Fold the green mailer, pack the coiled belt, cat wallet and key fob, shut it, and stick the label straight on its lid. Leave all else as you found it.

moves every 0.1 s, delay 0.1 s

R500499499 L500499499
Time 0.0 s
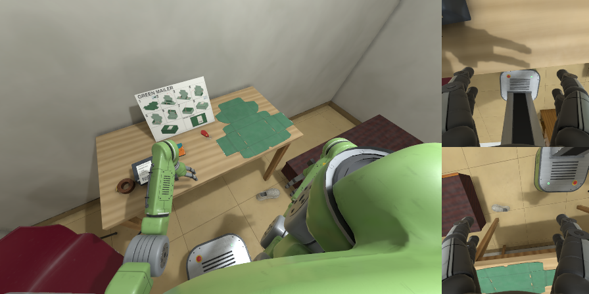C555 R594663315500600500406500467126t518426647i518574647m482574647r482426647e544618259 L454680328500600500594500533126t518574647i518426647m482426647r482574647e453633252 E481555

E510498
E534495
E560491
E574489
E564490
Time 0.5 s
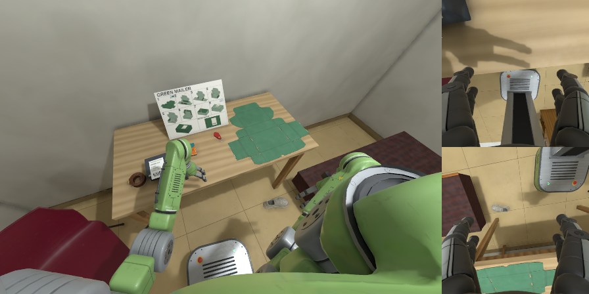C553 R605663300500600500402500482126t518426647i518574647m482574647r482426647e548618252 L469681334500600500598500518126t518574647i518426647m482426647r482574647e456633260 E490554

hold
hold
hold
hold
hold
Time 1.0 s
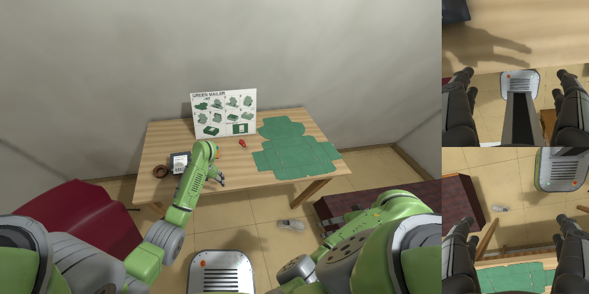C552 R616664280500600500400500500126t518426647i518574647m482574647r482426647e551619244 L488681338500600500600500500126t518574647i518426647m482426647r482574647e462633267 E500552

hold
hold
Lt500501500i500499500m500499500r500501500
Lt500508496i500492496m500492496r500508496
Lt500517489i500482490m500482490r500518490
Lt500523484i500476485m500476485r500524485
Lt500519485i500479486m500479486r500521486
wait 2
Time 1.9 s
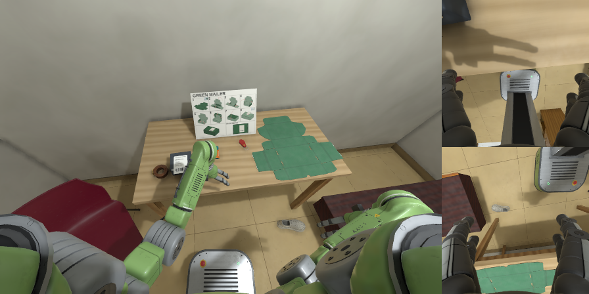C552 R616664280500600500400500500126t518426647i518574647m482574647r482426647e551619244 L488681338500600500600500500126t518598631i518402633m482402633r482598633e462633267 E500552

Li500499498m500499498r500501498
hold
Rt500499499i500502499m500502499r500498499
Rt500492496i500508496m500508496r500492496
Rt500482489i500518490m500518490r500482490
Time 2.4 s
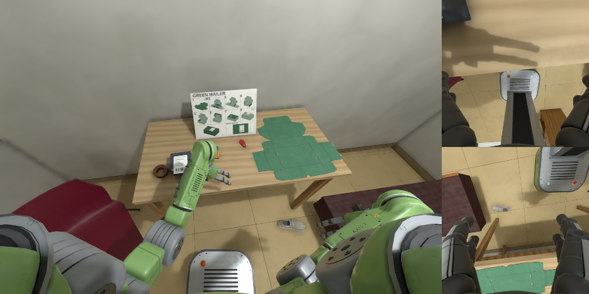C552 R616664280500600500400500500126t518426646i518574647m482574647r482426647e551619244 L488681338500600500600500500126t518601627i518399629m482399629r482601629e462633267 E500552

Rt500477484i500524485m500524485r500476485
Rt500481485i500521486m500521486r500479486
hold
hold
hold
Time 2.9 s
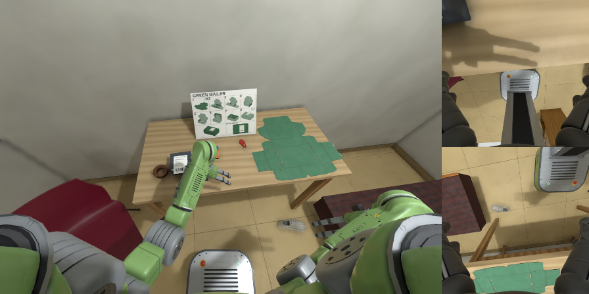C552 R616664280500600500400500500126t518400628i518601630m482601630r482399630e551619244 L488681338500600500600500500126t518602627i518399629m482399629r482601629e462633267 E500552

hold
R524497492493491488500t500505504i500494503m500494503r500506503 L480494522510500508500t500494504i500506504m500506504r500494504
R548493487485482477500t500511509i500488507m500488507r500512507 L461488544519501516500t500489509i500512508m500512508r500488508
R557485490482479473500t500511509i500488507m500488507r500512507 L456481552522502519500t500489509i500513508m500513508r500487508
R558478495481479472500t500511508i500489507m500489507r500511507 L456475552523502520500t500488509i500511507m500511507r500489507
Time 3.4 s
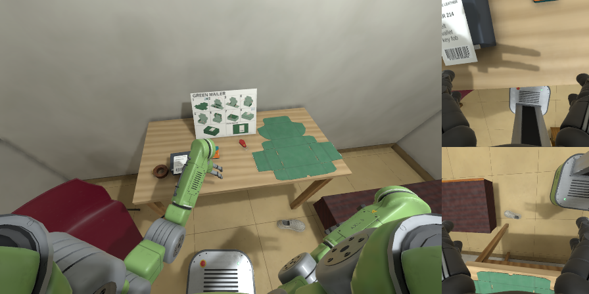C552 R630662277522597488404519482126t518406633i518594634m482594634r482406634e552620245 L477678351485597517599515500126t518594633i518407635m482407635r482593635e462634269 E500552

R556470501481479472500t500513509i500490507m500490507r500510507 L457467550524502520500t500487508i500510506m500510506r500491506
R553462506480479472500t500512508i500487508m500487508r500513508 L459461547524502520500t500488508i500512508m500512508r500488508
R548456513480479472500t500511506i500487507m500487507r500513507 L463455544524503520500t500491506i500511507m500511507r500488507
R544451520480479472500t500509504i500488505m500488505r500512505 L465450541523504521500t500493504i500511505m500511505r500487505
R537447527480479472500t500507502i500489503m500489503r500511503 L469445538523505521500t500492502i500513502m500513502r500487502
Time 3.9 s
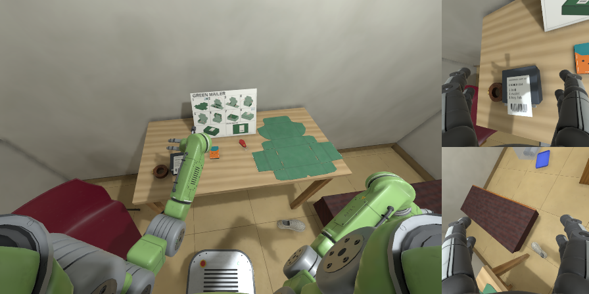C552 R660643280571566476437545437126t518424645i518576645m482576645r482424645e557624248 L455658378456571554588547509126t518576645i518423645m482423645r482576645e462634272 E500552

R530444533480479472500t500505501i500490501m500490501r500510501 L473441536523505522500t500493501i500511501m500511501r500489501
R522443538480480473500t500504500i500488500m500488500r500512500 L479438532522506523500t500495500i500512500m500512500r500488500
R515443542480480473500t500505500i500489500m500489500r500511500 L484434529522507523500t500495500i500511500m500511500r500489500
R507444546480481474500t500508500i500489500m500489500r500511500 L491432525521508524500t500492500i500511500m500511500r500489500
R500447549481482475500t500510500i500488500m500488500r500512500 L497430521520509525500t500490500i500511500m500511500r500489500
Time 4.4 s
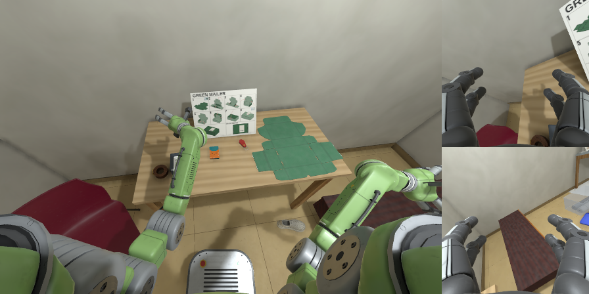C552 R674612300598517492486533407109t518434647i518558647m482558647r482442647e561626253 L443624397444524579565572525107t518566647i518442647m482442647r482557647e461634275 E500552

R493449551481482475500t500509500i500488500m500488500r500512500 L505429517520510527500t500491500i500511500m500511500r500488500
R486452553481482475500t500509500i500488500m500488500r500512500 L512429515520512528500t500491500i500511500m500511500r500489500
R479455555481483475500t500509500i500488500m500488500r500512500 L523432512518514531500t500491500i500512500m500512500r500488500
R474460555482483476500t500509500i500488500m500488500r500512500 L531435508516515533500t500491500i500512500m500512500r500488500
R468464556482484476500t500509500i500488500m500488500r500512500 L539445505514516534500t500491500i500512500m500512500r500488500
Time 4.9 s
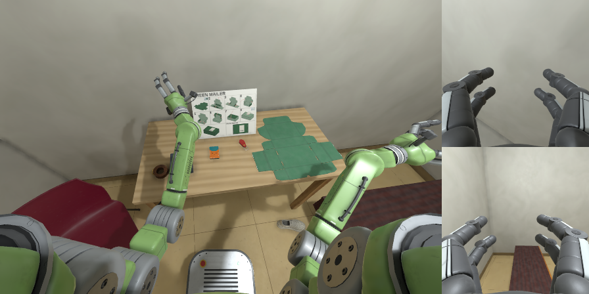C552 R668586330594476524523496403075t518449647i518540647m482540647r482460647e563626257 L450586406464470588530586542075t518550647i518459647m482459647r482540647e460633279 E500552

R464468555482484476500t500510500i500489500m500489500r500511500 L545457503511517535500t500491500i500511500m500511500r500494500
R459475555481484476500t500510500i500495500m500495500r500505500 L549470501508517536500t500491500i500505500m500505500r500495500
R454479554481484475500t500511500i500496500m500496500r500504500 L550482499505516537500t500489500i500504500m500504500r500496500
R450484553482485475500t500512500 L548496498502516537500t500488500
R448490551482485476500t500504499i500491498m500491498r500509498 L545509498499516537500t500492498i500514497m500514497r500486497
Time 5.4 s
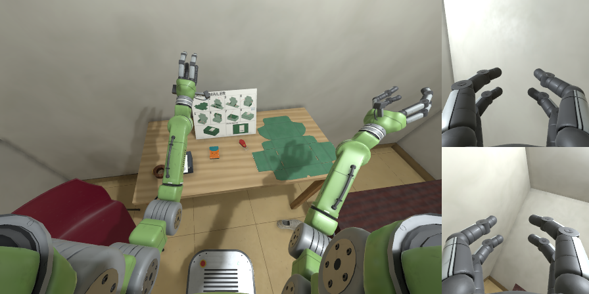C552 R646571361567454559536451421048t518465647i518529647m482529647r482471647e564626262 L477568407518450585487584552048t518535647i518471647m482471647r482529647e458631283 E500552

R446495549481485475500t500513496i500479493m500478493r500522493 L538523498496515537500t500498500i500501500m500501500r500499500
R444500547481486475500t500503500i500498500m500498500r500502500 L530533498493513536500t500498500
R441507544481486475500i500508502m500508502r500492502 L520544497489511535500
R440512541480485474500 L509551497486509535500
R439518537480485472500 L497556497484506533500
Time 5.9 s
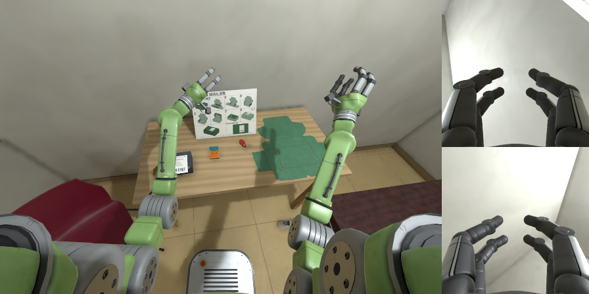C552 R616572387528458586522415452035t518473647i518524646m482524646r482476646e565626268 L495586407559488580448569550039t518528647i518473647m482473647r482527647e455627286 E500552

R439524534480485472500 L486556496482503531500
R440530530480485471500 L475555494481501530500
R441534526480485470500 L465551492481498529500
R444539520480484469500 L454542487480494526500
R448541514480484469500 L444533482480490525500
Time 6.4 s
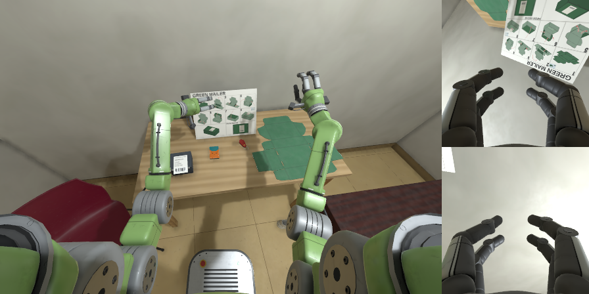C552 R583588405489488599479403486039t518472647i518528646m482527646r482473646e565624275 L483618404551546573416545531039t518528647i518472647m482472647r482528647e453622288 E500552

R453545508480484469500 L440528480481489525500
R461543503481486471500 L444526481482489523500
R477526500488491481500 L465516487488493514500
R492509499495496493500 L488505495
L500500499499499501500
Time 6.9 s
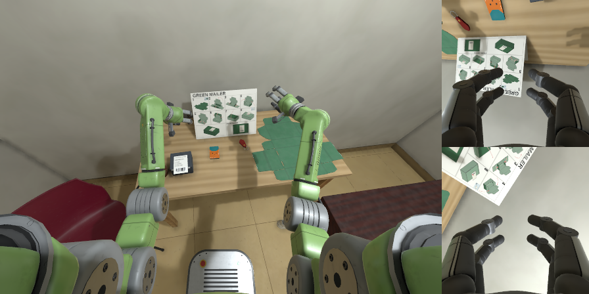C552 R564608408470526592439421503039t518472647i518528646m482528646r482473646e563620281 L457631395519577561402518508039t518528647i518472647m482472647r482528647e450618288 E500552

hold
hold
hold
hold
R499498498 L499499498
R499498498
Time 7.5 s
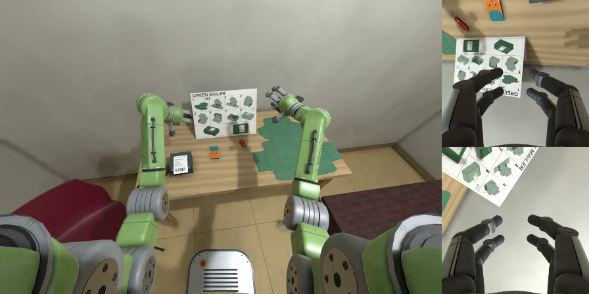C552 R564608408470527592439421503039t518472647i518528646m482528646r482473646e563620281 L457631396518577561402518507039t518528647i518472647m482472647r482528647e450618289 E500552

hold
hold
R489518496492494487500 L475512491493496510500
R481536493484488474500 L454522485486492518500
R488537489482487470500 L465516489489493514500
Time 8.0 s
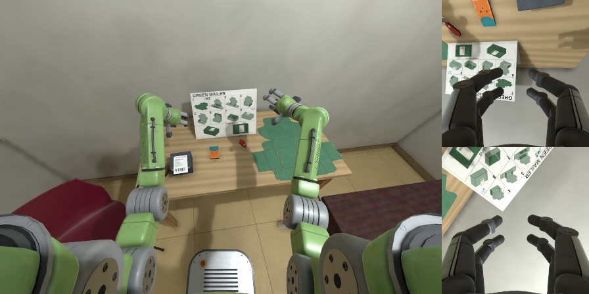C552 R561614407469538587429429505039t518472647i518528646m482528646r482473646e562619282 L450635393508583556400508502039t518528647i518472647m482472647r482528647e450617289 E500552

R498530485482489471500 L487506495
R504526482481490471500 L498500498
R506525481481490471500
R505526481481490471500
R504524483482490472500
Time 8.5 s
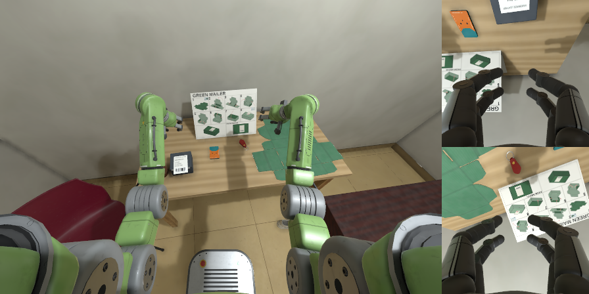C552 R561632398485577562402479503039t518472647i518528646m482528646r482472646e560613288 L444638391499587550400500497039t518528647i518472647m482472647r482528647e450616290 E500552

R502515490488494482500
hold
hold
R500499498
hold
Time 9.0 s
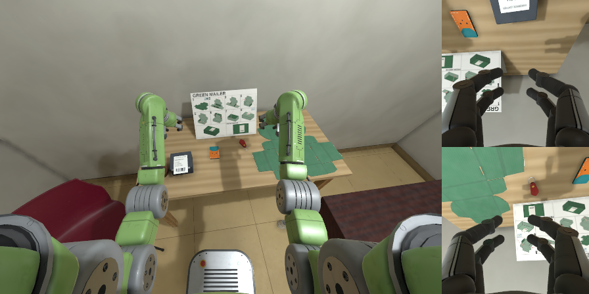C552 R563637394499587550400500498039t518472647i518528646m482528646r482472646e557611291 L444638391499587550400500497039t518528647i518472647m482472647r482528647e450616290 E500552

hold
Re499491497 Le500492498
R500500499e500490498 Le500493498
hold
hold
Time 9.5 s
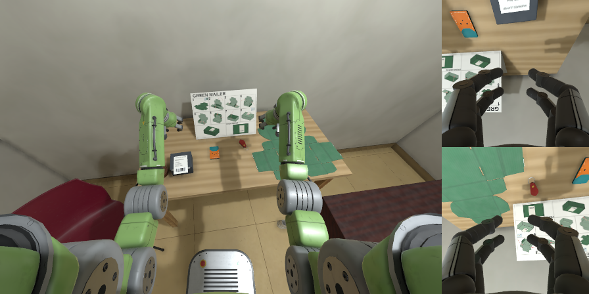C552 R563638394499587550400500498039t518472647i518528646m482528646r482472646e557610290 L444638391499587550400500497039t518528647i518472647m482472647r482528647e450615289 E500552

hold
hold
B500499500
B501494500
B501488501
B502481502
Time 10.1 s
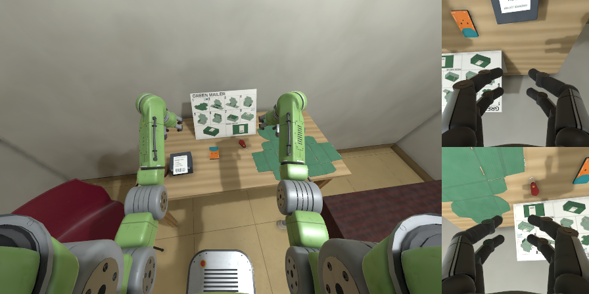C552 R563638394499587550400500498039t518472647i518528646m482528646r482472646e557609290 L444638391499587550400500497039t518528647i518472647m482472647r482528647e451615289 E500552

B503475502
B504468502
L503499499 B504463503
B504458504
B505453504
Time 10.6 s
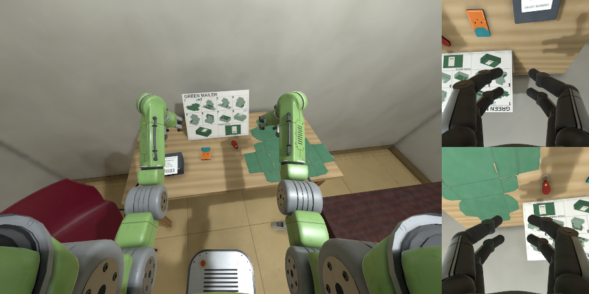C552 R563638394499587550400500498039t518472647i518528646m482528646r482472646e555609290 L444638391499587550400500497039t518528647i518472647m482472647r482528647e448615289 E500552

B506449504
B506445504
B506441504
B507438505
B507436505
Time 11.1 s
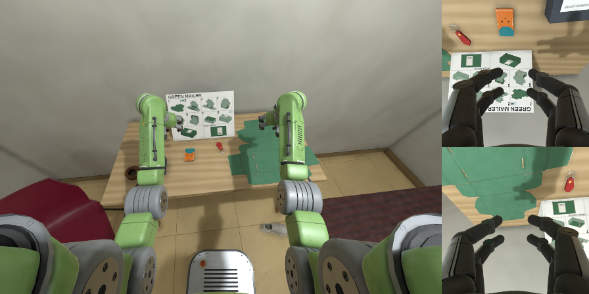C552 R563638394499587550400500498039t518472647i518528646m482528646r482472646e554609290 L444639391499587550400500497039t518528647i518472647m482472647r482528647e447616289 E500552

B507436505
B507435505
B508435505
B507434505
B507436505
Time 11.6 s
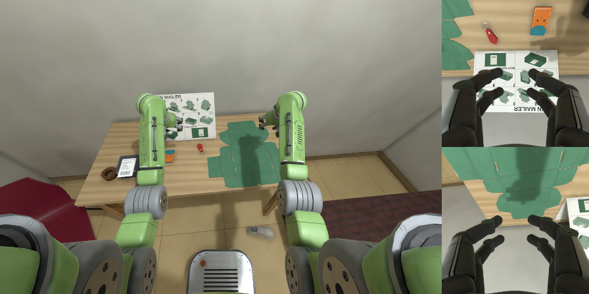C552 R563638394499587550400500498039t518472647i518528646m482528646r482472646e553609290 L444638391499587550400500497039t518528647i518472647m482472647r482528647e447616289 E500552

B507437505
B507439505
B506443505
B506447504
B506450504
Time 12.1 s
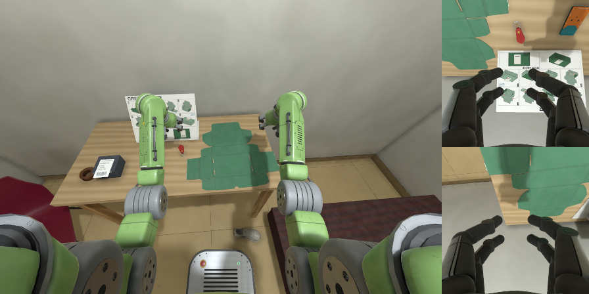C552 R562638394499587550400500498039t518472647i518528646m482528646r482472646e553609289 L443638391498587550400500497039t518528647i518472647m482472647r482528647e446616289 E500552

B505455503
B504460503
B504465503
B504470503
B503477502
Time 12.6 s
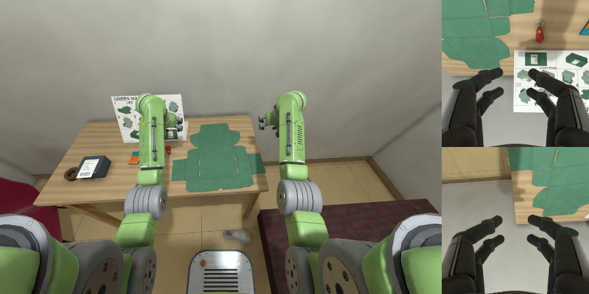C552 R562638394499587550400500498039t518472647i518528646m482528646r482472646e554609290 L443638391498587550400500497039t518528647i518472647m482472647r482528647e447616289 E500552

B501483501
B501489501
hold
B507500507
B517502516
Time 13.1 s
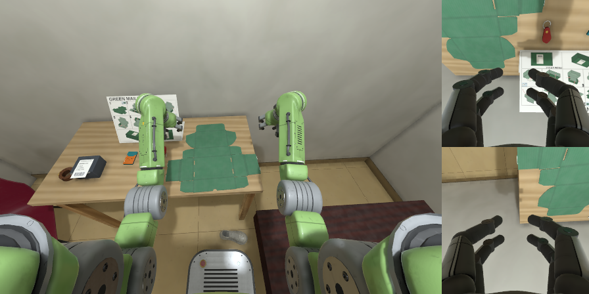C552 R562638394499587550400500498039t518472647i518528646m482528646r482472646e556609290 L443638391498587550400500497039t518528647i518472647m482472647r482528647e449616289 E500552

B526502524
B526501524
B518500517
hold
hold
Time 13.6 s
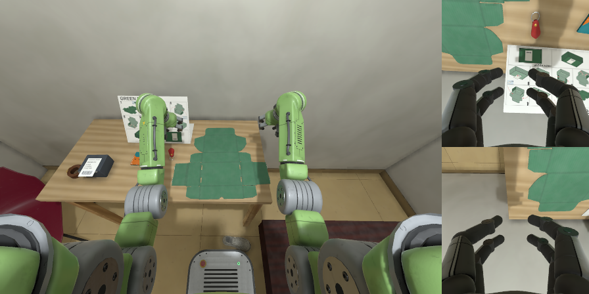C552 R563640393499587549400500498039t518472647i518528646m482528646r482472646e557609286 L444640390499587549400500497039t518528647i518472647m482472647r482528647e451615285 E500552

hold
hold
hold
hold
hold
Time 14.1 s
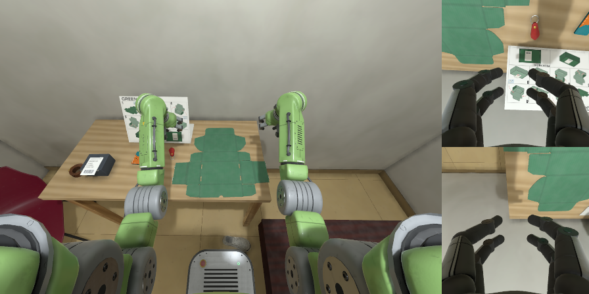C551 R563638395499587550400500498039t518472647i518528646m482528646r482472646e557609292 L444638392499586551400500497039t518528647i518472647m482472647r482528647e450616291 E500552

hold
hold
hold
R500499496 L500499496
R500505499e500505503 L500505499e500505503
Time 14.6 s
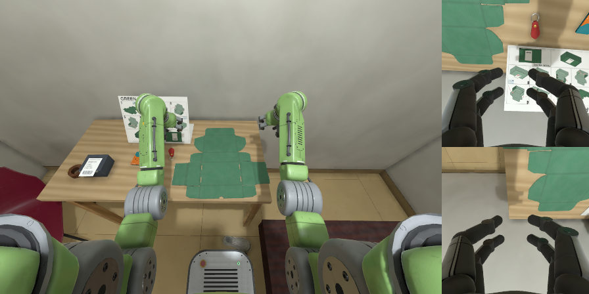C552 R563638394499587550400500498039t518472647i518528646m482528646r482472646e557609290 L444638391499586550400500497039t518528647i518472647m482472647r482528647e450616289 E500552

R500513501e500511503 L500513502e500511503
R500519502e500517502 L500519502e500517502
R500523501e500521501 L500523500e500521500
R500525498e500524500 L500525498e500524499
R500523497e500523500 L500522497e500523500
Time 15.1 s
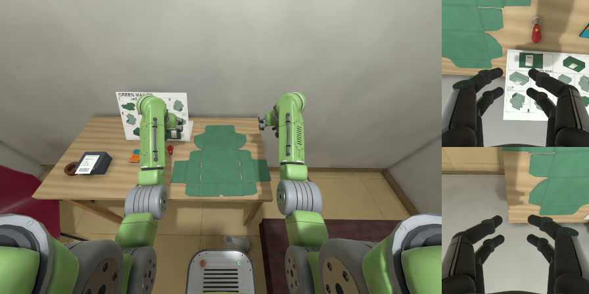C552 R563640394499587550400500498039t518472647i518528646m482528646r482472646e557608290 L444640391499587550400500497039t518528647i518472647m482472647r482528647e450615288 E500552

R500520497e500521501 L500520497e500521501
R500519498e500520502 L500520499e500520502
R500519499e500520502 L500520500e500520502
R500520500e500520502 L500520500e500520502
R500519500e500520502 L500519499e500520502
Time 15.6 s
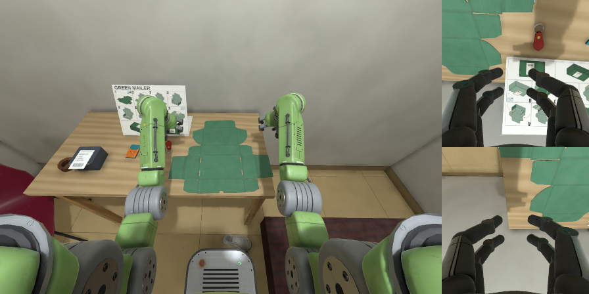C552 R563640394499587550400500498039t518472647i518528646m482528646r482472646e557609290 L444640391499587550400500497039t518528647i518472647m482472647r482528647e450615289 E500552

R500520499e500520502 L500519498e500520501
R500520498e500520501 L500519498e500520501
R500518498e500519502 L500518499e500519502
R500518499e500520502 L500519499e500519502
R500517499e500519502 L500517499e500519502
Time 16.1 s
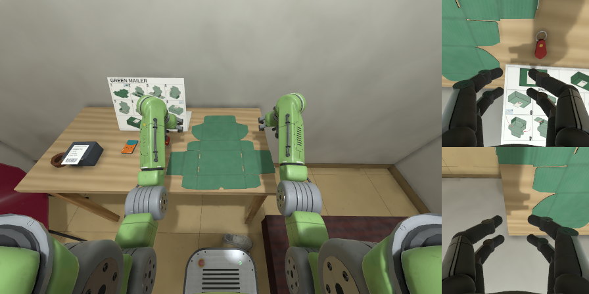C552 R563640394499587550400500498039t518472647i518528646m482528646r482472646e557609290 L444640391499587550400500497039t518528647i518472647m482472647r482528647e450615289 E500552

R500513499e500516503 L500512499e500517503
L500505499
hold
hold
hold
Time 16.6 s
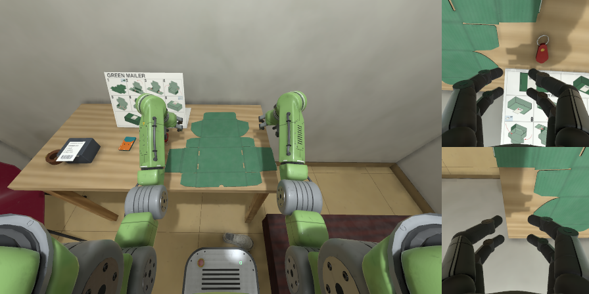C552 R563638394499587550400500498039t518472647i518528646m482528646r482472646e557609290 L444639391499587550400500497039t518528647i518472647m482472647r482528647e450616289 E500552

hold
R499518495 L500517496
R499536491 L499535493
R499544489 L499543491
R499540489 L499541491500501500500
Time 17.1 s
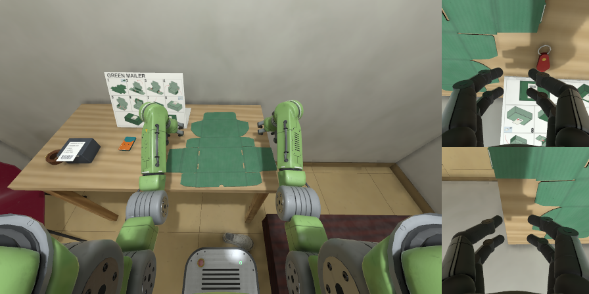C552 R562649392499587550400500498039t518472647i518528646m482528646r482472646e556613287 L443649389499587550400500497039t518528647i518472647m482472647r482528647e450619286 E500552

R499535490 L500535492
R499528493 L500528495
R500523496 L500522497
R500516498 L500516498
R500507499 L500508498
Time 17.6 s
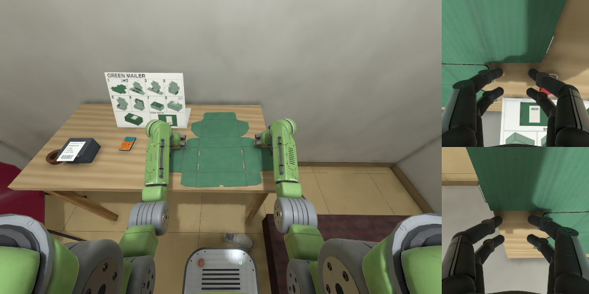C552 R562665389499587550400500498039t518472647i518528646m482528646r482472646e556621282 L443665387499587550400500498039t518528647i518472647m482472647r482528647e450626281 E500552

hold
R500505499
hold
R500504498t500499500
R500503496 L500504496
R501502491 L500503491t500501500
R501502483i500501501 L500502483
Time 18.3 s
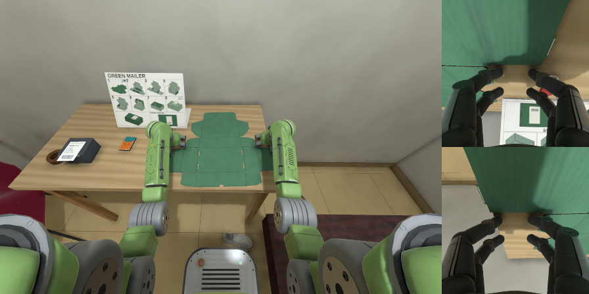C552 R562665389499586550400500498039t518472647i518527646m482528646r482472646e556621282 L443665387499586550400500498039t518527647i518473646m482472647r482528647e450627281 E500552

R500502475500501500500 L500502477i500499501
R500502471t501500500 L500502474
R500502471 L500502474500501501500t501500500i500498501
R500502473 L500502474
R500502475499501500500 L500503477499501500500
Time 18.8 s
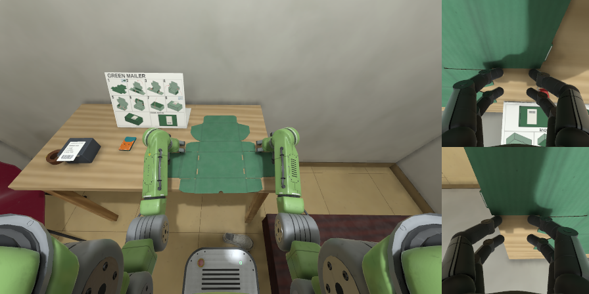C552 R562665378499586551400500499039t519472647i518527647m482528646r482472646e555624270 L443665377499586551400500498039t518528647i518473647m482472647r482528647e451630271 E500552

R500502484 L500503485
R500502493 Lt499500500i500498500
Ri500502501
Lt499499500
R498500499 L500499498t500502500i500495501m500497500r500503500
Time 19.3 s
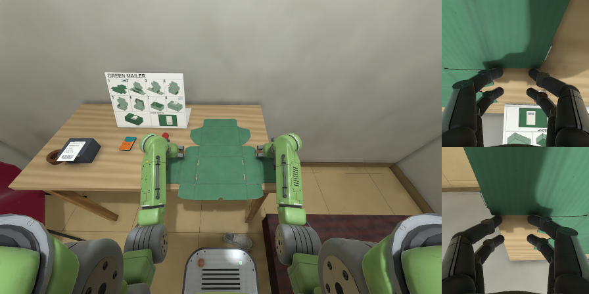C552 R562665371499586551400500500039t519472646i518527647m482528646r482472646e555625264 L443665371500586550400500499039t518528646i518473646m482472647r482528647e451631265 E500552

R492486498497499501500 L502483496500503502500t500509500i500488501m500492500r500508500
R483473497494499504500t499500500 L505466491500506504500t500508500i500487500
R471476494491498507500i500500499 L511469476501513509500i500494500
R462489490488497510500 L517484461501520513500i500501500
R458496488487497511500 L520492454501524515500i500503500
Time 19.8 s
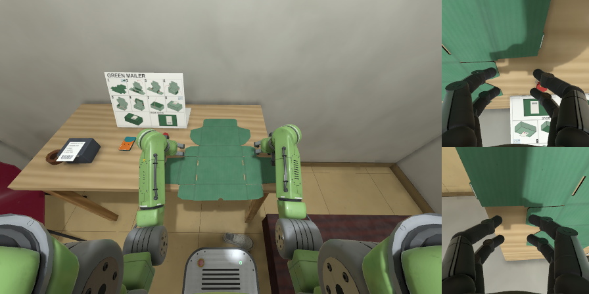C552 R555658369494590543400494498040t518472646i518529647m482528646r482472646e554621267 L446655365499586551401493509058t518536646i518461647m482465647r482535647e452629262 E500552

R457497488487497511500 L521495453501525515500
R457498488486497511500 L521497453501525515500
R457499489486497512500 L521497453501525516500
R457499489486497512500 L521497452501525516500e494502454
R458500489487497511500 L520497452501525515500
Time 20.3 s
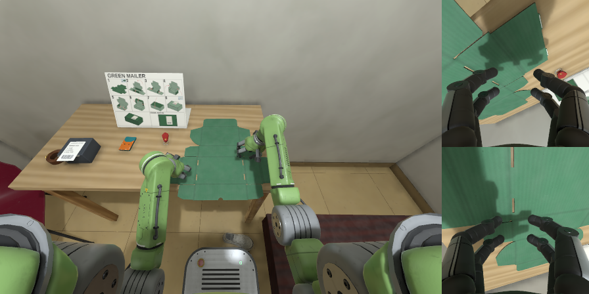C552 R531657363473594519404473497040t518472646i518528646m482528646r482472646e551613276 L457652341498584554420466550056t518536646i518464647m482465647r482535647e453631237 E500552

R462507489488497510500e496494509 L520496453501525515500e483500459
R468516491490497509500 L521497453501525516500
R482520495 L523500454501524516500
R494519498 L526503457502523515500
R500512499500500501500 L530512469504520513500
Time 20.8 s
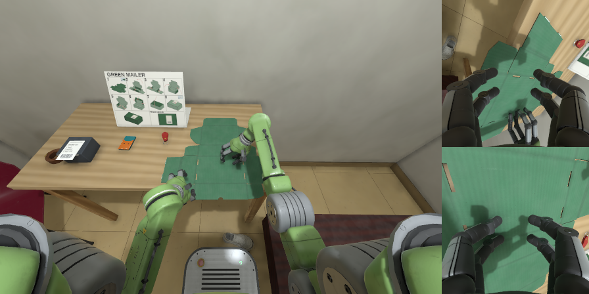C552 R513661358458591500409458499040t518472646i518528646m482528646r482472646e548610282 L468649317498582557463447576056t518536646i518464647m482465647r482535647e441628216 E500552

R500506499t500498501 L533522482506515510500
L536530493508511508500
L537531501509508507500
Rt501496502r500498501 L531526509507506505500
Rt501495502r500497501 L522519516505505503500
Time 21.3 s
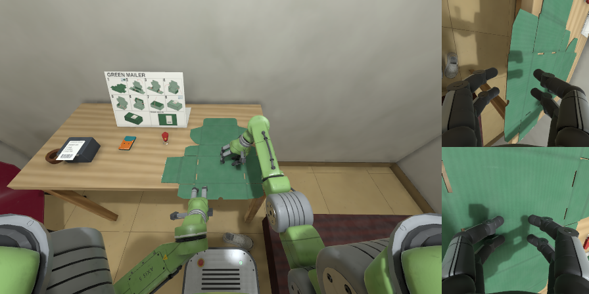C552 R513663359458591500409458499037t518475645i518528646m482528646r482474646e548611283 L486661309498574567495433574056t518536646i518464647m482465647r482535647e424630225 E500552

L511509523
Rt500494502 L503501525
Rr500496501 L500498517
Rt500493502
hold
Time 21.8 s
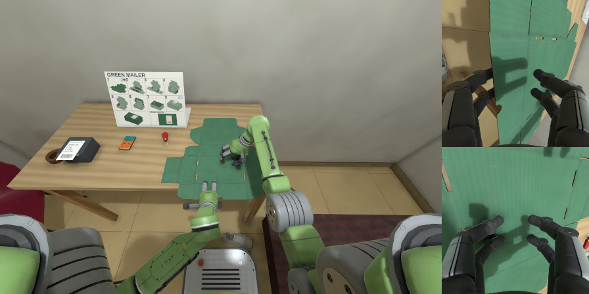C552 R513663359458591500409458499037t519475646i518528646m482528646r482474646e548611283 L492666319499571571500429571056t518536646i518464647m482465647r482535647e432635228 E500552

Rt500492502r500496501
Rr500496501 L500498500
Rr500496501 L500487503495500500500
R500506498t500492502r500496501 L500475506490500500500
Rr500496501 L500472511488500500500
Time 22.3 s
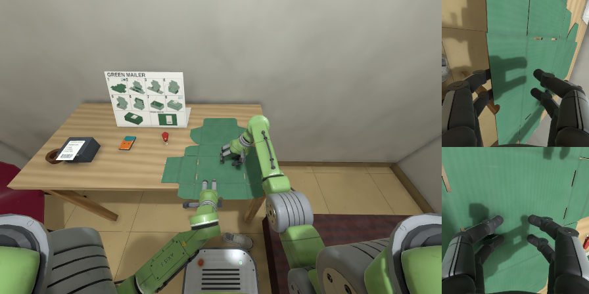C551 R513663359458591500409458499038t519474646i518528646m482528646r482473647e548611283 L492664320500573568500432573056t518536646i518464647m482464647r482535647e434634229 E500552

Rt499491503 L501474516486500500500
L501480518484500500500i500504499
L501484520483500500500m500505499
Rt500489503 L501489521483500500500i500507499m500507499
Rr500498500 L501492521483499499500i500508499m500508499
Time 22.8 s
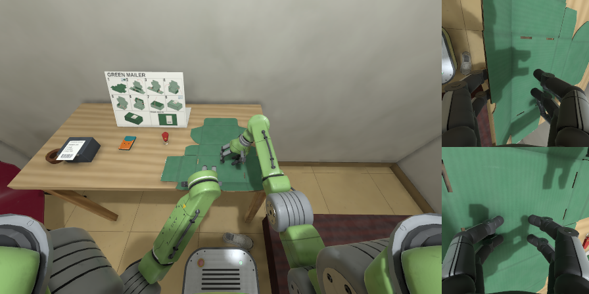C551 R513662359458591500409458499037t518474646i518528646m482528646r482471647e548610283 L492653327500589547500453589060t518536646i518460647m482460647r482535647e451632242 E500552

Rt500489502 L501494522483499499500i500508499m500508499
Rt500489502r500499500 L501496523483500500500i500508499m500508499
Rt500488502 L501500526484500500500i500508499m500508499
L501504530486499500500m500508499
Rr500500501 L500508531487499500500m500508499
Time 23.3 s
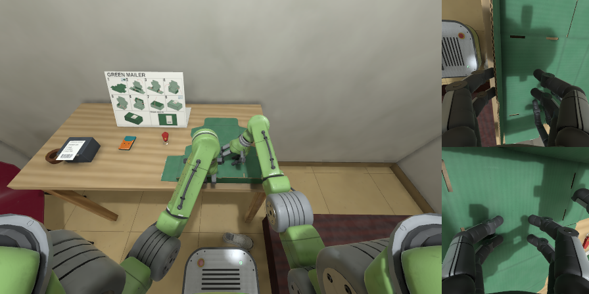C552 R513663359458591500409458499038t518474647i518528646m482528646r482471646e548611283 L492652337500599517500483599057t518536646i518463646m482463647r482535647e462621263 E500552

Rt501487501 L500512527488500499500i500506500
L500508517493500499500
L500503505t500497500i500503500m500503500r500497500
L500499494502499500500i500505499m500505499r500495499
Rt500487502 L500497487504499500500t500494499i500509498m500509499r500491498
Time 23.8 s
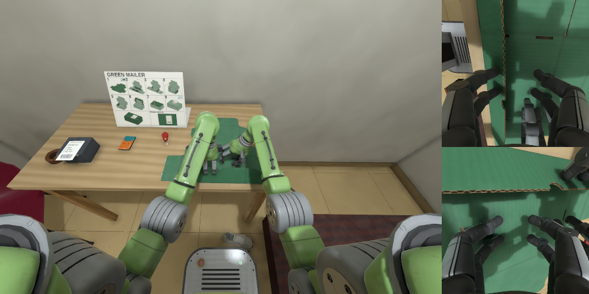C552 R512663359458591500409458499039t519473646i518528646m482528646r482473647e548611282 L492656347500600499500501600054t518535647i518466647m482465646r482535647e466614278 E500552

L500498484504500500500t500494499i500510499m500510499r500491499
L501498484504500501500t500494499i500508499m500508499r500492499
L501498483505500501500t500495499i500507499m500507499r500494499
L500498480507500500500t500495499i500506499m500506499r500494499
L500497479508500500500t500496500i500505500m500505500
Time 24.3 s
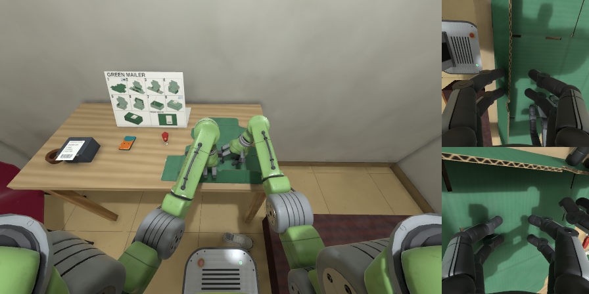C552 R512663359458591500409458499039t518473646i518528646m482528646r482472647e548611282 L492654340500600507500493600035t518527645i518476645m482475645r482523645e464617269 E500552

Rr500498500 L500497479508500500500t500496500i500504500m500504500r500496500
Rt501488503 L501500480508500500500t500496500i500505500m500506500r500495500
L501502481508500500500t500495499i500507499m500507499r500494499
L502502485505501496500t500494499i500508498m500508498r500493498
L504503489500502492500t500493499i500509498m500509498r500492498
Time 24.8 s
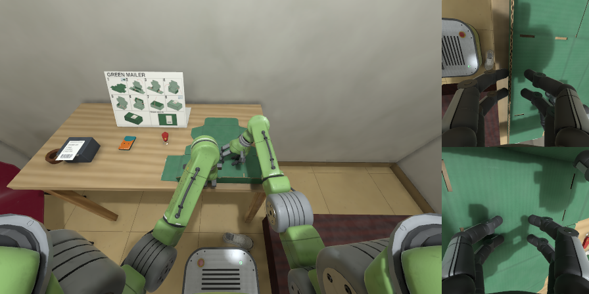C552 R512663359458591500409458499039t518473646i518528646m482528646r482472647e548611282 L492653331500598522500478598021t518520645i518483644m482482645r482516644e459623254 E500552

Rr500499500 L506505493496502487500t500493499i500509498m500509498r500492498
Rt501488502 L507505496494503485500t500493499i500509498m500509498r500492498
L505503498496502490500t500493498i500509497m500509497r500492497
L503500499t500493498i500509497m500510497r500490497
Rt500489502r500501500 Lt500493498i500510496m500511496r500489496
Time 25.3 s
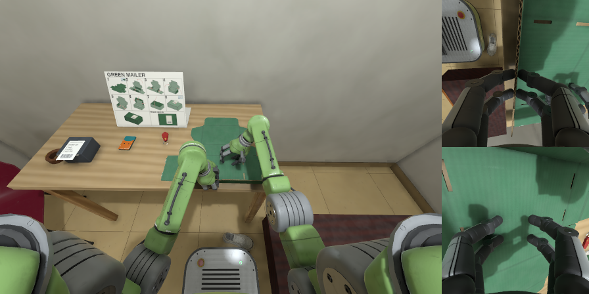C552 R513663359458591500409458499039t519473646i518528646m482528646r482471647e548611283 L495655327520596517499483598000t518510643i518494642m482492643r482508642e456625250 E500552

Li500511496m500512495r500487495
Lt500493497i500512495m500513494r500486494
Lt500492496i500513494m500515493r500485493
R501504497t500490502 Lt500491496i500515493m500516492r500484492
R503490497 Lt500490495i500516492m500517491r500483491
R505474498t501490502 Li500517491m500518490r500482490
R506462499t500499500 Lt500489494i500517490r500481489
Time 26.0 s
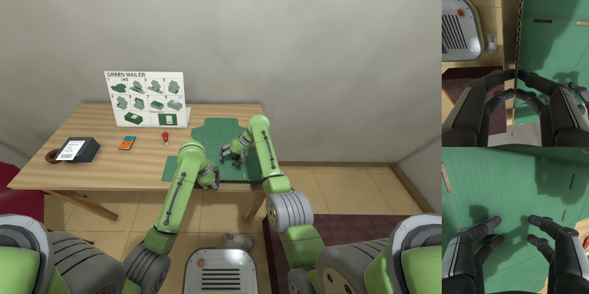C552 R513661358458591499409458499045t518467648i518528646m482528646r482472647e548610282 L495655327521596517499483598000t518508643i518495643m482493643r482507643e456625250 E500552

R508462499499503501500t500507499e503486503 L500499497t500488494i500518490m500520489r500480489
R520467501495514505500t500508498e509494502 L500492493501500500500t500487494i500520489m500521488r500479488
R533472503491525509500t500506499e516497499 L500483489502500500500t501486493i500521488m500522487r500478487e498498495
R540475504489531511500e519499498 L500480487502500500500
R541477504488532512500e519503499 L501479487502501500500t500485492i500522487m500524486r500476486
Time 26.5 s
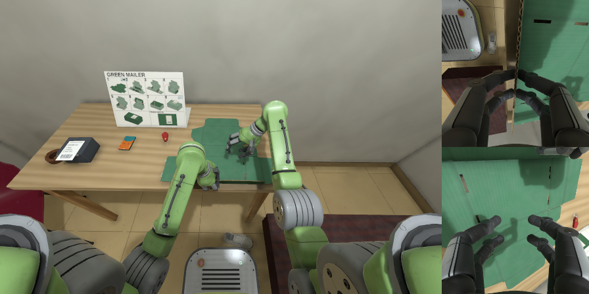C552 R522643359452588503415452520041t519471647i518528646m482528646r482472647e553605281 L495652324521596519499481598000t518508644i518495643m482493643r482506643e456624248 E500552

R538480503486531513500e519503501 L500479487t500484491i500523486m500525485r500475485
R535484502484530514500 L499479487501500500500i500524485m500526484r500474484
R532489502482528515500e518495501 L500479487502500500500t500483490i500525484m500527483r500473483e498495496
R529496501481526517500 L500480487502500500500t500482490i500526483m500528482r500472482
R527499500480524518500 L500480487502500500500t500481489i500527482m500528481r500471481
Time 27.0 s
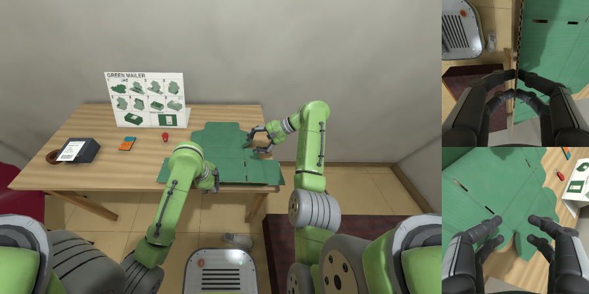C552 R541634361435575513455449574040t519472647i518528646m482528646r482472647e562605281 L495641318521595522500478597000t518508643i518495642m482494643r482506643e454621244 E500552

R525501499479522519500 L500479487i500528481m500529480r500470480
R523504498479521520500 L500479487501500500500t500480488i500529480m500530479r500469479e498494498
R523506498479521521500e516504500 L500479487502500500500e499497499
R523506498478521521500e515510498 L500480487502500500500e498495498
R520506498480519519500e508508499 L499481488502500500500e497491496
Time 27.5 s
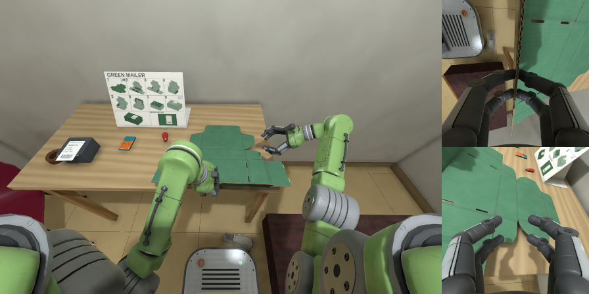C552 R554634362417554518507478597040t519472647i518528646m482528646r482472647e571603281 L495629311521594526499474597000t518508643i518495642m482494643r482506643e452617242 E500552

R512503498488512511500e506504498 L499488492e498493498
R503500498496505504500
R499500499 L499500498
hold
R499500499498500500500
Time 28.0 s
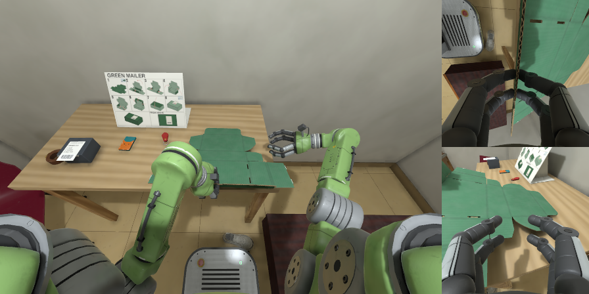C552 R560636361413542525528500596040t519472647i518528646m482528646r482472647e574606280 L495625308521594527499472596000t518508643i518495642m482494643r482506643e451616241 E500552

R499503498488502503500e502503505
R499507498477505506500e504504509
R499509497472507507500e504503510
R498508497471507507500e504503509
R498509497471507507500
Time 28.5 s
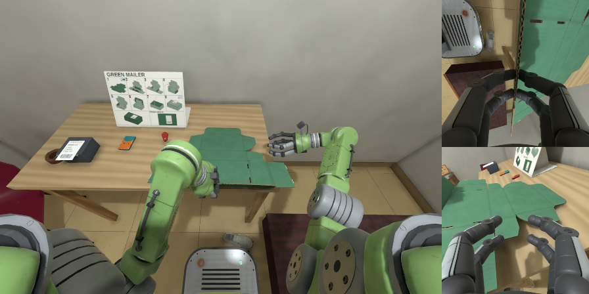C552 R560638361411541519532529590040t519472647i518528646m482528646r482472647e576605283 L495624308521594527499472596000t518508643i518495642m482494643r482506643e451615241 E500552

R498509497471507507500
R498509497471507508500
R498509496471507508500
R499509496471507507500
R499509497471507507500
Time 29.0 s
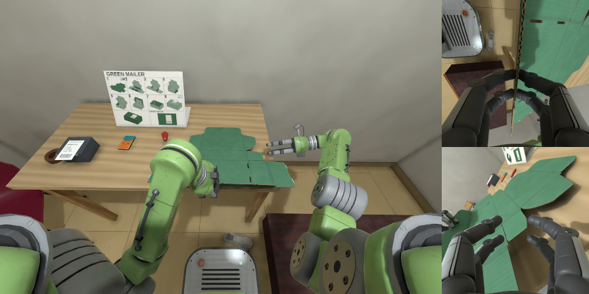C552 R559642359407535509534576556040t519472647i518528646m482528646r482472647e579602289 L495623308521594527499472596000t518508643i518495642m482494643r482506643e451614241 E500552

R499509497471507507500
R498509497472507507500
R497509496472507507500
R497509496471507507500t500503500i500498500m500497500r500503500
R494509497474506507500t500504499i500495499m500495499r500505499
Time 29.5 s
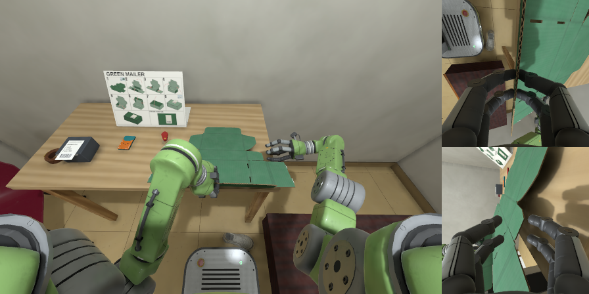C552 R558647358403526504526597503040t519472647i518528646m482528646r482472647e581605293 L495623308521594527499472596000t518508643i518495642m482494643r482506643e451614241 E500552

R489508497478504507500t500511497i500484496m500484496r500516496
R477505498486499508500t500501500i500499500m500499500r500501500
R465503499494494509500t500506499i500492498m500492498r500509498
R460502500498493508500t500498501i500502502m500502502r500498502
R461501501500494508500t500503499i500495499m500495499r500505499
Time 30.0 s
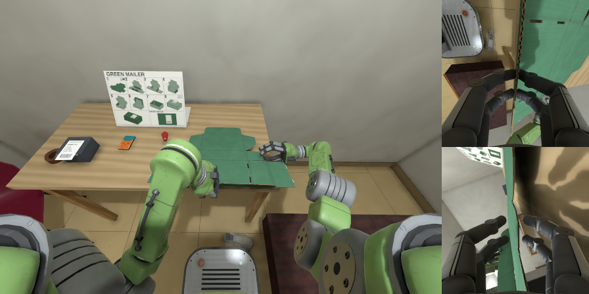C552 R549651357401512499512595470025t519479646i518520645m482519645r482481645e579609296 L495623308521594527499472596000t518508643i518495642m482494643r482506643e451614241 E500552

R464501501500495508500t500512496i500483494m500483494r500517494
R468500501500496507500t500502501i500499501m500499501r500500501 Lm500531479r500468478
R481499500500498504500t500500502i500501503m500501503r500499503
R494499499t500499503i500503504m500509504r500492504
Rt500503501
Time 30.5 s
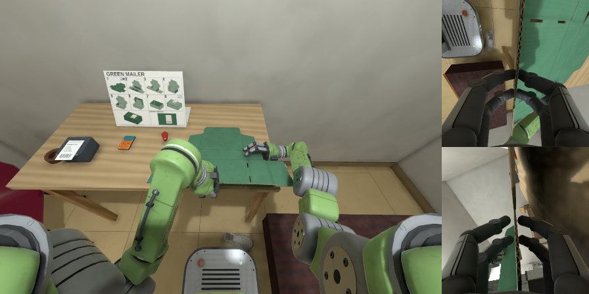C552 R532651357401499490502595470013t519484646i518513645m482513645r482487645e573611302 L495623308521594527499472596000t518508643i518495642m482494643r482506643e451614241 E500552

Rt500504500i500496500
Rt500505500i500495500
Rt500505500i500495500
Rt500504500i500495500
Rt500505500i500495500
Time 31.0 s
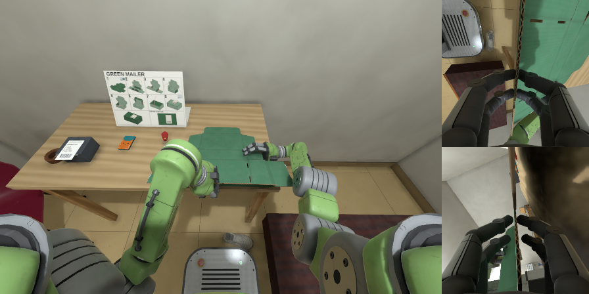C552 R532651357401499490502595470003t519490646i518509647m482518647r482484647e572611302 L495623308521594527499472596000t518508643i518495642m482494643r482506643e451614241 E500552

R499499499t500502499i500497499m500497499r500503499
Rt500512494i500481490m500480492r500520492
Rt500522486i500467477m500466481r500534481
Rt500528481i500460469m500463475r500536475
Rm500469480r500530480
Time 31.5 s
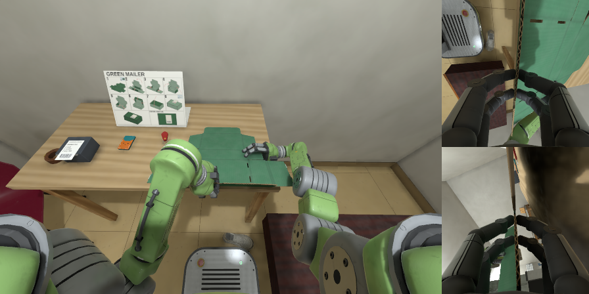C552 R532651357401499490502595470000t519494646i518507646m482508643r482494643e572611301 L495623308521594527499472596000t518508643i518495642m482494643r482506643e451614241 E500552

Ri500461471
Rr500529481
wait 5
R500499500
hold
hold
hold
R499499500508499500500e498508497 L499503499499500500500e500499500
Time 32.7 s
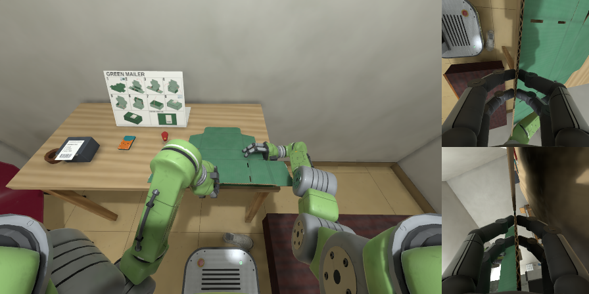C552 R532651358401499490502595470000t519494645i518506646m482507643r482495643e572611302 L495623308521594527499472596000t518508643i518495642m482494643r482506643e451614241 E500552

R499499501515499500500 L499508499498500500500
R499499501519499499500 L499512499497500500500
R499499501523499499500 L499514499497501500500
R498501500525499500500 L500516499497500500500
R498501501526499500500t500525484i500461471m500472481r500531479 L500516501497500500500
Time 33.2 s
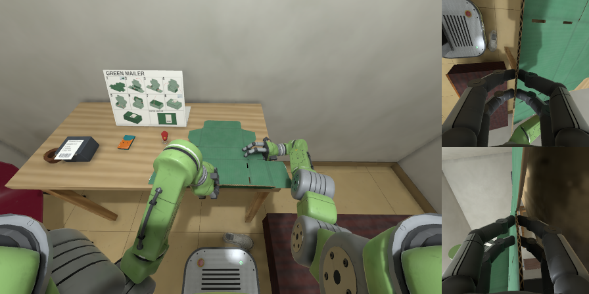C552 R531650358401503489504600497000t519495645i518507646m482506643r482494643e571614300 L495627308521595524500476597000t518508643i518495642m482494643r482506643e451615241 E500552

R499501505526499499500 L499516506497500500500
R499501509527499499500 L499516512497500499500
R498502511528499500500r500533477 L499517515497500499500
R498502511528499500500 L500517516496500499500
R499503510529498500500 L500516516496500499500
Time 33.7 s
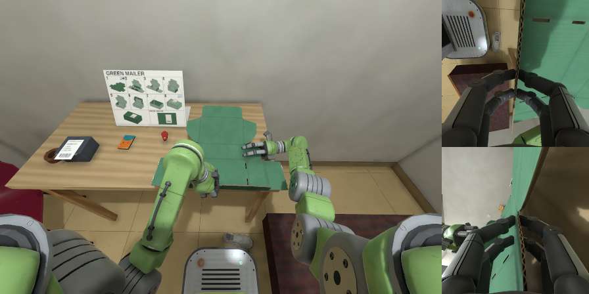C552 R531651362401509490504590543000t519496644i518508646m482505643r482492643e571617301 L495637313520596518499482598000t518508643i518495642m482494643r482506643e453619244 E500552

R499503509530498500500 L499517516497501500500
R499504507529499499500e500500503 L499517516498501500500m500531478r500468476e504501511
R499505506529500499500 L499517516497500499500
R499505505530500500500 L499517516497500499500
R499506504529499500500 L499517516497500499500
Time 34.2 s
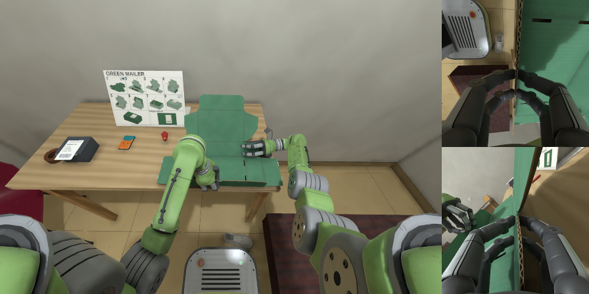C552 R530655368401513495503557582000t519496645i518508646m482505643r482493643e571619302 L495648322520597511500489599000t518507643i518495642m482494643r482506643e456620251 E500552

R499505501529499500500 L500512513
R499503496529500500500e496518486 L500507508499501500500e502502505
R499501491528500500500e497514489 L500503503e501501505
R499499489527500500500
R499499489525500500500
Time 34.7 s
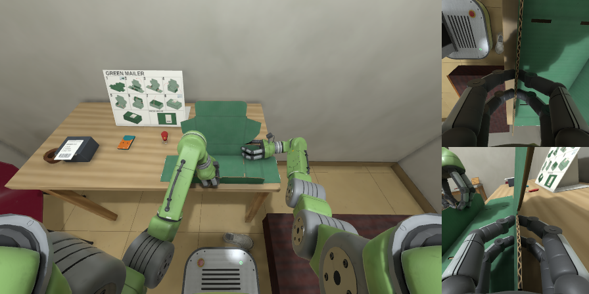C552 R531657368401514502503509600000t519495645i518507646m482505643r482493643e570625297 L495653328521598506500493600000t518507643i518495642m482494643r482506643e458622256 E500552

R498501490521499500500
R498500494512499500500
R498500498503500500500
R498500502492501499500 L500501497502500500500
R498499505482502498500 L500501496505500500500
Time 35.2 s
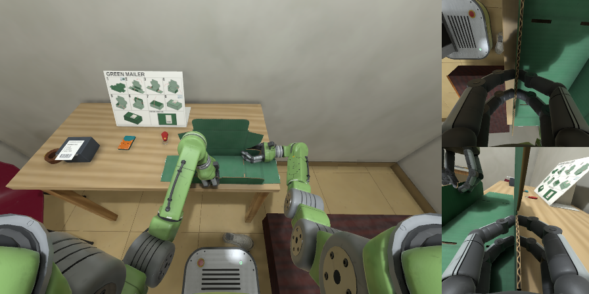C552 R531658365401513506503480598000t519495645i518507646m482506643r482493643e568629291 L495654328521598507500493600000t518507643i518495642m482494643r482506643e458622257 E500552

R499499507477503497500 L500501496506500500500
R499500507477503497500 L500501496505501500500
R498500508477503497500 L500501495505501500500
R498500508477503497500 L500502495505500500500
R499499508477503497500 L500501496505500500500
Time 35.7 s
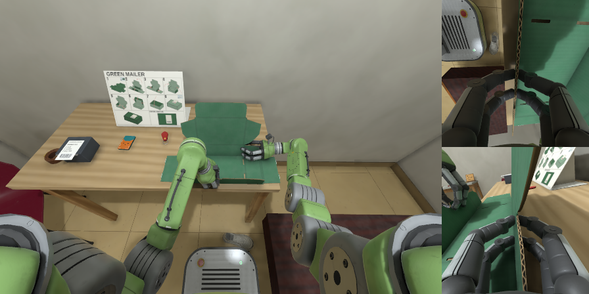C552 R531658369402518505508517598000t519495645i518507646m482506643r482494643e569625295 L495654327521597516499484599000t518507643i518495642m482494643r482506643e456626252 E500552

R499499507478503496500t499524485i500460470r500531478 L500501496505501500500t501483490i500527482m500528481r500470479
R499499504486502497500 L500501498t501486493i500523486m500524485r500474483
L499501500499500501500t500490495i500517491m500517490r500481489
L499501502497500501500t500497499i500506498m500506498r500493497
Rm500470479 L500502502497501501500t499500500i500501500m500500501r500499500
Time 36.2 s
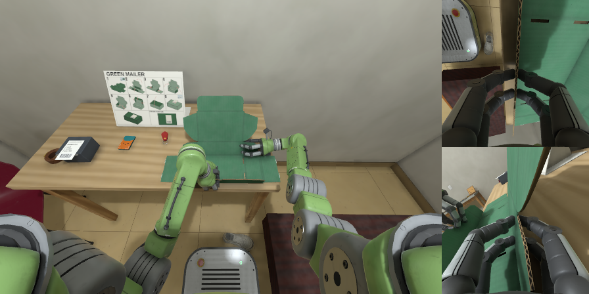C552 R530658372402522503513544589000t518495645i518507646m482507643r482494643e570621300 L495654326520596521499479598000t519508643i518495643m482494643r482507643e456628249 E500552

L499502502497500501500t500501500i500499500m500499500r500501500
L499502502497500501500t500499499i500501499m500501499r500499499
L500501502497500501500t500500499i500501499m500501499r500499499
L500500502498500501500t500502500i500500499m500499500r500501500
L499501502498500501500t500511501i500489501m500489501r500510501
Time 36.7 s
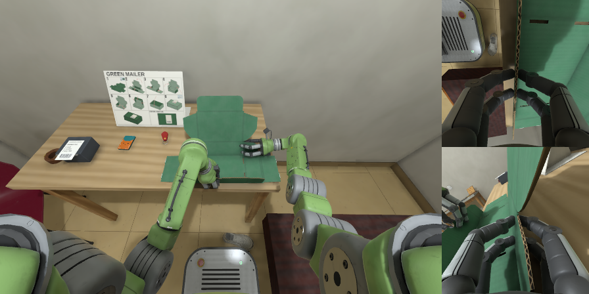C552 R530658372403522503513544589000t518495645i518507646m482506643r482494643e570621300 L495655328519597516499484599001t518509643i518492643m482492643r482508643e457626253 E500552

L499500502497500501500t500507502i500491502m500491502r500509502
L500499502497500501500t500510502i500484503m500487502r500512503
L500500502497500501500t500506502i500492502m500492502r500507502
L500501503497500501500t500511501i500490501m500487501r500510501
L499501504497500502500t500505501i500497501m500492501r500505501
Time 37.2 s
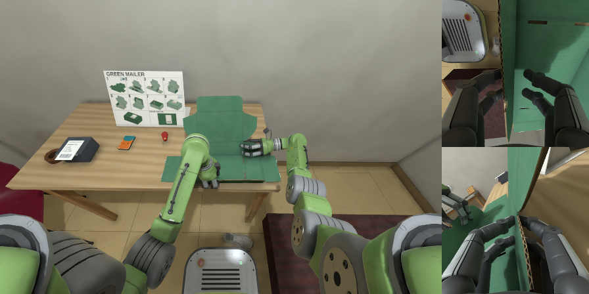C552 R530658372403522503513544589000t518495645i518507646m482506643r482494643e569621300 L495655329517598510500490599027t518521646i518478646m482478646r482520646e458624256 E500552

L500502504496500503500t500508501i500493501m500489501r500509501
L500502503496500503500t500504500i500496500m500497500r500505500
L500502504496500502500t500509500i500491500m500495500r500509500
Rt500523486 L499502504496500503500t500503500i500497500m500501500r500503500
L500502504496500503500t500507500i500493500m500495500r500507500
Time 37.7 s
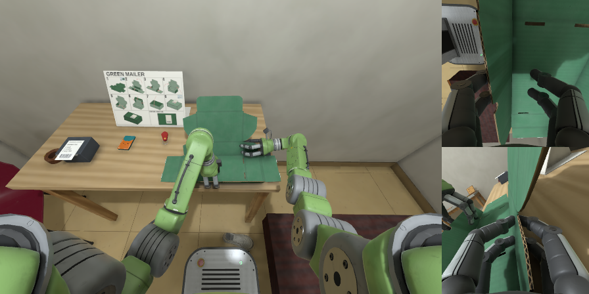C552 R530658372403522503513544589000t518495645i518507646m482506643r482494643e569621300 L495656331513599503500497600048t518532647i518468647m482467647r482531646e461621262 E500552

L500502504497500503500t500503500i500497500m500497500r500503500
L500502504497500502500t500508500i500492500m500492499r500508500
Re500500501 L499502504496500502500t500503500i500498500m500496499r500503500e504490511
L499502504496500503500t500507500i500494500m500493500r500508500e504488511
Re499507499 L500503504496500503500t500503500i500497500m500498500r500504500e505490511
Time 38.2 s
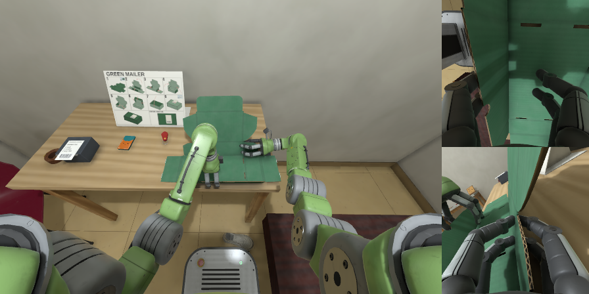C552 R530659372403522503513545589000t519495645i518507646m482506643r482494643e569622299 L495658334508600495500505600064t518541647i518460647m482459646r482539646e463617268 E500552

L500505503497500502500t500508500i500491500m500494500r500508500e504493509
L500508501497500502500t500503500i500495500m500498500r500503500
L499512499t500507500i500490500m500493500r500508500
L499516498t500511500i500486499m500487500r500511500
L499510498t500513500i500485499m500482499r500514500
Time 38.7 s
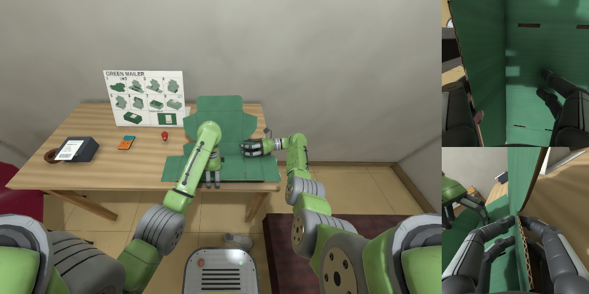C552 R530658372403522503513544589000t519495645i518507646m482506643r482494643e569623299 L495662335503599489500511599081t518548647i518451647m482452646r482547647e465614271 E500552

Lt500514499i500489499m500484499r500516500
Ri500460469m500469477r500530479 Lt500514499i500497500m500493500r500517499
Lt500508499i500502501m500502501r500519499
Lt500501500m500505501r500521498
Rt500520488i500464475m500472481r500526483 Lt500494501i500506501m500508501
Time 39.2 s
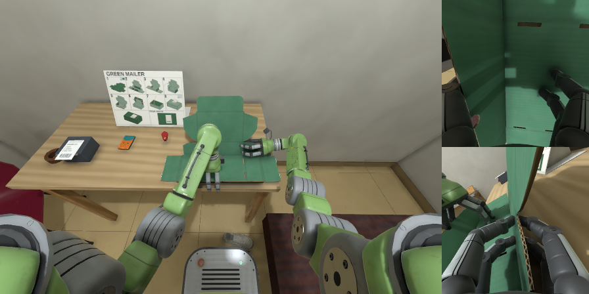C552 R530658372403522503513544589000t519495645i518507646m482507644r482495643e569623300 L495662336504600492500508600112t518564646i518437646m482434646r482550647e464615271 E500552

R499497499499499499500t500509496i500483492m500487494r500512494 L498507499t500494500i500506500m500508500r500518497
R500497498497498499500t500499500i500500501m500500501r500499500 L498507501i500501500m500501500r500509498
R500497498497498499500t500499500i500501500m500501500 L498507501t500494500i500498500m500498500r500496500
R499496498497498500500t500501500i500499500m500498499r500500499 L498506501m500497500r500491501
R499496497497498500500t500501500i500498499m500497498r500499500 L498506501r500492501
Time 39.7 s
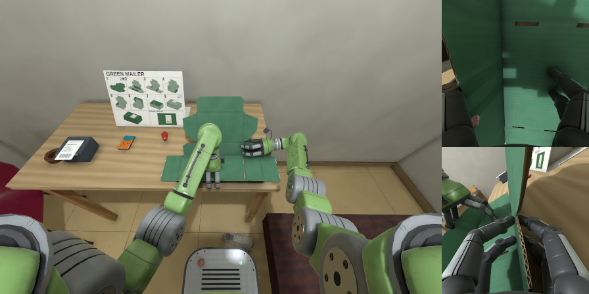C552 R531658372403523501512547588000t519493645i518510647m482511646r482494643e569622300 L495663336503600491500509600104t518559646i518439646m482439646r482566645e464615272 E500552

R499496497497498500500t500499499i500499498m500497498r500498500 L498506501r500492501
R499496497497498500500t500490500i500507499m500503499r500491502 L498506501r500494501
R500497497496498501500t500492501i500503499m500499499r500495503 L498506501t500504501r500494501
R500497497496498501500t500492501i500508499m500504499r500491502 L498507501r500495500
R500498498497498500500t500490501i500513499m500509499r500487502 L498507502
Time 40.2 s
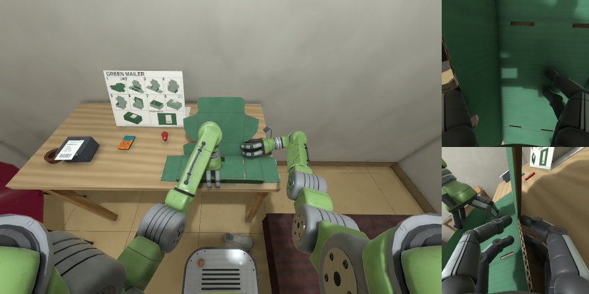C552 R531657371402521496508552585012t519486646i518515646m482518646r482489644e570619303 L496663338503600491500509600101t518554646i518436646m482437646r482556647e465615274 E500552

Rt500488500i500517499m500513499r500484501 Lr500496500
R499499499i500515499m500512499r500489501 Lt500506500i500503501m500503501r500499500
R499499500499500500500t500495500i500509499m500507500 Lt500499500i500513502m500513502r500491500
R500500500i500503500m500500501
Ri500499500m500497501
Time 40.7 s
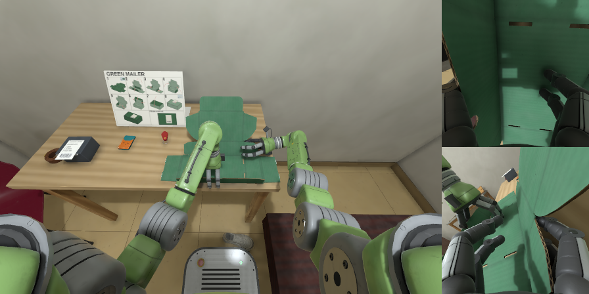C552 R531656370402521494507555584046t519473646i518535645m482533645r482473646e571618305 L496663339503600491500509600098t518552647i518438646m482439646r482549647e465615275 E500552

Ri500497501
Ri500495500
Ri500494500
R503499498501500499500t500496500i500496500m500502500r500496500
R515498495502501497500e505506491
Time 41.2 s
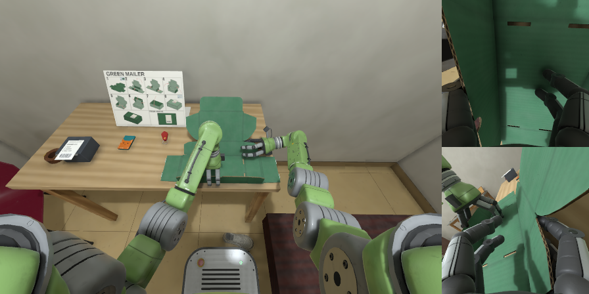C552 R531656370402521494506555583046t519473646i518535646m482531646r482473646e571618304 L495663339503600491500509600087t518551647i518448647m482448647r482543647e465615274 E500552

R526498493503503496500i500496500m500501500e509509486
R529498492503503495500i500495500m500499500e510507486
R526496489503502496500i500494500e508507486
R516493483501501497500
R504490478499501498500i500494500
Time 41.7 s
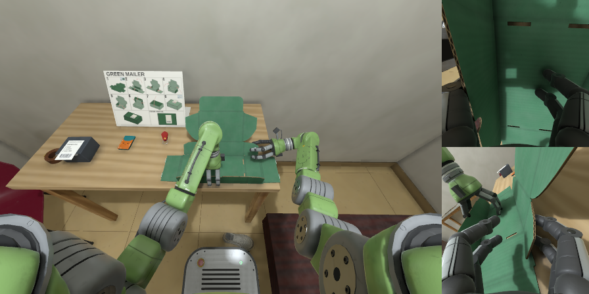C552 R543656367404528499514550586049t519469646i518533647m482532646r482469646e574622298 L495663339503600491500509600087t518551647i518448647m482448648r482543647e465615274 E500552

R490486479495502498500
R480485485493503498500
R473486491492503498500i500495499 Lt500496501i500506500m500506500r500494500
R470490497492504498500
R469495503492504497500 Lt500495500i500506500m500506500
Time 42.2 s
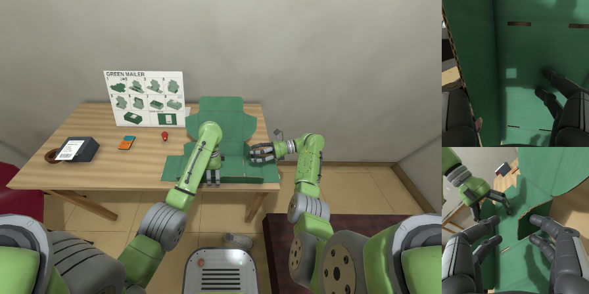C552 R538649358405533501521557580046t519469646i518530647m482531646r482469646e569628286 L495663339503600491500509600086t518551647i518449647m482449648r482542647e465615275 E500552

R470499508492504496500
R472502511492505496500i500499500
R476503512492505496500i500501500
R481505511492504496500i500502500
R485506510494503496500i500503500
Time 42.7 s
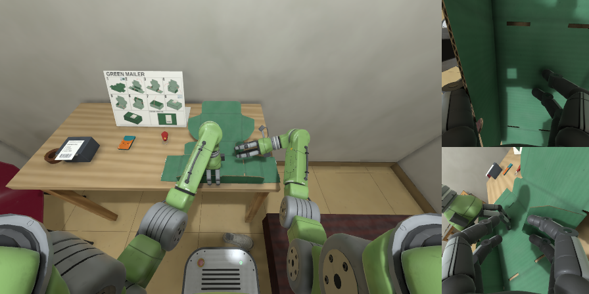C552 R524649362408540504531566568042t519469646i518527646m482531646r482469646e562629285 L495663339503600491500509600080t518549646i518454647m482454647r482537647e465615274 E500552

R488507509496502497500 Lt500490500i500508499m500508499r500493499
R492505507498502498500i500502500 Lt500492500i500506499m500506499r500495499
R495503503 Lt500493501i500503500m500503500r500498500
R503499498501499501500 Lt500495500i500501500m500501500r500502500
R515492490503496505500m500501501 Li500499500m500501500r500503500
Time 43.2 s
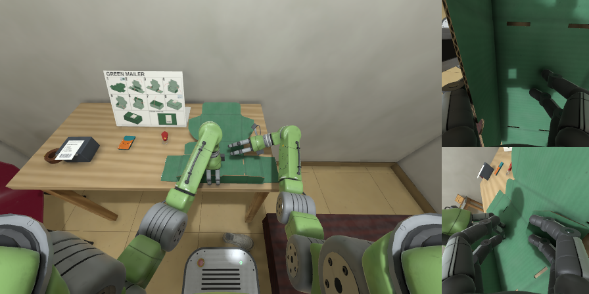C552 R518652367410544504537569562045t519469646i518530646m482530646r482469646e560628288 L495663339503600492500508600077t518548646i518456647m482455647r482533646e465615274 E500552

R529488484505494507500m500502501 Lt500496500m500499500r500503500
R541489482508494507500 Li500499500r500503500
R546494480512495505500t500501500i500499500m500497499r500502500 Lt501497501
R543501477518495504500t500505499i500493499m500492498r500507499 Li500499500r500502500
R536506475524496502500t500508499i500488498m500486497r500512498
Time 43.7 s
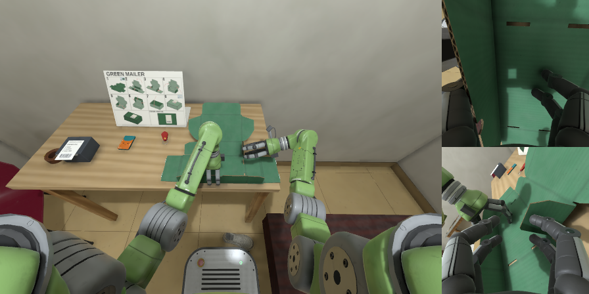C552 R535648359406535501525564573045t519469646i518530646m482531647r482469646e567627286 L495663339503600492500508600078t518548646i518454647m482454647r482537646e465615274 E500552

R529509475526497501500t500500501i500501501m500501501r500499501 Lm500499500
R524510475527498500500t500498501i500504501m500505501r500496501
R522512476527498500500
R521512476527498500500m500502500r500499500
R521512476527499500500
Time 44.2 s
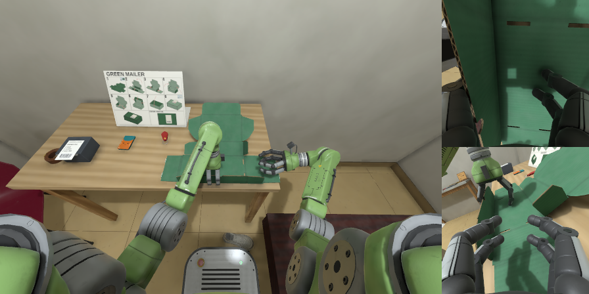C552 R551653346405530512520523595040t519471647i518528646m482528646r482472646e570633273 L495663339503600492500508600079t519549646i518453647m482453647r482538646e465615274 E500552

R517511473524500500500t500501500e496514478 Le500499502
R505510466519501500500e487512471
R490507469512500500500e481507471 Lr500501501
R473503485505498499500e482504482 Lt500497500
R466500504500496499500
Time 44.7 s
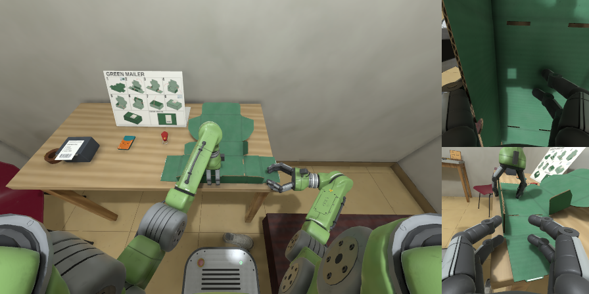C552 R556658331406523524521485597040t519472647i518528646m482529646r482472646e564639259 L495663339503600492500508600080t519549646i518453647m482453647r482538646e465615274 E500552

R472498520498495500500
R480497527498494500500
R481497528498492499500t500505499i500494499m500494499r500507499
R477497522497490499500t500515496i500479494m500479494r500521494
R473498514497489499500t500510498i500487497m500487497r500513497
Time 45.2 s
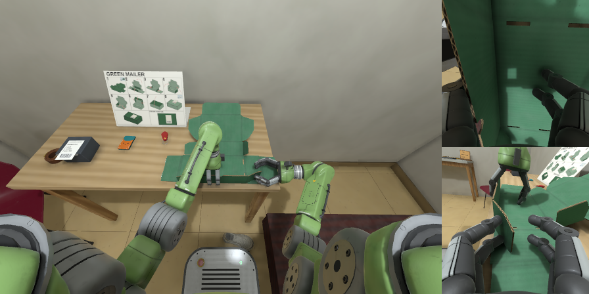C552 R543658340404524513510486599038t518473646i518527646m482527646r482473646e564638266 L495663339503600492500508600079t518548646i518453647m482453647r482538647e465615274 E500552

R472499506497491498500t500505499i500495499m500495499r500504499 Lt500498501m500501500r500505500
R474500500497493498500t500504500m500500501r500498502 Lr500508500
R476500496497493499500t500505500i500497500m500499501r500500501
R479501495497493499500t501506499i500495499m500497499r500503499
R481501494497491498500t501507498i500492498m500495498r500506498
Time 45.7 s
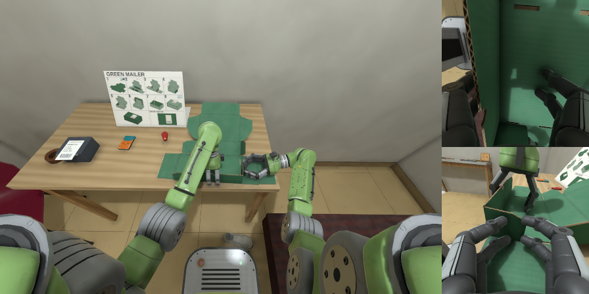C552 R530657343404526494491491599022t518480645i518518645m482516644r482484644e563635275 L495663339503600492499508600079t519549646i518453647m482453647r482543646e465615274 E500552

R480502493496488498500t501508498i500490497m500494498r500507498
R479503492495487497500t500508498i500488496m500494498r500506498
R481504491495488497500t500508498i500487496m500494499r500506498
R485504490496490497500t500509498i500485495m500494499r500505499 Lt499498500i500501500r500493500
R491504491t501509498i500483494m500495498r500505498e497477507
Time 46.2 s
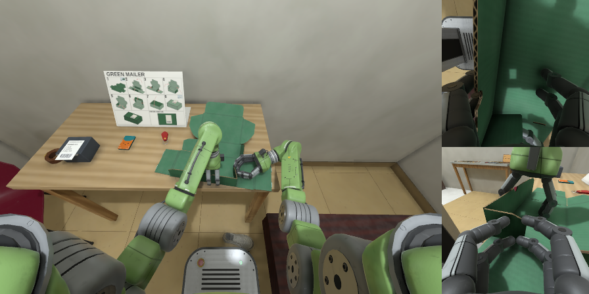C552 R521657340408527472470496595017t518485644i518518645m482508642r482493642e561628284 L495663339502600492499508600078t519547646i518453647m482451647r482544646e465615274 E500552

Rt501509498i500480493m500493498r500507498 Le500504503
Rt501509498i500478492m500492497r500508497
Rt501509497i500476490m500490496r500510496
Rt500509497i500474489m500488495r500512495
Rt500508498i500473489m500487494r500513494
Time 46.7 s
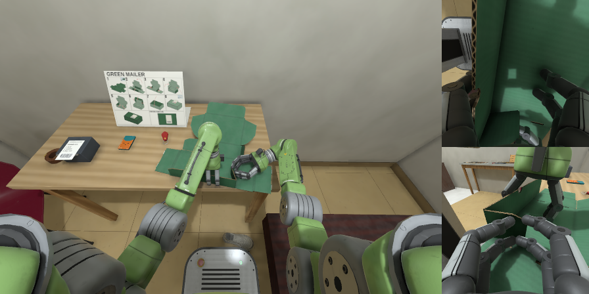C552 R520657338410527467465498594008t518494642i518518646m482506642r482494642e561621286 L495664339503600492500508600076t519545646i518454647m482449646r482538646e465616274 E500552

R501505496498502499500t500504499i500475489m500488494
R505504499496508499500t500496502i500485494m500495498r500505498e502505490
R509503501494514499500t500486506i500499500m500507503r500493503e503507483
R513503502493517500500t500481506i500509501m500514504r500485504
R516503500495517500500t501482507i500508502m500511504r500488504
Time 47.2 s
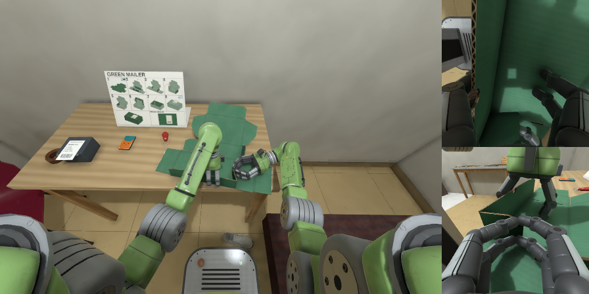C552 R521657340406526476476503597000t518497641i518511645m482507643r482493643e562624282 L495664339503600492500508600076t518545646i518454647m482448646r482538646e466616274 E500552

R518503494498516500500t500486505i500508502m500507502r500492502
R517502489501513500500t500499501i500499500m500499500r500501500
R513504485503511499500t500511496i500487495m500487495r500513495
R509504485503510499500t500507499i500495500m500496500r500504500
R506505486502509500500t500505500i500497501m500497501r500503501
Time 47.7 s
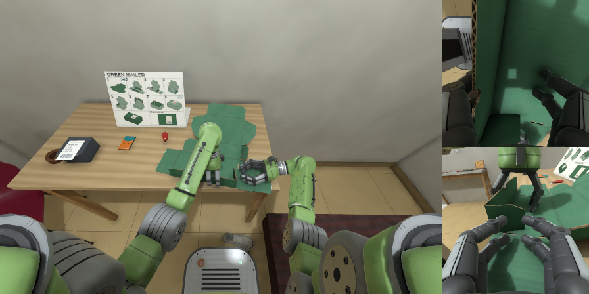C552 R529659337403526501502505600016t518483646i518515646m482514646r482486646e561629266 L495664339503600492500508600076t519546646i518454647m482449646r482538646e465616274 E500552

R504504490502507500500t500502501i500500502r500500502
R502502495t500506498i500492497m500492497r500508497
R500501498t500501500i500499500m500499500r500501500
Rt500504499i500494498m500494498r500506498
Rt500498502i500503502m500503502r500497502
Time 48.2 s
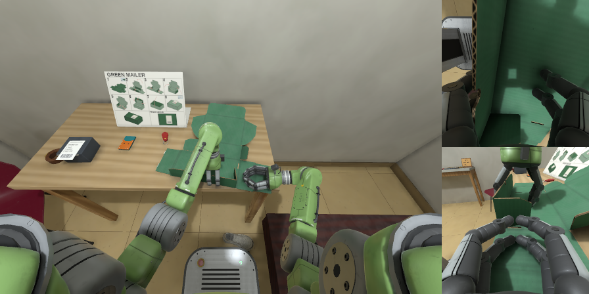C552 R531661333404526512512502599002t518491645i518508645m482508645r482492645e558631257 L495664339503600492500508600076t519546646i518454647m482449646r482538646e465616275 E500552

Rt500499501i500502501
hold
hold
R499500501
hold
hold
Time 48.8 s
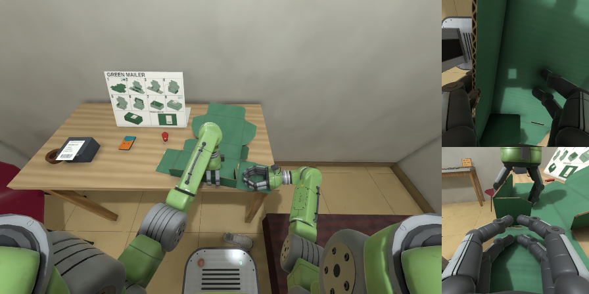C552 R531661333404526511512502599005t518490647i518511646m482510647r482490647e558631258 L495664339503600492500508600076t519546646i518454647m482449646r482538646e465616275 E500552

hold
R507500503501497500500 L494498496499503498500
R514499507502494500500 L490492493500507497500t500497501i500502500m500507500r500498500
R516498510502493500500 L489488492502507496500t500493500i500509500m500512500r500492499
R516498509502493499500 L489489492504506495500t500492500i500511500m500512500r500491499
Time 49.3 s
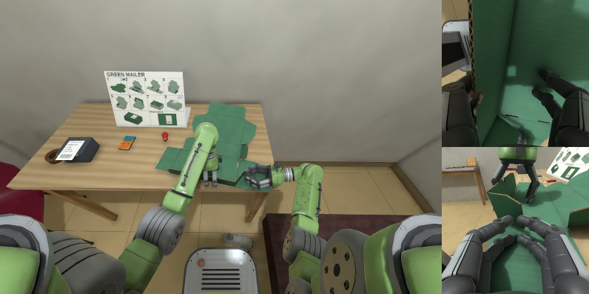C552 R535661335403525506507500600005t518490647i518511646m482510647r482489647e561630261 L493662337505600492507507600073t518544647i518455647m482454647r482537646e464616272 E500552

R516498508503493499500 L489491492505505495500t500491499i500512499m500512499r500492499
R515498508503493499500 L489492492505505495500t500490499i500512499m500513499r500490499
R515499508502493499500 L489492492506505495500t500500501i500501500m500501500r500505501
R515499508502493499500 L490492493506504495500t500500501i500501501m500501501r500504502
R509499505e510486517 L490493493505504495500t500499501e496504492
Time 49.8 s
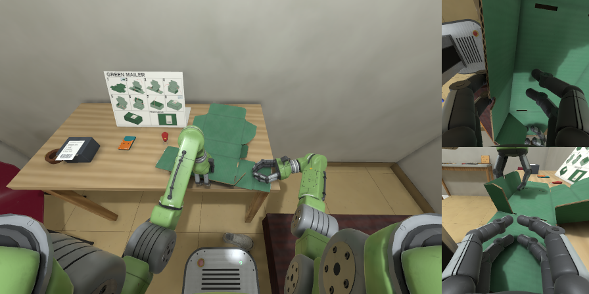C552 R544660339404526494493496600005t518490647i518511646m482510647r482489647e569624276 L487657334514599502516496599050t518534646i518468646m482468646r482529646e459619263 E500552

L490493493504504496500t500497500i500503500m500503500r500497500
L493496494504503497500t500495500i500505500m500504500
L496498495t500496499i500506499m500506499r500494499
L498499497501500499500t500486496i500520494m500520494r500480494
L498500497501500499500t500496500i500504500m500504500r500496500
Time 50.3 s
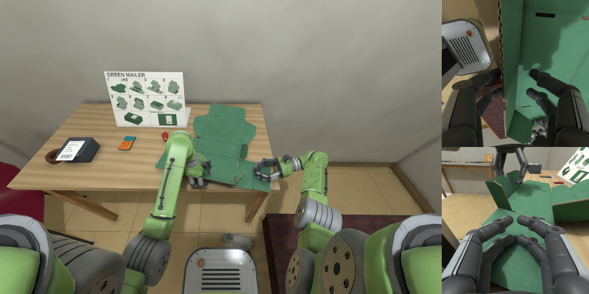C552 R546661340404526493491495599005t518490647i518511646m482510647r482489647e571621280 L484655331520598508521488597039t518528646i518474646m482473646r482526646e456622257 E500552

L498501497501500499500t500497501i500502501m500502501r500498501
R500499499 L498500497502500499500t500497502i500499503m500494503r500501503
L498500497t500496501i500503501
L498499496501500499500t500494500i500504500r500496500
L498500497501500498500t500495500i500505500r500495500
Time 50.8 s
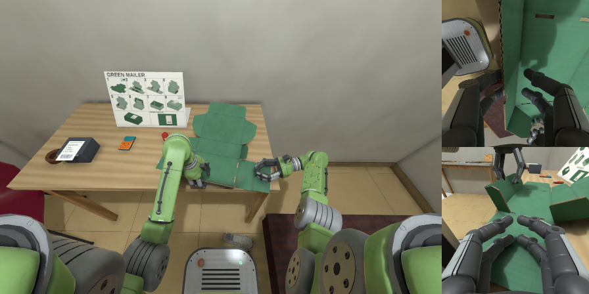C552 R546661340404526493491496600005t518490647i518511646m482510647r482489647e571621280 L483655330521597510520486597023t518520647i518481647m482476647r482519647e455623254 E500552

L498500497t500495500i500505500m500499500r500495500
L498500497501500499500t500495500i500505500r500495500
L498499497502500499500t500495500i500505500r500495500
Lt500495500i500505500r500495500
Lt500495500i500505500r500495500
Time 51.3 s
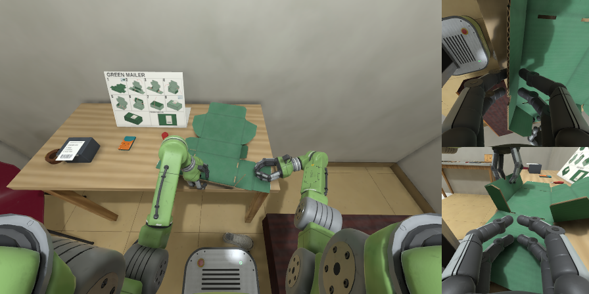C552 R546661340404526493491496600005t518490647i518511646m482510647r482489647e571621280 L483655329524596512520483596007t518512647i518488647m482475647r482512647e455624251 E500552

Lt500495500i500505500r500495500
Lt500495500i500505500r500495500
L500500499t500493497i500511495m500511497r500490495
L506500497500497500500t500482490i500527484m500528489r500476485
L513500495500494500500t500473481i500539470m500540478r500466473
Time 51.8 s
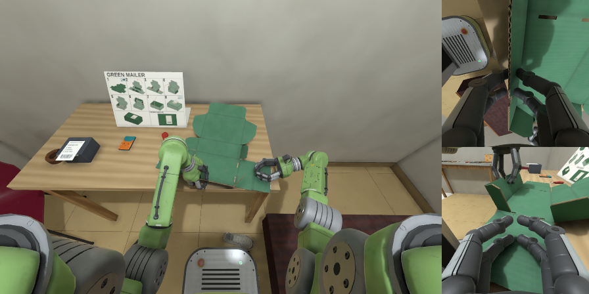C552 R546661340404526493491496600005t518490647i518511646m482510647r482489647e571621280 L483655329524596512519483597000t518506647i518491647m482481645r482503645e455624251 E500552

L516499494500492500500t500473481i500541468m500532481r500468475
L516499494500492500500m500530482r500470477
L515500494500492500500m500530483r500470478
L515500494500492500500t500475483i500540470
L516500494500492500500
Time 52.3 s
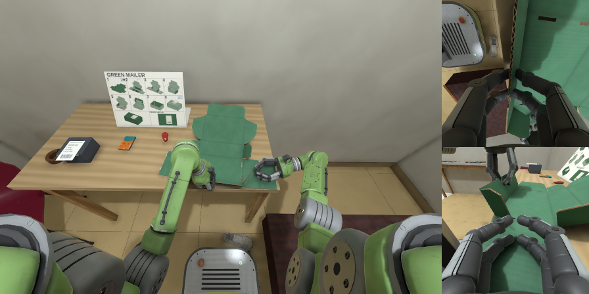C552 R546661340404526493491496600005t518490647i518511646m482510647r482489647e571621280 L492655327521596516505483598000t518504645i518492646m482487643r482500643e455625249 E500552

L515500495500493499500
L509500496500496499500i500541469r500471479
L503499498500498500500
hold
hold
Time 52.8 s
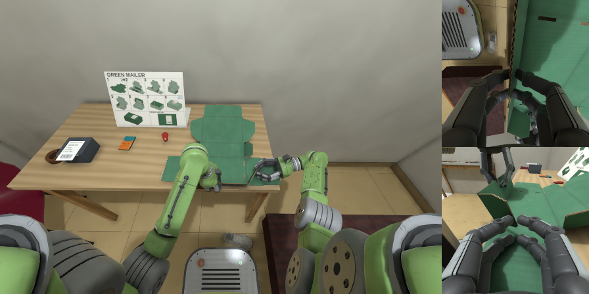C552 R546661340404526493491496600005t518490647i518511646m482510647r482489647e571621280 L497655325520596518496483598000t518504645i518492646m482487643r482500643e455624249 E500552

L499500499
hold
L498500499
Li500541467r500471480
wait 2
L500501502500498500500
L500501503500495500500t500480487i500533478m500523488r500478486
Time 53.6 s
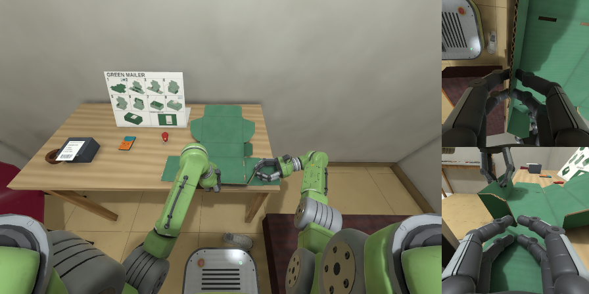C552 R546661340404526493491496600005t518490647i518511646m482510647r482489647e571621280 L496656325520596518496483598000t518505645i518492646m482487643r482500643e455624248 E500552

L500500503499497500500t500493496i500512494m500509497r500492496
L499500502t500501500i500499500m500500501r500501500
Ri500499500 L498500501499501501500i500499500m500499500r500501500
L498500501498502501500
L498500501498502501500t500500499i500500499m500500499
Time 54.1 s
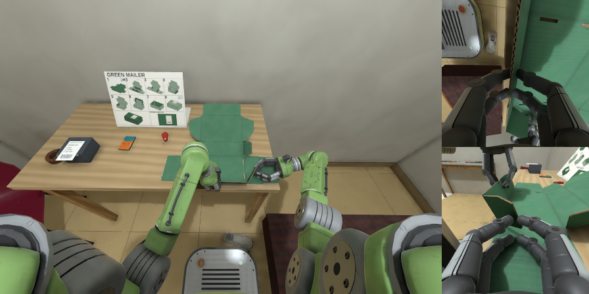C552 R546661340404526493491496600005t518490647i518511646m482510647r482489647e571621280 L496656327519597517493484598001t518507646i518490647m482485644r482502644e456624250 E500552

L498500501t500501499i500499499m500499499r500502499
L498500501499501501500t500511500i500491499m500490501r500514501
L498501501498502501500t500507501i500494500m500492502r500513502
L499501501t500509501i500491500m500488502r500514502
L499500501499501501500t500505501i500495501m500492502r500508502
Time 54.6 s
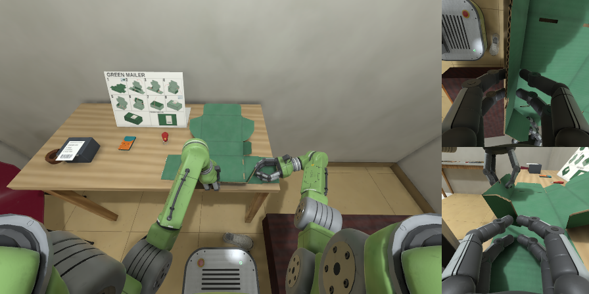C552 R546661340404526493491496600004t518490647i518510646m482510647r482489647e571621280 L496657328518597513497487599015t518515646i518484646m482478645r482512644e457623253 E500552

L498500501498501501500t500510500i500491500m500489501r500511501
L498500502498502501500t500505500i500496501m500494501r500505501
L498501503498501501500t500508500i500492500m500491500r500509500
L499501504497500502500t500504500i500496500m500495500r500505500
L500501505496500503500t500509500i500491500m500491500r500509500
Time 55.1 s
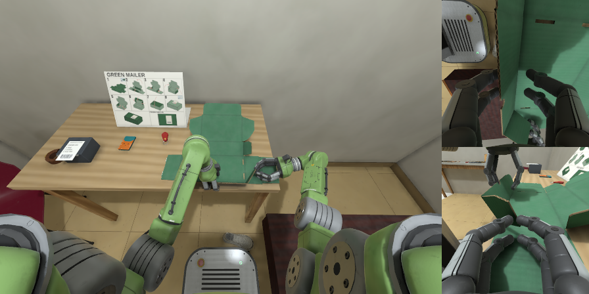C552 R546661340404526493491496600004t518490647i518510646m482510647r482489647e571621280 L495657329516598509499491600033t518525646i518475647m482466646r482524646e458622256 E500552

L500501505496500503500t500504500i500496500m500496500r500504500
L500502505496500502500t500508500i500492500m500492500r500508500
L500502505496500502500t500504500i500495500m500495500r500505500
L500501505496500503500t500508500i500491500m500491500r500509500
L500501504496500503500t500504500i500496500m500496500r500504500
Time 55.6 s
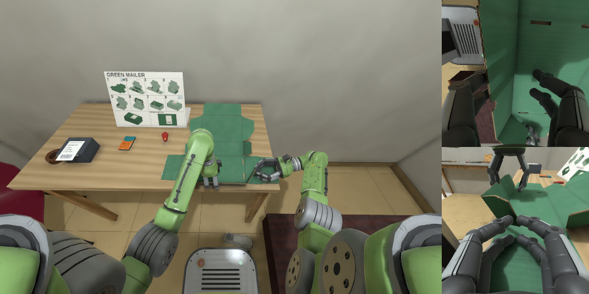C552 R546661340404526493491496600004t518490647i518510646m482510647r482489647e571621280 L495658332512599501500499600053t518535646i518466646m482456646r482534646e461619262 E500552

L500501504496500503500t500508500i500492500m500492500r500508500
L499502505496500503500t500504500i500496500m500496500r500504500
L499502505497500502500t500508500i500491500m500491500r500509500
L500502505497500502500t500503500i500496500m500496500r500504500
L500504503497500502500t500507500i500491500m500492500r500508500
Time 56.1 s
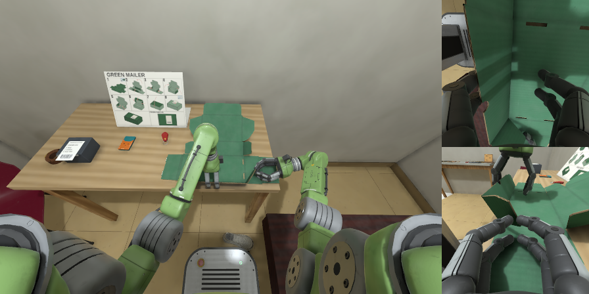C552 R545661340404526493491496600004t518490647i518510646m482510647r482489647e571621280 L495660335506600494500506600072t518544646i518456647m482447647r482543646e463615269 E500552

L500507501497500502500t500504500m500496500r500504500
L499512500t500508500i500489500m500492500r500509500
L499514499t500503500i500497500m500497500r500504500
R499499499501500500500 L499511500t500506500i500495500m500494500r500507500
L499507501t500502500i500501500m500501500r500501500
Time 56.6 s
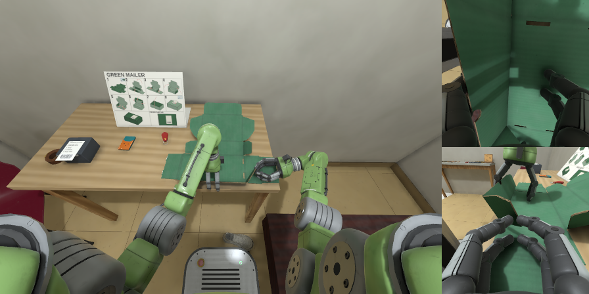C552 R545661340404526493491496600004t518490647i518510646m482510647r482489647e571621279 L495664336504599490499510599092t518552646i518444647m482437647r482553647e464616272 E500552

R499500499501500500500 L499506502t500503500i500502500r500502500
R499500500 L499506503t500500501i500501500m500505500r500498500
R499500500501500500500 L499506504t500499501i500506501m500504501r500494501
L499507504t500489500i500523500m500521502r500478499
R499499499501500500500 L498507503t500477498i500541496m500539500r500461494
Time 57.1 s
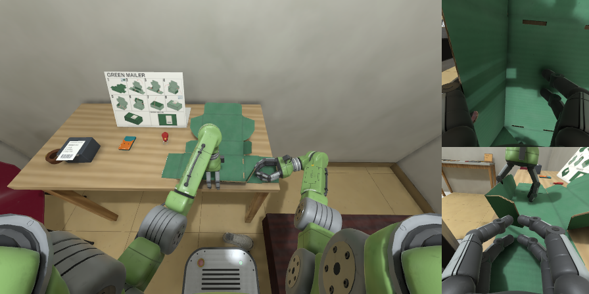C552 R546661340404526493491494599006t518490647i518512647m482510647r482489647e571621280 L495664338503600492499508600089t518548647i518443646m482439647r482551647e465617273 E500552

R498499499502499500500i500496499 L498507501t500471496i500548492m500547495r500456489
R498499499 L498507500t500483498i500529496m500527497r500478495
Ri500494499 L499505500t500476493i500529490m500527488r500478492
Ri500495499 Lt500486498i500514497m500513494r500492500
Lt500492500i500505500m500505497r500498502
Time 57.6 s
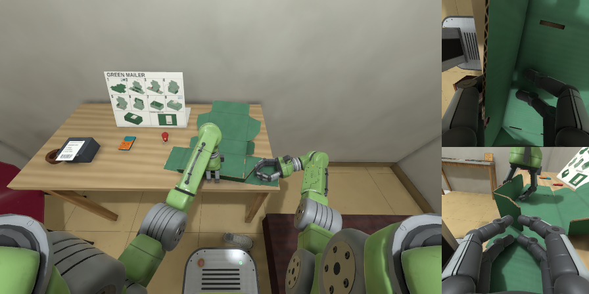C552 R546660340404526493491492599006t518490647i518511647m482510647r482489647e571621279 L495666339503599490499510600014t518518642i518487642m482481645r482506639e465617275 E500552

Ri500497499 Lt500501503i500496504m500497501r500505505
Ri500498499 Lt500504503i500495503m500495502r500508505
Ri500500499 Lt500503503
Ri500502501 Lt500503503i500496502m500497501r500504502
Ri500503501 Lt500503503i500496502m500497501r500503502
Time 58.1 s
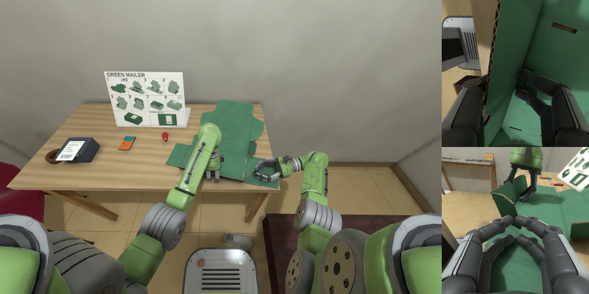C552 R545660340404526493491492599001t518490647i518507646m482510647r482489647e571621279 L495666339503599490499510600006t519511643i518489643m482480645r482509644e465617275 E500552

R500498499 Lt500504503m500497501
Li500497501r500502501
R499499499 Lm500498501r500502501
hold
Lt500505503i500499501r500502501
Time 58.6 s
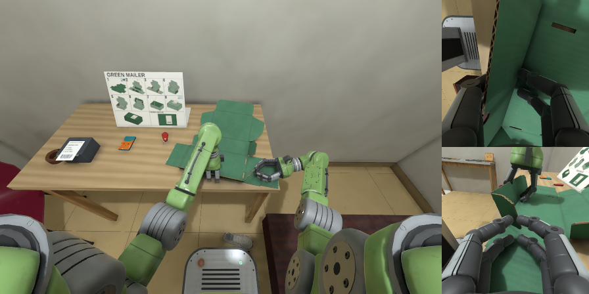C552 R545660340404526493491492599004t518490647i518510647m482510647r482489647e571621279 L495665339503599490499510600010t519510644i518484646m482476646r482511645e465617275 E500552

L497501498502502497500t500505502r500503501
L491497496507505493500t500506502i500499500m500502500r500504501
L486493495511507491500t500507502i500499500m500505500r500505501
L485490494513508490500m500506500
L489489494513509492500i500500501m500504500
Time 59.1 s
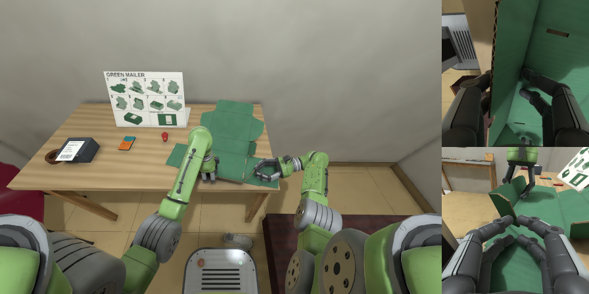C552 R545660340404526493491492599004t518490647i518510647m482510647r482489647e571621279 L492663338513599501507498600018t519516646i518483646m482479646r482516646e461621268 E500552

L493489494514509494500t500499500i500502500m500501500r500498500
Re501495502 L496490494515508496500t500494498i500508497m500506498r500490497
L498490493516508497500t499500500i500502499m500501500r500498499
L498492494512506498500t500496498i500508497m500509497r500493497
Lt500502501i500497501m500500501r500505501
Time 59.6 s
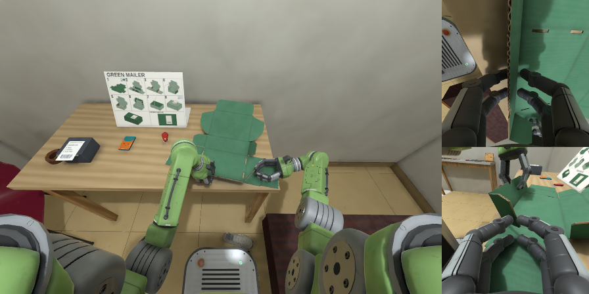C552 R545660340404526493490492599004t518490647i518510647m482510647r482489647e571620279 L489658336524594525521470593011t518515645i518487645m482484646r482512645e456628253 E500552

Li500496502r500505502
L500500500500500500500
Lt500497501i500502501m500503501r500498501
Lt500494498i500510497m500510497r500490497
Lt500499500i500502500m500501500r500498500
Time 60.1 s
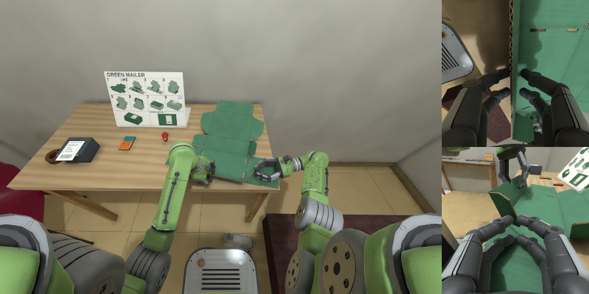C552 R545660340404526493491492599004t518490647i518510647m482510647r482489647e571620279 L489657336524593527522468592012t519514646i518486646m482486647r482514647e455629250 E500552

Lt500496499i500505498m500506498r500494498
Lt500489496i500514493m500515493r500485493
Lt500479489i500528483m500529483r500472483
Lt500475484i500535475m500536474r500464474
Lt500476485i500533477m500535475r500465475
Lm500534476r500466476
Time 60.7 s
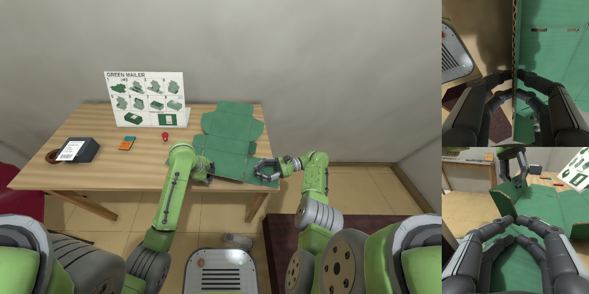C552 R545660340404526493491492599004t518490647i518510647m482510647r482489647e571620279 L489657336524593527522468592000t519507644i518494643m482494644r482506644e455629251 E500552

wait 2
L501500495500497500500
L502500490500494500500
L503499488500493500500
L503499489500493500500
L503500489500493500500
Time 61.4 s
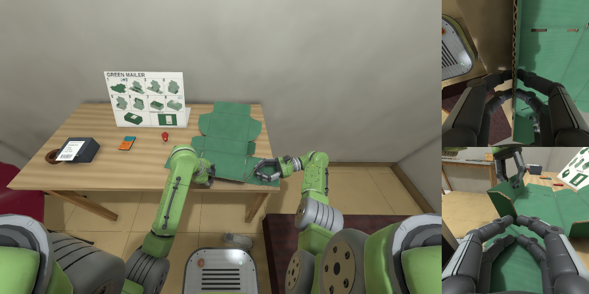C552 R545660340404526493491492599004t518490647i518510647m482510647r482489647e571620279 L490657333522593529516468593000t519507644i518494643m482494644r482506644e454629247 E500552

L503500489500493500500
L503500489500493500500
L503500489500493500500
L503500489500493500500
L503500489500494499500
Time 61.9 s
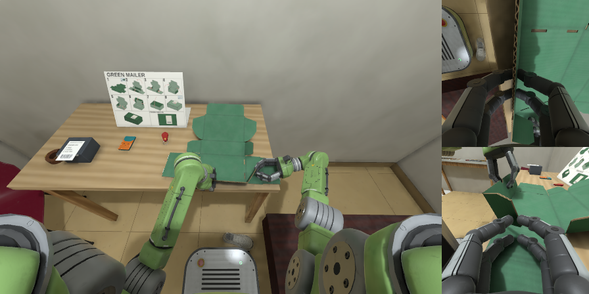C552 R545660340404526493491492599005t518490647i518511647m482510647r482489647e571620279 L492657328518593532504467594000t519507644i518494643m482493644r482506643e453629242 E500552

L501499493500496499500
hold
Ri500499500
Ri500498499
hold
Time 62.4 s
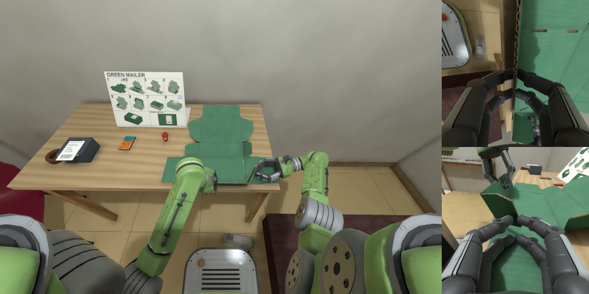C552 R545660340404526493491492599005t518490647i518511647m482510647r482489647e571620279 L493657325517593533499467594000t519507644i518494643m482493644r482506644e451629240 E500552

L500500500500499500500t500482490i500526485m500528483r500474484
Lt500494497i500509496m500510496r500490496
Lt500501500i500499500m500500501r500501500
L499500499t500501500m500499500
Lt500501499i500499499m500499499r500501499
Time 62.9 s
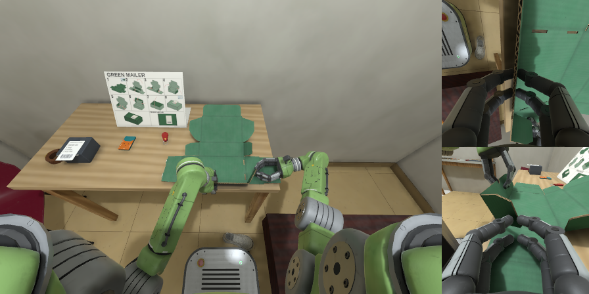C552 R546660340404526493491492599004t518490647i518510646m482510647r482489647e571620279 L493658325517593533498467594000t518509645i518493644m482492645r482507644e452629240 E500552

Lt500501499i500498499m500499499r500502499
Ri500499500 Lt500506500i500493500m500494500r500507500
Lt500515502i500486502m500485501r500515502
Ri500500501 Lt500519502i500481503m500480502r500520503
Lt500520501i500479502m500479501r500521502
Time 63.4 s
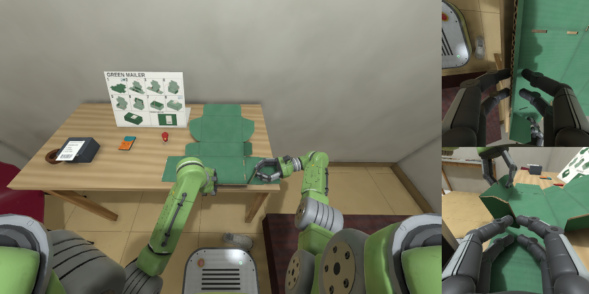C552 R545660340404526493491492599003t518490647i518509646m482510647r482489647e571620279 L493658325517593533498467594021t518520645i518483645m482481645r482518645e451629240 E500552

Ri500501500 Lt500518501i500479501m500480501r500521501
Lt500518500i500479500m500481500r500520500
Lt500518500i500480500m500481500r500519500
Lt500518500i500481500m500482500r500519500
Lt500513500i500485500m500485500r500515500
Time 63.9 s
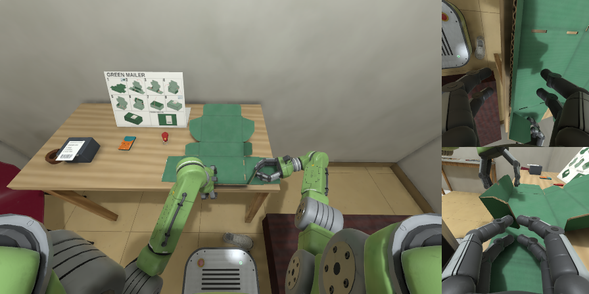C552 R545660340404526493491492599004t518490647i518510646m482510647r482489647e571620279 L493658325517593533498467594083t519550646i518451646m482451647r482549647e451629240 E500552

hold
hold
Lt500501500
hold
hold
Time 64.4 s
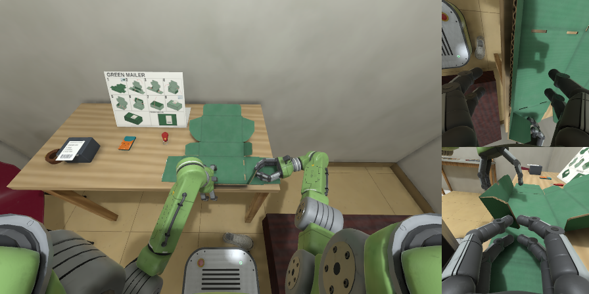C552 R545660340404526493491492599004t518490647i518510646m482510647r482489647e571620279 L493658325517593533498467594105t519561647i518440646m482439647r482560647e451629240 E500552

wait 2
L502500504493500502500
L503501509487501505500
L504500513484501505500
L504500513484501505500
L503500512485501505500
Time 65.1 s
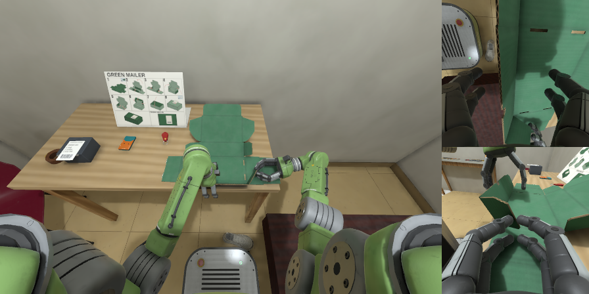C552 R545660340404526493491492599004t518490647i518510646m482510647r482489647e571620280 L494658328512598517500483599105t519561647i518440646m482439647r482560647e457625252 E500552

L502502510485501505500
L502507508487501504500
L502512507490501503500
L501515503494500502500
L500516500t500496500i500503500m500503500r500498500
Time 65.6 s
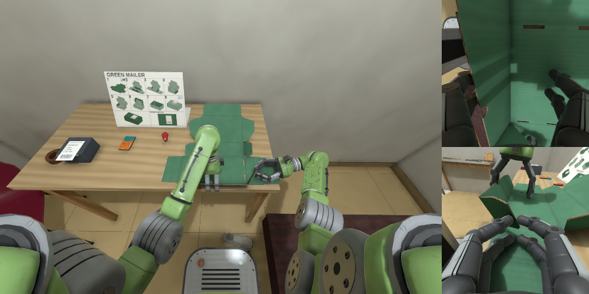C552 R545660340404526493491492599004t518490647i518510646m482510647r482489647e571620279 L495661333504600491502509600105t519561647i518440646m482439647r482560647e464615269 E500552

L499510501t500495501i500506501m500505501r500495501
L499508501t500486502i500521502m500520502r500480502
L499507502t500473500i500539498m500539498r500461498
L499508503t500464497i500549492m500550492r500449492
L498508503t500476497i500533494m500532494r500469494
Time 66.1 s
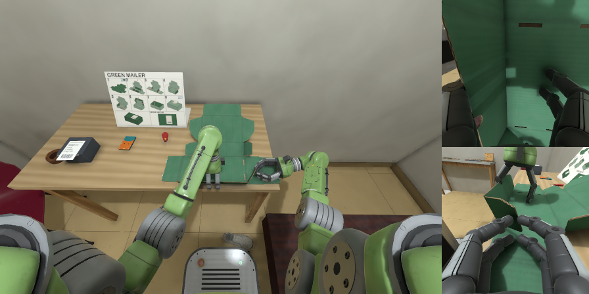C551 R546660340404526493491492599006t518490647i518512647m482510647r482489647e571620280 L496664336503600492502508600077t519549648i518457647m482457648r482542648e464617271 E500552

Ri500495499 L499507504t500489498i500522493m500522493r500483494
L499504504t500503501i500503498m500505498r500503500
Ri500494499 L499504503t500513503i500484503m500488502r500521505
Lt500519503i500472504m500476503r500533506
Ri500495499 L499504500t500522502i500474503m500475502r500528503
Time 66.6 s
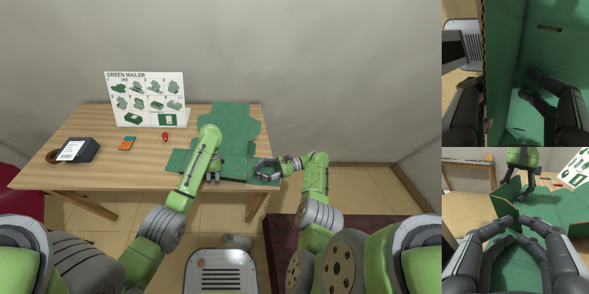C552 R546660340404526493491492599006t518490647i518512647m482510647r482489647e571620280 L495665337503600490503510600027t519525644i518481643m482478644r482517643e465617273 E500552

Lt499523502i500484501m500484501r500521501
Lt499520501m500494500r500517500
Lt499517501r500514500
Ri500499500 Lt500515501r500511500
Rt500501500i500500499 Lr500508500
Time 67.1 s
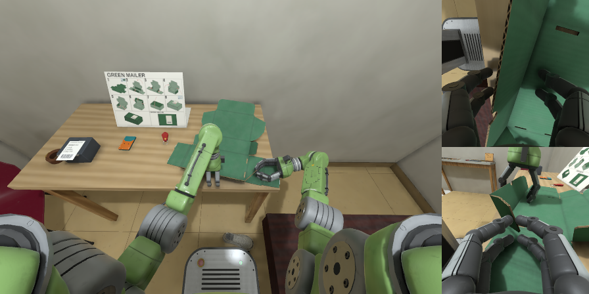C551 R545660340404526493491492599003t518489647i518508646m482510647r482489647e571620280 L495665338503600491502509600072t518544646i518456647m482455647r482545646e465617274 E500552

Lt500508501i500501500m500501500r500502501
Ri500501500 Lt500496500i500510499m500510499r500487500 B501501499
L499507498t500487499i500521497m500521497r500475498 B501503497
L498507497497499499500t500479497i500529494m500529494r500464494 B501505494
Ri500501501 L498507494497498499500t500485499i500514498m500514498r500481498 B502506492
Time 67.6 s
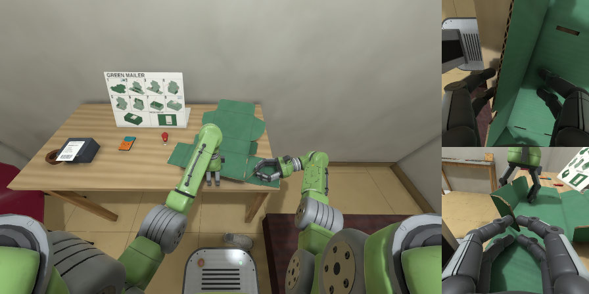C552 R545660340404526493491492599003t518490647i518509646m482510647r482489647e571620280 L495665338503600492502508600061t519543646i518465646m482465646r482540646e465617273 E500552

L498506492t500507501i500481502m500482502r500516502 B503508490
L499505492498498499500t500517502i500474504m500473504r500525504 B503509488
L499505493498497499500t500519502m500479502r500520502 B503511486
L499506494498496499500t499518501m500492500r500513500 B503512485
L499507494498497500500t499516501r500510500 B504513484
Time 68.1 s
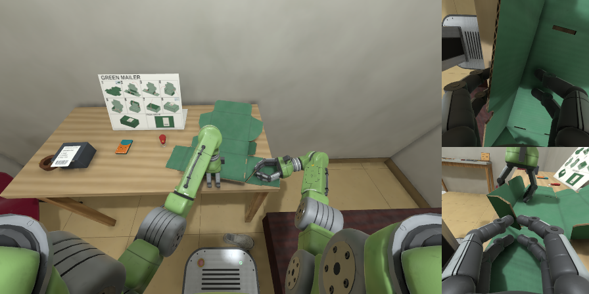C551 R545660340404526493491491599004t518490647i518510647m482510647r482489647e571620280 L496665336503600491498509600065t519539646i518458647m482456647r482538646e464617272 E500552

L498507494498497500500t499515501r500508500 B505514482
Ri500500499 L499507494498496499500t500515501r500507501 B505515481
L499507494498496499500r500504500 B505515481
L499507493497497499500 B505515481
L499507493497497499500r500501500 B505515480
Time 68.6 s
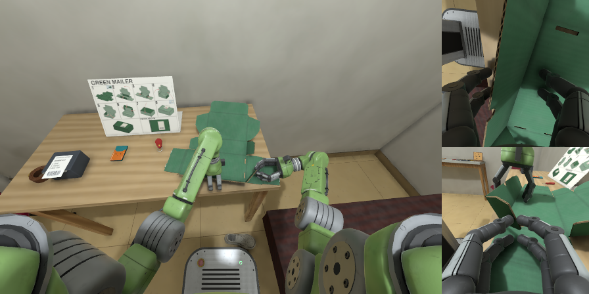C551 R545660340404526493491492599004t518490647i518510646m482510647r482489647e571620280 L496664334503600493491508599074t518545647i518455647m482455647r482548647e464617269 E500552

L499507494497496499500r500498500 B505515480
L499507494497496498500r500496500 B505515481
L499507494498497498500r500496500 B505515482
L499508494498497499500t499511499 B505514483
L499508494497497499500 B504512484
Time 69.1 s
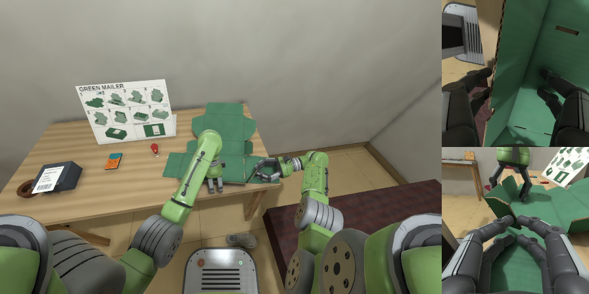C551 R545660340404526493491492599004t518490647i518510646m482510647r482489647e571620280 L496664331504600493484508598076t519547647i518455647m482455647r482546646e463617266 E500552

Ri500500501 L499507495497498499500 B503511486
L500507495497498499500 B503510487
L500507495t500507500 B503509489
Ri500499500 L499507496498499498500t500506501 B502507491
L499507497t500505501 B502505494
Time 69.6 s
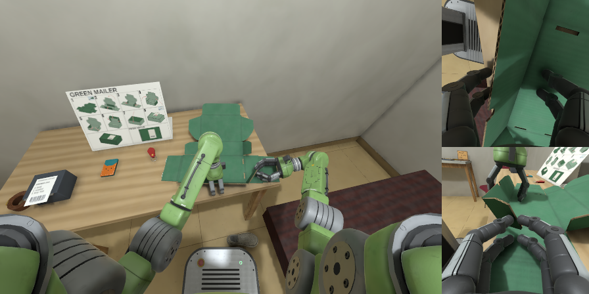C551 R546660340404526493491492599005t518490647i518511647m482510647r482489647e571620280 L497665329504600493479508597077t518549646i518455647m482455647r482545646e463617265 E500552

L499507497497499499500 B501503496
Ri500498500 Lt500505501
Ri500498499
Lt500504501
Lt500503500
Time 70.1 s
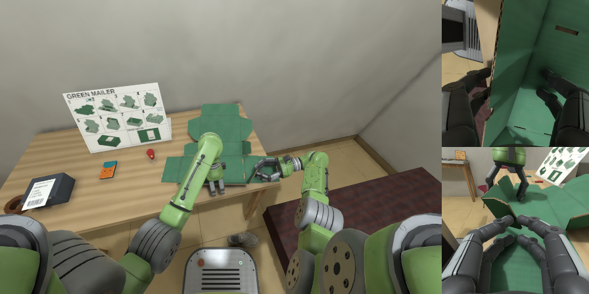C552 R545660340404526493491492599004t518490647i518510647m482510647r482489647e571620280 L497664328504600493477508597077t518548647i518455647m482455647r482545646e462617264 E500552

R499500500 Lt500502500
Lt499501500
hold
Lt499500501
hold
Rt500499500 L499507497t500500501
L499500500500500500500t500499501
L498498501496503499500
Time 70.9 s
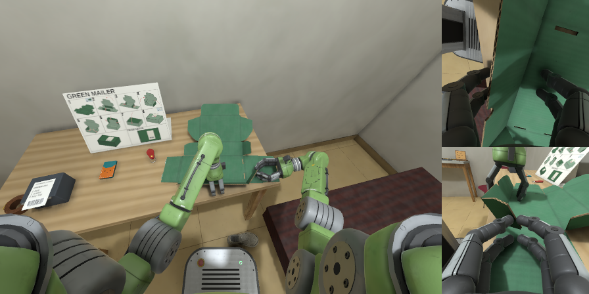C552 R546660340404526493491492599004t518490647i518510646m482510647r482489647e571620280 L497664328504600493477508597076t518547646i518455647m482455647r482545646e462617264 E500552

L496496501491507498500t500498500
Rt500501500i500501500 L495496501489510497500
Ri500501500 L496496501489510497500
L496495501489510498500
L496496501489509499500t500499500i500502500m500502500r500498500
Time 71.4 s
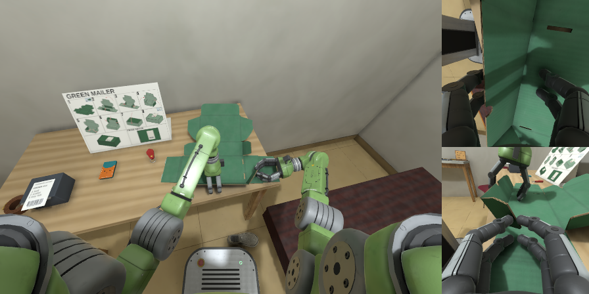C552 R545660340404526493491492599004t518490647i518510646m482510647r482489647e571620279 L495663328505598479490522597074t518545647i518455647m482455647r482545646e464611270 E500552

L497497502493506499500t500498500i500503500m500503500r500497500
L498500503497503499500t500490499i500515499m500515499r500485499
L499501503t500480497i500528495m500528495r500471495
L499501503501500500500t500472493i500537489m500538489r500462489
Ri500499500 L499502503t500481495i500527492m500527492r500474492
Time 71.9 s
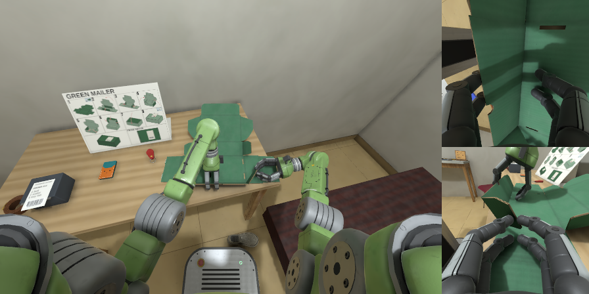C552 R545660340404526493491492599005t518490647i518511646m482510647r482489647e571620279 L494662330504594467500533595049t518534646i518469645m482468645r482530645e465606277 E500552

L499501503t500506503i500489505m500489505r500512505
L500501503501500500500i500478508m500479507r500521507
L500502503t500507504i500483506m500483506r500516506e501500503
L499503503503500500500i500496501m500497501r500503501e500502499
L499503502506500500500m500503500
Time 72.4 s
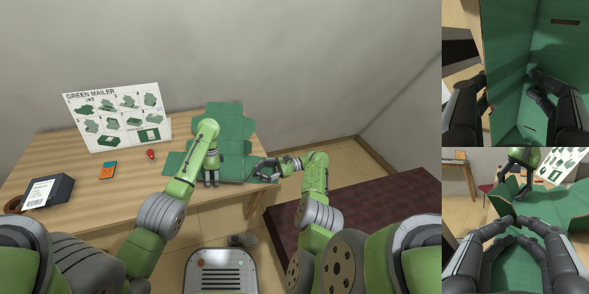C552 R545660340404526493491492599004t518490647i518510646m482510647r482489647e571620279 L495663332504595469500531595040t518528647i518472647m482471647r482528647e466607279 E500552

L499502500i500502500
hold
L499501500r500499500
Lt500502501
Lt500503501
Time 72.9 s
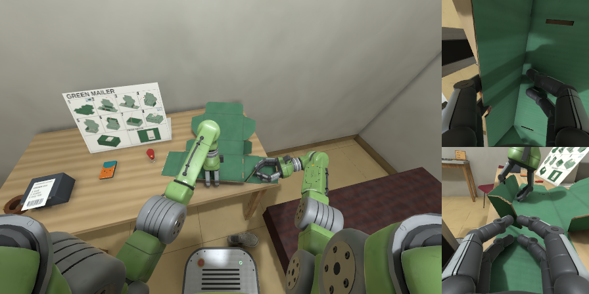C552 R545660340404526493491492599004t518490647i518510646m482510647r482489647e571620279 L495664333503596474500526597034t518524646i518474647m482473647r482527647e466609277 E500552

Lt500504501
hold
L499504499t500505501i500501500
L499507499
L499507498t500506502
L499507498t500508502
hold
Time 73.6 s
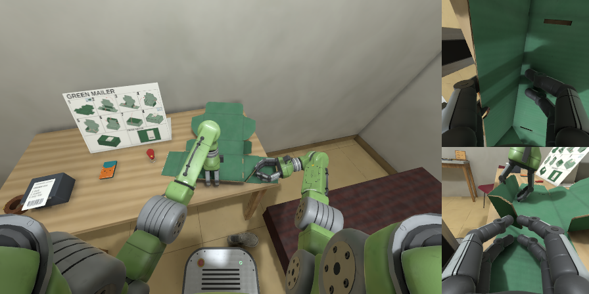C552 R545660340404526493491492599004t518490647i518510646m482510647r482489647e571620280 L494664334503597475500525597032t518522645i518474647m482473647r482525646e466609278 E500552

Lt500510503r500502501
Lt500506503m500503500r500500501
L499506498497501500500t500502502i500505499m500505499r500497500
L499507500496503500500t500493499i500517495m500517495r500485496e502496507
Re500500501 L499507501496504499500t500483493i500530487m500530487r500472488e502493509
Re500501500 L499506500495503499500t500476488i500538479m500538478r500463479e502493509
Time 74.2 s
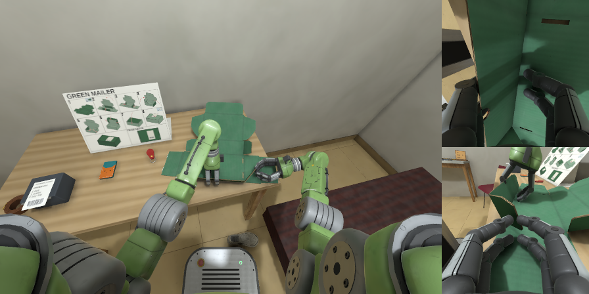C552 R545660340404526493491492599004t518490647i518510647m482510647r482489647e571620280 L494665335502596474501526596023t518519645i518479645m482479646r482520645e466609279 E500552

L499503502496503499500t500483491i500527485m500529483r500475485e503496511
L499502502497503499500t500488494i500518491m500522488r500480489
L499501501498502500500t500491496i500515493m500520490r500483491
L499502500498501500500t500493497i500513494m500518492r500485493
Ri500497500 Lt500494497i500512494m500516492r500486493
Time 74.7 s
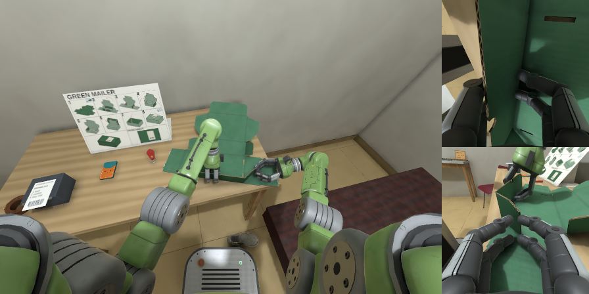C552 R546661340404526493491492599005t518490647i518512647m482510647r482489647e571621279 L494666335501595468507532595000t518509641i518493640m482490641r482507640e467607283 E500552

Lt500495498i500511495m500515493r500488495
Ri500497499 Lt500496499i500510496m500514494r500490496
Ri500497499 Lt500497499i500509496m500513494r500491496
Li500509496
Ri500497499 L500502498t500496498i500510495m500514493r500490495
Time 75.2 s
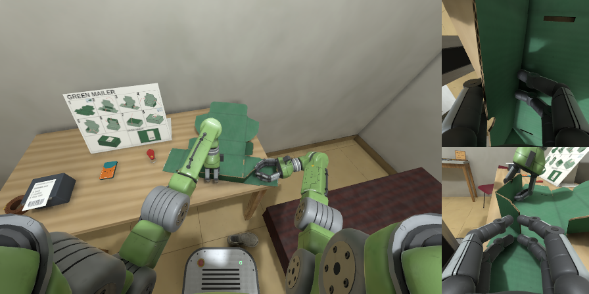C552 R546661340404526493491492599004t518490647i518511647m482510647r482489647e571621279 L494666335501595468508532594001t518509641i518493641m482490642r482507641e467607283 E500552

L502502495500497500500t500488494i500521488m500525486r500479488
L504502491500495500500t500486493i500522487m500526485r500478487
L506502488499493500500m500526484
L506502487499493500500
L507502486499492500500m500527484
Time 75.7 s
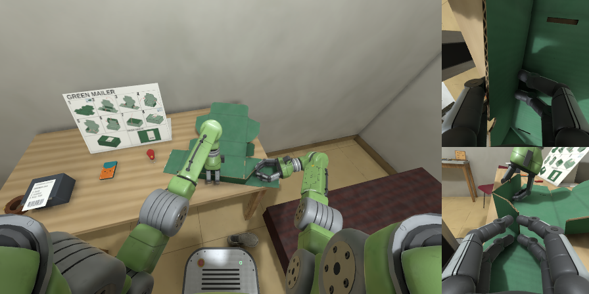C552 R546661340404526493491492599003t518490647i518510646m482510647r482489647e571621279 L496666333503595468502532595000t518509641i518494640m482490642r482506640e467607280 E500552

L506502487499492500500
L504502491
L502502496498497499500
hold
L500502498499498500500
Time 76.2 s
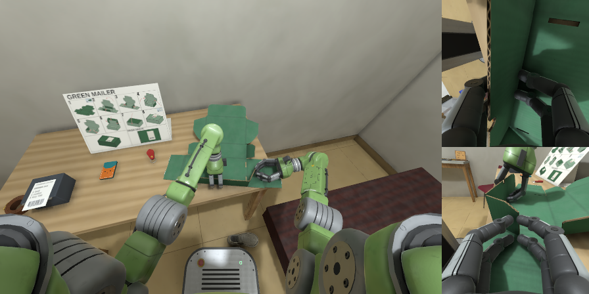C552 R546661340404526493491492599004t518490647i518510647m482510647r482489647e571621279 L498666329505595469494532595000t518510641i518495640m482490642r482505640e466607277 E500552

Ri500498499
Rt500498500i500500499m500501500r500499500
R502497500501502500500t500496500i500503500m500504500r500496500
R505495501501504500500t500499500i500501500m500501500r500499500
R507494501501506500500t500495500i500506500m500506500r500494500
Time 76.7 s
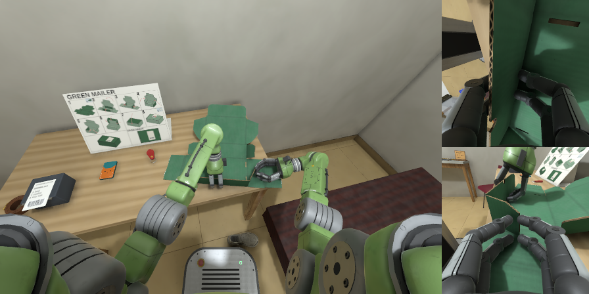C552 R546661340404526494492491599007t518488647i518512646m482512647r482488647e571621279 L498666329505595469494532595000t518510641i518495640m482490642r482505640e466607276 E500552

R507494501500506500500t500499500i500503500m500501500r500499500 Lt500486492i500518489
R506493503497506501500t500494500i500507500m500506500r500494500
R505493505494506502500t500499500i500501500m500501500r500499500
R504492506490506502500t500494500i500506500m500506500r500494500
R503489508486506503500t500499500i500501500m500501500r500499500
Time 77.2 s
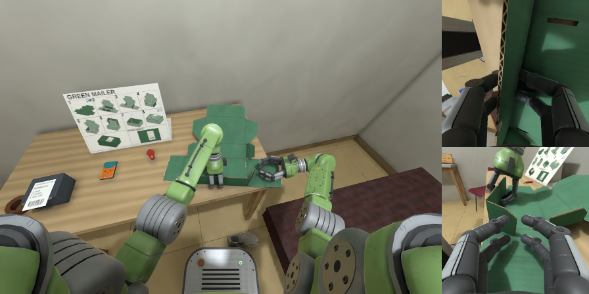C552 R550658342403525504503495600018t518483647i518518646m482517647r482483647e572621276 L498666329506595468494532595000t518510641i518495640m482491642r482505640e466607277 E500552

R502488509483505504500t500494500i500506500m500506500r500494500
R501488509482505505500t500499500i500501500m500501500r500499500
R501488509481506505500t500494500i500506500m500507500r500494500
R501488510481506505500t500499500i500501500m500501500r500499500
R501489511480506505500t500494500i500506500m500506500r500494500e503497507
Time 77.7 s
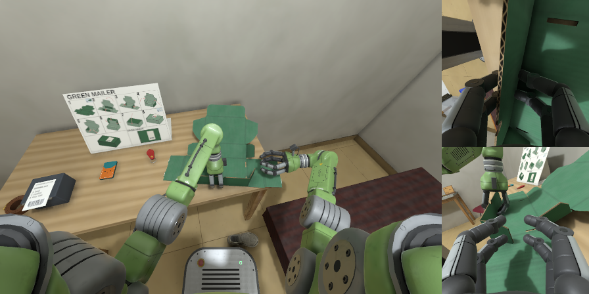C552 R551651347402519507512527595028t518478647i518522647m482522647r482478647e574616280 L498666329506595468494532595000t518510641i518495640m482491642r482505640e466607277 E500552

R500490512480506504500t500499500i500501500m500501500r500498500e502502505
R498492515479507504500t500494500i500506500m500506500r500493500e501503505
R496494519478508504500t500499500i500501500m500501500r500499500e501500507 Le500500501
R493498524477510503500t500494500i500506500m500506500r500494500
R492501529476511502500t500499500i500501500m500501500r500499500
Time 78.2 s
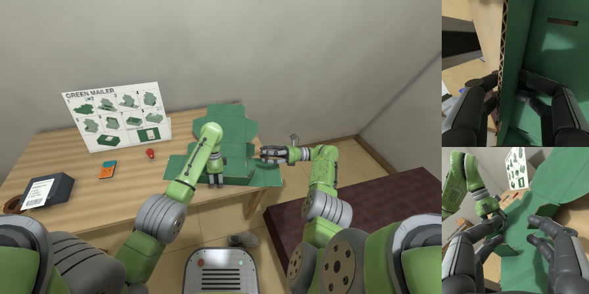C552 R551645356402515513519563575040t518472647i518528647m482527647r482472647e575614284 L498665329506595468494532595000t518510641i518495640m482491642r482505640e466605277 E500552

R491504531475511502500t500494500i500506500m500506500r500494500
R490506532475510503500t500499500i500501500m500501500r500499500
R489511531475508507500t500495500i500506500m500506500r500494500
R488515529476506510500t500490500i500510500m500511500r500490500
R492511519484504507500t500485500i500515500m500516500r500485500
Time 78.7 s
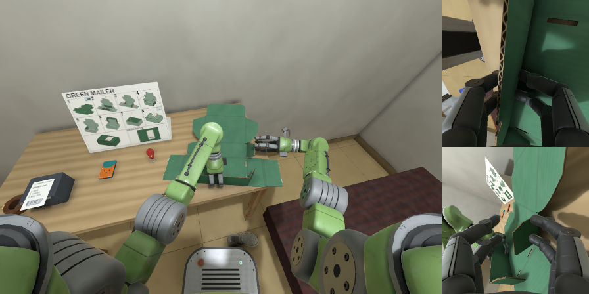C552 R546648373404516522523591535049t518467647i518532647m482532647r482468647e576611294 L498665329506595469494532595000t518510641i518495640m482491642r482505640e466605277 E500552

R497504507t500483500i500518500m500518500r500482500
R499501499499501500500t500486499i500515499m500515499r500485499
hold
R499499499i500504500
Rt500502500i500499500m500499500r500501500
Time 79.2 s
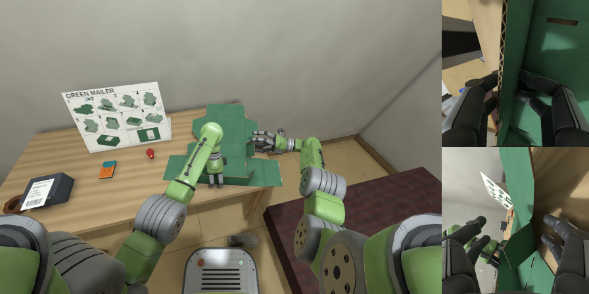C552 R544651377403512523517596520092t518445646i518554646m482553647r482446647e577610299 L498665329506595469493532595000t518510641i518495640m482491641r482505640e466605276 E500552

R489499500501499501500t500498500i500502500m500504500r500497500e494506498
R475498500t500501500i500499500m500502500r500501500e487515495
R471497497504497501500t500495500i500505500m500507500r500495500
R477495492509496501500t500499500i500501500m500503499r500499500
R487493487514495501500t500494500i500506500m500507499r500494500
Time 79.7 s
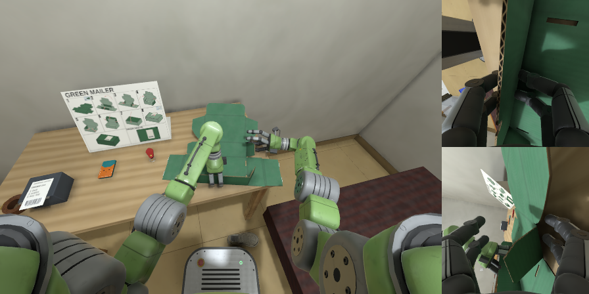C552 R537650377403511521516596523095t518444646i518556646m482556647r482444646e572613298 L498664329506595468493532595000t518510641i518495640m482491641r482505640e466605277 E500552

R494494482518495500500i500501500m500499500r500499500
R498494480519494499500t500495500i500505500m500504500r500495500
R500494480519494498500t500496500i500502500m500500501r500498500
R500496481518493499500i500505500m500504501r500495500 Li499517490m499527483
R500498482517493499500t500497500i500502500m500501501r500498500
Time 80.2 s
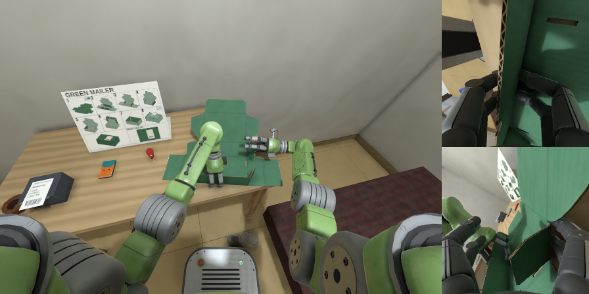C552 R533647369401507514513584553108t518437646i518561647m482564646r482439647e570617291 L498664329506595468493532595000t518510641i518495640m482491641r482505640e466605276 E500552

R501499483516493499500t500497500i500505500m500503501r500495500
R501500483516493499500t500496500i500504500
R501500484515492499500t500496500i500507500m500502501r500494500
R500500484514492499500t500496500i500505500m500501501
R500501485512492499500t500496500i500506500m500501501r500495500
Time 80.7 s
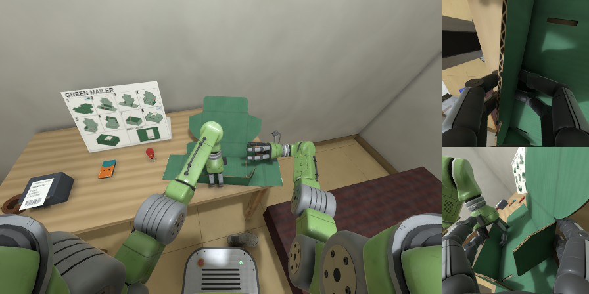C552 R534647360400506503506563578123t518431646i518570646m482573646r482432647e570618290 L498664329506595468494532595000t518510641i518495640m482491641r482505640e466605276 E500552

R500502486511492499500t500496499i500501500m500496501r500499500
R500502487510492499500t500496499i500505499m500499501r500495499
R500502487509492498500i500502500m500496502r500498500
R500501487509492498500t500495498i500507497m500501500r500493497
R500502487509492499500i500503499m500497502r500496499
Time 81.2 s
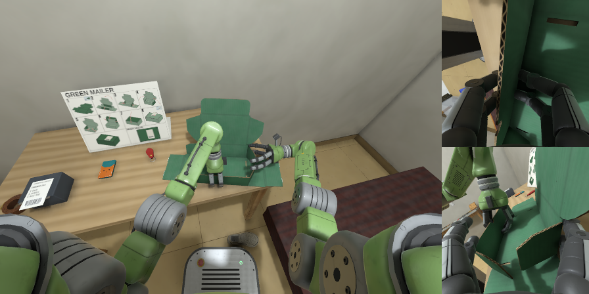C552 R535648353401509491496544590126t518424645i518580644m482582643r482426646e570617290 L498664329506595468494532595000t518510641i518495640m482491641r482505640e466605276 E500552

R499505486511494498500t500497498i500504497m500497501r500495497
R497509485514497497500t500499499i500500499m500492503r500499499
R496513483516498497500t500497498i500501498m500493502r500496497e493509482
R495515483516499496500t500499500i500500499m500491504r500498499e493509481
R492514487513503497500t500495497i500504496m500495502r500494496
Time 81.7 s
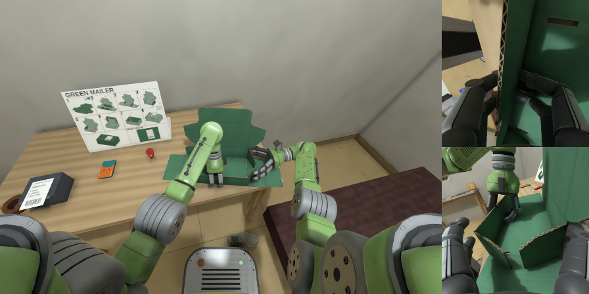C552 R535652346402517486489520597126t518420643i518584641m482587639r482421643e569618286 L498664328506595468494532595000t518510641i518495640m482491642r482505640e466605276 E500552

R488512491510508499500t500490493i500510492m500500498r500490493
R485510494507512500500t500485489i500515489m500506495r500484490
R483508496504515500500t500490493i500507495m500500499r500493496
R487505500502512501500t500499499i500503497m500497501r500498498
R494504503501505503500t500501500i500502497m500498500r500500499
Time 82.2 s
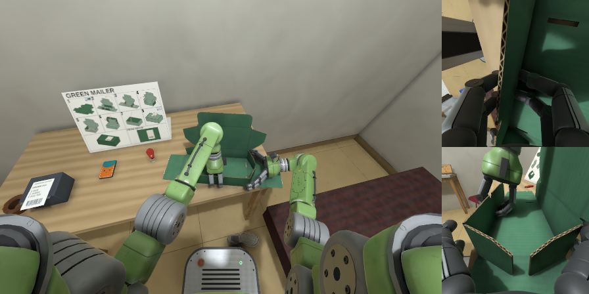C552 R530657343403521506507500600126t518405633i518598631m482595633r482406635e562629269 L498665329506595468494532595000t518510641i518495640m482490642r482505640e466605277 E500552

R499504505499499504500i500502497m500499500
R501503506498497504500t500502502i500503497m500499500r500500499
R501502504499497503500t500502502i500499501m500498502r500502502
R501501501t500506504i500492505m500492505r500508505
R501500500499500501500t500504502m500493504 Lt501486493i499517491m499528482r499481488
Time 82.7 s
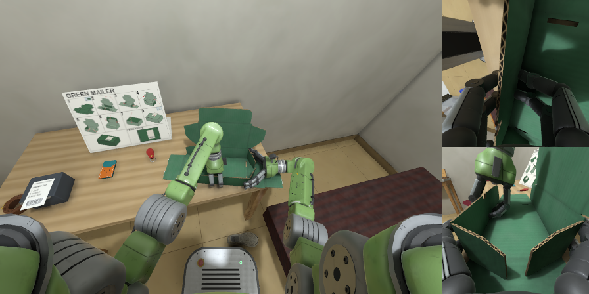C552 R530658346402516508508499600126t518408635i518595633m482591635r482408634e563630271 L498665329506595468494532595000t518509641i518495640m482490642r482505640e466605277 E500552

R502500500499500501500t500505503i500489506m500492505r500508504
R502500500
Rt500503502i500492505m500493504r500508504
R501499500t500504502i500493504m500492504r500509504
Rt500504502i500493504m500491504r500510505
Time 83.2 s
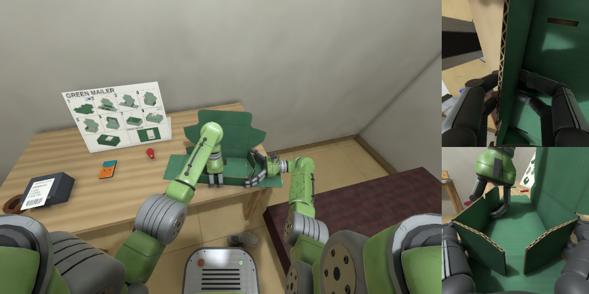C552 R531658346401515508508500600126t518414638i518587637m482585639r482412637e564629272 L498665329506595468494532595000t519510641i518495640m482490642r482505640e466605277 E500552

Rt500504502i500493503m500490504r500511505
Rt500504502i500494503m500488505r500512506
Rt500505502i500493503m500487505r500513506 Lt500487494i499516491m499525484r499482489
Rt500506503m500486506r500515507 L499501499t500494497i500507496m500512494r500492495
R500500500t500507503i500491504m500485506r500517507 L499500499t500501500i500500501m500500501r500500501
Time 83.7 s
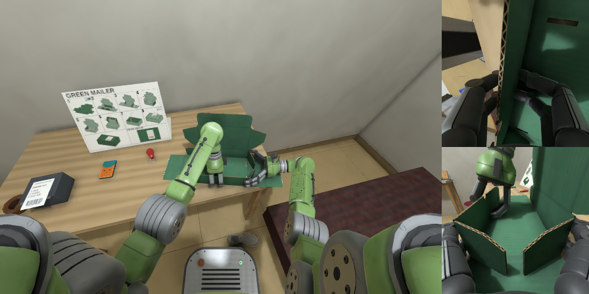C552 R531658346401514508508499600126t518416639i518583639m482583640r482414638e564629272 L498665329506595468494532595000t519510641i518495640m482490642r482505640e466605277 E500552

Rt500507503i500491504m500483506r500518507 L499498499500500500500i500499500m500499500r500501500
Rt500508503i500490504m500482507r500520508 L499496499501501500500t500501500i500499500m500499500r500502500
Rt500509504i500489504m500480507r500522508 L500491499503505499500t500501500i500498500m500498500r500502500
Rt500510504i500488504m500479507r500524508 L500485500506508499500t500503500i500496500m500497500r500503500
Rt500511505i500488505m500477508r500525509e500499501 L499480502508508497500t500514503i500484504m500487503r500517504e497503491
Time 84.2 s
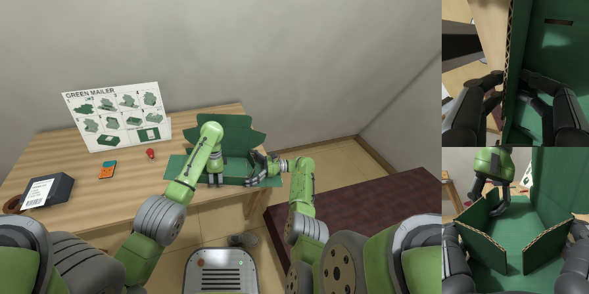C552 R531658346401515508508499600126t519417640i518581640m482582640r482415638e564629272 L499662329505596471499529596004t519513642i518493641m482488642r482508641e466605276 E500552

Rt500512505i500487505m500476508r500527509e500498501 L497477503508506495500t500521504i500476505m500480504r500524505e495506491
R500502499499500501500t500512505i500486506m500474509r500528510e500498501 L494472507508503492500t500523503i500473504m500476503r500527504e492504493
Rt500513505i500484506m500473509r500530510 L491467512508500489500t500512502i500485503m500487502r500514502
Rt500514505i500483506m500471509r500531510 L489469515504493489500t500501501i500496501m500497501r500503501
Ri500482506m500469509r500533510 L489474515499487490500t500501500i500497500m500498500r500502500
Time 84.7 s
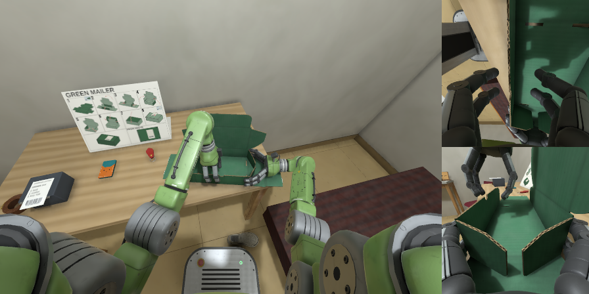C552 R531657346401514507507499600126t519419641i518580641m482582640r482416639e564628273 L496646334517598486507513599057t519538647i518465646m482465647r482535646e463605272 E500552

Rt500515505i500481506m500467509r500534510 L488481513493478491500t500507500i500492500m500492500r500508500
Rt499516505i500480506m500465509r500536510 L488487510488470493500t500503500i500498500m500498500r500502500
Rt499517506i500479507 L488491507485466494500t500504500i500495500m500495500r500505500
Ri500480506m500466509 L488493506485465494500i500498500m500498500r500502500
Rt500511504i500489504m500475508r500527509 L487494506484465494500t500507500i500492500m500492500r500508500
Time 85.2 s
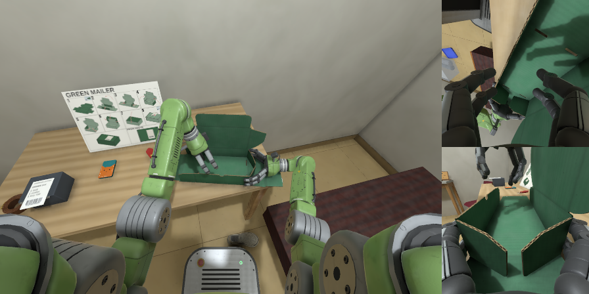C552 R531657346401514507507499600126t519419641i518579641m482581641r482416639e564627273 L490638339539591483462532587065t519542647i518460646m482460647r482540647e458602276 E500552

Rt500505502i500499501m500485506r500518508 L487494505483465495500t500504500i500498500m500498500r500502500
Rt499500500i500504499m500491504r500512506 L487495505481466495500t500505500i500494500m500494500r500506500
Rt499499500i500504498m500492504r500511505 L486496504480468496500i500498500m500498500r500502500
Rt500509504i500491504m500478508r500524509 L485497503478469496500t500507500i500492500m500493500r500508500
Rt500521507i500472509m500460510r500541511 L485498502477469496500t500505500i500498500m500498500r500502500
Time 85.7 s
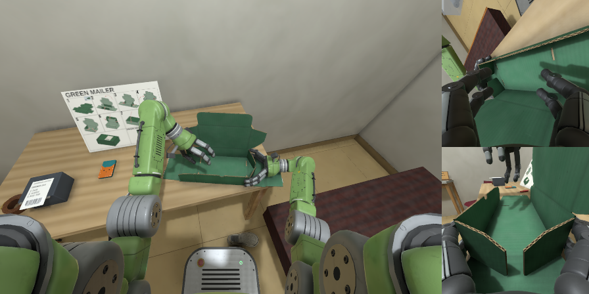C552 R531657346401514507507500600126t518416640i518584639m482584639r482415639e564628273 L483635342557581484426559533078t519549647i518454647m482454647r482546647e452601277 E500552

Rt500526508i500463510m500450510r500550510e500499501 L484499501475470496500t500505500i500494500m500494500r500506500e490501504
Rt500525507i500466508m500450509r500550509 L483500501474472495500t500503500i500499500m500499500r500501500e489503505
Rt500518506i500476507m500460509r500541510e499504498 L483502502473473495500t500504500i500494500m500494500r500506500e489500504
Rt500510503i500488504m500471508r500530509 L484503502472473495500t500504500i500499500m500499500r500501500e489499503
Rt499503501i500498501m500481507r500520507 L483504501472474494500i500494500m500494500r500506500e489501502
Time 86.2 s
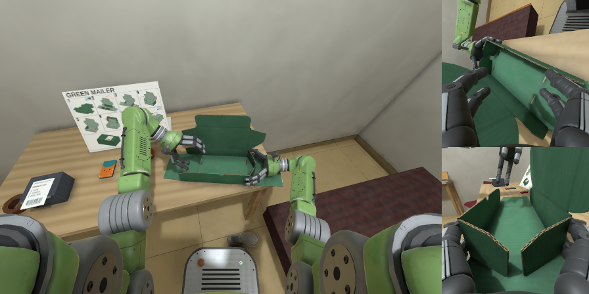C552 R531656347401514508508500600126t519421642i518578641m482581641r482418640e565628273 L475635344573567483433564462093t519556647i518447647m482447647r482553647e447601279 E500552

Rt499500500i500503499m500488505r500513506e499504498 L481505501472475494500t500503500i500499500m500499500r500501500e488503501
Rt499499499i500503499m500489505r500512505e500504499 L481508501473477494500t500503500i500494500m500494500r500506500e488506502
Rt500508503i500491504m500475509r500524509 L482510501475480493500t500504500i500499500m500499500r500501500e488505503
Rt500519506i500474508m500459510r500540510e500497501 L480513501477483493500t500504500i500494500m500494500r500506500e487506505
Rt500525508i500464509m500449509r500550510 L477519501478486492500t500504500i500498500m500498500r500502500e484508509
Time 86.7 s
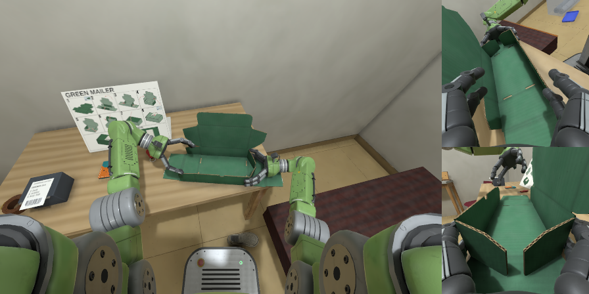C552 R531658346401514508508500600126t518418640i518582639m482583640r482416639e564628272 L465639344586549488467537413102t519561647i518443647m482443647r482557647e440603280 E500552

Rt500524507m500449508r500551509 L475525502479488490500t500503500i500494500m500494500r500506500
Rt500518506i500476507m500458509r500542510 L473530503479489489500t500504500i500497500m500497500r500503500
Rt500511504i500486505m500468509r500533510 L477529505482491491500i500494500m500494500r500506500
Rt499505502i500496502m500477508r500524508 L485524507487493493500t500504500
Rt499501500i500502500m500485506r500516507 L495518507492496496500t500503500i500494500m500494500r500506500
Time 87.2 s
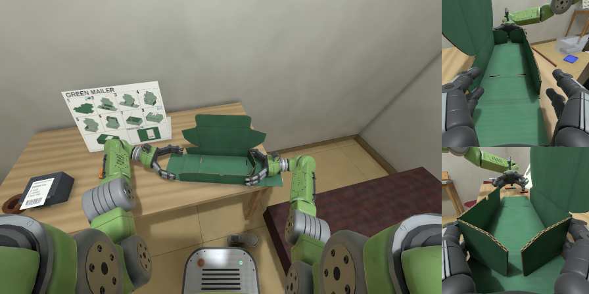C552 R531656346401514508508500600126t519420641i518579641m482581640r482417639e565628273 L453652347595528491490505401116t519567647i518436647m482436647r482564647e429606289 E500552

Rt499498499i500505498m500490504r500511505 L502513507497498499500t500505500
Rt500502501i500499501m500482507r500517507 L506510507i500495500m500495500r500505500
Rt500513505i500482507m500467510r500532510 L507509507t500508497i500491498m500491498r500509498
Rt500525508i500464510m500448510r500550510 L505505505t500513493i500487494m500487494r500513494
Rt500525508i500464509m500447509r500551510 Lt500516490i500484491m500484491r500516491
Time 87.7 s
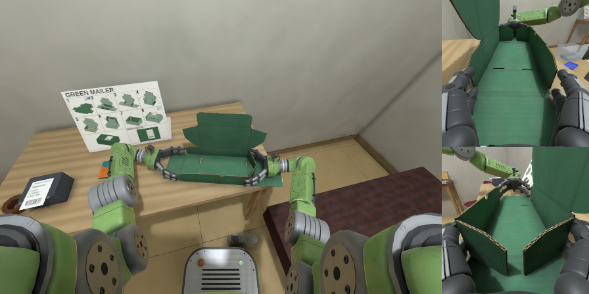C552 R531657346401514508508500600126t518419640i518581640m482582640r482416639e564628272 L454659351596526492492500400126t519576645i518425646m482425646r482575646e427611293 E500552

Rt500523507i500469508m500451509r500549510 Lt500517488i500481487m500482488r500518488
Rt500514505i500483506m500464509r500537510 Lt500516488i500481488m500481488r500519488
Rt499506502i500494502m500474508r500526509 Lt500509492m500487491
Rt499501500i500502499m500483506r500518507
Rt499498499i500504498m500489505r500512505 L501500500
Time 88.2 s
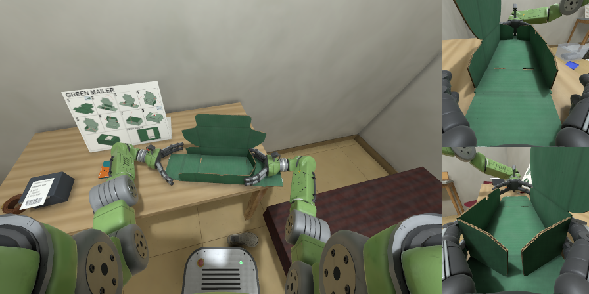C552 R531657346401514508508500600126t518419641i518580641m482582640r482417639e565628273 L454659351596526493492500400126t519599629i518400631m482401631r482600631e427612294 E500552

Rt500502501i500500501m500482507r500517507 Lr500500499
Rt500512505i500485506m500467510r500531510 L501499499
Rt500523507i500467509m500450509r500547510
Rt500524507i500465509m500447509r500551510
Ri500469508m500451509r500549510
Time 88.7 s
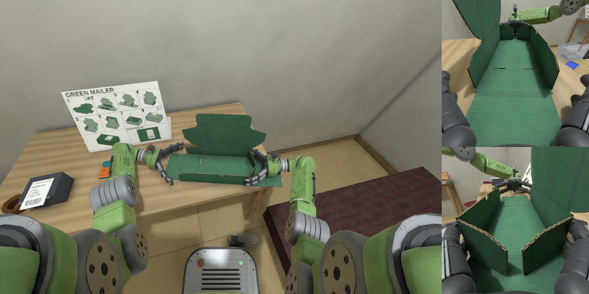C552 R531656346401514508508500600126t518420641i518578641m482581640r482417639e564628273 L454659351596526493492500400126t519599628i518399630m482400630r482599631e427612293 E500552

Rt500513505i500484506m500464509r500537510
Rt500508503i500491504m500471509r500529509
Rt500504501i500497501m500481507r500519507
Rt500502501i500497501m500492504r500507504
Rt500497500i500508497m500505498r500495498
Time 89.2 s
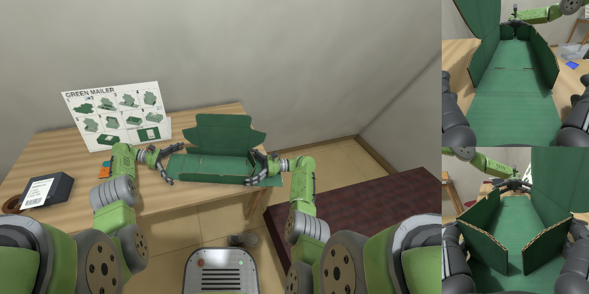C552 R531657346401514508508500600126t519419640i518581640m482582640r482416639e564628273 L454659351596526493492500400126t519599628i518399630m482400630r482598631e427612293 E500552

Rt500503502i500500501m500498501r500502501
Rt500510505i500490505m500489505r500511505
Rt500514507i500479509m500481508r500518508
Rt500514506i500479508m500479508r500518507
Rt500512505i500482507r500516507
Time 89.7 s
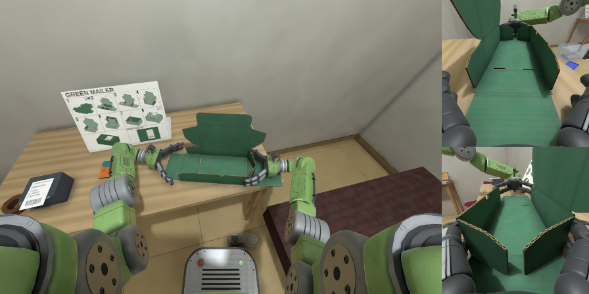C552 R531657346401514508508500600126t519419642i518582640m482584640r482416640e564628272 L454659351596526493492500400126t519599628i518399630m482400630r482598631e427612293 E500552

Rt500510504i500487506m500484507r500514506
Rt500508503i500490504m500487505r500511505 L501500500t500498501m500502501r500499500
Rt500503501i500496502m500495502r500505502 L506500501m500502502r500498502
Rt499500500i500499500m500500499r500500499e500500501 L513501502t500495504i500506504m500507505r500493505e508511498
Rt500501500i500499500m500499500r500501500 L519501501t500499501i500503501m500501500r500501499e512513495
Rt500501501m500499501r500501501 L521500498m500499499r500502498e512510493
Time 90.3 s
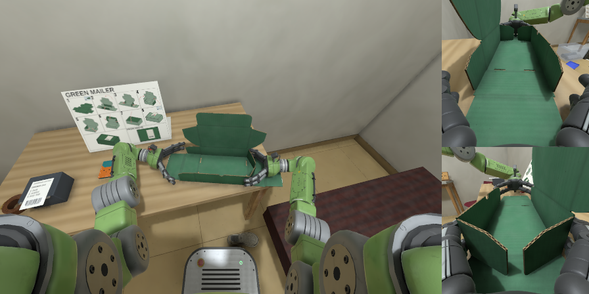C552 R531657346401514507508500600126t519418641i518584639m482585639r482415639e565627272 L457659352596526493492500400126t519597630i518401631m482403632r482596633e429613293 E500552

L515498497500500500500e508505495
Rt500500501i500502499m500502499r500498499 Le503502499
Rt500504502i500497502m500497502r500503502 Li500498499
Ri500497502r500503501 Lt500500501i500502501m500502501r500498501
Rt500504501i500497502m500498501r500501500 Lt499500500
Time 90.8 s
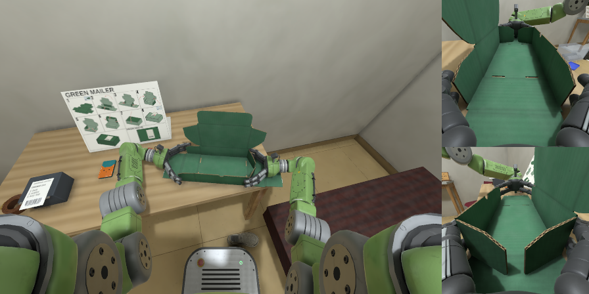C552 R531658346401514507507500600126t519416640i518587638m482587638r482414638e564627272 L463659351596526492492500400126t519597630i518404632m482402631r482597632e432616290 E500552

Rt500502501 Lt500492505i500515509m500513508r500486508
Ri500496502m500498501 L500499499t500496503i500502501m500503502r500498501
Rt500504502i500492504m500494503r500505503 Lt500494505i500510506m500510506r500490506
Rt500506503i500491505m500493504r500506504 Lt500501500i500495497m500497498r500504497
Ri500493504m500494503r500505503 Li500500501m500501500r500500501
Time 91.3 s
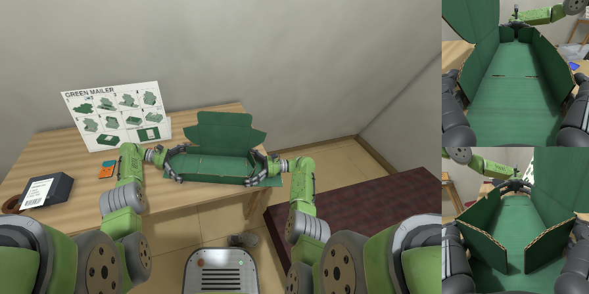C552 R531658346401514507508500600126t519416641i518585638m482586638r482415638e564627272 L463659351596526493492500400126t518591634i518411637m482410637r482589637e432616290 E500552

Rt500504502i500496502m500496502r500503502 Lt500501499i500499500m500501500r500501500
Rt500502501i500498501m500499500r500501500 L500499499t500496503i500509505m500509505r500492505
R500500499500500500500t500501500i500499500m500500499r500499499 Lt500490506i500518508m500517509r500483508
Rt499500500i500501500m500501499r500498499 Lt500486507i500524509m500523509r500477509
Rt500501501i500499501r500499500 L500499499t500485507i500526508m500527508r500474508
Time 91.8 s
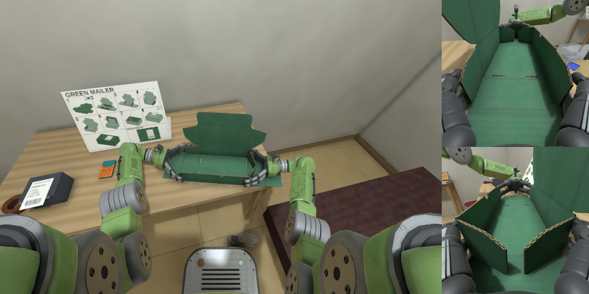C552 R531657346401514507508500600126t519417641i518585639m482586638r482414638e564627272 L463659351596526493492500400126t518588637i518418641m482418641r482582641e432616290 E500552

Rt500504502i500494503m500496503r500504502 Lt500503499i500492497m500492497r500508497
Ri500492504m500494503r500506503 L500499499t500507498i500481493m500479492r500518493
Ri500494503m500495503r500504502 Lt500507498i500477491m500475490r500522491
Rm500497502r500502501 Li500491496m500490495r500509496
Ri500496502 Li500500499m500499500r500501500
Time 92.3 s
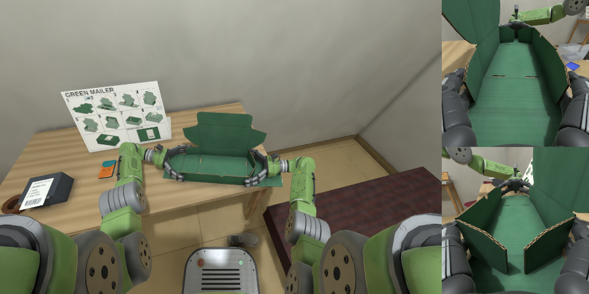C552 R531657346401514508508500600126t519417641i518585639m482585638r482415639e564627272 L462659351596526492492500400126t518584640i518415640m482415640r482585640e432616290 E500552

Li500503501m500503501r500497501
Rt500502502i500497502 Li500502501m500503501r500497501
Rt500502501m500498501r500501500 Lt500496503i500504503m500506504r500494504
Rt500502501i500498501m500499500r500499500 Li500504503m500504503r500495503
Rt500501501i500499501m500501500 L500499499
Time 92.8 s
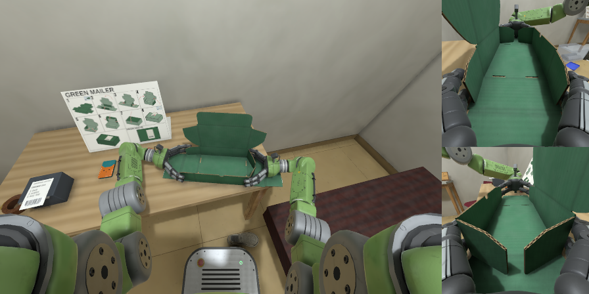C552 R531657346401514508508500600126t519417641i518586639m482586638r482415638e564627272 L462659351596526492492500400126t518583642i518417641m482417641r482583641e432616290 E500552

Rt500501500i500499500r500498499 Lt500498500i500505502m500504501r500495502
Rt500501500i500499500m500501499 L500499499t500496501i500507503m500506502r500493503
Rt500501500i500499500 Lt500494502i500509504m500508503r500491504
Rt500501501i500498501 L500499499t500494502i500508503m500507503r500492503
Rt500504503i500493504m500496503r500504503 Lt500490505i500513505m500512505r500487505
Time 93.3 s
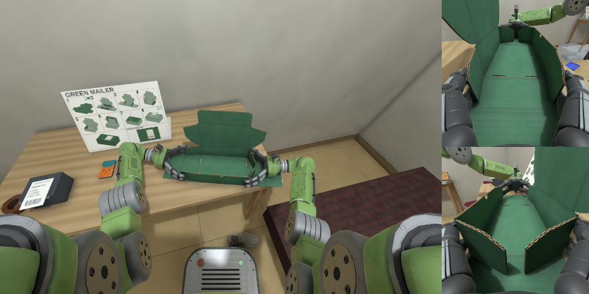C552 R531658346401514508508500600126t519416640i518588637m482588637r482412638e564627272 L462659351596526492492500400126t518576644i518425645m482425645r482575645e432616290 E500552

Rt500508504i500487506m500490505r500510505 L500499499t500490505i500513505m500512505r500486505
Lt500490504i500514505m500513505r500486505
Rt500505502i500494503m500496502r500504502 L500499499t500491502i500513503m500512503r500487503
Rt500502501i500498501m500499500r500501500 Lt500492501i500513502m500511502r500488502
Rt500501501i500500501m500501500r500499500 Li500511501m500508501r500490500
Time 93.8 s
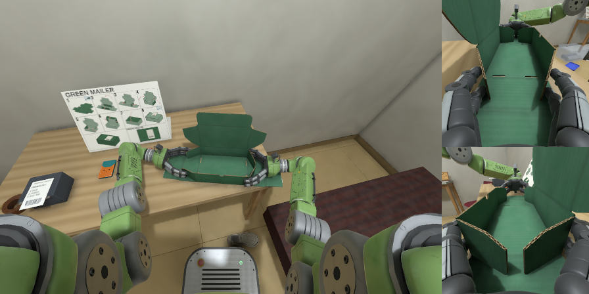C552 R531657346401514508508500600126t519418641i518584639m482585639r482415639e564627272 L462659352596526492492500400107t518562650i518439650m482442651r482559651e432615290 E500552

Rt500501500r500499499 L500498499t500499499i500504500m500501499r500498499
Rt500501500i500500501m500501499r500499499 Li500500499m500497498r500502498
Rt500501500i500499500m500501499r500499499 Lt500500498i500501498m500497497r500501498
Ri500499500 Lt500497499i500504499m500500498r500497499
Rt500502501i500496502m500499501r500501501 L500499499t500495499i500506499m500503499r500495499
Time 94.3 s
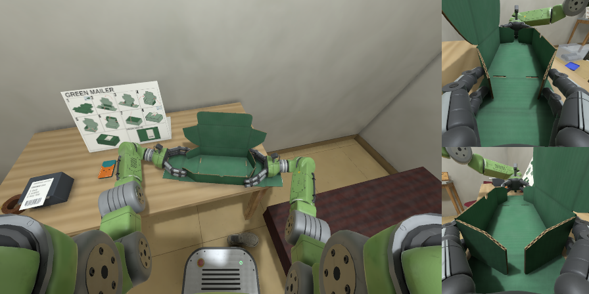C552 R531658346401514508508500600126t519416640i518587638m482587637r482413638e564627272 L462658351596526493492500400102t518560648i518442649m482444649r482557649e432615290 E500552

Rt500505503i500492504m500494503r500506503 Lt500494499i500508499m500505499r500493499
Rt500508504i500488506m500490505r500510505 L501499499t500494500i500508500
Rt500506503i500490504m500492504r500507503 L503499499t500494500i500508500m500504500r500495500
Rt500504502i500494503m500496502r500504502 L504499498t500494500i500508500m500504500r500495500
Rt500503501i500497501m500498501r500502501 L504499498t500494500i500508500m500505500r500494500
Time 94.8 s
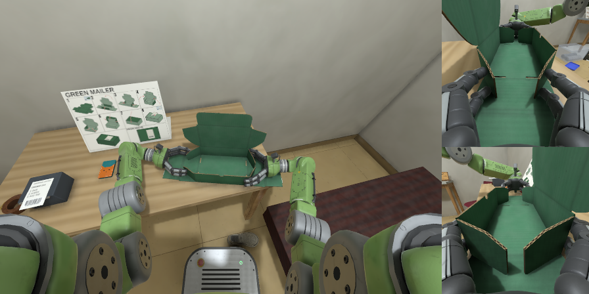C552 R531657346401514508508500600126t519418641i518584640m482585639r482416639e564627272 L463658352596526492492500400089t518554647i518448648m482450648r482550648e432615290 E500552

Rt500502501i500498501m500499500r500501500 L505499499t500494500i500508500m500505499r500495499
Ri500499501m500500501r500500501 L505499499t500494500i500508500m500505499r500495499
Ri500497502m500499501r500501501 L505499499t500493500i500508499m500505499r500494499
Rm500498501r500502501 L506499499t500493499i500508499m500506499r500494499
Rt500502501i500497501m500499500r500501500 L512499498t500493499i500509499m500506499r500494499
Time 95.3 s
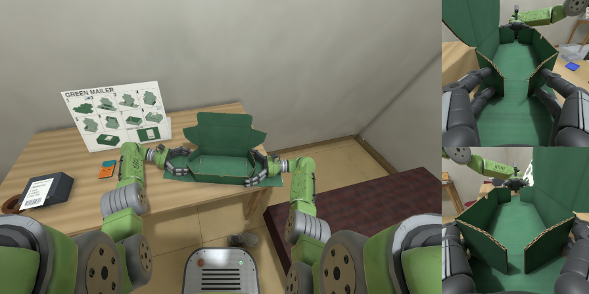C552 R531658346401514507508500600126t519417641i518585639m482587638r482414639e564627272 L465658351596526492492500400074t518546647i518456647m482458647r482541647e433616289 E500552

Rt500501501i500499501m500501500r500499500 L518499497t500492499i500509499m500506499r500494499
Ri500498501 L523500497t500491499i500509499m500507499r500493499
Rt500504502i500495503m500497502r500502502 L526500497t500492499i500509499m500508499r500492499
Rt500503502i500496502m500497501r500502501 L527499496t500495500i500505500m500505500r500496500
Rt500502501i500497502m500499500r500501500 L526499496t500500501i500499501m500499501r500502501e512509492
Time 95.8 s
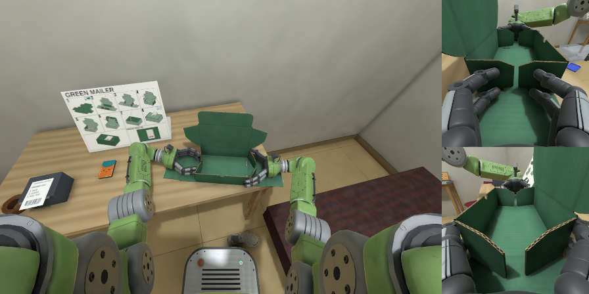C552 R531658346401514508508500600126t519416640i518587638m482587638r482413639e564627272 L475658350596526492492500400050t518534645i518468645m482468645r482531645e438619286 E500552

Ri500498501m500501499r500499499 L523500497t500509501i500489501m500489501r500512501e510509493
Ri500499501e500500500 L520500498t500502501i500495501m500496501r500504501e509507495
Ri500497501 L515499498t500506500i500491500m500494500r500506500
Rt500503502i500492505m500497502r500503502 L508499498t500503501m500498500r500502500
Rt500504502i500490505m500495503r500505502 L505499499t500511500i500488500m500493500r500508500
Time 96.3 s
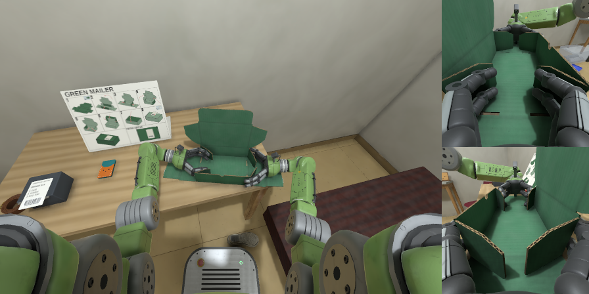C552 R531657346401514508508500600126t519415640i518589637m482588637r482413638e564627272 L485658349596526492492500400061t518539646i518461646m482461647r482538646e443621282 E500552

Rt500505502i500489505m500494503 L504500499t500505500i500493500m500498500r500502500
Rt500504502i500493504m500497502r500502501 L503500498t501509500i500490500m500494500r500506500
L503499498t501513500i500486499m500490500r500510500
Rt500504502i500493504m500495502r500504502 L503499499t500518499i500482498m500487500r500513500
Rt500503502i500494504m500497502r500503502 Lt500515498i500484498
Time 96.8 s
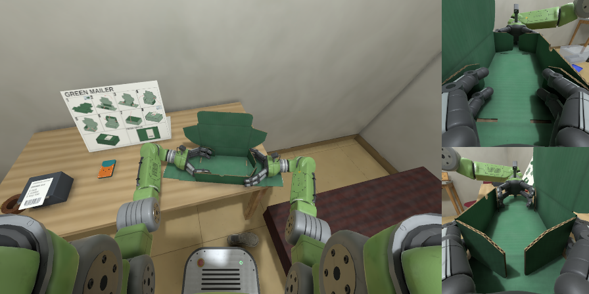C552 R531657346401514508508500600126t519417641i518586639m482587638r482414639e564627272 L487658349596526493492500400090t519553647i518447647m482451647r482549647e444622281 E500552

Rt500502501i500495502m500499500r500501500 Lt500510498i500487498
Ri500495502m500501500r500499500 Lr500503500
Rt500502501i500495502m500501499
Rt500504502i500494504r500501501 Lt500506499
Rt500506503i500489506m500496502r500506503 Li500492498
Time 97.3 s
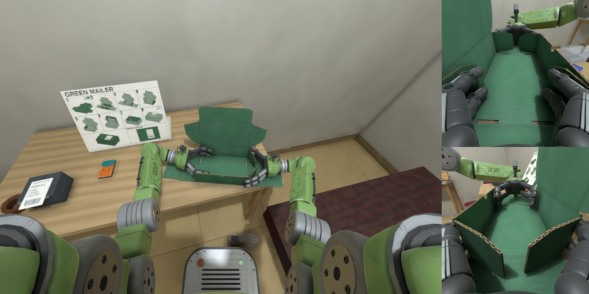C552 R531657346401514508508500600126t519414639i518590636m482588637r482412637e564627272 L488658349596526492492500400101t519559646i518441647m482445647r482556647e445622281 E500552

Rt500508504i500485508m500495503r500508504 Lt499505499i500493498
Ri500484508m500494503 Lt500499500i500499499m500503500r500497500
L499499498t500492501i500508501m500509501r500491501
Rm500496502 Lt500488501i500513501m500514501r500486501
Ri500490505m500497502r500504502 Lt500493500i500509500m500509500r500491500
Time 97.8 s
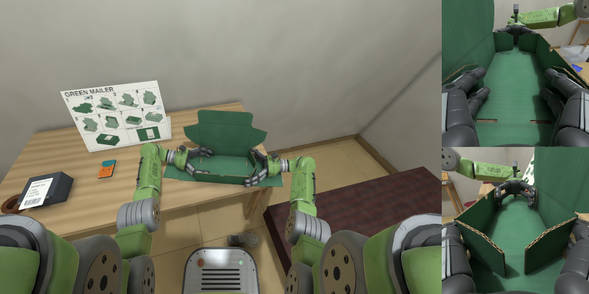C552 R531657346401514508508500600126t519417641i518585639m482586638r482415639e564627272 L487658349596526493492500400089t519553647i518447647m482450647r482550647e445622281 E500552

Rt500504502i500494503m500499501r500502501 Lt500499500i500504500m500501500r500499500
Rt500503501i500496502m500500501r500501500 Lt500504500i500497500m500495500r500505500
Rt499502501i500498502m500501500r500499500 Lt500505500i500495500m500494500r500506500
Rt499501501i500499501m500501499r500499499 Li500494500m500494500r500505500
Rr500499499 Lt500503500r500504500
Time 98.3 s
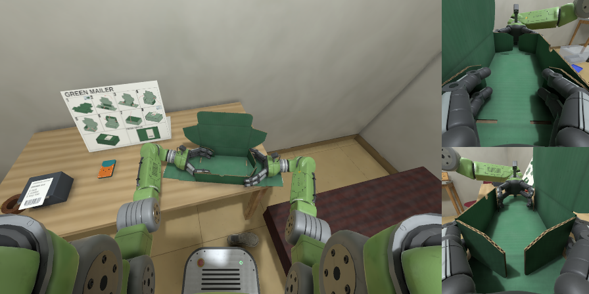C552 R531657346401514508508500600126t518417641i518586639m482588638r482414638e564627272 L487658349596526493492500400082t519551647i518452648m482451647r482548648e445622281 E500552

Rt500501501i500498501 Li500496499r500504499
Rt500501500i500498501 Lm500498499
Ri500498501r500499500 Lt500502499i500497499
Ri500497502 L497499499t500490499i500508499m500513499r500489499
Rt500505503i500491505m500495503r500504503 L488499500t500478498i500525498m500530497r500472497
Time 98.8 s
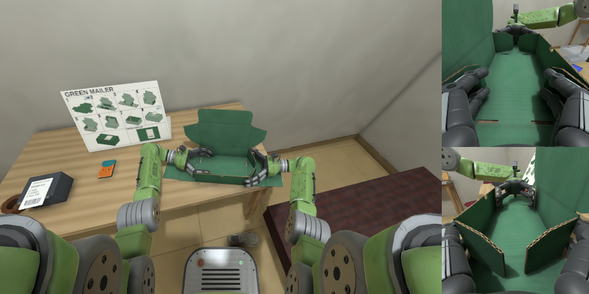C552 R531657346401514508508500600126t518415640i518589637m482588637r482412637e564627272 L487658349596526492492500400087t519553647i518449647m482448647r482551647e445622281 E500552

Rt500508504i500487507m500491505r500509505 L479499501t500468495i500541492m500544490r500457491
Ri500487506m500492504r500508504 L475500501t500467491i500544485m500545484r500455484
Rt500504502i500494503m500497502r500503501 L475499501t500476493i500531488m500528489r500471489
R500500499t500502501i500497501m500499500r500501500 L476500501500501500500t500512505i500480507m500478508r500522508
Rt500501501i500499501m500501500r500499500 L480500501t500525508i500466511m500468510r500531510
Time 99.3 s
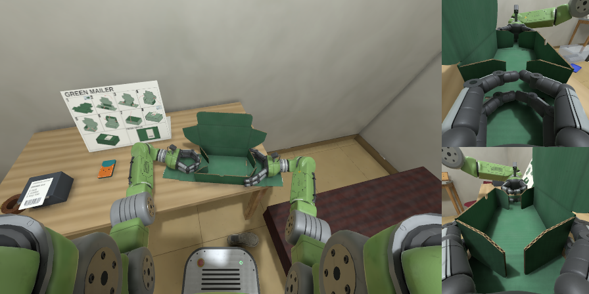C552 R531657346401514508508500600126t518417641i518585639m482586639r482415639e564627272 L476657350596526493492500400000t519511639i518498635m482494637r482506638e440620284 E500552

Ri500499500m500501499r500498499 L489499500i500469508
Rt500501501i500499500m500502499r500498499 L497499499
Ri500499500r500499499 L500499499t500502499
Rt500501500i499500500
Lt500501500
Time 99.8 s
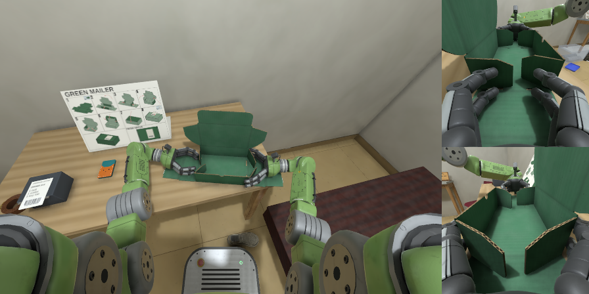C552 R531657346401514507508500600126t518415640i518587638m482588637r482412638e564627272 L472658350596526492492500400056t519536647i518464646m482463647r482536647e437618287 E500552

hold
Rt500504502i500494504m500497502r500503502
Rt501506503i500489505m500493503r500506503
Rt501508504i500487507m500491505r500509505
R499499499t500506503i500490505m500494503r500506503
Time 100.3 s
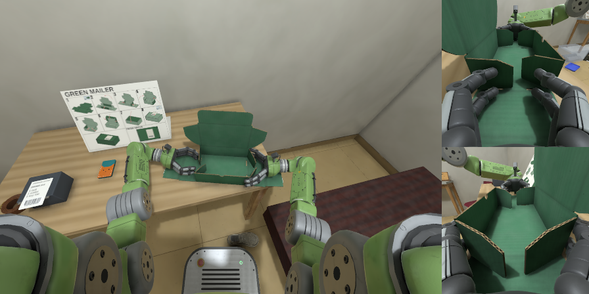C552 R531657346401514508508500600126t519416641i518585639m482586638r482414639e564627272 L472658350596526492492500400057t519537647i518464646m482463646r482536647e437618287 E500552

Ri500494503m500496502r500504502
Rt500504502i500495503m500497501r500502501 Li500499501
R499499499t500503501i500496502m500499500r500501500
Rt500502501i500497502r500500499
Rm500500501 Li500499500
Rt500503502i500494503m500497502r500502501
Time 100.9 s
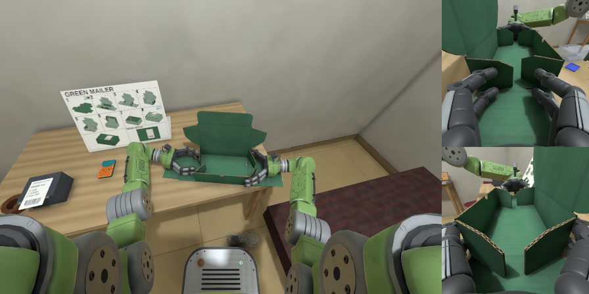C552 R531657346401514508508500600126t519417640i518586638m482587638r482414638e564627272 L472658350596526492492500400058t519537647i518463647m482463646r482536647e437618287 E500552

Rt500505503i500491504m500495503r500504503
Ri500492504r500503502
Rt500503501i500496502m500497501r500502501
Rt500501500i500499500m500499500r500501500
Rt500499499i500501499m500501499r500499499
Rt500498499i500502499m500502499r500498499
Rt500498499i500502499m500503499r500498499
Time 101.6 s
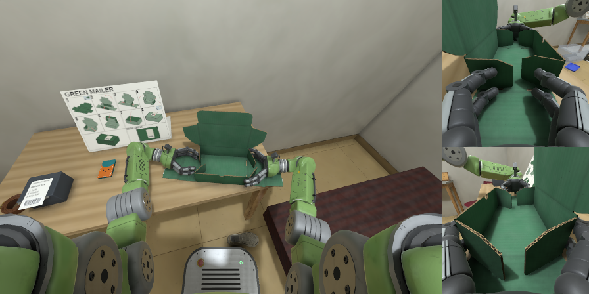C552 R531657346401514508508500600126t519415640i518587637m482587637r482413638e564627272 L472658350596526492492500400058t519537647i518463647m482463646r482536647e437618287 E500552

Rm500502499
hold
Ri500498501m500499501
Ri500497502
Rt500502501 L500500499
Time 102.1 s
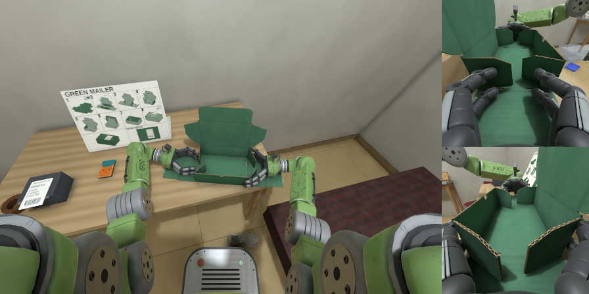C552 R531657346401514508508500600126t519413638i518591635m482589637r482411637e564627272 L472658350596526492492500400058t519537647i518463647m482463646r482536647e437618287 E500552

Ri500496502m500499500 L500506499
Rt500500499i500498501m500501498r500497499 L500510499
Rt500493493i500504498m500506496r500491495 L500506499
Rt500491492i500506497m500507496r500490494
Rt500492493i500506497r500495497
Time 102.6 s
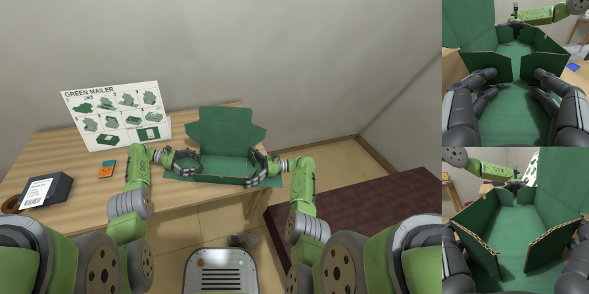C552 R531657346401514508508500600126t519408634i518594634m482592635r482406634e564627272 L472660351596526492492500400058t519537647i518463647m482463646r482537647e437619287 E500552

Rt500495496i500503498r500500499
Rt500499499i500498501m500499501r500502501
Rt500506505i500491506m500492505r500507505 Lr500500499
Rt500512508i500485509m500485508r500512508
Rt500513508i500482510m500482508r500516509
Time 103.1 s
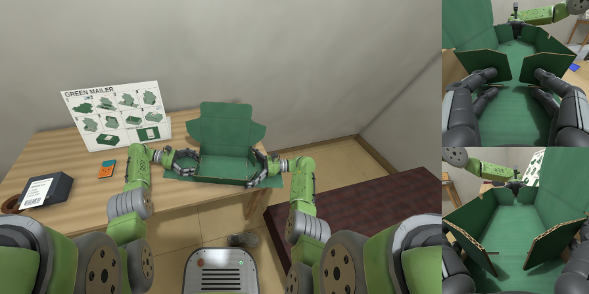C552 R531657346401514508508500600126t519404631i518595633m482590636r482406634e564627272 L472660351596526492492500400058t519537647i518463647m482463646r482537646e437619288 E500552

Rt500506504i500489506m500491504r500509505
Ri500495502m500496502r500506503
Rt500498499i500503498m500500501r500502501 Lr500500501
Rt500507504i500492504m500486506r500516508
Rt500518508i500474510m500467509r500534512
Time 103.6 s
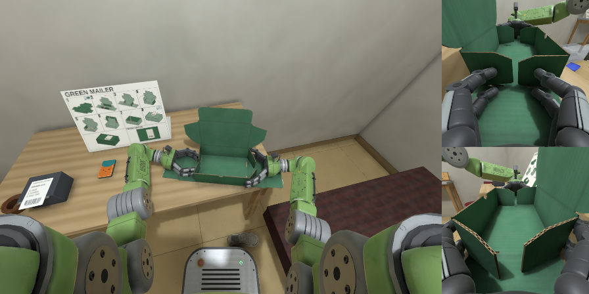C552 R531657346401514507508500600126t519411635i518588637m482584640r482410636e564627273 L472660351596526492492500400058t519537647i518463647m482463646r482537646e437619288 E500552

Rt500526510i500456512m500457509r500545513
Ri500464508m500458507r500544511
Rt500523508m500459508r500544512 L501498498
Rt500518507i500475507m500467508r500536511 L501492498
Rt500510504i500487505m500479506r500524509 L501491499i500501500
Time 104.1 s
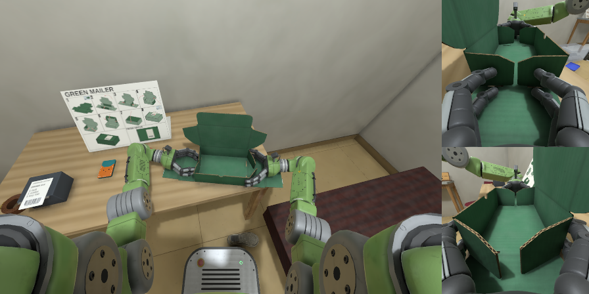C552 R531657346401514507507500600126t519415638i518578641m482579641r482413638e564627273 L471659350596526492491500400058t519537647i518462647m482463646r482537647e437619287 E500552

Rt500504502i500498501m500490504r500513506 L501494499
Rt500509504i500490504m500481506r500523509
Rt500516506i500479507m500470508r500532511
Rt500523508i500467509m500458508r500544512 Lt500499500r500499500
Ri500466508m500457508 L488495499t500494500i500506500m500506500r500494500
Rm500456508r500544511 L468487500500499501500t500488500i500512500m500512500r500488500
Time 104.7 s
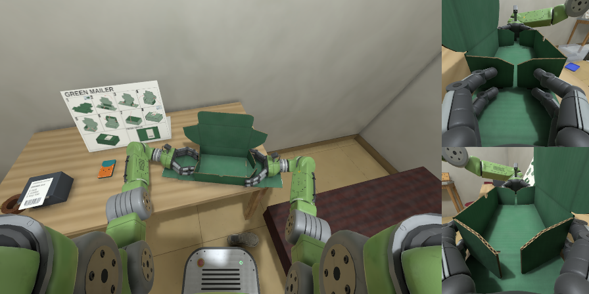C552 R531657345401513507507500600126t519416638i518579641m482580641r482414638e564627272 L471657351596526492491500400057t518536647i518463647m482463646r482537647e437618287 E500552

Rt500522508i500467508 L453483499500494503500i500511500m500512500r500489500
Ri500468508 L449484495499489505500t500487496i500519495m500519495r500481495
Rr500544511 L450486491499486507500t500498500i500502500m500501500r500498500
L451486490499485508500t500496500i500506499m500505499r500494499
L451486490499484507500t500504502i500495502m500495502r500505502e490498479
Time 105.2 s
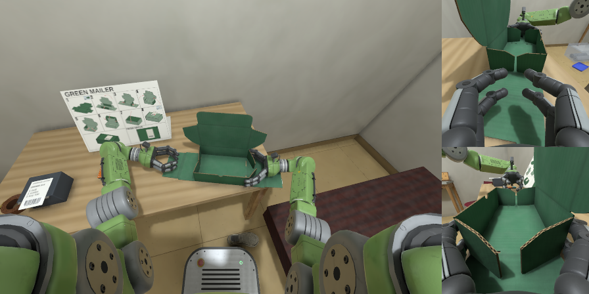C552 R531657345401514507508500600126t519416638i518579641m482580641r482414638e564627272 L449651349594532505506499400024t518521645i518480645m482480644r482519645e430611282 E500552

L451487491499484507500e491499481
R500490499 L464498493500488506500e493504488
R501474499500500501500t500521507i500471508m500458508r500543511 L484515497t500501500
R501465499500500502500t500520506i500472507m500459508r500541511 L498528499
R501462500501500503500t500519506i500474507m500460508r500540511 L501530500
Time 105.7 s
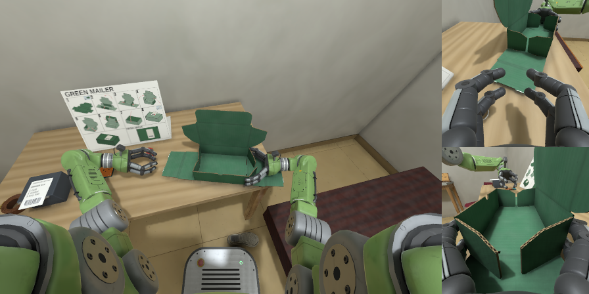C552 R531652346401513508508500600126t519416638i518579641m482580641r482414638e564626271 L428649347587542526529500404033t518525647i518476646m482476646r482524647e425613274 E500552

R501471499 L501522499
Rt500518506i500476507m500461508r500539511 L501509498
R501497499t500517506r500538511
Ri500477507m500462508 L501499499
Ri500478507r500537511
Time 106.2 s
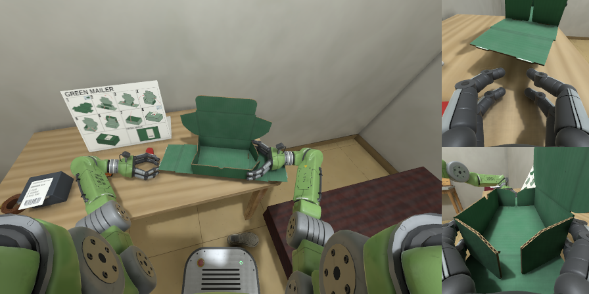C552 R531640346401511508508500600126t519416638i518579641m482580641r482414638e564623270 L428659347587542526528500404033t518525647i518476646m482476646r482524647e425617275 E500552

R500500499500500501500
Rt500520507i500472507m500455508r500543511
R500500499t500521507i500471508m500453508r500545511 L501499499
Rm500452508
Rt500520507i500473507m500456508r500543511
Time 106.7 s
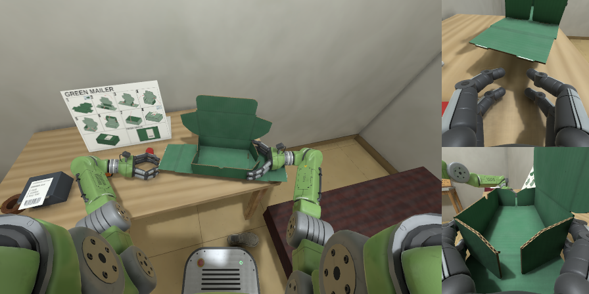C552 R531641346401511508508500600126t519416638i518579641m482580641r482414638e564623270 L428659347587542526528500404033t518525647i518476646m482476646r482524647e425617275 E500552

Rt500519507i500475507m500457508r500541511
Rt500518506i500477507m500459508r500540511
Rt500517506i500479506m500460508r500538511 L503499499
L515499499
Rt499519506i500476507m500455508r500542511 L526499499
Rt499521507i500473507m500452508r500545511 L532499498500501500500
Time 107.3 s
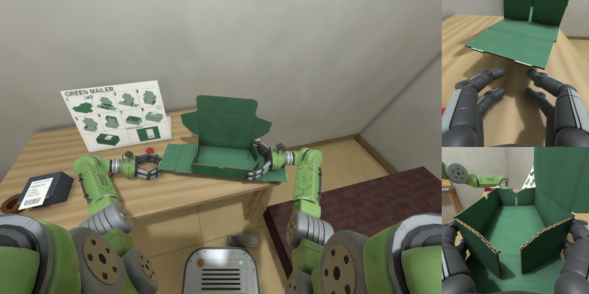C552 R531641346401511508508500600126t519416638i518580641m482580641r482414638e564623270 L432659347587542526528500404033t518525647i518476646m482476646r482524647e427617274 E500552

R501503498t500519507i500475507m500455508r500543511 L530498498
R500516499500500500500t500521507i500473507m500451508r500545511 L519497498
R499530499500500498500 L508496498
R499536499t500519507i500475507m500454508r500542511 L504495499
R499534499500500498500t500518506i500478507m500456508r500541511 L505492499501502500500t500503500i500497500m500497500r500503500
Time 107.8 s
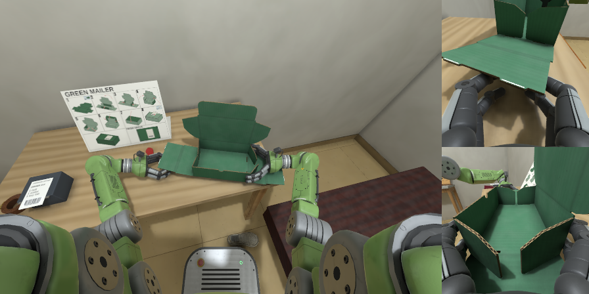C552 R531650346401512508508500600126t519416638i518579641m482580641r482414638e564625271 L443658346587543525528500404033t518525647i518476646m482476646r482524647e434619270 E500552

R500520499t500517506i500479507m500457508r500539511 L511484499507507502500
Rt500516506i500481506m500458508r500538511 L516479498514513503500t500504500i500497500m500497500r500504500
R501500498500500498500t500520507i500475507m500452508r500544511 L515481500520516503500t500505500i500496500m500497500r500504500
R500500499t499521508i500474508m500450508r500546512 L511488502524517503500t500506500m500497500
Rr500546511 L508494504527518503500t500508500i500495500m500495500r500504500
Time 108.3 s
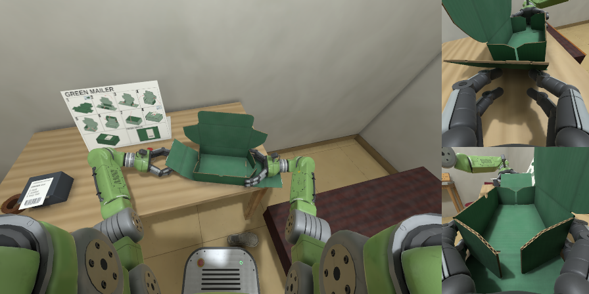C552 R531657346401513507507500600126t519416638i518579641m482580641r482414638e564627273 L449650347589542518508524403042t518529646i518471647m482472646r482529647e436618271 E500552

Rm500449507e499499499 L506497505528518502500t500504500e496506512
Rt500520507i500475507m500451508r500544511 L506497505529518502500t500503500i500494500m500495500r500505500
Rt500519506i500478506m500453508r500542511 L506497505529518502500i500494500m500496500r500505500
Rt500518506i500479506m500455508r500541511 L508497506529517502500t500503500i500492500m500495500r500505500
Rt500519507i500477507m500451508r500544512 L510497507529516500500i500493500r500504500
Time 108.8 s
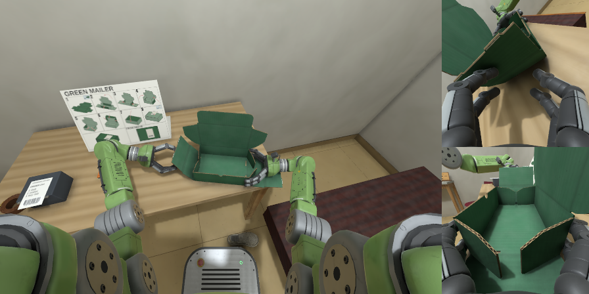C552 R531656346401514507507500600126t519416638i518579641m482580641r482414638e564626273 L452647349592539508477569432055t518535646i518464646m482465646r482535647e434619277 E500552

Rt500520507i500475507m500449507r500546511 L511497509530516499500t500504500i500493500m500496500r500504500
L511497509530516499500i500494500m500497500r500504500
L511497509530516499500t500504500i500493500m500496500r500504500
L514498509528515499500m500496500r500503500
L520498507520513500500t500503500i500493500r500503500
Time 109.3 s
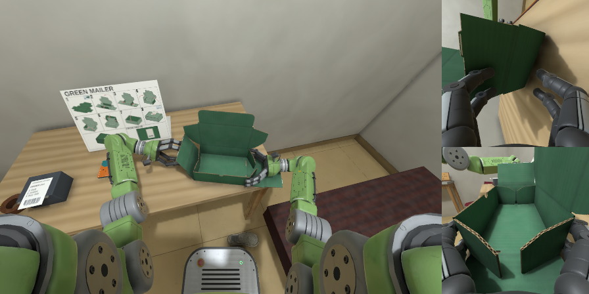C552 R531656346401513507507500600126t519416638i518579640m482580641r482414638e565626273 L458646354594534500466593488066t518541646i518459646m482460646r482540647e433620284 E500552

R499501499 L526498504512510502500i500492501m500497500r500503500
L529498503507506507500i500491501r500502500
L531498502506503512500t500500501m500498501r500500499
Rt499523508i500461509m500459508r500543511 L532498502507500517500t500499500r500499500
L531499502508498521500t500496500i500500501m500501501r500497500
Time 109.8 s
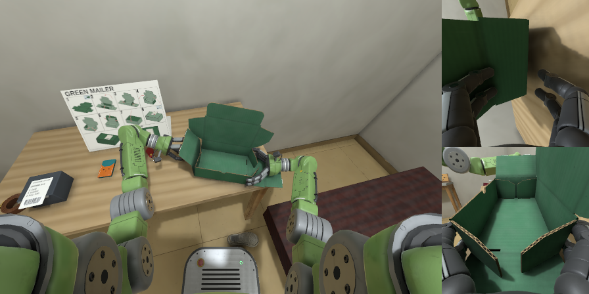C552 R533654346401512508508499600126t519415637i518580639m482580641r482414638e565626273 L470646357590544494457590512068t518543647i518458646m482461646r482542646e438621289 E500552

L532502502508497524500i500505501m500505500r500494500
Rt500517507i500472509m500471508r500530510 L532504501508496526500t500488498i500513499m500513497r500482497
Rt500505503i500491504m500491504r500508504 L529508500506495528500t500480496i500519498m500517495r500472494
Rt500501501i500498502m500499501r500499500 L526510499504495529500t500499501i500488505m500487502r500500501
Rt501502501i500497503m500499501r500499500 L522509499503495529500t500505502r500509503
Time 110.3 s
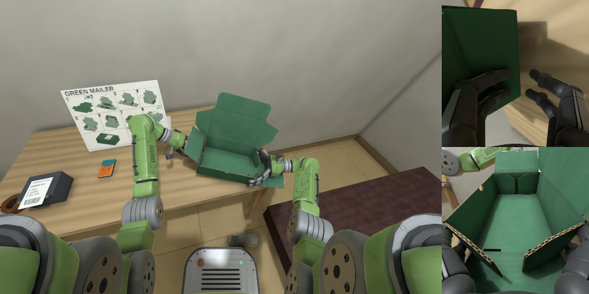C552 R534655346401512510510500599126t518409634i518586636m482583639r482411637e566626273 L477646359568573505427566520022t518526644i518488640m482489642r482521643e446624284 E500552

Rt500506505i500499502m500502500r500506504 L519509499503494529500t500504502i500474509m500475505r500509503
Rt500516511i500486508m500489506r500521511 L518510498503494528500t501500500i500469507m500474502r500503500
Rt500528516i500468513m500470510r500538516 L517512497503495527500t500497500i500478506m500484502r500497500
R500499499500500500500t500524515i500475511m500478508r500531514 L500499499500500500500t500497500i500480505m500487502r500497500
R498499500t500522513i500479510m500483507r500528513 L500497499500501493500t500497500i500477504m500485502
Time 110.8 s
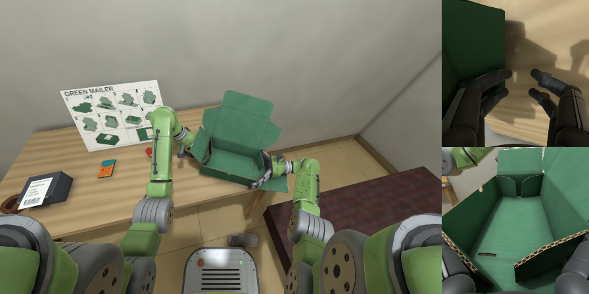C552 R536656345401511510510501600126t518403630i518587636m482581640r482405633e566626273 L477650360536592511407535516027t518531647i518488643m482482645r482531646e454624283 E500552

Ri500483508m500484506r500528512 L501499499501499502500i500477503m500487501
Rt500519510i500482508m500483507r500528512 Li500482501m500489500
Rt500520511i500480509m500481508r500530513 L506500499i500481501
Rt499521511i500479509m500479508r500531513 Li500481501
Rt499522511i500477509m500478508r500533513
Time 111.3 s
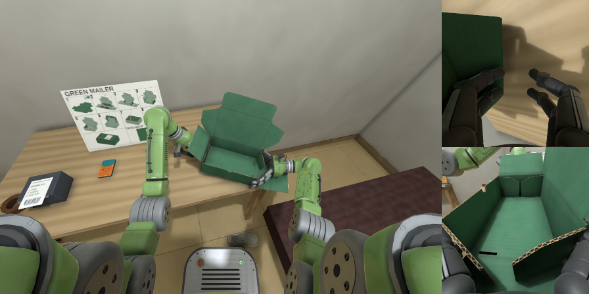C552 R537655346401511510510501599126t519407633i518583638m482581640r482408635e566625273 L476649361542590510410541516038t519529647i518475646m482471647r482529646e452623284 E500552

Rt499523512i500476510m500476508r500534514 L507500498i500481501
Rt499524512i500475510m500475508r500535514 Li500481501m500492499
Ri500473510m500473508r500537514 Li500480501
Rt499525512i500472510m500472508r500538514
Rt499523512i500477509m500477508r500534514 Li500480501
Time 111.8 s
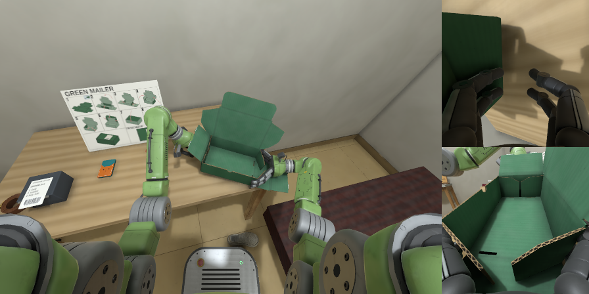C552 R537655346401512510510501599126t519407633i518581639m482579640r482408635e567625273 L476649361542590510410540516039t519529647i518474646m482471647r482529646e452623284 E500552

Rt499517510i500487507m500487506r500525512 Li500480501m500492500
Rt499512507i500495504m500495503r500518509 Li500479501
Rt499510506i500499502m500499501r500514507 L505501499
Rt499513508i500491505m500493504r500518509 L500502499
Rt500522511i500476510m500477508r500531513 L496502500i500479501m500495500
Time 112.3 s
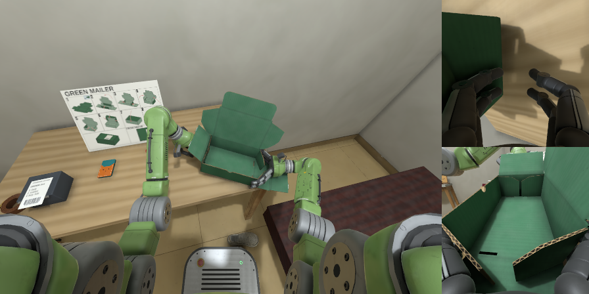C552 R536655346401512510510501599126t519406632i518588636m482584639r482407634e566625273 L475649361542590510410540517040t519529647i518472647m482468647r482529646e452623284 E500552

Rt500530514i500461513m500462511r500544515 L494502500m500498500
Rm500464510 L492501500500499500500m500500499
Rm500468509r500542514 L490500501500499499500i500486500m500501500
Rt499519509i500482507m500481507r500530512 L486499502500499496500i500491500m500502500
Rt499513507i500492505m500490505r500522510 L482499503499498492500i500496500m500503500
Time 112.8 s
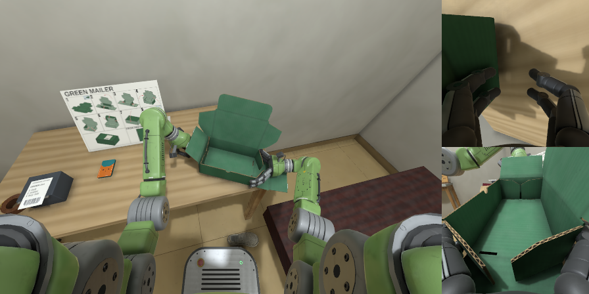C552 R536655346401512509509501600126t520409635i518579640m482579641r482409635e566625273 L471651361543590510410541517052t519529647i518460648m482467646r482529646e450623284 E500552

Rt499509506i500498503m500496503r500516508 L479498502498498490500i500500499m500504500
Rt499507504i500498502m500497502r500513507 L477499501497499490500i500504499
Rt499511506i500489506m500488506r500518509 L476499500497500489500i500507499m500502500
Rt500510505i500489505m500488505r500516508 L474499499496499488500i500508499
Rt500509505m500487506 L472500496495499488500i500508500m500501500
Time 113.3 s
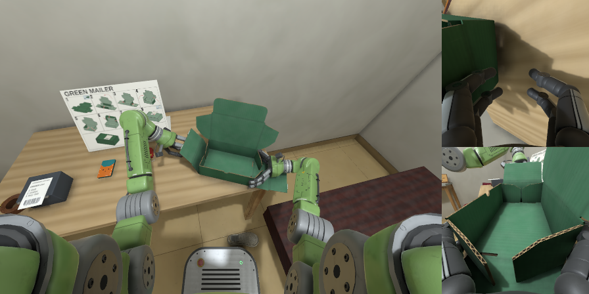C552 R535656345401512509509501600126t519410636i518585638m482584639r482409636e566626272 L459650362559580506420558514050t519529647i518463647m482471646r482529646e443620286 E500552

Rt500508504m500489505 L471501494495499488500i500507500
Rt500509505i500489506m500488506 L471501493495499489500i500505500
Ri500488506m500486506r500517508 L471501492495499489500
L471500492494499488500
L472501492494499488500
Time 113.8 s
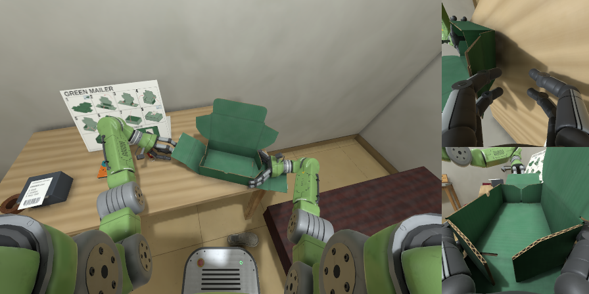C552 R535656345401512509509501600126t519410636i518584638m482582639r482409635e566626272 L444650359576565500435576506042t519529647i518471647m482471646r482529646e432614289 E500552

Rt500508505m500488506r500516508 L480500494496499492500
L492499497499499497500
hold
Rt500507504i500491505m500490505r500513507
Rt500506503i500492504m500491504r500511506
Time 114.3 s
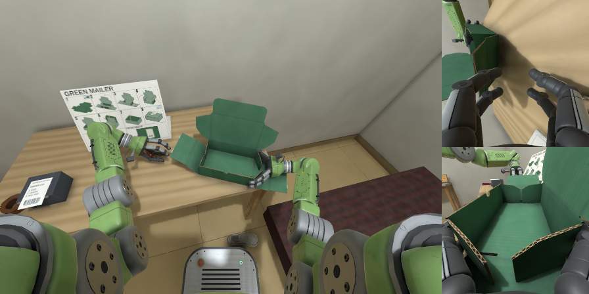C552 R535656345401512509510501600126t519409636i518584639m482583639r482409635e566626272 L438650358582557499443582501042t519529647i518471647m482471646r482529646e425609292 E500552

Rt500505503i500494504m500493504r500510506
Rt500504502i500494503r500510505
L501501499
hold
Ri500491505m500490505r500511506
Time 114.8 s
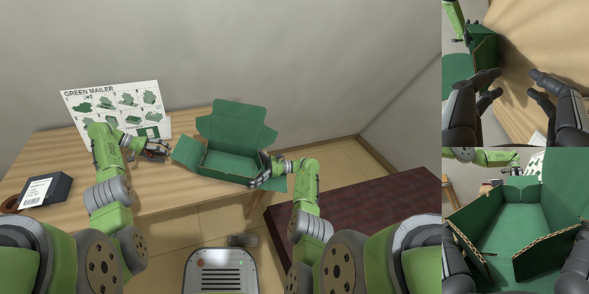C552 R535656345401512509510501600126t519408635i518584639m482584639r482408635e566626272 L438650358582557499443582501042t519529647i518471647m482471646r482529646e426609292 E500552

Rt500507504i500487506m500486506r500514508
Rt500508504i500486506m500484506r500515508
Rt500513507i500479508m500478508r500524511 L497498497500499500500t500499500i500502500r500499500
Rt500523510i500464509m500462509r500541514 L487496491500496499500t500495499i500507498m500506499r500494499
Rt500530512i500455509m500454508r500551515 L478494485500494498500t500497500i500503500m500503500r500497500
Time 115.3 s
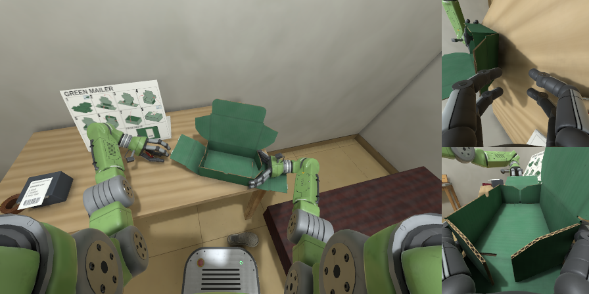C552 R535656345401512509510501600126t519409635i518580640m482579641r482408635e566626272 L437650357582557500443582500040t519528647i518472647m482472646r482528646e425609291 E500552

Ri500460508m500457508 L475492483500493497500t500495499i500507499m500507499r500493499
Rt500525511i500469508m500464508r500544514 L474492483500492497500t500501501i500499501m500499501r500501501
Rt500521510i500474508m500470508r500539514 L475493484500492498500t500498500i500503500m500503500r500497500
R499500500500499500500t500518509i500480507m500475508r500534513 L480490486500493498500t500501501i500499501m500499501r500501501
R495500501500497500500t500515507i500485506m500480507r500529512e501501503 L494480492501493497500t500498499i500503499m500503499r500497499e500484488
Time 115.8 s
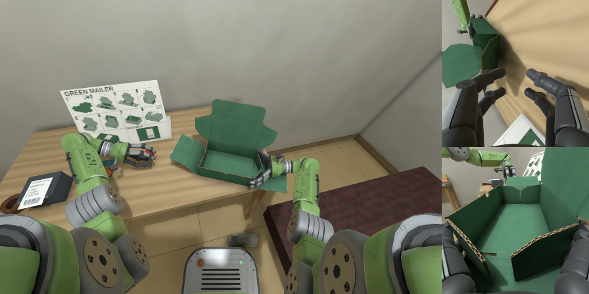C552 R535656345401512509509501600126t519409635i518577641m482578641r482408635e566626272 L423646349584554512447584492031t519524646i518477646m482477646r482523646e421607284 E500552

R491500502500496499500t500512506i500489505m500485506r500525511 L508471497501492496500t500491497i500513496m500513496r500487496
R490500503501495499500t500511506i500491505m500486506r500523511 L514466500501492496500t500497500i500503500m500503500r500497500
R489500503500495499500i500488505m500485506 L515467500501492496500t500497500i500505499m500504499r500495499
R489499503500495499500t500513507i500484507m500481507r500526512 L518470502501492496500t500503502i500496502m500496502r500504502
R489500503500495499500t500523510i500466509m500464509r500542514 L522475505501493496500t500497501i500501501m500501501r500499501e515508489
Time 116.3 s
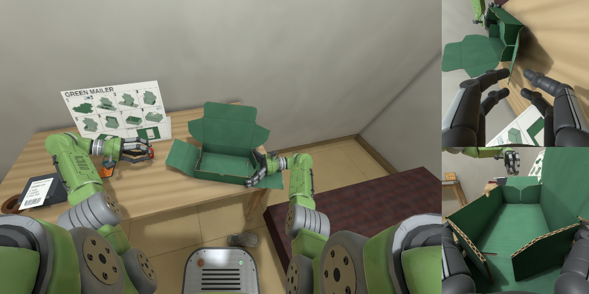C552 R529658347401514501501501600126t519409635i518581640m482580641r482408635e565626277 L427632349584548526454588486019t519519646i518484645m482483645r482517645e425602276 E500552

R489500503500495499500t500529511i500457508m500453508r500552514e499493514 L527482509501494496500t500499500i500500501m500499501r500500501e515517493
R489500503500495499500i500459508m500456508r500551514 L531488511501495497500t500491497i500512496m500512496r500488496
R489499503501495499500t500523510i500471508m500465508r500543514 L532491512501495497500t500497500i500502500m500502500r500498500
R490501502500495499500t500519509i500478507m500472508r500536513 L528494510501496498500t500495499i500507498m500507498r500493498
Rt500516508i500483507m500478508r500532513 L516496505501498499500t500503501i500496502m500496502r500504502
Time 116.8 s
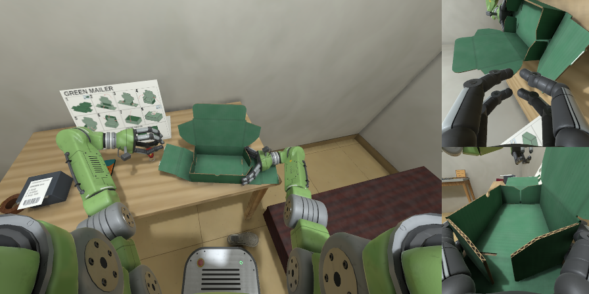C552 R523657349402516491491501600126t520409635i518577641m482578641r482409635e564622283 L443623355583543535460590483009t519514646i518488645m482487645r482512645e434607271 E500552

Rt500513507i500488506m500482507r500528512 Lt500498500i500503500m500503500r500497500
Rt500511506i500490505m500485506r500524511 Lt500490497i500513495m500513495r500487495
Rt500510505i500490505m500486506r500523510 Lt500501501i500498501m500498501r500502501
Rt500515507i500480507m500476507r500531512 Li500493502
Rt500526511i500461509m500458509r500548514 Lt500506502m500493503r500508503
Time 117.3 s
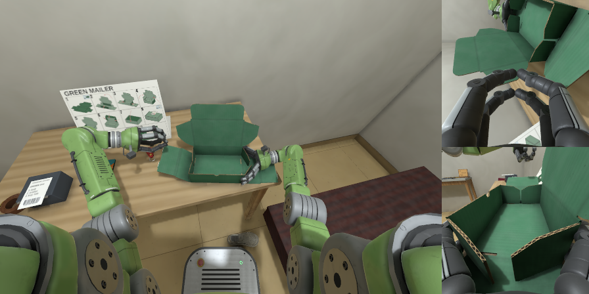C552 R522657349402517490490501599126t520409635i518581640m482580641r482409635e564622285 L445622356583543537461591483003t519511645i518492645m482491645r482509645e436609270 E500552

Rt500529511i500457508m500453508r500552514
Rt500525510i500465508m500460508r500548514
Rt500521509i500475507m500468508r500541513
Rt500517508i500481507m500474508r500535513
Rt500515507i500485506m500478507r500531512
Rt500512506i500489505m500483506r500527511 L501499499
Rt500510506i500491505m500485506r500525511 L509501501
Rr500524511 L521505505
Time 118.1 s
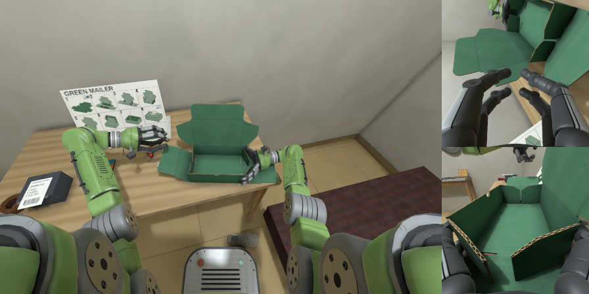C552 R522657349402517490490501599126t519409635i518580640m482579641r482409635e564622285 L446622356583542537461591483013t519515647i518486646m482486647r482514647e436609270 E500552

Rt500511506i500486506m500482507r500526511 L528507506
R501500499t500521509i500468509m500465509r500541514 L529507507
Rt500528511i500456509m500453508r500552514 L523505510
Ri500460508m500455508 L515502514
Rt500522509i500471508m500464508r500544513 L509501517
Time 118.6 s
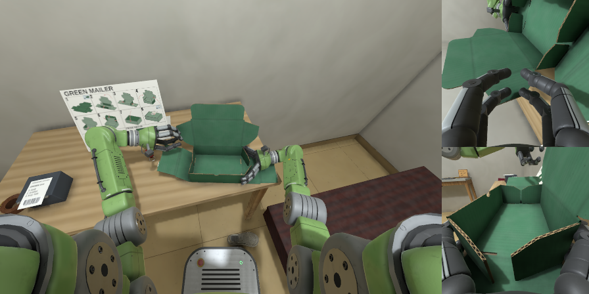C552 R522657349402516490490501599126t520410636i518577641m482578641r482409636e564622285 L459625361583543536461590483013t519515647i518486646m482486647r482514647e440612270 E500552

Rt500518508i500479507m500471508r500537513 L506500518
R500499499t500514507i500484506m500477508r500532512 L506499518
Rt500511506i500488505m500481507r500527511 L507499517
Rt500509505i500491505m500484507r500524511 L502498503
Rt500508504i500492504m500486506r500521509 L494497485
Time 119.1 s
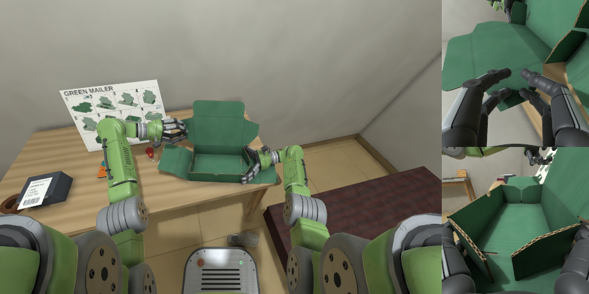C552 R523657349402516491491502600126t520410636i518579640m482580641r482409636e564622284 L462626370583542536461591483013t519515647i518486646m482486646r482515647e440611277 E500552

Rt500513506i500482507m500475508r500529512 L487497474500500500500
Rt500523510i500463509m500456509r500546514 L483497472500501500500t500501500i500499500m500498500r500501500
Rt500527511i500457509m500450508r500552513 L474499475500503500500t500502500i500498500m500497500r500502500
Rt500524510i500466509m500459509r500548514 L463503479499506501500t500501500m500498500r500501500
Rt500519508i500475507m500467508r500540513 L456505482499508502500t500503500i500496500m500496500r500504500
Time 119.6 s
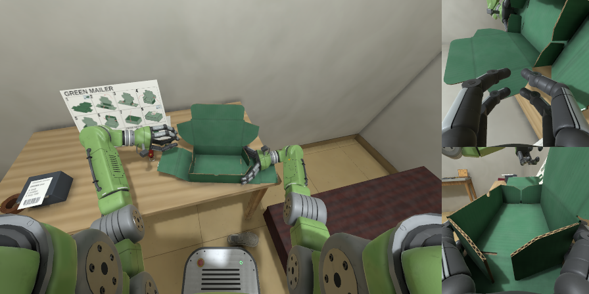C552 R523657349402516490490501599126t520410636i518577641m482578641r482410636e564622285 L452625359584543534460590484016t519516647i518484646m482484647r482516647e439611271 E500552

Rt500515508i500481507m500473508r500534513 L453505484499508502500t500501500i500499500m500499500r500501500
Rt500513506i500486506m500478507r500530512 L455508485499508502500t500505500i500495500m500495500r500505500
R500499499t500511506i500489505m500481507r500527511 L458513486499509503500t500501500i500499500m500499500r500501500
Rt500509504i500492504m500484506r500524510 L471520491500509502500t500505500i500494500m500495500r500506500
Rm500485506r500523510 L485527498500508502500t500501500i500499500m500499500r500501500
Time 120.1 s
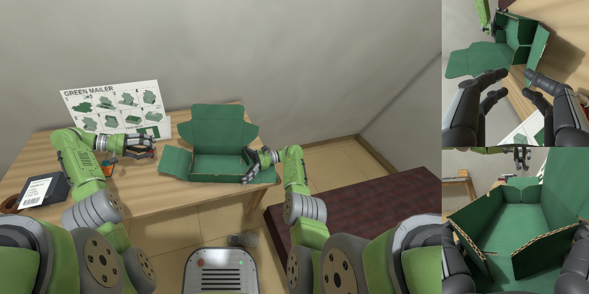C552 R523657349402516490490501599126t520409635i518579640m482579641r482409636e564622285 L429630351586546521455589489023t519520647i518480646m482480647r482520647e426602277 E500552

Rt500509505i500489505m500483507r500524511 L494531502500507501500t500505500i500494500m500494500r500506500
Rt500515507i500479507m500473508r500534512 L498531503500506501500t500501500i500499500m500499500r500501500
Rt500526511i500461509m500454508r500551514 L500531503500506501500t500505500i500494500m500494500r500506500
Ri500461509m500453508r500552514 L501531503500506501500t500504500i500496500m500496500
Rt500522510i500469508m500461508r500546514 L500521502500504501500
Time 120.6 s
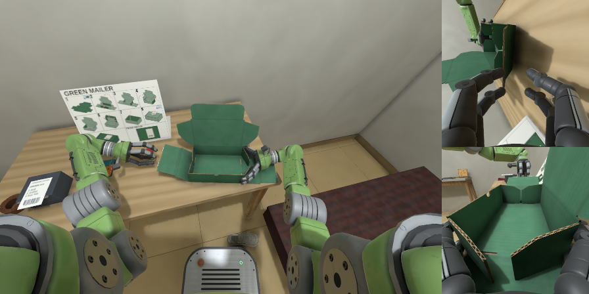C552 R523657349402517490490501599126t520410635i518577641m482578641r482409636e564622285 L427648352588546509454589495035t519525647i518475646m482475647r482525647e420605286 E500552

Rt500519508i500476507m500468508r500540513 L500508500
Rt500516508i500481507m500473508r500536513
Rt500513507i500486506m500477508r500531513
Rt500511506i500489505m500480507r500528512
Rt500510505i500490504m500482506r500526511
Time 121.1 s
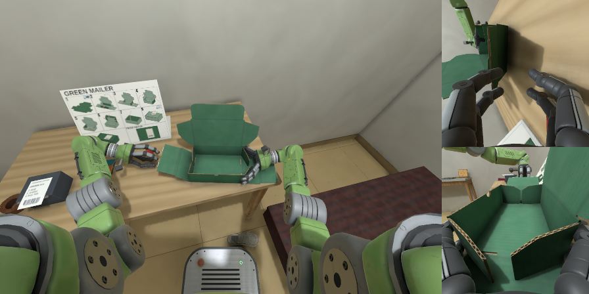C552 R523657349402516490490501599126t520409635i518579641m482579641r482409636e564622285 L427652352588547507453588496039t519528647i518472646m482472647r482528647e418607288 E500552

Rt500509505i500491505m500483507r500525511
hold
Rt500510505i500488505m500481507r500526511 L501498499
Rt500519509i500470509m500463509r500541514
Rt500527511i500458509m500451508r500553514
Ri500461508m500453508
Rt500520509i500475507m500466508r500542513 L502500499t500496500i500504500m500504500r500496500
Rt500516508i500482506m500472508r500537513 L505502498t500495499i500507499m500507498r500492498
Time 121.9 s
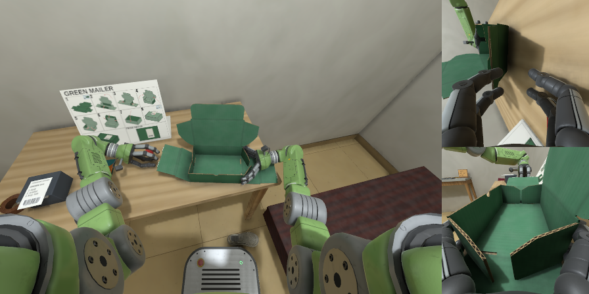C552 R523657349402516490490501599126t520410635i518577641m482578642r482409636e564622285 L427651352588547507453588496039t519528647i518472646m482472647r482528647e419607288 E500552

Rt500514506i500486505m500476507r500533512 L509504497t500499500i500500501m500501500r500499500
Rt500511506i500490505m500480507r500529512 L514505496500501499500t500497500i500503500m500503500r500496500e508511496
Rt500509505i500492504m500483506r500526511 L519503496500501498500t500495499i500506499m500506499r500494499
L523499497500500497500t500499500i500501500m500500501r500499500
L523495498501500496500m500499500
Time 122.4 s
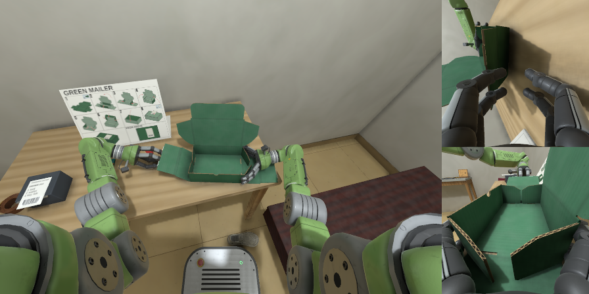C552 R523656349402516489490501599126t520409635i518580640m482579641r482409636e564622285 L434653351589545506455589496025t519521646i518479646m482480646r482520646e422611286 E500552

Rr500525511 L517491499501501496500t500503501i500496501m500496501r500504501
L511488499500502497500t500503500i500496500m500497500r500504500
L510488499500502498500t500508500i500492500m500492500r500508500
L512489499500501497500t500503500i500497500m500497500r500503500
L512490500500501497500t500507500i500492500m500493500r500507500
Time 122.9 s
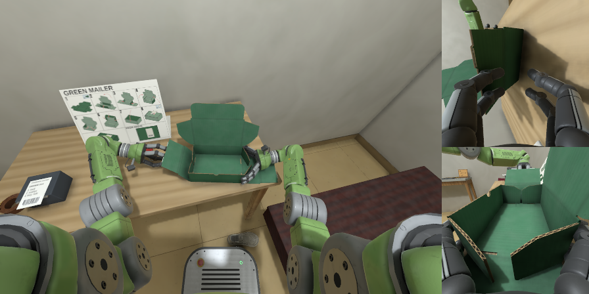C552 R523656349402516490490501599126t520409635i518580640m482579641r482409636e564622285 L442648351591541505460591498038t519528647i518473647m482473647r482527646e426610285 E500552

L513491500t500503500m500497500r500504500
L515493500501501498500t500508500i500488500m500492500r500509500
L516495500500501497500t500502500i500493500m500497500r500503500
L515496501500502497500t500507500i500489499m500492500r500507500
L517497501501502497500t500503500i500493500m500496500r500503500
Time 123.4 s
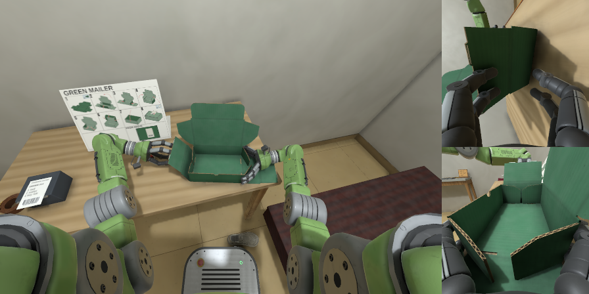C552 R523656349402516490490501599126t520409635i518580640m482579641r482409636e564622285 L449644352593536503464593498055t519534647i518463647m482466647r482534647e429610284 E500552

L520498502502502498500t500508500i500489499m500491500r500508500
L522499502503503499500t500503500i500494500m500496500r500504500
L524499503505503502500t500507500i500490500m500493500r500507500
L525500504505503507500t500503500i500494500m500497500r500504500
L525499504505501513500
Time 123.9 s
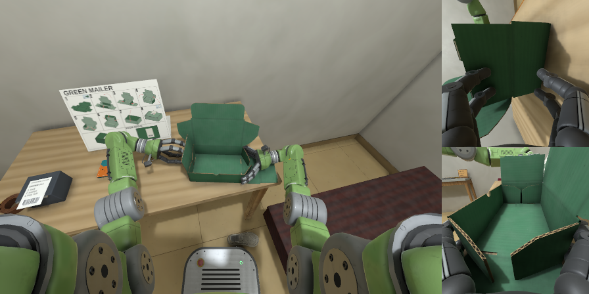C552 R523656349402516490490501599126t520409635i518580640m482579641r482409636e564622285 L461644354593536500464593506075t519543647i518452646m482457647r482543647e434613284 E500552

L522498504505499515500i500499500
L513498502504498510500i500501500
Li500502501
Rt499514506i500482506m500473508r500533512 L500499499500500500500i500503501
Rt499525510i500464508m500455508r500550513 L500500499i500504501
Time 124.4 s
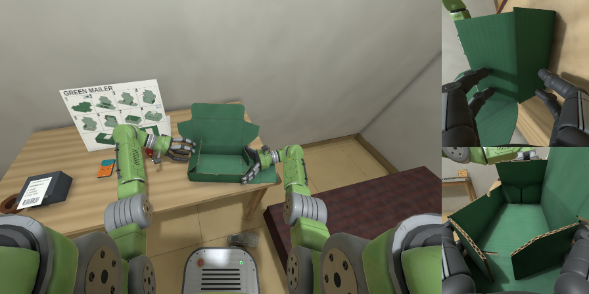C552 R523656349402516490490501599126t520409635i518580640m482579641r482409636e564622285 L467644356586551503449585511077t519544647i518451646m482456647r482544647e440615281 E500552

Rt500523509i500468508m500458508r500547513 Li500505501
Rt500517508i500478507m500467508r500539513 L502500500501500502500t500497500i500504500m500503500r500497500
Rt500514507i500483506m500472508r500535512 L507501501503499509500i500505500
Rt500512506i500487506m500475508r500532512 L511503501504498514500t500495500i500508500m500505500r500495500
Rt500510506i500489505m500478508r500529512 L513503502505498516500t500498500i500504500
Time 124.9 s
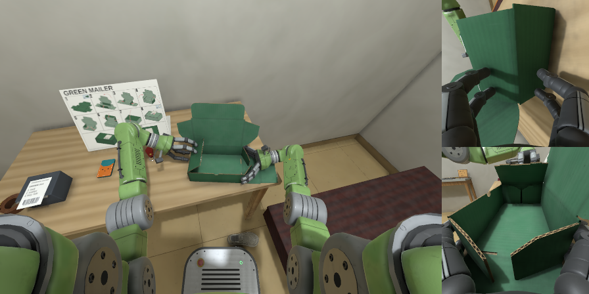C552 R523656349402516490490501599126t519410636i518578640m482579641r482410636e564622285 L469645356582557505443581512072t519541647i518453646m482458647r482542647e441616280 E500552

Rt500507504i500492504m500486506r500518509 L512503502505498518500t500490499i500515499m500515498r500485498
Rt500502501i500497501m500496502r500504502 L510503502503497521500t500479496i500529495m500529493r500471493
Rt500500499i500499500m500499500r500500499 L508504502502496523500t500478495i500532494m500529492r500471492
Rt500499499i500500501m500500501r500499499 L507505502501495523500t500504501i500502501m500491502r500505501
Rt499503503i500507498m500504499r500503502 L507505502501496523500t500507502i500495503m500484505r500507503
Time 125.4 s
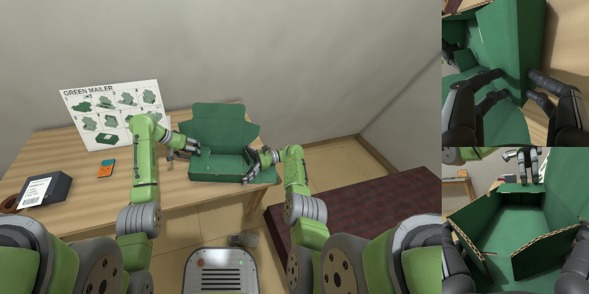C552 R523656349402516490490501600126t519408634i518581639m482582640r482407634e564622285 L473648358555583512416554513034t519525645i518475644m482483642r482525644e448617277 E500552

Rt499510506i500495503m500492504r500513507 L506507501501496523500t500509502i500492503m500483504r500510503
Rt499517509i500480508m500478508r500523511 L503509501500496521500t500499500i500503500m500502500r500498500
Ri500475509m500475509r500522510 L500510500498497518500t500492499i500512498m500514498r500489498
Rt500512506i500485506m500483507r500517508 L499512500498498517500
Rt500510505i500491505m500488506r500514507 L499517499497498517500
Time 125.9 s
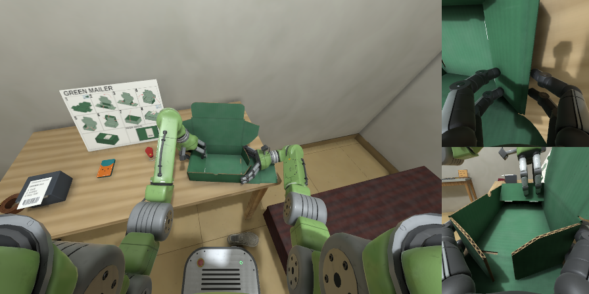C552 R522656349402516490490501599126t519410636i518580640m482580640r482410636e564622285 L474652359519597514402519506043t519529646i518470646m482475646r482528646e455617278 E500552

Rt500509505i500493504m500490505r500512506 L500519499497498516500t500496499r500494499
Rt500508504i500494503m500491504r500511505 L500517499498498513500t500496499r500494499
Rt500507504i500494504m500492504r500509505 L499511499499499509500t500493498i500506499m500508498r500489498
Rt500506503i500496503m500493503r500508504 L498506499t500492499i500507499m500509498r500488498
Rm500494503r500507504 L496502499500500499500t500492499i500510498m500510498r500488498
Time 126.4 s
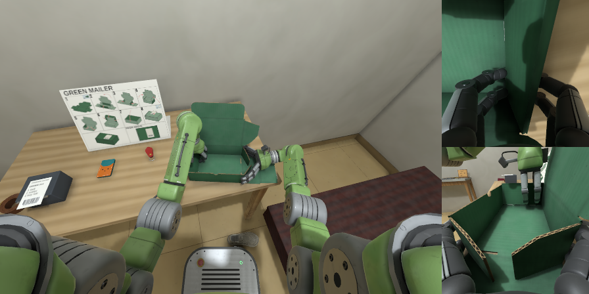C552 R523656349402516490490501599126t519409636i518584639m482582640r482409636e564622285 L473659359496599511400495503027t519523645i518480645m482482644r482522645e460619280 E500552

Rt500505503i500495503m500494503r500506504 L495500499500501491500t500492499i500510498m500510498r500487497
Ri500493503 L494499499499502483500t500491498i500511497m500512497r500487496
L493499499499502481500t500491498i500510497m500512496r500486496
Rt500505503i500495503m500495503r500506503 L494499499499502483500t500491498i500510497m500512496r500486496
Rt500504502i500497502 L497498499t500491498i500509497m500512496r500486496
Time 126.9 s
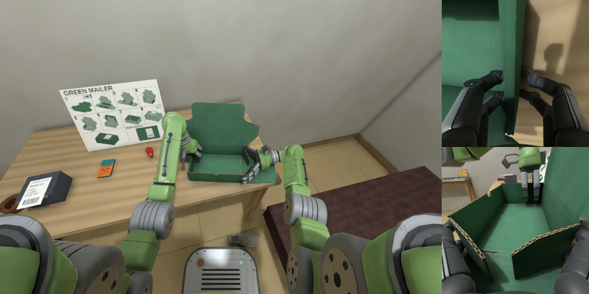C552 R523656349402516490490501599126t519409635i518583639m482582640r482409635e564622285 L470659359517598510402517505006t519513644i518491643m482491643r482512643e456619279 E500552

R500499499500501500500t500503502i500498502m500497502r500503502 L499498499500500497500t500492497i500512495m500514494r500486495
R502499497501504500500t500501501i500498501m500498501r500501501 Lt500491496i500514493m500516492r500485494
R503498495501507501500t500500501i500499500m500499500r500500501e499502492 Li500515492m500518491r500484493e500506503
R503497495501509502500t500501500r500501500 L500499499t500490495i500516491m500519490r500483492
R502497496501509502500t500509505i500494503m500495503r500509505 Lt500489495i500517491m500520489
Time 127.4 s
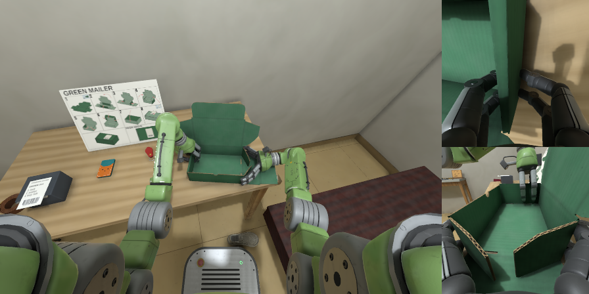C552 R523656348401515497497501600126t519407635i518584639m482582640r482407635e564622281 L470659359523597509403522506005t519512644i518491643m482491645r482511644e454620279 E500552

R501498497501506501500t500521510i500475510m500475509r500527512 Lm500521488r500481491
Rt500531512i500455510m500456509r500545514 Lt500487494i500518490m500522488
Rt500531511i500456508m500454507r500547513 Lt500486493i500519489m500523487r500479489
Rt500526510i500466508m500462508r500539513e500507500 Lt500485493i500520489m500524486r500478489
Rt500519508i500479507m500475507r500528511 Li500521487m500525485r500477488
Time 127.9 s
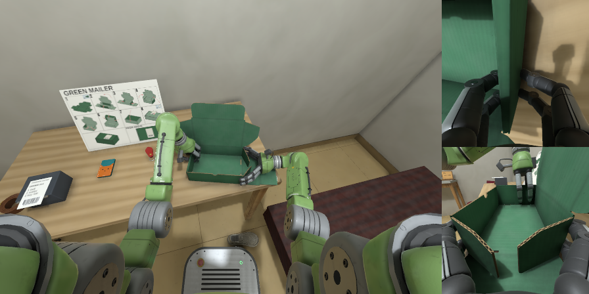C552 R524656348401514503503500600126t519412637i518577642m482578642r482411637e563623275 L470659359522597509403522506004t518512644i518492643m482491644r482511644e454620279 E500552

Rt500512505i500490504m500486505r500517508 Lt500484492i500522487m500526485r500476488
Rt500508504i500497502m500493503r500511506 Lt500483492i500523486m500527484r500475487
Rt500505503i500500501m500497502r500507504 Lt500482491i500524485m500528483r500474486
Rt500504503i500500501m500497502r500507504 L501499498504500502500
Rt500513506i500485506m500483506r500519509 L502498497514500509500t500486493i500520488m500524486r500479489
Rt500523509i500466509m500465508r500534512 L503497496523499515500t500490496i500516492m500519490r500484493
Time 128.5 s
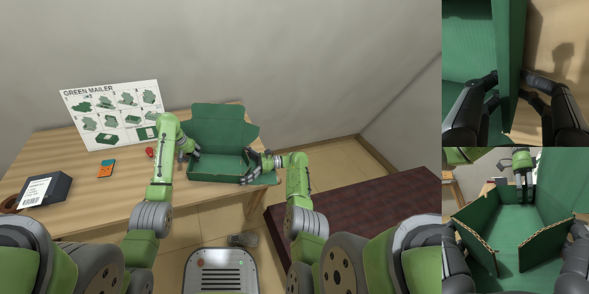C552 R524656348401514503503500600126t519411637i518582641m482581642r482410636e563624275 L470659359521597511402520507004t518512644i518492643m482491644r482511644e455621278 E500552

Rt500525509i500464508m500461508r500538512 L503496495527499518500t500493497i500512495m500515492r500486494
Rt500526510i500464508m500461508r500540512 L502497495530499515500t500494498i500508497m500512494r500488495
R499500500t500521508i500473507m500469507r500532511 L500497494533500506500t500495499i500506498m500509496r500489495
Rt500514506i500485505m500481506r500521509 L498497493532501499500t500496499i500505499m500507497r500489495
Rt500509504i500494503m500489504r500513506 L498500493526502497500i500504498m500505497r500488494
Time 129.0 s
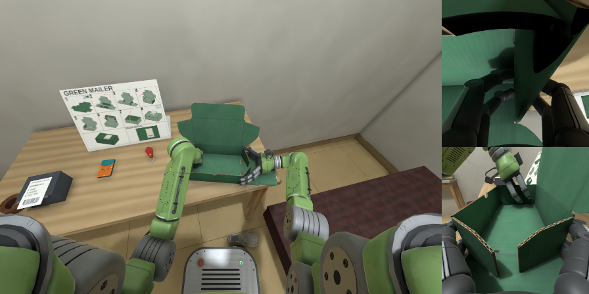C552 R524656348401514504503499600126t519412637i518578642m482579642r482412637e562624275 L470657359498583556400493507004t519513645i518492642m482493644r482514646e456635254 E500552

Rt500506504i500498502m500494503r500509505 L498504495518502498500t500497498i500504498m500505497
Rt500506503m500493503r500509505 L499508497511501499500t500497499r500489495
Rt500515507i500482507m500478507r500522510 L499512497507500500500i500504499m500505498
Rt500525509i500463508m500460508r500539512 L499513498m500506498r500490496
Rt500526510i500463508m500459508r500540512
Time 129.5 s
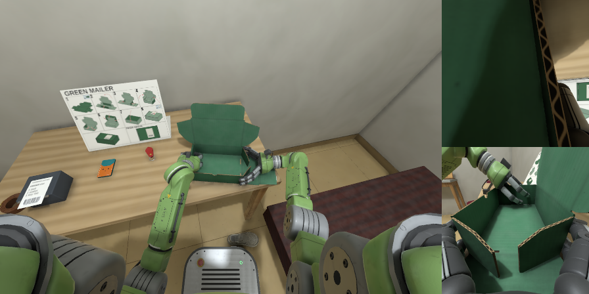C551 R524656348401514503503498600126t519412637i518581641m482580642r482411637e562624276 L470657358501566575400494506006t519513645i518492642m482493644r482514646e452639240 E500552

Rt500525510i500467508m500462508r500539512 L498512498505502499500
Rt500517507i500481506m500475507r500527510 Li500503499m500505497r500490495
Rt500511505i500492504m500486505r500517508
Rt500506503i500496502m500492503r500509505
Rt500502501i500498501m500498501r500503501 L498511498505503498500
Rt500499500i500499501m500500501r500500499
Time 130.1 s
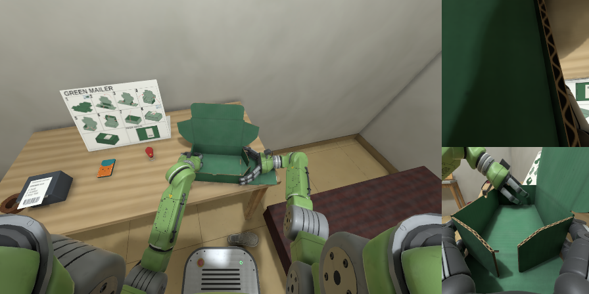C552 R524656348401514503503500600126t519411637i518580641m482579642r482410636e562624276 L470657358499566575400493505006t519513645i518492642m482493644r482515646e452639240 E500552

Rt500499499r500500499 L497513498505503496500
R499500500500500500500t500499499i500500501m500501501r500499500 L497514498506503494500
R499500500t500499498i500501500m500501500r500498499 L497516498506503493500
Rt500496497i500504500m500504499r500495498 L497515498506503494500t500498499i500501500m500503499r500493498
Rt499496497i500505498m500505497r500495498 L497509498504503496500t500499500m500501500r500498500
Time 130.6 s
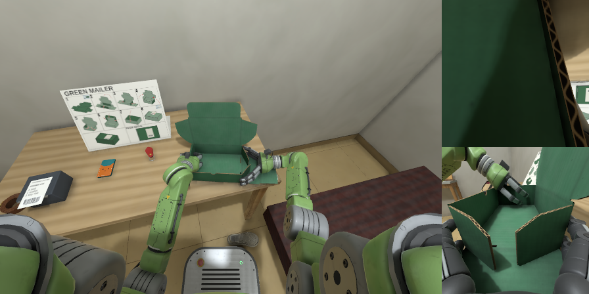C551 R524655349401514504504500600126t519408634i518581642m482582642r482407634e562624277 L470658359503565576400499505006t519514645i518492642m482494643r482515646e452639240 E500552

Rt499502503i500506496m500506496r500504503 L497503498t500499500m500501500r500499500
Rt500505504r500504502 L498496499503503498500m500501500
Rt500501501i500509494m500508494r500503501 L499492499t500499500i500499500m500500499r500500499
Ri500507495 L500492500503502498500t500499499i500499500m500499500r500500499
Rt500499498r500499499 Lt500504499i500494500m500493500r500504499
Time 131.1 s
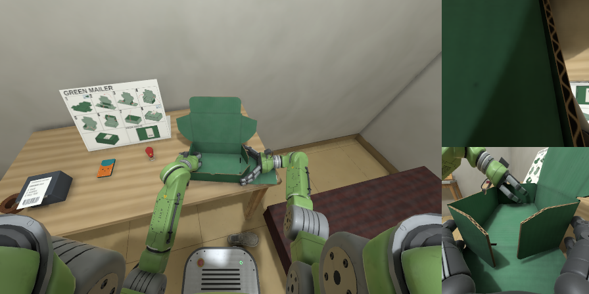C552 R524656348401514504504500600126t518407634i518591636m482591636r482407634e563624276 L470656358505565575400501506010t519517646i518490643m482492644r482518647e453639238 E500552

L500498498t500507499i500489501m500485501r500506499
Lt500508500i500486502m500485502r500507500
Lt500506500i500488502m500490502r500505500
Rt500500501 Li500490502r500504500
Lt500499500i500500501m500502500r500498500
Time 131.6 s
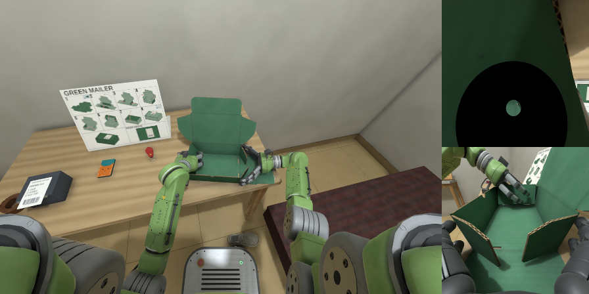C552 R524655348401514504504500600126t518406632i518594634m482594634r482406634e563624276 L470655358506564576400501507037t519527646i518474646m482477646r482526646e452639238 E500552

Lt500494499i500510498m500508498r500491498
Lt500490498i500516496m500512496r500486496
Li500515496m500511497r500487496
Lt500493498r500489497
Lt500497500i500507499m500501501r500493499
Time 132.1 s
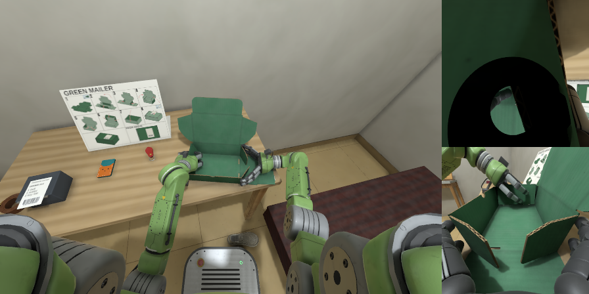C552 R524656348401514503504500600126t518405633i518594634m482594634r482406634e563624276 L470655358506564576400502507026t519520645i518479645m482488643r482520645e452639238 E500552

R499499499t500502501 Lt500500501i500504500m500497502r500497500
Lt500501501i500502500m500495502r500499500
R499500499 Lt500501500i500501500m500495501r500499500
Rt500502501 Lt500501500m500495501r500500499
Lt500501500i500499500r500501500
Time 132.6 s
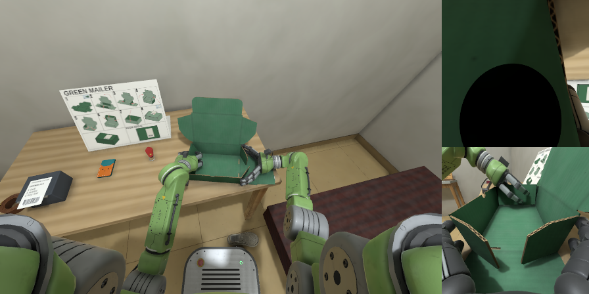C552 R524656348401514503503500600126t518406633i518594634m482594634r482406634e563624276 L470655358507564576400502507028t519522646i518478646m482483645r482521646e452639238 E500552

Lm500497501
Lt500501500
Li500501500
Lm500499500
R499499498500502500500t501498498i500504498m500504498r500496498 L500501500495500501500i500501500m500499500
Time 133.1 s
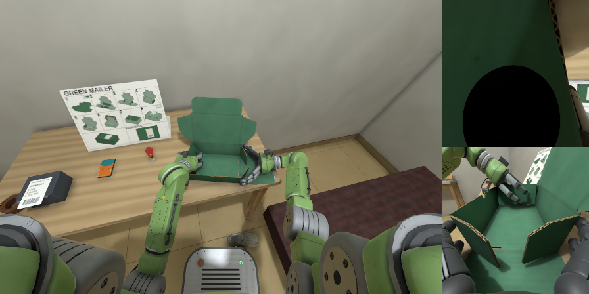C552 R524656348401514503504500600126t518406633i518594634m482594634r482406634e563624276 L470655358507564576400502507032t519524646i518476646m482480646r482523646e452639238 E500552

R499499496500504500500t501497498 L500502502487500501500
R495500496500504500500t500497497m500503498 L500502503482500502500i500502500
R488500499 L500502504480500503500t500499500i500503500m500501500r500498500
R486500500t499502501i500499500m500499500r500502501 L501502504479500503500i500503499m500502500r500497500
R491500500t500506505i500493505m500493505r500508505 L500502504479500502500
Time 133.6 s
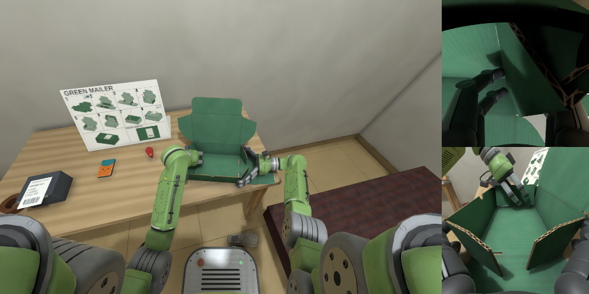C552 R521656348401514508508500600126t519403630i518599631m482598632r482402632e561626272 L470657359504583556400500507031t519524646i518477647m482480646r482523646e455636251 E500552

R497499499 L500503504479501502500i500501500m500501500r500498500
L501503504479501502500t500499500m500499500
R500499499i500493505m500497502 L501503504480500503500i500499500r500498499
R501499499t500501501r500503502 L501504504480500503500t500499500
R501499499t500501500 L500503503484500501500t500494498i500507498m500506498r500491497
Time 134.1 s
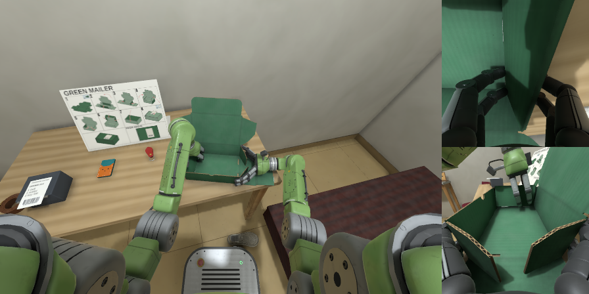C552 R520655347401514508509500600126t519408634i518596633m482591636r482408635e560626271 L470659360499598521400498507032t519525647i518477646m482480646r482524647e458625273 E500552

Rr500503502 L498501501492500498500t500486495i500519493m500518493r500480493
R500499498r500503502 L497499499498501494500t500478491i500531486m500530485r500468486
L496498498499501488500t500474487i500534480m500535479r500463479
Rr500504503 L496497499499502485500i500521489m500523487r500468482
L495497500500502485500
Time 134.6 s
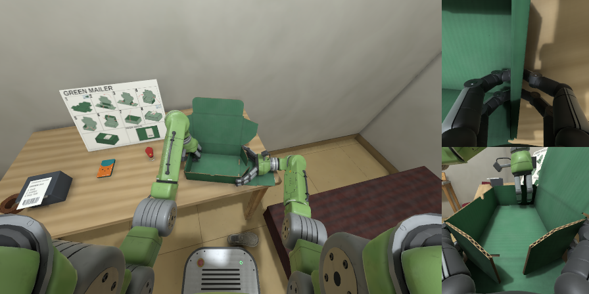C552 R520655347401514508509500600126t519408633i518595633m482590637r482408635e560626271 L468659360510599509401510508003t519513643i518494640m482493641r482513642e457620281 E500552

Rt500500501r500505503 L496498500500501489500t500484492i500518491m500520489r500474486
L499499499500500494500t500482491i500523486m500526484r500471484
L500499499500500498500t500488494i500517490m500520489r500478489
Lt500490496i500515492m500518491r500481491
Rt500500499 Lt500487494i500519489m500521488r500477488
R499500499 Lt500491496i500514493m500516492r500482492
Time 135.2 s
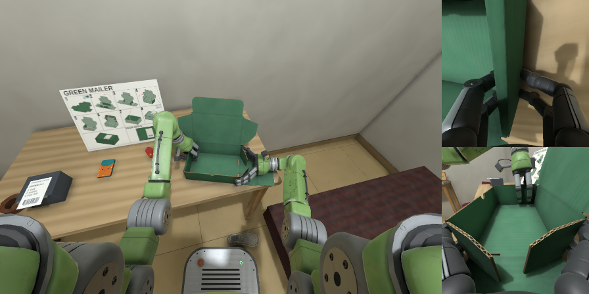C552 R520655347401514508508500600126t519407634i518595633m482590637r482409636e560626271 L468659360523597508403522510005t519513643i518492642m482492643r482512642e453619281 E500552

Rt500503501r500502501 Lt500488494i500517490m500520489r500478489
Lt500483492i500523486m500525485r500473485
R499499498r500503502 Lt500482491i500525484m500527483r500471483
R499499497t500501501 Lt500488494i500518490m500520489r500478489
R499500497 Lr500479490
R499500497 Lt500485493i500521487m500523486r500475487
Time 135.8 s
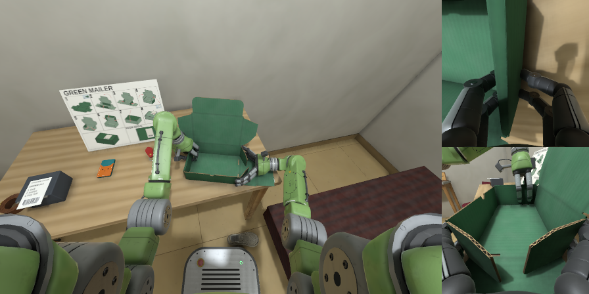C552 R520655347401514508509500600126t519409634i518595633m482590637r482409636e560626270 L468659360523597508403522510004t519513643i518492642m482492643r482511643e453619281 E500552

Lt500482491i500525484m500527483r500472484
Ri500494504
hold
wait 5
L501498499510500505500t500488494i500518489m500519489r500479490
L502497498520499511500t500492497i500513493m500514493r500485494
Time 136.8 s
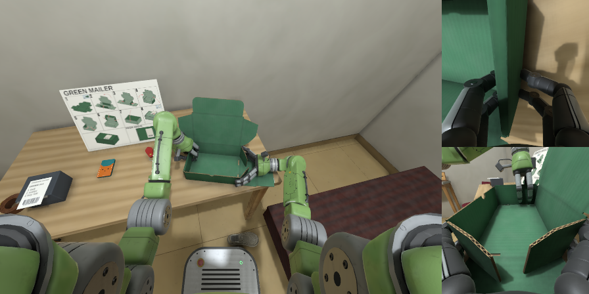C552 R520655346401514509509500600126t519409634i518595633m482590637r482409636e560626270 L468659360522597510403521510004t519512643i518492641m482492643r482511643e453619281 E500552

L502496496524499513500t500496499i500508496m500509496r500489496
L501497495524499513500t500498499i500505498m500506497r500491496
Rr500501501 L500498495526499508500t499499499i500502499m500503498r500492496
L499498495527500502500t499500500i500501500m500501499r500493496
Ri500496503 L498497495528500498500i500500501m500499500r500493497
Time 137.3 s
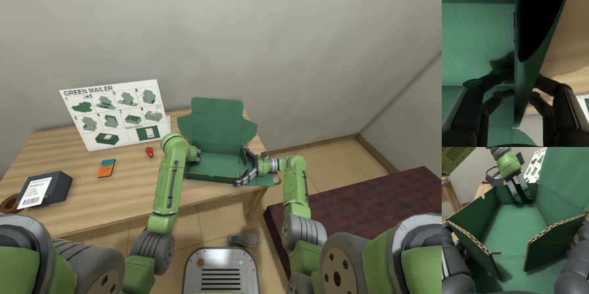C552 R520656346401514508508500600126t519408634i518594634m482590637r482409636e560626270 L468657360503586551401497512006t518514643i518492641m482492643r482514645e456632261 E500552

Rt500503503i500493504m500496502r500506502 L499497494526501496500t500501500r500494497
Rt500505504i500492504m500495502r500507503 L499497495517501497500t500496500i500505499m500505499r500491497
Rm500495502 Li500505499m500506498
Rt500507504i500493503m500492503r500507503
Rt500508504i500493503m500491504r500509504 Li500504499
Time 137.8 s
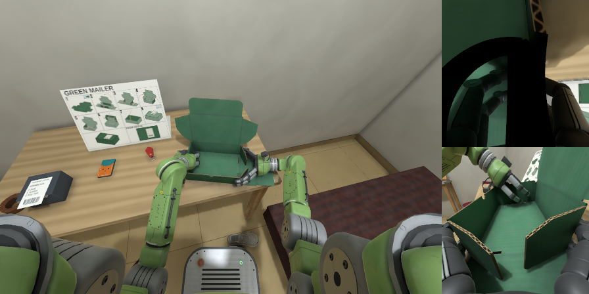C552 R520655347401514508508500600126t518409635i518589637m482587638r482412637e560626271 L467656360507568573401498511006t518513644i518491643m482492643r482513645e453638242 E500552

Rt500508505i500492504m500491504r500510505 L500500499m500505499
Rt500509505m500490505r500511506 L500503500498500500500
Rt500509505i500492504m500488505r500512506 L501506501495500501500
Rt500509505i500492504m500486506r500513506 L501508502493500501500
Rt500509505i500491504m500484507r500514506 L500509502492500501500m500504498
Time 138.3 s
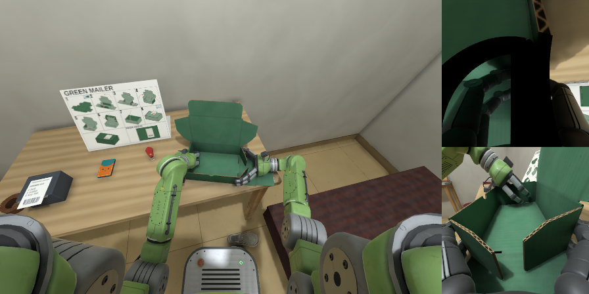C552 R520656346401514508508501600126t519412637i518585638m482586638r482414638e560626271 L467657360506572569401497512006t518513644i518491643m482492644r482513645e453638244 E500552

Rt499510505i500491505m500482508r500516507 L500507501
Ri500491504m500480508r500518507
Rt499509505i500490505m500479509r500519508
Rt499510505i500489505m500477509r500521508
Rt500508504i500491504m500482507r500516507
Rt500503501i500497501m500494502r500505502 Lr500492497
Rt500500499i500501500m500501500r500499500
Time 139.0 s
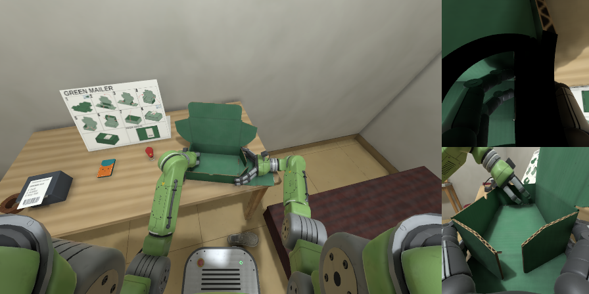C552 R520656347401514508508503600126t519414638i518583639m482585639r482415639e560626271 L467658361506575565401497512006t518513644i518491643m482492643r482513645e454637248 E500552

Rt500499499i500502499m500501499r500499499
Rm500501499
Rr500501500
hold
hold
Rt499497498i500504498m500502500r500496498
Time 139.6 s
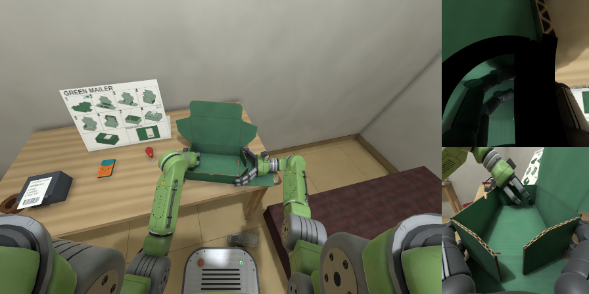C552 R520656346401514508508501600126t519412637i518587637m482587637r482412637e560626270 L468659360506576565401497512006t518513644i518491643m482492643r482513645e454637248 E500552

Rm500500501
Rt500497499m500500502
Rt500498499i500501500m500498502
Rm500497503
Rt500505503i500491505m500492504r500509505
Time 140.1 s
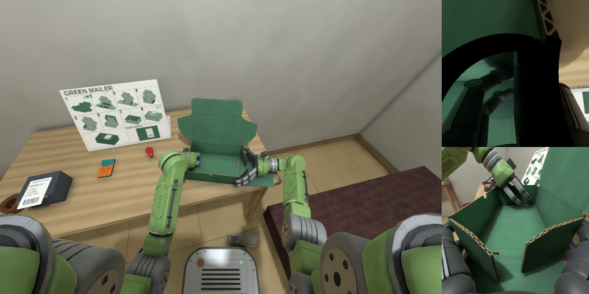C552 R520656346401514508508500600126t518408635i518592634m482588638r482408635e560626270 L468659360506576565401498512006t518513644i518491643m482492643r482513645e454637248 E500552

L499501499500500500500
hold
Ri500495503
Rt500504502m500493503r500509505
Rt500505502i500494503m500492503r500510505
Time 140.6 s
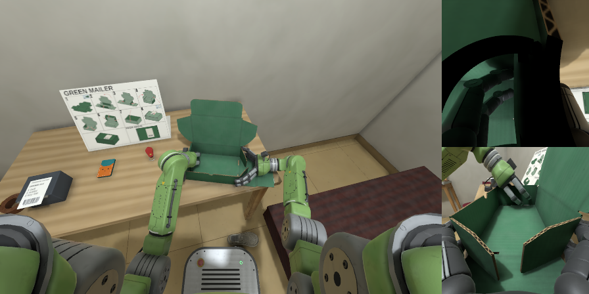C552 R520656346401514508508500600126t518411636i518588637m482584640r482410636e560626270 L467659360506576565401498512006t518513644i518491643m482492643r482513645e454637248 E500552

Rt500505503i500493504m500491504r500511506 L499501498501500500500
Rt500506503i500492504m500490504r500513506 L499499497505500500500
Rt500506504i500493504m500488505r500514507 L499496495509499499500
Rt500507504i500493504m500487506r500515507 L499497494510499499500r500492497
Rt500508504i500494503m500485506r500516507 L499499495510499499500
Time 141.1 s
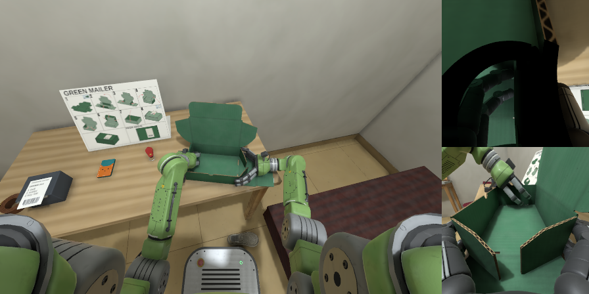C552 R520656346401514507507499600126t518413637i518583639m482582640r482412637e560626270 L467658360506573569401497511006t518513644i518491643m482492643r482513645e453638244 E500552

Rt500509504i500494503m500484506r500518508 L499505496510500499500
Rt500510505i500493503m500483506r500519508 L499510496509501499500i500503499
Rt501511505i500492503m500481507r500521509 L499512496
Rt501512505i500491503m500480507r500522509
Rt501513506i500491504m500478508r500524510
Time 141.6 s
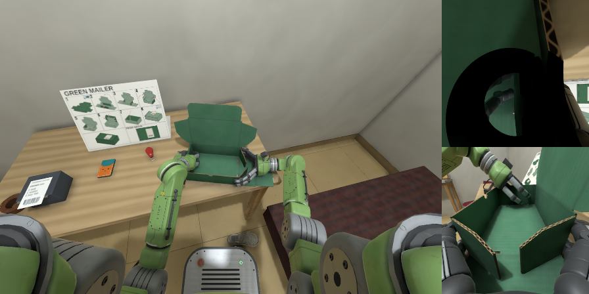C552 R520656347401514507507498600126t518413637i518582640m482581641r482413637e560626271 L467657360505567574401497510006t518513644i518491643m482492643r482514645e453639241 E500552

Rt500513506i500490504m500476508r500526510
Rt500514506i500489505m500474508 L499512496
Rt500515506i500487505m500472508r500528510
Rt500511505i500494503m500479507r500521509
Rt500507504i500500501m500485506r500516507 L499514496507501499500
Rt500505503i500502500m500489505r500512506 L499515496508501500500
Rt500503502i500503499m500492504r500509505 L498517495
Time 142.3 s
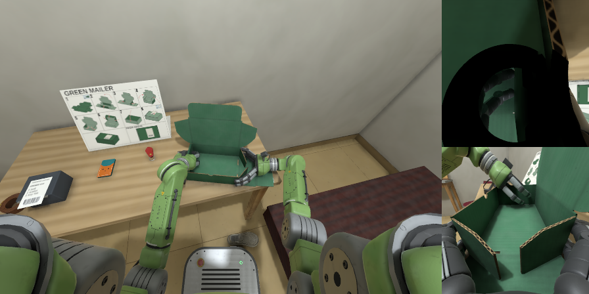C552 R520656347401514507507498600126t518413637i518583639m482582641r482413637e560626271 L467657360506566574400498509006t518514645i518492643m482492643r482514645e453639241 E500552

Rt501501501i500503499m500494503r500506504 L498520495507501501500
Rt501500500i500504498m500497501r500504502
Rt500499500i500501500m500501500r500503502
Ri500501499m500502499r500502501
Rt500499500i500501499m500502499r500501501
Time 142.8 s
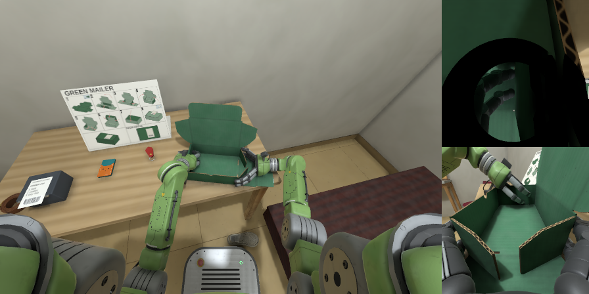C551 R520656347401514508508499600126t518410636i518587638m482584640r482410636e560626271 L468656361506565576400498509007t518515645i518492643m482493643r482515646e453639241 E500552

Ri500502499m500502499
Ri500502499m500502499r500501501
Ri500502499m500502499r500501501 L497512495504503498500
L497508495503503497500
R499499499t500501500r500502501 L497503497503504497500
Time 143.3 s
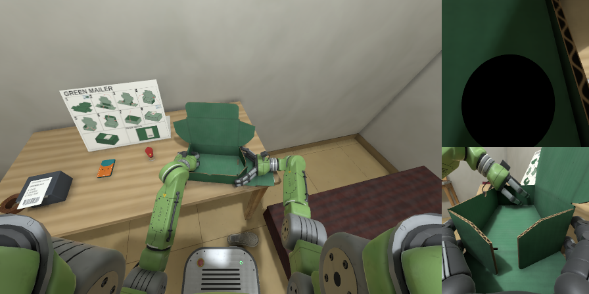C552 R520656347401514508508500600126t519409636i518589637m482586639r482408635e560626271 L467658359503566575400496508006t518514645i518492643m482494643r482515646e452639240 E500552

Ri500499500m500499500r500504502 L498499497502504496500
R499499499t500503501i500497501m500498501r500506503 L498495498
R499499499t500504502i500496502m500496502r500507503 L499492498501503497500
Rt500505503i500494503m500493503r500509504 L500493498
Rt500507504i500491505m500490505r500511506
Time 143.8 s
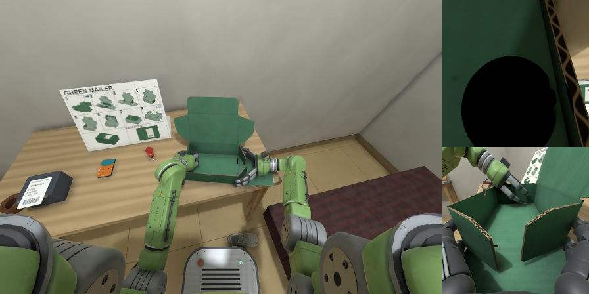C552 R520655346401514508508500600126t519410636i518587637m482585639r482411636e560626270 L466656359506567574400499509006t518514645i518492643m482494643r482515646e453638239 E500552

R500500499r500511506
Ri500492504
Rt500505503i500494503m500495503r500509505
Rt500504502i500496502m500497502r500507504 L501499499501502499500
Rt500502501i500499500m500499500r500505502
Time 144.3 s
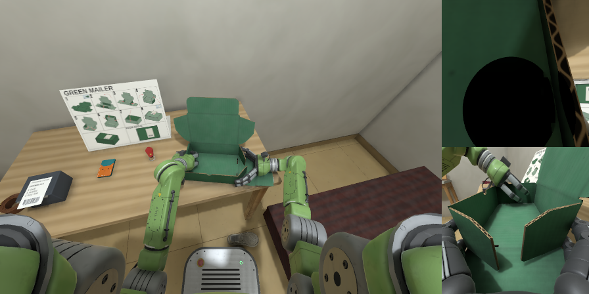C552 R520655346401514508508499600126t519411637i518585639m482583641r482411637e560626270 L466655359507566575400499510006t518515645i518492643m482494643r482515646e453638239 E500552

Rt500501501i500501500m500500499r500503502
Rt500501501r500502501
Rt500501501i500499501m500500501r500501501 L501501499500501500500
Rt500501500m500500501r500501500 L501503499499501502500
L501502499
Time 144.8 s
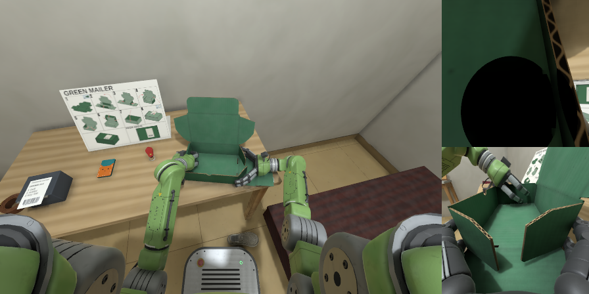C552 R520655346401514508508499600126t518410636i518587638m482584640r482410636e560626270 L466656359507567574401499510006t518514645i518492643m482494643r482515646e453638240 E500552

Rr500501501
Rr500501501
hold
Ri500498501r500502502
Ri500497501r500503502
L500500499
R499502499t500502502m500499501 L500500499501501499500
R498504500m500498501r500504502 L500500499501501498500
R497506500 L500500499500500497500
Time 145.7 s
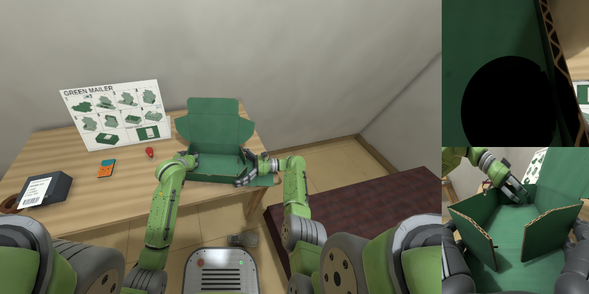C552 R520656346401514508508500600126t518410636i518586638m482584640r482409636e560626270 L466657359507567574401498511006t518514645i518492643m482494643r482515646e453638240 E500552

R497506499t501503502 L500501499500501497500
Ri500497501r500504502 L500504498502501498500
Rt500504502i500497502 L500506498504501498500
Rr500504502 L500510497504501498500
Ri500497502 L500512497505501499500
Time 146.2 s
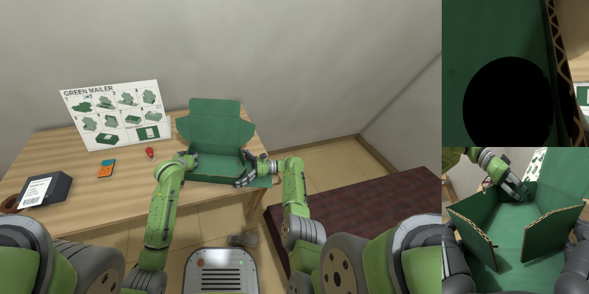C552 R519658346401514508508500600126t519410636i518586638m482584640r482410636e560627271 L466657359508566574401501510006t518515645i518493643m482493643r482515646e453639240 E500552

Rr500504502 L500513497
R498500501
Ri500496503r500504503
Rt500504502 L500512497505502498500
Ri500495503r500505503 L500512497
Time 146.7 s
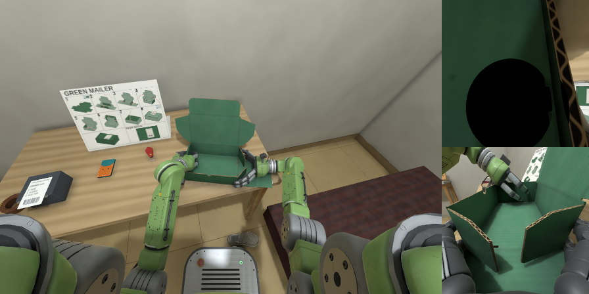C552 R519658346401514508508500600126t518410636i518587638m482584640r482410636e560627271 L466657359507567574400500509006t518515645i518493643m482493643r482515646e453639240 E500552

hold
Rt500502502i500497502
Rt500506503i500491504m500491504r500510505
Rt500511505i500484507m500483506r500518508
R498500499t500512506i500482508m500482507r500519509
Rr500520509
Rt500512506i500486506m500481507r500522509
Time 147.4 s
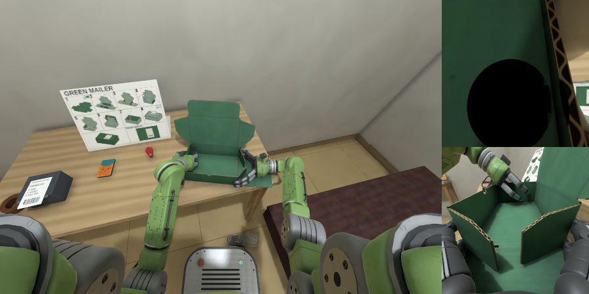C552 R519658346401514508508500600126t518412637i518582640m482581641r482412637e560627271 L466657359507567574400500510006t518515645i518493643m482493643r482515646e453639240 E500552

Ri500489505m500482507r500520509
R497499499t500509505i500492504m500485506r500517508
Rt500508504i500494503m500487505r500515507
Rt500506503i500496502m500489505r500513506
Rt500505502i500498501m500491504r500510505
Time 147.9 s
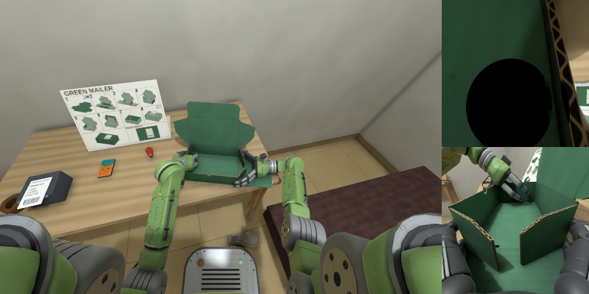C552 R519658346401513508508500600126t519412637i518582640m482582641r482412637e560627271 L466657359507567574400500510006t518515645i518493643m482493643r482515646e453639240 E500552

Rt500503502i500499501m500494503r500507504 L500511497
Rt500501500m500497501r500502501 L500508497505502497500
Rt500499500i500499500m500499500r500500499 L500504497504502497500
Ri500499500m500500499r500500499 L500500498504501497500
Rr500501500 L500497498503501497500
Rt500502501r500501501 L499496498503502495500
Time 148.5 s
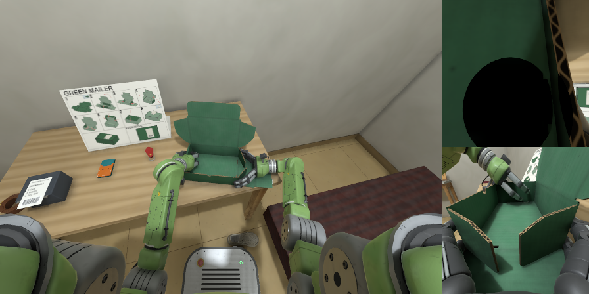C552 R519658346401514508508500600126t518409636i518583640m482583640r482410635e560627270 L466656359508567574400502509006t518515645i518493643m482493643r482514646e453638240 E500552

Ri500499501m500500501 L499498498503502494500
Ri500497502r500503502 L500502499503501496500t500497498i500499500m500503499r500494497
Rt500504502 L500506499503500498500t500498499i500498501m500501500r500497499
Ri500495503r500503503 L500510498503500499500t500497499i500499500m500503499r500495498
Rm500498501r500504503 L500513498504500499500t500496499i500501500m500505498r500494498
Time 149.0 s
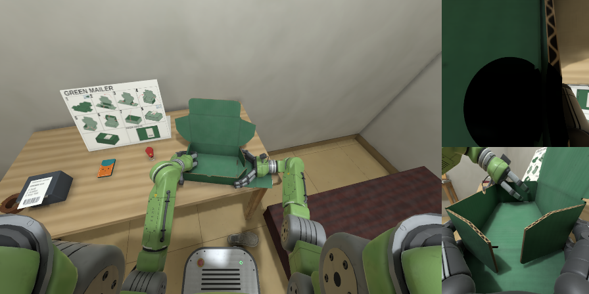C552 R519658346401514508508500600126t518410636i518586638m482584640r482410635e560627270 L466656359513565575401507510008t518516645i518492643m482491644r482514645e453638239 E500552

Rt501504502i500494503 L500517498t500495498i500503499r500491496
Ri500493503 L500520498505500499500
Rt501504502m500498501r500505502 L500520498t500493498i500504499m500507497r500490496
Rt500505502i500492503
Ri500492504m500497501
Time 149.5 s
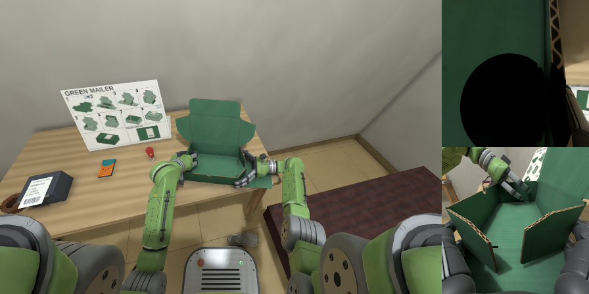C551 R519658346401514508508500600126t519410636i518585638m482584640r482410636e560627271 L466656360514564575401509510006t518515645i518493643m482491644r482513645e453639240 E500552

Rt500505503i500492504r500505503 L500521497
Rt500501501i500500501m500498501r500503502
Rt500505503i500494503m500492504r500509505
Rt500512506i500482507m500481507r500520509
R499500501t500519508i500471510m500471509r500530511
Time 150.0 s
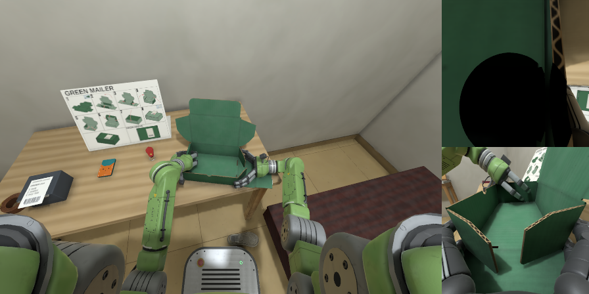C551 R519658346401514508508500600126t518410636i518585638m482582641r482411636e560627271 L466656360514564575401510510006t518515645i518493643m482491644r482513645e453638240 E500552

Rt500517508i500475509m500473509r500528511
R499500500i500482506m500475508
Rt500510505i500492504m500484506r500517508
Rt500506503i500499501m500489504r500511505
Rt500503502i500502500m500493503r500507504
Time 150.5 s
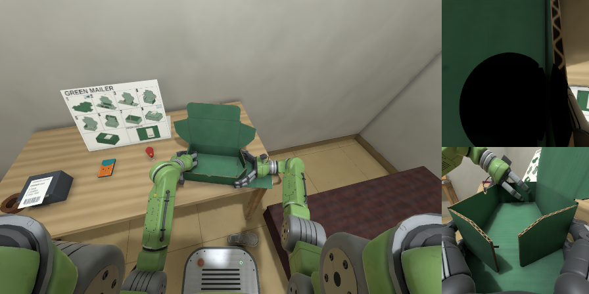C551 R519658346401514508508500600126t518412637i518580641m482581641r482412637e560627271 L466656360514564575401510510006t518515645i518494643m482491644r482513645e453638240 E500552

Rt500506503i500497502m500489505r500511506
R499501502t500505503m500490504r500509505 L500520497
Rt500502501i500498501m500497502r500503502 L499516497504501502500
Rt500500499i500500499m500501500r500500499 L499512497503501502500
L500507498
Rr500501500 L501501498505501499500
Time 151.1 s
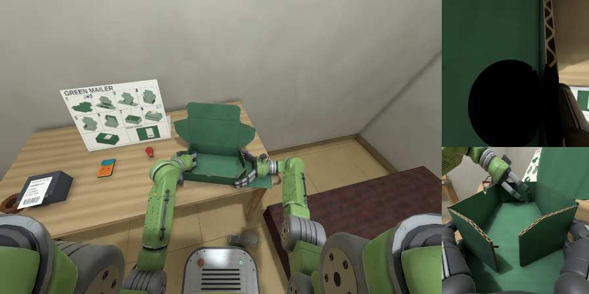C552 R519658346401514508508500600126t518411636i518582640m482583641r482411636e560627270 L466657359513566574401507511006t518515645i518493643m482491644r482513645e453638240 E500552

Rm500499500r500501501 L501499498505501500500
Rt500501501 L502498498505501502500
Rt500497499i500507497m500501500r500500501 L502499498504501503500
R500500500t500501501i500502500m500496503r500505503 L502500499503501504500
R499500500t500505503i500493504m500491504r500510505 Li500505498
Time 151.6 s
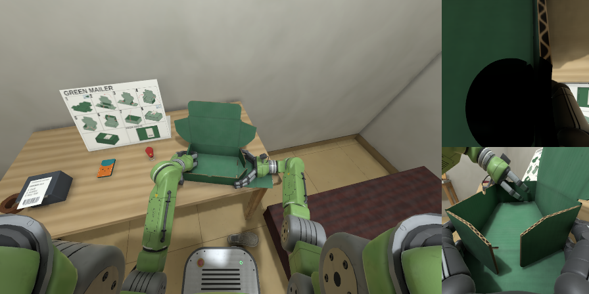C552 R519658345401514508508500600126t518409635i518585638m482584640r482409635e560627270 L466656359511565575401504512006t518514645i518492643m482491644r482513645e453638238 E500552

Ri500488506m500490504 L501500499502500501500r500490496
Rt500504502i500494503m500495502r500506503 Lm500506498
Rt501503502i500497502m500498501r500505503
Rt501504503i500495503m500496502r500507504
Rt500509505i500486506m500486505r500515507
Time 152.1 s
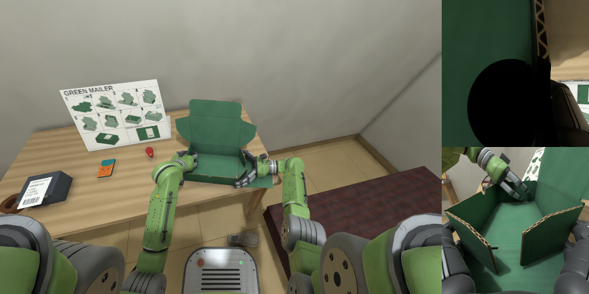C552 R519658346401514508508499600126t518409635i518585639m482582641r482410635e560627270 L466656358510565575401501512006t518514645i518492644m482492644r482513645e453638238 E500552

Rt500514507i500476509m500478508r500523510
Rt500513506i500480507m500481507r500521509 Lr500489496
Ri500488505r500519509
Rt500507503i500496502m500490504r500513506
Rt500504502i500501500m500494503r500508505
Rt500502502i500501500m500497502r500505503
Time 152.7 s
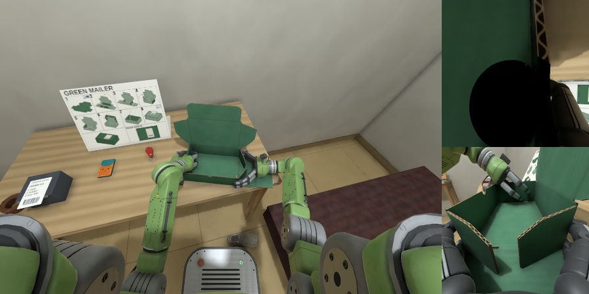C552 R520658346401514508508499600126t518411636i518580641m482581641r482411636e560627270 L466656358510565575401501512006t518514645i518492644m482492644r482513645e453638238 E500552

Rt500501501i500499501m500498501r500502501 L501501499501500501500
Rt500501500i500498501m500499500r500500499 L501502499500500502500
Rt500500499i500499501m500500499r500499500 L501502500500500502500
Rt500499499i500499501m500501499r500498500 L501503500500500502500
Rt500498499i500500501m500501499r500498500 L501506499
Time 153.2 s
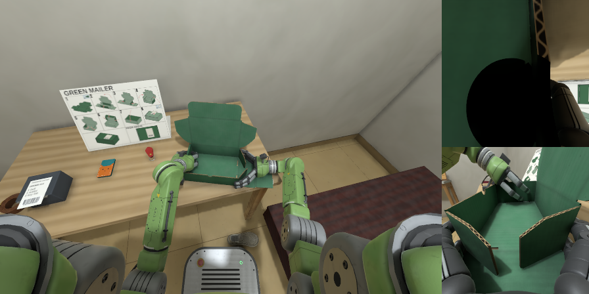C552 R519658346401514508508500600126t518409634i518584640m482583640r482408635e560627270 L466656359509566575401500512005t518513645i518492644m482492644r482513645e453638239 E500552

Rt500500501i500501500m500501500r500504502 L501510499t500496498
Rt500504503i500494503m500495503r500510505 L500513499
Rt500508505i500486506m500490505r500514507 L500516499501499501500t500495498i500504498r500490496
Rt500506503i500487506m500491504r500511506 L500520499
Rt500502501i500493503m500496501r500508504 L500522498
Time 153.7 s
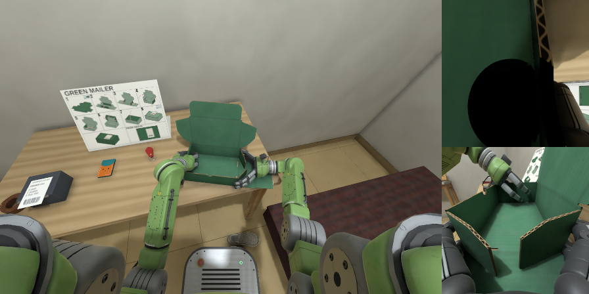C551 R519658346401514508508501600126t518410635i518583640m482581641r482410636e560627271 L466657359509568573401499513005t518513645i518492643m482492644r482513645e453638241 E500552

Rt501500500i500498501m500499500r500505503 L500523498502499500500
Rt500499500i500499501m500501500r500504502
Ri500497502m500500501 L500522499
Rt500501500i500495502m500498501
Rt500501500i500499501m500499500r500503502 Lt501492497i500509496m500511495r500485494
Rt500499499m500501499 Lt501482491i500523487m500524486r500471484
Rt500500501i500498501m500500501r500505503 Lt501472482i500536474m500537472r500459470
Rt500503501i500493503m500495502r500508504 Lt500472482m500537472r500459470
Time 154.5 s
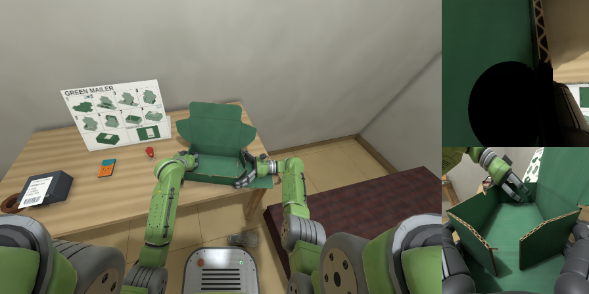C551 R519658346401514508508500600126t518409635i518586639m482583640r482409635e560627271 L466658360509569572401499513004t518512645i518492643m482493644r482512645e453638242 E500552

Rt500503502m500494503r500508505
Rt500501500i500496502m500497501r500506503
Rt500501501i500496502m500498501r500507504
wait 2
Rt500501500i500498501m500499500r500504502 L500517498503499501500t500477487i500529481m500531479r500465478
Rt500500499i500500501m500500501r500499500 L500514498502499502500t500483492i500522488m500523486r500473485
Rt500499499i500501499m500501499 L500509499502499501500t500488494i500515492m500517491r500479490
Rt500499499i500501499m500501499r500499500 L500506499501499501500t500491496i500511495m500513494r500483493
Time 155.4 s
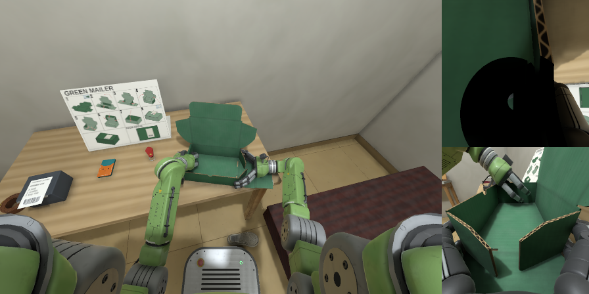C551 R519658346401514508508500600126t518409635i518585639m482582640r482409635e560627271 L466658359508570571401498513003t518512644i518493643m482493643r482512645e453638242 E500552

L500502499500499501500t500493497i500509496m500510495r500486494
L500499499500499501500t501495498i500507497m500508496r500488495
L500498499i500506498m500507497r500490496
Ri500498501r500502501 Lt500496499i500505498m500506498r500491497
Rt500501501r500503501 Lt500497499i500504498m500505498r500492497
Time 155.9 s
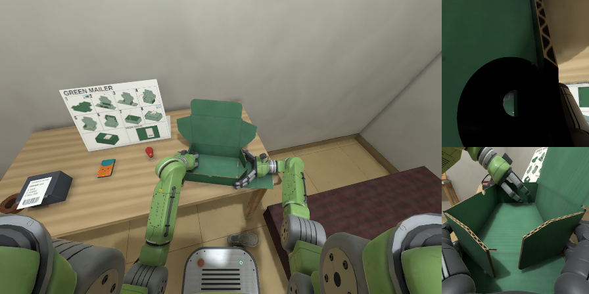C552 R519658346401514508508500600126t518408633i518587637m482583640r482406634e560627270 L467657359506571570401497512005t519512645i518491644m482492644r482513645e453638242 E500552

Ri500497502 Lt500499500i500501500m500502500r500496499
hold
Rt500501501i500496502r500502501 Li500501500m500502500
L500500499t500499499m500502499
Ri500495503 Li500501499r500496498
Ri500495503
hold
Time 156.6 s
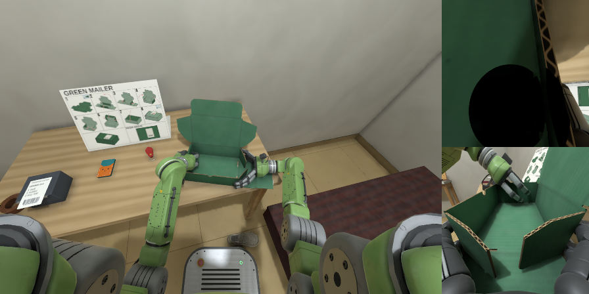C552 R519658345401514508508500600126t518408634i518587637m482583639r482408634e560627270 L467657358506570571401497512007t519513645i518490644m482491644r482513646e453638242 E500552

L499500499
Ri500494503
Rt500502501i500498501r500506503 L500500499
Rt500505503i500493504m500494503r500511506
Rt500508505i500488506m500488505r500516508
Ri500486506r500516508
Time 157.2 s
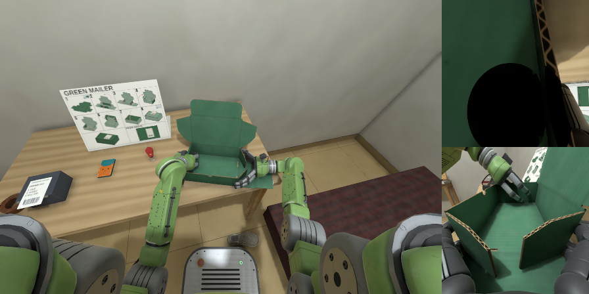C552 R519658345401514508508500600126t518409635i518586638m482582640r482409635e560627270 L466657359506570571401497512007t519513645i518490644m482491644r482513645e453638242 E500552

Ri500490504m500492503r500514507
Rt500503502i500499501m500495503r500510506 Li501502499m501503499r501494498
Rt500501500i500503499m500498501r500507504 Lt500497499i501503499m501504499r501493498
Rt500500499i500505498m500500501r500505503 Li501504499r501493498
Rt500499499i500504498m500502499r500504502 Li501503499
Rt500498499m500502499r500503502 Li501503499m501504498r501493497
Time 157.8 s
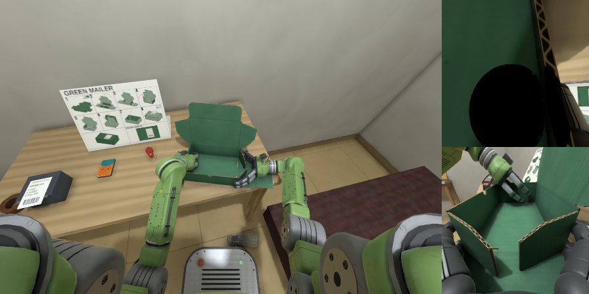C552 R519658346401514507508500600126t518410635i518585639m482582641r482410636e560627270 L466657359506570571401497512007t519513645i518491644m482492644r482513646e453638242 E500552

Rt500501501i500496503m500496502r500506504 L500501499i501503499m501504498r501493497
Rt500504502i500491505m500492503r500509505 L500505499501501500500i501503499m501504498r501493497
Rt500505503m500493503r500511506 L500508499502501500500i501503499m501504499r501493498
Rt500503502i500494503m500497501r500510505 L500512498503500500500i501503499m501503499r501493498
Ri500497501 L500515499503500500500i501503499m501503499r501493498
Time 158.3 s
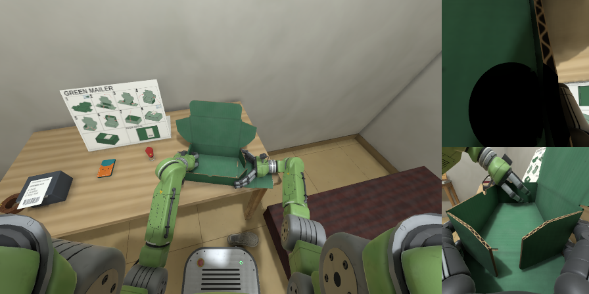C552 R519658346401514508508500600126t518410635i518585638m482581641r482410636e560627270 L466657359506569572401496512006t519513645i518491644m482492644r482514645e453638241 E500552

Rt500501501i500499501m500498501r500507504 L499519499503500499500i500502499
Rt500500501i500499501m500499501r500505503 L499521499504500499500
Rt500499500i500499501 L499522499
Rt500499499i500499500m500500501r500503502
Rt500498499i500501500m500501500r500502501
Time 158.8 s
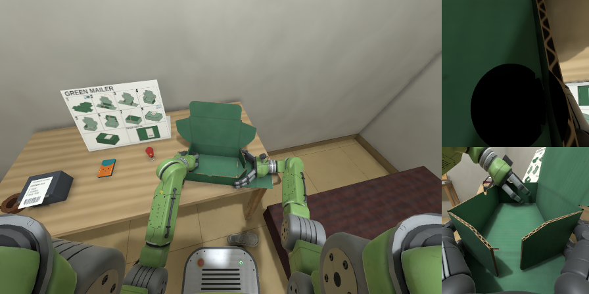C551 R519658346401514508508500600126t518410636i518587638m482583640r482410636e560627271 L466658360506569572401496512006t518513645i518491644m482492644r482514646e453638243 E500552

Rm500502499r500501501
Rt500500501i500504498m500507495r500499499 L499521498505501499500
Rt500501501m500507495 L499522498507501499500t500498499i500501500m500501499r500494498
Rm500505497 L498522498509500499500t500499499i500500501r500495498
Rr500500501 L497524497509501500500m500501500
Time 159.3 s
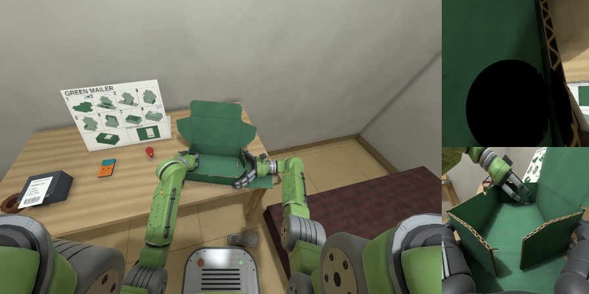C551 R519658346401514508508500600126t518408635i518591636m482590636r482408635e560627271 L467657360507568573401498512007t519514645i518491644m482492644r482514646e453638242 E500552

L496525495508501501500t500498499i500499500m500501500
Ri500499500m500499500r500501501 L495527494508501500500
L496525495508503499500
Rr500503501 Lr500493498
Rt500502501r500503502
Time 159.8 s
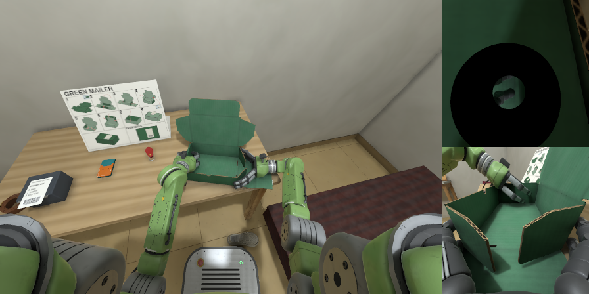C551 R519658346401514508508500600126t518408635i518591635m482591635r482407635e559627271 L466657360505561579400498508010t519516645i518490644m482492644r482516646e451639238 E500552

Rr500503502 L496523495
Rt500503501
Rr500503502 L496521495
Rr500503502 L496517495501506498500
Rr500503502 L497511496499506498500
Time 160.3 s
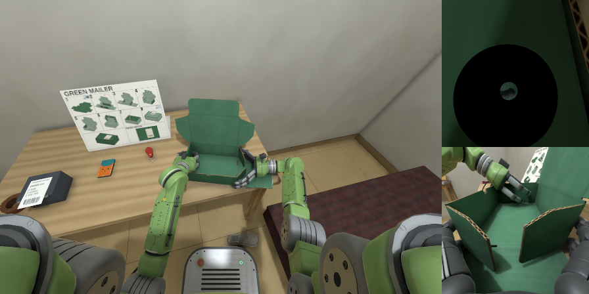C551 R518658346401514508508501600126t518409635i518591635m482591635r482408635e559627271 L466658360503561579400496507010t519516645i518490644m482492644r482516646e451639237 E500552

L499505498500506498500m500499500
L501500499500506496500r500493498
Rr500503501 L501497499497506496500
Rt500501501 L500497499495505496500t500496499
L500497500494504496500
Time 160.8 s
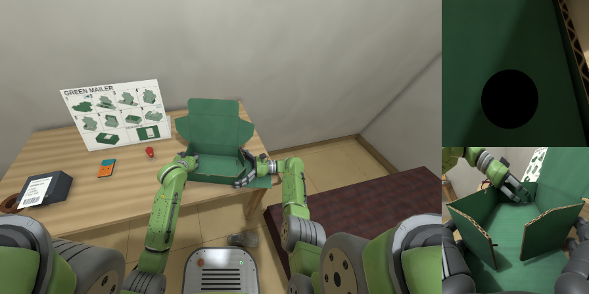C552 R519658346401514508509501600126t518410635i518591635m482591635r482409636e560627270 L466658359505566575400497509013t519517646i518488645m482491644r482518647e453638239 E500552

Rt500495496i500506497m500506497r500495497 L500497499495503497500
Rt500492493i500508496m500508496r500492495 L500498499497502498500
Rr500491495 Lt500498499m500501500r500496498
Rt500497497r500495497 Li500501500r500498499
Rt500499500r500498499 Lt500499500
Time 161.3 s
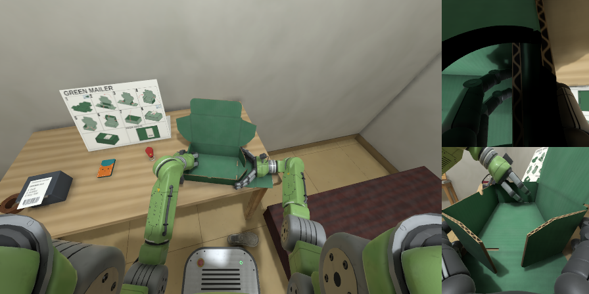C552 R519658346401514508508500600126t518403630i518598631m482598632r482403632e560627270 L466657359509572569401502511010t519515645i518488645m482490645r482514646e453637243 E500552

Rt500500501
hold
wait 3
R499498498502501500500t500502501
R499496497504502500500t500504503i500497501m500497501r500503501
R500495497504503499500t500506505i500495503m500495503r500505503
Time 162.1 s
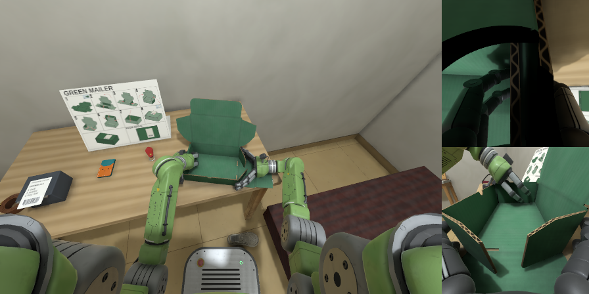C552 R519658345401514509509499600126t518402630i518599631m482599631r482401631e560627269 L466657359510572569401502512011t519515646i518488645m482489645r482514646e453637242 E500552

R501496497504503499500i500495503m500495503r500506503 Lr500499500
R501497498t500501501i500499500m500499500r500501500
Rt500509504i500485508m500485508r500515508 Li500502499
Rt500519509i500469514m500469513r500530513
Rt500523510i500464515m500464514r500536514
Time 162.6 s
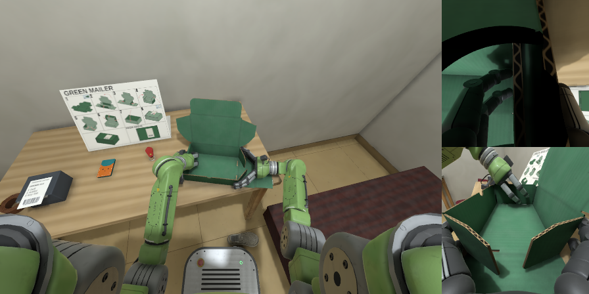C552 R519656345402514513512494599126t518408634i518593634m482591635r482409635e559627266 L466657359510571569401502512011t519515646i518488645m482490645r482515646e453637243 E500552

Rt500513505i500477509m500476508r500528510
Rt500504502i500490505m500488505r500516507 Lt500496499i500505498m500506498r500494498
R499500499t500498499i500499501m500496502r500508504 Lt500488495i500516492m500517492r500483493
R499501499500500500500t500496498i500503499m500501500r500504502 L501499499500500501500t500479489i500527484m500527483r500470484
R499501499499500500500t500495497i500505497m500503499r500502501 Lt500476487i500526483m500529480r500467480
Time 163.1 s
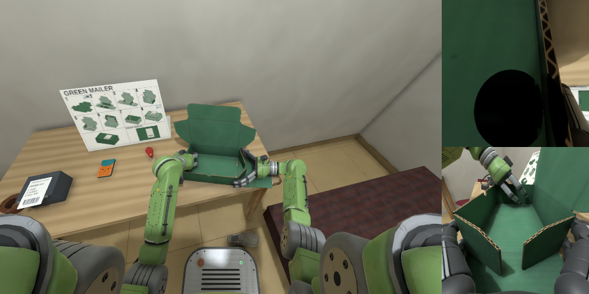C552 R520656345402514513512494599126t518415638i518585639m482582640r482413638e559627266 L466657359509572569401502512006t519515646i518493643m482493644r482514646e453637243 E500552

Rt500496498i500503499m500505498r500499500 L501498499501500501500i500525484m500528481r500468481
Rt500497499i500503498m500507496r500497499 L501498499501500501500t500478488i500525485
hold
R500500499499500500500m500503498 Lt500484492i500518490m500521488r500476488
Lt500486494i500516492m500519490r500479490
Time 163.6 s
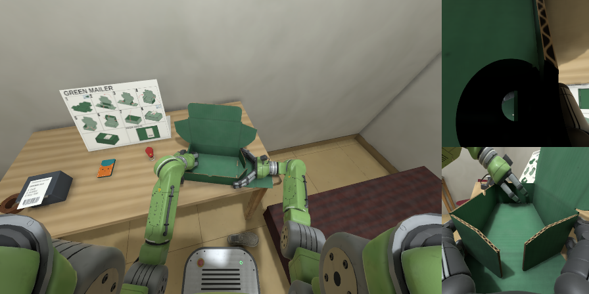C552 R519657345402514513512495599126t518410635i518590636m482590637r482409636e559627266 L466657359508571570401500512003t519513645i518494642m482494643r482513645e453637243 E500552

Lt500486493
Lm500519489
Lt500487495i500513494m500516492r500481492
L500500499t500491496i500509496m500511494r500486494
Lt500493497i500506498m500508496r500489496
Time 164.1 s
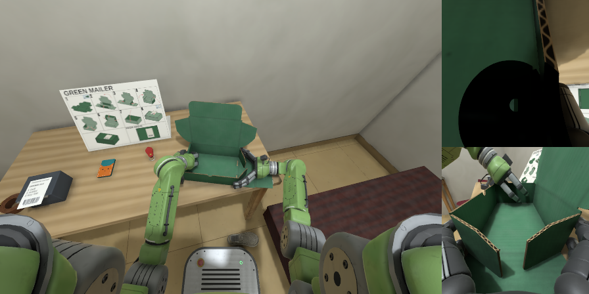C552 R519657345402514513512496599126t518410636i518590636m482591636r482409636e559627266 L466657359508571570401500512004t519513645i518493643m482493643r482513645e453637243 E500552

L500500499t500494498i500503499m500506498r500492497
Rr500501500 L499500499499500500500t500496498i500502499m500505498r500494498
L499501499i500501499m500504498r500495498
Ri500499501 Lt500497499i500501500r500496499
Li500501500m500504498r500497499
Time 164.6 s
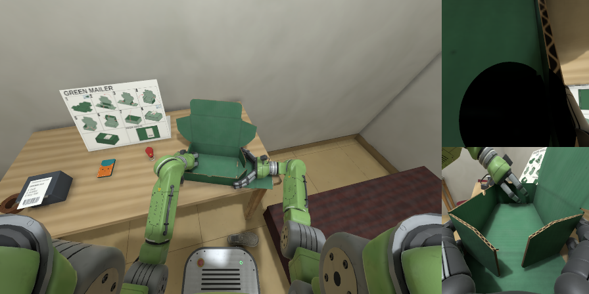C552 R519657345402514513512496599126t518410636i518591635m482591636r482409635e559627266 L466657359508572569401500512006t519514645i518492643m482492644r482513646e453637243 E500552

Rr500502501 Lt500498499i500500501
Ri500498502 L500500499m500503499r500497499
Lr500498499
R499499499501500500500i500497502
R499499499502500500500
R500498499503500500500i500496502
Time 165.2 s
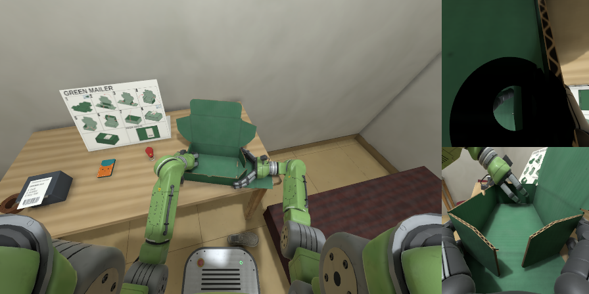C552 R519657345402514513512496599126t518410635i518592635m482591636r482409635e559627266 L466658359508572569401500512007t519514645i518491644m482492644r482514646e453637243 E500552

R500498499504500500500 Li500502499r500497499
R499497499504499499500 Lt500497499m500505499r500496499
R499497499504499499500r500503502 Lt500496499i500504498m500506498r500495499
R499498500504500499500i500496502 Lm500505498
R500499499r500504503
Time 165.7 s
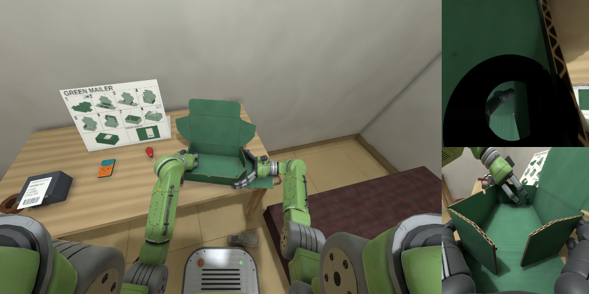C552 R519656345402514513512491599126t518410635i518591635m482591636r482408635e559627265 L466657359508572569401500512006t519514645i518492644m482492644r482514646e453637243 E500552

R500499499502500500500 Li500503499r500495498
Ri500496502r500505504
Rr500506504
Rt500500501
Rr500507504 L500501499502500499500
L500501498503500499500
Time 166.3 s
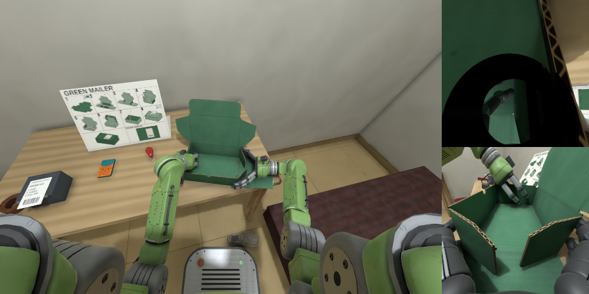C552 R519656345402514513512490599126t518409636i518590635m482591636r482407635e559628265 L466657359508572569401500512006t519514646i518492644m482492644r482514646e453637243 E500552

Rr500507504 L500503498504500499500
Rr500508504 L500506498504500499500
Rt500501500 L499508498504500499500
Ri500496503 L499512498504501499500
L499515497505501499500i500501500m500503499r500492497
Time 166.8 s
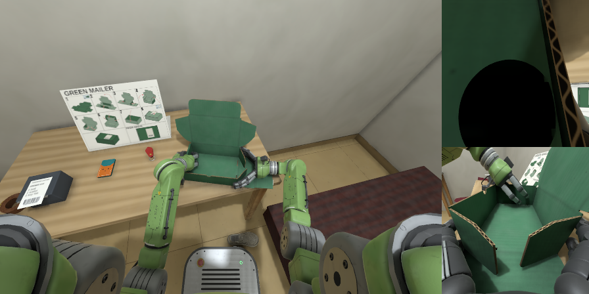C552 R519656345402514513512489599126t518409636i518591635m482591636r482409635e559628266 L466657359508568573401500511006t519514646i518492644m482492644r482514646e453638241 E500552

Rr500508504 L499517497
L499517497505501498500
hold
Rr500507504
hold
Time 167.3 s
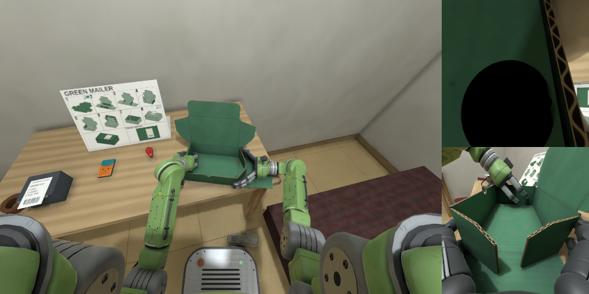C551 R519656345402514513512490599126t518410636i518590636m482591636r482410636e558628266 L466658359507568573401500510006t519514646i518492644m482492644r482514646e453638241 E500552

hold
Ri500498501 L499517497
L499518497506502498500
L499519497506502497500
hold
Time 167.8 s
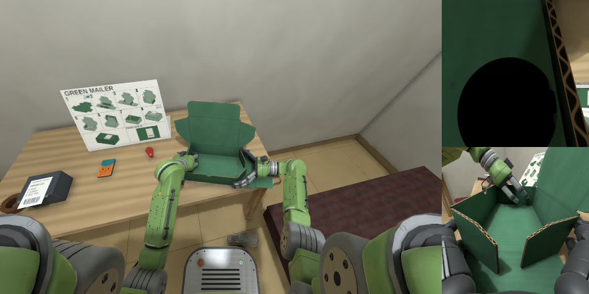C551 R519656345402514513512490599126t518410636i518589637m482591636r482410636e558628266 L466658360508567573401500510006t519514646i518492644m482492644r482514646e453638241 E500552

L499515497502502499500
Ri500499501 L499510497499503500500
L500503499499503500500
Rt500497498i500502499m500503498r500503503 L500497500500502499500t500497499m500502499r500494498
Rt500496496i500504497m500504497r500501501 L500496500501502499500t500499500i500501500m500501500r500498500
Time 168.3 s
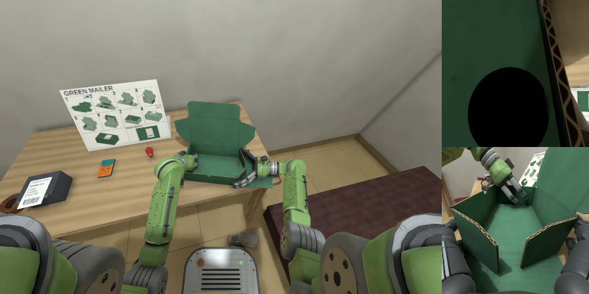C552 R519656345402514513512490599126t518410636i518590636m482591636r482410636e559628265 L466658359508572569401500511006t519514646i518492644m482492644r482514646e453638242 E500552

R499499499t500496497i500504497r500500501 Lt500501500i500500499m500499500r500501500
Ri500504497r500499500 Lt500502500i500499500m500499500r500501500
Ri500502499 L501498498501500500500t500502500i500498500m500498500r500502500
Rr500497498 L500499499t500502500i500497500m500498500r500502500
Lt500506500i500492501m500492501r500506500
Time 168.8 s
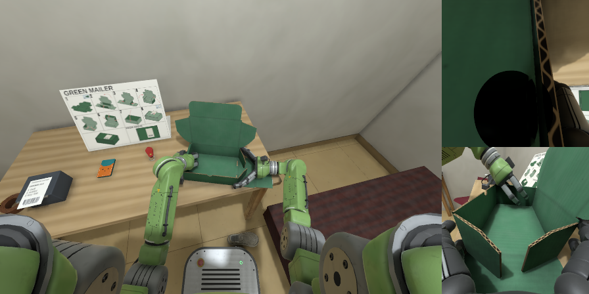C552 R519656345402514513512489599126t518405633i518595633m482594634r482408636e559628265 L466658358509571569401501512010t519516646i518490644m482490645r482516646e453637242 E500552

Rr500497498 Lt500509500i500487501m500486501r500509500
Li500488501m500487501r500508500
Ri500499500r500499499 L500499499i500491501m500491501r500506500
hold
Lt500501501
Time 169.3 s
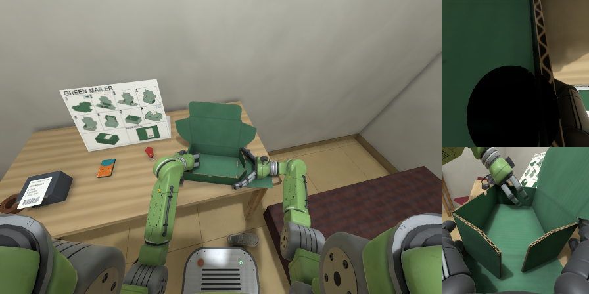C552 R519656345402514513512489599126t518405633i518595633m482594634r482405634e559628265 L466658359509571570401501512033t519525646i518476646m482476646r482525646e453638242 E500552

hold
Lm500499500
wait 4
R519496497494500498500 L499483494489500501500e502496524
R537493496489501496500t500504503i500497502m500497502r500502501e510495506 L498465489478500502500e505486549
R534496497491501495500t500503502 L498456487474501504500
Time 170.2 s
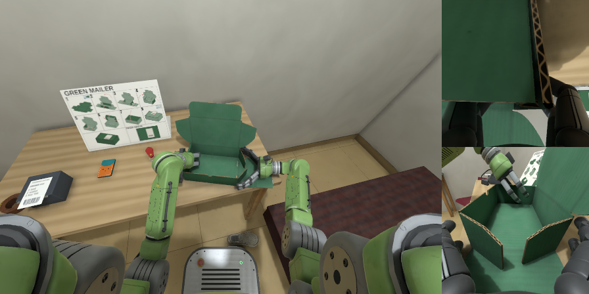C552 R525655344402517513512494599126t518405633i518594634m482594634r482405633e560627266 L466654357509578562401501512036t519526647i518474646m482474646r482526646e454638246 E500552

R521501497495500496500t500509505i500487507m500487507r500511506 L498459487474504505500
R513501497499499497500t500504503i500496503m500496503r500504502 L501467485480513506500
R510501497500500497500t500503503i500497503m500496503r500505504 L504479483487522506500
R509501497500500497500t500501502i500499502m500498502r500503503 L508490482492529505500
R509501498t500505504i500496503m500496503r500506504 L510497483496532504500
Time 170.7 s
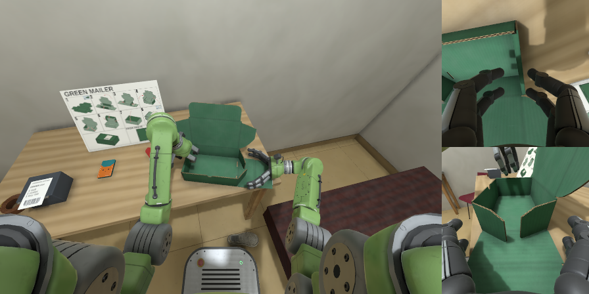C552 R535656343404524512513500599126t518412638i518587639m482586639r482412638e563626267 L467639348509595530406498535036t519526647i518474646m482474646r482527646e456623265 E500552

R507501499500500498500i500494504m500496503r500505504 L511500484498533503500
R504501499t500508504i500494503m500494504r500505503 L512501485498533503500
R502500499t500505503i500494503r500505503 L512501485498533503500
Rt500506503i500493504m500493504r500506503 L511501484499532503500
Rt500508504i500492504r500505503 L511501484498532503500
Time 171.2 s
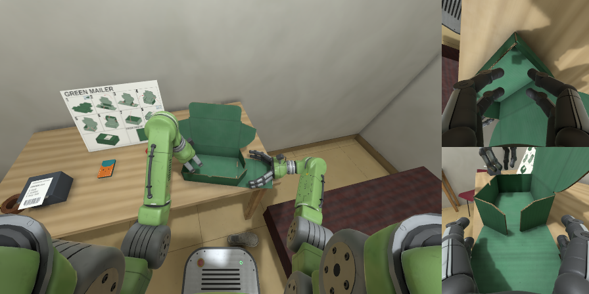C552 R538657343404526512513500599126t518421644i518579643m482579644r482420643e564626267 L474639340517597517444495583036t519526647i518474646m482474646r482527646e456619264 E500552

Rt500509503i500495503m500494503r500507503 L512500484498533503500
Rt500507501i500497501r500510502 L512501484498532502500
Rt500505500i500495500m500494501r500506501 L511504485499531502500t500497499i500502500m500502500r500498500
Rt500504500m500495500r500506500 L509511488499525502500t500496499i500504500m500504500r500496500
R499499499t500504500i500494500m500494500r500505500 L506520491499518502500t500491497i500511497m500512497r500488497
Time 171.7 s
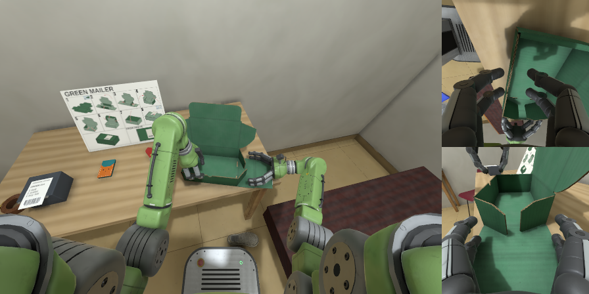C552 R538657343404526512513500599121t518432647i518570647m482570647r482431647e564626267 L480640331518598504501496600034t519525646i518475646m482474646r482526646e456613261 E500552

Rt500507500i500495500m500491500r500505500 L503527495500509501500t500499500i500501500m500501500r500499500
Rt500508500i500493500m500494500r500507500 L500528498t500495499i500508498m500508498r500492498e499518496
R499499500t500507500i500490500m500491500r500505500 L499518499t500501502i500498502m500499502r500501502
R498499499t500506500i500494500m500495500r500506500 L499506499t500498500i500503500m500504500r500496500
R498499499t500505500i500496500m500491500r500505500 Lt500488496i500516494m500517494r500483494
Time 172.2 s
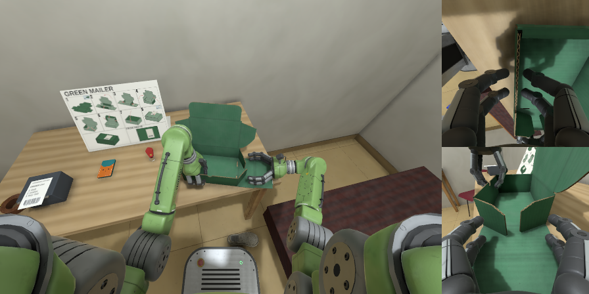C552 R537657343404526512513500599099t518443647i518559647m482559647r482440647e564626267 L481652330517598501512497599022t519520646i518482646m482482646r482518646e456619259 E500552

R498499499t500505500i500494500m500495500r500507500 Lt500497501i500503501m500503501r500497501
R498499500t500506500i500490500m500491500r500510500 Lt500499502i500500502m500501502r500500502
R498500500t500506500i500489500m500495500r500507500 Lt500500502i500498503m500498503r500507503
R498500499t500506500i500496500m500491500r500505500 Lt500496500i500502501m500503501
R498499499t500506500i500495500m500496500r500505500 Lt500495500i500504500m500504500
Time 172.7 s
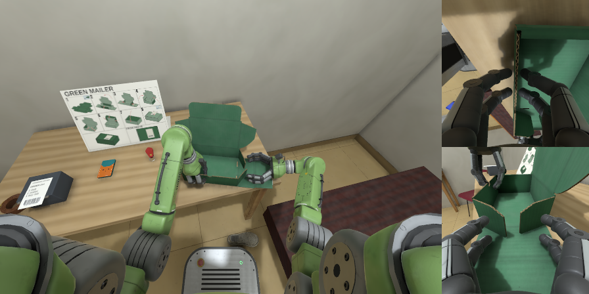C552 R537657343404526512513500599079t518452647i518547647m482549647r482451647e563626267 L481652330517598502512496599010t519513646i518487646m482488646r482515646e456620259 E500552

R498499499i500496500m500496500r500505500 Lt500496500i500504500m500505500
Rt500499500m500498500r500505500 Lt500496500i500504500m500505500r500501500
Rt500500499r500503500 Lt500495500i500504500m500505500
Rt500501500i500496500m500496500r500505500 Lt500501500i500504500m500500499
Ri500498500m500498500r500502500 Lt500494497i500508496m500510495r500491497
R495499500t500502500i500498500r500502500 Lt500482490i500524486m500526485r500475488
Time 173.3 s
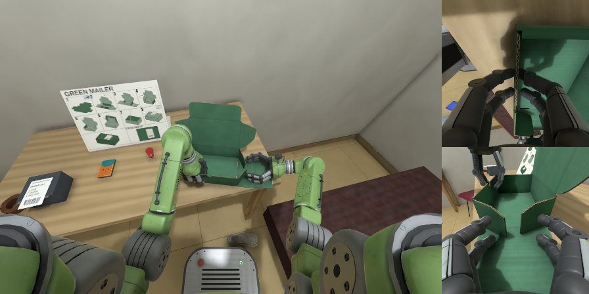C552 R536657343404526512513500599071t518456646i518543647m482543647r482457647e563626267 L481652330517598502512496599001t519509647i518492647m482492647r482517646e456620259 E500552

R490499500t500511499i500486498m500486498r500514498 Lt500472483i500535475m500537474r500463478
R484499501t500502500i500498500m500498500r500502500 Lt500470480i500536473m500537472r500466478
R480500501t500502500i500497500m500497500r500503500 Lt500471481m500536473
R477499502i500503501m500502501r500497501
R475499502t500499500i500503500m500502500r500497500
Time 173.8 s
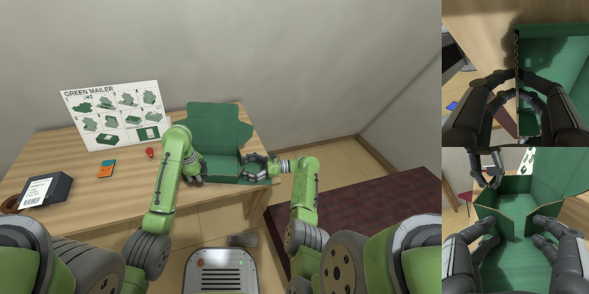C552 R530657344404526512512500599058t518462646i518536646m482537647r482464646e561627266 L481652330517598502512496599000t519507646i518495645m482497645r482509644e456620259 E500552

R475500502 Li500537473
R476500502500500500500t500497501i500504500m500503500r500497500
R479499501t500494501i500506500m500505500r500495500
R481499501t500495500i500504500m500503500r500497500
R487499501t500490500i500509500m500507500r500493500
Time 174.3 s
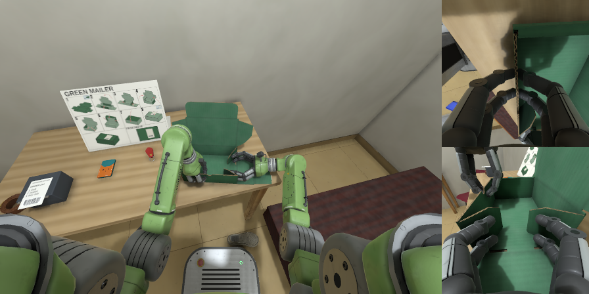C552 R517657345404526512512500599065t518460647i518541647m482540647r482460646e558628264 L481652330517598501512496599000t519507646i518494645m482497645r482509644e456620259 E500552

R493499500t500494500i500506500m500503500r500496500
R496500499t500494500i500511500m500507500r500489500
R496500499t500499500m500504500r500491500 Lm500535474
R496500499t500495500i500513499m500509500r500485500
R496499499t500494500i500512499r500486499
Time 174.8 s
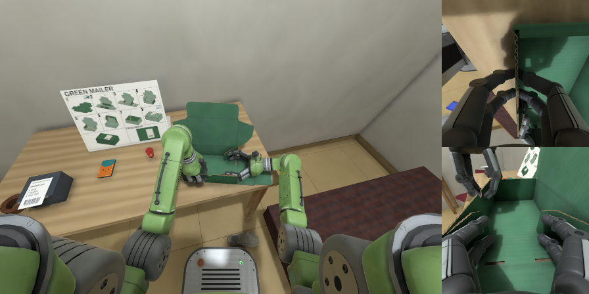C552 R513657346404526512512500599084t518451647i518551647m482547647r482452647e557628264 L481652330517598501512496599000t519507646i518495645m482497645r482509644e456620259 E500552

R497499499r500488499
R500499499t500506500i500500499m500498500r500498499
R511498498t500514499i500489500m500491499r500508499
R524497496t500513499i500487500m500489499r500510499
R533495495t500506500i500487501m500489500r500511500
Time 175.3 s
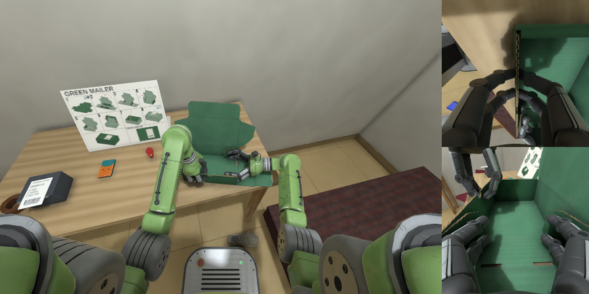C552 R514656346404526512512500599086t518453647i518555646m482550647r482448647e557628264 L481652330517598501513496599000t519507646i518495645m482496645r482509644e457620259 E500552

R538493494i500487500m500495500r500512500
R539493494t500501500i500489500m500495500r500505500
R537493495t500504500i500495500m500495500r500505500 L500500499500500500500
R523495497t500504500i500497500r500503500
Rt500505499i500492499m500492499r500509499 L499499499
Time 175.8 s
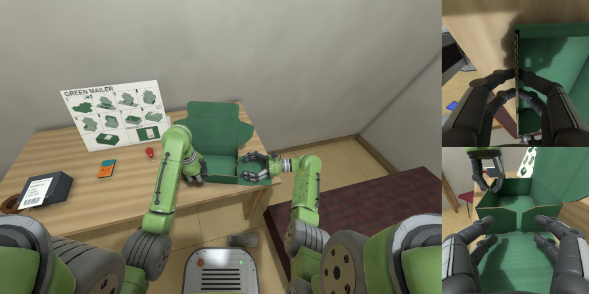C552 R534653343404526512513500599061t518460647i518538647m482539646r482461647e562625266 L481652330517598501512496599000t519507646i518495645m482497645r482509644e456620259 E500552

R500499499t500517496i500474494m500476494r500525494 L499499499
Rt500501500i500501500m500501500r500499500
hold
Rm500512503
Rr500495501 Lm500535475r500467477
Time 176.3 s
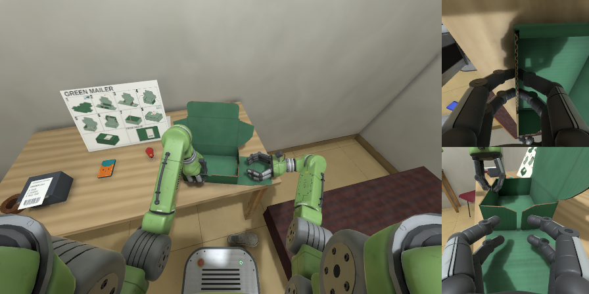C552 R536653343404526512512500599047t518467646i518531646m482531646r482469646e563625267 L481652330517598501512497599000t519507646i518495645m482497645r482509644e456620259 E500552

R507496498500501498500t500505500i500495500m500495500r500505500
R522488494499502495500t500505500i500495500m500495500r500505500
R534481491499503492500t500505500m500495500r500505500
R538479490499503491500t500501500i500499500m500499500r500501500
R540481490498503492500t500507499i500489498m500489498r500511498
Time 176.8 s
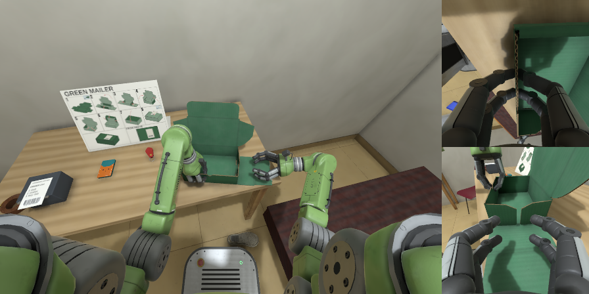C552 R544649341406532514515500599046t518469646i518531646m482531647r482469646e564622265 L481652330517598501512497599000t519507646i518495645m482497645r482509644e456620259 E500552

R541486490498503494500t500501500i500499500m500498500r500501500
R542493490499503495500t500504500i500496500m500496500r500504500
R542501490500503497500t500507499i500490498m500490498r500510498e517482504 Le500501500
R534509491500503499500t500519494i500474491m500474491r500526491 L498498499500500497500
R517520495t500500501i500501500m500500501r500500501e509499503 L495495499499500492500e499501499
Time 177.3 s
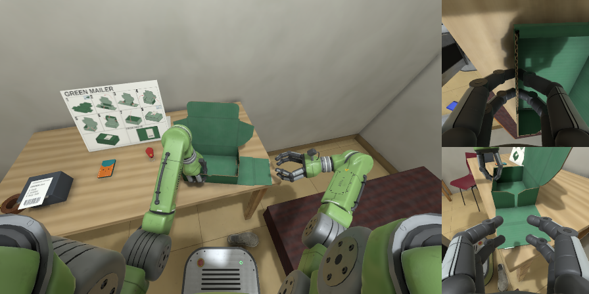C552 R567644336411542520522500598033t518475646i518524646m482524646r482476646e571613266 L481652330517598501512497599000t519507646i518495645m482497645r482509644e456620259 E500552

R504528498i500509503m500509503r500491503e504506503 L492493500499500489500
R499530499i500513505e502510502 L490491500499500487500
R498524499 L492493500500500489500
R499511499t500499500
R500502499 L499498499t499471481i500537472m500534476
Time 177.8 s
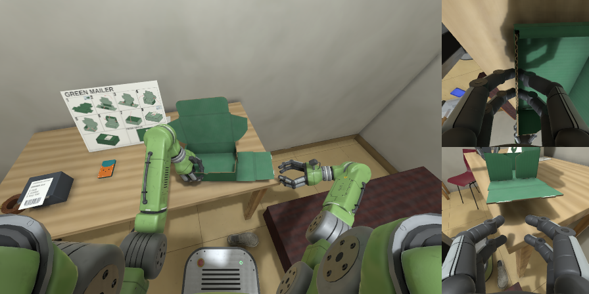C552 R571658335411542521523500597032t518476647i518524646m482523646r482477646e575616268 L478649330535594500512496599000t519507646i518495645m482497645r482509644e454620258 E500552

Rm500501500
hold
R493499500500498500500 L499499499500500499500
R482499502500493500500
R473499504500489500500
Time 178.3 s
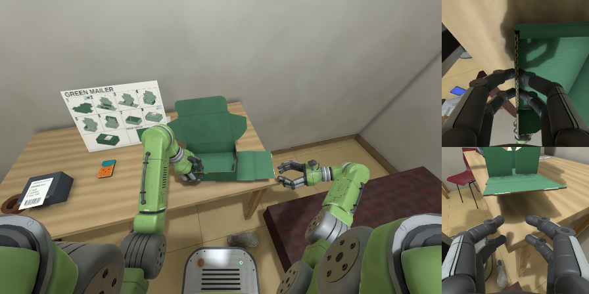C552 R570659335411542520522500598032t518475647i518524647m482524646r482476646e574616268 L478649330536593500511496599000t518507646i518495645m482496645r482509644e454620259 E500552

R470499504500487500500
R474498503500489500500 L501501499500500502500
R485496501 L504504499501500507500
R493495500 L507506498501500511500
R496494499 L509507498501500513500
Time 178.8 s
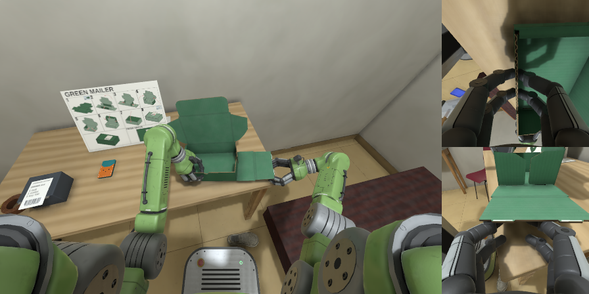C552 R558658337409542503504500600032t518475647i518524647m482524646r482476646e572614272 L479650330532595500512496599000t518507646i518495645m482496645r482509644e454620258 E500552

R493490499503498500500t500498500i500503500m500502500r500497500 L507506498501500511500
R487483500509496500500i500504500 L503503499
R483480502516494499500t500496500i500506500m500505500r500495500
R483484502521491499500t500496500i500506500
R487489503525489500500t500496500i500506500m500504500r500496500
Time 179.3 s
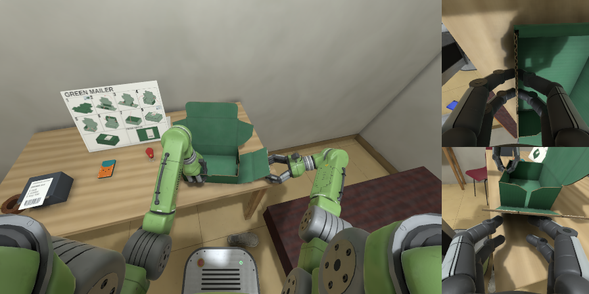C552 R552652337410543504499488599038t518473647i518528647m482527647r482473646e568613270 L481652330518598501512497599000t518507646i518494645m482496645r482509644e456621259 E500552

R490494505527488501500t500496500i500507500m500504500r500496500
R492497506529487501500t500496500i500507500m500504500r500496500e498516502 Le500493497
R492497506530487500500t500496500i500507500m500505500r500495500e499515503
R492497506530488500500t500496500i500507500m500504500r500496500 Lt500471480m500534477
R490497508531488501500t500496500i500507500m500504500r500496500
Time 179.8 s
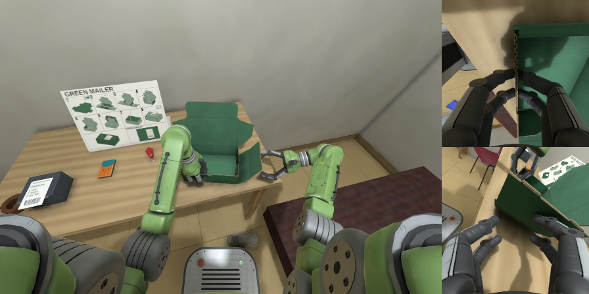C552 R547648341409540505478441578053t518467647i518535646m482533647r482467646e567618270 L481652330518598501512497599000t518507646i518494645m482496645r482509644e456618258 E500552

R489497510531488501500t500496500i500507500m500504500r500496500
R489497510531489500500t500496500i500506500m500504500r500496500
R489497510530489500500t500496500i500507500m500505500r500495500
R488497510531488501500t500497500
R486497510526491500500t500497500i500506500m500504500r500496500
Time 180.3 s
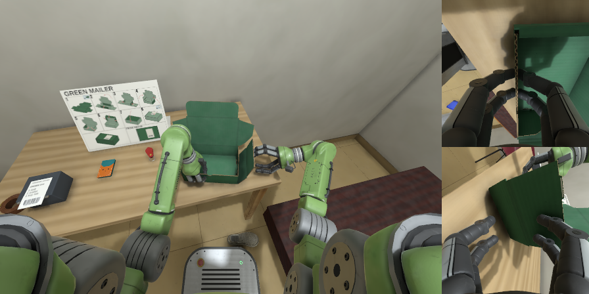C552 R542646346407536506467410527066t518461647i518543646m482539647r482461646e566624273 L481652330518598501512497599000t518507645i518495645m482496645r482509644e456618258 E500552

R480498507516496499500i500504500
R476498505509500496500t500498500m500502500
R474498505506501491500
R475497506505502486500t500501500i500496501m500499500r500501500
R476498506504502482500t500504500i500493501m500494500r500506500
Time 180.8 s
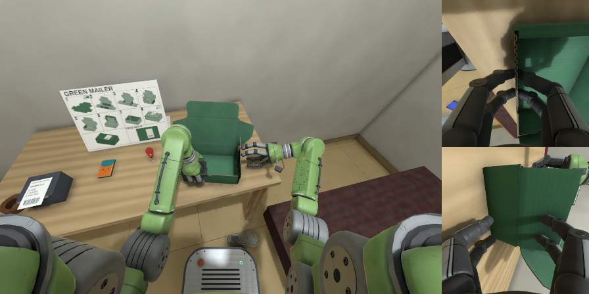C552 R531645351409540509460408497075t518457647i518548646m482543647r482457646e562628273 L481652330518598501512497599000t518506645i518494645m482496645r482509644e456618258 E500552

R478500505504502479500t500512498i500482499m500483498r500517498 Lm500533478r500466476
R480501505504503478500t500523495i500466494m500468492r500532492
R484503504504504477500t500520495m500473493r500527493
R489505503501504476500t500493502i500503502m500511503r500489503
R492506503499504476500t500486504i500512503m500520506r500482505
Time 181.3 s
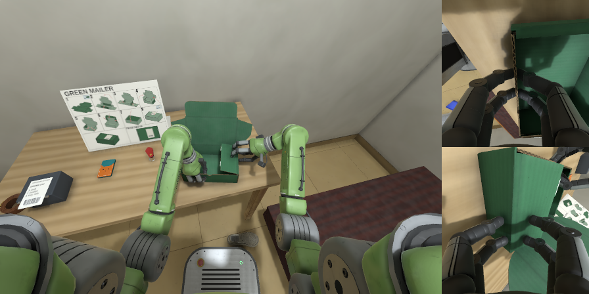C552 R521646354430570517429430493030t518478643i518525644m482515641r482481642e556627272 L481652330518598501512497599000t519506645i518494645m482497645r482509644e456618259 E500552

R493507502498504476500t500486503i500515503r500479504
R495506502499504477500t500499501i500504502m500504501r500496501
R497507501499504478500t500503500i500500501m500499500r500503500
R499508500497504479500t500505500i500501500m500495500
R500509500496503482500t500505500i500500499r500505500
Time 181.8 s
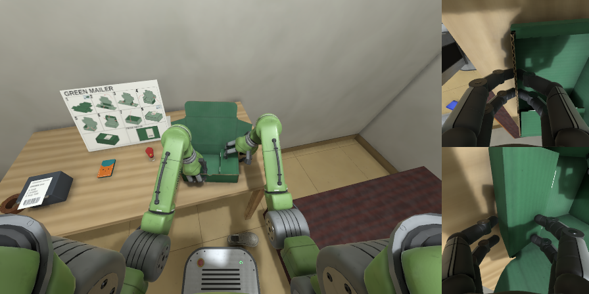C552 R519650356467593518406466501055t518466647i518538648m482533647r482465647e549624275 L481652330518598501512497599000t519506645i518494645m482497645r482509644e457618259 E500552

R501512500496503484500t500502500i500496499m500496499r500503499
R500518500496503483500t500505499i500489498m500491498r500509498
R500519499496502484500t500506498i500488498m500489498r500509498
R501515499497501488500t500506499i500491499r500508499
R502508499498501492500t500505499i500494499m500492499r500506499
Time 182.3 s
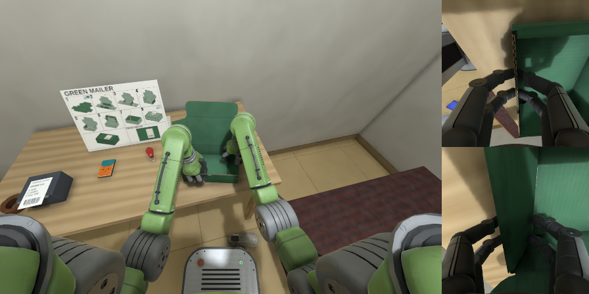C552 R520658356499599512400498507040t518474646i518529645m482526645r482474645e542622279 L482652330518598501512497599000t519506645i518494645m482497645r482509644e457618259 E500552

R503503499t500504500i500495500m500493500r500505500
R505500499500500502500t500504500i500495500m500494500r500505500
R507498498501499511500t500505499i500495499m500492498r500506499
R509498498501498517500i500494498m500490497r500506498e516509494 Le500499500
R509498499501498519500t500504499i500492498m500488497r500506498
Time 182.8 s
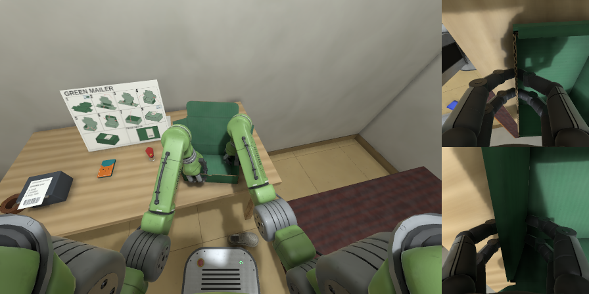C552 R521660356499599511400498507027t518480645i518523645m482522646r482481645e542622279 L482652330518598501512497599000t518506645i518494645m482497646r482509644e457618258 E500552

R507498500501499515500t500503499i500491498m500487496r500506498
R504497500501500508500t500503499i500490497m500486495r500507498
Rt500504499i500488496m500484494r500507498
Rt500504499i500486496m500482494r500508498
Rt500505499i500485495m500481493r500509498
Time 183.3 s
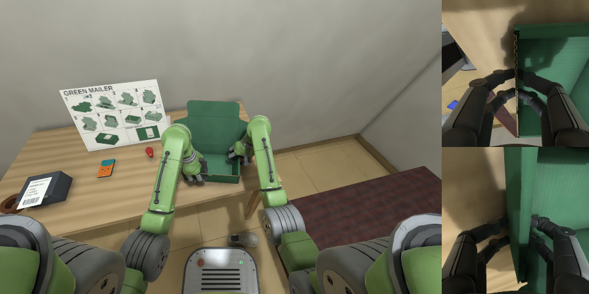C552 R523659356479597511403478505023t518484644i518523645m482521646r482484644e547624277 L482651330519598501513496599000t518507645i518494645m482497646r482509644e456617258 E500552

Rt500505498i500484494m500480492r500510497
Rt500507498i500484494m500479492r500512496
Rt500507497i500484494m500480491r500512495
Rt500507497m500481491r500513495
Rt500507497i500487495m500482492r500513495
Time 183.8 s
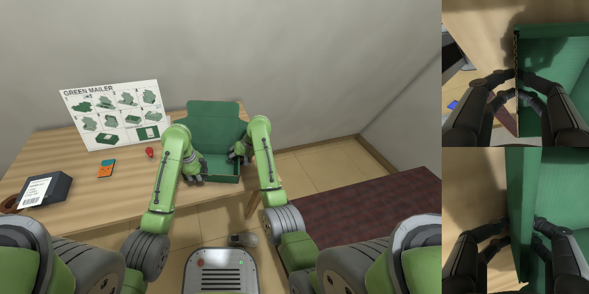C552 R523659356479597511403478505015t518486644i518517644m482516645r482486643e547624277 L482651330518598501513496599000t518506645i518494645m482496646r482509644e456617258 E500552

Rt500508497i500488495m500483492r500514495
Rt500508497i500488495m500483492r500514494
Rt500508497m500484493r500514494
R501498500500499503500t500507497i500490496m500484493r500514494
R502496501501498506500t500508496i500489495m500483492r500515493
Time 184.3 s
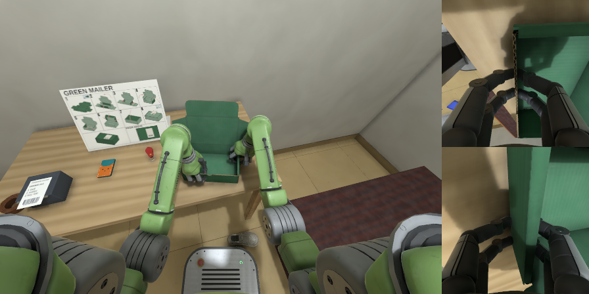C552 R523659356479597512403478505006t518489643i518511642m482511643r482490642e547624277 L481651330518598501513496599000t518506645i518494645m482496646r482509643e456617258 E500552

R503495501501498506500t500509495i500488494m500482490r500516492
Rt500509495i500486493m500480489r500516492
Rt500509495i500484492m500479488r500517491
R501499499500500501500t500510495i500483491m500477487r500518491
Ri500482491m500476487r500519491
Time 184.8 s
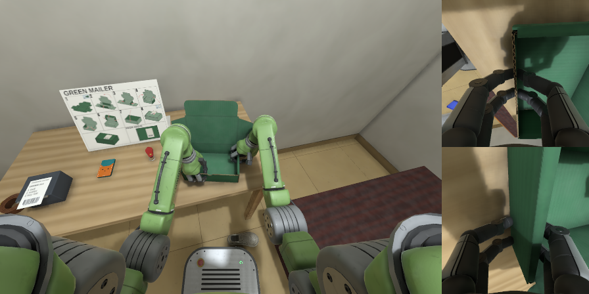C552 R523658357472595512404472503005t518490642i518511642m482511643r482491642e549625277 L482651330519598501512496599000t518506645i518494645m482497646r482509643e456617258 E500552

Rt500511495i500481490m500475486r500520490
R500498499504501496500t500509495i500483491m500478487r500517491
R498498497511502488500t500505498i500489495m500483491r500512495
R497499495517503482500t500502499i500494497m500487494r500507497
R497499494519504480500t501500500i500498499m500491496r500504499
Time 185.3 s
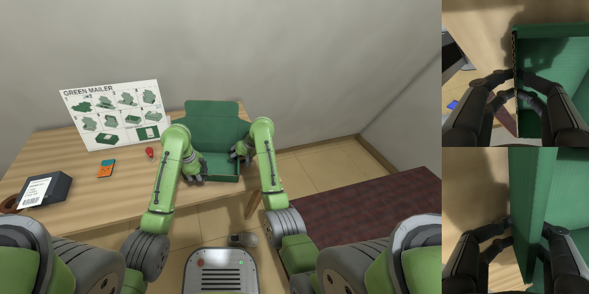C552 R523658356480596520402479502005t518490642i518511642m482511643r482490642e547627273 L481651330518598501513496599000t518506645i518494645m482496646r482508643e456617258 E500552

R497499495520504482500t500499500i500500501m500494497
R498500495522503486500t500498501i500502501m500496498r500504498
R499500494525502492500t500498501i500502501m500498499r500504498 Lt500472481i500538471m500535476
R500500493527500497500t500501501i500498500m500495499r500506498
R501499494522499500500t500504500i500496500m500492499r500508498
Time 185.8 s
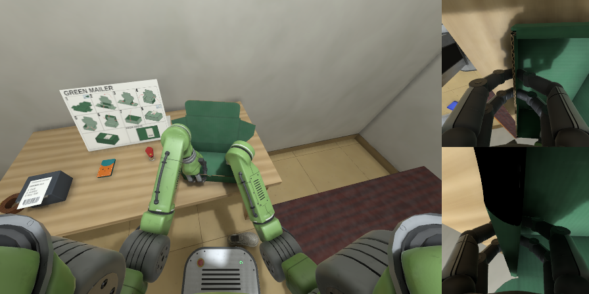C552 R523657355508583555400505507008t519488643i518512642m482510643r482488644e547637256 L481651330518598501513497599000t518506645i518494645m482496646r482508643e457617258 E500552

R501499496512499500500
R500500499t500504499m500492497
Rt500501500i500498500m500494497r500506497
Rt500500501i500501501m500497498r500504498
hold
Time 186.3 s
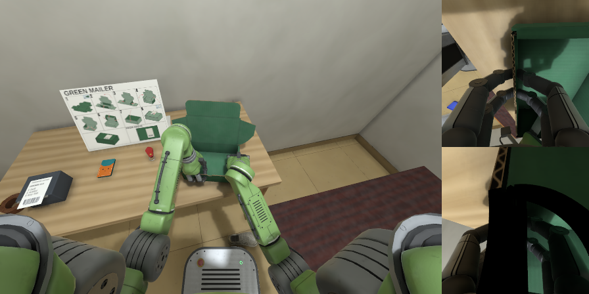C552 R523657355508570571400505506006t519489644i518511643m482510645r482488645e551640247 L481651330518598501513497599000t519506645i518494645m482496646r482508643e456618259 E500552

hold
R501499498
hold
hold
Rm500496499r500503499
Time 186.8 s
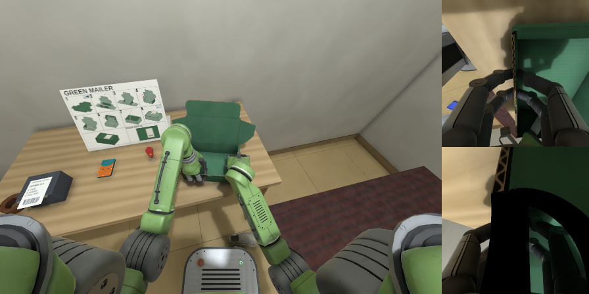C552 R523657354508570571400505506007t519489645i518512643m482511644r482488645e551640246 L481651330518598501513497599000t519506645i518494645m482496646r482508643e456617259 E500552

hold
R501500499m500497499
R501502498502500499500
R500504498504499499500
R500507498504499499500t500500499i500499500m500496498r500504499
R500512498504500499500t500501499i500498500m500495498r500505498
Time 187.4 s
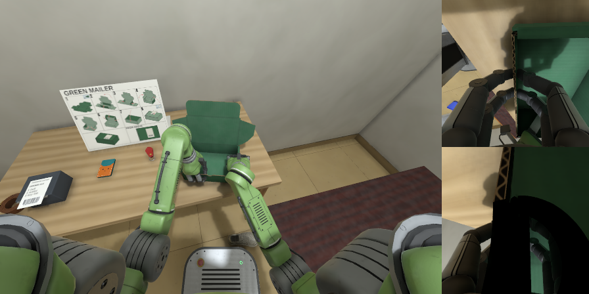C552 R523657355508568573400505506007t519489645i518513643m482511645r482488645e552640245 L481651330518598501513497599000t519506645i518494645m482496646r482508643e456618259 E500552

R501516498504500499500t500502499i500497499m500494497r500506497
R501519497505500499500
R502519497i500498500r500506498
hold
Rr500506498
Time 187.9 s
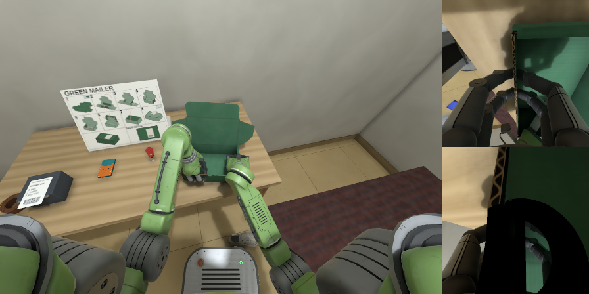C552 R523658355507569572400504505006t519489644i518512643m482510644r482488645e552641246 L482651330518598501512497599000t519506645i518494645m482496646r482508643e457618259 E500552

Rm500495498
hold
R503517496508501497500
R503518496
R503519496509501496500
hold
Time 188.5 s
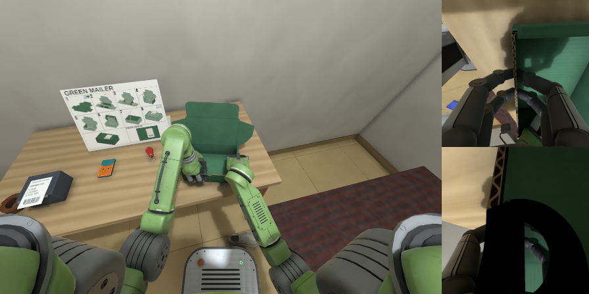C552 R522658355507569572400505505006t519489644i518511643m482510644r482488645e552641246 L481651330518598501512497599000t519506645i518494645m482496646r482508643e456618259 E500552

R503514496505501498500
R503509497502502499500
R503501500502502500500
R502495500502501500500t500501500m500496499r500505498
R501494499i500499500m500499500r500501500
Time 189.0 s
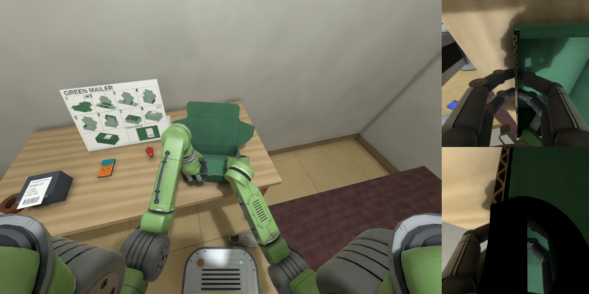C552 R523658354508572569400506506007t519489644i518512644m482510644r482488645e551640247 L482651330518598501512497599000t519506645i518494645m482496646r482508643e457617259 E500552

R500496499503500500500t500499500i500500499m500500499r500499500
R500499499t500498500i500501500m500501500r500498501
Rt500497500i500502500m500501500r500497500
Rt500497500i500502500m500502500r500497500
Rt500494500i500507500m500507500r500493500 Lt500472482m500535475r500467477
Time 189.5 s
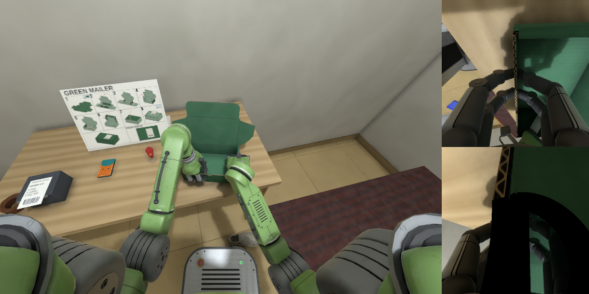C552 R523657354508571570400505506010t519487645i518514644m482512645r482486646e551640247 L481651330518598501512497599000t519506645i518494645m482496646r482508643e456617259 E500552

Rt500489501i500512502m500514501r500490501
Rt500490502r500491501
Ri500506502r500494501
Rt500497501m500503501
Rr500498500
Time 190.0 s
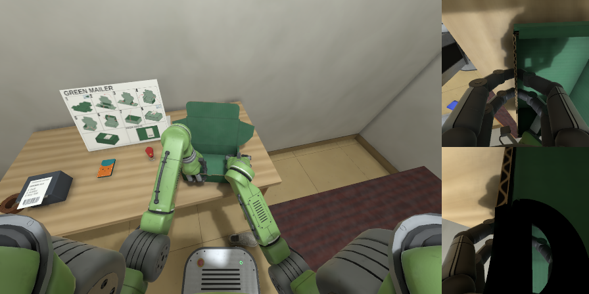C552 R523657354508571570400506506034t519475646i518526646m482525646r482476646e551640246 L481651330518598501512497599000t519506645i518494645m482496646r482508644e456617259 E500552

hold
Rt500499500
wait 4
R500486495491501501500 Lt500485492i500521488m500519489r500481490
R500473490482501503500 Lt500499500i500501500m500501500r500499500
R500467489479500504500 Lt500501500i500499500m500499500r500501500
R500467490479500504500 Lt500501500i500499500m500499500
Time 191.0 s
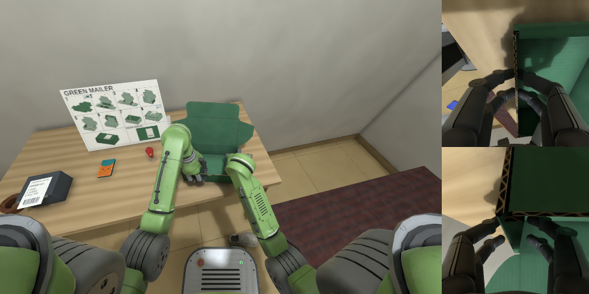C552 R523652352507579561400504507037t519474647i518526646m482526646r482474646e549637252 L481651330518598501512497599000t519507646i518493646m482495646r482509644e456617259 E500552

R500466490479501504500 Lt500501499i500499499m500499499r500501499
R501468490480501503500 Lt500502499i500498499m500498499r500502499
R501479493487500502500 Lt500510500i500490500m500486500r500510501
Lt500513501i500487501m500483500r500514502
Lt500510501m500487501r500511502
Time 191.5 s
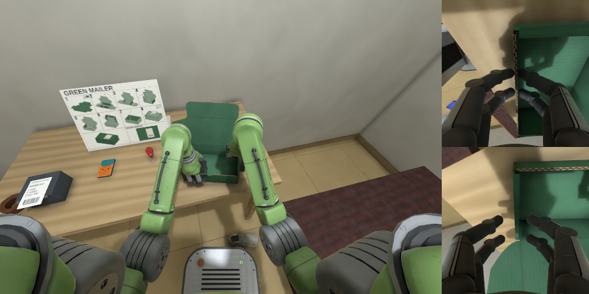C552 R523637347502595532400500506037t519474647i518526646m482526646r482474646e544621267 L481651330518598501512496599008t519512646i518489645m482490646r482514644e456617258 E500552

Lr500505502
R500498499 L500496499r500500501
R500496499 L498479500501500501500r500498500
R501494499500500501500 L494462501502500501500t500503500i500496500m500497500r500501500
R501493498 L479468504508499504500t500509500i500491500m500491500r500508500
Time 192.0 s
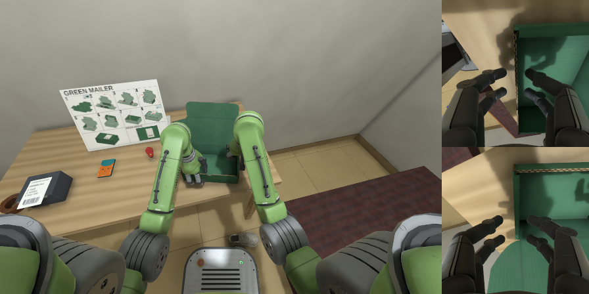C552 R523636347502595531400500506037t519474647i518526646m482526646r482474646e544620267 L481647330517598502512496599028t519522647i518478646m482478647r482523647e457615259 E500552

R500493498500499501500e502492497 L462484507515499507500t500514500i500486500m500486500r500513500e498501496
R500493498500499501500 L453496509518499509500t500516500i500483500m500483500r500517500
R500493498501500501500 L451500510519498510500t500517500i500482500m500482500r500518500
R500493498501500501500 L451502510518498509500t500517500i500482500m500482500r500518500
R500493499 L451501510516498508500t500517500i500482500m500482500r500518500
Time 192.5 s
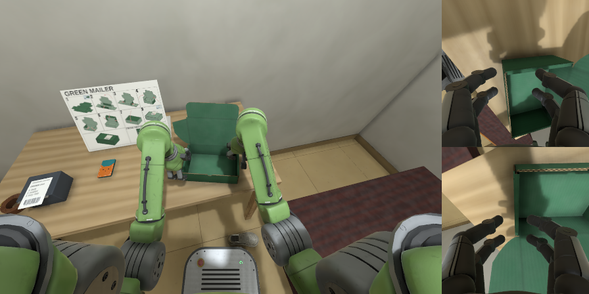C552 R523633346500595531400498506037t519474647i518526646m482526646r482474646e545617267 L462639335505596527512473595066t519542647i518459647m482459647r482541647e454621254 E500552

R501493499500499501500 L451501509514498508500t500513500i500486500m500486500r500514500
R501492498500499502500 L450500508511498507500
R501493498 L449499506508498504500
R501493498500500501500 L449499505506498503500
R500493498500500501500 L449498505504498501500e489506514
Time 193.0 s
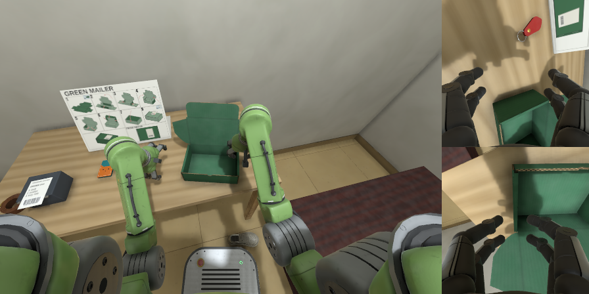C552 R523630346497595531400495505037t519474647i518526646m482526646r482474646e545615267 L434639341494587548513453587104t519560647i518440647m482440647r482560647e452632251 E500552

R500492499501500501500 L449497504501497499500e484500519
R501493499501500501500 L448497502498497498500e480494522
R501493498 L448496502496498498500
R501493498500499501500 L449496502495498498500
R501493498500499502500 L450496503494498497500
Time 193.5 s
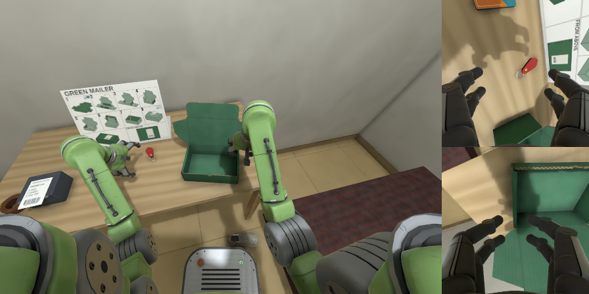C552 R524626345495595532400494505037t519474647i518526646m482526646r482474646e545613266 L406639343494588548509453588104t519560647i518440647m482440647r482560647e443630261 E500552

R501493498 L450496504492498497500
R501493498500500501500 L449496506490499498500
R501493498500500501500 L450496508488500499500
R501493499500500501500 L450497511487501500500
R501493499500500501500 L451498513486502500500
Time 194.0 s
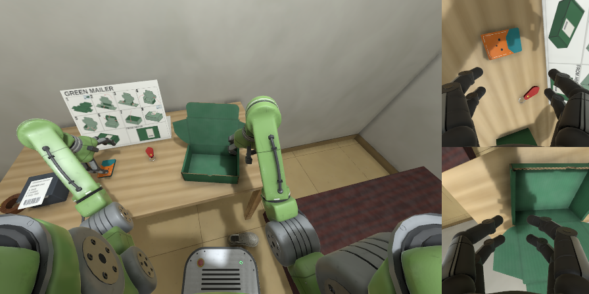C552 R524623345493594532400491504037t519474647i518526646m482526646r482474646e546610266 L378637346499595532505468595104t519560647i518440647m482440647r482560647e424617277 E500552

R501493498500499501500 L453498514484502501500
R502494498500499501500 L459497513486502501500
R502494498501500501500 L467497511488502501500
R502495498e500498500 L472498509489502502500e477472527
R501497498500500501500 L483497506493501502500e486484518
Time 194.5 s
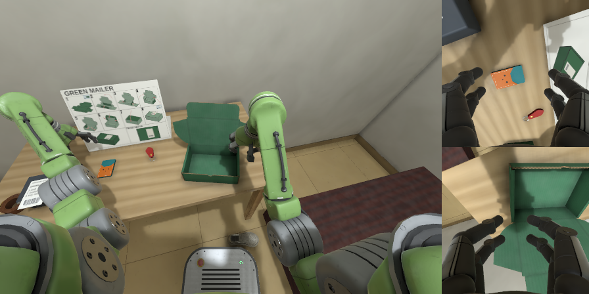C552 R524619344491594533401489503037t519474647i518526646m482526646r482474646e547608266 L354637351502600506509494599104t519560647i518440647m482440647r482560647e405597294 E500552

hold
hold
hold
hold
hold
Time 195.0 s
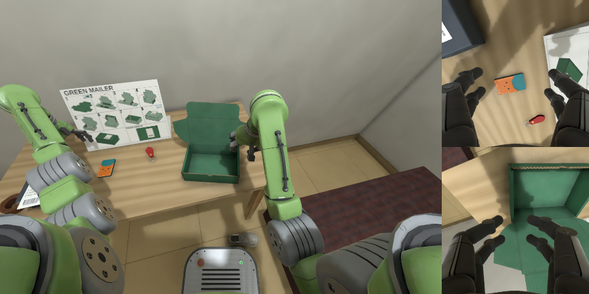C552 R524618344490594533401489503037t519474647i518526646m482526646r482474646e547608266 L350636353500600500510500600104t519560647i518440647m482440647r482560647e401592299 E500552

hold
Re499504505 L503499499e500499501
hold
L502499499
hold
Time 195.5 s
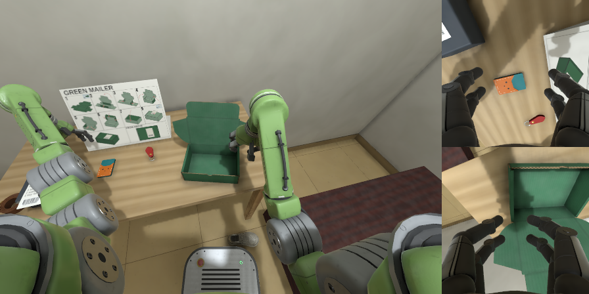C552 R524618344490594533401489503037t519474647i518526646m482526646r482474646e547608267 L350636353500600500510500600104t519560647i518440647m482440647r482560647e402592299 E500552

hold
B500503503
B498512514
B495525529
B493537543
B491544552
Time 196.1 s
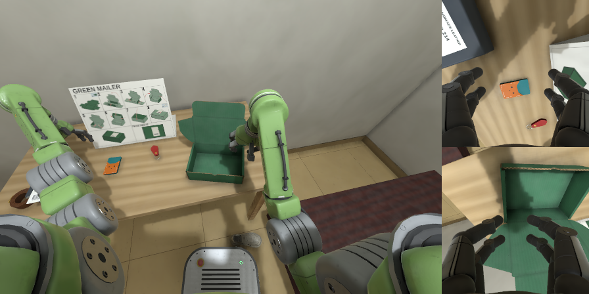C552 R523618344489594532401488503037t519474647i518526646m482526646r482474646e543608266 L349635353499600499510501600104t519560647i518440647m482440647r482560647e398592298 E500552

B491546554
B492543549
B494534539
B496520525
hold
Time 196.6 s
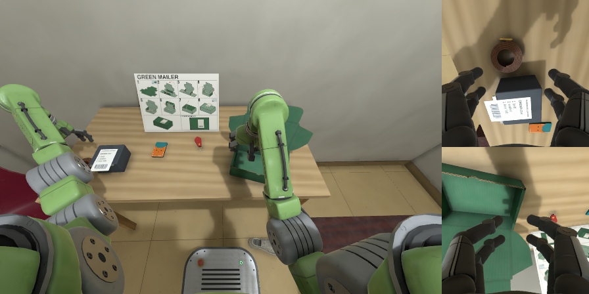C552 R525618344491594533401490503037t519474647i518526646m482526646r482474646e550608267 L351637353501600500510500600104t519560647i518440647m482440647r482560647e405592299 E500552

hold
hold
hold
hold
hold
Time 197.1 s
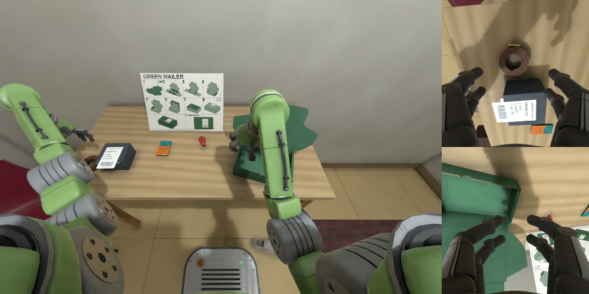C552 R524618344490594532401488503037t519474647i518526646m482526646r482474646e545608266 L350635353500600500510500599104t519560647i518440647m482440647r482560647e400592299 E500552

hold
hold
hold
hold
R521490503506505500500 L501499498501490499500
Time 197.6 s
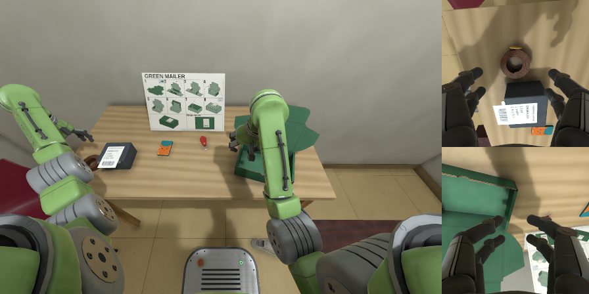C552 R524618344490594533401489503037t519474647i518526646m482526646r482474646e547608267 L350636353500600500510500600104t519560647i518440647m482440647r482560647e402592299 E500552

R540481507511509499500 L499500498501481499500
R549478507513511499500 L500499498502477499500
R550479508513512499500 L501498498502477499500
R550479509513512499500 L502499498502477498500
R549479509514512498500 L501500499501477498500
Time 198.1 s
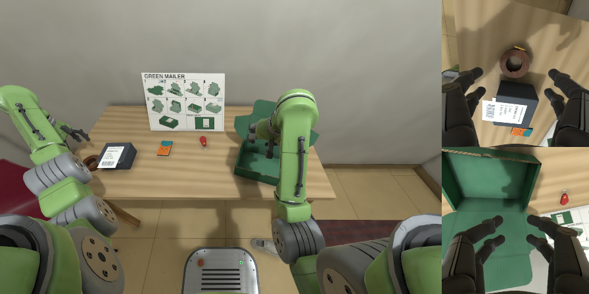C552 R543609349497587550402488516037t519474647i518526646m482526646r482474646e551612266 L350636353501600502478498598104t519560647i518440647m482440647r482560647e402591298 E500552

R549479509514512498500 L501500499501477498500
R549479509513511498500 L500498499502477499500
R549479509513511498500 L501499498502477499500
R549478509514512499500 L501499498502477499500
R549478509514512499500 L501499499502477499500
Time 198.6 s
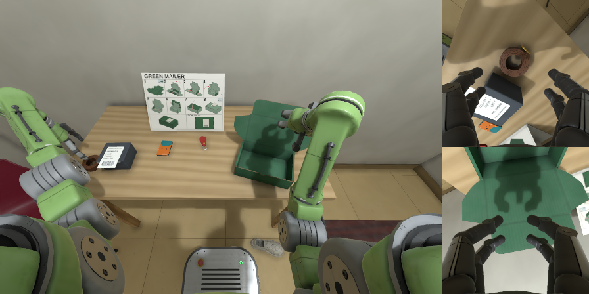C552 R570598355512572568407484533037t519474647i518526646m482526646r482474646e557617271 L350636353503600506439497579104t519560647i518440647m482440647r482560647e402591296 E500552

R549479509514512498500 L501499499501478498500
R549479509514512498500 L501499499501478498500
R548479509514512499500 L500499499502477499500
R548479509514512499500 L501500498502477499500
R545481509513511498500 L500499498501477498500
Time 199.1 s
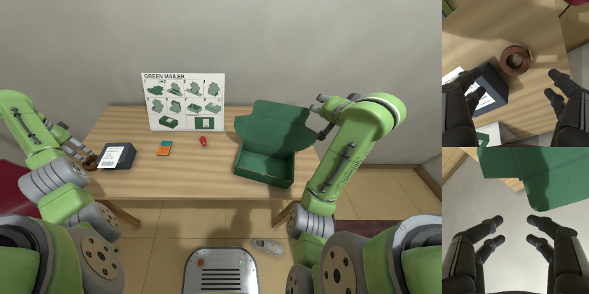C552 R596586360529553580415476547037t519474647i518526646m482526646r482474646e565620276 L349637353502599510411497546104t519560647i518440647m482440647r482560647e402591294 E500552

R529488505508507499500 L500499498501477498500
L499499498501477499500
L499499498501478499500
L499499498501478498500
L499500498501477498500
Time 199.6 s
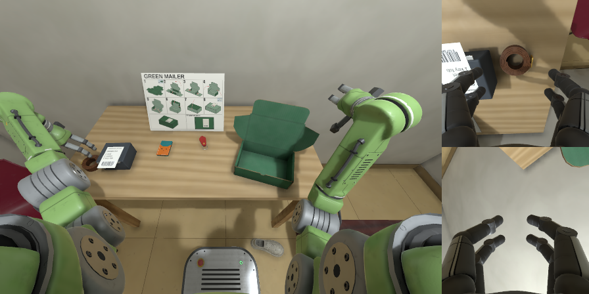C552 R609580363538543582420471553037t519474647i518526646m482526646r482474646e569621278 L349637353500599513400499505104t519560647i518440647m482440647r482560647e403590292 E500552

R501500499 L499500498501477499500
L499499498500477499500
L499499498500477499500
L499499498501477499500
L499500498501478498500
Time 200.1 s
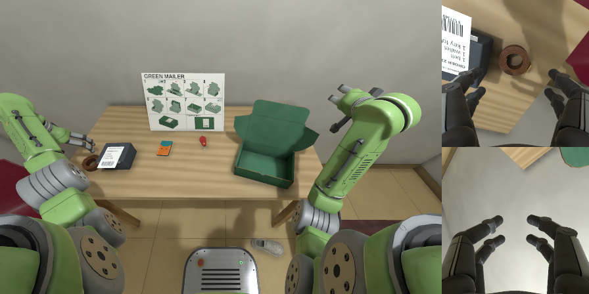C552 R609580363538543582420471553037t519474647i518526646m482526646r482474646e569621278 L347637352497599513408502462104t519560647i518440647m482440647r482560647e404589292 E500552

L498499498500478498500
L497499498500477498500
L498499498500477499500
L498499498500477499500
L498500497500477498500
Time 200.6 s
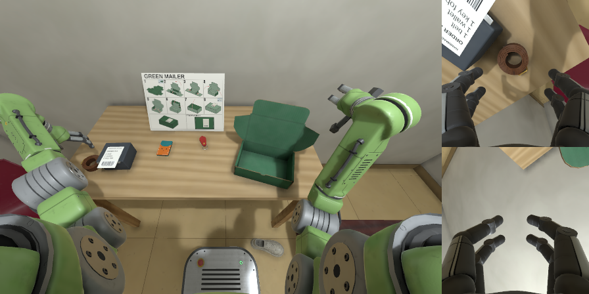C552 R609580363538543582420471553037t519474647i518526646m482526646r482474646e569621278 L346637352495599512432505427104t519560647i518440647m482440647r482560647e404587292 E500552

L497499498501477498500
R501499499 L497499498500477499500
L497499497500478499500
L497500498500478498500
L497500498500479498500
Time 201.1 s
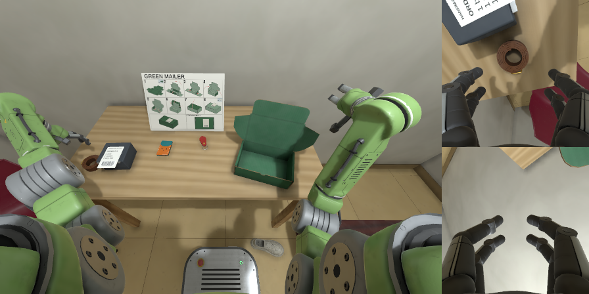C552 R609580363538543582420471553037t519474647i518526646m482526646r482474646e569621278 L344638351493599509469507405104t519560647i518440647m482440647r482560647e403584292 E500552

L498499498500487499500
L500499498500495500500
hold
hold
hold
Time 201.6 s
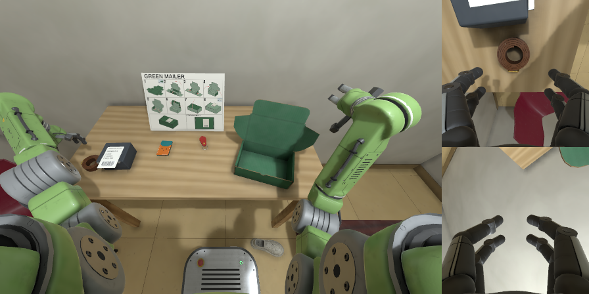C552 R609580363538543582420471553037t519474647i518526646m482526646r482474646e569621278 L343638351494600507490507401104t519560647i518440647m482440647r482560647e403582293 E500552

hold
L500498499
L500498498
hold
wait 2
L499499499500491499500
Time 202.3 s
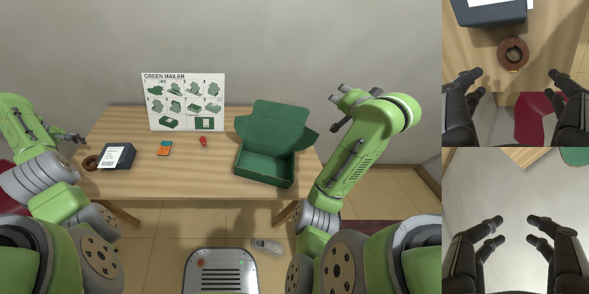C552 R609580363538543582420471553037t519474647i518526646m482526646r482474646e569621278 L342638350494600507490507401104t519560647i518440647m482440647r482560647e402582293 E500552

L497499498500481498500
R501500499 L497499497500477498500
L497499498500477498500
L498500498500477498500
L498500498500477499500
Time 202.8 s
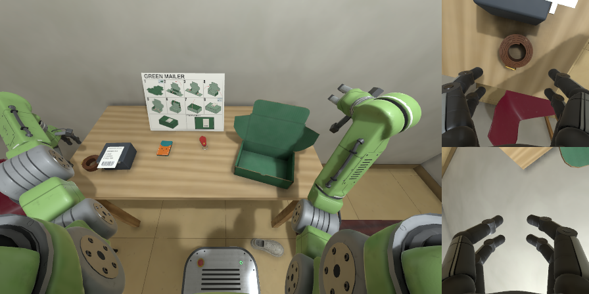C552 R609580363538543582420471553037t519474647i518526646m482526646r482474646e569621278 L341638350495600505525506403104t519560647i518440647m482440647r482560647e401578294 E500552

L498500498500477499500
L499499498500477499500
L499500498500477498500
L499500498500477498500
L500500498500477499500
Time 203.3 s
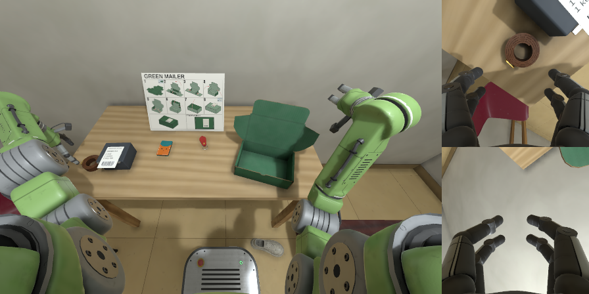C552 R609580363538543582420471553037t519474647i518526646m482526646r482474646e569621278 L339639349496600503564504423104t519560647i518440647m482440647r482560647e399575295 E500552

L500500499500477499500
L501501499500478499500
L501500499500477499500
L502501499501477499500
L502501499501477499500
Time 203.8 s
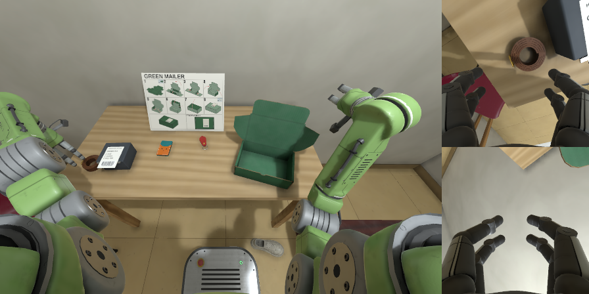C552 R609580363538543582420471553037t519474647i518526646m482526646r482474646e569621278 L339639349498600501591502458104t519560647i518440647m482440647r482560647e397574296 E500552

L502501499500477499500
L502501499500477499500
L503501500500477499500
L504501500500477499500
L505501500500477500500
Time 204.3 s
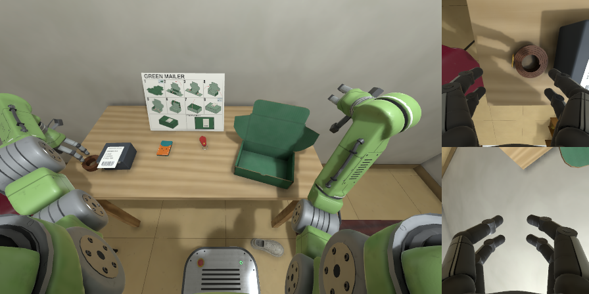C552 R609580363538543582420471553037t519474647i518526646m482526646r482474646e569621278 L340641349500600501600500500104t519560647i518440647m482440647r482560647e397574296 E500552

L505501500500477500500
L505502500500478500500
L506502500500478500500
L507502500500477500500
L507501501500477500500
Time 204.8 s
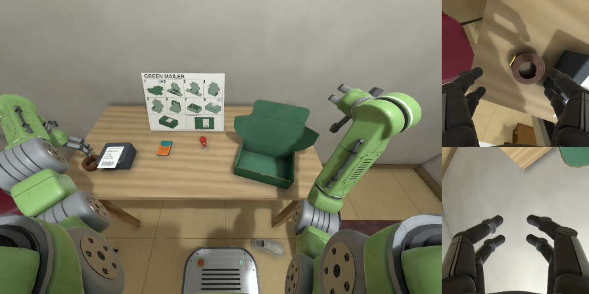C552 R609580363538543582420471553037t519474647i518526646m482526646r482474646e569621278 L342643350500600500591500542104t519560647i518440647m482440647r482560647e398575297 E500552

L506502501500477500500
L507503501500477500500
L507502501500477500500
L507502501500477500500
L507502501500477500500
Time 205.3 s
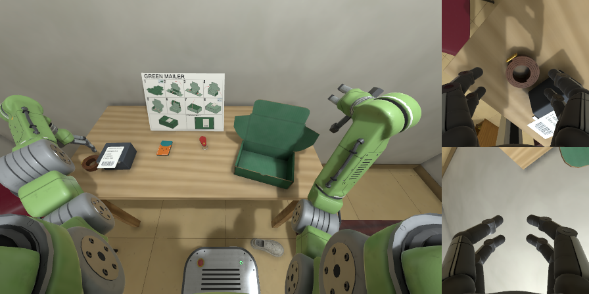C552 R609580363538543582420471553037t519474647i518526646m482526646r482474646e569621278 L345644351500600500565500576104t519560647i518440647m482440647r482560647e400577297 E500552

L508502501500477500500
L507502501500477500500
L507502500500477500500
L507502500500477500500
L507502501500479500500
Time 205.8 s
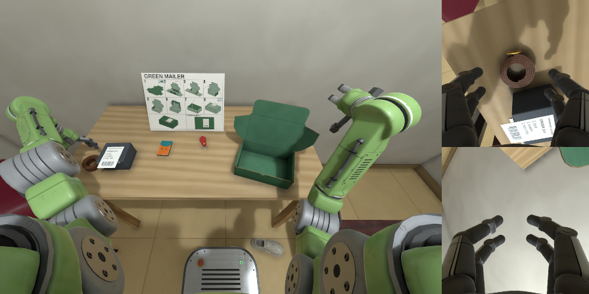C552 R609580363538543582420471553037t519474647i518526646m482526646r482474646e569621278 L348646352500600500526500596104t519560647i518440647m482440647r482560647e402579297 E500552

L505501501500487500500
hold
Le501525499
L501499498501500500500
Le499525500
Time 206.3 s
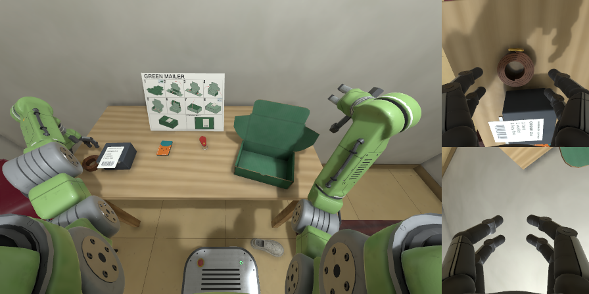C552 R609580363538543582420471553037t519474647i518526646m482526646r482474646e569621278 L350647353500600500511500599104t519560647i518440647m482440647r482560647e403580297 E500552

hold
L500501499t500497500i500502500m500501500r500498500
L499517499
L499532498t500492501i500510501m500509501r500490501
L499532498t500499500i500501500m500502500r500499500
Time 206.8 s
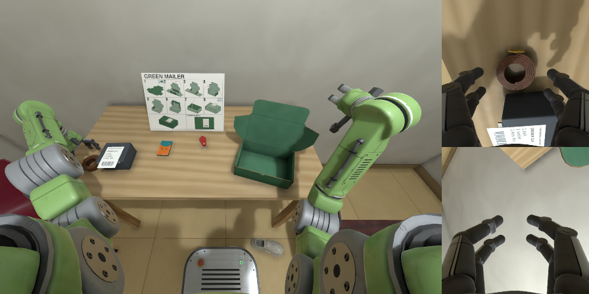C552 R609580363538543582420471553037t519474647i518526646m482526646r482474646e569621278 L349652353500600500510500599100t519558647i518442647m482441647r482558647e403581297 E500552

L499521498t500496500i500508500m500506500r500493500
L500510498t500503499i500497499m500498499r500503499
hold
hold
Lt500497500i500503500m500502500r500497500
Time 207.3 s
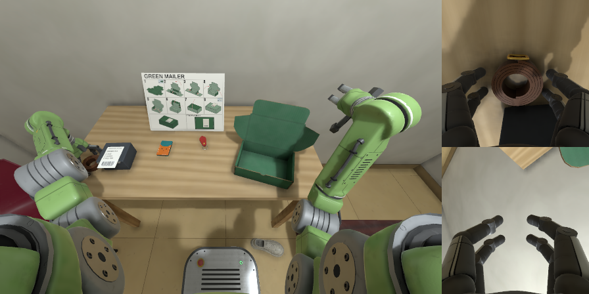C552 R609580363538543582420471553037t519474647i518526646m482526646r482474646e569621278 L349660352500600500510500599097t519557647i518444647m482444647r482556647e402586297 E500552

Lt500490500i500510500m500508500r500491500
Lt500487500i500512500m500511500r500488500
Li500512500m500511500r500488500
Lt500495500i500512500m500511500r500488500
Lt500497500i500512500m500511500r500501500
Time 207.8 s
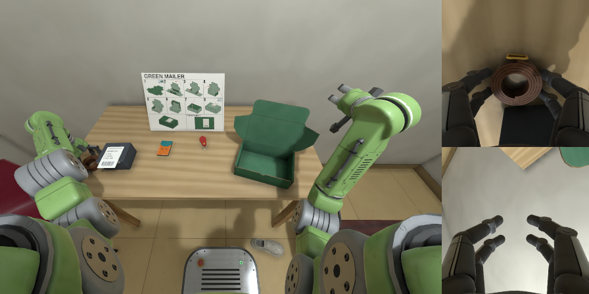C552 R609580363538543582420471553037t519474647i518526646m482526646r482474646e569621278 L349660352500600500510500599072t519544646i518456646m482455647r482545647e402586297 E500552

Lt500500501i500499500m500499500r500502500
Li500507499m500506499r500489499
Lt500493500i500515498m500514498r500478498
Lt500487498i500523496m500522496r500473496
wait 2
Lt499490499
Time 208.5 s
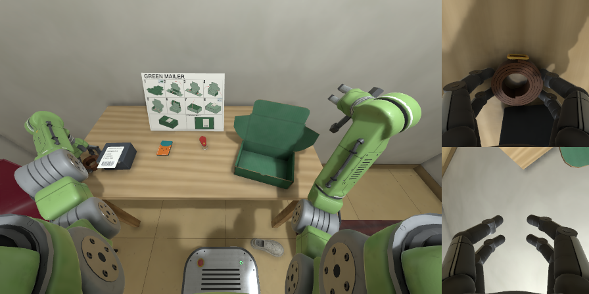C552 R609580363538543582420471553037t519474647i518526646m482526646r482474646e569621278 L349660352500600500510500599068t519543647i518459646m482460646r482543647e402586297 E500552

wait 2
L501491499
L502481499
L503468500500503501500
L504458501500507502500
L506454505501513505500
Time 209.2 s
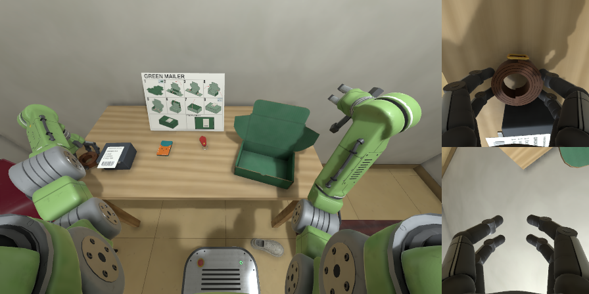C552 R609580363538543582420471553037t519474647i518526646m482526646r482474646e569621278 L349651352499600500514500599068t519543647i518459646m482460646r482543647e403583296 E500552

L509455506501518506500
L510457507500521507500
L509458508500521507500
L509459508501521507500
L509458507501521507500
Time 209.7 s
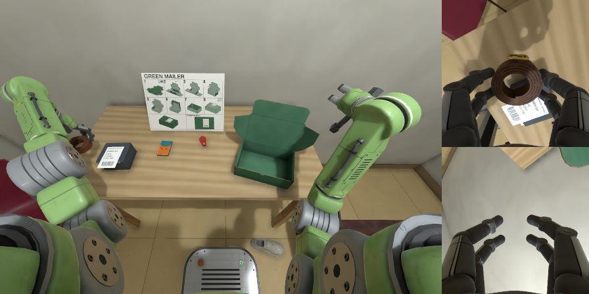C552 R609580363538543582420471553037t519474647i518526646m482526646r482474646e569621278 L353628357487599504547502588068t519543647i518459646m482460646r482544647e409577296 E500552

L509458507501521507500
L509458507501521507500
L509459506501521507500
L510460507501521508500
L510461506501521508500
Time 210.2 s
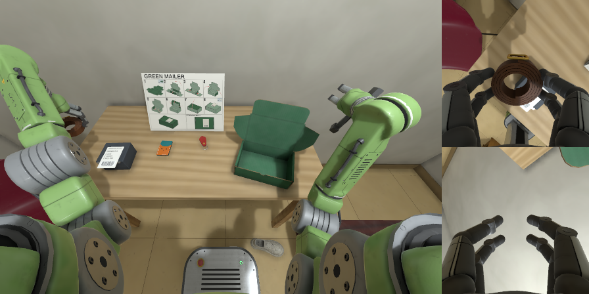C552 R609580363538543582420471553037t519474647i518526646m482526646r482474646e569621278 L357606361477596514577509563068t519543647i518459646m482460646r482544647e415571295 E500552

L511462506500521507500
L513464505500521507500
L514467505500521508500
L516470504499521508500
L517471503499521508500
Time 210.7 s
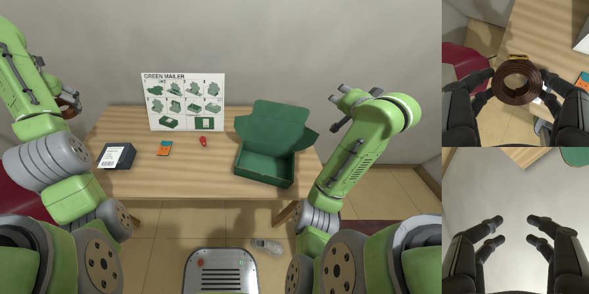C552 R609580363538543582420471553037t519474647i518526646m482526646r482474646e569621278 L363587365471592524593522529068t519543647i518459646m482460646r482544647e419567294 E500552

L519474502498521508500
L521477502498520508500
L524482501498520509500
L525486500497520509500
L528489499496520509500
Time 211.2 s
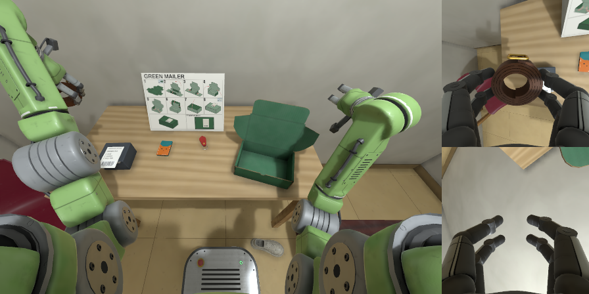C552 R609580363538543582420471553037t519474647i518526646m482526646r482474646e569621278 L374575367467588533592538491068t519543647i518459646m482460646r482544647e424566294 E500552

L529491498495519510500
L532495497495519510500
L534499496495519510500
L537505494494518511500
L540510493494518512500
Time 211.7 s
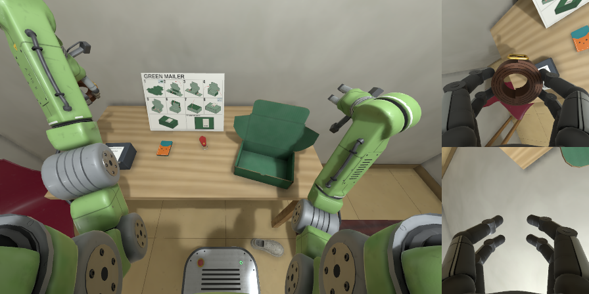C552 R609580363538543582420471553037t519474647i518526646m482526646r482474646e569621278 L391572366463585538573552456068t519543647i518459646m482460646r482544647e434572291 E500552

L542514492494518512500
L543516492493518511500
L542518493493518511500
L542518493493518511500
L542518492493518510500
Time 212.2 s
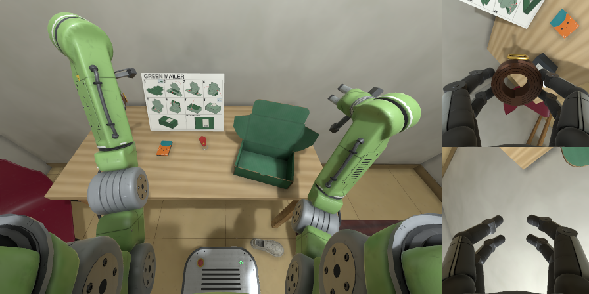C552 R609580363538543582420471553037t519474647i518526646m482526646r482474646e569621278 L413580363458580543540559430068t519543647i518459646m482460646r482544647e446587287 E500552

L542518493493519509500
L540517493493519508500
L537516494493518507500
L522510496496511504500
L507503498498504501500
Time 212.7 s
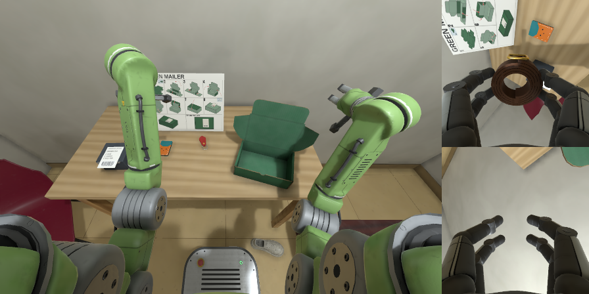C552 R609580363538543582420471553037t519474647i518526646m482526646r482474646e568621278 L434589360460578547504553415068t519543647i518459646m482460646r482544647e455598280 E500552

Le500510513
hold
L499500499
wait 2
L499500499
hold
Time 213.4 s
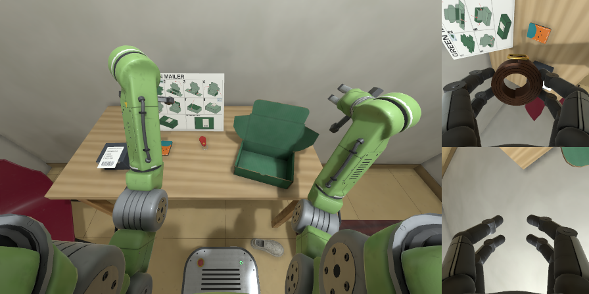C552 R609580363538543582420471553037t519474647i518526646m482526646r482474646e569621278 L435590360461579547503552415068t519543647i518459646m482460646r482544647e456598280 E500552

hold
hold
L516506496498509503500
L532513494495517506500
L539515493494520507500
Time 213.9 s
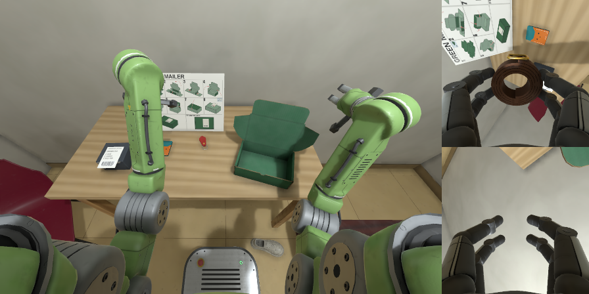C552 R609580363538543582420471553037t519474647i518526646m482526646r482474646e569621278 L440592359462579549494550414068t519543647i518459646m482460646r482544647e457599279 E500552

L538514494494521507500
L537514495493521506500
L536514495493521505500
L536515495493521505500
L535514495493521505500
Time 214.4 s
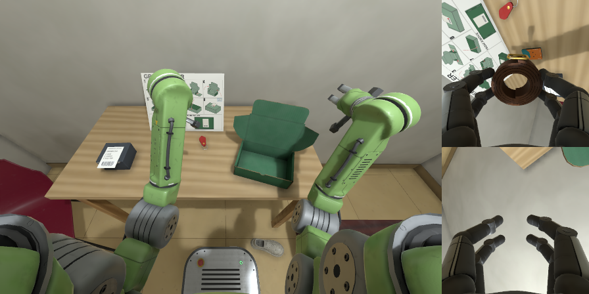C552 R609580363538543582420471553037t519474647i518526646m482526646r482474646e568621278 L460600357472581552455537419068t519543647i518459646m482460646r482544647e462605274 E500552

L535513496493521505500
L535513496493521504500
L535513496493521504500
L535513496493521504500
L534513496493521504500
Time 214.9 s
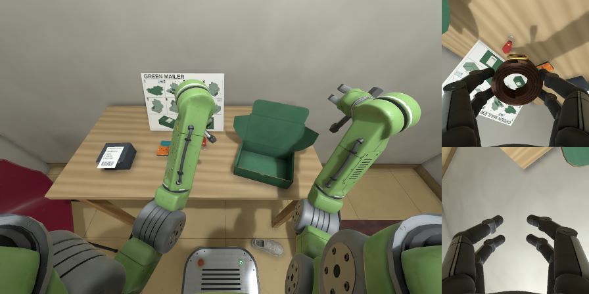C552 R609580363538543582420471553037t519474647i518526646m482526646r482474646e568621278 L480608355484586549424521439068t519543647i518459646m482460646r482544647e466606273 E500552

L534512496493521503500
L534512496493521503500
L533513496493521504500
L533512496493520503500
L534512497492521503500
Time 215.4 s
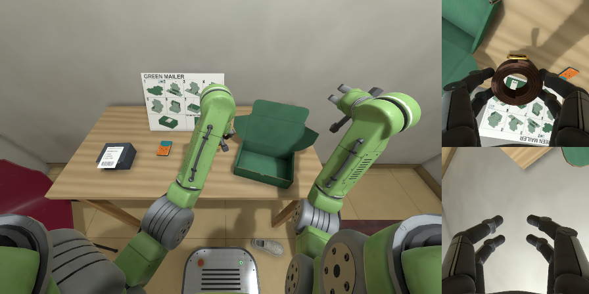C552 R609580363538543582420471553037t519474647i518526646m482526646r482474646e568621278 L499615354495591541405508471068t519543647i518459646m482460646r482544647e471605274 E500552

L534512497493521503500
L533512497493521503500
L533512497493521503500e513491510
L533512496493521503500
L534512496493521503500
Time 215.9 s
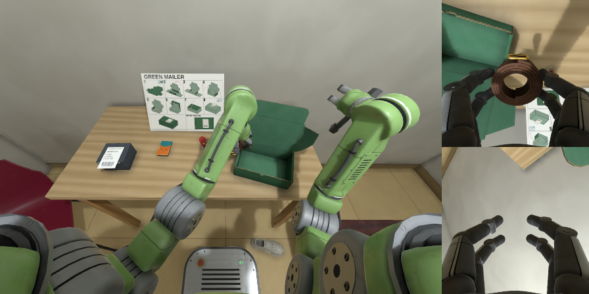C552 R609581363538543582420471553037t519474647i518526646m482526646r482474646e568621278 L518624352503596528400500510068t519543647i518459646m482460646r482544647e478603279 E500552

L534512496493521503500
L534511497493521503500
L534512497493521503500
L534512497493520503500
L534513497493520503500
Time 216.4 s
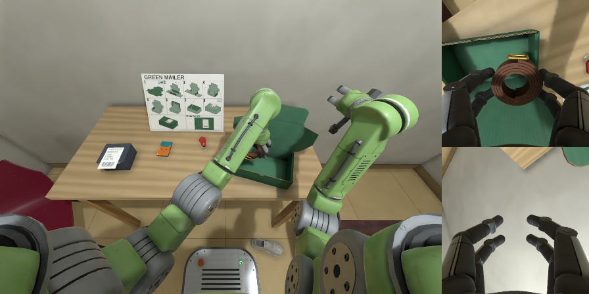C552 R609581363538543582420471553037t519474647i518526646m482526646r482474646e568621277 L537631350503599512412497548068t519543647i518459646m482460646r482544647e488598286 E500552

L533515497493521503500
L532519497493520503500
L522529498496513501500
L510538499499507500500
L502542499
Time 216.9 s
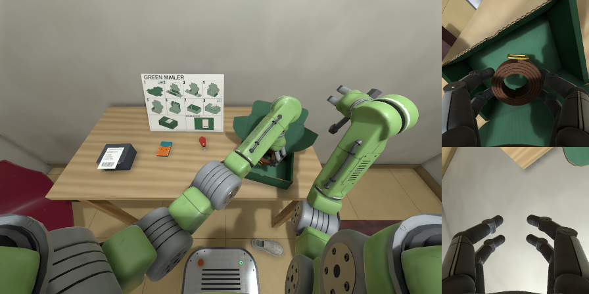C552 R608582363538543582420471553037t519474647i518526646m482526646r482474646e567621277 L553644349500600500432500573068t519543647i518459646m482460646r482544647e500594294 E500552

L498540499e499524498
L497531499
L498520499
L500507500
hold
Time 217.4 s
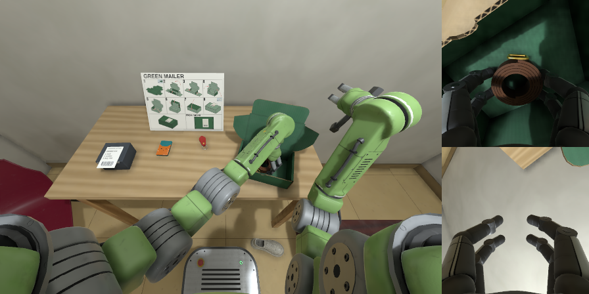C552 R608580363538543582420471553037t519474647i518526646m482526646r482474646e568620278 L553659349500600500433500574068t519543647i518459646m482460646r482544647e500602293 E500552

hold
L498499499
hold
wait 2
L498498499
hold
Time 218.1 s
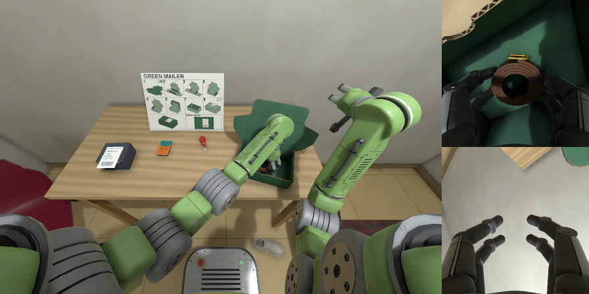C552 R608580363538543582420471553037t519474647i518526646m482526646r482474646e568620278 L553659349500600500433500574068t519543647i518459646m482460646r482544647e500603293 E500552

hold
hold
Lt500495499i500511499m500510499r500487499
Lt500499500i500501500m500501500r500500501
Lt500501500i500499500m500499500r500501500
Lt500501500i500498500m500498500r500501500
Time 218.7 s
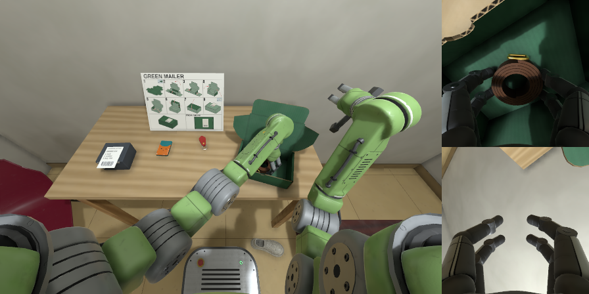C552 R608580363538543582420471553037t519474647i518526646m482526646r482474646e568620278 L553659349500600500433500574070t519544646i518458646m482459647r482545647e500603293 E500552

Lt500502500i500498500m500498500r500501500
Lt500503500i500498500m500498500r500502500
Lt500509500i500490500m500489500r500509500
Li500490500m500489500
Lt499505500m500492500r500505500
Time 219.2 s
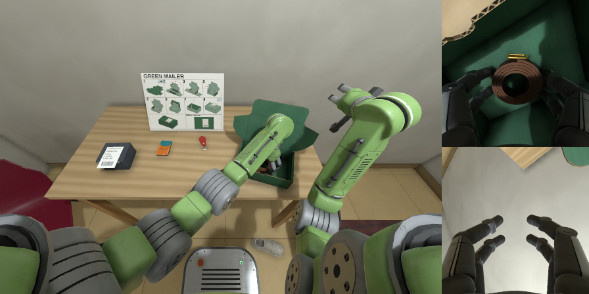C552 R608580363538543582420471553037t519474647i518526646m482526646r482474646e568620278 L553659349500600500433500574084t519551647i518451647m482451647r482551647e500603293 E500552

hold
Li500499500
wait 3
L499477499
L498455499t500497500i500503500m500502500r500498500
L493448501500498500500i500505500m500504500r500497500
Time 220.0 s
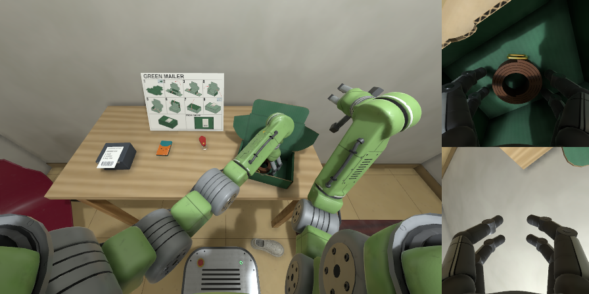C552 R608580363538543582420471553037t519474647i518526646m482526646r482474646e568620278 L553656349500600500433500574091t518554647i518447646m482447647r482554647e500602293 E500552

L485454503500495500500t500492500i500512500m500511500r500489500
L469467507501490499500t500501500i500501500m500501500r500500499
L455483511502486498500t500501500i500497500r500501500e474504499
L448491513502484498500e471510499
L447492513502484499500
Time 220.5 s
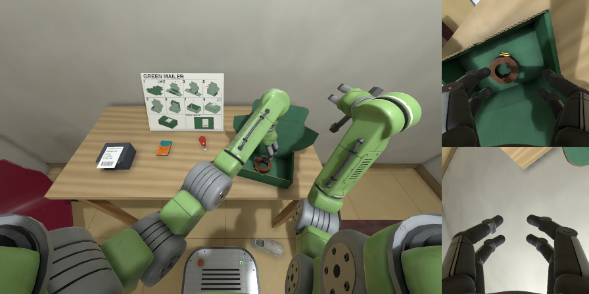C552 R608580363538543582420471553037t519474647i518526646m482526646r482474646e568620278 L541636352502600503423500564083t518551647i518452647m482451647r482550647e493595293 E500552

L447494513502485499500
Re500500501 L448496512501486500500e473499497
L448499511500487500500
L448502510500489501500
L448506509500491501500
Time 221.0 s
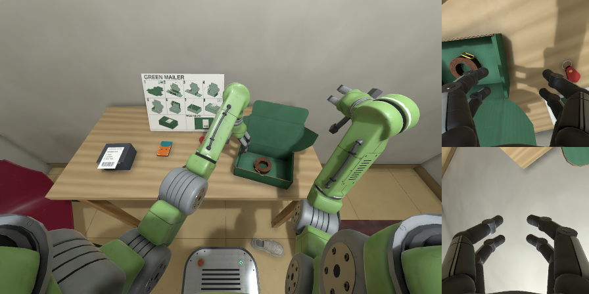C552 R609581363538543582420471553037t519474647i518526646m482526646r482474646e568622278 L514634360503600506409500541085t518551647i518449646m482450647r482551647e478598291 E500552

L447507509499492502500
L448510509498493502500
L449511509498494502500
L449512508498495502500
L449512508499496502500
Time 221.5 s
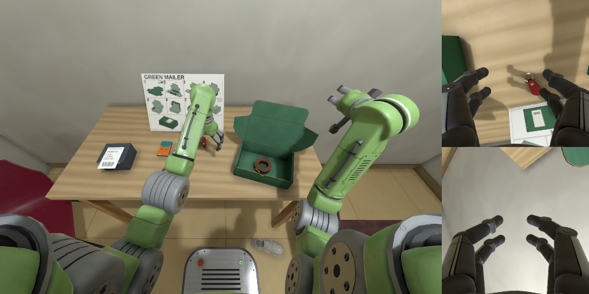C552 R609581363538543582420471553037t519474647i518526646m482526646r482474646e568622278 L486639365500600504404499527085t518551647i518449646m482450647r482551647e466601292 E500552

L449511509499496501500
L449509509499495501500
L448508510499495501500
L449508511499495500500
L449508511500495500500
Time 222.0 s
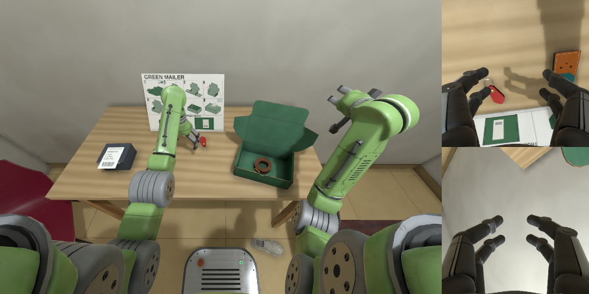C552 R609581363538543582420471553037t519474647i518526646m482526646r482474646e569622278 L458645371499600501402498519085t518551647i518449646m482450647r482551647e456603295 E500552

L449507511500496500500
L449507511500496499500
L453506511500496499500
L471503506
L490500501501499501500
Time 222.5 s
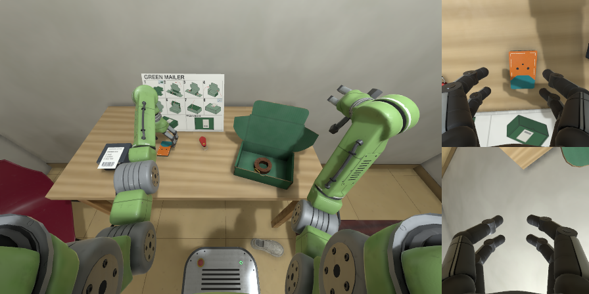C552 R609581363538543582420471553037t519474647i518526646m482526646r482474646e569622278 L431650377501600499401501511085t518551647i518449646m482450647r482551647e443602303 E500552

hold
L502498499
hold
hold
L501500499
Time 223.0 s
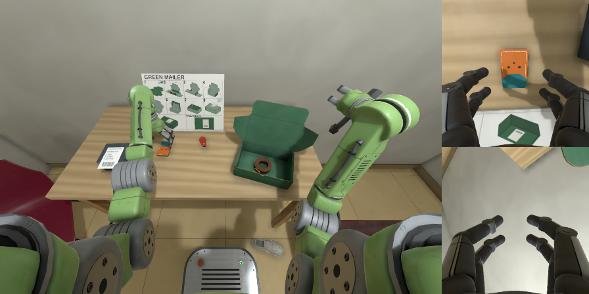C552 R609581363538543582420471553037t519474647i518526646m482526646r482474646e568622278 L429650378500600500400500510085t518551647i518449646m482450647r482551647e442602303 E500552

hold
L501499499
hold
hold
hold
L501518499500499500500t500498500i500502500m500501500
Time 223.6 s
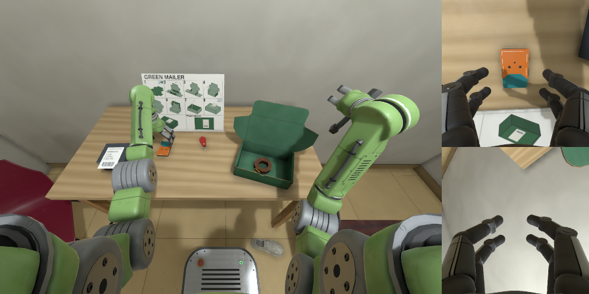C552 R609581363538543582420471553037t519474647i518526646m482526646r482474646e569622278 L429650378500600500400500510085t518551647i518449646m482450647r482551647e443602303 E500552

L502534498t500494500i500508500m500507500r500493500
L502533497500499500500t500497500i500502500m500502500r500499500
L501522498t500497500i500504500m500504500r500496500
L501511499t500501500i500498500m500499500r500501500
hold
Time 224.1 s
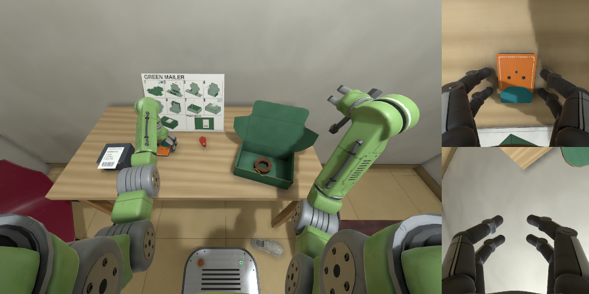C552 R609581363538543582420471553037t519474647i518526646m482526646r482474646e569622278 L430663378500600500400500509076t518546647i518454646m482453647r482547647e443608302 E500552

Lt500497500i500506500m500505500r500495500
Lt500491500i500512500m500511500r500489500
Lt500489500i500512500m500512500
Lt500488500i500512500m500512500r500488500
Lt500488500i500512500m500512500r500488500
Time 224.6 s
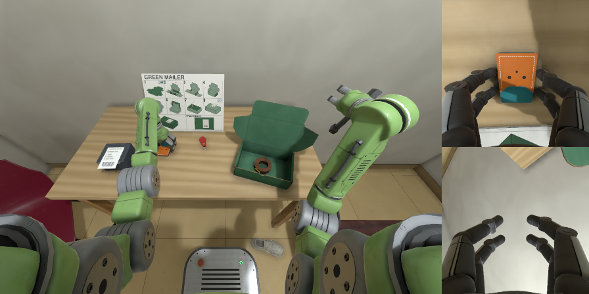C552 R609581363538543582420471553037t519474647i518526646m482526646r482474646e568622278 L430663378500600500400500509059t518538647i518463646m482462647r482541647e443609302 E500552

Lt500501500i500499500m500512500r500488500
L499502498t500497499i500505499m500504499r500497499
Lt500491498i500513498m500512498r500490498
Lt500485497i500521496m500519495r500482496
Lt500485497i500522495m500522495r500480496
hold
Lm500520495
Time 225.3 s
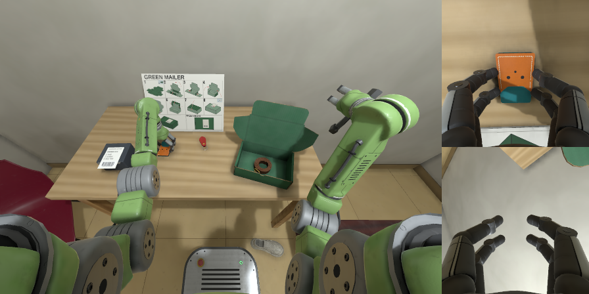C552 R609581363538543582420471553037t519474647i518526646m482526646r482474646e569622278 L430663378500600500400500509051t518533647i518466646m482467646r482535646e443609302 E500552

Lm500519495
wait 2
L500494498
L501485498
L507473497500499500500
L517467495t500487497i500518496m500518496r500479495
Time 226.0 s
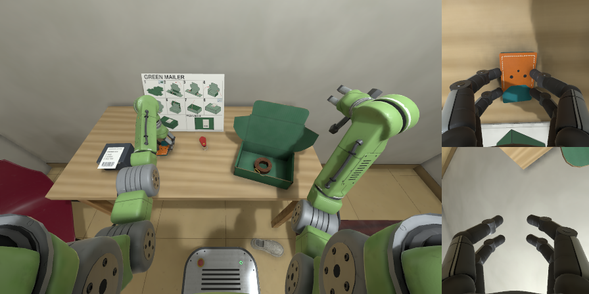C552 R609581363538543582420471553037t519474647i518526646m482526646r482474646e569622278 L431659377500600500400500508043t518530646i518471645m482472645r482533646e443607302 E500552

L532473492500499500500i500517496m500517496
L545484488499498501500
L552489487499498501500
L552490488499498501500
L552490487499498500500
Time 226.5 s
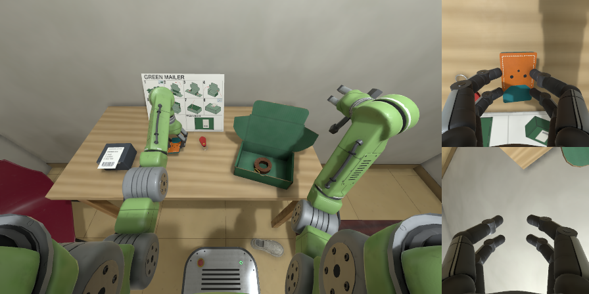C552 R609581363538543582420471553037t519474647i518526646m482526646r482474646e569622278 L451648373498600500400498505042t518530646i518471645m482472645r482533647e452603298 E500552

L551490487499498500500
L551490487e521496496
Re501501503 L551490486e521495496
L551490486500501500500
L551489486500502500500
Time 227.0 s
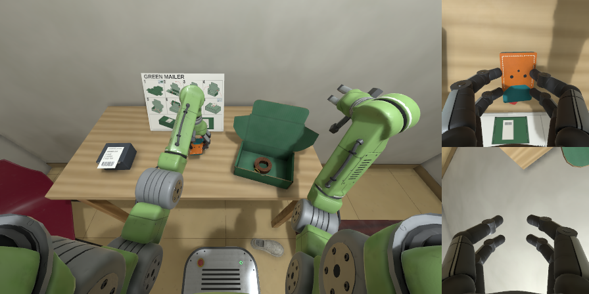C552 R609581363538543582420471553037t519474647i518526646m482526646r482474646e569622278 L479643366497600499400497503042t518530646i518471645m482472645r482533647e463599293 E500552

L550489485500503499500
L550488484501505499500
L549488483502507498500
L548488483502509498500
L549490483501510498500
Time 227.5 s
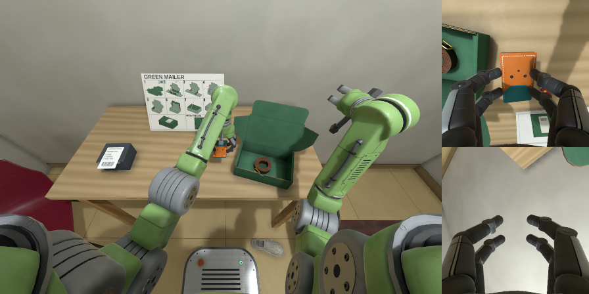C552 R609581363538543582420471553037t519474647i518526646m482526646r482474646e569622278 L507637358498600502401498512042t518530646i518471645m482472645r482533647e474594290 E500552

L550492484501510498500
L550496486500508498500e524497501
Re499500498 L550499488500506499500e527497505
L551503491499505499500e529495508
L550506493499503499500
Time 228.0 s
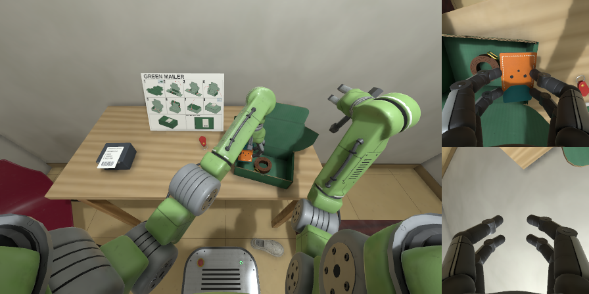C552 R609581363538543582420471553037t519474647i518526646m482526646r482474646e568621278 L534634351499600502404499527042t518530646i518471645m482472645r482533647e487591289 E500552

L545516494499502499500
L536524495499501499500
L519532497
L506536499
L498531500
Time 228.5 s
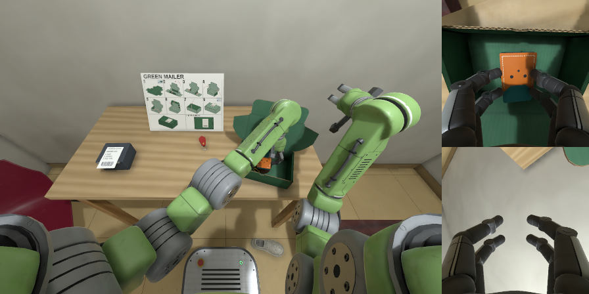C552 R608580363538543582420471553037t519474647i518526646m482526646r482474646e568621278 L553646348499600500405500530042t518530646i518471645m482472645r482533647e500591293 E500552

L497520500
L498509499
L499503499500501500500
hold
hold
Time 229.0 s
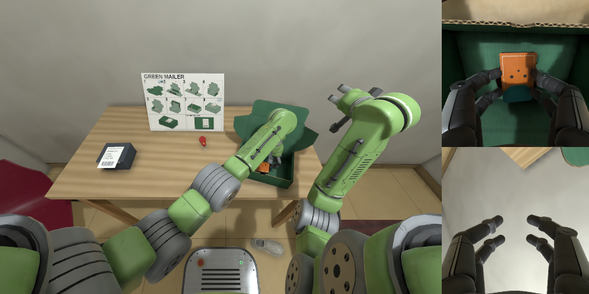C552 R608580363538543582420471553037t519474647i518526646m482526646r482474646e568621279 L553653349500600500405500530042t518530646i518471645m482472645r482533647e500595293 E500552

L498503499t500490497i500512497m500512497r500484496
Lt500497499i500504499m500504499r500495499
Lt500501500i500499500m500499500r500501500
Lt500501500i500499500m500499500r500501500
Lt500502500i500499500m500498500r500502500
Lt500503500i500498500m500498500r500503500
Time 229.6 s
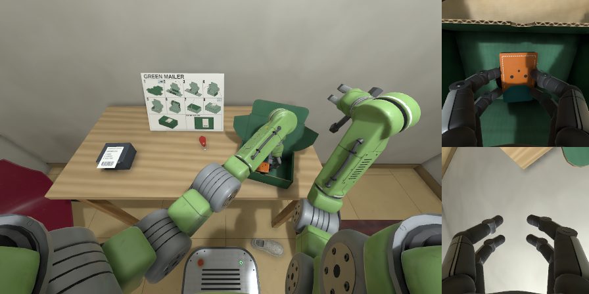C552 R608580363538543582420471553037t519474647i518526646m482526646r482474646e568621279 L553653349500600501405500531045t518531646i518470646m482471645r482534646e500595293 E500552

Lt500507500i500494500m500494500r500506500
Lt500514501i500488501m500488501r500513501
Lt500516501i500489501m500488501r500516501
Lt500514500r500515501
Lt500508499r500506499
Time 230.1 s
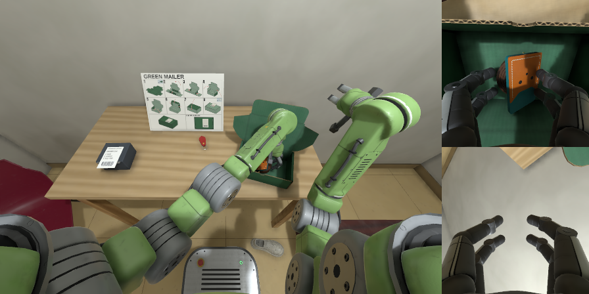C552 R608580363538543582420471553037t519474647i518526646m482526646r482474646e568621279 L553654349500600500405500531068t518543647i518459646m482460646r482545647e500596293 E500552

Lt500499500r500497500
Lt500495500i500499500r500493500
Lt500494500
hold
hold
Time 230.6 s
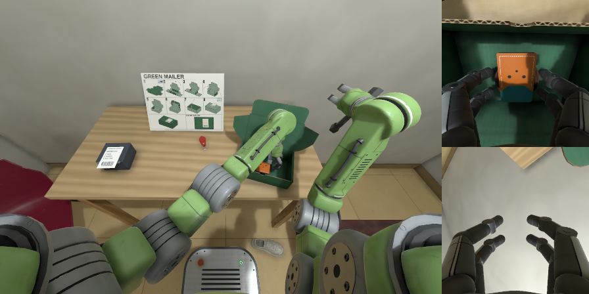C552 R608580363538543582420471553037t519474647i518526646m482526646r482474646e568621278 L553654349500600500405500531073t518546646i518456647m482457646r482545647e500596293 E500552

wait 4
L498499498
hold
L498499499
hold
hold
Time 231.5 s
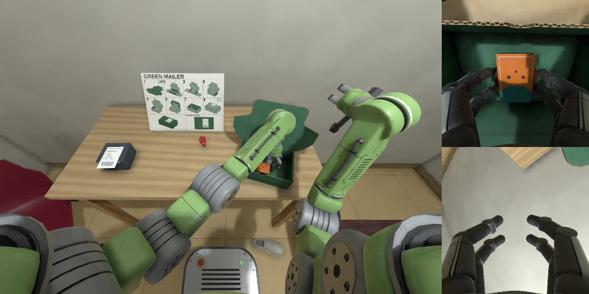C552 R608580363538543582420471553037t519474647i518526646m482526646r482474646e568621278 L553654349500600500405500531072t518544646i518456647m482457646r482544647e499596293 E500552

L499481499
L499462499
L499453499
L498458498
L499474499
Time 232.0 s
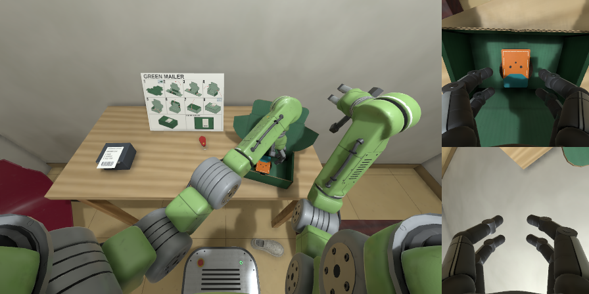C552 R608580363538543582420471553037t519474647i518526646m482526646r482474646e568621278 L553639349500600500405500531072t518544646i518456647m482457646r482544647e500589293 E500552

L499491499
hold
hold
Lm500499500
Lt500504502i500495501m500495501r500504501
Lt500514503i500486502m500485502r500514502
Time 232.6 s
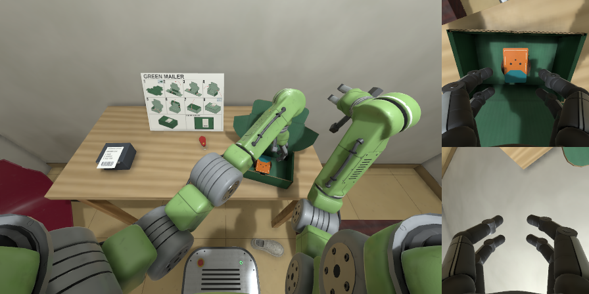C552 R608580363538543582420471553037t519474647i518526646m482526646r482474646e568621278 L553635348500600500405500531072t518544646i518456647m482457646r482544647e500585293 E500552

L499499499t500522502i500476501m500476501r500523501
Lt500521499i500476499m500476499r500524499
Lt500517497i500484498m500484498r500516498
hold
hold
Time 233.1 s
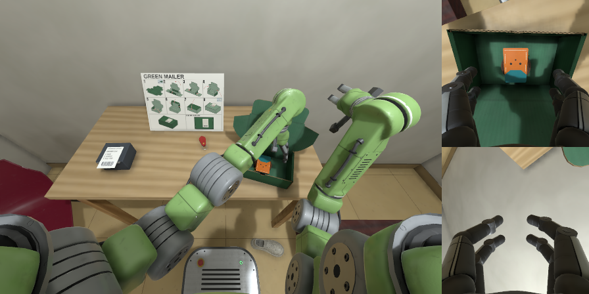C552 R608580363538543582420471553037t519474647i518526646m482526646r482474646e568621278 L553635349500600500405500531126t518571647i518429647m482428647r482571648e500585293 E500552

Lt501500500
L495499499500499500500
L478499501500496500500
L458498503500492500500
L448498504500490500500
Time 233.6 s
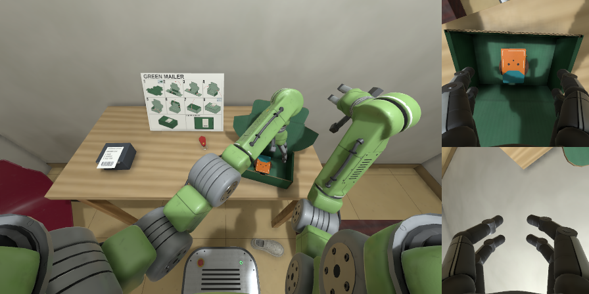C552 R608580363538543582420471553037t519474647i518526646m482526646r482474646e568621278 L549635349500600500404500528126t519574647i518427647m482426647r482573647e497586293 E500552

L446498504500490500500
L447498503500490500500
L448498503500490501500
L449499504499490501500
L448499504499490501500
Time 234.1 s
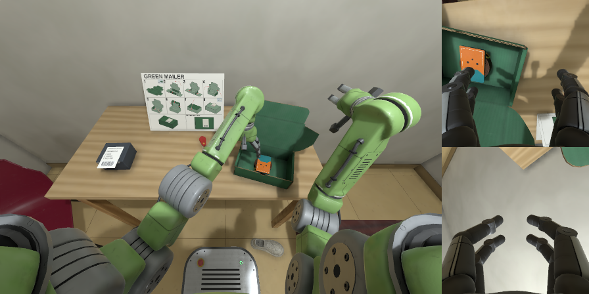C552 R609580363538543582420471553037t519474647i518526646m482526646r482474646e569621278 L522634351501600501400501510126t519574647i518427647m482426647r482573647e481590288 E500552

L447499504500490501500
L448498504500490501500
L448498504500490500500
L448498504500491500500
L448499504500491501500
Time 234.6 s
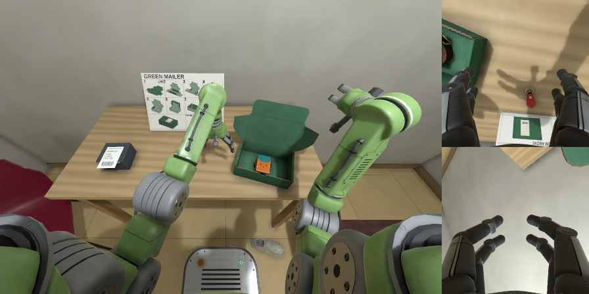C552 R609580363538543582420471553037t519474647i518526646m482526646r482474646e569621278 L494633354501600500400501491126t519574647i518427647m482426647r482574647e468590284 E500552

L448499504499490501500
L448499504499490501500
L449498504500490501500
L449498504500490501500
L453498503500491500500
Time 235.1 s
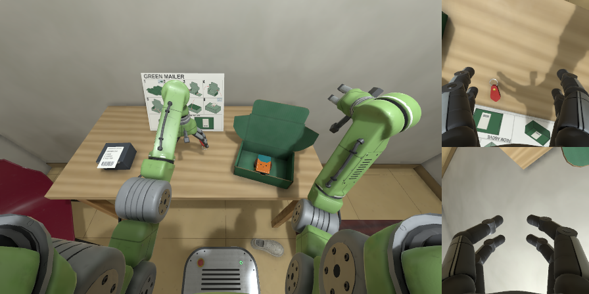C552 R609580363538543582420471553037t519474647i518526646m482526646r482474646e569621278 L466633357500600500404500473126t519574647i518427647m482426647r482574647e458593284 E500552

L470499501
L489499500501498501500
hold
hold
hold
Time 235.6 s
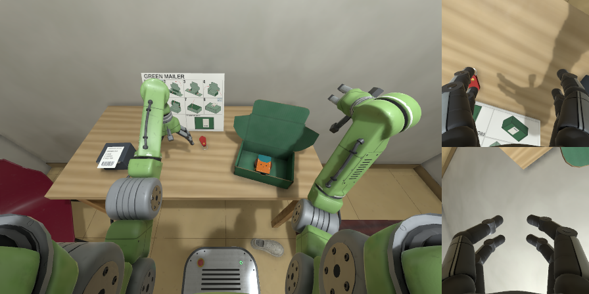C552 R609580363538543582420471553037t519474647i518526646m482526646r482474646e569621278 L453633358500600500406500465126t519574647i518427647m482426647r482574647e453593284 E500552

hold
L500500499
L501500499
hold
hold
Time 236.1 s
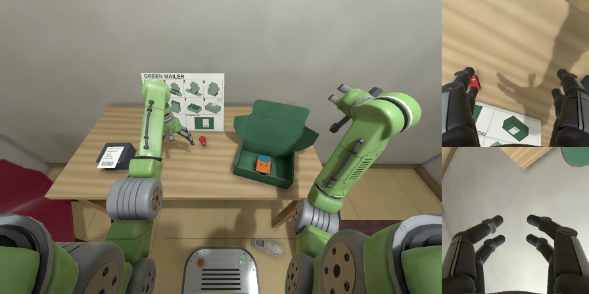C552 R609580363538543582420471553037t519474647i518526646m482526646r482474646e569621278 L453633358500600500406500465126t519574647i518427647m482426647r482574647e453593284 E500552

hold
R499497499 L499497499
R499491499e499491498 L499491499e500502505
R500483499e500485500 L499483499e500494505
R500480498e501483502 L499480499e500485503
R499481498e501484502 L500482499e500483502
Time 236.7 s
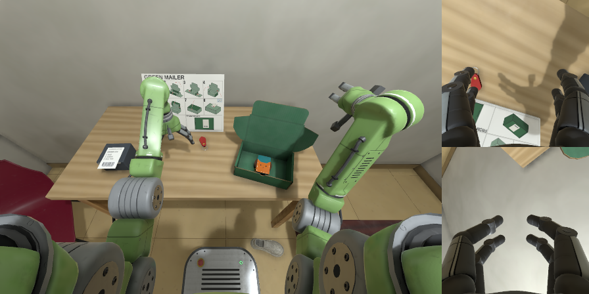C552 R609579363538543582420471553037t519474647i518526646m482526646r482474646e569619278 L453631358500600500406500465126t519574647i518427647m482426647r482574647e453594285 E500552

R499483499e500485501 L500484499e500485502
R500484499e500486500 L500485499e500485502
R500484499e500486500 L500484499e500485501
R499485499e499486500 L500485498e500485501
R499484499e499486500 L499485498e500485501
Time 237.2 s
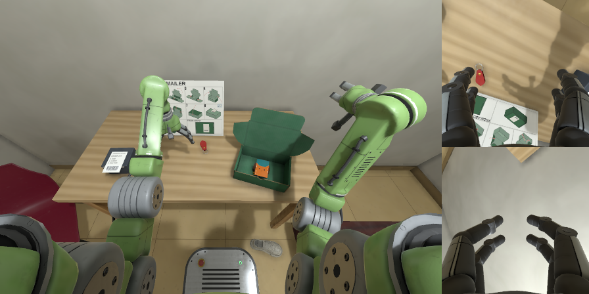C552 R609578363538543582420471553037t519474647i518526646m482526646r482474646e569619279 L453630358500600500406500465126t519574647i518427647m482426647r482574647e453593285 E500552

R500484498e500486500 L499485499e500485502
R500486498e499487499 L499486499e500486501
Re498491496 Le500491501
R499498499 L500498499
hold
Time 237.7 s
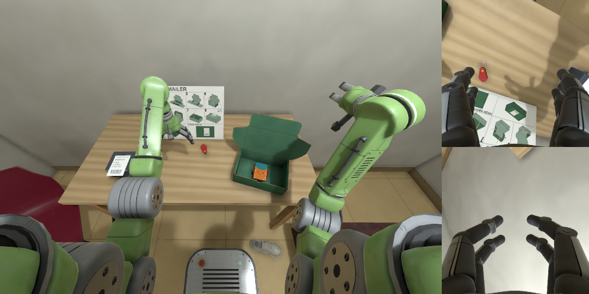C552 R609579363538543582420471553037t519474647i518526646m482526646r482474646e569619278 L453632358500600500406500465126t519574647i518427647m482426647r482574647e453594285 E500552

hold
hold
hold
B499498492
B496495477
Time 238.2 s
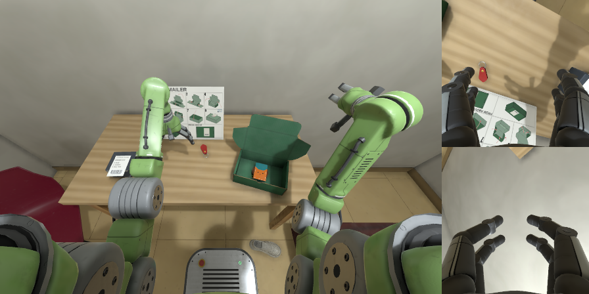C552 R609579363538543582420471553037t519474647i518526646m482526646r482474646e568620278 L453632358500600500406500465126t519574647i518427647m482426647r482574647e453594285 E500552

B493491460
R504499497501500500500 B490488446
B489486437
B488485434
B489486436
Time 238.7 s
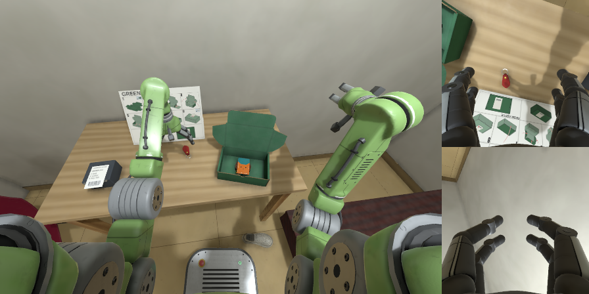C552 R609579363539542582420471553037t519474647i518526646m482526646r482474646e569620277 L454632358500600500406500465126t519574647i518427647m482426647r482574647e454594284 E500552

B490487443
B493490455
B495494470
hold
hold
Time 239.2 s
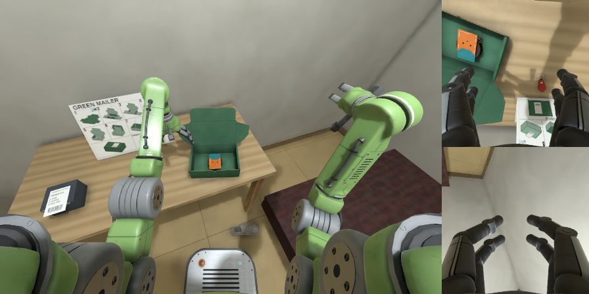C552 R608579363538542582420470552037t519474647i518526646m482526646r482474646e567620278 L453632359499600500406500465126t519574647i518427647m482426647r482574647e452594286 E500552

hold
hold
hold
hold
hold
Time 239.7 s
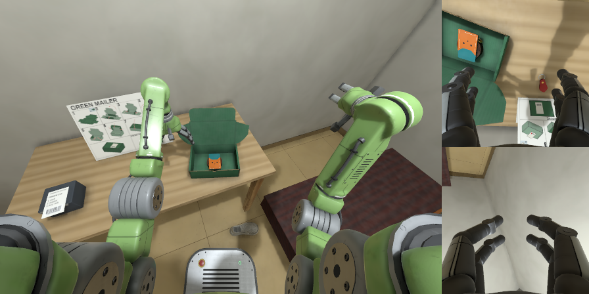C552 R609579363539542582420471553037t519474647i518526646m482526646r482474646e569620277 L454632358500600500406500465126t519574647i518427647m482426647r482574647e454594285 E500552

hold
hold
hold
L484512496502495503500t499494500i500505500m500505500r500495500
L468525494504490506500t499488500i500511500m500511500r500489500
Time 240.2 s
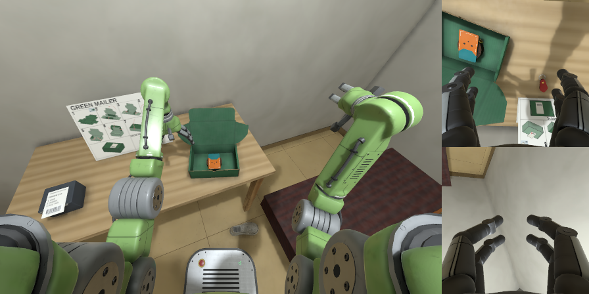C552 R609579363539542582420471553037t519474647i518526646m482526646r482474646e568620278 L453632358500600500406500465126t519574647i518427647m482426647r482574647e454594285 E500552

L461530498504490504500t500488500i500511500m500511500r500489500
L460529503503493501500t500491499i500510499m500510499r500490499
L460527509502495498500t500494499i500510499m500511499r500490499
L461527514501496496500t500495500i500511500m500511500r500490500
L463528518500497495500t500495500i500512500m500512500r500488500
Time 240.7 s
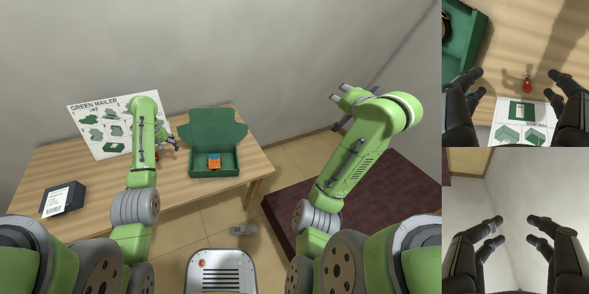C552 R609579363538542582420471553037t519474647i518526646m482526646r482474646e568620278 L434647360496600505413499451100t518558646i518443647m482443647r482557647e448607284 E500552

L466528520499496496500t500493501i500512497m500513497r500488498
L469529523499495498500t500492501i500512493m500512493r500489494
L473530525499494500500t500492500i500513486m500513486r500488487
L476531527499493501500t500492497i500512487m500511487r500488486
L479529526499493502500t500491493i500504493m500503493r500495492
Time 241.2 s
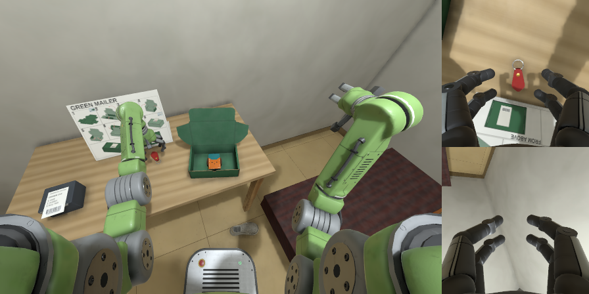C552 R609579363539542582420471553037t519474647i518526646m482526646r482474646e569620277 L416663371502600501417502444069t518548647i518463639m482463639r482538640e438608297 E500552

L487517516499495502500t500491490i500503497m500503497r500497496
Lt500489487r500498499
L501499500t500491495r500498499
Lt500497502i500507497m500507497r500493497
Lt500503502i500501500m500501500r500499500
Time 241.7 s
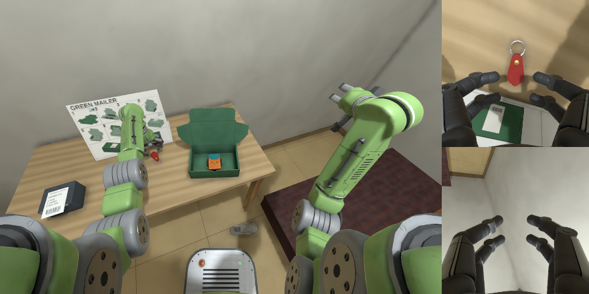C552 R609579363539542582420471553037t519474647i518526646m482526646r482474646e569620277 L410671378500600499421500438046t518532633i518470631m482470631r482530631e434606305 E500552

Lt500499495
Lt500498495i500498501m500498501r500502501
L501499500t500498498i500504499m500504499r500496499
L501499500t500501499i500499500m500499500r500501500
Lt500500499i500501499m500501499r500498499
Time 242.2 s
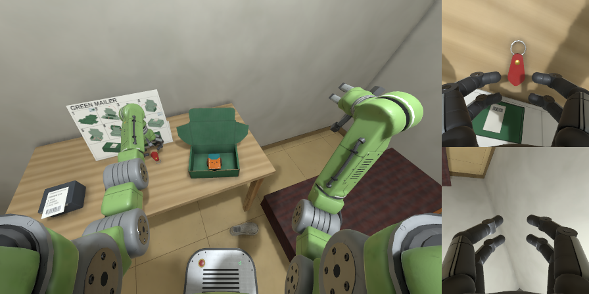C552 R609579363539542582420471553037t519474647i518526646m482526646r482474646e569620277 L411671379500600500421500438042t518531632i518472630m482472630r482528631e434606305 E500552

Lt500499498i500497500m500497500r500502500
Lt500498499r500502500
Lm500498501
L500509499
L498527499500501500500
L498534499501502500500
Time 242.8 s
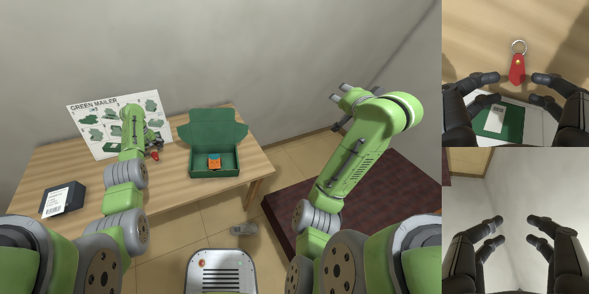C552 R609579363539542582420471553037t519474647i518526646m482526646r482474646e569620277 L411673379500600500421500438042t518529630i518471630m482470631r482529630e434606305 E500552

L499527499501501500500
L499515499
L500505498
hold
hold
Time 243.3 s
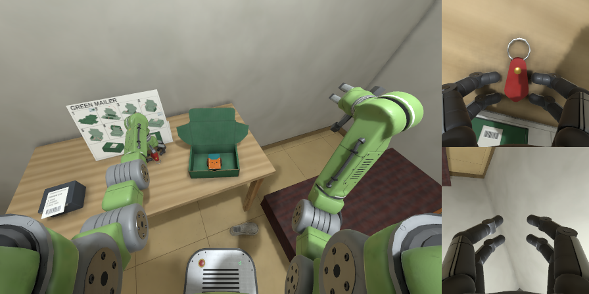C552 R609579363539542582420471553037t519474647i518526646m482526646r482474646e569620277 L410684379500600500421500439042t518529630i518471630m482471630r482529630e433609306 E500552

Lt500494500i500504500m500505500r500495500
hold
Li500504500
Li500504500m500505500r500496500
Li500504501r500496501
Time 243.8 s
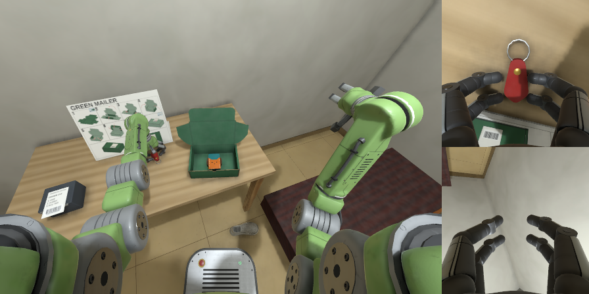C552 R609579363539542582420471553037t519474647i518526646m482526646r482474646e569620277 L410684379500600500421500439033t518524630i518474630m482475630r482525630e433609306 E500552

L500500499t500499501i500504501m500504501r500496501
Lt500498500i500504500m500504500r500495500
Lt500497500i500505500m500505500r500495500
Lt500496500i500502500m500500499r500501500
Lt500500499i500502499m500502499r500498499
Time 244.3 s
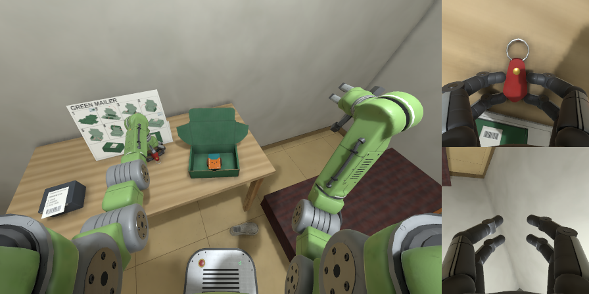C552 R609579363539542582420471553037t519474647i518526646m482526646r482474646e568620278 L410684379500600500421500439026t518522631i518479631m482479631r482521631e433609306 E500552

Lt500498498i500505497m500506497r500494497
Lm500506498
Lt500498499i500504498r500494498
Li500504499
hold
hold
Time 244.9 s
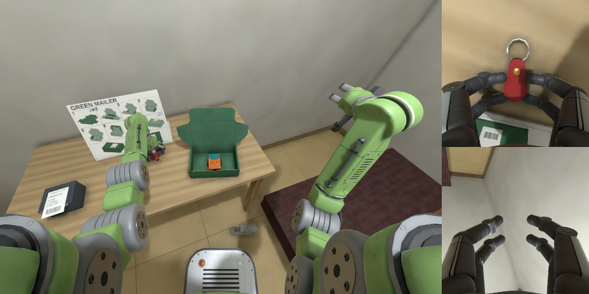C552 R609579363539542582420471553037t519474647i518526646m482526646r482474646e569620277 L410685379500600500421500439025t518521630i518481630m482480630r482520630e433609306 E500552

L500495499
L500490499
L500483499
L503478497
L514473493500501501500e509503491
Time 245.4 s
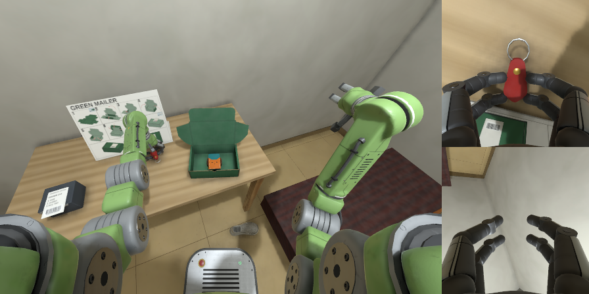C552 R609579363539542582420471553037t519474647i518526646m482526646r482474646e569620277 L410680379500600500421500439025t518521630i518481630m482480630r482520630e434609305 E500552

L527471487500501502500
L536473482500501502500
L541475480500502501500
L543475478498502501500
L542473478497502501500
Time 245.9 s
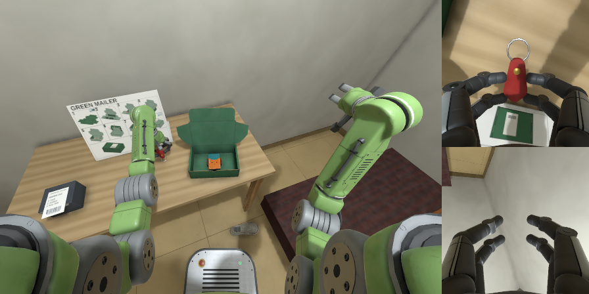C552 R609579363539542582420471553037t519474647i518526646m482526646r482474646e568620277 L426666371497600501419498441025t518521630i518481630m482480630r482520630e442612296 E500552

L542474479497501500500
L543475480497501500500
L546479484497502500500
L549484488498502499500
L552490494
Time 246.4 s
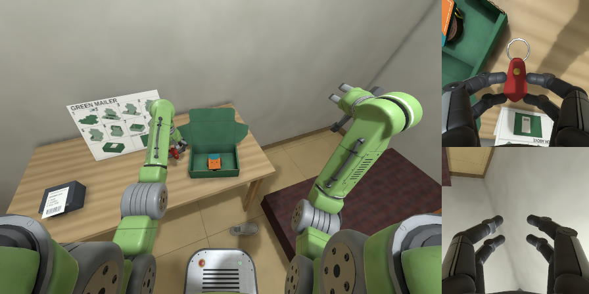C552 R609579363539542582420471553037t519474647i518526646m482526646r482474646e568620278 L450653362495600498417495444025t518521630i518481630m482480630r482520630e452607288 E500552

L552496499499501498500
L553501504500501498500
L552506507501501497500e519501511
L551508509
L549510509502501498500
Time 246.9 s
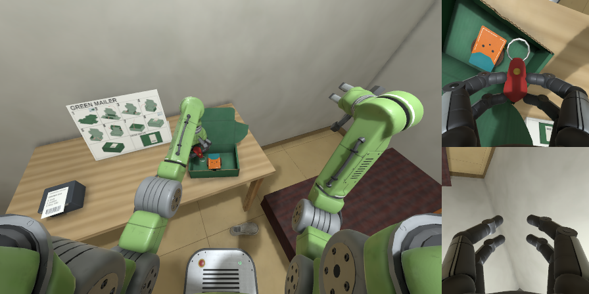C552 R609579363539542582420471553037t519474647i518526646m482526646r482474646e568619278 L478652363498600498416497445025t518521630i518481630m482480630r482520630e462603289 E500552

L539518508502501498500
L526530505
L512537502501500498500
L503538499
L498531499
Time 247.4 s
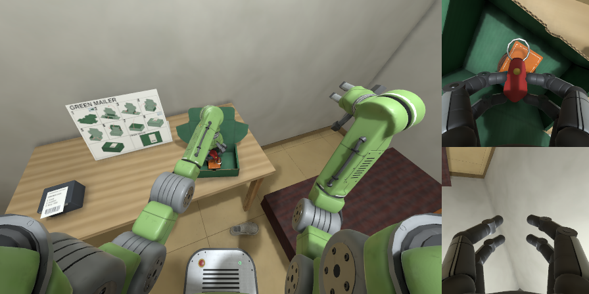C552 R609578363539542582420470553037t519474647i518526646m482526646r482474646e568619278 L494666367500600499416499446025t518521630i518481630m482480630r482520630e470607294 E500552

L498520499
L498509499
hold
hold
hold
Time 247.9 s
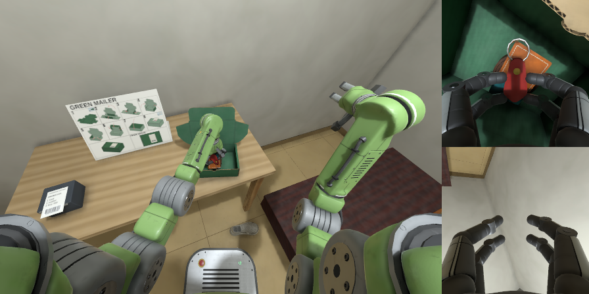C552 R609578363539542582420471553037t519474647i518526646m482526646r482474646e568619278 L493674367500600500416500446025t518521630i518481630m482480630r482520630e469611293 E500552

hold
hold
L498499498
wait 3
Lt500499500i500502500m500503499r500497499
Lt500501500i500501500m500501500r500499500
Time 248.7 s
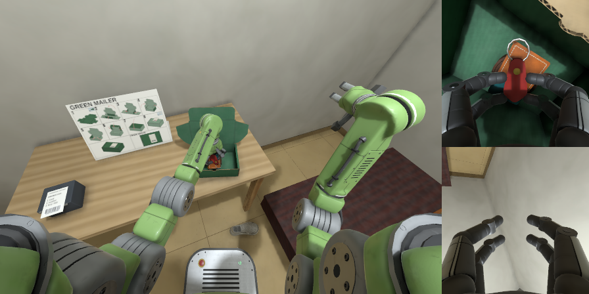C552 R609578363539542582420471553037t519474647i518526646m482526646r482474646e568619278 L493674366500600500416500446025t518521630i518481630m482480630r482520630e469611293 E500552

Li500499500m500499500r500501500
Lt500502500i500498500m500498500r500502500
Lt500502500i500497500m500497500r500503500
Lt500503500i500497500m500497500r500503500
Lt500506500i500493500m500493500r500507500
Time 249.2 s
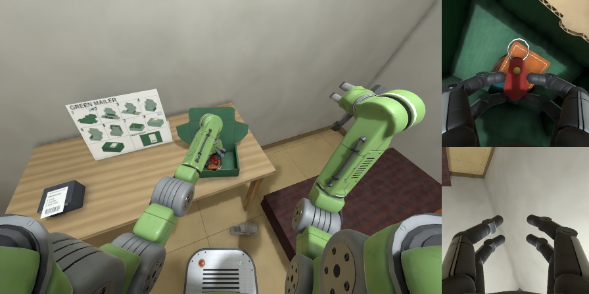C552 R609578363539542582420471553037t519474647i518526646m482526646r482474646e568619278 L493674366500600500416500446030t518524630i518478630m482478630r482523631e469611293 E500552

Li500493500
Lm500495500
hold
hold
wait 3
L499483499
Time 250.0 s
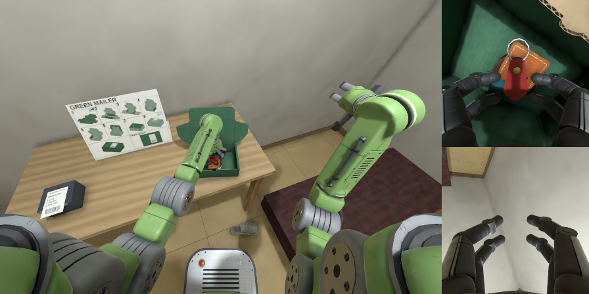C552 R609578363539542582420471553037t519474647i518526646m482526646r482474646e568619278 L493674366500600500416500446043t518530630i518471630m482471631r482529631e469611293 E500552

L499466498
L499459496
L500462491
L500468481e499491488
L500477473e498498482
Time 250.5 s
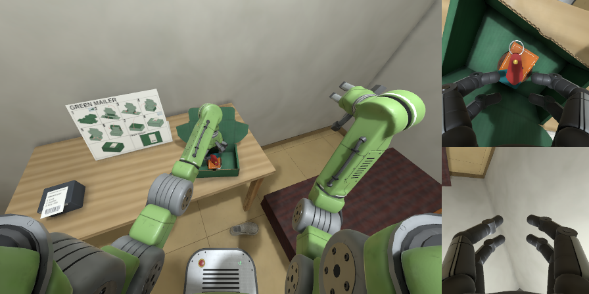C552 R609578363539542582420471553037t519474647i518526646m482526646r482474646e568619278 L493658365500600500416500446043t518530630i518471630m482471631r482529631e469605291 E500552

L500488480
hold
hold
hold
L499500499
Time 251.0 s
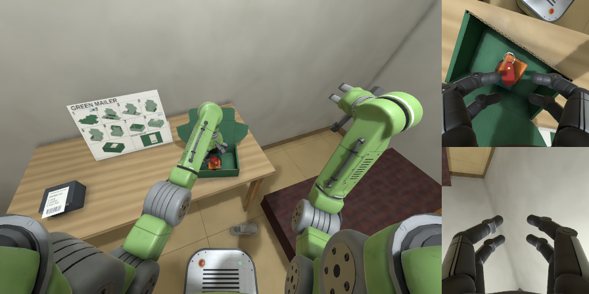C552 R609579363539542582420471553037t519474647i518526646m482526646r482474646e568620278 L494653358500600500416500446043t518530630i518471630m482471631r482529631e468606286 E500552

hold
Lt500501503i500498502m500498502r500502502
Lt500510510i500489510m500489510r500511510
Lt500527516i500473516m500473516r500527516
Lt500537513i500467513m500467513r500533513
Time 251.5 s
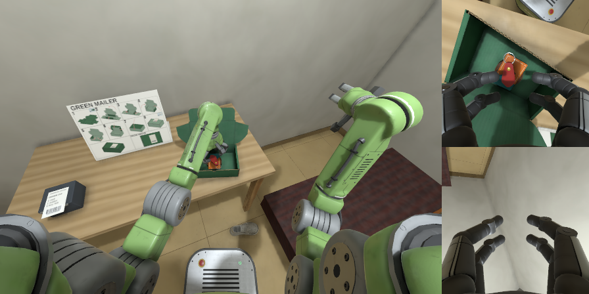C552 R609579363539542582420471553037t519474647i518526646m482526646r482474646e568620278 L493653358500600500416500446050t518533635i518467634m482467634r482533634e468606286 E500552

Lt500529506i500473506m500473506r500527506
Lt500516500i500481500m500481500r500519500
Lt500507499
hold
Li500499500m500499500
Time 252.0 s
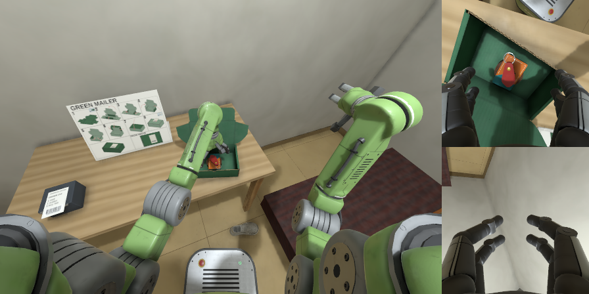C552 R609579363539542582420471553037t519474647i518526646m482526646r482474646e568620277 L493653358500600500416500446126t518572647i518427646m482427646r482573647e468606286 E500552

B503502498
B509506492
B514510488
B512509490
hold
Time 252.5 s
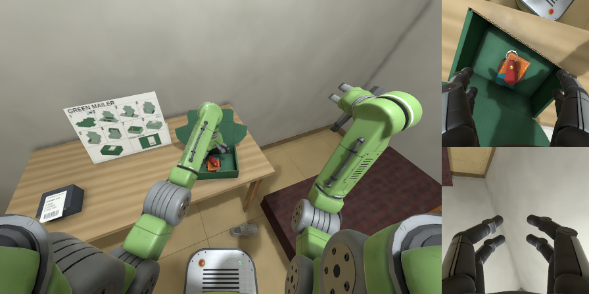C551 R608579364538542582420470552037t519474647i518526646m482526646r482474646e567620279 L493653358500600500416500446126t518574647i518426646m482426646r482574646e467606288 E500552

hold
hold
hold
hold
hold
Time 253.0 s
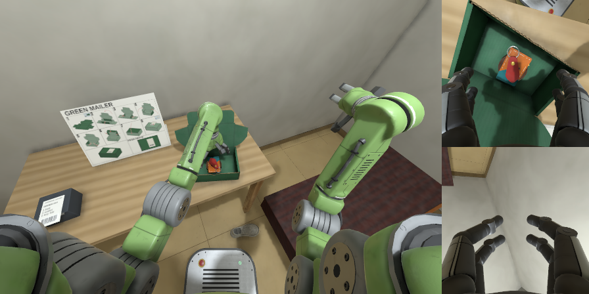C552 R609579363539542582420470553037t519474647i518526646m482526646r482474646e568620278 L493653357500600500416500446126t518574647i518426646m482426646r482574646e468606286 E500552

hold
hold
hold
hold
R480510495495491496500t500501500i500499500m500499500r500501500 L491495495497494494500t500494500i500506500m500506500r500494500
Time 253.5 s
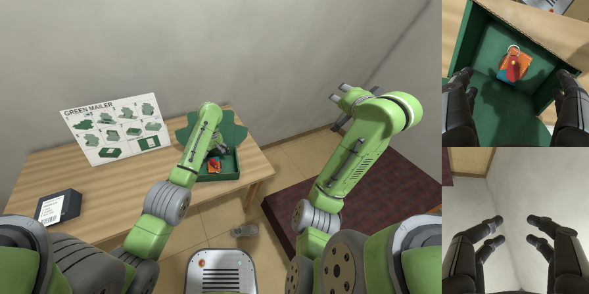C552 R609579363539542582420471553037t519474647i518526646m482526646r482474646e568620277 L494653357500600500416500446126t518574647i518426646m482426646r482574646e468606286 E500552

R460522495489483491500t500506498i500491498m500491498r500508498 L481492493493488487500t500489500i500512500m500512500r500488500
R452526495487480489500t500502500i500498500m500498500r500502500 L476491492491486484500t500489500i500512500m500512500r500488500
R451526495486479489500t500504499i500495499m500495499r500505499 L475491492491486484500t500491500i500511500m500511500r500488500
R452527494486479490500t500511497i500485495m500485495r500515495 L476490492491486484500t500494500i500512500m500511500r500488500
R454527493486479490500t500501500i500497500m500497500r500502500 L476490491492485485500t500495500i500512500m500511500r500488500e479496496
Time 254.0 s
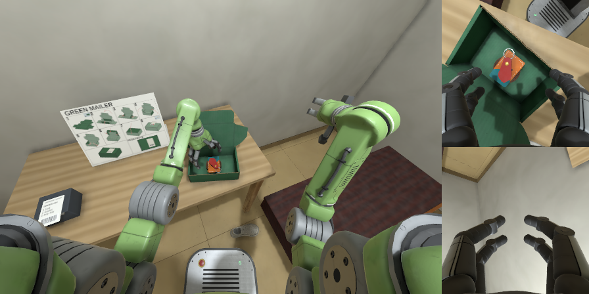C552 R590590361523552582406491532029t519477646i518522646m482522646r482478646e563623272 L486650354522597491429509430105t518561647i518440647m482440647r482560647e460602285 E500552

R454527493487478490500t500497502i500505502m500505502r500495502 L473489491493484486500t500495500i500512500m500511500r500488500e479502493
R454527492487478491500 L469488491494483486500t500493500i500512500m500512500r500488500e479505491
R454528491487478491500 L464487491496482487500t500492500i500512500m500512500r500488500e480506489
R455528490488478491500 L461487492497481489500t500491500i500512500m500512500r500488500e481506487
R456529489488477491500 L459487492498481491500t500491500i500512500m500512500r500488500e483508487
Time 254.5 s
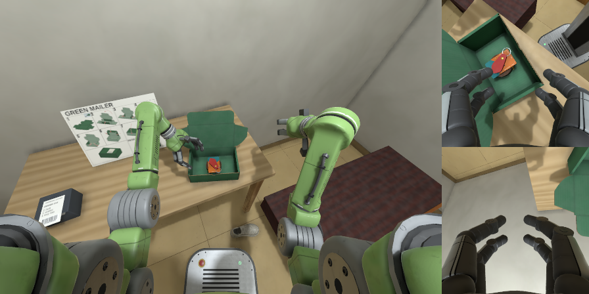C552 R565606358503569572401513492028t519478647i518522646m482522646r482478646e556625267 L471644350550586492457516411076t518551647i518458647m482457647r482542647e449603280 E500552

R457529488488477492500 L458486493499481493500t500491500i500511500m500511500r500490500e484508488
R458528486489477492500 L459485495499481493500t500491500i500505500m500505500r500495500e485507491
R458529485490476492500 L460483499499481493500t500489500i500504500m500504500r500497500e484503495
R458530485490475493500 L464480506497482491500i500501500m500501500r500499500e482495504
R458529486490475494500 L471476515496485488500t500497499i500507499m500508499r500492499
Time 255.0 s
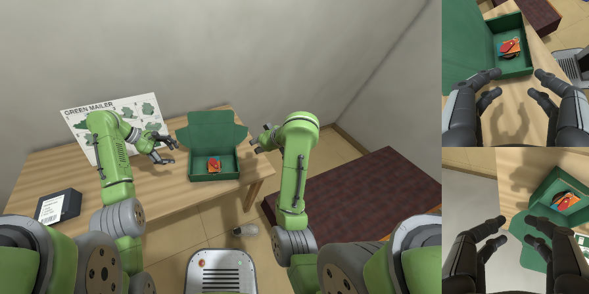C552 R541622351488583555417522448028t519478647i518522646m482522647r482477646e551626264 L449635349563577511495518402049t518536647i518471647m482470647r482529647e440605274 E500552

R458530487491475494500 L483476525494489486500t500497500i500501500m500502500r500499500
R458531488492475493500 L495476532492494484500t500497499i500502499m500502499r500498499
R457530489493475493500 L505476536492498484500t500493499i500506499m500506499r500494499
R456529490494474494500e494501505 L512477537493501484500t500498500i500498500m500498500r500502500e485485541
R456528492494474495500 L516479536494502485500e487490542
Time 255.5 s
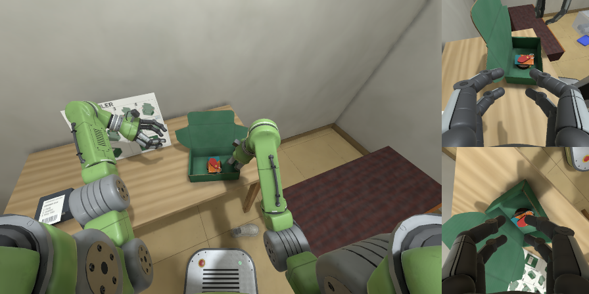C552 R517639343480592532453520414028t519478647i518522646m482522647r482477646e547627264 L441622363579560513515503401037t518528646i518475646m482475646r482525646e429595288 E500552

R456528493495473495500e492500509 L518480536494503485500e490491543
R456527495497473496500 L519480536493503485500
R459525496497475496500 L518481534494503486500
R475515497498485498500 L512488520497501492500
R492505498500495500500 L506495506499500497500
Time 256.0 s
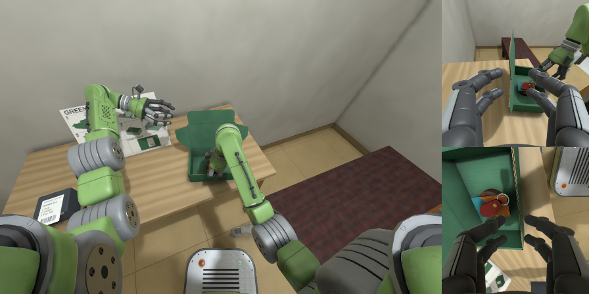C552 R493654340479597513502514401028t519478647i518522646m482522647r482477646e539626269 L450610382593536502507486401039t518528647i518472646m482472646r482528646e424584310 E500552

hold
hold
hold
R501499500500500500500
L502501500
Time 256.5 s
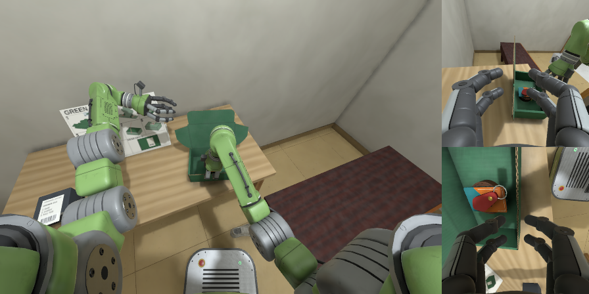C552 R491655339478597512507514401028t519478647i518522646m482522647r482477646e538626270 L451609384594533501507485401039t518528647i518472646m482472646r482528646e423583313 E500552

L503501499
hold
hold
hold
hold
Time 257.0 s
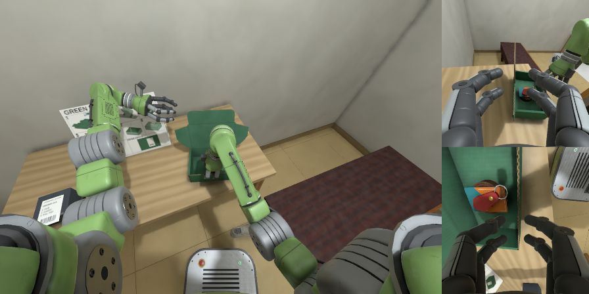C552 R491655339478597512507514401028t519478647i518522646m482522647r482477646e539626270 L452609384594533501507485401039t518528647i518472646m482472646r482528646e424583312 E500552

R501510499t500502500i500498500m500498500r500503500e499499501 L520506500t500497500i500503500m500503500r500497500e511519499
R501521499t500505498i500494498m500494498r500506498e501499498 L538513500t500494498i500508498m500509498r500492498e521531497
R501525498t500502500i500498500m500498500r500501500e502501497 L544515499t500498500i500501500m500502500r500499500e523528496
R501522498t500504499i500496499m500496499r500504499e502502497 L538511499t500495499i500506499m500506499r500494499e519519497
R501514497t500507498i500490497m500490497r500510497 L523506498500500500500t500488497i500516496m500515496r500484496e511511499
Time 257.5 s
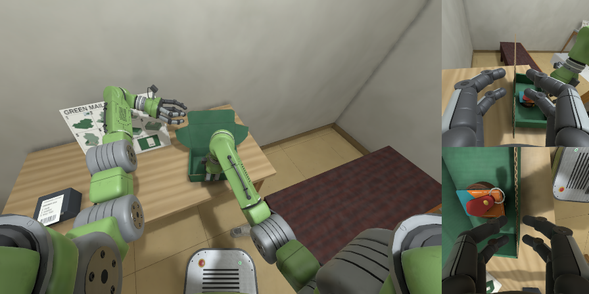C552 R491662339479597512507513401021t519481646i518519646m482519646r482481645e540626268 L464614384594534501506485401031t518524646i518477645m482477645r482523645e431593310 E500552

R500504498t500499501i500501501m500501501r500499501 L508501498t500501501i500499501m500498501r500501501e503504501
Rt500496501
Rt500500501i500502502m500502502r500498502 Lt500502502i500497503m500498503r500503503
R501499499t500504501i500496501m500496501r500503501 Lt500496500i500503501r500497501
Rt500505500i500495500m500495500 Lt500495500m500505500
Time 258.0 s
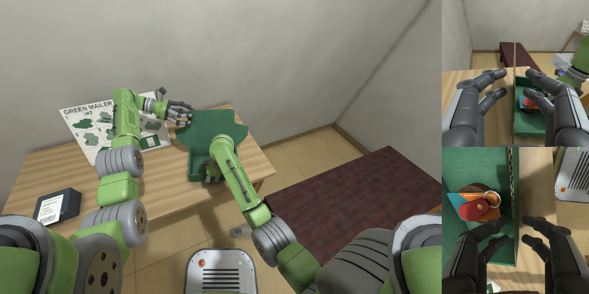C552 R491665339479597512507514401020t519482646i518518647m482518647r482482646e540627267 L469615384594534501506485401028t518523647i518478647m482478647r482522647e434595310 E500552

Rt500505500i500495500m500495500r500505500 Lt500495500i500506500m500506500r500494500
Rt500506500i500494500m500494500r500506500 Lt500495500i500505500m500506500r500495500
Ri500495500m500495500r500506500 Lt500495500i500506500m500506500r500494500
Rt500505500i500494500m500494500r500505500 Lt500495500i500506500m500506500r500494500
Rt500505500i500494500m500494500r500506500 Lt500495500i500506500m500506500r500494500
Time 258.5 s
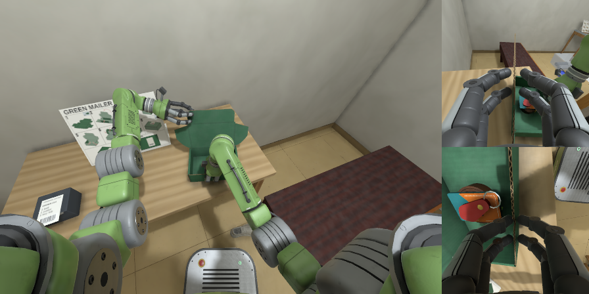C552 R491665339478597512507514401003t519491647i518510647m482510647r482489647e540627266 L469615384594534501506485401011t518514647i518486647m482487647r482514647e433595310 E500552

Rt500502499i500498499m500498499r500502499 Lt500495500i500506500m500506500r500494500
Rt500512493i500482490m500483490r500518490 Lt500495500i500506499m500506499r500494499
Rt500523486i500467478m500468479r500532479 Lt500495500i500501499m500502499r500499499
Rt500529480i500460469m500461470r500540470 Lt500490494i500517491m500517491r500483491
Ri500461471m500462472r500539471 Lt500479487i500532480m500532479r500468480
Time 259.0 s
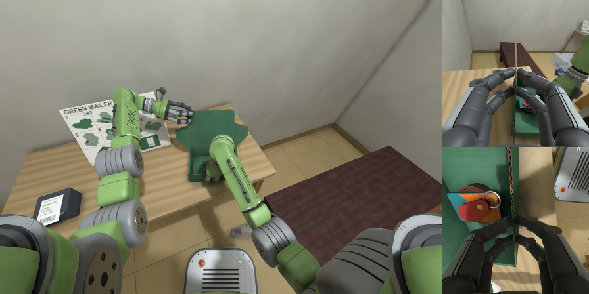C552 R491665339479597512507514401000t519494646i518507646m482506646r482493646e540627266 L469615384594534501506485401000t518508647i518492647m482492648r482508647e433595310 E500552

Lt500472480i500542468m500542467r500459469
Lt500473482i500540470m500541469
Lr500460470
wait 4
L500498498
hold
R501499499500501500500 L501498498
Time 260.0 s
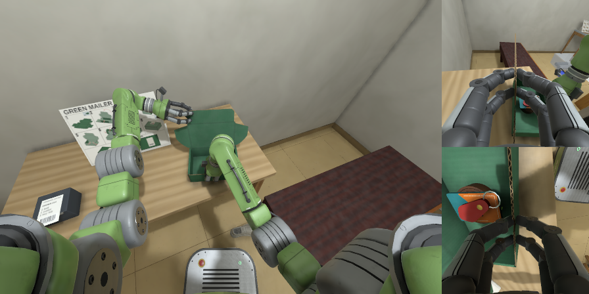C552 R491665339478597512507514401000t519494646i518506646m482506645r482494646e540627266 L469615384594534501507485401000t518506645i518494646m482494646r482506646e433595310 E500552

hold
hold
L501500487513500501500
L502501476525500502500
L502502469530501502500
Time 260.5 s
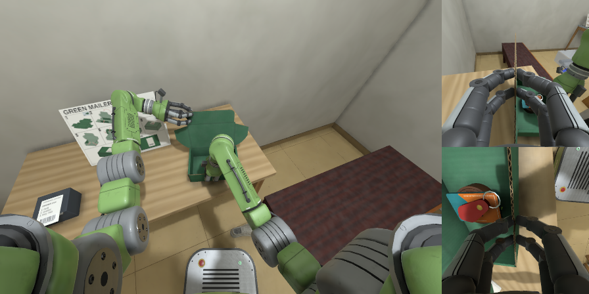C552 R491666339479597512506513401000t519494646i518506646m482506645r482494646e540627266 L469615381594534506507497400000t518506645i518494646m482494646r482507646e434598306 E500552

L502504469530501502500
L502505471530501502500
L502506473530501502500
L503507476531501502500
L502508479531501503500m500539470
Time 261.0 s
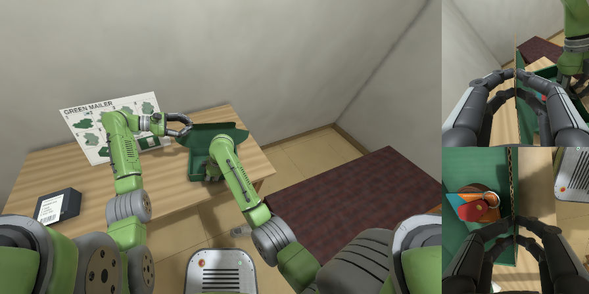C552 R491665339479597512506514401000t519494646i518506646m482506645r482494646e540627267 L470616368593529524506550414000t518505645i518493646m482495646r482507646e438617285 E500552

L501509484531501503500
L501510489531501502500
R501499499 L501510492532501502500
L501511493532500502500
L501512495531500502500
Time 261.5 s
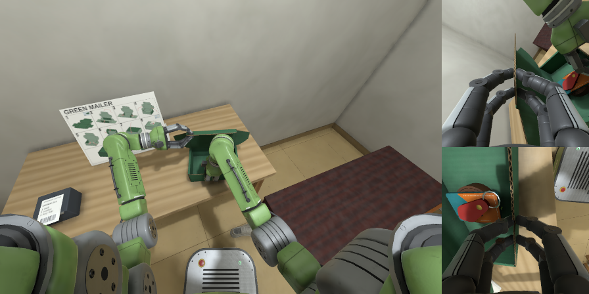C552 R491665339479597512506514401000t519494646i518506646m482506645r482494646e540627267 L471621361592515537503589455000t518505645i518493646m482495646r482507646e443629271 E500552

L500512497531500503500
L500512498531500503500
L500513498531501502500
L500513499531501502500
L500512501531500503500
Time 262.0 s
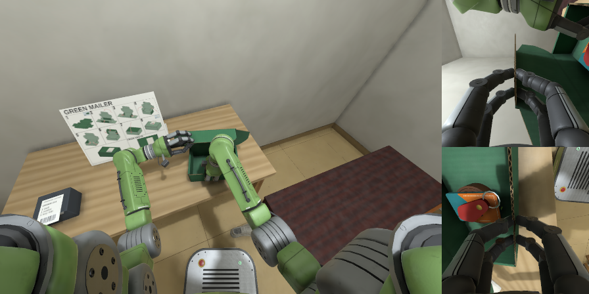C552 R490665339479597512506514401000t519494646i518506646m482506645r482494646e540627267 L471627360592496540500600510000t518505645i518493646m482495646r482507646e444636265 E500552

L500511503531500503500
L500511504530500502500
L500510505530500502500
L500509505529500503500
L500505503519500502500
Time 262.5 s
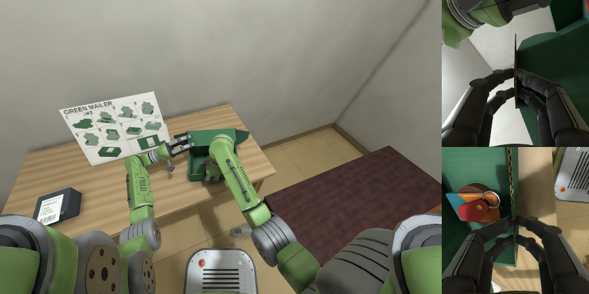C552 R491665339479597512506514401000t519494646i518506646m482506645r482494646e540627267 L471633362592478533497579561000t518505645i518493646m482495646r482507646e443638270 E500552

L500500499505500501500
L500495495489500500500
L500490493476500499500i500541469m500539471
L501488492470501499500
L501487492470501499500
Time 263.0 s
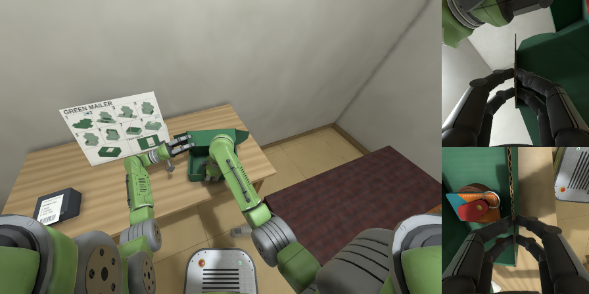C552 R491665339479597512506514401000t519494646i518506646m482506645r482494646e540627267 L471631362592482536497586550000t518506645i518493646m482495646r482507646e443638269 E500552

Rm500463473 L500487495470500499500
L500487497470500498500
L500487498470501498500
Rt500521487i500469480m500471482r500531480 L500487498472501498500t500480488i500532479m500531480r500468480
Rt500508496i500488495m500489495r500512495 L500491498483500499500t500493497i500512495m500512495r500488495
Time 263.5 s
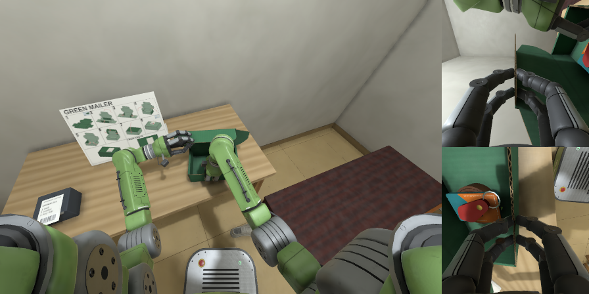C552 R490665339479597512506514401000t519494646i518507646m482506645r482494646e540627267 L471625360592501540500600496000t518506645i518494646m482495646r482507646e445636265 E500552

Rt500499500i500501500m500501500r500499500 Lt500501500i500499500m500500501r500501500
Rt500499500 Li500499500m500499500
Rt500499500i500501500m500501500r500499500 Lt500501499i500499499m500499499r500501499
Rt500499499i500502499m500501499r500499499 L501500499t500502499i500499499m500498499r500501499
Rt500495500i500505500m500505500r500495500 Lt500506500i500495499m500493499r500505500
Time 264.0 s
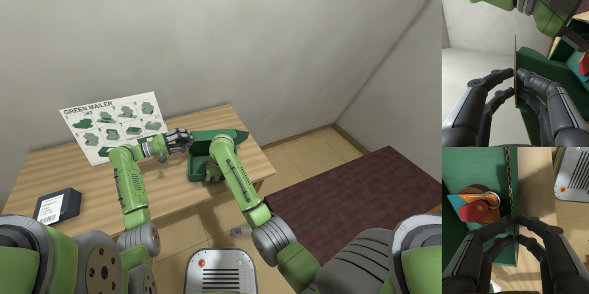C552 R491665339479597512506514401002t519491646i518509646m482509646r482491647e540627267 L471624360592505540501599486002t518508645i518490647m482492647r482510646e444635265 E500552

Rt500487500i500511500m500513500r500488500 Lt500512501i500488499m500486499r500511500
Ri500512501m500513501r500488501 Lt500511501i500485499m500487500r500512500
Rr500491500 Lt500508500i500491500
Lt500503501i500497501
hold
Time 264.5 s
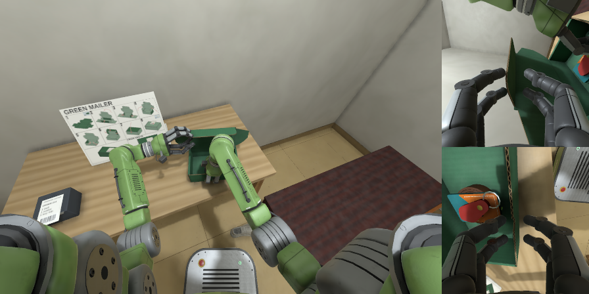C552 R491665339479597512506514401027t519478646i518521647m482522646r482479647e540627267 L471624360592505540501599486029t518521646i518476646m482478646r482522646e444635265 E500552

Lt500501500
hold
Li500501500
Li500502500
hold
R502497499501500501500 L498499497t500502500i500500499m500498500r500502500
R507483499504499502500 L481498491501500501500
R515470499506498504500t500498500i500502500m500502500r500498500 L466498485503501503500i500499499
R526472501505498507500 L468499490510505507500i500499500
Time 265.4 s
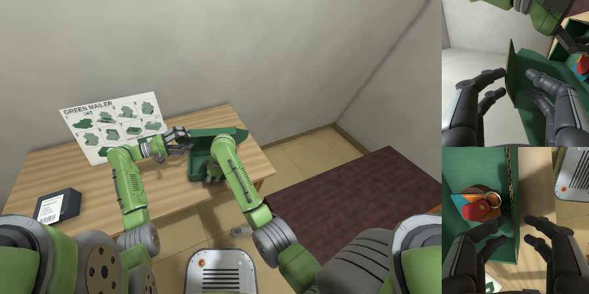C552 R492662339477596514506516402028t519478646i518522647m482522647r482477646e541627266 L467624358592505540501599487031t518524646i518477646m482476646r482524646e443635265 E500552

R536482503503498508500i500502500 L479500499517510511500
R541489504502498508500 L487501507520513514500
R542491505501498508500 L491501509521513515500
R542491505500498509500 L492501509522513515500
R542490505501498509500 L492501508522513515500
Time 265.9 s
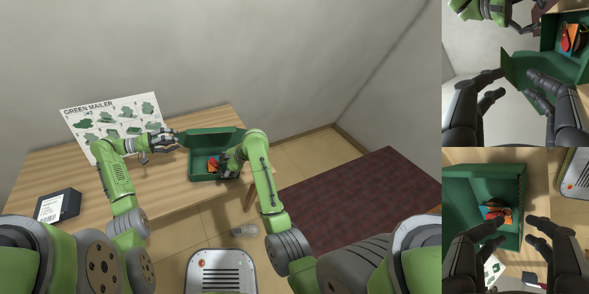C552 R510652341463591519507523403032t519476646i518524647m482524647r482476646e549627261 L456625358596513526482597518033t518525646i518476646m482476646r482525646e435630276 E500552

R541489506501498508500 L492501507522513515500
R539488510500498508500 L492500507522513516500
R533486518498498508500 L492500508522513516500
R528485525496499508500 L492501508522513515500
R522483531495500508500 L492502508521513515500
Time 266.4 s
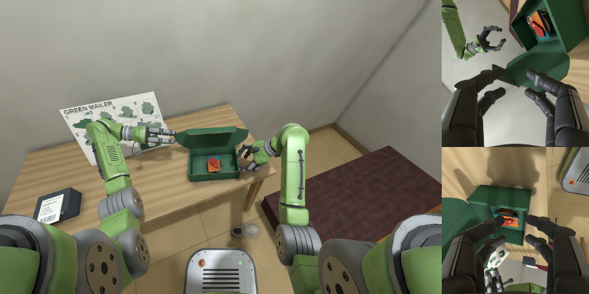C552 R530646347448584517507524403032t519476646i518524647m482524647r482476646e555623266 L451626363594532512467572561033t518525646i518476646m482476646r482525646e429621289 E500552

R517482534494500508500 L492501508522513515500
R515482534495500508500 L492500507522513515500
R515482533495500508500 L492500506522513516500
R515481534495500507500 L493500506522513516500
R512483534495500507500 L494501506522513515500e502495506
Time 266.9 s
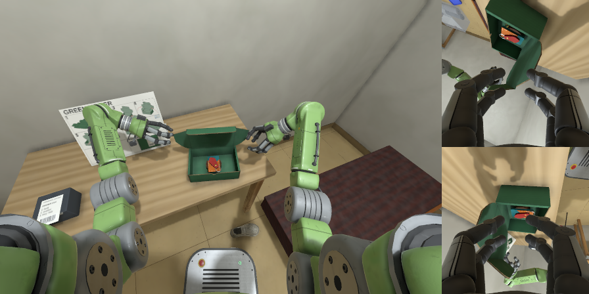C552 R539637365435575508505515401032t519476646i518524647m482524647r482476646e563610287 L446628367584554507472532591033t518525646i518476646m482476646r482525646e428610295 E500552

R503493529495500506500 L495504506520512513500e504497503
R492504522496500504500e503491518 L499507506518510512500e505502501
R484513511499501502500e498498510 L510514505512507508500e510510499
R481517503e495501501 L521521503506504504500e513517499
R481518499 L525523503
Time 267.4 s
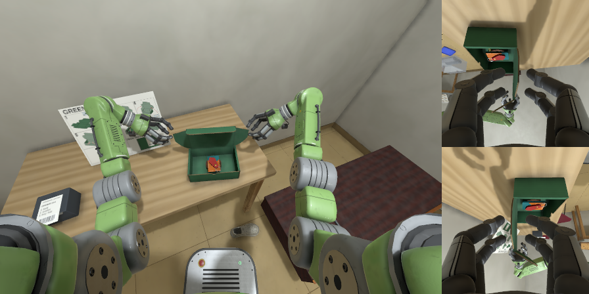C552 R538634378428569501505507400032t519476646i518524647m482524647r482476646e566600302 L445632371572568512488495599033t518525646i518476646m482476646r482525646e430610295 E500552

R482517498t500502500i500497500m500497500r500502500 L523521503t500498500i500502500m500502500r500498500
R489511499500500500500t500504500i500495500m500495500r500505500 L514513501t500496500i500504500m500504500r500496500
R496503499i500495500m500495500 Lt500496500m500504500
Rt500504500i500495500m500495500r500505500 L501500499t500496500i500504500m500504500r500496500
R500499498t500504500i500495500m500495500r500505500 Lt500496500i500504500m500504500r500496500
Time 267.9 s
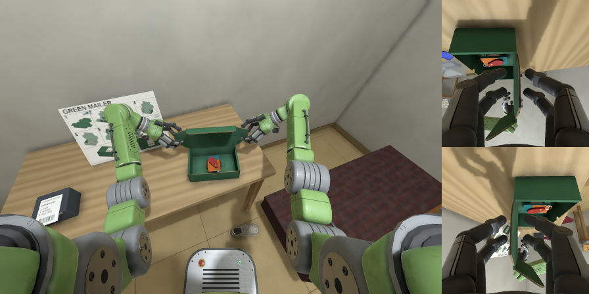C552 R532641379428569501505507400025t519479646i518520647m482520647r482479646e563603301 L454641373571569512490493599026t518521646i518479646m482479646r482522646e435616294 E500552

Rt500504500i500495500m500495500r500505500 Lt500496500m500504500r500496500
Rt500504500i500495500m500495500r500505500 Lt500496500i500504500m500504500r500496500
Rt500504500i500494500m500495500r500505500 Lt500496500i500504500m500504500r500496500
Rt500504500i500494500m500495500r500505500 Lt500496500m500504500r500496500
Rt500504501i500494500m500495500r500505500 Lt500496500i500504500m500504500r500496500
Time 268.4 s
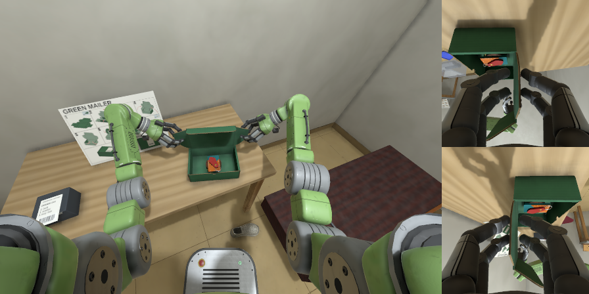C552 R532641379428569502505507400012t519486646i518513647m482513647r482486647e563603301 L454641373571569512490493599015t518515646i518484646m482484646r482516646e435616294 E500552

Rt500504501i500494500m500495500r500499500 Lt500496500i500504500m500504500r500496500
Rt500505500i500494500m500495500r500499500 Lt500496500m500504500r500496500
Rm500495500 Lt500496500i500504500m500504500r500496500
Rt500512494i500484491m500485492r500518492 Lt500496500i500504500m500504500r500496500
Rt500522487i500470479m500471481r500533482 Lt500496500i500504500m500504500r500496500
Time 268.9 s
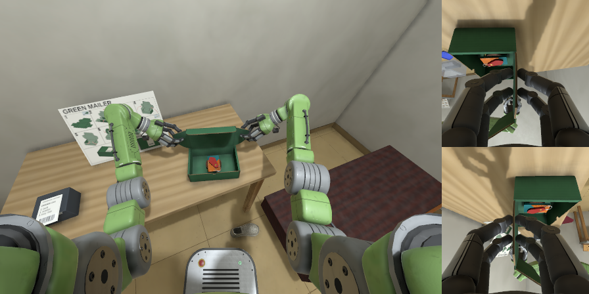C552 R532641379428569502505507400000t519490647i518506648m482507647r482487647e563603301 L454641373571569512490493599004t518509646i518489646m482490646r482510646e435616294 E500552

Rt500530480i500461468m500463470r500540472 Lt500501500i500504500m500505500r500495500
Rr500538473 Lt500495498i500507497m500508497r500493497
Ri500462470m500464472r500537474 Lt500483491i500523487m500523487r500477487
Rt499528482 Lt500473483i500535475m500535474r500464474
Lt500471480i500538471m500539470r500461470
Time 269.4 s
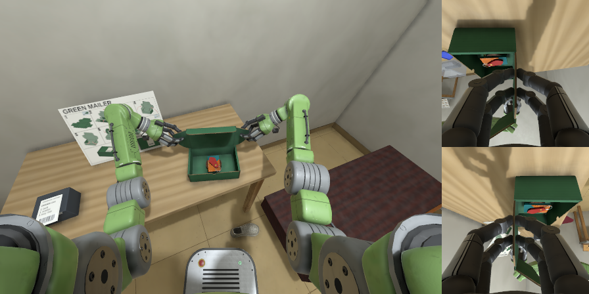C552 R531641379428569502505507400000t519493646i518505646m482504645r482492645e563603301 L454641373572569512490493599000t518506646i518493645m482494646r482507646e435616294 E500552

Lt500472481i500537472m500538471r500462471
hold
Lt500473482
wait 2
R500500493501510501500 L501499493502489499500
R499501488502521502500 L503500488503479498500
R498501483503525503500 L505500483503476498500
R497501483503525503500 L506501484503476498500
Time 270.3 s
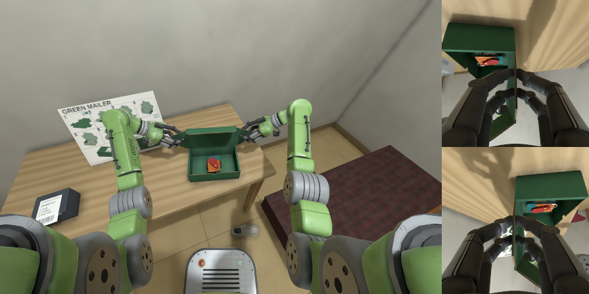C552 R531641376428568513490508401000t518492646i518504646m482504645r482492645e562609292 L455641370569568524475491596000t518506645i518493645m482494646r482506645e437622286 E500552

R496501485503525503500 L506501487503475497500
R495502487502525504500 L506502489503475496500
R494502489501525504500 L507502490501475496500
R493501491499525504500 L509501491500475497500
R492500492498525503500 L509500493499475497500
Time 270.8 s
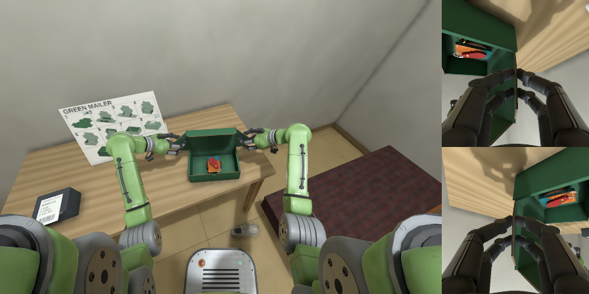C552 R530642371439564548446511417000t518492646i518504645m482504645r482492645e556621268 L457641366553564556434490575000t518506645i518494645m482494646r482506645e446634265 E500552

R491500493499525503500 L510500494499475496500
R491501492500524504500 L510501494501475495500
R491502491502524505500 L511502493503476496500
R490503491504524505500 L511503492505476496500i500536474r500463472
R490504490506524505500 L511504492506476496500
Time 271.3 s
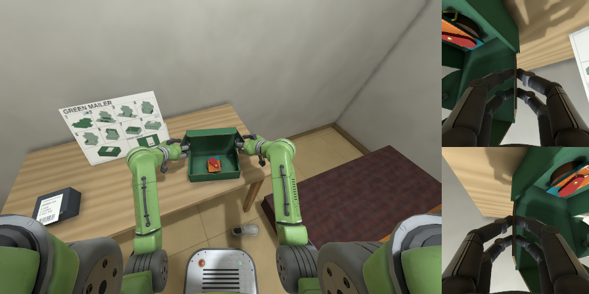C552 R526642368463561570414506449000t518492646i518504645m482505645r482493645e552625250 L461642363526561575407494537000t518506645i518494645m482494646r482506645e453638248 E500552

R490505491507524505500 L511505492507476496500
R490505491508524506500 L511506493509477495500
R490506492508523507500 L511506493510477495500
R491507493510521507500 L511507494511478495500
R495509492514515506500 L507510493515485496500
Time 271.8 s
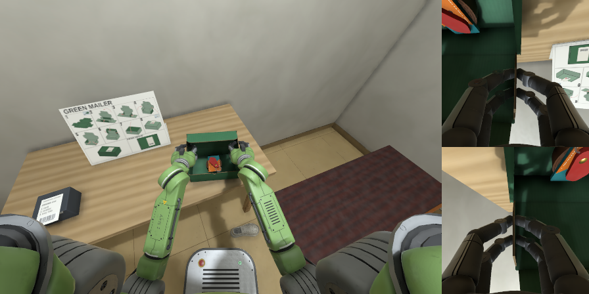C552 R521644364492549587400500491000t518492646i518504645m482505645r482493645e554628240 L466644360494549587400499494000t518506645i518494645m482494646r482506645e451640236 E500552

R499513490519509505500 L503513490519492498500
R502516488523502503500 L500516488522498501500
R503517488523498500500 L499518488522502503500
R502512492514498500500 L499513492515503502500
R501505498505499500500 L499506497
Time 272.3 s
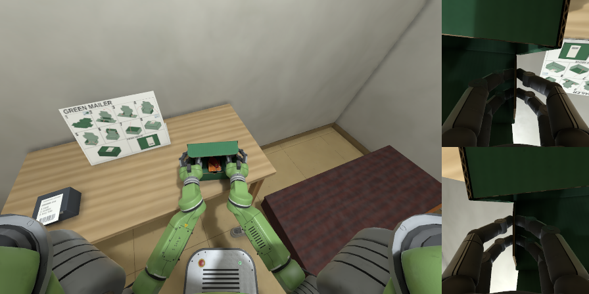C552 R520651359501517599400494502000t518492646i518504645m482505645r482493645e560636232 L468650355484517597402506482000t518506645i518494645m482494646r482506645e444642226 E500552

R500500501
hold
hold
Lt500479488i500529483m500531480r500470481
Lt500492497i500511496m500512495r500489495
Lt500501500i500499500m500499500r500501500
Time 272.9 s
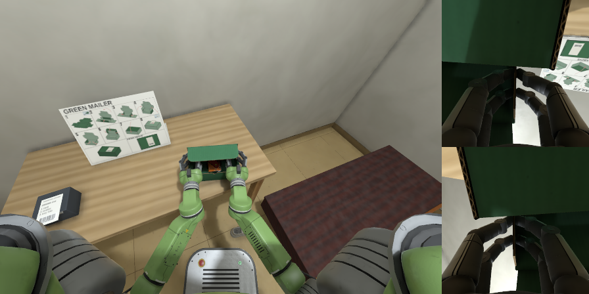C552 R520652358500513599400494501000t518492646i518504645m482505645r482493645e561637231 L468651354485513598401506484000t518506646i518493645m482494646r482506646e443642224 E500552

Lt500501500
Lt500501499i500499499m500499499r500501499
Lt500501499i500498499m500499499r500501499
Lt500505499i500494500m500494500r500505500
Lt500509500i500491501m500490500r500510500
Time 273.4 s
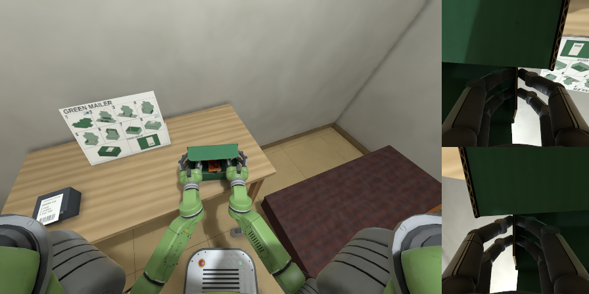C552 R520652358500513599400494501000t518492646i518504645m482505645r482493645e561637231 L468651354485512598401506484003t518510646i518491645m482491646r482510646e443642224 E500552

Rt501528482i499462471m499464472r499536474 Lt500510501m500492501r500509501
Lt500507500i500495501r500505501
L501499496i500495501m500496501r500504501
L502497477500502501500t500501500m500496500
L502494458499504503500t500501500i500495500m500495500r500504500
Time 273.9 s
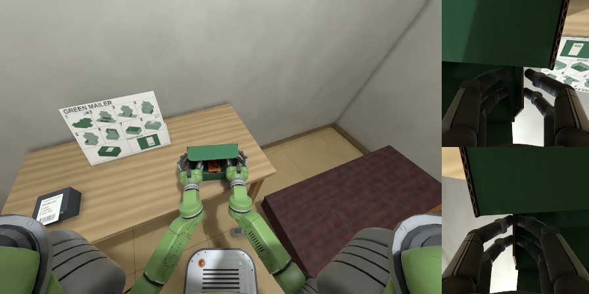C552 R520652358500513599400494501000t519492646i518504645m482505645r482493645e561637231 L468651353485512598401506484025t518522646i518481646m482481647r482519647e443642224 E500552

L500489455494507508500t500507500i500491500m500491500r500509500
R500500499501500501500 L497484462489509512500t500512500i500486500m500487500r500514500
L496481472484511515500m500489500
L495479479481512517500t500506500e504483478
L495478482481513517500e513490485
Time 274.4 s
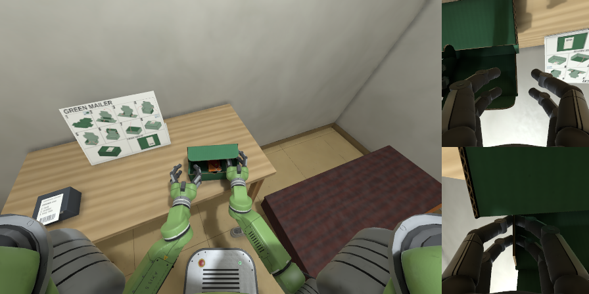C552 R520652359500513599400494501000t519492646i518504646m482505645r482493645e561637231 L468645333496530595401486501050t518533646i518467647m482468647r482533647e432632208 E500552

Re500501500 L497479484481514517500e518492494
L499479488481514517500
L500480492481516517500t500503500i500497500m500497500r500503500e526507524
L503482500482518516500t500507500i500493500m500493500r500507500
R501500500 L507483508483519515500r500506500
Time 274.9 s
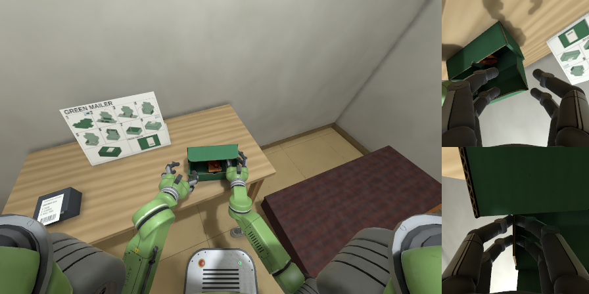C551 R520652359500513599400494501000t519492646i518504645m482505645r482493645e561638232 L467635326506561579415462536055t518536646i518464647m482465647r482536647e442630208 E500552

L510484518484520514500i500496500
L513484524485522513500
L514485527486523512500
L515485528486523512500
L515485528486523512500
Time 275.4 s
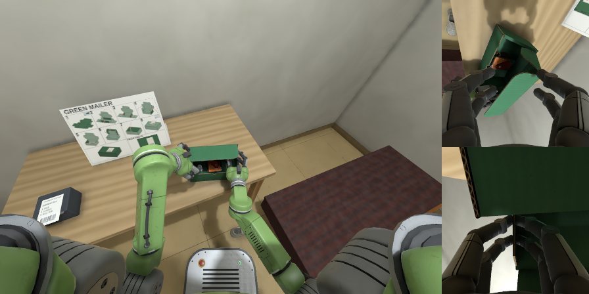C552 R520652358500513599400494501000t519492646i518504645m482505645r482493645e561638231 L474628336515583554447460575066t518541646i518459647m482459647r482541647e453628241 E500552

L516485528486523512500
L519487527487522511500
L524491525488520510500
L535500518491514507500
L544509511494506503500
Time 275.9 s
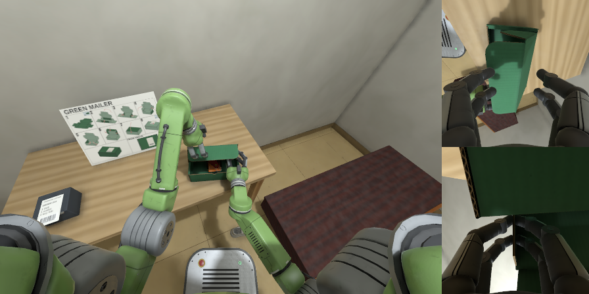C552 R520653358500513599400494501000t519492646i518504645m482505645r482493645e561638231 L485622350513596526490475596066t518541646i518459647m482459647r482541647e460607271 E500552

L539516506
Rt500522487i499470480m499471480r499529482 L527518503499500499500
Rt500508497i500489495m500489495r500511496 L514513501
Rt500499500i500501500m500500501r500499500
Rt500499500m500501500r500499500
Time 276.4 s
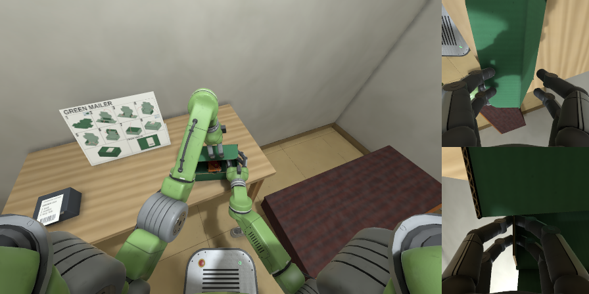C552 R520653358500513599400494501000t519491646i518505646m482506646r482492646e561638231 L499628353512597521493479598066t518541646i518459647m482459647r482541647e467606278 E500552

Rt500499499i500501499m500501499r500499499
Rt500499499i500502499m500501499r500499499
Rt500495500i500507500m500507500r500495500 Li500499500
Rt500491500i500511501m500511501r500490501
Rt500491500i500510501
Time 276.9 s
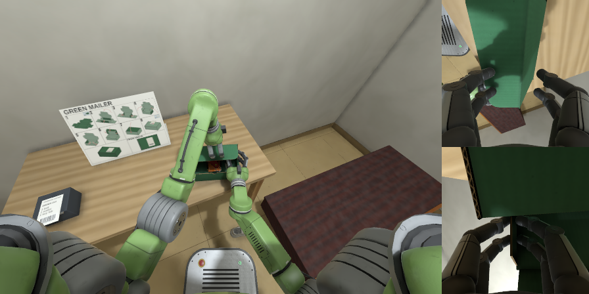C552 R520653358500513599400493501009t519485646i518510645m482511646r482487646e561638231 L499629353513597521493479598066t518541646i518459646m482459647r482541647e467607278 E500552

Rt500494500r500495501
R500499496500499499500i500505500m500504500r500497500
R503497481500497497500t499500500i500504500m500503500r500498500
R507495465501495496500t500501500
R516494464501494496500
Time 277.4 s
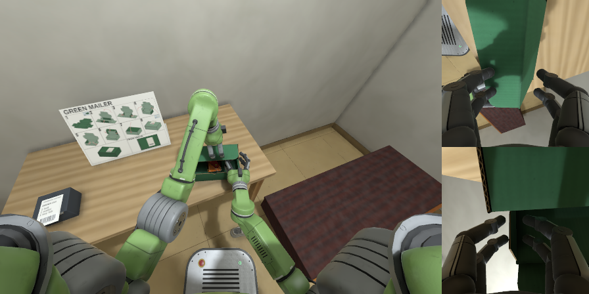C552 R521652353497513599400496498026t518478646i518520646m482520647r482479646e563637227 L499629353513597521493480598066t518541646i518459646m482459647r482541647e467607277 E500552

R526496474501496497500
R535497488501498498500
R537500499500499499500t500497500i500503500m500504500r500497500 L499501499
R525501504497499500500t500494500i500507500m500507500r500493500 L499505497499500500500
R510499506494499501500 L500510494i500499501
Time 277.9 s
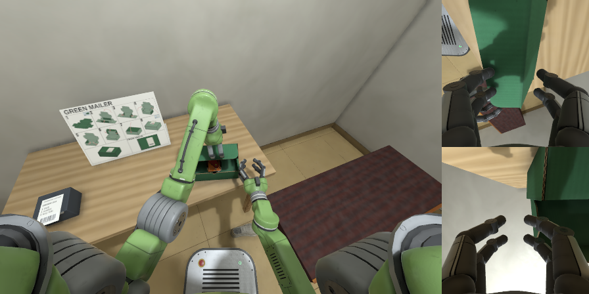C552 R537651345492513599400500492029t519477646i518522646m482523647r482478646e563630211 L499629353513597521493480598066t518541646i518459646m482459647r482541647e467607278 E500552

R504497508493500500500e492485508 L500512492498500500500
R502498507492500500500e494499507 L500513491498500500500
R500499507492498500500e495502507 L500513492498500500500
R499499507492498500500e494497509 L501513492498500500500e499505497
R500500510488498501500e492497515 L500511493i500501500e499508498
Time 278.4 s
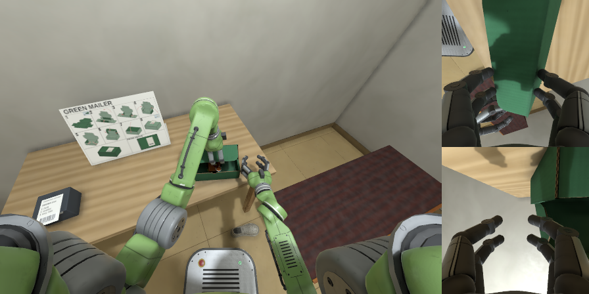C552 R539651349490527596400498491039t519473646i518528646m482528647r482472646e558624213 L499635349512598518493483598068t518542646i518458647m482459647r482541647e466610275 E500552

R501501517481496501500e489502528 Lt500498501
R500501523475494501500e488508544 Li500502499
R500499525473494501500e491508557 L500501500499500500500
R500500527473495501500e494502566 Le500500502
R500503528473495502500 Lt501498500
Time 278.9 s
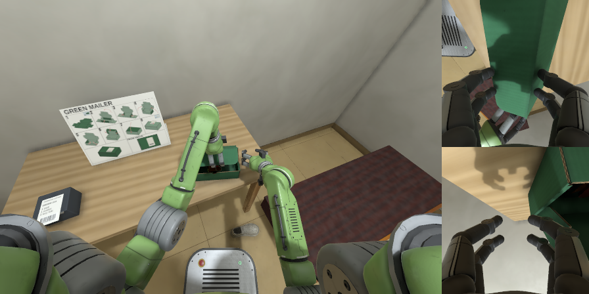C552 R539652360483560578402492485039t519473646i518528646m482528647r482472646e553626232 L500637348512598517493484598067t518542647i518459647m482459647r482541647e466612274 E500552

R499505531473495502500
R498507533474496502500 Lt501497500
R495508535476496503500
R493510535479497504500 Li500502500
R491512535481498504500 Lt500497499
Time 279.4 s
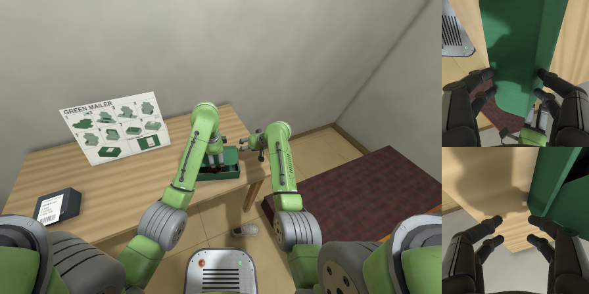C552 R537658377473587541404478484039t519473646i518528646m482528647r482472646e552618271 L500638348512598517493484598067t519541647i518458646m482459647r482541647e466612274 E500552

R490511532483498503500 Lt499498499
R490510529486498503500
R489510526488499503500e498475552
R487509523489499502500 Lt500498500
R475508513492499502500
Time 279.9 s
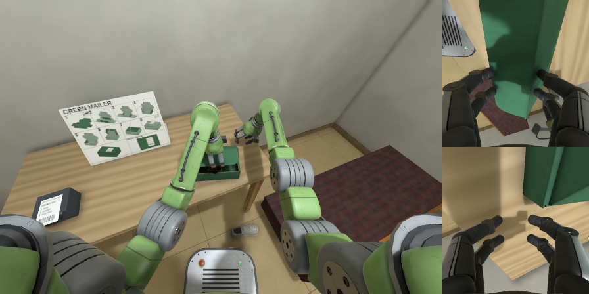C552 R532663392466593513406468488039t519473646i518528646m482528647r482472646e553601304 L500637347512598517493484598067t518541646i518458646m482459647r482541647e466611274 E500552

R459507501496499501500
R449508492498500500500 Li500503500
R448506490
R461505485499500500500 Lt500498501i500503500
R477502482498500500500 Li500503500
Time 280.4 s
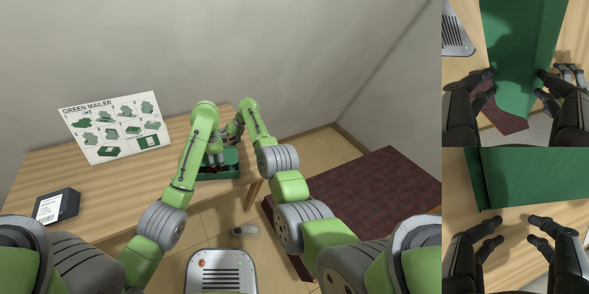C552 R509667391465594506407466490039t519473646i518528646m482528647r482472646e543596312 L500637347512598517493484598067t518541646i518459647m482459647r482541647e466611274 E500552

R490501486
hold
R500499498 L500500499
hold
Lt500497499i500504500
L500507500501500500500
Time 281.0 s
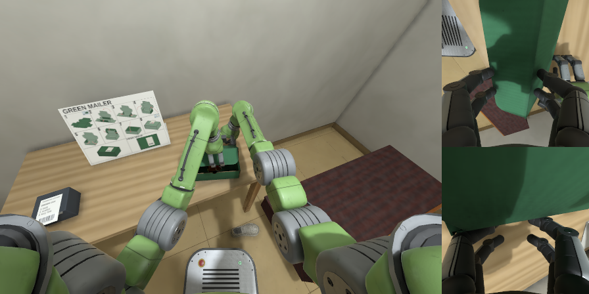C552 R505668387465594504407466491039t519473646i518528646m482528647r482472646e540598309 L500636347512598517493484598067t518541647i518458647m482459647r482541647e466611274 E500552

L500516502503500500500
L499521506503500500500
L499521510502500500500
L499520513i500507500
L499520512t500498501m500499500r500501500
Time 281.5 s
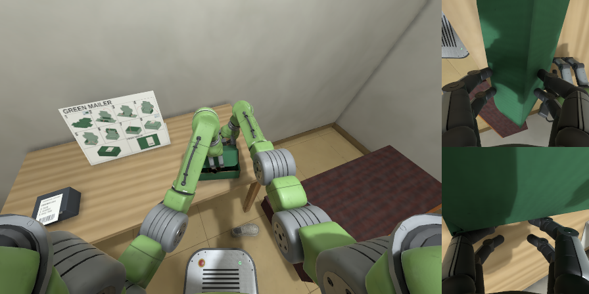C552 R505668387465594504407466490039t519473646i518528646m482528647r482472646e540598310 L500643351512597521493480598069t518541646i518456647m482459647r482541647e466617274 E500552

L499520505i500507500
L500520496500499500500t500500501i500506500m500498500r500502500
L501516488497499503500t501502500i500503499m500496500r500504500
L501512485493499506500t501501500i500504499m500498500r500502500
L502510485491499504500t501505500i500498500m500494500r500506500
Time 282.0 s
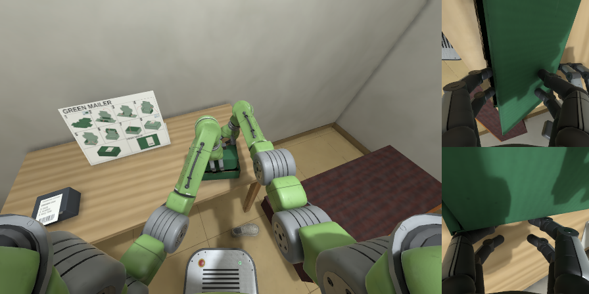C552 R505668387465594504407466490039t519473646i518528646m482528647r482472646e540598309 L500652351510598520493481598071t518544647i518457647m482457647r482543647e466621273 E500552

L501511485490500501500t500500501i500498500m500498500r500503500
L500510486490500499500t500505500i500490500m500493500r500508500
L500507488491500499500t499500500i500494500m500498500r500503500
L500508489493500500500t500505500i500491500m500493500r500508500
L501511489t500504500i500493500m500494500r500507500
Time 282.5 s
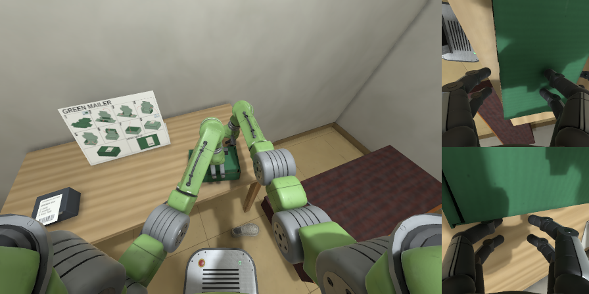C552 R505668387465594504407466491039t519473646i518528646m482528647r482472646e540598309 L500656344507600505493496600086t519554646i518452647m482451647r482552647e467618273 E500552

L500510492497500500500i500494500r500505500
L500505495
Lt500496501r500499500
Lt500494501r500498500
R501498499 Lt500491501i500501500m500501500r500499500
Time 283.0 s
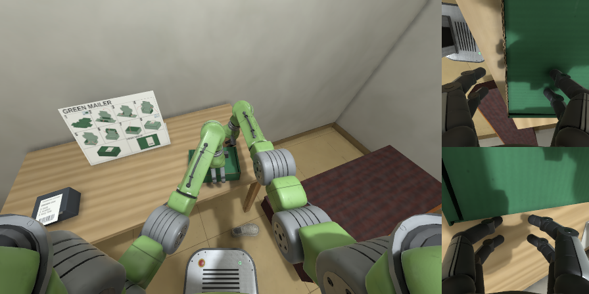C552 R505668387465594504407466490039t519473646i518528646m482528647r482472646e540598309 L500659341506600501493499600101t519562646i518445647m482445647r482558647e466618273 E500552

R510489504e504501503 L499497499501500500500t500490501i500505500m500504500r500494500e500499502
R522478509501500500500 L499491499503500500500r500495500e499501498
R527468508502500500500 L500485499505500500500i500505500m500504500r500495500
R527462503503500500500 L501483499506500500500i500504500m500504500r500495500
R526462499504500500500 L500484499506500500500t500499500m500504500r500495500
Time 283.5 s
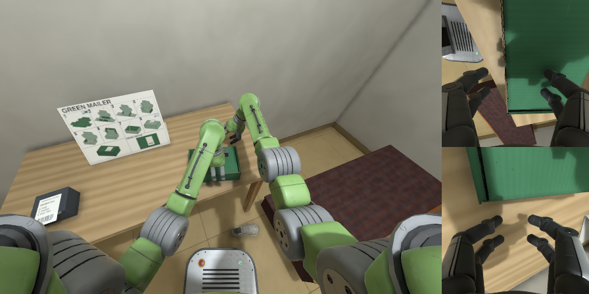C552 R512659390465594506407466490039t519473646i518528646m482528647r482472646e544596309 L500655341506600506493494600087t519552647i518449647m482449647r482553647e466618271 E500552

R524463499504500500500 L500483500506500500500t500497500
R515475499 L500489500504500500500t500496500
R506490500 Li500506500m500506500r500494500
R500498500500500500500 Lt500501500i500501500m500500499r500499500
Lt500498500i500504500m500504500r500496500
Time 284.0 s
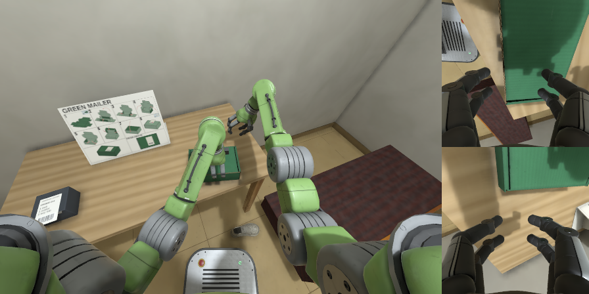C552 R522644391465593510407466488039t519473646i518528646m482528647r482472646e548591308 L500649342506599514493486599079t519549647i518453647m482453647r482547647e466618270 E500552

Lt500499500i500498500m500497500r500502500
Lm500498500
hold
L499499499
R499500499 Li500499500
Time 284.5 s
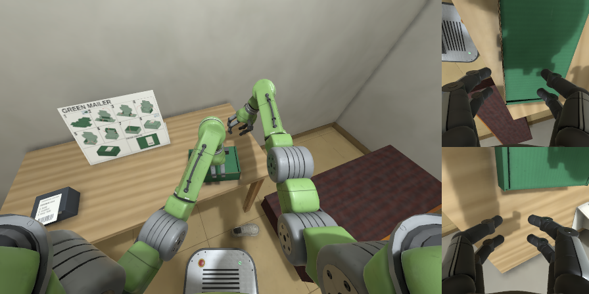C552 R522644391465593510407466488039t519473646i518528646m482528647r482472646e549591307 L500649342506599514493486599078t519548647i518453647m482453647r482547647e466617269 E500552

L499500499
hold
hold
L504487499498491496500
L508474499496481492500
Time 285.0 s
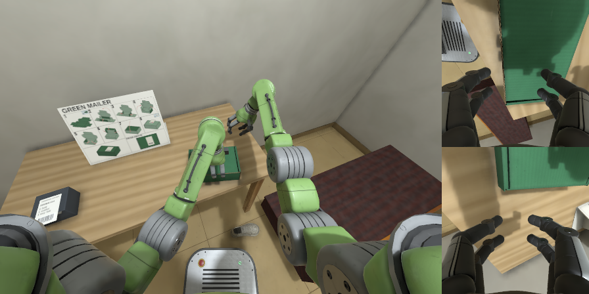C552 R522644391465593510407466488039t519473646i518528646m482528647r482472646e548591307 L500648342507599514491487599079t519548647i518453647m482453646r482547647e466617269 E500552

L510469498495478491500
L510470498494478490500
L510471498494478490500e501483507
L509470498495478490500e501490508
L509469499496478490500e501491508
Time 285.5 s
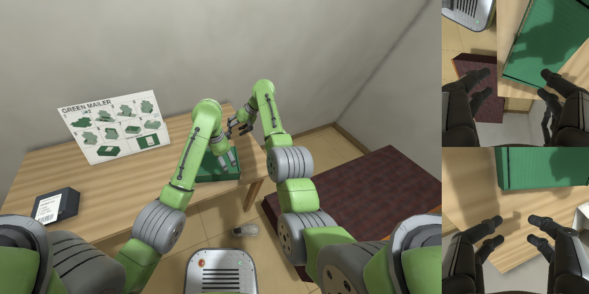C552 R522644391465593510407466488039t519473646i518528646m482528647r482472646e548591307 L506632342520598509451501587079t519548647i518453647m482453646r482547647e466606272 E500552

Re500500502 L508469499496478490500e500489506
L507469499496478490500e499491505
L504468499497478490500e499494505
L501467500499478490500e498496503
L498465501501478490500e498497502
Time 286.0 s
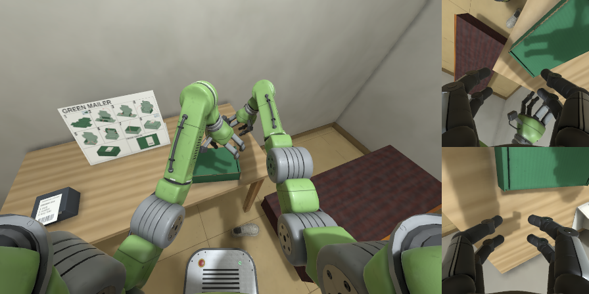C552 R522645391465593510407466488039t519473646i518528646m482528647r482472646e548592307 L510615342533593515422518560079t519548647i518453647m482453646r482547647e466602274 E500552

L493465502503477491500e498499502
L489464503505477492500
L484463505507478493500
L478463506510479495500
L472465508512480497500
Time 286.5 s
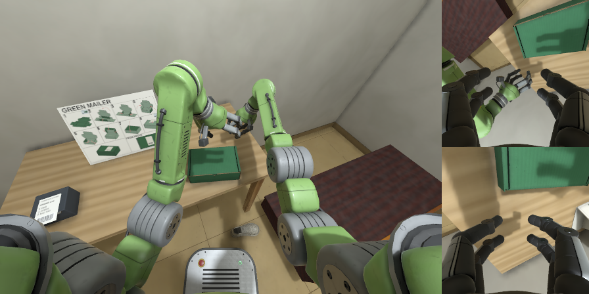C552 R522644391465593510407466488039t519473646i518528646m482528647r482472646e548592307 L504595345536585538407528526079t519548647i518453647m482453646r482547647e465600274 E500552

L467467508514480498500
L463472508514479498500
L459479507513479498500
L455488506510478498500
L452497504508478497500
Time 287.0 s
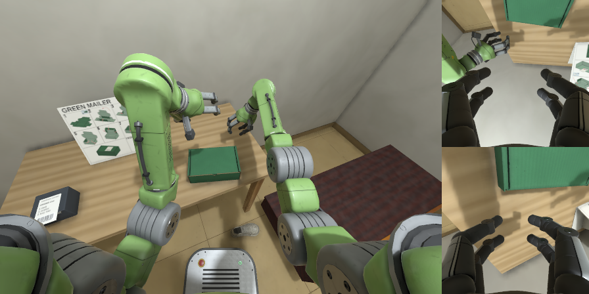C552 R522644391465593510407466488039t519473646i518528646m482528647r482472646e548592307 L484580351519571568405530496079t519548647i518453647m482453646r482547647e463604275 E500552

L450506502506478495500
L449512501503478494500
L451517499501479494500
L453520498501480494500e487515485
L454524498500481493500
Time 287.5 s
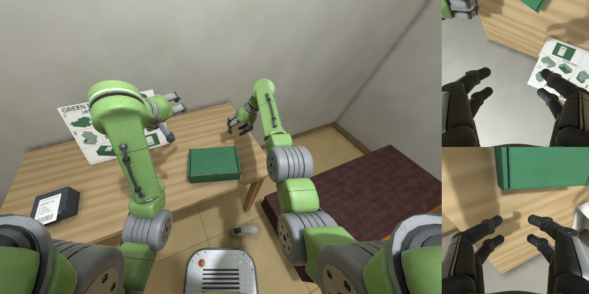C552 R522644391465593510407466488039t519473646i518528646m482528647r482472646e549592307 L457585352497565576417541462079t519548647i518453647m482453646r482547647e457613272 E500552

L455526497498482492500
L456527496498483492500
L457529496498483492500
L457529496498483492500
L457529496497483492500
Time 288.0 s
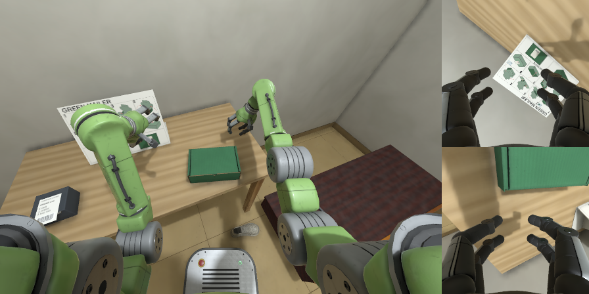C552 R522644391465593510407466488039t519473646i518528646m482528647r482472646e549592307 L432601351483569571441550437079t519548647i518453647m482453646r482547647e451620264 E500552

L457528496497483492500
L457529496498483492500
L457528496498483493500
L460526496498485493500
L476516497499491496500
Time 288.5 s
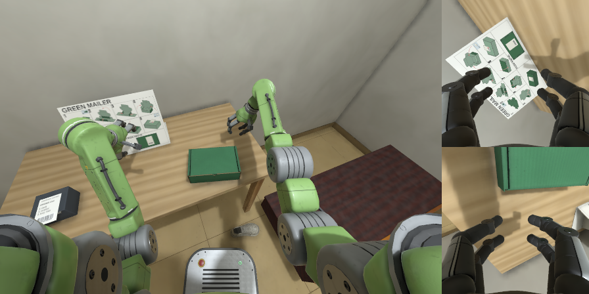C552 R522644391465593510407466488039t519473646i518528646m482528647r482472646e549592307 L408617349474576560472554420079t519548647i518453647m482453646r482547647e447624261 E500552

L492505499500496499500
L500499499
Le498503506
hold
hold
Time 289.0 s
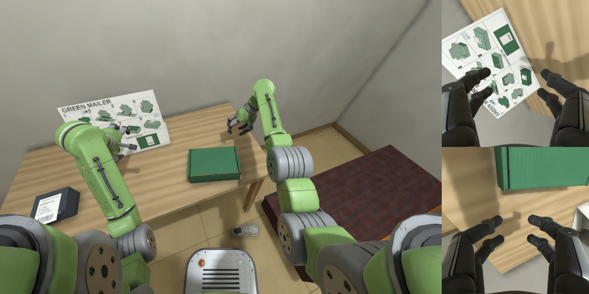C552 R522644391465593510407466488039t519473646i518528646m482528647r482472646e549592307 L404619349472576558478554419079t519548647i518453647m482453646r482547647e445625262 E500552

hold
hold
B496499503
B485496512
B470491524
B457487535
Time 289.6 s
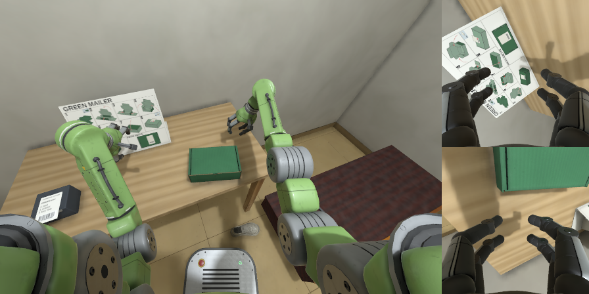C552 R522645390465593510407466489039t519473646i518528646m482528647r482472646e549592305 L404620348472577558478553418079t519548647i518453647m482453646r482547647e445625260 E500552

B450485541
B447484543
B452485539
B461488532
B476493521
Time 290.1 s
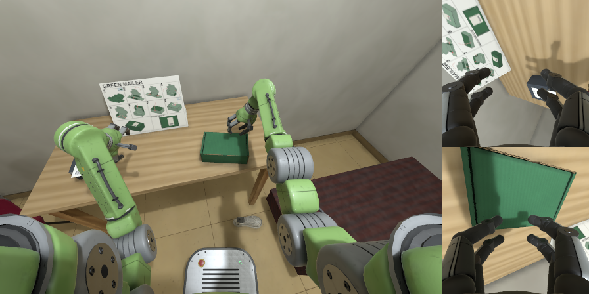C551 R522643391465593511407466488039t519473646i518528646m482528647r482472646e549592309 L404619350473576559478555419079t519548647i518453647m482453646r482547647e446625264 E500552

B491497509
L499503505499500500500
hold
R499500500
hold
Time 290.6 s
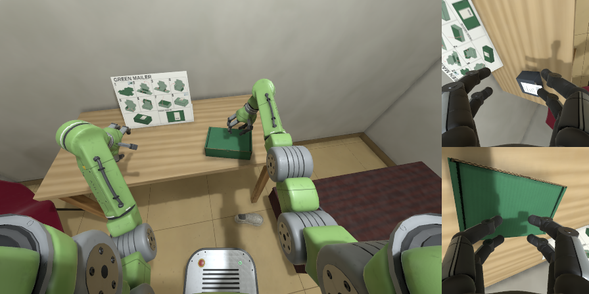C552 R522644391465593510407466489039t519473646i518528646m482528647r482472646e549592307 L404620349473577558478553418079t519548647i518453647m482453646r482547647e445625262 E500552

hold
hold
L501499500
hold
hold
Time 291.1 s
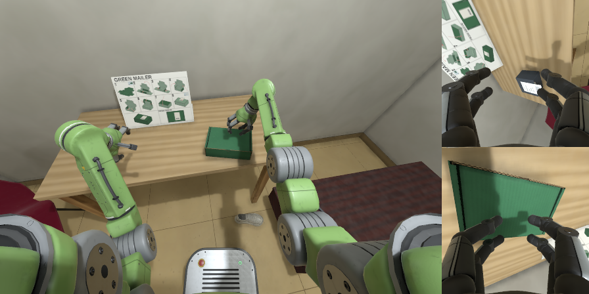C552 R522643391465593511407466488039t519473646i518528646m482528647r482472646e549592308 L404619349473577558478554419079t519548647i518453647m482453646r482547647e445625263 E500552

L483511495507499497500t500497500i500503500m500504500r500497500
L465521490514499495500t500491500i500509500m500509500r500491500
L458525488518498494500t500488500i500512500m500512500r500488500
L458525489518498494500t500489500i500512500m500512500r500488500
L458526490518498495500t500489500i500512500m500512500r500488500
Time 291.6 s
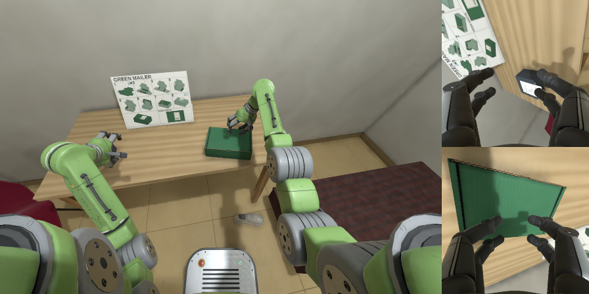C552 R522644391465593510407466488039t519473646i518528646m482528647r482472646e549592307 L392627347476568569483567428064t519540647i518460647m482460646r482540647e445631255 E500552

L458526491518497495500t500496499i500507499m500507499r500493499
L459526491517497494500t500485496i500521494m500521494r500479494
L458527490517498494500t500497500i500503500m500502500r500498500
L459526490518498495500t500490498i500512497m500512497r500488497
L458526490518497495500t500504502i500493503m500493503r500507503
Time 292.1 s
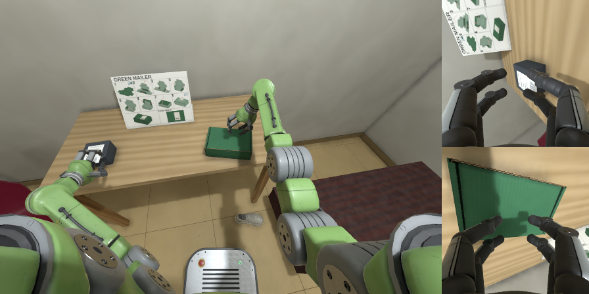C552 R522644391465593510407466488039t519473646i518528646m482528647r482472646e549592307 L370640343480545587494588453028t519524645i518479644m482479644r482521644e444638250 E500552

L459526491517497494500i500494502
L462525492516498494500
L477515494510498497500
L492504497
hold
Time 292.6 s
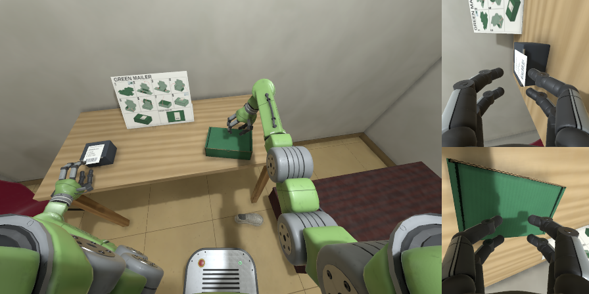C552 R522644391465593510407466488039t519473646i518528646m482528647r482472646e549592307 L350653339480521596505598479038t519527647i518473647m482473647r482527647e435641251 E500552

hold
hold
hold
L501500500
L502499500
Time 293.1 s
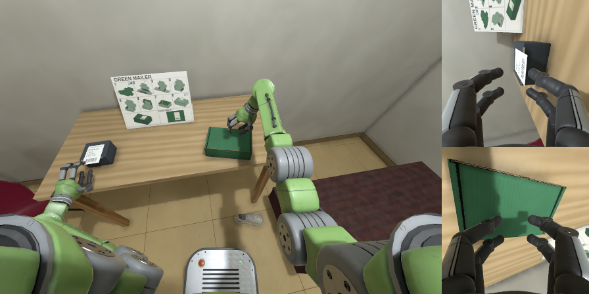C552 R522644391465593510407466488039t519473646i518528646m482528647r482472646e549592307 L350652339479521596504598479039t519527647i518473647m482473647r482527647e435641251 E500552

hold
hold
hold
hold
L497512514t500495500i500505500m500505500r500495500
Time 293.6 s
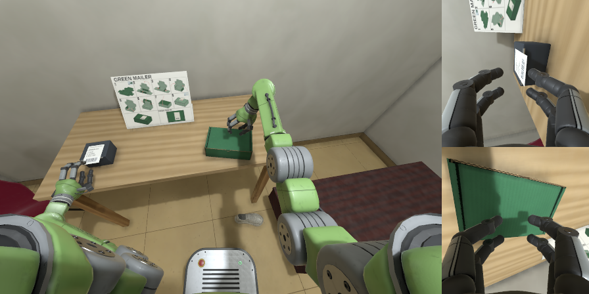C552 R522644391465593510407466488039t519473646i518528646m482528647r482472646e549592307 L350652339479521596504598479039t519527647i518473647m482473647r482527647e435641251 E500552

L494523527
L494520529t500495500i500505500m500505500r500494500
L496510524500500500500i500502499r500497499
L499503513t500494498i500509497m500509497r500491497
L501500503t500498499i500502499m500502499r500498499
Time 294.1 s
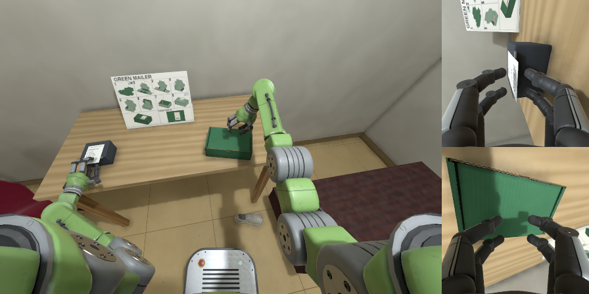C552 R522644391465593510407466489039t519473646i518528646m482528647r482472646e549592307 L348660352480521596504598480027t519521647i518478646m482478647r482521646e430640256 E500552

Lt500494498i500508498m500508498r500492498
Lt500500501i500498502m500499502r500501502
Lt500498502i500501502m500502502r500499502
Lt500498501i500501501m500502501r500498501
Lt500496500i500504500m500505500r500496500
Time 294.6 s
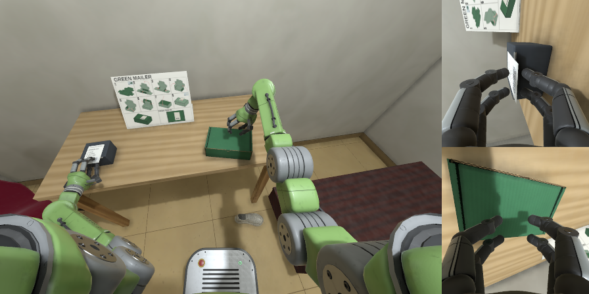C552 R522644391465593510407466488039t519473646i518528646m482528647r482472646e549592307 L348660352480521596504598480018t519517647i518482647m482483647r482517647e429640257 E500552

Lt500495500i500505500m500505500r500495500
Lt500495500i500504500m500505500r500496500
Lt500495500i500504500m500505500r500495500
Lt500495500i500505500m500505500r500495500
Lt500495500m500505500r500495500
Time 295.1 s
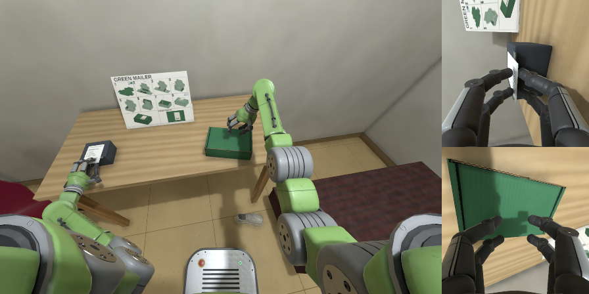C552 R522644391465593510407466488039t519473646i518528646m482528647r482472646e549592307 L348660352480521596504598480005t519509647i518489646m482491647r482510647e429640257 E500552

Lt500495500i500505500m500505500r500495500
Lt500497500i500505500m500501500
Lt500497498i500505497m500506497r500495497
Lt500492495i500512494m500514493r500488494
Lt500487493i500518490m500521489r500482490
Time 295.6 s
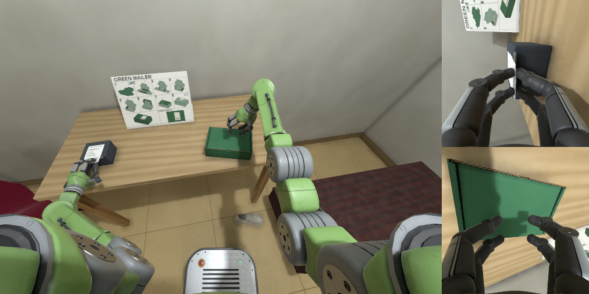C552 R522644391465593510407466488039t519473646i518528646m482528647r482472646e549592307 L348660352480521596504598480000t519506647i518492647m482493647r482506647e429640257 E500552

Lt500486493
Lt500487493
hold
hold
L501492500493500498500t500488494
L500485502486501497500
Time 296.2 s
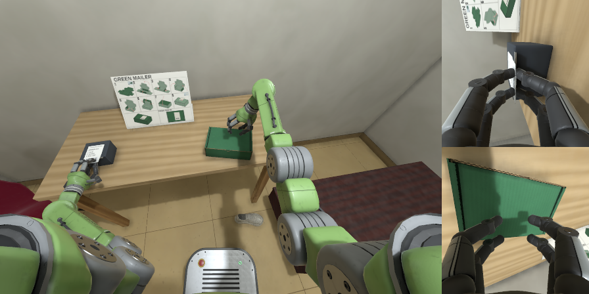C552 R522644391465593510407466488039t519473646i518528646m482528647r482472646e549592307 L348660352479521596504598480000t519505646i518493646m482494646r482505646e429640257 E500552

L500480504484501497500
L499479506484500496500
L499479510484500496500
L498478512484500497500
L497477513485500497500
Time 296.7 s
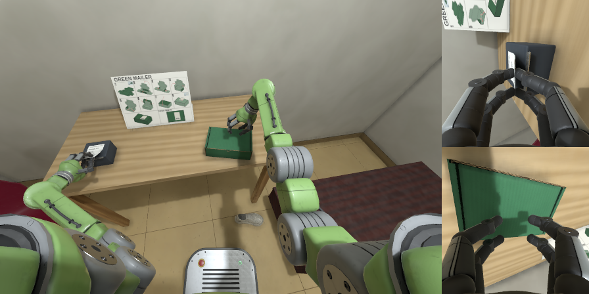C552 R522644391465593510407466488039t519473646i518528646m482528647r482472646e549592307 L347652355482547586510588454000t519504646i518493646m482494646r482505646e424634262 E500552

L497476513486500497500
L498474513489500498500
L499472513492500499500
L498471513494500499500
L498473513495500499500
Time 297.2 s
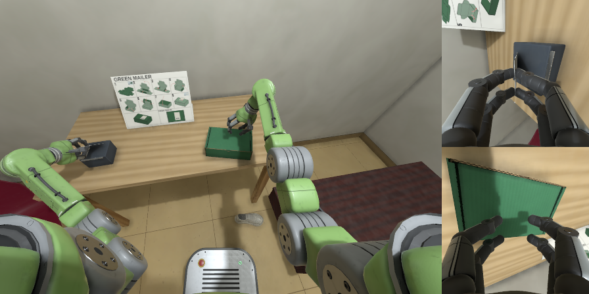C552 R522644391465593510407466488039t519473646i518528646m482528647r482472646e549592307 L346640362484566573514575435000t519504646i518493646m482494646r482505646e415622272 E500552

L499483508
hold
hold
hold
hold
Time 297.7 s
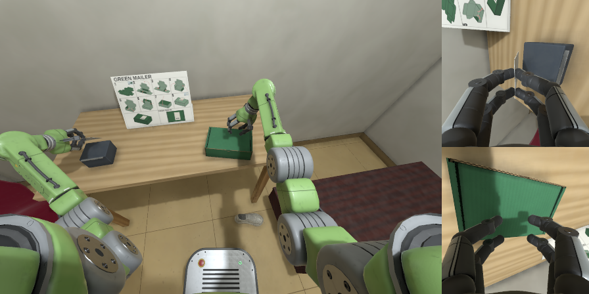C552 R522644391465593510407466488039t519473646i518528646m482528647r482472646e549592307 L345634366485570570514572432000t519504646i518493646m482494646r482505646e411616277 E500552

hold
hold
L501499498
hold
hold
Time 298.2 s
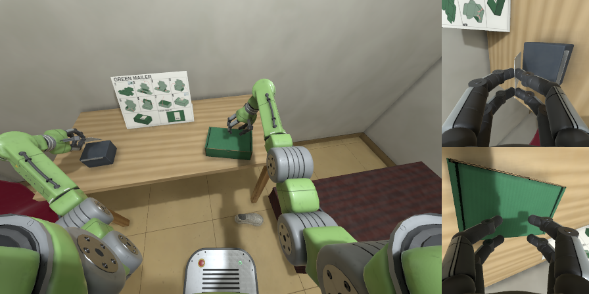C552 R522644391465593510407466488039t519473646i518528646m482528647r482472646e549592307 L345634365485569570514572432000t519504646i518493646m482494646r482505646e412616276 E500552

hold
R504499500501500500500t500505500i500495500m500494500r500505500 L524499502
R507499503502500499500t500511500i500489500m500489500r500511500 L547499505501500500500
R509499504502500498500t500512500i500489500m500488500r500512500 L556499506502499500500
R508498503502500499500t500503499i500496499m500495499r500505499 L556498506
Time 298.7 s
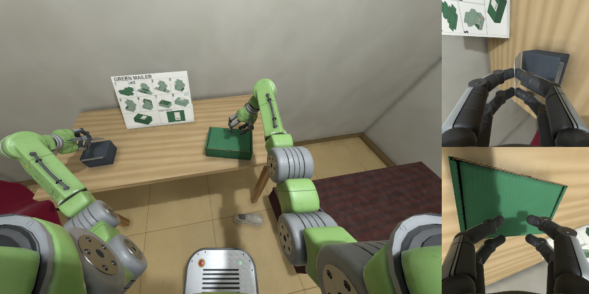C552 R524644391466593512406467488030t519478647i518524646m482523647r482476647e550592307 L354634367485569571514572432000t519504646i518493646m482494646r482505646e418620275 E500552

R507499503503500499500t500512495i500481493m500481492r500519493 L555499506502500500500
R507499503503500498500t500502500i500497500m500498500r500503500 L554500505
R507498503t500506498i500491497m500490497r500509497 L553500505502500500500
R507498503502501499500t500496502i500505503m500506503r500494503 L553500506
R507499503502501499500t500497502m500505502 L554500506502500499500
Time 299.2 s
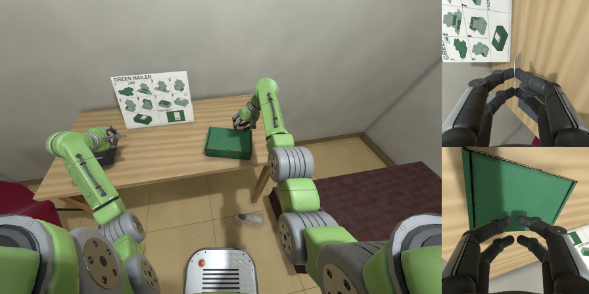C552 R527643394468594515405470487006t519488645i518510644m482510644r482490644e550592308 L383634370483567573515575435000t519504646i518493646m482494646r482505646e435627269 E500552

R508499503502500499500i500505503 L554500506502501499500
R508499503502500499500 L554499505503501500500
R507499503503501500500 L554499504503502500500t500489494m500520489
R507499503 L554499504503503500500
R507499503502501501500 L553499504504503500500
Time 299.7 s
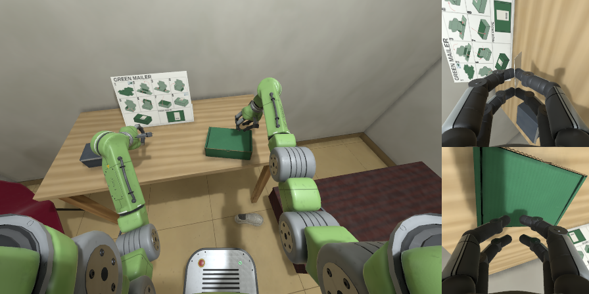C552 R530643397470593519405472487013t519485647i518514647m482514646r482486646e551593307 L412634373484564576514577438000t519504646i518493646m482494646r482505646e446631263 E500552

R507499503502502501500 L553499503506504500500
R507499503501502502500 L553499502507506499500
R507499503501501502500 L553499501508508500500
R507499503501501502500 L553498500509510500500
R508499503501502503500 L553498501509510500500
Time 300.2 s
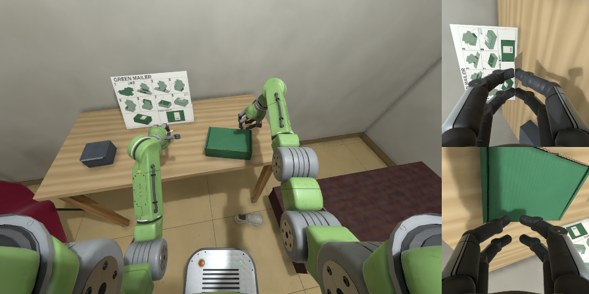C552 R534643399468592522405470488013t519485647i518514647m482514646r482486646e553593308 L441633376491555583509584446000t519504646i518493646m482494646r482505646e453634255 E500552

R508499503501503503500 L552499502509509500500
R508499503501502504500 L553500503508507500500
R507499502501502504500 L553499503507506500500
R508500502501502504500 L553500504505505501500
R508500502501503504500 L553501505504504501500
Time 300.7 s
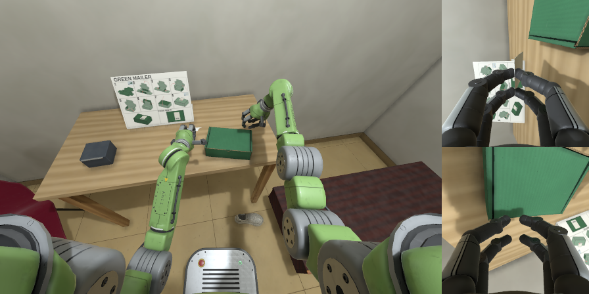C552 R538643401463590525407464491013t519485647i518514647m482514646r482486646e556594309 L470632378503542591501591458000t519504646i518493646m482494646r482505646e455636251 E500552

R508499502500503504500 L553501506504503500500
R508499501500502504500 L552501506504503500500
R508499501500502503500 L553501506504503500500
R507499500499502503500 L553501506504503500500
R508499499498502503500 L551504505503502500500
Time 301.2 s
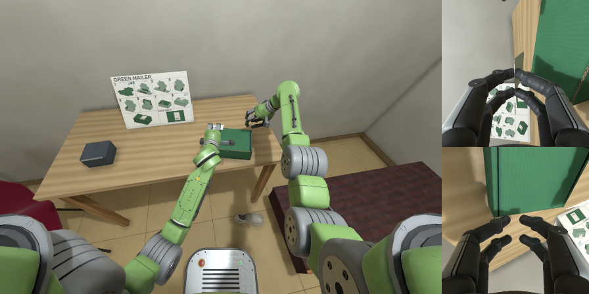C552 R542643403458587527410458495013t519485647i518514647m482514646r482486646e560594309 L499633381508535593498594465000t519504646i518493646m482494646r482505646e461637258 E500552

R508499498498501502500 L546509503503502500500
R507500497497501501500 L529519498502502500500
R506499496497501501500 L511526494
R503498496 L501518495
L498506497
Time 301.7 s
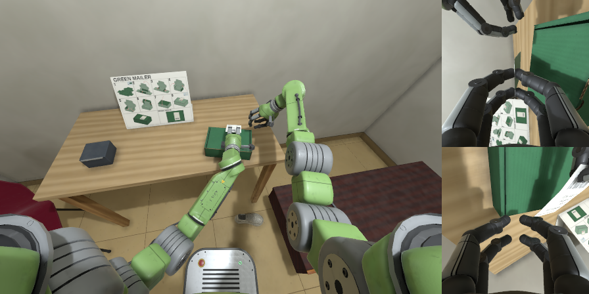C552 R546643402455586524411454500013t519485647i518514647m482514646r482486646e562592310 L519641382510531595497595469000t519504646i518493646m482494646r482505646e467637262 E500552

hold
hold
hold
hold
R499499499
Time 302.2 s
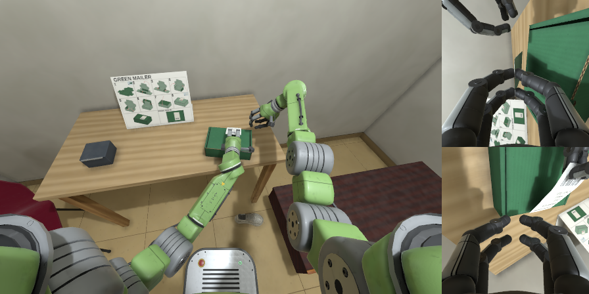C552 R547643402455586523411454500013t519485647i518514647m482514646r482486646e563591311 L519643382510531594497595469000t519504646i518493646m482494646r482505646e467638262 E500552

L498499499
hold
hold
hold
R486500500 L498506498
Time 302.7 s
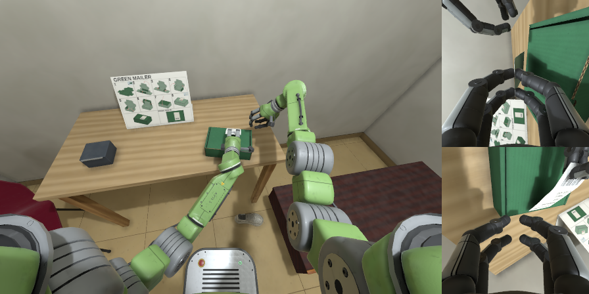C552 R547643402455586523411454500013t519485647i518514647m482514646r482486646e563591311 L518643382510531594497595469000t519504646i518493646m482494646r482505646e467638262 E500552

R471501502 L498512497
R465502502 L498514496
R465502502 L498512496
R465502502
R468504502 L500502498
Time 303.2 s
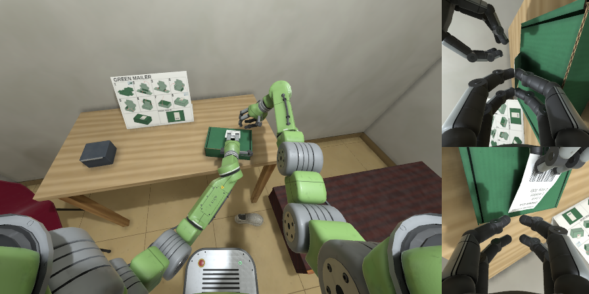C552 R532644404455586523411454500013t519485647i518514647m482514646r482486646e557592311 L518648381510531594497595469000t519504646i518493646m482494646r482505646e466639260 E500552

R477514501 L500500499
R487523500
R494523499
R498517499 Lt500492497i500514494m500516492r500487494
R500509498 Lt500497499i500505498m500506498r500495498
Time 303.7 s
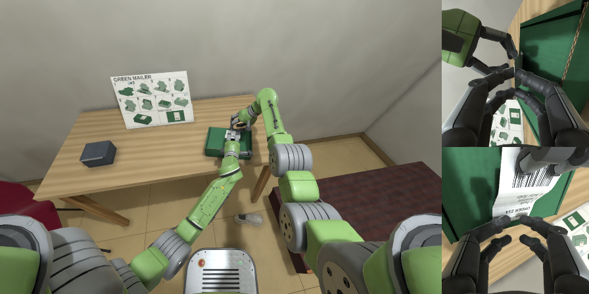C552 R523653405455586523411454500012t519486646i518514647m482514646r482486646e552595312 L518649381510531594497595469000t519504646i518493646m482494646r482505646e466639260 E500552

Re499508502 Lt500500499i500499500m500499500r500501500e500504501
Lt500501500i500498500m500499500r500501500
R499501498t500496502 Lt500501500i500498500m500498500r500502500
Lt500502500i500498500m500498500r500503500
Rt500495502 Lt500506500i500495500m500494500r500506500
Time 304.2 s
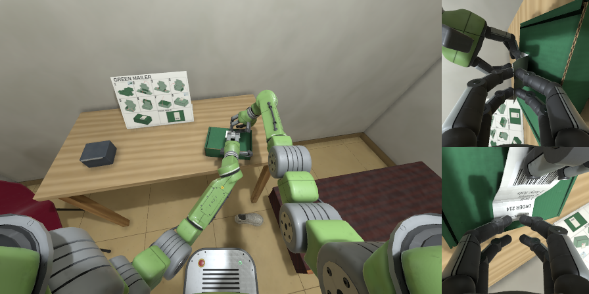C552 R523655405455586524411454500010t519488646i518514647m482514646r482486646e552597312 L518649381510531594497595469000t519507646i518491646m482492647r482507646e466640260 E500552

Lt500513500i500490500m500490500r500512500
Rt500495502 Lt500513500i500492500r500513500
Lt500511500r500511500
Rt499494502 Lt500507500r500507500
Lt500503500i500501500m500503499r500503500
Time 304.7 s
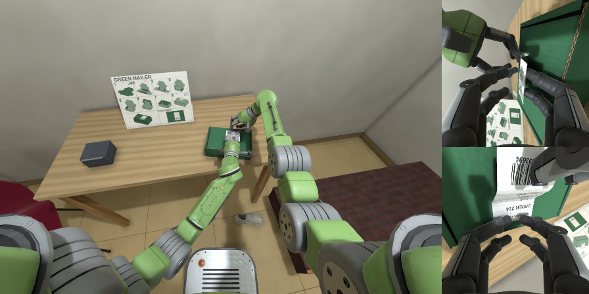C552 R523654405455586524411454500011t519487646i518514647m482514646r482486646e552597313 L518649381510531594497595469024t519522646i518482646m482482647r482522646e466640260 E500552

Lt500493499i500508498m500510497r500491498
Rt500493502 Lt500487497i500515495m500516494r500483496
L499498496t500486496i500516493m500517493r500481494
L497490479t500495498i500506497m500506497r500492497
Rt500493502 L496480460t500499500i500500501m500500501r500497499
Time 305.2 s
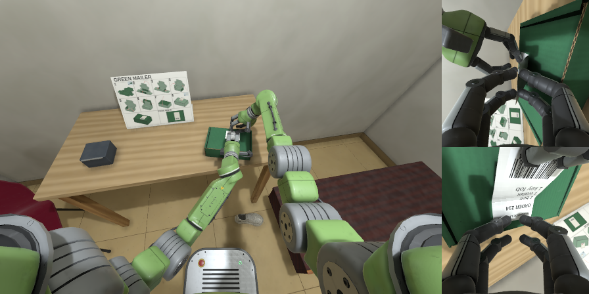C552 R523654405455586524411454500011t518487646i518514647m482514646r482486646e552597312 L518648379510531594497595469000t519512644i518496641m482497642r482511644e465640260 E500552

Rt500492503 L495472452t500501501i500495503m500497502r500500501
R499501496500500498500 L491471456t500503502i500495503m500497502r500503502
R498502492499502490500e491504497 L477478476t500503502i500495502m500496502r500504502
R496503488498504482500e482505493 L462488496i500496502m500497502e491498490
R494504486497504478500 L454492504m500497502
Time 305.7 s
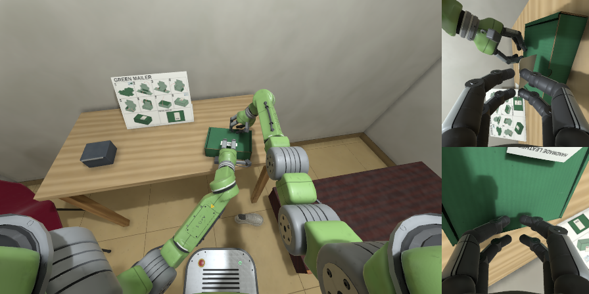C552 R522655403464590524407462502014t518484647i518514647m482514646r482486646e550598312 L510636362511531594497595469008t519515645i518491644m482493644r482513645e456640248 E500552

R493504485497505477500t501495501 L453492504i500498501
R492505483497505478500 L454491504m500498501r500501501
R492505481498504481500t501497501 L457492504r500502501
R494504478499502489500t501498501 L474495502i500499501
R497503476499501496500t501500501 L492498500t500501500
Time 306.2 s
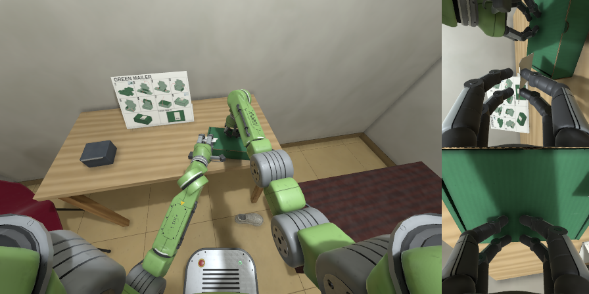C552 R520656395501598521401498510017t518481647i518514647m482514646r482486646e539598308 L487632364511531594497595469011t519515646i518488645m482490646r482515646e452639239 E500552

R499502475 Lm500499500
R499502475t501501500
R498503475t501501500 L501499499
R498502476
R498502484t500501500 Li500499500
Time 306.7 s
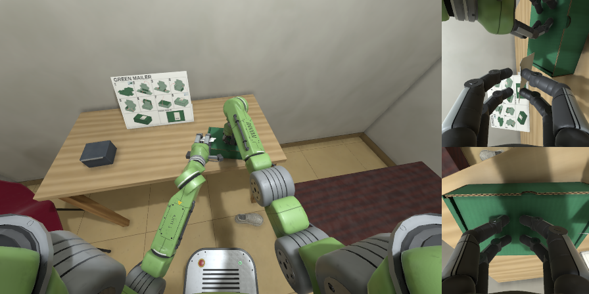C552 R518656383502598521401500511014t519484647i518514647m482514646r482486646e538603297 L486632364510531594497595469012t519516646i518488646m482489646r482516646e451639238 E500552

hold
hold
hold
Rt500501500
hold
Rt500501499 L500500499
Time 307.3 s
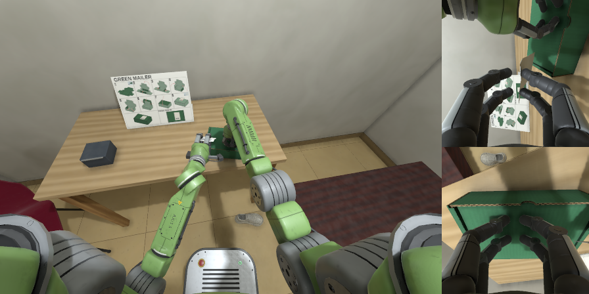C552 R518656381503598520401500511013t519485647i518514647m482514646r482486646e538604294 L486632364510531594497595469013t519516646i518487646m482489646r482516646e451639239 E500552

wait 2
L501500499
hold
R502498499t499497500i500505500m500504500r500496500
R505483498t499490500i500512500m500509500r500491500
R509468498501500501500t500487500i500516500m500513500r500487500
R521468496502499503500i500510500
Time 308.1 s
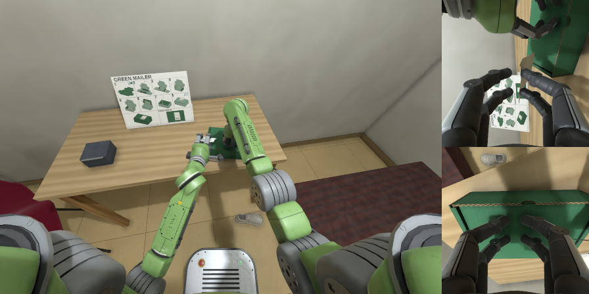C552 R519654380502598520401500511020t518482646i518518646m482518646r482482646e538603294 L486632364510531594497595469013t519516646i518487646m482489646r482516646e451639238 E500552

R534475494502499505500
R541481493501499505500
R542483493502499505500
R541484493502499505500
R537484494502498505500
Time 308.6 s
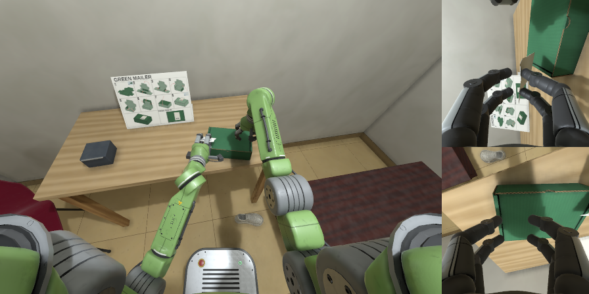C552 R536641378494597524401492509040t519472646i518528646m482528646r482472646e547601289 L486632364510531594497595469013t519516646i518487646m482489646r482516646e451639238 E500552

R523490496501499503500
hold
hold
hold
R499499499
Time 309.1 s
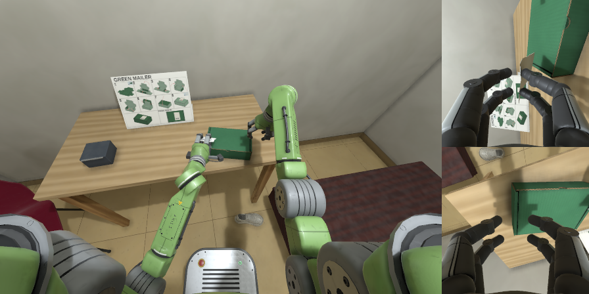C552 R546637377489596526401486507040t519472646i518528646m482528646r482472646e553601287 L486632364510531594497595469013t519516646i518487646m482489646r482516646e451639238 E500552

hold
L500499499t500497499i500505498m500504498r500495498
Lt500494498i500510496m500509496r500490496
Lt500492497i500512495m500511495r500488495
Lt500494498r500492497
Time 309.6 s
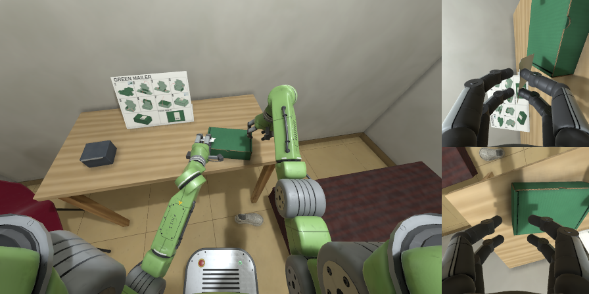C552 R546637377489596526401487507040t519472646i518528646m482528646r482472646e552600287 L486632364510531594497595469006t519513645i518491645m482493644r482511645e451639238 E500552

R500501506500499503500t500505500i500495500m500495500r500505500 L511499503i500505498m500507497
R501504517500498507500t500510500i500489500m500489500r500511500 L532498511t500497500
R503506526500498510500t500511500i500488500m500489500r500511500 L547498517m500507498
R504507529500498512500t500501500i500498500m500498500r500502500 L553499519500501500500
R503507529501498512500t500505499i500493498m500493498r500508498 L550501519i500505498r500494498
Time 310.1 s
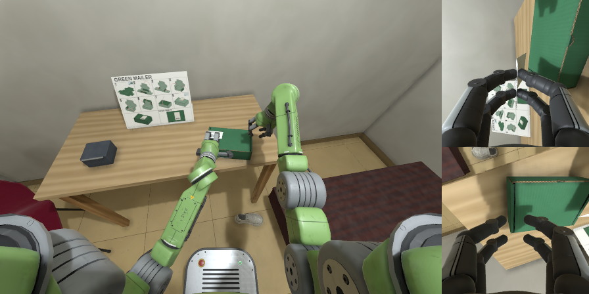C552 R546638384480595525403478505022t519481646i518520647m482520646r482480647e555599294 L498632369510531595497595469000t519509644i518496643m482496643r482509644e456640248 E500552

R502506527501498512500t500504500i500496500m500496500r500504500 L545505519
R502506526501498511500t500502499i500496499m500496499r500504499 L532512519
R501506527501498511500t500500501i500501501m500501501r500499501 L516521519
R500505522501499509500t500501500i500499500m500499500r500501500 L505521514500501500500m500507497
Rt500505499i500494498m500494498r500506498 L500511506
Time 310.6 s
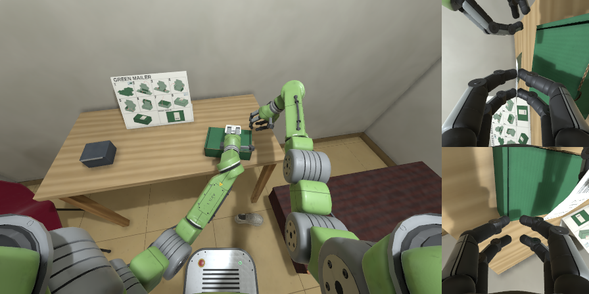C552 R546642399459588523409458501015t519484646i518515646m482515646r482485646e561594308 L518637380510531595497595469000t519509645i518496643m482496644r482509644e466638261 E500552

R500499501501500501500t500499500i500500501m500500501r500500501 L498502500t500498499
Rt500502499i500496499m500496499r500504499
Rt500499501i500503501m500502501r500497501 Li500505497
Rm500502501 Lm500507496r500494498
hold
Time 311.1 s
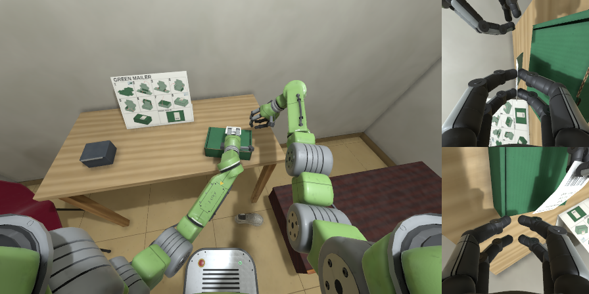C552 R547643402455586524411454501009t519486646i518512646m482512646r482488646e563593310 L518640381511531594496595469000t519510645i518496643m482497644r482509644e467638262 E500552

R498500500 L498500500
R498500499
hold
hold
hold
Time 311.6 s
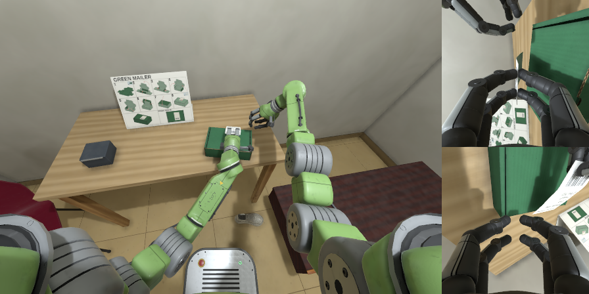C552 R546643402455586523411454501013t519486646i518515646m482514647r482485646e562593310 L518640381511531594496595469000t519510645i518496643m482497643r482510644e466638261 E500552

R485500500 L499506499
R470501501 L499512498
R464502502 L499514497i500505497
R464502502 L499512497
R465502501 L499511497
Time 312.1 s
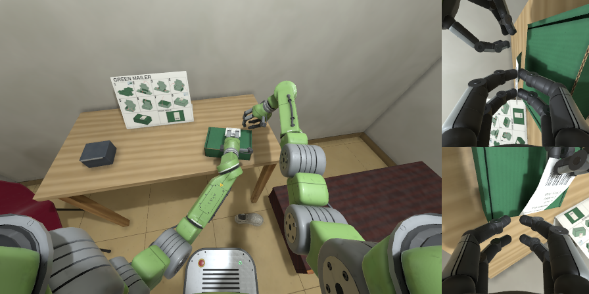C552 R536644402455586523411454501013t519486646i518515646m482514647r482485646e558593310 L518644381511531594496595469000t519510645i518496643m482497643r482510644e466639261 E500552

R468506501 L499510498
R478516500 L500506498m500507496
R489525499
R495524499
R499516499
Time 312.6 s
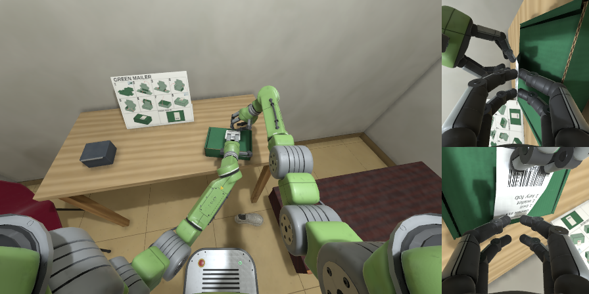C552 R523651403456586523411454501013t519486646i518515646m482514647r482485646e552596311 L518649381511531594497595469000t519510645i518497642m482497643r482510644e465640260 E500552

R500507498 Lt500498500i500505498
Rt500497501 Lt500498499r500495498
R499502498
Rt500495502 L499499499500499500500
Rt500494503 Lt500497499
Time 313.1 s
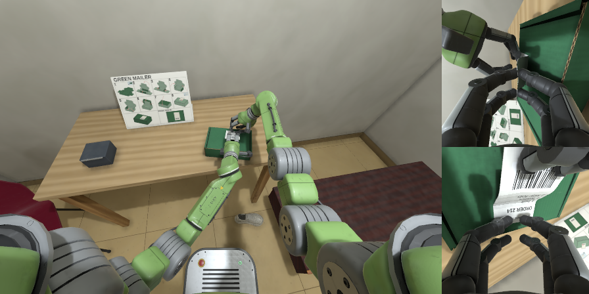C552 R523655404455586524411454501010t518489645i518515646m482514647r482485646e551598311 L518649381511531594496595469000t519511645i518497642m482497643r482510645e465640260 E500552

hold
R499502498t500493503
R496503495500499503500t500492503
R492504492501498506500t500492503 Lr500495499
R492505489501498507500t500492503 Lm500508496
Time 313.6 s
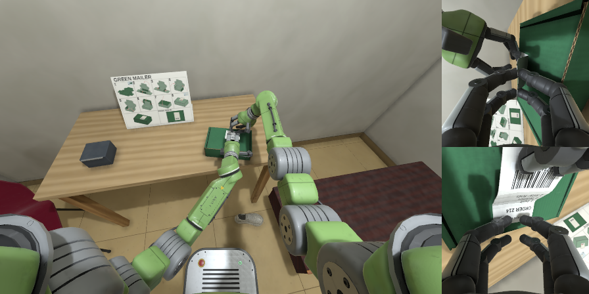C552 R522655404454586524412453500011t518487646i518515646m482514647r482485646e552598311 L518649381510531594497595469000t519511645i518497642m482497643r482510645e466640260 E500552

R494506488500499506500 Lt500498499i500503498m500506497r500496499
R496506490500499504500 Lt500499499i500501499m500502499r500499499
Rt501491503 Lt500501500i500499500m500499500r500501500
Lt500501500i500498500m500498500r500501500
Rt501490504 Lt500502500i500498500m500498500r500502500
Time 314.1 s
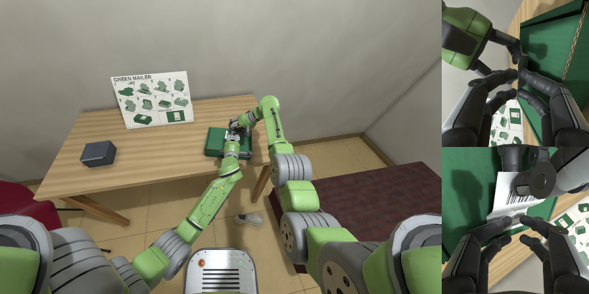C552 R520655400446581524416445497011t518488646i518515646m482514647r482485646e553602308 L518649381510531594497595469000t519512645i518497642m482497644r482510645e465640260 E500552

Rt501489504 Lt500503500i500497500m500497500r500503500
Lt500504500i500496500m500496500r500505500
Lt500504500r500505500
Rt501488504 Lt500503500
Lt500502500
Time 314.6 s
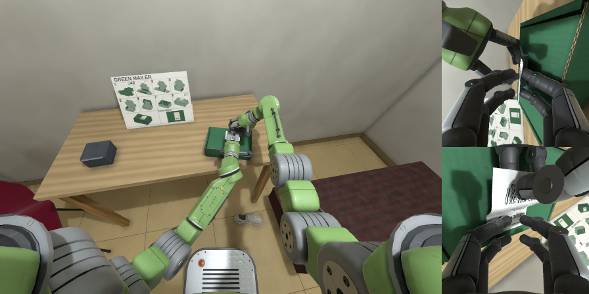C552 R520655400446581524416445498011t518487646i518515646m482514647r482485646e553602308 L518649381510531594497595469007t519516645i518492642m482492643r482515645e466640260 E500552

Lt500505500i500493502m500493501r500505501
Rt501487504 L499499497t500506501i500490503m500490502r500507502
Rt501487503 L499497493t500506501i500490503m500490502r500508502
L499497492t500504501i500493502m500493502r500507502
Rt501486504 L499497492i500498501m500499501r500502501
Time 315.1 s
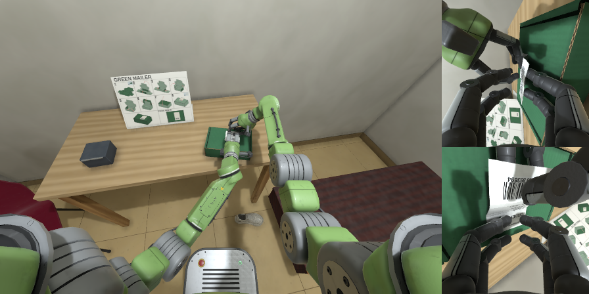C552 R520655400446581524416445498011t518487646i518515646m482514647r482485646e553601308 L518648379510531594497595469024t519523646i518483645m482483645r482522646e465640259 E500552

Rt501486504 L499496492t500495499i500505499m500506499r500492498
L499496491t500489497i500511497m500511497r500486496
Rt500485504 L499496490t500487496i500512496m500512496r500486495
L499497491t500499501i500493502m500493502r500503502
Lt500504502r500508503
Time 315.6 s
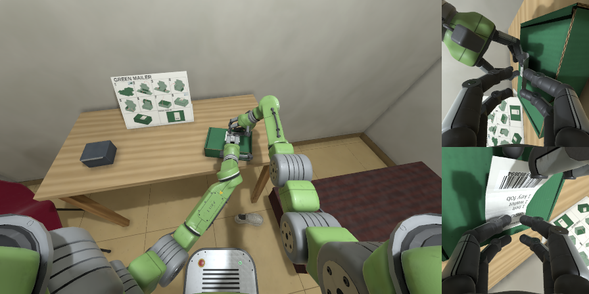C552 R520655400446581523416445498012t519486646i518515646m482514647r482485646e553602308 L517647376510531595497595469011t518517645i518490643m482490644r482513643e463641257 E500552

Rt499486504 L500500499m500489503
hold
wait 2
Rt499486505
hold
L500500501
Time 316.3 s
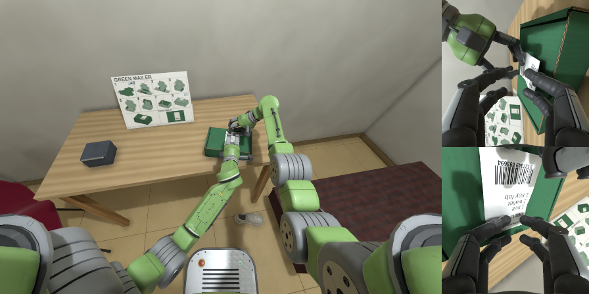C552 R520655400446581523416445498012t519486646i518515646m482514647r482485646e553601309 L517647375510531594497595469026t518521647i518479647m482479647r482521646e463641256 E500552

Rt499486504
L500500500
hold
hold
R500505498500501498500t499486504 L498491486
R500504498500501497500 L496482473500501500500
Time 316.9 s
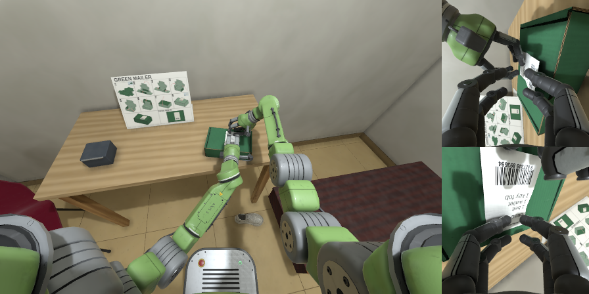C552 R520655400446581523416445498012t518487646i518515646m482514647r482485646e553601309 L517646374510531594497595469026t518521647i518479647m482479647r482521646e463641256 E500552

R500503497500501496500t499486504 L494477467
R500502496500502495500 L491478469
R501503495499503489500 L476484483
R503504495498504482500 L461490497
R503504495497504478500 L452494505
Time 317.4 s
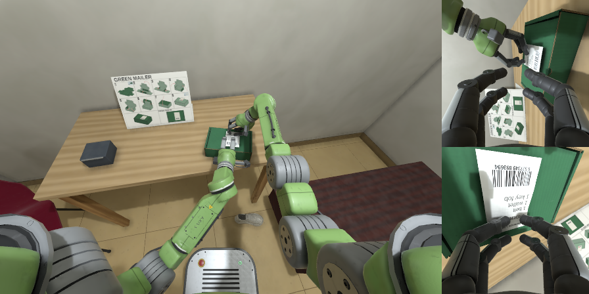C552 R520654399459588524410457502014t517485647i518515646m482514647r482485646e550601307 L509636361511531594496595469026t518521647i518479647m482479647r482521646e456640247 E500552

R501504495497504478500t501489503 L451494506
R498506493497504478500 L451494505
R495507491497505479500t502492503 L452494505
R494507488498504484500t502494502 L452494505
R495507485499502490500t501497502 L456494505
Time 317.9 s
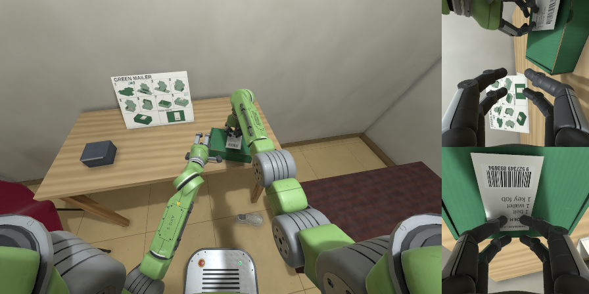C552 R520655396497598521401494511019t518479648i518515646m482515647r482485646e540597308 L483633364512531594496595469026t518521647i518479647m482479647r482521646e451639237 E500552

R498507483t501499501 L473496503
R499506483t501501500 L491498501
R499506483t501502500
R499506482t501503499
R499506482t501503500
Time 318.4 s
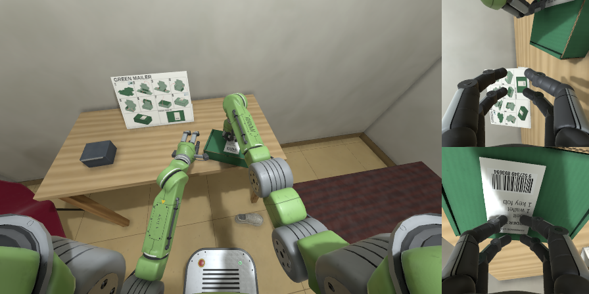C552 R519655389503598521401500512017t518481648i518515646m482515647r482485646e537600302 L473632365511531594496595469026t518521647i518479647m482479647r482521646e452638235 E500552

R498506481t501502500
R498506481t501501500
R498506483t501500500
R499506489
R500506494
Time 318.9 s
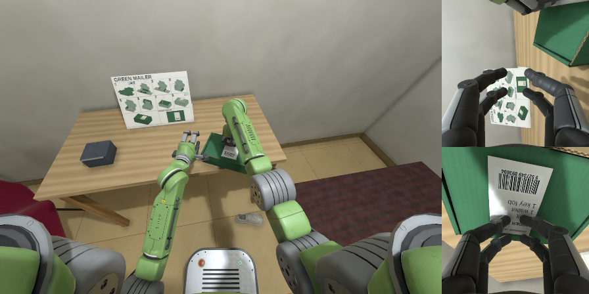C552 R518656381503598521401500512013t518485647i518515646m482515647r482485646e538603295 L473632366511531594496595469026t518521647i518479647m482479647r482521646e452638235 E500552

Ri500500501
hold
Re500506501
hold
hold
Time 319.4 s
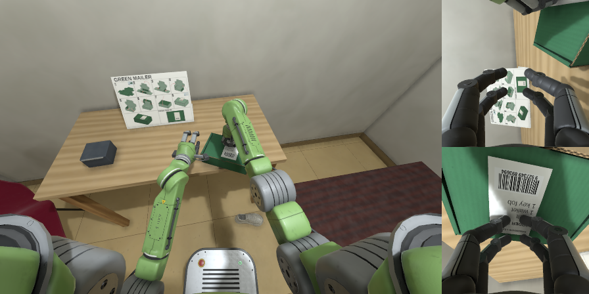C552 R517656381502598521401500512013t518485647i518514646m482515647r482485646e538604294 L473632366511531594496595469026t518521647i518479647m482479647r482521646e452638235 E500552

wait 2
R502506505499498500500t501500500
R503506514499496500500
R503505520500496500500i500501501
R503505522501496500500
R503505522501495500500
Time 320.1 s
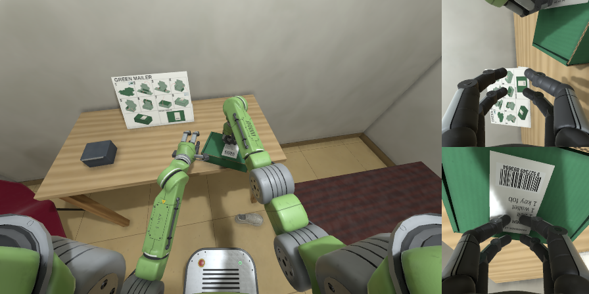C551 R518656387502598520400500508012t520486646i518514646m482515647r482485646e537601300 L473632366511531594496595469026t518521647i518479647m482479647r482521646e452638236 E500552

R504505521500495500500t499499501i500502502
R504505520500496500500 L501500499
R503505519501496500500
R502505512t499499501
R502505504501499500500i500503501
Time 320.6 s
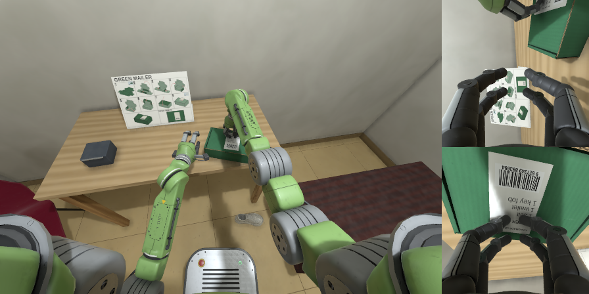C552 R519656397500598520400500499012t519486647i518513647m482515647r482485646e537596310 L473632366511531594496595469026t518521647i518479647m482479647r482521646e452638235 E500552

Rt499499500
Ri500504501 L500499499
Rt499497501i500505501m500501500r500499501 L503501499500501500500t500497500i500503500m500503500r500498500
R503500499501501500500t499497501 L516513496498501500500t500492500i500505500m500505500r500492500
R504495499500503500500t499494501i500507501m500503500r500497500 L531525492497502501500t500495500i500505500m500505500r500495500
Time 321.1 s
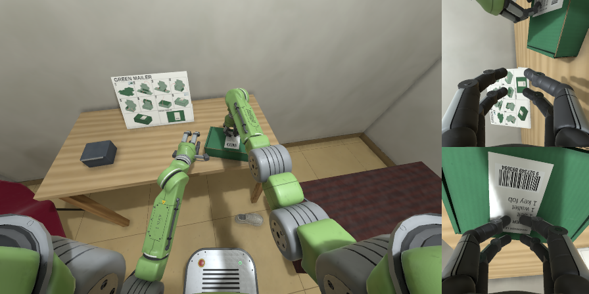C552 R519656398500598520400500499012t518486646i518514646m482515647r482485647e537595311 L474633365512531594496595469023t518519647i518480647m482480647r482520646e452638235 E500552

R505491501500505500500t499493501i500509501m500504500r500496500 L539530490496502501500t500495500i500505500m500505500r500495500
R505489504501506500500t500497500i500503500 L540530489496502500500t500496500i500505500m500505500r500495500
R504493507501507500500i500499500r500498500 L539529488496502500500t500498499i500503499m500503499r500498499
R503497509500508500500t501501499i500497499 L539530489496503501500t500495498i500508497m500508497r500492497
R503501509500508500500 L539530495t500496500i500504500m500505500r500496500
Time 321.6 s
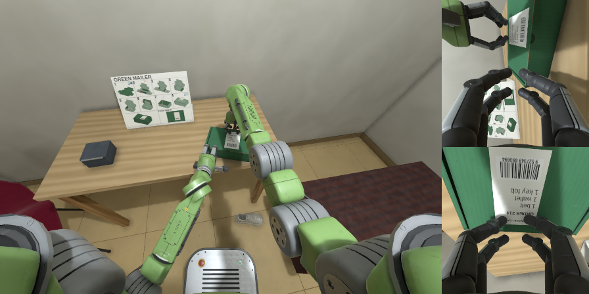C552 R521653401502598521400500509025t518480647i518521647m482519647r482481647e537593312 L495649360514538591494592462009t518512646i518487646m482487646r482512646e449640235 E500552

R503502509500507500500 L539530500498502500500t500497501m500503501
R502505505 L538527505t500498501i500502501m500502501r500499501
R501505501 L535524509t500496501i500504501m500504501r500497501
R500507499501500500500 L523515511t500496500i500504500m500504500r500496500
R500505498 L510506511t500499500i500502500m500501500r500498500
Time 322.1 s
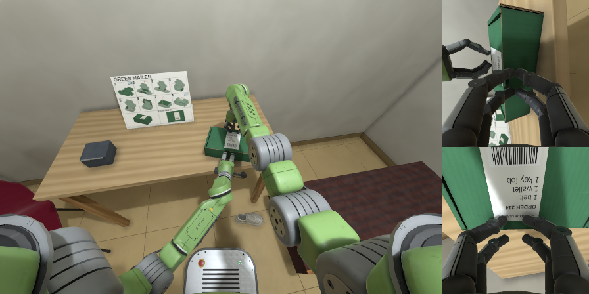C552 R522655404503598520401500517022t518481646i518519646m482519647r482481647e537589315 L514664362516540590493592460000t518507647i518492647m482493647r482508647e454642245 E500552

R499504491 Lt500495498i500507497m500507497r500494497
R498504485 L499499502
R497504482t500500501i500501501
R497503481 L500500499r500495498
R497503481i500502501
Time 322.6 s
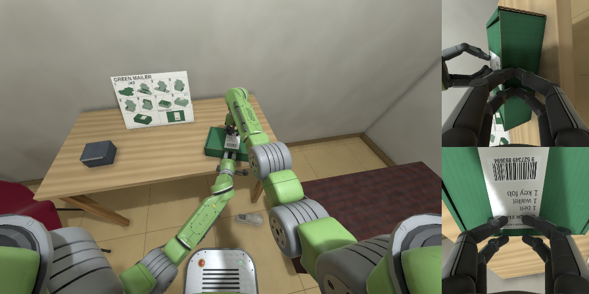C552 R521656399504598521401500517021t518482646i518518646m482519647r482481647e537594311 L515665365516540590493591460000t518505647i518493647m482494647r482507646e457642248 E500552

R497504482
R498504482 Lt500497498m500505498
R497503481t501498501 Li500506498
R497503481 Li500505498
R497503482i500502501 L500499499
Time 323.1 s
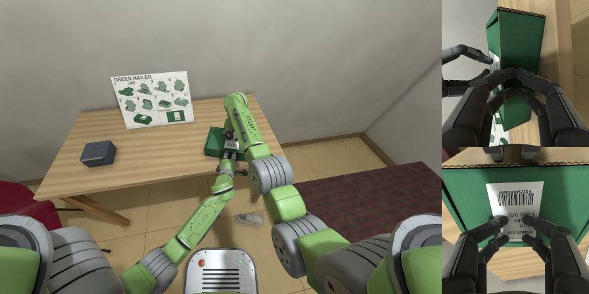C552 R520656390504598521402500517021t518482647i518519646m482519647r482481647e537599303 L515665365516541590493591460000t518506647i518494647m482494647r482507646e457642248 E500552

R498503482
R498503482t500498500 Lr500496498
R497503482
R497503483
R498503488
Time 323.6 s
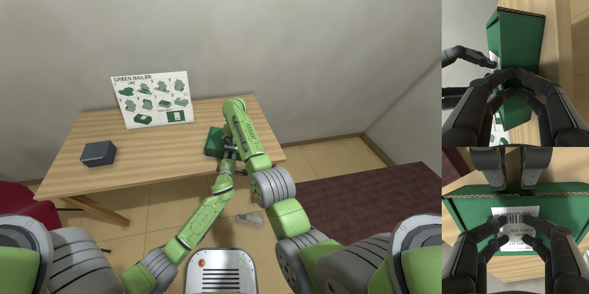C552 R518656382503598521402500517023t519480647i518520647m482519647r482481647e537602296 L515665365516541590493591460000t518506646i518493647m482494647r482507646e457642248 E500552

Lt500497498
hold
Li500504498m500504498
R501499498t500497500i500504500m500503500r500497500 L498499497t500497499r500496498
R506483498t500491500i500511500m500509500r500492500 L487493486t500504500i500497499m500497499r500502499
R513466498501500501500i500512500r500492500 L474486477t500515500i500485500m500485500r500514500
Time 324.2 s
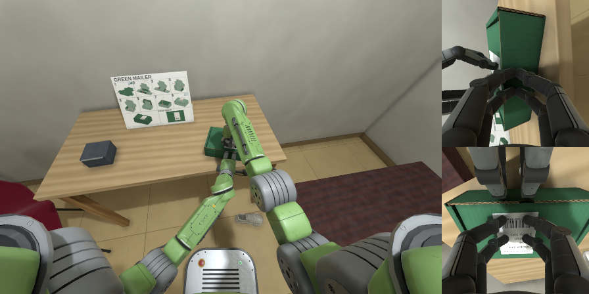C552 R518656380503598521401500517025t518479647i518520647m482520647r482480647e538603293 L515665364516541590493591460000t518506646i518494647m482494647r482507646e457642248 E500552

R527464496502499503500t500496500i500506500 L463482480t500522501i500478501m500478501r500521501
R540473494502499505500i500501500 L456482489t500518500i500481501m500481501r500519501
R547479495502499505500i500498500 L454482495t500509500r500511500
R548481496502499505500 L454482497r500504500
R547481496502499505500 L455483497i500499500
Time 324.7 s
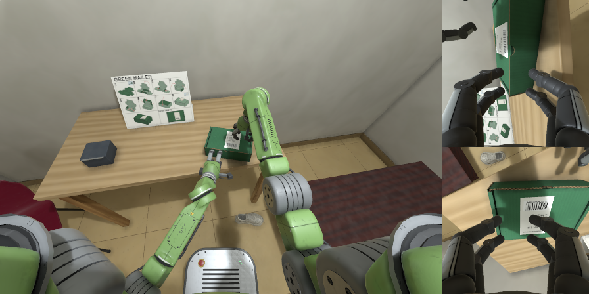C552 R534641379497597524402493516041t518472647i518529647m482528647r482472647e546599290 L495656357517541590493591460040t518529647i518472647m482473647r482528647e448640234 E500552

R544481496502499505500 L457484496t500499500
R527488497 L473489496i500501500m500501500r500499500
R509496498 L490496498
hold
hold
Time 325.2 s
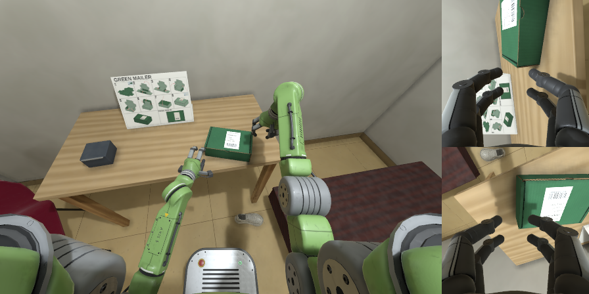C552 R551634378490596526402486514040t518472647i518528647m482528647r482472647e554597288 L478650356517541590493591460040t518528647i518472647m482472647r482528647e448637226 E500552

hold
hold
hold
R501499498
hold
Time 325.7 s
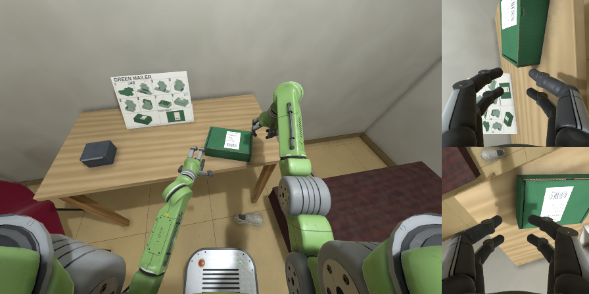C552 R551634378491596526402487514040t518472647i518528647m482528647r482472647e554597288 L478650356516541590493591460040t518528647i518472647m482472647r482528647e449637226 E500552

hold
L500499499
hold
hold
hold
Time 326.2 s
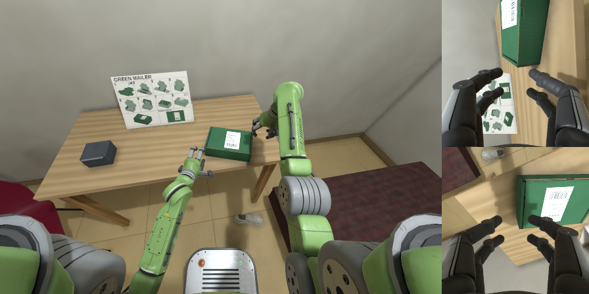C552 R551634377491596526402487514040t518472647i518528647m482528647r482472647e554597288 L478650356516541590493591460040t518528647i518472647m482472647r482528647e449637226 E500552

hold
hold
hold
hold
hold
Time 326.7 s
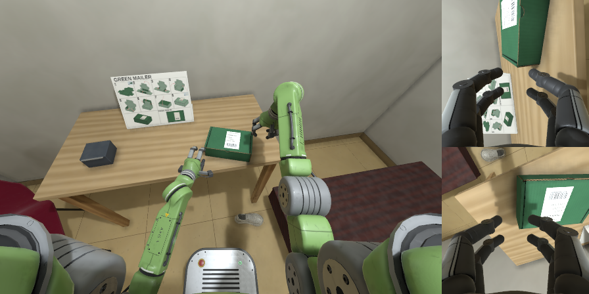C552 R551634377491596526402487514040t518472647i518528647m482528647r482472647e554597288 L478650356516541590493591460040t518528647i518472647m482472647r482528647e449637226 E500552

done
